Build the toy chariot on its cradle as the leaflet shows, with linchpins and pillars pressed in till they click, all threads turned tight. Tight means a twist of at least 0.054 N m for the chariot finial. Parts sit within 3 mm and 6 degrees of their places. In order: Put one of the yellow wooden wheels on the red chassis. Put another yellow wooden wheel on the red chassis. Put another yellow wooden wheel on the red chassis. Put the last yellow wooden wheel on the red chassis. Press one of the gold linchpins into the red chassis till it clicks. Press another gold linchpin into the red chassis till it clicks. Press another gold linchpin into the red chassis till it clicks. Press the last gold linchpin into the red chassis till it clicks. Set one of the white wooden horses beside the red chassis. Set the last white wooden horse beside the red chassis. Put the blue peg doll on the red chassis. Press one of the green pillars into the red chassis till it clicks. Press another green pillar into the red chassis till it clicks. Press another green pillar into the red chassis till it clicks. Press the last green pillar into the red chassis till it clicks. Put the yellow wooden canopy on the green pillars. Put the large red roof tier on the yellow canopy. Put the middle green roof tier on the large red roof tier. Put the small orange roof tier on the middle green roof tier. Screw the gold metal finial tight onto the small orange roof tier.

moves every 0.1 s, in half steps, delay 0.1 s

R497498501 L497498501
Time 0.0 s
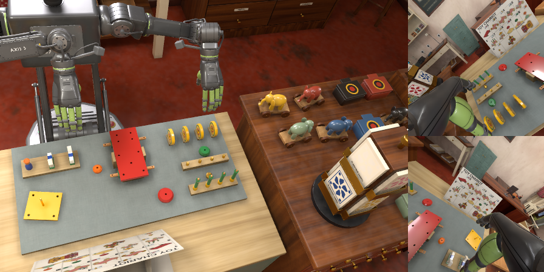C556 R444759433500600501523501403096t515488623i521606624m504606625r487607622l472604602e364719441 L545773473499600500477500597096t515512623i521394624m504394625r487393622l472396602e542773553

hold
L494498499
L490498494
L486498487497502501500e501498494
L482498483e502504489
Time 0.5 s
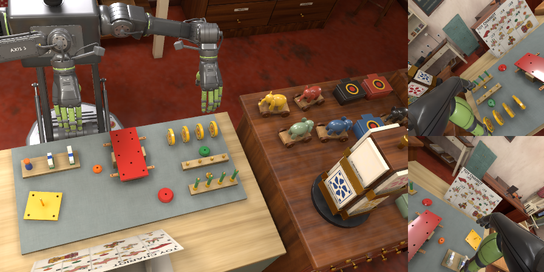C556 R444759433499600501523501403096t515488623i521606624m504606625r487607622l472604602e364719441 L544773472499600500477500597096t515512623i521394624m504394625r487393622l472396602e543772553

L479498481499502502500e503502483
L475498476498502503500e504496486
L469500473496504502500e503494483
L466500471496504502500e504494486
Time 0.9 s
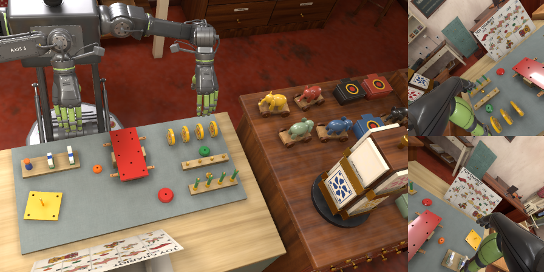C556 R444759433499600501523501403096t515488623i521606624m504606625r487607622l472604602e364719441 L539773467497600498479501598096t515512623i521394624m504394625r487393622l472396602e543771550

L465498473e504494481
L463498472498502503500e505492484
L462500471497502505500e504490481
L461502472497502505500e504490486
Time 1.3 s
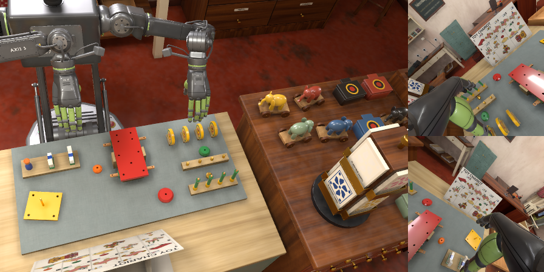C556 R444759433499600501523501403096t515488623i521606624m504606625r487607622l472604602e364719441 L530774459495600497481502598096t515512623i521394624m504394625r487393622l472396602e544768545

L461502475e504488486
L462502478498502503500e504486486
L464502479498500503500e504484493
L466504483500498504500e504482493
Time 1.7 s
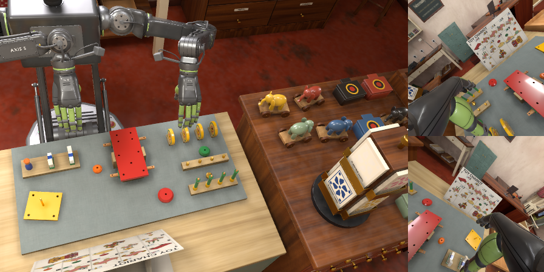C556 R444759433499600501523501403096t515488623i521606624m504606625r487607622l472604602e364720441 L523775454492600496482502598096t515512623i521394624m504394625r487393622l472396602e545765542

L469506486499498506500e502480497
L471508490e502482501
L475506492500498504500e502478501
L476508493500496504500e502480504
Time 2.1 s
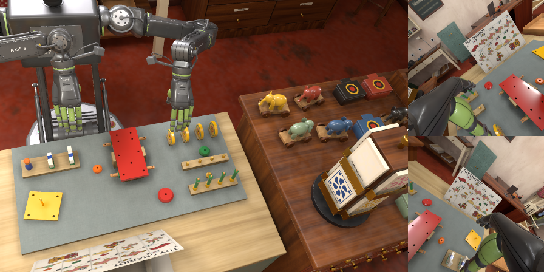C556 R444759433499600501523501403096t515488623i521606624m504606625r487607622l472604602e364719441 L516777451489599496481502598096t515512623i521394624m504394625r487393622l472396602e546761541

L480508495500496504500e503484506
L483506497500496504500e502484504
L486506501500496504500e500490504
L487506502500498504500e501492503
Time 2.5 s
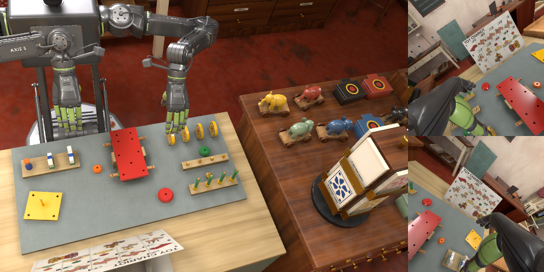C556 R444759433499600501523501403096t515488623i521606624m504606625r487607622l472604602e364719441 L513779450486599496478501598096t515512623i521394624m504394625r487393622l472396602e546758541

L488506500500498504500e501494505
L491502499e501496503
L495502501501498503500e502496504
Le501496503
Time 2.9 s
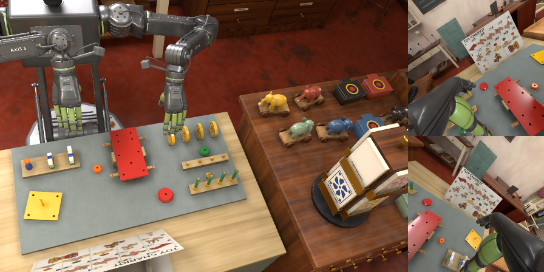C556 R444759433499600501523501403096t515488623i521606624m504606625r487607622l472604602e364719441 L511780450483599496477500597096t515512623i521394624m504394625r487393622l472396602e546757542

L497498501
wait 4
L496496502
L494496503
hold
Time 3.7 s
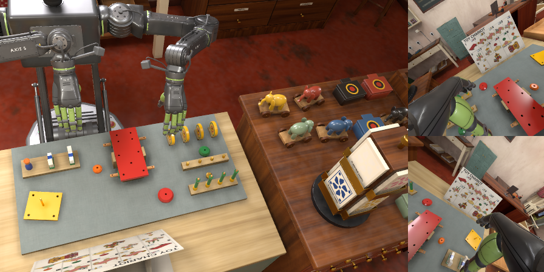C556 R444759433499600501523501403096t515488623i521606624m504606625r487607622l472604602e364719441 L511780450483598496476500597096t515512623i521394624m504394625r487393622l472396602e546757542

hold
hold
R496492502e502494501 L499490502e499492502
R496476502e502478501 L499476502e499476502
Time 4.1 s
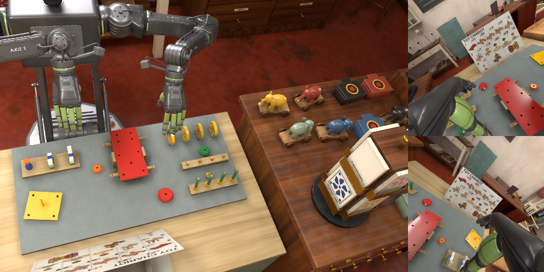C556 R444759433499600501523501403096t515488623i521606624m504606625r487607622l472604602e364719441 L511780451483598496476499597096t515512623i521394624m504394625r487393622l472396602e546756542

R497460501e502464501 L497458501e500464500
R499450502e503456502 L496450502e501460498
R498450503e503458502 L496450502e501460498
R496456502e503460499 L497458501e500462500
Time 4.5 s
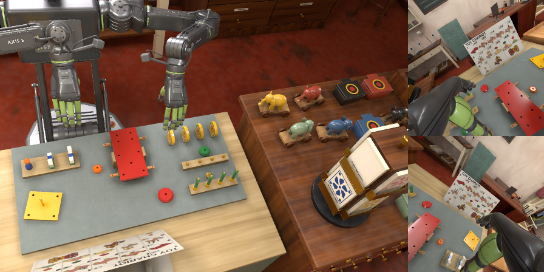C556 R444749433499600501523501403096t515488623i521606624m504606625r487607622l472604602e364710441 L511770451483598496476500597096t515512623i521394624m504394625r487393622l472396602e546748541

R497472501e502466497 L497470501e499462506
hold
hold
hold
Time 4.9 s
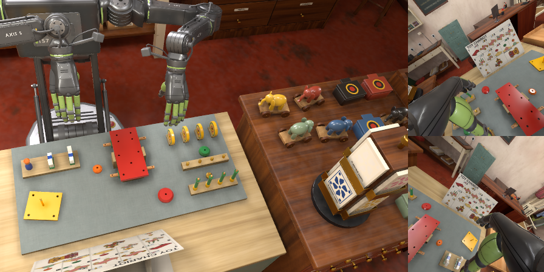C556 R444746433499600501523501403096t515488623i521606624m504606625r487607622l472604602e364706441 L511767450483598496476499597096t515512623i521394624m504394625r487393622l472396602e546743542

hold
hold
B500501500
B499507501
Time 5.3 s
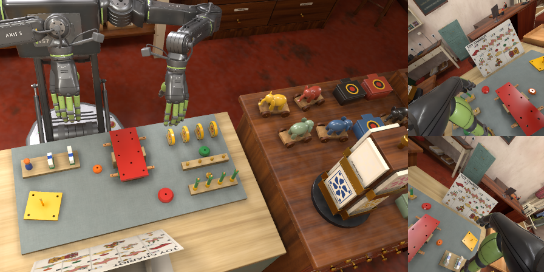C556 R444746433499600501523501403096t515488623i521606624m504606625r487607622l472604602e364706441 L511767451483598496476500597096t515512623i521394624m504394625r487393622l472396602e546743542

B497515502
B496525504
B495533506
B493541507
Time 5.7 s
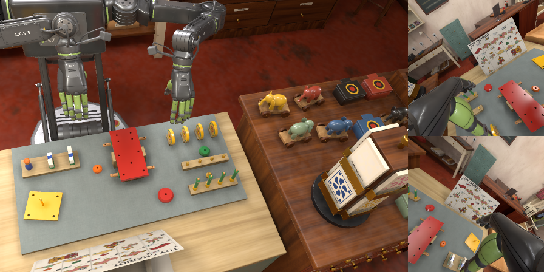C556 R454746437500600501524501403096t515488623i521606624m504606625r487607622l472604602e374706444 L520766455483598496475500597096t515512623i521394624m504394625r487393622l472396602e555743548

B492546507
B492551507
B491554508
B490556509
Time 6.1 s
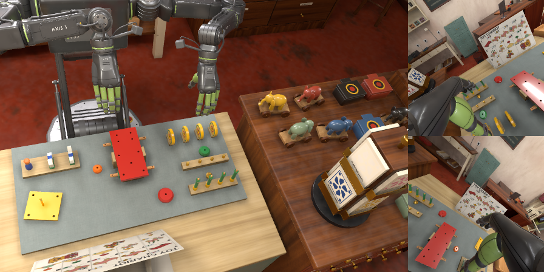C556 R473746445499600501526501403096t515488623i521606624m504606625r487607622l472604602e390706450 L539767465483598496473500596096t515512623i521394624m504394625r487393622l472396602e569743556

B490557509
B491555509
R496498502 B492552508
B492548508
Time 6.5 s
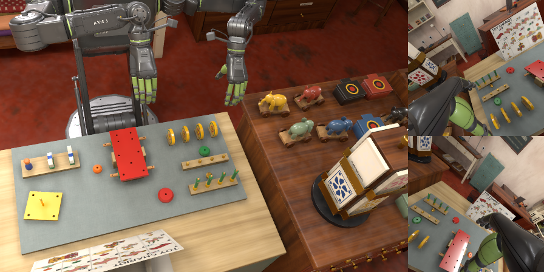C556 R502746458499600501529501404096t515488623i521606624m504606625r487607622l472604602e420706461 L567767480483598495471500596096t515512623i521394624m504394625r487393622l472396602e596743573

B493542506
B494535505
B496527504
B497519503
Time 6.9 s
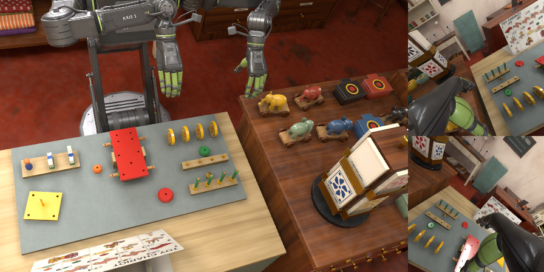C556 R517746466499600501530501405096t515488623i521606624m504606625r487607622l472604602e435706468 L582767489483598495469500595096t515512623i521394624m504394625r487393622l472396602e610743582

B499509502
hold
hold
hold
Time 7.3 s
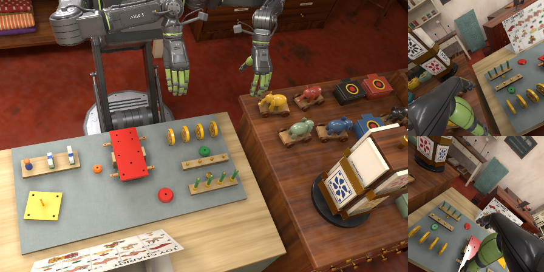C556 R519746467499600501531501405096t515488623i521606624m504606625r487607622l472604602e438706469 L584767490483598495469500595096t515512623i521394624m504394625r487393622l472396602e612743583

hold
hold
hold
hold
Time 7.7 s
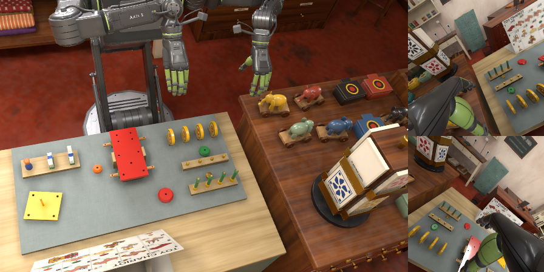C556 R520746467499600501531501405096t515488623i521606624m504606625r487607622l472604602e439706469 L585767490483598495469500595096t515512623i521394624m504394625r487393622l472396602e612743584

hold
E497500
E479498
E451495
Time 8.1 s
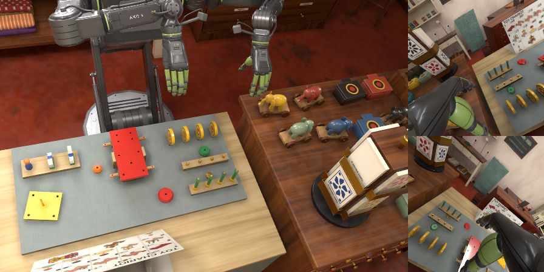C556 R519746467499600501531501405096t515488623i521606624m504606625r487607622l472604602e438706469 L584767490483598495469500595096t515512623i521394624m504394625r487393622l472396602e612743584

E424493
L499498502 E413492
E424493
hold
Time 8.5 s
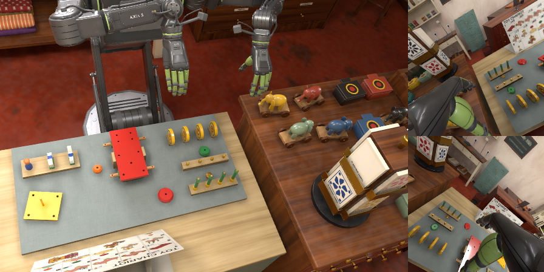C556 R519746467499600501531501405096t515488623i521606624m504606625r487607622l472604602e438706469 L584767490483598495469500595096t515512623i521394624m504394625r487393622l472396602e612743584

hold
hold
hold
hold
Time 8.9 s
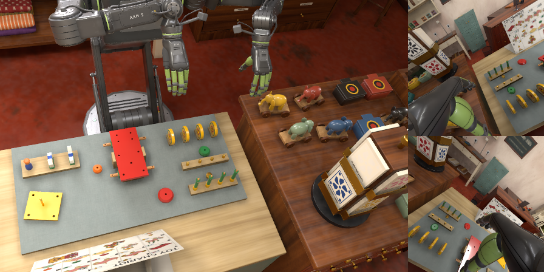C556 R519746467499600501531501405096t515488623i521606624m504606625r487607622l472604602e438706469 L584767490483598495469500595096t515512623i521394624m504394625r487393622l472396602e612743584

R498498502
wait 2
Li499500500m500510500r500504501
Li497500500m500534493r500524499l501512505
Li495500500m501554471r501557481l505543504
Li495500500m502547457r502558455l507562480
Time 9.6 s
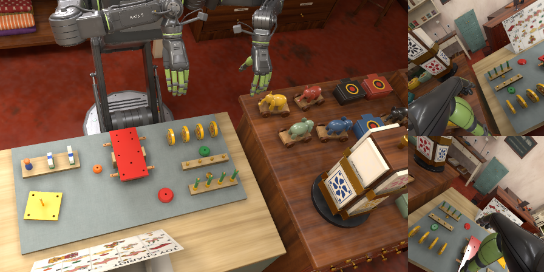C556 R519746467499600501531501405096t515488623i521606624m504606625r487607622l472604602e439706469 L584767490483598495469500595083t515512623i518395624m504432615r487426619l474415609e612743584

Lm502524463r503535451l505547456
Lr501509470l502519459
Lm500502493l500501478
Lm500500495r500500498l501500495
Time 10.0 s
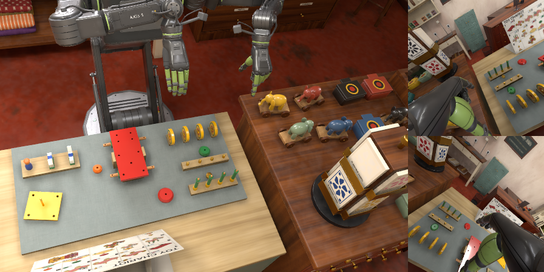C556 R519746467499600501531501405096t515488623i521606624m504606625r487607622l472604602e439706469 L584767490483598495469500595071t515512623i515395624m506456578r490460570l478462563e612743584

Lr500500498l501500498
Lm500500498r500500498l501500498
Ri499500500m500496500 Lr500500498l500499498
Ri497500500m500476497r500484501l500495502 Lr500500498
Ri496500500m501450480r500456492l502471507
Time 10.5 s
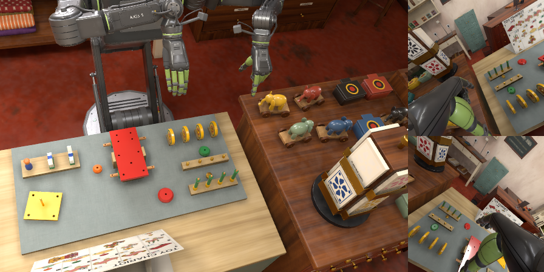C556 R519746467499600501531501405096t515488623i520606624m504603625r487606622l472604602e439706469 L584767490483598495469500595072t515512623i515395624m506456574r490460568l479461560e612743584

Ri496500500m502447456r502439465l506443491
Ri497500500m502468458r503455448l507443463 Lr500499499
Rm501489476l504470455
Rl500494469
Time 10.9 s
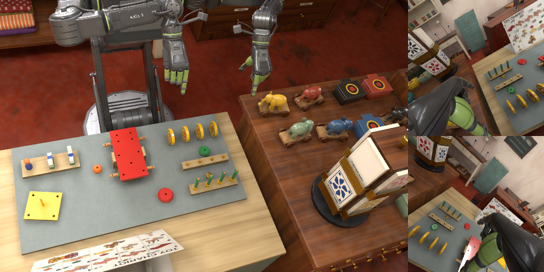C556 R519746467499600501531501405072t515488623i516605624m506545581r490540578l479539580e439706469 L584767490483598495469500595072t515512623i515395624m506456574r490460567l479461560e612743584

Rm500499495l500500491
Rr500501496l501501496
hold
Rr500500498l501500498
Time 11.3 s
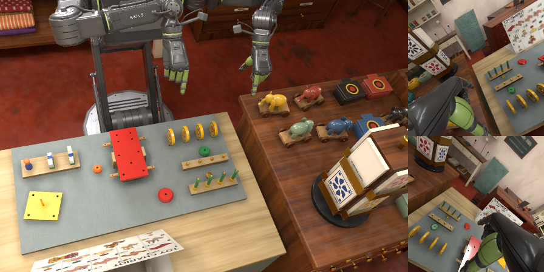C556 R519746467499600501531501405071t515488623i515604624m506543575r490540568l479539561e439706469 L584767490483598495469500595072t515512623i515395624m506456574r490460566l479461560e612743584

Rr500500499l500500499
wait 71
R498502502
R498510498e505514493
R501524492500498498500e507532485
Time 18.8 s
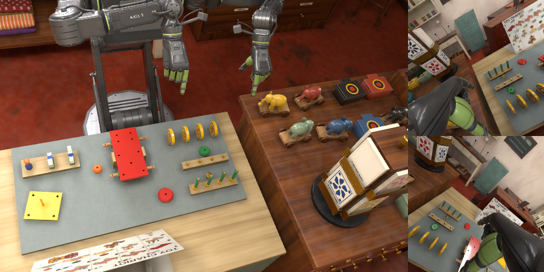C556 R519746467499600501531501405071t515488623i515604624m506543574r490540566l479539559e439706469 L584767490483598495469500595072t515512623i515395624m506456574r490460566l479461560e612743584

R504536489500496498500e508546481
R506548487500496498500e508562477
R506556487501496496500e509576475
R506564489501496494500e506586477
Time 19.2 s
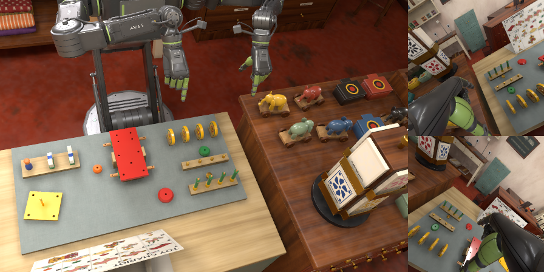C556 R521755464500600501533501406071t515488623i515604624m506543574r490540566l479539559e440720463 L584767490483598495469500595072t515512623i515395624m506456574r490460566l479461560e612743584

R506570489501498494500e508596481
R503574492501500492500e506604487
R503574496501500492500e501608492 Le500502498
R498572498501502492500e498606500
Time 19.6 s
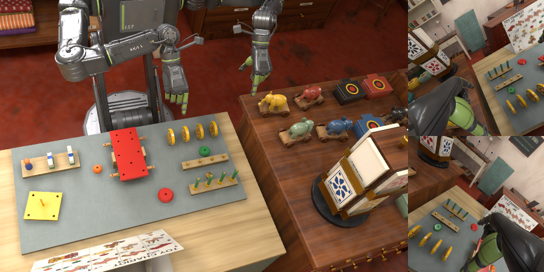C556 R523771462505600503535501406071t515488623i515604624m506543574r490540566l479539559e441742460 L584767490483598495469500595072t515512623i515395624m506456574r490460566l479461560e612744584

R496568499501504492500e499600508
R494562501501506492500e494588511
R493552503501506492500e492576513
R493542505501504494500e495564515
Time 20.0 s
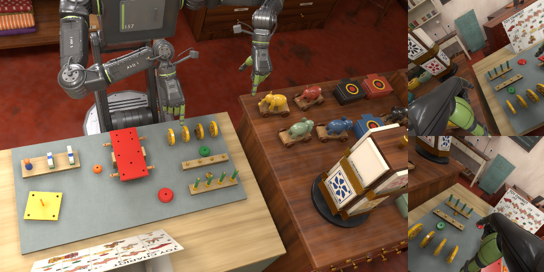C556 R523786462511599504532500405071t515488623i515604624m506543574r490540566l479539559e439761462 L584767490483598495469500595072t515512623i515395624m506456574r490460566l479461560e612743584

R493530505501504496500e498550514
R493520503e498532510
R496508501
hold
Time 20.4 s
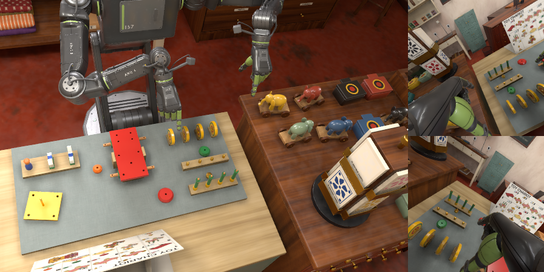C556 R522792463513599504530500404071t515488623i515604624m506543574r490540566l479539559e438769464 L584767490483598495469500595072t515512623i515395624m506456574r490460566l479461560e612743584

hold
R498498502
hold
R495496503
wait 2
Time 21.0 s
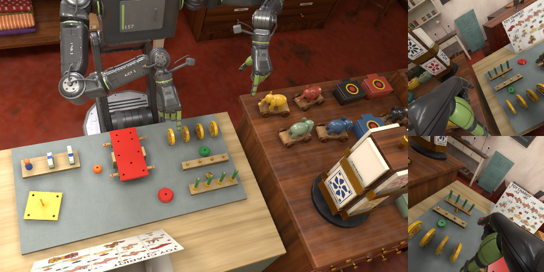C556 R522792463513599504530500405071t515488623i515604624m506543574r490540566l479539559e438769464 L584767490483598495469500595072t515512623i515395624m506456574r490460566l479461560e612743584

hold
hold
R498520502500500498500t500504501i500496501 L491518494497500506500t500496502i500508502
R496544501503502496500t500512501i500488501 L482542487496500511500t500488502i500510502
R496568501503502494500t500508501i500492501 L473568479495500517500t500487501i500509501
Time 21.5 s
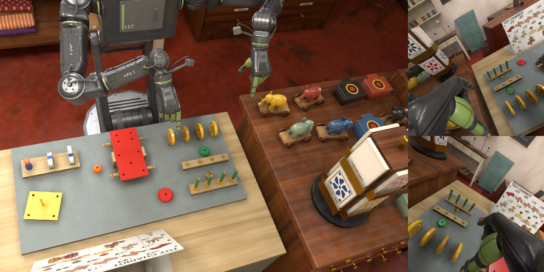C556 R522797463514599505529500404062t515493624i515597626m506543574r490540566l479539559e437772465 L583771489479597493469500595064t515508624i515402625m506456574r490460566l479461560e612744585

R496580499501500494500t500506500i500498499 L467584472492500523500t500490500i500505500
R496576499t500501500 L465592469489502525500i500504500
R498562502500500498500t500510501i500492501m500500499r500500499l500500499e485528514 L467590472489502525500t500498500i500509501m500500499r500500499l500500499
R498546502t500503500i500497500m500500499r499500500l500500501e492516509 L470578474490500521500t500505499i500502500m501500500
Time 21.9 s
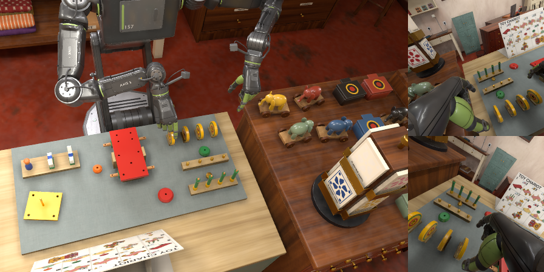C556 R522813463517598506529501404053t515501625i515593626m506543574r490540566l479539559e432780469 L575790482462592488470500595049t515497625i515410626m506456574r490460566l479461560e611748584

R498530502t500509501i500491501m500500499r500500499l500500499 L475562479493500517500t500496500i500506500m501500500
Rt500498499i500503499m500500501r500500501l500500501 L482544487494500511500t500479499i501518499m500500498r500500498l500500498
R498502502m500500501 L487528492497500508500t500500499i500497500m499500500r500500501l500500501
L492512497t500507499r500500501
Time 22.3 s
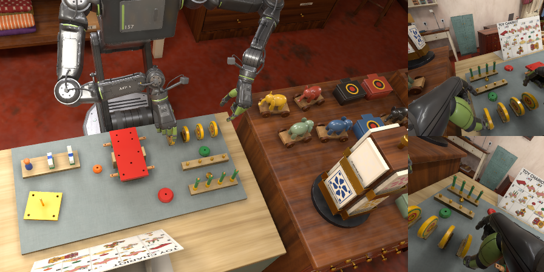C556 R522817463517598506529500404049t515503624i515591626m506543574r490540566l478539560e431782470 L571801478453587485470501595033t515487625i515421626m506456573r490460565l478461558e611751582

hold
Rr500500499 Lm500500501
hold
hold
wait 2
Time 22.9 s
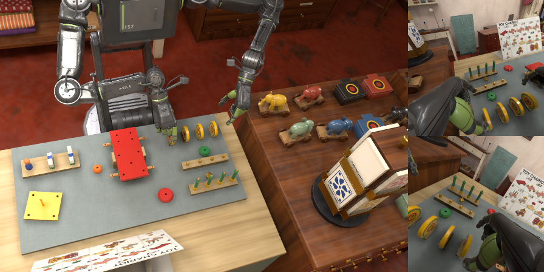C556 R521817463517598506529500404051t515502624i515593625m506543574r490540566l478539560e431782470 L571801478452587485470500595050t515498624i515409626m506457574r490460566l478461560e611752582

hold
R500514502t500505501i500496501l501500499 L498498502
R503532505t500510501i500491501m500500498r500500498l501500498
R503544507500498502500t500504500i500497500m500500499r500501500l501500500
R503544505t500506500i500494500m500500498r500500499l500500499
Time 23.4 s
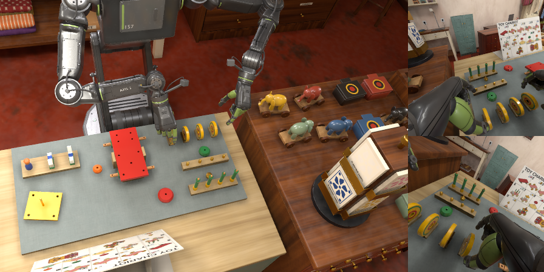C556 R522822464517598506529501404042t515508625i515586626m506543573r490540565l479539559e432783471 L571801478452587485470500595050t515498624i515409626m506457574r490460566l478461560e611752582

R500536502t500495500i500503500m500500501r500500501l500500501
R497524504i500503500
R498510502
hold
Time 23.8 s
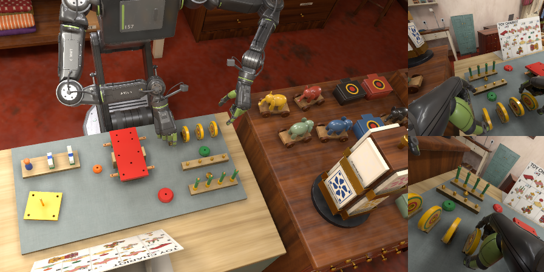C556 R523829464516599506530501405047t515505625i515589626m506543574r490540566l479539560e432787473 L571801478452587485470500595050t515498624i515409626m506457574r490460566l478461560e611752582

hold
R498498502
Rt500503500i500497500
hold
Ri500497500
Rt500503500i500497500
Ri500497500
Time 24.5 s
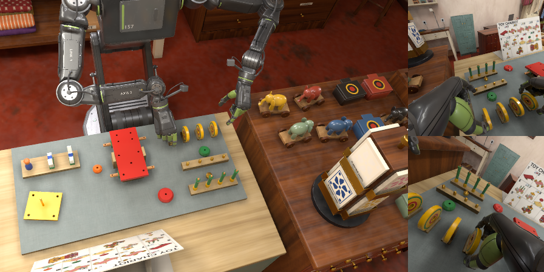C556 R523829464516599506530501405043t515506625i515586626m506543574r490540566l479539560e432787473 L571801478452587485470500595050t515498624i515409626m506457574r490460566l478461560e611752582

Rt500503500i500497500
Rt500501500i500499500
Rt500509499i500491499m500500498r500500498l500500498
Rt500517498i501483498m500500497r500500497
Rt501519498i502481498m500500497r500500497l501500497
R498494500t501522497i502479497m500500497r500500497
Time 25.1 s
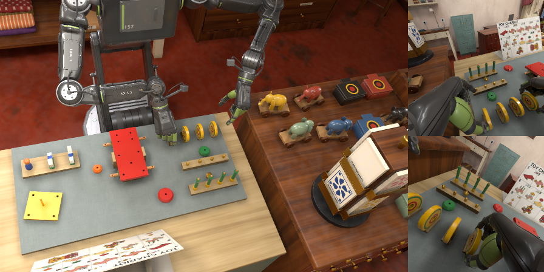C556 R523829464516599506530501405038t515510624i515582625m506544571r490540563l479539557e432787473 L571801478452587485470500595050t515498624i515409626m506457574r490460566l478461560e611752582

R498476500i501478497m500500497r500500497l501501498e504486491
R496454499i501478497m500500497r500500497l500500498e505476485
R489430494m500500497r500500497l500500498e499468482
R477414484e488462477
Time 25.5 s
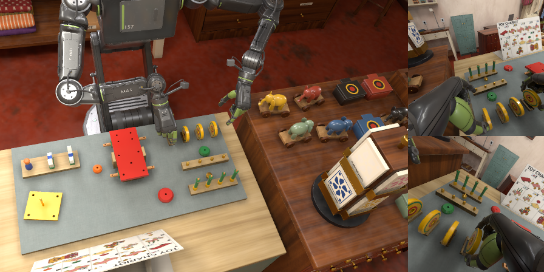C556 R522820463516599505530500405038t515510624i515582625m506544567r490540560l479540554e432783470 L571801478452587485470500595050t515498624i515409626m506457574r490460566l478461560e611752582

R456422464502500500500m500500497r500501497l500501498e463460477
R435444445506498503500e440464483
R422468435508498503500m500501497l500501498e422470492
R417486432508498501500e418476501
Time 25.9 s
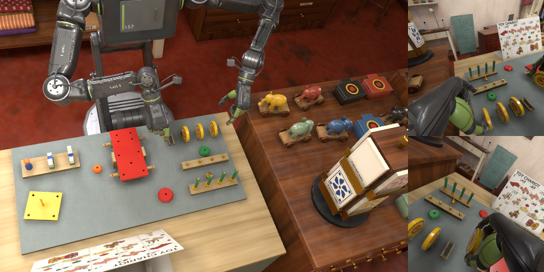C556 R510808453514599509531504405038t515510624i515582625m506544564r490541557l479541552e420775467 L571801478452587485470500595050t515498624i515409626m506457574r490460566l478461560e611752582

R416496428508498501500r499501499l500501499e419478508
R417498428506498501500e427478511
R417498428506500503500
R415498430506500503500r500502499
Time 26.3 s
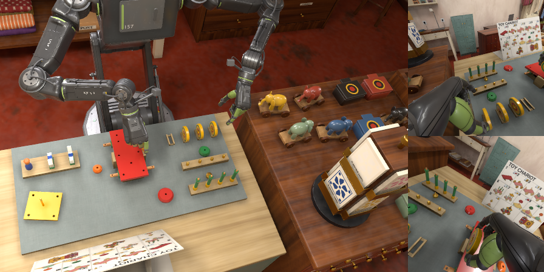C556 R492808437513598514531510406038t515510624i515582625m506545563r490542556l478542551e403770469 L571801478453587485470500595050t515498624i515409626m506457574r490460566l478461560e611751582

R415498430506498501500
R415498430506498501500
R417502428508500503500
R423512433509500504500
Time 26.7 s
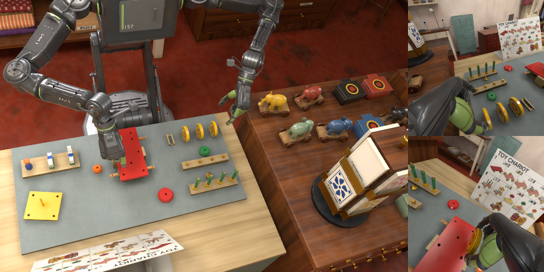C556 R474808422511597520532515407038t515510624i515582625m506545563r490543555l478542551e394767472 L571801478453587485470500595050t515498624i515409626m506457574r490460566l478461560e611751582

R444540449519502508500
R467568470526504511500
R488574486526504513500
R499562496523504510500e544510484
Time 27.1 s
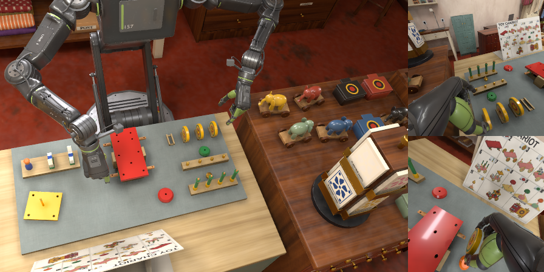C556 R466818415506594534529531409038t515510624i515582625m506545563r490543555l478542551e396768471 L571801478453587485470500595050t515498624i515409626m506457574r490460566l478461560e611752582

R502544500515502507500
R500528502509502506500
R500514502
hold
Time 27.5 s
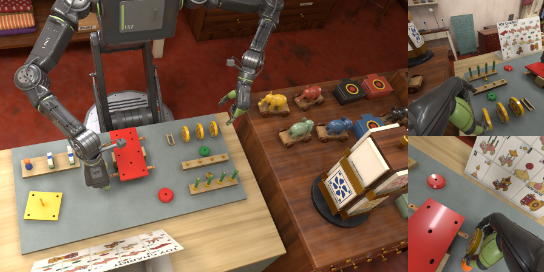C556 R466827415502590544526542413038t515510624i515582625m506545563r490543555l478542551e404770468 L571801478453587485470500595050t515498624i515409626m506457574r490460566l478461560e611752582

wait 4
R498498502
hold
hold
hold
R504498503502498500500
R508498503502496500500
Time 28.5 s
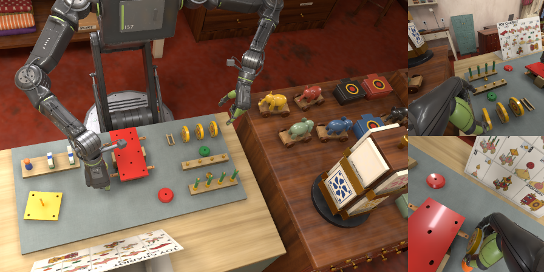C556 R466827415502590544526542413038t515510624i515582625m506545563r490543555l478542551e404770468 L571801478453587485470500595050t515498624i515409626m506457574r490460566l478461560e611752582

R509498504
R509498504500498500500
R511498504
R509498504
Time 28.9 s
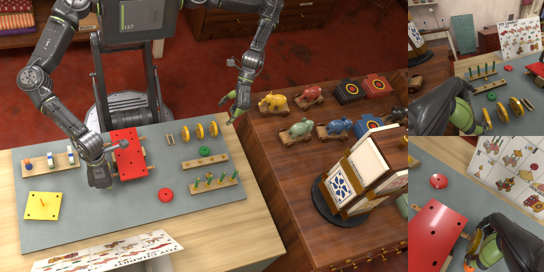C556 R468827415501590544527543414038t515510624i515582625m506545563r490543555l478542551e406770468 L571801478453587485470500595050t515498624i515409626m506457574r490460566l478461560e611752582

R509498506
R509498506
R509498506
R509498504
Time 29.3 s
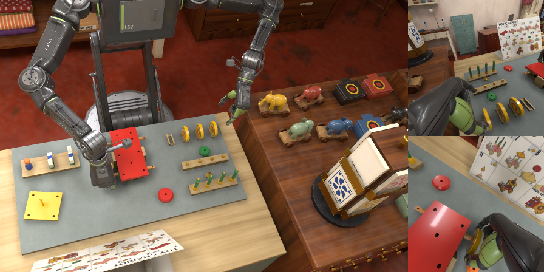C556 R470827416501590544527543414038t515510624i515583625m506545563r490543555l478542551e407770467 L571801478453587485470500595050t515498624i515409626m506457574r490460566l478461560e611752582

R511496504
R509496506
R509496506
R511498506
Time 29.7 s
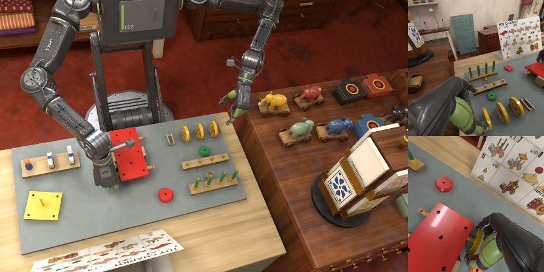C556 R473827416501590544527543414038t515511624i515583625m506545563r490543555l478542551e409771467 L571801478453587485470500595050t515498624i515409626m506457574r490460566l478461560e611752582

R509498504
R508498503
R504496503
hold
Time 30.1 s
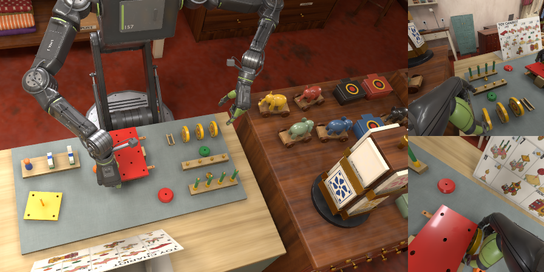C556 R475828417501590544527543414038t515511624i515583625m506545563r490543555l478542551e410771467 L571801478453587485470500595050t515498624i515409626m506457574r490460566l478461560e611752582

hold
hold
R500498502t500510499i501489499
Rt499500500i500499500
Rt500498500i500502500
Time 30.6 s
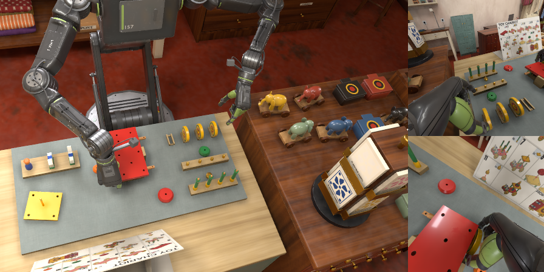C556 R475827417501590544528543414040t514509624i515583625m506545563r490543555l478542551e410771467 L571801478453587485470500595050t515498624i515409626m506457574r490460566l478461560e611752582

Rt500496500i500504500
Rt501492500i500508500m500499503r500499502l500499501
Ri500508500m500500506r500496503l500500503
R498498502i501504500m500500506r500499505l500499503
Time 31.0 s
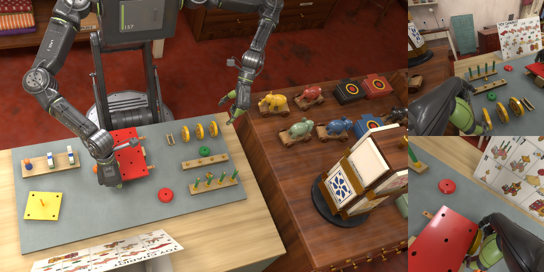C556 R475827417501590544528542414047t514506624i514592625m506544566r490541557l478541552e410771467 L571801478452587485470500595050t515498624i515409626m506457574r490460566l478461560e611752582

Rt501493500m500500506r500499504l501497504
Rt501493500m500499505r500501505l501498504
Rt501492500l501499503
R492490499t501491499m500500502r500500503
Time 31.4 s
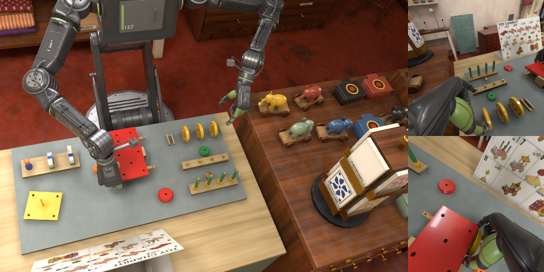C556 R475827417501590544528542414047t515505625i515592625m506543573r490541563l479539557e410771467 L571801478452587485470500595050t515498624i515409626m506457574r490460566l478461560e611752582

R484474489r500500502l500500502
R478452488491500494500t500491499
R478432498472500487500t499498500r500499501
R496430522460498483500t499503500r500499501
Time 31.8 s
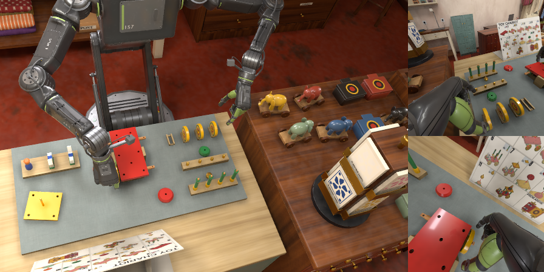C556 R472818415505593536529533410056t515497624i515592625m506544574r490541565l478539559e403768468 L571801478452587485470500595050t515498624i515409626m506457574r490460566l478461560e611752582

R526440547462498483500t500504500
R556460563474500489500t500503500e482500509
R575482568485502493500e519506493
R585492570492500497500
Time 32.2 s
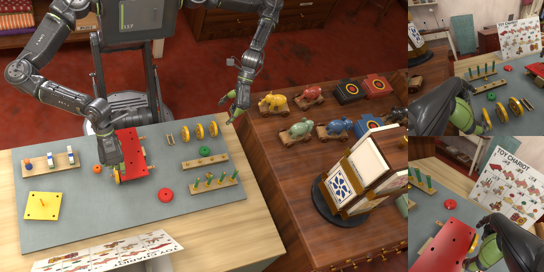C556 R483810426513598515531510406052t515501624i515592625m506544574r490540566l478539559e398768470 L570801478453587485470500595050t515498624i515409626m506457574r490460566l478461560e611752582

R587496571496500499500
R585494570496500499500
R583496572496500497500
R583496572496502497500
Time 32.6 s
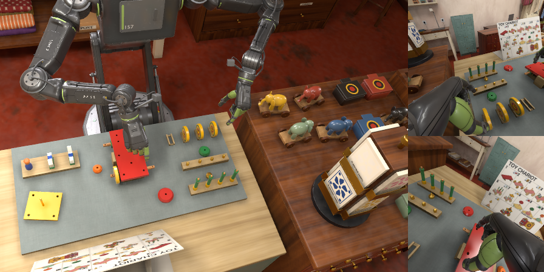C556 R501809441514598512531507405052t515501624i515592625m506544574r490540566l478539559e411773467 L571801478452587485470500595050t515498624i515409626m506457574r490460566l478461560e611752582

R583494572496502499500e583512491
R583494572496500499500e587508493
R583494570494500497500e589508500
R579498569
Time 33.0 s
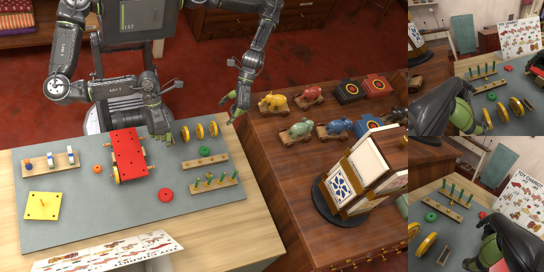C556 R520809456515598508531503405052t515501624i515592625m506544574r490540566l478539559e430776466 L571801478452587485470500595050t515498624i515409626m506457574r490460566l478461560e611752582

R576500565496502499500
R561514554496500499500
R544530538
R524536525
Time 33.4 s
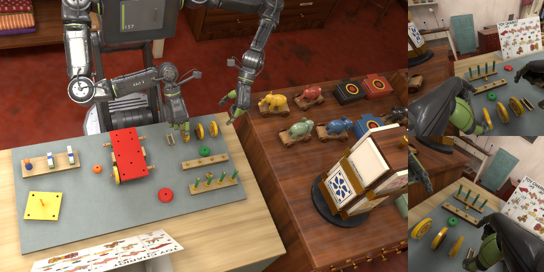C556 R534812467515599506531501405052t515501624i515592625m506544574r490540566l478539559e445779470 L571801478452587485470500595050t515498624i515409626m506457574r490460566l478461560e611752582

R510530512
R501520504
R500508502
hold
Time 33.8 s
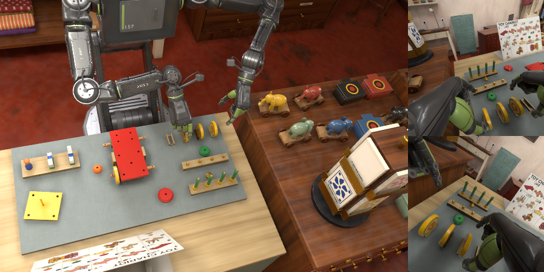C556 R535817468516599506531501405052t515501624i515592625m506544574r490540566l478539559e446781471 L571801478452587485470500595050t515498624i515409626m506457574r490460566l478461560e611752581

hold
hold
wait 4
R500514502t500504500i500497500e502502500
R504532503498502500500t500510501i500490501m500500499r500500498l501500499e503510507
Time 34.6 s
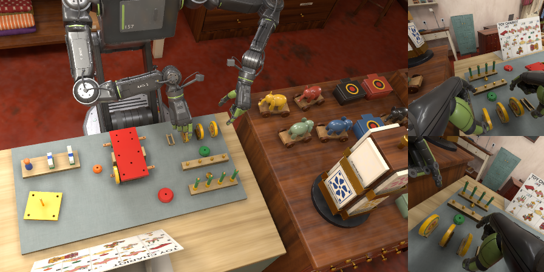C556 R536818468516599506531501405051t515502624i515592625m506544574r490540566l478539559e446782472 L571801478452587485470500595050t515498624i515409626m506457574r490460566l478461560e611752582

R504542503t500505500i500496500m500500501r500501500l501500500e504516511
R504542503t500499500i500501500m500500501r500500501e502518513
R500536502r500500501l500500501e501514508
R500522502
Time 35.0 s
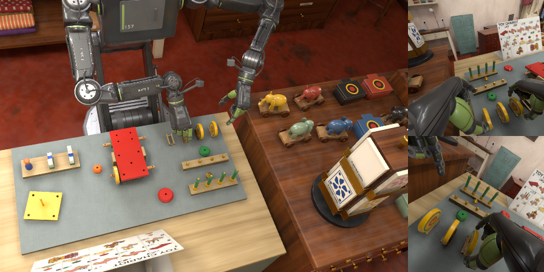C556 R537826469516599505530500405045t515506625i515588626m506544575r490540566l479539559e446784473 L571801478452587485470500595050t515498624i515409626m506457574r490460566l478461560e611752582

R498510500
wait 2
R498498502
Rt500504500i500497500
hold
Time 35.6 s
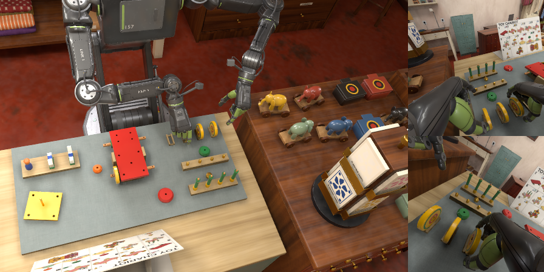C556 R537829469516599505530500405046t515505625i515588626m506544575r490540566l479539560e446786474 L571801478452587485470500595050t515498624i515409626m506457574r490460566l478461560e611752582

Rt500504500i500497500
Rt500504500i500496500
hold
Rt500499500i500501500
Rt500507500i500494500m500500498r500500499l500500499
Rt501515499i501485499m500500497r500500497l500500497
R498494502t501520498i501480498m500500497l501500497
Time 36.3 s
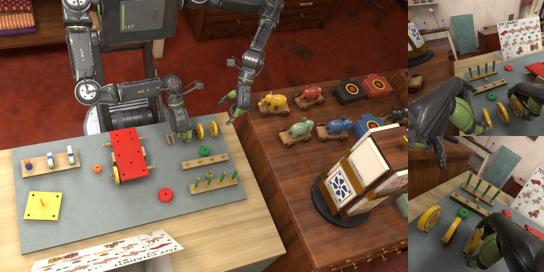C556 R537829469516599505530500405039t515510625i515584626m506544573r490540565l479539559e446786474 L571801478452587485470500595050t515498624i515409626m506457574r490460566l478461560e611752582

R498474502m500500497r500500497l501501497
R496448499t501521497i501479497m500500497r500500497l501501497
R482424497i502479497m500500497r500500497
R463410491m500500497r500500497l500500498e478462474
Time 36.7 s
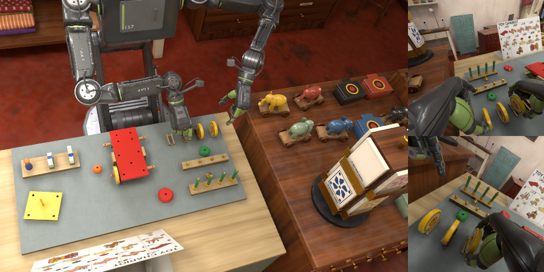C556 R536822468516599505530500405037t515511624i515584626m506544569r490540561l479540555e446782472 L571801478452587485470500595050t515498624i515409626m506457574r490460566l478461560e611752582

R432424484496500499500m500500497r500500497l500500498e448466472
R405450477494502499500e417480477
R389476472494502497500m500500497r500501498l500501498e395490487
R385490471494502497500e383492497
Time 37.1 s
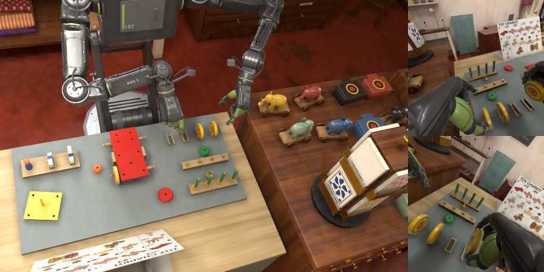C556 R521808464517599502529497404038t515511624i515583626m506544566r491540558l479540553e429777467 L571802478452587485470500595050t515498624i515409626m506457574r490460566l478461560e611752582

R385498471494500499500e379490508
R387500471494500499500m500501498r499501499l500501499e376486520
R387500471494502499500e375480530
R385498473494502499500e373472540
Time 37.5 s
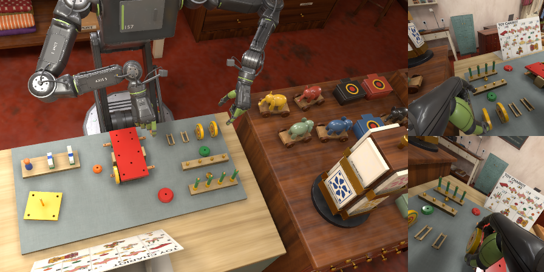C556 R497807457519598497528492404038t515511624i515583626m506544563r490541557l478541551e402774471 L571801478452587485470500595050t515498624i515409626m506457574r490460566l478461560e611751582

R385498473494500499500r500502499e375464551
R385498471492500499500e379454561
R385500471492502499500
R389506472492502499500
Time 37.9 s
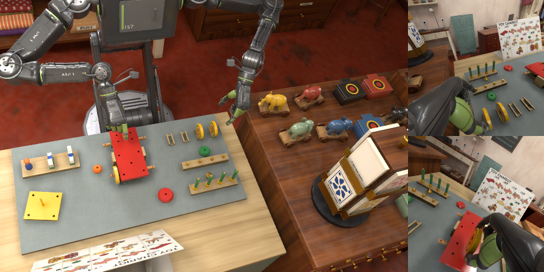C556 R472807451520598492527486405038t515511624i515583626m506545562r490543556l478542551e376765484 L571801478452587485470500595050t515498624i515409626m506457574r490460566l478461560e611752582

R412536480483500495500
R441566487473500493500
R472576499471500493500
R491570504475498493500
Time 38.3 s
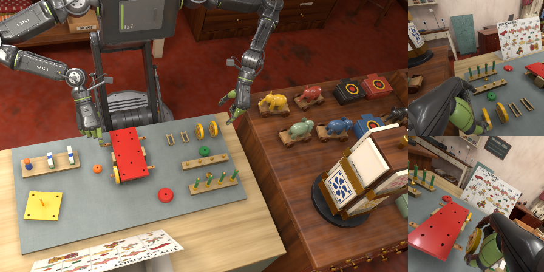C556 R456817446523595478526472408038t515511624i515583625m506545562r490543556l478542551e365763497 L570801478453587485470500595050t515498624i515409626m506457574r490460566l478461560e611752582

R499552506481498494500
R501534504486500498500
R502516502492500499500
R500504502
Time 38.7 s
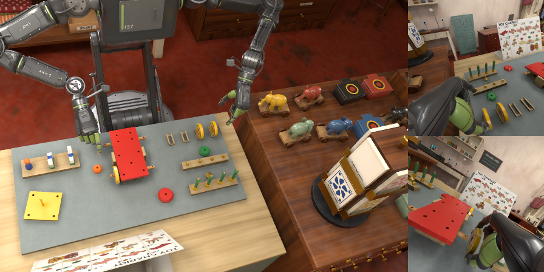C556 R456827447526590466526460412038t515511624i515583625m506545562r490543556l478542551e365769499 L571801478453587485470500595050t515498624i515409626m506457574r490460566l478461560e611752582

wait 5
R500498500
hold
R500498500
R500498500
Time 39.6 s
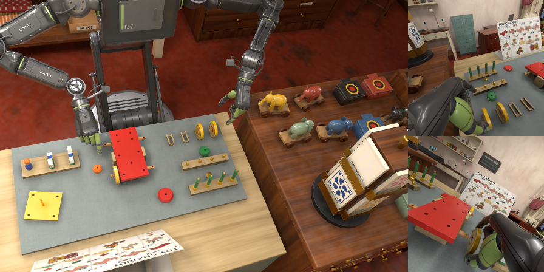C556 R456827447527590466526459413038t515511624i515583625m506545562r490543556l478542551e365769499 L571801478453587485470500595050t515498624i515409626m506457574r490460566l478461560e611752582

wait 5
R502498500
R506498501500500498500
R510500502
R509500504
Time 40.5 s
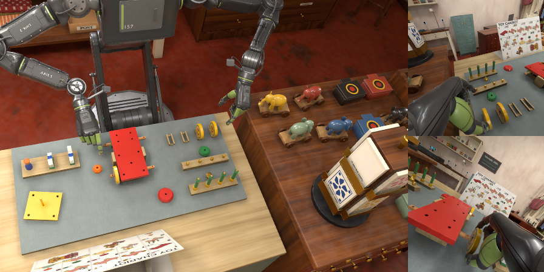C556 R457827447527590466526459413038t515511624i515583625m506545562r490543556l478542551e366769498 L571801478453587485470500595050t515498624i515409626m506457574r490460566l478461560e611752582

R509498504
R509498504
R509498504
R509498506e505502493
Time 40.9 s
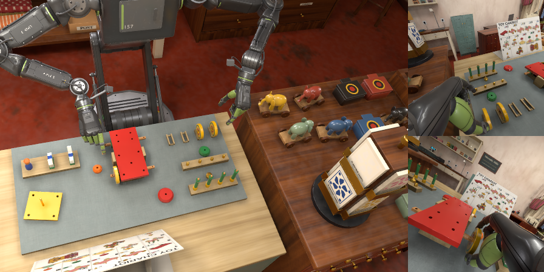C556 R459827447527590466526459413038t515511624i515583625m506545562r490543556l478542551e367772497 L571801478453587485470500595050t515498624i515409626m506457574r490460566l478461560e611752582

R509498506e505502493
R509498504e503504494
R509498504
R511498504
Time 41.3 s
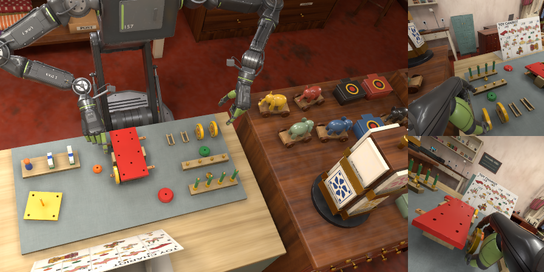C556 R462827448527590466526459413038t515511624i515583625m506545562r490543556l478542551e369773496 L571801478453587485470500595050t515498624i515409626m506457574r490460566l478461560e611752582

R509498506
R509498506
R509498504
R509498504
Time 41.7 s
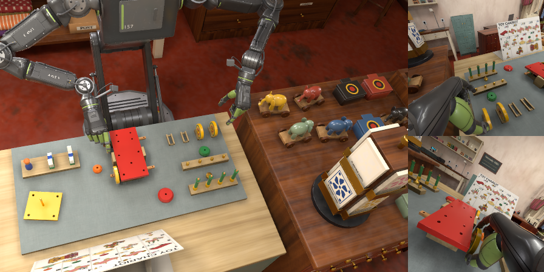C556 R464827449527590466526459413038t515511624i515583625m506545562r490543556l478542551e371775495 L571801478453587485470500595050t515498624i515409626m506457574r490460566l478461560e611752582

R506498503
hold
hold
hold
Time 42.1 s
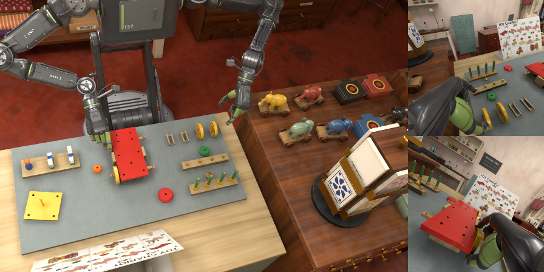C556 R465827449527590466526459413038t515511624i515583625m506545562r490543556l478542551e371775495 L571801478453587485470500595050t515498624i515409626m506457574r490460566l478461560e611752582

Rt501510499i500489499 L476506496504500489500i500499500
Rt499500500i500499500 L451516489509500473500
Rt500498500i500502500 L432524482512500457500t500501500
Rt500496500i500504500 L425532478515498452500
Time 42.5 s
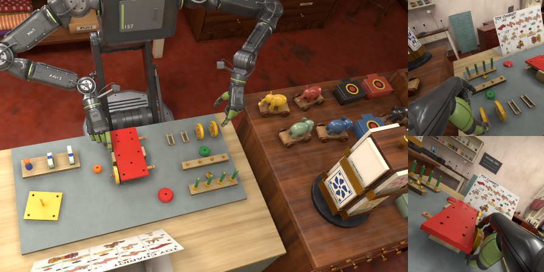C556 R465827449527590466526459413041t515509624i515585625m506545562r490543556l478542551e371775495 L563805476469594490470500596051t515498624i515408626m506457574r490460566l478461560e611758571

Rt500492500i500508500m500499503r500499502l500499501 L436538480510498467500
Rm500499507r500496503l500498505 L457544488503498484500
Rm500498507r500499505l500499504 L478542498
R500494502m500500506r500499503l501498504 L490530500
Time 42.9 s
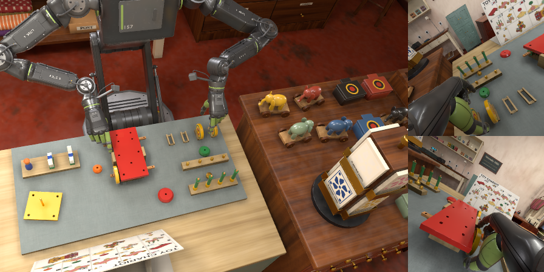C556 R464828449527590466526459413050t515501624i515589626m506543569r490540559l478540554e371775495 L553814473484599494469501595051t515499624i515408626m506457574r490460566l478461560e607767557

R489482504i500505499m500500505r500500502l501499504 L496516501
R477468504502500500500i500506499r500501504l501499504
R476450496516500503500r500501504
R484434489531500508500i500499500r500500502
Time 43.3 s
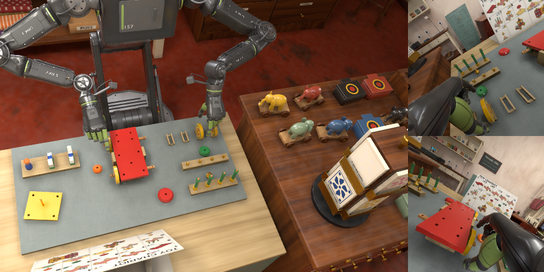C556 R461821449527592470526464411053t514501624i515595625m506543574r490541564l479539559e368769496 L553816473484598494469501595051t515499624i515408626m506457574r490460566l478461560e606768557

R480430476540498505500r500499502
R470434464540496501500
R455440455536496492500m500500501
R437448446528496481500
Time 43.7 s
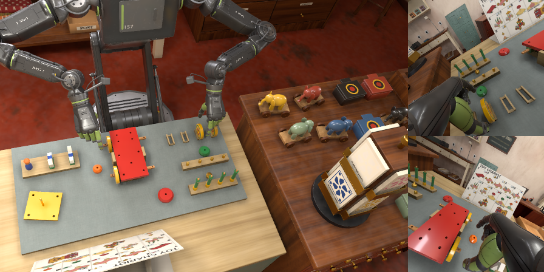C556 R455808443526596497528490405052t514501624i515593625m506543574r490540566l479539559e364756495 L553816473484598494469501595051t515499624i515408626m506457574r490460566l478461560e606768557

R427456442521496475500
R429460444516496477500
R440466450514498480500
R453472459511498484500
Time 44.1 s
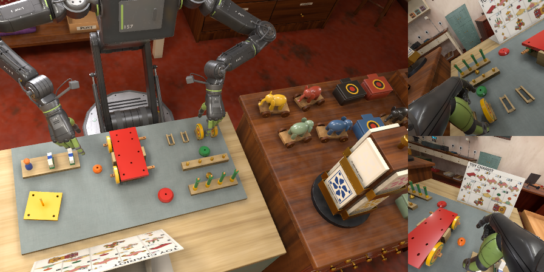C556 R441799431542590510529497404052t515501624i515593625m506543575r490540566l479539559e359748502 L552816473484599494469501595051t515499624i515408626m506457574r490460566l478461560e606768557

R466480474508498487500
R477484484506498491500
R485490491
hold
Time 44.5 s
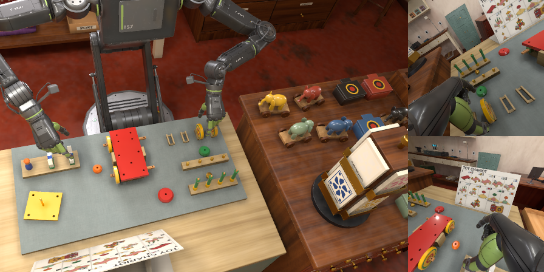C556 R435796426548586515530500405052t515501624i515593625m506543575r490540566l479539559e359748502 L552816473484598494469501595051t515499624i515408626m506457574r490460566l478461560e606768557

R500498502502500500500 L502498502
hold
hold
hold
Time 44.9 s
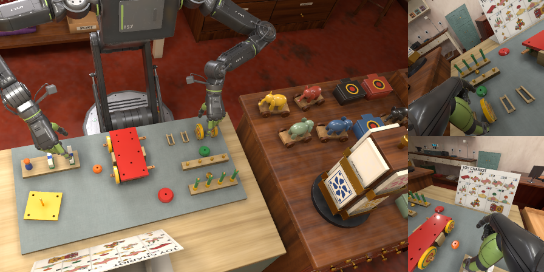C556 R435796426548586516530501405052t515501624i515593625m506543575r490540566l479539559e359748502 L553816473484598494469501595051t515499624i515408626m506457574r490460566l478461560e606768557

L502498502
R503498505 L504498503
hold
hold
hold
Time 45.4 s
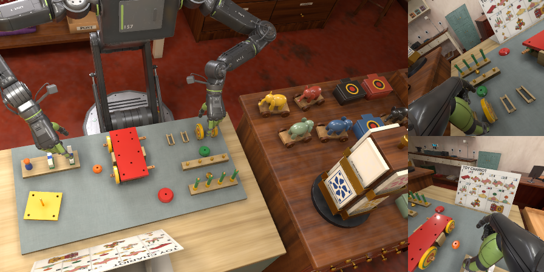C556 R435796426548586516530501405052t515501624i515593625m506543575r490540566l479539559e359748502 L553816473484598494469501595051t515499624i515408626m506457574r490460566l478461560e607768557

hold
hold
L502498502
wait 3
L495516503500502502500t500496500i500502500
L491534503t501484500i501514500m500500498r500500498l501500498
L491544504t500495500i500504500m500500499r500500499l501500499e494514497
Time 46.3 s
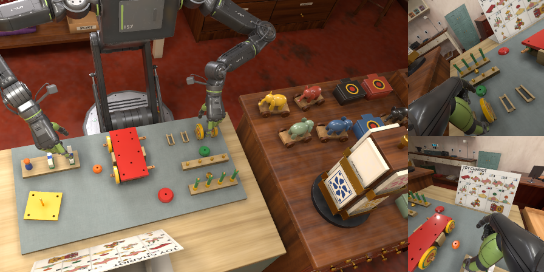C556 R435796426548586516530501405052t515501624i515593625m506543575r490540566l479539559e359748502 L552820473483598494470501595043t515493625i515413626m506457574r490460566l478461559e606770557

L491544503500502502500t500484499i501516499m500500498r500500498l501500498
L495534503t499507500i499494500m500500501r500500501l500500501
L499524504i500492500
L502516502t500507500i500492499
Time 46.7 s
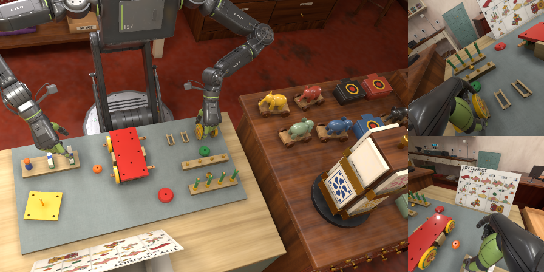C556 R435796426548586516530501405052t515501624i515593625m506543575r490540566l479539559e359748502 L551827474482598494471500596041t515492625i515415626m506457573r490460565l479461559e605771557

Lt500503500i500497499
hold
Lt500499500i500501500
Lt500496500i500506500
hold
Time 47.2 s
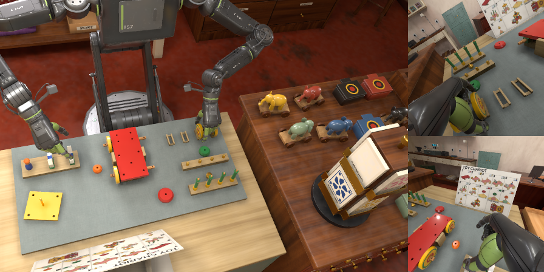C556 R435796426548586516530501405052t515501624i515593625m506543575r490540566l479539559e359748502 L551828474482598494471501596047t515496625i515411625m506457574r490460566l479461560e605772557

Lt500497500i500506500
Lt500497500i500506500
Lt500497500
hold
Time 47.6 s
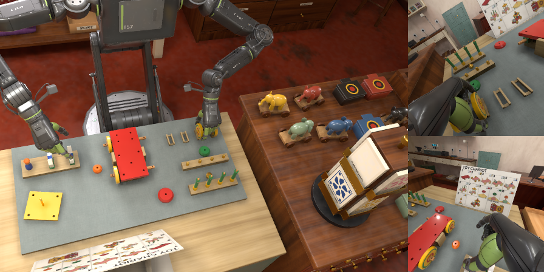C556 R435796426548586516530501405052t515501624i515593625m506543575r490540566l479539559e359748502 L551828474482598494471500596041t515493625i515417625m506457574r490460566l479461560e605772557

Lt501489500i501511500m500500498r500500498l500500498
Lt501481499i502519498m500500497r500500497l501500497
L500494502t501480498i502519497m500500497r500500497
L500474502t501478498i502520497m500500497r500500497l501499497
L496450497m500500497r500500497
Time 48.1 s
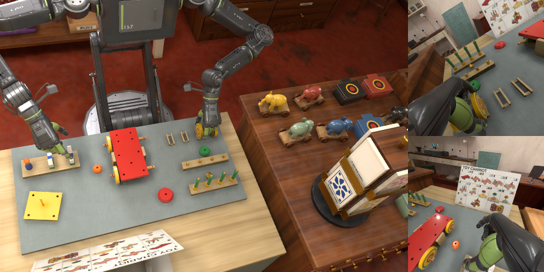C556 R435796426548586516530501405052t515501624i515593625m506543575r490540566l479539559e359748502 L551828474482598494471500596038t515492625i516419625m506456571r490460563l479461557e605772557

L481436480502500500500m500500497r500500497l500500498
L459434458506500501500m500500497r500500497l500500498
L441454434508502503500
L427480420509502504500i501520497m500500497r500499497l500499498e447508391
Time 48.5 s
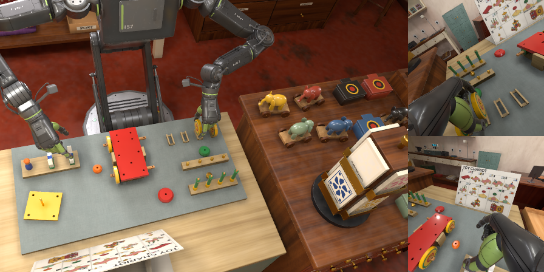C556 R435796426548586516530501405052t515501624i515593625m506543575r490540566l479539559e359748502 L547816469482598496471499596038t515491625i516419625m506456567r490460560l479460554e604770549

L422494413510502502500e433506388
L422496413508502501500t502479498m500499497l500499498e426502395
L424496417508502503500r500499499
L423498419509500504500
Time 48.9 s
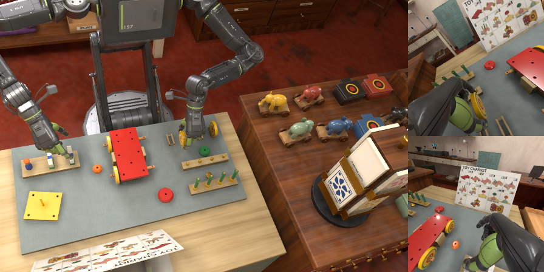C556 R435796426548586516530501405052t515501624i515593625m506543575r490540566l479539559e359748502 L528814448480598504473490596039t515491625i515419625m506456564r490459557l478459551e586771521

L427506420513500504500
L436518425517500507500r499498499l500499500
L459538448525496509500
L482554474531494510500
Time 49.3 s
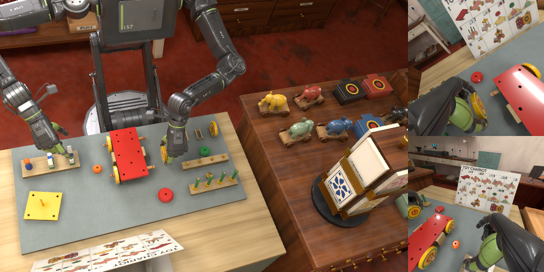C556 R435796426548586516530501405052t515501624i515593625m506543575r490540566l479539559e359748502 L513817432476596517474477594039t515491625i515419625m506455563r490457556l478458551e566770506

L496550491526496511500
L500534498517496507500
L502516500508498503500
hold
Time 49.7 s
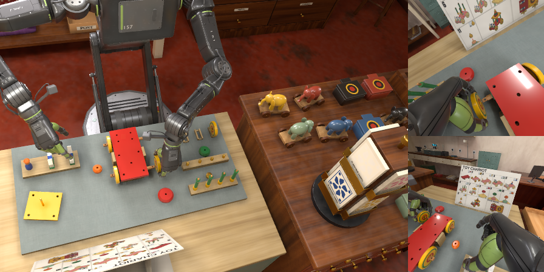C556 R435796426548586516530501405052t515501624i515593625m506543575r490540566l479539559e359748502 L511826430470590533473459587039t515491625i515419625m506455563r490457556l478458551e558772504

hold
hold
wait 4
L502498502
L500502498
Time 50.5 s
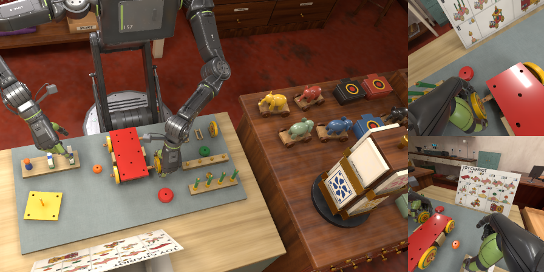C556 R435796426548586516530501405052t515501624i515593625m506543575r490540566l479539559e359748502 L511826430470590533473459587039t515491625i515419625m506455563r490457556l478458551e558772504

L497504495
L494502497
L492500497
L490498498
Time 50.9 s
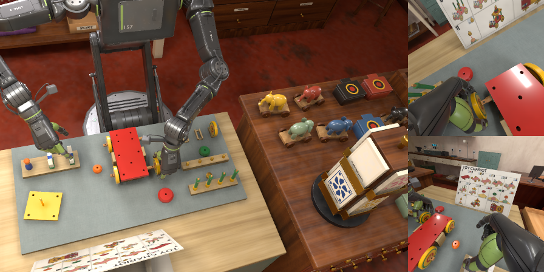C556 R435796426548586516530501405052t515501624i515593625m506543575r490540566l479539559e359748502 L510827429470590533473459587039t515491625i515419625m506455563r490457556l478458551e557772503

L490496498
L492496499
L492498499
L490498500
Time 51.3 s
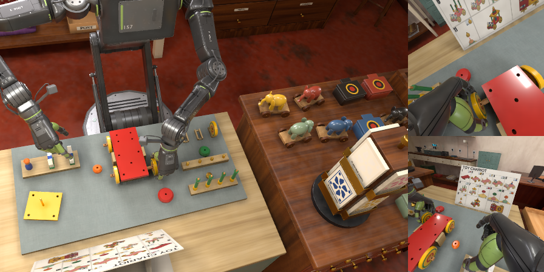C556 R435796426548586516530501405052t515501624i515593625m506543575r490540566l479539559e359748502 L508827428470590533473459587039t515491625i515419625m506455563r490457556l478458551e554771502

L490498500
L492496499
L492496499
L490496500
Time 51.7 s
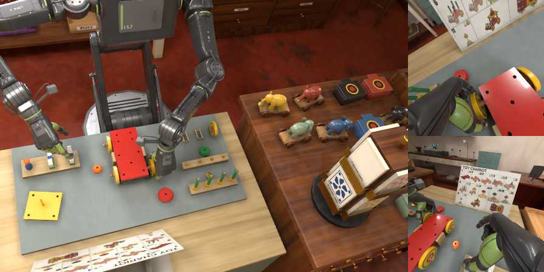C556 R435796426548586516530501405052t515501624i515593625m506543575r490540566l479539559e359748502 L506827427470590533473459587039t515491625i515419625m506455563r490457556l478458551e552771501

L490498500e487490492
L492498499e489486492
L494498499e491490494
hold
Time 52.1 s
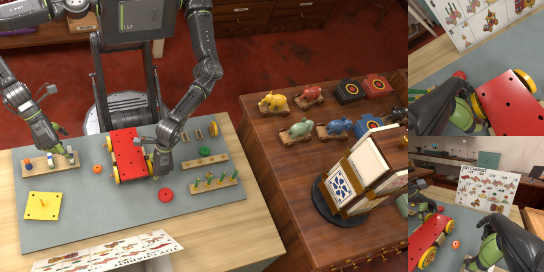C556 R435796426548586516530501405052t515501624i515593625m506543575r490540566l479539559e359748502 L504827427470590533473459587039t515491625i515419625m506455563r490457556l478458551e550769500

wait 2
Lt501489499i501510499
Lt499500500i500500501
Lt500502500i500498500
Lt500504500i500496500
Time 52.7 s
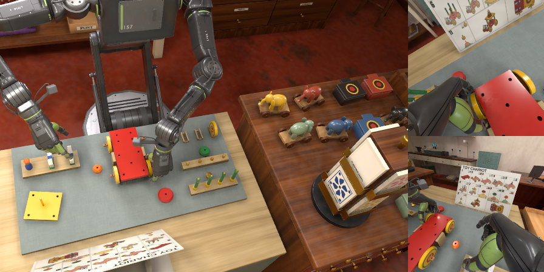C556 R435796426548586516530501405052t515501624i515593625m506543575r490540566l479539559e359748502 L503827427470590533473459587041t515493625i515418626m506455563r490457556l478458551e550769500

Lt500508500i500489499m500501503r500501502l500501501
Lt500508500m500500506r501504503l501502505
Lt500509500i500495500m500500506r500501505l500501503
R501496504 Lt500509499m500500506r500501503l501501505
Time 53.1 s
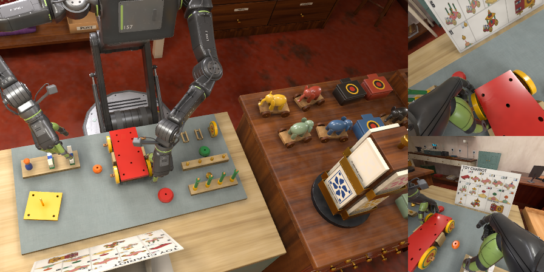C556 R435796426548586516530501405052t515501624i515593625m506543575r490540566l479539559e359748502 L504828426470590533473459587049t516496625i515408625m506456567r490460558l478459554e550769500

L505488505t499510498m500501505r500499505l500500503
L518474503t499511498l500500502
L524452504490500498500t499512498m500500502r500499503l500500502
L519434509473502491500t499505499r500500502
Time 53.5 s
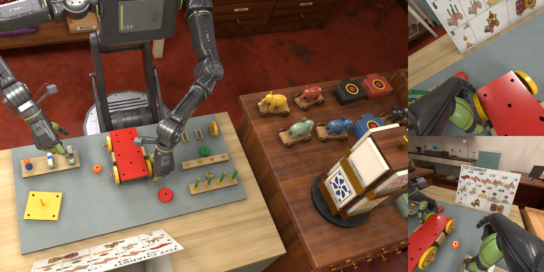C556 R435796426548586516530501405052t515501624i515593625m506543575r490540566l479539559e359748502 L505825426470590533473459587053t516500625i515408626m506457573r490459563l478460557e551768500

L516424521464504487500t500495500
L522422535465504490500t500492501r500501501l501501501
L538436548473502493500r500501501e579484535
L560466562485500495500
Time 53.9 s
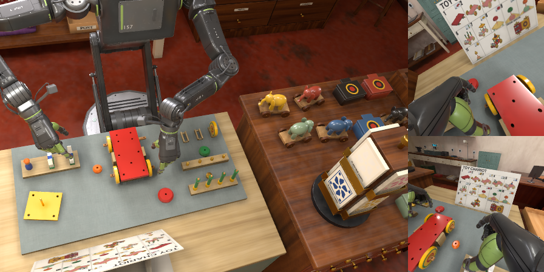C556 R435796426548586516530501405052t515501624i515593625m506543575r490540566l479539559e359748502 L510811429477597512472482594054t515502624i515408626m506456574r490459565l478460559e567766505

L577490571492500497500
L584500574496500499500
L584500574496500499500
L582502574496500499500e573496580
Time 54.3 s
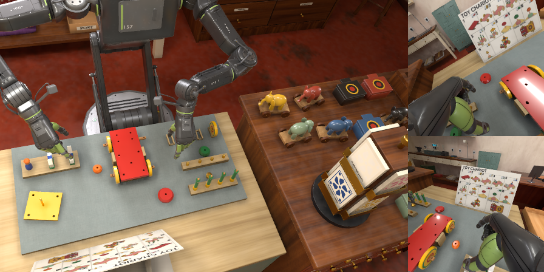C556 R435796426548586516530501405052t515501624i515593625m506543575r490540566l479539559e359748502 L527807445480598502471492596052t515499625i515408626m506456574r490460566l479461560e589766522

L582502574496500497500e570490586
L582502574496500497500e562490593
L582500574496500499500e555486599
L584500574496498499500e548482604
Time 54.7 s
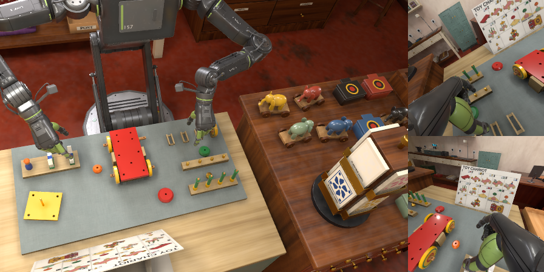C556 R435796426548586516530501405052t515501624i515593625m506543575r490540566l479539559e359748502 L545807460481598498471497596052t515499625i515408626m506456574r490460566l479461560e603764543

L583502572496498499500e542476607
L575506566496500499500e532472603
L563516556496500497500
L545532541
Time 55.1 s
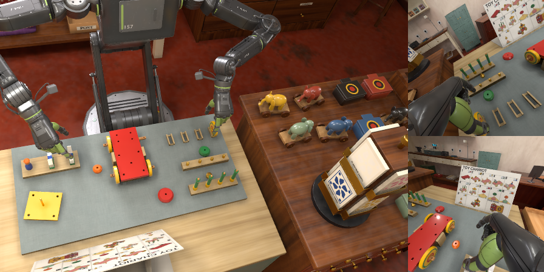C556 R435796426548586516530501405052t515501624i515593625m506543575r490540566l479539559e359748502 L561808474482598494470500595052t515499625i515408626m506456574r490460566l479461560e610759565

L528538525
L514532513
L505520505
L501510504
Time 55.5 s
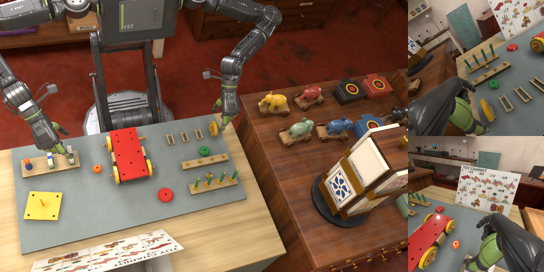C556 R435796426548586516530501405052t515501624i515593625m506543575r490540566l479539559e359748502 L567816479482598494470500595052t515499625i515408626m506456574r490460566l479461560e611759570

hold
hold
hold
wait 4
L498514500t500498500i500502500
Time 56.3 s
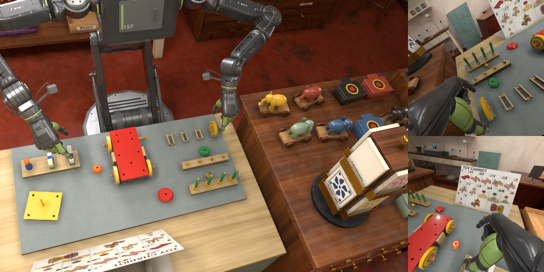C556 R435796426548586516530501405052t515501624i515593625m506543575r490540566l479539559e359748502 L567816479482598494470500595052t515499625i515408626m506456574r490460566l479461560e611759570

L494532497t500492501i500508501m500500499r500500498l500500499
L492544497t500498500i500502500m500500501r499500500l500501500
L494544497t500491500i500509500m500500499r500500499l500500499
L496536499t500500499i500500499m500500501r500500501l500500501
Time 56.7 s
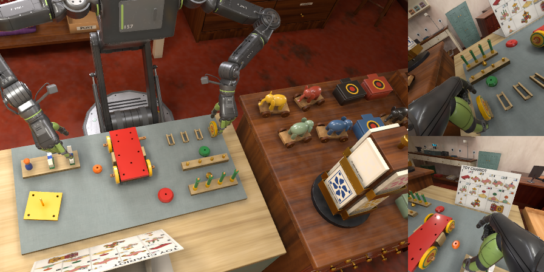C556 R435796426548586516530501405052t515501624i515593625m506543575r490540566l479539559e359748502 L566822478482598494470500595044t515494625i515413626m506456574r490460565l479461559e610762568

L498522502t500491500i500509500m500500498r500500498l500499499
L500510502t500504500i500494500m500500501r500500501l500500501
Lt500505500
Lt500506499i500493499
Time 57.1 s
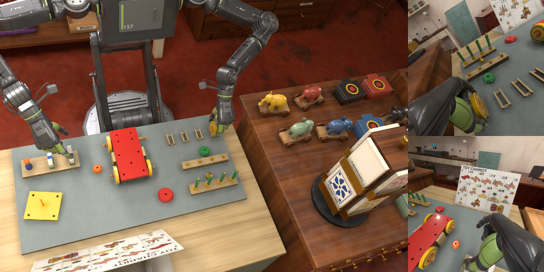C556 R435796426548586516530501405052t515501624i515593625m506543575r490540566l479539559e359748502 L565828478482598494470500595043t515493625i515414626m506456574r490460565l478461559e609765567

Lt500502500i500498500
Lt500495500i500504500
hold
hold
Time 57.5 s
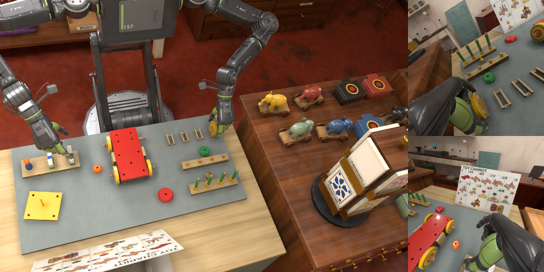C556 R435796426548586516530501405052t515501624i515593625m506543575r490540566l479539559e359748502 L565828478482598494470500595047t515495625i515411626m506456574r490460566l478461560e609765567

Lt500496500i500504500
Li500504500
Lt500501500i500504500
Lt500496500i500504500m500500499l501500499
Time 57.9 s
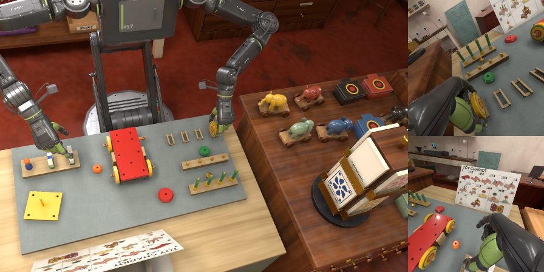C556 R435796426548586516530501405052t515501624i515593625m506543575r490540566l479539559e359748502 L565828478482598494470500595040t515491624i515416626m506456574r490460566l478461560e609765567

Lt501488499i501511499m500500497r500500497l501500498
Lt501479498i501518498l501500497
Lt501479498i501519498m500500497r500500497
L500494502t501478497i502521497m500500497r500500497l501500497
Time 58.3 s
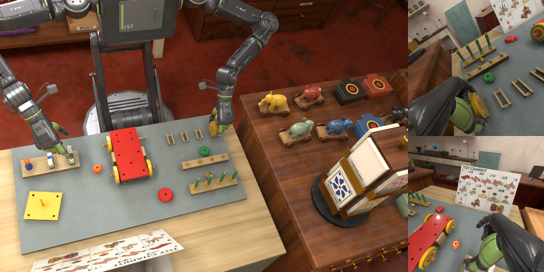C556 R435796426548586516530501405052t515501624i515593625m506543575r490540566l479539559e359748502 L565828478482598494470500595038t515490624i515417625m506456572r490460564l479461557e609765567

L500476502m500500497r500500497
L496456501m500500497r500500497l500500498
L474440495498500500500i502522497m500500497r500500497l500500498
L447438488496500499500
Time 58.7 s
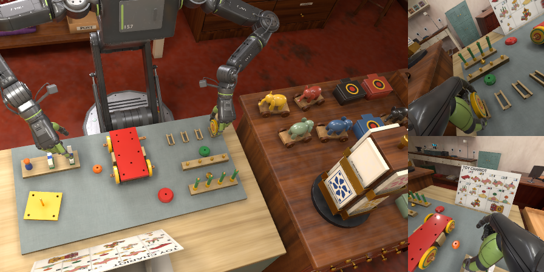C556 R435796426548586516530501405052t515501624i515593625m506543575r490540566l479539559e359748502 L564822478482598494470500595037t515489624i515417625m506456568r490460560l479461555e609763567

L420458481494500499500m500500497r500499498l500499498e487518439
L401482476492498497500e474536418
L393496474492498497500e460548407
L393498474492498497500t502479497m500499498r499499499l500499499e452550408
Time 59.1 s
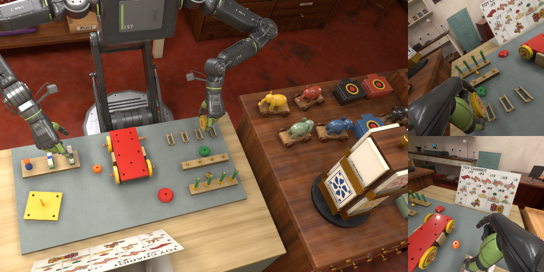C556 R435796426548586516530501405052t515501624i515593625m506543575r490540566l479539559e359748502 L546815473484598489469505595037t514489624i516417625m506456564r490459558l479460552e604770550

L392500476491500496500e439550408
L392498476490500498500e429544410
L394498477492498499500r500499499l500499499
L397498475491498496500
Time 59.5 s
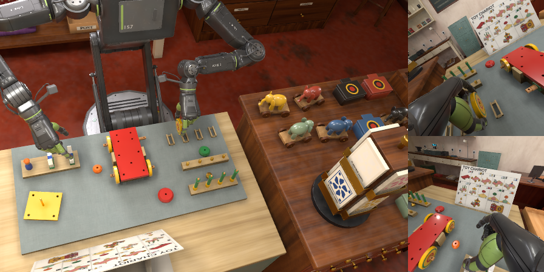C556 R435796426548586516530501405052t515501624i515593625m506543575r490540566l479539559e359748502 L523815467486598483469512594038t515489624i516417625m506455563r490459557l478459552e590779531

L402510478485500495500
L416524483479500494500e424534458
L447542492473500491500e450532485
L476552500469500490500e472534507
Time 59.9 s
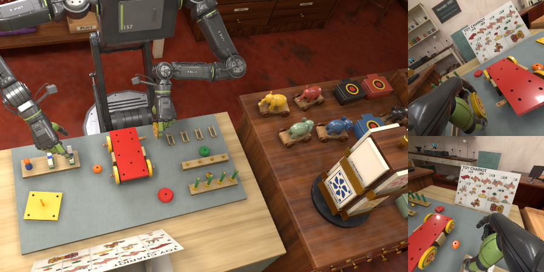C556 R435796426548586516530501405052t515501624i515593625m506543575r490540566l479539559e359748502 L503818462490595471469525592038t515489624i516417625m506455563r490458556l478458551e574787522

L493546505473502493500
L497530506481502494500
hold
L500504502496500499500
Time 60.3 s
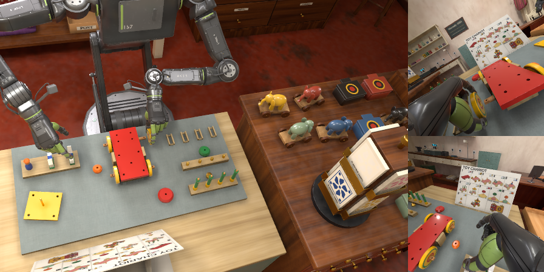C556 R435796426548586516530501405052t515501624i515593625m506543575r490540566l479539559e359748502 L501827462495589455471541586038t515489624i516417625m506455563r490458556l478458551e572792525

hold
hold
hold
hold
hold
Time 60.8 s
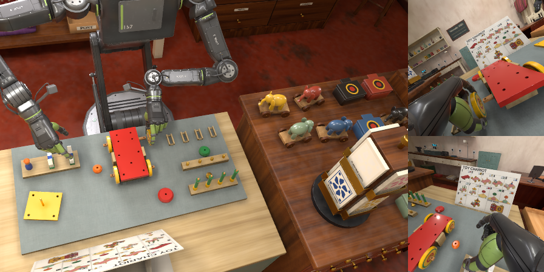C556 R435796426548586516530501405052t515501624i515593625m506543575r490540566l479539559e359748502 L501827462495589455471542586038t515489624i516417625m506455563r490458556l478458551e572792525

hold
L500496502
L495494503
L491494503
L490496500
L490496498
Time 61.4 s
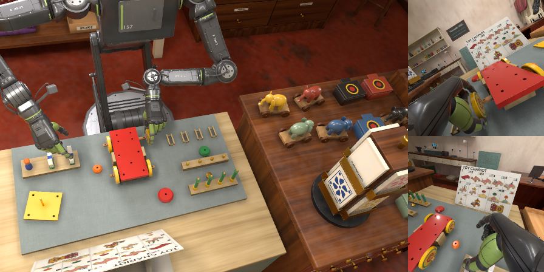C556 R435796426548586516530501405052t515501624i515593625m506543575r490540566l479539559e359748502 L500826462495589455471542586038t515489624i516417625m506455563r490458556l478458551e571793524

L490496500
L490498500
L490498498
L490496498
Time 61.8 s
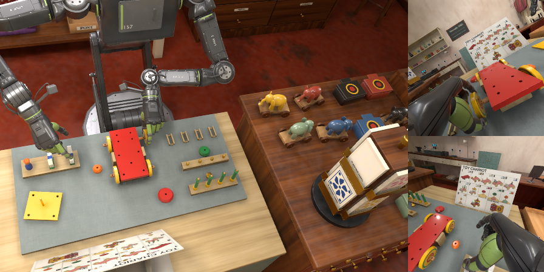C556 R435796426548586516530501405052t515501624i515593625m506543575r490540566l479539559e359748502 L497826461495589455471542586038t515489624i515417625m506455563r490458556l478458551e568793523

L490496500
L490498500
L490498500
L490498500
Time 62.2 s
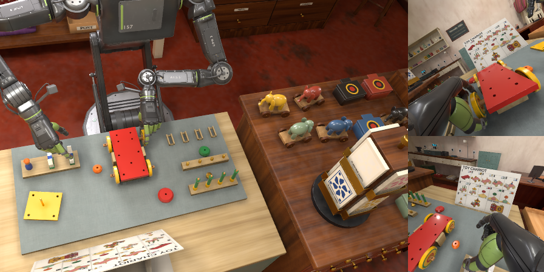C556 R435796426548586516530501405052t515501624i515593625m506543575r490540566l479539559e359748502 L495826460495589455471542586038t515489624i515417625m506455563r490458556l478458551e566794522

L490496498
L490496498e490496490
L490496500t503479497r500499499
L494498501
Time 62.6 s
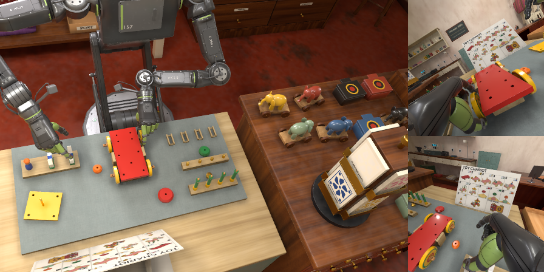C556 R435796426548586516530501405052t515501624i515593625m506543575r490540566l479539559e359748502 L493826459495589455471542586038t515489624i515417625m506455563r490458556l478458551e564793521

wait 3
Lt500489499i500511499
Lt499500500i500501500
Lt500502500i500498500
Lt500504500i500496500
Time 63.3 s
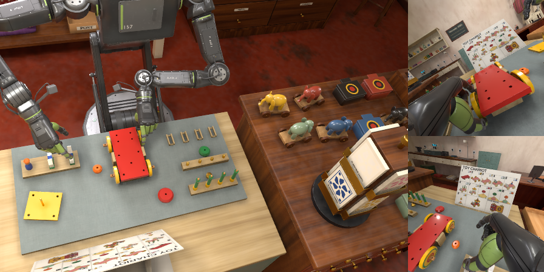C556 R435796426548586516530501405052t515501624i515593625m506543575r490540566l479539559e359748502 L492826459495589455471542586040t516491624i515415625m506455563r490457556l478458551e564794520

Lt500509500i500492500m500501503r500501502l500501501
Li500492500m500500506r500502506l501503503
Lt499505500i500496500m500500506r500501504l500501504
Lm500500506l500501503
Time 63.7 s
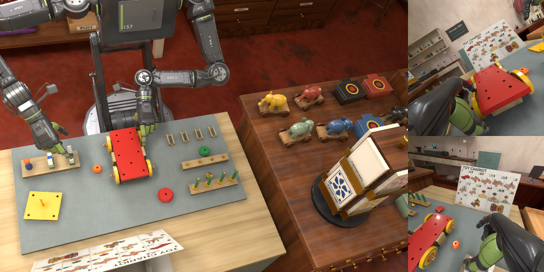C556 R435796426548586516530501405052t515501624i515593625m506543575r490540566l479539559e359748502 L492826459495589455471542586051t516499624i515409626m506456567r490459559l478460553e564794520

L507490505m500501505r500501505l501501505
L516476515t500499500m500501504r500501505
L520460516508500501500i500498500r500501504l501500504
L519446509521500506500i500499500m500500501r500500502e517472485
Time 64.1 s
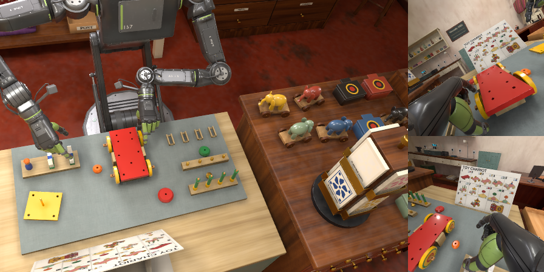C556 R435796426548586516530501405052t515501624i515593625m506543575r490540566l479539559e359748502 L495822461494590456471540587052t515499624i515407625m506457574r490460565l479461559e566792521

L514442501529500509500i500501500e510466477
L509446494531500510500i500501500e502468476
L506458491529500509500
L503468494521500508500
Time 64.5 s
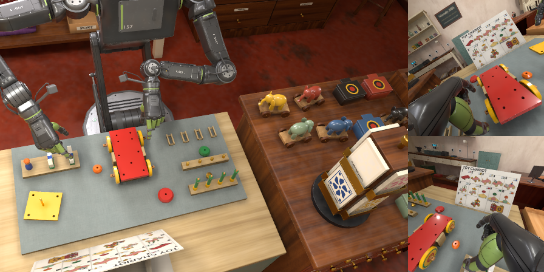C556 R435796426548586516530501405052t515501624i515593625m506543575r490540566l479539559e359748502 L497811461488597477469519593051t515499624i515408626m506457574r490460566l479461560e568786516

L502480498511500504500
hold
hold
L502498502
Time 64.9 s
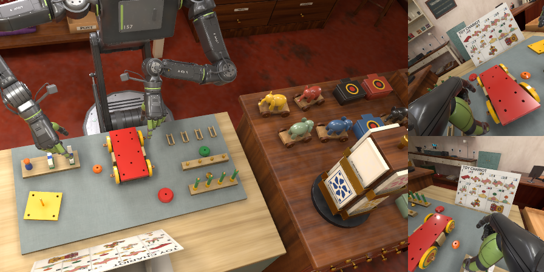C556 R435796426548586516530501405052t515501624i515593625m506543575r490540566l479539559e359748502 L497809461487597482469513594051t515499624i515408626m506457574r490460566l479461560e568785515

hold
R513500504t501512500i500486500 L514498501500496502500t500488500i500511500
R535504510 L535498500499490504500
R564512516t500511500i500487500 L564498497497482508500t500489500i500511500
R589518522t500510500i500488500 L592500496496472511500t500490500i500512500e554502540
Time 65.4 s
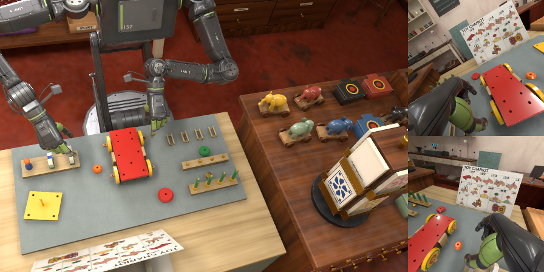C556 R442798428548586516530501405034t515512624i515579625m506543575r490540566l479539559e361750499 L504809460485597480461513591034t515487624i515419626m506457574r490460566l479461560e572785519

R605520525498500502500t500510500i500488500e533526453 L609500495496466513500t500491500i500512500e560498550
R611520526t500509500i500488500 L613500494496466513500t500491500i500513500e559496553
R607526526t500509500i500495500 L613498492494466513500t500491500i500506500
R599536526i500498500 L613498494494466513500t500491500i500506500
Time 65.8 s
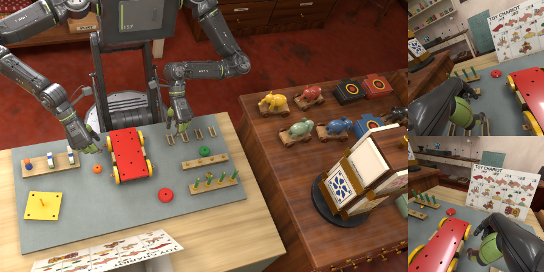C556 R465803433547587515530500405015t515524625i515565625m506543574r490540566l479539559e369757488 L528810458481594473439510578016t515476625i515433626m506457574r490460566l479461560e585785531

R580542521t500504499i500494499m500500499 L613498494496464513500t500497499i500507498l500500499
R552550514t500503500i500498500m500501500 L613500494496464513500t500497500i500503500l500500499e540488550
R529548509t500505499i500495499m500500499 L613500494496464513500t501495499i501506499e538484548
R515538507t501512497i502490497m500500497r500500497l500501498 L615498494496466513500t501488497i502511497m500500497r500500497l500500498e533484545
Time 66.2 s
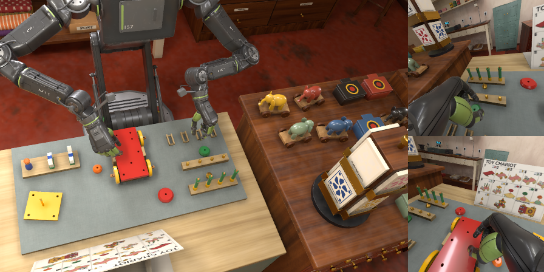C556 R477814436547587515530500405008t515529624i515562625m506543574r490540566l479539559e377766483 L552810455480591465419505559007t515470624i516438625m506457574r490460566l479461559e594783542

R508524503t500502500i500498500m500500501r499500500l500501500 L607506495496466511500t499500500i500498500m500500501r500500501l500500501e525490539
Rt500505499i500495499m500500499r500500499l500501499 L596518495494468511500t499504501m500500501r500500501e516496533
Rt499495502i499507502m500500502r500500502l500500501 L576534497497476508500
L551546499
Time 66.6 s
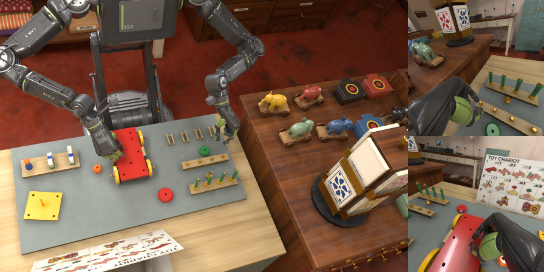C556 R479817436547587515530500405000t516535623i516556624m506543573r490540565l479540558e379767482 L571813454481589458409500541006t515469624i516438625m506457574r490460566l479461560e598781548

L529546499
L514536501498500500500
L506520501
L502508502
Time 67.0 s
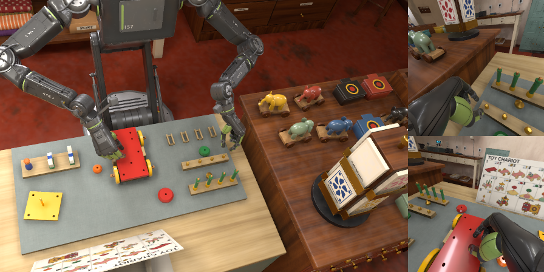C556 R478817436547587515530500405007t515531625i516563625m506543574r490540566l478539559e378767483 L577822453481588457408499539008t515470624i516437625m506457574r490460566l479461560e598784553

hold
hold
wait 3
R498498502 L498496500
R498498500
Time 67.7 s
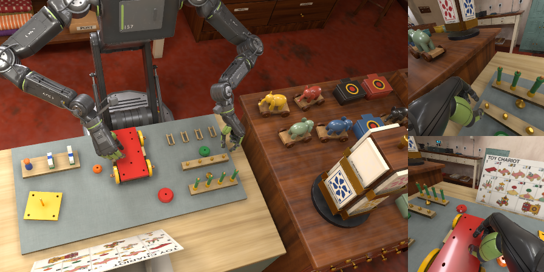C556 R478817436547587515530500405007t515531625i516563625m506543574r490540566l478539559e378767483 L577823453481588457408499539008t515470624i516437625m506457574r490460566l479461560e598784552

hold
R500498502
hold
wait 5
R500506502 L496508491
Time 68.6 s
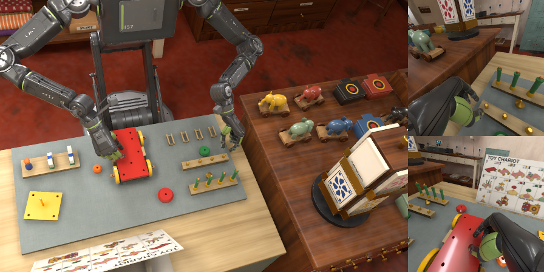C556 R478817436547587515530500405007t515531625i516563625m506543574r490540566l478539559e378767483 L577822453481588457408499539008t515470624i516437625m506457574r490460566l479461560e598784552

R499514504500502500500 L491518482
R499516504 L489520480500498498500
R500510502 L493518482
R500508502 L496516491
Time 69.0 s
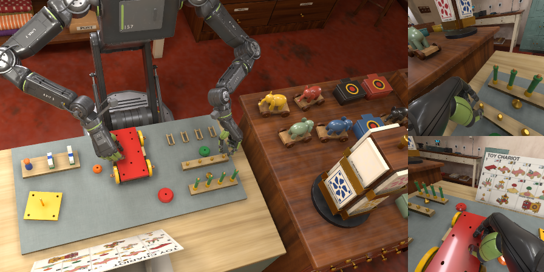C556 R478820436547587515530500404007t515530625i516563625m506543574r490540566l478539559e379769483 L575827449482589457407500538008t515470624i516437625m506457574r490460566l479461560e594787548

R500510502 L498514498
hold
hold
hold
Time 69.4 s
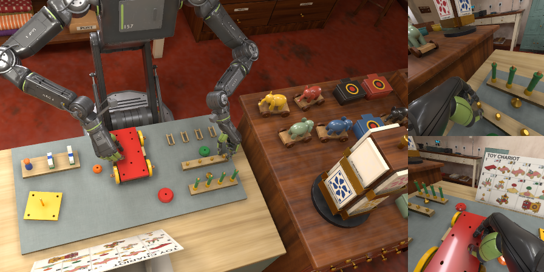C556 R478820436547587515530500404008t516530625i516563625m506543574r490540566l478539559e379769483 L575829448482589457407500538008t515470624i516437625m506457574r490460566l479461560e594787548

hold
Rt498500500
L502500500
Rt497499500
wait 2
Lt500495500i500504500
Rt497500500
Lt500495500i500504500
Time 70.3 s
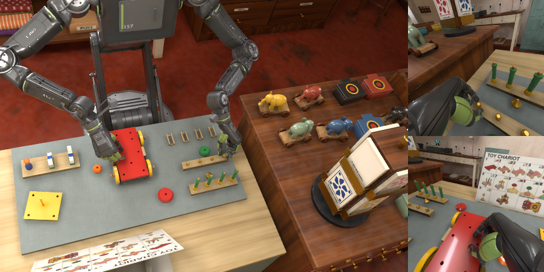C556 R478820436548587515530500404008t516530624i516563625m506543574r490540566l478539559e379769483 L575829448482589457407500538003t515467624i516440625m506457574r490460566l479461560e594787548

Lt499496500i500504500
Rt496500500 Lt499496500i500504500
Lt499498499i500502499
Lt500493498i501506498m500500498r500500498l500500498
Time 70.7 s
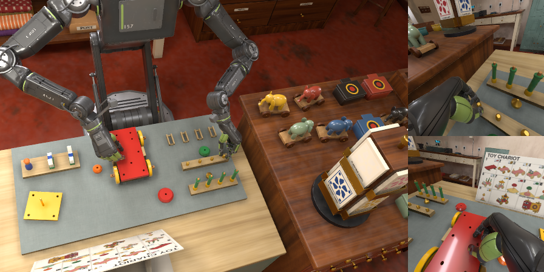C556 R478820436548587515530500405008t515530624i516563625m506543574r490540566l478539559e379769483 L575829448482589457407500538001t515466625i516442626m506457574r490460566l479461560e594787548

Lt501490496i502509496m500500497r500500497l501500497
Lt500494498i501505498m500500497r500500497
Lt500496499i501503499m500500497r500500497l501500497
Lm500500497r500500497
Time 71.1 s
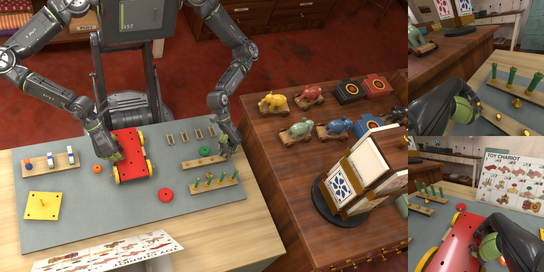C556 R478820436548587515530500405008t515530624i516563625m506543574r490540566l478539559e379769483 L575829448482589457407500538001t516465624i516442625m506456571r490460563l479461557e594787548

Li500504499m500500497
Lm500500497r500499498l500499499
L500498500
L500496500500502500500
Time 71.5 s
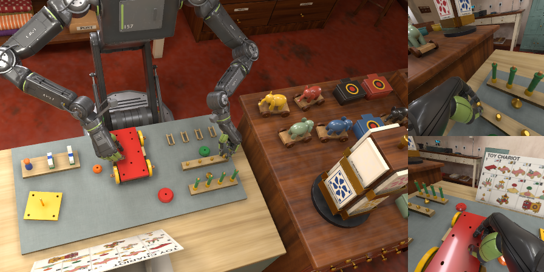C556 R478820436548587515530500405008t515530624i516563625m506543574r490540566l478539559e379769483 L575829448482589457407500538001t516465624i516442625m506456567r490459560l479460555e594787548

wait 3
Rt496500500
hold
hold
L500476502e509486496
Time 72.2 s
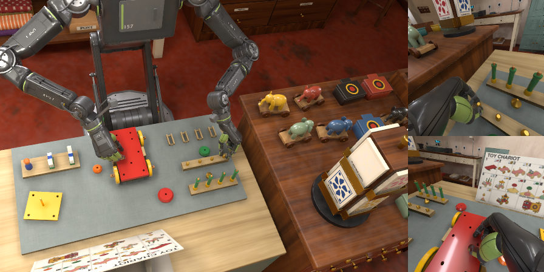C556 R478820436548587515530500405008t515530624i516563625m506543574r490540566l478539559e379769483 L575828448482589457408500539001t516465624i516442625m506456567r490459560l479460554e594787548

L497452504
L485430503t500495498r499499499l500500499
L468420506500502500500t500496499
L439434509500518500500t500495499
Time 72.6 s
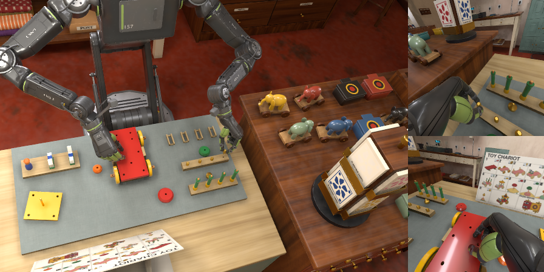C556 R478820436548587515530500405008t515530624i516563625m506543574r490540566l478539559e379769483 L572815449482589457408500539001t515465624i516442625m506456567r490459559l479460554e596783546

L414462513502536500500e501490492
L402484515500540500500t501496499e497496491
L398494516500538500500
L396498516500536500500
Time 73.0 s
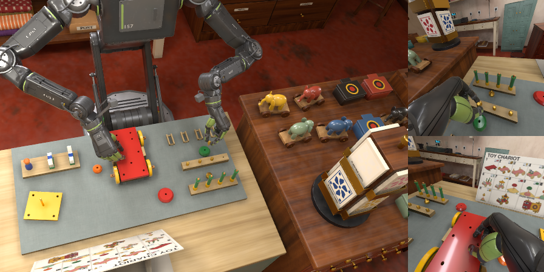C556 R478820436548587515530500405008t515530624i516563625m506543574r490540566l478539559e379769483 L552810452472589464421500562001t516465624i516442625m506456567r490458559l478460554e595783543

L394498515500536502500
L394500515500536502500t500496499e478510474
L394500515500536500500
L394496513500536500500
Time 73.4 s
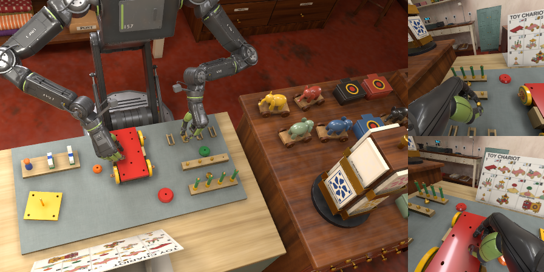C556 R478820436548587515530500405008t515530624i516563625m506543574r490540566l478539559e379769483 L528810456463589472441501581001t516465624i516442625m506456567r490458559l478460554e589786537

L396496514500536500500
L400498514500534500500e468506464
L408500514500532502500
L427506511500524502500
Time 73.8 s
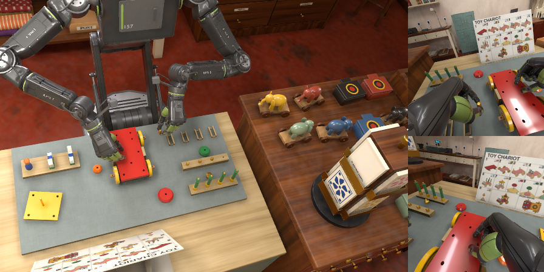C556 R478820436548587515530500405008t515530624i516563625m506543574r490540566l478539559e379769483 L506810459457589482463501593001t516465624i516442625m506456567r490458559l478460554e582787530

L448512509500518500500
L468518506500510500500
L485520503
hold
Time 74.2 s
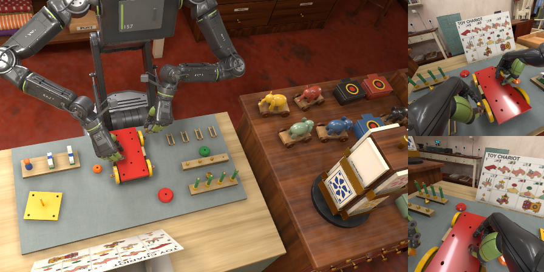C556 R478820436548587515530500404008t515530624i516563625m506543574r490540566l478539559e379769483 L498813460456589486471501596001t516465624i516442625m506456567r490458559l478460554e578790528

L502504500
hold
hold
L502498502
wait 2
L500506500
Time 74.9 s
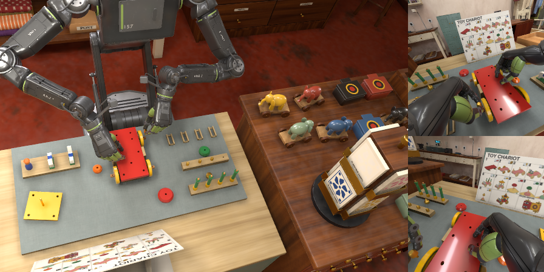C556 R478820436548587515530500405008t515530624i516563625m506543574r490540566l478539559e379769483 L498814460456588486471501596001t516465624i516442625m506456567r490458559l478460554e578790528

L498514500
L496514499
L496510499
L496508499
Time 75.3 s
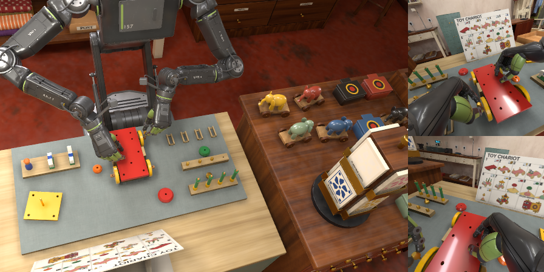C556 R478820436548587515530500405008t515530624i516563625m506543574r490540566l478539559e379769483 L497817460456588486471501596001t516465624i516442625m506456567r490458559l478460554e577792529

L498510500
L500510502
L500510502
L502506500
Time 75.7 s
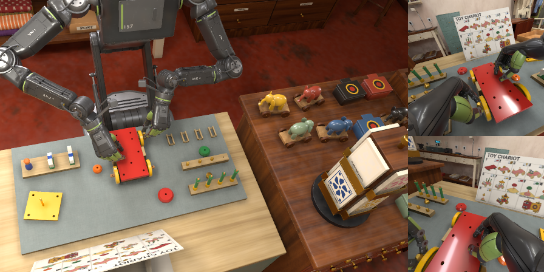C556 R478820436548587515530500405008t515530624i516563625m506543574r490540566l478539559e379769483 L496819460456588486471501596001t516465624i516442625m506456567r490458559l478460554e576793529

hold
hold
hold
L502502502t500492497i501508497
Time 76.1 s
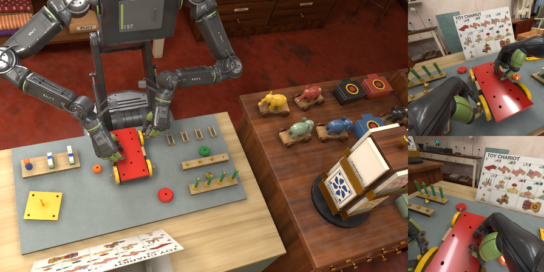C556 R478820436548587515530500404008t515530624i516563625m506543574r490540566l478539559e379769483 L497820460455588486471501596001t516465624i516442625m506456567r490458559l478460554e576793530

L502506502t500487495i502512495m500499499r500499499l500499499
Rt496499499 L502510502m500499498r500499498
L502512502t501485495i502513495m500500497r500499498l500499498e502500500
L502512502500500500500t501483494i503516494m500500497r500499498e502500500
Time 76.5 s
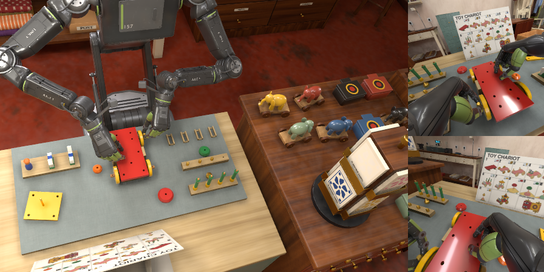C556 R478820436548587515530500405008t515530624i516563625m506543574r490540566l478539559e379769483 L497821460455588485471501596000t516464624i516443624m506455565r490458558l478459553e577793530

L500512502t502480492i504519492e500502502
Rt498498501i500499500 L500510502t502477491i504522491
Rt500503500i501495499m500500499r500500499 Lt503475489i502525488
Rt501507498i501491497m500500497r500500497l501500497 Lt503472487i501527486
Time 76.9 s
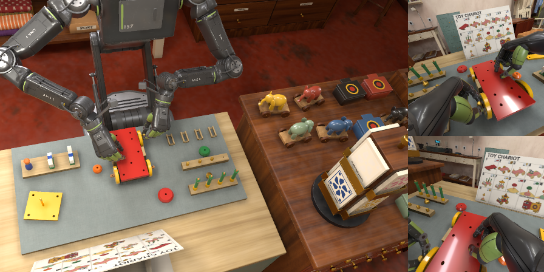C556 R478820436548587515530500404007t515530624i516562625m506543574r490540566l478539559e379769483 L497822460455588485471501596000t515463623i519443625m506455563r490457556l478458551e577793530

Rt499500501i499502500m500501500r500500501l501500500 L502506500
Rm500500501r500500501l500500501
Rt497497502 L502510502
Rt497496501 L502514502
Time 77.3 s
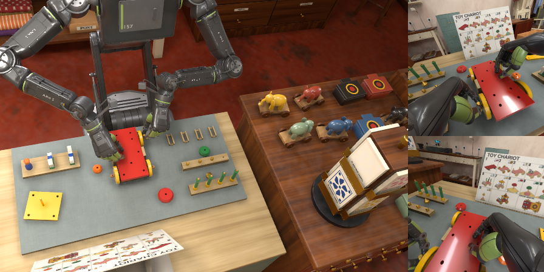C556 R478820436548587515530500404005t517533624i515561625m506544574r490540566l479539559e379769483 L496822460455588485471501596000t515463623i516443625m506455563r490457556l478458551e577793530

L502518502
Rt497495501 L504522503
Rt496495501
hold
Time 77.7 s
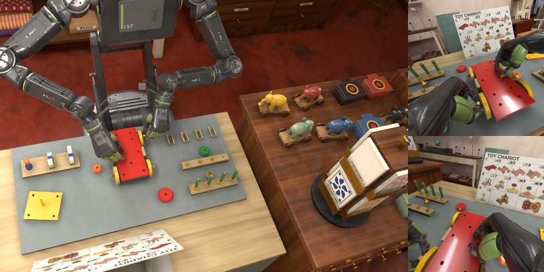C556 R478820436548587514530500404005t516532624i515562625m506544574r490540566l478539559e379769483 L496823460455588485471502596000t516463623i516443625m506455563r490457556l478458551e577794531

Rt496494501i500501500
hold
Rt495494501 L502512502
Rt495493501 L502506502
L502498502
Rt495493501 L502496500
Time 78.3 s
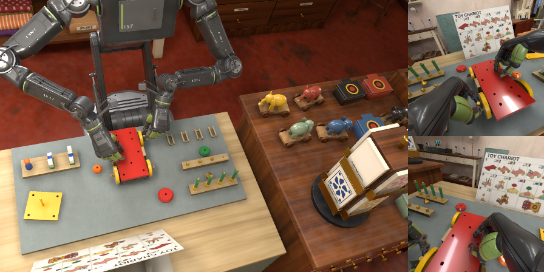C556 R478820436548587514530500404006t516532624i515563625m506544574r490540566l478539559e379769483 L496823460455588485471501596000t516463623i516443625m506455563r490457556l478458551e577794531

L502494500
Rt495493501 L502494502t503476489i505525488r500500499
Lt502484494i503517493m500499499l500499499
Rt494493501 Lt502483494i503518493
Lt503479492i504521491
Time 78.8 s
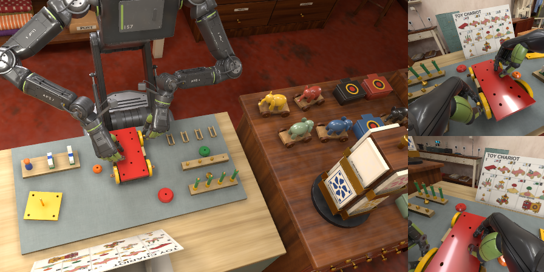C556 R478820435548587515530500404007t516531624i515563625m506544574r490540566l478539559e379769483 L496823460456588486471501596000t515464624i516443625m506455562r490457556l478458551e576794530

Lt502483494i503517493
Lt501494498i501506498
Lt500501500i500499500
R499510506502500502500 Lt500503500i500497500
Lt500503500i499496500
Rt494493500
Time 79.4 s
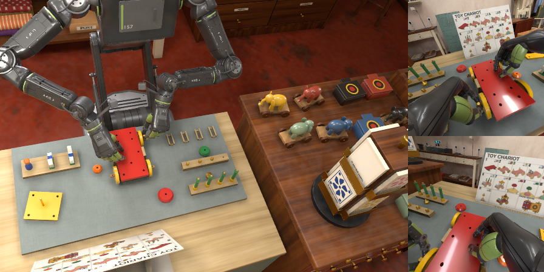C556 R478820435548587515530500404007t515531624i515563625m506544574r490540566l478539559e379769483 L497822460455588485471501596004t515466624i516440625m506454562r490457555l478458550e576794530

Lt500502500i500499500m500501503r500501502l501502502
Lt500502500i500499500r500502506l500501502
Rt494492501 L502496502m500500505r500501504l500501504
L509480504m500503506r500503504l501502504
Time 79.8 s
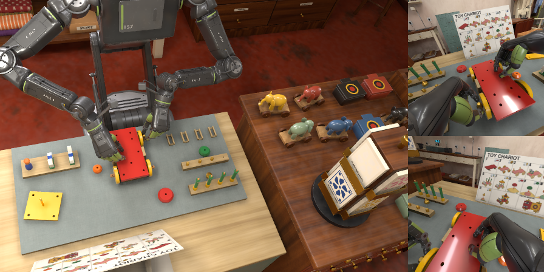C556 R478820435548587515530500404008t515531624i515563625m506544574r490540566l478539559e379769483 L497822460455588485471501596007t515469624i515437625m506456565r490459559l478459552e577794530

L519458508m500501507r500502504l501502505
L535438506500496500500l500500503
Rt494492502 L554432504500490500500m500499504l500500503e536464501
L580454496500474500500r500500502e538472513
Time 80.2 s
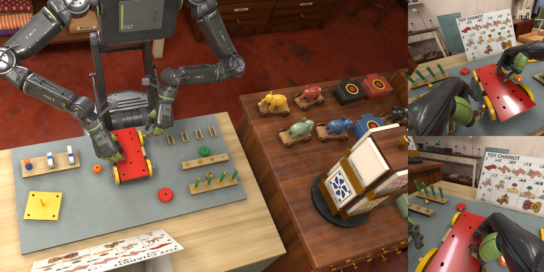C556 R478820435548587515530500404008t515531624i515563625m506544574r490540566l478539559e379769483 L502813461456588484469501595007t515469624i515437625m507457572r490461564l478460558e582788530

L597482489500458500500r500499502e532486526
L606496485500452500500l501500501e527494529
L609500483500454500500
L609502483502454500500
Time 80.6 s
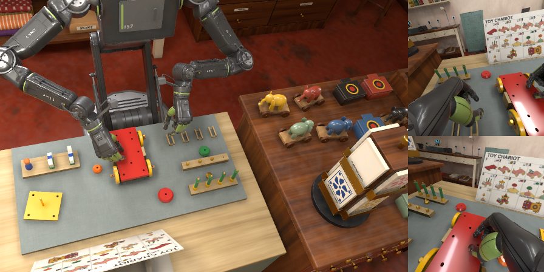C556 R478820435548587515530500404008t515530625i515563625m506544574r490540566l478539559e379769483 L524809457462588472442501582007t515469624i515437625m507457574r490460566l479461559e588786536

L609500483500454500500
L609500483500454500500e516490515
L604502484500454500500e512490510
L594512485500456498500e505498507
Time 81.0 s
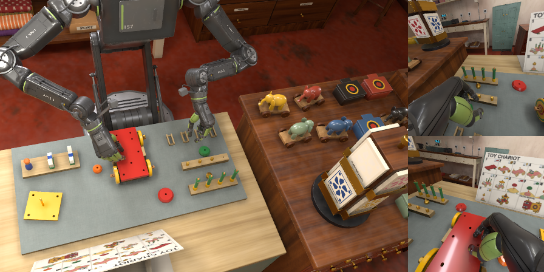C556 R478820435548587515530500404008t515531625i515563625m506544574r490540566l478539559e379769483 L548810453473588462418500557007t515469624i515437625m507457574r490460566l479461560e592785540

L579526488500464498500e501506506
L557542490500480500500e500510512
Rt495492500 L536548494500492500500e501510516
L521540498
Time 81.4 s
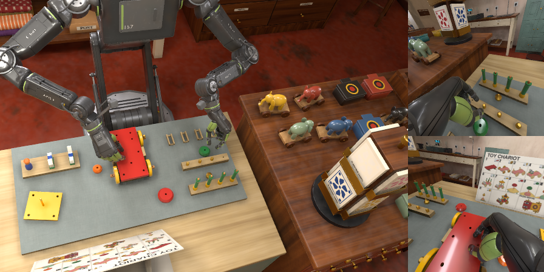C556 R478820435548587515530500404008t515531625i515563625m506544574r490540566l478539559e379769483 L563817449481589458408499539007t515469624i515437625m507457574r490460566l479461560e592786543

L510530500
Rt495492501 L504514501
hold
hold
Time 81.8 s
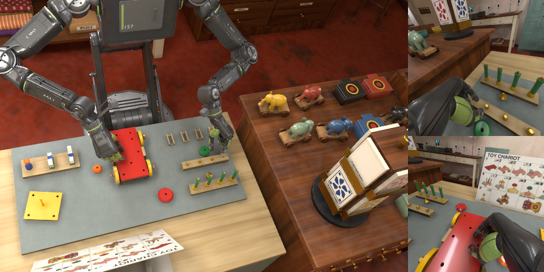C556 R479820435548587515530500404008t515530624i515563625m506544574r490540566l478539559e379769483 L565822449482589457408500538007t515469624i515437625m507457574r490460566l479461560e592787544

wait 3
L494508491
L489518482
Rt496492502 L489520480
L491518484
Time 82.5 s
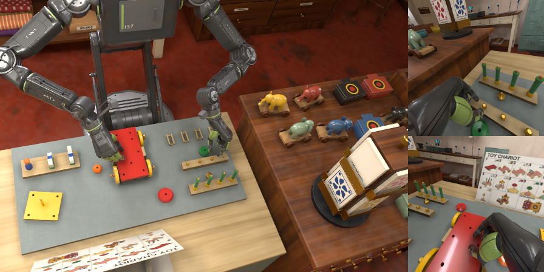C556 R479820435548587515530500404008t515530624i515563625m506544574r490540566l478539559e379769483 L564825446482589457408500538007t515469624i515437625m507457574r490460566l479461560e589789542

L496514491
L498512498
L500506500
L500502502
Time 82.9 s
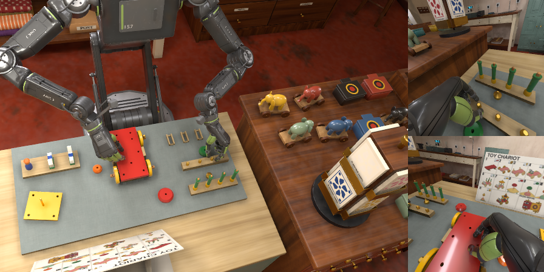C556 R478820435548587515530500404008t515530625i515563625m506544574r490540566l478539559e379769483 L563828444482589457408500538007t515469624i515437625m507457574r490460566l479461560e588790541

hold
Rt495493501
Lt500496500i500504500
hold
Li501505500
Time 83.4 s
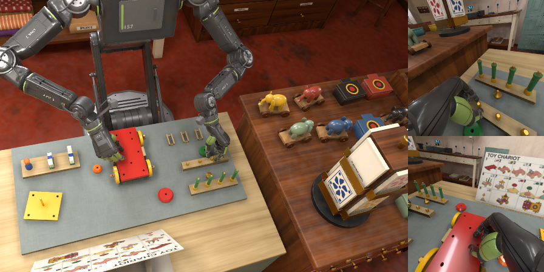C556 R478820435548587515530500404008t515530625i515563625m506544574r490540566l478539559e379769483 L563829444482589457408500538006t515468624i515438625m507457574r490460566l479461560e588790541

Lt500497500i501505500
Lt500497500i500501500
Lt500497499i500503499
Lt501493498i501507497m500500498r500500498l500500498
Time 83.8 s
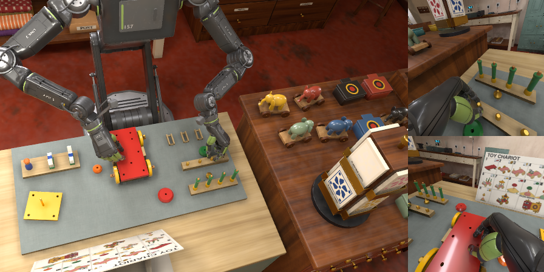C556 R478820435548587515530500404008t515530625i515563625m506544574r490540566l478539559e379769483 L563829444482589457408500538001t515466624i516442626m507457574r490460566l479461560e588790541

Lt501490497i502512496m500500497r500500497
Rt496493500 Li502510496m500500497r500500497l501500497
Lt501489496i502511496m500500497r500500497
Lm500500497r500500497l501500498
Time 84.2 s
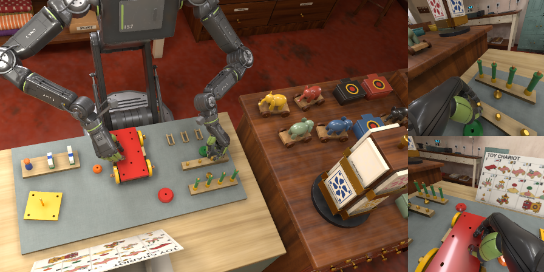C556 R478820435548587515530500404008t515530624i515563625m506544574r490540566l478539559e379769483 L563829444482589457408500538000t515465624i516443625m507456571r490460563l479461557e588790541

Li501510497m500500497r500500497l500500498
Rt495493501
L500494502m500500497r500499497l500500498
L500474502
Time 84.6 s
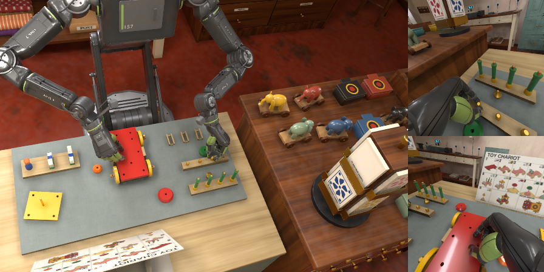C556 R478820435548587515530500404008t515530624i515563625m506544574r490540566l478539559e379769483 L563829444482589457408500538000t515464624i516443625m507456568r490460560l479461555e588790541

L496450501t501490497i502511496m500500497r500499498l500499498
L482428497e503478474
L463418491500504500500m500499498r499499498l500499498e497474461
L438438483500526500500e494478466
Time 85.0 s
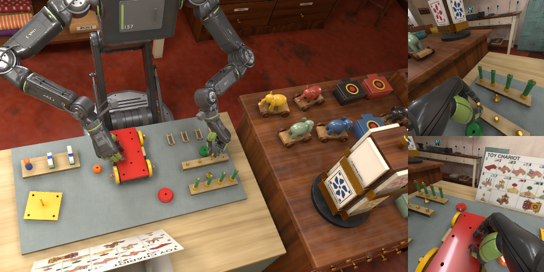C556 R478820435548587515530500404008t515530624i515563625m506544574r490540566l478539559e379769483 L560817444482589457408500539000t515465624i516443625m507456564r490459557l479460552e589786536

L419466475500548500500e494484475
Rt495494501 L408486471500556500500m500500499r500498499l500499499
L398494469500554500500
L392498468500552500500
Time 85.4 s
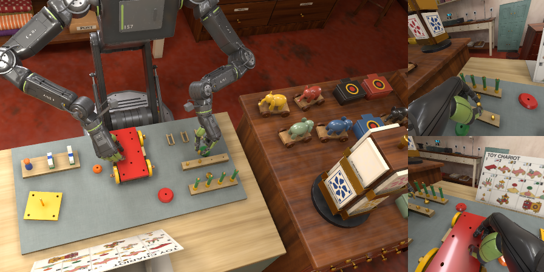C556 R478820436548587515530500404008t515530624i515563625m506544574r490540566l478539559e379769483 L542810439469589466425500567001t515465624i516443625m507455563r490458556l478458551e585784530

L392498468500552500500e467490457
L396498469500550500500e465486455
L404498470500546502500e463488457
L423506478500536502500
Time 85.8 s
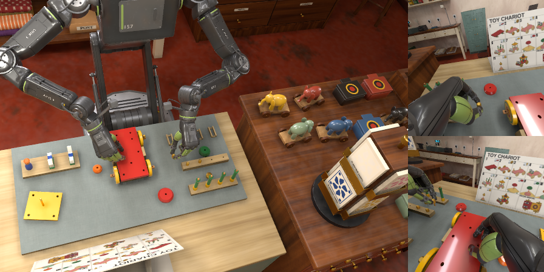C556 R478820435548587515530500404008t515530624i515563625m506544574r490540566l478539559e379769483 L521810433460589478451500587000t515465624i516443625m507455563r490457555l478458550e580782523

Rt496495501 L446512484498526500500
L469520490498514500500
L486522498
L496514501
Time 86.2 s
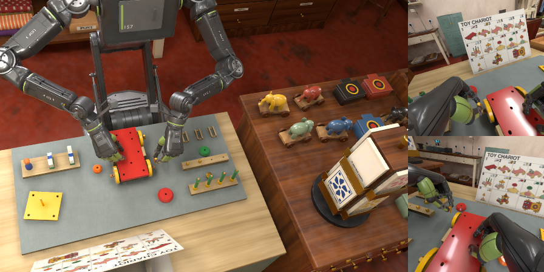C556 R478820435548587515530500404008t515530624i515563625m506544574r490540566l478539559e379769483 L508813429457589486470501595000t515465624i516443625m507455563r490457555l478458550e573782517

L500504502
hold
Rt495495501
Rt495495502
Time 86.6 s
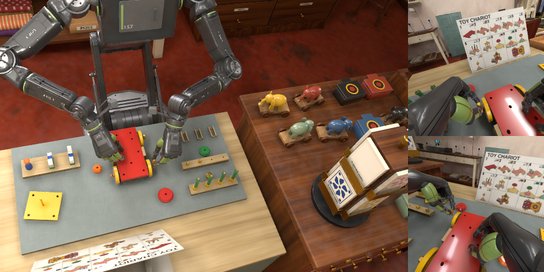C556 R478820436548587515530500404008t515530624i515563625m506544574r490540566l478539559e379769483 L507815429456589486470501595000t515465624i516443625m507455563r490457555l478458550e573783517

hold
hold
hold
hold
Rt495494500 L502504500502500502500
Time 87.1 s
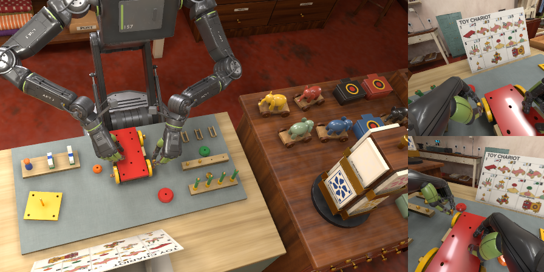C556 R478820435548587515530500404007t515531625i515563625m506544574r490540566l478539559e379769483 L508815429456589486470501595000t515465624i516443625m507455563r490457555l478458550e573783517

L502508500
L498508502
L494508501
L496508501
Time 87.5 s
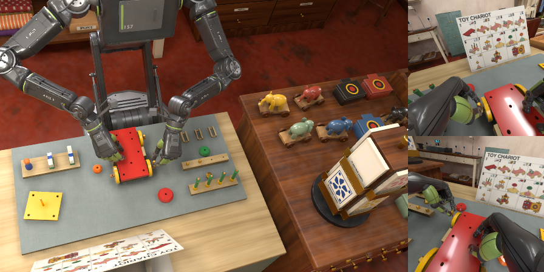C556 R478820435548587515530500404008t515530625i515563625m506544574r490540566l478539559e379769483 L507817429455588486470500595000t515465624i516443625m507455563r490457555l478458550e572784517

L500510502
L502510500
Rt495494500 L500510500
hold
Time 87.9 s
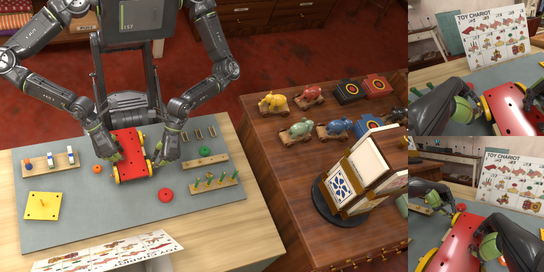C556 R478820435548587515530500404008t515531625i515563625m506544574r490540566l478539559e379769483 L507819429456589486470500595000t515465624i516443625m507455563r490457555l478458550e571785518

L502500502
hold
Rt494495500
Lt502486495i502513495r500500501l500500501
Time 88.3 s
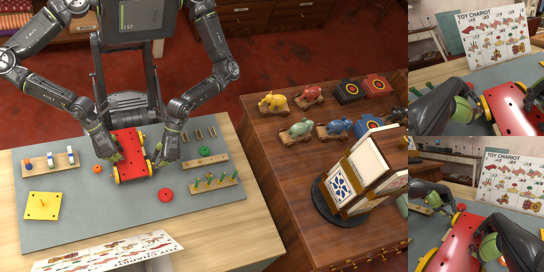C556 R478820436548587515530500404008t515530624i515563625m506544574r490540566l478539559e379769483 L507820429456589486470500595000t515465624i516443625m507455563r490457555l478458550e571785518

Rt494495501 L500502502t503477491i504522490m500500501l501500501
L499506504t504471487i505528486
L499510504
L502512502
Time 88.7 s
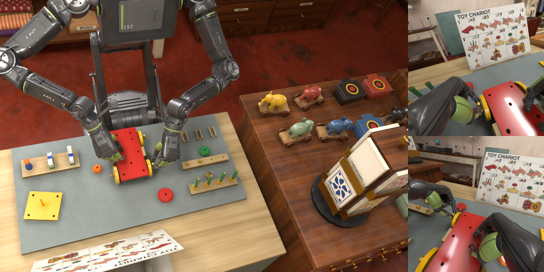C556 R478820436548587515530500404008t515531624i515563625m506544574r490540566l478539559e379769483 L506821429455588486470500595000t516463624i517443625m507455564r490457556l478458551e571786518

L502514502i505528485m500500499r500500499
L502514502
hold
hold
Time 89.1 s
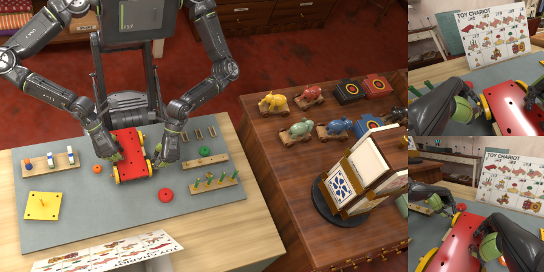C556 R478820436548587515530500404008t515531624i515563625m506544574r490540566l478539559e379769483 L507822429455588486470500595000t516463624i516443625m507455563r490457556l479458551e571786518

hold
L502512502
L502516502
L501520504
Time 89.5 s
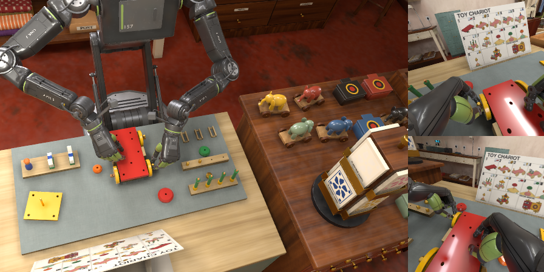C556 R478820436548587515530500404007t515531624i515563625m506544574r490540566l478539559e379769483 L507822428455588486470500596000t517464624i516444625m507455563r490457556l479458551e571786519

L501522504
L501522504
hold
Rt495494501
hold
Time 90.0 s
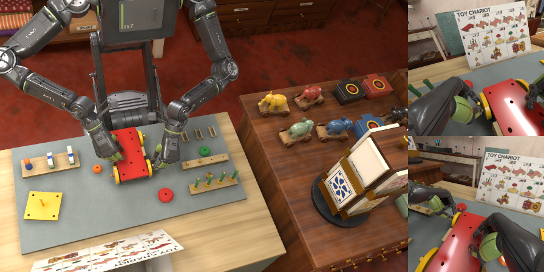C556 R478820436548587515530500404007t515531624i515563625m506544574r490540566l478539559e379769483 L507823429455588485470501595000t517464624i516444625m507455563r490457556l479458551e570787519

L500512502
L500506502
L500498502
L500494502
L500494502
hold
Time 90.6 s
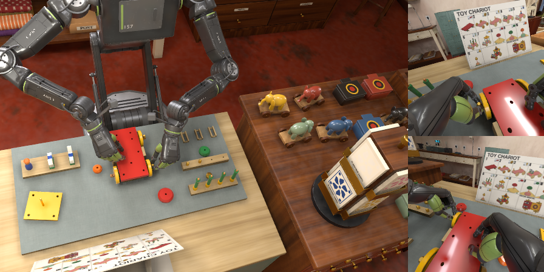C556 R478820435548587515530501404008t515530624i515563625m506544574r490540566l478539559e379769483 L507823429456589486470500595000t517464624i516444625m507455563r490457556l479458551e570787519

Rt495495501 L500494502
Le505492497
hold
hold
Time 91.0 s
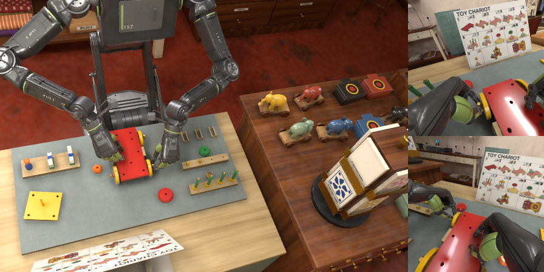C556 R478820435548587515530500404008t515530625i515563625m506544574r490540566l478539559e379769483 L507823429456589486470500595000t516464624i516444625m507455563r490457556l479458551e571786518

Lt501478491i504521491
Lt500492498i501507498
L500496502t500501500i500499500
Lt501503500i500498500
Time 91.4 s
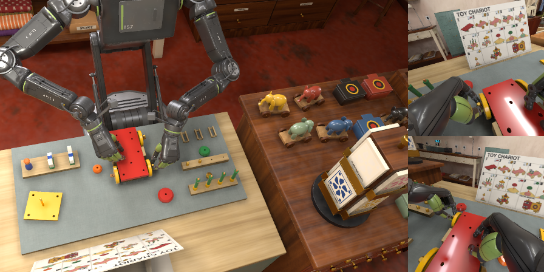C556 R478820436548587515530500404008t515530625i515563625m506544574r490540566l478539559e379769483 L506823429456589486470500595001t515465624i516442625m507455563r490457556l479458551e571786518

Lt501504499i500497499
Lt501503500
Lt500502500
Li500498500m500501504r500501504l500501501
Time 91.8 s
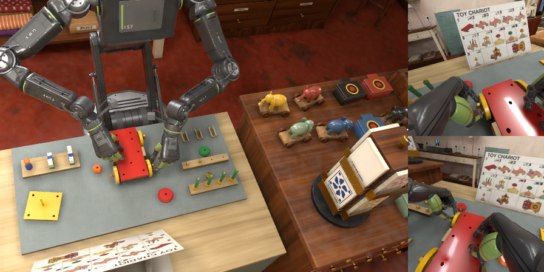C556 R478820436548587515530500404008t515531625i515563625m506544574r490540566l478539559e379769483 L506822429455588486470500595006t516469624i516439624m507455563r490457556l479458551e571786518

Li499498501l501503503
Lt499501501m500502505r500503504l501502505
L502500502m499500506r500501505l500501503
Lr500501505l500500502
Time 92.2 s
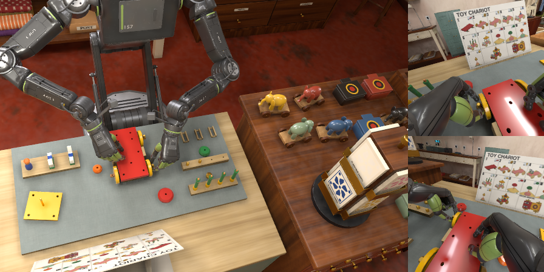C556 R478820436548587515530500404008t515531625i515563625m506544574r490540566l478539559e379769483 L506823429455589486470500595007t515470625i515437626m507457569r490460562l479461556e571786518

R497506504 L504494503m500500503r500500504l500500502
R495488503 L511476506m500500502
R493464503 L521454510m500500502l500500502
R508434501t500499500e498470489 L537434521m500500502r500500501l500500502
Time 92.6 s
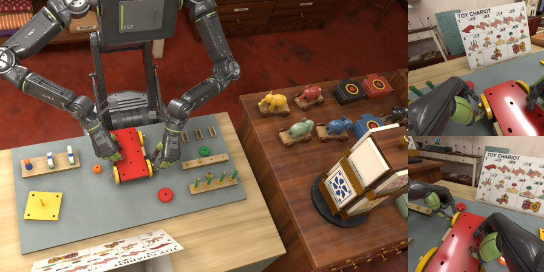C556 R477817435547587515529501404012t511526625i515563625m506544574r490540566l478539559e378767483 L509818429456589486470500595008t515470625i515437626m506457573r490460565l479461558e573784519

R528420505498502500500t504503499 L552426536m500499502
R561438511500514502500t504504499 L572448554
R589466514502526502500 L583474568500500502500
R605486515500538502500 L590486575499500504500e580486586
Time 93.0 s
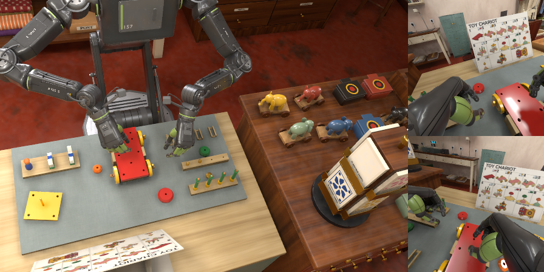C556 R489805437548587511520501402009t514529624i515563625m506544574r490540566l478539559e387767476 L523807440456588486470500595008t515470625i515437625m506456574r490460566l478461559e587780528

R609494516500544502500 L592488578e577478591
R611498518500546502500e650536456 L590488577500502502500i500499500e568472596
R611498518499548504500e664524469 L588488577500502502500e561466602
R611498518499548504500e671518486 L588486575e554458605
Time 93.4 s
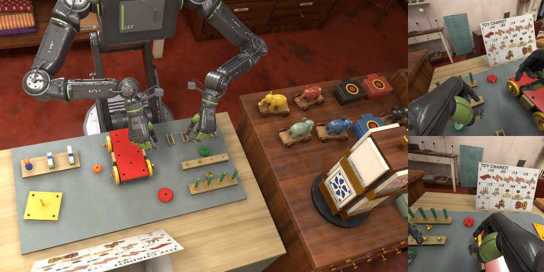C556 R512804439547588495486501401009t515530624i515563625m506544574r490540566l478539559e418775467 L542805456454587485470501595008t515470625i515437625m506456575r490460566l478461559e602774549

R611500518499548504500e672510503 L588488575500500502500e546450606
R605510517499552504500e671504523 L584488574
R597520515499552504500e662498539 L579488569500500502500
R581538515500534502500e620484534 L567488559
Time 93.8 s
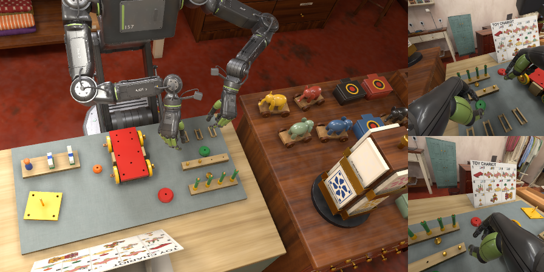C556 R533806441540589480455500411009t515530624i515563625m506544574r490540566l478539559e446776469 L559803469453587484470501595008t515470625i515436625m506456575r490460566l478461559e609766567

R563556511e576472520 L553490546500500502500
R540564503e545478512 L535492533
R522558500e528492511 L523494520
R510544500 L510498512
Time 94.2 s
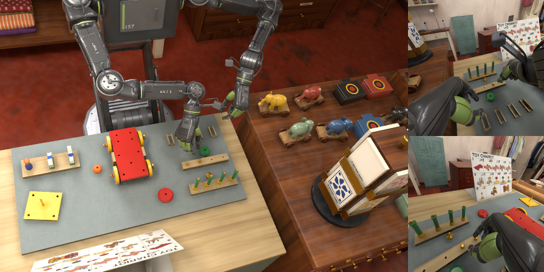C556 R545818443537589475446499416009t515530624i515563625m506544574r490540566l478539559e465772474 L570802478452586484470501595008t515470625i515436625m506456575r490460566l478461559e611755581

R504528501
R502514502
hold
hold
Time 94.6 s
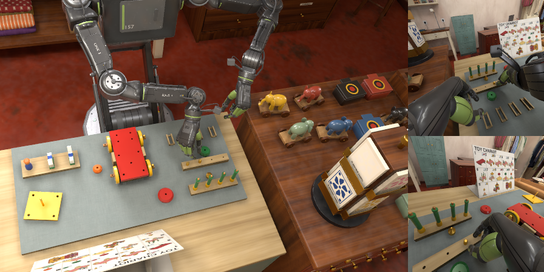C556 R547823443538589476446500416009t515530624i515563625m506544574r490540566l478539559e467774476 L571802479452586484470501595008t515470625i515436625m506456575r490460566l478461559e611754583

R496498501
hold
hold
R496498501 L496498501
L494498501
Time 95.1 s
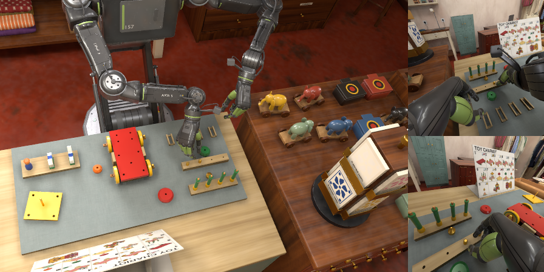C556 R547823443538589476446500416009t515530624i515563625m506544574r490540566l478539559e467774476 L571802479452586484470501595008t515470625i515436625m506456575r490460566l478461559e611754583

hold
hold
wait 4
R507506493
R517514487
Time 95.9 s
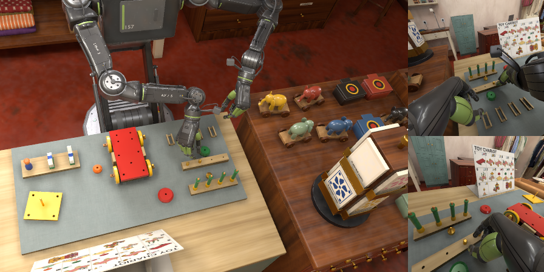C556 R547824443538589476446500416009t515530624i515563625m506544574r490540566l478539559e467774476 L570802479452586484470501595008t515470625i515436625m506456575r490460566l478461559e611754583

R519518487
R516518491498502500500
R509514496
R502510498
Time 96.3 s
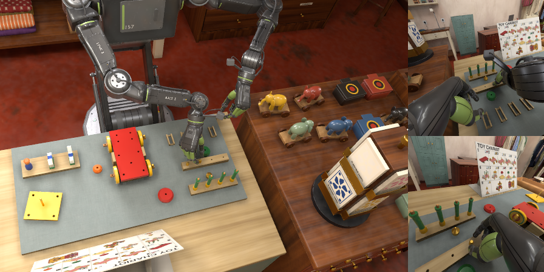C556 R551828440537589475446499416009t515530624i515563625m506544574r490540566l478539559e472775480 L570802479452586484470501595008t515470625i515436625m506456575r490460566l478461559e611754583

R498504500
R498500502
hold
hold
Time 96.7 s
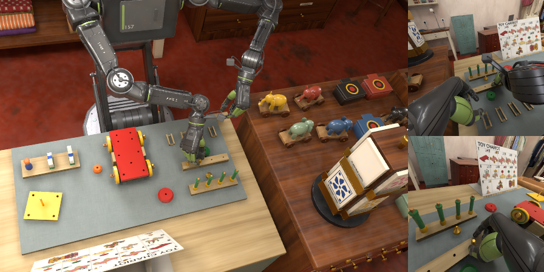C556 R551829439537589475445499416008t515530624i515563625m506544574r490540566l478539559e472775480 L570802479452586484470501595008t515470625i515436625m506456575r490460566l478461559e611754583

Rt500504500i500496500
hold
Rt500504500i500496500
Rt500504500i500496500
Rt500504500i501496500
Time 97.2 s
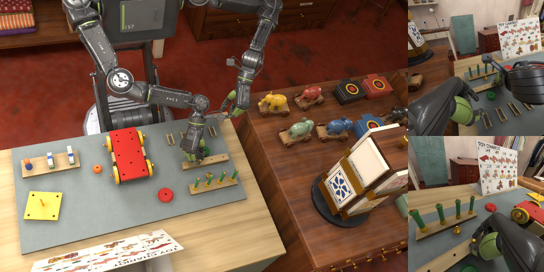C556 R551829440537589475446499416002t515534625i516559625m506543574r490540566l478539559e472775480 L570802479452586484470501595008t515470625i515436625m506456575r490460566l478461559e611754583

Rt500501499i500499499
Rt500505498i501495498m500500499r500500499l501500499
Rt501510497i502491497m500500497r500500497l501500497
Rt501506498i501495498
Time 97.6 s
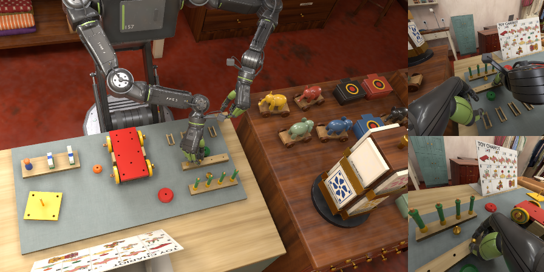C556 R551829439537589475445499416001t515535624i516557625m506544573r490540565l479539558e472775480 L570802479452586484470501595008t515470625i515436625m506456575r490460566l478461559e611754583

Rt500504499i500497499m500500497r500500497l500500497
Rm500500497r500500497
Ri500496499m500500497l500501498
Rm500500497r500501498
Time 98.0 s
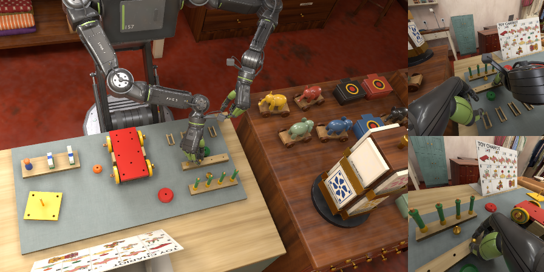C556 R551829439537589475445499416001t515535624i516558625m507544569r490540561l479540555e472775480 L570802479452586484470501595008t515470625i515436625m506456575r490460566l478461559e611754583

hold
R498496502502498500500
hold
hold
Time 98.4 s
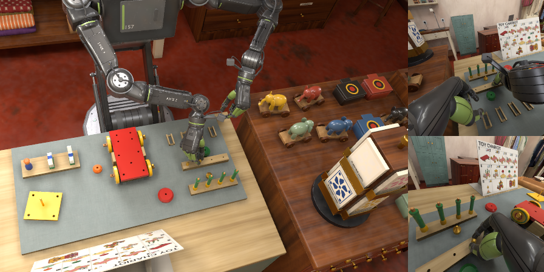C556 R551829440537590476446500416001t515535624i516558625m507544567r490541560l479540554e472775480 L570802479452586484470501595008t515470625i515436625m506456575r490460566l478461559e611754583

R498496500
hold
R498496502
hold
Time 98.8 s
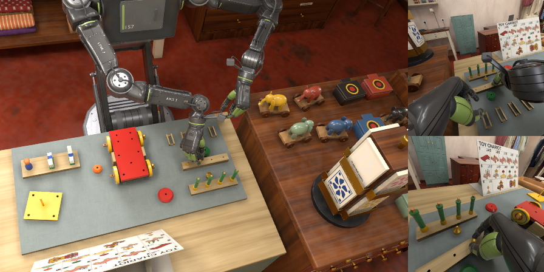C556 R551829439537590476446500416001t515535624i516558625m507544567r490541560l479540554e472775480 L570802479452586484470501595008t515470625i515436625m506456575r490460566l478461559e611754583

hold
R496474501
R496448501
R486422501e484466475
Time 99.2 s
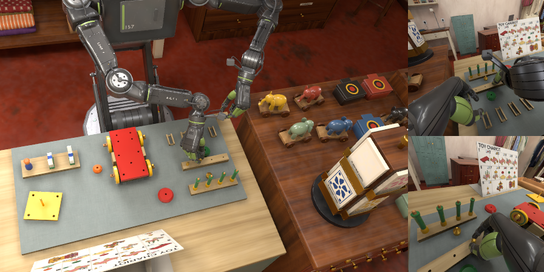C556 R551824440537590476446500416001t515535624i516558625m507544567r490541560l479540554e471773478 L570802479452586484470501595008t515470625i515436625m506456575r490460566l478461559e611754583

R469410503500498500500e470458462 L494498501
R440418503500486500500t501505499 L477498492
R412438504500474500500t502506498i501494498m500500499r499501499l500500499 L457498482
R389464504500468500500t501507498i501493498m500501498r499501498 L430498469
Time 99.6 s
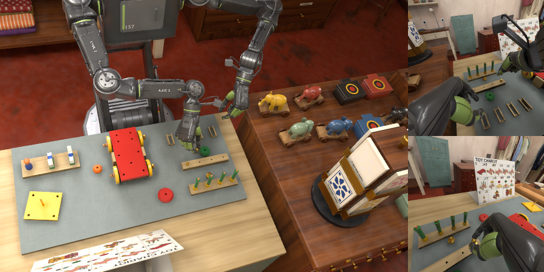C556 R540808440540589479455499411001t515535624i516558625m507544567r490541560l479540554e456767468 L566802477452586484470501595008t515470625i515436625m506456575r490460566l478461559e611757580

R383486505500464500500t501508498i501492498m500500497l500501498e354494463 L412502460
R383498507502464500500t501509497i502491497m500500497r500501498e350488477 L403502454
R382498509502466500500t501510497i502490497m500500498r500501498l500501498 L401502454
R382498511500468500500 L400502456
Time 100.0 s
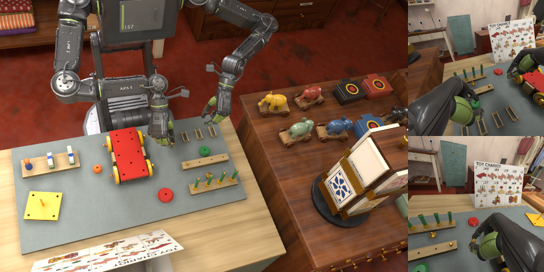C556 R515806442544589490478500402000t516535624i517557625m507544564r490542557l478542552e424765463 L546803468452586484470500595008t515470625i515436625m506456575r490460566l478461559e607770562

R382498511500468500500m500501499r500501499 L400502456
R382498509502466500500i501490496e350472540 L399502453
R385498508502466500500e356462553 L399502453
R385498508500468500500e364460569 L401500454
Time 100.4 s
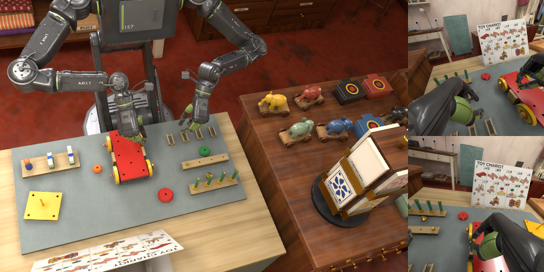C556 R490806444545590502503501400001t516535624i516557625m507545563r490543556l478542551e392760471 L525803457452586484470501595008t515470625i515436625m506456575r490460566l478461559e595780541

R385500508500468500500t501509497i501493497e376458581 L400502456
R391502509502466502500t501510497i502492497 L400502456
R401506507500468500500t500508497i501492497 L402504456e422512425
R426522505500480500500t500509497i501491497 L410514459e426508438
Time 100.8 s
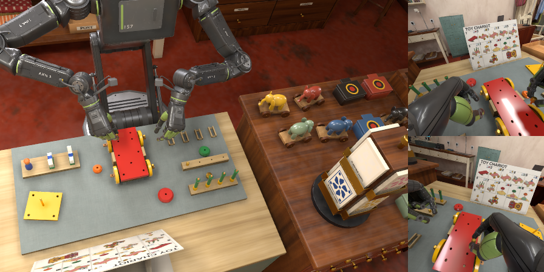C556 R469806446543590512524501403001t516535624i516557625m507545563r490543556l478542551e372753484 L506804449452586485470500595008t515470625i515436625m506456575r490460566l478461559e583784527

R452538506500492500500t501505498i501494498 L421524463
R477538506t501504499i501495499m500499501l501500501 L446538474
R489528502t501503499i501497499m500499502r500499501l501499502 L468546484
R497514504m500499503r500499502 L487540496
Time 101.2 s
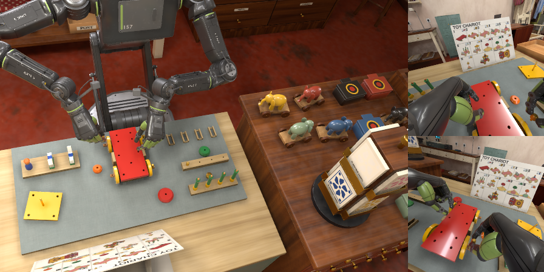C556 R459814447543589514530501405001t516535624i516558625m507544564r490543557l478541552e364752493 L490812441452586484470501595008t515470625i515436625m506456575r490460566l478461559e567787517

Rt500504499i500496499r500499502 L494528501
Rl500500501 L498512502
hold
hold
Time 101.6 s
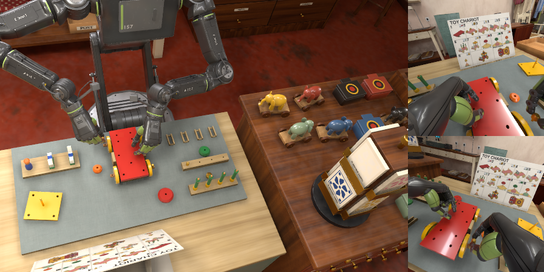C556 R459815447542589514530501405001t515534624i516558625m507544566r490542559l478541553e364752493 L489816441452586484470501595008t515470625i515436625m506456575r490460566l478461559e566789518

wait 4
R506496503 L506498503
hold
hold
L502496502
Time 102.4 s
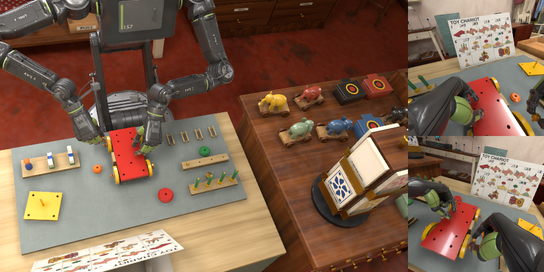C556 R460815447542589514530501405001t515534624i516558625m507544566r490542559l478541553e365752493 L489816441452586484470501595008t515470625i515436625m506456575r490460566l478461559e566789518

R502498502
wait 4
L502508500
L502516500500500502500
L502516502
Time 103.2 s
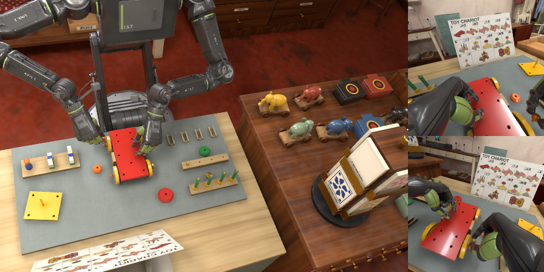C556 R460815447542589514530501405001t515534624i516558625m507544566r490542559l478541553e365752493 L490817440452586484470501595008t515470625i515436625m506456575r490460566l478461559e566790519

L502510502
L502506502
L502510502
Lt499500499
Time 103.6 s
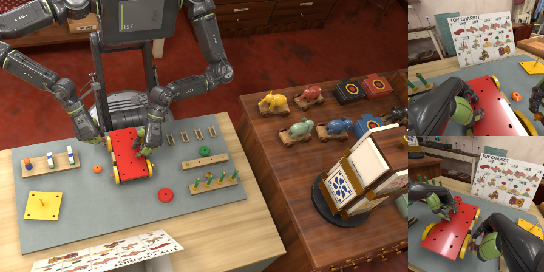C556 R460815447542589514530501405001t515534624i516558625m507544566r490542559l478541553e365752493 L490819440451586484470501595008t516470625i515436625m506456575r490460566l478461559e566791519

hold
Lt498500500
R502498500 Lt497499500
Lt498499500i500501500
Lt499495499i501506499m500500498r500500499l501500499
Lt499492498i501508498m500500497r500500497l501500497
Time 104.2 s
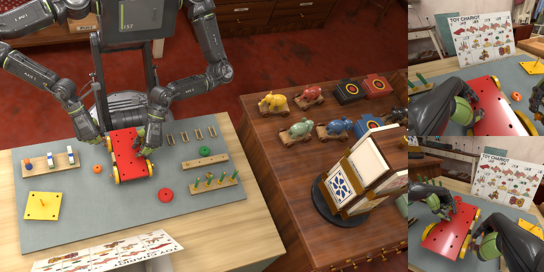C556 R460815447542589514530501405001t515534624i516558625m507544566r490542559l478541553e365752493 L490819440451586484470501595008t517470624i515437625m506456574r490460566l478461559e566791519

L500508502t499493498i501505498m500500497
Lt498502501i499495501m500500501r500500501l500500502
Lt497505502l500500502
Lt496506502i499494502l500500502
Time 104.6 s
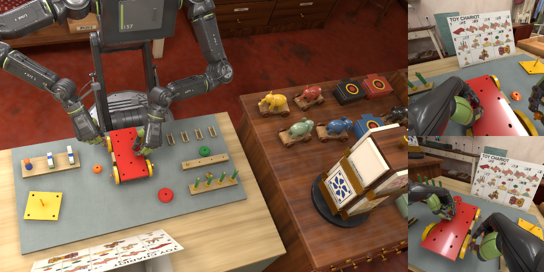C556 R460815447542589514530501405001t515534624i516558625m507544566r490542559l478541553e365752493 L489819440451586484470501595002t517466623i516441624m507456573r490460565l479461558e566791519

R502500502498500500500 Lt496507501i499495501
R501508504492500499500 Li499495501
R501516504486500498500 Lt495507501i499495501
R505514505491500496500 Lt495508501i499494501
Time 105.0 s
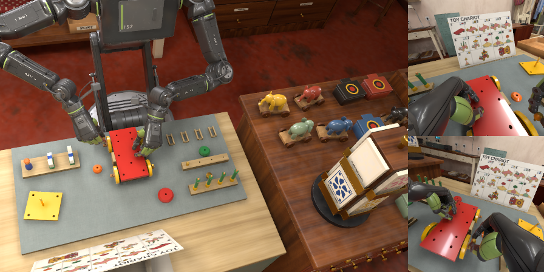C556 R460816447543590511530497405001t515534624i516558625m507544566r490542559l478541553e364753494 L489819440451586484470501595004t517467624i516439625m507456574r490460566l479461559e566791519

R507508505 Lm500501501
R508508503 Lt494508501
R504510503i501495498m500500501r500500501 Li499495501
R502510502 Lt494508502
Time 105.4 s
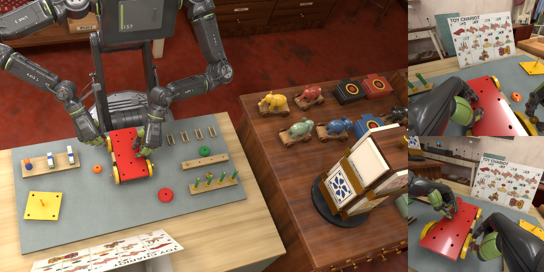C556 R461819447544589508530494405001t515535624i516558625m507544566r490542559l478541553e365755493 L489819440451586483470501595006t517468624i515437625m507457575r490460566l479461559e566791519

R502510502
Lt494508502i499497501
Lt493508501
Li499500500
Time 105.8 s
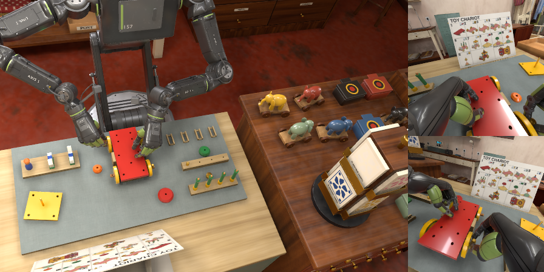C556 R461821447544589508530494405001t515534624i516557625m507544567r490542560l478541553e365756493 L489819440451585483470501595008t516469625i515434626m507457575r490460566l479461559e566791519

hold
Rt500506499i501494498 Lt493509500
R502502502t501510497i502490496r500500499 Li500501500
R500506502498500502500t501513496i502487495m500500498r500500498l500500499
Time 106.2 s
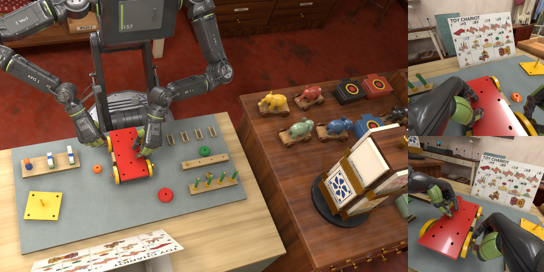C556 R461821447544589508530494405001t516534624i516557625m507544567r490542560l478541553e365756493 L489819440451585483470501595009t516470624i515434626m507457575r490460566l479461559e566791519

R500510502r500501497l500501498 Li500501500
R502512502t500516495i502485494m500500497 Lt492507501i500502500
R502512502t501519493i503482493m500501498 Li500502499
R500510500t501522492i504479491 Lt492506500
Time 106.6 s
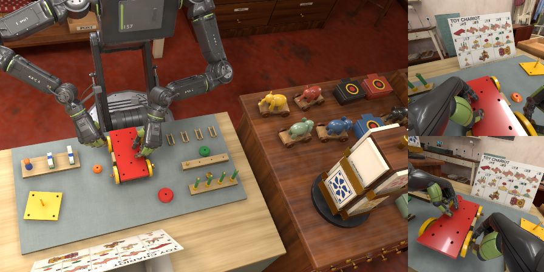C556 R461823447544589508530493405000t516535624i516556624m507544564r490543557l478542552e366757493 L489819440451585483470501595010t516471625i515435626m507457575r490460566l479461559e566791519

R500510500t502525490i505477489 Lt492506500
Rt502527488i505474487r500500499
Rt502529487i505473486l500500499
R500506502t502528487
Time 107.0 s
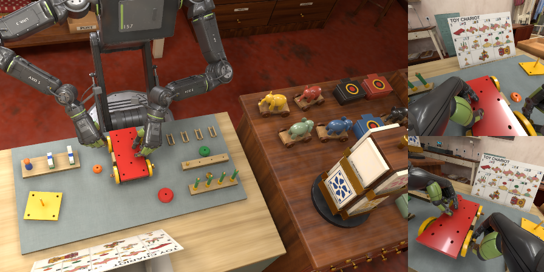C556 R461823447544589507530493405000t516536624i516556625m507545563r490543556l478542551e366757493 L489819440451585483470501595008t515470624i515437625m507457575r490460566l479461559e566791519

Ri505473486m500500499
R499510504
R497516506 Lt491506501
R497518506
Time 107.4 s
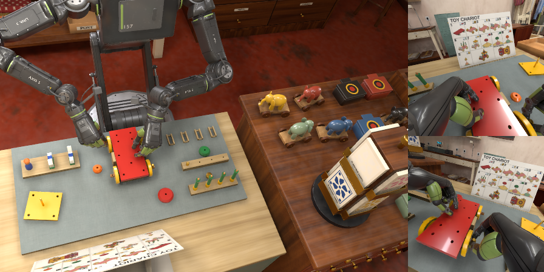C556 R461823448544589507530493405000t516536624i516556625m507545562r490543556l478542551e366757493 L489819440451585484470501595008t516470624i515437625m507457575r490460566l479461559e566791519

R497522504
hold
hold
R500506502
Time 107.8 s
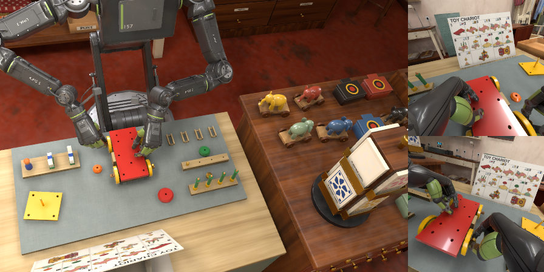C556 R461824448545589507530492405000t516537623i516556625m507545562r490543556l478542551e366758493 L489818440451585483470501595008t515470625i515437625m507457575r490460566l479461559e566791519

R502498500
R502496500
R502494500
Rt502524490i505475488
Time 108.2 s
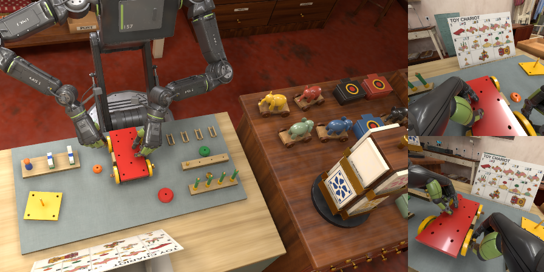C556 R461824447544590508530493405000t516536624i516556625m507545562r490543556l478542551e366757493 L489818440451585484470501595008t515470625i515437625m507457575r490460566l479461559e566791519

Rt500516494i503482492r500501499
Rt501517494
Rt500512496i502487495 Lt492506500
Rt500510497i502489496 L505506505
Rt500504499i501496499 L507488507e509490496
Rt500499500i500501500 L514466511
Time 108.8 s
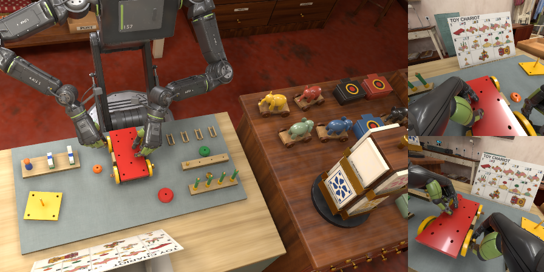C556 R461824447544590508530494405001t515535624i516556625m507545562r490543555l478542550e366757493 L489818440451586484470500595009t514471625i515437625m507457575r490460566l479461559e567790519

Rt500498500i499503500 L533448518t498501499
Rt500497500i499504500 L554442528t505496500
L578460539t507495500
R500494502m500500501r500499501l500500501 L593478545e579480557
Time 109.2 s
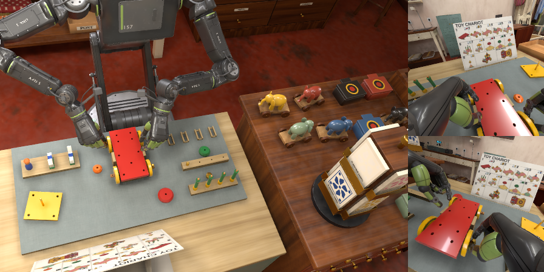C556 R461824447544590508530493405006t515532624i516560625m507545562r490543555l478542550e366757493 L498809444451586484470501595011t511473625i515437625m507457575r490460566l479461559e577786523

R494480501t500499500i500501500m500499505r500499502l501499504 L601488551e583478570
R486458498i500502500m500499504r500499505l501497504 L603490551e579474577
R487432496m499499507r500497505l500499503 L601490551e574472583
R497414493r500498506l501498503 L601488551e568464585
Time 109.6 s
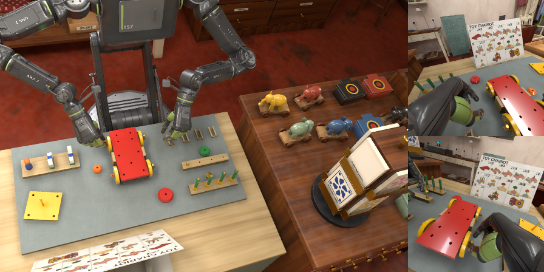C556 R459818446544590507530494405008t515531624i516563625m507544567r490542559l478540554e363753495 L520806455451586484470501595008t514470625i515437625m507457575r490460566l479461559e594781540

R534426494502508500500m500501504r500499505l501498503 L601490551e563458591
R574448495502516500500m500500502l501499503e548508438 L601490551
R600474496502526500500m500500502r500500502 L603488549
R607490493502536498500m500500502 L603490549
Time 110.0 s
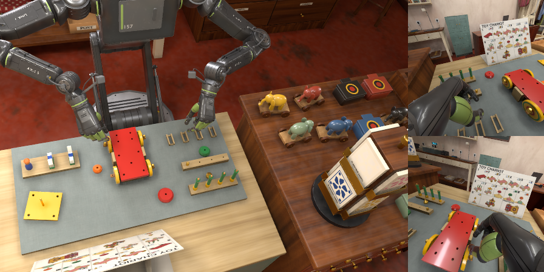C556 R469804445544590505522494403008t515531624i516563625m506544572r490540565l479538558e372753484 L541804465451586484470501595008t514470625i515437625m507457575r490460566l479461559e606771560

R609498493502540498500m500500502r500500501l500501501 L597490548
R609498493502540498500 L589490547
R609498495502542498500e651534432 L574490540
R609498495502542498500l500500501e658526447 L559492531
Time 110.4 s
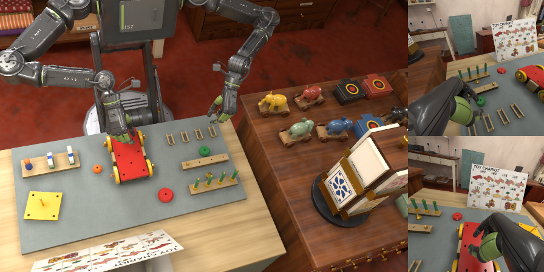C556 R490804443545589495497496400008t515530624i516563625m506543574r490540566l479539559e392761471 L560803474451586484470501595008t514470625i515437625m507457575r490460566l479461559e610761574

R609498495502540500500e659524466 L543494522
R607502495502542500500e661520484 L528496515
R603508494502546498500e660518503 L513496508
R596520497502546498500e653516520
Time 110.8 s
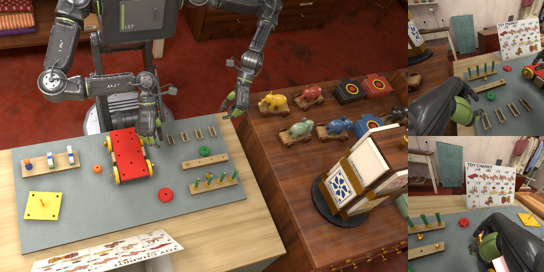C556 R513804440542589483466498406008t515530624i516563625m506543574r490540566l479539560e426766463 L570802479451586484470501595008t514470625i515437625m507457575r490460566l479461559e611754583

R582540499502530500500
R564556497500512500500
R539562497
R523556498
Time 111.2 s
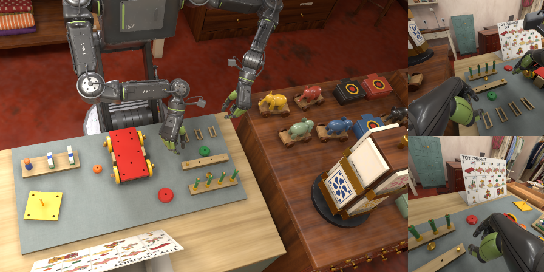C556 R533814439537590475445499416008t515530624i516563625m506543574r490540566l479539560e454772469 L571802479451586484470500595008t514470625i515437625m507457575r490460566l479461559e611754583

R510544500 L496496501
R506530501
hold
R498502502
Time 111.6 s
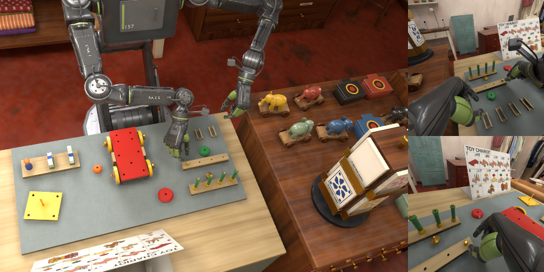C556 R536823439537590475446499416008t515530624i516563625m506543574r490540566l479539560e456776472 L571802479451586484470500595008t514470625i515437625m507457575r490460566l479461559e611754583

hold
hold
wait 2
R494498501 L494500501
hold
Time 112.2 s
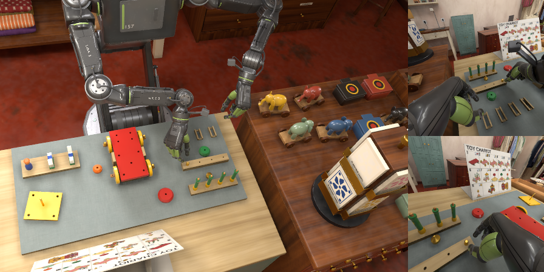C556 R535823439537590475446499416008t515530624i516563625m506543574r490540566l479539560e455776471 L571802479451586484470500595008t514470625i515437625m507457575r490460566l479461559e611754583

hold
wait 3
R498498500
Re503494496
R498498502
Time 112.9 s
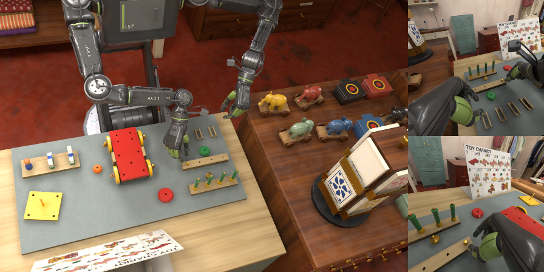C556 R535823439537590475446499416008t515530624i516563625m506543574r490540566l479539560e455776471 L570802479451586484470500595008t514470625i515437625m507457575r490460566l479461559e611754583

hold
hold
hold
R507508495
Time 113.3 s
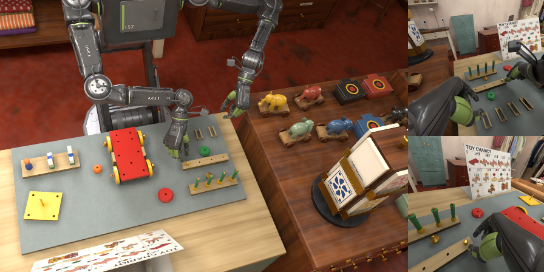C556 R535823439537590475446499416008t515530624i516563625m506543574r490540566l479539560e455775471 L570802479451586484470500595008t514470625i515437625m507457575r490460566l479461559e611754583

R516518489
R518522489
R516518493
R507516495
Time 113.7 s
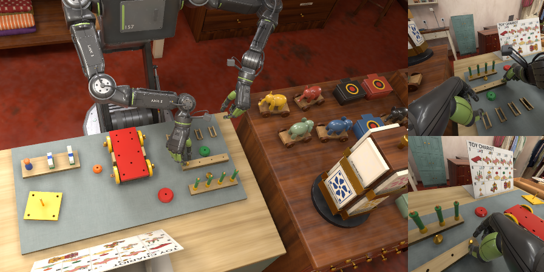C556 R539828436537590475446499416008t515530624i516563625m506543574r490540566l479539560e459776473 L571802479451586484470500595008t514470625i515437625m507457575r490460566l479461559e611754583

R502512498
hold
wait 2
Rt500504500i500496500
hold
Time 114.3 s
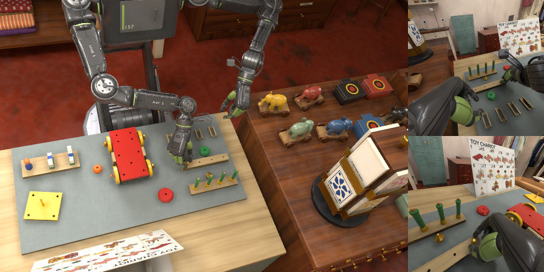C556 R539829436537590475446499416008t515531624i516563625m506543574r490540566l479539560e460777474 L570802479451586484470500595008t514470625i515437625m507457575r490460566l479461559e611754583

Rt499504500i500496500
Rt500504500i501495500
Rt500504500
Rt500501499i500498499
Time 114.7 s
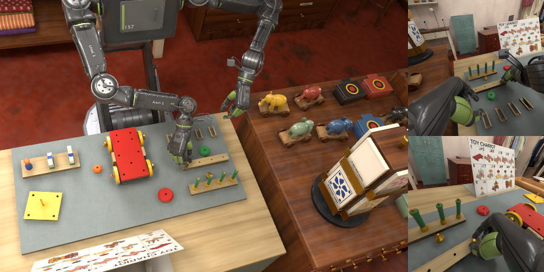C556 R539829436537590475446499416002t515534625i516559626m506543574r490540566l479539560e460777474 L570802479451586484470500595008t514470625i515437625m507457575r490460566l479461559e611754583

Rt500506498i500495498m500500499r500500499l500500499
Rt500510497i501491497m500500497r500500497l501500497
R498498502t500506498i501495498
Rt500504499i500496499m500500497r500500497l501500497
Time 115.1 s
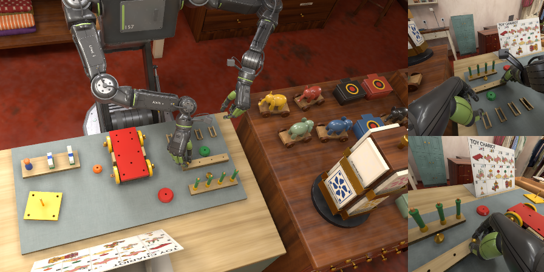C556 R539829436537590475446499416000t515535624i516558625m506544572r490540564l479539558e460777474 L570802479451586484470500595008t514470625i515437625m507457575r490460566l479461559e611754583

Rm500500497r500500497
Ri501496499m500500497l500501498
Rm500500497r499501498
hold
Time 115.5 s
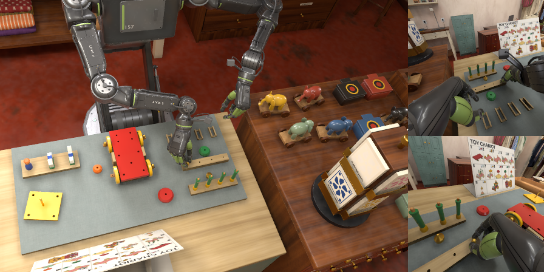C556 R539829436537590475446499416001t515535624i516558625m507544568r491540561l479540555e460777474 L570802479451586484470500595008t514470625i515437625m507457575r490460566l479461559e611754583

R498496502500498500500
hold
hold
hold
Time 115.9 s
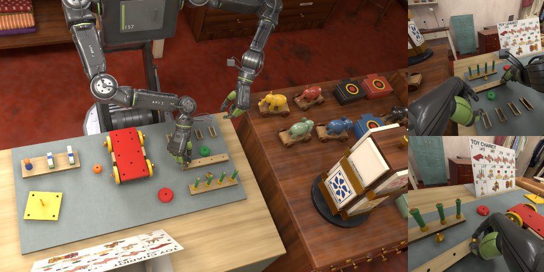C556 R539829436537590476447499416001t515535624i516558625m507544567r490541560l479540555e460777474 L570802479451586484470500595008t514470625i515437625m507457575r490460566l479461559e611754583

hold
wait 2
R498476502 L477498492
R496450501 L455498480
R486426498e489464480 L430500469
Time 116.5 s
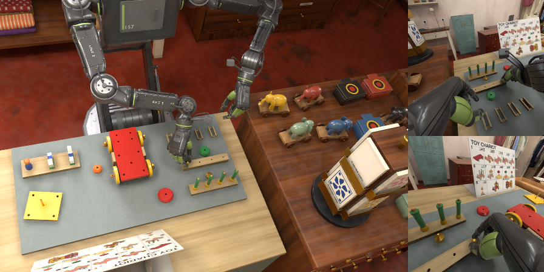C556 R539826436537589476447499415001t515535624i516558625m507544567r490541560l479540555e459775473 L568802478451586484470500595008t514470625i515437625m507457575r490460566l479461559e611757579

R475412493500498500500e476460473 L412500460
R452418485500488500500t501505498i500495498r500501499l500500499e444460463 L402500456
R429438479500476500500t501506498i500494498m500500499 L398502455
R408460471500464498500t502508498i501493498m500501498r500501498l500501498 L396502455e465552404
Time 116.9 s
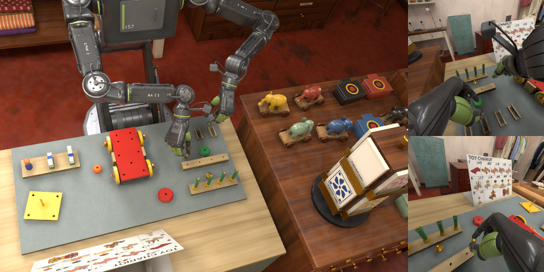C556 R534811434538590477450499414001t515535624i516558625m507544567r490541560l479540554e452769467 L552803470451586484470500595008t514470625i515437625m507457575r490460566l479461559e609766567

R398480469500456498500t501509498i501492498m500501498r500501498 L397500453
R392492470500456500500t501510497i501491497m500501498r500501498l500501498 L399500453498500498500
R392496470500458500500t501506498i501494498m500500498e356482510 L398502455
R394496469500460500500t501504499i501496499m500499500l501500500e364470520 L400502456
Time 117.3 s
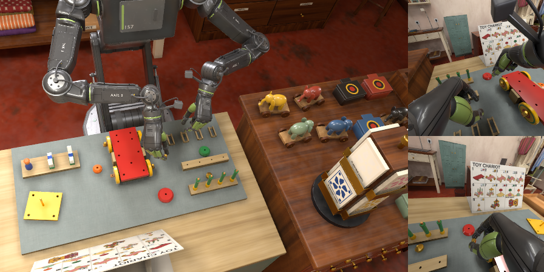C556 R511806427544589491480500402001t516536624i516558625m507545565r490542557l478541552e414764464 L527803459452586484470501595008t514470625i515437625m507457575r490460566l479461559e596779541

R394498469500460500500m500499501r500500501 L400500456
R394498469500460500500t501506498i501494498 L400502456
R394500469500460500500t501507498i501493497 L402504456e422512425
R403504472500462500500t500508498i501492497m500501499r500500499 L410512457e426508438
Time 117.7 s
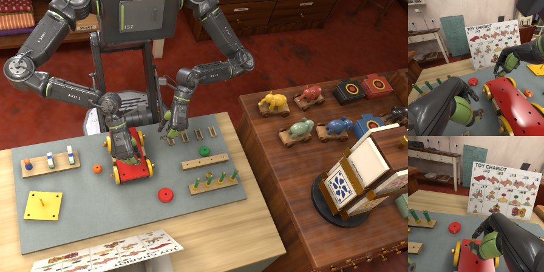C556 R491806422545589503507500400001t516535624i516558626m507544565r490542558l479541552e395760469 L508804450452586484470501595008t514470625i515437625m507457575r490460566l479461559e584783527

R417510477500466500500t500509497i501491497m500501498r500501498l500500499 L421524463e429512453
R440524481500478500500t500511497i501490497 L443538476
R463538489t501510497 L468546486
R482538499 L485540495
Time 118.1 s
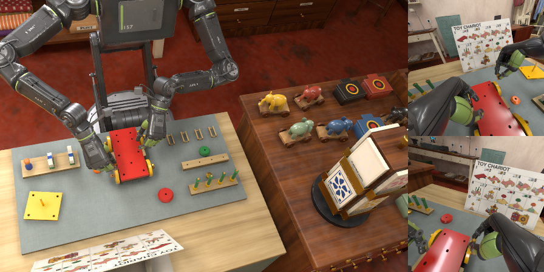C556 R472809416543589513529500404001t516536624i516558625m507545563r490543556l479541551e382755476 L491809442452586484470501595008t515470625i515437625m507457575r490460566l479461559e569786517

R492526501t501506498i501493498 L494528499
R496512501t501503499i501496499m500500501r500500501
Rm500499502r500499502l500500501
Rt500504499l500500502 L502498502
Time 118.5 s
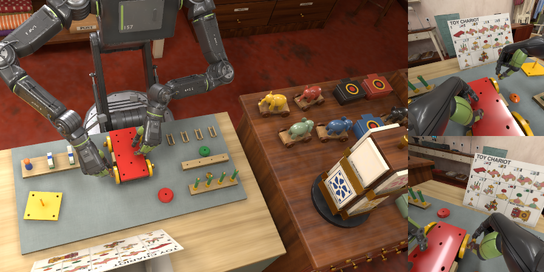C556 R469815416543589514530501405001t516535624i516558626m507545563r490543556l478541551e381758477 L489816440452586484470501595008t515470625i515437625m507457575r490460566l479461559e566789518

Rm500499502
hold
hold
hold
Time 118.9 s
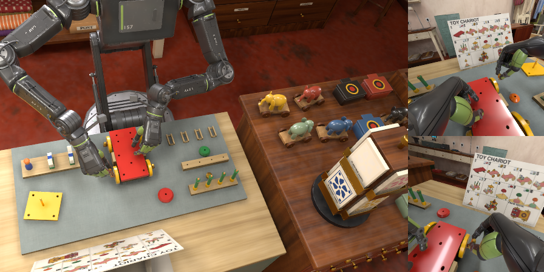C556 R469815416543589514530501405001t516535624i516558626m507544566r490542558l478541553e381758477 L489816440452586484470501595008t515470625i515437625m507457575r490460566l479461559e566789518

R504498503
R506498503 L504498503
L506498503
R503496505
hold
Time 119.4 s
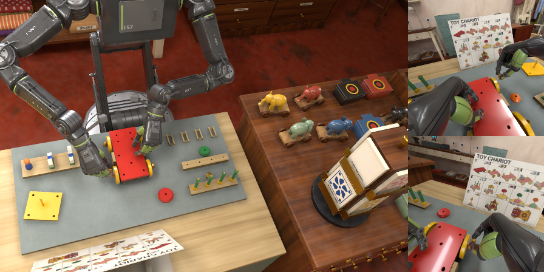C556 R470815416543589514530501405001t516535624i516558626m507544566r490542558l478541553e381758477 L489816440452586484470501595008t515470625i515437625m507457575r490460566l479461559e567789518

hold
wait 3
L502506502
L502514502
L502514502
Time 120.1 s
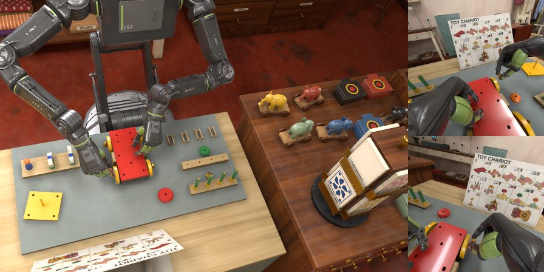C556 R470815416543589514530501405001t516535624i516558626m507544566r490542558l478541553e381758477 L489817440452586484470501595008t515470625i515437625m507457575r490460566l479461559e567789518

L502508502
L502506502
L502510502
Lt500499500
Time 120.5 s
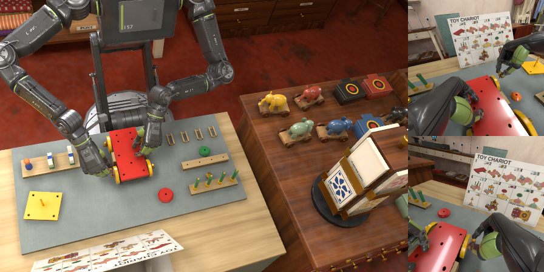C556 R470815416543589514530501405001t516535624i516558626m507544566r490542558l478541553e381758477 L489819440452586483470501595008t515470625i515437625m507457575r490460566l479461559e566790519

hold
hold
Lt498499500
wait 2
R504506501496500501500
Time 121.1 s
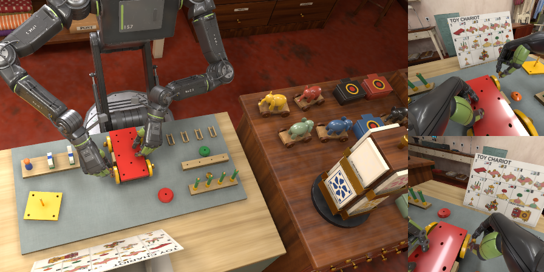C556 R470815416543589514530501405001t516535624i516558626m507544566r490542558l478541553e382758477 L490819441451586484470501595008t516470625i515437625m507457575r490460566l479461559e567790519

R506514501491500503500 Lt497499499
R508512503493500503500
R508508503
R506506503 L500508502t497499500
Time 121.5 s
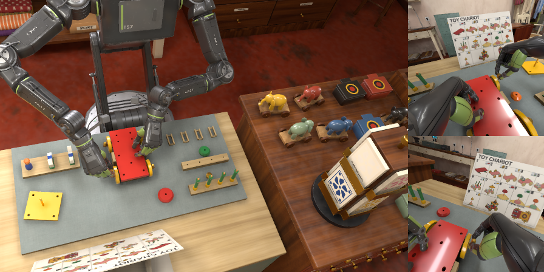C556 R471818416542590510530497405001t516535624i516558626m507544566r490542558l478541553e382759477 L489819441451586484470501595008t516470624i515437625m507457575r490460566l479461559e566790519

R504508503
R502510502
R502510502
R502506500
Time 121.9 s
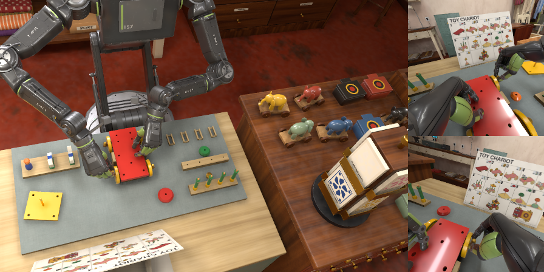C556 R471821416542590510530497405001t516535624i516558626m507544566r490542558l478541553e383761476 L489819440451586484470501595008t515470624i515437625m507457575r490460566l479461559e566790519

hold
hold
R500498502
Rt501506498i500494498m500500501r500499501l501499501
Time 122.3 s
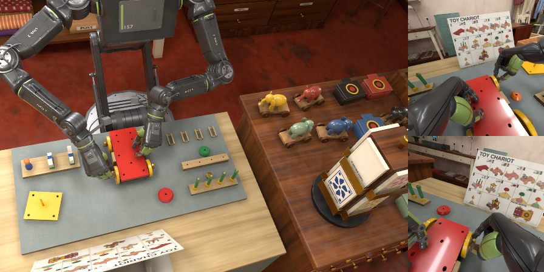C556 R471821416542590510530497405001t516535624i516558626m507544566r490542558l478541553e383761476 L489819440451586484470501595008t515470624i515437625m507457575r490460566l479461559e566790519

R500502502t502511497i501490496m500501500l501499500e500494498
R500506502t502513496i502487495m500501498r500501499l500500499
R500508502
R500512502t501515495i503486495m500500498r499501498l500501498 Lt497499500
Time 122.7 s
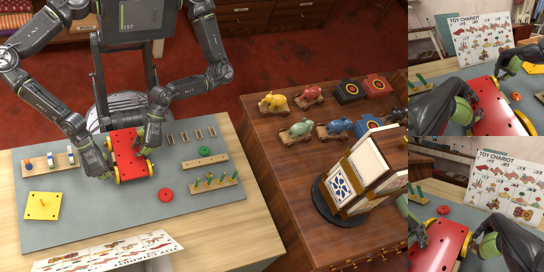C556 R471822416542590510530497405000t517536624i516557625m507545565r490542558l478541553e383760476 L489819441451586484470501595008t515470624i515437625m507457575r490460566l479461559e566790519

R502514502t501518493i503483493m500500498r499501498 Lt497499501
R502514502t501521492i503480491
R502508502t502523490i504477489
Rt502526489i504474487
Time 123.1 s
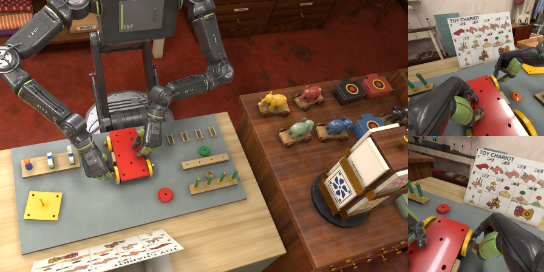C556 R471823416542590510530497405000t517536624i518557625m507545563r490543556l478541551e383761476 L489818441451586484470501595007t515469625i515437625m507457575r490460566l479461559e566790519

Rt502528487i504472485
Ri506472486
Lt497500499
R499510504
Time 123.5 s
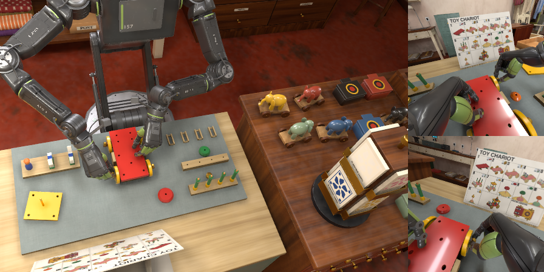C556 R471823416542590510530497405000t517537624i516557625m507545563r490543556l478541551e383761476 L489818441451586484470501595007t515469625i515437625m507457575r490460566l479461559e566790519

R497516504
R497520504
R499522504
hold
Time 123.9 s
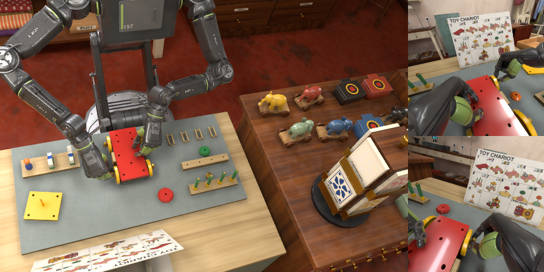C556 R471824416542590510530496405000t517537624i516557625m507545563r490543556l478541551e383762476 L489819441451586484470501595007t515469624i515437625m507457575r490460566l479461559e566790519

R500516502
hold
Lt497501500
R499512504
R502506502
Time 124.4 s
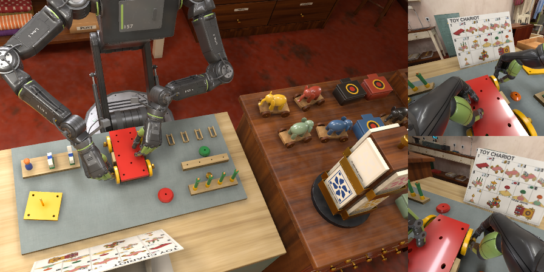C556 R471824416542590510530496405000t517537624i516557625m507545563r490543556l478541551e383762476 L489819441451586484470501595007t515469624i515437625m507457575r490460566l479461559e566790519

R502498502t501527487i506471485
R502496502
R502494502
R502494502t500521492i504478490r500500499
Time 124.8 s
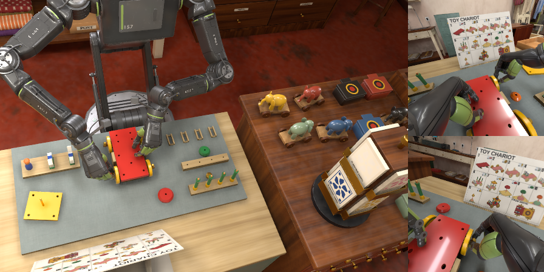C556 R471824416542590510530497405000t517537624i516557625m507545563r490543556l478541551e383761476 L489819440451586484470501595008t515470624i515437625m507457575r490460566l479461559e566790519

Rt499512496i503485494m500501499l500501499
Rt500515495i503483493
Rt499512496i501486495
Rt500513496
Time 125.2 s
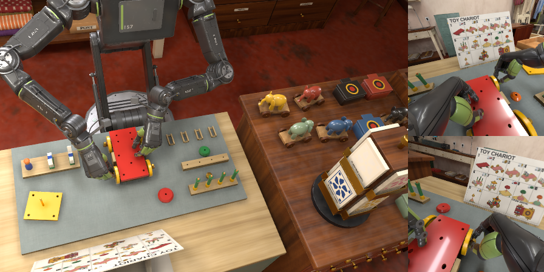C556 R471824416542590510530497405001t515536624i517557625m507546562r490543555l478542550e383761476 L489819440451586484470501595008t515470624i515437625m507457575r490460566l479461559e566790519

Rt500511497i501489496 L501506504t497505500i500495500
Rt501504499i502496499 L505490505t497506500
Rt501499500i501501500 L511468506t497507500e511482494
Rt500497500i500503500 L525444511500500500500t500504500e525472494
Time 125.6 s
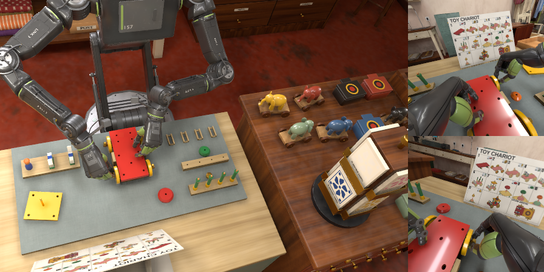C556 R471824416542590510530497405002t516535625i517557625m507546562r490543555l478542550e383761476 L490817441452586484470501595014t513474624i515433625m507457575r490460566l479461559e567790519

R502498502t500496500i500505500 L539432519t502500500e538470501
Rt499487499i499513500m500501503r500498504l500500503 L564442530e557474521
R500494502t500490500i499511500m500499505r500499503l500499504 L583456537e570476539
R494476501m499497508r500498506l501497506 L591464539t501499500e574476550
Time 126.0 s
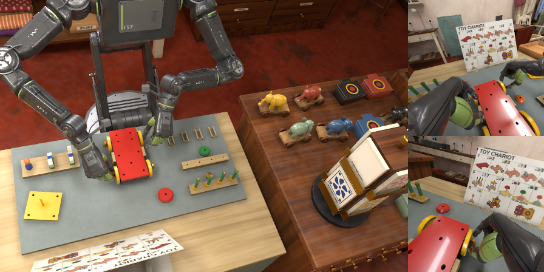C556 R471824416542590510530497405016t515526624i516567625m507546564r490542558l478542552e383761476 L500805445452586484470501595016t514475624i515432625m507457575r490460566l479461559e575784520

R484458499i499502500m499498507l501498503 L591466539e572474554
R468438498502504502500m500500506l501498504 L585466538e563472554
R457428504503514505500m500500502r500500502 L575468534e555472553
R443444512508540512500m500500502r500500502 L562474528
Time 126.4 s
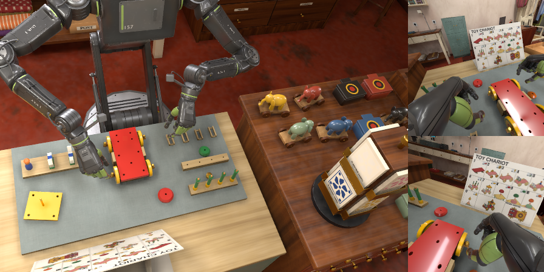C556 R466814415541591510527498404021t515522625i515571625m506544572r490540562l478539557e380757478 L519799453452586484470501595015t515475624i515432625m507457575r490460566l479461559e590779532

R433470520511566518500m500500502r500500502l500500502 L551480523
R425480523513580521500r500500502 L538486517
R418482524514586523500r500500502 L526490511
R416484525514586525500 L513494506
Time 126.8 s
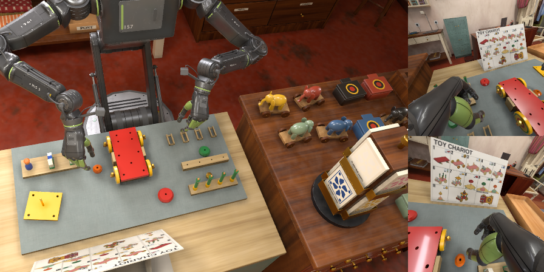C556 R448807420529596498470507405020t515522625i515571625m506544574r490540565l478539560e375753481 L530795457452586484470501595015t515475624i515432625m507457575r490460566l479461559e599774541

R416484525514586525500
R414484525516586525500
R416486523516586523500
R429496522515578521500e529500477 L502498502
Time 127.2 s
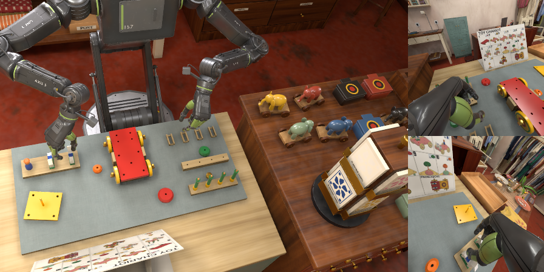C556 R429804425510599496419506442020t515522625i515571625m506544574r490540566l478539560e378752478 L530795457452586484470501595015t515475624i515432625m507457575r490460566l479461559e599774542

R442510518513566519500e526496478
R457528515508540514500e512500490
R468544510
R478542508
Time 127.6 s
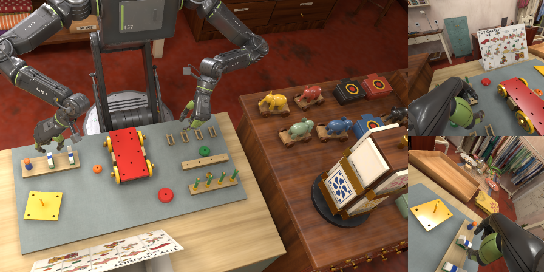C556 R419809427500600500405500470020t515522625i515571625m506544574r490540566l478539560e380753477 L530795457452586484470501595015t515475624i515432625m507457575r490460566l479461559e599774542

R489530506
R497514504
R500504502
hold
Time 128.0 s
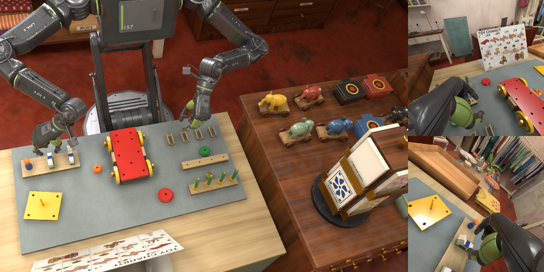C556 R417814428500600500405500470020t515522625i515571625m506544574r490540566l478539560e379754477 L530795457452586484470501595015t515475624i515432625m507457575r490460566l479461559e599774542

hold
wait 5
R500514500500502500500t500503499i500497499
R500532498t500513497i501488497m500500498r500500498l501500498
R500542500500502502500t500503500i500497500m499500500r501500500l501500500
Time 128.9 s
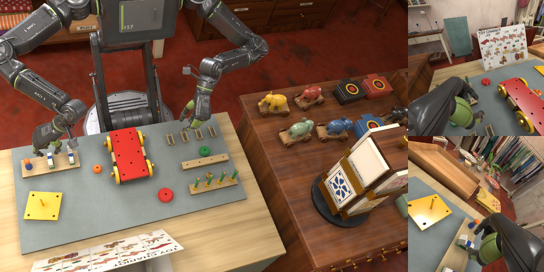C556 R417817428500600500404500471014t515527623i516567624m506544574r490540566l478539559e380756477 L530795457452586484470501595015t515475624i515432625m507457575r490460566l479461559e599774542

R500540500t501511498i502490498m500500498r500500499l501500498
R500532500t499497501i499502501m500500501r500500501l500500501
R500520502500500500500t500507499i500494499m500500499r500500499l500500499
R500510502t499495501i498506501m500500502r500500501l500500501
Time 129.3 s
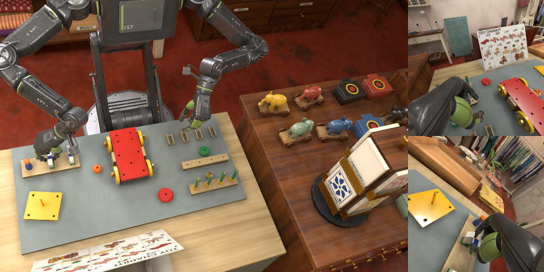C556 R417824427499600500404499471007t515531623i516563624m506543573r490540565l479539559e381758477 L530795457452586484470501595015t515475624i515432625m507457575r490460566l479461559e599774542

Rt500496501i499504501m500500501
hold
R502496502
Rt500505500i500496500
hold
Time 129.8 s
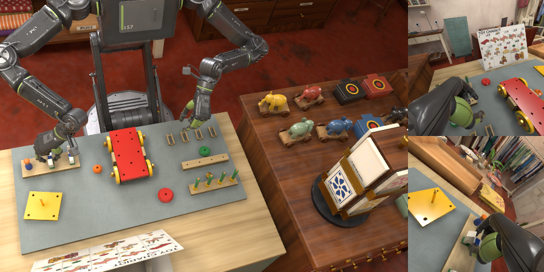C556 R417825427499600501404499471012t515528624i515566625m506543574r490540566l479539560e382759477 L530795457452586484470501595015t515475624i515432625m507457575r490460566l479461559e599774542

Rt500505500i501496500
Rt500504500i501496500
Rt500503500i500496500
Rt500504500i500496500
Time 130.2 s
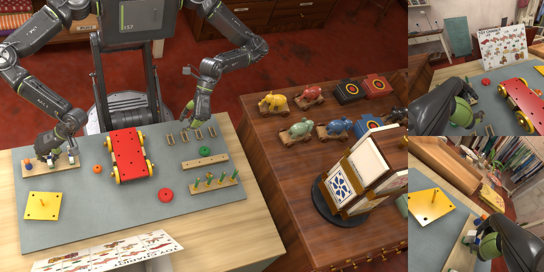C556 R417825427499600500404499471004t515534624i516562625m506543574r490540566l479539560e382759477 L530795457452586484470501595015t515475624i515432625m507457575r490460566l479461559e599774542

Rt500503499i500497499
Rt501511496i502490496m500500498r500500498l500501498
Rt502518493i503483493m500500497r500500497l501500497
Rt502519493i503482493m500500497r500500497l501500497
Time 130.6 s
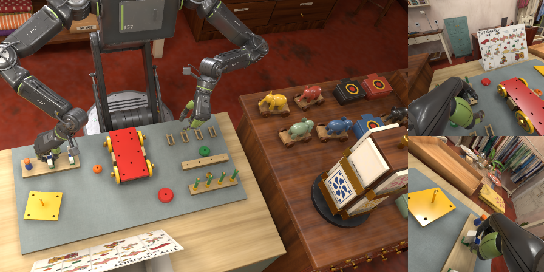C556 R417825427499600500404499471001t515535624i516559625m506544573r490540565l479539558e382759477 L530795457452586484470501595015t515475624i515432625m507457575r490460566l479461559e599774542

R500494502m500500497r500500497l501500497
R502474502m500500497r500500497
R504448503m500500497r500500497l500500498
R509420506m500500497r500500497l500500498e499472496
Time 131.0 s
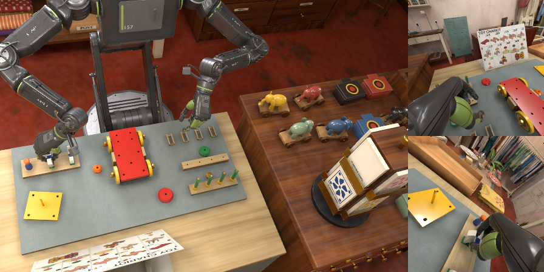C556 R417822427499600500404499471001t515536624i516559625m506544569r490540561l479539555e381757477 L530795457452586484470501595015t515475624i515432625m507457575r490460566l479461559e599774542

R518406511500494500500e499462494
R532420516500468500500m500500497r500501498l500501498
R541450520502436500500
R551472523500416500500m500500497r499501498
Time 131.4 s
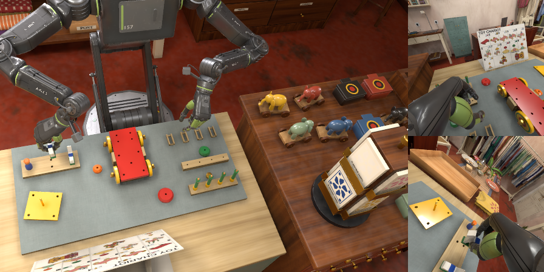C556 R421807429499600500408499462001t515536624i516559625m507544566r491540558l479540553e380751477 L530795457452586484470500595015t515475624i515432625m507457575r490460566l479461559e599774542

R558486529500410500500
R563494532500408500500m500501498r500501499l500501499
R568498531500406500500e473488524
R570500531500406500500
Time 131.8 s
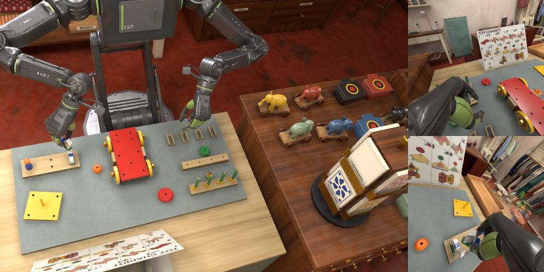C556 R435803435499600500458500409001t515536624i516559625m507545563r490541557l478541551e373749483 L530795457452586484470501595015t515475624i515432625m507457575r490460566l479461559e599774542

R569498533500406498500r499501499
R569500533500406498500
R567498533500406498500 L500498502
R567498533501406496500
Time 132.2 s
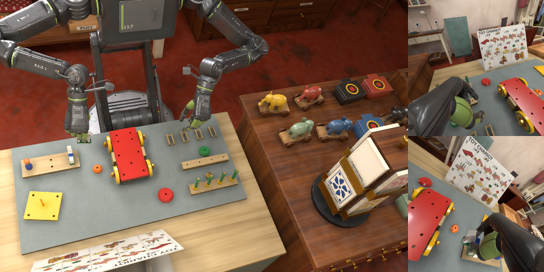C556 R450803442499600500526501404001t515536624i516559625m507545563r490542556l478541551e370748486 L530795457452586484470501595015t515475624i515432625m507457575r490460566l479461559e599774542

R568498531499408496500
R570498531499408496500e513496484
R570498531499406496500e525492472
R570498529499406494500
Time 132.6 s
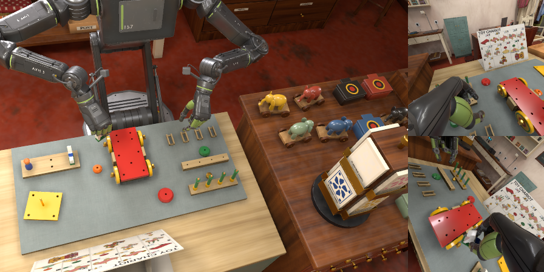C556 R462803448500600500577500436001t515536624i516559625m507545563r490542556l478541551e371748485 L530795457452586484470501595015t515475624i515432625m507457575r490460566l479461559e599774542

R568500529501408494500
R566498528501410496500
R560500527499416496500
R547512523499438496500
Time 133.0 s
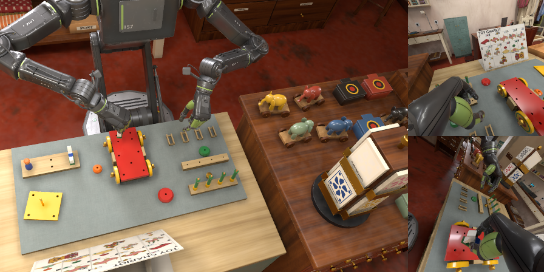C556 R477803454503600501600497499001t515536624i516559625m507545563r490542556l478541551e381749475 L530795457452586484470501595015t515475624i515432625m507457575r490460566l479461559e599774542

R533526518500464498500
R520528512500484498500
R509524508
R502514502
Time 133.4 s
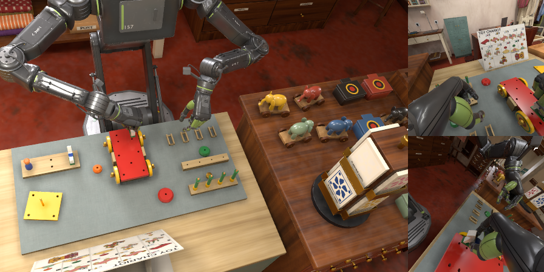C556 R485809457505600503595494531001t515536624i516559625m507545563r490542556l478541551e391754470 L530795457452586484470501595015t515475624i515432625m507457575r490460566l479461559e599774542

R500504502
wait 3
R500498502
hold
R498500502
hold
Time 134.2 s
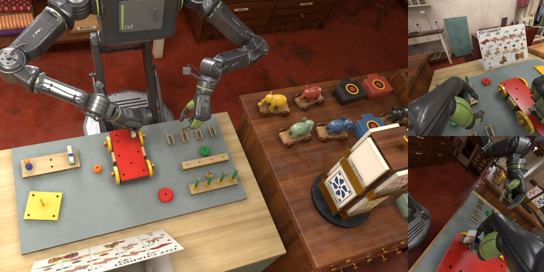C556 R485810457505600503595494531001t515536624i516559625m507545563r490542556l478541551e391755470 L530795457452586484470501595015t515475624i515432625m507457575r490460566l479461559e599774542

hold
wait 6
L498498502
hold
hold
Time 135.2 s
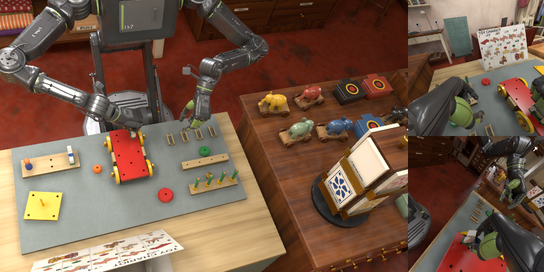C556 R485810457505600503595494531001t515536624i516559625m507545563r490542556l478541551e391755470 L530795457452586484470501595015t515475624i515432625m507457575r490460566l479461559e599774542

hold
R500498502499502504500
R497500504499504508500
R495502503499504508500
R497506504
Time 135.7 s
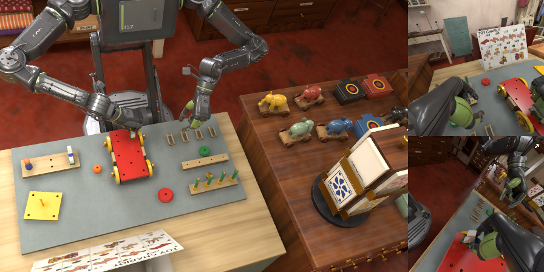C556 R485810457502600502596498529001t515536624i516559625m507545563r490542556l478541551e391754470 L530795457452586484470501595015t515475624i515432625m507457575r490460566l479461559e599774542

R499506504
R500508502
R500508502
R500510502
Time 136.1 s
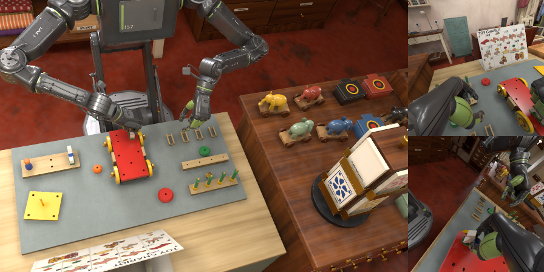C556 R484812457501600502596499528001t515536624i516559625m507545563r490542556l478541551e392755470 L530795457452586484470501595015t515475624i515432625m507457575r490460566l479461559e599774542

R500510502
R500510502
R500506500t501518493r500501500
Re500494498
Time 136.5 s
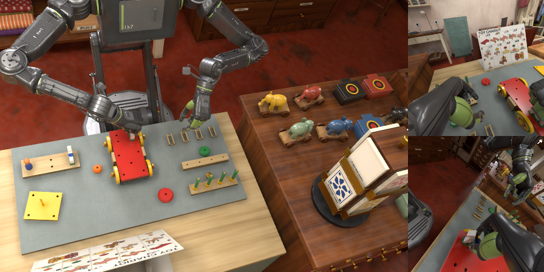C556 R484815458501600502596499529001t515536624i516559625m507545563r490542556l478541551e392756470 L530795457452586484470501595015t515475624i515432625m507457575r490460566l479461559e599774542

R498500502
R500498502e502506500
hold
hold
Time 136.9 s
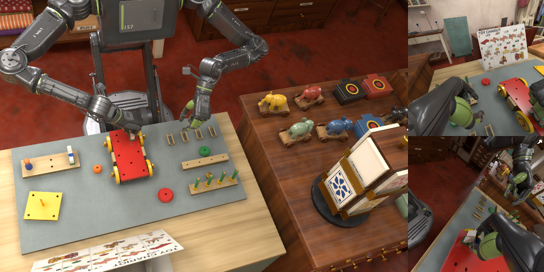C556 R484815458501600502596499528001t515536624i516559625m507545563r490543556l478541551e392756470 L530795457452586484470501595015t515475624i515432625m507457575r490460566l479461559e599774542

hold
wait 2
Rt501511496i502489496
Rt500502500i500498500
Rt500498500i500502500
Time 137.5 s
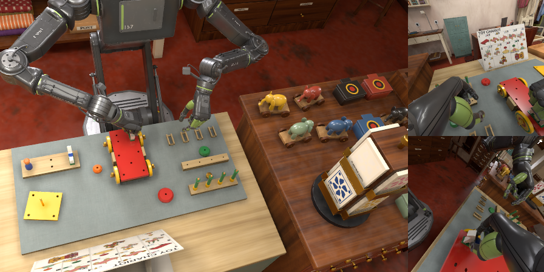C556 R484815458501600502596499528002t515535624i516559625m507545563r490543556l478541551e392756470 L530795457452586484470501595015t515475624i515432625m507457575r490460566l479461559e599774542

Rt500497500i500504500
Rt500492500i500508500m500500502r500499501l500499501
Rt500488500i499511500r500500503l501498503
Rt500491500i499507500m500499507r500498506l501498505
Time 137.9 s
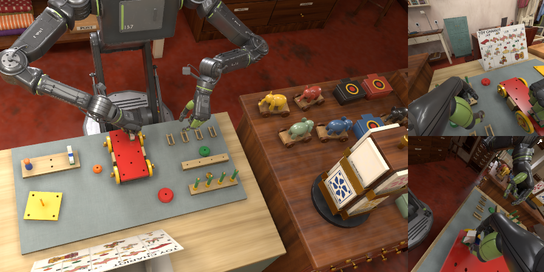C556 R484815458501600502596499528008t515531624i516564625m507545563r490543556l478541551e392756470 L530795457452586484470501595015t515475624i515432625m507457575r490460566l479461559e599774542

Rm500500506r500499503
Rm500500506r500497504
Rm500499504r500498503l500500502
R498490502m499499504r500499503
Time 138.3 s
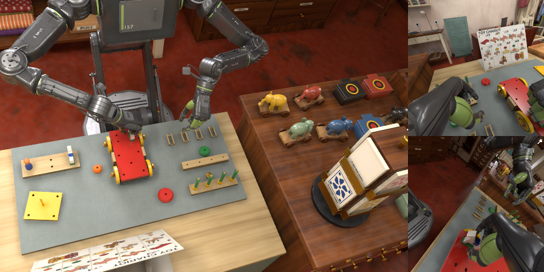C556 R484815458501600502596499528020t515522624i515571625m507544571r490540563l479539556e392756470 L530795457452586484470501595015t515475624i515432625m507457575r490460566l479461559e599774542

R498468502l500500502
R490446498r500501502
R471428491l501500502
R449430481
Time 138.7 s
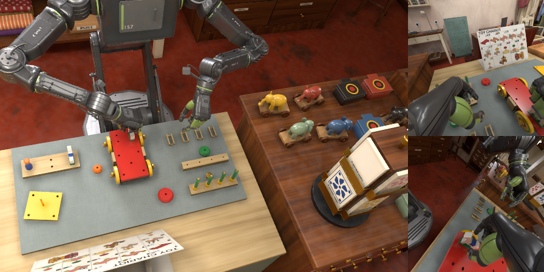C556 R484809457501600502596499528020t515522624i515571625m506543574r490540565l478539558e391753470 L530795457452586484470501595015t515475624i515432625m507457575r490460566l479461559e599774542

R421462467
R402494456500500502500e449492535
R397508453e453494536
R397508453e462496532
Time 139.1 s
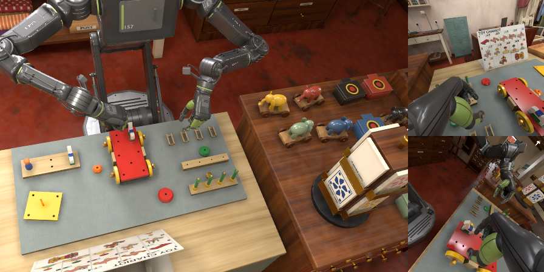C556 R465800449501600501596499528020t515522624i515571625m506543574r490540566l479539560e378749478 L530795457452586484470501595015t515475624i515432625m507457575r490460566l479461559e599774542

R399508453e466498530
R402510456500498502500e478500520
R408518459e483500517
R421530465
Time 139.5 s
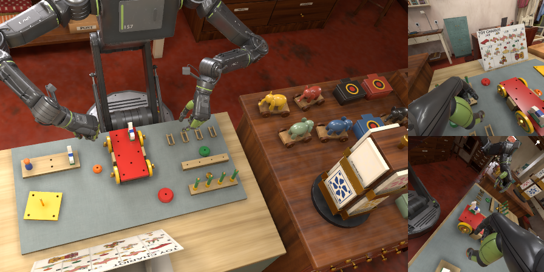C556 R446802440501600501596499529020t515522624i515571625m506543574r490540566l479539560e373749483 L530795457452586484470501595015t515475624i515432625m507457575r490460566l479461559e599774542

R445542476
R470548486
R487538496
R494524499
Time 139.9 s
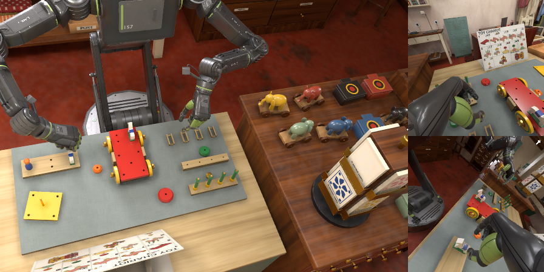C556 R433811434500600501596499529020t515522624i515571625m506543574r490540566l479539560e372751484 L530795457452586484470501595015t515475624i515432625m507457575r490460566l479461559e599774542

hold
hold
hold
hold
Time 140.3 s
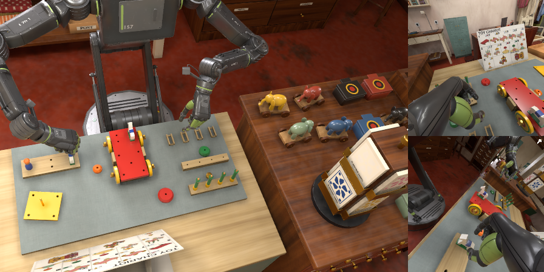C556 R432815433500600501596500529020t515522624i515571625m506543574r490540566l479539560e372752484 L530795457452586484470501595015t515475624i515432625m507457575r490460566l479461559e599774542

hold
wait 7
R504512503500498500500t500504500i500496500
R504528501
R504538501500498500500t500504500i500496500
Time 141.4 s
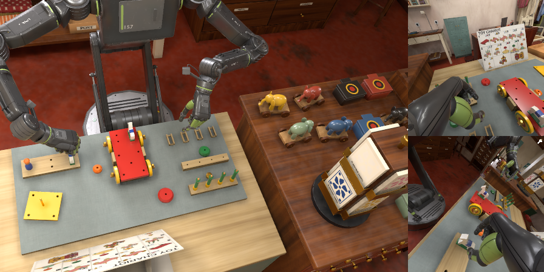C556 R433818433500600501595500530016t515525624i515569625m506543574r490540566l479539560e373754483 L530795457452586484470501595015t515475624i515432625m507457575r490460566l479461559e599774542

R504538501498498500500
R504530503t501508498i501491498m500500498r500500498l500501498
R502520502t500502500i500497500m500501500r500500499l500500499
R502508502500500500500t501508498i501492498m500500498r500500498l500500499
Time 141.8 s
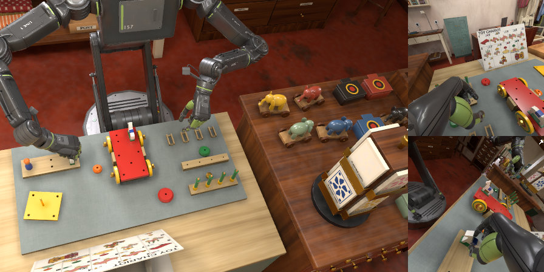C556 R433825433500600501595500531007t515531623i516563624m506543573r490540565l479539558e374756483 L530795457452586484470501595015t515475624i515432625m507457575r490460566l479461559e599774542

Rt500499500i499500500m500500501r500500501l500500501
Rt499496501i499504501
Rt499494502m500500502
Rt500501501i500498501
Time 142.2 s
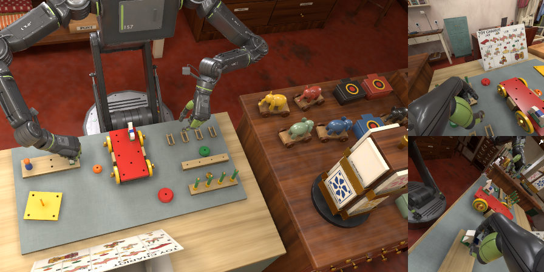C556 R433825433500600501595499531011t515528624i515565625m506543574r490540566l478539559e374756483 L530795457452586484470501595015t515475624i515432625m507457575r490460566l479461559e599774542

Rt500505500
Rt500506500i500494500
Rt500505500i501494500
Rt500504500i501494500
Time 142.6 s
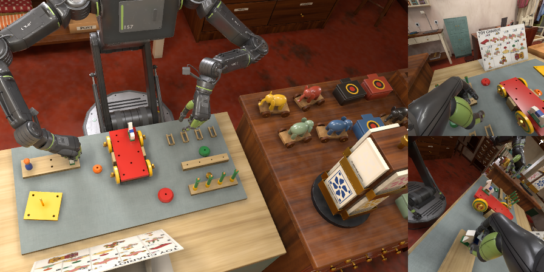C556 R433825433500600501595499531004t515533624i515561626m506543574r490540566l478539559e374756483 L530795457452586484470501595015t515475624i515432625m507457575r490460566l479461559e599774542

Rt500503499i500496498
Rt501510496i502489495m500500498r500500498l500500498
Rt502518493i503483492m500500497r500500497l501500497
R500494502t502520493i503482493m500500497r500500497
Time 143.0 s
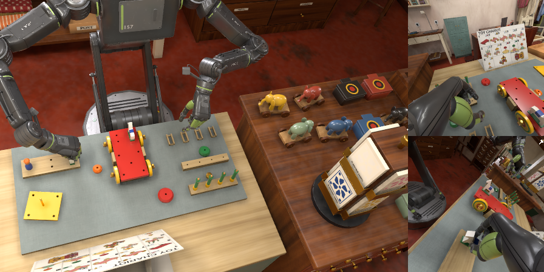C556 R433825433500600501595499531002t515534624i516558625m506543573r490540564l479539558e374756483 L530795457452586484470501595015t515475624i515432625m507457575r490460566l479461559e599774542

R502476502m500500497r500500497l501501498
R504452503m500500497r500500497l501500498
R513426508m500500497r500500497l500500498e494474501
R528410515m500500497r500500497l500500498e494468501
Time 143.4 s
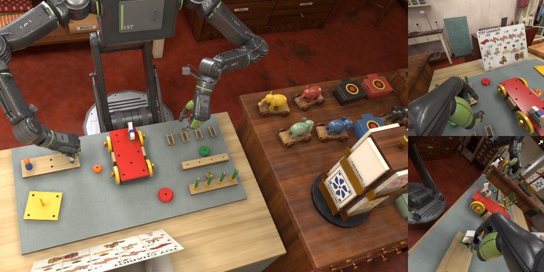C556 R434816434500600501595499531001t515535624i516558625m506544569r490540560l479540555e373753483 L530795457452586484470501595015t515475624i515432625m507457575r490460566l479461559e599774542

R554420528500500498500e501474494
R578444543503500496500m500500497r500501497l500501498
R593470549503500496500
R598488552501500496500m500500497l500501498
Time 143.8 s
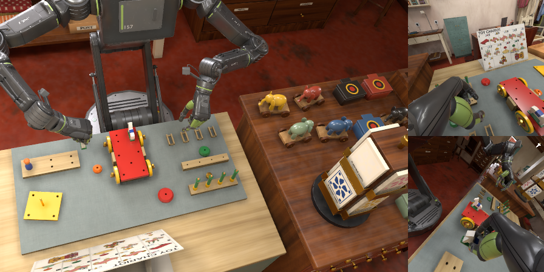C556 R449804441502600502595498531001t515535624i516558625m506544566r490541557l478541552e374750482 L530795457452586484470501595015t515475624i515432625m507457575r490460566l479461559e599774542

R596496552501500494500
R589498549t503518493m500501498r499501499l500501499
R570510539503500496500e529504477
R552524528
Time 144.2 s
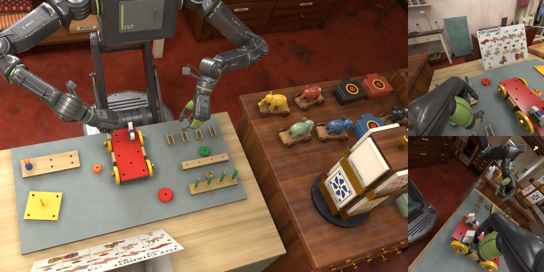C556 R468805451504600503595495531002t515535624i516558625m506545563r490542556l478542551e380752477 L530795457452586484470501595015t515475624i515432625m507457575r490460566l479461559e599774542

R530528516m500500499r500502500
R512524510
R503512505498500498500
hold
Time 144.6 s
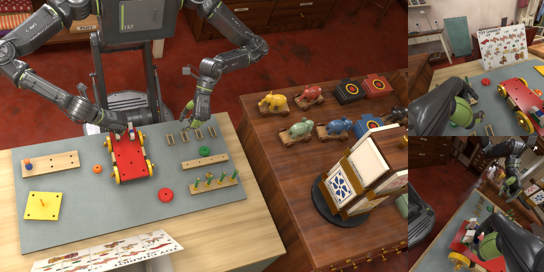C556 R472810453505600503595494531002t515535624i516558625m506545563r490543556l478542551e382753475 L530795457452586484470501595015t515475624i515432625m507457575r490460566l479461559e599774542

hold
hold
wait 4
R502500502499502504500
R504502501499502508500
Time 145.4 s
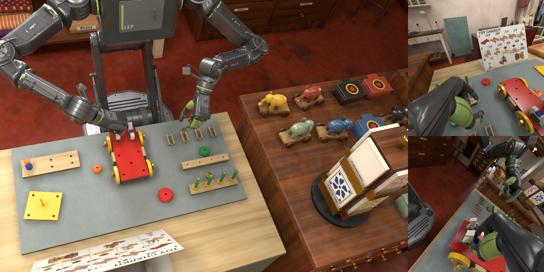C556 R472810453505600503595494531002t515535624i516558625m506545563r490543556l478542551e382753475 L530795457452586484470501595015t515475624i515432625m507457575r490460566l479461559e599774542

R504504501499502508500
R502504502499502506500
R499506504
R500506502500500500500
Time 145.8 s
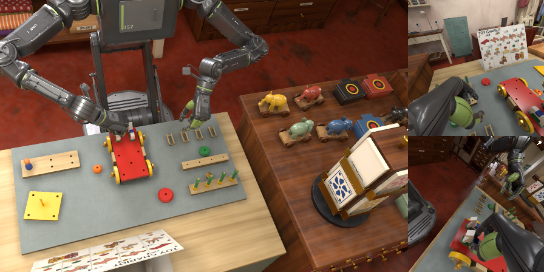C556 R472811453500600502596499529002t515535624i516558625m506545563r490543556l478542551e384753474 L530795457452586484470501595015t515475624i515432625m507457575r490460566l479461559e599774542

R500508502
R502508502
R502510502
R500510502
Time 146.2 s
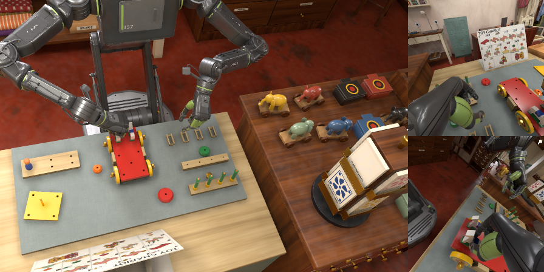C556 R472813453500600502596499529002t515535624i516558625m506545563r490543556l478542551e384754474 L530795457452586484470501595015t515475624i515432625m507457575r490460566l479461559e599774542

R500506502
R500502502
hold
hold
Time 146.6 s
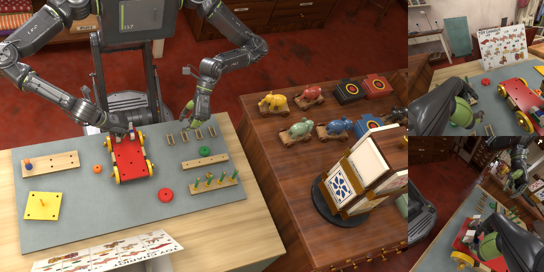C556 R472814453501600502596499529003t515534624i516559626m506545563r490543556l478542551e384755474 L530795457452586484470501595015t515475624i515432625m507457575r490460566l479461559e599774542

Rt501509497i501490497
Rt499500500i500499500
Rt500498500i500502500
Rt500496500i499504500
Rt500490500i499511500m500500502r500499502l500499501
Rt500488500i499513499m500497504r500498506l501497503
Rt500492501i500508500m500500505r500499504l500499504
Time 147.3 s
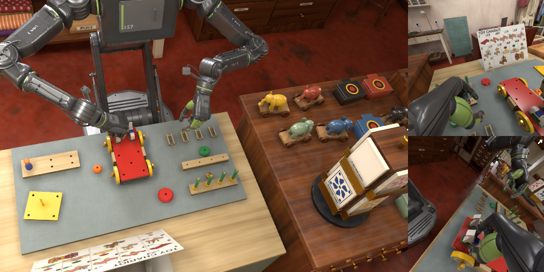C556 R472815453500600502596499529014t515527624i515567626m506545564r490543557l478541552e384755474 L530795457452586484470501595015t515475624i515432625m507457575r490460566l479461559e599774542

Rm500500506r500497504l500499503
Rm500500506r500498504l500501504
Rm500500505
R500486502m500500503r500500502
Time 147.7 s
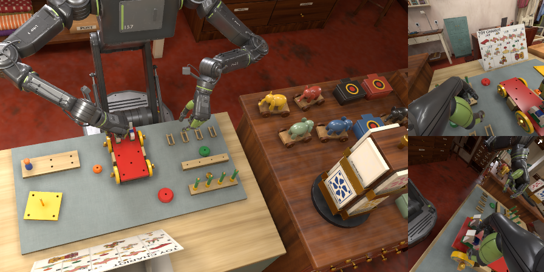C556 R472815453500600502596499529022t515521625i515572626m506543572r490540564l478540557e384755474 L530795457452586484470501595015t515475624i515432625m507457575r490460566l479461559e599774542

R500468502m500500502r500500502l500500501
R492444499
R475426493
R450434483504510501500r500501500l501499501
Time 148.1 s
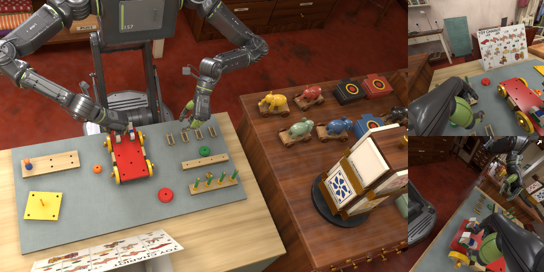C556 R470804452501600502596499529022t515521625i515572626m506543574r490540566l478540558e382751475 L530795457452586484470501595015t515475624i515432625m507457575r490460566l479461559e599774542

R424464468510526502500e457480533
R408492459516538503500e454486538
R404510456518544499500e453494544
R404516458517546495500
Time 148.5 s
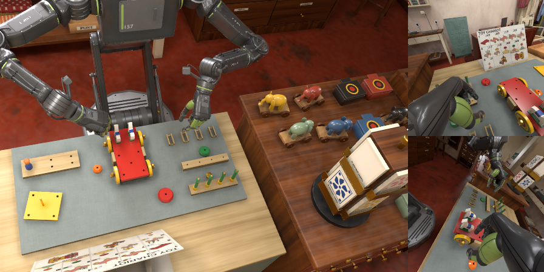C556 R452801444502599512600498504022t515521625i515572626m506543574r490540566l479539559e372748484 L530795457452586484470500595015t515475624i515432625m507457575r490460566l479461559e599774542

R404518458517544495500
R404520458517542495500
R404520458515542495500
R402520458515544495500
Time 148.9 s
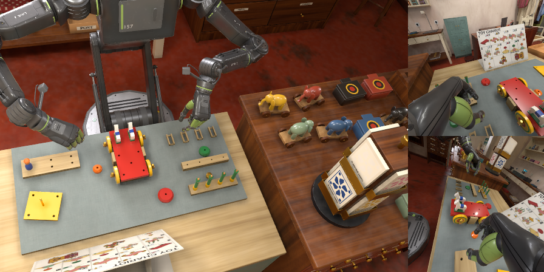C556 R431805435512597522596495471022t515521625i515572626m506543574r490540566l479539559e365749492 L530795457452586484470501595015t515475624i515432625m507457575r490460566l479461559e599774542

R402518458515544495500
R404518458515542495500
R406518461517542495500
R409520461517542495500
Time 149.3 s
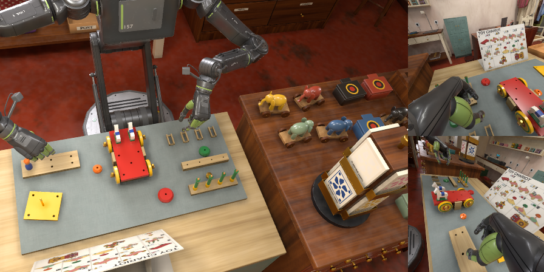C556 R413809427523593527583496445022t515521625i515572626m506543574r490540566l479539559e363749495 L530795457452586484470501595015t515475624i515432625m507457575r490460566l479461559e599774542

R415518464515542495500e503502492
R430522471511534496500
R451528481506520499500
R475532491504508501500
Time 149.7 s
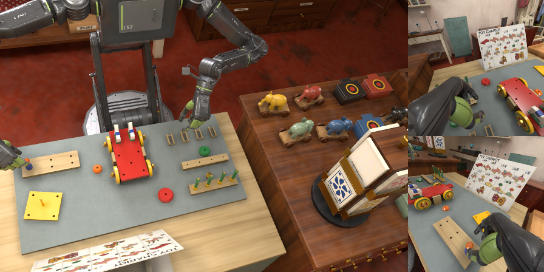C556 R395815419535589529564500423022t515521625i515572626m506543574r490540566l479539559e365751493 L530795457452586484470501595015t515475624i515432625m507457575r490460566l479461559e599774542

R492528499
R500518502
R502506502
hold
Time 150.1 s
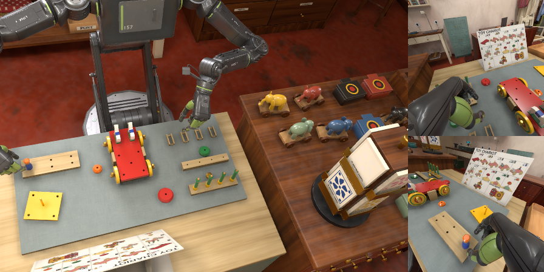C556 R394820419535589530564501423022t515521625i515572626m506543574r490540566l479539559e366753491 L530795457452586484470501595015t515475624i515432625m507457575r490460566l479461559e599774542

hold
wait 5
R507512507498502500500t500505499i500496499
R512528510t501509498i501492498m500500498r500500498l500500499
R514536513t500504499i500497499m500501500r500499500l500499500
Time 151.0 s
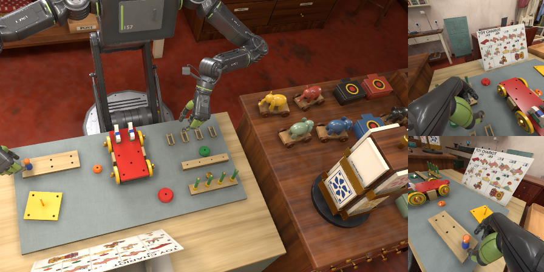C556 R395822419535589529563500422018t515524624i515570625m506543574r490540566l479539559e366754492 L530795457452586484470501595015t515475624i515432625m507457575r490460566l479461559e599774542

R516534513t500506499i500495499m500500499r500500499l500500499
R514528511t501509498i501492498m500500497r500500497l501500497
R509518508t500496501i500504501m500500501r500500501l500500501
R505508505t499492502i499506502r500500502
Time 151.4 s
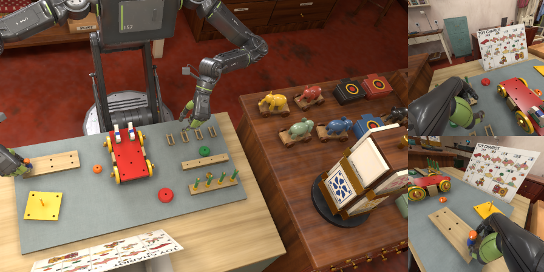C556 R397829421535589529563500422008t515531623i516564623m507543572r490540564l479539557e366756492 L530795457452586484470501595015t515475624i515432625m507457575r490460566l479461559e599774542

R505504505500500498500t500492501i499507502r500500502l500500502
R502498502t500497500i499502500
hold
Rt500506500i500495500
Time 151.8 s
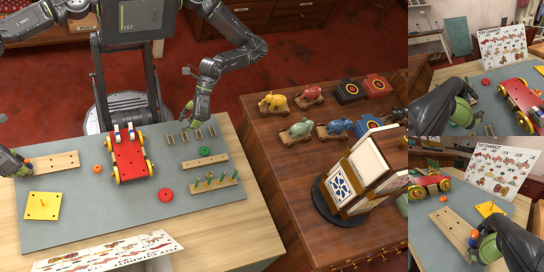C556 R398830422536589529563500422019t515523624i515571625m507544574r490540566l479539559e366757492 L530795457452586484470501595015t515475624i515432625m507457575r490460566l479461559e599774542

Rt500505500i500496500
Rt500505500i500496500
Rt500504500i500495500
Rt500504500
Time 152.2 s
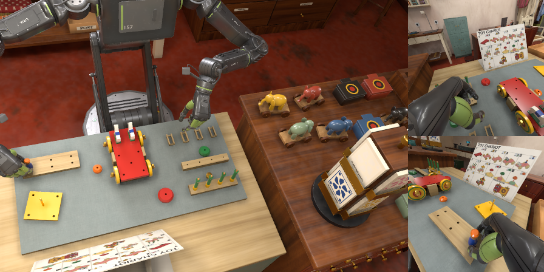C556 R398830422536589529563500422012t515528624i515566625m507544574r490540566l479539559e366757492 L530795457452586484470501595015t515475624i515432625m507457575r490460566l479461559e599774542

Rt500499500i500499500
Rt500505498i501494498r500500499
Rt501512496i502488496m500500497r500500497l500500498
R502494502t502517495i503484495l501500497
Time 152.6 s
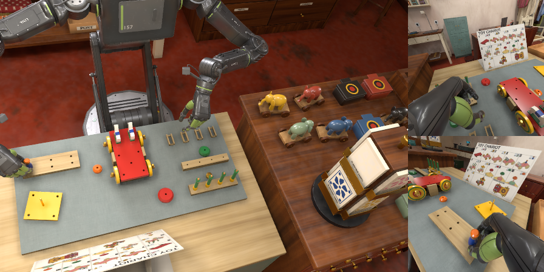C556 R398830421536589529563500422009t515529624i515564625m507544574r490540565l479539559e366757492 L530795457452586484470501595015t515475624i515432625m507457575r490460566l479461559e599774542

R502474502m500500497r500500497
R504450503i502485495m500500497r500500497l501501497
R511424504m500500497r500500497
R526410505m500500497r500500497l500500498
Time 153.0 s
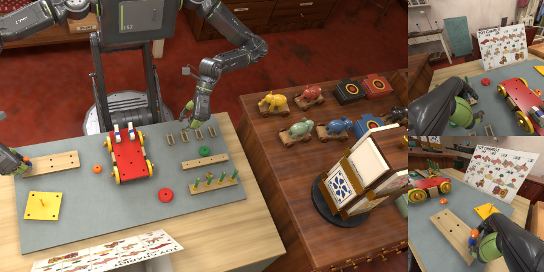C556 R398823422536589529563500422008t515530624i516563625m507544569r490540561l479540555e363753495 L530795457452586484470501595015t515475624i515432625m507457575r490460566l479461559e599774542

R554416506m500500497r500501497l500500498
R582434507
R600460508m500500497r500501498l500501498e503486492
R608482509
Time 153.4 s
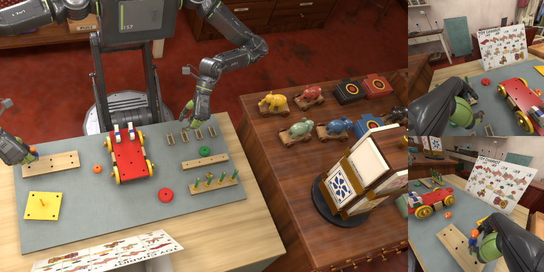C556 R412808422536589529563500422008t515530624i515563625m507544566r490541558l479540553e362748496 L530795457452586484470501595015t515475624i515432625m507457575r490460566l479461559e599774542

R612494508
R612498510m500501498r499501499l500501499
R612496510
R612496510
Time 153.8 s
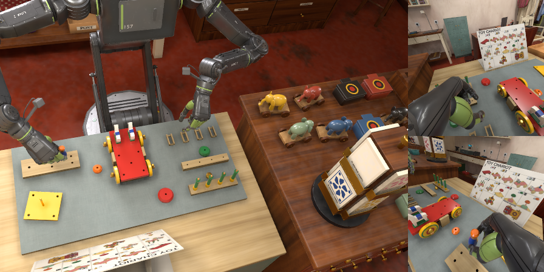C556 R435807424536589529563500422009t515530624i515563625m507544563r490541557l478541551e366750490 L530795457452586484470500595015t515475624i515432625m507457575r490460566l479461559e599774542

R612498510t502516495r500502499e536498456
R612498510
R610496510498500500500
R610498510
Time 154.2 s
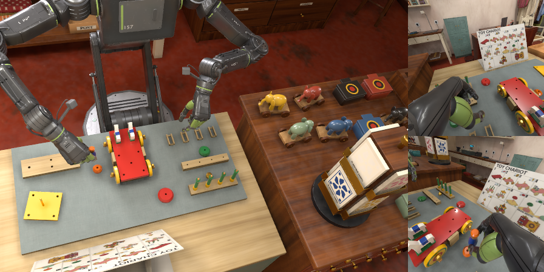C556 R457807425536589529563500422009t515530624i515563625m507545563r490543556l478542551e373749483 L530795457452586484470501595015t515475624i515432625m507457575r490460566l479461559e599774542

R606498509
R598504510
R576518508
R552530505e541506475
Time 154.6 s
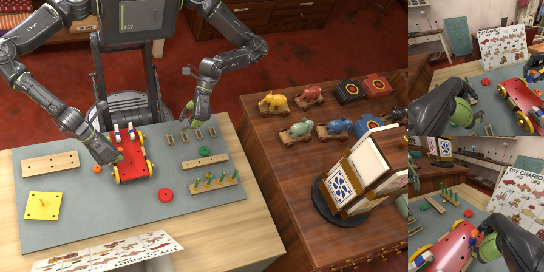C556 R481808427536589529563500423009t515531624i515563625m507545563r490543556l478542551e387751471 L530795457452586484470501595015t515475624i515432625m507457575r490460566l479461559e599774541

R528532505
R512524502
R502512502
hold
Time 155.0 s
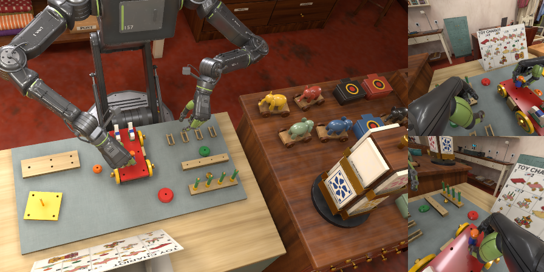C556 R487815427536589529563500422009t515531624i515563625m507545563r490543556l478542551e391752469 L530795457452586484470501595015t515475624i515432625m507457575r490460566l479461559e599774542

hold
R500498502
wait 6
R500500502
R498504502
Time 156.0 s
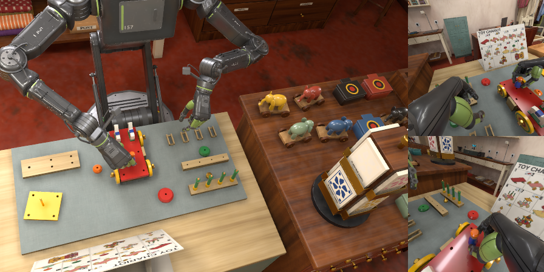C556 R487815427536589528563500422009t515531624i515563625m507545563r490543556l478542551e391752469 L530795457452586484470501595015t515475624i515432625m507457575r490460566l479461559e599774542

R497506504498500498500
R499504504
R500504502
R500506502
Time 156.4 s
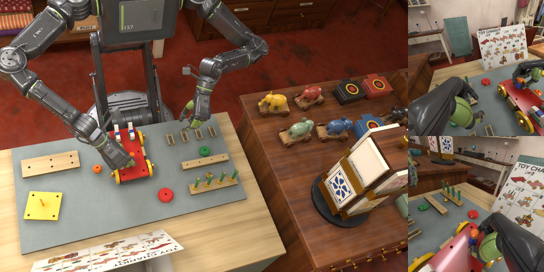C556 R486817427537589528563498422009t515531624i515563625m507545563r490543556l478542551e391753470 L530795457452586484470501595015t515475624i515432625m507457575r490460566l479461559e599774542

R502508502
R502510502
R500498502
hold
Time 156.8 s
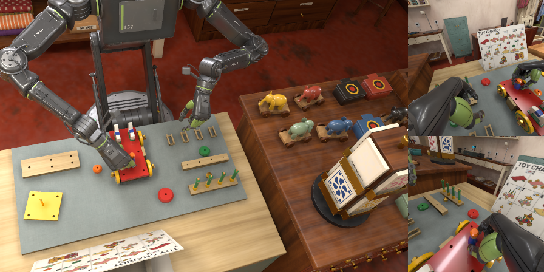C556 R486818428536589528563499422009t516530624i515563625m507545563r490543556l478542551e391754470 L530795457452586484470501595015t515475624i515432625m507457575r490460566l479461559e599774542

hold
hold
hold
hold
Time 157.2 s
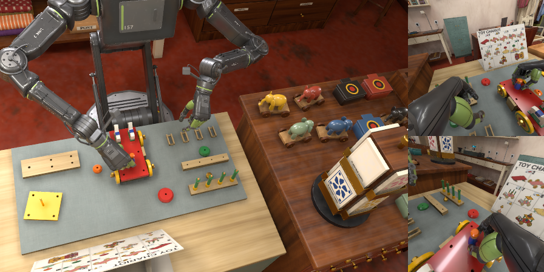C556 R486818427537589528563498422009t516530624i515563625m507545562r490543556l478542551e391754470 L530795457452586484470501595015t515475624i515432625m507457575r490460566l479461559e599774541

R500496502
R500488502
R500482502500500502500
R500486502
hold
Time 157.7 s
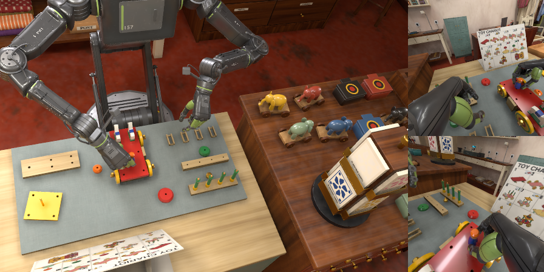C556 R486816427536589528563499422009t516530624i515563625m507545562r490543556l478542551e391753470 L530795457452586484470501595015t515475624i515432625m507457575r490460566l479461559e599774542

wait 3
R502500502
R502504502498500500500
R500506502
R499508504
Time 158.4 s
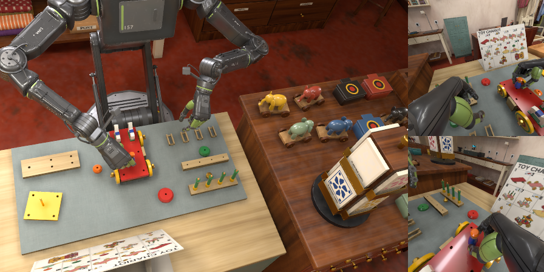C556 R487816427536589527563498422009t516530624i515563625m507545563r490543556l478542551e391753470 L530795457452586484470501595015t515475624i515432625m507457575r490460566l479461559e599774542

R500508502t500516495
R500510502
R500508502
R502508502
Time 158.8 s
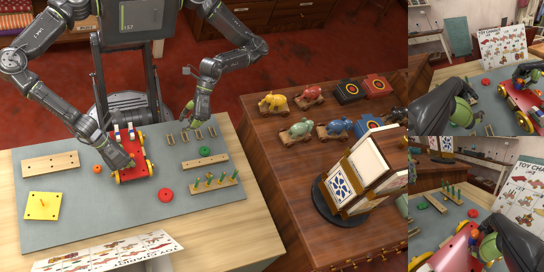C556 R486819427536589527563498422009t516530624i515563625m507545563r490543556l478542551e391755470 L530795457452586484470501595015t515475624i515432625m507457575r490460566l479461559e599774542

R502506502
R500502502
hold
hold
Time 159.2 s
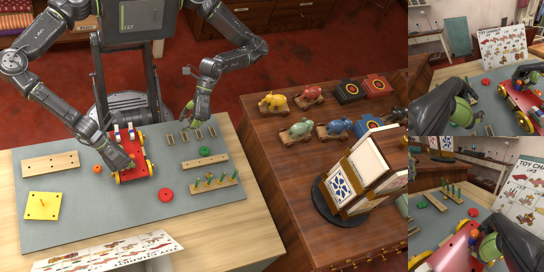C556 R487820428536589527563498422009t515530624i515563625m507545562r490543556l478542551e391755470 L530795457452586484470501595015t515475624i515432625m507457575r490460566l479461559e599774542

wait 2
Rt500508498i501493498
Rt500499500i500499500
Rt500498500i500502500
Rt500496500i500504500
Rt500493500i500507500m500499503r500499502l500499501
Rt499492500m500499507r500496503l501497503
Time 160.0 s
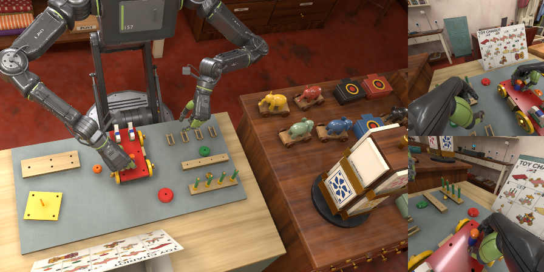C556 R486820427536589527563498422015t516526624i515568625m507544563r490543556l478541551e391755470 L530795457452586484470501595015t515475624i515432625m507457575r490460566l479461559e599774541

Rt499492500m500498507r500499505l501498505
Rm499500506r500499503
R496488499m499500505r500501505l500500502
R487468494t499497501l500500502
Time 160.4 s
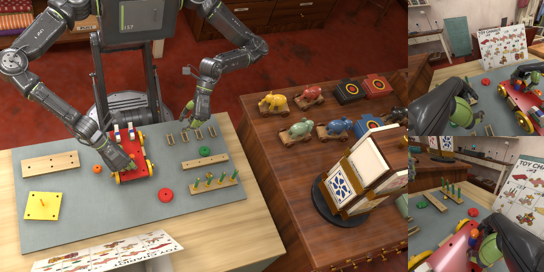C556 R486819427536589527563499422023t515519624i515572625m506543572r490541562l479539556e391755470 L530795457452586484470501595015t515475624i515432625m507457575r490460566l479461559e599774542

R482450489t500501501
R482440489t500503500r500500502l500500502
R485444491t500503500
R491458494r500499501l501500502
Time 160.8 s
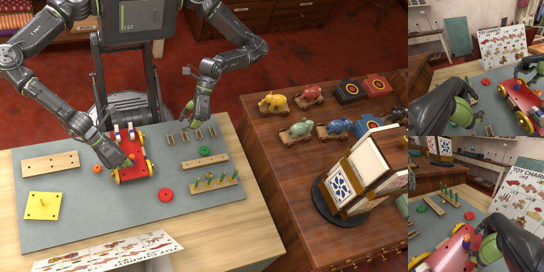C556 R483809425536589527563498422023t515520624i515572625m506543573r490541565l478539558e388752471 L530795457452586484470501595015t515475624i515432625m507457575r490460566l479461559e599774542

R494476497r500499501
R496488499
hold
hold
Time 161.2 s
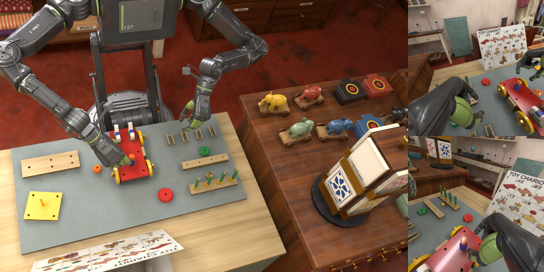C556 R482805424536589527563498422022t515521624i515572625m506543573r490540566l479539560e387750471 L530795457452586484470501595015t515475624i515432625m507457575r490460566l479461559e599774542

hold
B502496500
B508486500
B516472500
R493502495500500498500 B522461499
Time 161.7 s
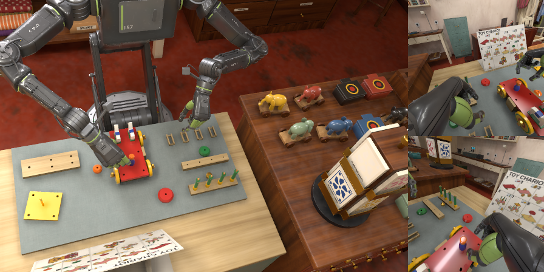C556 R481805423536590527563498422022t515521624i515572625m506543573r490540566l479539560e385750469 L529794456451586484470501595015t515475624i515432625m507457575r490460566l479461559e597774540

B525456499
B524457499
B520465500
B512479500
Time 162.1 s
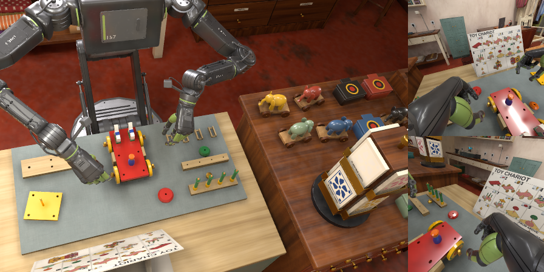C556 R463806404537589527563498422022t515521624i515572625m506543573r490540566l479539560e369750452 L512795437452586485470500595015t515475624i515432625m507457575r490460566l479461559e581774521

hold
hold
hold
hold
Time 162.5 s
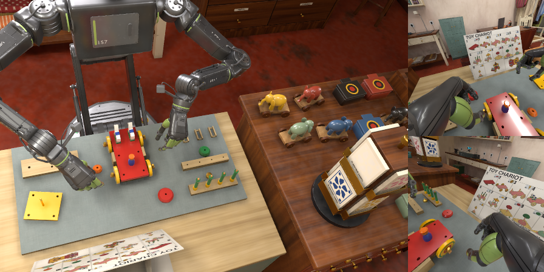C556 R462805403536589527563498422022t515521624i515572625m506543573r490540566l479539560e367750450 L511795436452586484470501595015t515475624i515432625m507457575r490460566l479461559e580774521

hold
hold
hold
R501496504
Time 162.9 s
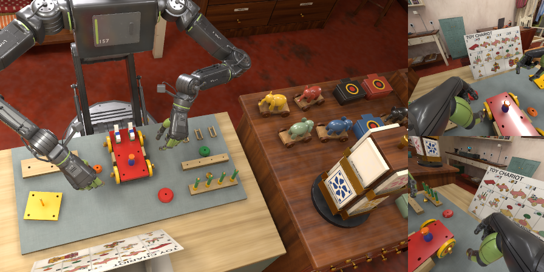C556 R462805402536589527563498422022t515521624i515572625m506543573r490540566l479539560e367750450 L510795435452586485470500595015t515475624i515432625m507457575r490460566l479461559e579774520

hold
hold
R483492515500506500500 L520500502500492500500
R466486532502514498500 L543502500498482502500
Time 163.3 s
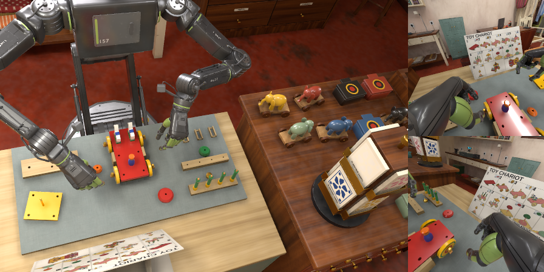C556 R462805403536589527563498422022t515521624i515572625m506543573r490540566l479539560e366750451 L511795436452586484470501595015t515475624i515432625m507457575r490460566l479461559e580774521

R444478551503522496500 L567504500497470504500
R431474565503528496500 L585504501497462504500
R427472568504528499500 L597506501495456503500
R429474567504528499500 L602508498495454503500
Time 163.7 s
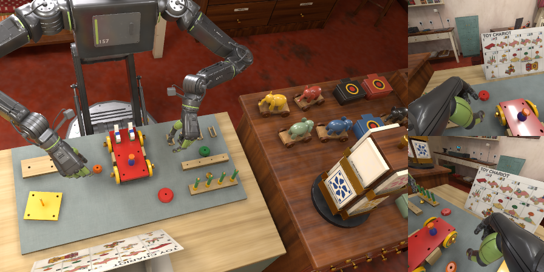C556 R449801414543588521548498412022t515521624i515572625m506543573r490540566l479539560e350746465 L526796435455585472448501585015t515475624i515432625m507457575r490460566l479461559e583774530

R439476556505524497500 L602508496495454503500
R451482544504520499500 L602508496498454502500e510492524
R466488532504514499500 L602508498498454502500
R478490522502508498500 L602508498495454503500
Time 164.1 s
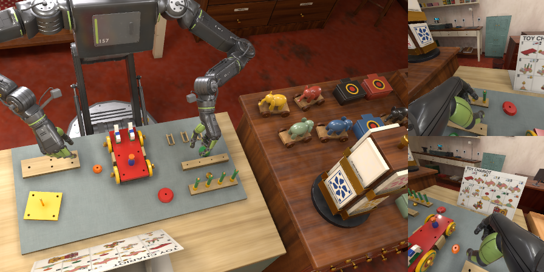C556 R437796424547587516532500405022t515521624i515572625m506543573r490540566l479539560e340745478 L549798433466583456422501563015t515475624i515432625m507457575r490460566l479461559e585773536

R490494512 L602508498495454503500
L598508495495454503500
L588508497497456504500
L574512497498460502500
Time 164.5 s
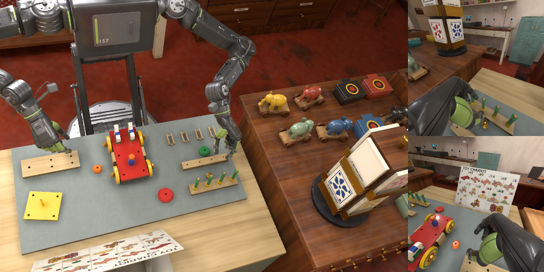C556 R435795426548587515530500405022t515521624i515572625m506543573r490540566l479539560e339745480 L571800431480581444406500533015t515475624i515432625m507457575r490460566l479461559e585775537

L555522498498474500500e497504495
L541532499
L524530502
L512524502
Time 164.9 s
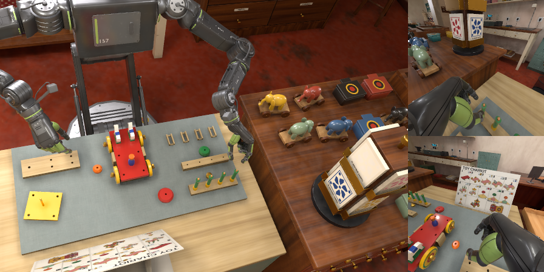C556 R435795426548587515530500405022t515521624i515572625m506543573r490540566l479539560e339744480 L582805430489580441402499518015t515475624i515432625m507457575r490460566l479461559e585775537

L504512503
hold
hold
hold
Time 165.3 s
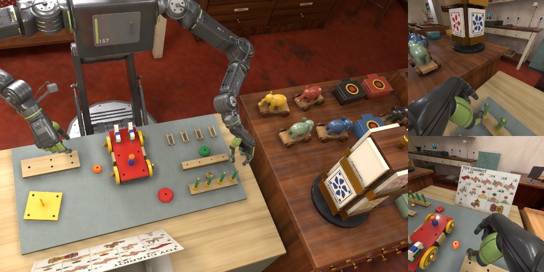C556 R435795426548587515530500405022t515521624i515572625m506543573r490540566l479539560e339744480 L583809430489580441402500518015t515475624i515432625m507457575r490460566l479461559e584776538

hold
hold
hold
R498500502
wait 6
L499514492t500496500i500504500
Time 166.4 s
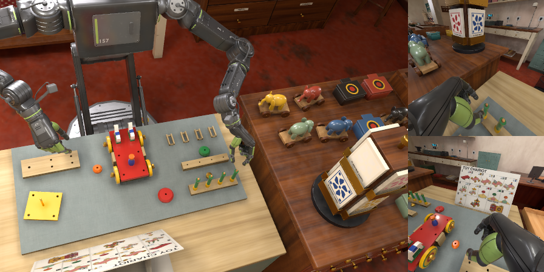C556 R435796426548587515530500405022t515521624i515572625m506543573r490540566l479539560e339744480 L583809430489580441402500518015t515475624i515432625m507457575r490460566l479461559e584776538

L497530483
L496538479t500500501i500499500
L496536479500498500500t501493498i501507498m500500499r500500499l500500499
L495530483t500499500i499500500r499500500l500500501
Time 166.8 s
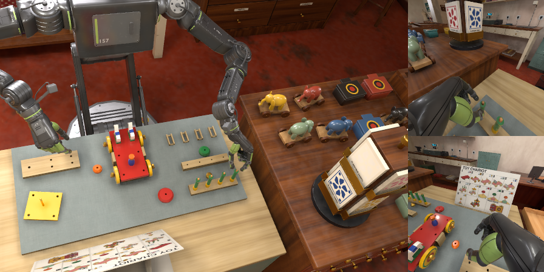C556 R435796426548587515530500405022t515521624i515572625m506543573r490540566l479539560e339745480 L583815426489580441402500518011t515472625i515434625m507457575r490460566l479461559e582779535

L498520489t501492498i501508499m500500498r500500499l500500499
Lt501485495i502514495m500500497r500500497l500500498
Lt500502501i500498501m500500501r500500501l500500501
L500498502t499506502i499494502
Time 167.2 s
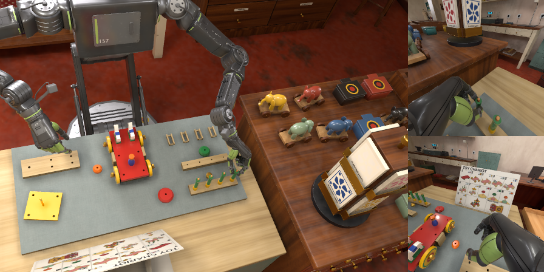C556 R435796426548587515530500405022t515521624i515572625m506543573r490540566l479539560e339744481 L582819424489580441402499518001t516465623i516441624m507457572r490460564l478461558e580782532

Lt499507502i499494502r500500502
Lt499503500i499498500
Lt500501500l501500500
Lt500493500i500506500
Lt500494500i500505500
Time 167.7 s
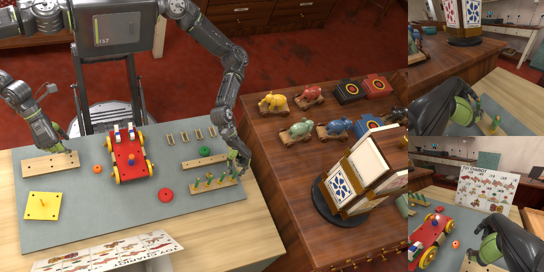C556 R435796426548587515530500405022t515521624i515572625m506543573r490540566l479539560e339744481 L582819424489580441402500518009t515471624i515436625m507457574r490460566l479461560e580782532

Lt500494500i501506500
Lt500495500i501506500
Lt501496499i501505499l500500499
Lt501490496i501510496m500500498r500500497l500500498
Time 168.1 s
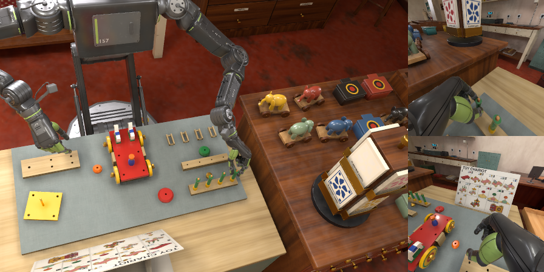C556 R435796426548587515530500405022t515521624i515572625m506543573r490540566l479539560e339744481 L582819424489580441402500518001t515466625i516441626m507457574r490460566l479461560e580782532

Lt502484493i503516493m500500497l500500497
L500498502t502483493i503516493m500500497r500500497
L500486502t502483494i503516494m500500497r500500497l501499497
L500466502m500500497r500500497
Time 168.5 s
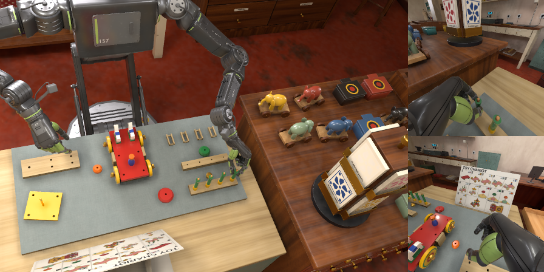C556 R435796426548587515530500405022t515521624i515572625m506543573r490540566l479539560e339744480 L582819424489580441402500518000t515464624i517442625m507457572r490460563l479461557e580782532

L498438502m500500497r500500497l501499498e513476494
L491414503m500500497r500500497l500500498e514468488
L477402502e509470481
L456402498i502517493m500500497r500499497l500500498e502474468
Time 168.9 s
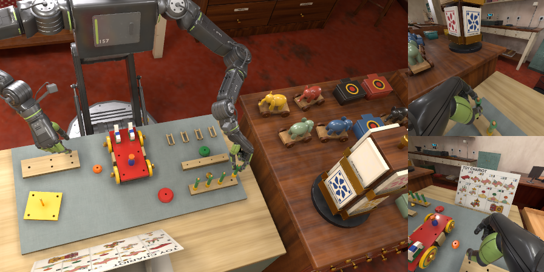C556 R435796426548587515530500405022t515521624i515572625m506543573r490540566l479539560e339745481 L581805424489580441402500517000t515464624i517442626m507457567r490460559l479460554e582776530

L434418496502512500500
L418440493502532500500t503484495m500500497l500499498
L408464492500544500500
L400482490500544500500m500499498r499499499l500499499
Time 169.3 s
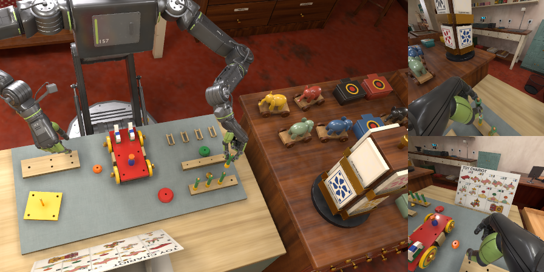C556 R435796426548586515530500405022t515521624i515572625m506543573r490540566l479539560e339745481 L566789423481581444405500532000t515464624i517442625m507456564r490459557l479459552e582773525

L396492490500540502500e488502476
L394496489500538502500e485504471
L392498491500536500500m500499500r500498499e480508466
L392498491500536500500e476510463
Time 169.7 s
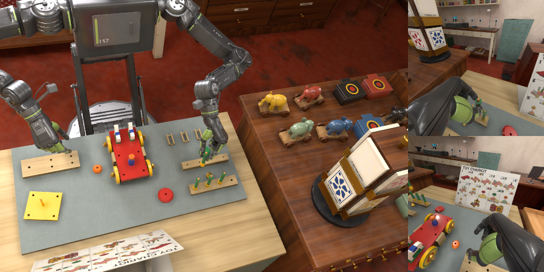C556 R435796426548587515530500405022t515521624i515572625m506543573r490540566l479539560e339745481 L543788421465581452419499558000t515464624i517442625m507455563r490458556l478459551e579775519

L392498491500536502500e473508461
L394498489500536502500e471506458
L394498489500536500500e467506456
L392498489500536500500e464504453
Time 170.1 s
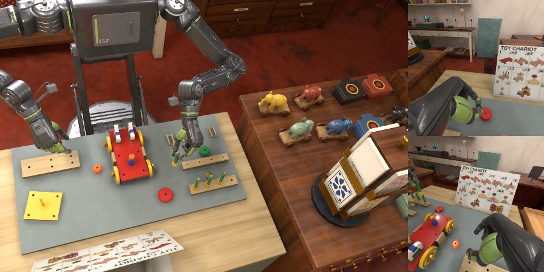C556 R435796426548586515530500405022t515521624i515572625m506543573r490540566l479539560e339745481 L519788419454581463437499578001t515464624i517442625m507455563r490457556l478458551e572776510

L392500491500538500500
L396502490500542500500
L404512491500536502500
L418534493500522502500
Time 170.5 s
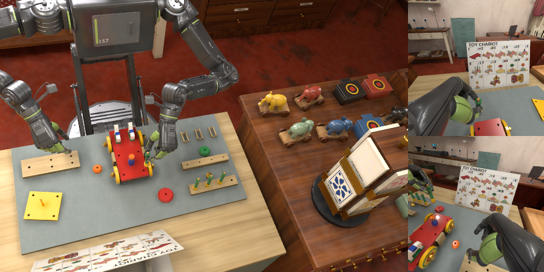C556 R435796426548586515530500405022t515521624i515572625m506543573r490540566l479539560e339745481 L495788417445581478462499593001t515464624i517442625m507455563r490457556l478458551e564777500

L438550495500512500500
L460556497
L480548500t504483494e485522503
L491536503e493514505
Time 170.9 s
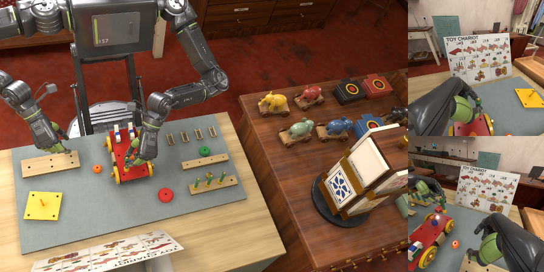C556 R435796426548586515530500405022t515521624i515572625m506543573r490540566l479539560e339745481 L483798416444581483470499595001t515464624i517442625m507455563r490457556l478458551e558782498

L498520502e497508504
hold
hold
hold
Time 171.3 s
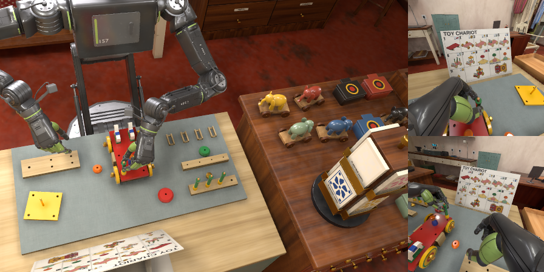C556 R435796426548586515530500405022t515521624i515572625m506543573r490540566l479539560e339745480 L482803416444581483470499595001t516464624i517442625m507455563r490457556l478458551e557784499

Lt502486495i501514495
Lt501491497i500509497
Lt501493498i500507498
Lr500500501
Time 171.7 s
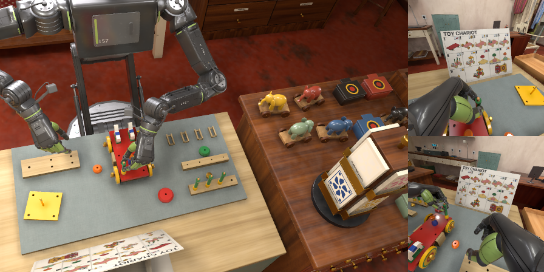C556 R435796426548586515530500405022t515521624i515572625m506543573r490540566l479539560e339745480 L482803416444581483470499595001t517465624i516442625m507455563r490457556l478458551e557784499

hold
hold
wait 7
L499498504
L499500504498500500500t499493498m500500501l500500501
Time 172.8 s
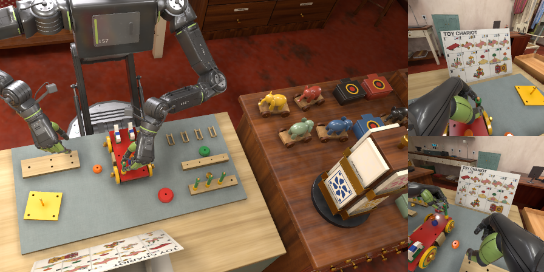C556 R435796426548586515530500405022t515521624i515572625m506543573r490540566l479539560e339745481 L482803416444581483470499595001t517465624i516442626m507455563r490457556l478458551e557784499

L501500504496500499500
L501498504
L501498504496500499500
L501500504
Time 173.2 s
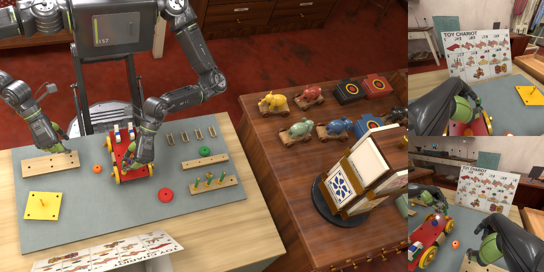C556 R435796426548586515530500405022t515521624i515572625m506543573r490540566l479539560e339745481 L482803416444581481470502595001t515465624i516442626m507455564r490457557l478458552e557784500

L501500506496500499500
hold
L501500504498500500500
L501500504498500500500
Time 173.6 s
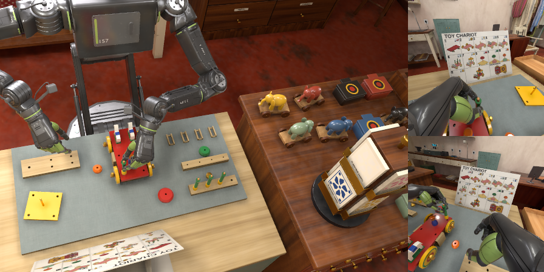C556 R435796426548586515530500405022t515521624i515572625m506543573r490540566l479539560e339745480 L482804416444581479470504595001t515465624i516442626m507455564r490457557l478458552e557785500

L501504504
L502508502
L502510502
L502508502
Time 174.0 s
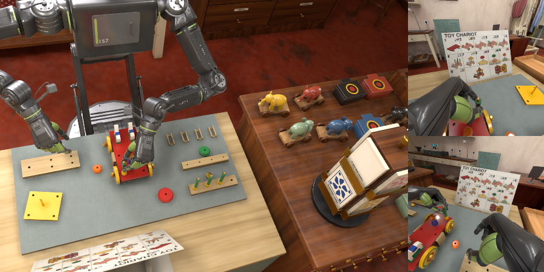C556 R435796426548586515530500405022t515521624i515572625m506543573r490540566l479539560e339745480 L482805417445581479470504595001t515465624i516442626m507455564r490457557l478458552e557786501

hold
L502500502
hold
hold
L500502502t501491497i502510496
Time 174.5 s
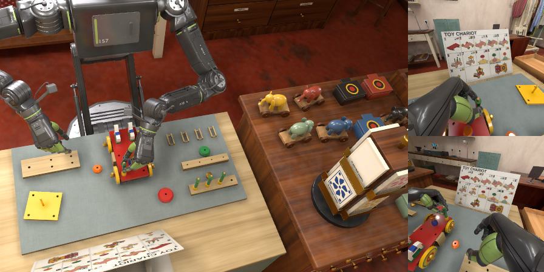C556 R435796426548586515530500405022t515521624i515572625m506543573r490540566l479539560e339745480 L482806417445580479470504595001t515465624i516442626m507455564r490457557l478458552e557787502

L500506502498500500500t501489497i502512496l501500500
L500508502m500500499r500500499
L502508502l500500499
L502512502t501488496i502513495
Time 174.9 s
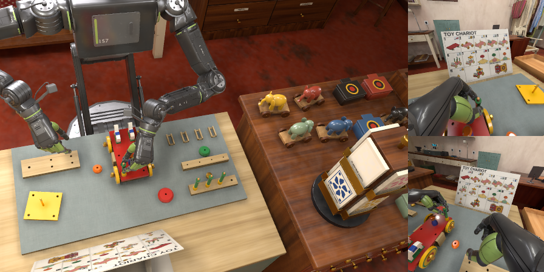C556 R435796426548586515530500405022t515521624i515572625m506543573r490540566l479539560e339745480 L481807417444580478470505595001t516464624i516442625m507455563r490457556l478458551e557787502

L504514503t501485495i503515494
L502518502t500483494i503517493
L502512500t500484494i503515494
R504496503 L506508503t500485493i502513494
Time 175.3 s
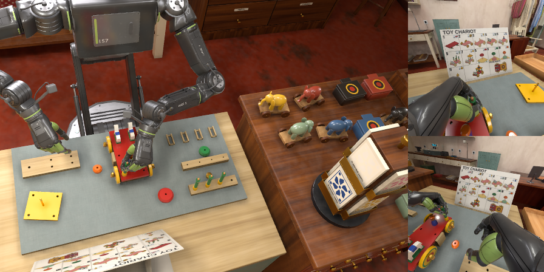C556 R435796426548586515530500405022t515521624i515572625m506543573r490540566l479539560e339745480 L481810416444580478470505595000t518457622i518451622m507455563r490457556l478458551e557788502

Lt500483492i501515492
hold
Lt501482492i501517492
Lt500486494i500515493
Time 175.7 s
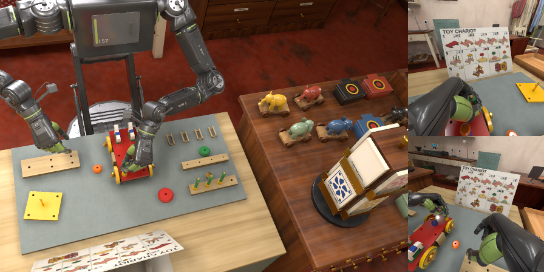C556 R435795426548586515530500405022t515521624i515572625m506543573r490540566l479539560e339745480 L481810417444580478470505595000t517458622i519449623m507455563r490457556l478458551e556789503

L504500503t500495498i500505498
L502498502t500502500i502498500
Lt500503500i502497500
Lt500507500i501494500m500500501r500500501l500500501
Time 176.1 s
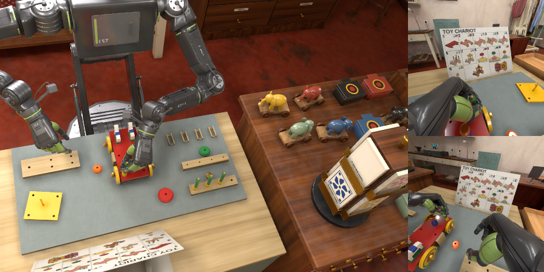C556 R435795426548586515530500405022t515521624i515572625m506543573r490540566l479539560e339745480 L481810417445580478470505595000t518460623i519447624m507455563r490457556l478458551e556789503

Lt498512501i499490501m500501505r500502504l501501504
Lt497513502i497489502m500502507r500501503l500501503
L500496502t498508501i496491501m499502508r500502506l501502505
Lt499502501i497496501m499500506r500500504l500500503
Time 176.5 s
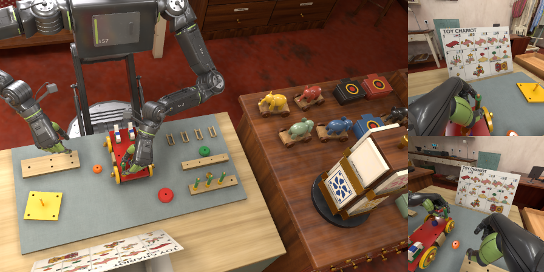C556 R435795426548586515530500405022t515521624i515572625m506543573r490540566l479539560e339745480 L481810417445580478470505595011t515473624i517435625m507457570r490459560l478460555e556789503

Lm500500502r500500504l500499503
Lm500499502r500500502l500500502
Lr500500502
L502496502
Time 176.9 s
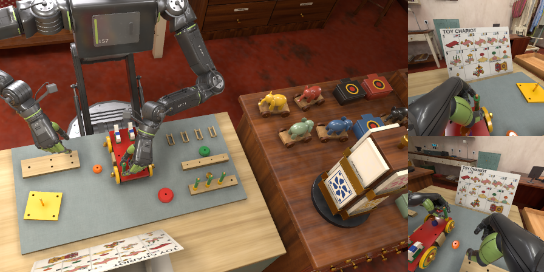C556 R435795426548586515530500405022t515521624i515572625m506543573r490540566l479539560e339745480 L481810416445580478470505595012t515472625i515434626m506456573r490459564l478460558e556789502

L504488503m500500501r500501501l501500501
L508482501r500501501
L508482501l501501501
L506486501
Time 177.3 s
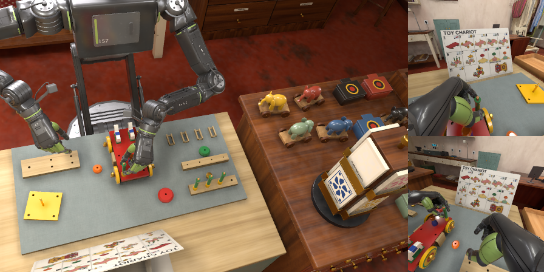C556 R435795426548586515530500405022t515521624i515572625m506543573r490540566l479539560e339745480 L482808416445580478470505595012t515472625i515434626m506456574r490460566l479460559e557788502

hold
hold
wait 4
L501498504
L501498504500500502500
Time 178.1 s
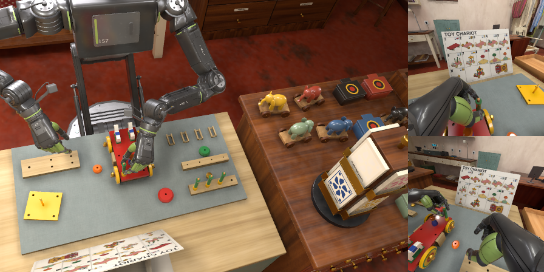C556 R435795426548586515530500405022t515521624i515572625m506543573r490540566l479539560e339745480 L482807416445580478470505595012t515472625i515434626m506456574r490460566l479461560e557787502

hold
hold
Lt500494500i500506500
hold
Lt500494500i500507500
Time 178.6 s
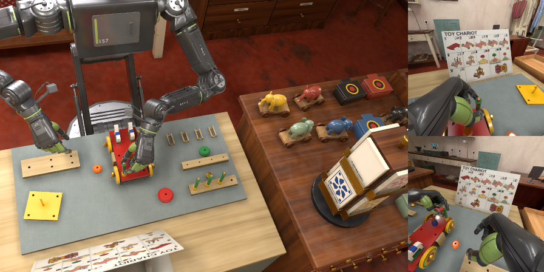C556 R435795426548586515530500405022t515521624i515572625m506543573r490540566l479539560e339745480 L482807417444580478470505595008t515469625i515437626m506456574r490460566l479461560e557788502

Lt500495500i501507500
Lt500495500i501507500
Lt500494498i501507498
Lt502484494i503516493m500500497r500500498l500500498
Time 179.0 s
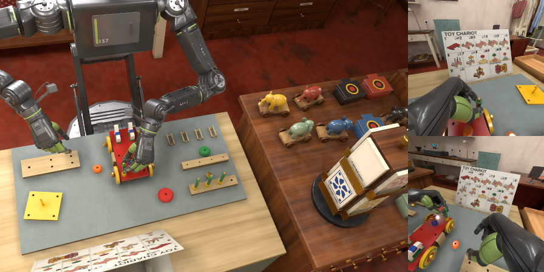C556 R435795426548586515530500405022t515521624i515572625m506543573r490540566l479539560e339745480 L482807417444580478470505595002t515466625i516442627m506456574r490460566l479461560e557787502

Lt503475489i505523488r500500497l500500497
Lt503474489i504524488m500500497r500500497l501500497
Lm500500497r500500497l501499497
Lm500500497r500500497
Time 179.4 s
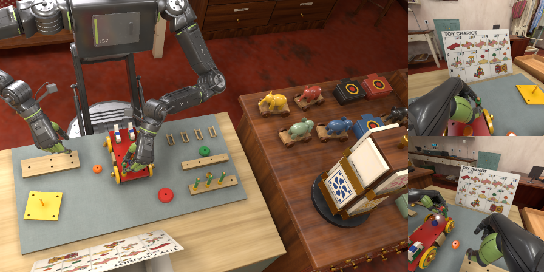C556 R435795426548586515530500405022t515521624i515572625m506543573r490540566l479539560e339745480 L482807417444580478470505595000t515464624i517443625m506456571r490460563l479461556e557788502

Lt502483494i502518493m500500497r500500497l500500498
Lt502490497i500511496m500500497r500500497l500500498
L502500502t502488496i501513495m500500497l500500498
L504504503i501514495m500500497r500499498l500499498
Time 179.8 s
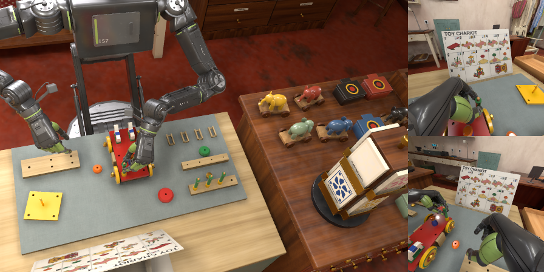C556 R435795426548586515530500405022t515521624i515572625m506543573r490540566l479539560e339745480 L482807417444580478470504595000t515464624i517442626m506456567r491460560l479461554e557788502

L504508503t502487495m500500497
L504512503t502485495i502516494r499499498l500499499
L502516502t502482493i503519492m500499498r499499499l500499499
L502520502502498498500t502479492i504521491
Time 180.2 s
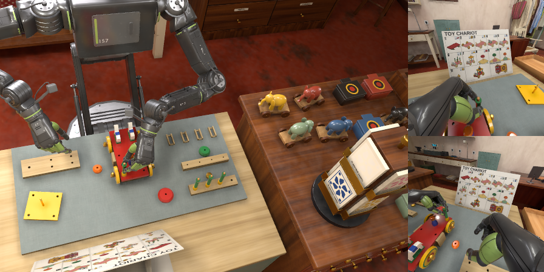C556 R435795426548586515530500405022t515521624i515572625m506543573r490540566l479539560e339745480 L482808417444580478470505595000t516464624i516442626m506456564r490459557l479459552e557788503

L502520502t502476490i505524489r500498499l500499499
Lt502474488i505526487
Lt502471487i506529485
hold
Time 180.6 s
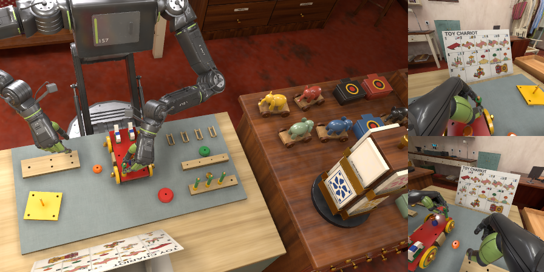C556 R435795426548586515530500405022t515521624i515572625m506543573r490540566l479539560e339745480 L482808416444580477469506595000t517464624i516443625m506455563r490457556l478458551e557788503

L501518504t501472487
hold
L502518500
L504520501
L506520503
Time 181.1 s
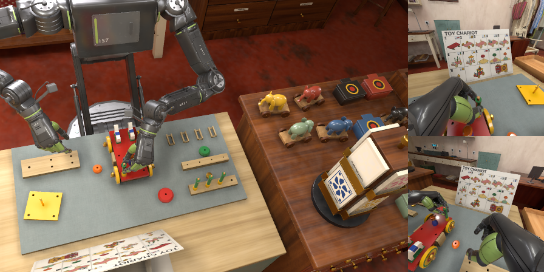C556 R435795427548586515530500405022t515521624i515572625m506543573r490540566l479539560e339745480 L482808416444580477469506595000t517464624i516443625m506455563r490457556l478458551e557789503

hold
L503522505
hold
L501522504
L502522502
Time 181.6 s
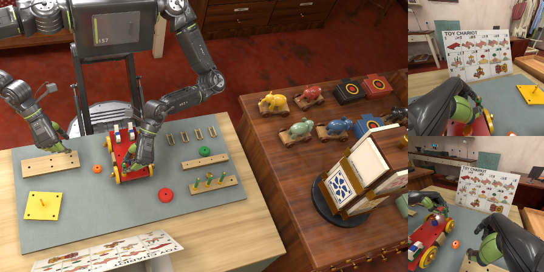C556 R435795427548586515530500405022t515521624i515572625m506543573r490540566l479539560e339745480 L482808417444579477469506595000t517463624i516443625m506455563r490457556l478458551e557789503

hold
L502522500
L504522501e502498500
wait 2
L504522503
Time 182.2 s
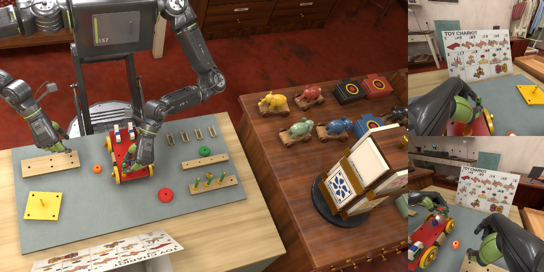C556 R435795427548586515530500405022t515521624i515572625m506543573r490540566l479539560e339745480 L482808417444579477469506595000t517464624i516443625m506455563r490457556l478458551e557788503

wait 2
L504508503
L504496503
L504494503
L504492503
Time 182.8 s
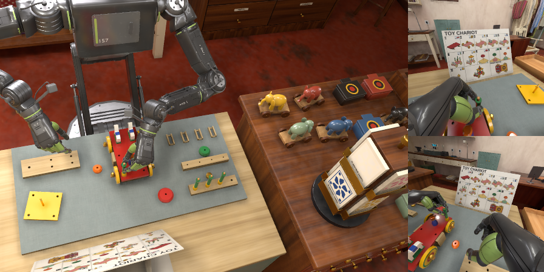C556 R435796426548586515530500405022t515521624i515572625m506543573r490540566l479539560e339745480 L482808417444580478469505595000t516464624i516443625m506455563r490457556l478458551e557787502

hold
hold
hold
hold
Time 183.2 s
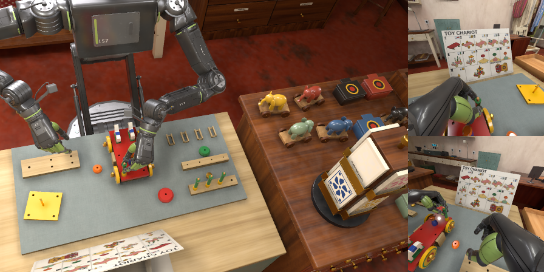C556 R435795426548586515530500405022t515521624i515572625m506543573r490540566l479539560e339745480 L482808417444580478469504595000t515464624i516443625m506455563r490457556l478458551e557787502

Lt501478492i504523490
Lt500492498i501508498
Lt500501500i499499500
Lt500503500i499497500
Lt500504499i500495499
Lt500509499i500490499m500501505r500500503l500502504
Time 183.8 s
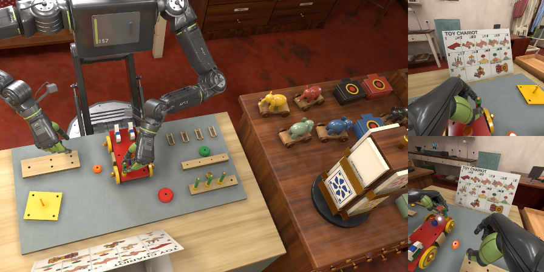C556 R435795426548586515530500405022t515521624i515572625m506543573r490540566l479539560e339745480 L482807417445580478469504595004t515467624i516440626m507455563r490457556l478458551e557787502

Lt500508500i499492500m500501504r500501504l500501503
Lt500505501m500501507r500502507l501502506
L504496503m500500504l500500503
L513480508m500499504r500499503l500500503
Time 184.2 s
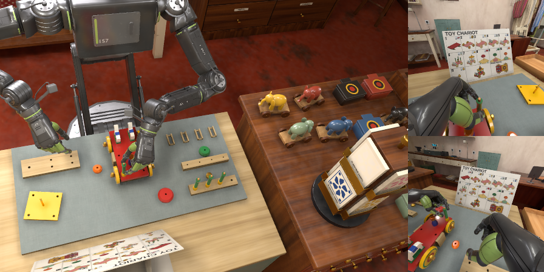C556 R435795426548586515530500405022t515521624i515572625m506543573r490540566l479539560e339745480 L482807417445580478469504595016t515475624i515431625m507457570r490459563l478460556e558787502

L528460513m500500502r500500502l500500502
L552450517500494500500m500500502
L576452520500488500500m500500502
L596470517500478502500m500500502r500501501l501500501e550480539
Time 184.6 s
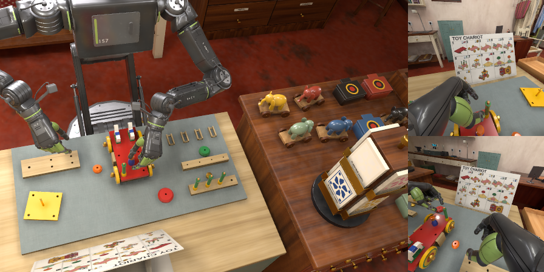C556 R435795426548586515530500405022t515521624i515572625m506543573r490540566l479539560e339745480 L490799419445580476466504594016t515475625i515431625m507456572r490459565l478460558e562784504

L609492515502470502500e548488549
L613504514502466500500l500501501e541494552
L613504514502466500500e536494551
L611506514502466502500e534494551
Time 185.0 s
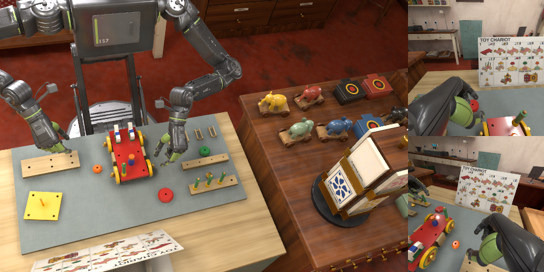C556 R435795426548586515530500405022t515521624i515572625m506543573r490540566l479539560e339744480 L517798422452580464444503583016t515475625i515431625m507456573r490460566l478461560e574781517

L614504512500464502500e530492548
L614504512500464500500e527490543
L613504514502464500500e523488541
L611506514502464500500e520488536
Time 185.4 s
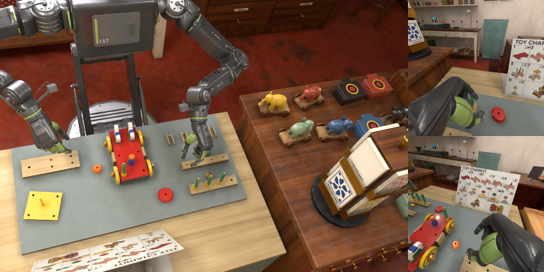C556 R435795426548587515530500405022t515521624i515572625m506543573r490540566l479539560e339745480 L542800423462580454424501565016t515475625i515431625m507456573r490460566l478461560e580779527

L612504512500466500500
L605504513502464500500
L598506511502466502500
L576520507500476500500
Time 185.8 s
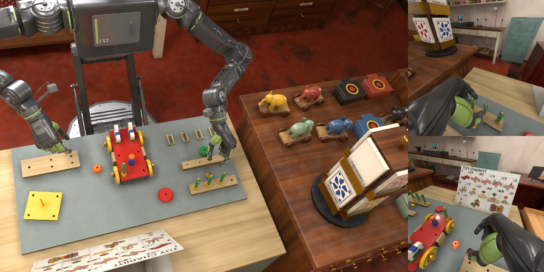C556 R435795426548587515530500405022t515521624i515572625m506543573r490540566l479539560e339745480 L565801425474580446410500543016t515475625i515431625m507456573r490460566l478461560e583777533

L554532506500488498500
L530534505500496500500
L513526504
L504514503
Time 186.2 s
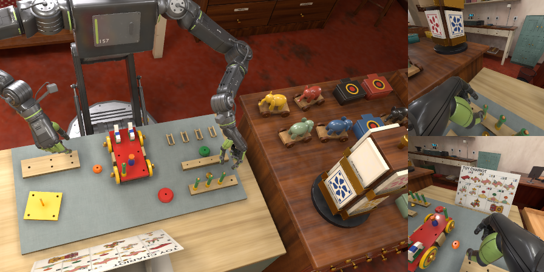C556 R435795426548587515530500405022t515521624i515572625m506543573r490540566l479539560e339745480 L573808426477580445408500538016t515475625i515431625m507456573r490460566l478461560e583778536

hold
L500498502
L500498502
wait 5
L497512493t500496499i500503499
L492528486t501486497i502513497m500500499r500500499l501499498e490510486
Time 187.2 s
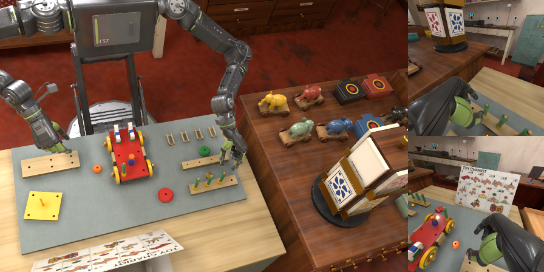C556 R435795426548587515530500405022t515521624i515572625m506543573r490540566l479539560e339745480 L573809426477580445408500538016t515475625i515431625m507456573r490460566l478461560e582779535

L489538482t500495499i501504499m499500501r500500501l501500500
L491534480t501488497i502511497m500500499r500499498l500500499
L492530486t499502501i499498501m500500501r500500501l500500501
R499498504 L496518491t501492498i501508498m500500498r500500498l500500499
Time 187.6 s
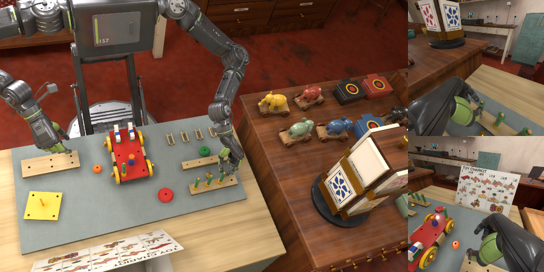C556 R435796426548587515530500405022t515521624i515572625m506543573r490540566l479539560e339744480 L571817421477580445408500538000t516463622i517442623m506456573r490460565l479461559e579782532

L497508495t500505502i499495502m500500501r500500501l500500501
Lt500498500i500501500m500500499r500500499l500500499
Lt500498500i500502500m500500497r500500497l501500497
Lt499506501i499495501m500500501r500500501l500500501
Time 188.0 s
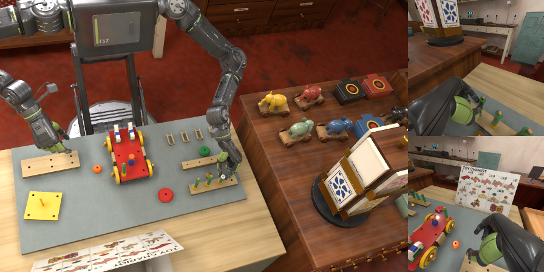C556 R435796426548587515530500405022t515521624i515572625m506543573r490540566l479539560e339744480 L571819420477580445408500538000t516464623i516442624m506456573r490460565l479461558e579783531

Ll500500502
Ll500500502
Lt500496501i500502501
Lt500495500
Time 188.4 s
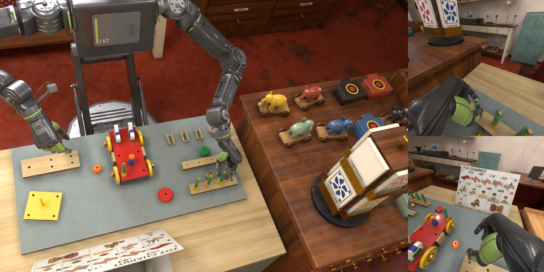C556 R435796426548587515530500405022t515521624i515572625m506543573r490540566l479539560e339744480 L571819420477580445408500538007t515469624i516437625m507456574r490460566l479461559e579783531

Lt500494500i500504500
Lt500495500i500506500
Lt500497499i500504499
Lt501491497i502510497m500500498r500500498l500500499
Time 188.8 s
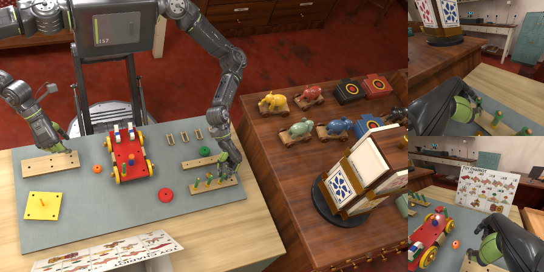C556 R435796426548587515530500405022t515521624i515572625m506543573r490540566l479539560e339744480 L571819420477580445408500538001t515465625i515440626m507456574r490460566l479461559e579783531

Lt502484494i503515494m500500497r500500497l501500497
Lt502483493i503516493m500500497
L500488502t502482493i503517493m500500497r500500497l501499497
L499466504t502483494m500500497r500500497
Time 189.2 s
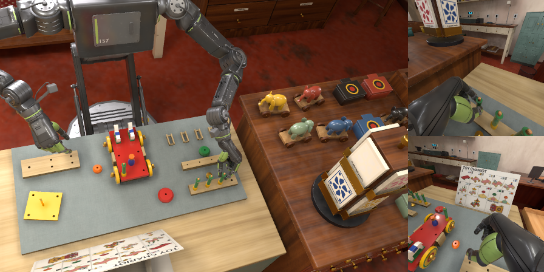C556 R435796426548587515530500405022t515521624i515572625m506543573r490540566l479539560e339744480 L571819420477580445408500538000t515463624i516442625m507456571r490460563l479461557e579783531

L497436504m500500497r500500497l500500498
L491412504m500500497r500500497l500500498e514468488
L477398506e513466482
L452402510m500500497r500499497l500499498e505474472
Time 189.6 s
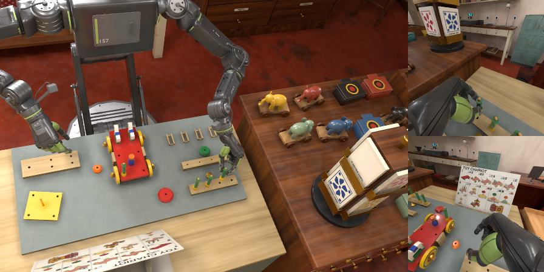C556 R435796426548587515530500405022t515521624i515572625m506543573r490540566l479539560e339745480 L569804421478580445407500538000t515463624i518442625m507456567r491460559l479460554e581777529

L428418514500510500500
L408442514500530500500m500500497r499499498l500499498
L398466516500542500500
L391484517500542500500
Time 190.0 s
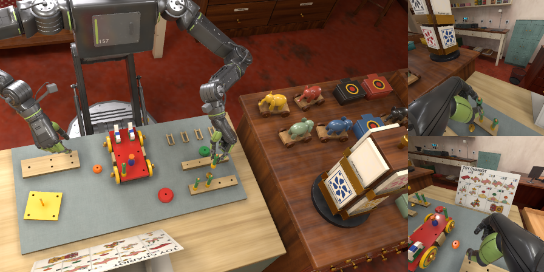C556 R435796426548586515530500405022t515521624i515572625m506543573r490540566l479539560e339745480 L553789423470580449414500550000t515463624i518442625m507456564r490459557l479459552e581775525

L389496517500536500500t503483494m500499499r500498499l500499499e489504480
L389500517500532500500
L389498517500532502500
L387498516500532502500
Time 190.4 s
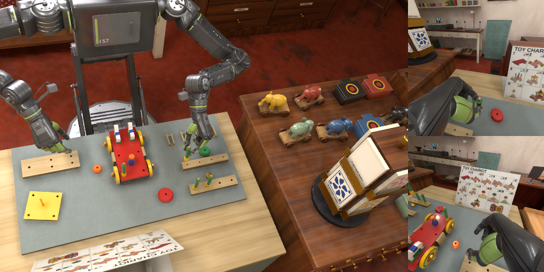C556 R435796426548587515530500405022t515521624i515572625m506543573r490540566l479539560e339745480 L528788427458580458430501571000t515463624i518442625m507455563r490457556l478458550e578777520

L387498516500532500500
L387498516500532500500e467508456
L389498517500532500500
L389500517500534500500
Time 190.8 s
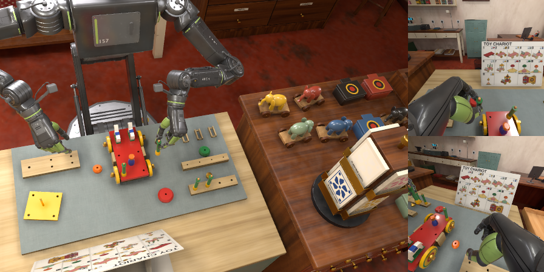C556 R435795426548587515530500405022t515521624i515572625m506543573r490540566l479539560e339745480 L503788431449580469449501586000t515463624i518442625m507455563r490457556l478458550e571780510

L396510516502532502500
L406530514500526502500
L425548513500518500500t504483494i501517494e464528485
L452556510e474528499
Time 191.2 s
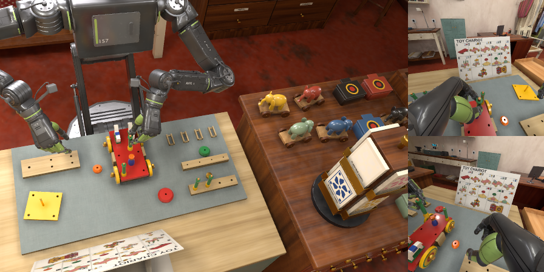C556 R435796426548586515530500405022t515521624i515572625m506543573r490540566l479539560e339745480 L481792434444580481468500595000t515463624i518442625m507455563r490457556l478458550e562784504

L474552508e484528509
L489540506e490522510
L495524503
L500510502
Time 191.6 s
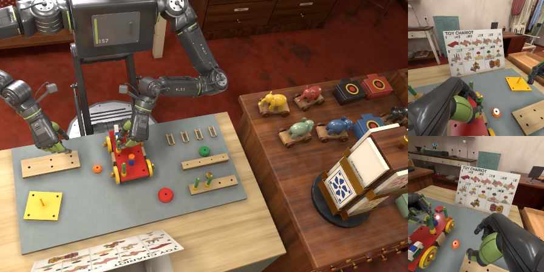C556 R435796426548586515530500405022t515521624i515572625m506543573r490540566l479539560e339745480 L476802435443580482470500595000t517463624i516441626m507455562r490457556l478458550e559788505

hold
hold
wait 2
Lt501483494
hold
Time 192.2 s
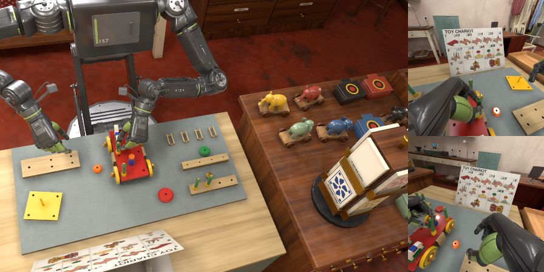C556 R435796426548586515530500405022t515521624i515572625m506543573r490540566l479539560e339745480 L476803435443580482470500595000t517463624i516441626m507455562r490457556l478458550e559789506

hold
hold
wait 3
L502502502
L502508502502500500500
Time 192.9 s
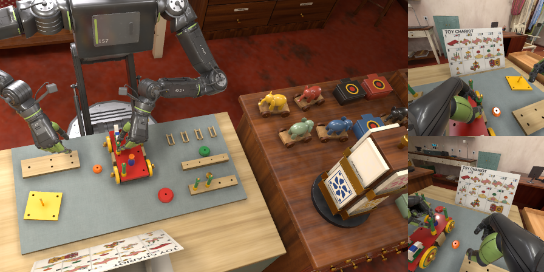C556 R435796426548586515530500405022t515521624i515572625m506543573r490540566l479539560e339745480 L476803435443580482470500595000t517463624i516441626m507455562r490457556l478458550e559789506

L502510502t500483494i503518493
L502508502
L502506502
L502506502
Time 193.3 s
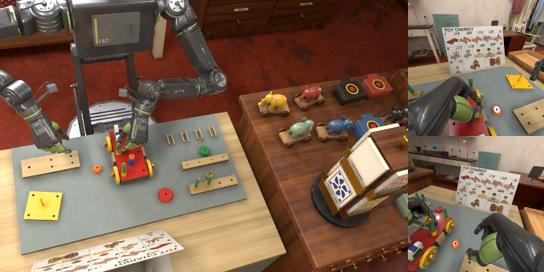C556 R435796426548586515530500405022t515521624i515572625m506543573r490540566l479539560e339745480 L476805435443580482470500595000t516463624i516441626m507455562r490457556l478458550e559790506

L502506502
hold
hold
L501494504
L501484504
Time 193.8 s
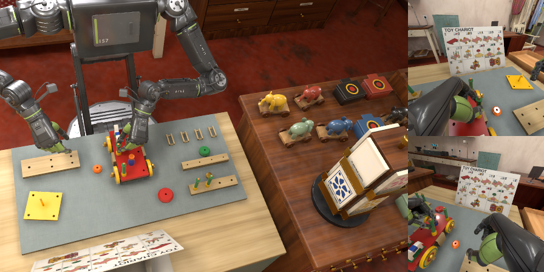C556 R435796426548586515530500405022t515521624i515572625m506543573r490540566l479539560e339745480 L476805435443580482470500595000t517463624i516441626m507455562r490457556l478458550e559790506

L500484502
hold
hold
hold
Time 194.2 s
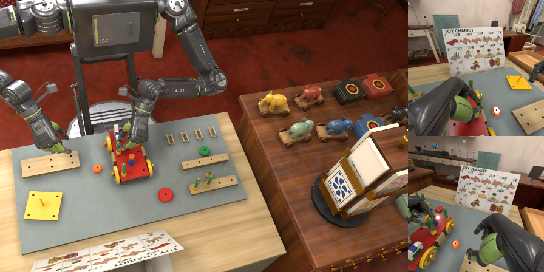C556 R435796426548586515530500405022t515521624i515572625m506543573r490540566l479539560e339745480 L476803435443580483470499595000t516463624i516441626m507455562r490457556l478458550e559789506

hold
L502500502496500499500
L502504502
L501506504496500501500t500484494
L502506502
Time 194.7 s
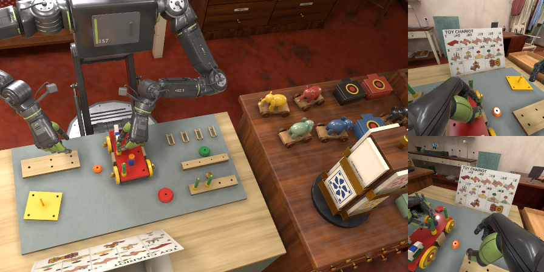C556 R435796426548586515530500405022t515521624i515572625m506543573r490540566l479539560e339745480 L476804435443580481470501595000t516463624i516441626m507455562r490457556l478458550e559790507

L502508502
L502508502
hold
hold
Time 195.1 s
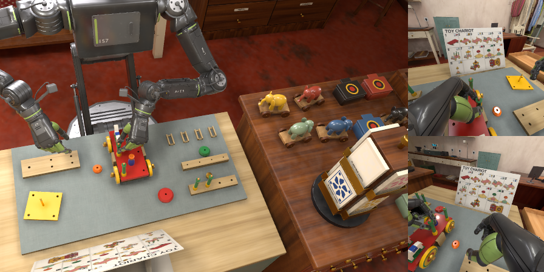C556 R435796426548586515530500405022t515521624i515572625m506543573r490540566l479539560e339745480 L476806435443580480470502595000t515463624i516441626m507455562r490457556l478458550e559791508

hold
L500502502t502477491i505524489
L500508500t502476490i505525488
L500510500i505525488
L502508502t502475490
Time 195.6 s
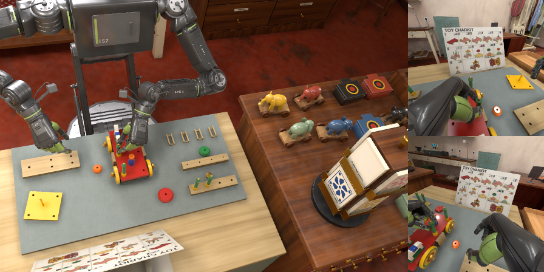C556 R435796426548586515530500405022t515521624i515572625m506543573r490540566l479539560e339745480 L475807435443580480470502595000t515463624i516442625m507455562r490457556l478458550e559792508

L502512502500500498500
L502514502
L502518502
L502522502
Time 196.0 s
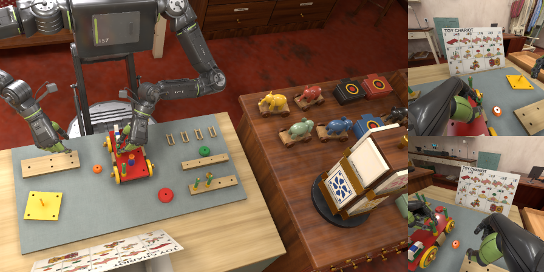C556 R435795427548586515530500405022t515521624i515572625m506543573r490540566l479539560e339745480 L475808435443580480470503595000t516463624i516442625m507455562r490457556l478458550e559792508

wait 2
Lt502475489i505524489
hold
L502518500
L502508500
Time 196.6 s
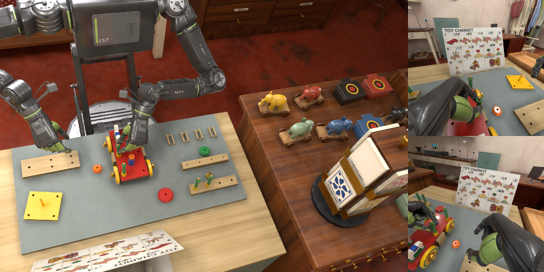C556 R435795427548586515530500405022t515521624i515572625m506543573r490540566l479539560e339745480 L476808435443579479470503595000t516463624i516442625m507455562r490457556l478458550e559792509

L502496502e501492492
L502494500e501490492
L502494500
L502494500
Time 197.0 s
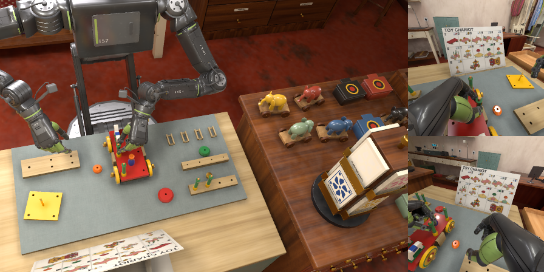C556 R435796426548586515530500405022t515521624i515572625m506543573r490540566l479539560e339745480 L476807435443580481470502595000t515464624i516443625m507455562r490457556l478458550e559791508

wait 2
Lt501487496i502513496
Lt501500500i500501500
Lt500502500i500498500
Lt500503500i499496500
L500496502t500509499i499490499m500500502r500501502l500501501
Lt500509499i499492500m500503504r500502506l501502505
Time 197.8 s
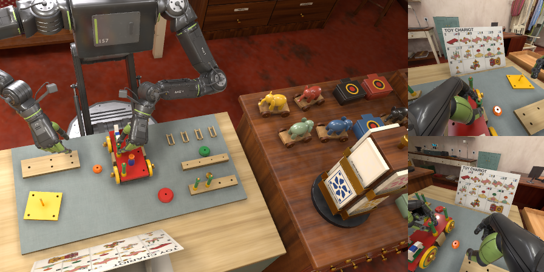C556 R435796426548586515530500405022t515521624i515572625m506543573r490540566l479539560e339745480 L476807435444580480470502595006t515468625i515439625m507455563r490457556l478458550e559791508

Li500495500m500501507r500502506l500501504
Lt500502500m500500504r500503504l500500504
L507488505t500499500m500500503r500501505l500501504
L521472510m500500502r500499503
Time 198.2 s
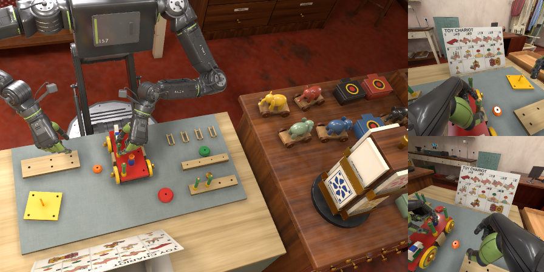C556 R435796426548586515530500405022t515521624i515572625m506543573r490540566l479539560e339745480 L476807435444580480470502595016t515476624i515432625m507457569r490460562l478459555e559791507

L539456511500498500500r500499503l501501503
L561448511500492500500m500500502
L581460504500482502500m499500502
L597482493500472502500m499500502e542480536
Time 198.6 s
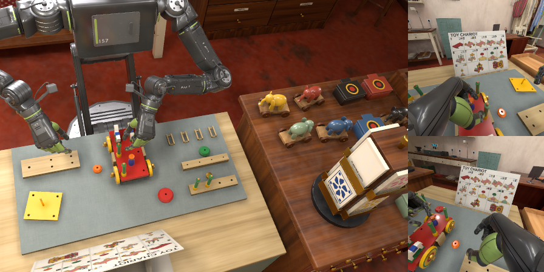C556 R435796426548586515530500405022t515521624i515572625m506543573r490540566l479539560e339744480 L483799437444580479467502594015t515475624i515432625m507457571r490460566l479461559e565787509

L604500486500468500500m500500502e540484540
L609504483500466500500m500500502
L609506483500464500500m500499502
L609506483500464500500
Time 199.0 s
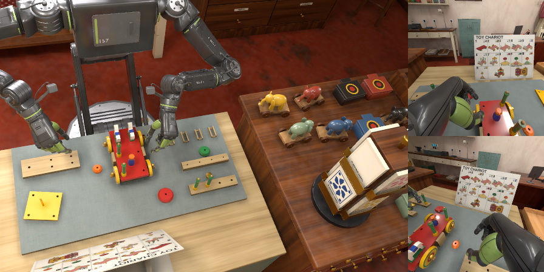C556 R435796426548586515530500405022t515521624i515572625m506543573r490540566l479539560e339745480 L505798433450580467447502585015t515475624i515432625m506457573r490460566l479461559e573784518

L607506483500464500500
L607506483500464500500e518488522
L606504484500464500500e515486517
L607502483500464500500e512490514
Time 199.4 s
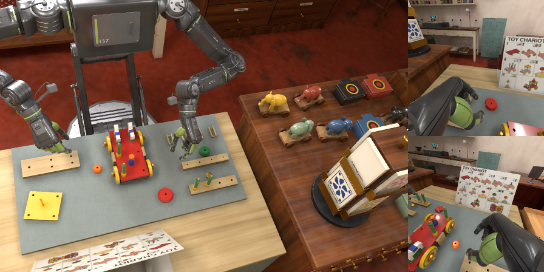C556 R435796426548586515530500405022t515521624i515572625m506543573r490540566l479539560e339745480 L532800428461580454424501565015t515475624i515432625m506457574r490460566l479461559e578781526

L602506484500462500500e505494507
L594506484500462500500
L579514488500470500500
L559528490500484500500
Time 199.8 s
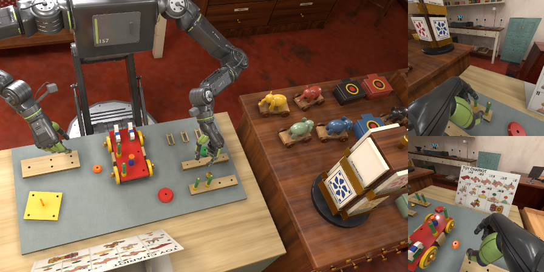C556 R435795426548587515530500405022t515521624i515572625m506543573r490540566l479539560e339745480 L554801423475580446409500542015t515475624i515432625m506457574r490460566l479461559e579781527

L538534495
L520530500500498498500
L508520501
hold
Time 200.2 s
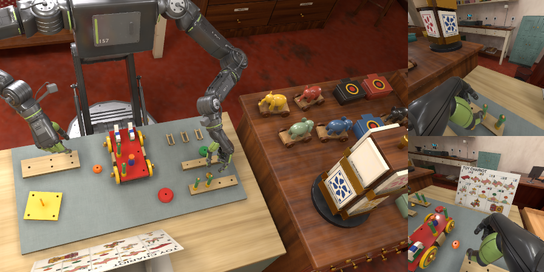C556 R435796426548587515530500405022t515521624i515572625m506543573r490540566l479539560e339745480 L561808422478580445408500538015t515475624i515432625m506457574r490460566l479461559e579782528

L500500502
hold
hold
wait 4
L497512493t501497500i500504500
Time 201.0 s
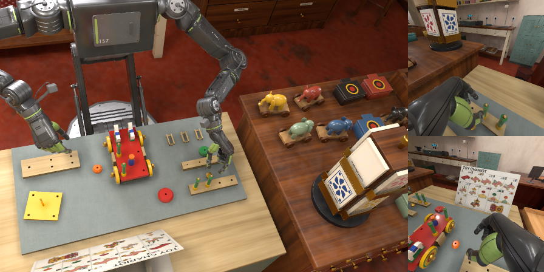C556 R435796426548587515530500405022t515521624i515572625m506543573r490540566l479539560e339745480 L561809422478580445407501538015t515475624i515432625m506457574r490460566l479461559e578782528

L494526487
L493536482t500497501
L493536482t500499500i500502499
L492528486t500491498i501510497m500500498r500500498l500500499e490508488
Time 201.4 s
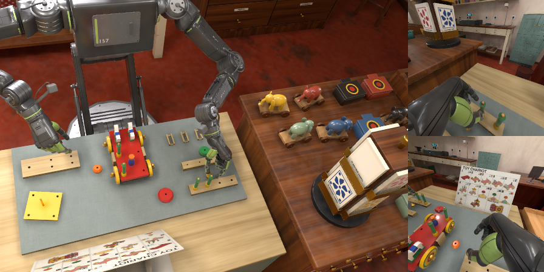C556 R435796426548587515530500405022t515521624i515572625m506543573r490540566l479539560e339745480 L560815419478580445407500538011t515472624i516435625m506456574r490460566l479461559e576785527

L494518491t500497499i500503499m500500499r499500500l500501500
L499506496t501491498i501508498m500500498r500500498l500500499
Lt501490497i501508498m500500497r500500497l501500497
Lm500500497
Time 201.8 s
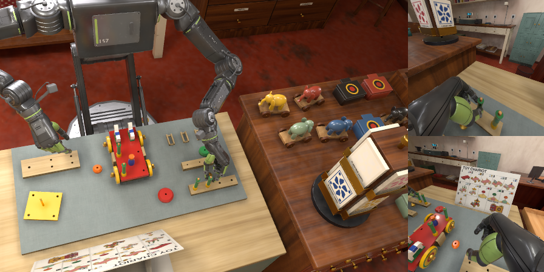C556 R435796426548587515530500405022t515521624i515572625m506543573r490540566l479539560e339745480 L559819416478580445407501538000t516465623i516443623m506456572r490460564l479461558e574786525

Lt500494498i501506498m500500497r500500497l501499497
Lm500500497r500500497l500500498
Lt501492498i501507498m500500497l500500498
Li501506498m500500497r500500497l500500498
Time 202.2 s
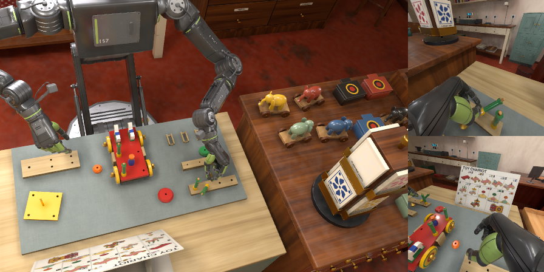C556 R435796426548587515530500405022t515521624i515572625m506543573r490540566l479539560e339745480 L559819417478580445407501538000t516459621i517448622m506456568r490460560l479461554e574786525

Lt499504503i499495503m500500507r500500506l500500505
Lt499503503i499495503
Lt499501502i499497502
Lt500497501i500502501
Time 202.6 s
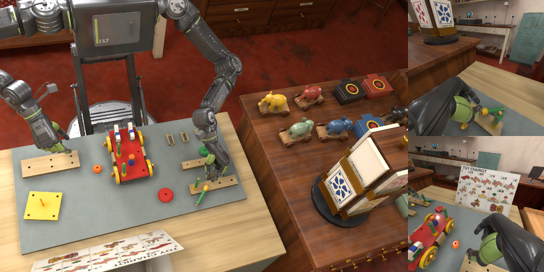C556 R435796426548587515530500405022t515521624i515572625m506543573r490540566l479539560e339745480 L559819417478580445407501538000t515462624i516443625m506456574r490460566l479461559e574786525

Lt500496500i500504500
L500496502t500503500i500497500
L495480507t500515500i499487500
L488460512i499487500
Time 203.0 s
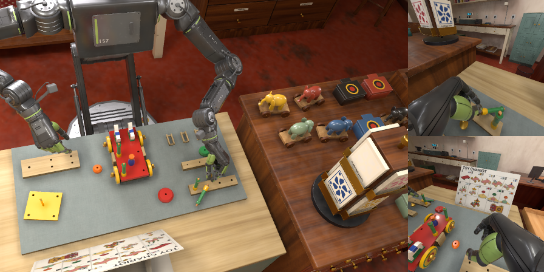C556 R435796426548587515530500405022t515521624i515572625m506543573r490540566l479539560e339745480 L559818417478580445407501538000t515462624i516443625m506456574r490460566l479461559e574786525

L473454513
L460460509
L459472503
L468486498
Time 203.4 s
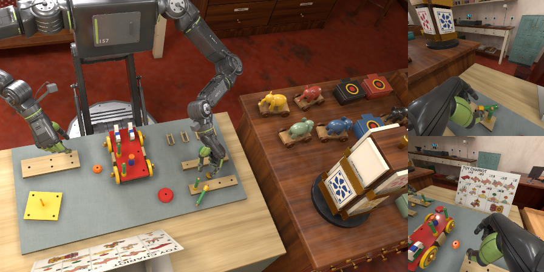C556 R435796426548586515530500405022t515521624i515572625m506543573r490540566l479539560e339745480 L551809419478580445407501538015t515474624i515432625m506456575r490460566l479461559e574785522

L484494499
hold
L500498502
hold
hold
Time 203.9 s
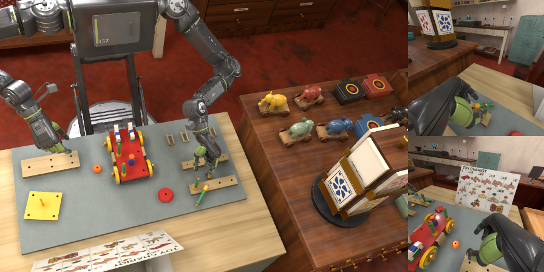C556 R435796426548587515530500405022t515521624i515572625m506543573r490540566l479539560e339745480 L549809418478580445407501538015t515474624i515432625m506456575r490460566l479461559e573786521

hold
L502498502
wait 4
L499514496t500497500i500502500
L496528487t501491498i501507498m500500498r500499499l500500499
L493538482t500496499i500503499m500500499r500499500l501500500e488508490
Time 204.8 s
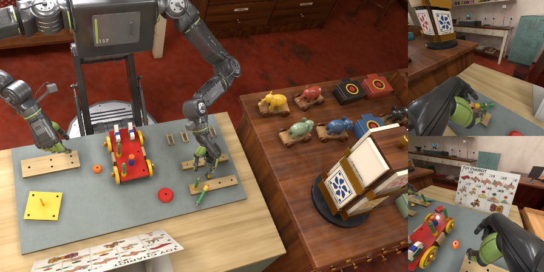C556 R435796426548586515530500405022t515521624i515572625m506543573r490540566l479539560e339745480 L549811417478580445408501538013t515473624i515433625m506456574r490460566l479461559e572787520

L493536482500500502500t501492498i501507498m500500498r500500498l500500499
L495526485t500501500i500499500m500500501r499500500l500500501
L496518491t500495499i500505499m500500499r500500498l500500499
L499508496t500490497i501510497m500500497r500500497l501500497
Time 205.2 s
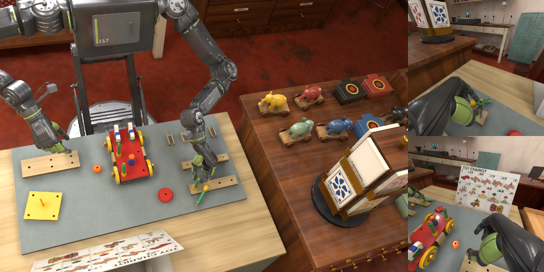C556 R435796426548586515530500405022t515521624i515572625m506543573r490540566l479539560e339744480 L547818413477580445407500538004t516467623i516438624m507456573r490460565l479461559e569789518

Lt501488497
Lt500497500i500502500m500500497r500500497
Lt500499500i500500501m500500497r500500497l500500498
Li500501500m500500497l500500498
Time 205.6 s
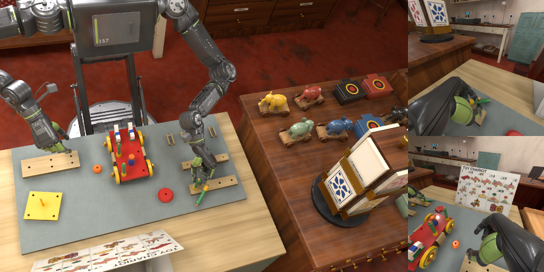C556 R435796426548586515530500405022t515521624i515572625m506543573r490540566l479539560e339744480 L547819413477580445407500538001t516464623i516440624m507456569r490460561l479461556e569789518

Lt500497499i501504499m500500497r500500497l500499498
Lt500496499m500500497l500499498
Lt500494499i501506499m500500497r500499498l500499498
Ll500499498
Lm500499498r500499499
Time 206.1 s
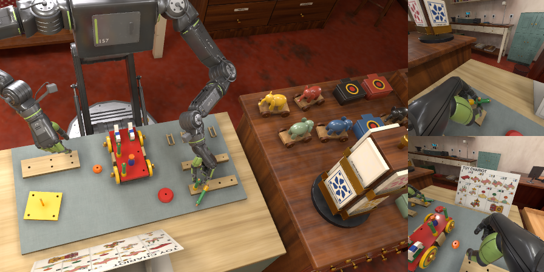C556 R435796426548586515530500405022t515521624i515572625m506543573r490540566l479539560e339744480 L547819413477580445407500538001t516464623i516441624m507456564r490459558l478459552e569789518

Lt500493498i501507498r499499499l500499499
Lt500491497i501509497
Lt501486495i502513495r500499499
L500496502i502514495r500498499
L500478502
L497454504
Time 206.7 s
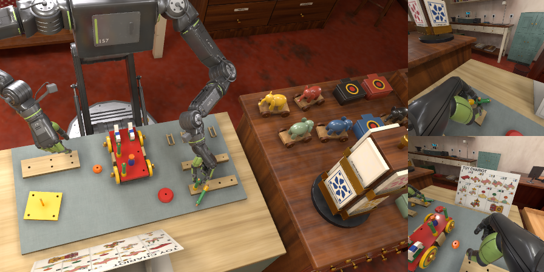C556 R435796426548586515530500405022t515521624i515572625m506543573r490540566l479539560e339744480 L547817413477580445407500538000t516464623i516441625m507455563r490457556l478458551e569789518

L490428508t501486495
L479416515500502500500
L459424523500516500500e516474493
L441444532500532500500e521478508
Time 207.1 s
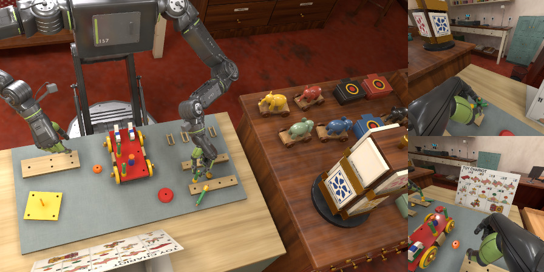C556 R435796426548586515530500405022t515521624i515572625m506543573r490540566l479539560e339745480 L542802416475580446409500542000t516464623i516441625m507455563r490457556l478458551e571784516

L426468542500544500500e519488518
L415486546500548500500e517494521
L410496547500548500500
L410498547500546502500
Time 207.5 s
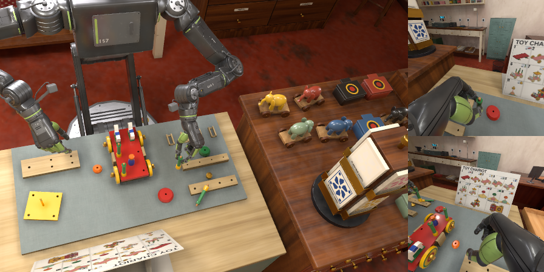C556 R435795426548586515530500405022t515521624i515572625m506543573r490540566l479539560e339745480 L524797425459580457428501570000t516464623i516441625m507455563r490457556l478458551e574782519

L408500549502546502500
L408500547502546500500
L413498545500544500500
L420498540500540502500
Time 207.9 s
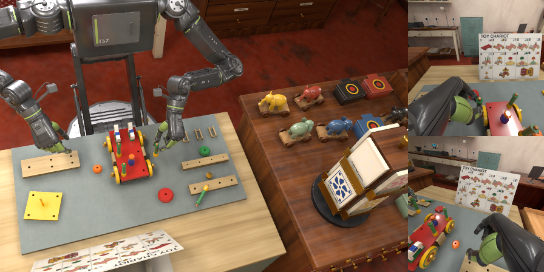C556 R435796426548586515530500405022t515521624i515572625m506543573r490540566l479539560e339745480 L504798436447580473455500589000t516464623i516441625m507455563r490457556l478458551e574783520

L437508531500530502500e495502493
L459518523500518502500
L479522515500510500500
L490520508
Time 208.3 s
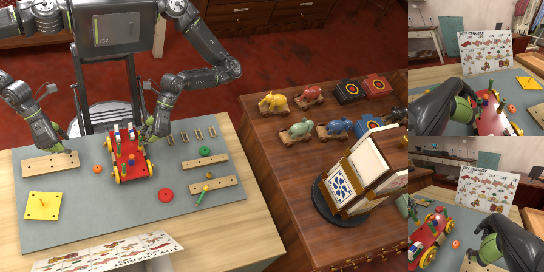C556 R435796426548586515530500405022t515521624i515572625m506543573r490540566l479539560e339745480 L493801441443580482470500595000t516464623i516441625m507455563r490457556l478458551e573785519

L497514504
hold
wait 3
L502498502500500502500
hold
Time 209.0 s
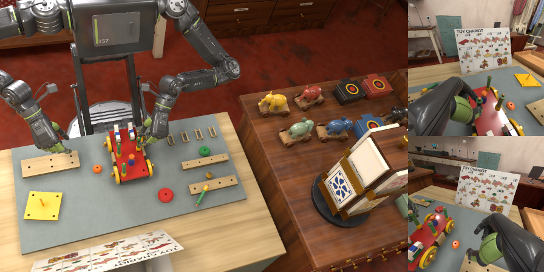C556 R435796426548586515530500405022t515521624i515572625m506543573r490540566l479539560e339745480 L493803441443580482470500595000t516464623i516441625m507455563r490457556l478458551e572786520

L504500503498500502500
L504502503497500504500
hold
L502502502498500502500
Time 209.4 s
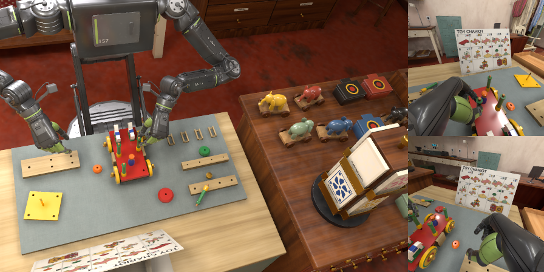C556 R435796426548586515530500405022t515521624i515572625m506543573r490540566l479539560e339745480 L493803441441579481470500595000t516464623i516441625m507455563r490457556l478458551e573787521

L502506502
L501510504
L501510504
L502508502
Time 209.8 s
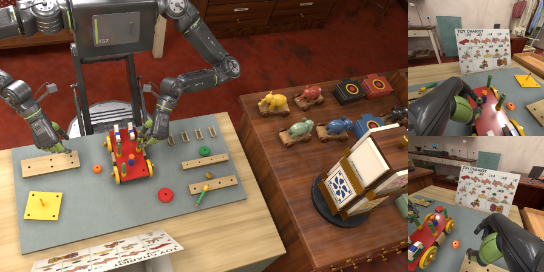C556 R435796426548586515530500405022t515521624i515572625m506543573r490540566l479539560e339745480 L493805441441578481470501595000t516464623i516441625m507455563r490457556l478458551e572788522

hold
hold
hold
L499502504t502480492i503520491
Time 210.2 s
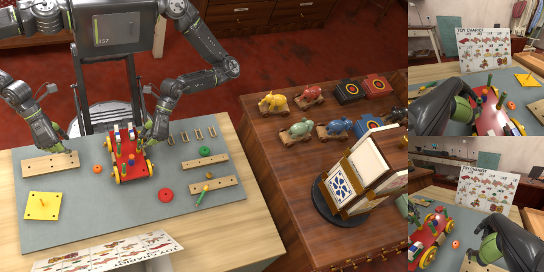C556 R435796426548586515530500405022t515521624i515572625m506543573r490540566l479539560e339745480 L493806441441578481470501595000t516464623i516441625m507455563r490457556l478458551e572788523

L499508504t503479492i504521491
L502510502t503478491i504522490
L502510502
L502512502500498500500
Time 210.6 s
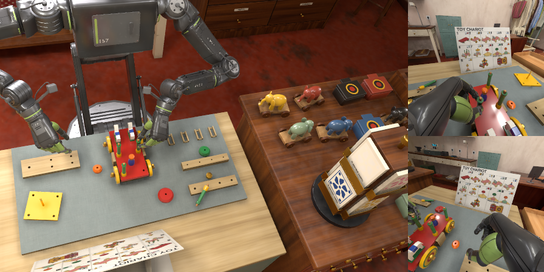C556 R435795427548586515530500405022t515521624i515572625m506543573r490540566l479539560e339745480 L493807442441578480470501595000t517463623i520442625m507455563r490457556l478458551e572789523

L502514500
L502518500
L502522502
hold
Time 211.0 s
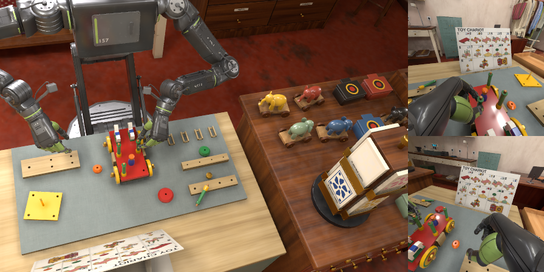C556 R435795427548586515530500405022t515521624i515572625m506543573r490540566l479539560e339745480 L493808441440577479470502595000t518463623i520441625m507455563r490457556l478458551e572789524

hold
L500520500504500499500
hold
hold
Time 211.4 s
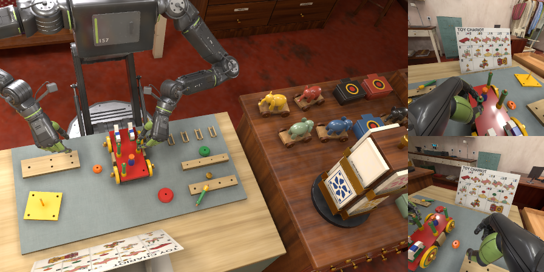C556 R435795427548587515530500405022t515521624i515572625m506543573r490540566l479539560e339745480 L493808442440577479470502595000t518462623i520441625m507455563r490457556l478458551e572789524

L500508500
L500496502
L500494500
L500494500
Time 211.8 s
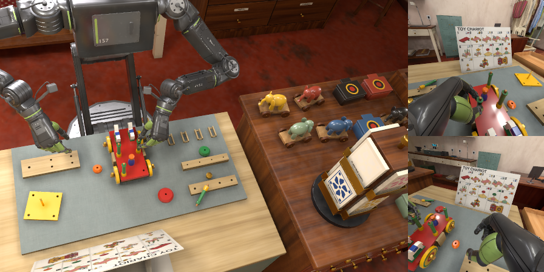C556 R435796426548586515530500405022t515521624i515572625m506543573r490540566l479539560e339745480 L493808442441578481470501595000t517463623i520442625m507455563r490457556l478458551e572789523

hold
hold
Lt501489496i500512496
Lt501500500i500501500
Lt500502500i500498500
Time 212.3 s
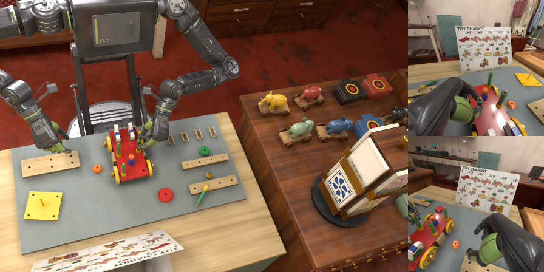C556 R435796426548586515530500405022t515521624i515572625m506543573r490540566l479539560e339745480 L493807441441578481470501595000t516463623i519441625m507455563r490457556l478458551e572789523

Lt500504500i500496500
Lt500508500i500492500m500501503r500501502l500501501
Lt500510500i498493500m500501507r500500504l500500503
Lt499507501i497496500m500502507r500501504l500501503
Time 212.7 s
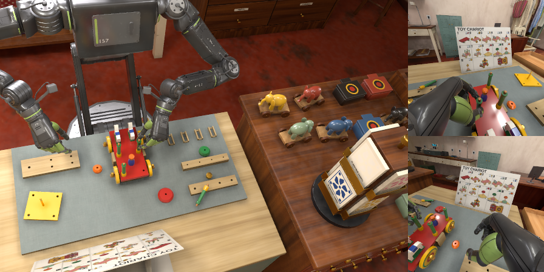C556 R435796426548586515530500405022t515521624i515572625m506543573r490540566l479539560e339745480 L493807441441578481470501595007t516468623i519436625m507455564r490457556l478458551e572789523

Lt499503501i497499500m499500506r500503504l501502506
L507488505m499500504r500503504
L521472510i499500500m500499503r500501505l500500503
L537456509500498498500i499500500m500500502l500500502
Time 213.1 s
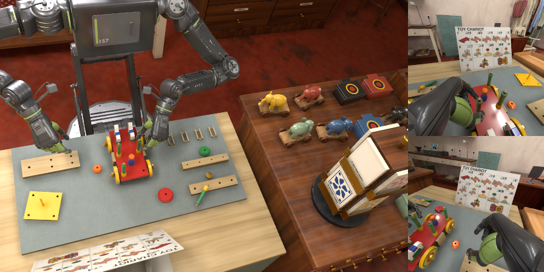C556 R435796426548586515530500405022t515521624i515572625m506543573r490540566l479539560e339745480 L493806442441578481470501595016t515475624i516432625m506457572r490460562l478461557e572788523

L551448501505494495500r500500502e529454497
L562458481515484486500r500500501e517450471
L572480452523470474500
L575496432531462465500
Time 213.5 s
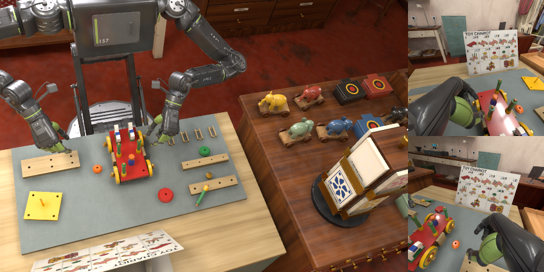C556 R435795427548587515530500405022t515521624i515572625m506543573r490540566l479539560e339745480 L506797439449584481461497592016t515475625i515432625m506457574r490460566l478461559e576778518

L576502426533460461500
L577502424533460461500
L577502424533460461500
L572504429533462461500e434448413
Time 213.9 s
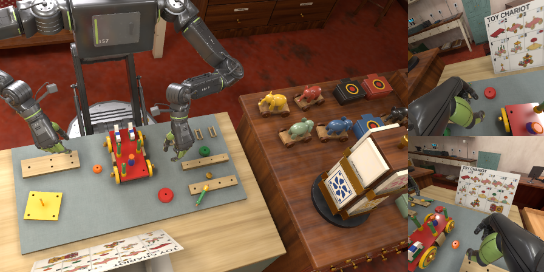C556 R435796426548587515530500405022t515521624i515572625m506543573r490540566l479539560e339745480 L524799423478597493435491575015t515475625i515432625m506457574r490460566l478461559e566769498

L564508436531462463500e427448420
L557512443527464464500
L549522452524470470500
L544530459519476475500
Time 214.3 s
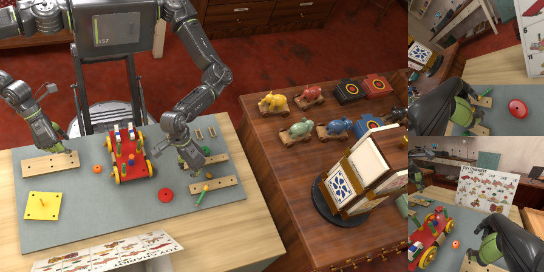C556 R435796426548587515530500405022t515521624i515572625m506543573r490540566l479539560e339745481 L536801411501599511417494556015t515475625i515432625m506457574r490460566l478461559e555761486

L543546463511484482500
L541564465
L535574474
L525570484
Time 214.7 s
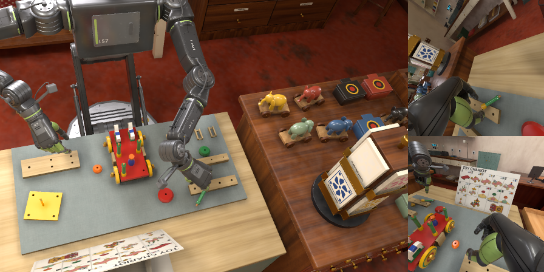C556 R435796426548587515530500405022t515521624i515572625m506543573r490540566l479539560e339745481 L547813401511597522410500544015t515475625i515432625m506457574r490460566l478461559e536760477

L516556491
L507540493
L503522496
L502508500500500500500
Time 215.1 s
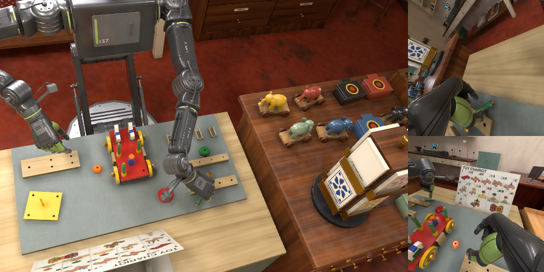C556 R435796426548587515530500405022t515521624i515572625m506543573r490540566l479539560e339745481 L550823399511597522411500545015t515475625i515432625m506457574r490460566l478461559e530762476

hold
hold
hold
hold
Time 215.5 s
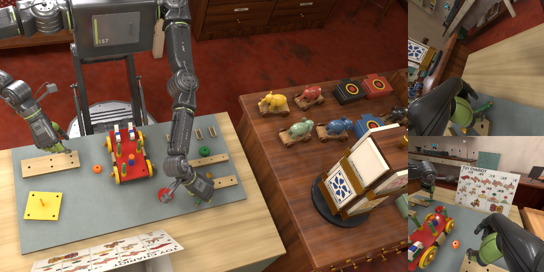C556 R435796426548586515530500405022t515521624i515572625m506543573r490540566l479539560e339745481 L550824398511597522411500545015t515475625i515432625m506457574r490460566l478461559e527762476

hold
L501498506
L501498508
hold
hold
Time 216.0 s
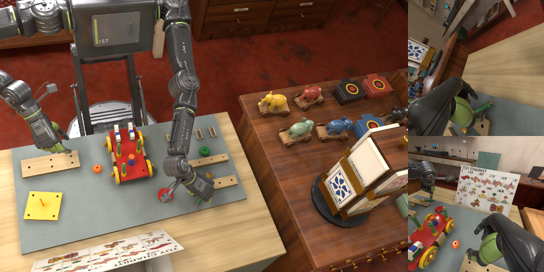C556 R435796426548586515530500405022t515521624i515572625m506543573r490540566l479539560e339745481 L550824399511597522411500545015t515475625i515432625m506457574r490460566l478461559e529763476

hold
hold
hold
hold
L503512507498500498500
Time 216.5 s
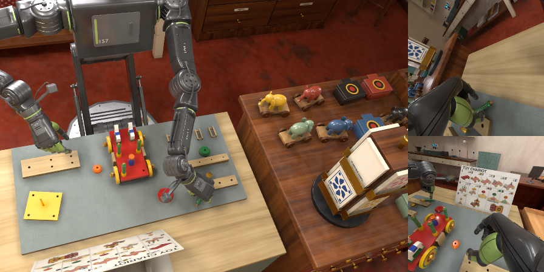C556 R435796426548586515530500405022t515521624i515572625m506543573r490540566l479539560e339745481 L550824399511597522411500545015t515475625i515432625m506457574r490460566l478461559e529763476

L506526509497500495500
L506532509495500495500
L507528507
L505524507498500498500
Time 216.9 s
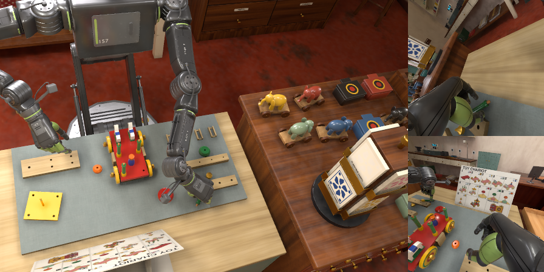C556 R435796426548586515530500405022t515521624i515572625m506543573r490540566l479539560e339745481 L551830400514597520411504545015t515475625i515432625m506457574r490460566l478461559e529767477

L501516504
L499508504
hold
hold
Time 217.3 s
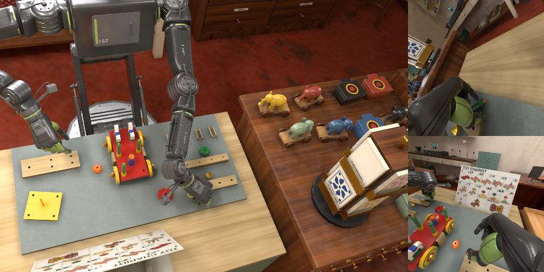C556 R435796426548586515530500405022t515521624i515572625m506543573r490540566l479539560e339745481 L551833400515597519411505545015t515475625i515432625m506457574r490460566l478461559e527768477

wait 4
L501498504
L501500504500502502500
hold
hold
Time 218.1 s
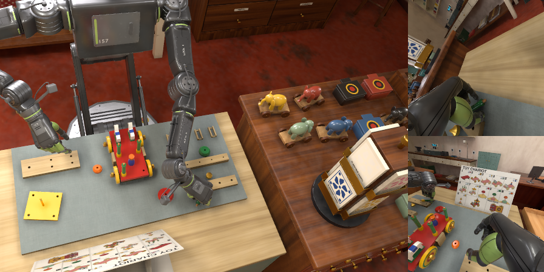C556 R435796426548586515530500405022t515521624i515572625m506543573r490540566l479539560e339745480 L551833400514597519411504545015t515475625i515432625m506457574r490460566l478461559e528768478

hold
Lt500494500i500504500
hold
Lt500495500i500504500
Lt500495500i500505500
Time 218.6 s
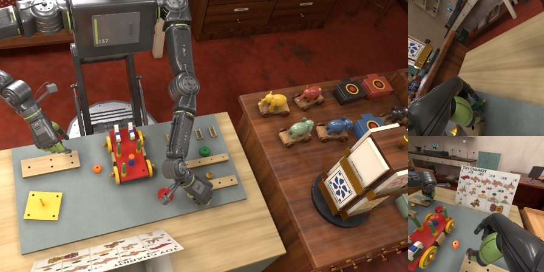C556 R435796426548586515530500405022t515521624i515572625m506543573r490540566l479539560e339745481 L551833400514597519411504545009t515470625i515435625m506457574r490460566l478461559e528768478

Lt500495500
Lt499495500i500505500
Lt499495500i500505500
Lt500499500i500502500
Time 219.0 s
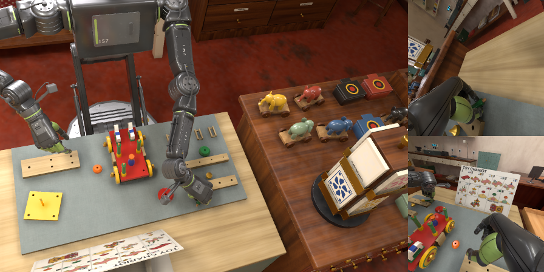C556 R435796426548586515530500405022t515521624i515572625m506543573r490540566l479539560e339745481 L551833400514597519411504545002t515465625i515440626m506457574r490460566l478461559e528768478

Lt501495498i501505498r500500499
Lt501491497i501509497m500500497r500500497l501500498
Lt501489496
Li502510497m500500497r500500497l501499497
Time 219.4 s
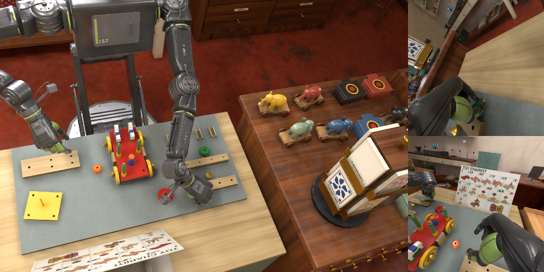C556 R435796426548586515530500405022t515521624i515572625m506543573r490540566l479539560e339745481 L551833400514597519411504545000t515464624i516441625m506457572r490460564l479461558e528768478

Lm500500497r500500497
Lm500500497r500500497l500500498
Lm500500497r500500497l500500498
L501494504t501488497i501512496m500500497l500500498
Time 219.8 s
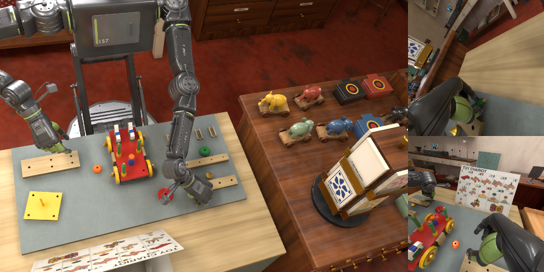C556 R435796426548586515530500405022t515521624i515572625m506543573r490540566l479539560e339745481 L551833400514597519411504545000t515464624i516441626m506456569r490460561l479460556e528768478

L501474506t502485495i502515494m500500497r500499497l500499498
L498452510m500500497l500499498
L491440515493500505500t502484494i503516494m500500497l500499498e570488517
L486436520486502510500m500499498r500499499l500499498e583488523
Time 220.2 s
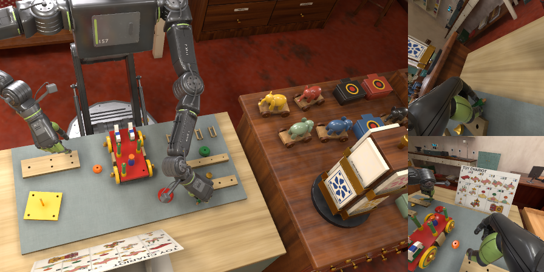C556 R435796426548586515530500405022t515521624i515572625m506543573r490540566l479539560e339745481 L550829401514597519411504545000t515464624i516441625m506456565r490459558l478459553e534767479

L481438527479504515500
L472442530469504523500
L468446533464504528500m500500499r499499499
L467444535462506530500
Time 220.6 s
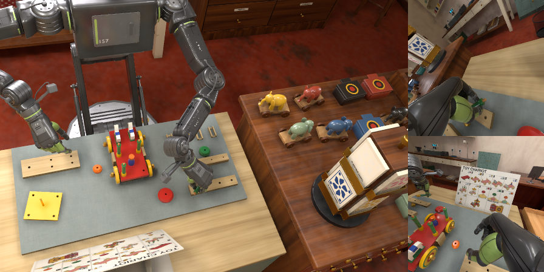C556 R435795426548586515530500405022t515521624i515572625m506543573r490540566l479539560e339745481 L544815406501600499412501547000t515463624i516441625m506455563r490458557l478458551e557768490

L463444536460506531500
L463446536458506531500
L461450534458506531500
L460456531458506531500e538524560
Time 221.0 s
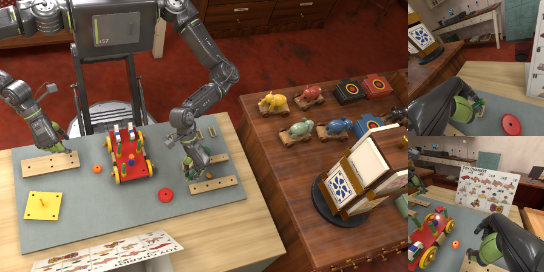C556 R435796426548586515530500405022t515521624i515572625m506543573r490540566l479539560e339745481 L536803412479593470414497551000t515463624i516441625m506455563r490458556l478458551e569773503

L458468529458506531500e530526558
L459480527458506529500
L459492525458508529500
L457498523458508529500
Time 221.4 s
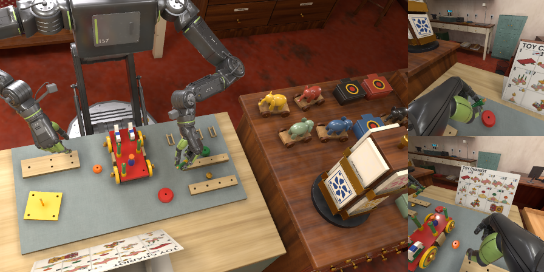C556 R435796426548586515530500405022t515521624i515572625m506543573r490540566l479539560e339744480 L526796417459573446417495556000t515463624i516441625m506455563r490458556l478458551e574780516

L453504522458508529500
L452504520456506529500
L452506520456506529500
L452506520456508529500
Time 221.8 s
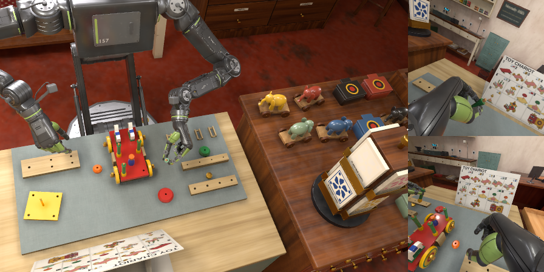C556 R435796426548586515530500405022t515521624i515572625m506543573r490540566l479539560e339744480 L516795420444546431421496561000t515463624i516441625m506455563r490458556l478458551e572789525

L452506520458508529500
L454508518458506529500
L459514513465506524500e396588557
L465526504477504516500e390574545
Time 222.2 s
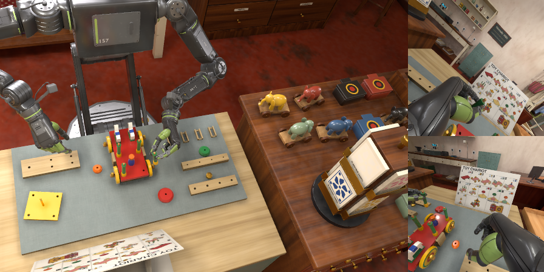C556 R435796426548586515530500405022t515521624i515572625m506543573r490540566l479539560e339744480 L506795424434510426425499566000t515463624i516441625m506455563r490458556l478458551e560805537

L474532497488500508500r500499500e405552530
L482530497t503484494e432530516
L491522496e460516509
L498510498500500502500
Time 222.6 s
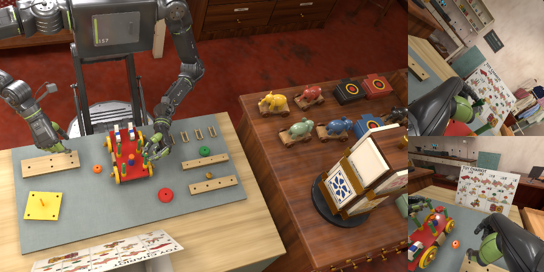C556 R435796426548586515530500405022t515521624i515572625m506543573r490540566l479539560e339745480 L499801424433497426426501567000t516463624i516441625m506455563r490457556l478458551e540818545

L502502500
hold
hold
hold
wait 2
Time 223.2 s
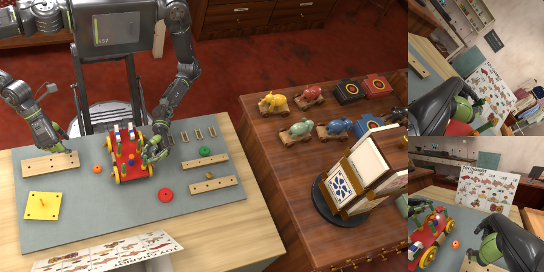C556 R435796426548586515530500405022t515521624i515572625m506543573r490540566l479539560e339745480 L499802423433497426426500567000t516463624i516441625m506455563r490457556l478458551e539818545

L500498500
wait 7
L502500500
L502500500502500500500
L502500502
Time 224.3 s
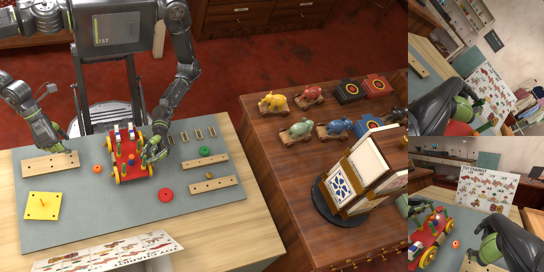C556 R435796426548586515530500405022t515521624i515572625m506543573r490540566l479539560e339745480 L499802423433497426426500567000t516463624i516441625m506455563r490457556l478458551e539818544

L502500502
L502502502502500498500
L502502500
hold
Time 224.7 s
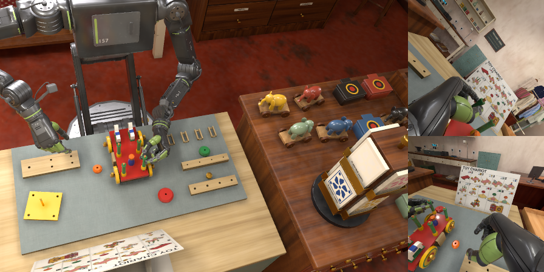C556 R435796426548586515530500405022t515521624i515572625m506543573r490540566l479539560e339745480 L499803423433499426426499567000t516463624i516441625m506455563r490457556l478458551e540817544

L502502500502500500500
hold
L502500502
L502502502502500500500
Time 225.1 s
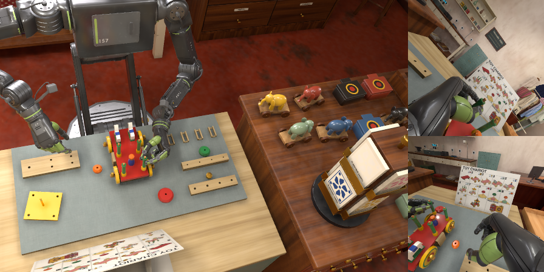C556 R435796426548586515530500405022t515521624i515572625m506543573r490540566l479539560e339745480 L499803423433499426426499567000t516463624i516441625m506455563r490457556l478458551e541817544

hold
L502504502
L502506502
L500508502
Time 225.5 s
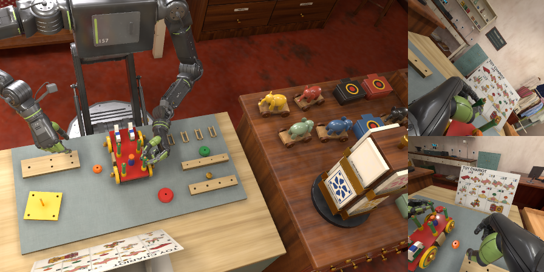C556 R435796426548586515530500405022t515521624i515572625m506543573r490540566l479539560e339745480 L499804423433500426426498567000t516463624i516441625m506455563r490457556l478458551e541817544

L500506502
L502506502
L502504502
L502502502
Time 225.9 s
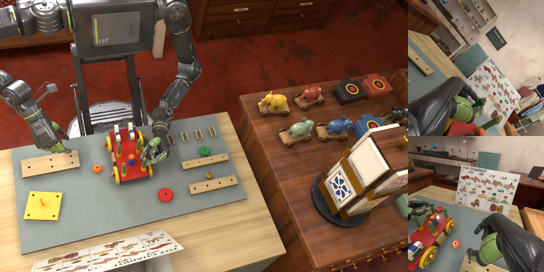C556 R435796426548586515530500405022t515521624i515572625m506543573r490540566l479539560e339745480 L499806423433500426426498567000t516463624i516441625m506455563r490457556l478458551e539818545

hold
hold
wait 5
L502500500
hold
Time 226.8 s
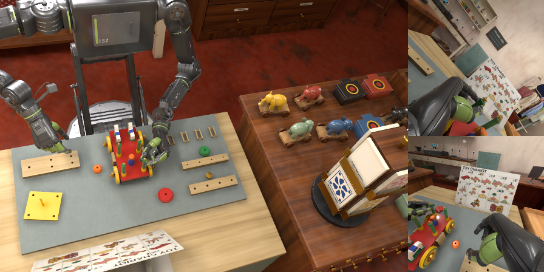C556 R435796426548586515530500405022t515521624i515572625m506543573r490540566l479539560e339745480 L499806423433500426426498567000t516463624i516441625m506455563r490457556l478458551e539818545

hold
hold
Lt501492498i501508498
Lt499500500i500501500
Lt500502500i500498500
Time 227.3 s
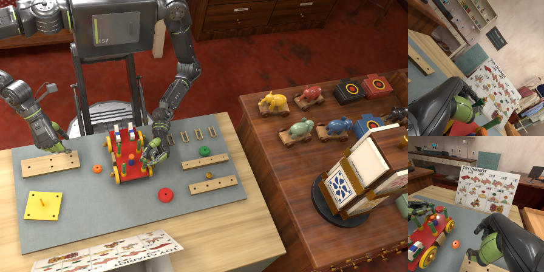C556 R435796426548586515530500405022t515521624i515572625m506543573r490540566l479539560e339745480 L499807423433500426426498567001t516464624i516441626m506455563r490457556l478458551e539818545

Lt500504500i500496500
Lt500510499i499491499m500500502r500501502l500501501
Lt500509500m500503504r500500504l500500503
Li499496500m500501507r500501504l500501503
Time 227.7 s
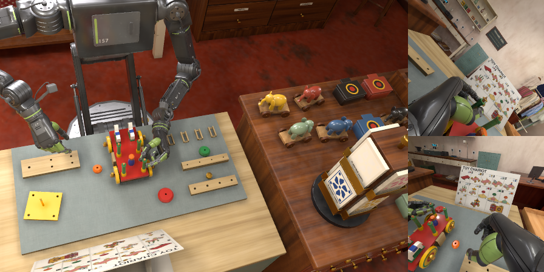C556 R435796426548586515530500405022t515521624i515572625m506543573r490540566l479539560e339745480 L499807423433500426426498567011t516471624i516434625m506456564r490458557l478459552e539818545

Lm500500506r500503504l501502506
Lm500499506r500502504
Lm500500505r500502503l500500503
Lm500500502r500500502l500500502
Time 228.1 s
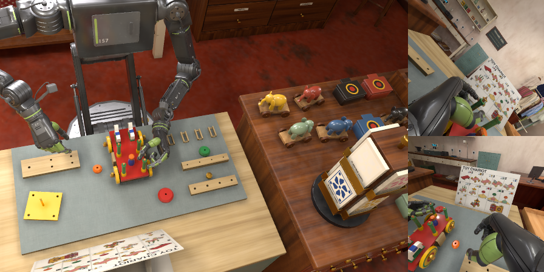C556 R435796426548586515530500405022t515521624i515572625m506543573r490540566l479539560e339745480 L499807423433500426426498567016t516475624i515431626m506457572r490460563l478461558e539818545

Lm500500502r500500502
hold
L504498509r500499502
L515496519
L522494526500502498500
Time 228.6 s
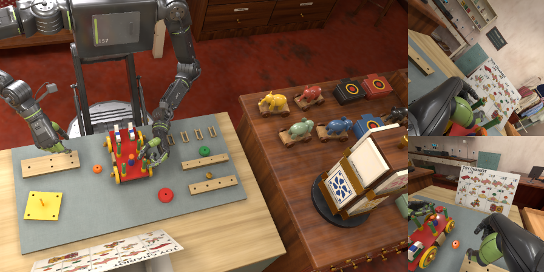C556 R435796426548586515530500405022t515521624i515572625m506543573r490540566l479539560e339745480 L500806424433500426426498567016t516475624i515431626m507457574r490460566l478461559e540818547

L524492525503506492500
L518486515511510484500
L510480500519516471500
L508478491525520462500e629396424
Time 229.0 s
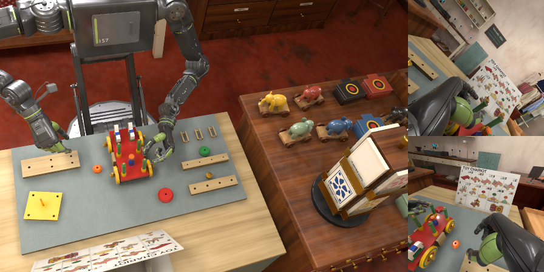C556 R435795427548586515530500405022t515521624i515572625m506543573r490540566l479539560e339745480 L503805428429510430430500571016t516475624i515432626m507457574r490459566l478461559e558809543

L508478491528520458500e612384418
L506478491530520459500
L504478491530522459500
L501478492528522458500
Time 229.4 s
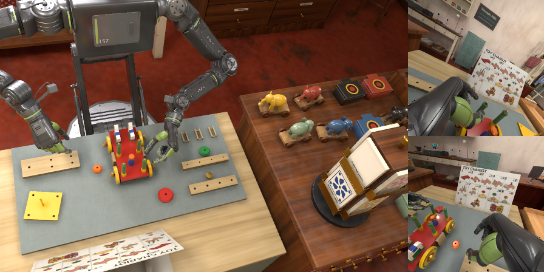C556 R435796426548587515530500405022t515521624i515572625m506543573r490540566l479539560e339745480 L504803426428541444441504580015t516475624i515432626m507457574r490459566l478461559e574791531

L501480492527520460500
L501480494524518466500
L499482496521516471500e505434452
L498486498516514478500e499448461
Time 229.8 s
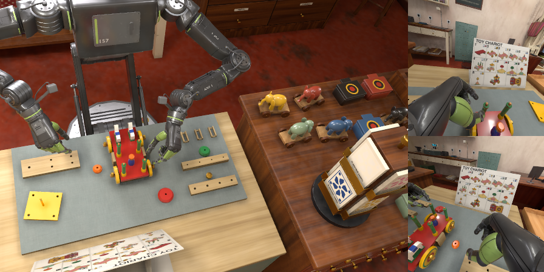C556 R435796426548586515530500405022t515521624i515572625m506543573r490540566l479539560e339745480 L504800425438572468456503590015t516475624i515432626m507457574r490459566l478461559e579769515

L498490498511510486500
L498494500506504491500
hold
L502498502
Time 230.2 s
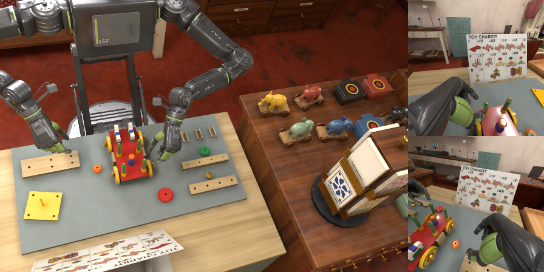C556 R435796426548586515530500405022t515521624i515572625m506543573r490540566l479539560e339745480 L504799424445580476461501592015t516475624i515432626m507457574r490459566l478461559e579765511

hold
hold
hold
L492510499500502500500
L485522495
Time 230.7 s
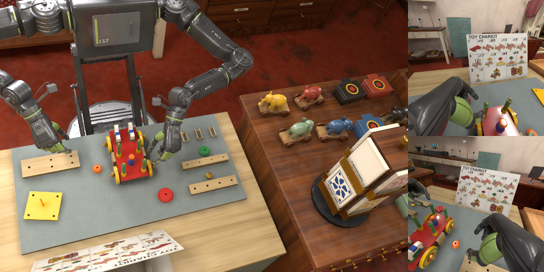C556 R435795426548586515530500405022t515521624i515572625m506543573r490540566l479539560e339745481 L504800424445580476461500592015t516475624i515432626m507457574r490459566l478461559e578765511

L481530495
L481528493
L485524495
L490514498500500500500
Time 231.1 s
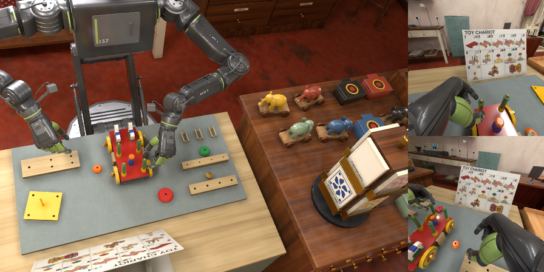C556 R435796426548586515530500405022t515521624i515572625m506543573r490540566l479539560e339745480 L500806422445580477462500592015t516475624i515432626m507457574r490459566l478461559e575769508

L496506499
hold
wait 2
Lt499495500i500505500
hold
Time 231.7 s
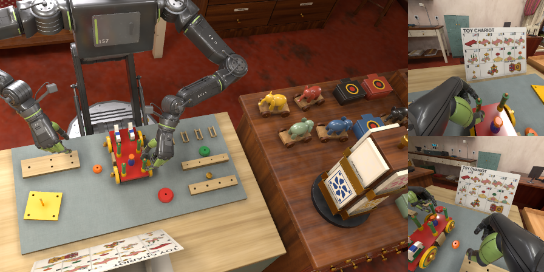C556 R435796426548586515530500405022t515521624i515572625m506543573r490540566l479539560e339745480 L499808422445580477462500592015t516475624i515432626m507457574r490459566l478461559e574770508

Lt500495500i500506500
Lt500496500i500506500
Lt500496500i500506500
Lt500496500i501506500
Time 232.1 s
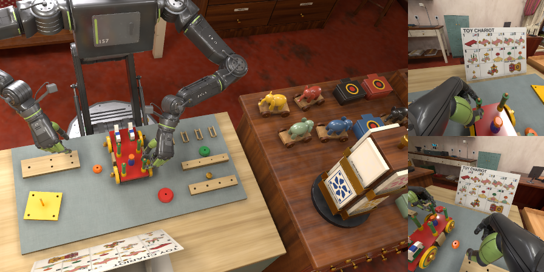C556 R435796426548586515530500405022t515521624i515572625m506543573r490540566l479539560e339745480 L499807422445580477462500592005t515468624i515439626m507457575r490459566l478461559e574770508

Lt500495500i501506500
Lt500497499i501504499
Lt501491497i502510496m500500498r500500498l501500499
Lt502484494i503516493m500500497r500500497l501500497
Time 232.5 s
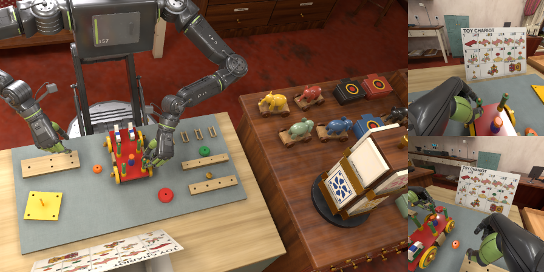C556 R435796426548586515530500405022t515521624i515572625m506543573r490540566l479539560e339745480 L499807422445580477462500592002t515467625i516443626m507457574r490459566l478461559e574770508

Lt502482494i503516493m500500497r500500497
Li502517493m500500497r500500497l501500497
Lm500500497r500500497
Lm500500497r500500497l500499498
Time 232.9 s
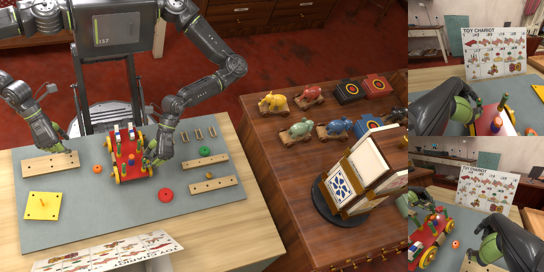C556 R435796426548586515530500405022t515521624i515572625m506543573r490540566l479539560e339745480 L499808422445580477462500592000t515466624i517444625m507457571r490460563l479460556e574770508

Lm500500497r500500497l500500498
L499500504t502476490i504522490m500500497l500500498
L499502504t503475490i505524489m500500497r500499497l500499498
L502504502500500498500t503475490m500500497l500499498
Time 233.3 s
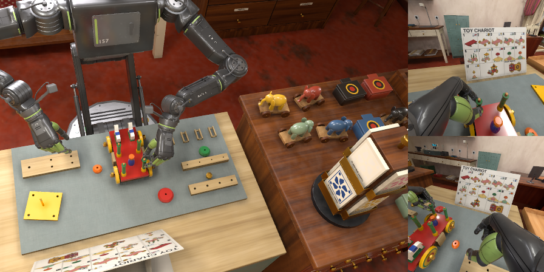C556 R435796426548586515530500405022t515521624i515572625m506543573r490540566l479539560e339745480 L499808422445580477462500592000t515465624i516444625m507457566r490459559l479460553e574770508

L502508502r500499498
L502510502m500499498r500499499l500499499
L502514502
L502518502
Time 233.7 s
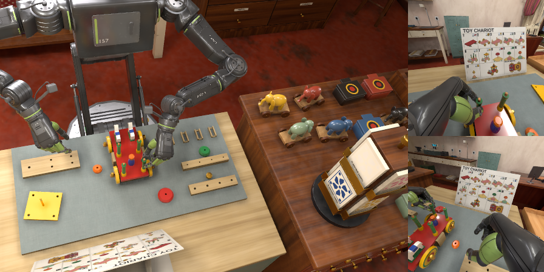C556 R435795426548586515530500405022t515521624i515572625m506543573r490540566l479539560e339745480 L499808422445580477462501593000t516465624i516444625m507456564r490458557l478458551e574771508

L501520504m500499499r499499499
L503520505
hold
hold
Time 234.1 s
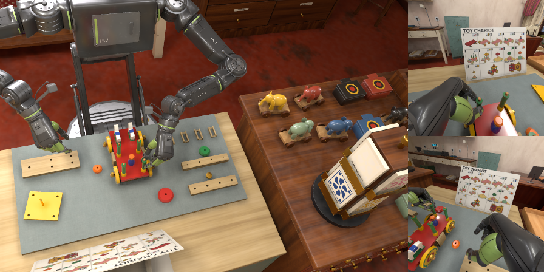C556 R435795427548586515530500405022t515521624i515572625m506543573r490540566l479539560e339745480 L499808422445580476462501593001t516465624i516444625m507455563r489457556l478458551e574771508

hold
L501506504
L501496504
L500494502e501490496
L499492504e501490496
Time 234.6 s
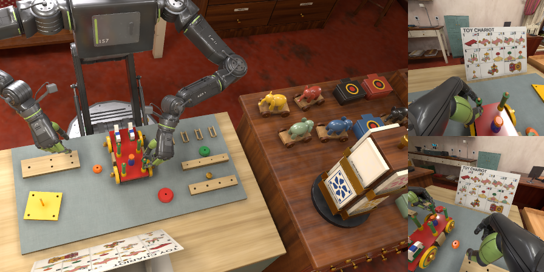C556 R435796426548586515530500405022t515521624i515572625m506543573r490540566l479539560e339745480 L499808422445581477462500592001t515465624i516444625m507455563r489457556l478458551e574770508

hold
hold
hold
hold
hold
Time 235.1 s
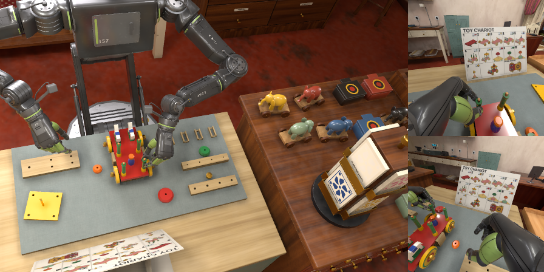C556 R435796426548586515530500405022t515521624i515572625m506543573r490540566l479539560e339745481 L499808422445581477462500592001t515465624i516444625m507455563r489457556l478458551e574770508

hold
Rt500499500i500502501
Rt500492501i499510502
Rt500481501i499521501
Rt500473499i500525498
Rt500476497i501521496
Ri501512497m500500501
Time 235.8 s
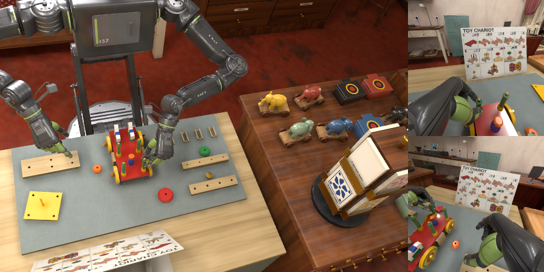C556 R435796426548586515530500405057t515498625i515597626m506543574r490540566l479539560e339745481 L499808422445581477462500592001t515465624i516444625m507455563r489457556l478458551e574770508

hold
hold
Rt500499500
hold
R500498500t500510502i500490502 Lt502481493i504519492
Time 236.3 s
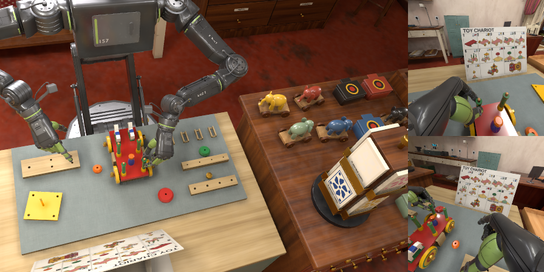C556 R435796426548586515530500405072t515488623i515606623m506543575r490540566l479539560e339745481 L499808422445581477462500592001t515465624i516444625m507455563r489457556l478458551e574770508

R494504487495492505500t501517500i500481497 Lt501493498i501507498
R489512470490480510500t500516497i500484495 Lt499501500i497499500
R481522448487470516500t500511492i500486485 L502498500t500504500i494496500
R474528430482462521500t501512484i501488486 Lt501506500i498495499
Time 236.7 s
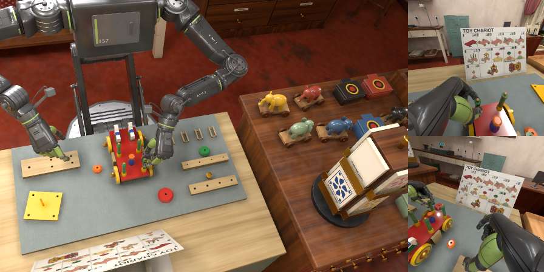C556 R432799420540590516542497409041t515507620i515583617m506543575r490540566l479539560e341745477 L499807422445581477462501592004t514467624i517441626m507455563r489457556l478458551e574769508

R471530422479456525500t501511486i501489490 Lt501511500i498489499m500501505r500500503l501502502
R470532419477452526500t501511491i502490497 L503494505t500507500m500501504r500501504l500501503
R468534419477452526500t501510497i501495500 L515478509t500503500i499495500m500501507r500502507l500502506
R469534421477452526500t500504499i500495500 L527460517m499499504r500500504l500500504
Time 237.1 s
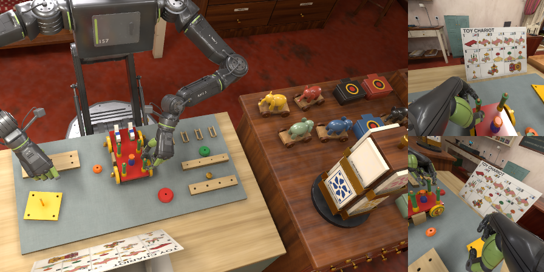C556 R424807402518598512571496430020t517521607i517570608m506543575r490540566l479539560e348747467 L500806423445581477462500592017t515475624i515431625m507456568r490459561l478460555e575768508

R474532432477454526500t500501500 L545448534m499499504r500499503
R479530447479458525500t499500500i500498500 L560450553500502498500m500500502r500500502l501500502
R484534465485474516500t500503500 L568466573503506494500m500500502e551456576
R490538478t500501500i500498500 L570484586503508492500m500500502e551456592
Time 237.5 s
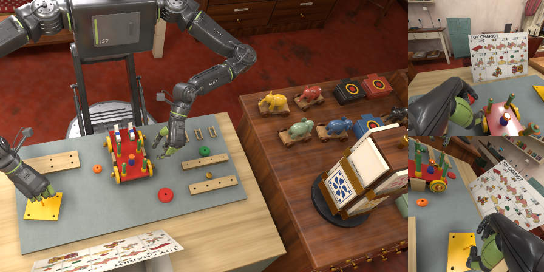C556 R419814389500600501588500453017t516524606i517568608m506543575r490540566l479539560e356751459 L512797433447582478463501593016t515475624i515431625m506456572r490459564l479460558e584761520

R494534491t501504499i501495498m500500498r500500498l500500499 L567492589503508492500m500500502r500501501l500500501
R498524498t500501500i500499500m500501500r499500500l499500500 L564494587503508494500
Ri500502500r500500501l500500501 L554496575503506494500r500501501l500501501
R500502502m500500501r500500501l500500501 L544498561503504494500m500501501
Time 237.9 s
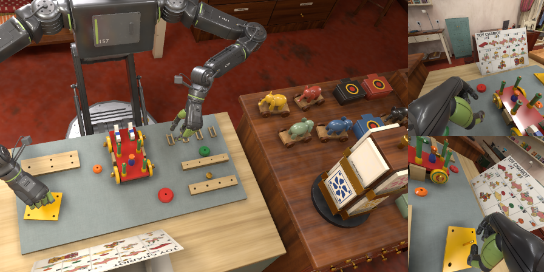C556 R418820387500600500588500453014t517526606i517566607m506544574r490540566l478539560e358753458 L526796451450585482468501595016t515475624i515431625m506456573r490460565l478461559e592754542

Rt501500500 L531498542503504496500
L519498528
L510498514
hold
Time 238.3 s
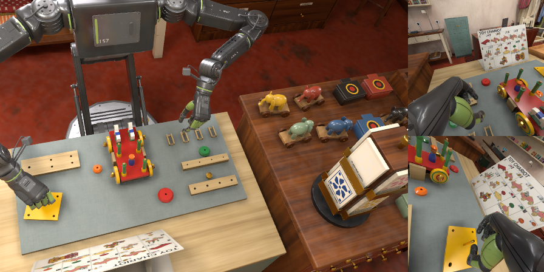C556 R418821387500600500588500453015t518526606i517568607m506543574r490540566l478539560e358753458 L530796457451586484469500595015t515475624i515432625m506457574r490460566l478461560e593751551

L500498502
hold
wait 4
R500512500t500505500i500495500e505500497
R500528498e512508490
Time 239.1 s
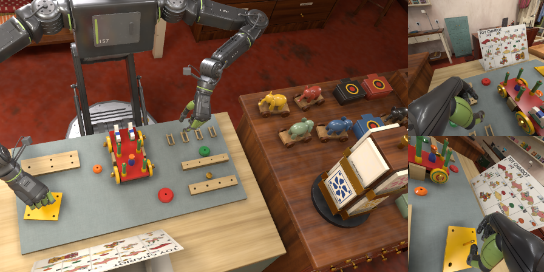C556 R418821387500600500588500453014t518526606i517568607m506543574r490540566l478539560e358753457 L530795457451586484469500595015t515475624i515432625m506457574r490460566l478461560e593751551

R500538498t500501500i500499500e511516494
R500538500500500498500t500503499i500497499m500500498r500500498l501500498e511520494
R500530502t500498500i500499500m500501500r500500499l501500500e509512494
R500520502t500502499i501495499m500500499r500500499l500500499e507510495
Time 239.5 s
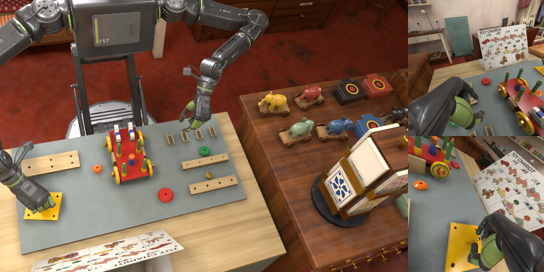C556 R418829387500600501588500453008t518531606i518563607m506543573r490540565l479539559e360756456 L530796457451586484469500595015t515475624i515432625m506457574r490460566l478461560e593751551

Rt500500499i500499500m500500501r500500501l500500501
Rt500504499i500496499m500500499r500500499l500500499
Rt500500501i500502501m500500501r500500501l500500501
Ri500502501
Rt500503501i500496501
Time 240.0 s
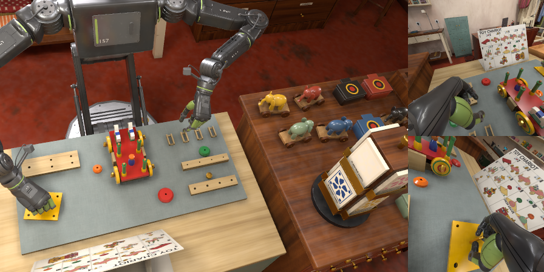C556 R418831387501600500588500453006t518532606i518562608m506543574r490540566l478539560e361757456 L530796457451586484469500595015t515475624i515432625m506457574r490460566l478461560e593751551

Rt500504500i500495500
Rt500504500i501495500
Rt500503500i501495500
R502498502t500497500i501495500
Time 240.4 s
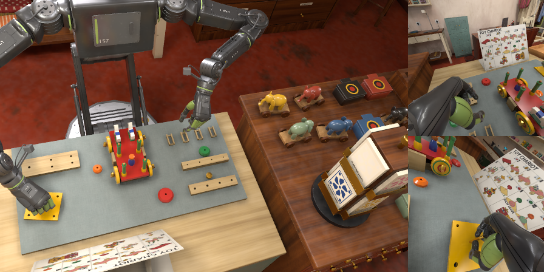C556 R418831387501600500588500453000t518536607i519556608m506543574r490540566l478539560e360757456 L530796457451586484469500595015t515475624i515432625m506457574r490460566l478461560e593751551

Ri500495500
Rt500500499i500499499l501500499
Rt500505498i500497497m500500498r500500498l501500498
Rt501508496i501495495m500500497r500500497l501500497
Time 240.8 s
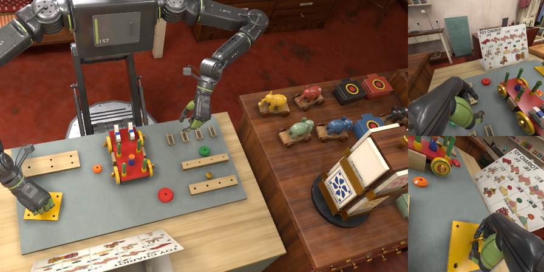C556 R418831387501600500588500453000t518535606i519553607m506543573r490540566l479539559e361757456 L531796457451586484469500595015t515475624i515432625m506457574r490460566l478461560e593751551

Rt501508496i501494496m500500497r500500497
Rt501507497i501494497m500500497r500500497l501500497
Rm500500497r500500497
Rt500504499i501496498m500500497r500500497l500500498
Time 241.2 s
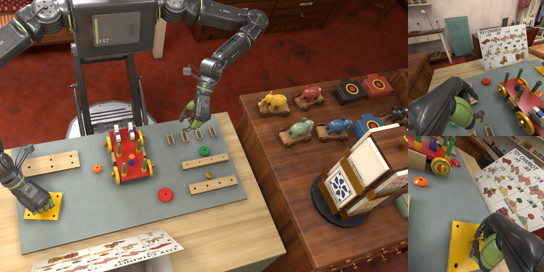C556 R418831387501600500588500453000t518536605i519553607m506543570r490540562l479539556e361757456 L530796457451586484469500595015t515475624i515432625m506457574r490460566l478461560e593751551

Rt500503499i501497499m500500497r500500497l500500498
Rm500500497l500500498
R500494502m500500497r500501498l500501498
R500474502m500501498
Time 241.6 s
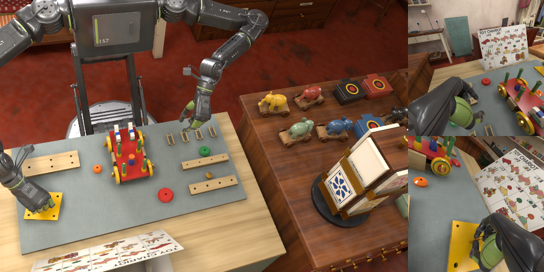C556 R418831387501600500588500453000t518536606i520553608m506543565r490540559l479539553e360757456 L530796457451586484469500595015t515475624i515432625m506457574r490460566l478461560e593751551

R503450505t500504499i500496498m500501498l500501499
R518428511500508500500m500501499r499501499l500501499
R535416522500518500500t501505498i501495497
R555422534500528500500i501494497m500501499r500501499l500501499
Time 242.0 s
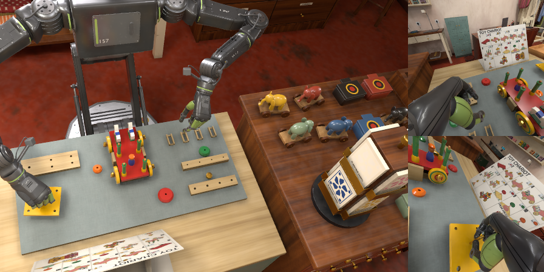C556 R421820388501600500586500450000t517536606i519553608m506545564r490541557l478541552e358753457 L530796457451586484469500595015t515475624i515432625m506457574r490460566l478461560e593751551

R568436543498536500500t501506497i501493496r500501499
R575444546498542498500t501507496
R577444546498542498500t501508496r500501499
R581442547498542498500r500501499
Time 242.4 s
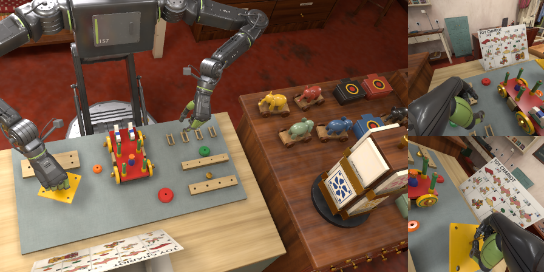C556 R435807397501600499570499429000t517536606i519553608m506545563r490542556l478542551e356746458 L530796457451586484469500595015t515475624i515432625m506457574r490460566l478461560e593751551

R583438549498546498500
R586440552498548498500i502492495
R590446555498550498500
R594458555498552498500e608478442
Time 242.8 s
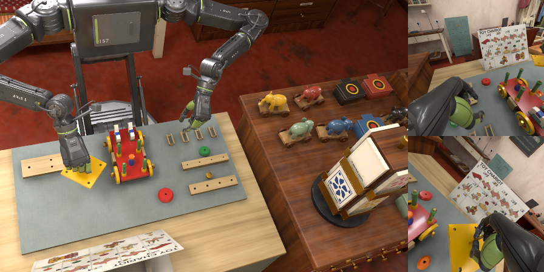C556 R453794407501600497542496410000t517537606i521552608m506545563r490543556l478542551e365743451 L530796457451586484469500595015t515475624i515432625m506457574r490460566l478461560e593751551

R597472558498552498500e632480444
R597486560498550500500e649488453
R595494558498550500500e656496467
R582500551500546500500e643498485
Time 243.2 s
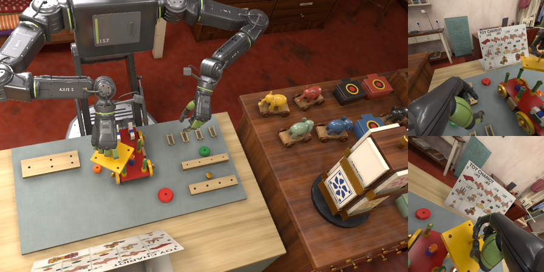C556 R477789421500600494501494400000t517537606i523551608m506545563r490543556l478542551e400739438 L531796457451586484469500595015t515475624i515432625m506457574r490460566l478461560e593750551

R566504542500538500500e618484499
R541510530500526500500t503507496e579484504
R520510516e540486503
R503518505500502500500e516492503
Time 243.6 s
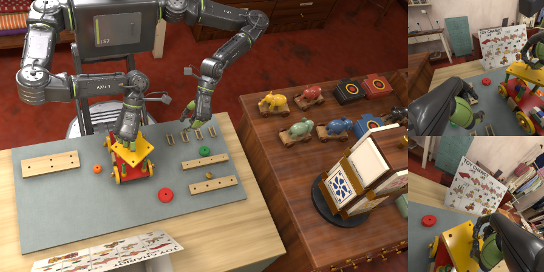C556 R487791427499600493482493402000t518537606i523552608m506545563r490543556l478542551e418736439 L531795457451586484469500595015t515475624i515432625m506457574r490460566l478461560e593751551

Re506500501
R498500502
hold
hold
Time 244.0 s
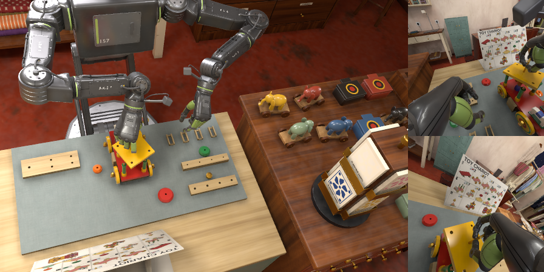C556 R487793427499600493482493402000t518537606i523552608m506545563r490543556l478542551e419736439 L531795457451586484469500595015t515475624i515432625m506457574r490460566l478461560e593751551

hold
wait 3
R494498499t503508496i498492494
hold
Ri499493495
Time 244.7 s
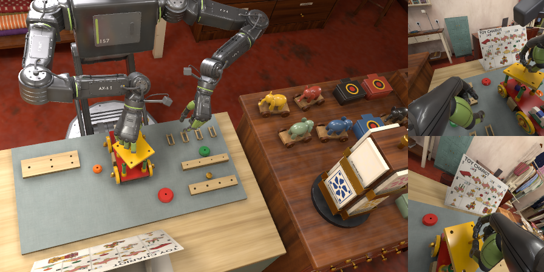C556 R487793427499600493482493402000t518536606i522552608m506545563r490543556l478542551e418736439 L531796457451586484469500595015t515475624i515432625m506457574r490460566l478461560e593751551

Ri501494496
hold
hold
hold
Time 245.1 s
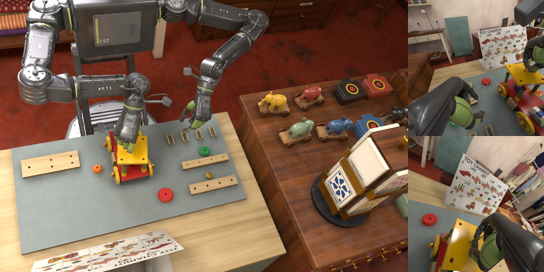C556 R487793427499600493482493402000t520536606i519553608m506545563r490543556l478542551e418736439 L531796457451586484469500595015t515475624i515432625m506457574r490460566l478461560e593751551

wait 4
L496498501
hold
hold
hold
R498498502500492502500
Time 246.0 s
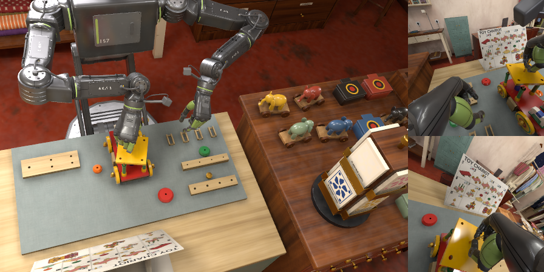C556 R487793427499600493482493402000t520536606i519553608m506545563r490543556l478542551e418736439 L531796457451586484469500595015t515475624i515432625m506457574r490460566l478461560e593751551

R498498502501482504500t500507496i502493495
R498498502501476504500
R500500502502476502500
R500500502502476502500
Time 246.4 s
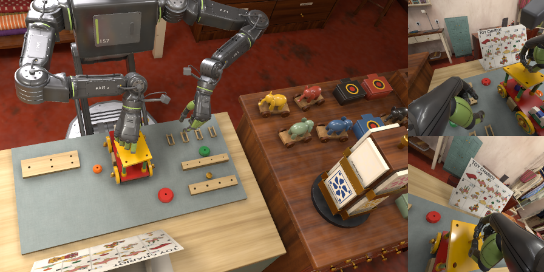C556 R487793427497600494495494400000t520536606i522552608m506545563r490543556l478542551e416736438 L531796457451586484469500595015t515475624i515432625m506457574r490460566l478461560e593751551

R499500504502476502500e484494499
R499498504502478502500
R500498502500482502500
R498500502500490502500
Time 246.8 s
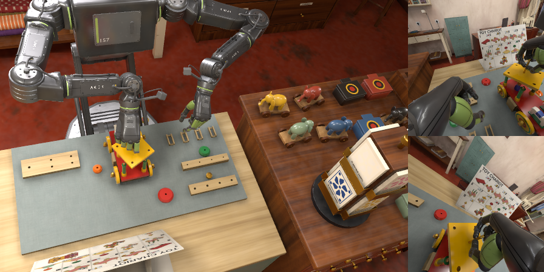C556 R487794427495600494514495401000t519536606i522552608m506545563r490543556l478542551e412735438 L531796457451586484469500595015t515475624i515432625m506457574r490460566l478461560e592750551

hold
hold
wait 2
R498496502500508500500
R498496502500516500500
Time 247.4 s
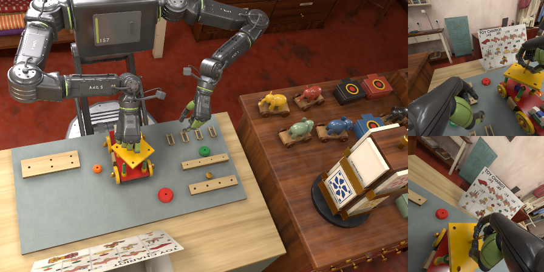C556 R487794427495600494514495401000t519536606i522552608m506545563r490543556l478542551e412735438 L531796457451586484469500595015t515475624i515432625m506457574r490460566l478461560e592750551

R499498504498518500500
R497498504498518502500
R498498502498520502500
R498496502498520500500
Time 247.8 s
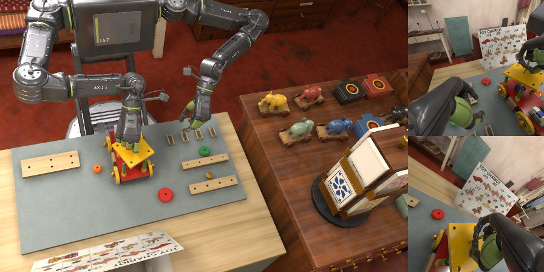C556 R487794427493600494501494400000t519536606i522552608m506545563r490543556l478542551e417735438 L531796457451586484469500595015t515475624i515432625m506457574r490460566l478461560e592750551

R497496504498520500500e522494504
R495498503498518500500
R496498501498518502500e520490504
R498496502500520502500i499492495e527476507
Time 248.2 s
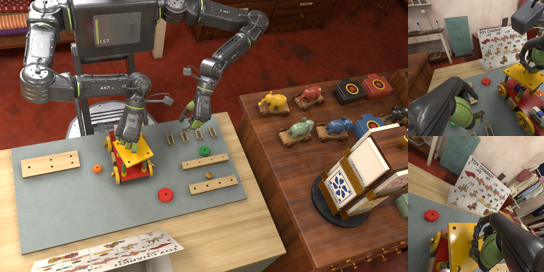C556 R487794428493600494486493401000t519536606i522552608m506545563r490543556l478542551e421734439 L531796457451586484469500595015t515475624i515432625m506457574r490460566l478461560e593751551

R498496502500520500500
R497498504498518500500
R497496504498518500500e518498503
R498498502498516500500e519490505
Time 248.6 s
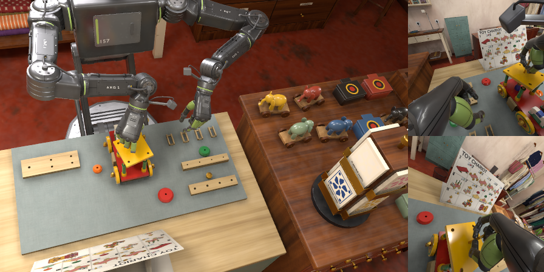C556 R487793428491599494472492404000t519536606i523552608m506545563r490543556l478542551e425732440 L531796457451586484469500595015t515475624i515432625m506457574r490460566l478461560e593751551

R498496502498510502500
R498498502
Rt502508496
hold
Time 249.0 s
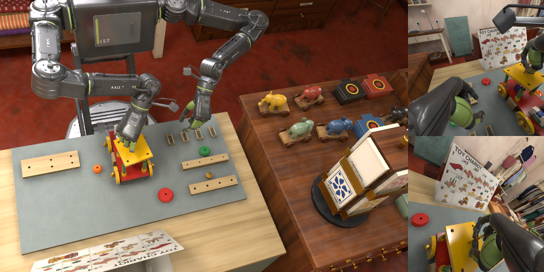C556 R487793428490599493467490406000t519536606i523552608m506545563r490543556l478542551e427731441 L531796457451586484469500595015t515475624i515432625m506457574r490460566l478461560e593751551

hold
R496498501500506500500e509492504
R496500501500514500500e515492505
R496500501498518502500e519492505
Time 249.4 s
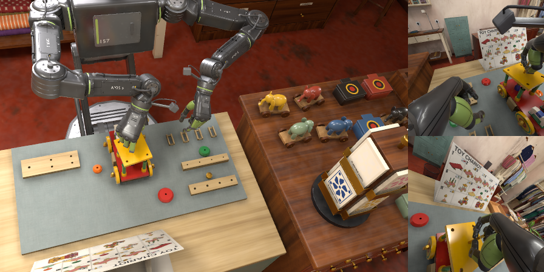C556 R487793428490599494464490407000t519536606i523552608m506545563r490543556l478542551e429730441 L530796457451586484469500595015t515475624i515432625m506457574r490460566l478461560e593751551

R496500501498518502500e523488508
R496498501500516502500
R496498501500514502500e517492507
hold
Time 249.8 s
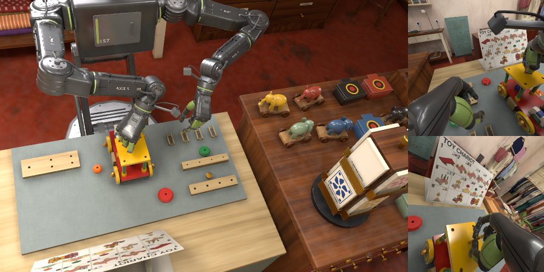C556 R486794428487599494452489413000t519536606i523552608m506545563r490543556l478542551e432728443 L531796457451586484469500595015t515475624i515432625m506457574r490460566l478461560e593751551

R498498502500504500500
R498498502500502500500
hold
hold
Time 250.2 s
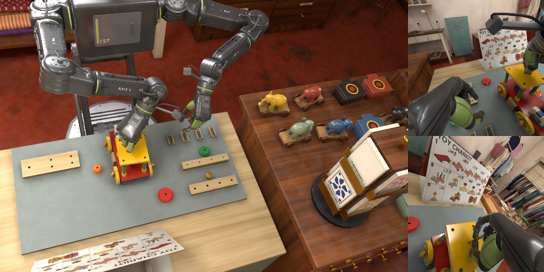C556 R486794428487599494450489414000t519536606i523552608m506545563r490543556l478542551e433728443 L531796457451586484469500595015t515475624i515432625m506457574r490460566l478461560e593751550

R496498501500498500500
R496498499500494500500e500488502
R496498499500492500500e499480504
R496498501500492500500e499482504
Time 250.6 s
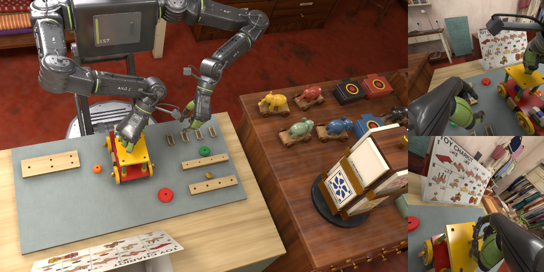C556 R486794428487599494453488413000t519536606i523552608m506545563r490543556l478542551e433726443 L531796457451586484469500595015t515475624i515432625m506457574r490460566l478461560e593751551

R496500501e501486504
Re502494502
R498502500
R498504500
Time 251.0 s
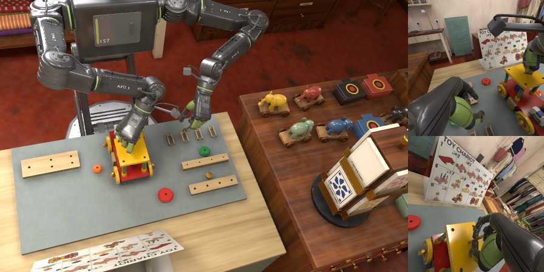C556 R486795427487599494455488412000t519536606i523552608m506545563r490543556l478542551e433724444 L531796457451586484469500595015t515475624i515432625m506457574r490460566l478461560e593751551

R498506502
R498506502
R498508502
R498508502
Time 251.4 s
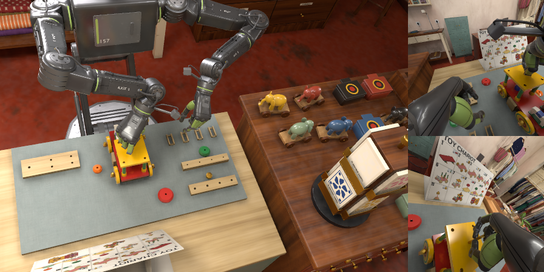C556 R486796427487599494455488412000t519536606i523552608m506545563r490543556l478542551e433725444 L531796457451586484469500595015t515475624i515432625m506457574r490460566l478461560e593751551

R498506502
hold
hold
R498498502
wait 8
Lt500501501i500498501m500500501
Lt500509502i500489502m499499511
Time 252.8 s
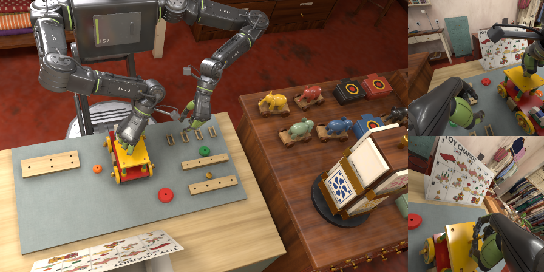C556 R486797427487599494455488412000t519536606i523552608m506545563r490543556l478542551e433726443 L531796457451586484469500595016t515475624i515431626m506457574r490460566l478461560e593751550

Lt500522502i503477502m498488533
Lt500530499i506471499m498458546
Lt500527497i505478497m500446537
Li506487497m502453515
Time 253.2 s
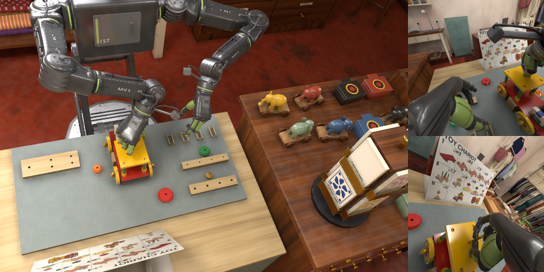C556 R486797427487599494455488412000t519536606i523552608m506545563r490543556l478542551e433726443 L531796457451586484469500595080t515505625i520400626m504419624r490460566l478461560e593751551

Lm502474501
hold
hold
R496498501t501504498i498495497 Lt500484501i500511501m500512500
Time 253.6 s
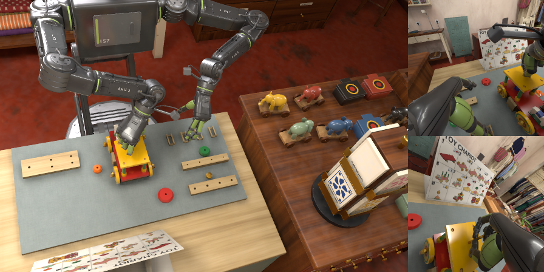C556 R486797427487599494455488412000t519536606i523552608m506545563r490543556l478542551e433726443 L531796457451586484469500595096t515512623i524394624m506394625r490460566l478461560e593751551

Rt499500500i500499500 Li500512501
Rt500498500i501502500 Lt500487500i500512500m500512500
Rt500495502i501504500 Li500504500
Rt500490500i501513500m500499503r500499502l500499501 Lt500498500i500505500m500505500
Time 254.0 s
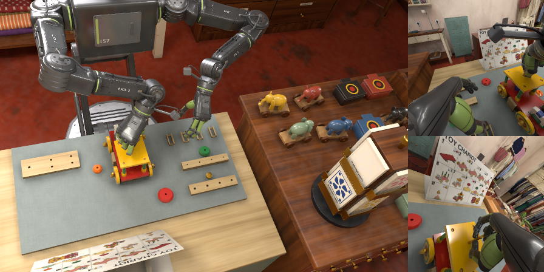C556 R486797427487599494455488412000t519535606i523553608m506545563r490543556l478542551e433726443 L531796457451586484469500595072t515495624i524409625m506408625r490460566l478461560e593751551

Rt499489499i499516500m500499506r500497503l501497503 Lt500496500i500501500m500501500
Rt499493499i496512500m500500506r500498506l501498505 Lt500492500i500502500m500502500r500499499l501499499
Rt499498500m500500506r500499504 Lt500500501i500502500m500502500r500499500l501500500
Ri496501500m500499505l500500502 Lt500503500
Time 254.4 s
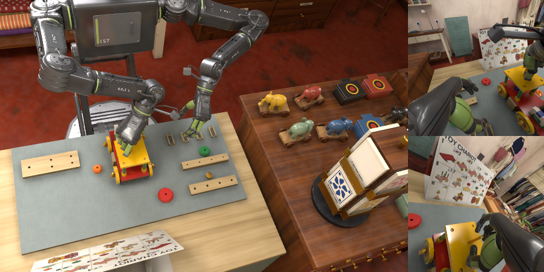C556 R486797427487599494455488412018t518524606i520570608m506545570r490540561l479539556e433726443 L531796457451586484469500595063t515490624i524412626m506411625r490460565l479461559e593751550

Rt499500500m500499504r500500502l500500502 Lr500500501
Ri498500500
Rr500500502
Rm500500501r500500502l500500502
Rr500500502
R498486502r500500502 L496500491501504496500
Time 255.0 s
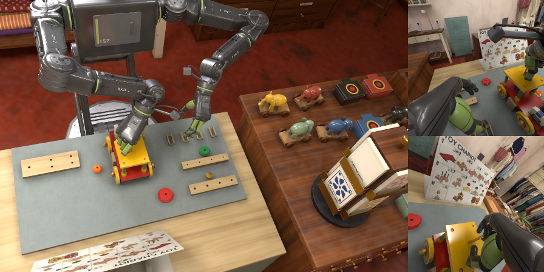C556 R486797427487599494455488412017t517524606i517570608m506544574r490540564l478539558e433726443 L531796457451586484469500595066t515494624i524413626m506412625r490460566l479461560e593751550

R498464502 L490506474499512492500
R486444498500498498500 L486514451499520486500
R467436494501494496500 L480520427500530480500
R439454491500484486500e406462493 L477522415499536473500
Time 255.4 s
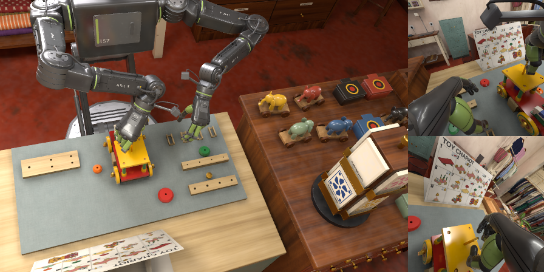C556 R485791427487599494455489411017t517524606i517570608m506543574r490540566l478539559e431722444 L530798452455588488477502597066t515494624i524413626m506412625r490460566l479461560e592753543

R408490492501466474500e347472493 L475524410499536473500
R393514497502456466500e305504500 L477524415499536473500
R394520501504454464500e293532520 L476522420498534475500
R400522500504456464500e294550549 L479524423498532475500
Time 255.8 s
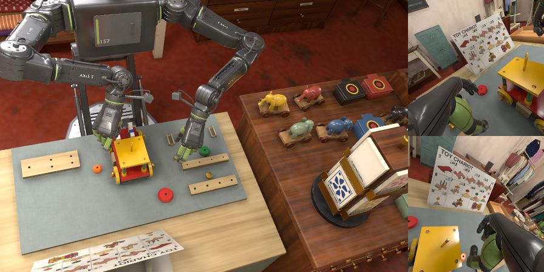C556 R469787425506600494474496404017t517524606i517570608m506544574r490540566l478539559e400718443 L526804433470595498505504600066t515494624i524413626m506412625r490460566l479461560e586755521

R407520500504458466500 L483524426498534475500
R409520500504458468500 L483524426496536475500
R411520498503460470500 L482530430496534475500
R419518498503464472500 L485544438495526481500
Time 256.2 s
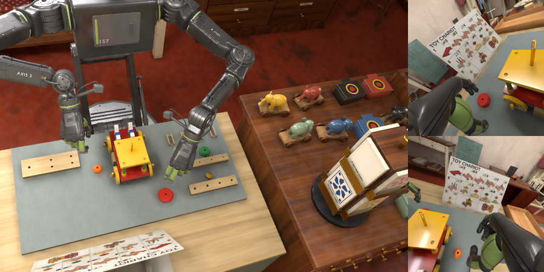C556 R448792426534594505510502401017t517524606i517570608m506544574r490540566l478539559e351734464 L521811414490600502534501594066t515494624i524413626m506412625r490460566l479461560e572756500

R436514497502472476500 L490554454494518487500e453520457
R456508496501480482500 L497556473495510493500e466522474
R476502498500488490500 L500548486496506497500
R492500501 L503536496
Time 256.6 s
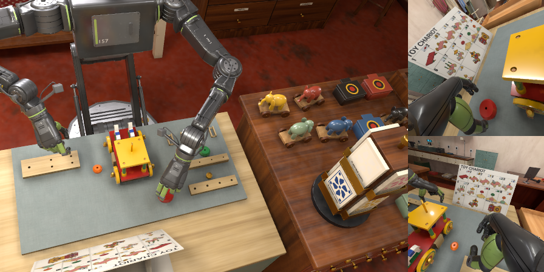C556 R436795425547587514529500404017t517524606i517570608m506544574r490540566l478539559e340740479 L519822405499600501546500589066t515494624i524413626m506412625r490460566l479461560e564761493

L502520502
R500498502500500500500 L500506502
hold
hold
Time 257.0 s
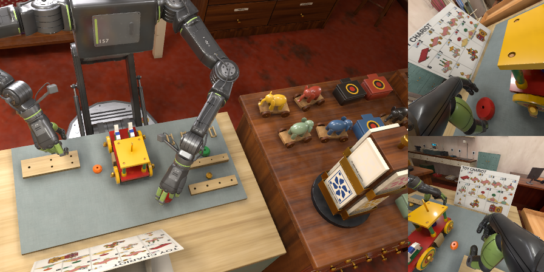C556 R435795425547587514530500405017t517524606i517570608m506544574r490540566l478539559e340741480 L519826404499600500546500589066t515494624i524413626m506412625r490460566l479461560e564763493

hold
hold
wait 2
R505498505 L503498505
hold
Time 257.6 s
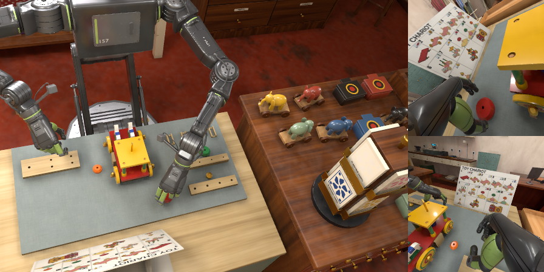C556 R435795425547587514530500405017t517524606i517570608m506544574r490540566l478539559e340741479 L519826405499600500546500589066t515494624i524413626m506412625r490460566l479461560e564763493

R505496505 L504498503
hold
R502498502
hold
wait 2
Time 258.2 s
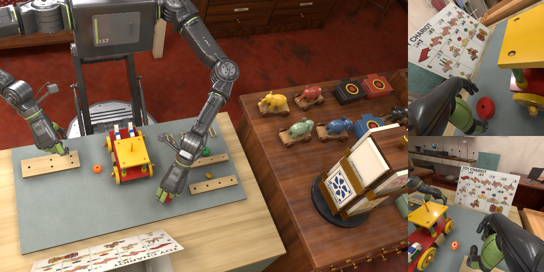C556 R435795426547587514530500405017t517524606i517570608m506544574r490540566l478539559e340741479 L520826405499600500546500589066t515494624i524413626m506412625r490460566l479461560e564763493

hold
L500510502
L500524502
L500530502
L502526500
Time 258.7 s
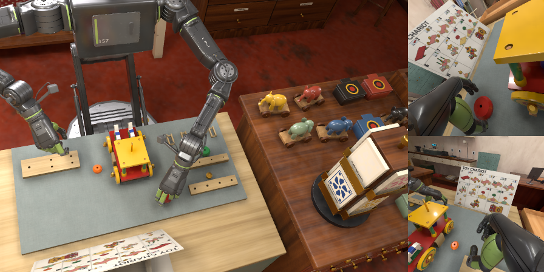C556 R435795426547587514530500405017t517524606i517570608m506544574r490540566l478539559e340741479 L519831405499600500546500589066t515494624i524413626m506412625r490460566l479461560e563765493

L502520502
L502514502
hold
L500500502
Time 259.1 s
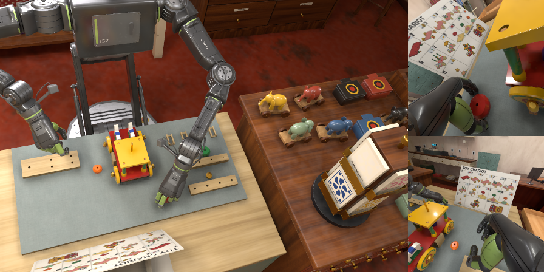C556 R435795426547587514530500405017t517524606i517570608m506544574r490540566l478539559e340741479 L520834404499600500546500589066t515494624i524413626m506412625r490460566l479461560e562767493

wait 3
Lm501500500
hold
L500500502
hold
Lm500500501
hold
Lt500494500i500504500m500505500
Lm500505500
Lt500495500i500504500m500505500
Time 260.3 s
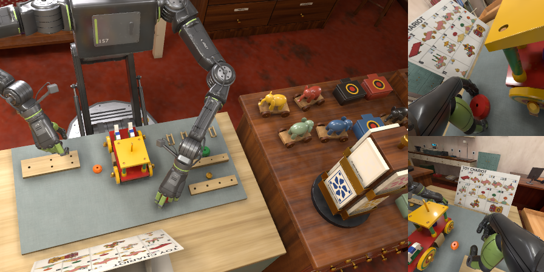C556 R435795426547587514530500405017t517524606i517570608m506544574r490540566l478539559e340741479 L519834404499600500546501589061t515491624i524415626m506414625r490460566l479461560e561767493

Lt500495500i500505500m500505500
Li500505500m500505500
Lt500496500i500505500m500505500
Lt500501500i500499500m500505500
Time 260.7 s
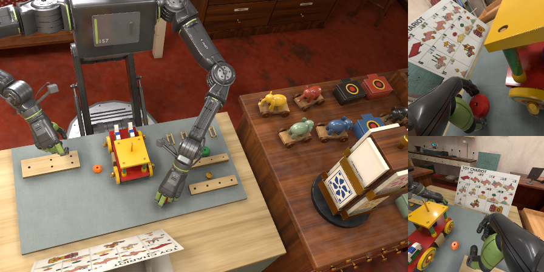C556 R435795426547587514530500405017t517524606i517570608m506544574r490540566l478539559e340741479 L519834404499600500546501589054t515488624i524420626m506418625r490460566l479461560e561767493

Li500499500m500505500
Lm500505500
Lm500502500
Lt501495500i500502500r500500499
Lt501490500i499504500m500504499r500500497l500500498
Lt501487499i499506499m500506498l501500497
Lt500489499m500507498r500500497
Lt500489499i500507499m500507499r500500497l501500497
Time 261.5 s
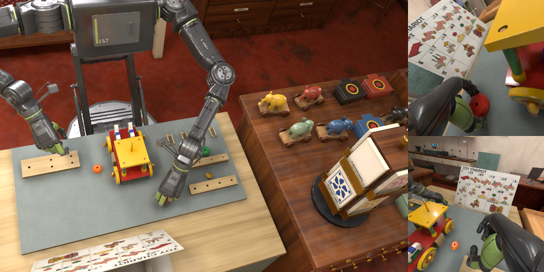C556 R435795426547587514530500405017t517524606i517570608m506544574r490540566l478539559e340741479 L519834404499600500546500589051t515486624i523420625m506420625r490460563l479461557e561767493

Lr500500497
Lr500500497l500500498
L504496503r500499497l500500498
L503480505
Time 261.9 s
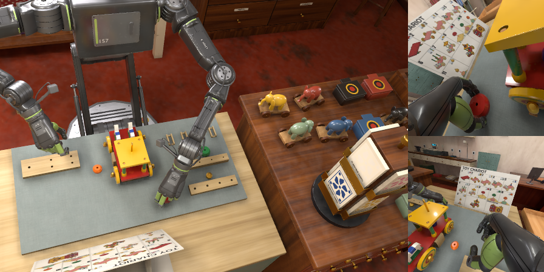C556 R435795426547587514530500405017t517524606i517570608m506544574r490540566l478539559e340741479 L519834404499600500546500589051t515487624i524420625m506420625r490460559l479461554e561767493

L501456504r500499498l500499498
L497426506e518460501
L492406509500498500500e520450502
L485396514500496500500t501488499i499506500r500499498l500499499e520448504
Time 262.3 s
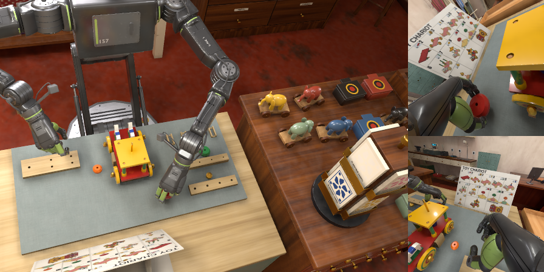C556 R436795426547587514530500405017t517524606i517570608m506544574r490540566l478539559e340741479 L519823405499600500546500589051t515487624i524421625m506420625r490459558l479460552e564762493

L480394519500494500500e516444501
L476396522500494500500
L471398523500494500500r499499499l500499499
L462402530500492502500
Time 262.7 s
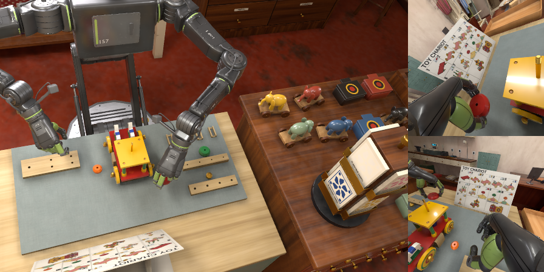C556 R435795426547587514530500405017t517524606i517570608m506544574r490540566l478539559e340741479 L513799409500600499542501591051t515487625i524421626m506420625r490458556l478459551e568748494

L454408539502490500500
L443420545502488500500
L434434551500486500500
L429456554500484500500e482462487
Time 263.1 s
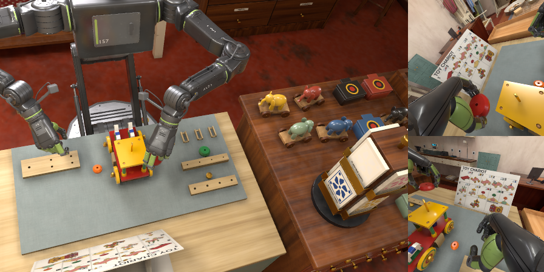C556 R435795426547587514530500405017t517524606i517570608m506544574r490540566l478539559e340741479 L502782418500600500533500594051t515487625i524421626m506420625r490457556l478458551e568739493

L430472552500484502500e475468481
L439484546502484502500
L451494536502488500500
L469506523500494500500
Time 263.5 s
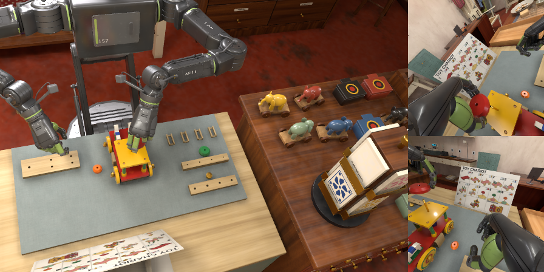C556 R435795426547587514530500405017t517524606i517570608m506544574r490540566l478539559e340741479 L488778428499600500522500597051t515487625i524421626m506420625r490457556l478458551e563734490

L488514512500498500500
L499510506
L501502504
hold
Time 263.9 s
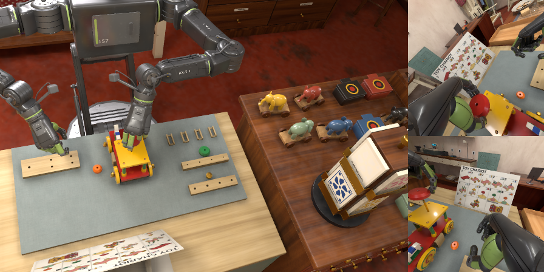C556 R436795426547587514530500405017t517524606i517570608m506544574r490540566l478539559e340741479 L486780429499600500521500598051t515487625i524421626m506420625r490457556l478458551e562735489

hold
hold
L502500500
L502504500
L502508500
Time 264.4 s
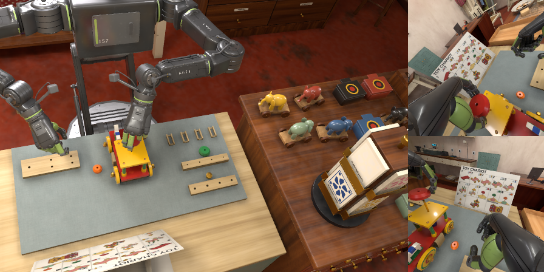C556 R435795426547587514530500405017t517524606i517570608m506544574r490540566l478539559e340741479 L486780429499600500522500598051t515487625i524421626m506420625r490457556l478458551e562735489

L502510502
L502508502
L502508500
L502508500
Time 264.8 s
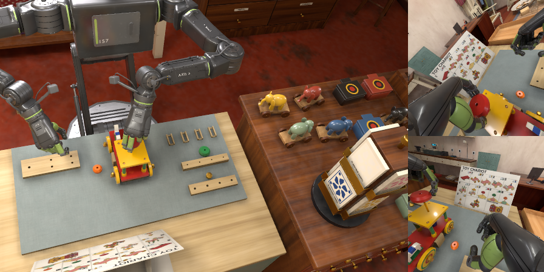C556 R435795426547587514530500405017t517524606i517570608m506544574r490540566l478539559e340741479 L487783429499600500522500598051t515487625i524421626m506420625r490457556l478458551e562737489

L500508502
L500508502
L502508502
L502506502
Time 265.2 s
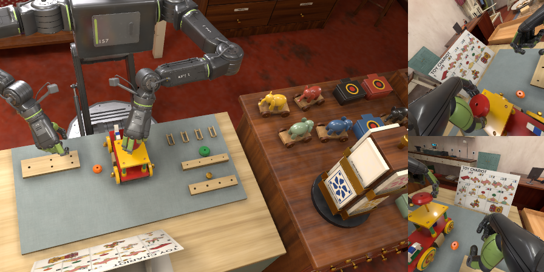C556 R435795426547587514530500405017t517524606i517570608m506544574r490540566l478539559e340741479 L486785429499600500522500598051t515487625i524421626m506420625r490457556l478458551e562738489

hold
hold
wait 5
L502514502
L502534502500500498500
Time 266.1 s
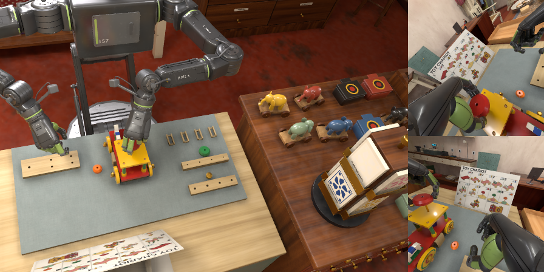C556 R435795426547587514530500405017t517524606i517570608m506544574r490540566l478539559e340741479 L486786429499600500522500598051t515487625i524421626m506420625r490457556l478458551e562739489

L502546502
L502546502e498520498
L502538502
L502526502
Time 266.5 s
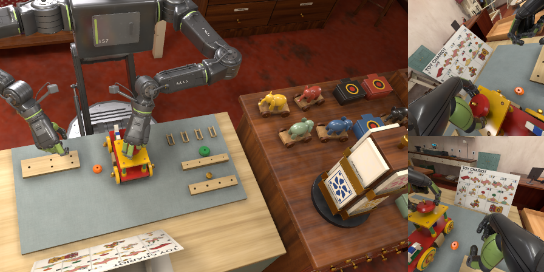C556 R435795425547587514530500405017t517524606i517570608m506544574r490540566l478539559e340741479 L486795429500600500522500598051t515487625i524421626m506420625r490457556l478458551e561743488

L501512504
hold
L502498502t500488498
hold
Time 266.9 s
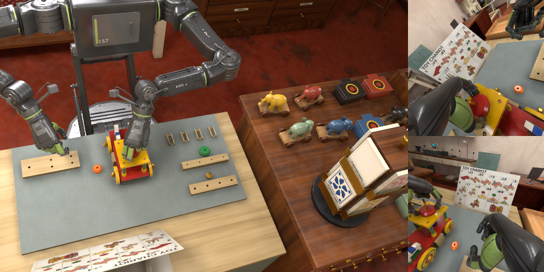C556 R435795426547587514530500405017t517524606i517570608m506544574r490540566l478539559e340741479 L486798429500600500522500598051t515487625i524421626m506420625r490457556l478458551e561745488

Lt500491499i500504499m500504499
Lt500497500i500501500m500501500
Lt500501500i500499500m500499500
Lt500503500i500497500m500497500
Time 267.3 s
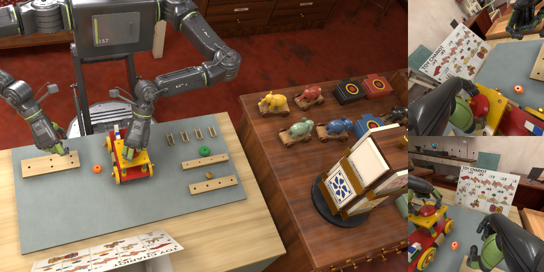C556 R435795426547587514530500405017t517524606i517570608m506544574r490540566l478539559e340741479 L486798429500600500522500598053t514488624i524420626m506420625r490457556l478458551e561745488

Lt500505500i500495500m500495500
Lt501508500i500491500m500492500r500501504l501501504
Lt501505500i500494500m500494500l500501503
Lr500502506l501502505
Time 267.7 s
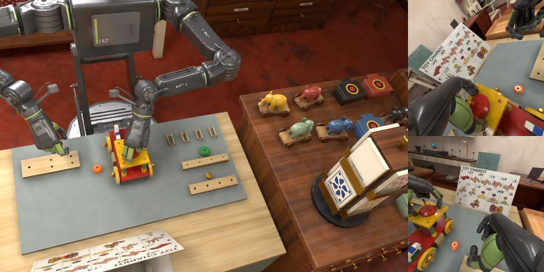C556 R435795426547587514530500405017t517524606i517570608m506544574r490540566l478539559e340741479 L486798429500600500522500598067t515494624i524413626m506413625r490458558l478459553e561745488

L502494502r500501503l500500503
L501478504r500500502l500500503
L503458507r500500502l500500502
L503438505
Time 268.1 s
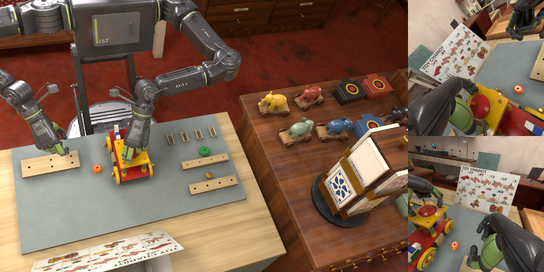C556 R435795426547587514530500405017t517524606i517570608m506544574r490540566l478539559e340741479 L486797429500600500522500598069t515495624i524411626m506411625r490459562l478460557e562744488

L505426505r500500502l501500501
L515432507r500500502l501500501e508462510
L525450510r500500502e519472518
L528470511l500501501e519484518
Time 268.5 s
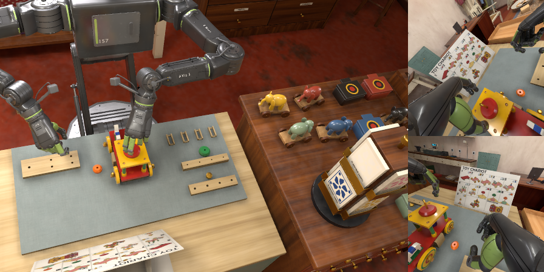C556 R435795426547587514530500405017t517524606i517570608m506544574r490540566l478539559e340741479 L488783429500600500521500598069t515495624i524411626m506411625r490459564l479460558e563737490

L525484509
L513492506
hold
hold
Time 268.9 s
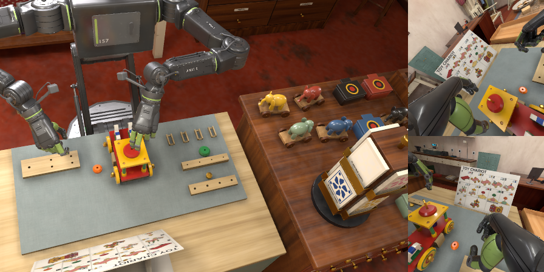C556 R436795426547587514530500405017t517524606i517570608m506544574r490540566l478539559e340741479 L493779431500600500522500598069t515495624i524411626m506411625r490460566l478461559e566734493

hold
L502498502
Lt500502500i499497500m500506499
Lt500507500i496492500m499522491
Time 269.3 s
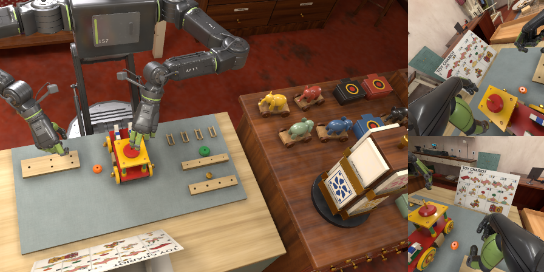C556 R435795426547587514530500405017t517524606i517570608m506544574r490540566l478539559e340741479 L492779431500600500522500598069t515496624i524411626m506413625r490460566l478461559e566734493

Lt500512500i494487499m499541469
Lt500514499i493487498m500536456
Lm501518463
Lm501504481
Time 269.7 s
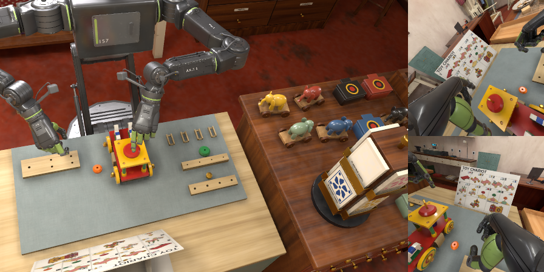C556 R435795426547587514530500405017t517524606i517570608m506544574r490540566l478539559e340741479 L493779431500600500522500598070t515511623i516395624m506456581r490460566l478461559e566734493

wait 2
Lm500500499
hold
L509498506500494500500t500487502i500515502
L527500511500480502500t500484501i499518498
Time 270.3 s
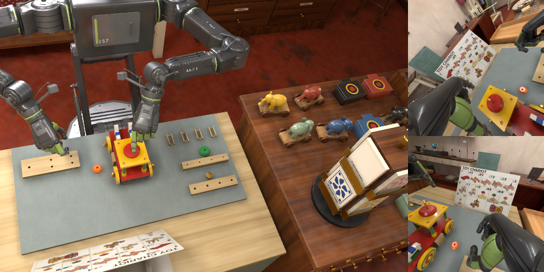C556 R435795426547587514530500405017t517524606i517570608m506544574r490540566l478539559e340741479 L493779431500600500522500598071t515512623i516394624m506456574r490460566l478461559e566734493

L547506519500466502500t500487498i500514495
L570516529500456502500t500492493i500509489
L580528533500446502500t500493490i500504492
L578540532500436500500t500497494i500504492e519510520
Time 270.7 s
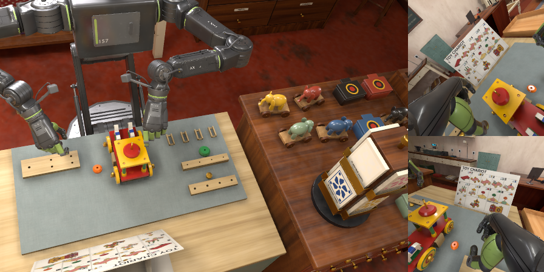C556 R435795426547587514530500405017t517524606i517570608m506544574r490540566l478539559e340741479 L504782435499600500494500600041t515493620i515417616m506456574r490460566l478461559e573736499

L572550529500430500500t500496492e510514510
L572556529498430500500t500497498i500502500e512528510
L578564530498432500500t500498497i500500499e512536512
L582566531500432500500t500498499i500502499e514532515
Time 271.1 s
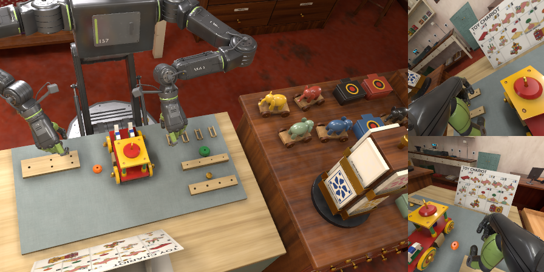C556 R435795426547587514530500405017t517524606i517570608m506544574r490540566l478539559e340740479 L520793441498600498446500584035t515488613i515420612m506456574r490460566l478461559e576741502

L581566533500434500500t500495499i501504498m500500498r500500499l501500499
L580564533498434500500t500500498i500500499m500501500r500500501l501500500
L580564533498434502500t500501498m500500501r500500501
L581564533500434502500m500500501
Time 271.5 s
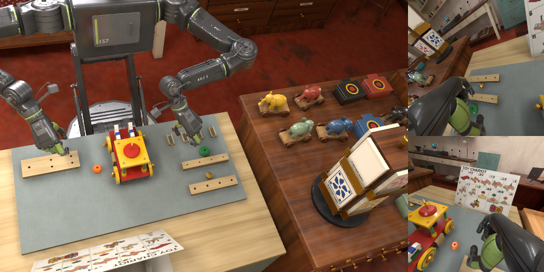C556 R436795426547587514530500405017t517524606i517570608m506544574r490540566l478539559e340741479 L537807447499600497412500548031t515486611i516421610m506457574r490460566l479461559e579750506

L578562530500434500500e507534518
L566556526500436500500e502530511
L551552521500448500500e499528506
R500498502 L534552516500472500500e501526508
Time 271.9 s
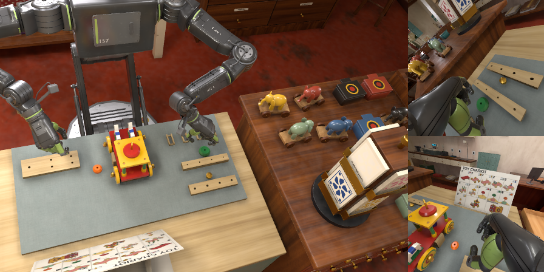C556 R436795426547587514530500405017t517524606i517570608m506544574r490540566l478539559e340741479 L553821453499600496400499502033t515487610i515420610m506457574r490460566l479461559e579757509

L521546510e501520508
L511534506
L504522503
L500510500
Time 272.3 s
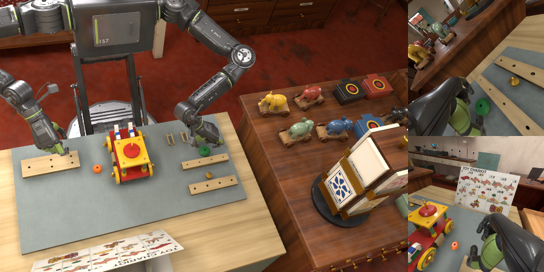C556 R436795426547587514530500405017t517524606i517570608m506544574r490540566l478539559e340741479 L557830454500600496400499495033t515487610i515420610m506457574r490460566l479461559e579760511

hold
hold
hold
hold
L502518502500502498500
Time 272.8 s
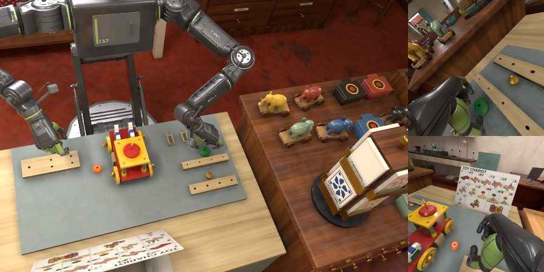C556 R435795426547587514530500405017t517524606i517570608m506544574r490540566l478539559e340741479 L556831454500600496400499495033t515487610i515420610m506457574r490460566l479461559e579761511

L501536504
L501538504
L500526502
L500514502
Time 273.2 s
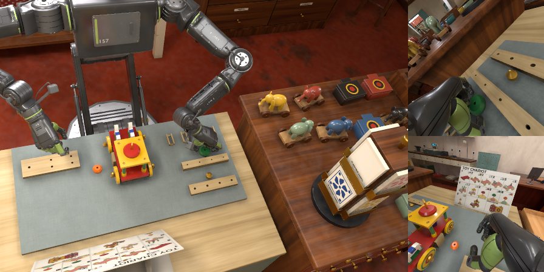C556 R436795426547587514530500405017t517524606i517570608m506544574r490540566l478539559e340741479 L557838454500600496400500496033t515487609i515420610m506457574r490460566l479461559e578764510

hold
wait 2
Lt502495498i501505498
L502502502t501495498
L502500502t501495498
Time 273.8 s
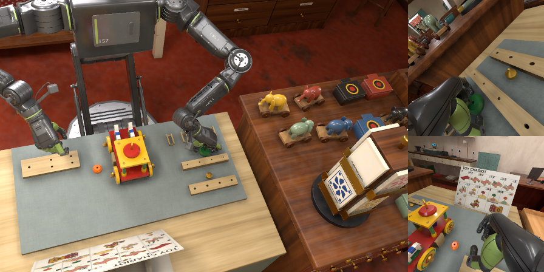C556 R435795426547587514530500405017t517524606i517570608m506544574r490540566l478539559e340741479 L556838454500600496400500496029t516484608i516423609m506457574r490460566l479461559e578765510

Lt501496499i501506499
Lt500499499i500502499
L501498504t500497499i500504498m500500497r500500497l500499498
L502500502t500496499l500500497
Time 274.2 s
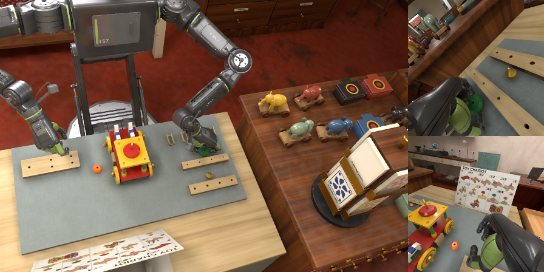C556 R436795426547587514530500405017t517524606i517570608m506544574r490540566l478539559e340741479 L556838454500600496400500496025t516482607i516426608m506457574r490460566l479461559e578765510

Lm500500497r500500497l501500497
L500500502m500500497r500500497l501500498
L500502502m500500497r500500497l501499498
Lm500500497r500500497l500500498
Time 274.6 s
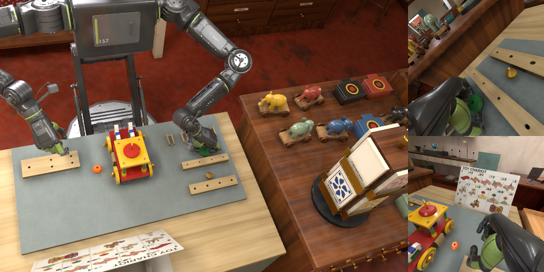C556 R436795426547587514530500405017t517524606i517570608m506544574r490540566l478539559e340741479 L556839455500600496400500496025t516481606i516426607m506456570r490460562l479461556e578765510

L502502502
Lm500500497r500499498l500499498
hold
hold
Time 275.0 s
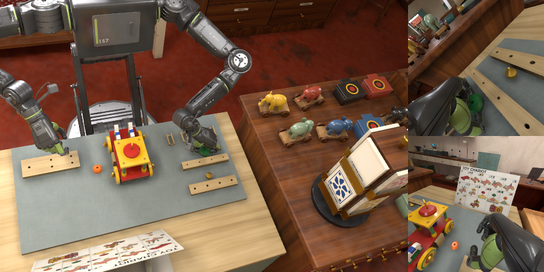C556 R435795426547587514530500405017t517524606i517570608m506544574r490540566l478539559e340741479 L556839454500600496400500496024t516481606i516425607m506456566r490459559l479460553e578765510

L502478502m500499499r500499499l500499499
L498452502
L481426495500506500500
L460412487500512500500e496464479
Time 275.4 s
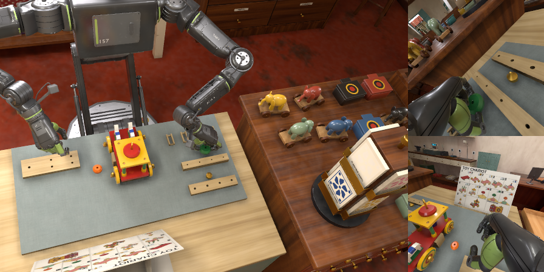C556 R436795426547587515530500405017t517524606i517570608m506544574r490540566l478539559e340741479 L555830454500600496400500497025t516481606i516425607m506455565r490458558l478458552e579762510

L437412479500520500500e484458463
L422422472500526500500e475442449
L414428468500528500500e466424441
L412428468500528500500e456414439
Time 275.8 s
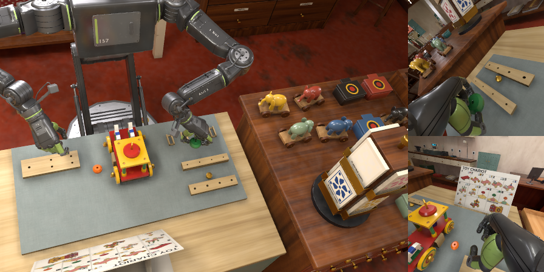C556 R435795426547587514530500405017t517524606i517570608m506544574r490540566l478539559e340741479 L542815449500600496401500513025t516481606i516425607m506455565r490458558l478458552e576754503

L412428470500528502500e447408446
L414428470500528502500e447414456
L415428473500528502500e444426463
L416426471500528502500e445442468
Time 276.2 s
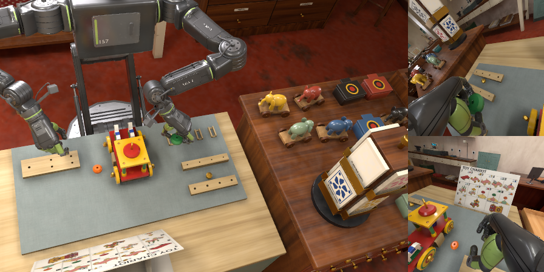C556 R435795425547587514530500405017t517524606i517570608m506544574r490540566l478539559e340741479 L520798441499600496406500535025t516481606i516425607m506455565r490458558l478458552e562731490

L416430471500530500500e448458472
L412434468500532500500e446466474
L410450468500530502500e444476474
L410466468500528502500e436488470
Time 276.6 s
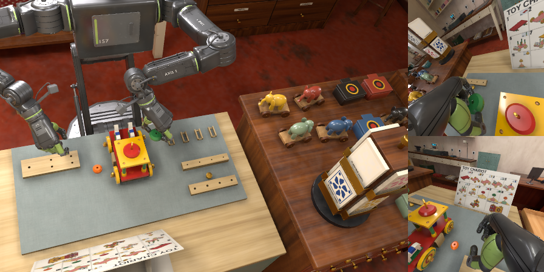C556 R435795425547587514530500405017t517524606i517570608m506544574r490540566l478539559e340741479 L501785434498600497417500555025t516481606i516425607m506455565r490458558l478458552e550723484

L419484473500526502500e445494476
L437496479498522502500
L464508487498514500500
L484516497
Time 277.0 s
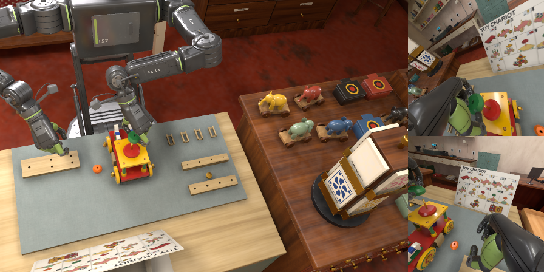C556 R435795425547587515530500405017t517524606i517570608m506544574r490540566l478539559e340741479 L487784429497600497426500568025t516481606i516425607m506455565r490458558l478458552e540723479

L496512501
L500504502
hold
hold
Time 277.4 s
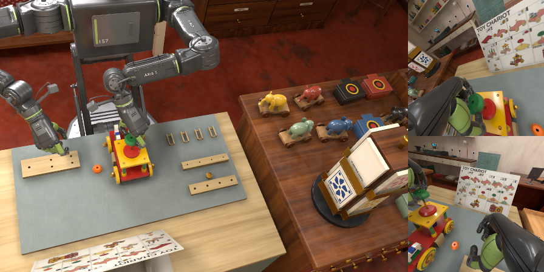C556 R435795426547587514530500405017t517524606i517570608m506544574r490540566l478539559e340741479 L486786429497600497427500568025t516481606i516425607m506455565r490458558l478458552e539724479

hold
L502500502
L502504500
L502508500502500500500
L502510500
L502510500
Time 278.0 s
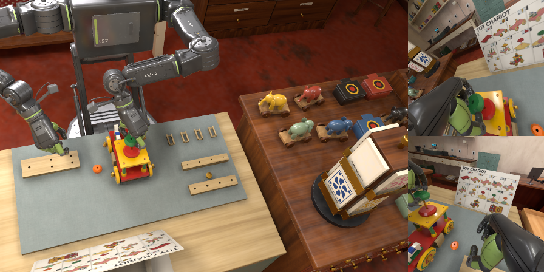C556 R435795426547587514530500405017t517524606i517570608m506544574r490540566l478539559e340741479 L486787429497600498427499568025t516481606i516425607m506455565r490458558l478458552e539725479

L502510502
L502510502
L502508502
L500506502
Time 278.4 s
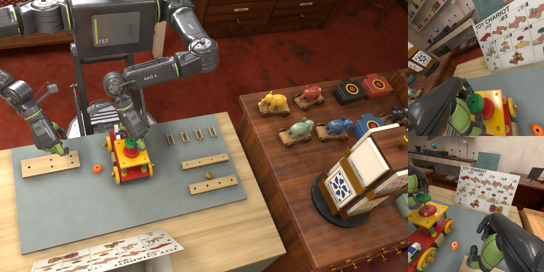C556 R435795426547587514530500405017t517524606i517570608m506544574r490540566l478539559e340741479 L487790428497600498427499568025t516481606i516425607m506455565r490458558l478458552e539727478

L500502502
hold
hold
hold
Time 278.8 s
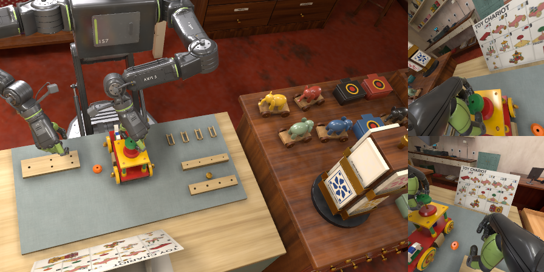C556 R435795426547587514530500405017t517524606i517570608m506544574r490540566l478539559e340741479 L487791428497600498427499568025t516481606i516425607m506455565r490458558l478458552e539727478

hold
hold
L501500504
hold
L501500504502500500500
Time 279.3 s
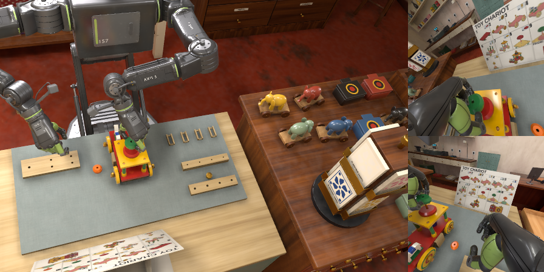C556 R435795425547587514530500405017t517524606i517570608m506544574r490540566l478539559e340741479 L487791429497600498427499568025t516481606i516425607m506455565r490458558l478458552e539727478

hold
hold
L502518502
L502536502
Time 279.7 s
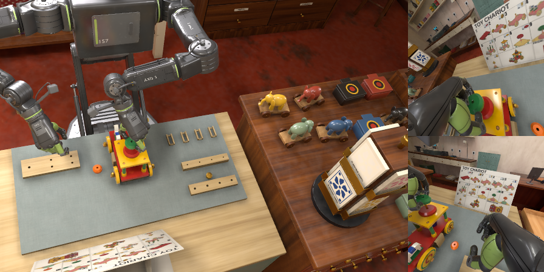C556 R435795425547587514530500405017t517524606i517570608m506544574r490540566l478539559e340741479 L487791429497600499427499568025t516480606i516425607m506455565r490458558l478458552e539728478

L502538502
L502530502498498500500
L502516502
hold
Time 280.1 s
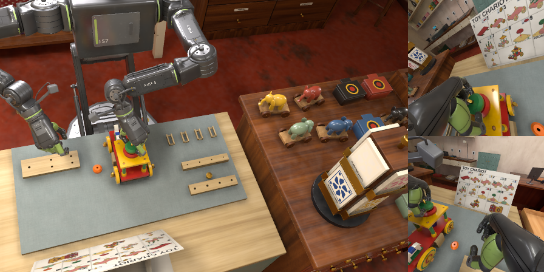C556 R435795425547587514530500405017t517524606i517570608m506544574r490540566l478539559e340741479 L487799429497600498426499567025t516481606i516425607m506455565r490458558l478458552e539732477

hold
Rt499495501i499506500 Lt500498500i501503500
Rt499494501 Lt500499500i500501500
Rt499495500 L500498502t500501500i500499500
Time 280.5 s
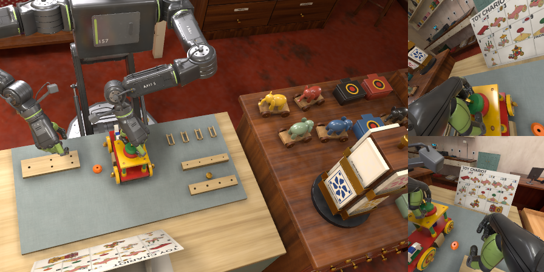C556 R435795426547587514530500405022t516521607i517573608m506544574r490540566l478539559e340741479 L487799429497600498426499567025t516481606i517425607m506455565r490458558l478458552e539732477

Lt499503501i499497500
Lt499505503i499495503
Lt499506505i499495505m500502504r500500502l500501502
Lm500501506l501503503
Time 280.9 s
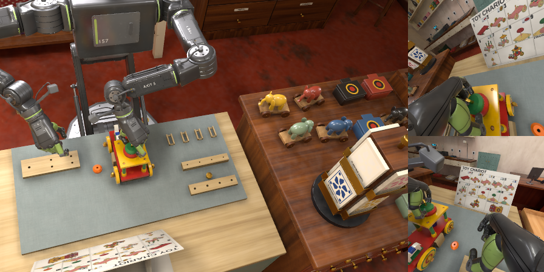C556 R435795426547587514530500405026t516518606i516576608m506544574r490540566l478539559e340741479 L487799429497600498426499567032t515485609i515420610m506455565r490458558l478458552e539732477

Lm500500507r500501506l500501503
Lm500499507l500500502
Lm500499506r500501505l500500502
R504500503500498502500 L502494502m500499506r500500502
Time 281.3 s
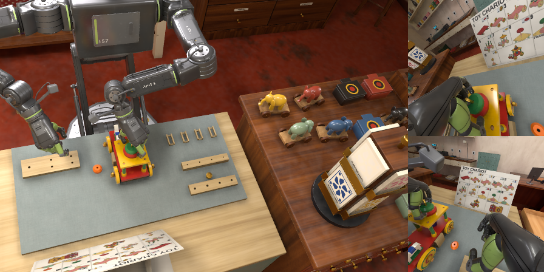C556 R435795426547587514530500405026t516518606i516576608m506544574r490540566l478539559e340741479 L487799429497600498426499567035t515488612i515418612m506456574r490459564l478460556e539732477

R520508504494494509500 L502478502r500500501l500500502
R538520505491490519500 L504458503m500500502l500500502e499474504
R560536505486484530500 L513436506e510456512
R574550505483478540500e592470395 L528428513500502500500m500501497
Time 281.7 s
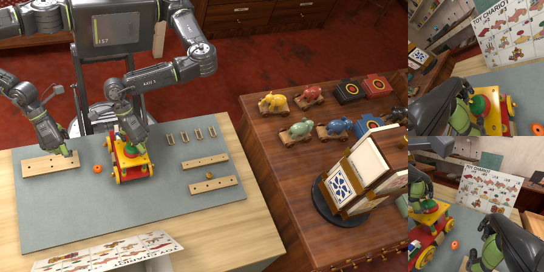C556 R440799426538592513535499406027t516518606i516576608m506544574r490540566l478539559e347738468 L487793429497600498426499567036t515488612i515418612m506456578r490460566l478460558e540727478

R580564506479474547500 L554452528495510507500m500501496l501500501
R574572507477474547500 L578488542491518515500
R557578508485482530500 L590512555486524520500
R535576506 L589520561484530523500
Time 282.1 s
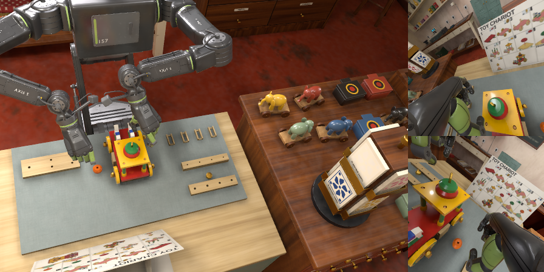C556 R453812426508600505551500414027t516518606i516576608m506544574r490540566l478539559e366735451 L497786433492600495431498572035t515488612i515418612m506457575r490460566l479461559e554724486

R513568504e532540481 L584524562484532523500
R504556503 L582524561484532523500
R502540502 L581524557484530523500
R500528502 L576522552486526522500
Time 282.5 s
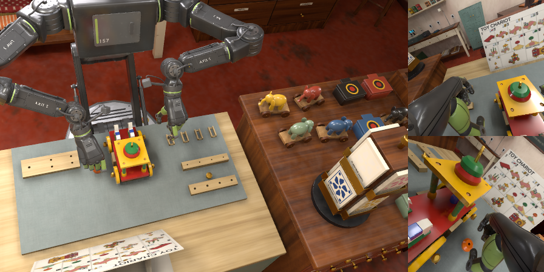C556 R458828426503600502553500416027t516518606i516576608m506544574r490540566l478539559e375745446 L517791447469594487453497588035t515488612i515418612m506457574r490460566l479461559e587736522

R500512500 L563518544489522518500
L551514535489518514500
L534510524492514511500
L522504516495508507500
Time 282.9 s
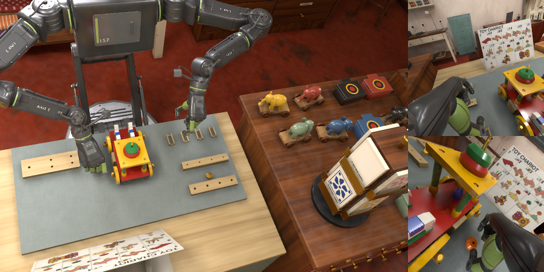C556 R458831426503600502554500416027t516518606i516576608m506544574r490540566l478539559e376746445 L529795456455588485467500594035t515488612i515418612m506457574r490460566l479461559e593742546

L511502508
L504500503500502500500
hold
hold
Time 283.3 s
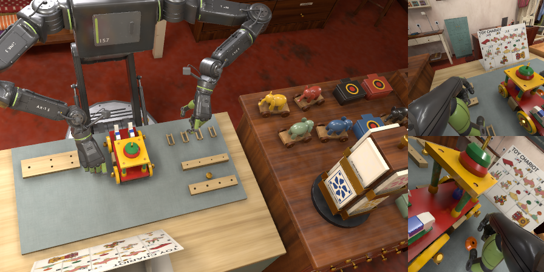C556 R458831426503600502553500415027t516518606i516576608m506544574r490540566l478539559e376746445 L531795457453587485470501596035t515488612i515418612m506457574r490460566l479461559e593742549

hold
hold
R498498502 L496498501
R496498501
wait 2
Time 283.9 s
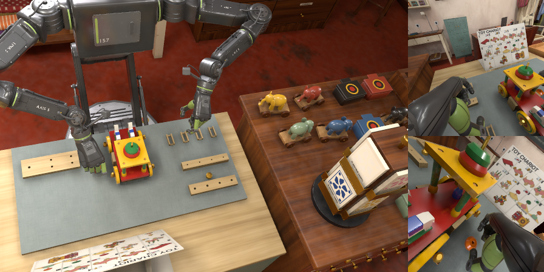C556 R457831426503600502553500415027t516518606i516576608m506544574r490540566l478539559e375746446 L531795457453587485470501596035t515488612i515418612m506457574r490460566l479461559e593742549

hold
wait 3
R498512502
R496524501
R496530501
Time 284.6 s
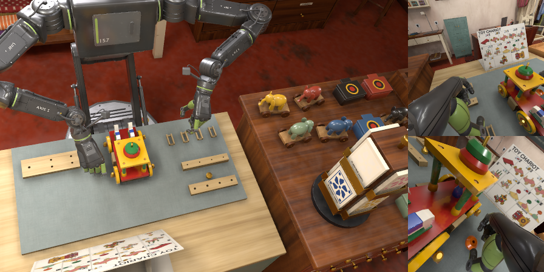C556 R457833426503600502553500415027t516518606i516576608m506544574r490540566l478539559e375747446 L531795457453587485470501595035t515488612i515418612m506457574r490460566l479461559e593742549

R496526501
R498522502
R498516502
R498508502
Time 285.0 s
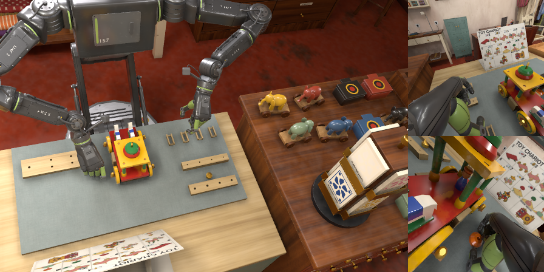C556 R457839426503600502554500416026t516518606i516575608m506544574r490540566l478539559e376751446 L531795457453587485470501595035t515488612i515418612m506457574r490460566l479461559e593742549

hold
Ri500501500
hold
Rt501505500i501495500
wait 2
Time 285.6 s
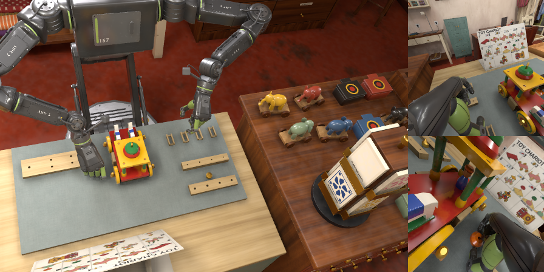C556 R457839426503600502554500416026t516518606i516575607m506543574r490540566l478539559e376751446 L531795457453587485470501595035t515488612i515418612m506457574r490460566l479461559e593742548

R498500502i500495500
Ri500495500
Ri500501500
Rt500500499i500499500
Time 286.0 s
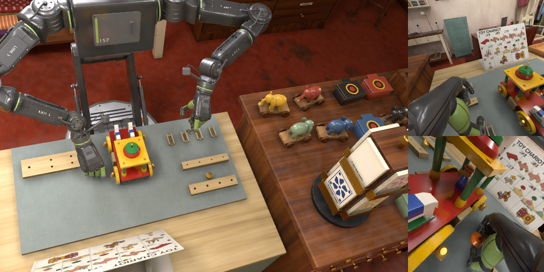C556 R457839426503600502554500416019t517522606i517569608m506543574r490540566l478539559e376751446 L531795457453587485470501595035t515488612i515418612m506457574r490460566l479461559e593742548

Rt500503499i500497499m500500498r500500499l501500499
Rm500500497r500500497l501501497
Rt500503500i500496499m500500497
Rt500503500m500500497r500500497l501500497
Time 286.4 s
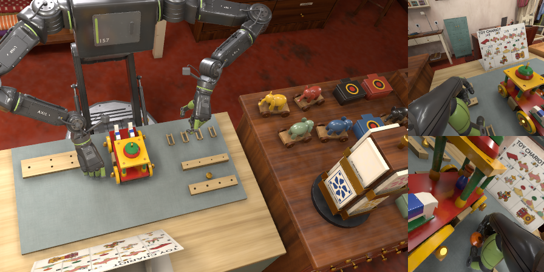C556 R457839426503600502554500416018t517523606i517568607m506544572r490540564l479540557e376752446 L531795457453587485470501595035t515488612i515418612m506457574r490460566l479461559e593742549

Ri500495499m500500497r500500497l500500498
Ri501495499m500500497r500500497l500500498
R498498500m500500497r500500497l500501498
R498480502
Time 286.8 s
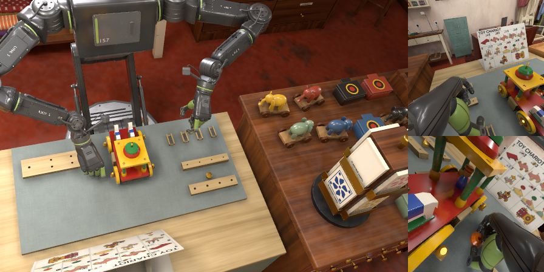C556 R457839426503600502553500415017t517524606i517568608m506544568r490540560l479540554e376751446 L531795457453587485470501595035t515488612i515418612m506457574r490460566l479461559e593742549

R500458502m500500497r500501498l500501498
R500430502
R500412502
R500400502m500501499r499501499e486436508
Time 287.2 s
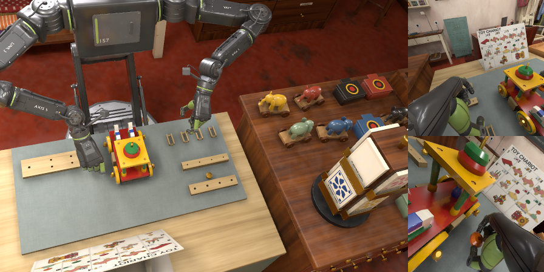C556 R457828426503600502553500415017t517524607i517568608m506544565r490541558l479541552e374747446 L531795457453587485470501595035t515488612i515418612m506457574r490460566l479461559e593742549

R504396503e490432508
R506394501e492436511 Le500494498
R512394502e498442510
R522398502500500502500e511442504
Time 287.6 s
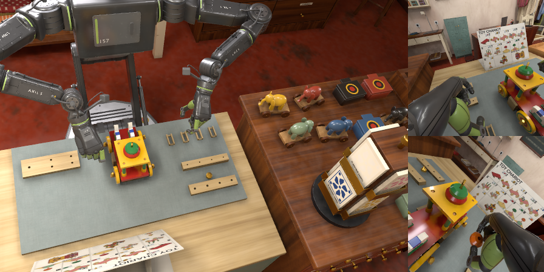C556 R458806426504600502553500415018t517524607i517568608m506545564r490542557l478541552e371734449 L531795457453587485470501596035t515488612i515418612m506457574r490460566l479461559e593742549

R536406504e531444497
R556416504
R572430505
R582456505
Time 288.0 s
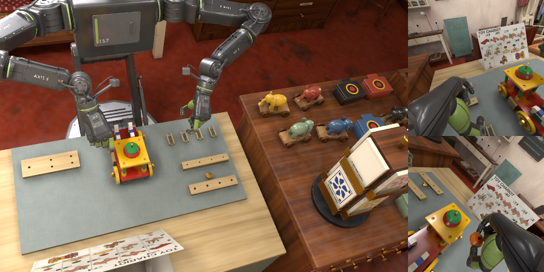C556 R470786427503600502553500415018t517524607i517568608m506545564r490542557l478541552e380720447 L531795457453587485470501595035t515488612i515418612m506457574r490460566l479461559e593741548

R582478505e585480479
R572494505e576486483
R556502504
R532512502500500500500
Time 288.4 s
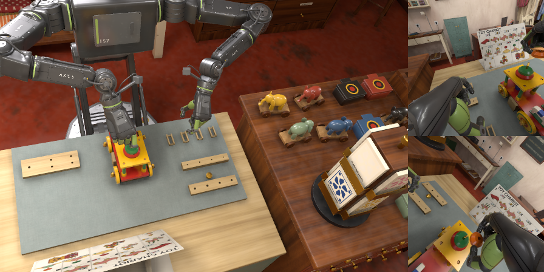C556 R486784427502600502553500415018t517524607i517568608m506545564r490542557l478541552e396717443 L531795457453587485470501595035t515488612i515418612m506457574r490460566l479461559e593741548

R510516500
R500510500
hold
hold
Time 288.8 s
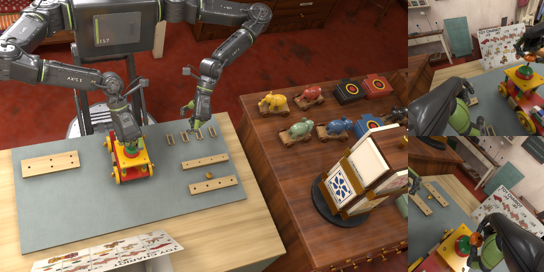C556 R488786427502600502553501415018t517524607i517568608m506545564r490542557l478541552e399718443 L531795457453587485470501596035t515488612i515418612m506457574r490460566l479461559e593741548

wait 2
R498500502
R497504504
R497508506500500498500
R497508504
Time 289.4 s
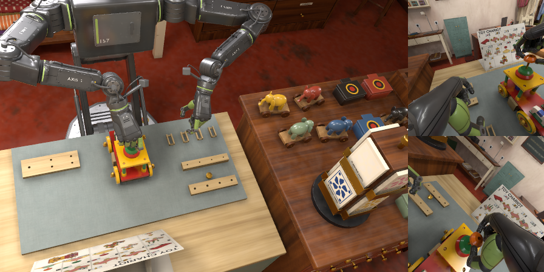C556 R488787428502600502553500415018t517524607i517568608m506545564r490542557l478541552e399719442 L531795457453587485470501595035t515488612i515418612m506457574r490460566l479461559e593741548

R498508502
R498508502
R498508502
R498508502
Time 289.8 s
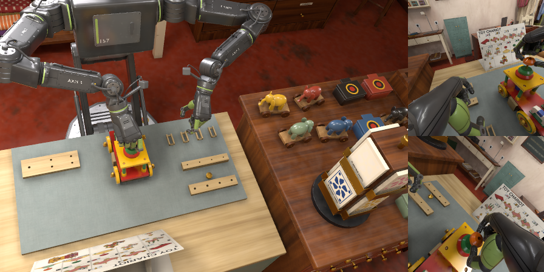C556 R488789428503600502553500415018t517524607i517568608m506545564r490542557l478541552e399720442 L531795457453587485470501595035t515488612i515418612m506457574r490460566l479461559e593741548

R498506502
hold
hold
hold
R498508502
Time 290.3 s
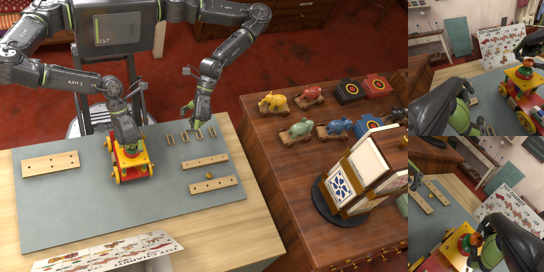C556 R488790428503600502553500415018t517524607i517568608m506545564r490542557l478541552e399721442 L531795457453587485470501595035t515488612i515418612m506457574r490460566l479461559e593741548

R498520502
R498522502
R498516502
hold
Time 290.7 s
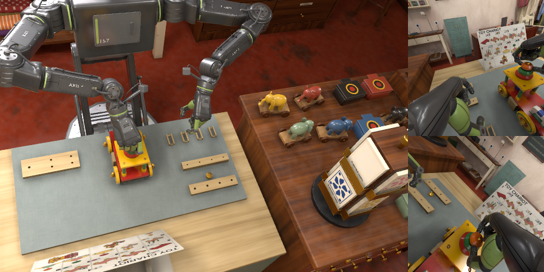C556 R488794428503600502553500415018t517524607i517568608m506545564r490542557l478541552e400723441 L531795457453587485470501595035t515488612i515418612m506457574r490460566l479461559e593741548

hold
hold
R498498502 Lt500501501i500499502
Lt501505506i499494508
Lt503513510i499485511
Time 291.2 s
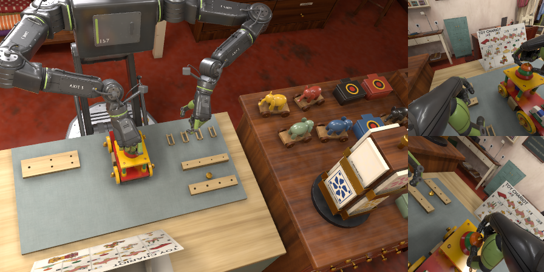C556 R488795428503600502553500415018t517524607i517568608m506545564r490542557l478541552e400723441 L531795457453587485470501595039t515490614i515415616m506457574r490460566l479461559e593741548

Lt498519510i500481508
Lt498517505i501485503
Lt500510500
Lt501504499
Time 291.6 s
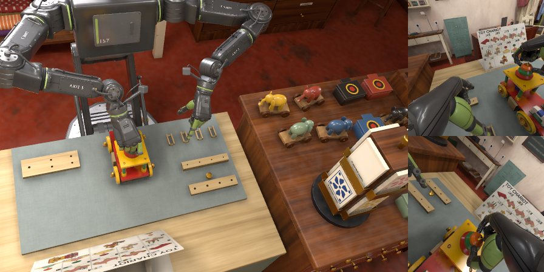C556 R488795428503600502553500415018t517524607i517568608m506545564r490542557l478541552e400723441 L531795457453587485470501595069t515511623i515395624m506457574r490460566l479461559e593741548

hold
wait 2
Ri500497499r500501500 L508506489505484497500t499488501i500507501
Rt500501500i500499500r500501500 L521518475512468492500t500483501i500512501
Rt500499500i500501500r500499500 L535530462519450487500t500486501i500511500
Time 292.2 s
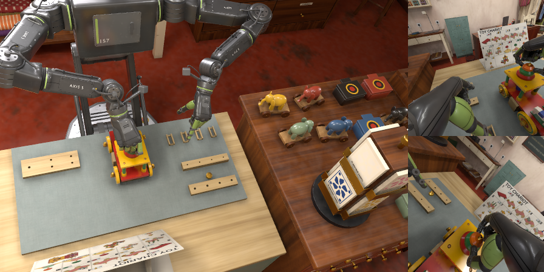C556 R488795428503600502553500415018t517524607i517569608m506545564r490542557l478541552e400723441 L533797455456588484463499593060t515505624i515402626m506457574r490460566l479461559e593742544

R496496499t500496501i500503500r500499500 L546538449523436484500t500488500i500506499
R496476501t499494500i500506499e497482506 L551542442526428482500t500486500i500508499e470496383
R492456501t498492500i499508499m500499505r500499503l500499502e488472510 L553544440526424480500t500487500i500511500e457496375
R464448496501500496500t499496500m500499507r500499506l500498505e456474517 L555544441526424480500t500489500i500511500e445504374
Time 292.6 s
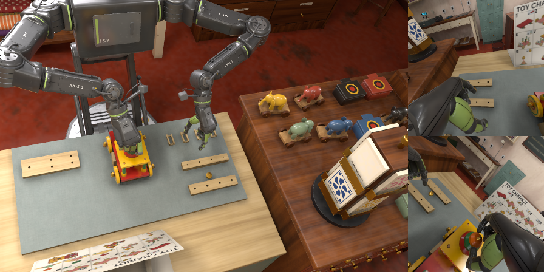C556 R488793428503600502553500415023t517520607i517572608m506545564r490541558l478541552e399722441 L542805446471594483429491570040t515490624i515412625m506457574r490460566l479461559e589742528

R431456490501502492500t500499500i499502500m500499507 L553546442526424480500t500498500i500511500e432514378
R404484489507510483500m500500505r500500504l500500503 L549542444526426480500t500499500i500505500e423520387
R389514494513516474500l501500502 L541540451526432482500t500498500i500504500e418528400
R384528500515516470500m500500502r500500502 L529540464519452487500t500499500i500503500e433534429
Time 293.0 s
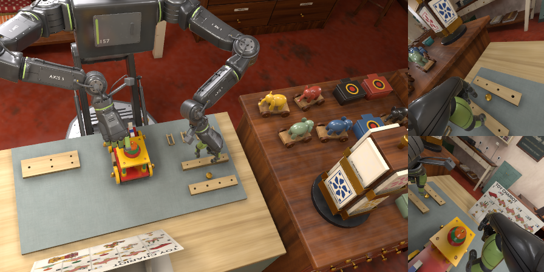C556 R473786426512599505549499413029t516516607i516577608m506543573r490540564l478539557e375723449 L556816432495600494401496514025t515481625i515426626m506457574r490460566l479461559e572745498

R386526500514516470500m500500501l500500502 L518540479510474492500t500495499i500508499m500500498r500500498l500500499e454530459
R392526503513516472500r500500501 L513536494503490496500t500498500i500503500m500499500r499500500l500501500e477524482
R400524502513516474500l500500501 L506524499i500499500m500500501r500500501e489514492
R414524501512514478500 L504518503t500501500l500500501
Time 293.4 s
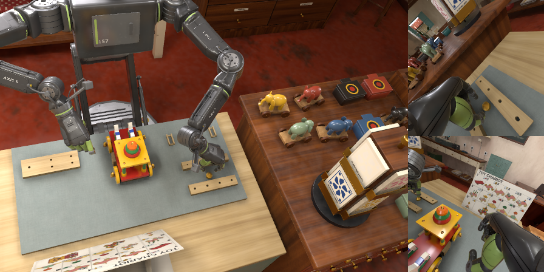C556 R449792426535593512538498407029t516516607i516577608m506543574r490540566l478539559e348736467 L560824427500600500400500496019t515478624i515430625m506457573r490460565l479461559e566750492

R431518500509510481500
R451512499506508487500
R467508500503506492500
R486502501
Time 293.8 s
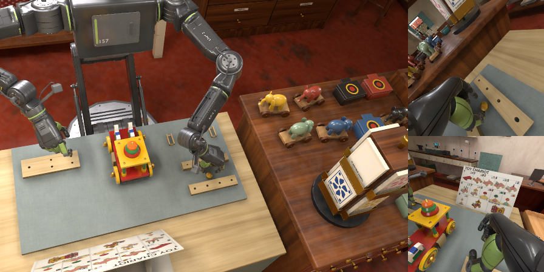C556 R436796426547587514530499405029t516516607i516577608m506543574r490540566l478539559e340741479 L560826427500600500400500496021t515479624i515428625m506457575r490460566l479461560e566751492

hold
R502498502500500500500
hold
hold
hold
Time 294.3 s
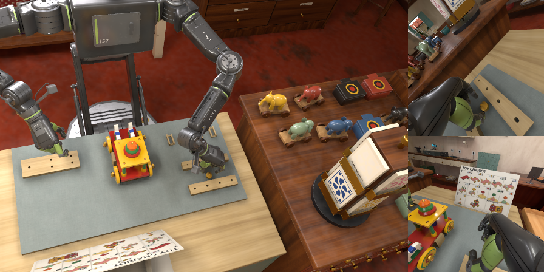C556 R435796426548586515530500404029t516516607i516577608m506543574r490540566l478539559e339742480 L560826427500600500400500496021t515479624i515428625m506457575r490460566l479461560e566751492

R501496504
R503496505 L504498503
hold
hold
hold
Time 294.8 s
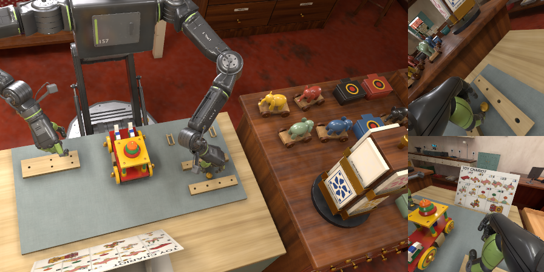C556 R435796426548586515530500404029t516516607i516577608m506543574r490540566l478539559e339742480 L561826427500600500400500496021t515479624i515428625m506457575r490460566l479461560e566751492

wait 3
L502510502
L502524500
L502530500500500498500
L504526503
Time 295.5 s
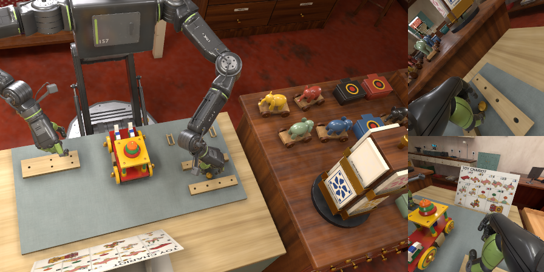C556 R435796426548586515530500404029t516516607i516577608m506543574r490540566l478539559e339742480 L561830427501600500400501496021t515479624i515428625m506457575r490460566l479461560e565753492

L502522502
L502514502
L502506502
hold
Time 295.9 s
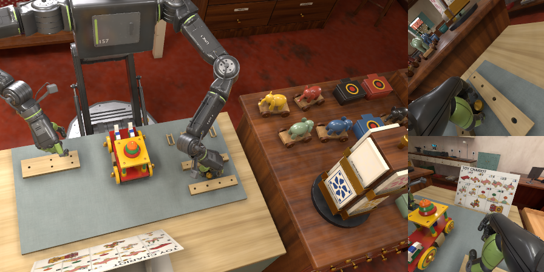C556 R435796426548586515530500404029t516516607i516577608m506543574r490540566l478539559e339742480 L561834427501600500400501496021t515479624i515428625m506457575r490460566l479461560e564756491

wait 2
Lt500495500i500505500
hold
Li500505500
Lt500497500i500505500
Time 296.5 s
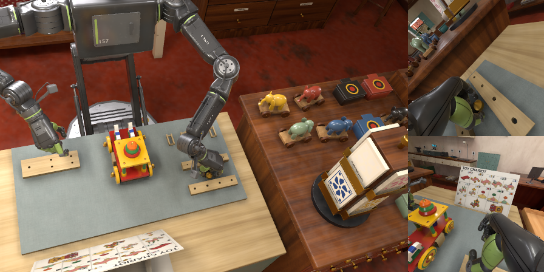C556 R435796426548586515530500404029t516516607i516577608m506543574r490540566l478539559e339742480 L561834427501600500400501496016t515475624i515432625m506457575r490460566l479461560e564756491

Lt500497500i500505500
Lt500497500i500505500
Lt500501500
Lt500497499i500505498m500500499r500500499l500500499
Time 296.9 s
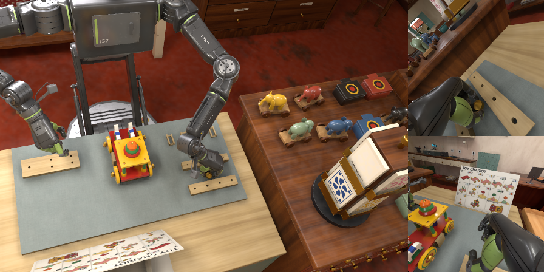C556 R435796426548586515530500404029t516516607i516577608m506543574r490540566l478539559e339742480 L561834427501600500400501496011t515473624i515436626m506457575r490460566l479461560e564756491

Lt500492498i501508497m500500497r500500497l500500498
Lt501488497i502510497l501500497
L500498502m500500497r500500497
Lm500500497r500500497l501499497
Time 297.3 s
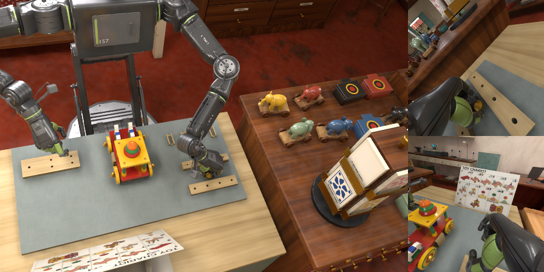C556 R435796426548586515530500404029t516516607i516577608m506543574r490540566l478539559e339742480 L561834427501600500400501496009t515472624i516438625m506457572r490460563l479461557e564756491

Li501510497m500500497
Lm500500497r500500497l500500498
Lm500500497l500500498
L500486502m500500497r500500497l500500498
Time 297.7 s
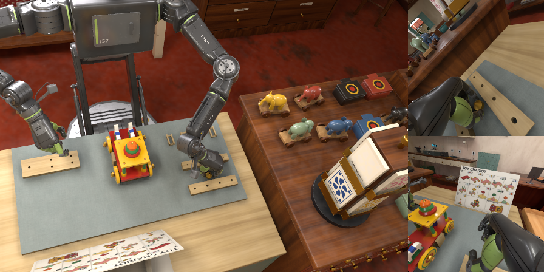C556 R435796426548586515530500404029t516516607i516577608m506543574r490540566l478539559e339742480 L561834427501600500400501496009t515472624i516438625m506456568r491460560l479460554e564756491

L500464502
L487440504m500500497r499499498l500499498e506466499
L465422504e501456496
L440418504500502502500e494458491
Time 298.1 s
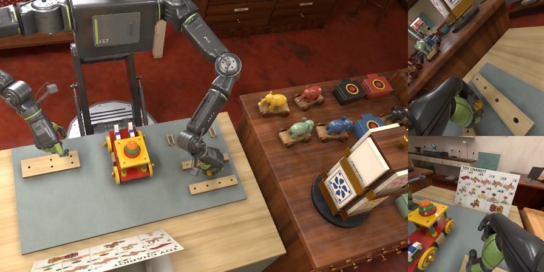C556 R435796426548586515530500404029t516516607i516577608m506543574r490540566l478539559e339741480 L559825427501600500400501496009t515472624i515438625m507456565r490459557l479459552e565749491

L422422502500504502500m500499499r500499499l500499499e483464483
L412430505500506500500e470468474
L410426502e464466473
L410428502502504500500r500498499e454446472
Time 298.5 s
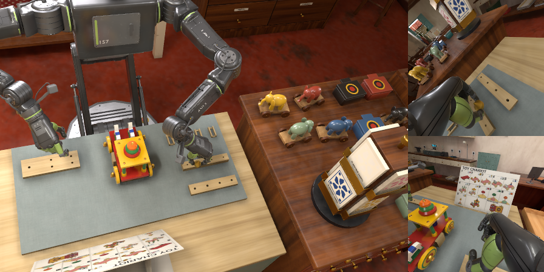C556 R435796426548586514530499404029t516516607i516577608m506543574r490540566l478539559e339741480 L542809428501600499400501499010t515472624i515438625m507456563r490458556l478458551e560742487

L410430502502504502500e444424472
L412428505500504502500e437420475
L412426505500504500500e435434478
L412430505500506500500e436454481
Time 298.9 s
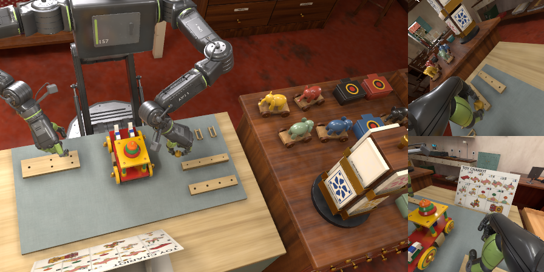C556 R435796426548586515530500404029t516516607i516577608m506543574r490540566l478539559e339741480 L522794428501600499400501502010t515472624i515438625m507455563r490457555l478458551e547726482

L410434502500506502500e429450485
L406444503e421448488
R502498502 L404456505500504500500e422476484
L412472505500504500500e437516479
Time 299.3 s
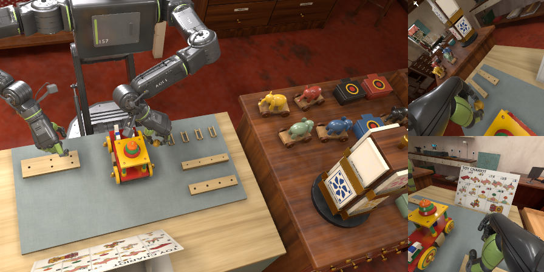C556 R435796426548586515530500404029t516516607i516577608m506543574r490540566l478539559e339741480 L505782428501600499400501505010t515472624i515438625m507455563r490457555l478458551e536718479

L426486503500504502500e449534479
L449498503e462524487
L473510503500502500500e475518491
L491514503e489512496
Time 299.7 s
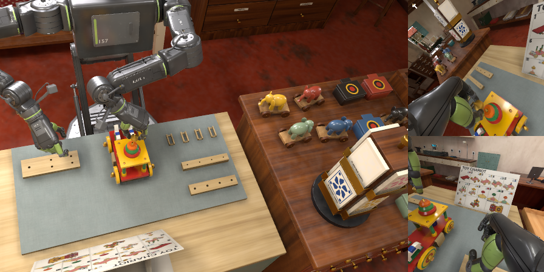C556 R435796426548586515530500404029t516516607i516577608m506543574r490540566l478539559e340741480 L489779429500600499400501507010t515472624i515438625m507455563r490457555l478458551e525722476

hold
hold
hold
hold
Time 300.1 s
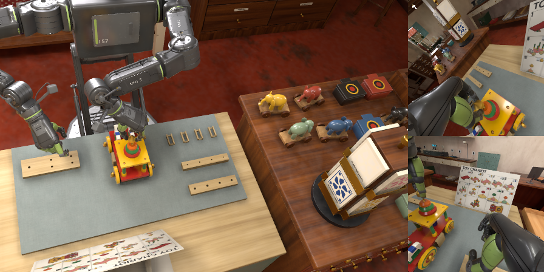C556 R435796426548586515530500404029t516516607i516577608m506543574r490540566l478539559e340741480 L487781429501600499400501508010t515472624i515438625m507455563r490457555l478458551e523723475

hold
L502500502
L502504502502500500500
L502508502
L502510502502500500500
L502510502
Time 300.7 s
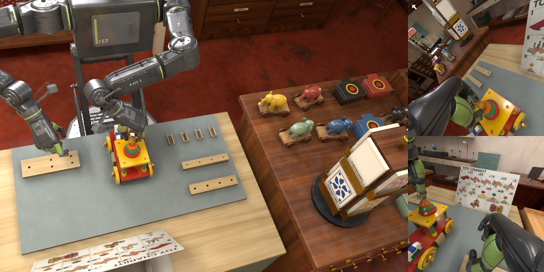C556 R435796426548586515530500404029t516516607i516577608m506543574r490540566l478539559e339741480 L487782429501600500400501508010t515472624i515438625m507455563r490457555l478458551e523724475

L502508502
L502508502
L502508502
L502496502
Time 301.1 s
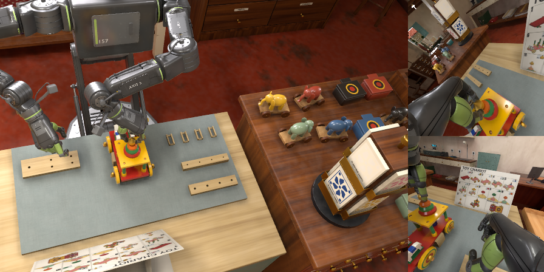C556 R435796426548586515530500404029t516516607i516577608m506543574r490540566l478539559e339741480 L487784428501600501400500508010t515472624i515438625m507455563r490457555l478458551e523725475

hold
L502498502
hold
hold
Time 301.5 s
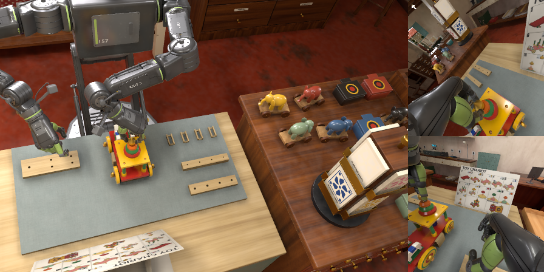C556 R435796426548586515530500404029t516516607i516577608m506543574r490540566l478539559e340741480 L487784428501600501400500508010t515472624i515438625m507455563r490457555l478458551e523725475

hold
hold
L502502502
L502504502500500498500
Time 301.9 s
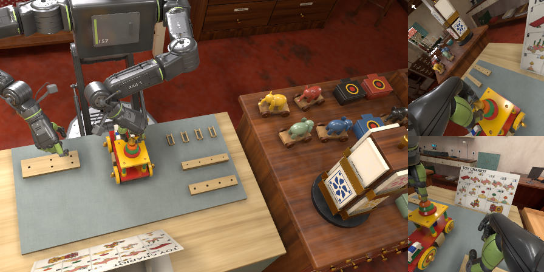C556 R435796426548586515530500404029t516516607i516577608m506543574r490540566l478539559e339741480 L487784428501600501400500508010t515472624i515438625m507455563r490457555l478458551e523725475

L502506502
L502498502500500500500
hold
hold
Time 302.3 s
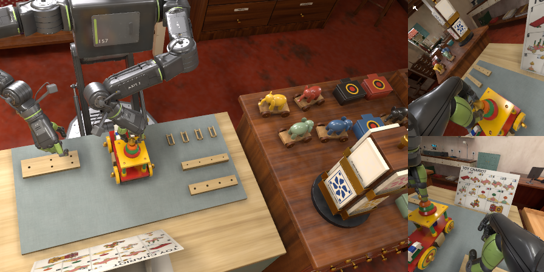C556 R435796426548586514530500404029t516516607i516577608m506543574r490540566l478539559e340741480 L487784428501600501400501508010t515472624i515438625m507455563r490457555l478458551e523725475

hold
Lt502489497i501509497
hold
L502496502
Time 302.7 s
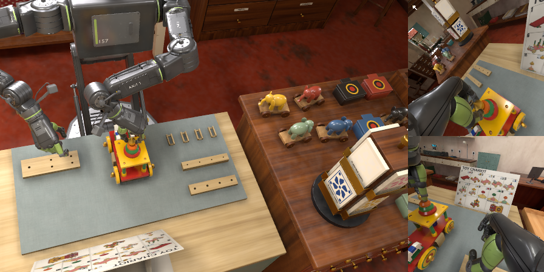C556 R435796426548586515530500404029t516516607i516577608m506543574r490540566l478539559e340741480 L487784428501600501400501508009t515472624i515438625m507455563r490457555l478458551e523725475

L502490502
L502484502
L501484504
L501488504
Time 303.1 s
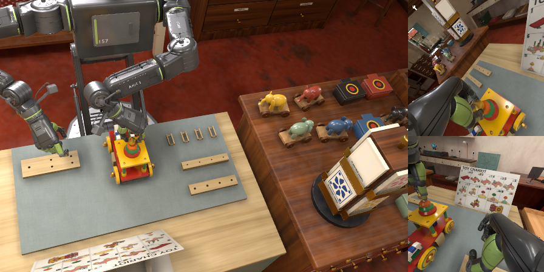C556 R435796426548586515530500404029t516516607i516577608m506543574r490540566l478539559e339741480 L487782428501600501400501508009t516471624i515438625m507455563r490457555l478458551e523724475

hold
L502496502502500500500
L502498502
hold
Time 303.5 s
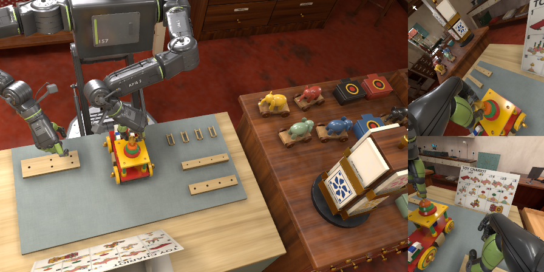C556 R435796426548586515530500404029t516516607i516577608m506543574r490540566l478539559e339741480 L487781428501600502400501508009t516471624i515438625m507455563r490457555l478458551e523724475

hold
hold
L501500504500500502500
L501504504
L502508502499500504500
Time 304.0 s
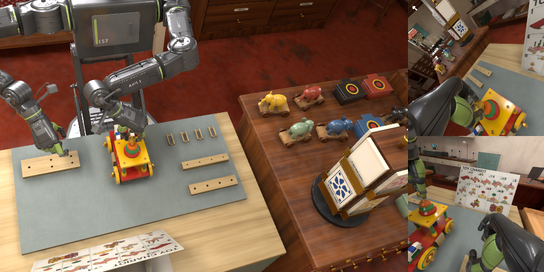C556 R435796426548586515530500404029t516516607i516577608m506543574r490540566l478539559e339741480 L487782429500600502400500508009t516471624i515438625m507455563r490457555l478458551e523725475

L502508502
L502508502500500502500
L502508502
L502508502
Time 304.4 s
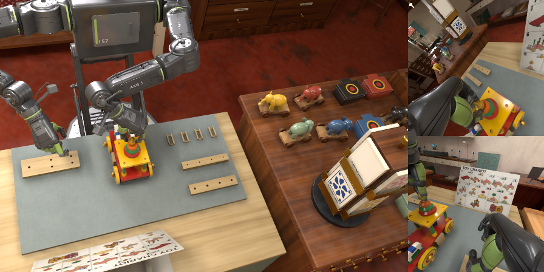C556 R435796426548586515530500404029t516516607i516577608m506543574r490540566l478539559e339741480 L487784429499600502400499508009t516471624i515438625m507455563r490457555l478458551e524726475

L502498502
L502496502
hold
hold
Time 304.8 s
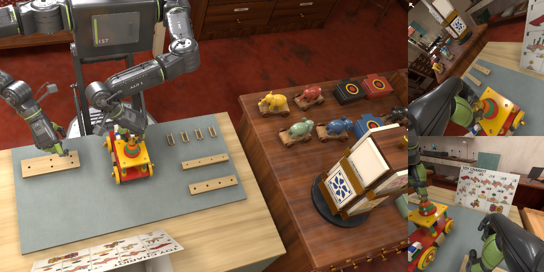C556 R435796426548586515530500404029t516516607i516577608m506543574r490540566l478539559e340741480 L487784428499600502400498508009t516471624i515438625m507455563r490457555l478458551e524726475

hold
hold
hold
L504502503
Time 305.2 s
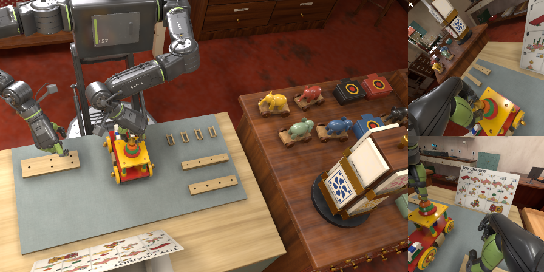C556 R435796426548586515530500404029t516516607i516577608m506543574r490540566l478539559e339741480 L487784429499600502400499508009t516471624i515438625m507455563r490457555l478458551e524726475

L504506503
L502510502
L502496502t500490498
hold
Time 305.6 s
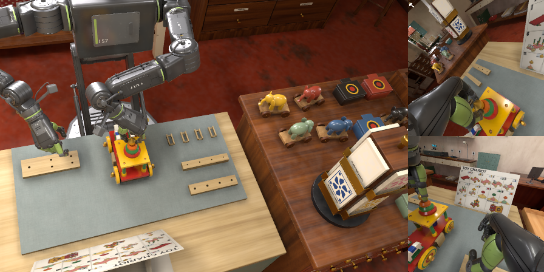C556 R435796426548586514530499404029t516516607i516577608m506543574r490540566l478539559e340741480 L487785429499600502400499508009t516472624i515438625m507455563r490457555l478458551e524726475

hold
hold
L501498504
hold
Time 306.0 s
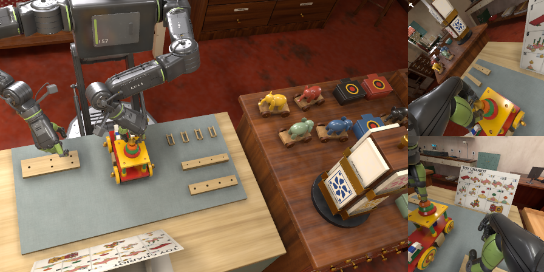C556 R435796426548586515530500404029t516516607i516577608m506543574r490540566l478539559e340741480 L487784428499600502400499508010t515472624i515438625m507455563r490457555l478458551e524726475

L501496504
L501488504
L502484502
hold
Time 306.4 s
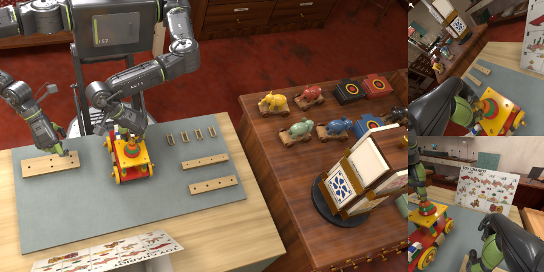C556 R435796426548586515530500404029t516516607i516577608m506543574r490540566l478539559e339741480 L487784429499600502400499508010t515472624i515438625m507455563r490457555l478458551e524726475

hold
Lt501489497
hold
hold
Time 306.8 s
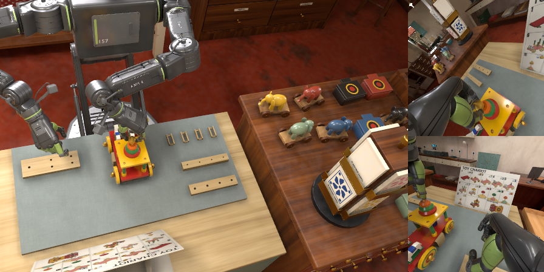C556 R435796426548586515530500404029t516516607i516577608m506543574r490540566l478539559e339741480 L487783429499600502400499508009t515472624i515438625m507455563r490457555l478458551e524725475

L501500504498500502500
L501502504
L501504504498500502500
L501506504
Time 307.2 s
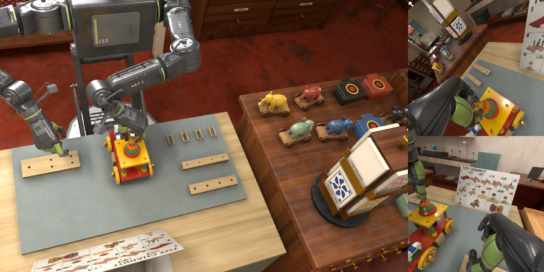C556 R435796426548586515530500404029t516516607i516577608m506543574r490540566l478539559e339741480 L487783429498600501400498508009t515471624i515438625m507455563r490457555l478458551e525726475

L501508504
L502508502
L502508502
L502496502
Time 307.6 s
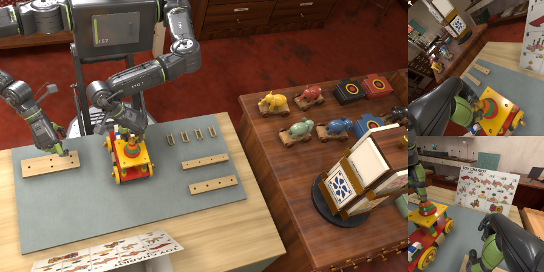C556 R435796426548586514530500404029t516516607i516577608m506543574r490540566l478539559e339741480 L487785429498600500400498508009t515471624i515438625m507455563r490457555l478458551e525726475

hold
hold
hold
L501498504
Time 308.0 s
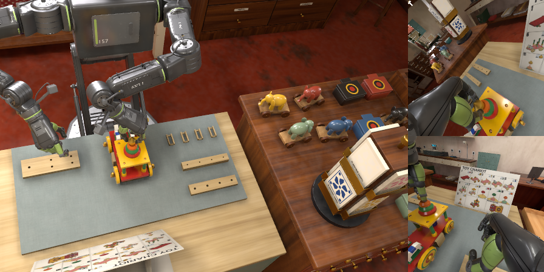C556 R435796426548586515530500404029t516516607i516577608m506543574r490540566l478539559e340741480 L487784429498600501400498508009t515471624i515438625m507455563r490457555l478458551e525726475

hold
L501500504
L502504502
L504508503
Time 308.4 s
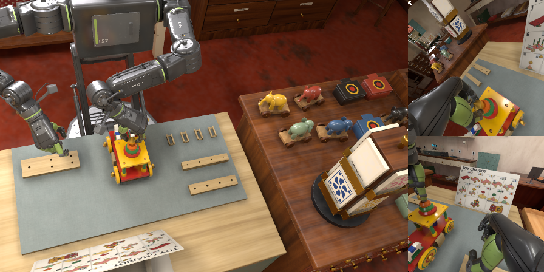C556 R435796426548586515530500404029t516516607i516577608m506543574r490540566l478539559e339741480 L487784429498600500400498508009t515471624i515438625m507455563r490457555l478458551e525726475

L502498502
hold
L502498502
Lt502489497i501509498
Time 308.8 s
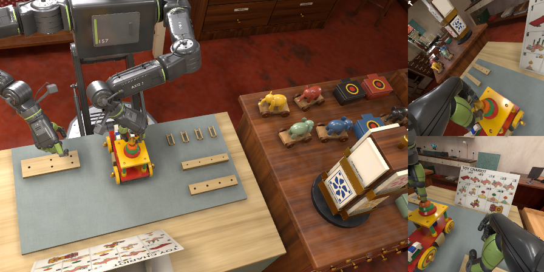C556 R435796426548586515530500404029t516516607i516577608m506543574r490540566l478539559e340741480 L487784429498600501400498508009t515472624i515438625m507455563r490457555l478458551e525726475

hold
hold
L502490502
L502484500
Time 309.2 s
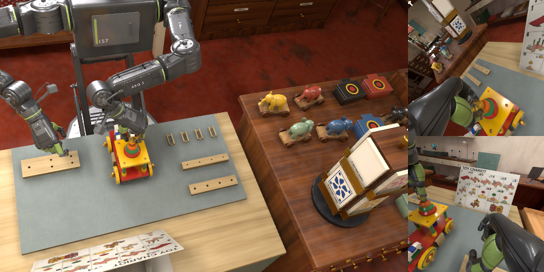C556 R435796426548586515530500404029t516516607i516577608m506543574r490540566l478539559e340741480 L487784429498600501400498508009t515471624i515437625m507455563r490457555l478458551e525726475

hold
L500494502
hold
hold
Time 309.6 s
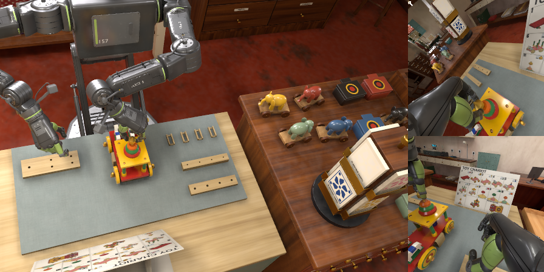C556 R435796426548586515530500404029t516516607i516577608m506543574r490540566l478539559e339741480 L487783429498600501400498508009t515471624i515437625m507455563r490457555l478458551e525725475

hold
L502498502500500498500
L500502502502500498500
L500506502
L500508502
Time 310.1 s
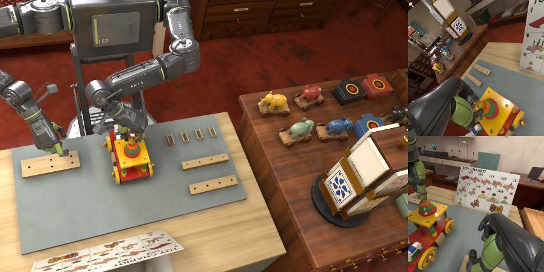C556 R435796426548586515530500404029t516516607i516577608m506543574r490540566l478539559e339741480 L487783428498600502400498508009t515471624i515437625m507455563r490457555l478458551e524726475

L501506504
L501506504
L502508502
L502496502
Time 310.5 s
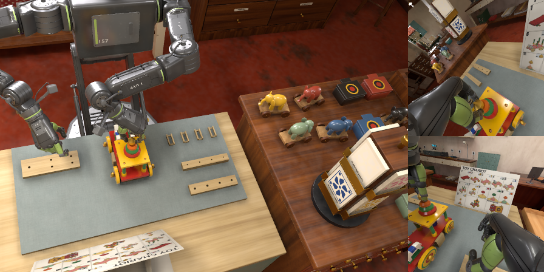C556 R435796426548586514530500404029t516516607i516577608m506543574r490540566l478539559e339741480 L487785428499600501400498508009t516471624i515437625m507455563r490457555l478458551e524727474

hold
L502498502
Li502511497
hold
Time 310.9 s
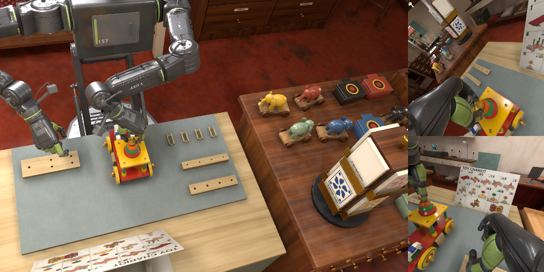C556 R435796426548586515530500404029t516516607i516577608m506543574r490540566l478539559e340741480 L487784428498600502400498508009t516471624i515437625m507455563r490457555l478458551e524727475

hold
hold
L502502502
L499506504
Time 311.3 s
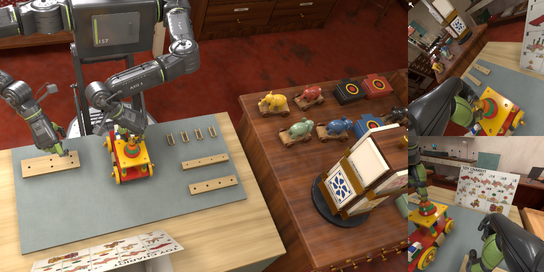C556 R435796426548586515530500404029t516516607i516577608m506543574r490540566l478539559e339741480 L487784429498600502400498508009t516471624i516437626m507455563r490457555l478458551e524727475

L499508504502500500500
L502496502500500500500
hold
hold
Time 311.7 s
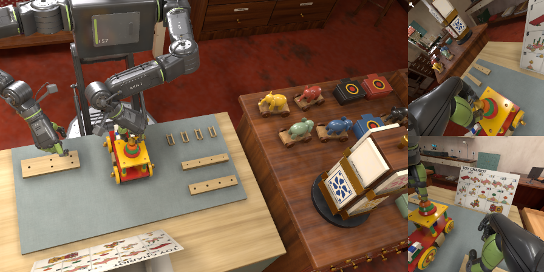C556 R435796426548586515530500404029t516516607i516577608m506543574r490540566l478539559e340741480 L487784428499600502400498508009t516471624i516437626m507455563r490457555l478458551e524727474

hold
hold
hold
L502500502502500502500
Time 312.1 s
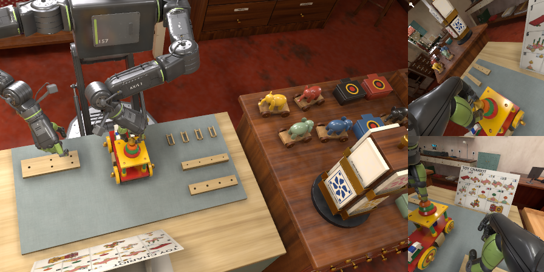C556 R435796426548586515530500404029t516516607i516577608m506543574r490540566l478539559e339741480 L487784429499600502400498508009t516471624i516437626m507455563r490457555l478458551e524727474

L502504502
L501508504
L502498502
L502496502
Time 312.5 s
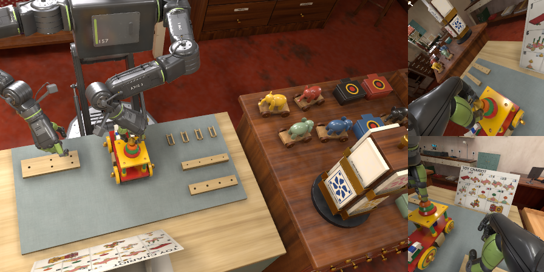C556 R435796426548586514530500404029t516516607i516577608m506543574r490540566l478539559e339741480 L487784429498600502400498508009t516471624i516437625m507455563r490457555l478458551e524727474

hold
hold
hold
hold
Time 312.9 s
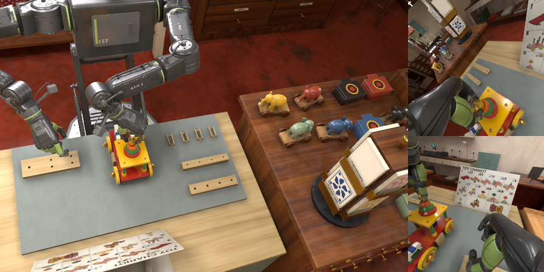C556 R435796426548586515530500404029t516516607i516577608m506543574r490540566l478539559e340741480 L487784429498600502400497508009t516471624i516437626m507455563r490457555l478458551e524727474

L501490504
L501484504
L501486504498502500500
L502492502
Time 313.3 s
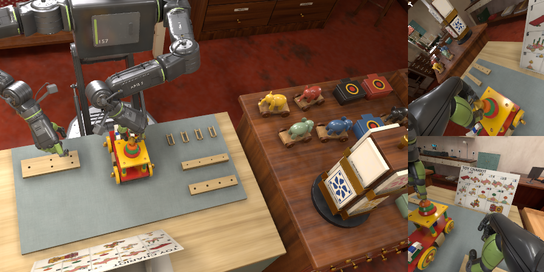C556 R435796426548586515530500404029t516516607i516577608m506543574r490540566l478539559e339741480 L487782429498600502400498508009t516471624i516437626m507455563r490457555l478458551e524726475

hold
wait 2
L504500503
L504502501502498500500
L504506501
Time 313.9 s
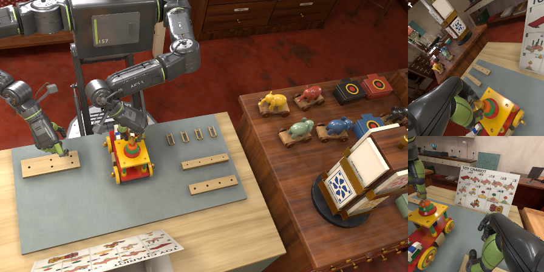C556 R435796426548586515530500404029t516516607i516577608m506543574r490540566l478539559e339741480 L487783429498600502400498509009t516471624i516437626m507455563r490457555l478458551e524726475

L502508502502500500500
L502508502
L502506502
L502506502
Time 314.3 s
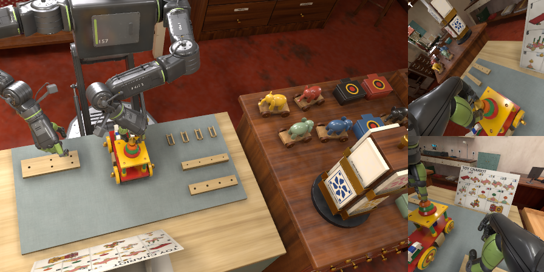C556 R435796426548586515530500404029t516516607i516577608m506543574r490540566l478539559e339741480 L487784428498600503400497508009t516471624i516437626m507455563r490457555l478458551e524727474

L502496502
hold
L502498502
hold
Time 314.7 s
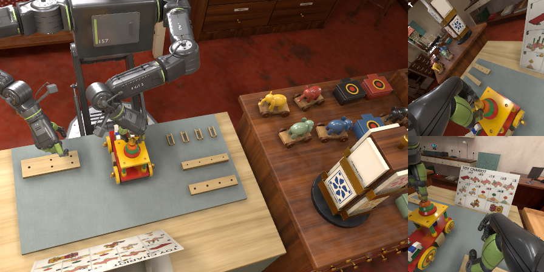C556 R435796426548586515530500404029t516516607i516577608m506543574r490540566l478539559e340741480 L487784428498600503400497508009t516471624i516437626m507455563r490457555l478458551e524727474

L501498504
Lt501491498i501511496
L501494504
L501486504
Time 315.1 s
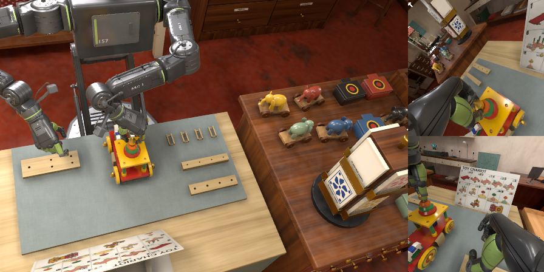C556 R435796426548586515530500404029t516516607i516577608m506543574r490540566l478539559e339741480 L487784428498600503400497508009t516471624i515438625m507455563r490457555l478458551e524727474

L499482504
L499488504
L501494504
hold
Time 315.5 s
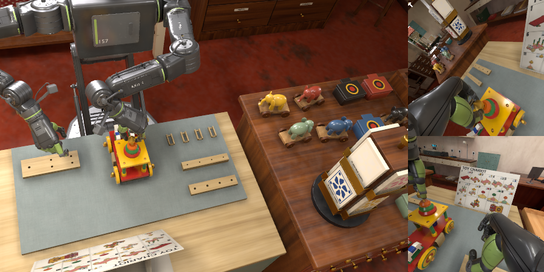C556 R435796426548586515530500404029t516516607i516577608m506543574r490540566l478539559e339741480 L487782429498600503400497508010t516472624i515438625m507455563r490457555l478458551e524726475

hold
L502498502
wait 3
L502500502498500498500
L504504503495500495500
L504508503495500495500
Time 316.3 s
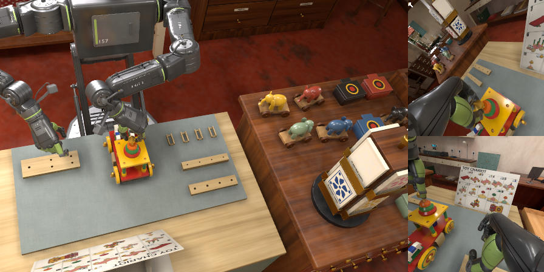C556 R435796426548586515530500404029t516516607i516577608m506543574r490540566l478539559e339741480 L487782428499600502400499508010t516472624i515438625m507455563r490457555l478458551e524726475

L504508503
L504508503498500498500
L504508503
L502508502
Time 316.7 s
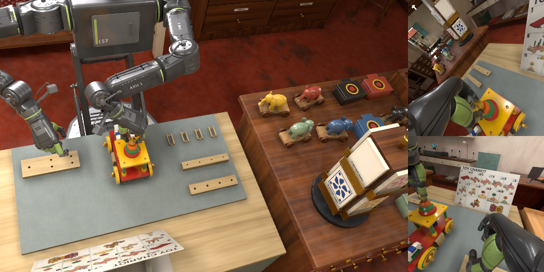C556 R435796426548586515530500404029t516516607i516577608m506543574r490540566l478539559e339741480 L488785428501600500400501508010t516472624i515438625m507455563r490457555l478458551e524728474

L502506502
L502504502
L502498502
hold
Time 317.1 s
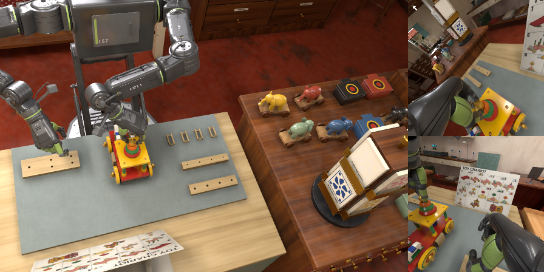C556 R435796426548586515530500404029t516516607i516577608m506543574r490540566l478539559e339741480 L488786428501600500400501508010t515472624i515438625m507455563r490457555l478458551e524728474

L502498502
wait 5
Lt501489497i502509497
hold
hold
L500498502500520500500t501484496i502515496
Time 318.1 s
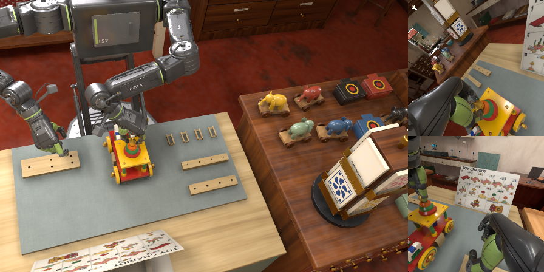C556 R435796426548586515530500404029t516516607i516577608m506543574r490540566l478539559e339741480 L488786428501600500400501508009t516471624i516438625m507455563r490457555l478458551e524728474

L500500502500544500500t501483495i502516495
L502500500498568500500t501483495i502517494
L502498500500586500500t502483495i503518494
L500498498502596500500e569478524
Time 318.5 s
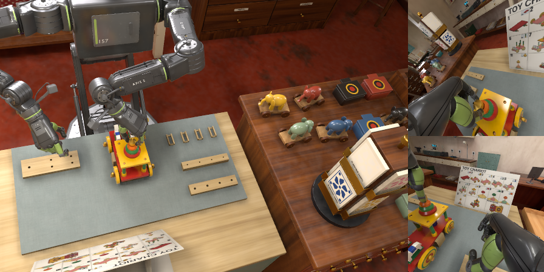C556 R435796426548586515530500404029t516516607i516577608m506543574r490540566l478539559e340741480 L488786428501600500407501537009t515471624i515438625m507455563r490457555l478458551e530726476

L500498498500598500500
L500500498500596500500i502517494
L500500498500596500500e577506534
L500500498502596500500
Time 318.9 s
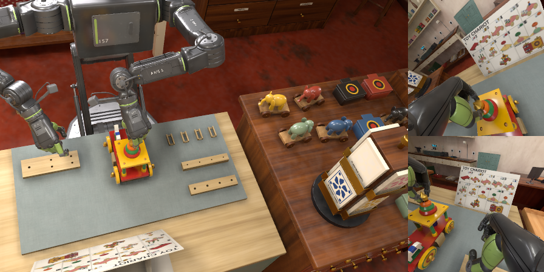C556 R435796426548586515530500404029t516516607i516577608m506543574r490540566l478539559e340742480 L487786428502600500455501589009t514471624i516439625m507455563r490457555l478458551e546723482

L500500500502594500500
L500500500500578502500e550516529
L500500500500556502500
L500498498500528500500
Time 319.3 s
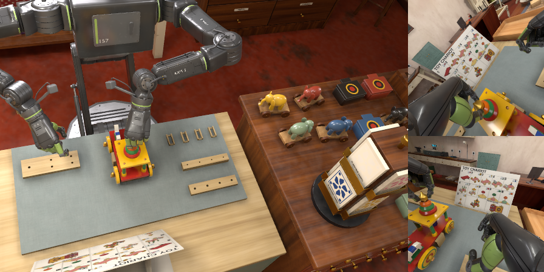C556 R435796426548586515530500404029t516516607i516577608m506543574r490540566l478539559e339742480 L487786428502600500520500598009t515471624i515439625m507456563r490457555l478458551e559726489

hold
L500500500500500502500
L502500500
hold
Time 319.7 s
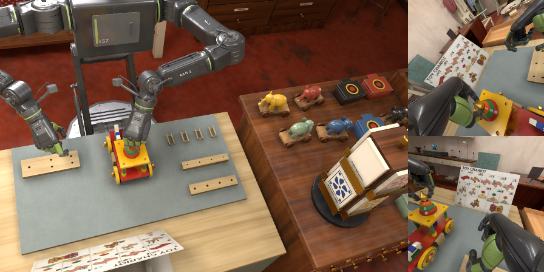C556 R435796426548586515530500404029t516516607i516577608m506543574r490540566l478539559e339742480 L487785428501600499533500594009t516472624i515439625m507456563r490457555l478458551e561727490

hold
hold
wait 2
L504500503502520502500
L503502505501542504500
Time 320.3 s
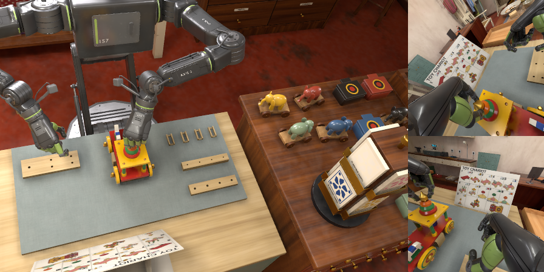C556 R435796426548586515530500404029t516516607i516577608m506543574r490540566l478539559e339742480 L487785428501600499535500594009t516471624i515439625m507456563r490457555l478458551e562728491

L504502503502560502500
L504500503500570500500
L502500502500576500500
L502502502502580500500
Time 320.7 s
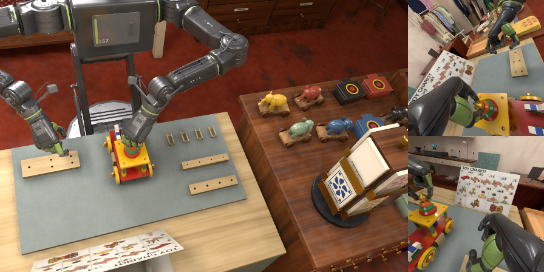C556 R435796426548586515530500404029t516516607i516577608m506543574r490540566l478539559e339742480 L487786428500600499573501568009t516471624i515439625m507456563r490457555l478458551e565734492

L502502502502582500500
L501502504502588500500
L501502504502594500500
L501502504502598500500
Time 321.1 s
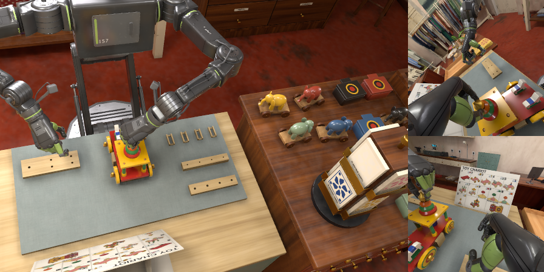C556 R435796426548586514530500404029t516516607i516577608m506543574r490540566l478539559e339742480 L487785428500600499598500521009t516471624i515438625m507456563r490457555l478458551e561742488

L501500506502594500500
L501500506502576500500
L501500506502554500500e442490473
L501500506502530498500
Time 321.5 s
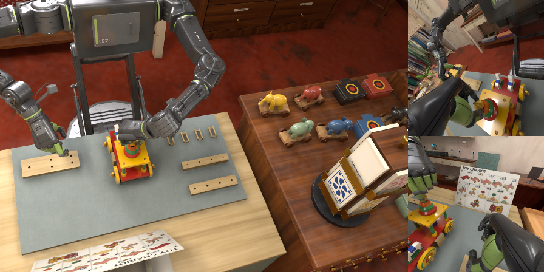C556 R435796426548586515530500404029t516516607i516577608m506543574r490540566l478539559e339742480 L487786428498600499588501453009t516471624i515438625m507456563r490457555l478458551e543744478

hold
L501500504
hold
hold
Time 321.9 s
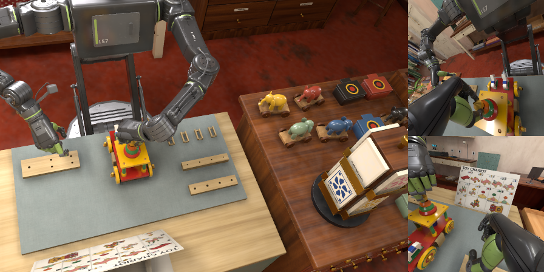C556 R435796426548586515530500404029t516516607i516577608m506543574r490540566l478539559e339742480 L487786428499600499584500446009t516471624i515438625m507456563r490457555l478458551e541743477

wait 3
L501500504500496500500t500487496i502512496
L501500504500494500500t500496499i501504499
L501498504502494500500t500501500i500499500
L499498504502492500500t501503500i500497500
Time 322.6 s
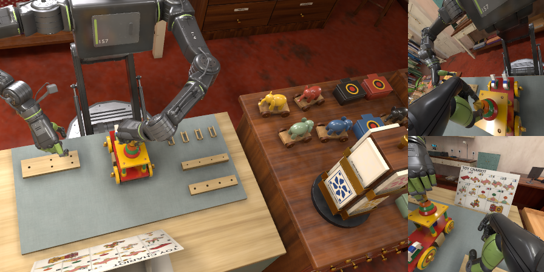C556 R435796426548586515530500404029t516516607i516577608m506543574r490540566l478539559e339742480 L487786428499600499585500448010t516471624i516437625m507455563r490457555l478458551e543744478

L499498504502474500500t501505500i500494500
L500496502504454501500t500505500i500494500m500502504r500501502l500501501
L502496502502426500500m500502507r500502506l501502505
L502496502500406498500t499500500m500500508r500502504l500502504e578490542
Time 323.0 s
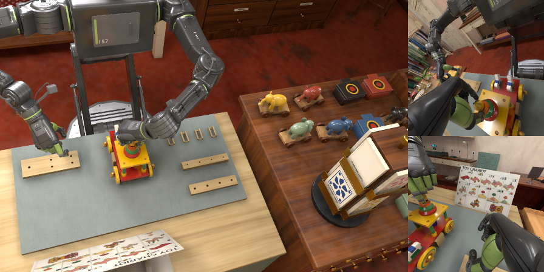C556 R435796426548586515530500404029t516516607i516577608m506543574r490540566l478539559e339742480 L487785428499600501596501471018t516477624i515431625m507457566r490457557l478459551e551745482

L504496503500400500500m500499506r500502506l500500504
L502496500500404502500m500500502r500501505l500501504e556456540
L500496500500410502500m500500502l501501504
L500496502500418502500r500500502
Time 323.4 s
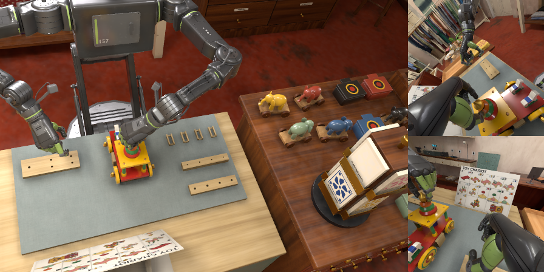C556 R435796426548586515530500404029t516516607i516577608m506543574r490540566l478539559e339742480 L487785428500600501594500533018t515476624i515430625m507457572r490460564l478460557e562740489

L500498502500422502500r500500501e504444513
L502498502500424500500e497458506
L502496502500422500500e487480494
L502496502500420500500
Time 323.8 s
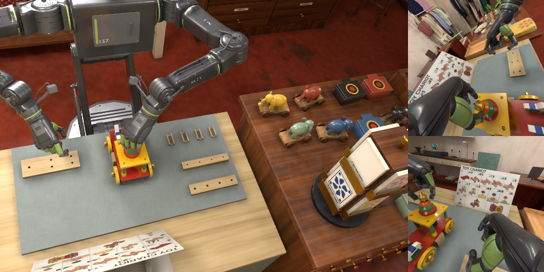C556 R435796426548586515530500404029t516516607i516577608m506543574r490540566l478539559e339741480 L487786428500600501554499584018t515476624i515430625m507457573r490460566l479461559e564728492

L502496500500410500500
L502498500502402500500
L502498502500396500500e428476461
L504496503500392500500
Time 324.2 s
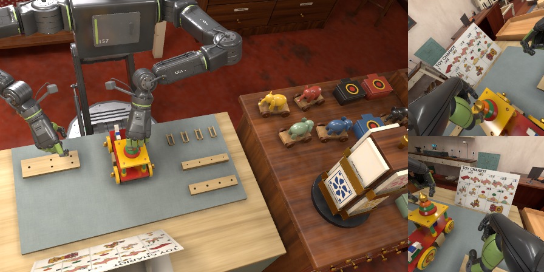C556 R435796426548586515530500404029t516516607i516577608m506543574r490540566l478539559e339742480 L487785428499600501490499599018t515476624i515430625m507457573r490460566l479461559e553724485

L503498505502390498500
L501498506502392498500e405500461
L501498506502392498500
L501498506502396498500
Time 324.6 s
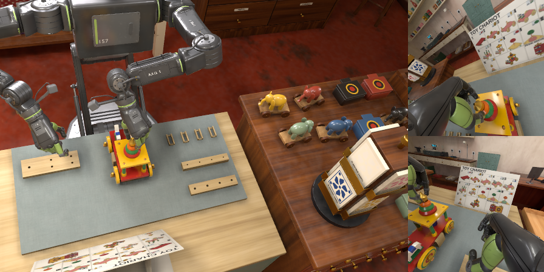C556 R435796426548586514530500404029t516516607i516577608m506543574r490540566l478539559e339741480 L488785428499600500421499562018t515476624i515430625m507457573r490460566l479461559e535724477

L501502508504414501500
L501500506502438500500
L501498504502466498500
L501498504
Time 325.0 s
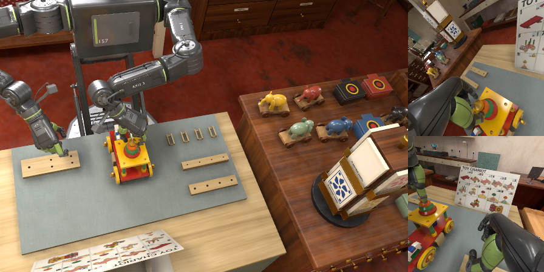C556 R435796426548586515530500404029t516516607i516577608m506543574r490540566l478539559e340741480 L488785428499600501400499510018t515476624i515430625m507457573r490460566l479461559e525728474

hold
hold
Lt500496500i500505500
L502498500498500502500
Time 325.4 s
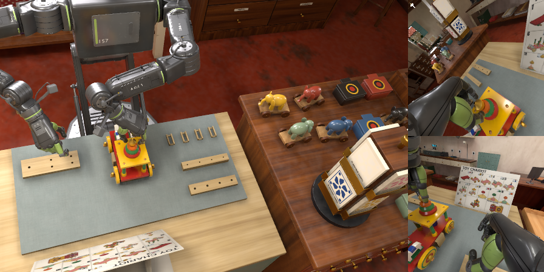C556 R435796426548586515530500404029t516516607i516577608m506543574r490540566l478539559e340741480 L488785429499600501400499508016t515475624i515431625m507457573r490460566l479461559e524728474

Lt500496500i500505500
Lt500497500i500505500m499500501
Lt500497500i500505500
L501498504500504500500t500501500i500502500
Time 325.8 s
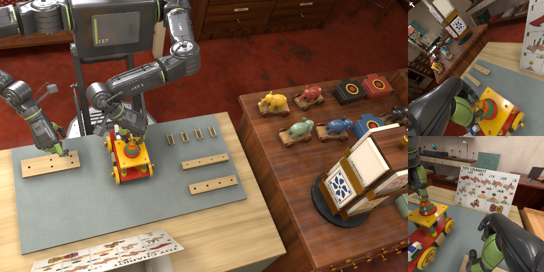C556 R435796426548586515530500404029t516516607i516577608m506543574r490540566l478539559e340741480 L488785428499600500400499508010t515472624i515436626m506457574r490460566l479461559e525728474

L502500502500522500500t500493498i501508497m500500499r500500499
L502500502500546500500t501486496i502514495m500500497r500500497l500500498
L502500500498574500500t501482495i503518494l501500497e545464518
L502498500498596502500m500500497r500500497
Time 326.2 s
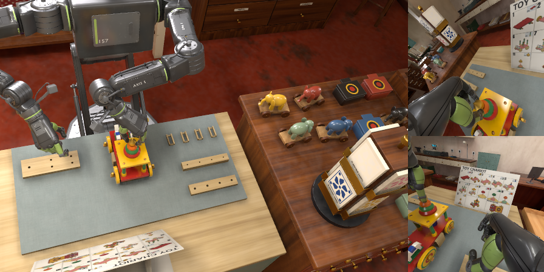C556 R435796426548586515530500404029t516516607i516577608m506543574r490540566l478539559e339741480 L488786428499600501408499540008t515471624i516438625m506457572r490460563l479461557e531724476

L502498500498606502500t502482495m500500497r500500497l501499497
L500498500498608500500m500500497r500500497
L500498500498608500500m500500497r500500497l500500498
L500498500498608500500m500500497r500500497l500500498
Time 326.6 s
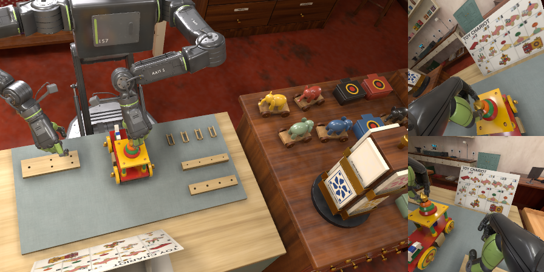C556 R435796426548586514530500404029t516516607i516577608m506543574r490540566l478539559e340741480 L487786428499600501465499594008t515471624i516439625m506457568r490460560l479460554e549723483

L500498500498604502500e574520540
L500500500500600502500t503482494m500500497r499499498l500499498
L502498500500592502500
L502498500500582502500
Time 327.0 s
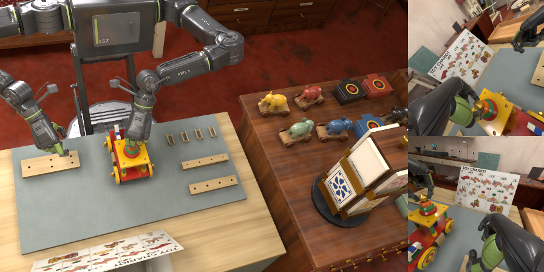C556 R435796426548586515530500404029t516516607i516577608m506543574r490540566l478539559e339741480 L487786428500600501530499595008t515471624i516438625m506456565r490459557l479460552e560726490

L500500500500576502500m500499498r500499499l500499499
L500500502500576502500
L502498502500578502500e496530491
L502500502500580502500r500498499
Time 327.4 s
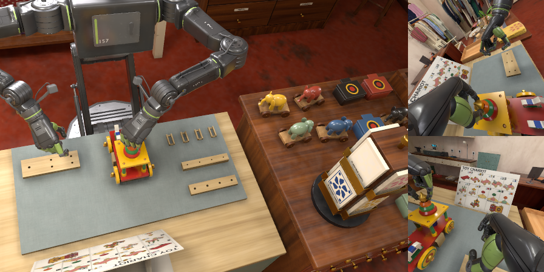C556 R435796426548586515530500404029t516516607i516577608m506543574r490540566l478539559e339742480 L487786428499600501577500564009t516471624i516438625m506455563r490458556l478459551e565734492

L500500502498586500500
L499500504498592500500
L501500504500600500500e432528451
L501500506500604500500
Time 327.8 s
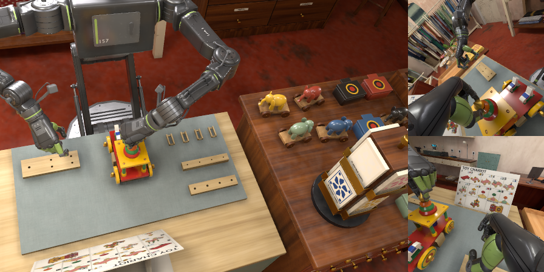C556 R435796426548586514530500404029t516516607i516577608m506543574r490540566l478539559e339741480 L487786428499600500600501494009t516471624i516438626m506455563r490457556l478459551e555743484

L501498506500590500500
L501498506500566500500
L501498506500538500500
hold
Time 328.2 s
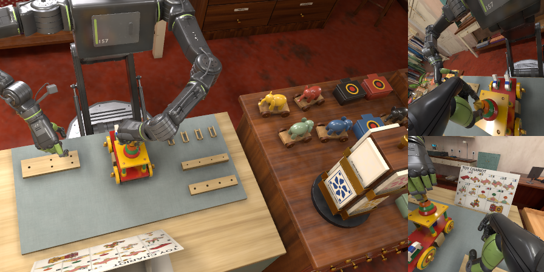C556 R435796426548586515530500404029t516516607i516577608m506543574r490540566l478539559e339741480 L487786428498600500585502447009t516471624i516438625m506455563r490457556l478459551e542744477

hold
hold
hold
hold
hold
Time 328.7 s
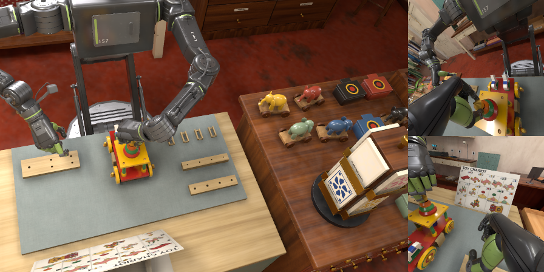C556 R435796426548586515530500404029t516516607i516577608m506543574r490540566l478539559e339741480 L487786428498600500584501446009t516470624i516438626m506455563r490457556l478459551e542744477

L504500503
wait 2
L501498504500498500500t502486496i501514495
Re500502500 L501498504500496500500t501495499i501505499e500492500
L502498502500494500500t500501500i500499500
L502496502500492500500t500503500i500497500
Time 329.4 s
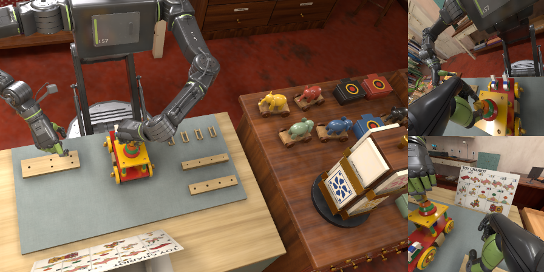C556 R435796426548586515530500404029t516516607i516577608m506543574r490540566l478539559e339741480 L487786429499600500585501448009t515471624i516438625m506455563r490457556l478459551e542743477

L502496502500474500500t500505500i500496500
L502498502500454498500t500505500i500494500m500502503r500501502l501502502
L504498501500426498500t500502501m500502507r500502506l500502505
L504498501500406500500i499498500m500500509r500502504l500501504e579486545
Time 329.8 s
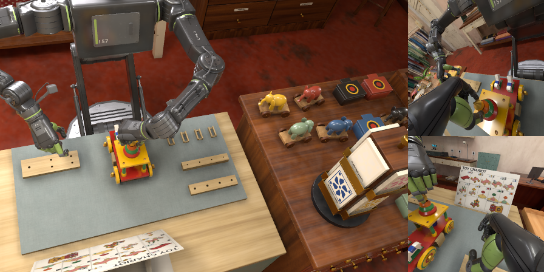C556 R435796426548586515530500404029t516516607i516577608m506543574r490540566l478539559e339742480 L487785428500600501594501465016t515476624i516432626m506456564r490457556l478459551e548743480

L504498503500400502500m500500506r500503504l500500503
L502496502500404502500r500502503e555454542
L500496500500412502500m500500502r500501503l500500502
L500494500500420500500e514434523
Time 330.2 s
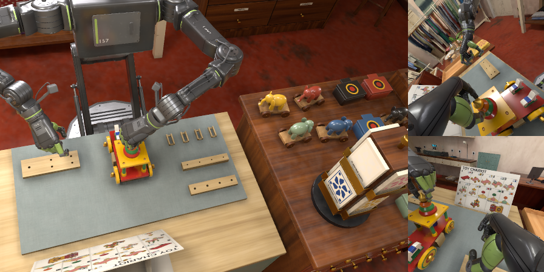C556 R435796426548586515530500404029t516516607i516577608m506543574r490540566l478539559e339742480 L487786428500600501591500541017t515476625i515430626m506457572r490461563l478460556e564734491

L500496500500424500500r500500502l500500502
L502498502500426502500m500499501
L502498502500426502500r500499501l501500502e488474498
L504498503500424500500r500499501e486510485
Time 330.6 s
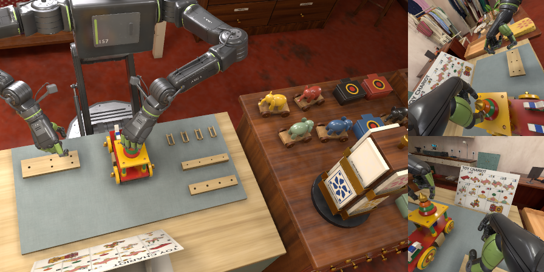C556 R435796426548586515530500404029t516516607i516577608m506543574r490540566l478539559e339742480 L487786428499600501555500583017t515476625i515430626m506457574r490461565l478461558e563723493

L504498503502412500500e474520473
L504498503502400500500
L502498502500392498500
L502496502500392498500
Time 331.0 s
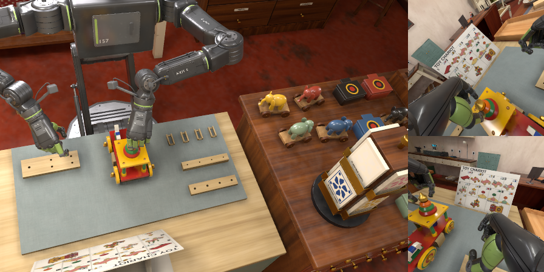C556 R435796426548586515530500404029t516516607i516577608m506543574r490540566l478539559e339741480 L488786428498600501492498600018t515476625i515430626m506456574r490460566l479461560e554724486

L501496504500392498500e410484459
L501498506502392498500e403484464
L501498506502392498500
L501498506502394498500
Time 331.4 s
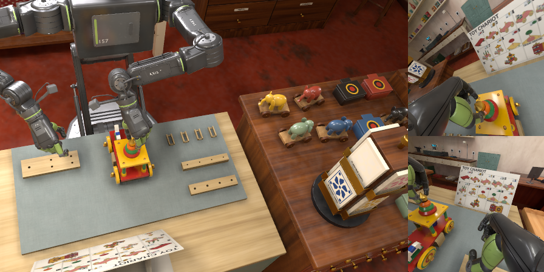C556 R435796426548586515530500404029t516516607i516577608m506543574r490540566l478539559e339742480 L488786428499600500423499564018t515476625i515430626m506456574r490460566l479461560e535723478

L501500508502412498500
L501500508502434500500
L503498507502464500500
L503498505502488500500
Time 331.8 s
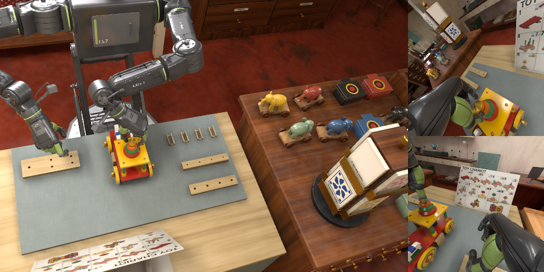C556 R435796426548586515530500404029t516516607i516577608m506543574r490540566l478539559e339742480 L488786429499600500401499510018t515476625i515430626m506456574r490460566l479461560e526727475

hold
L500498502500500500500
hold
Lt500493500i500506500
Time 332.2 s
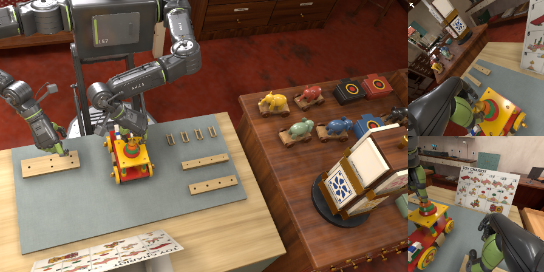C556 R435796426548586515530500405029t516516607i516577608m506543574r490540566l478539559e339742480 L488786429499600501400499508018t515476625i515430626m506456574r490460566l479461560e525727475

hold
Lt500498499i500507499
L502498502i501507499
hold
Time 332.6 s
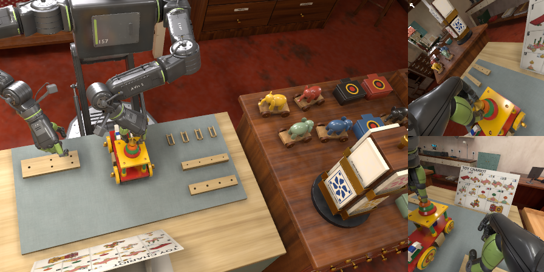C556 R435796426548586515530500404029t516516607i516577608m506543574r490540566l478539559e339742480 L488786429499600501400499508011t515473625i515436626m506456574r490460566l479461560e525727475

Lt500491499i500505499
L502498502500502500500t501483496i501510496m500500497r500500497l500500498
L500498502500520500500t502478494i503516494
L502500502498544500500m500500497r500500497l501500497
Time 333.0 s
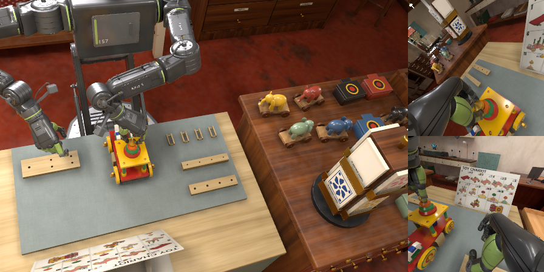C556 R435796426548586515530500404029t516516607i516577608m506543574r490540566l478539559e339742480 L488786429499600501401499514009t515471624i516438625m506456572r490460564l479460558e526727475

L504500501498572502500i503517494m500500497r500500497e548474515
L504500499498594502500m500500497r500500497l501500498
L502498498498606500500m500500497r500500497l500500498e574480528
L500500498500608500500
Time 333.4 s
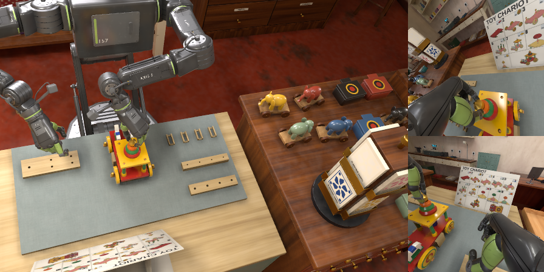C556 R435796426548586515530500404029t516516607i516577608m506543574r490540566l478539559e340741479 L488786428499600501429499571008t515471624i517438625m506456568r491460560l479460555e539722479

L500498498500608502500t503481494m500500497r500499497l500500498e587502538
L500498500500608502500
L500500500498604502500m500500497l500499498e574516540
L500500500498600502500
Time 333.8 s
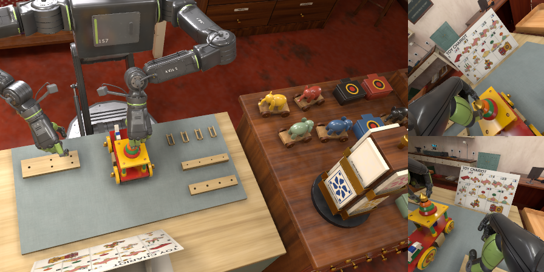C556 R435796426548586514530500404029t516516607i516577608m506543574r490540566l478539559e340741480 L488786428500600502492498600008t515471624i517438625m506456565r491459558l479460553e553723486

L500498500498592502500t503481494m500499498r499499499l500499498
L500498500500584502500
L500500502500580502500
L500500502500578502500t503481494r500498499l500499500
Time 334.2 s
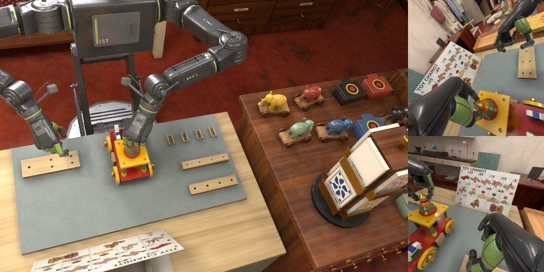C556 R435796426548586515530500404029t516516607i516577608m506543574r490540566l478539559e339742480 L487786428500600501561499579009t515471624i517438625m506455563r490459557l478459551e564730492

L499500504500578502500e497534491
L499500504500578502500
L499500504498586500500
L501500506498592500500
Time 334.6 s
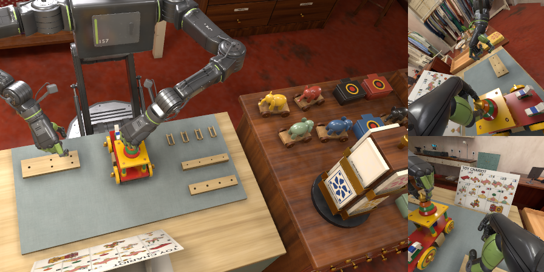C556 R435796426548586515530500404029t516516607i516577608m506543574r490540566l478539559e339741480 L487786428500600501595500532009t516471624i517438625m506455563r490457556l478458551e562739489

L501500506500600500500e433526455
L501500506500604502500
L501498506500590502500
L501498506500568500500
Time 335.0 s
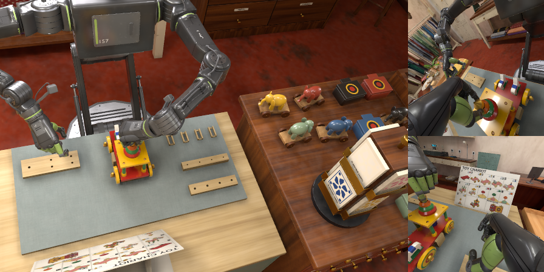C556 R435796426548586515530500404029t516516607i516577608m506543574r490540566l478539559e339741480 L487786428498600501593502462009t516471624i516438625m506455563r490457556l478458551e547743479

L501498506498540500500
L501498504498516498500
hold
hold
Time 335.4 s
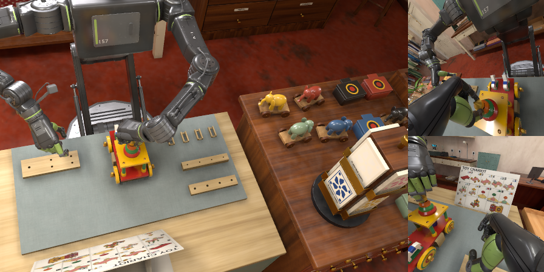C556 R435796426548586515530500404029t516516607i516577608m506543574r490540566l478539559e339741480 L487786429499600501584501446009t516470624i516438625m506455563r490457556l478458551e541743477

L501498504500496500500t503484496i502515495
L501498504500494500500t501493498i500506498
L504498503500494500500t500501500i500499500
L504496503500492500500t500502500i500497500
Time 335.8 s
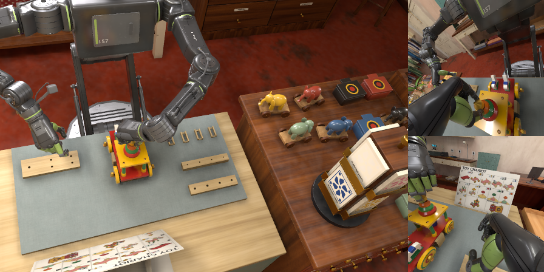C556 R435796426548586515530500404029t516516607i516577608m506543574r490540566l478539559e339741480 L487786429499600501586501449010t515472624i516437625m506455563r490457556l478458551e542743477

L502496502500476500500t501504500i501496500e525498510
L502498502498454500500t501505500i500494500m500501504r500502503l501502502
L504498501498426500500t500503500i499495500m500502507r500503504l500501502e573492537
L504498501500404500500m500502507r500502506l500502505
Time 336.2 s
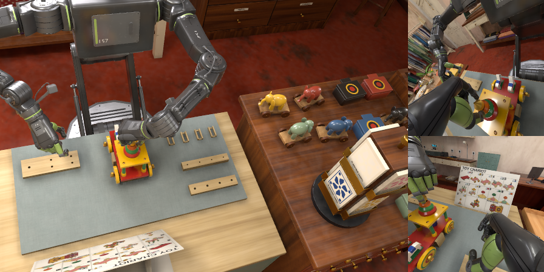C556 R435796426548586515530500404029t516516607i516577608m506543574r490540566l478539559e339741480 L487786428500600500598500480018t516476624i516431625m506456567r490459559l478460553e552742482

L504496501500400500500i499500500m500500506
L500496500500404502500m500499504e553452542
L500496500500412502500m500500502r500500502l501500502
L500496500500420502500m500500502r500500502
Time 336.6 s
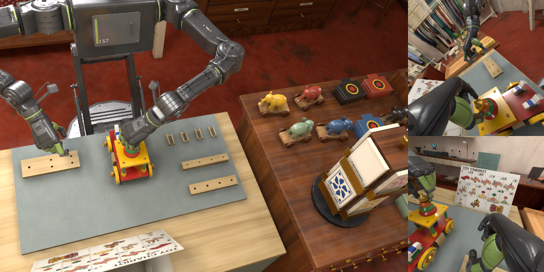C556 R435796426548586515530500404029t516516607i516577608m506543574r490540566l478539559e339741480 L487786428500600501591500541018t515477624i515430625m507457573r490460563l478461557e562737489

L500498500500424502500r500500502l501500502e501434516
L502496502500426500500r500500502l500500502
L504496503500428500500e484468497
L502498502500426500500e488514486
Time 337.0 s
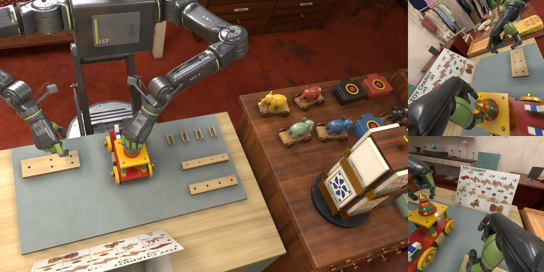C556 R435796426548586515530500404029t516516607i516577608m506543574r490540566l478539559e339741480 L487786428500600501550499587018t515477624i515430625m507457574r490460566l479461559e562722493

L504500503500414500500e476524473
L504498503500402500500
L502496502500394500500
L500496502500392500500e414482456
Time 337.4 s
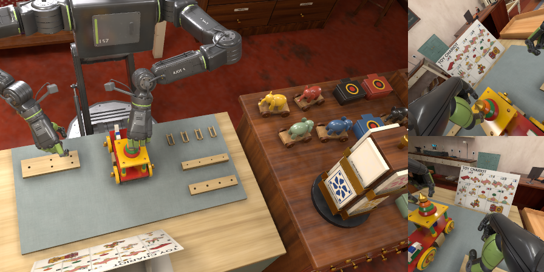C556 R435796426548586515530500404029t516516607i516577608m506543574r490540566l478539559e339741480 L488786428499600501483499599018t515477624i515430625m507457574r490460566l478461559e554724486

L501498504502392498500
L503498507502392498500e405490463
L501498506502392498500
L501498506502392498500e419538467
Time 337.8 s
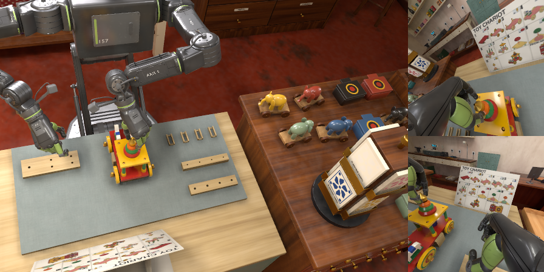C556 R435796426548586514530500404029t516516607i516577608m506543574r490540566l478539559e339741480 L488786428499600500418499557018t515477624i515430625m507457574r490460566l478461559e535722478

L501500508502410500500
L503502507502432500500
L503500507502460498500
L501498506
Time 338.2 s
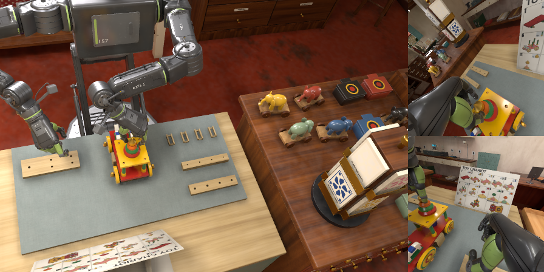C556 R435796426548586515530500404029t516516607i516577608m506543574r490540566l478539559e340741480 L488786429499600500400499508018t515477624i515430625m507457574r490460566l478461559e526729474

hold
hold
L500498502t500496500i500503500
L500498500500500502500t500495500i500505500
Lt500495500i500505500
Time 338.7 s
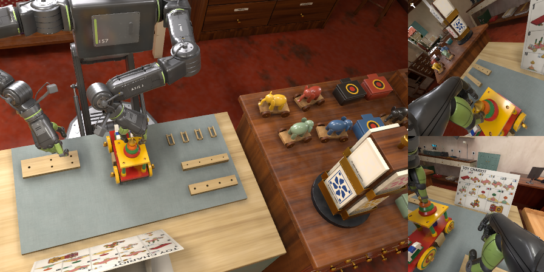C556 R435796426548586515530500404029t516516607i516577608m506543574r490540566l478539559e339741480 L488786429500600501400499508015t515475624i515432625m507457574r490460566l478461559e525729474

Lt499500500i500505500
Lt500501500i500505500
L504498503500504500500i500505500
L502500502500522500500
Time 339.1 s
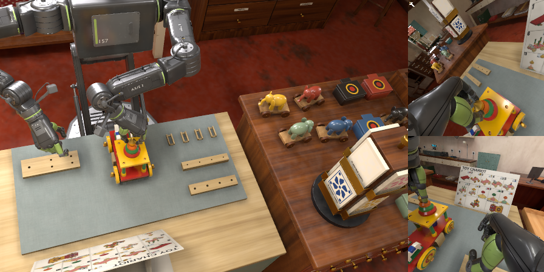C556 R435796426548586515530500404029t516516607i516577608m506543574r490540566l478539559e339741480 L488786429499600501400499508012t515475625i515438626m507457574r490460566l478461559e526729474

L500500502498546500500t501491498i501506498m500500499
L500500500498574500500t501483496i502512496m500500497r500500497l501500497e546470516
L502498500498596502500t501479494i503518493e564460526
L502498500500606502500m500500497r500500497
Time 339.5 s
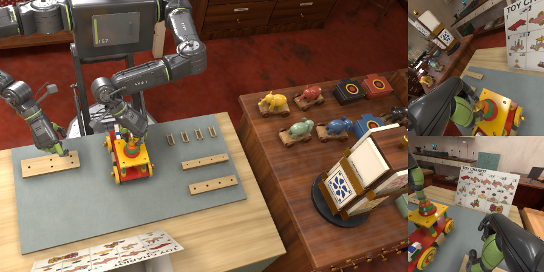C556 R435796426548586515530500404029t516516607i516577608m506543574r490540566l478539559e340741480 L488786428499600501408499539010t515473624i515439625m507457573r490460565l479461559e531726476

L502498500500608500500t502480494i503518493m500500497r500500497l501500498
L502498500498608500500m500500497l500500498
L502498500498608502500m500500497r500500497l500500498
L502498500498606502500m500500497r500500497l500500498
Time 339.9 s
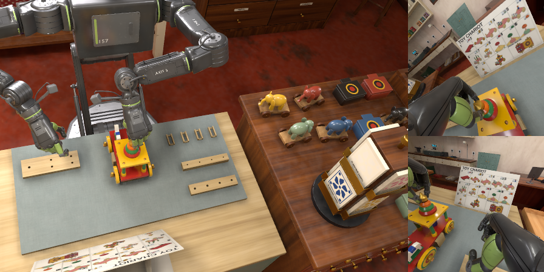C556 R435796426548586515530500404029t516516607i516577608m506543574r490540566l478539559e339741480 L488786428500600501474499597009t515472624i516440625m507456569r490460561l479461555e554725486

L502498500498602502500
L502498500500592502500m500500497r500499498l500499498e546524528
L502498500500584502500
L500498500500578502500
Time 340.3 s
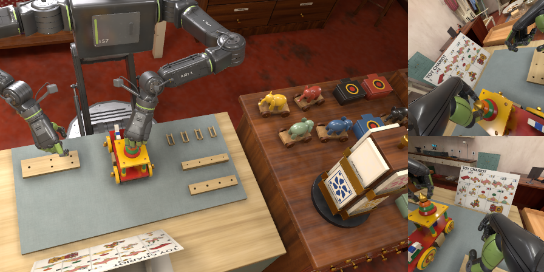C556 R435796426548586515530500404029t516516607i516577608m506543574r490540566l478539559e339741480 L487786428500600501538499593009t515472624i516440625m507456566r490460558l479460553e563729491

L502500500500576502500m500499498r499499499l500499499
L502500502500578502500e496534491
L502498502500580502500
L502498502500586502500t500481494r500499499l500499499
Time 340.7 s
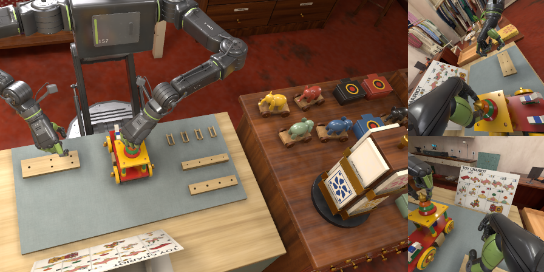C556 R435796426548586514530500404029t516516607i516577608m506543574r490540566l478539559e339741480 L487786428500600500586500550009t516472624i515439625m507455563r490458557l478459552e564738490

L501500504502592500500
L501500504502600500500e430524451
L501500504502604502500
L501498504502586502500
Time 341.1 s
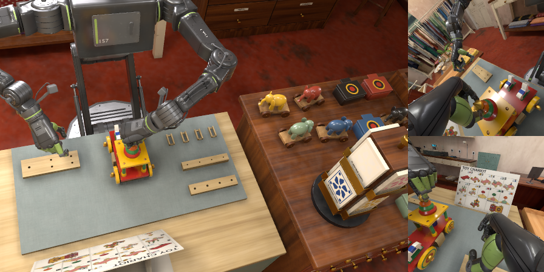C556 R435796426548586515530500404029t516516607i516577608m506543574r490540566l478539559e339742480 L487786428499600500598501483009t515471624i515439625m507455563r490458556l478458551e550744481

L501498506502562500500
L501498506500534500500
hold
L501498504502502500500
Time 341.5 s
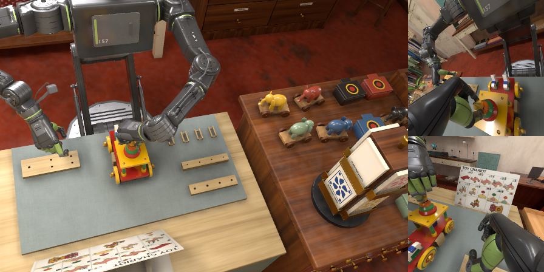C556 R435796426548586515530500404029t516516607i516577608m506543574r490540566l478539559e339742480 L487786429499600500585501447009t514471624i515439625m507455563r490458556l478458551e542744477

hold
hold
hold
hold
L502496502500498500500t501491498i501510497
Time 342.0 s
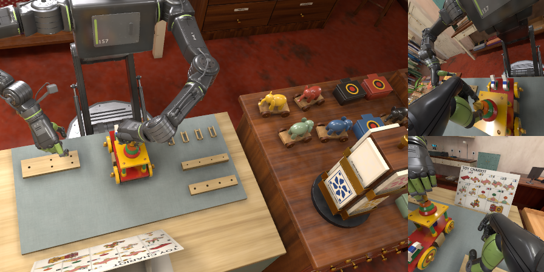C556 R435796426548586515530500404029t516516607i516577608m506543574r490540566l478539559e339742480 L487786429499600501584502446009t514471624i515439625m507455563r490458556l478458551e542744477

L502496502500496500500t501500500i500501500
L502496502498494500500t500502500i500498500
L502496502500490500500t500504500i500496500
L502496502500474500500t500505500i500492500m500500502r500501502l500501501e525494509
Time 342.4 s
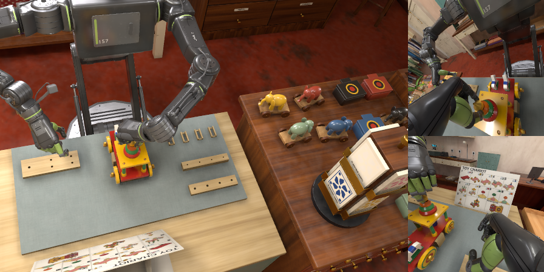C556 R435796426548586515530500404029t516516607i516577608m506543574r490540566l478539559e339742480 L487786429499600500586501449013t514474624i515437626m507455563r490458556l478458551e543744478

L500498502500454498500t501503500m500501505r500503503l501503503
L502498500500426498500t501500500i500496500m499500506r500501506l500501504
L504498501500406500500m499500506r500501504l500501503e581488547
L504496501500400500500m500500502r500500503l501501505
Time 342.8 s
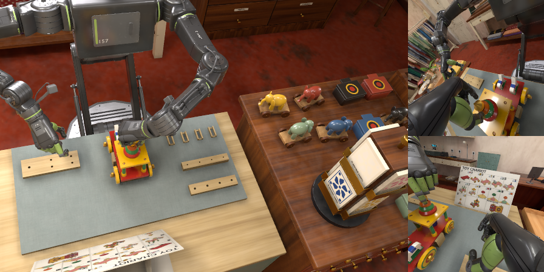C556 R435796426548586515530500404029t516516607i516577608m506543574r490540566l478539559e339741480 L487786428500600501599500490019t514477624i515430626m506456569r490460561l478460554e556742484

L502496500500404502500m500500502r500500502e555454542
L500496500498412502500m500500502r500500502l501500504
L502496500498420500500r500500502l500500502
L502496502500424500500m500500502r500500502e501438514
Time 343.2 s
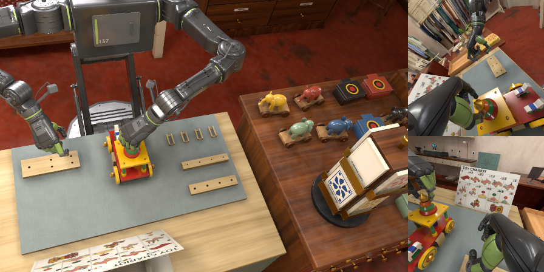C556 R435796426548586515530500404029t516516607i516577608m506543574r490540566l478539559e339742480 L487786428500600500584500555018t515476624i515430626m506456572r490460564l479461559e564731491

L502498502500426502500m500500502r500500502
L502498502500426502500e487476496
L502498502500424500500e485514483
L504498501500412500500m500500501e472522473
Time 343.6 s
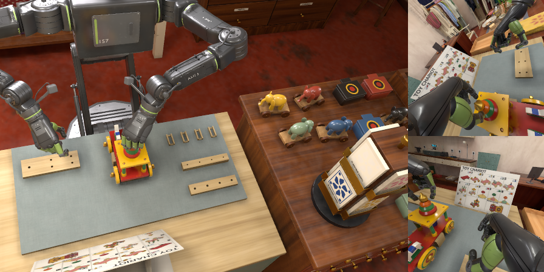C556 R435796426548586514530500404029t516516607i516577608m506543574r490540566l478539559e339741480 L487786428500600501543499590018t515476624i515430626m506456574r490460566l479461560e562726491

L504498503502400500500
L501498504500394500500
L502496502500392500500
L501498504502392498500e408486457
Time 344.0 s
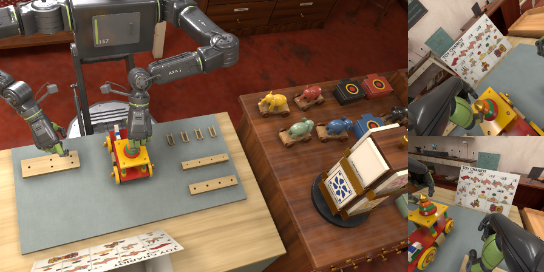C556 R435796426548586515530500404029t516516607i516577608m506543574r490540566l478539559e339742480 L488786428499600500472499596018t515476624i515430626m506456574r490460566l479461560e550726483

L503498507502392498500e403486462
L503498507502392498500
L503500507502394498500
L501498508502410498500
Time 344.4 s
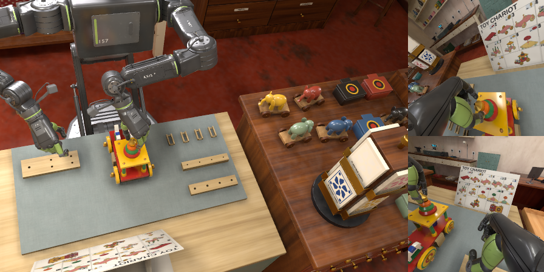C556 R435796426548586515530500404029t516516607i516577608m506543574r490540566l478539559e339741480 L488786428499600500412499547018t515476624i515430626m506456574r490460566l479461560e531726476

L499498508502434500500
L501498506502464500500
hold
L502498502
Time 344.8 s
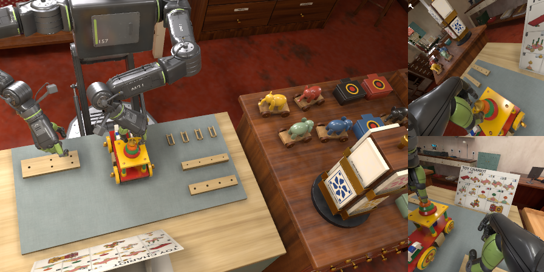C556 R435796426548586515530500404029t516516607i516577608m506543574r490540566l478539559e340741480 L488786429499600501400499508018t515476624i515430626m506456574r490460566l479461560e525729474

hold
Lt501496500i500506500
L502500502
Lt500496500i500506499
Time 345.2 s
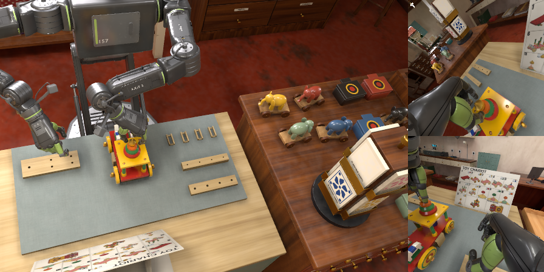C556 R435796426548586515530500404029t516516607i516577608m506543574r490540566l478539559e339741480 L488786429499600501400499508016t515475624i515431626m506456574r490460566l479461560e525729474

Lt500501500i500506500
Li500505500
Lt500499500i500501500
L502498502500502500500t501491499i501505498m500500499r500500499l500500499
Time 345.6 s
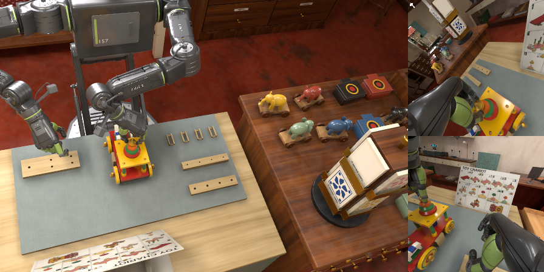C556 R435796426548586515530500404029t516516607i516577608m506543574r490540566l478539559e339741480 L488786429499600501400499508012t515475624i515438626m506456574r490460566l479461560e525729474

L502500502498520500500t502484496i502511496m500500497r500500497l501500497
L502502502498544500500t502480494i503517494
L502500500498572502500m500500497r500500497l501499497e542464516
L502500498500594502500i502518494m500500497r500500497l501500497e561456525
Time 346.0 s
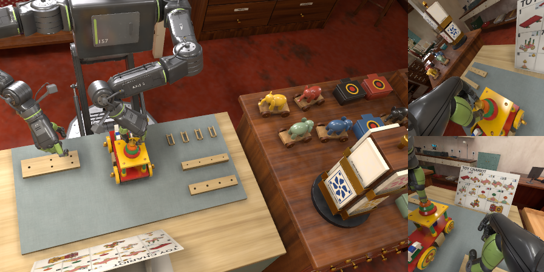C556 R435796426548586515530500404029t516516607i516577608m506543574r490540566l478539559e339741480 L488786429499600500405499530008t515471624i516438625m506456572r490460563l479461557e531726476

L502498498500606500500m500500497r500500497l500500498
L502498498500608500500m500500497r500500497l500500498
L500500500498608502500
L500500500498608502500m500500497r500499497l500499498
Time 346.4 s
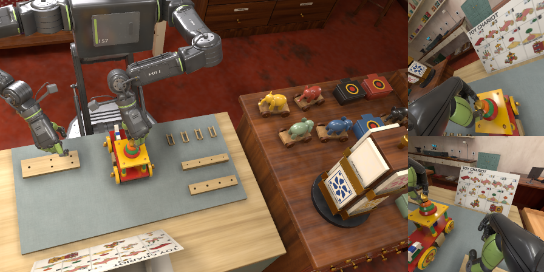C556 R435796426548586515530500404029t516516607i516577608m506543574r490540566l478539559e340741479 L488786428500600501454499589009t515472624i515439625m506456568r490460560l479461554e549723483

L500498500500604502500
L500500500500600502500t502481494m500500497l500499498e561522535
L500500502498592502500
L500500502498584502500m500499498r500499499l500499499
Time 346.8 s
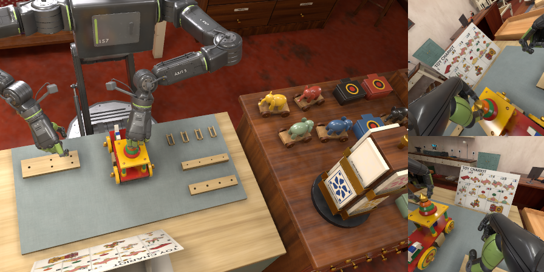C556 R435796426548586515530500404029t516516607i516577608m506543574r490540566l478539559e339741480 L487786428500600501528499596009t515472624i515439625m507456565r490459557l478459552e562727491

L500500502500578502500
L502500502500578502500
L502500502500578500500i503518493m500500499r499498499e499534494
L501500504500580500500
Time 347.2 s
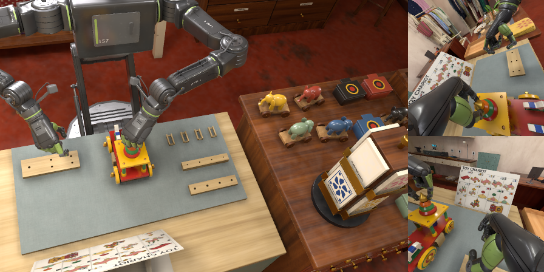C556 R435796426548586515530500404029t516516607i516577608m506543574r490540566l478539559e339741480 L487786428499600500576500565009t515471624i515439625m507455563r490458556l478459551e565734491

L499500504500586500500
L501500504500592502500
L501500506500600500500e435528454
L501500506500604500500
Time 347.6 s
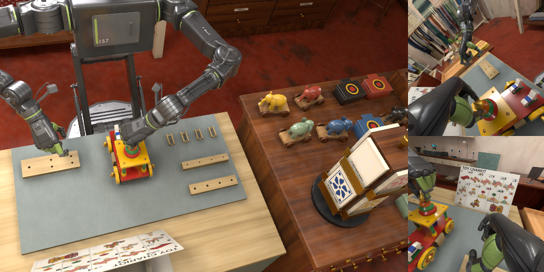C556 R435796426548586515530500404029t516516607i516577608m506543574r490540566l478539559e339741480 L487786428499600501600501506009t515471624i515439625m507455563r490457556l478459551e556743484

L499500506500590500500
L501498506500568500500
L501498506498540500500
L501498504498516500500
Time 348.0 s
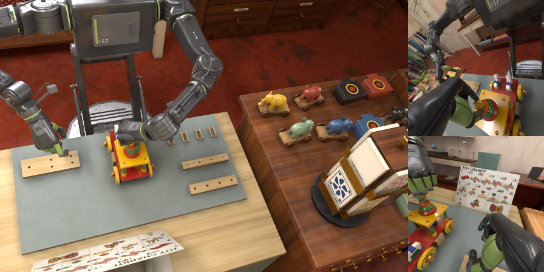C556 R435796426548586515530500404029t516516607i516577608m506543574r490540566l478539559e339741480 L487786428499600501586502449009t515471624i515439625m507455563r490457556l478459551e542744477

hold
hold
L502498502500496498500t501485496i503515495
Lt500494498i501507498e502492500
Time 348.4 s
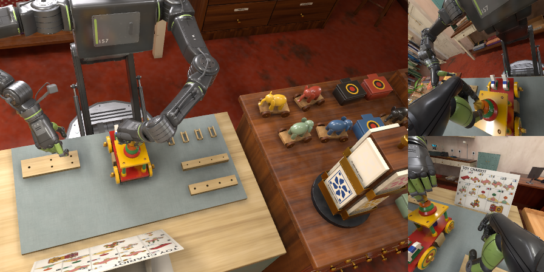C556 R435796426548586515530500404029t516516607i516577608m506543574r490540566l478539559e339741480 L487786429499600500584501446009t515471624i515439625m507455563r490457556l478459551e541744477

L502496502500494500500t500501500i500499500
L504496503500490500500t500503500i499497500
L504496503500474500500t501504500i500496500
L502498502500454500500t501505500i500493500m500501504r500501504l500500502e545498518
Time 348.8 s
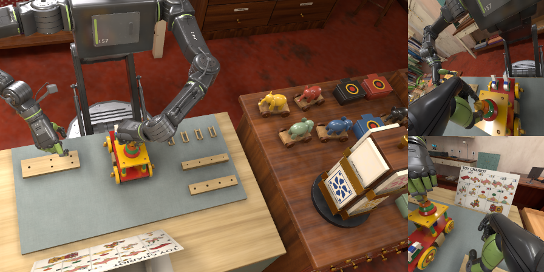C556 R435796426548586515530500404029t516516607i516577608m506543574r490540566l478539559e339741480 L487786428500600501588501452013t514474624i515436626m507455563r490457556l478459551e544743478

L502498500500426500500t501502500l500501503
L504498501500406500500i500497500m500502508r500502507l501503504e579484545
L504496501500400500500m500501507l501502505
L502496502498404500500m500500506r500499503l500500503e555454542
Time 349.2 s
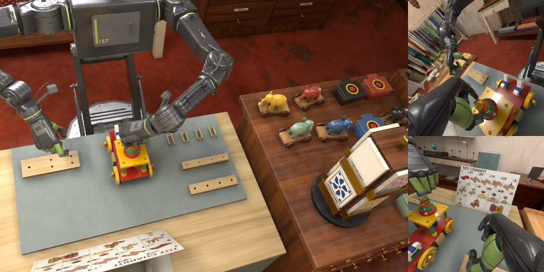C556 R435796426548586515530500404029t516516607i516577608m506543574r490540566l478539559e339741480 L487786428500600501600500498018t515477624i515430626m507457568r490459561l478460554e556742484

L500496500498412500500m500500502r500500502l500499503
L500496500500420502500m499499502r500500502l500500502e516436523
L500498500500424502500r500501502
L502496502500426500500
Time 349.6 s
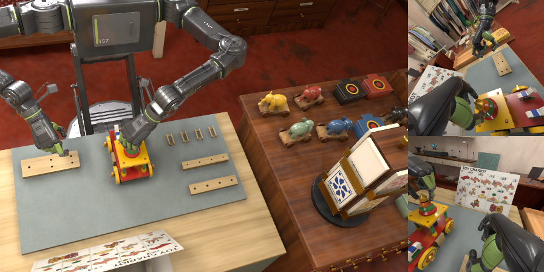C556 R435796426548586515530500404029t516516607i516577608m506543574r490540566l478539559e339741480 L487786428500600501576499565018t515477624i515430626m506457574r490459565l478461559e564727492

L501498504500426500500e488474498
L504498503500424500500e486514485
L504498501500412500500e474524473
L504498501500398500500
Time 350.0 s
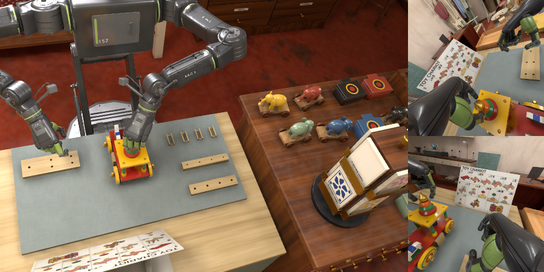C556 R435796426548586515530500404029t516516607i516577608m506543574r490540566l478539559e339742480 L488786428500600502529499596018t515477624i516430626m506456574r490460566l478461559e560726490

L502496502500392500500
L499496504500392498500e414482456
L501498506500392498500
L503498507500392498500e407486465
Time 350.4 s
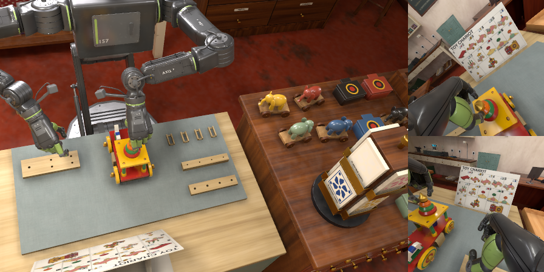C556 R435796426548586515530500404029t516516607i516577608m506543574r490540566l478539559e339742480 L488786428499600501453499588018t515477624i516430626m506456574r490460566l478461559e544724481

L503498507502392498500
L501498506502394498500
L501500508502412498500
L501500506502436498500
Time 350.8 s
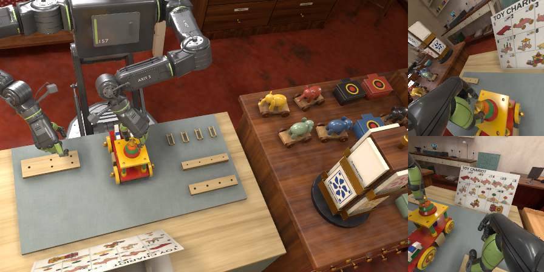C556 R435796426548586514530500404029t516516607i516577608m506543574r490540566l478539559e339741480 L488786428499600500407499538018t515477624i516430626m506456574r490460566l478461559e531725476

L501498504502464500500
hold
L501498504500498500500
hold
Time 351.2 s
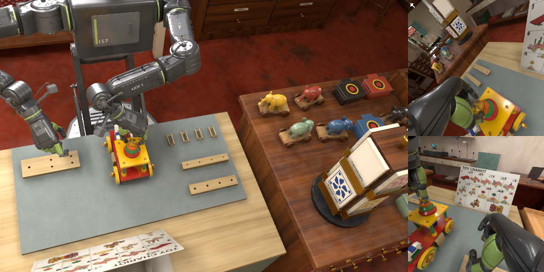C556 R435796426548586515530500404029t516516607i516577608m506543574r490540566l478539559e340741480 L488786429499600501400499508018t515477624i516430626m506456574r490460566l478461559e525728474

L502498502
hold
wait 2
L502496502
hold
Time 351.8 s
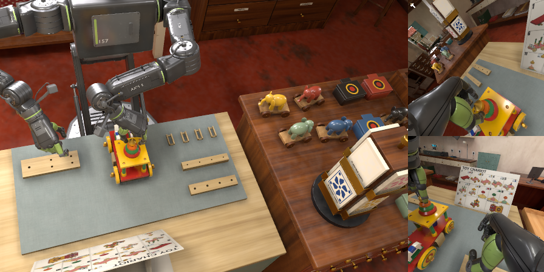C556 R435796426548586515530500404029t516516607i516577608m506543574r490540566l478539559e339741480 L488786429500600501400500508018t515477624i516430626m506456574r490460566l478461559e525728474

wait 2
Lt500496501i500505500
L500498502
Lt500496500i500506500
L502500502t500494500i500506500
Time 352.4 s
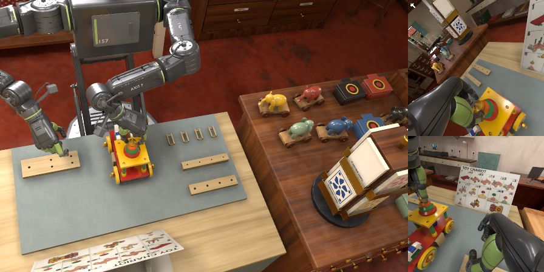C556 R435796426548586515530500404029t516516607i516577608m506543574r490540566l478539559e339741480 L488786429500600501400500508014t515474625i516433626m506456574r490460566l478461559e525728474

Lt500499500i500506500
L504498503500504502500
L504500503500522502500t500492498i501507498m500500499l501500500
L502502502498546500500t501483495i502513495m500500497r500500497l501499498
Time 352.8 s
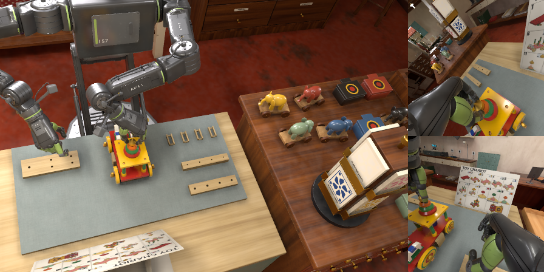C556 R435796426548586515530500404029t516516607i516577608m506543574r490540566l478539559e340741480 L488786428499600501401499511011t515474625i516438626m506456574r490460566l478461559e526727475

L500500500498574500500t502478493i503517493e542476514
L502498500500596502500m500500497r500500497l501500497
L502498500500606502500t502481494i503518493m500500497r500500497l500500498e580478531
L502498498498608502500m500500497l500500498
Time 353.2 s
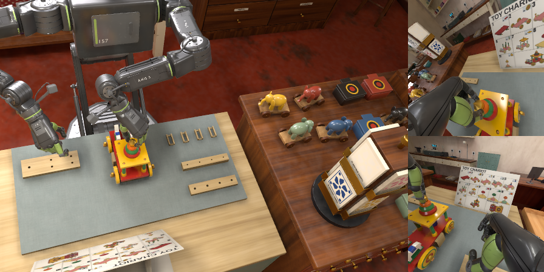C556 R435796426548586515530500404029t516516607i516577608m506543574r490540566l478539559e340742480 L488786428499600501424498565009t515471624i516439625m506456571r490460562l479460556e540723479

L502498498498608500500m500500497r500500497l500500498
L500498500498608500500e580510539
L500498500498604502500i502517494m500500497r500499497l500499498
L500498500500600502500
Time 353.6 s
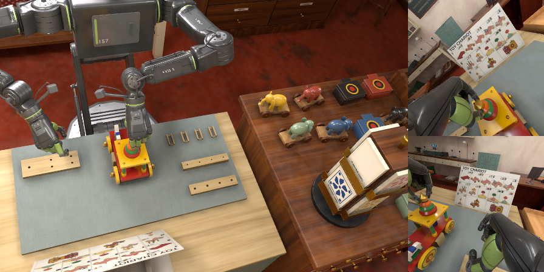C556 R435796426548586514530500404029t516516607i516577608m506543574r490540566l478539559e339741480 L487786428500600501494499600009t515472624i516439625m506456567r490460559l479460554e557724488

L502498500500590502500m500500497r500499498l500499498e548524529
L502498500500582502500
L502498500500578502500m500499498r500499498l500499498
L502498502499576504500
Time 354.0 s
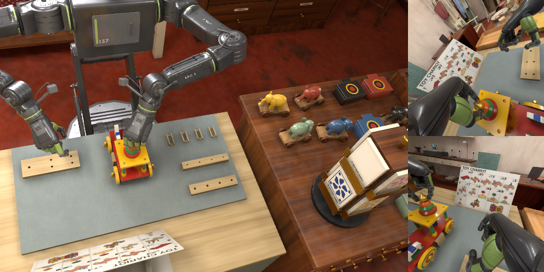C556 R435796426548586515530500404029t516516607i516577608m506543574r490540566l478539559e339742480 L487786428500600501556499583009t516471624i516439625m506456564r490459557l478459552e564730492

L502500502499576504500e501538494
L502500502500580502500
L500498502500586500500
L499500504502592500500
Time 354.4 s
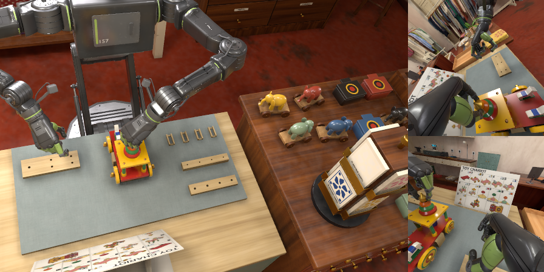C556 R435796426548586514530500404029t516516607i516577608m506543574r490540566l478539559e339742480 L487786428500600500593500538009t516471624i516438625m506455563r490458556l478458551e562739489

L499500504502600500500e431530453
L501498506502604502500
L501498506502588502500
L501498506502566500500
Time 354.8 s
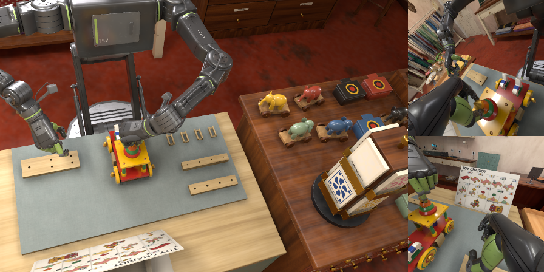C556 R435796426548586514530499404029t516516607i516577608m506543574r490540566l478539559e339741480 L487786428499600500597501475009t516471624i516438626m506455563r490458556l478458551e551743481

L501498506502538500500
hold
L501498504500502500500
hold
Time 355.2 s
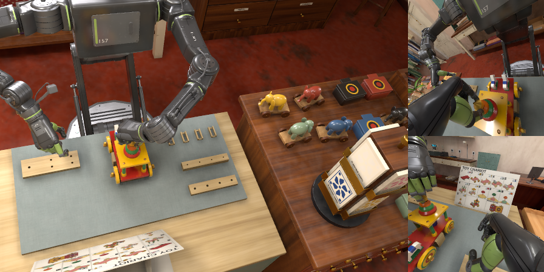C556 R435796426548586515530500404029t516516607i516577608m506543574r490540566l478539559e339741480 L487786428499600501584502446009t515471624i516438626m506455563r490458556l478458551e541744477

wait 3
L499500504
hold
hold
L501498504500498500500t501485496i502515495r500499500
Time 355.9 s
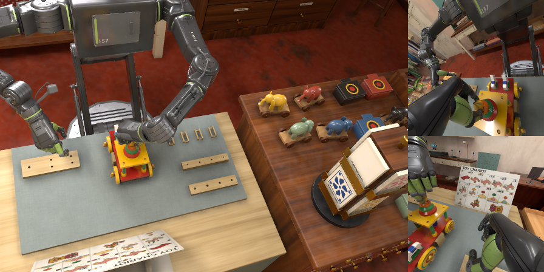C556 R435796426548586515530500404029t516516607i516577608m506543574r490540566l478539559e339741480 L487786429499600501584501446009t515471624i516438625m506455563r490458556l478458551e541744477

L501498504500496500500t501494499i501506499
L501496504500494500500t500501500i500499500r500501500e506494501
L501496504500490500500t500503500i500497500r500501500e508494501
L502498502500474500500t501504500i500495500e525500509
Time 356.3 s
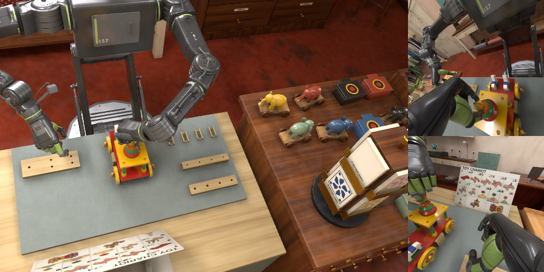C556 R435796426548586515530500404029t516516607i516577608m506543574r490540566l478539559e339741480 L487786429499600501586501449012t515473625i516437626m506455563r490458556l478458551e542743477

L502498500500454500500t501505500i500493500m500500503r500500503l500501501
L504496501500428500500m500501506r500501503l501502505
L504496501500408500500t500500499i499497500m500501504r500501507l500501504e581484547
L504498501500400500500t500499500m500501506l501501505
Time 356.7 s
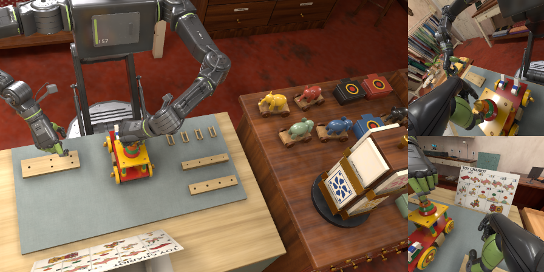C556 R435796426548586515530500404029t516516607i516577608m506543574r490540566l478539559e339741480 L487786428500600501600500498020t515478624i516430626m506456568r490459560l478460554e556742484

L502496500498400500500m500501505r500500503l501501504e555452542
L500498500498410500500m500500505r500500502l501501504e533438532
L500496500500422502500r500500502l500500502
L502496500500426502500l500500501
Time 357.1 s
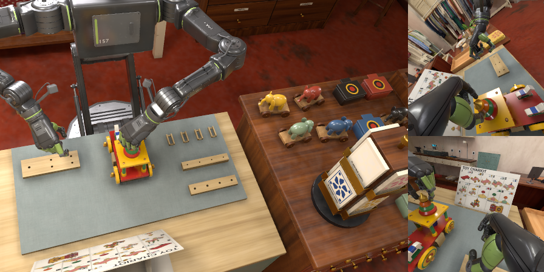C556 R435796426548586515530500404029t516516607i516577608m506543574r490540566l478539559e339741480 L487786428500600501584500555019t515477624i515429626m506457573r491459564l479461559e563733491

L504498503500426502500r500500502
L502498502500428500500e486472498
L502498502500424500500e486512485
L504498503502412500500
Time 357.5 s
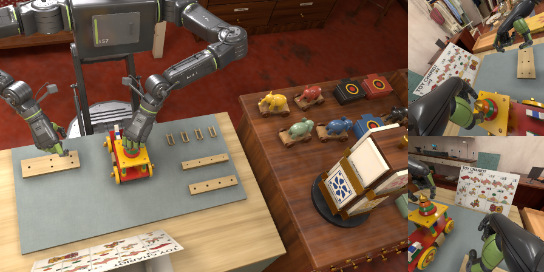C556 R435796426548586515530500404029t516516607i516577608m506543574r490540566l478539559e339742480 L487786428500600501544499590019t515477625i515429626m506456574r491460566l479461559e563723492

L504496503500400500500
L502496502500396500500
L502498502500394500500
L501498504502394498500
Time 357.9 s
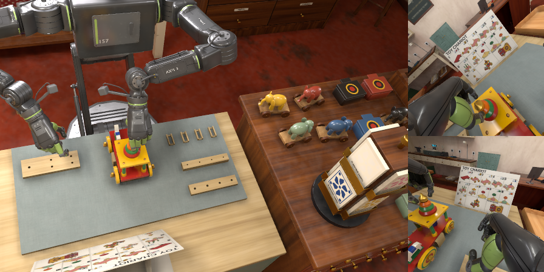C556 R435796426548586515530500404029t516516607i516577608m506543574r490540566l478539559e339742480 L488786428498600501473499596019t515477625i515429626m506456574r491460566l479461559e554723486

L501498506502394498500e405490463
L501498506502394498500
L503498507502400498500
L501500508504418499500
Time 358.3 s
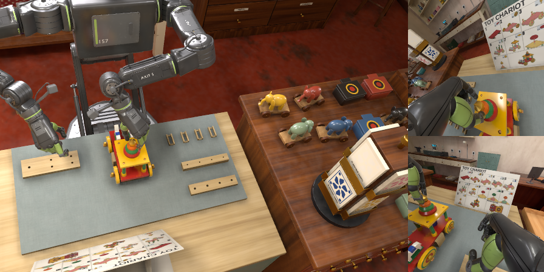C556 R435796426548586515530500404029t516516607i516577608m506543574r490540566l478539559e339742480 L488786428499600500409499542019t515477625i515429626m506456574r491460566l479461559e532724477

L501498506502442500500
L501498504500470500500
hold
hold
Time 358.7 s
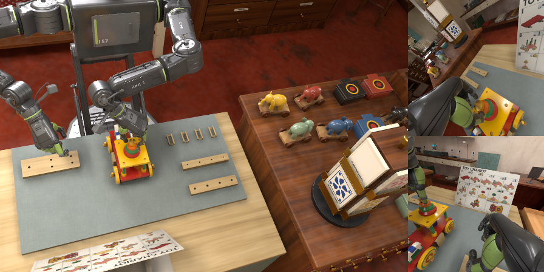C556 R435796426548586515530500404029t516516607i516577608m506543574r490540566l478539559e340741480 L488786429499600500401499516019t515477625i515429626m506456574r491460566l479461559e526726475

hold
Lt499495500i500507500
L502498502502500500500
Lt500495500i501507500
Lt501500500i500507500
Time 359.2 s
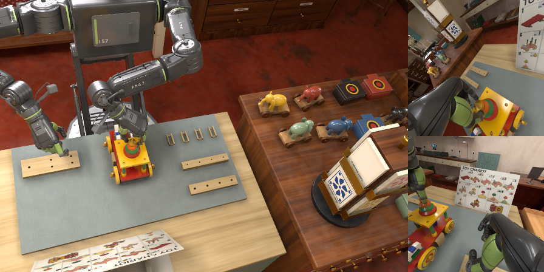C556 R435796426548586515530500404029t516516607i516577608m506543574r490540566l478539559e339742480 L488786429499600501401499516012t515474625i515435626m506456574r491460566l479461559e526726475

Li500507500
L502498502500504500500t500494499i500506498
L502500502500522500500t501486497i502511496m500500498r500500497l500500498
L502502502498544500500t501479494i503516493m500500497e530508503
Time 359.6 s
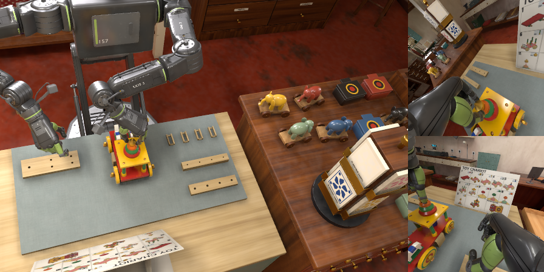C556 R435796426548586515530500404029t516516607i516577608m506543574r490540566l478539559e339742480 L488786429499600502402499519011t515474625i515439626m506456574r491460566l479461559e527726475

L502502500498570502500t501479494i503518493m500500497r500500497l501500497
L502500500500592502500t501479494i503519493m500500497r499500497
L502498498498602502500t502480494m500500497l501499498
L500500498498604502500m500500497r500500497l500500498
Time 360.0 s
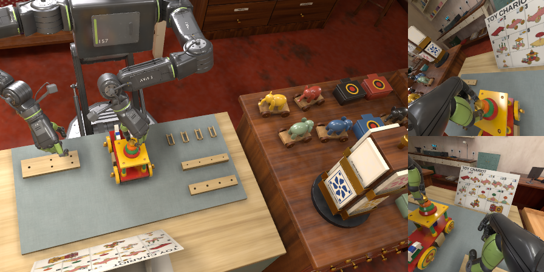C556 R435796426548586515530500404029t516516607i516577608m506543574r490540566l478539559e340741480 L488786429499600501427498569009t514471624i515439626m506456570r490460562l479461556e542726479

L500500500500604502500
L500500500500604502500m500500497r500499497l500500498e578512540
L500500502498602502500
L500500502498598502500
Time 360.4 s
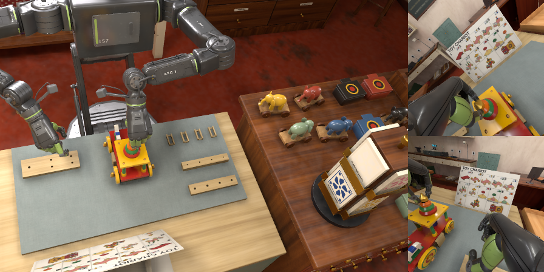C556 R435796426548586515530500404029t516516607i516577608m506543574r490540566l478539559e339741480 L488786428499600502496498600009t515471624i515439626m506456567r490459559l479460553e558728488

L500500502500590502500m500500497r500499498l500499498
L500500502500584502500e529520519
L499500504500582502500
L499500504500580502500m500499499r499499499l500499499
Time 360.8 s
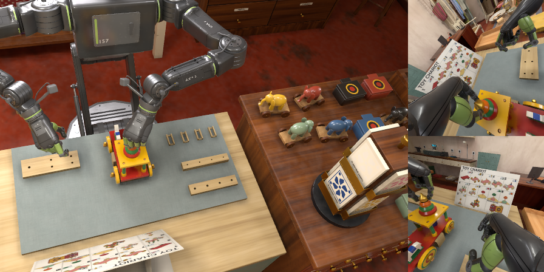C556 R435796426548586515530500404029t516516607i516577608m506543574r490540566l478539559e339741480 L487786428500600501552499585009t515471624i515439626m506456564r490458557l478459552e564732491

L501500504500580502500
L501500504500584502500
L501500506500590502500
L501500506500596500500
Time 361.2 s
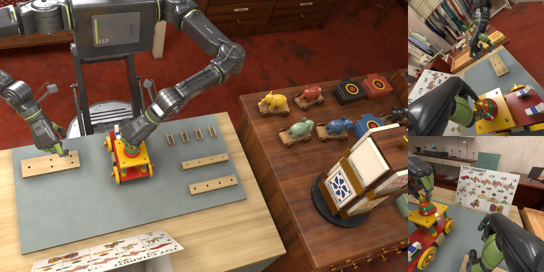C556 R435796426548586515530500404029t516516607i516577608m506543574r490540566l478539559e339742480 L487786428499600501594501533009t515471624i515439626m506455563r490457556l478458551e561743488

L501500506500602500500
L499500508500594502500
L499500508500572502500
L503500507500546500500
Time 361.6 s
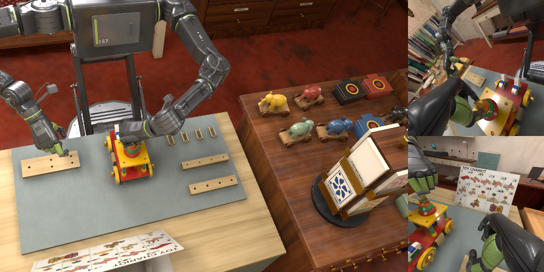C556 R435796426548586515530500404029t516516607i516577608m506543574r490540566l478539559e339741480 L487786428498600501596502472009t516471624i515439626m506455563r489457556l478458551e549746481

L503500507500522498500
hold
hold
Lt498481494
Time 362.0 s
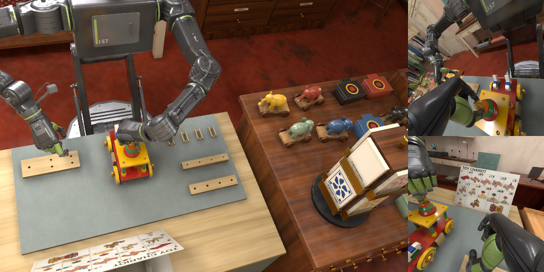C556 R435796426548586515530500404029t516516607i516577608m506543574r490540566l478539559e339741480 L486786429498600501588502453009t517471624i515439626m506455563r489457556l478458551e543746478

L502498502500500500500
hold
hold
hold
L501498504498498498500t498488497i502513496
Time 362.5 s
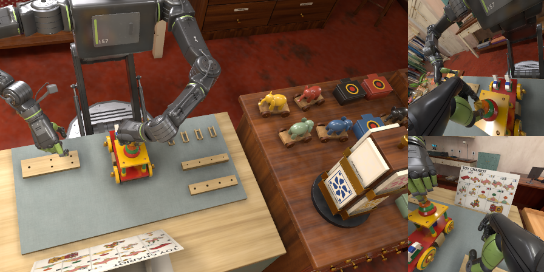C556 R435796426548586515530500404029t516516607i516577608m506543574r490540566l478539559e339741480 L486786428498600501588503453009t517471624i515439626m506455563r489457556l478458551e543746478

L503498505498496498500t500498500i501502500
L503498505500494498500t500502500i500498500
L503498505500492500500t500504500i499497500
L502498502500480500500t500507499i499492499m500500502r500501501l500501501
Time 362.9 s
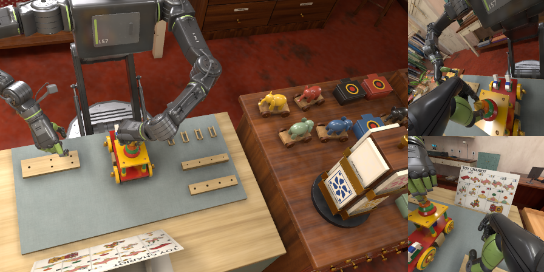C556 R435796426548586515530500404029t516516607i516577608m506543574r490540566l478539559e339741480 L487786429499600501589501455012t517473625i515437626m506455563r489457556l478458551e544746478

L502498500500464500500t500506499m500499504r501503503
L502498500500442500500t499501500m500501505r500502506l501502505
L502498500500424500500t499498500i501499500m500502507r500501505l501501504e563494534
L502496502500418500500m500502505
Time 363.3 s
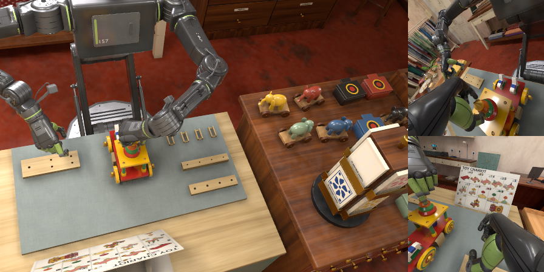C556 R435796426548586515530500404029t516516607i516577608m506543574r490540566l478539559e339741480 L487786428499600501598501480022t516479624i515429625m507455567r490460559l478460553e551747482

L502496502500420500500i500501500m500501504r500500502l500500502
L502498500500434500500m500500502r500500502
L502496500500452502500t499500500m500500502r500500502l500500502
L502498502500474502500r500500502
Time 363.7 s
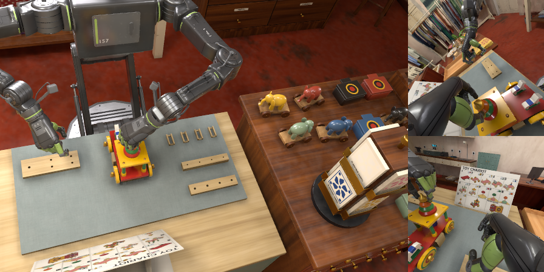C556 R435796426548586515530500404029t516516607i516577608m506543574r490540566l478539559e339741480 L487786428499600501592500539018t516477624i515430625m507457573r490460564l478461557e563743490

L502498502r500500502l501500502
hold
hold
Ll500500501
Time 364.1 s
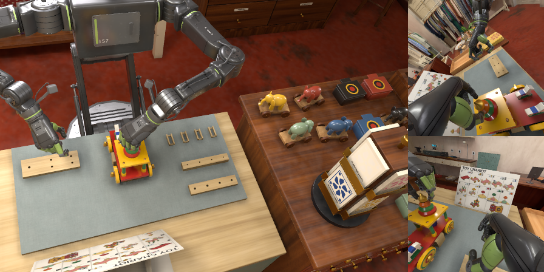C556 R435796426548586515530500404029t516516607i516577608m506543574r490540566l478539559e339741480 L487786428499600501589501546018t515476624i515430625m507457573r490460566l478461560e564743490

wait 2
Lt500496500i500505500
L500496502498500500500
Lt500496500i500506500
L501498504t500500501i500506500
Lt500501500i500506500
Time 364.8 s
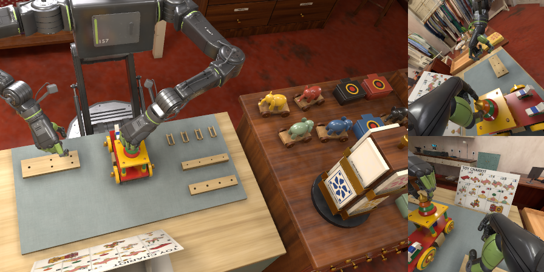C556 R435796426548586515530500404029t516516607i516577608m506543574r490540566l478539559e339741480 L487786428499600500589501546012t515474624i515435626m507457574r490460566l478461560e564743490

L502498502500502500500i501506500
L502500502500514500500t501494499i501505498
L501502504500528500500t501487497i502511496m500500498r500499498l501500498e488504488
L501502504500534500500t502481495i503517493m500500497r500500497
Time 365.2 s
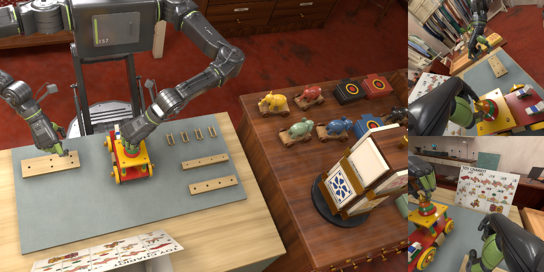C556 R435796426548586515530500404029t516516607i516577608m506543574r490540566l478539559e339741480 L487786428499600500592501539010t515473624i515439626m507457574r490460566l478461560e563743489

L501500504500532500500t501481495i503518493m500500497r500500497l501500497
L501500504500520500500i503519493m500500497r500500497
L501500504500508500500m500500497r500500497l500500498
Lt499483495i503518494m500500497r500500497l500500498
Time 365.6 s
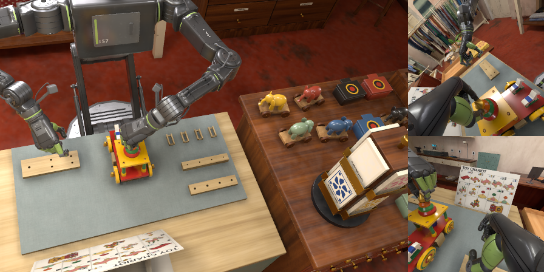C556 R435796426548586515530500404029t516516607i516577608m506543574r490540566l478539559e339741480 L487786428499600500598501522008t517471624i515439625m507456570r490460562l479461556e561745488

Lm500500497r500500497l500500498
L501500506500502500500
L501500506500512500500i503519493m500500497r500499497l500499498
L499500506500520500500
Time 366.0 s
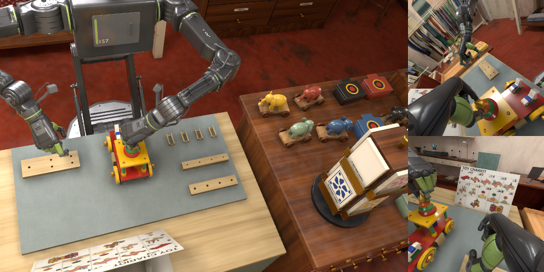C556 R435796426548586515530500404029t516516607i516577608m506543574r490540566l478539559e339741480 L487786428499600500598501520008t517471624i515439626m507456566r490460559l479460554e560745487

L499500504500516500500
Lt497483495i503518493m500499498r500499499l500499498
L501500506
hold
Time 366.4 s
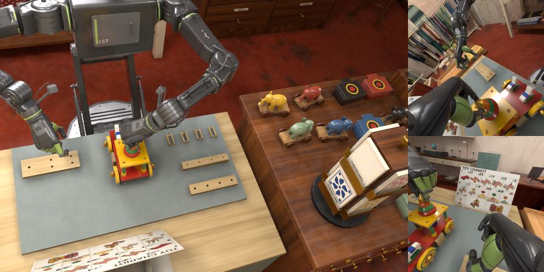C556 R435796426548586515530500404029t516516607i516577608m506543574r490540566l478539559e339741480 L487786428499600500599501511009t518471624i515439625m507455563r490458556l478459551e559746486

L502498502500500500500r499499499l500499500
hold
hold
hold
L502498502t495483494r500499500
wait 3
Lt497485495
Lt499493498i502508497
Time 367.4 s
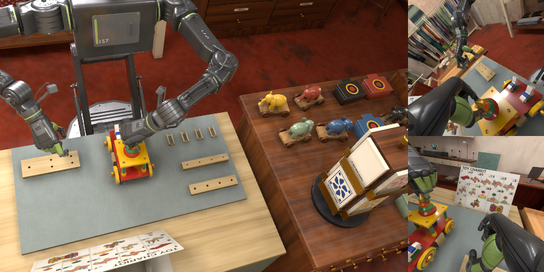C556 R435796426548586515530500404029t516516607i516577608m506543574r490540566l478539559e339741480 L487786428499600500599501511009t516471624i515439625m507455563r490457556l478458551e559746486

Lt501500500i500499500
Lt500502500i500498500
Lt500504500i500496500
Lt499508500i500491500m500501503r500501502l500501502
Lt499506500i500491500m500500504r500502504l500501503
Lt499502500i499495500m499500506r500502507l501502505
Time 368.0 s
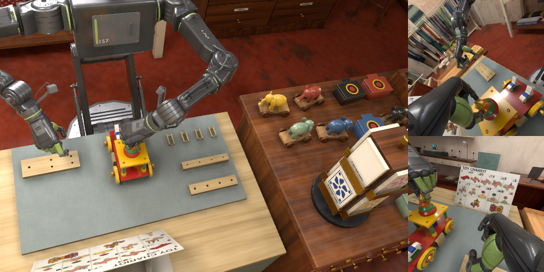C556 R435796426548586515530500404029t516516607i516577608m506543574r490540566l478539559e339741480 L487786428499600500599501511019t516477624i515431625m507456565r490458557l478458552e559746486

Li500499500m499500506l501501503
L501486504m500500506r500500503
L501468506m500500502r500500502l500500502
L508454510502492500500m500500502r500500502
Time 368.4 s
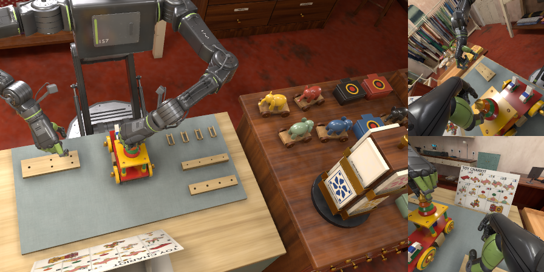C556 R435796426548586515530500404029t516516607i516577608m506543574r490540566l478539559e339741480 L487784428499600500599501511021t515478624i515428625m506456572r490459563l478460556e559744486

L520448516504480503500m500500502
L538462525506462509500r500500501l500500501
L558486537509440516500m500500501e581494571
L572506543511426518500
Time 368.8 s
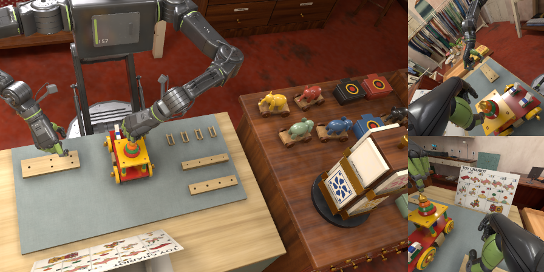C556 R435796426548586515530500404029t516516607i516577608m506543574r490540566l478539559e339741480 L492776432494600503595505532021t515478624i515428625m506456574r490459565l478460558e570741495

L573508546513422519500
L571508547513422521500l501501501
L571508547513424521500
L571510547513424519500
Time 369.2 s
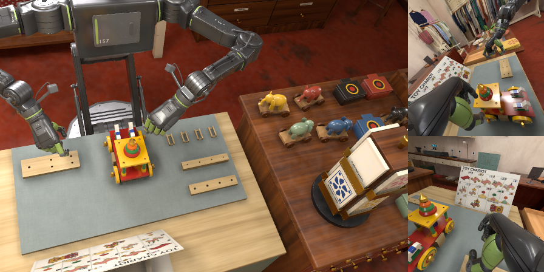C556 R435796426548586515530500404029t516516607i516577608m506543574r490540566l478539559e339742480 L507778441478597504561511579020t515478624i515428625m506456574r490459565l478461559e585741518

L571510547513422519500
L567508546513426519500e527494590
L563508544513430519500
L554506538512440514500
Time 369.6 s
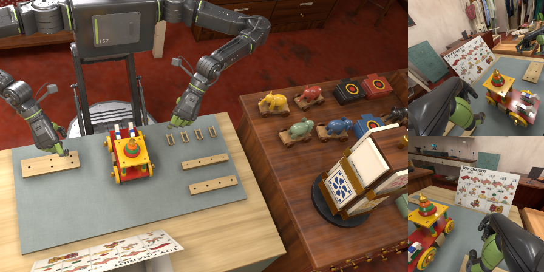C556 R435796426548586515530500404029t516516607i516577608m506543574r490540566l478539559e339742480 L521780451464593496508507599020t515478624i515428625m506456574r490459566l479461559e592741538

L543506530508450512500
L533504522506462509500
L522502516505474507500
L512500510504486503500
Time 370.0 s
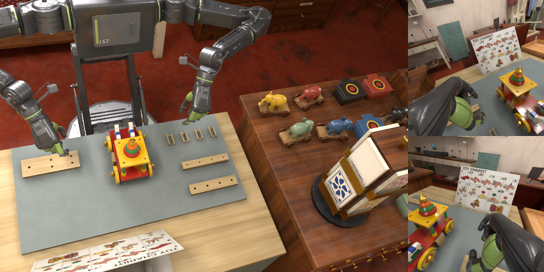C556 R435796426548586514530500404029t516516607i516577608m506543574r490540566l478539559e339742480 L530781456459590488474501597020t515478624i515428625m506456574r490459566l479461559e593742546

hold
hold
hold
hold
hold
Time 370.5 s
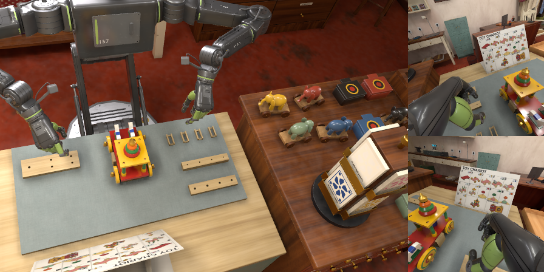C556 R435796426548586515530500404029t516516607i516577608m506543574r490540566l478539559e339742480 L531782457459590488470499595020t515478624i515428625m506456574r490459566l479461559e593742547

L498498500
hold
hold
hold
hold
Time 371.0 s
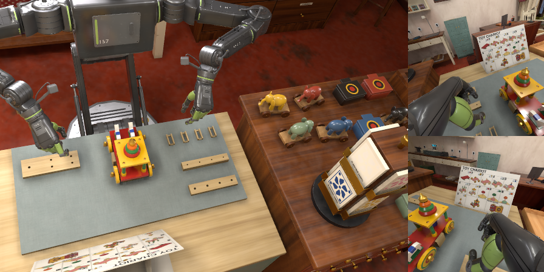C556 R435796426548586515530500404029t516516607i516577608m506543574r490540566l478539559e339742480 L531782457459590488470499595020t515478624i515428625m506456574r490459566l479461559e593742546

hold
hold
hold
hold
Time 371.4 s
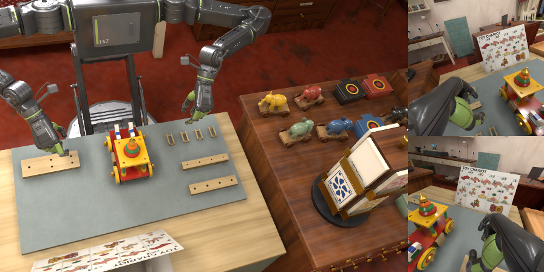C556 R435796426548586515530500404029t516516607i516577608m506543574r490540566l478539559e339742480 L531782457459590488470499595020t515478624i515428625m506456574r490459566l479461559e593742546

hold
hold
hold
hold
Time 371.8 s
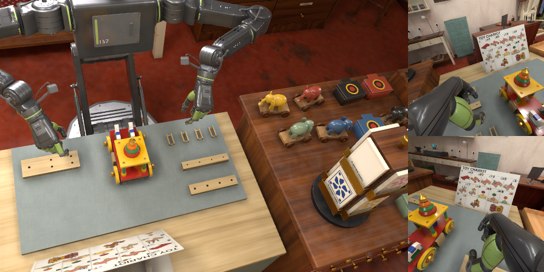C556 R435796426548586515530500404029t516516607i516577608m506543574r490540566l478539559e339742480 L531782457459590488470499595020t515478624i515428625m506456574r490459566l479461559e593742546

done
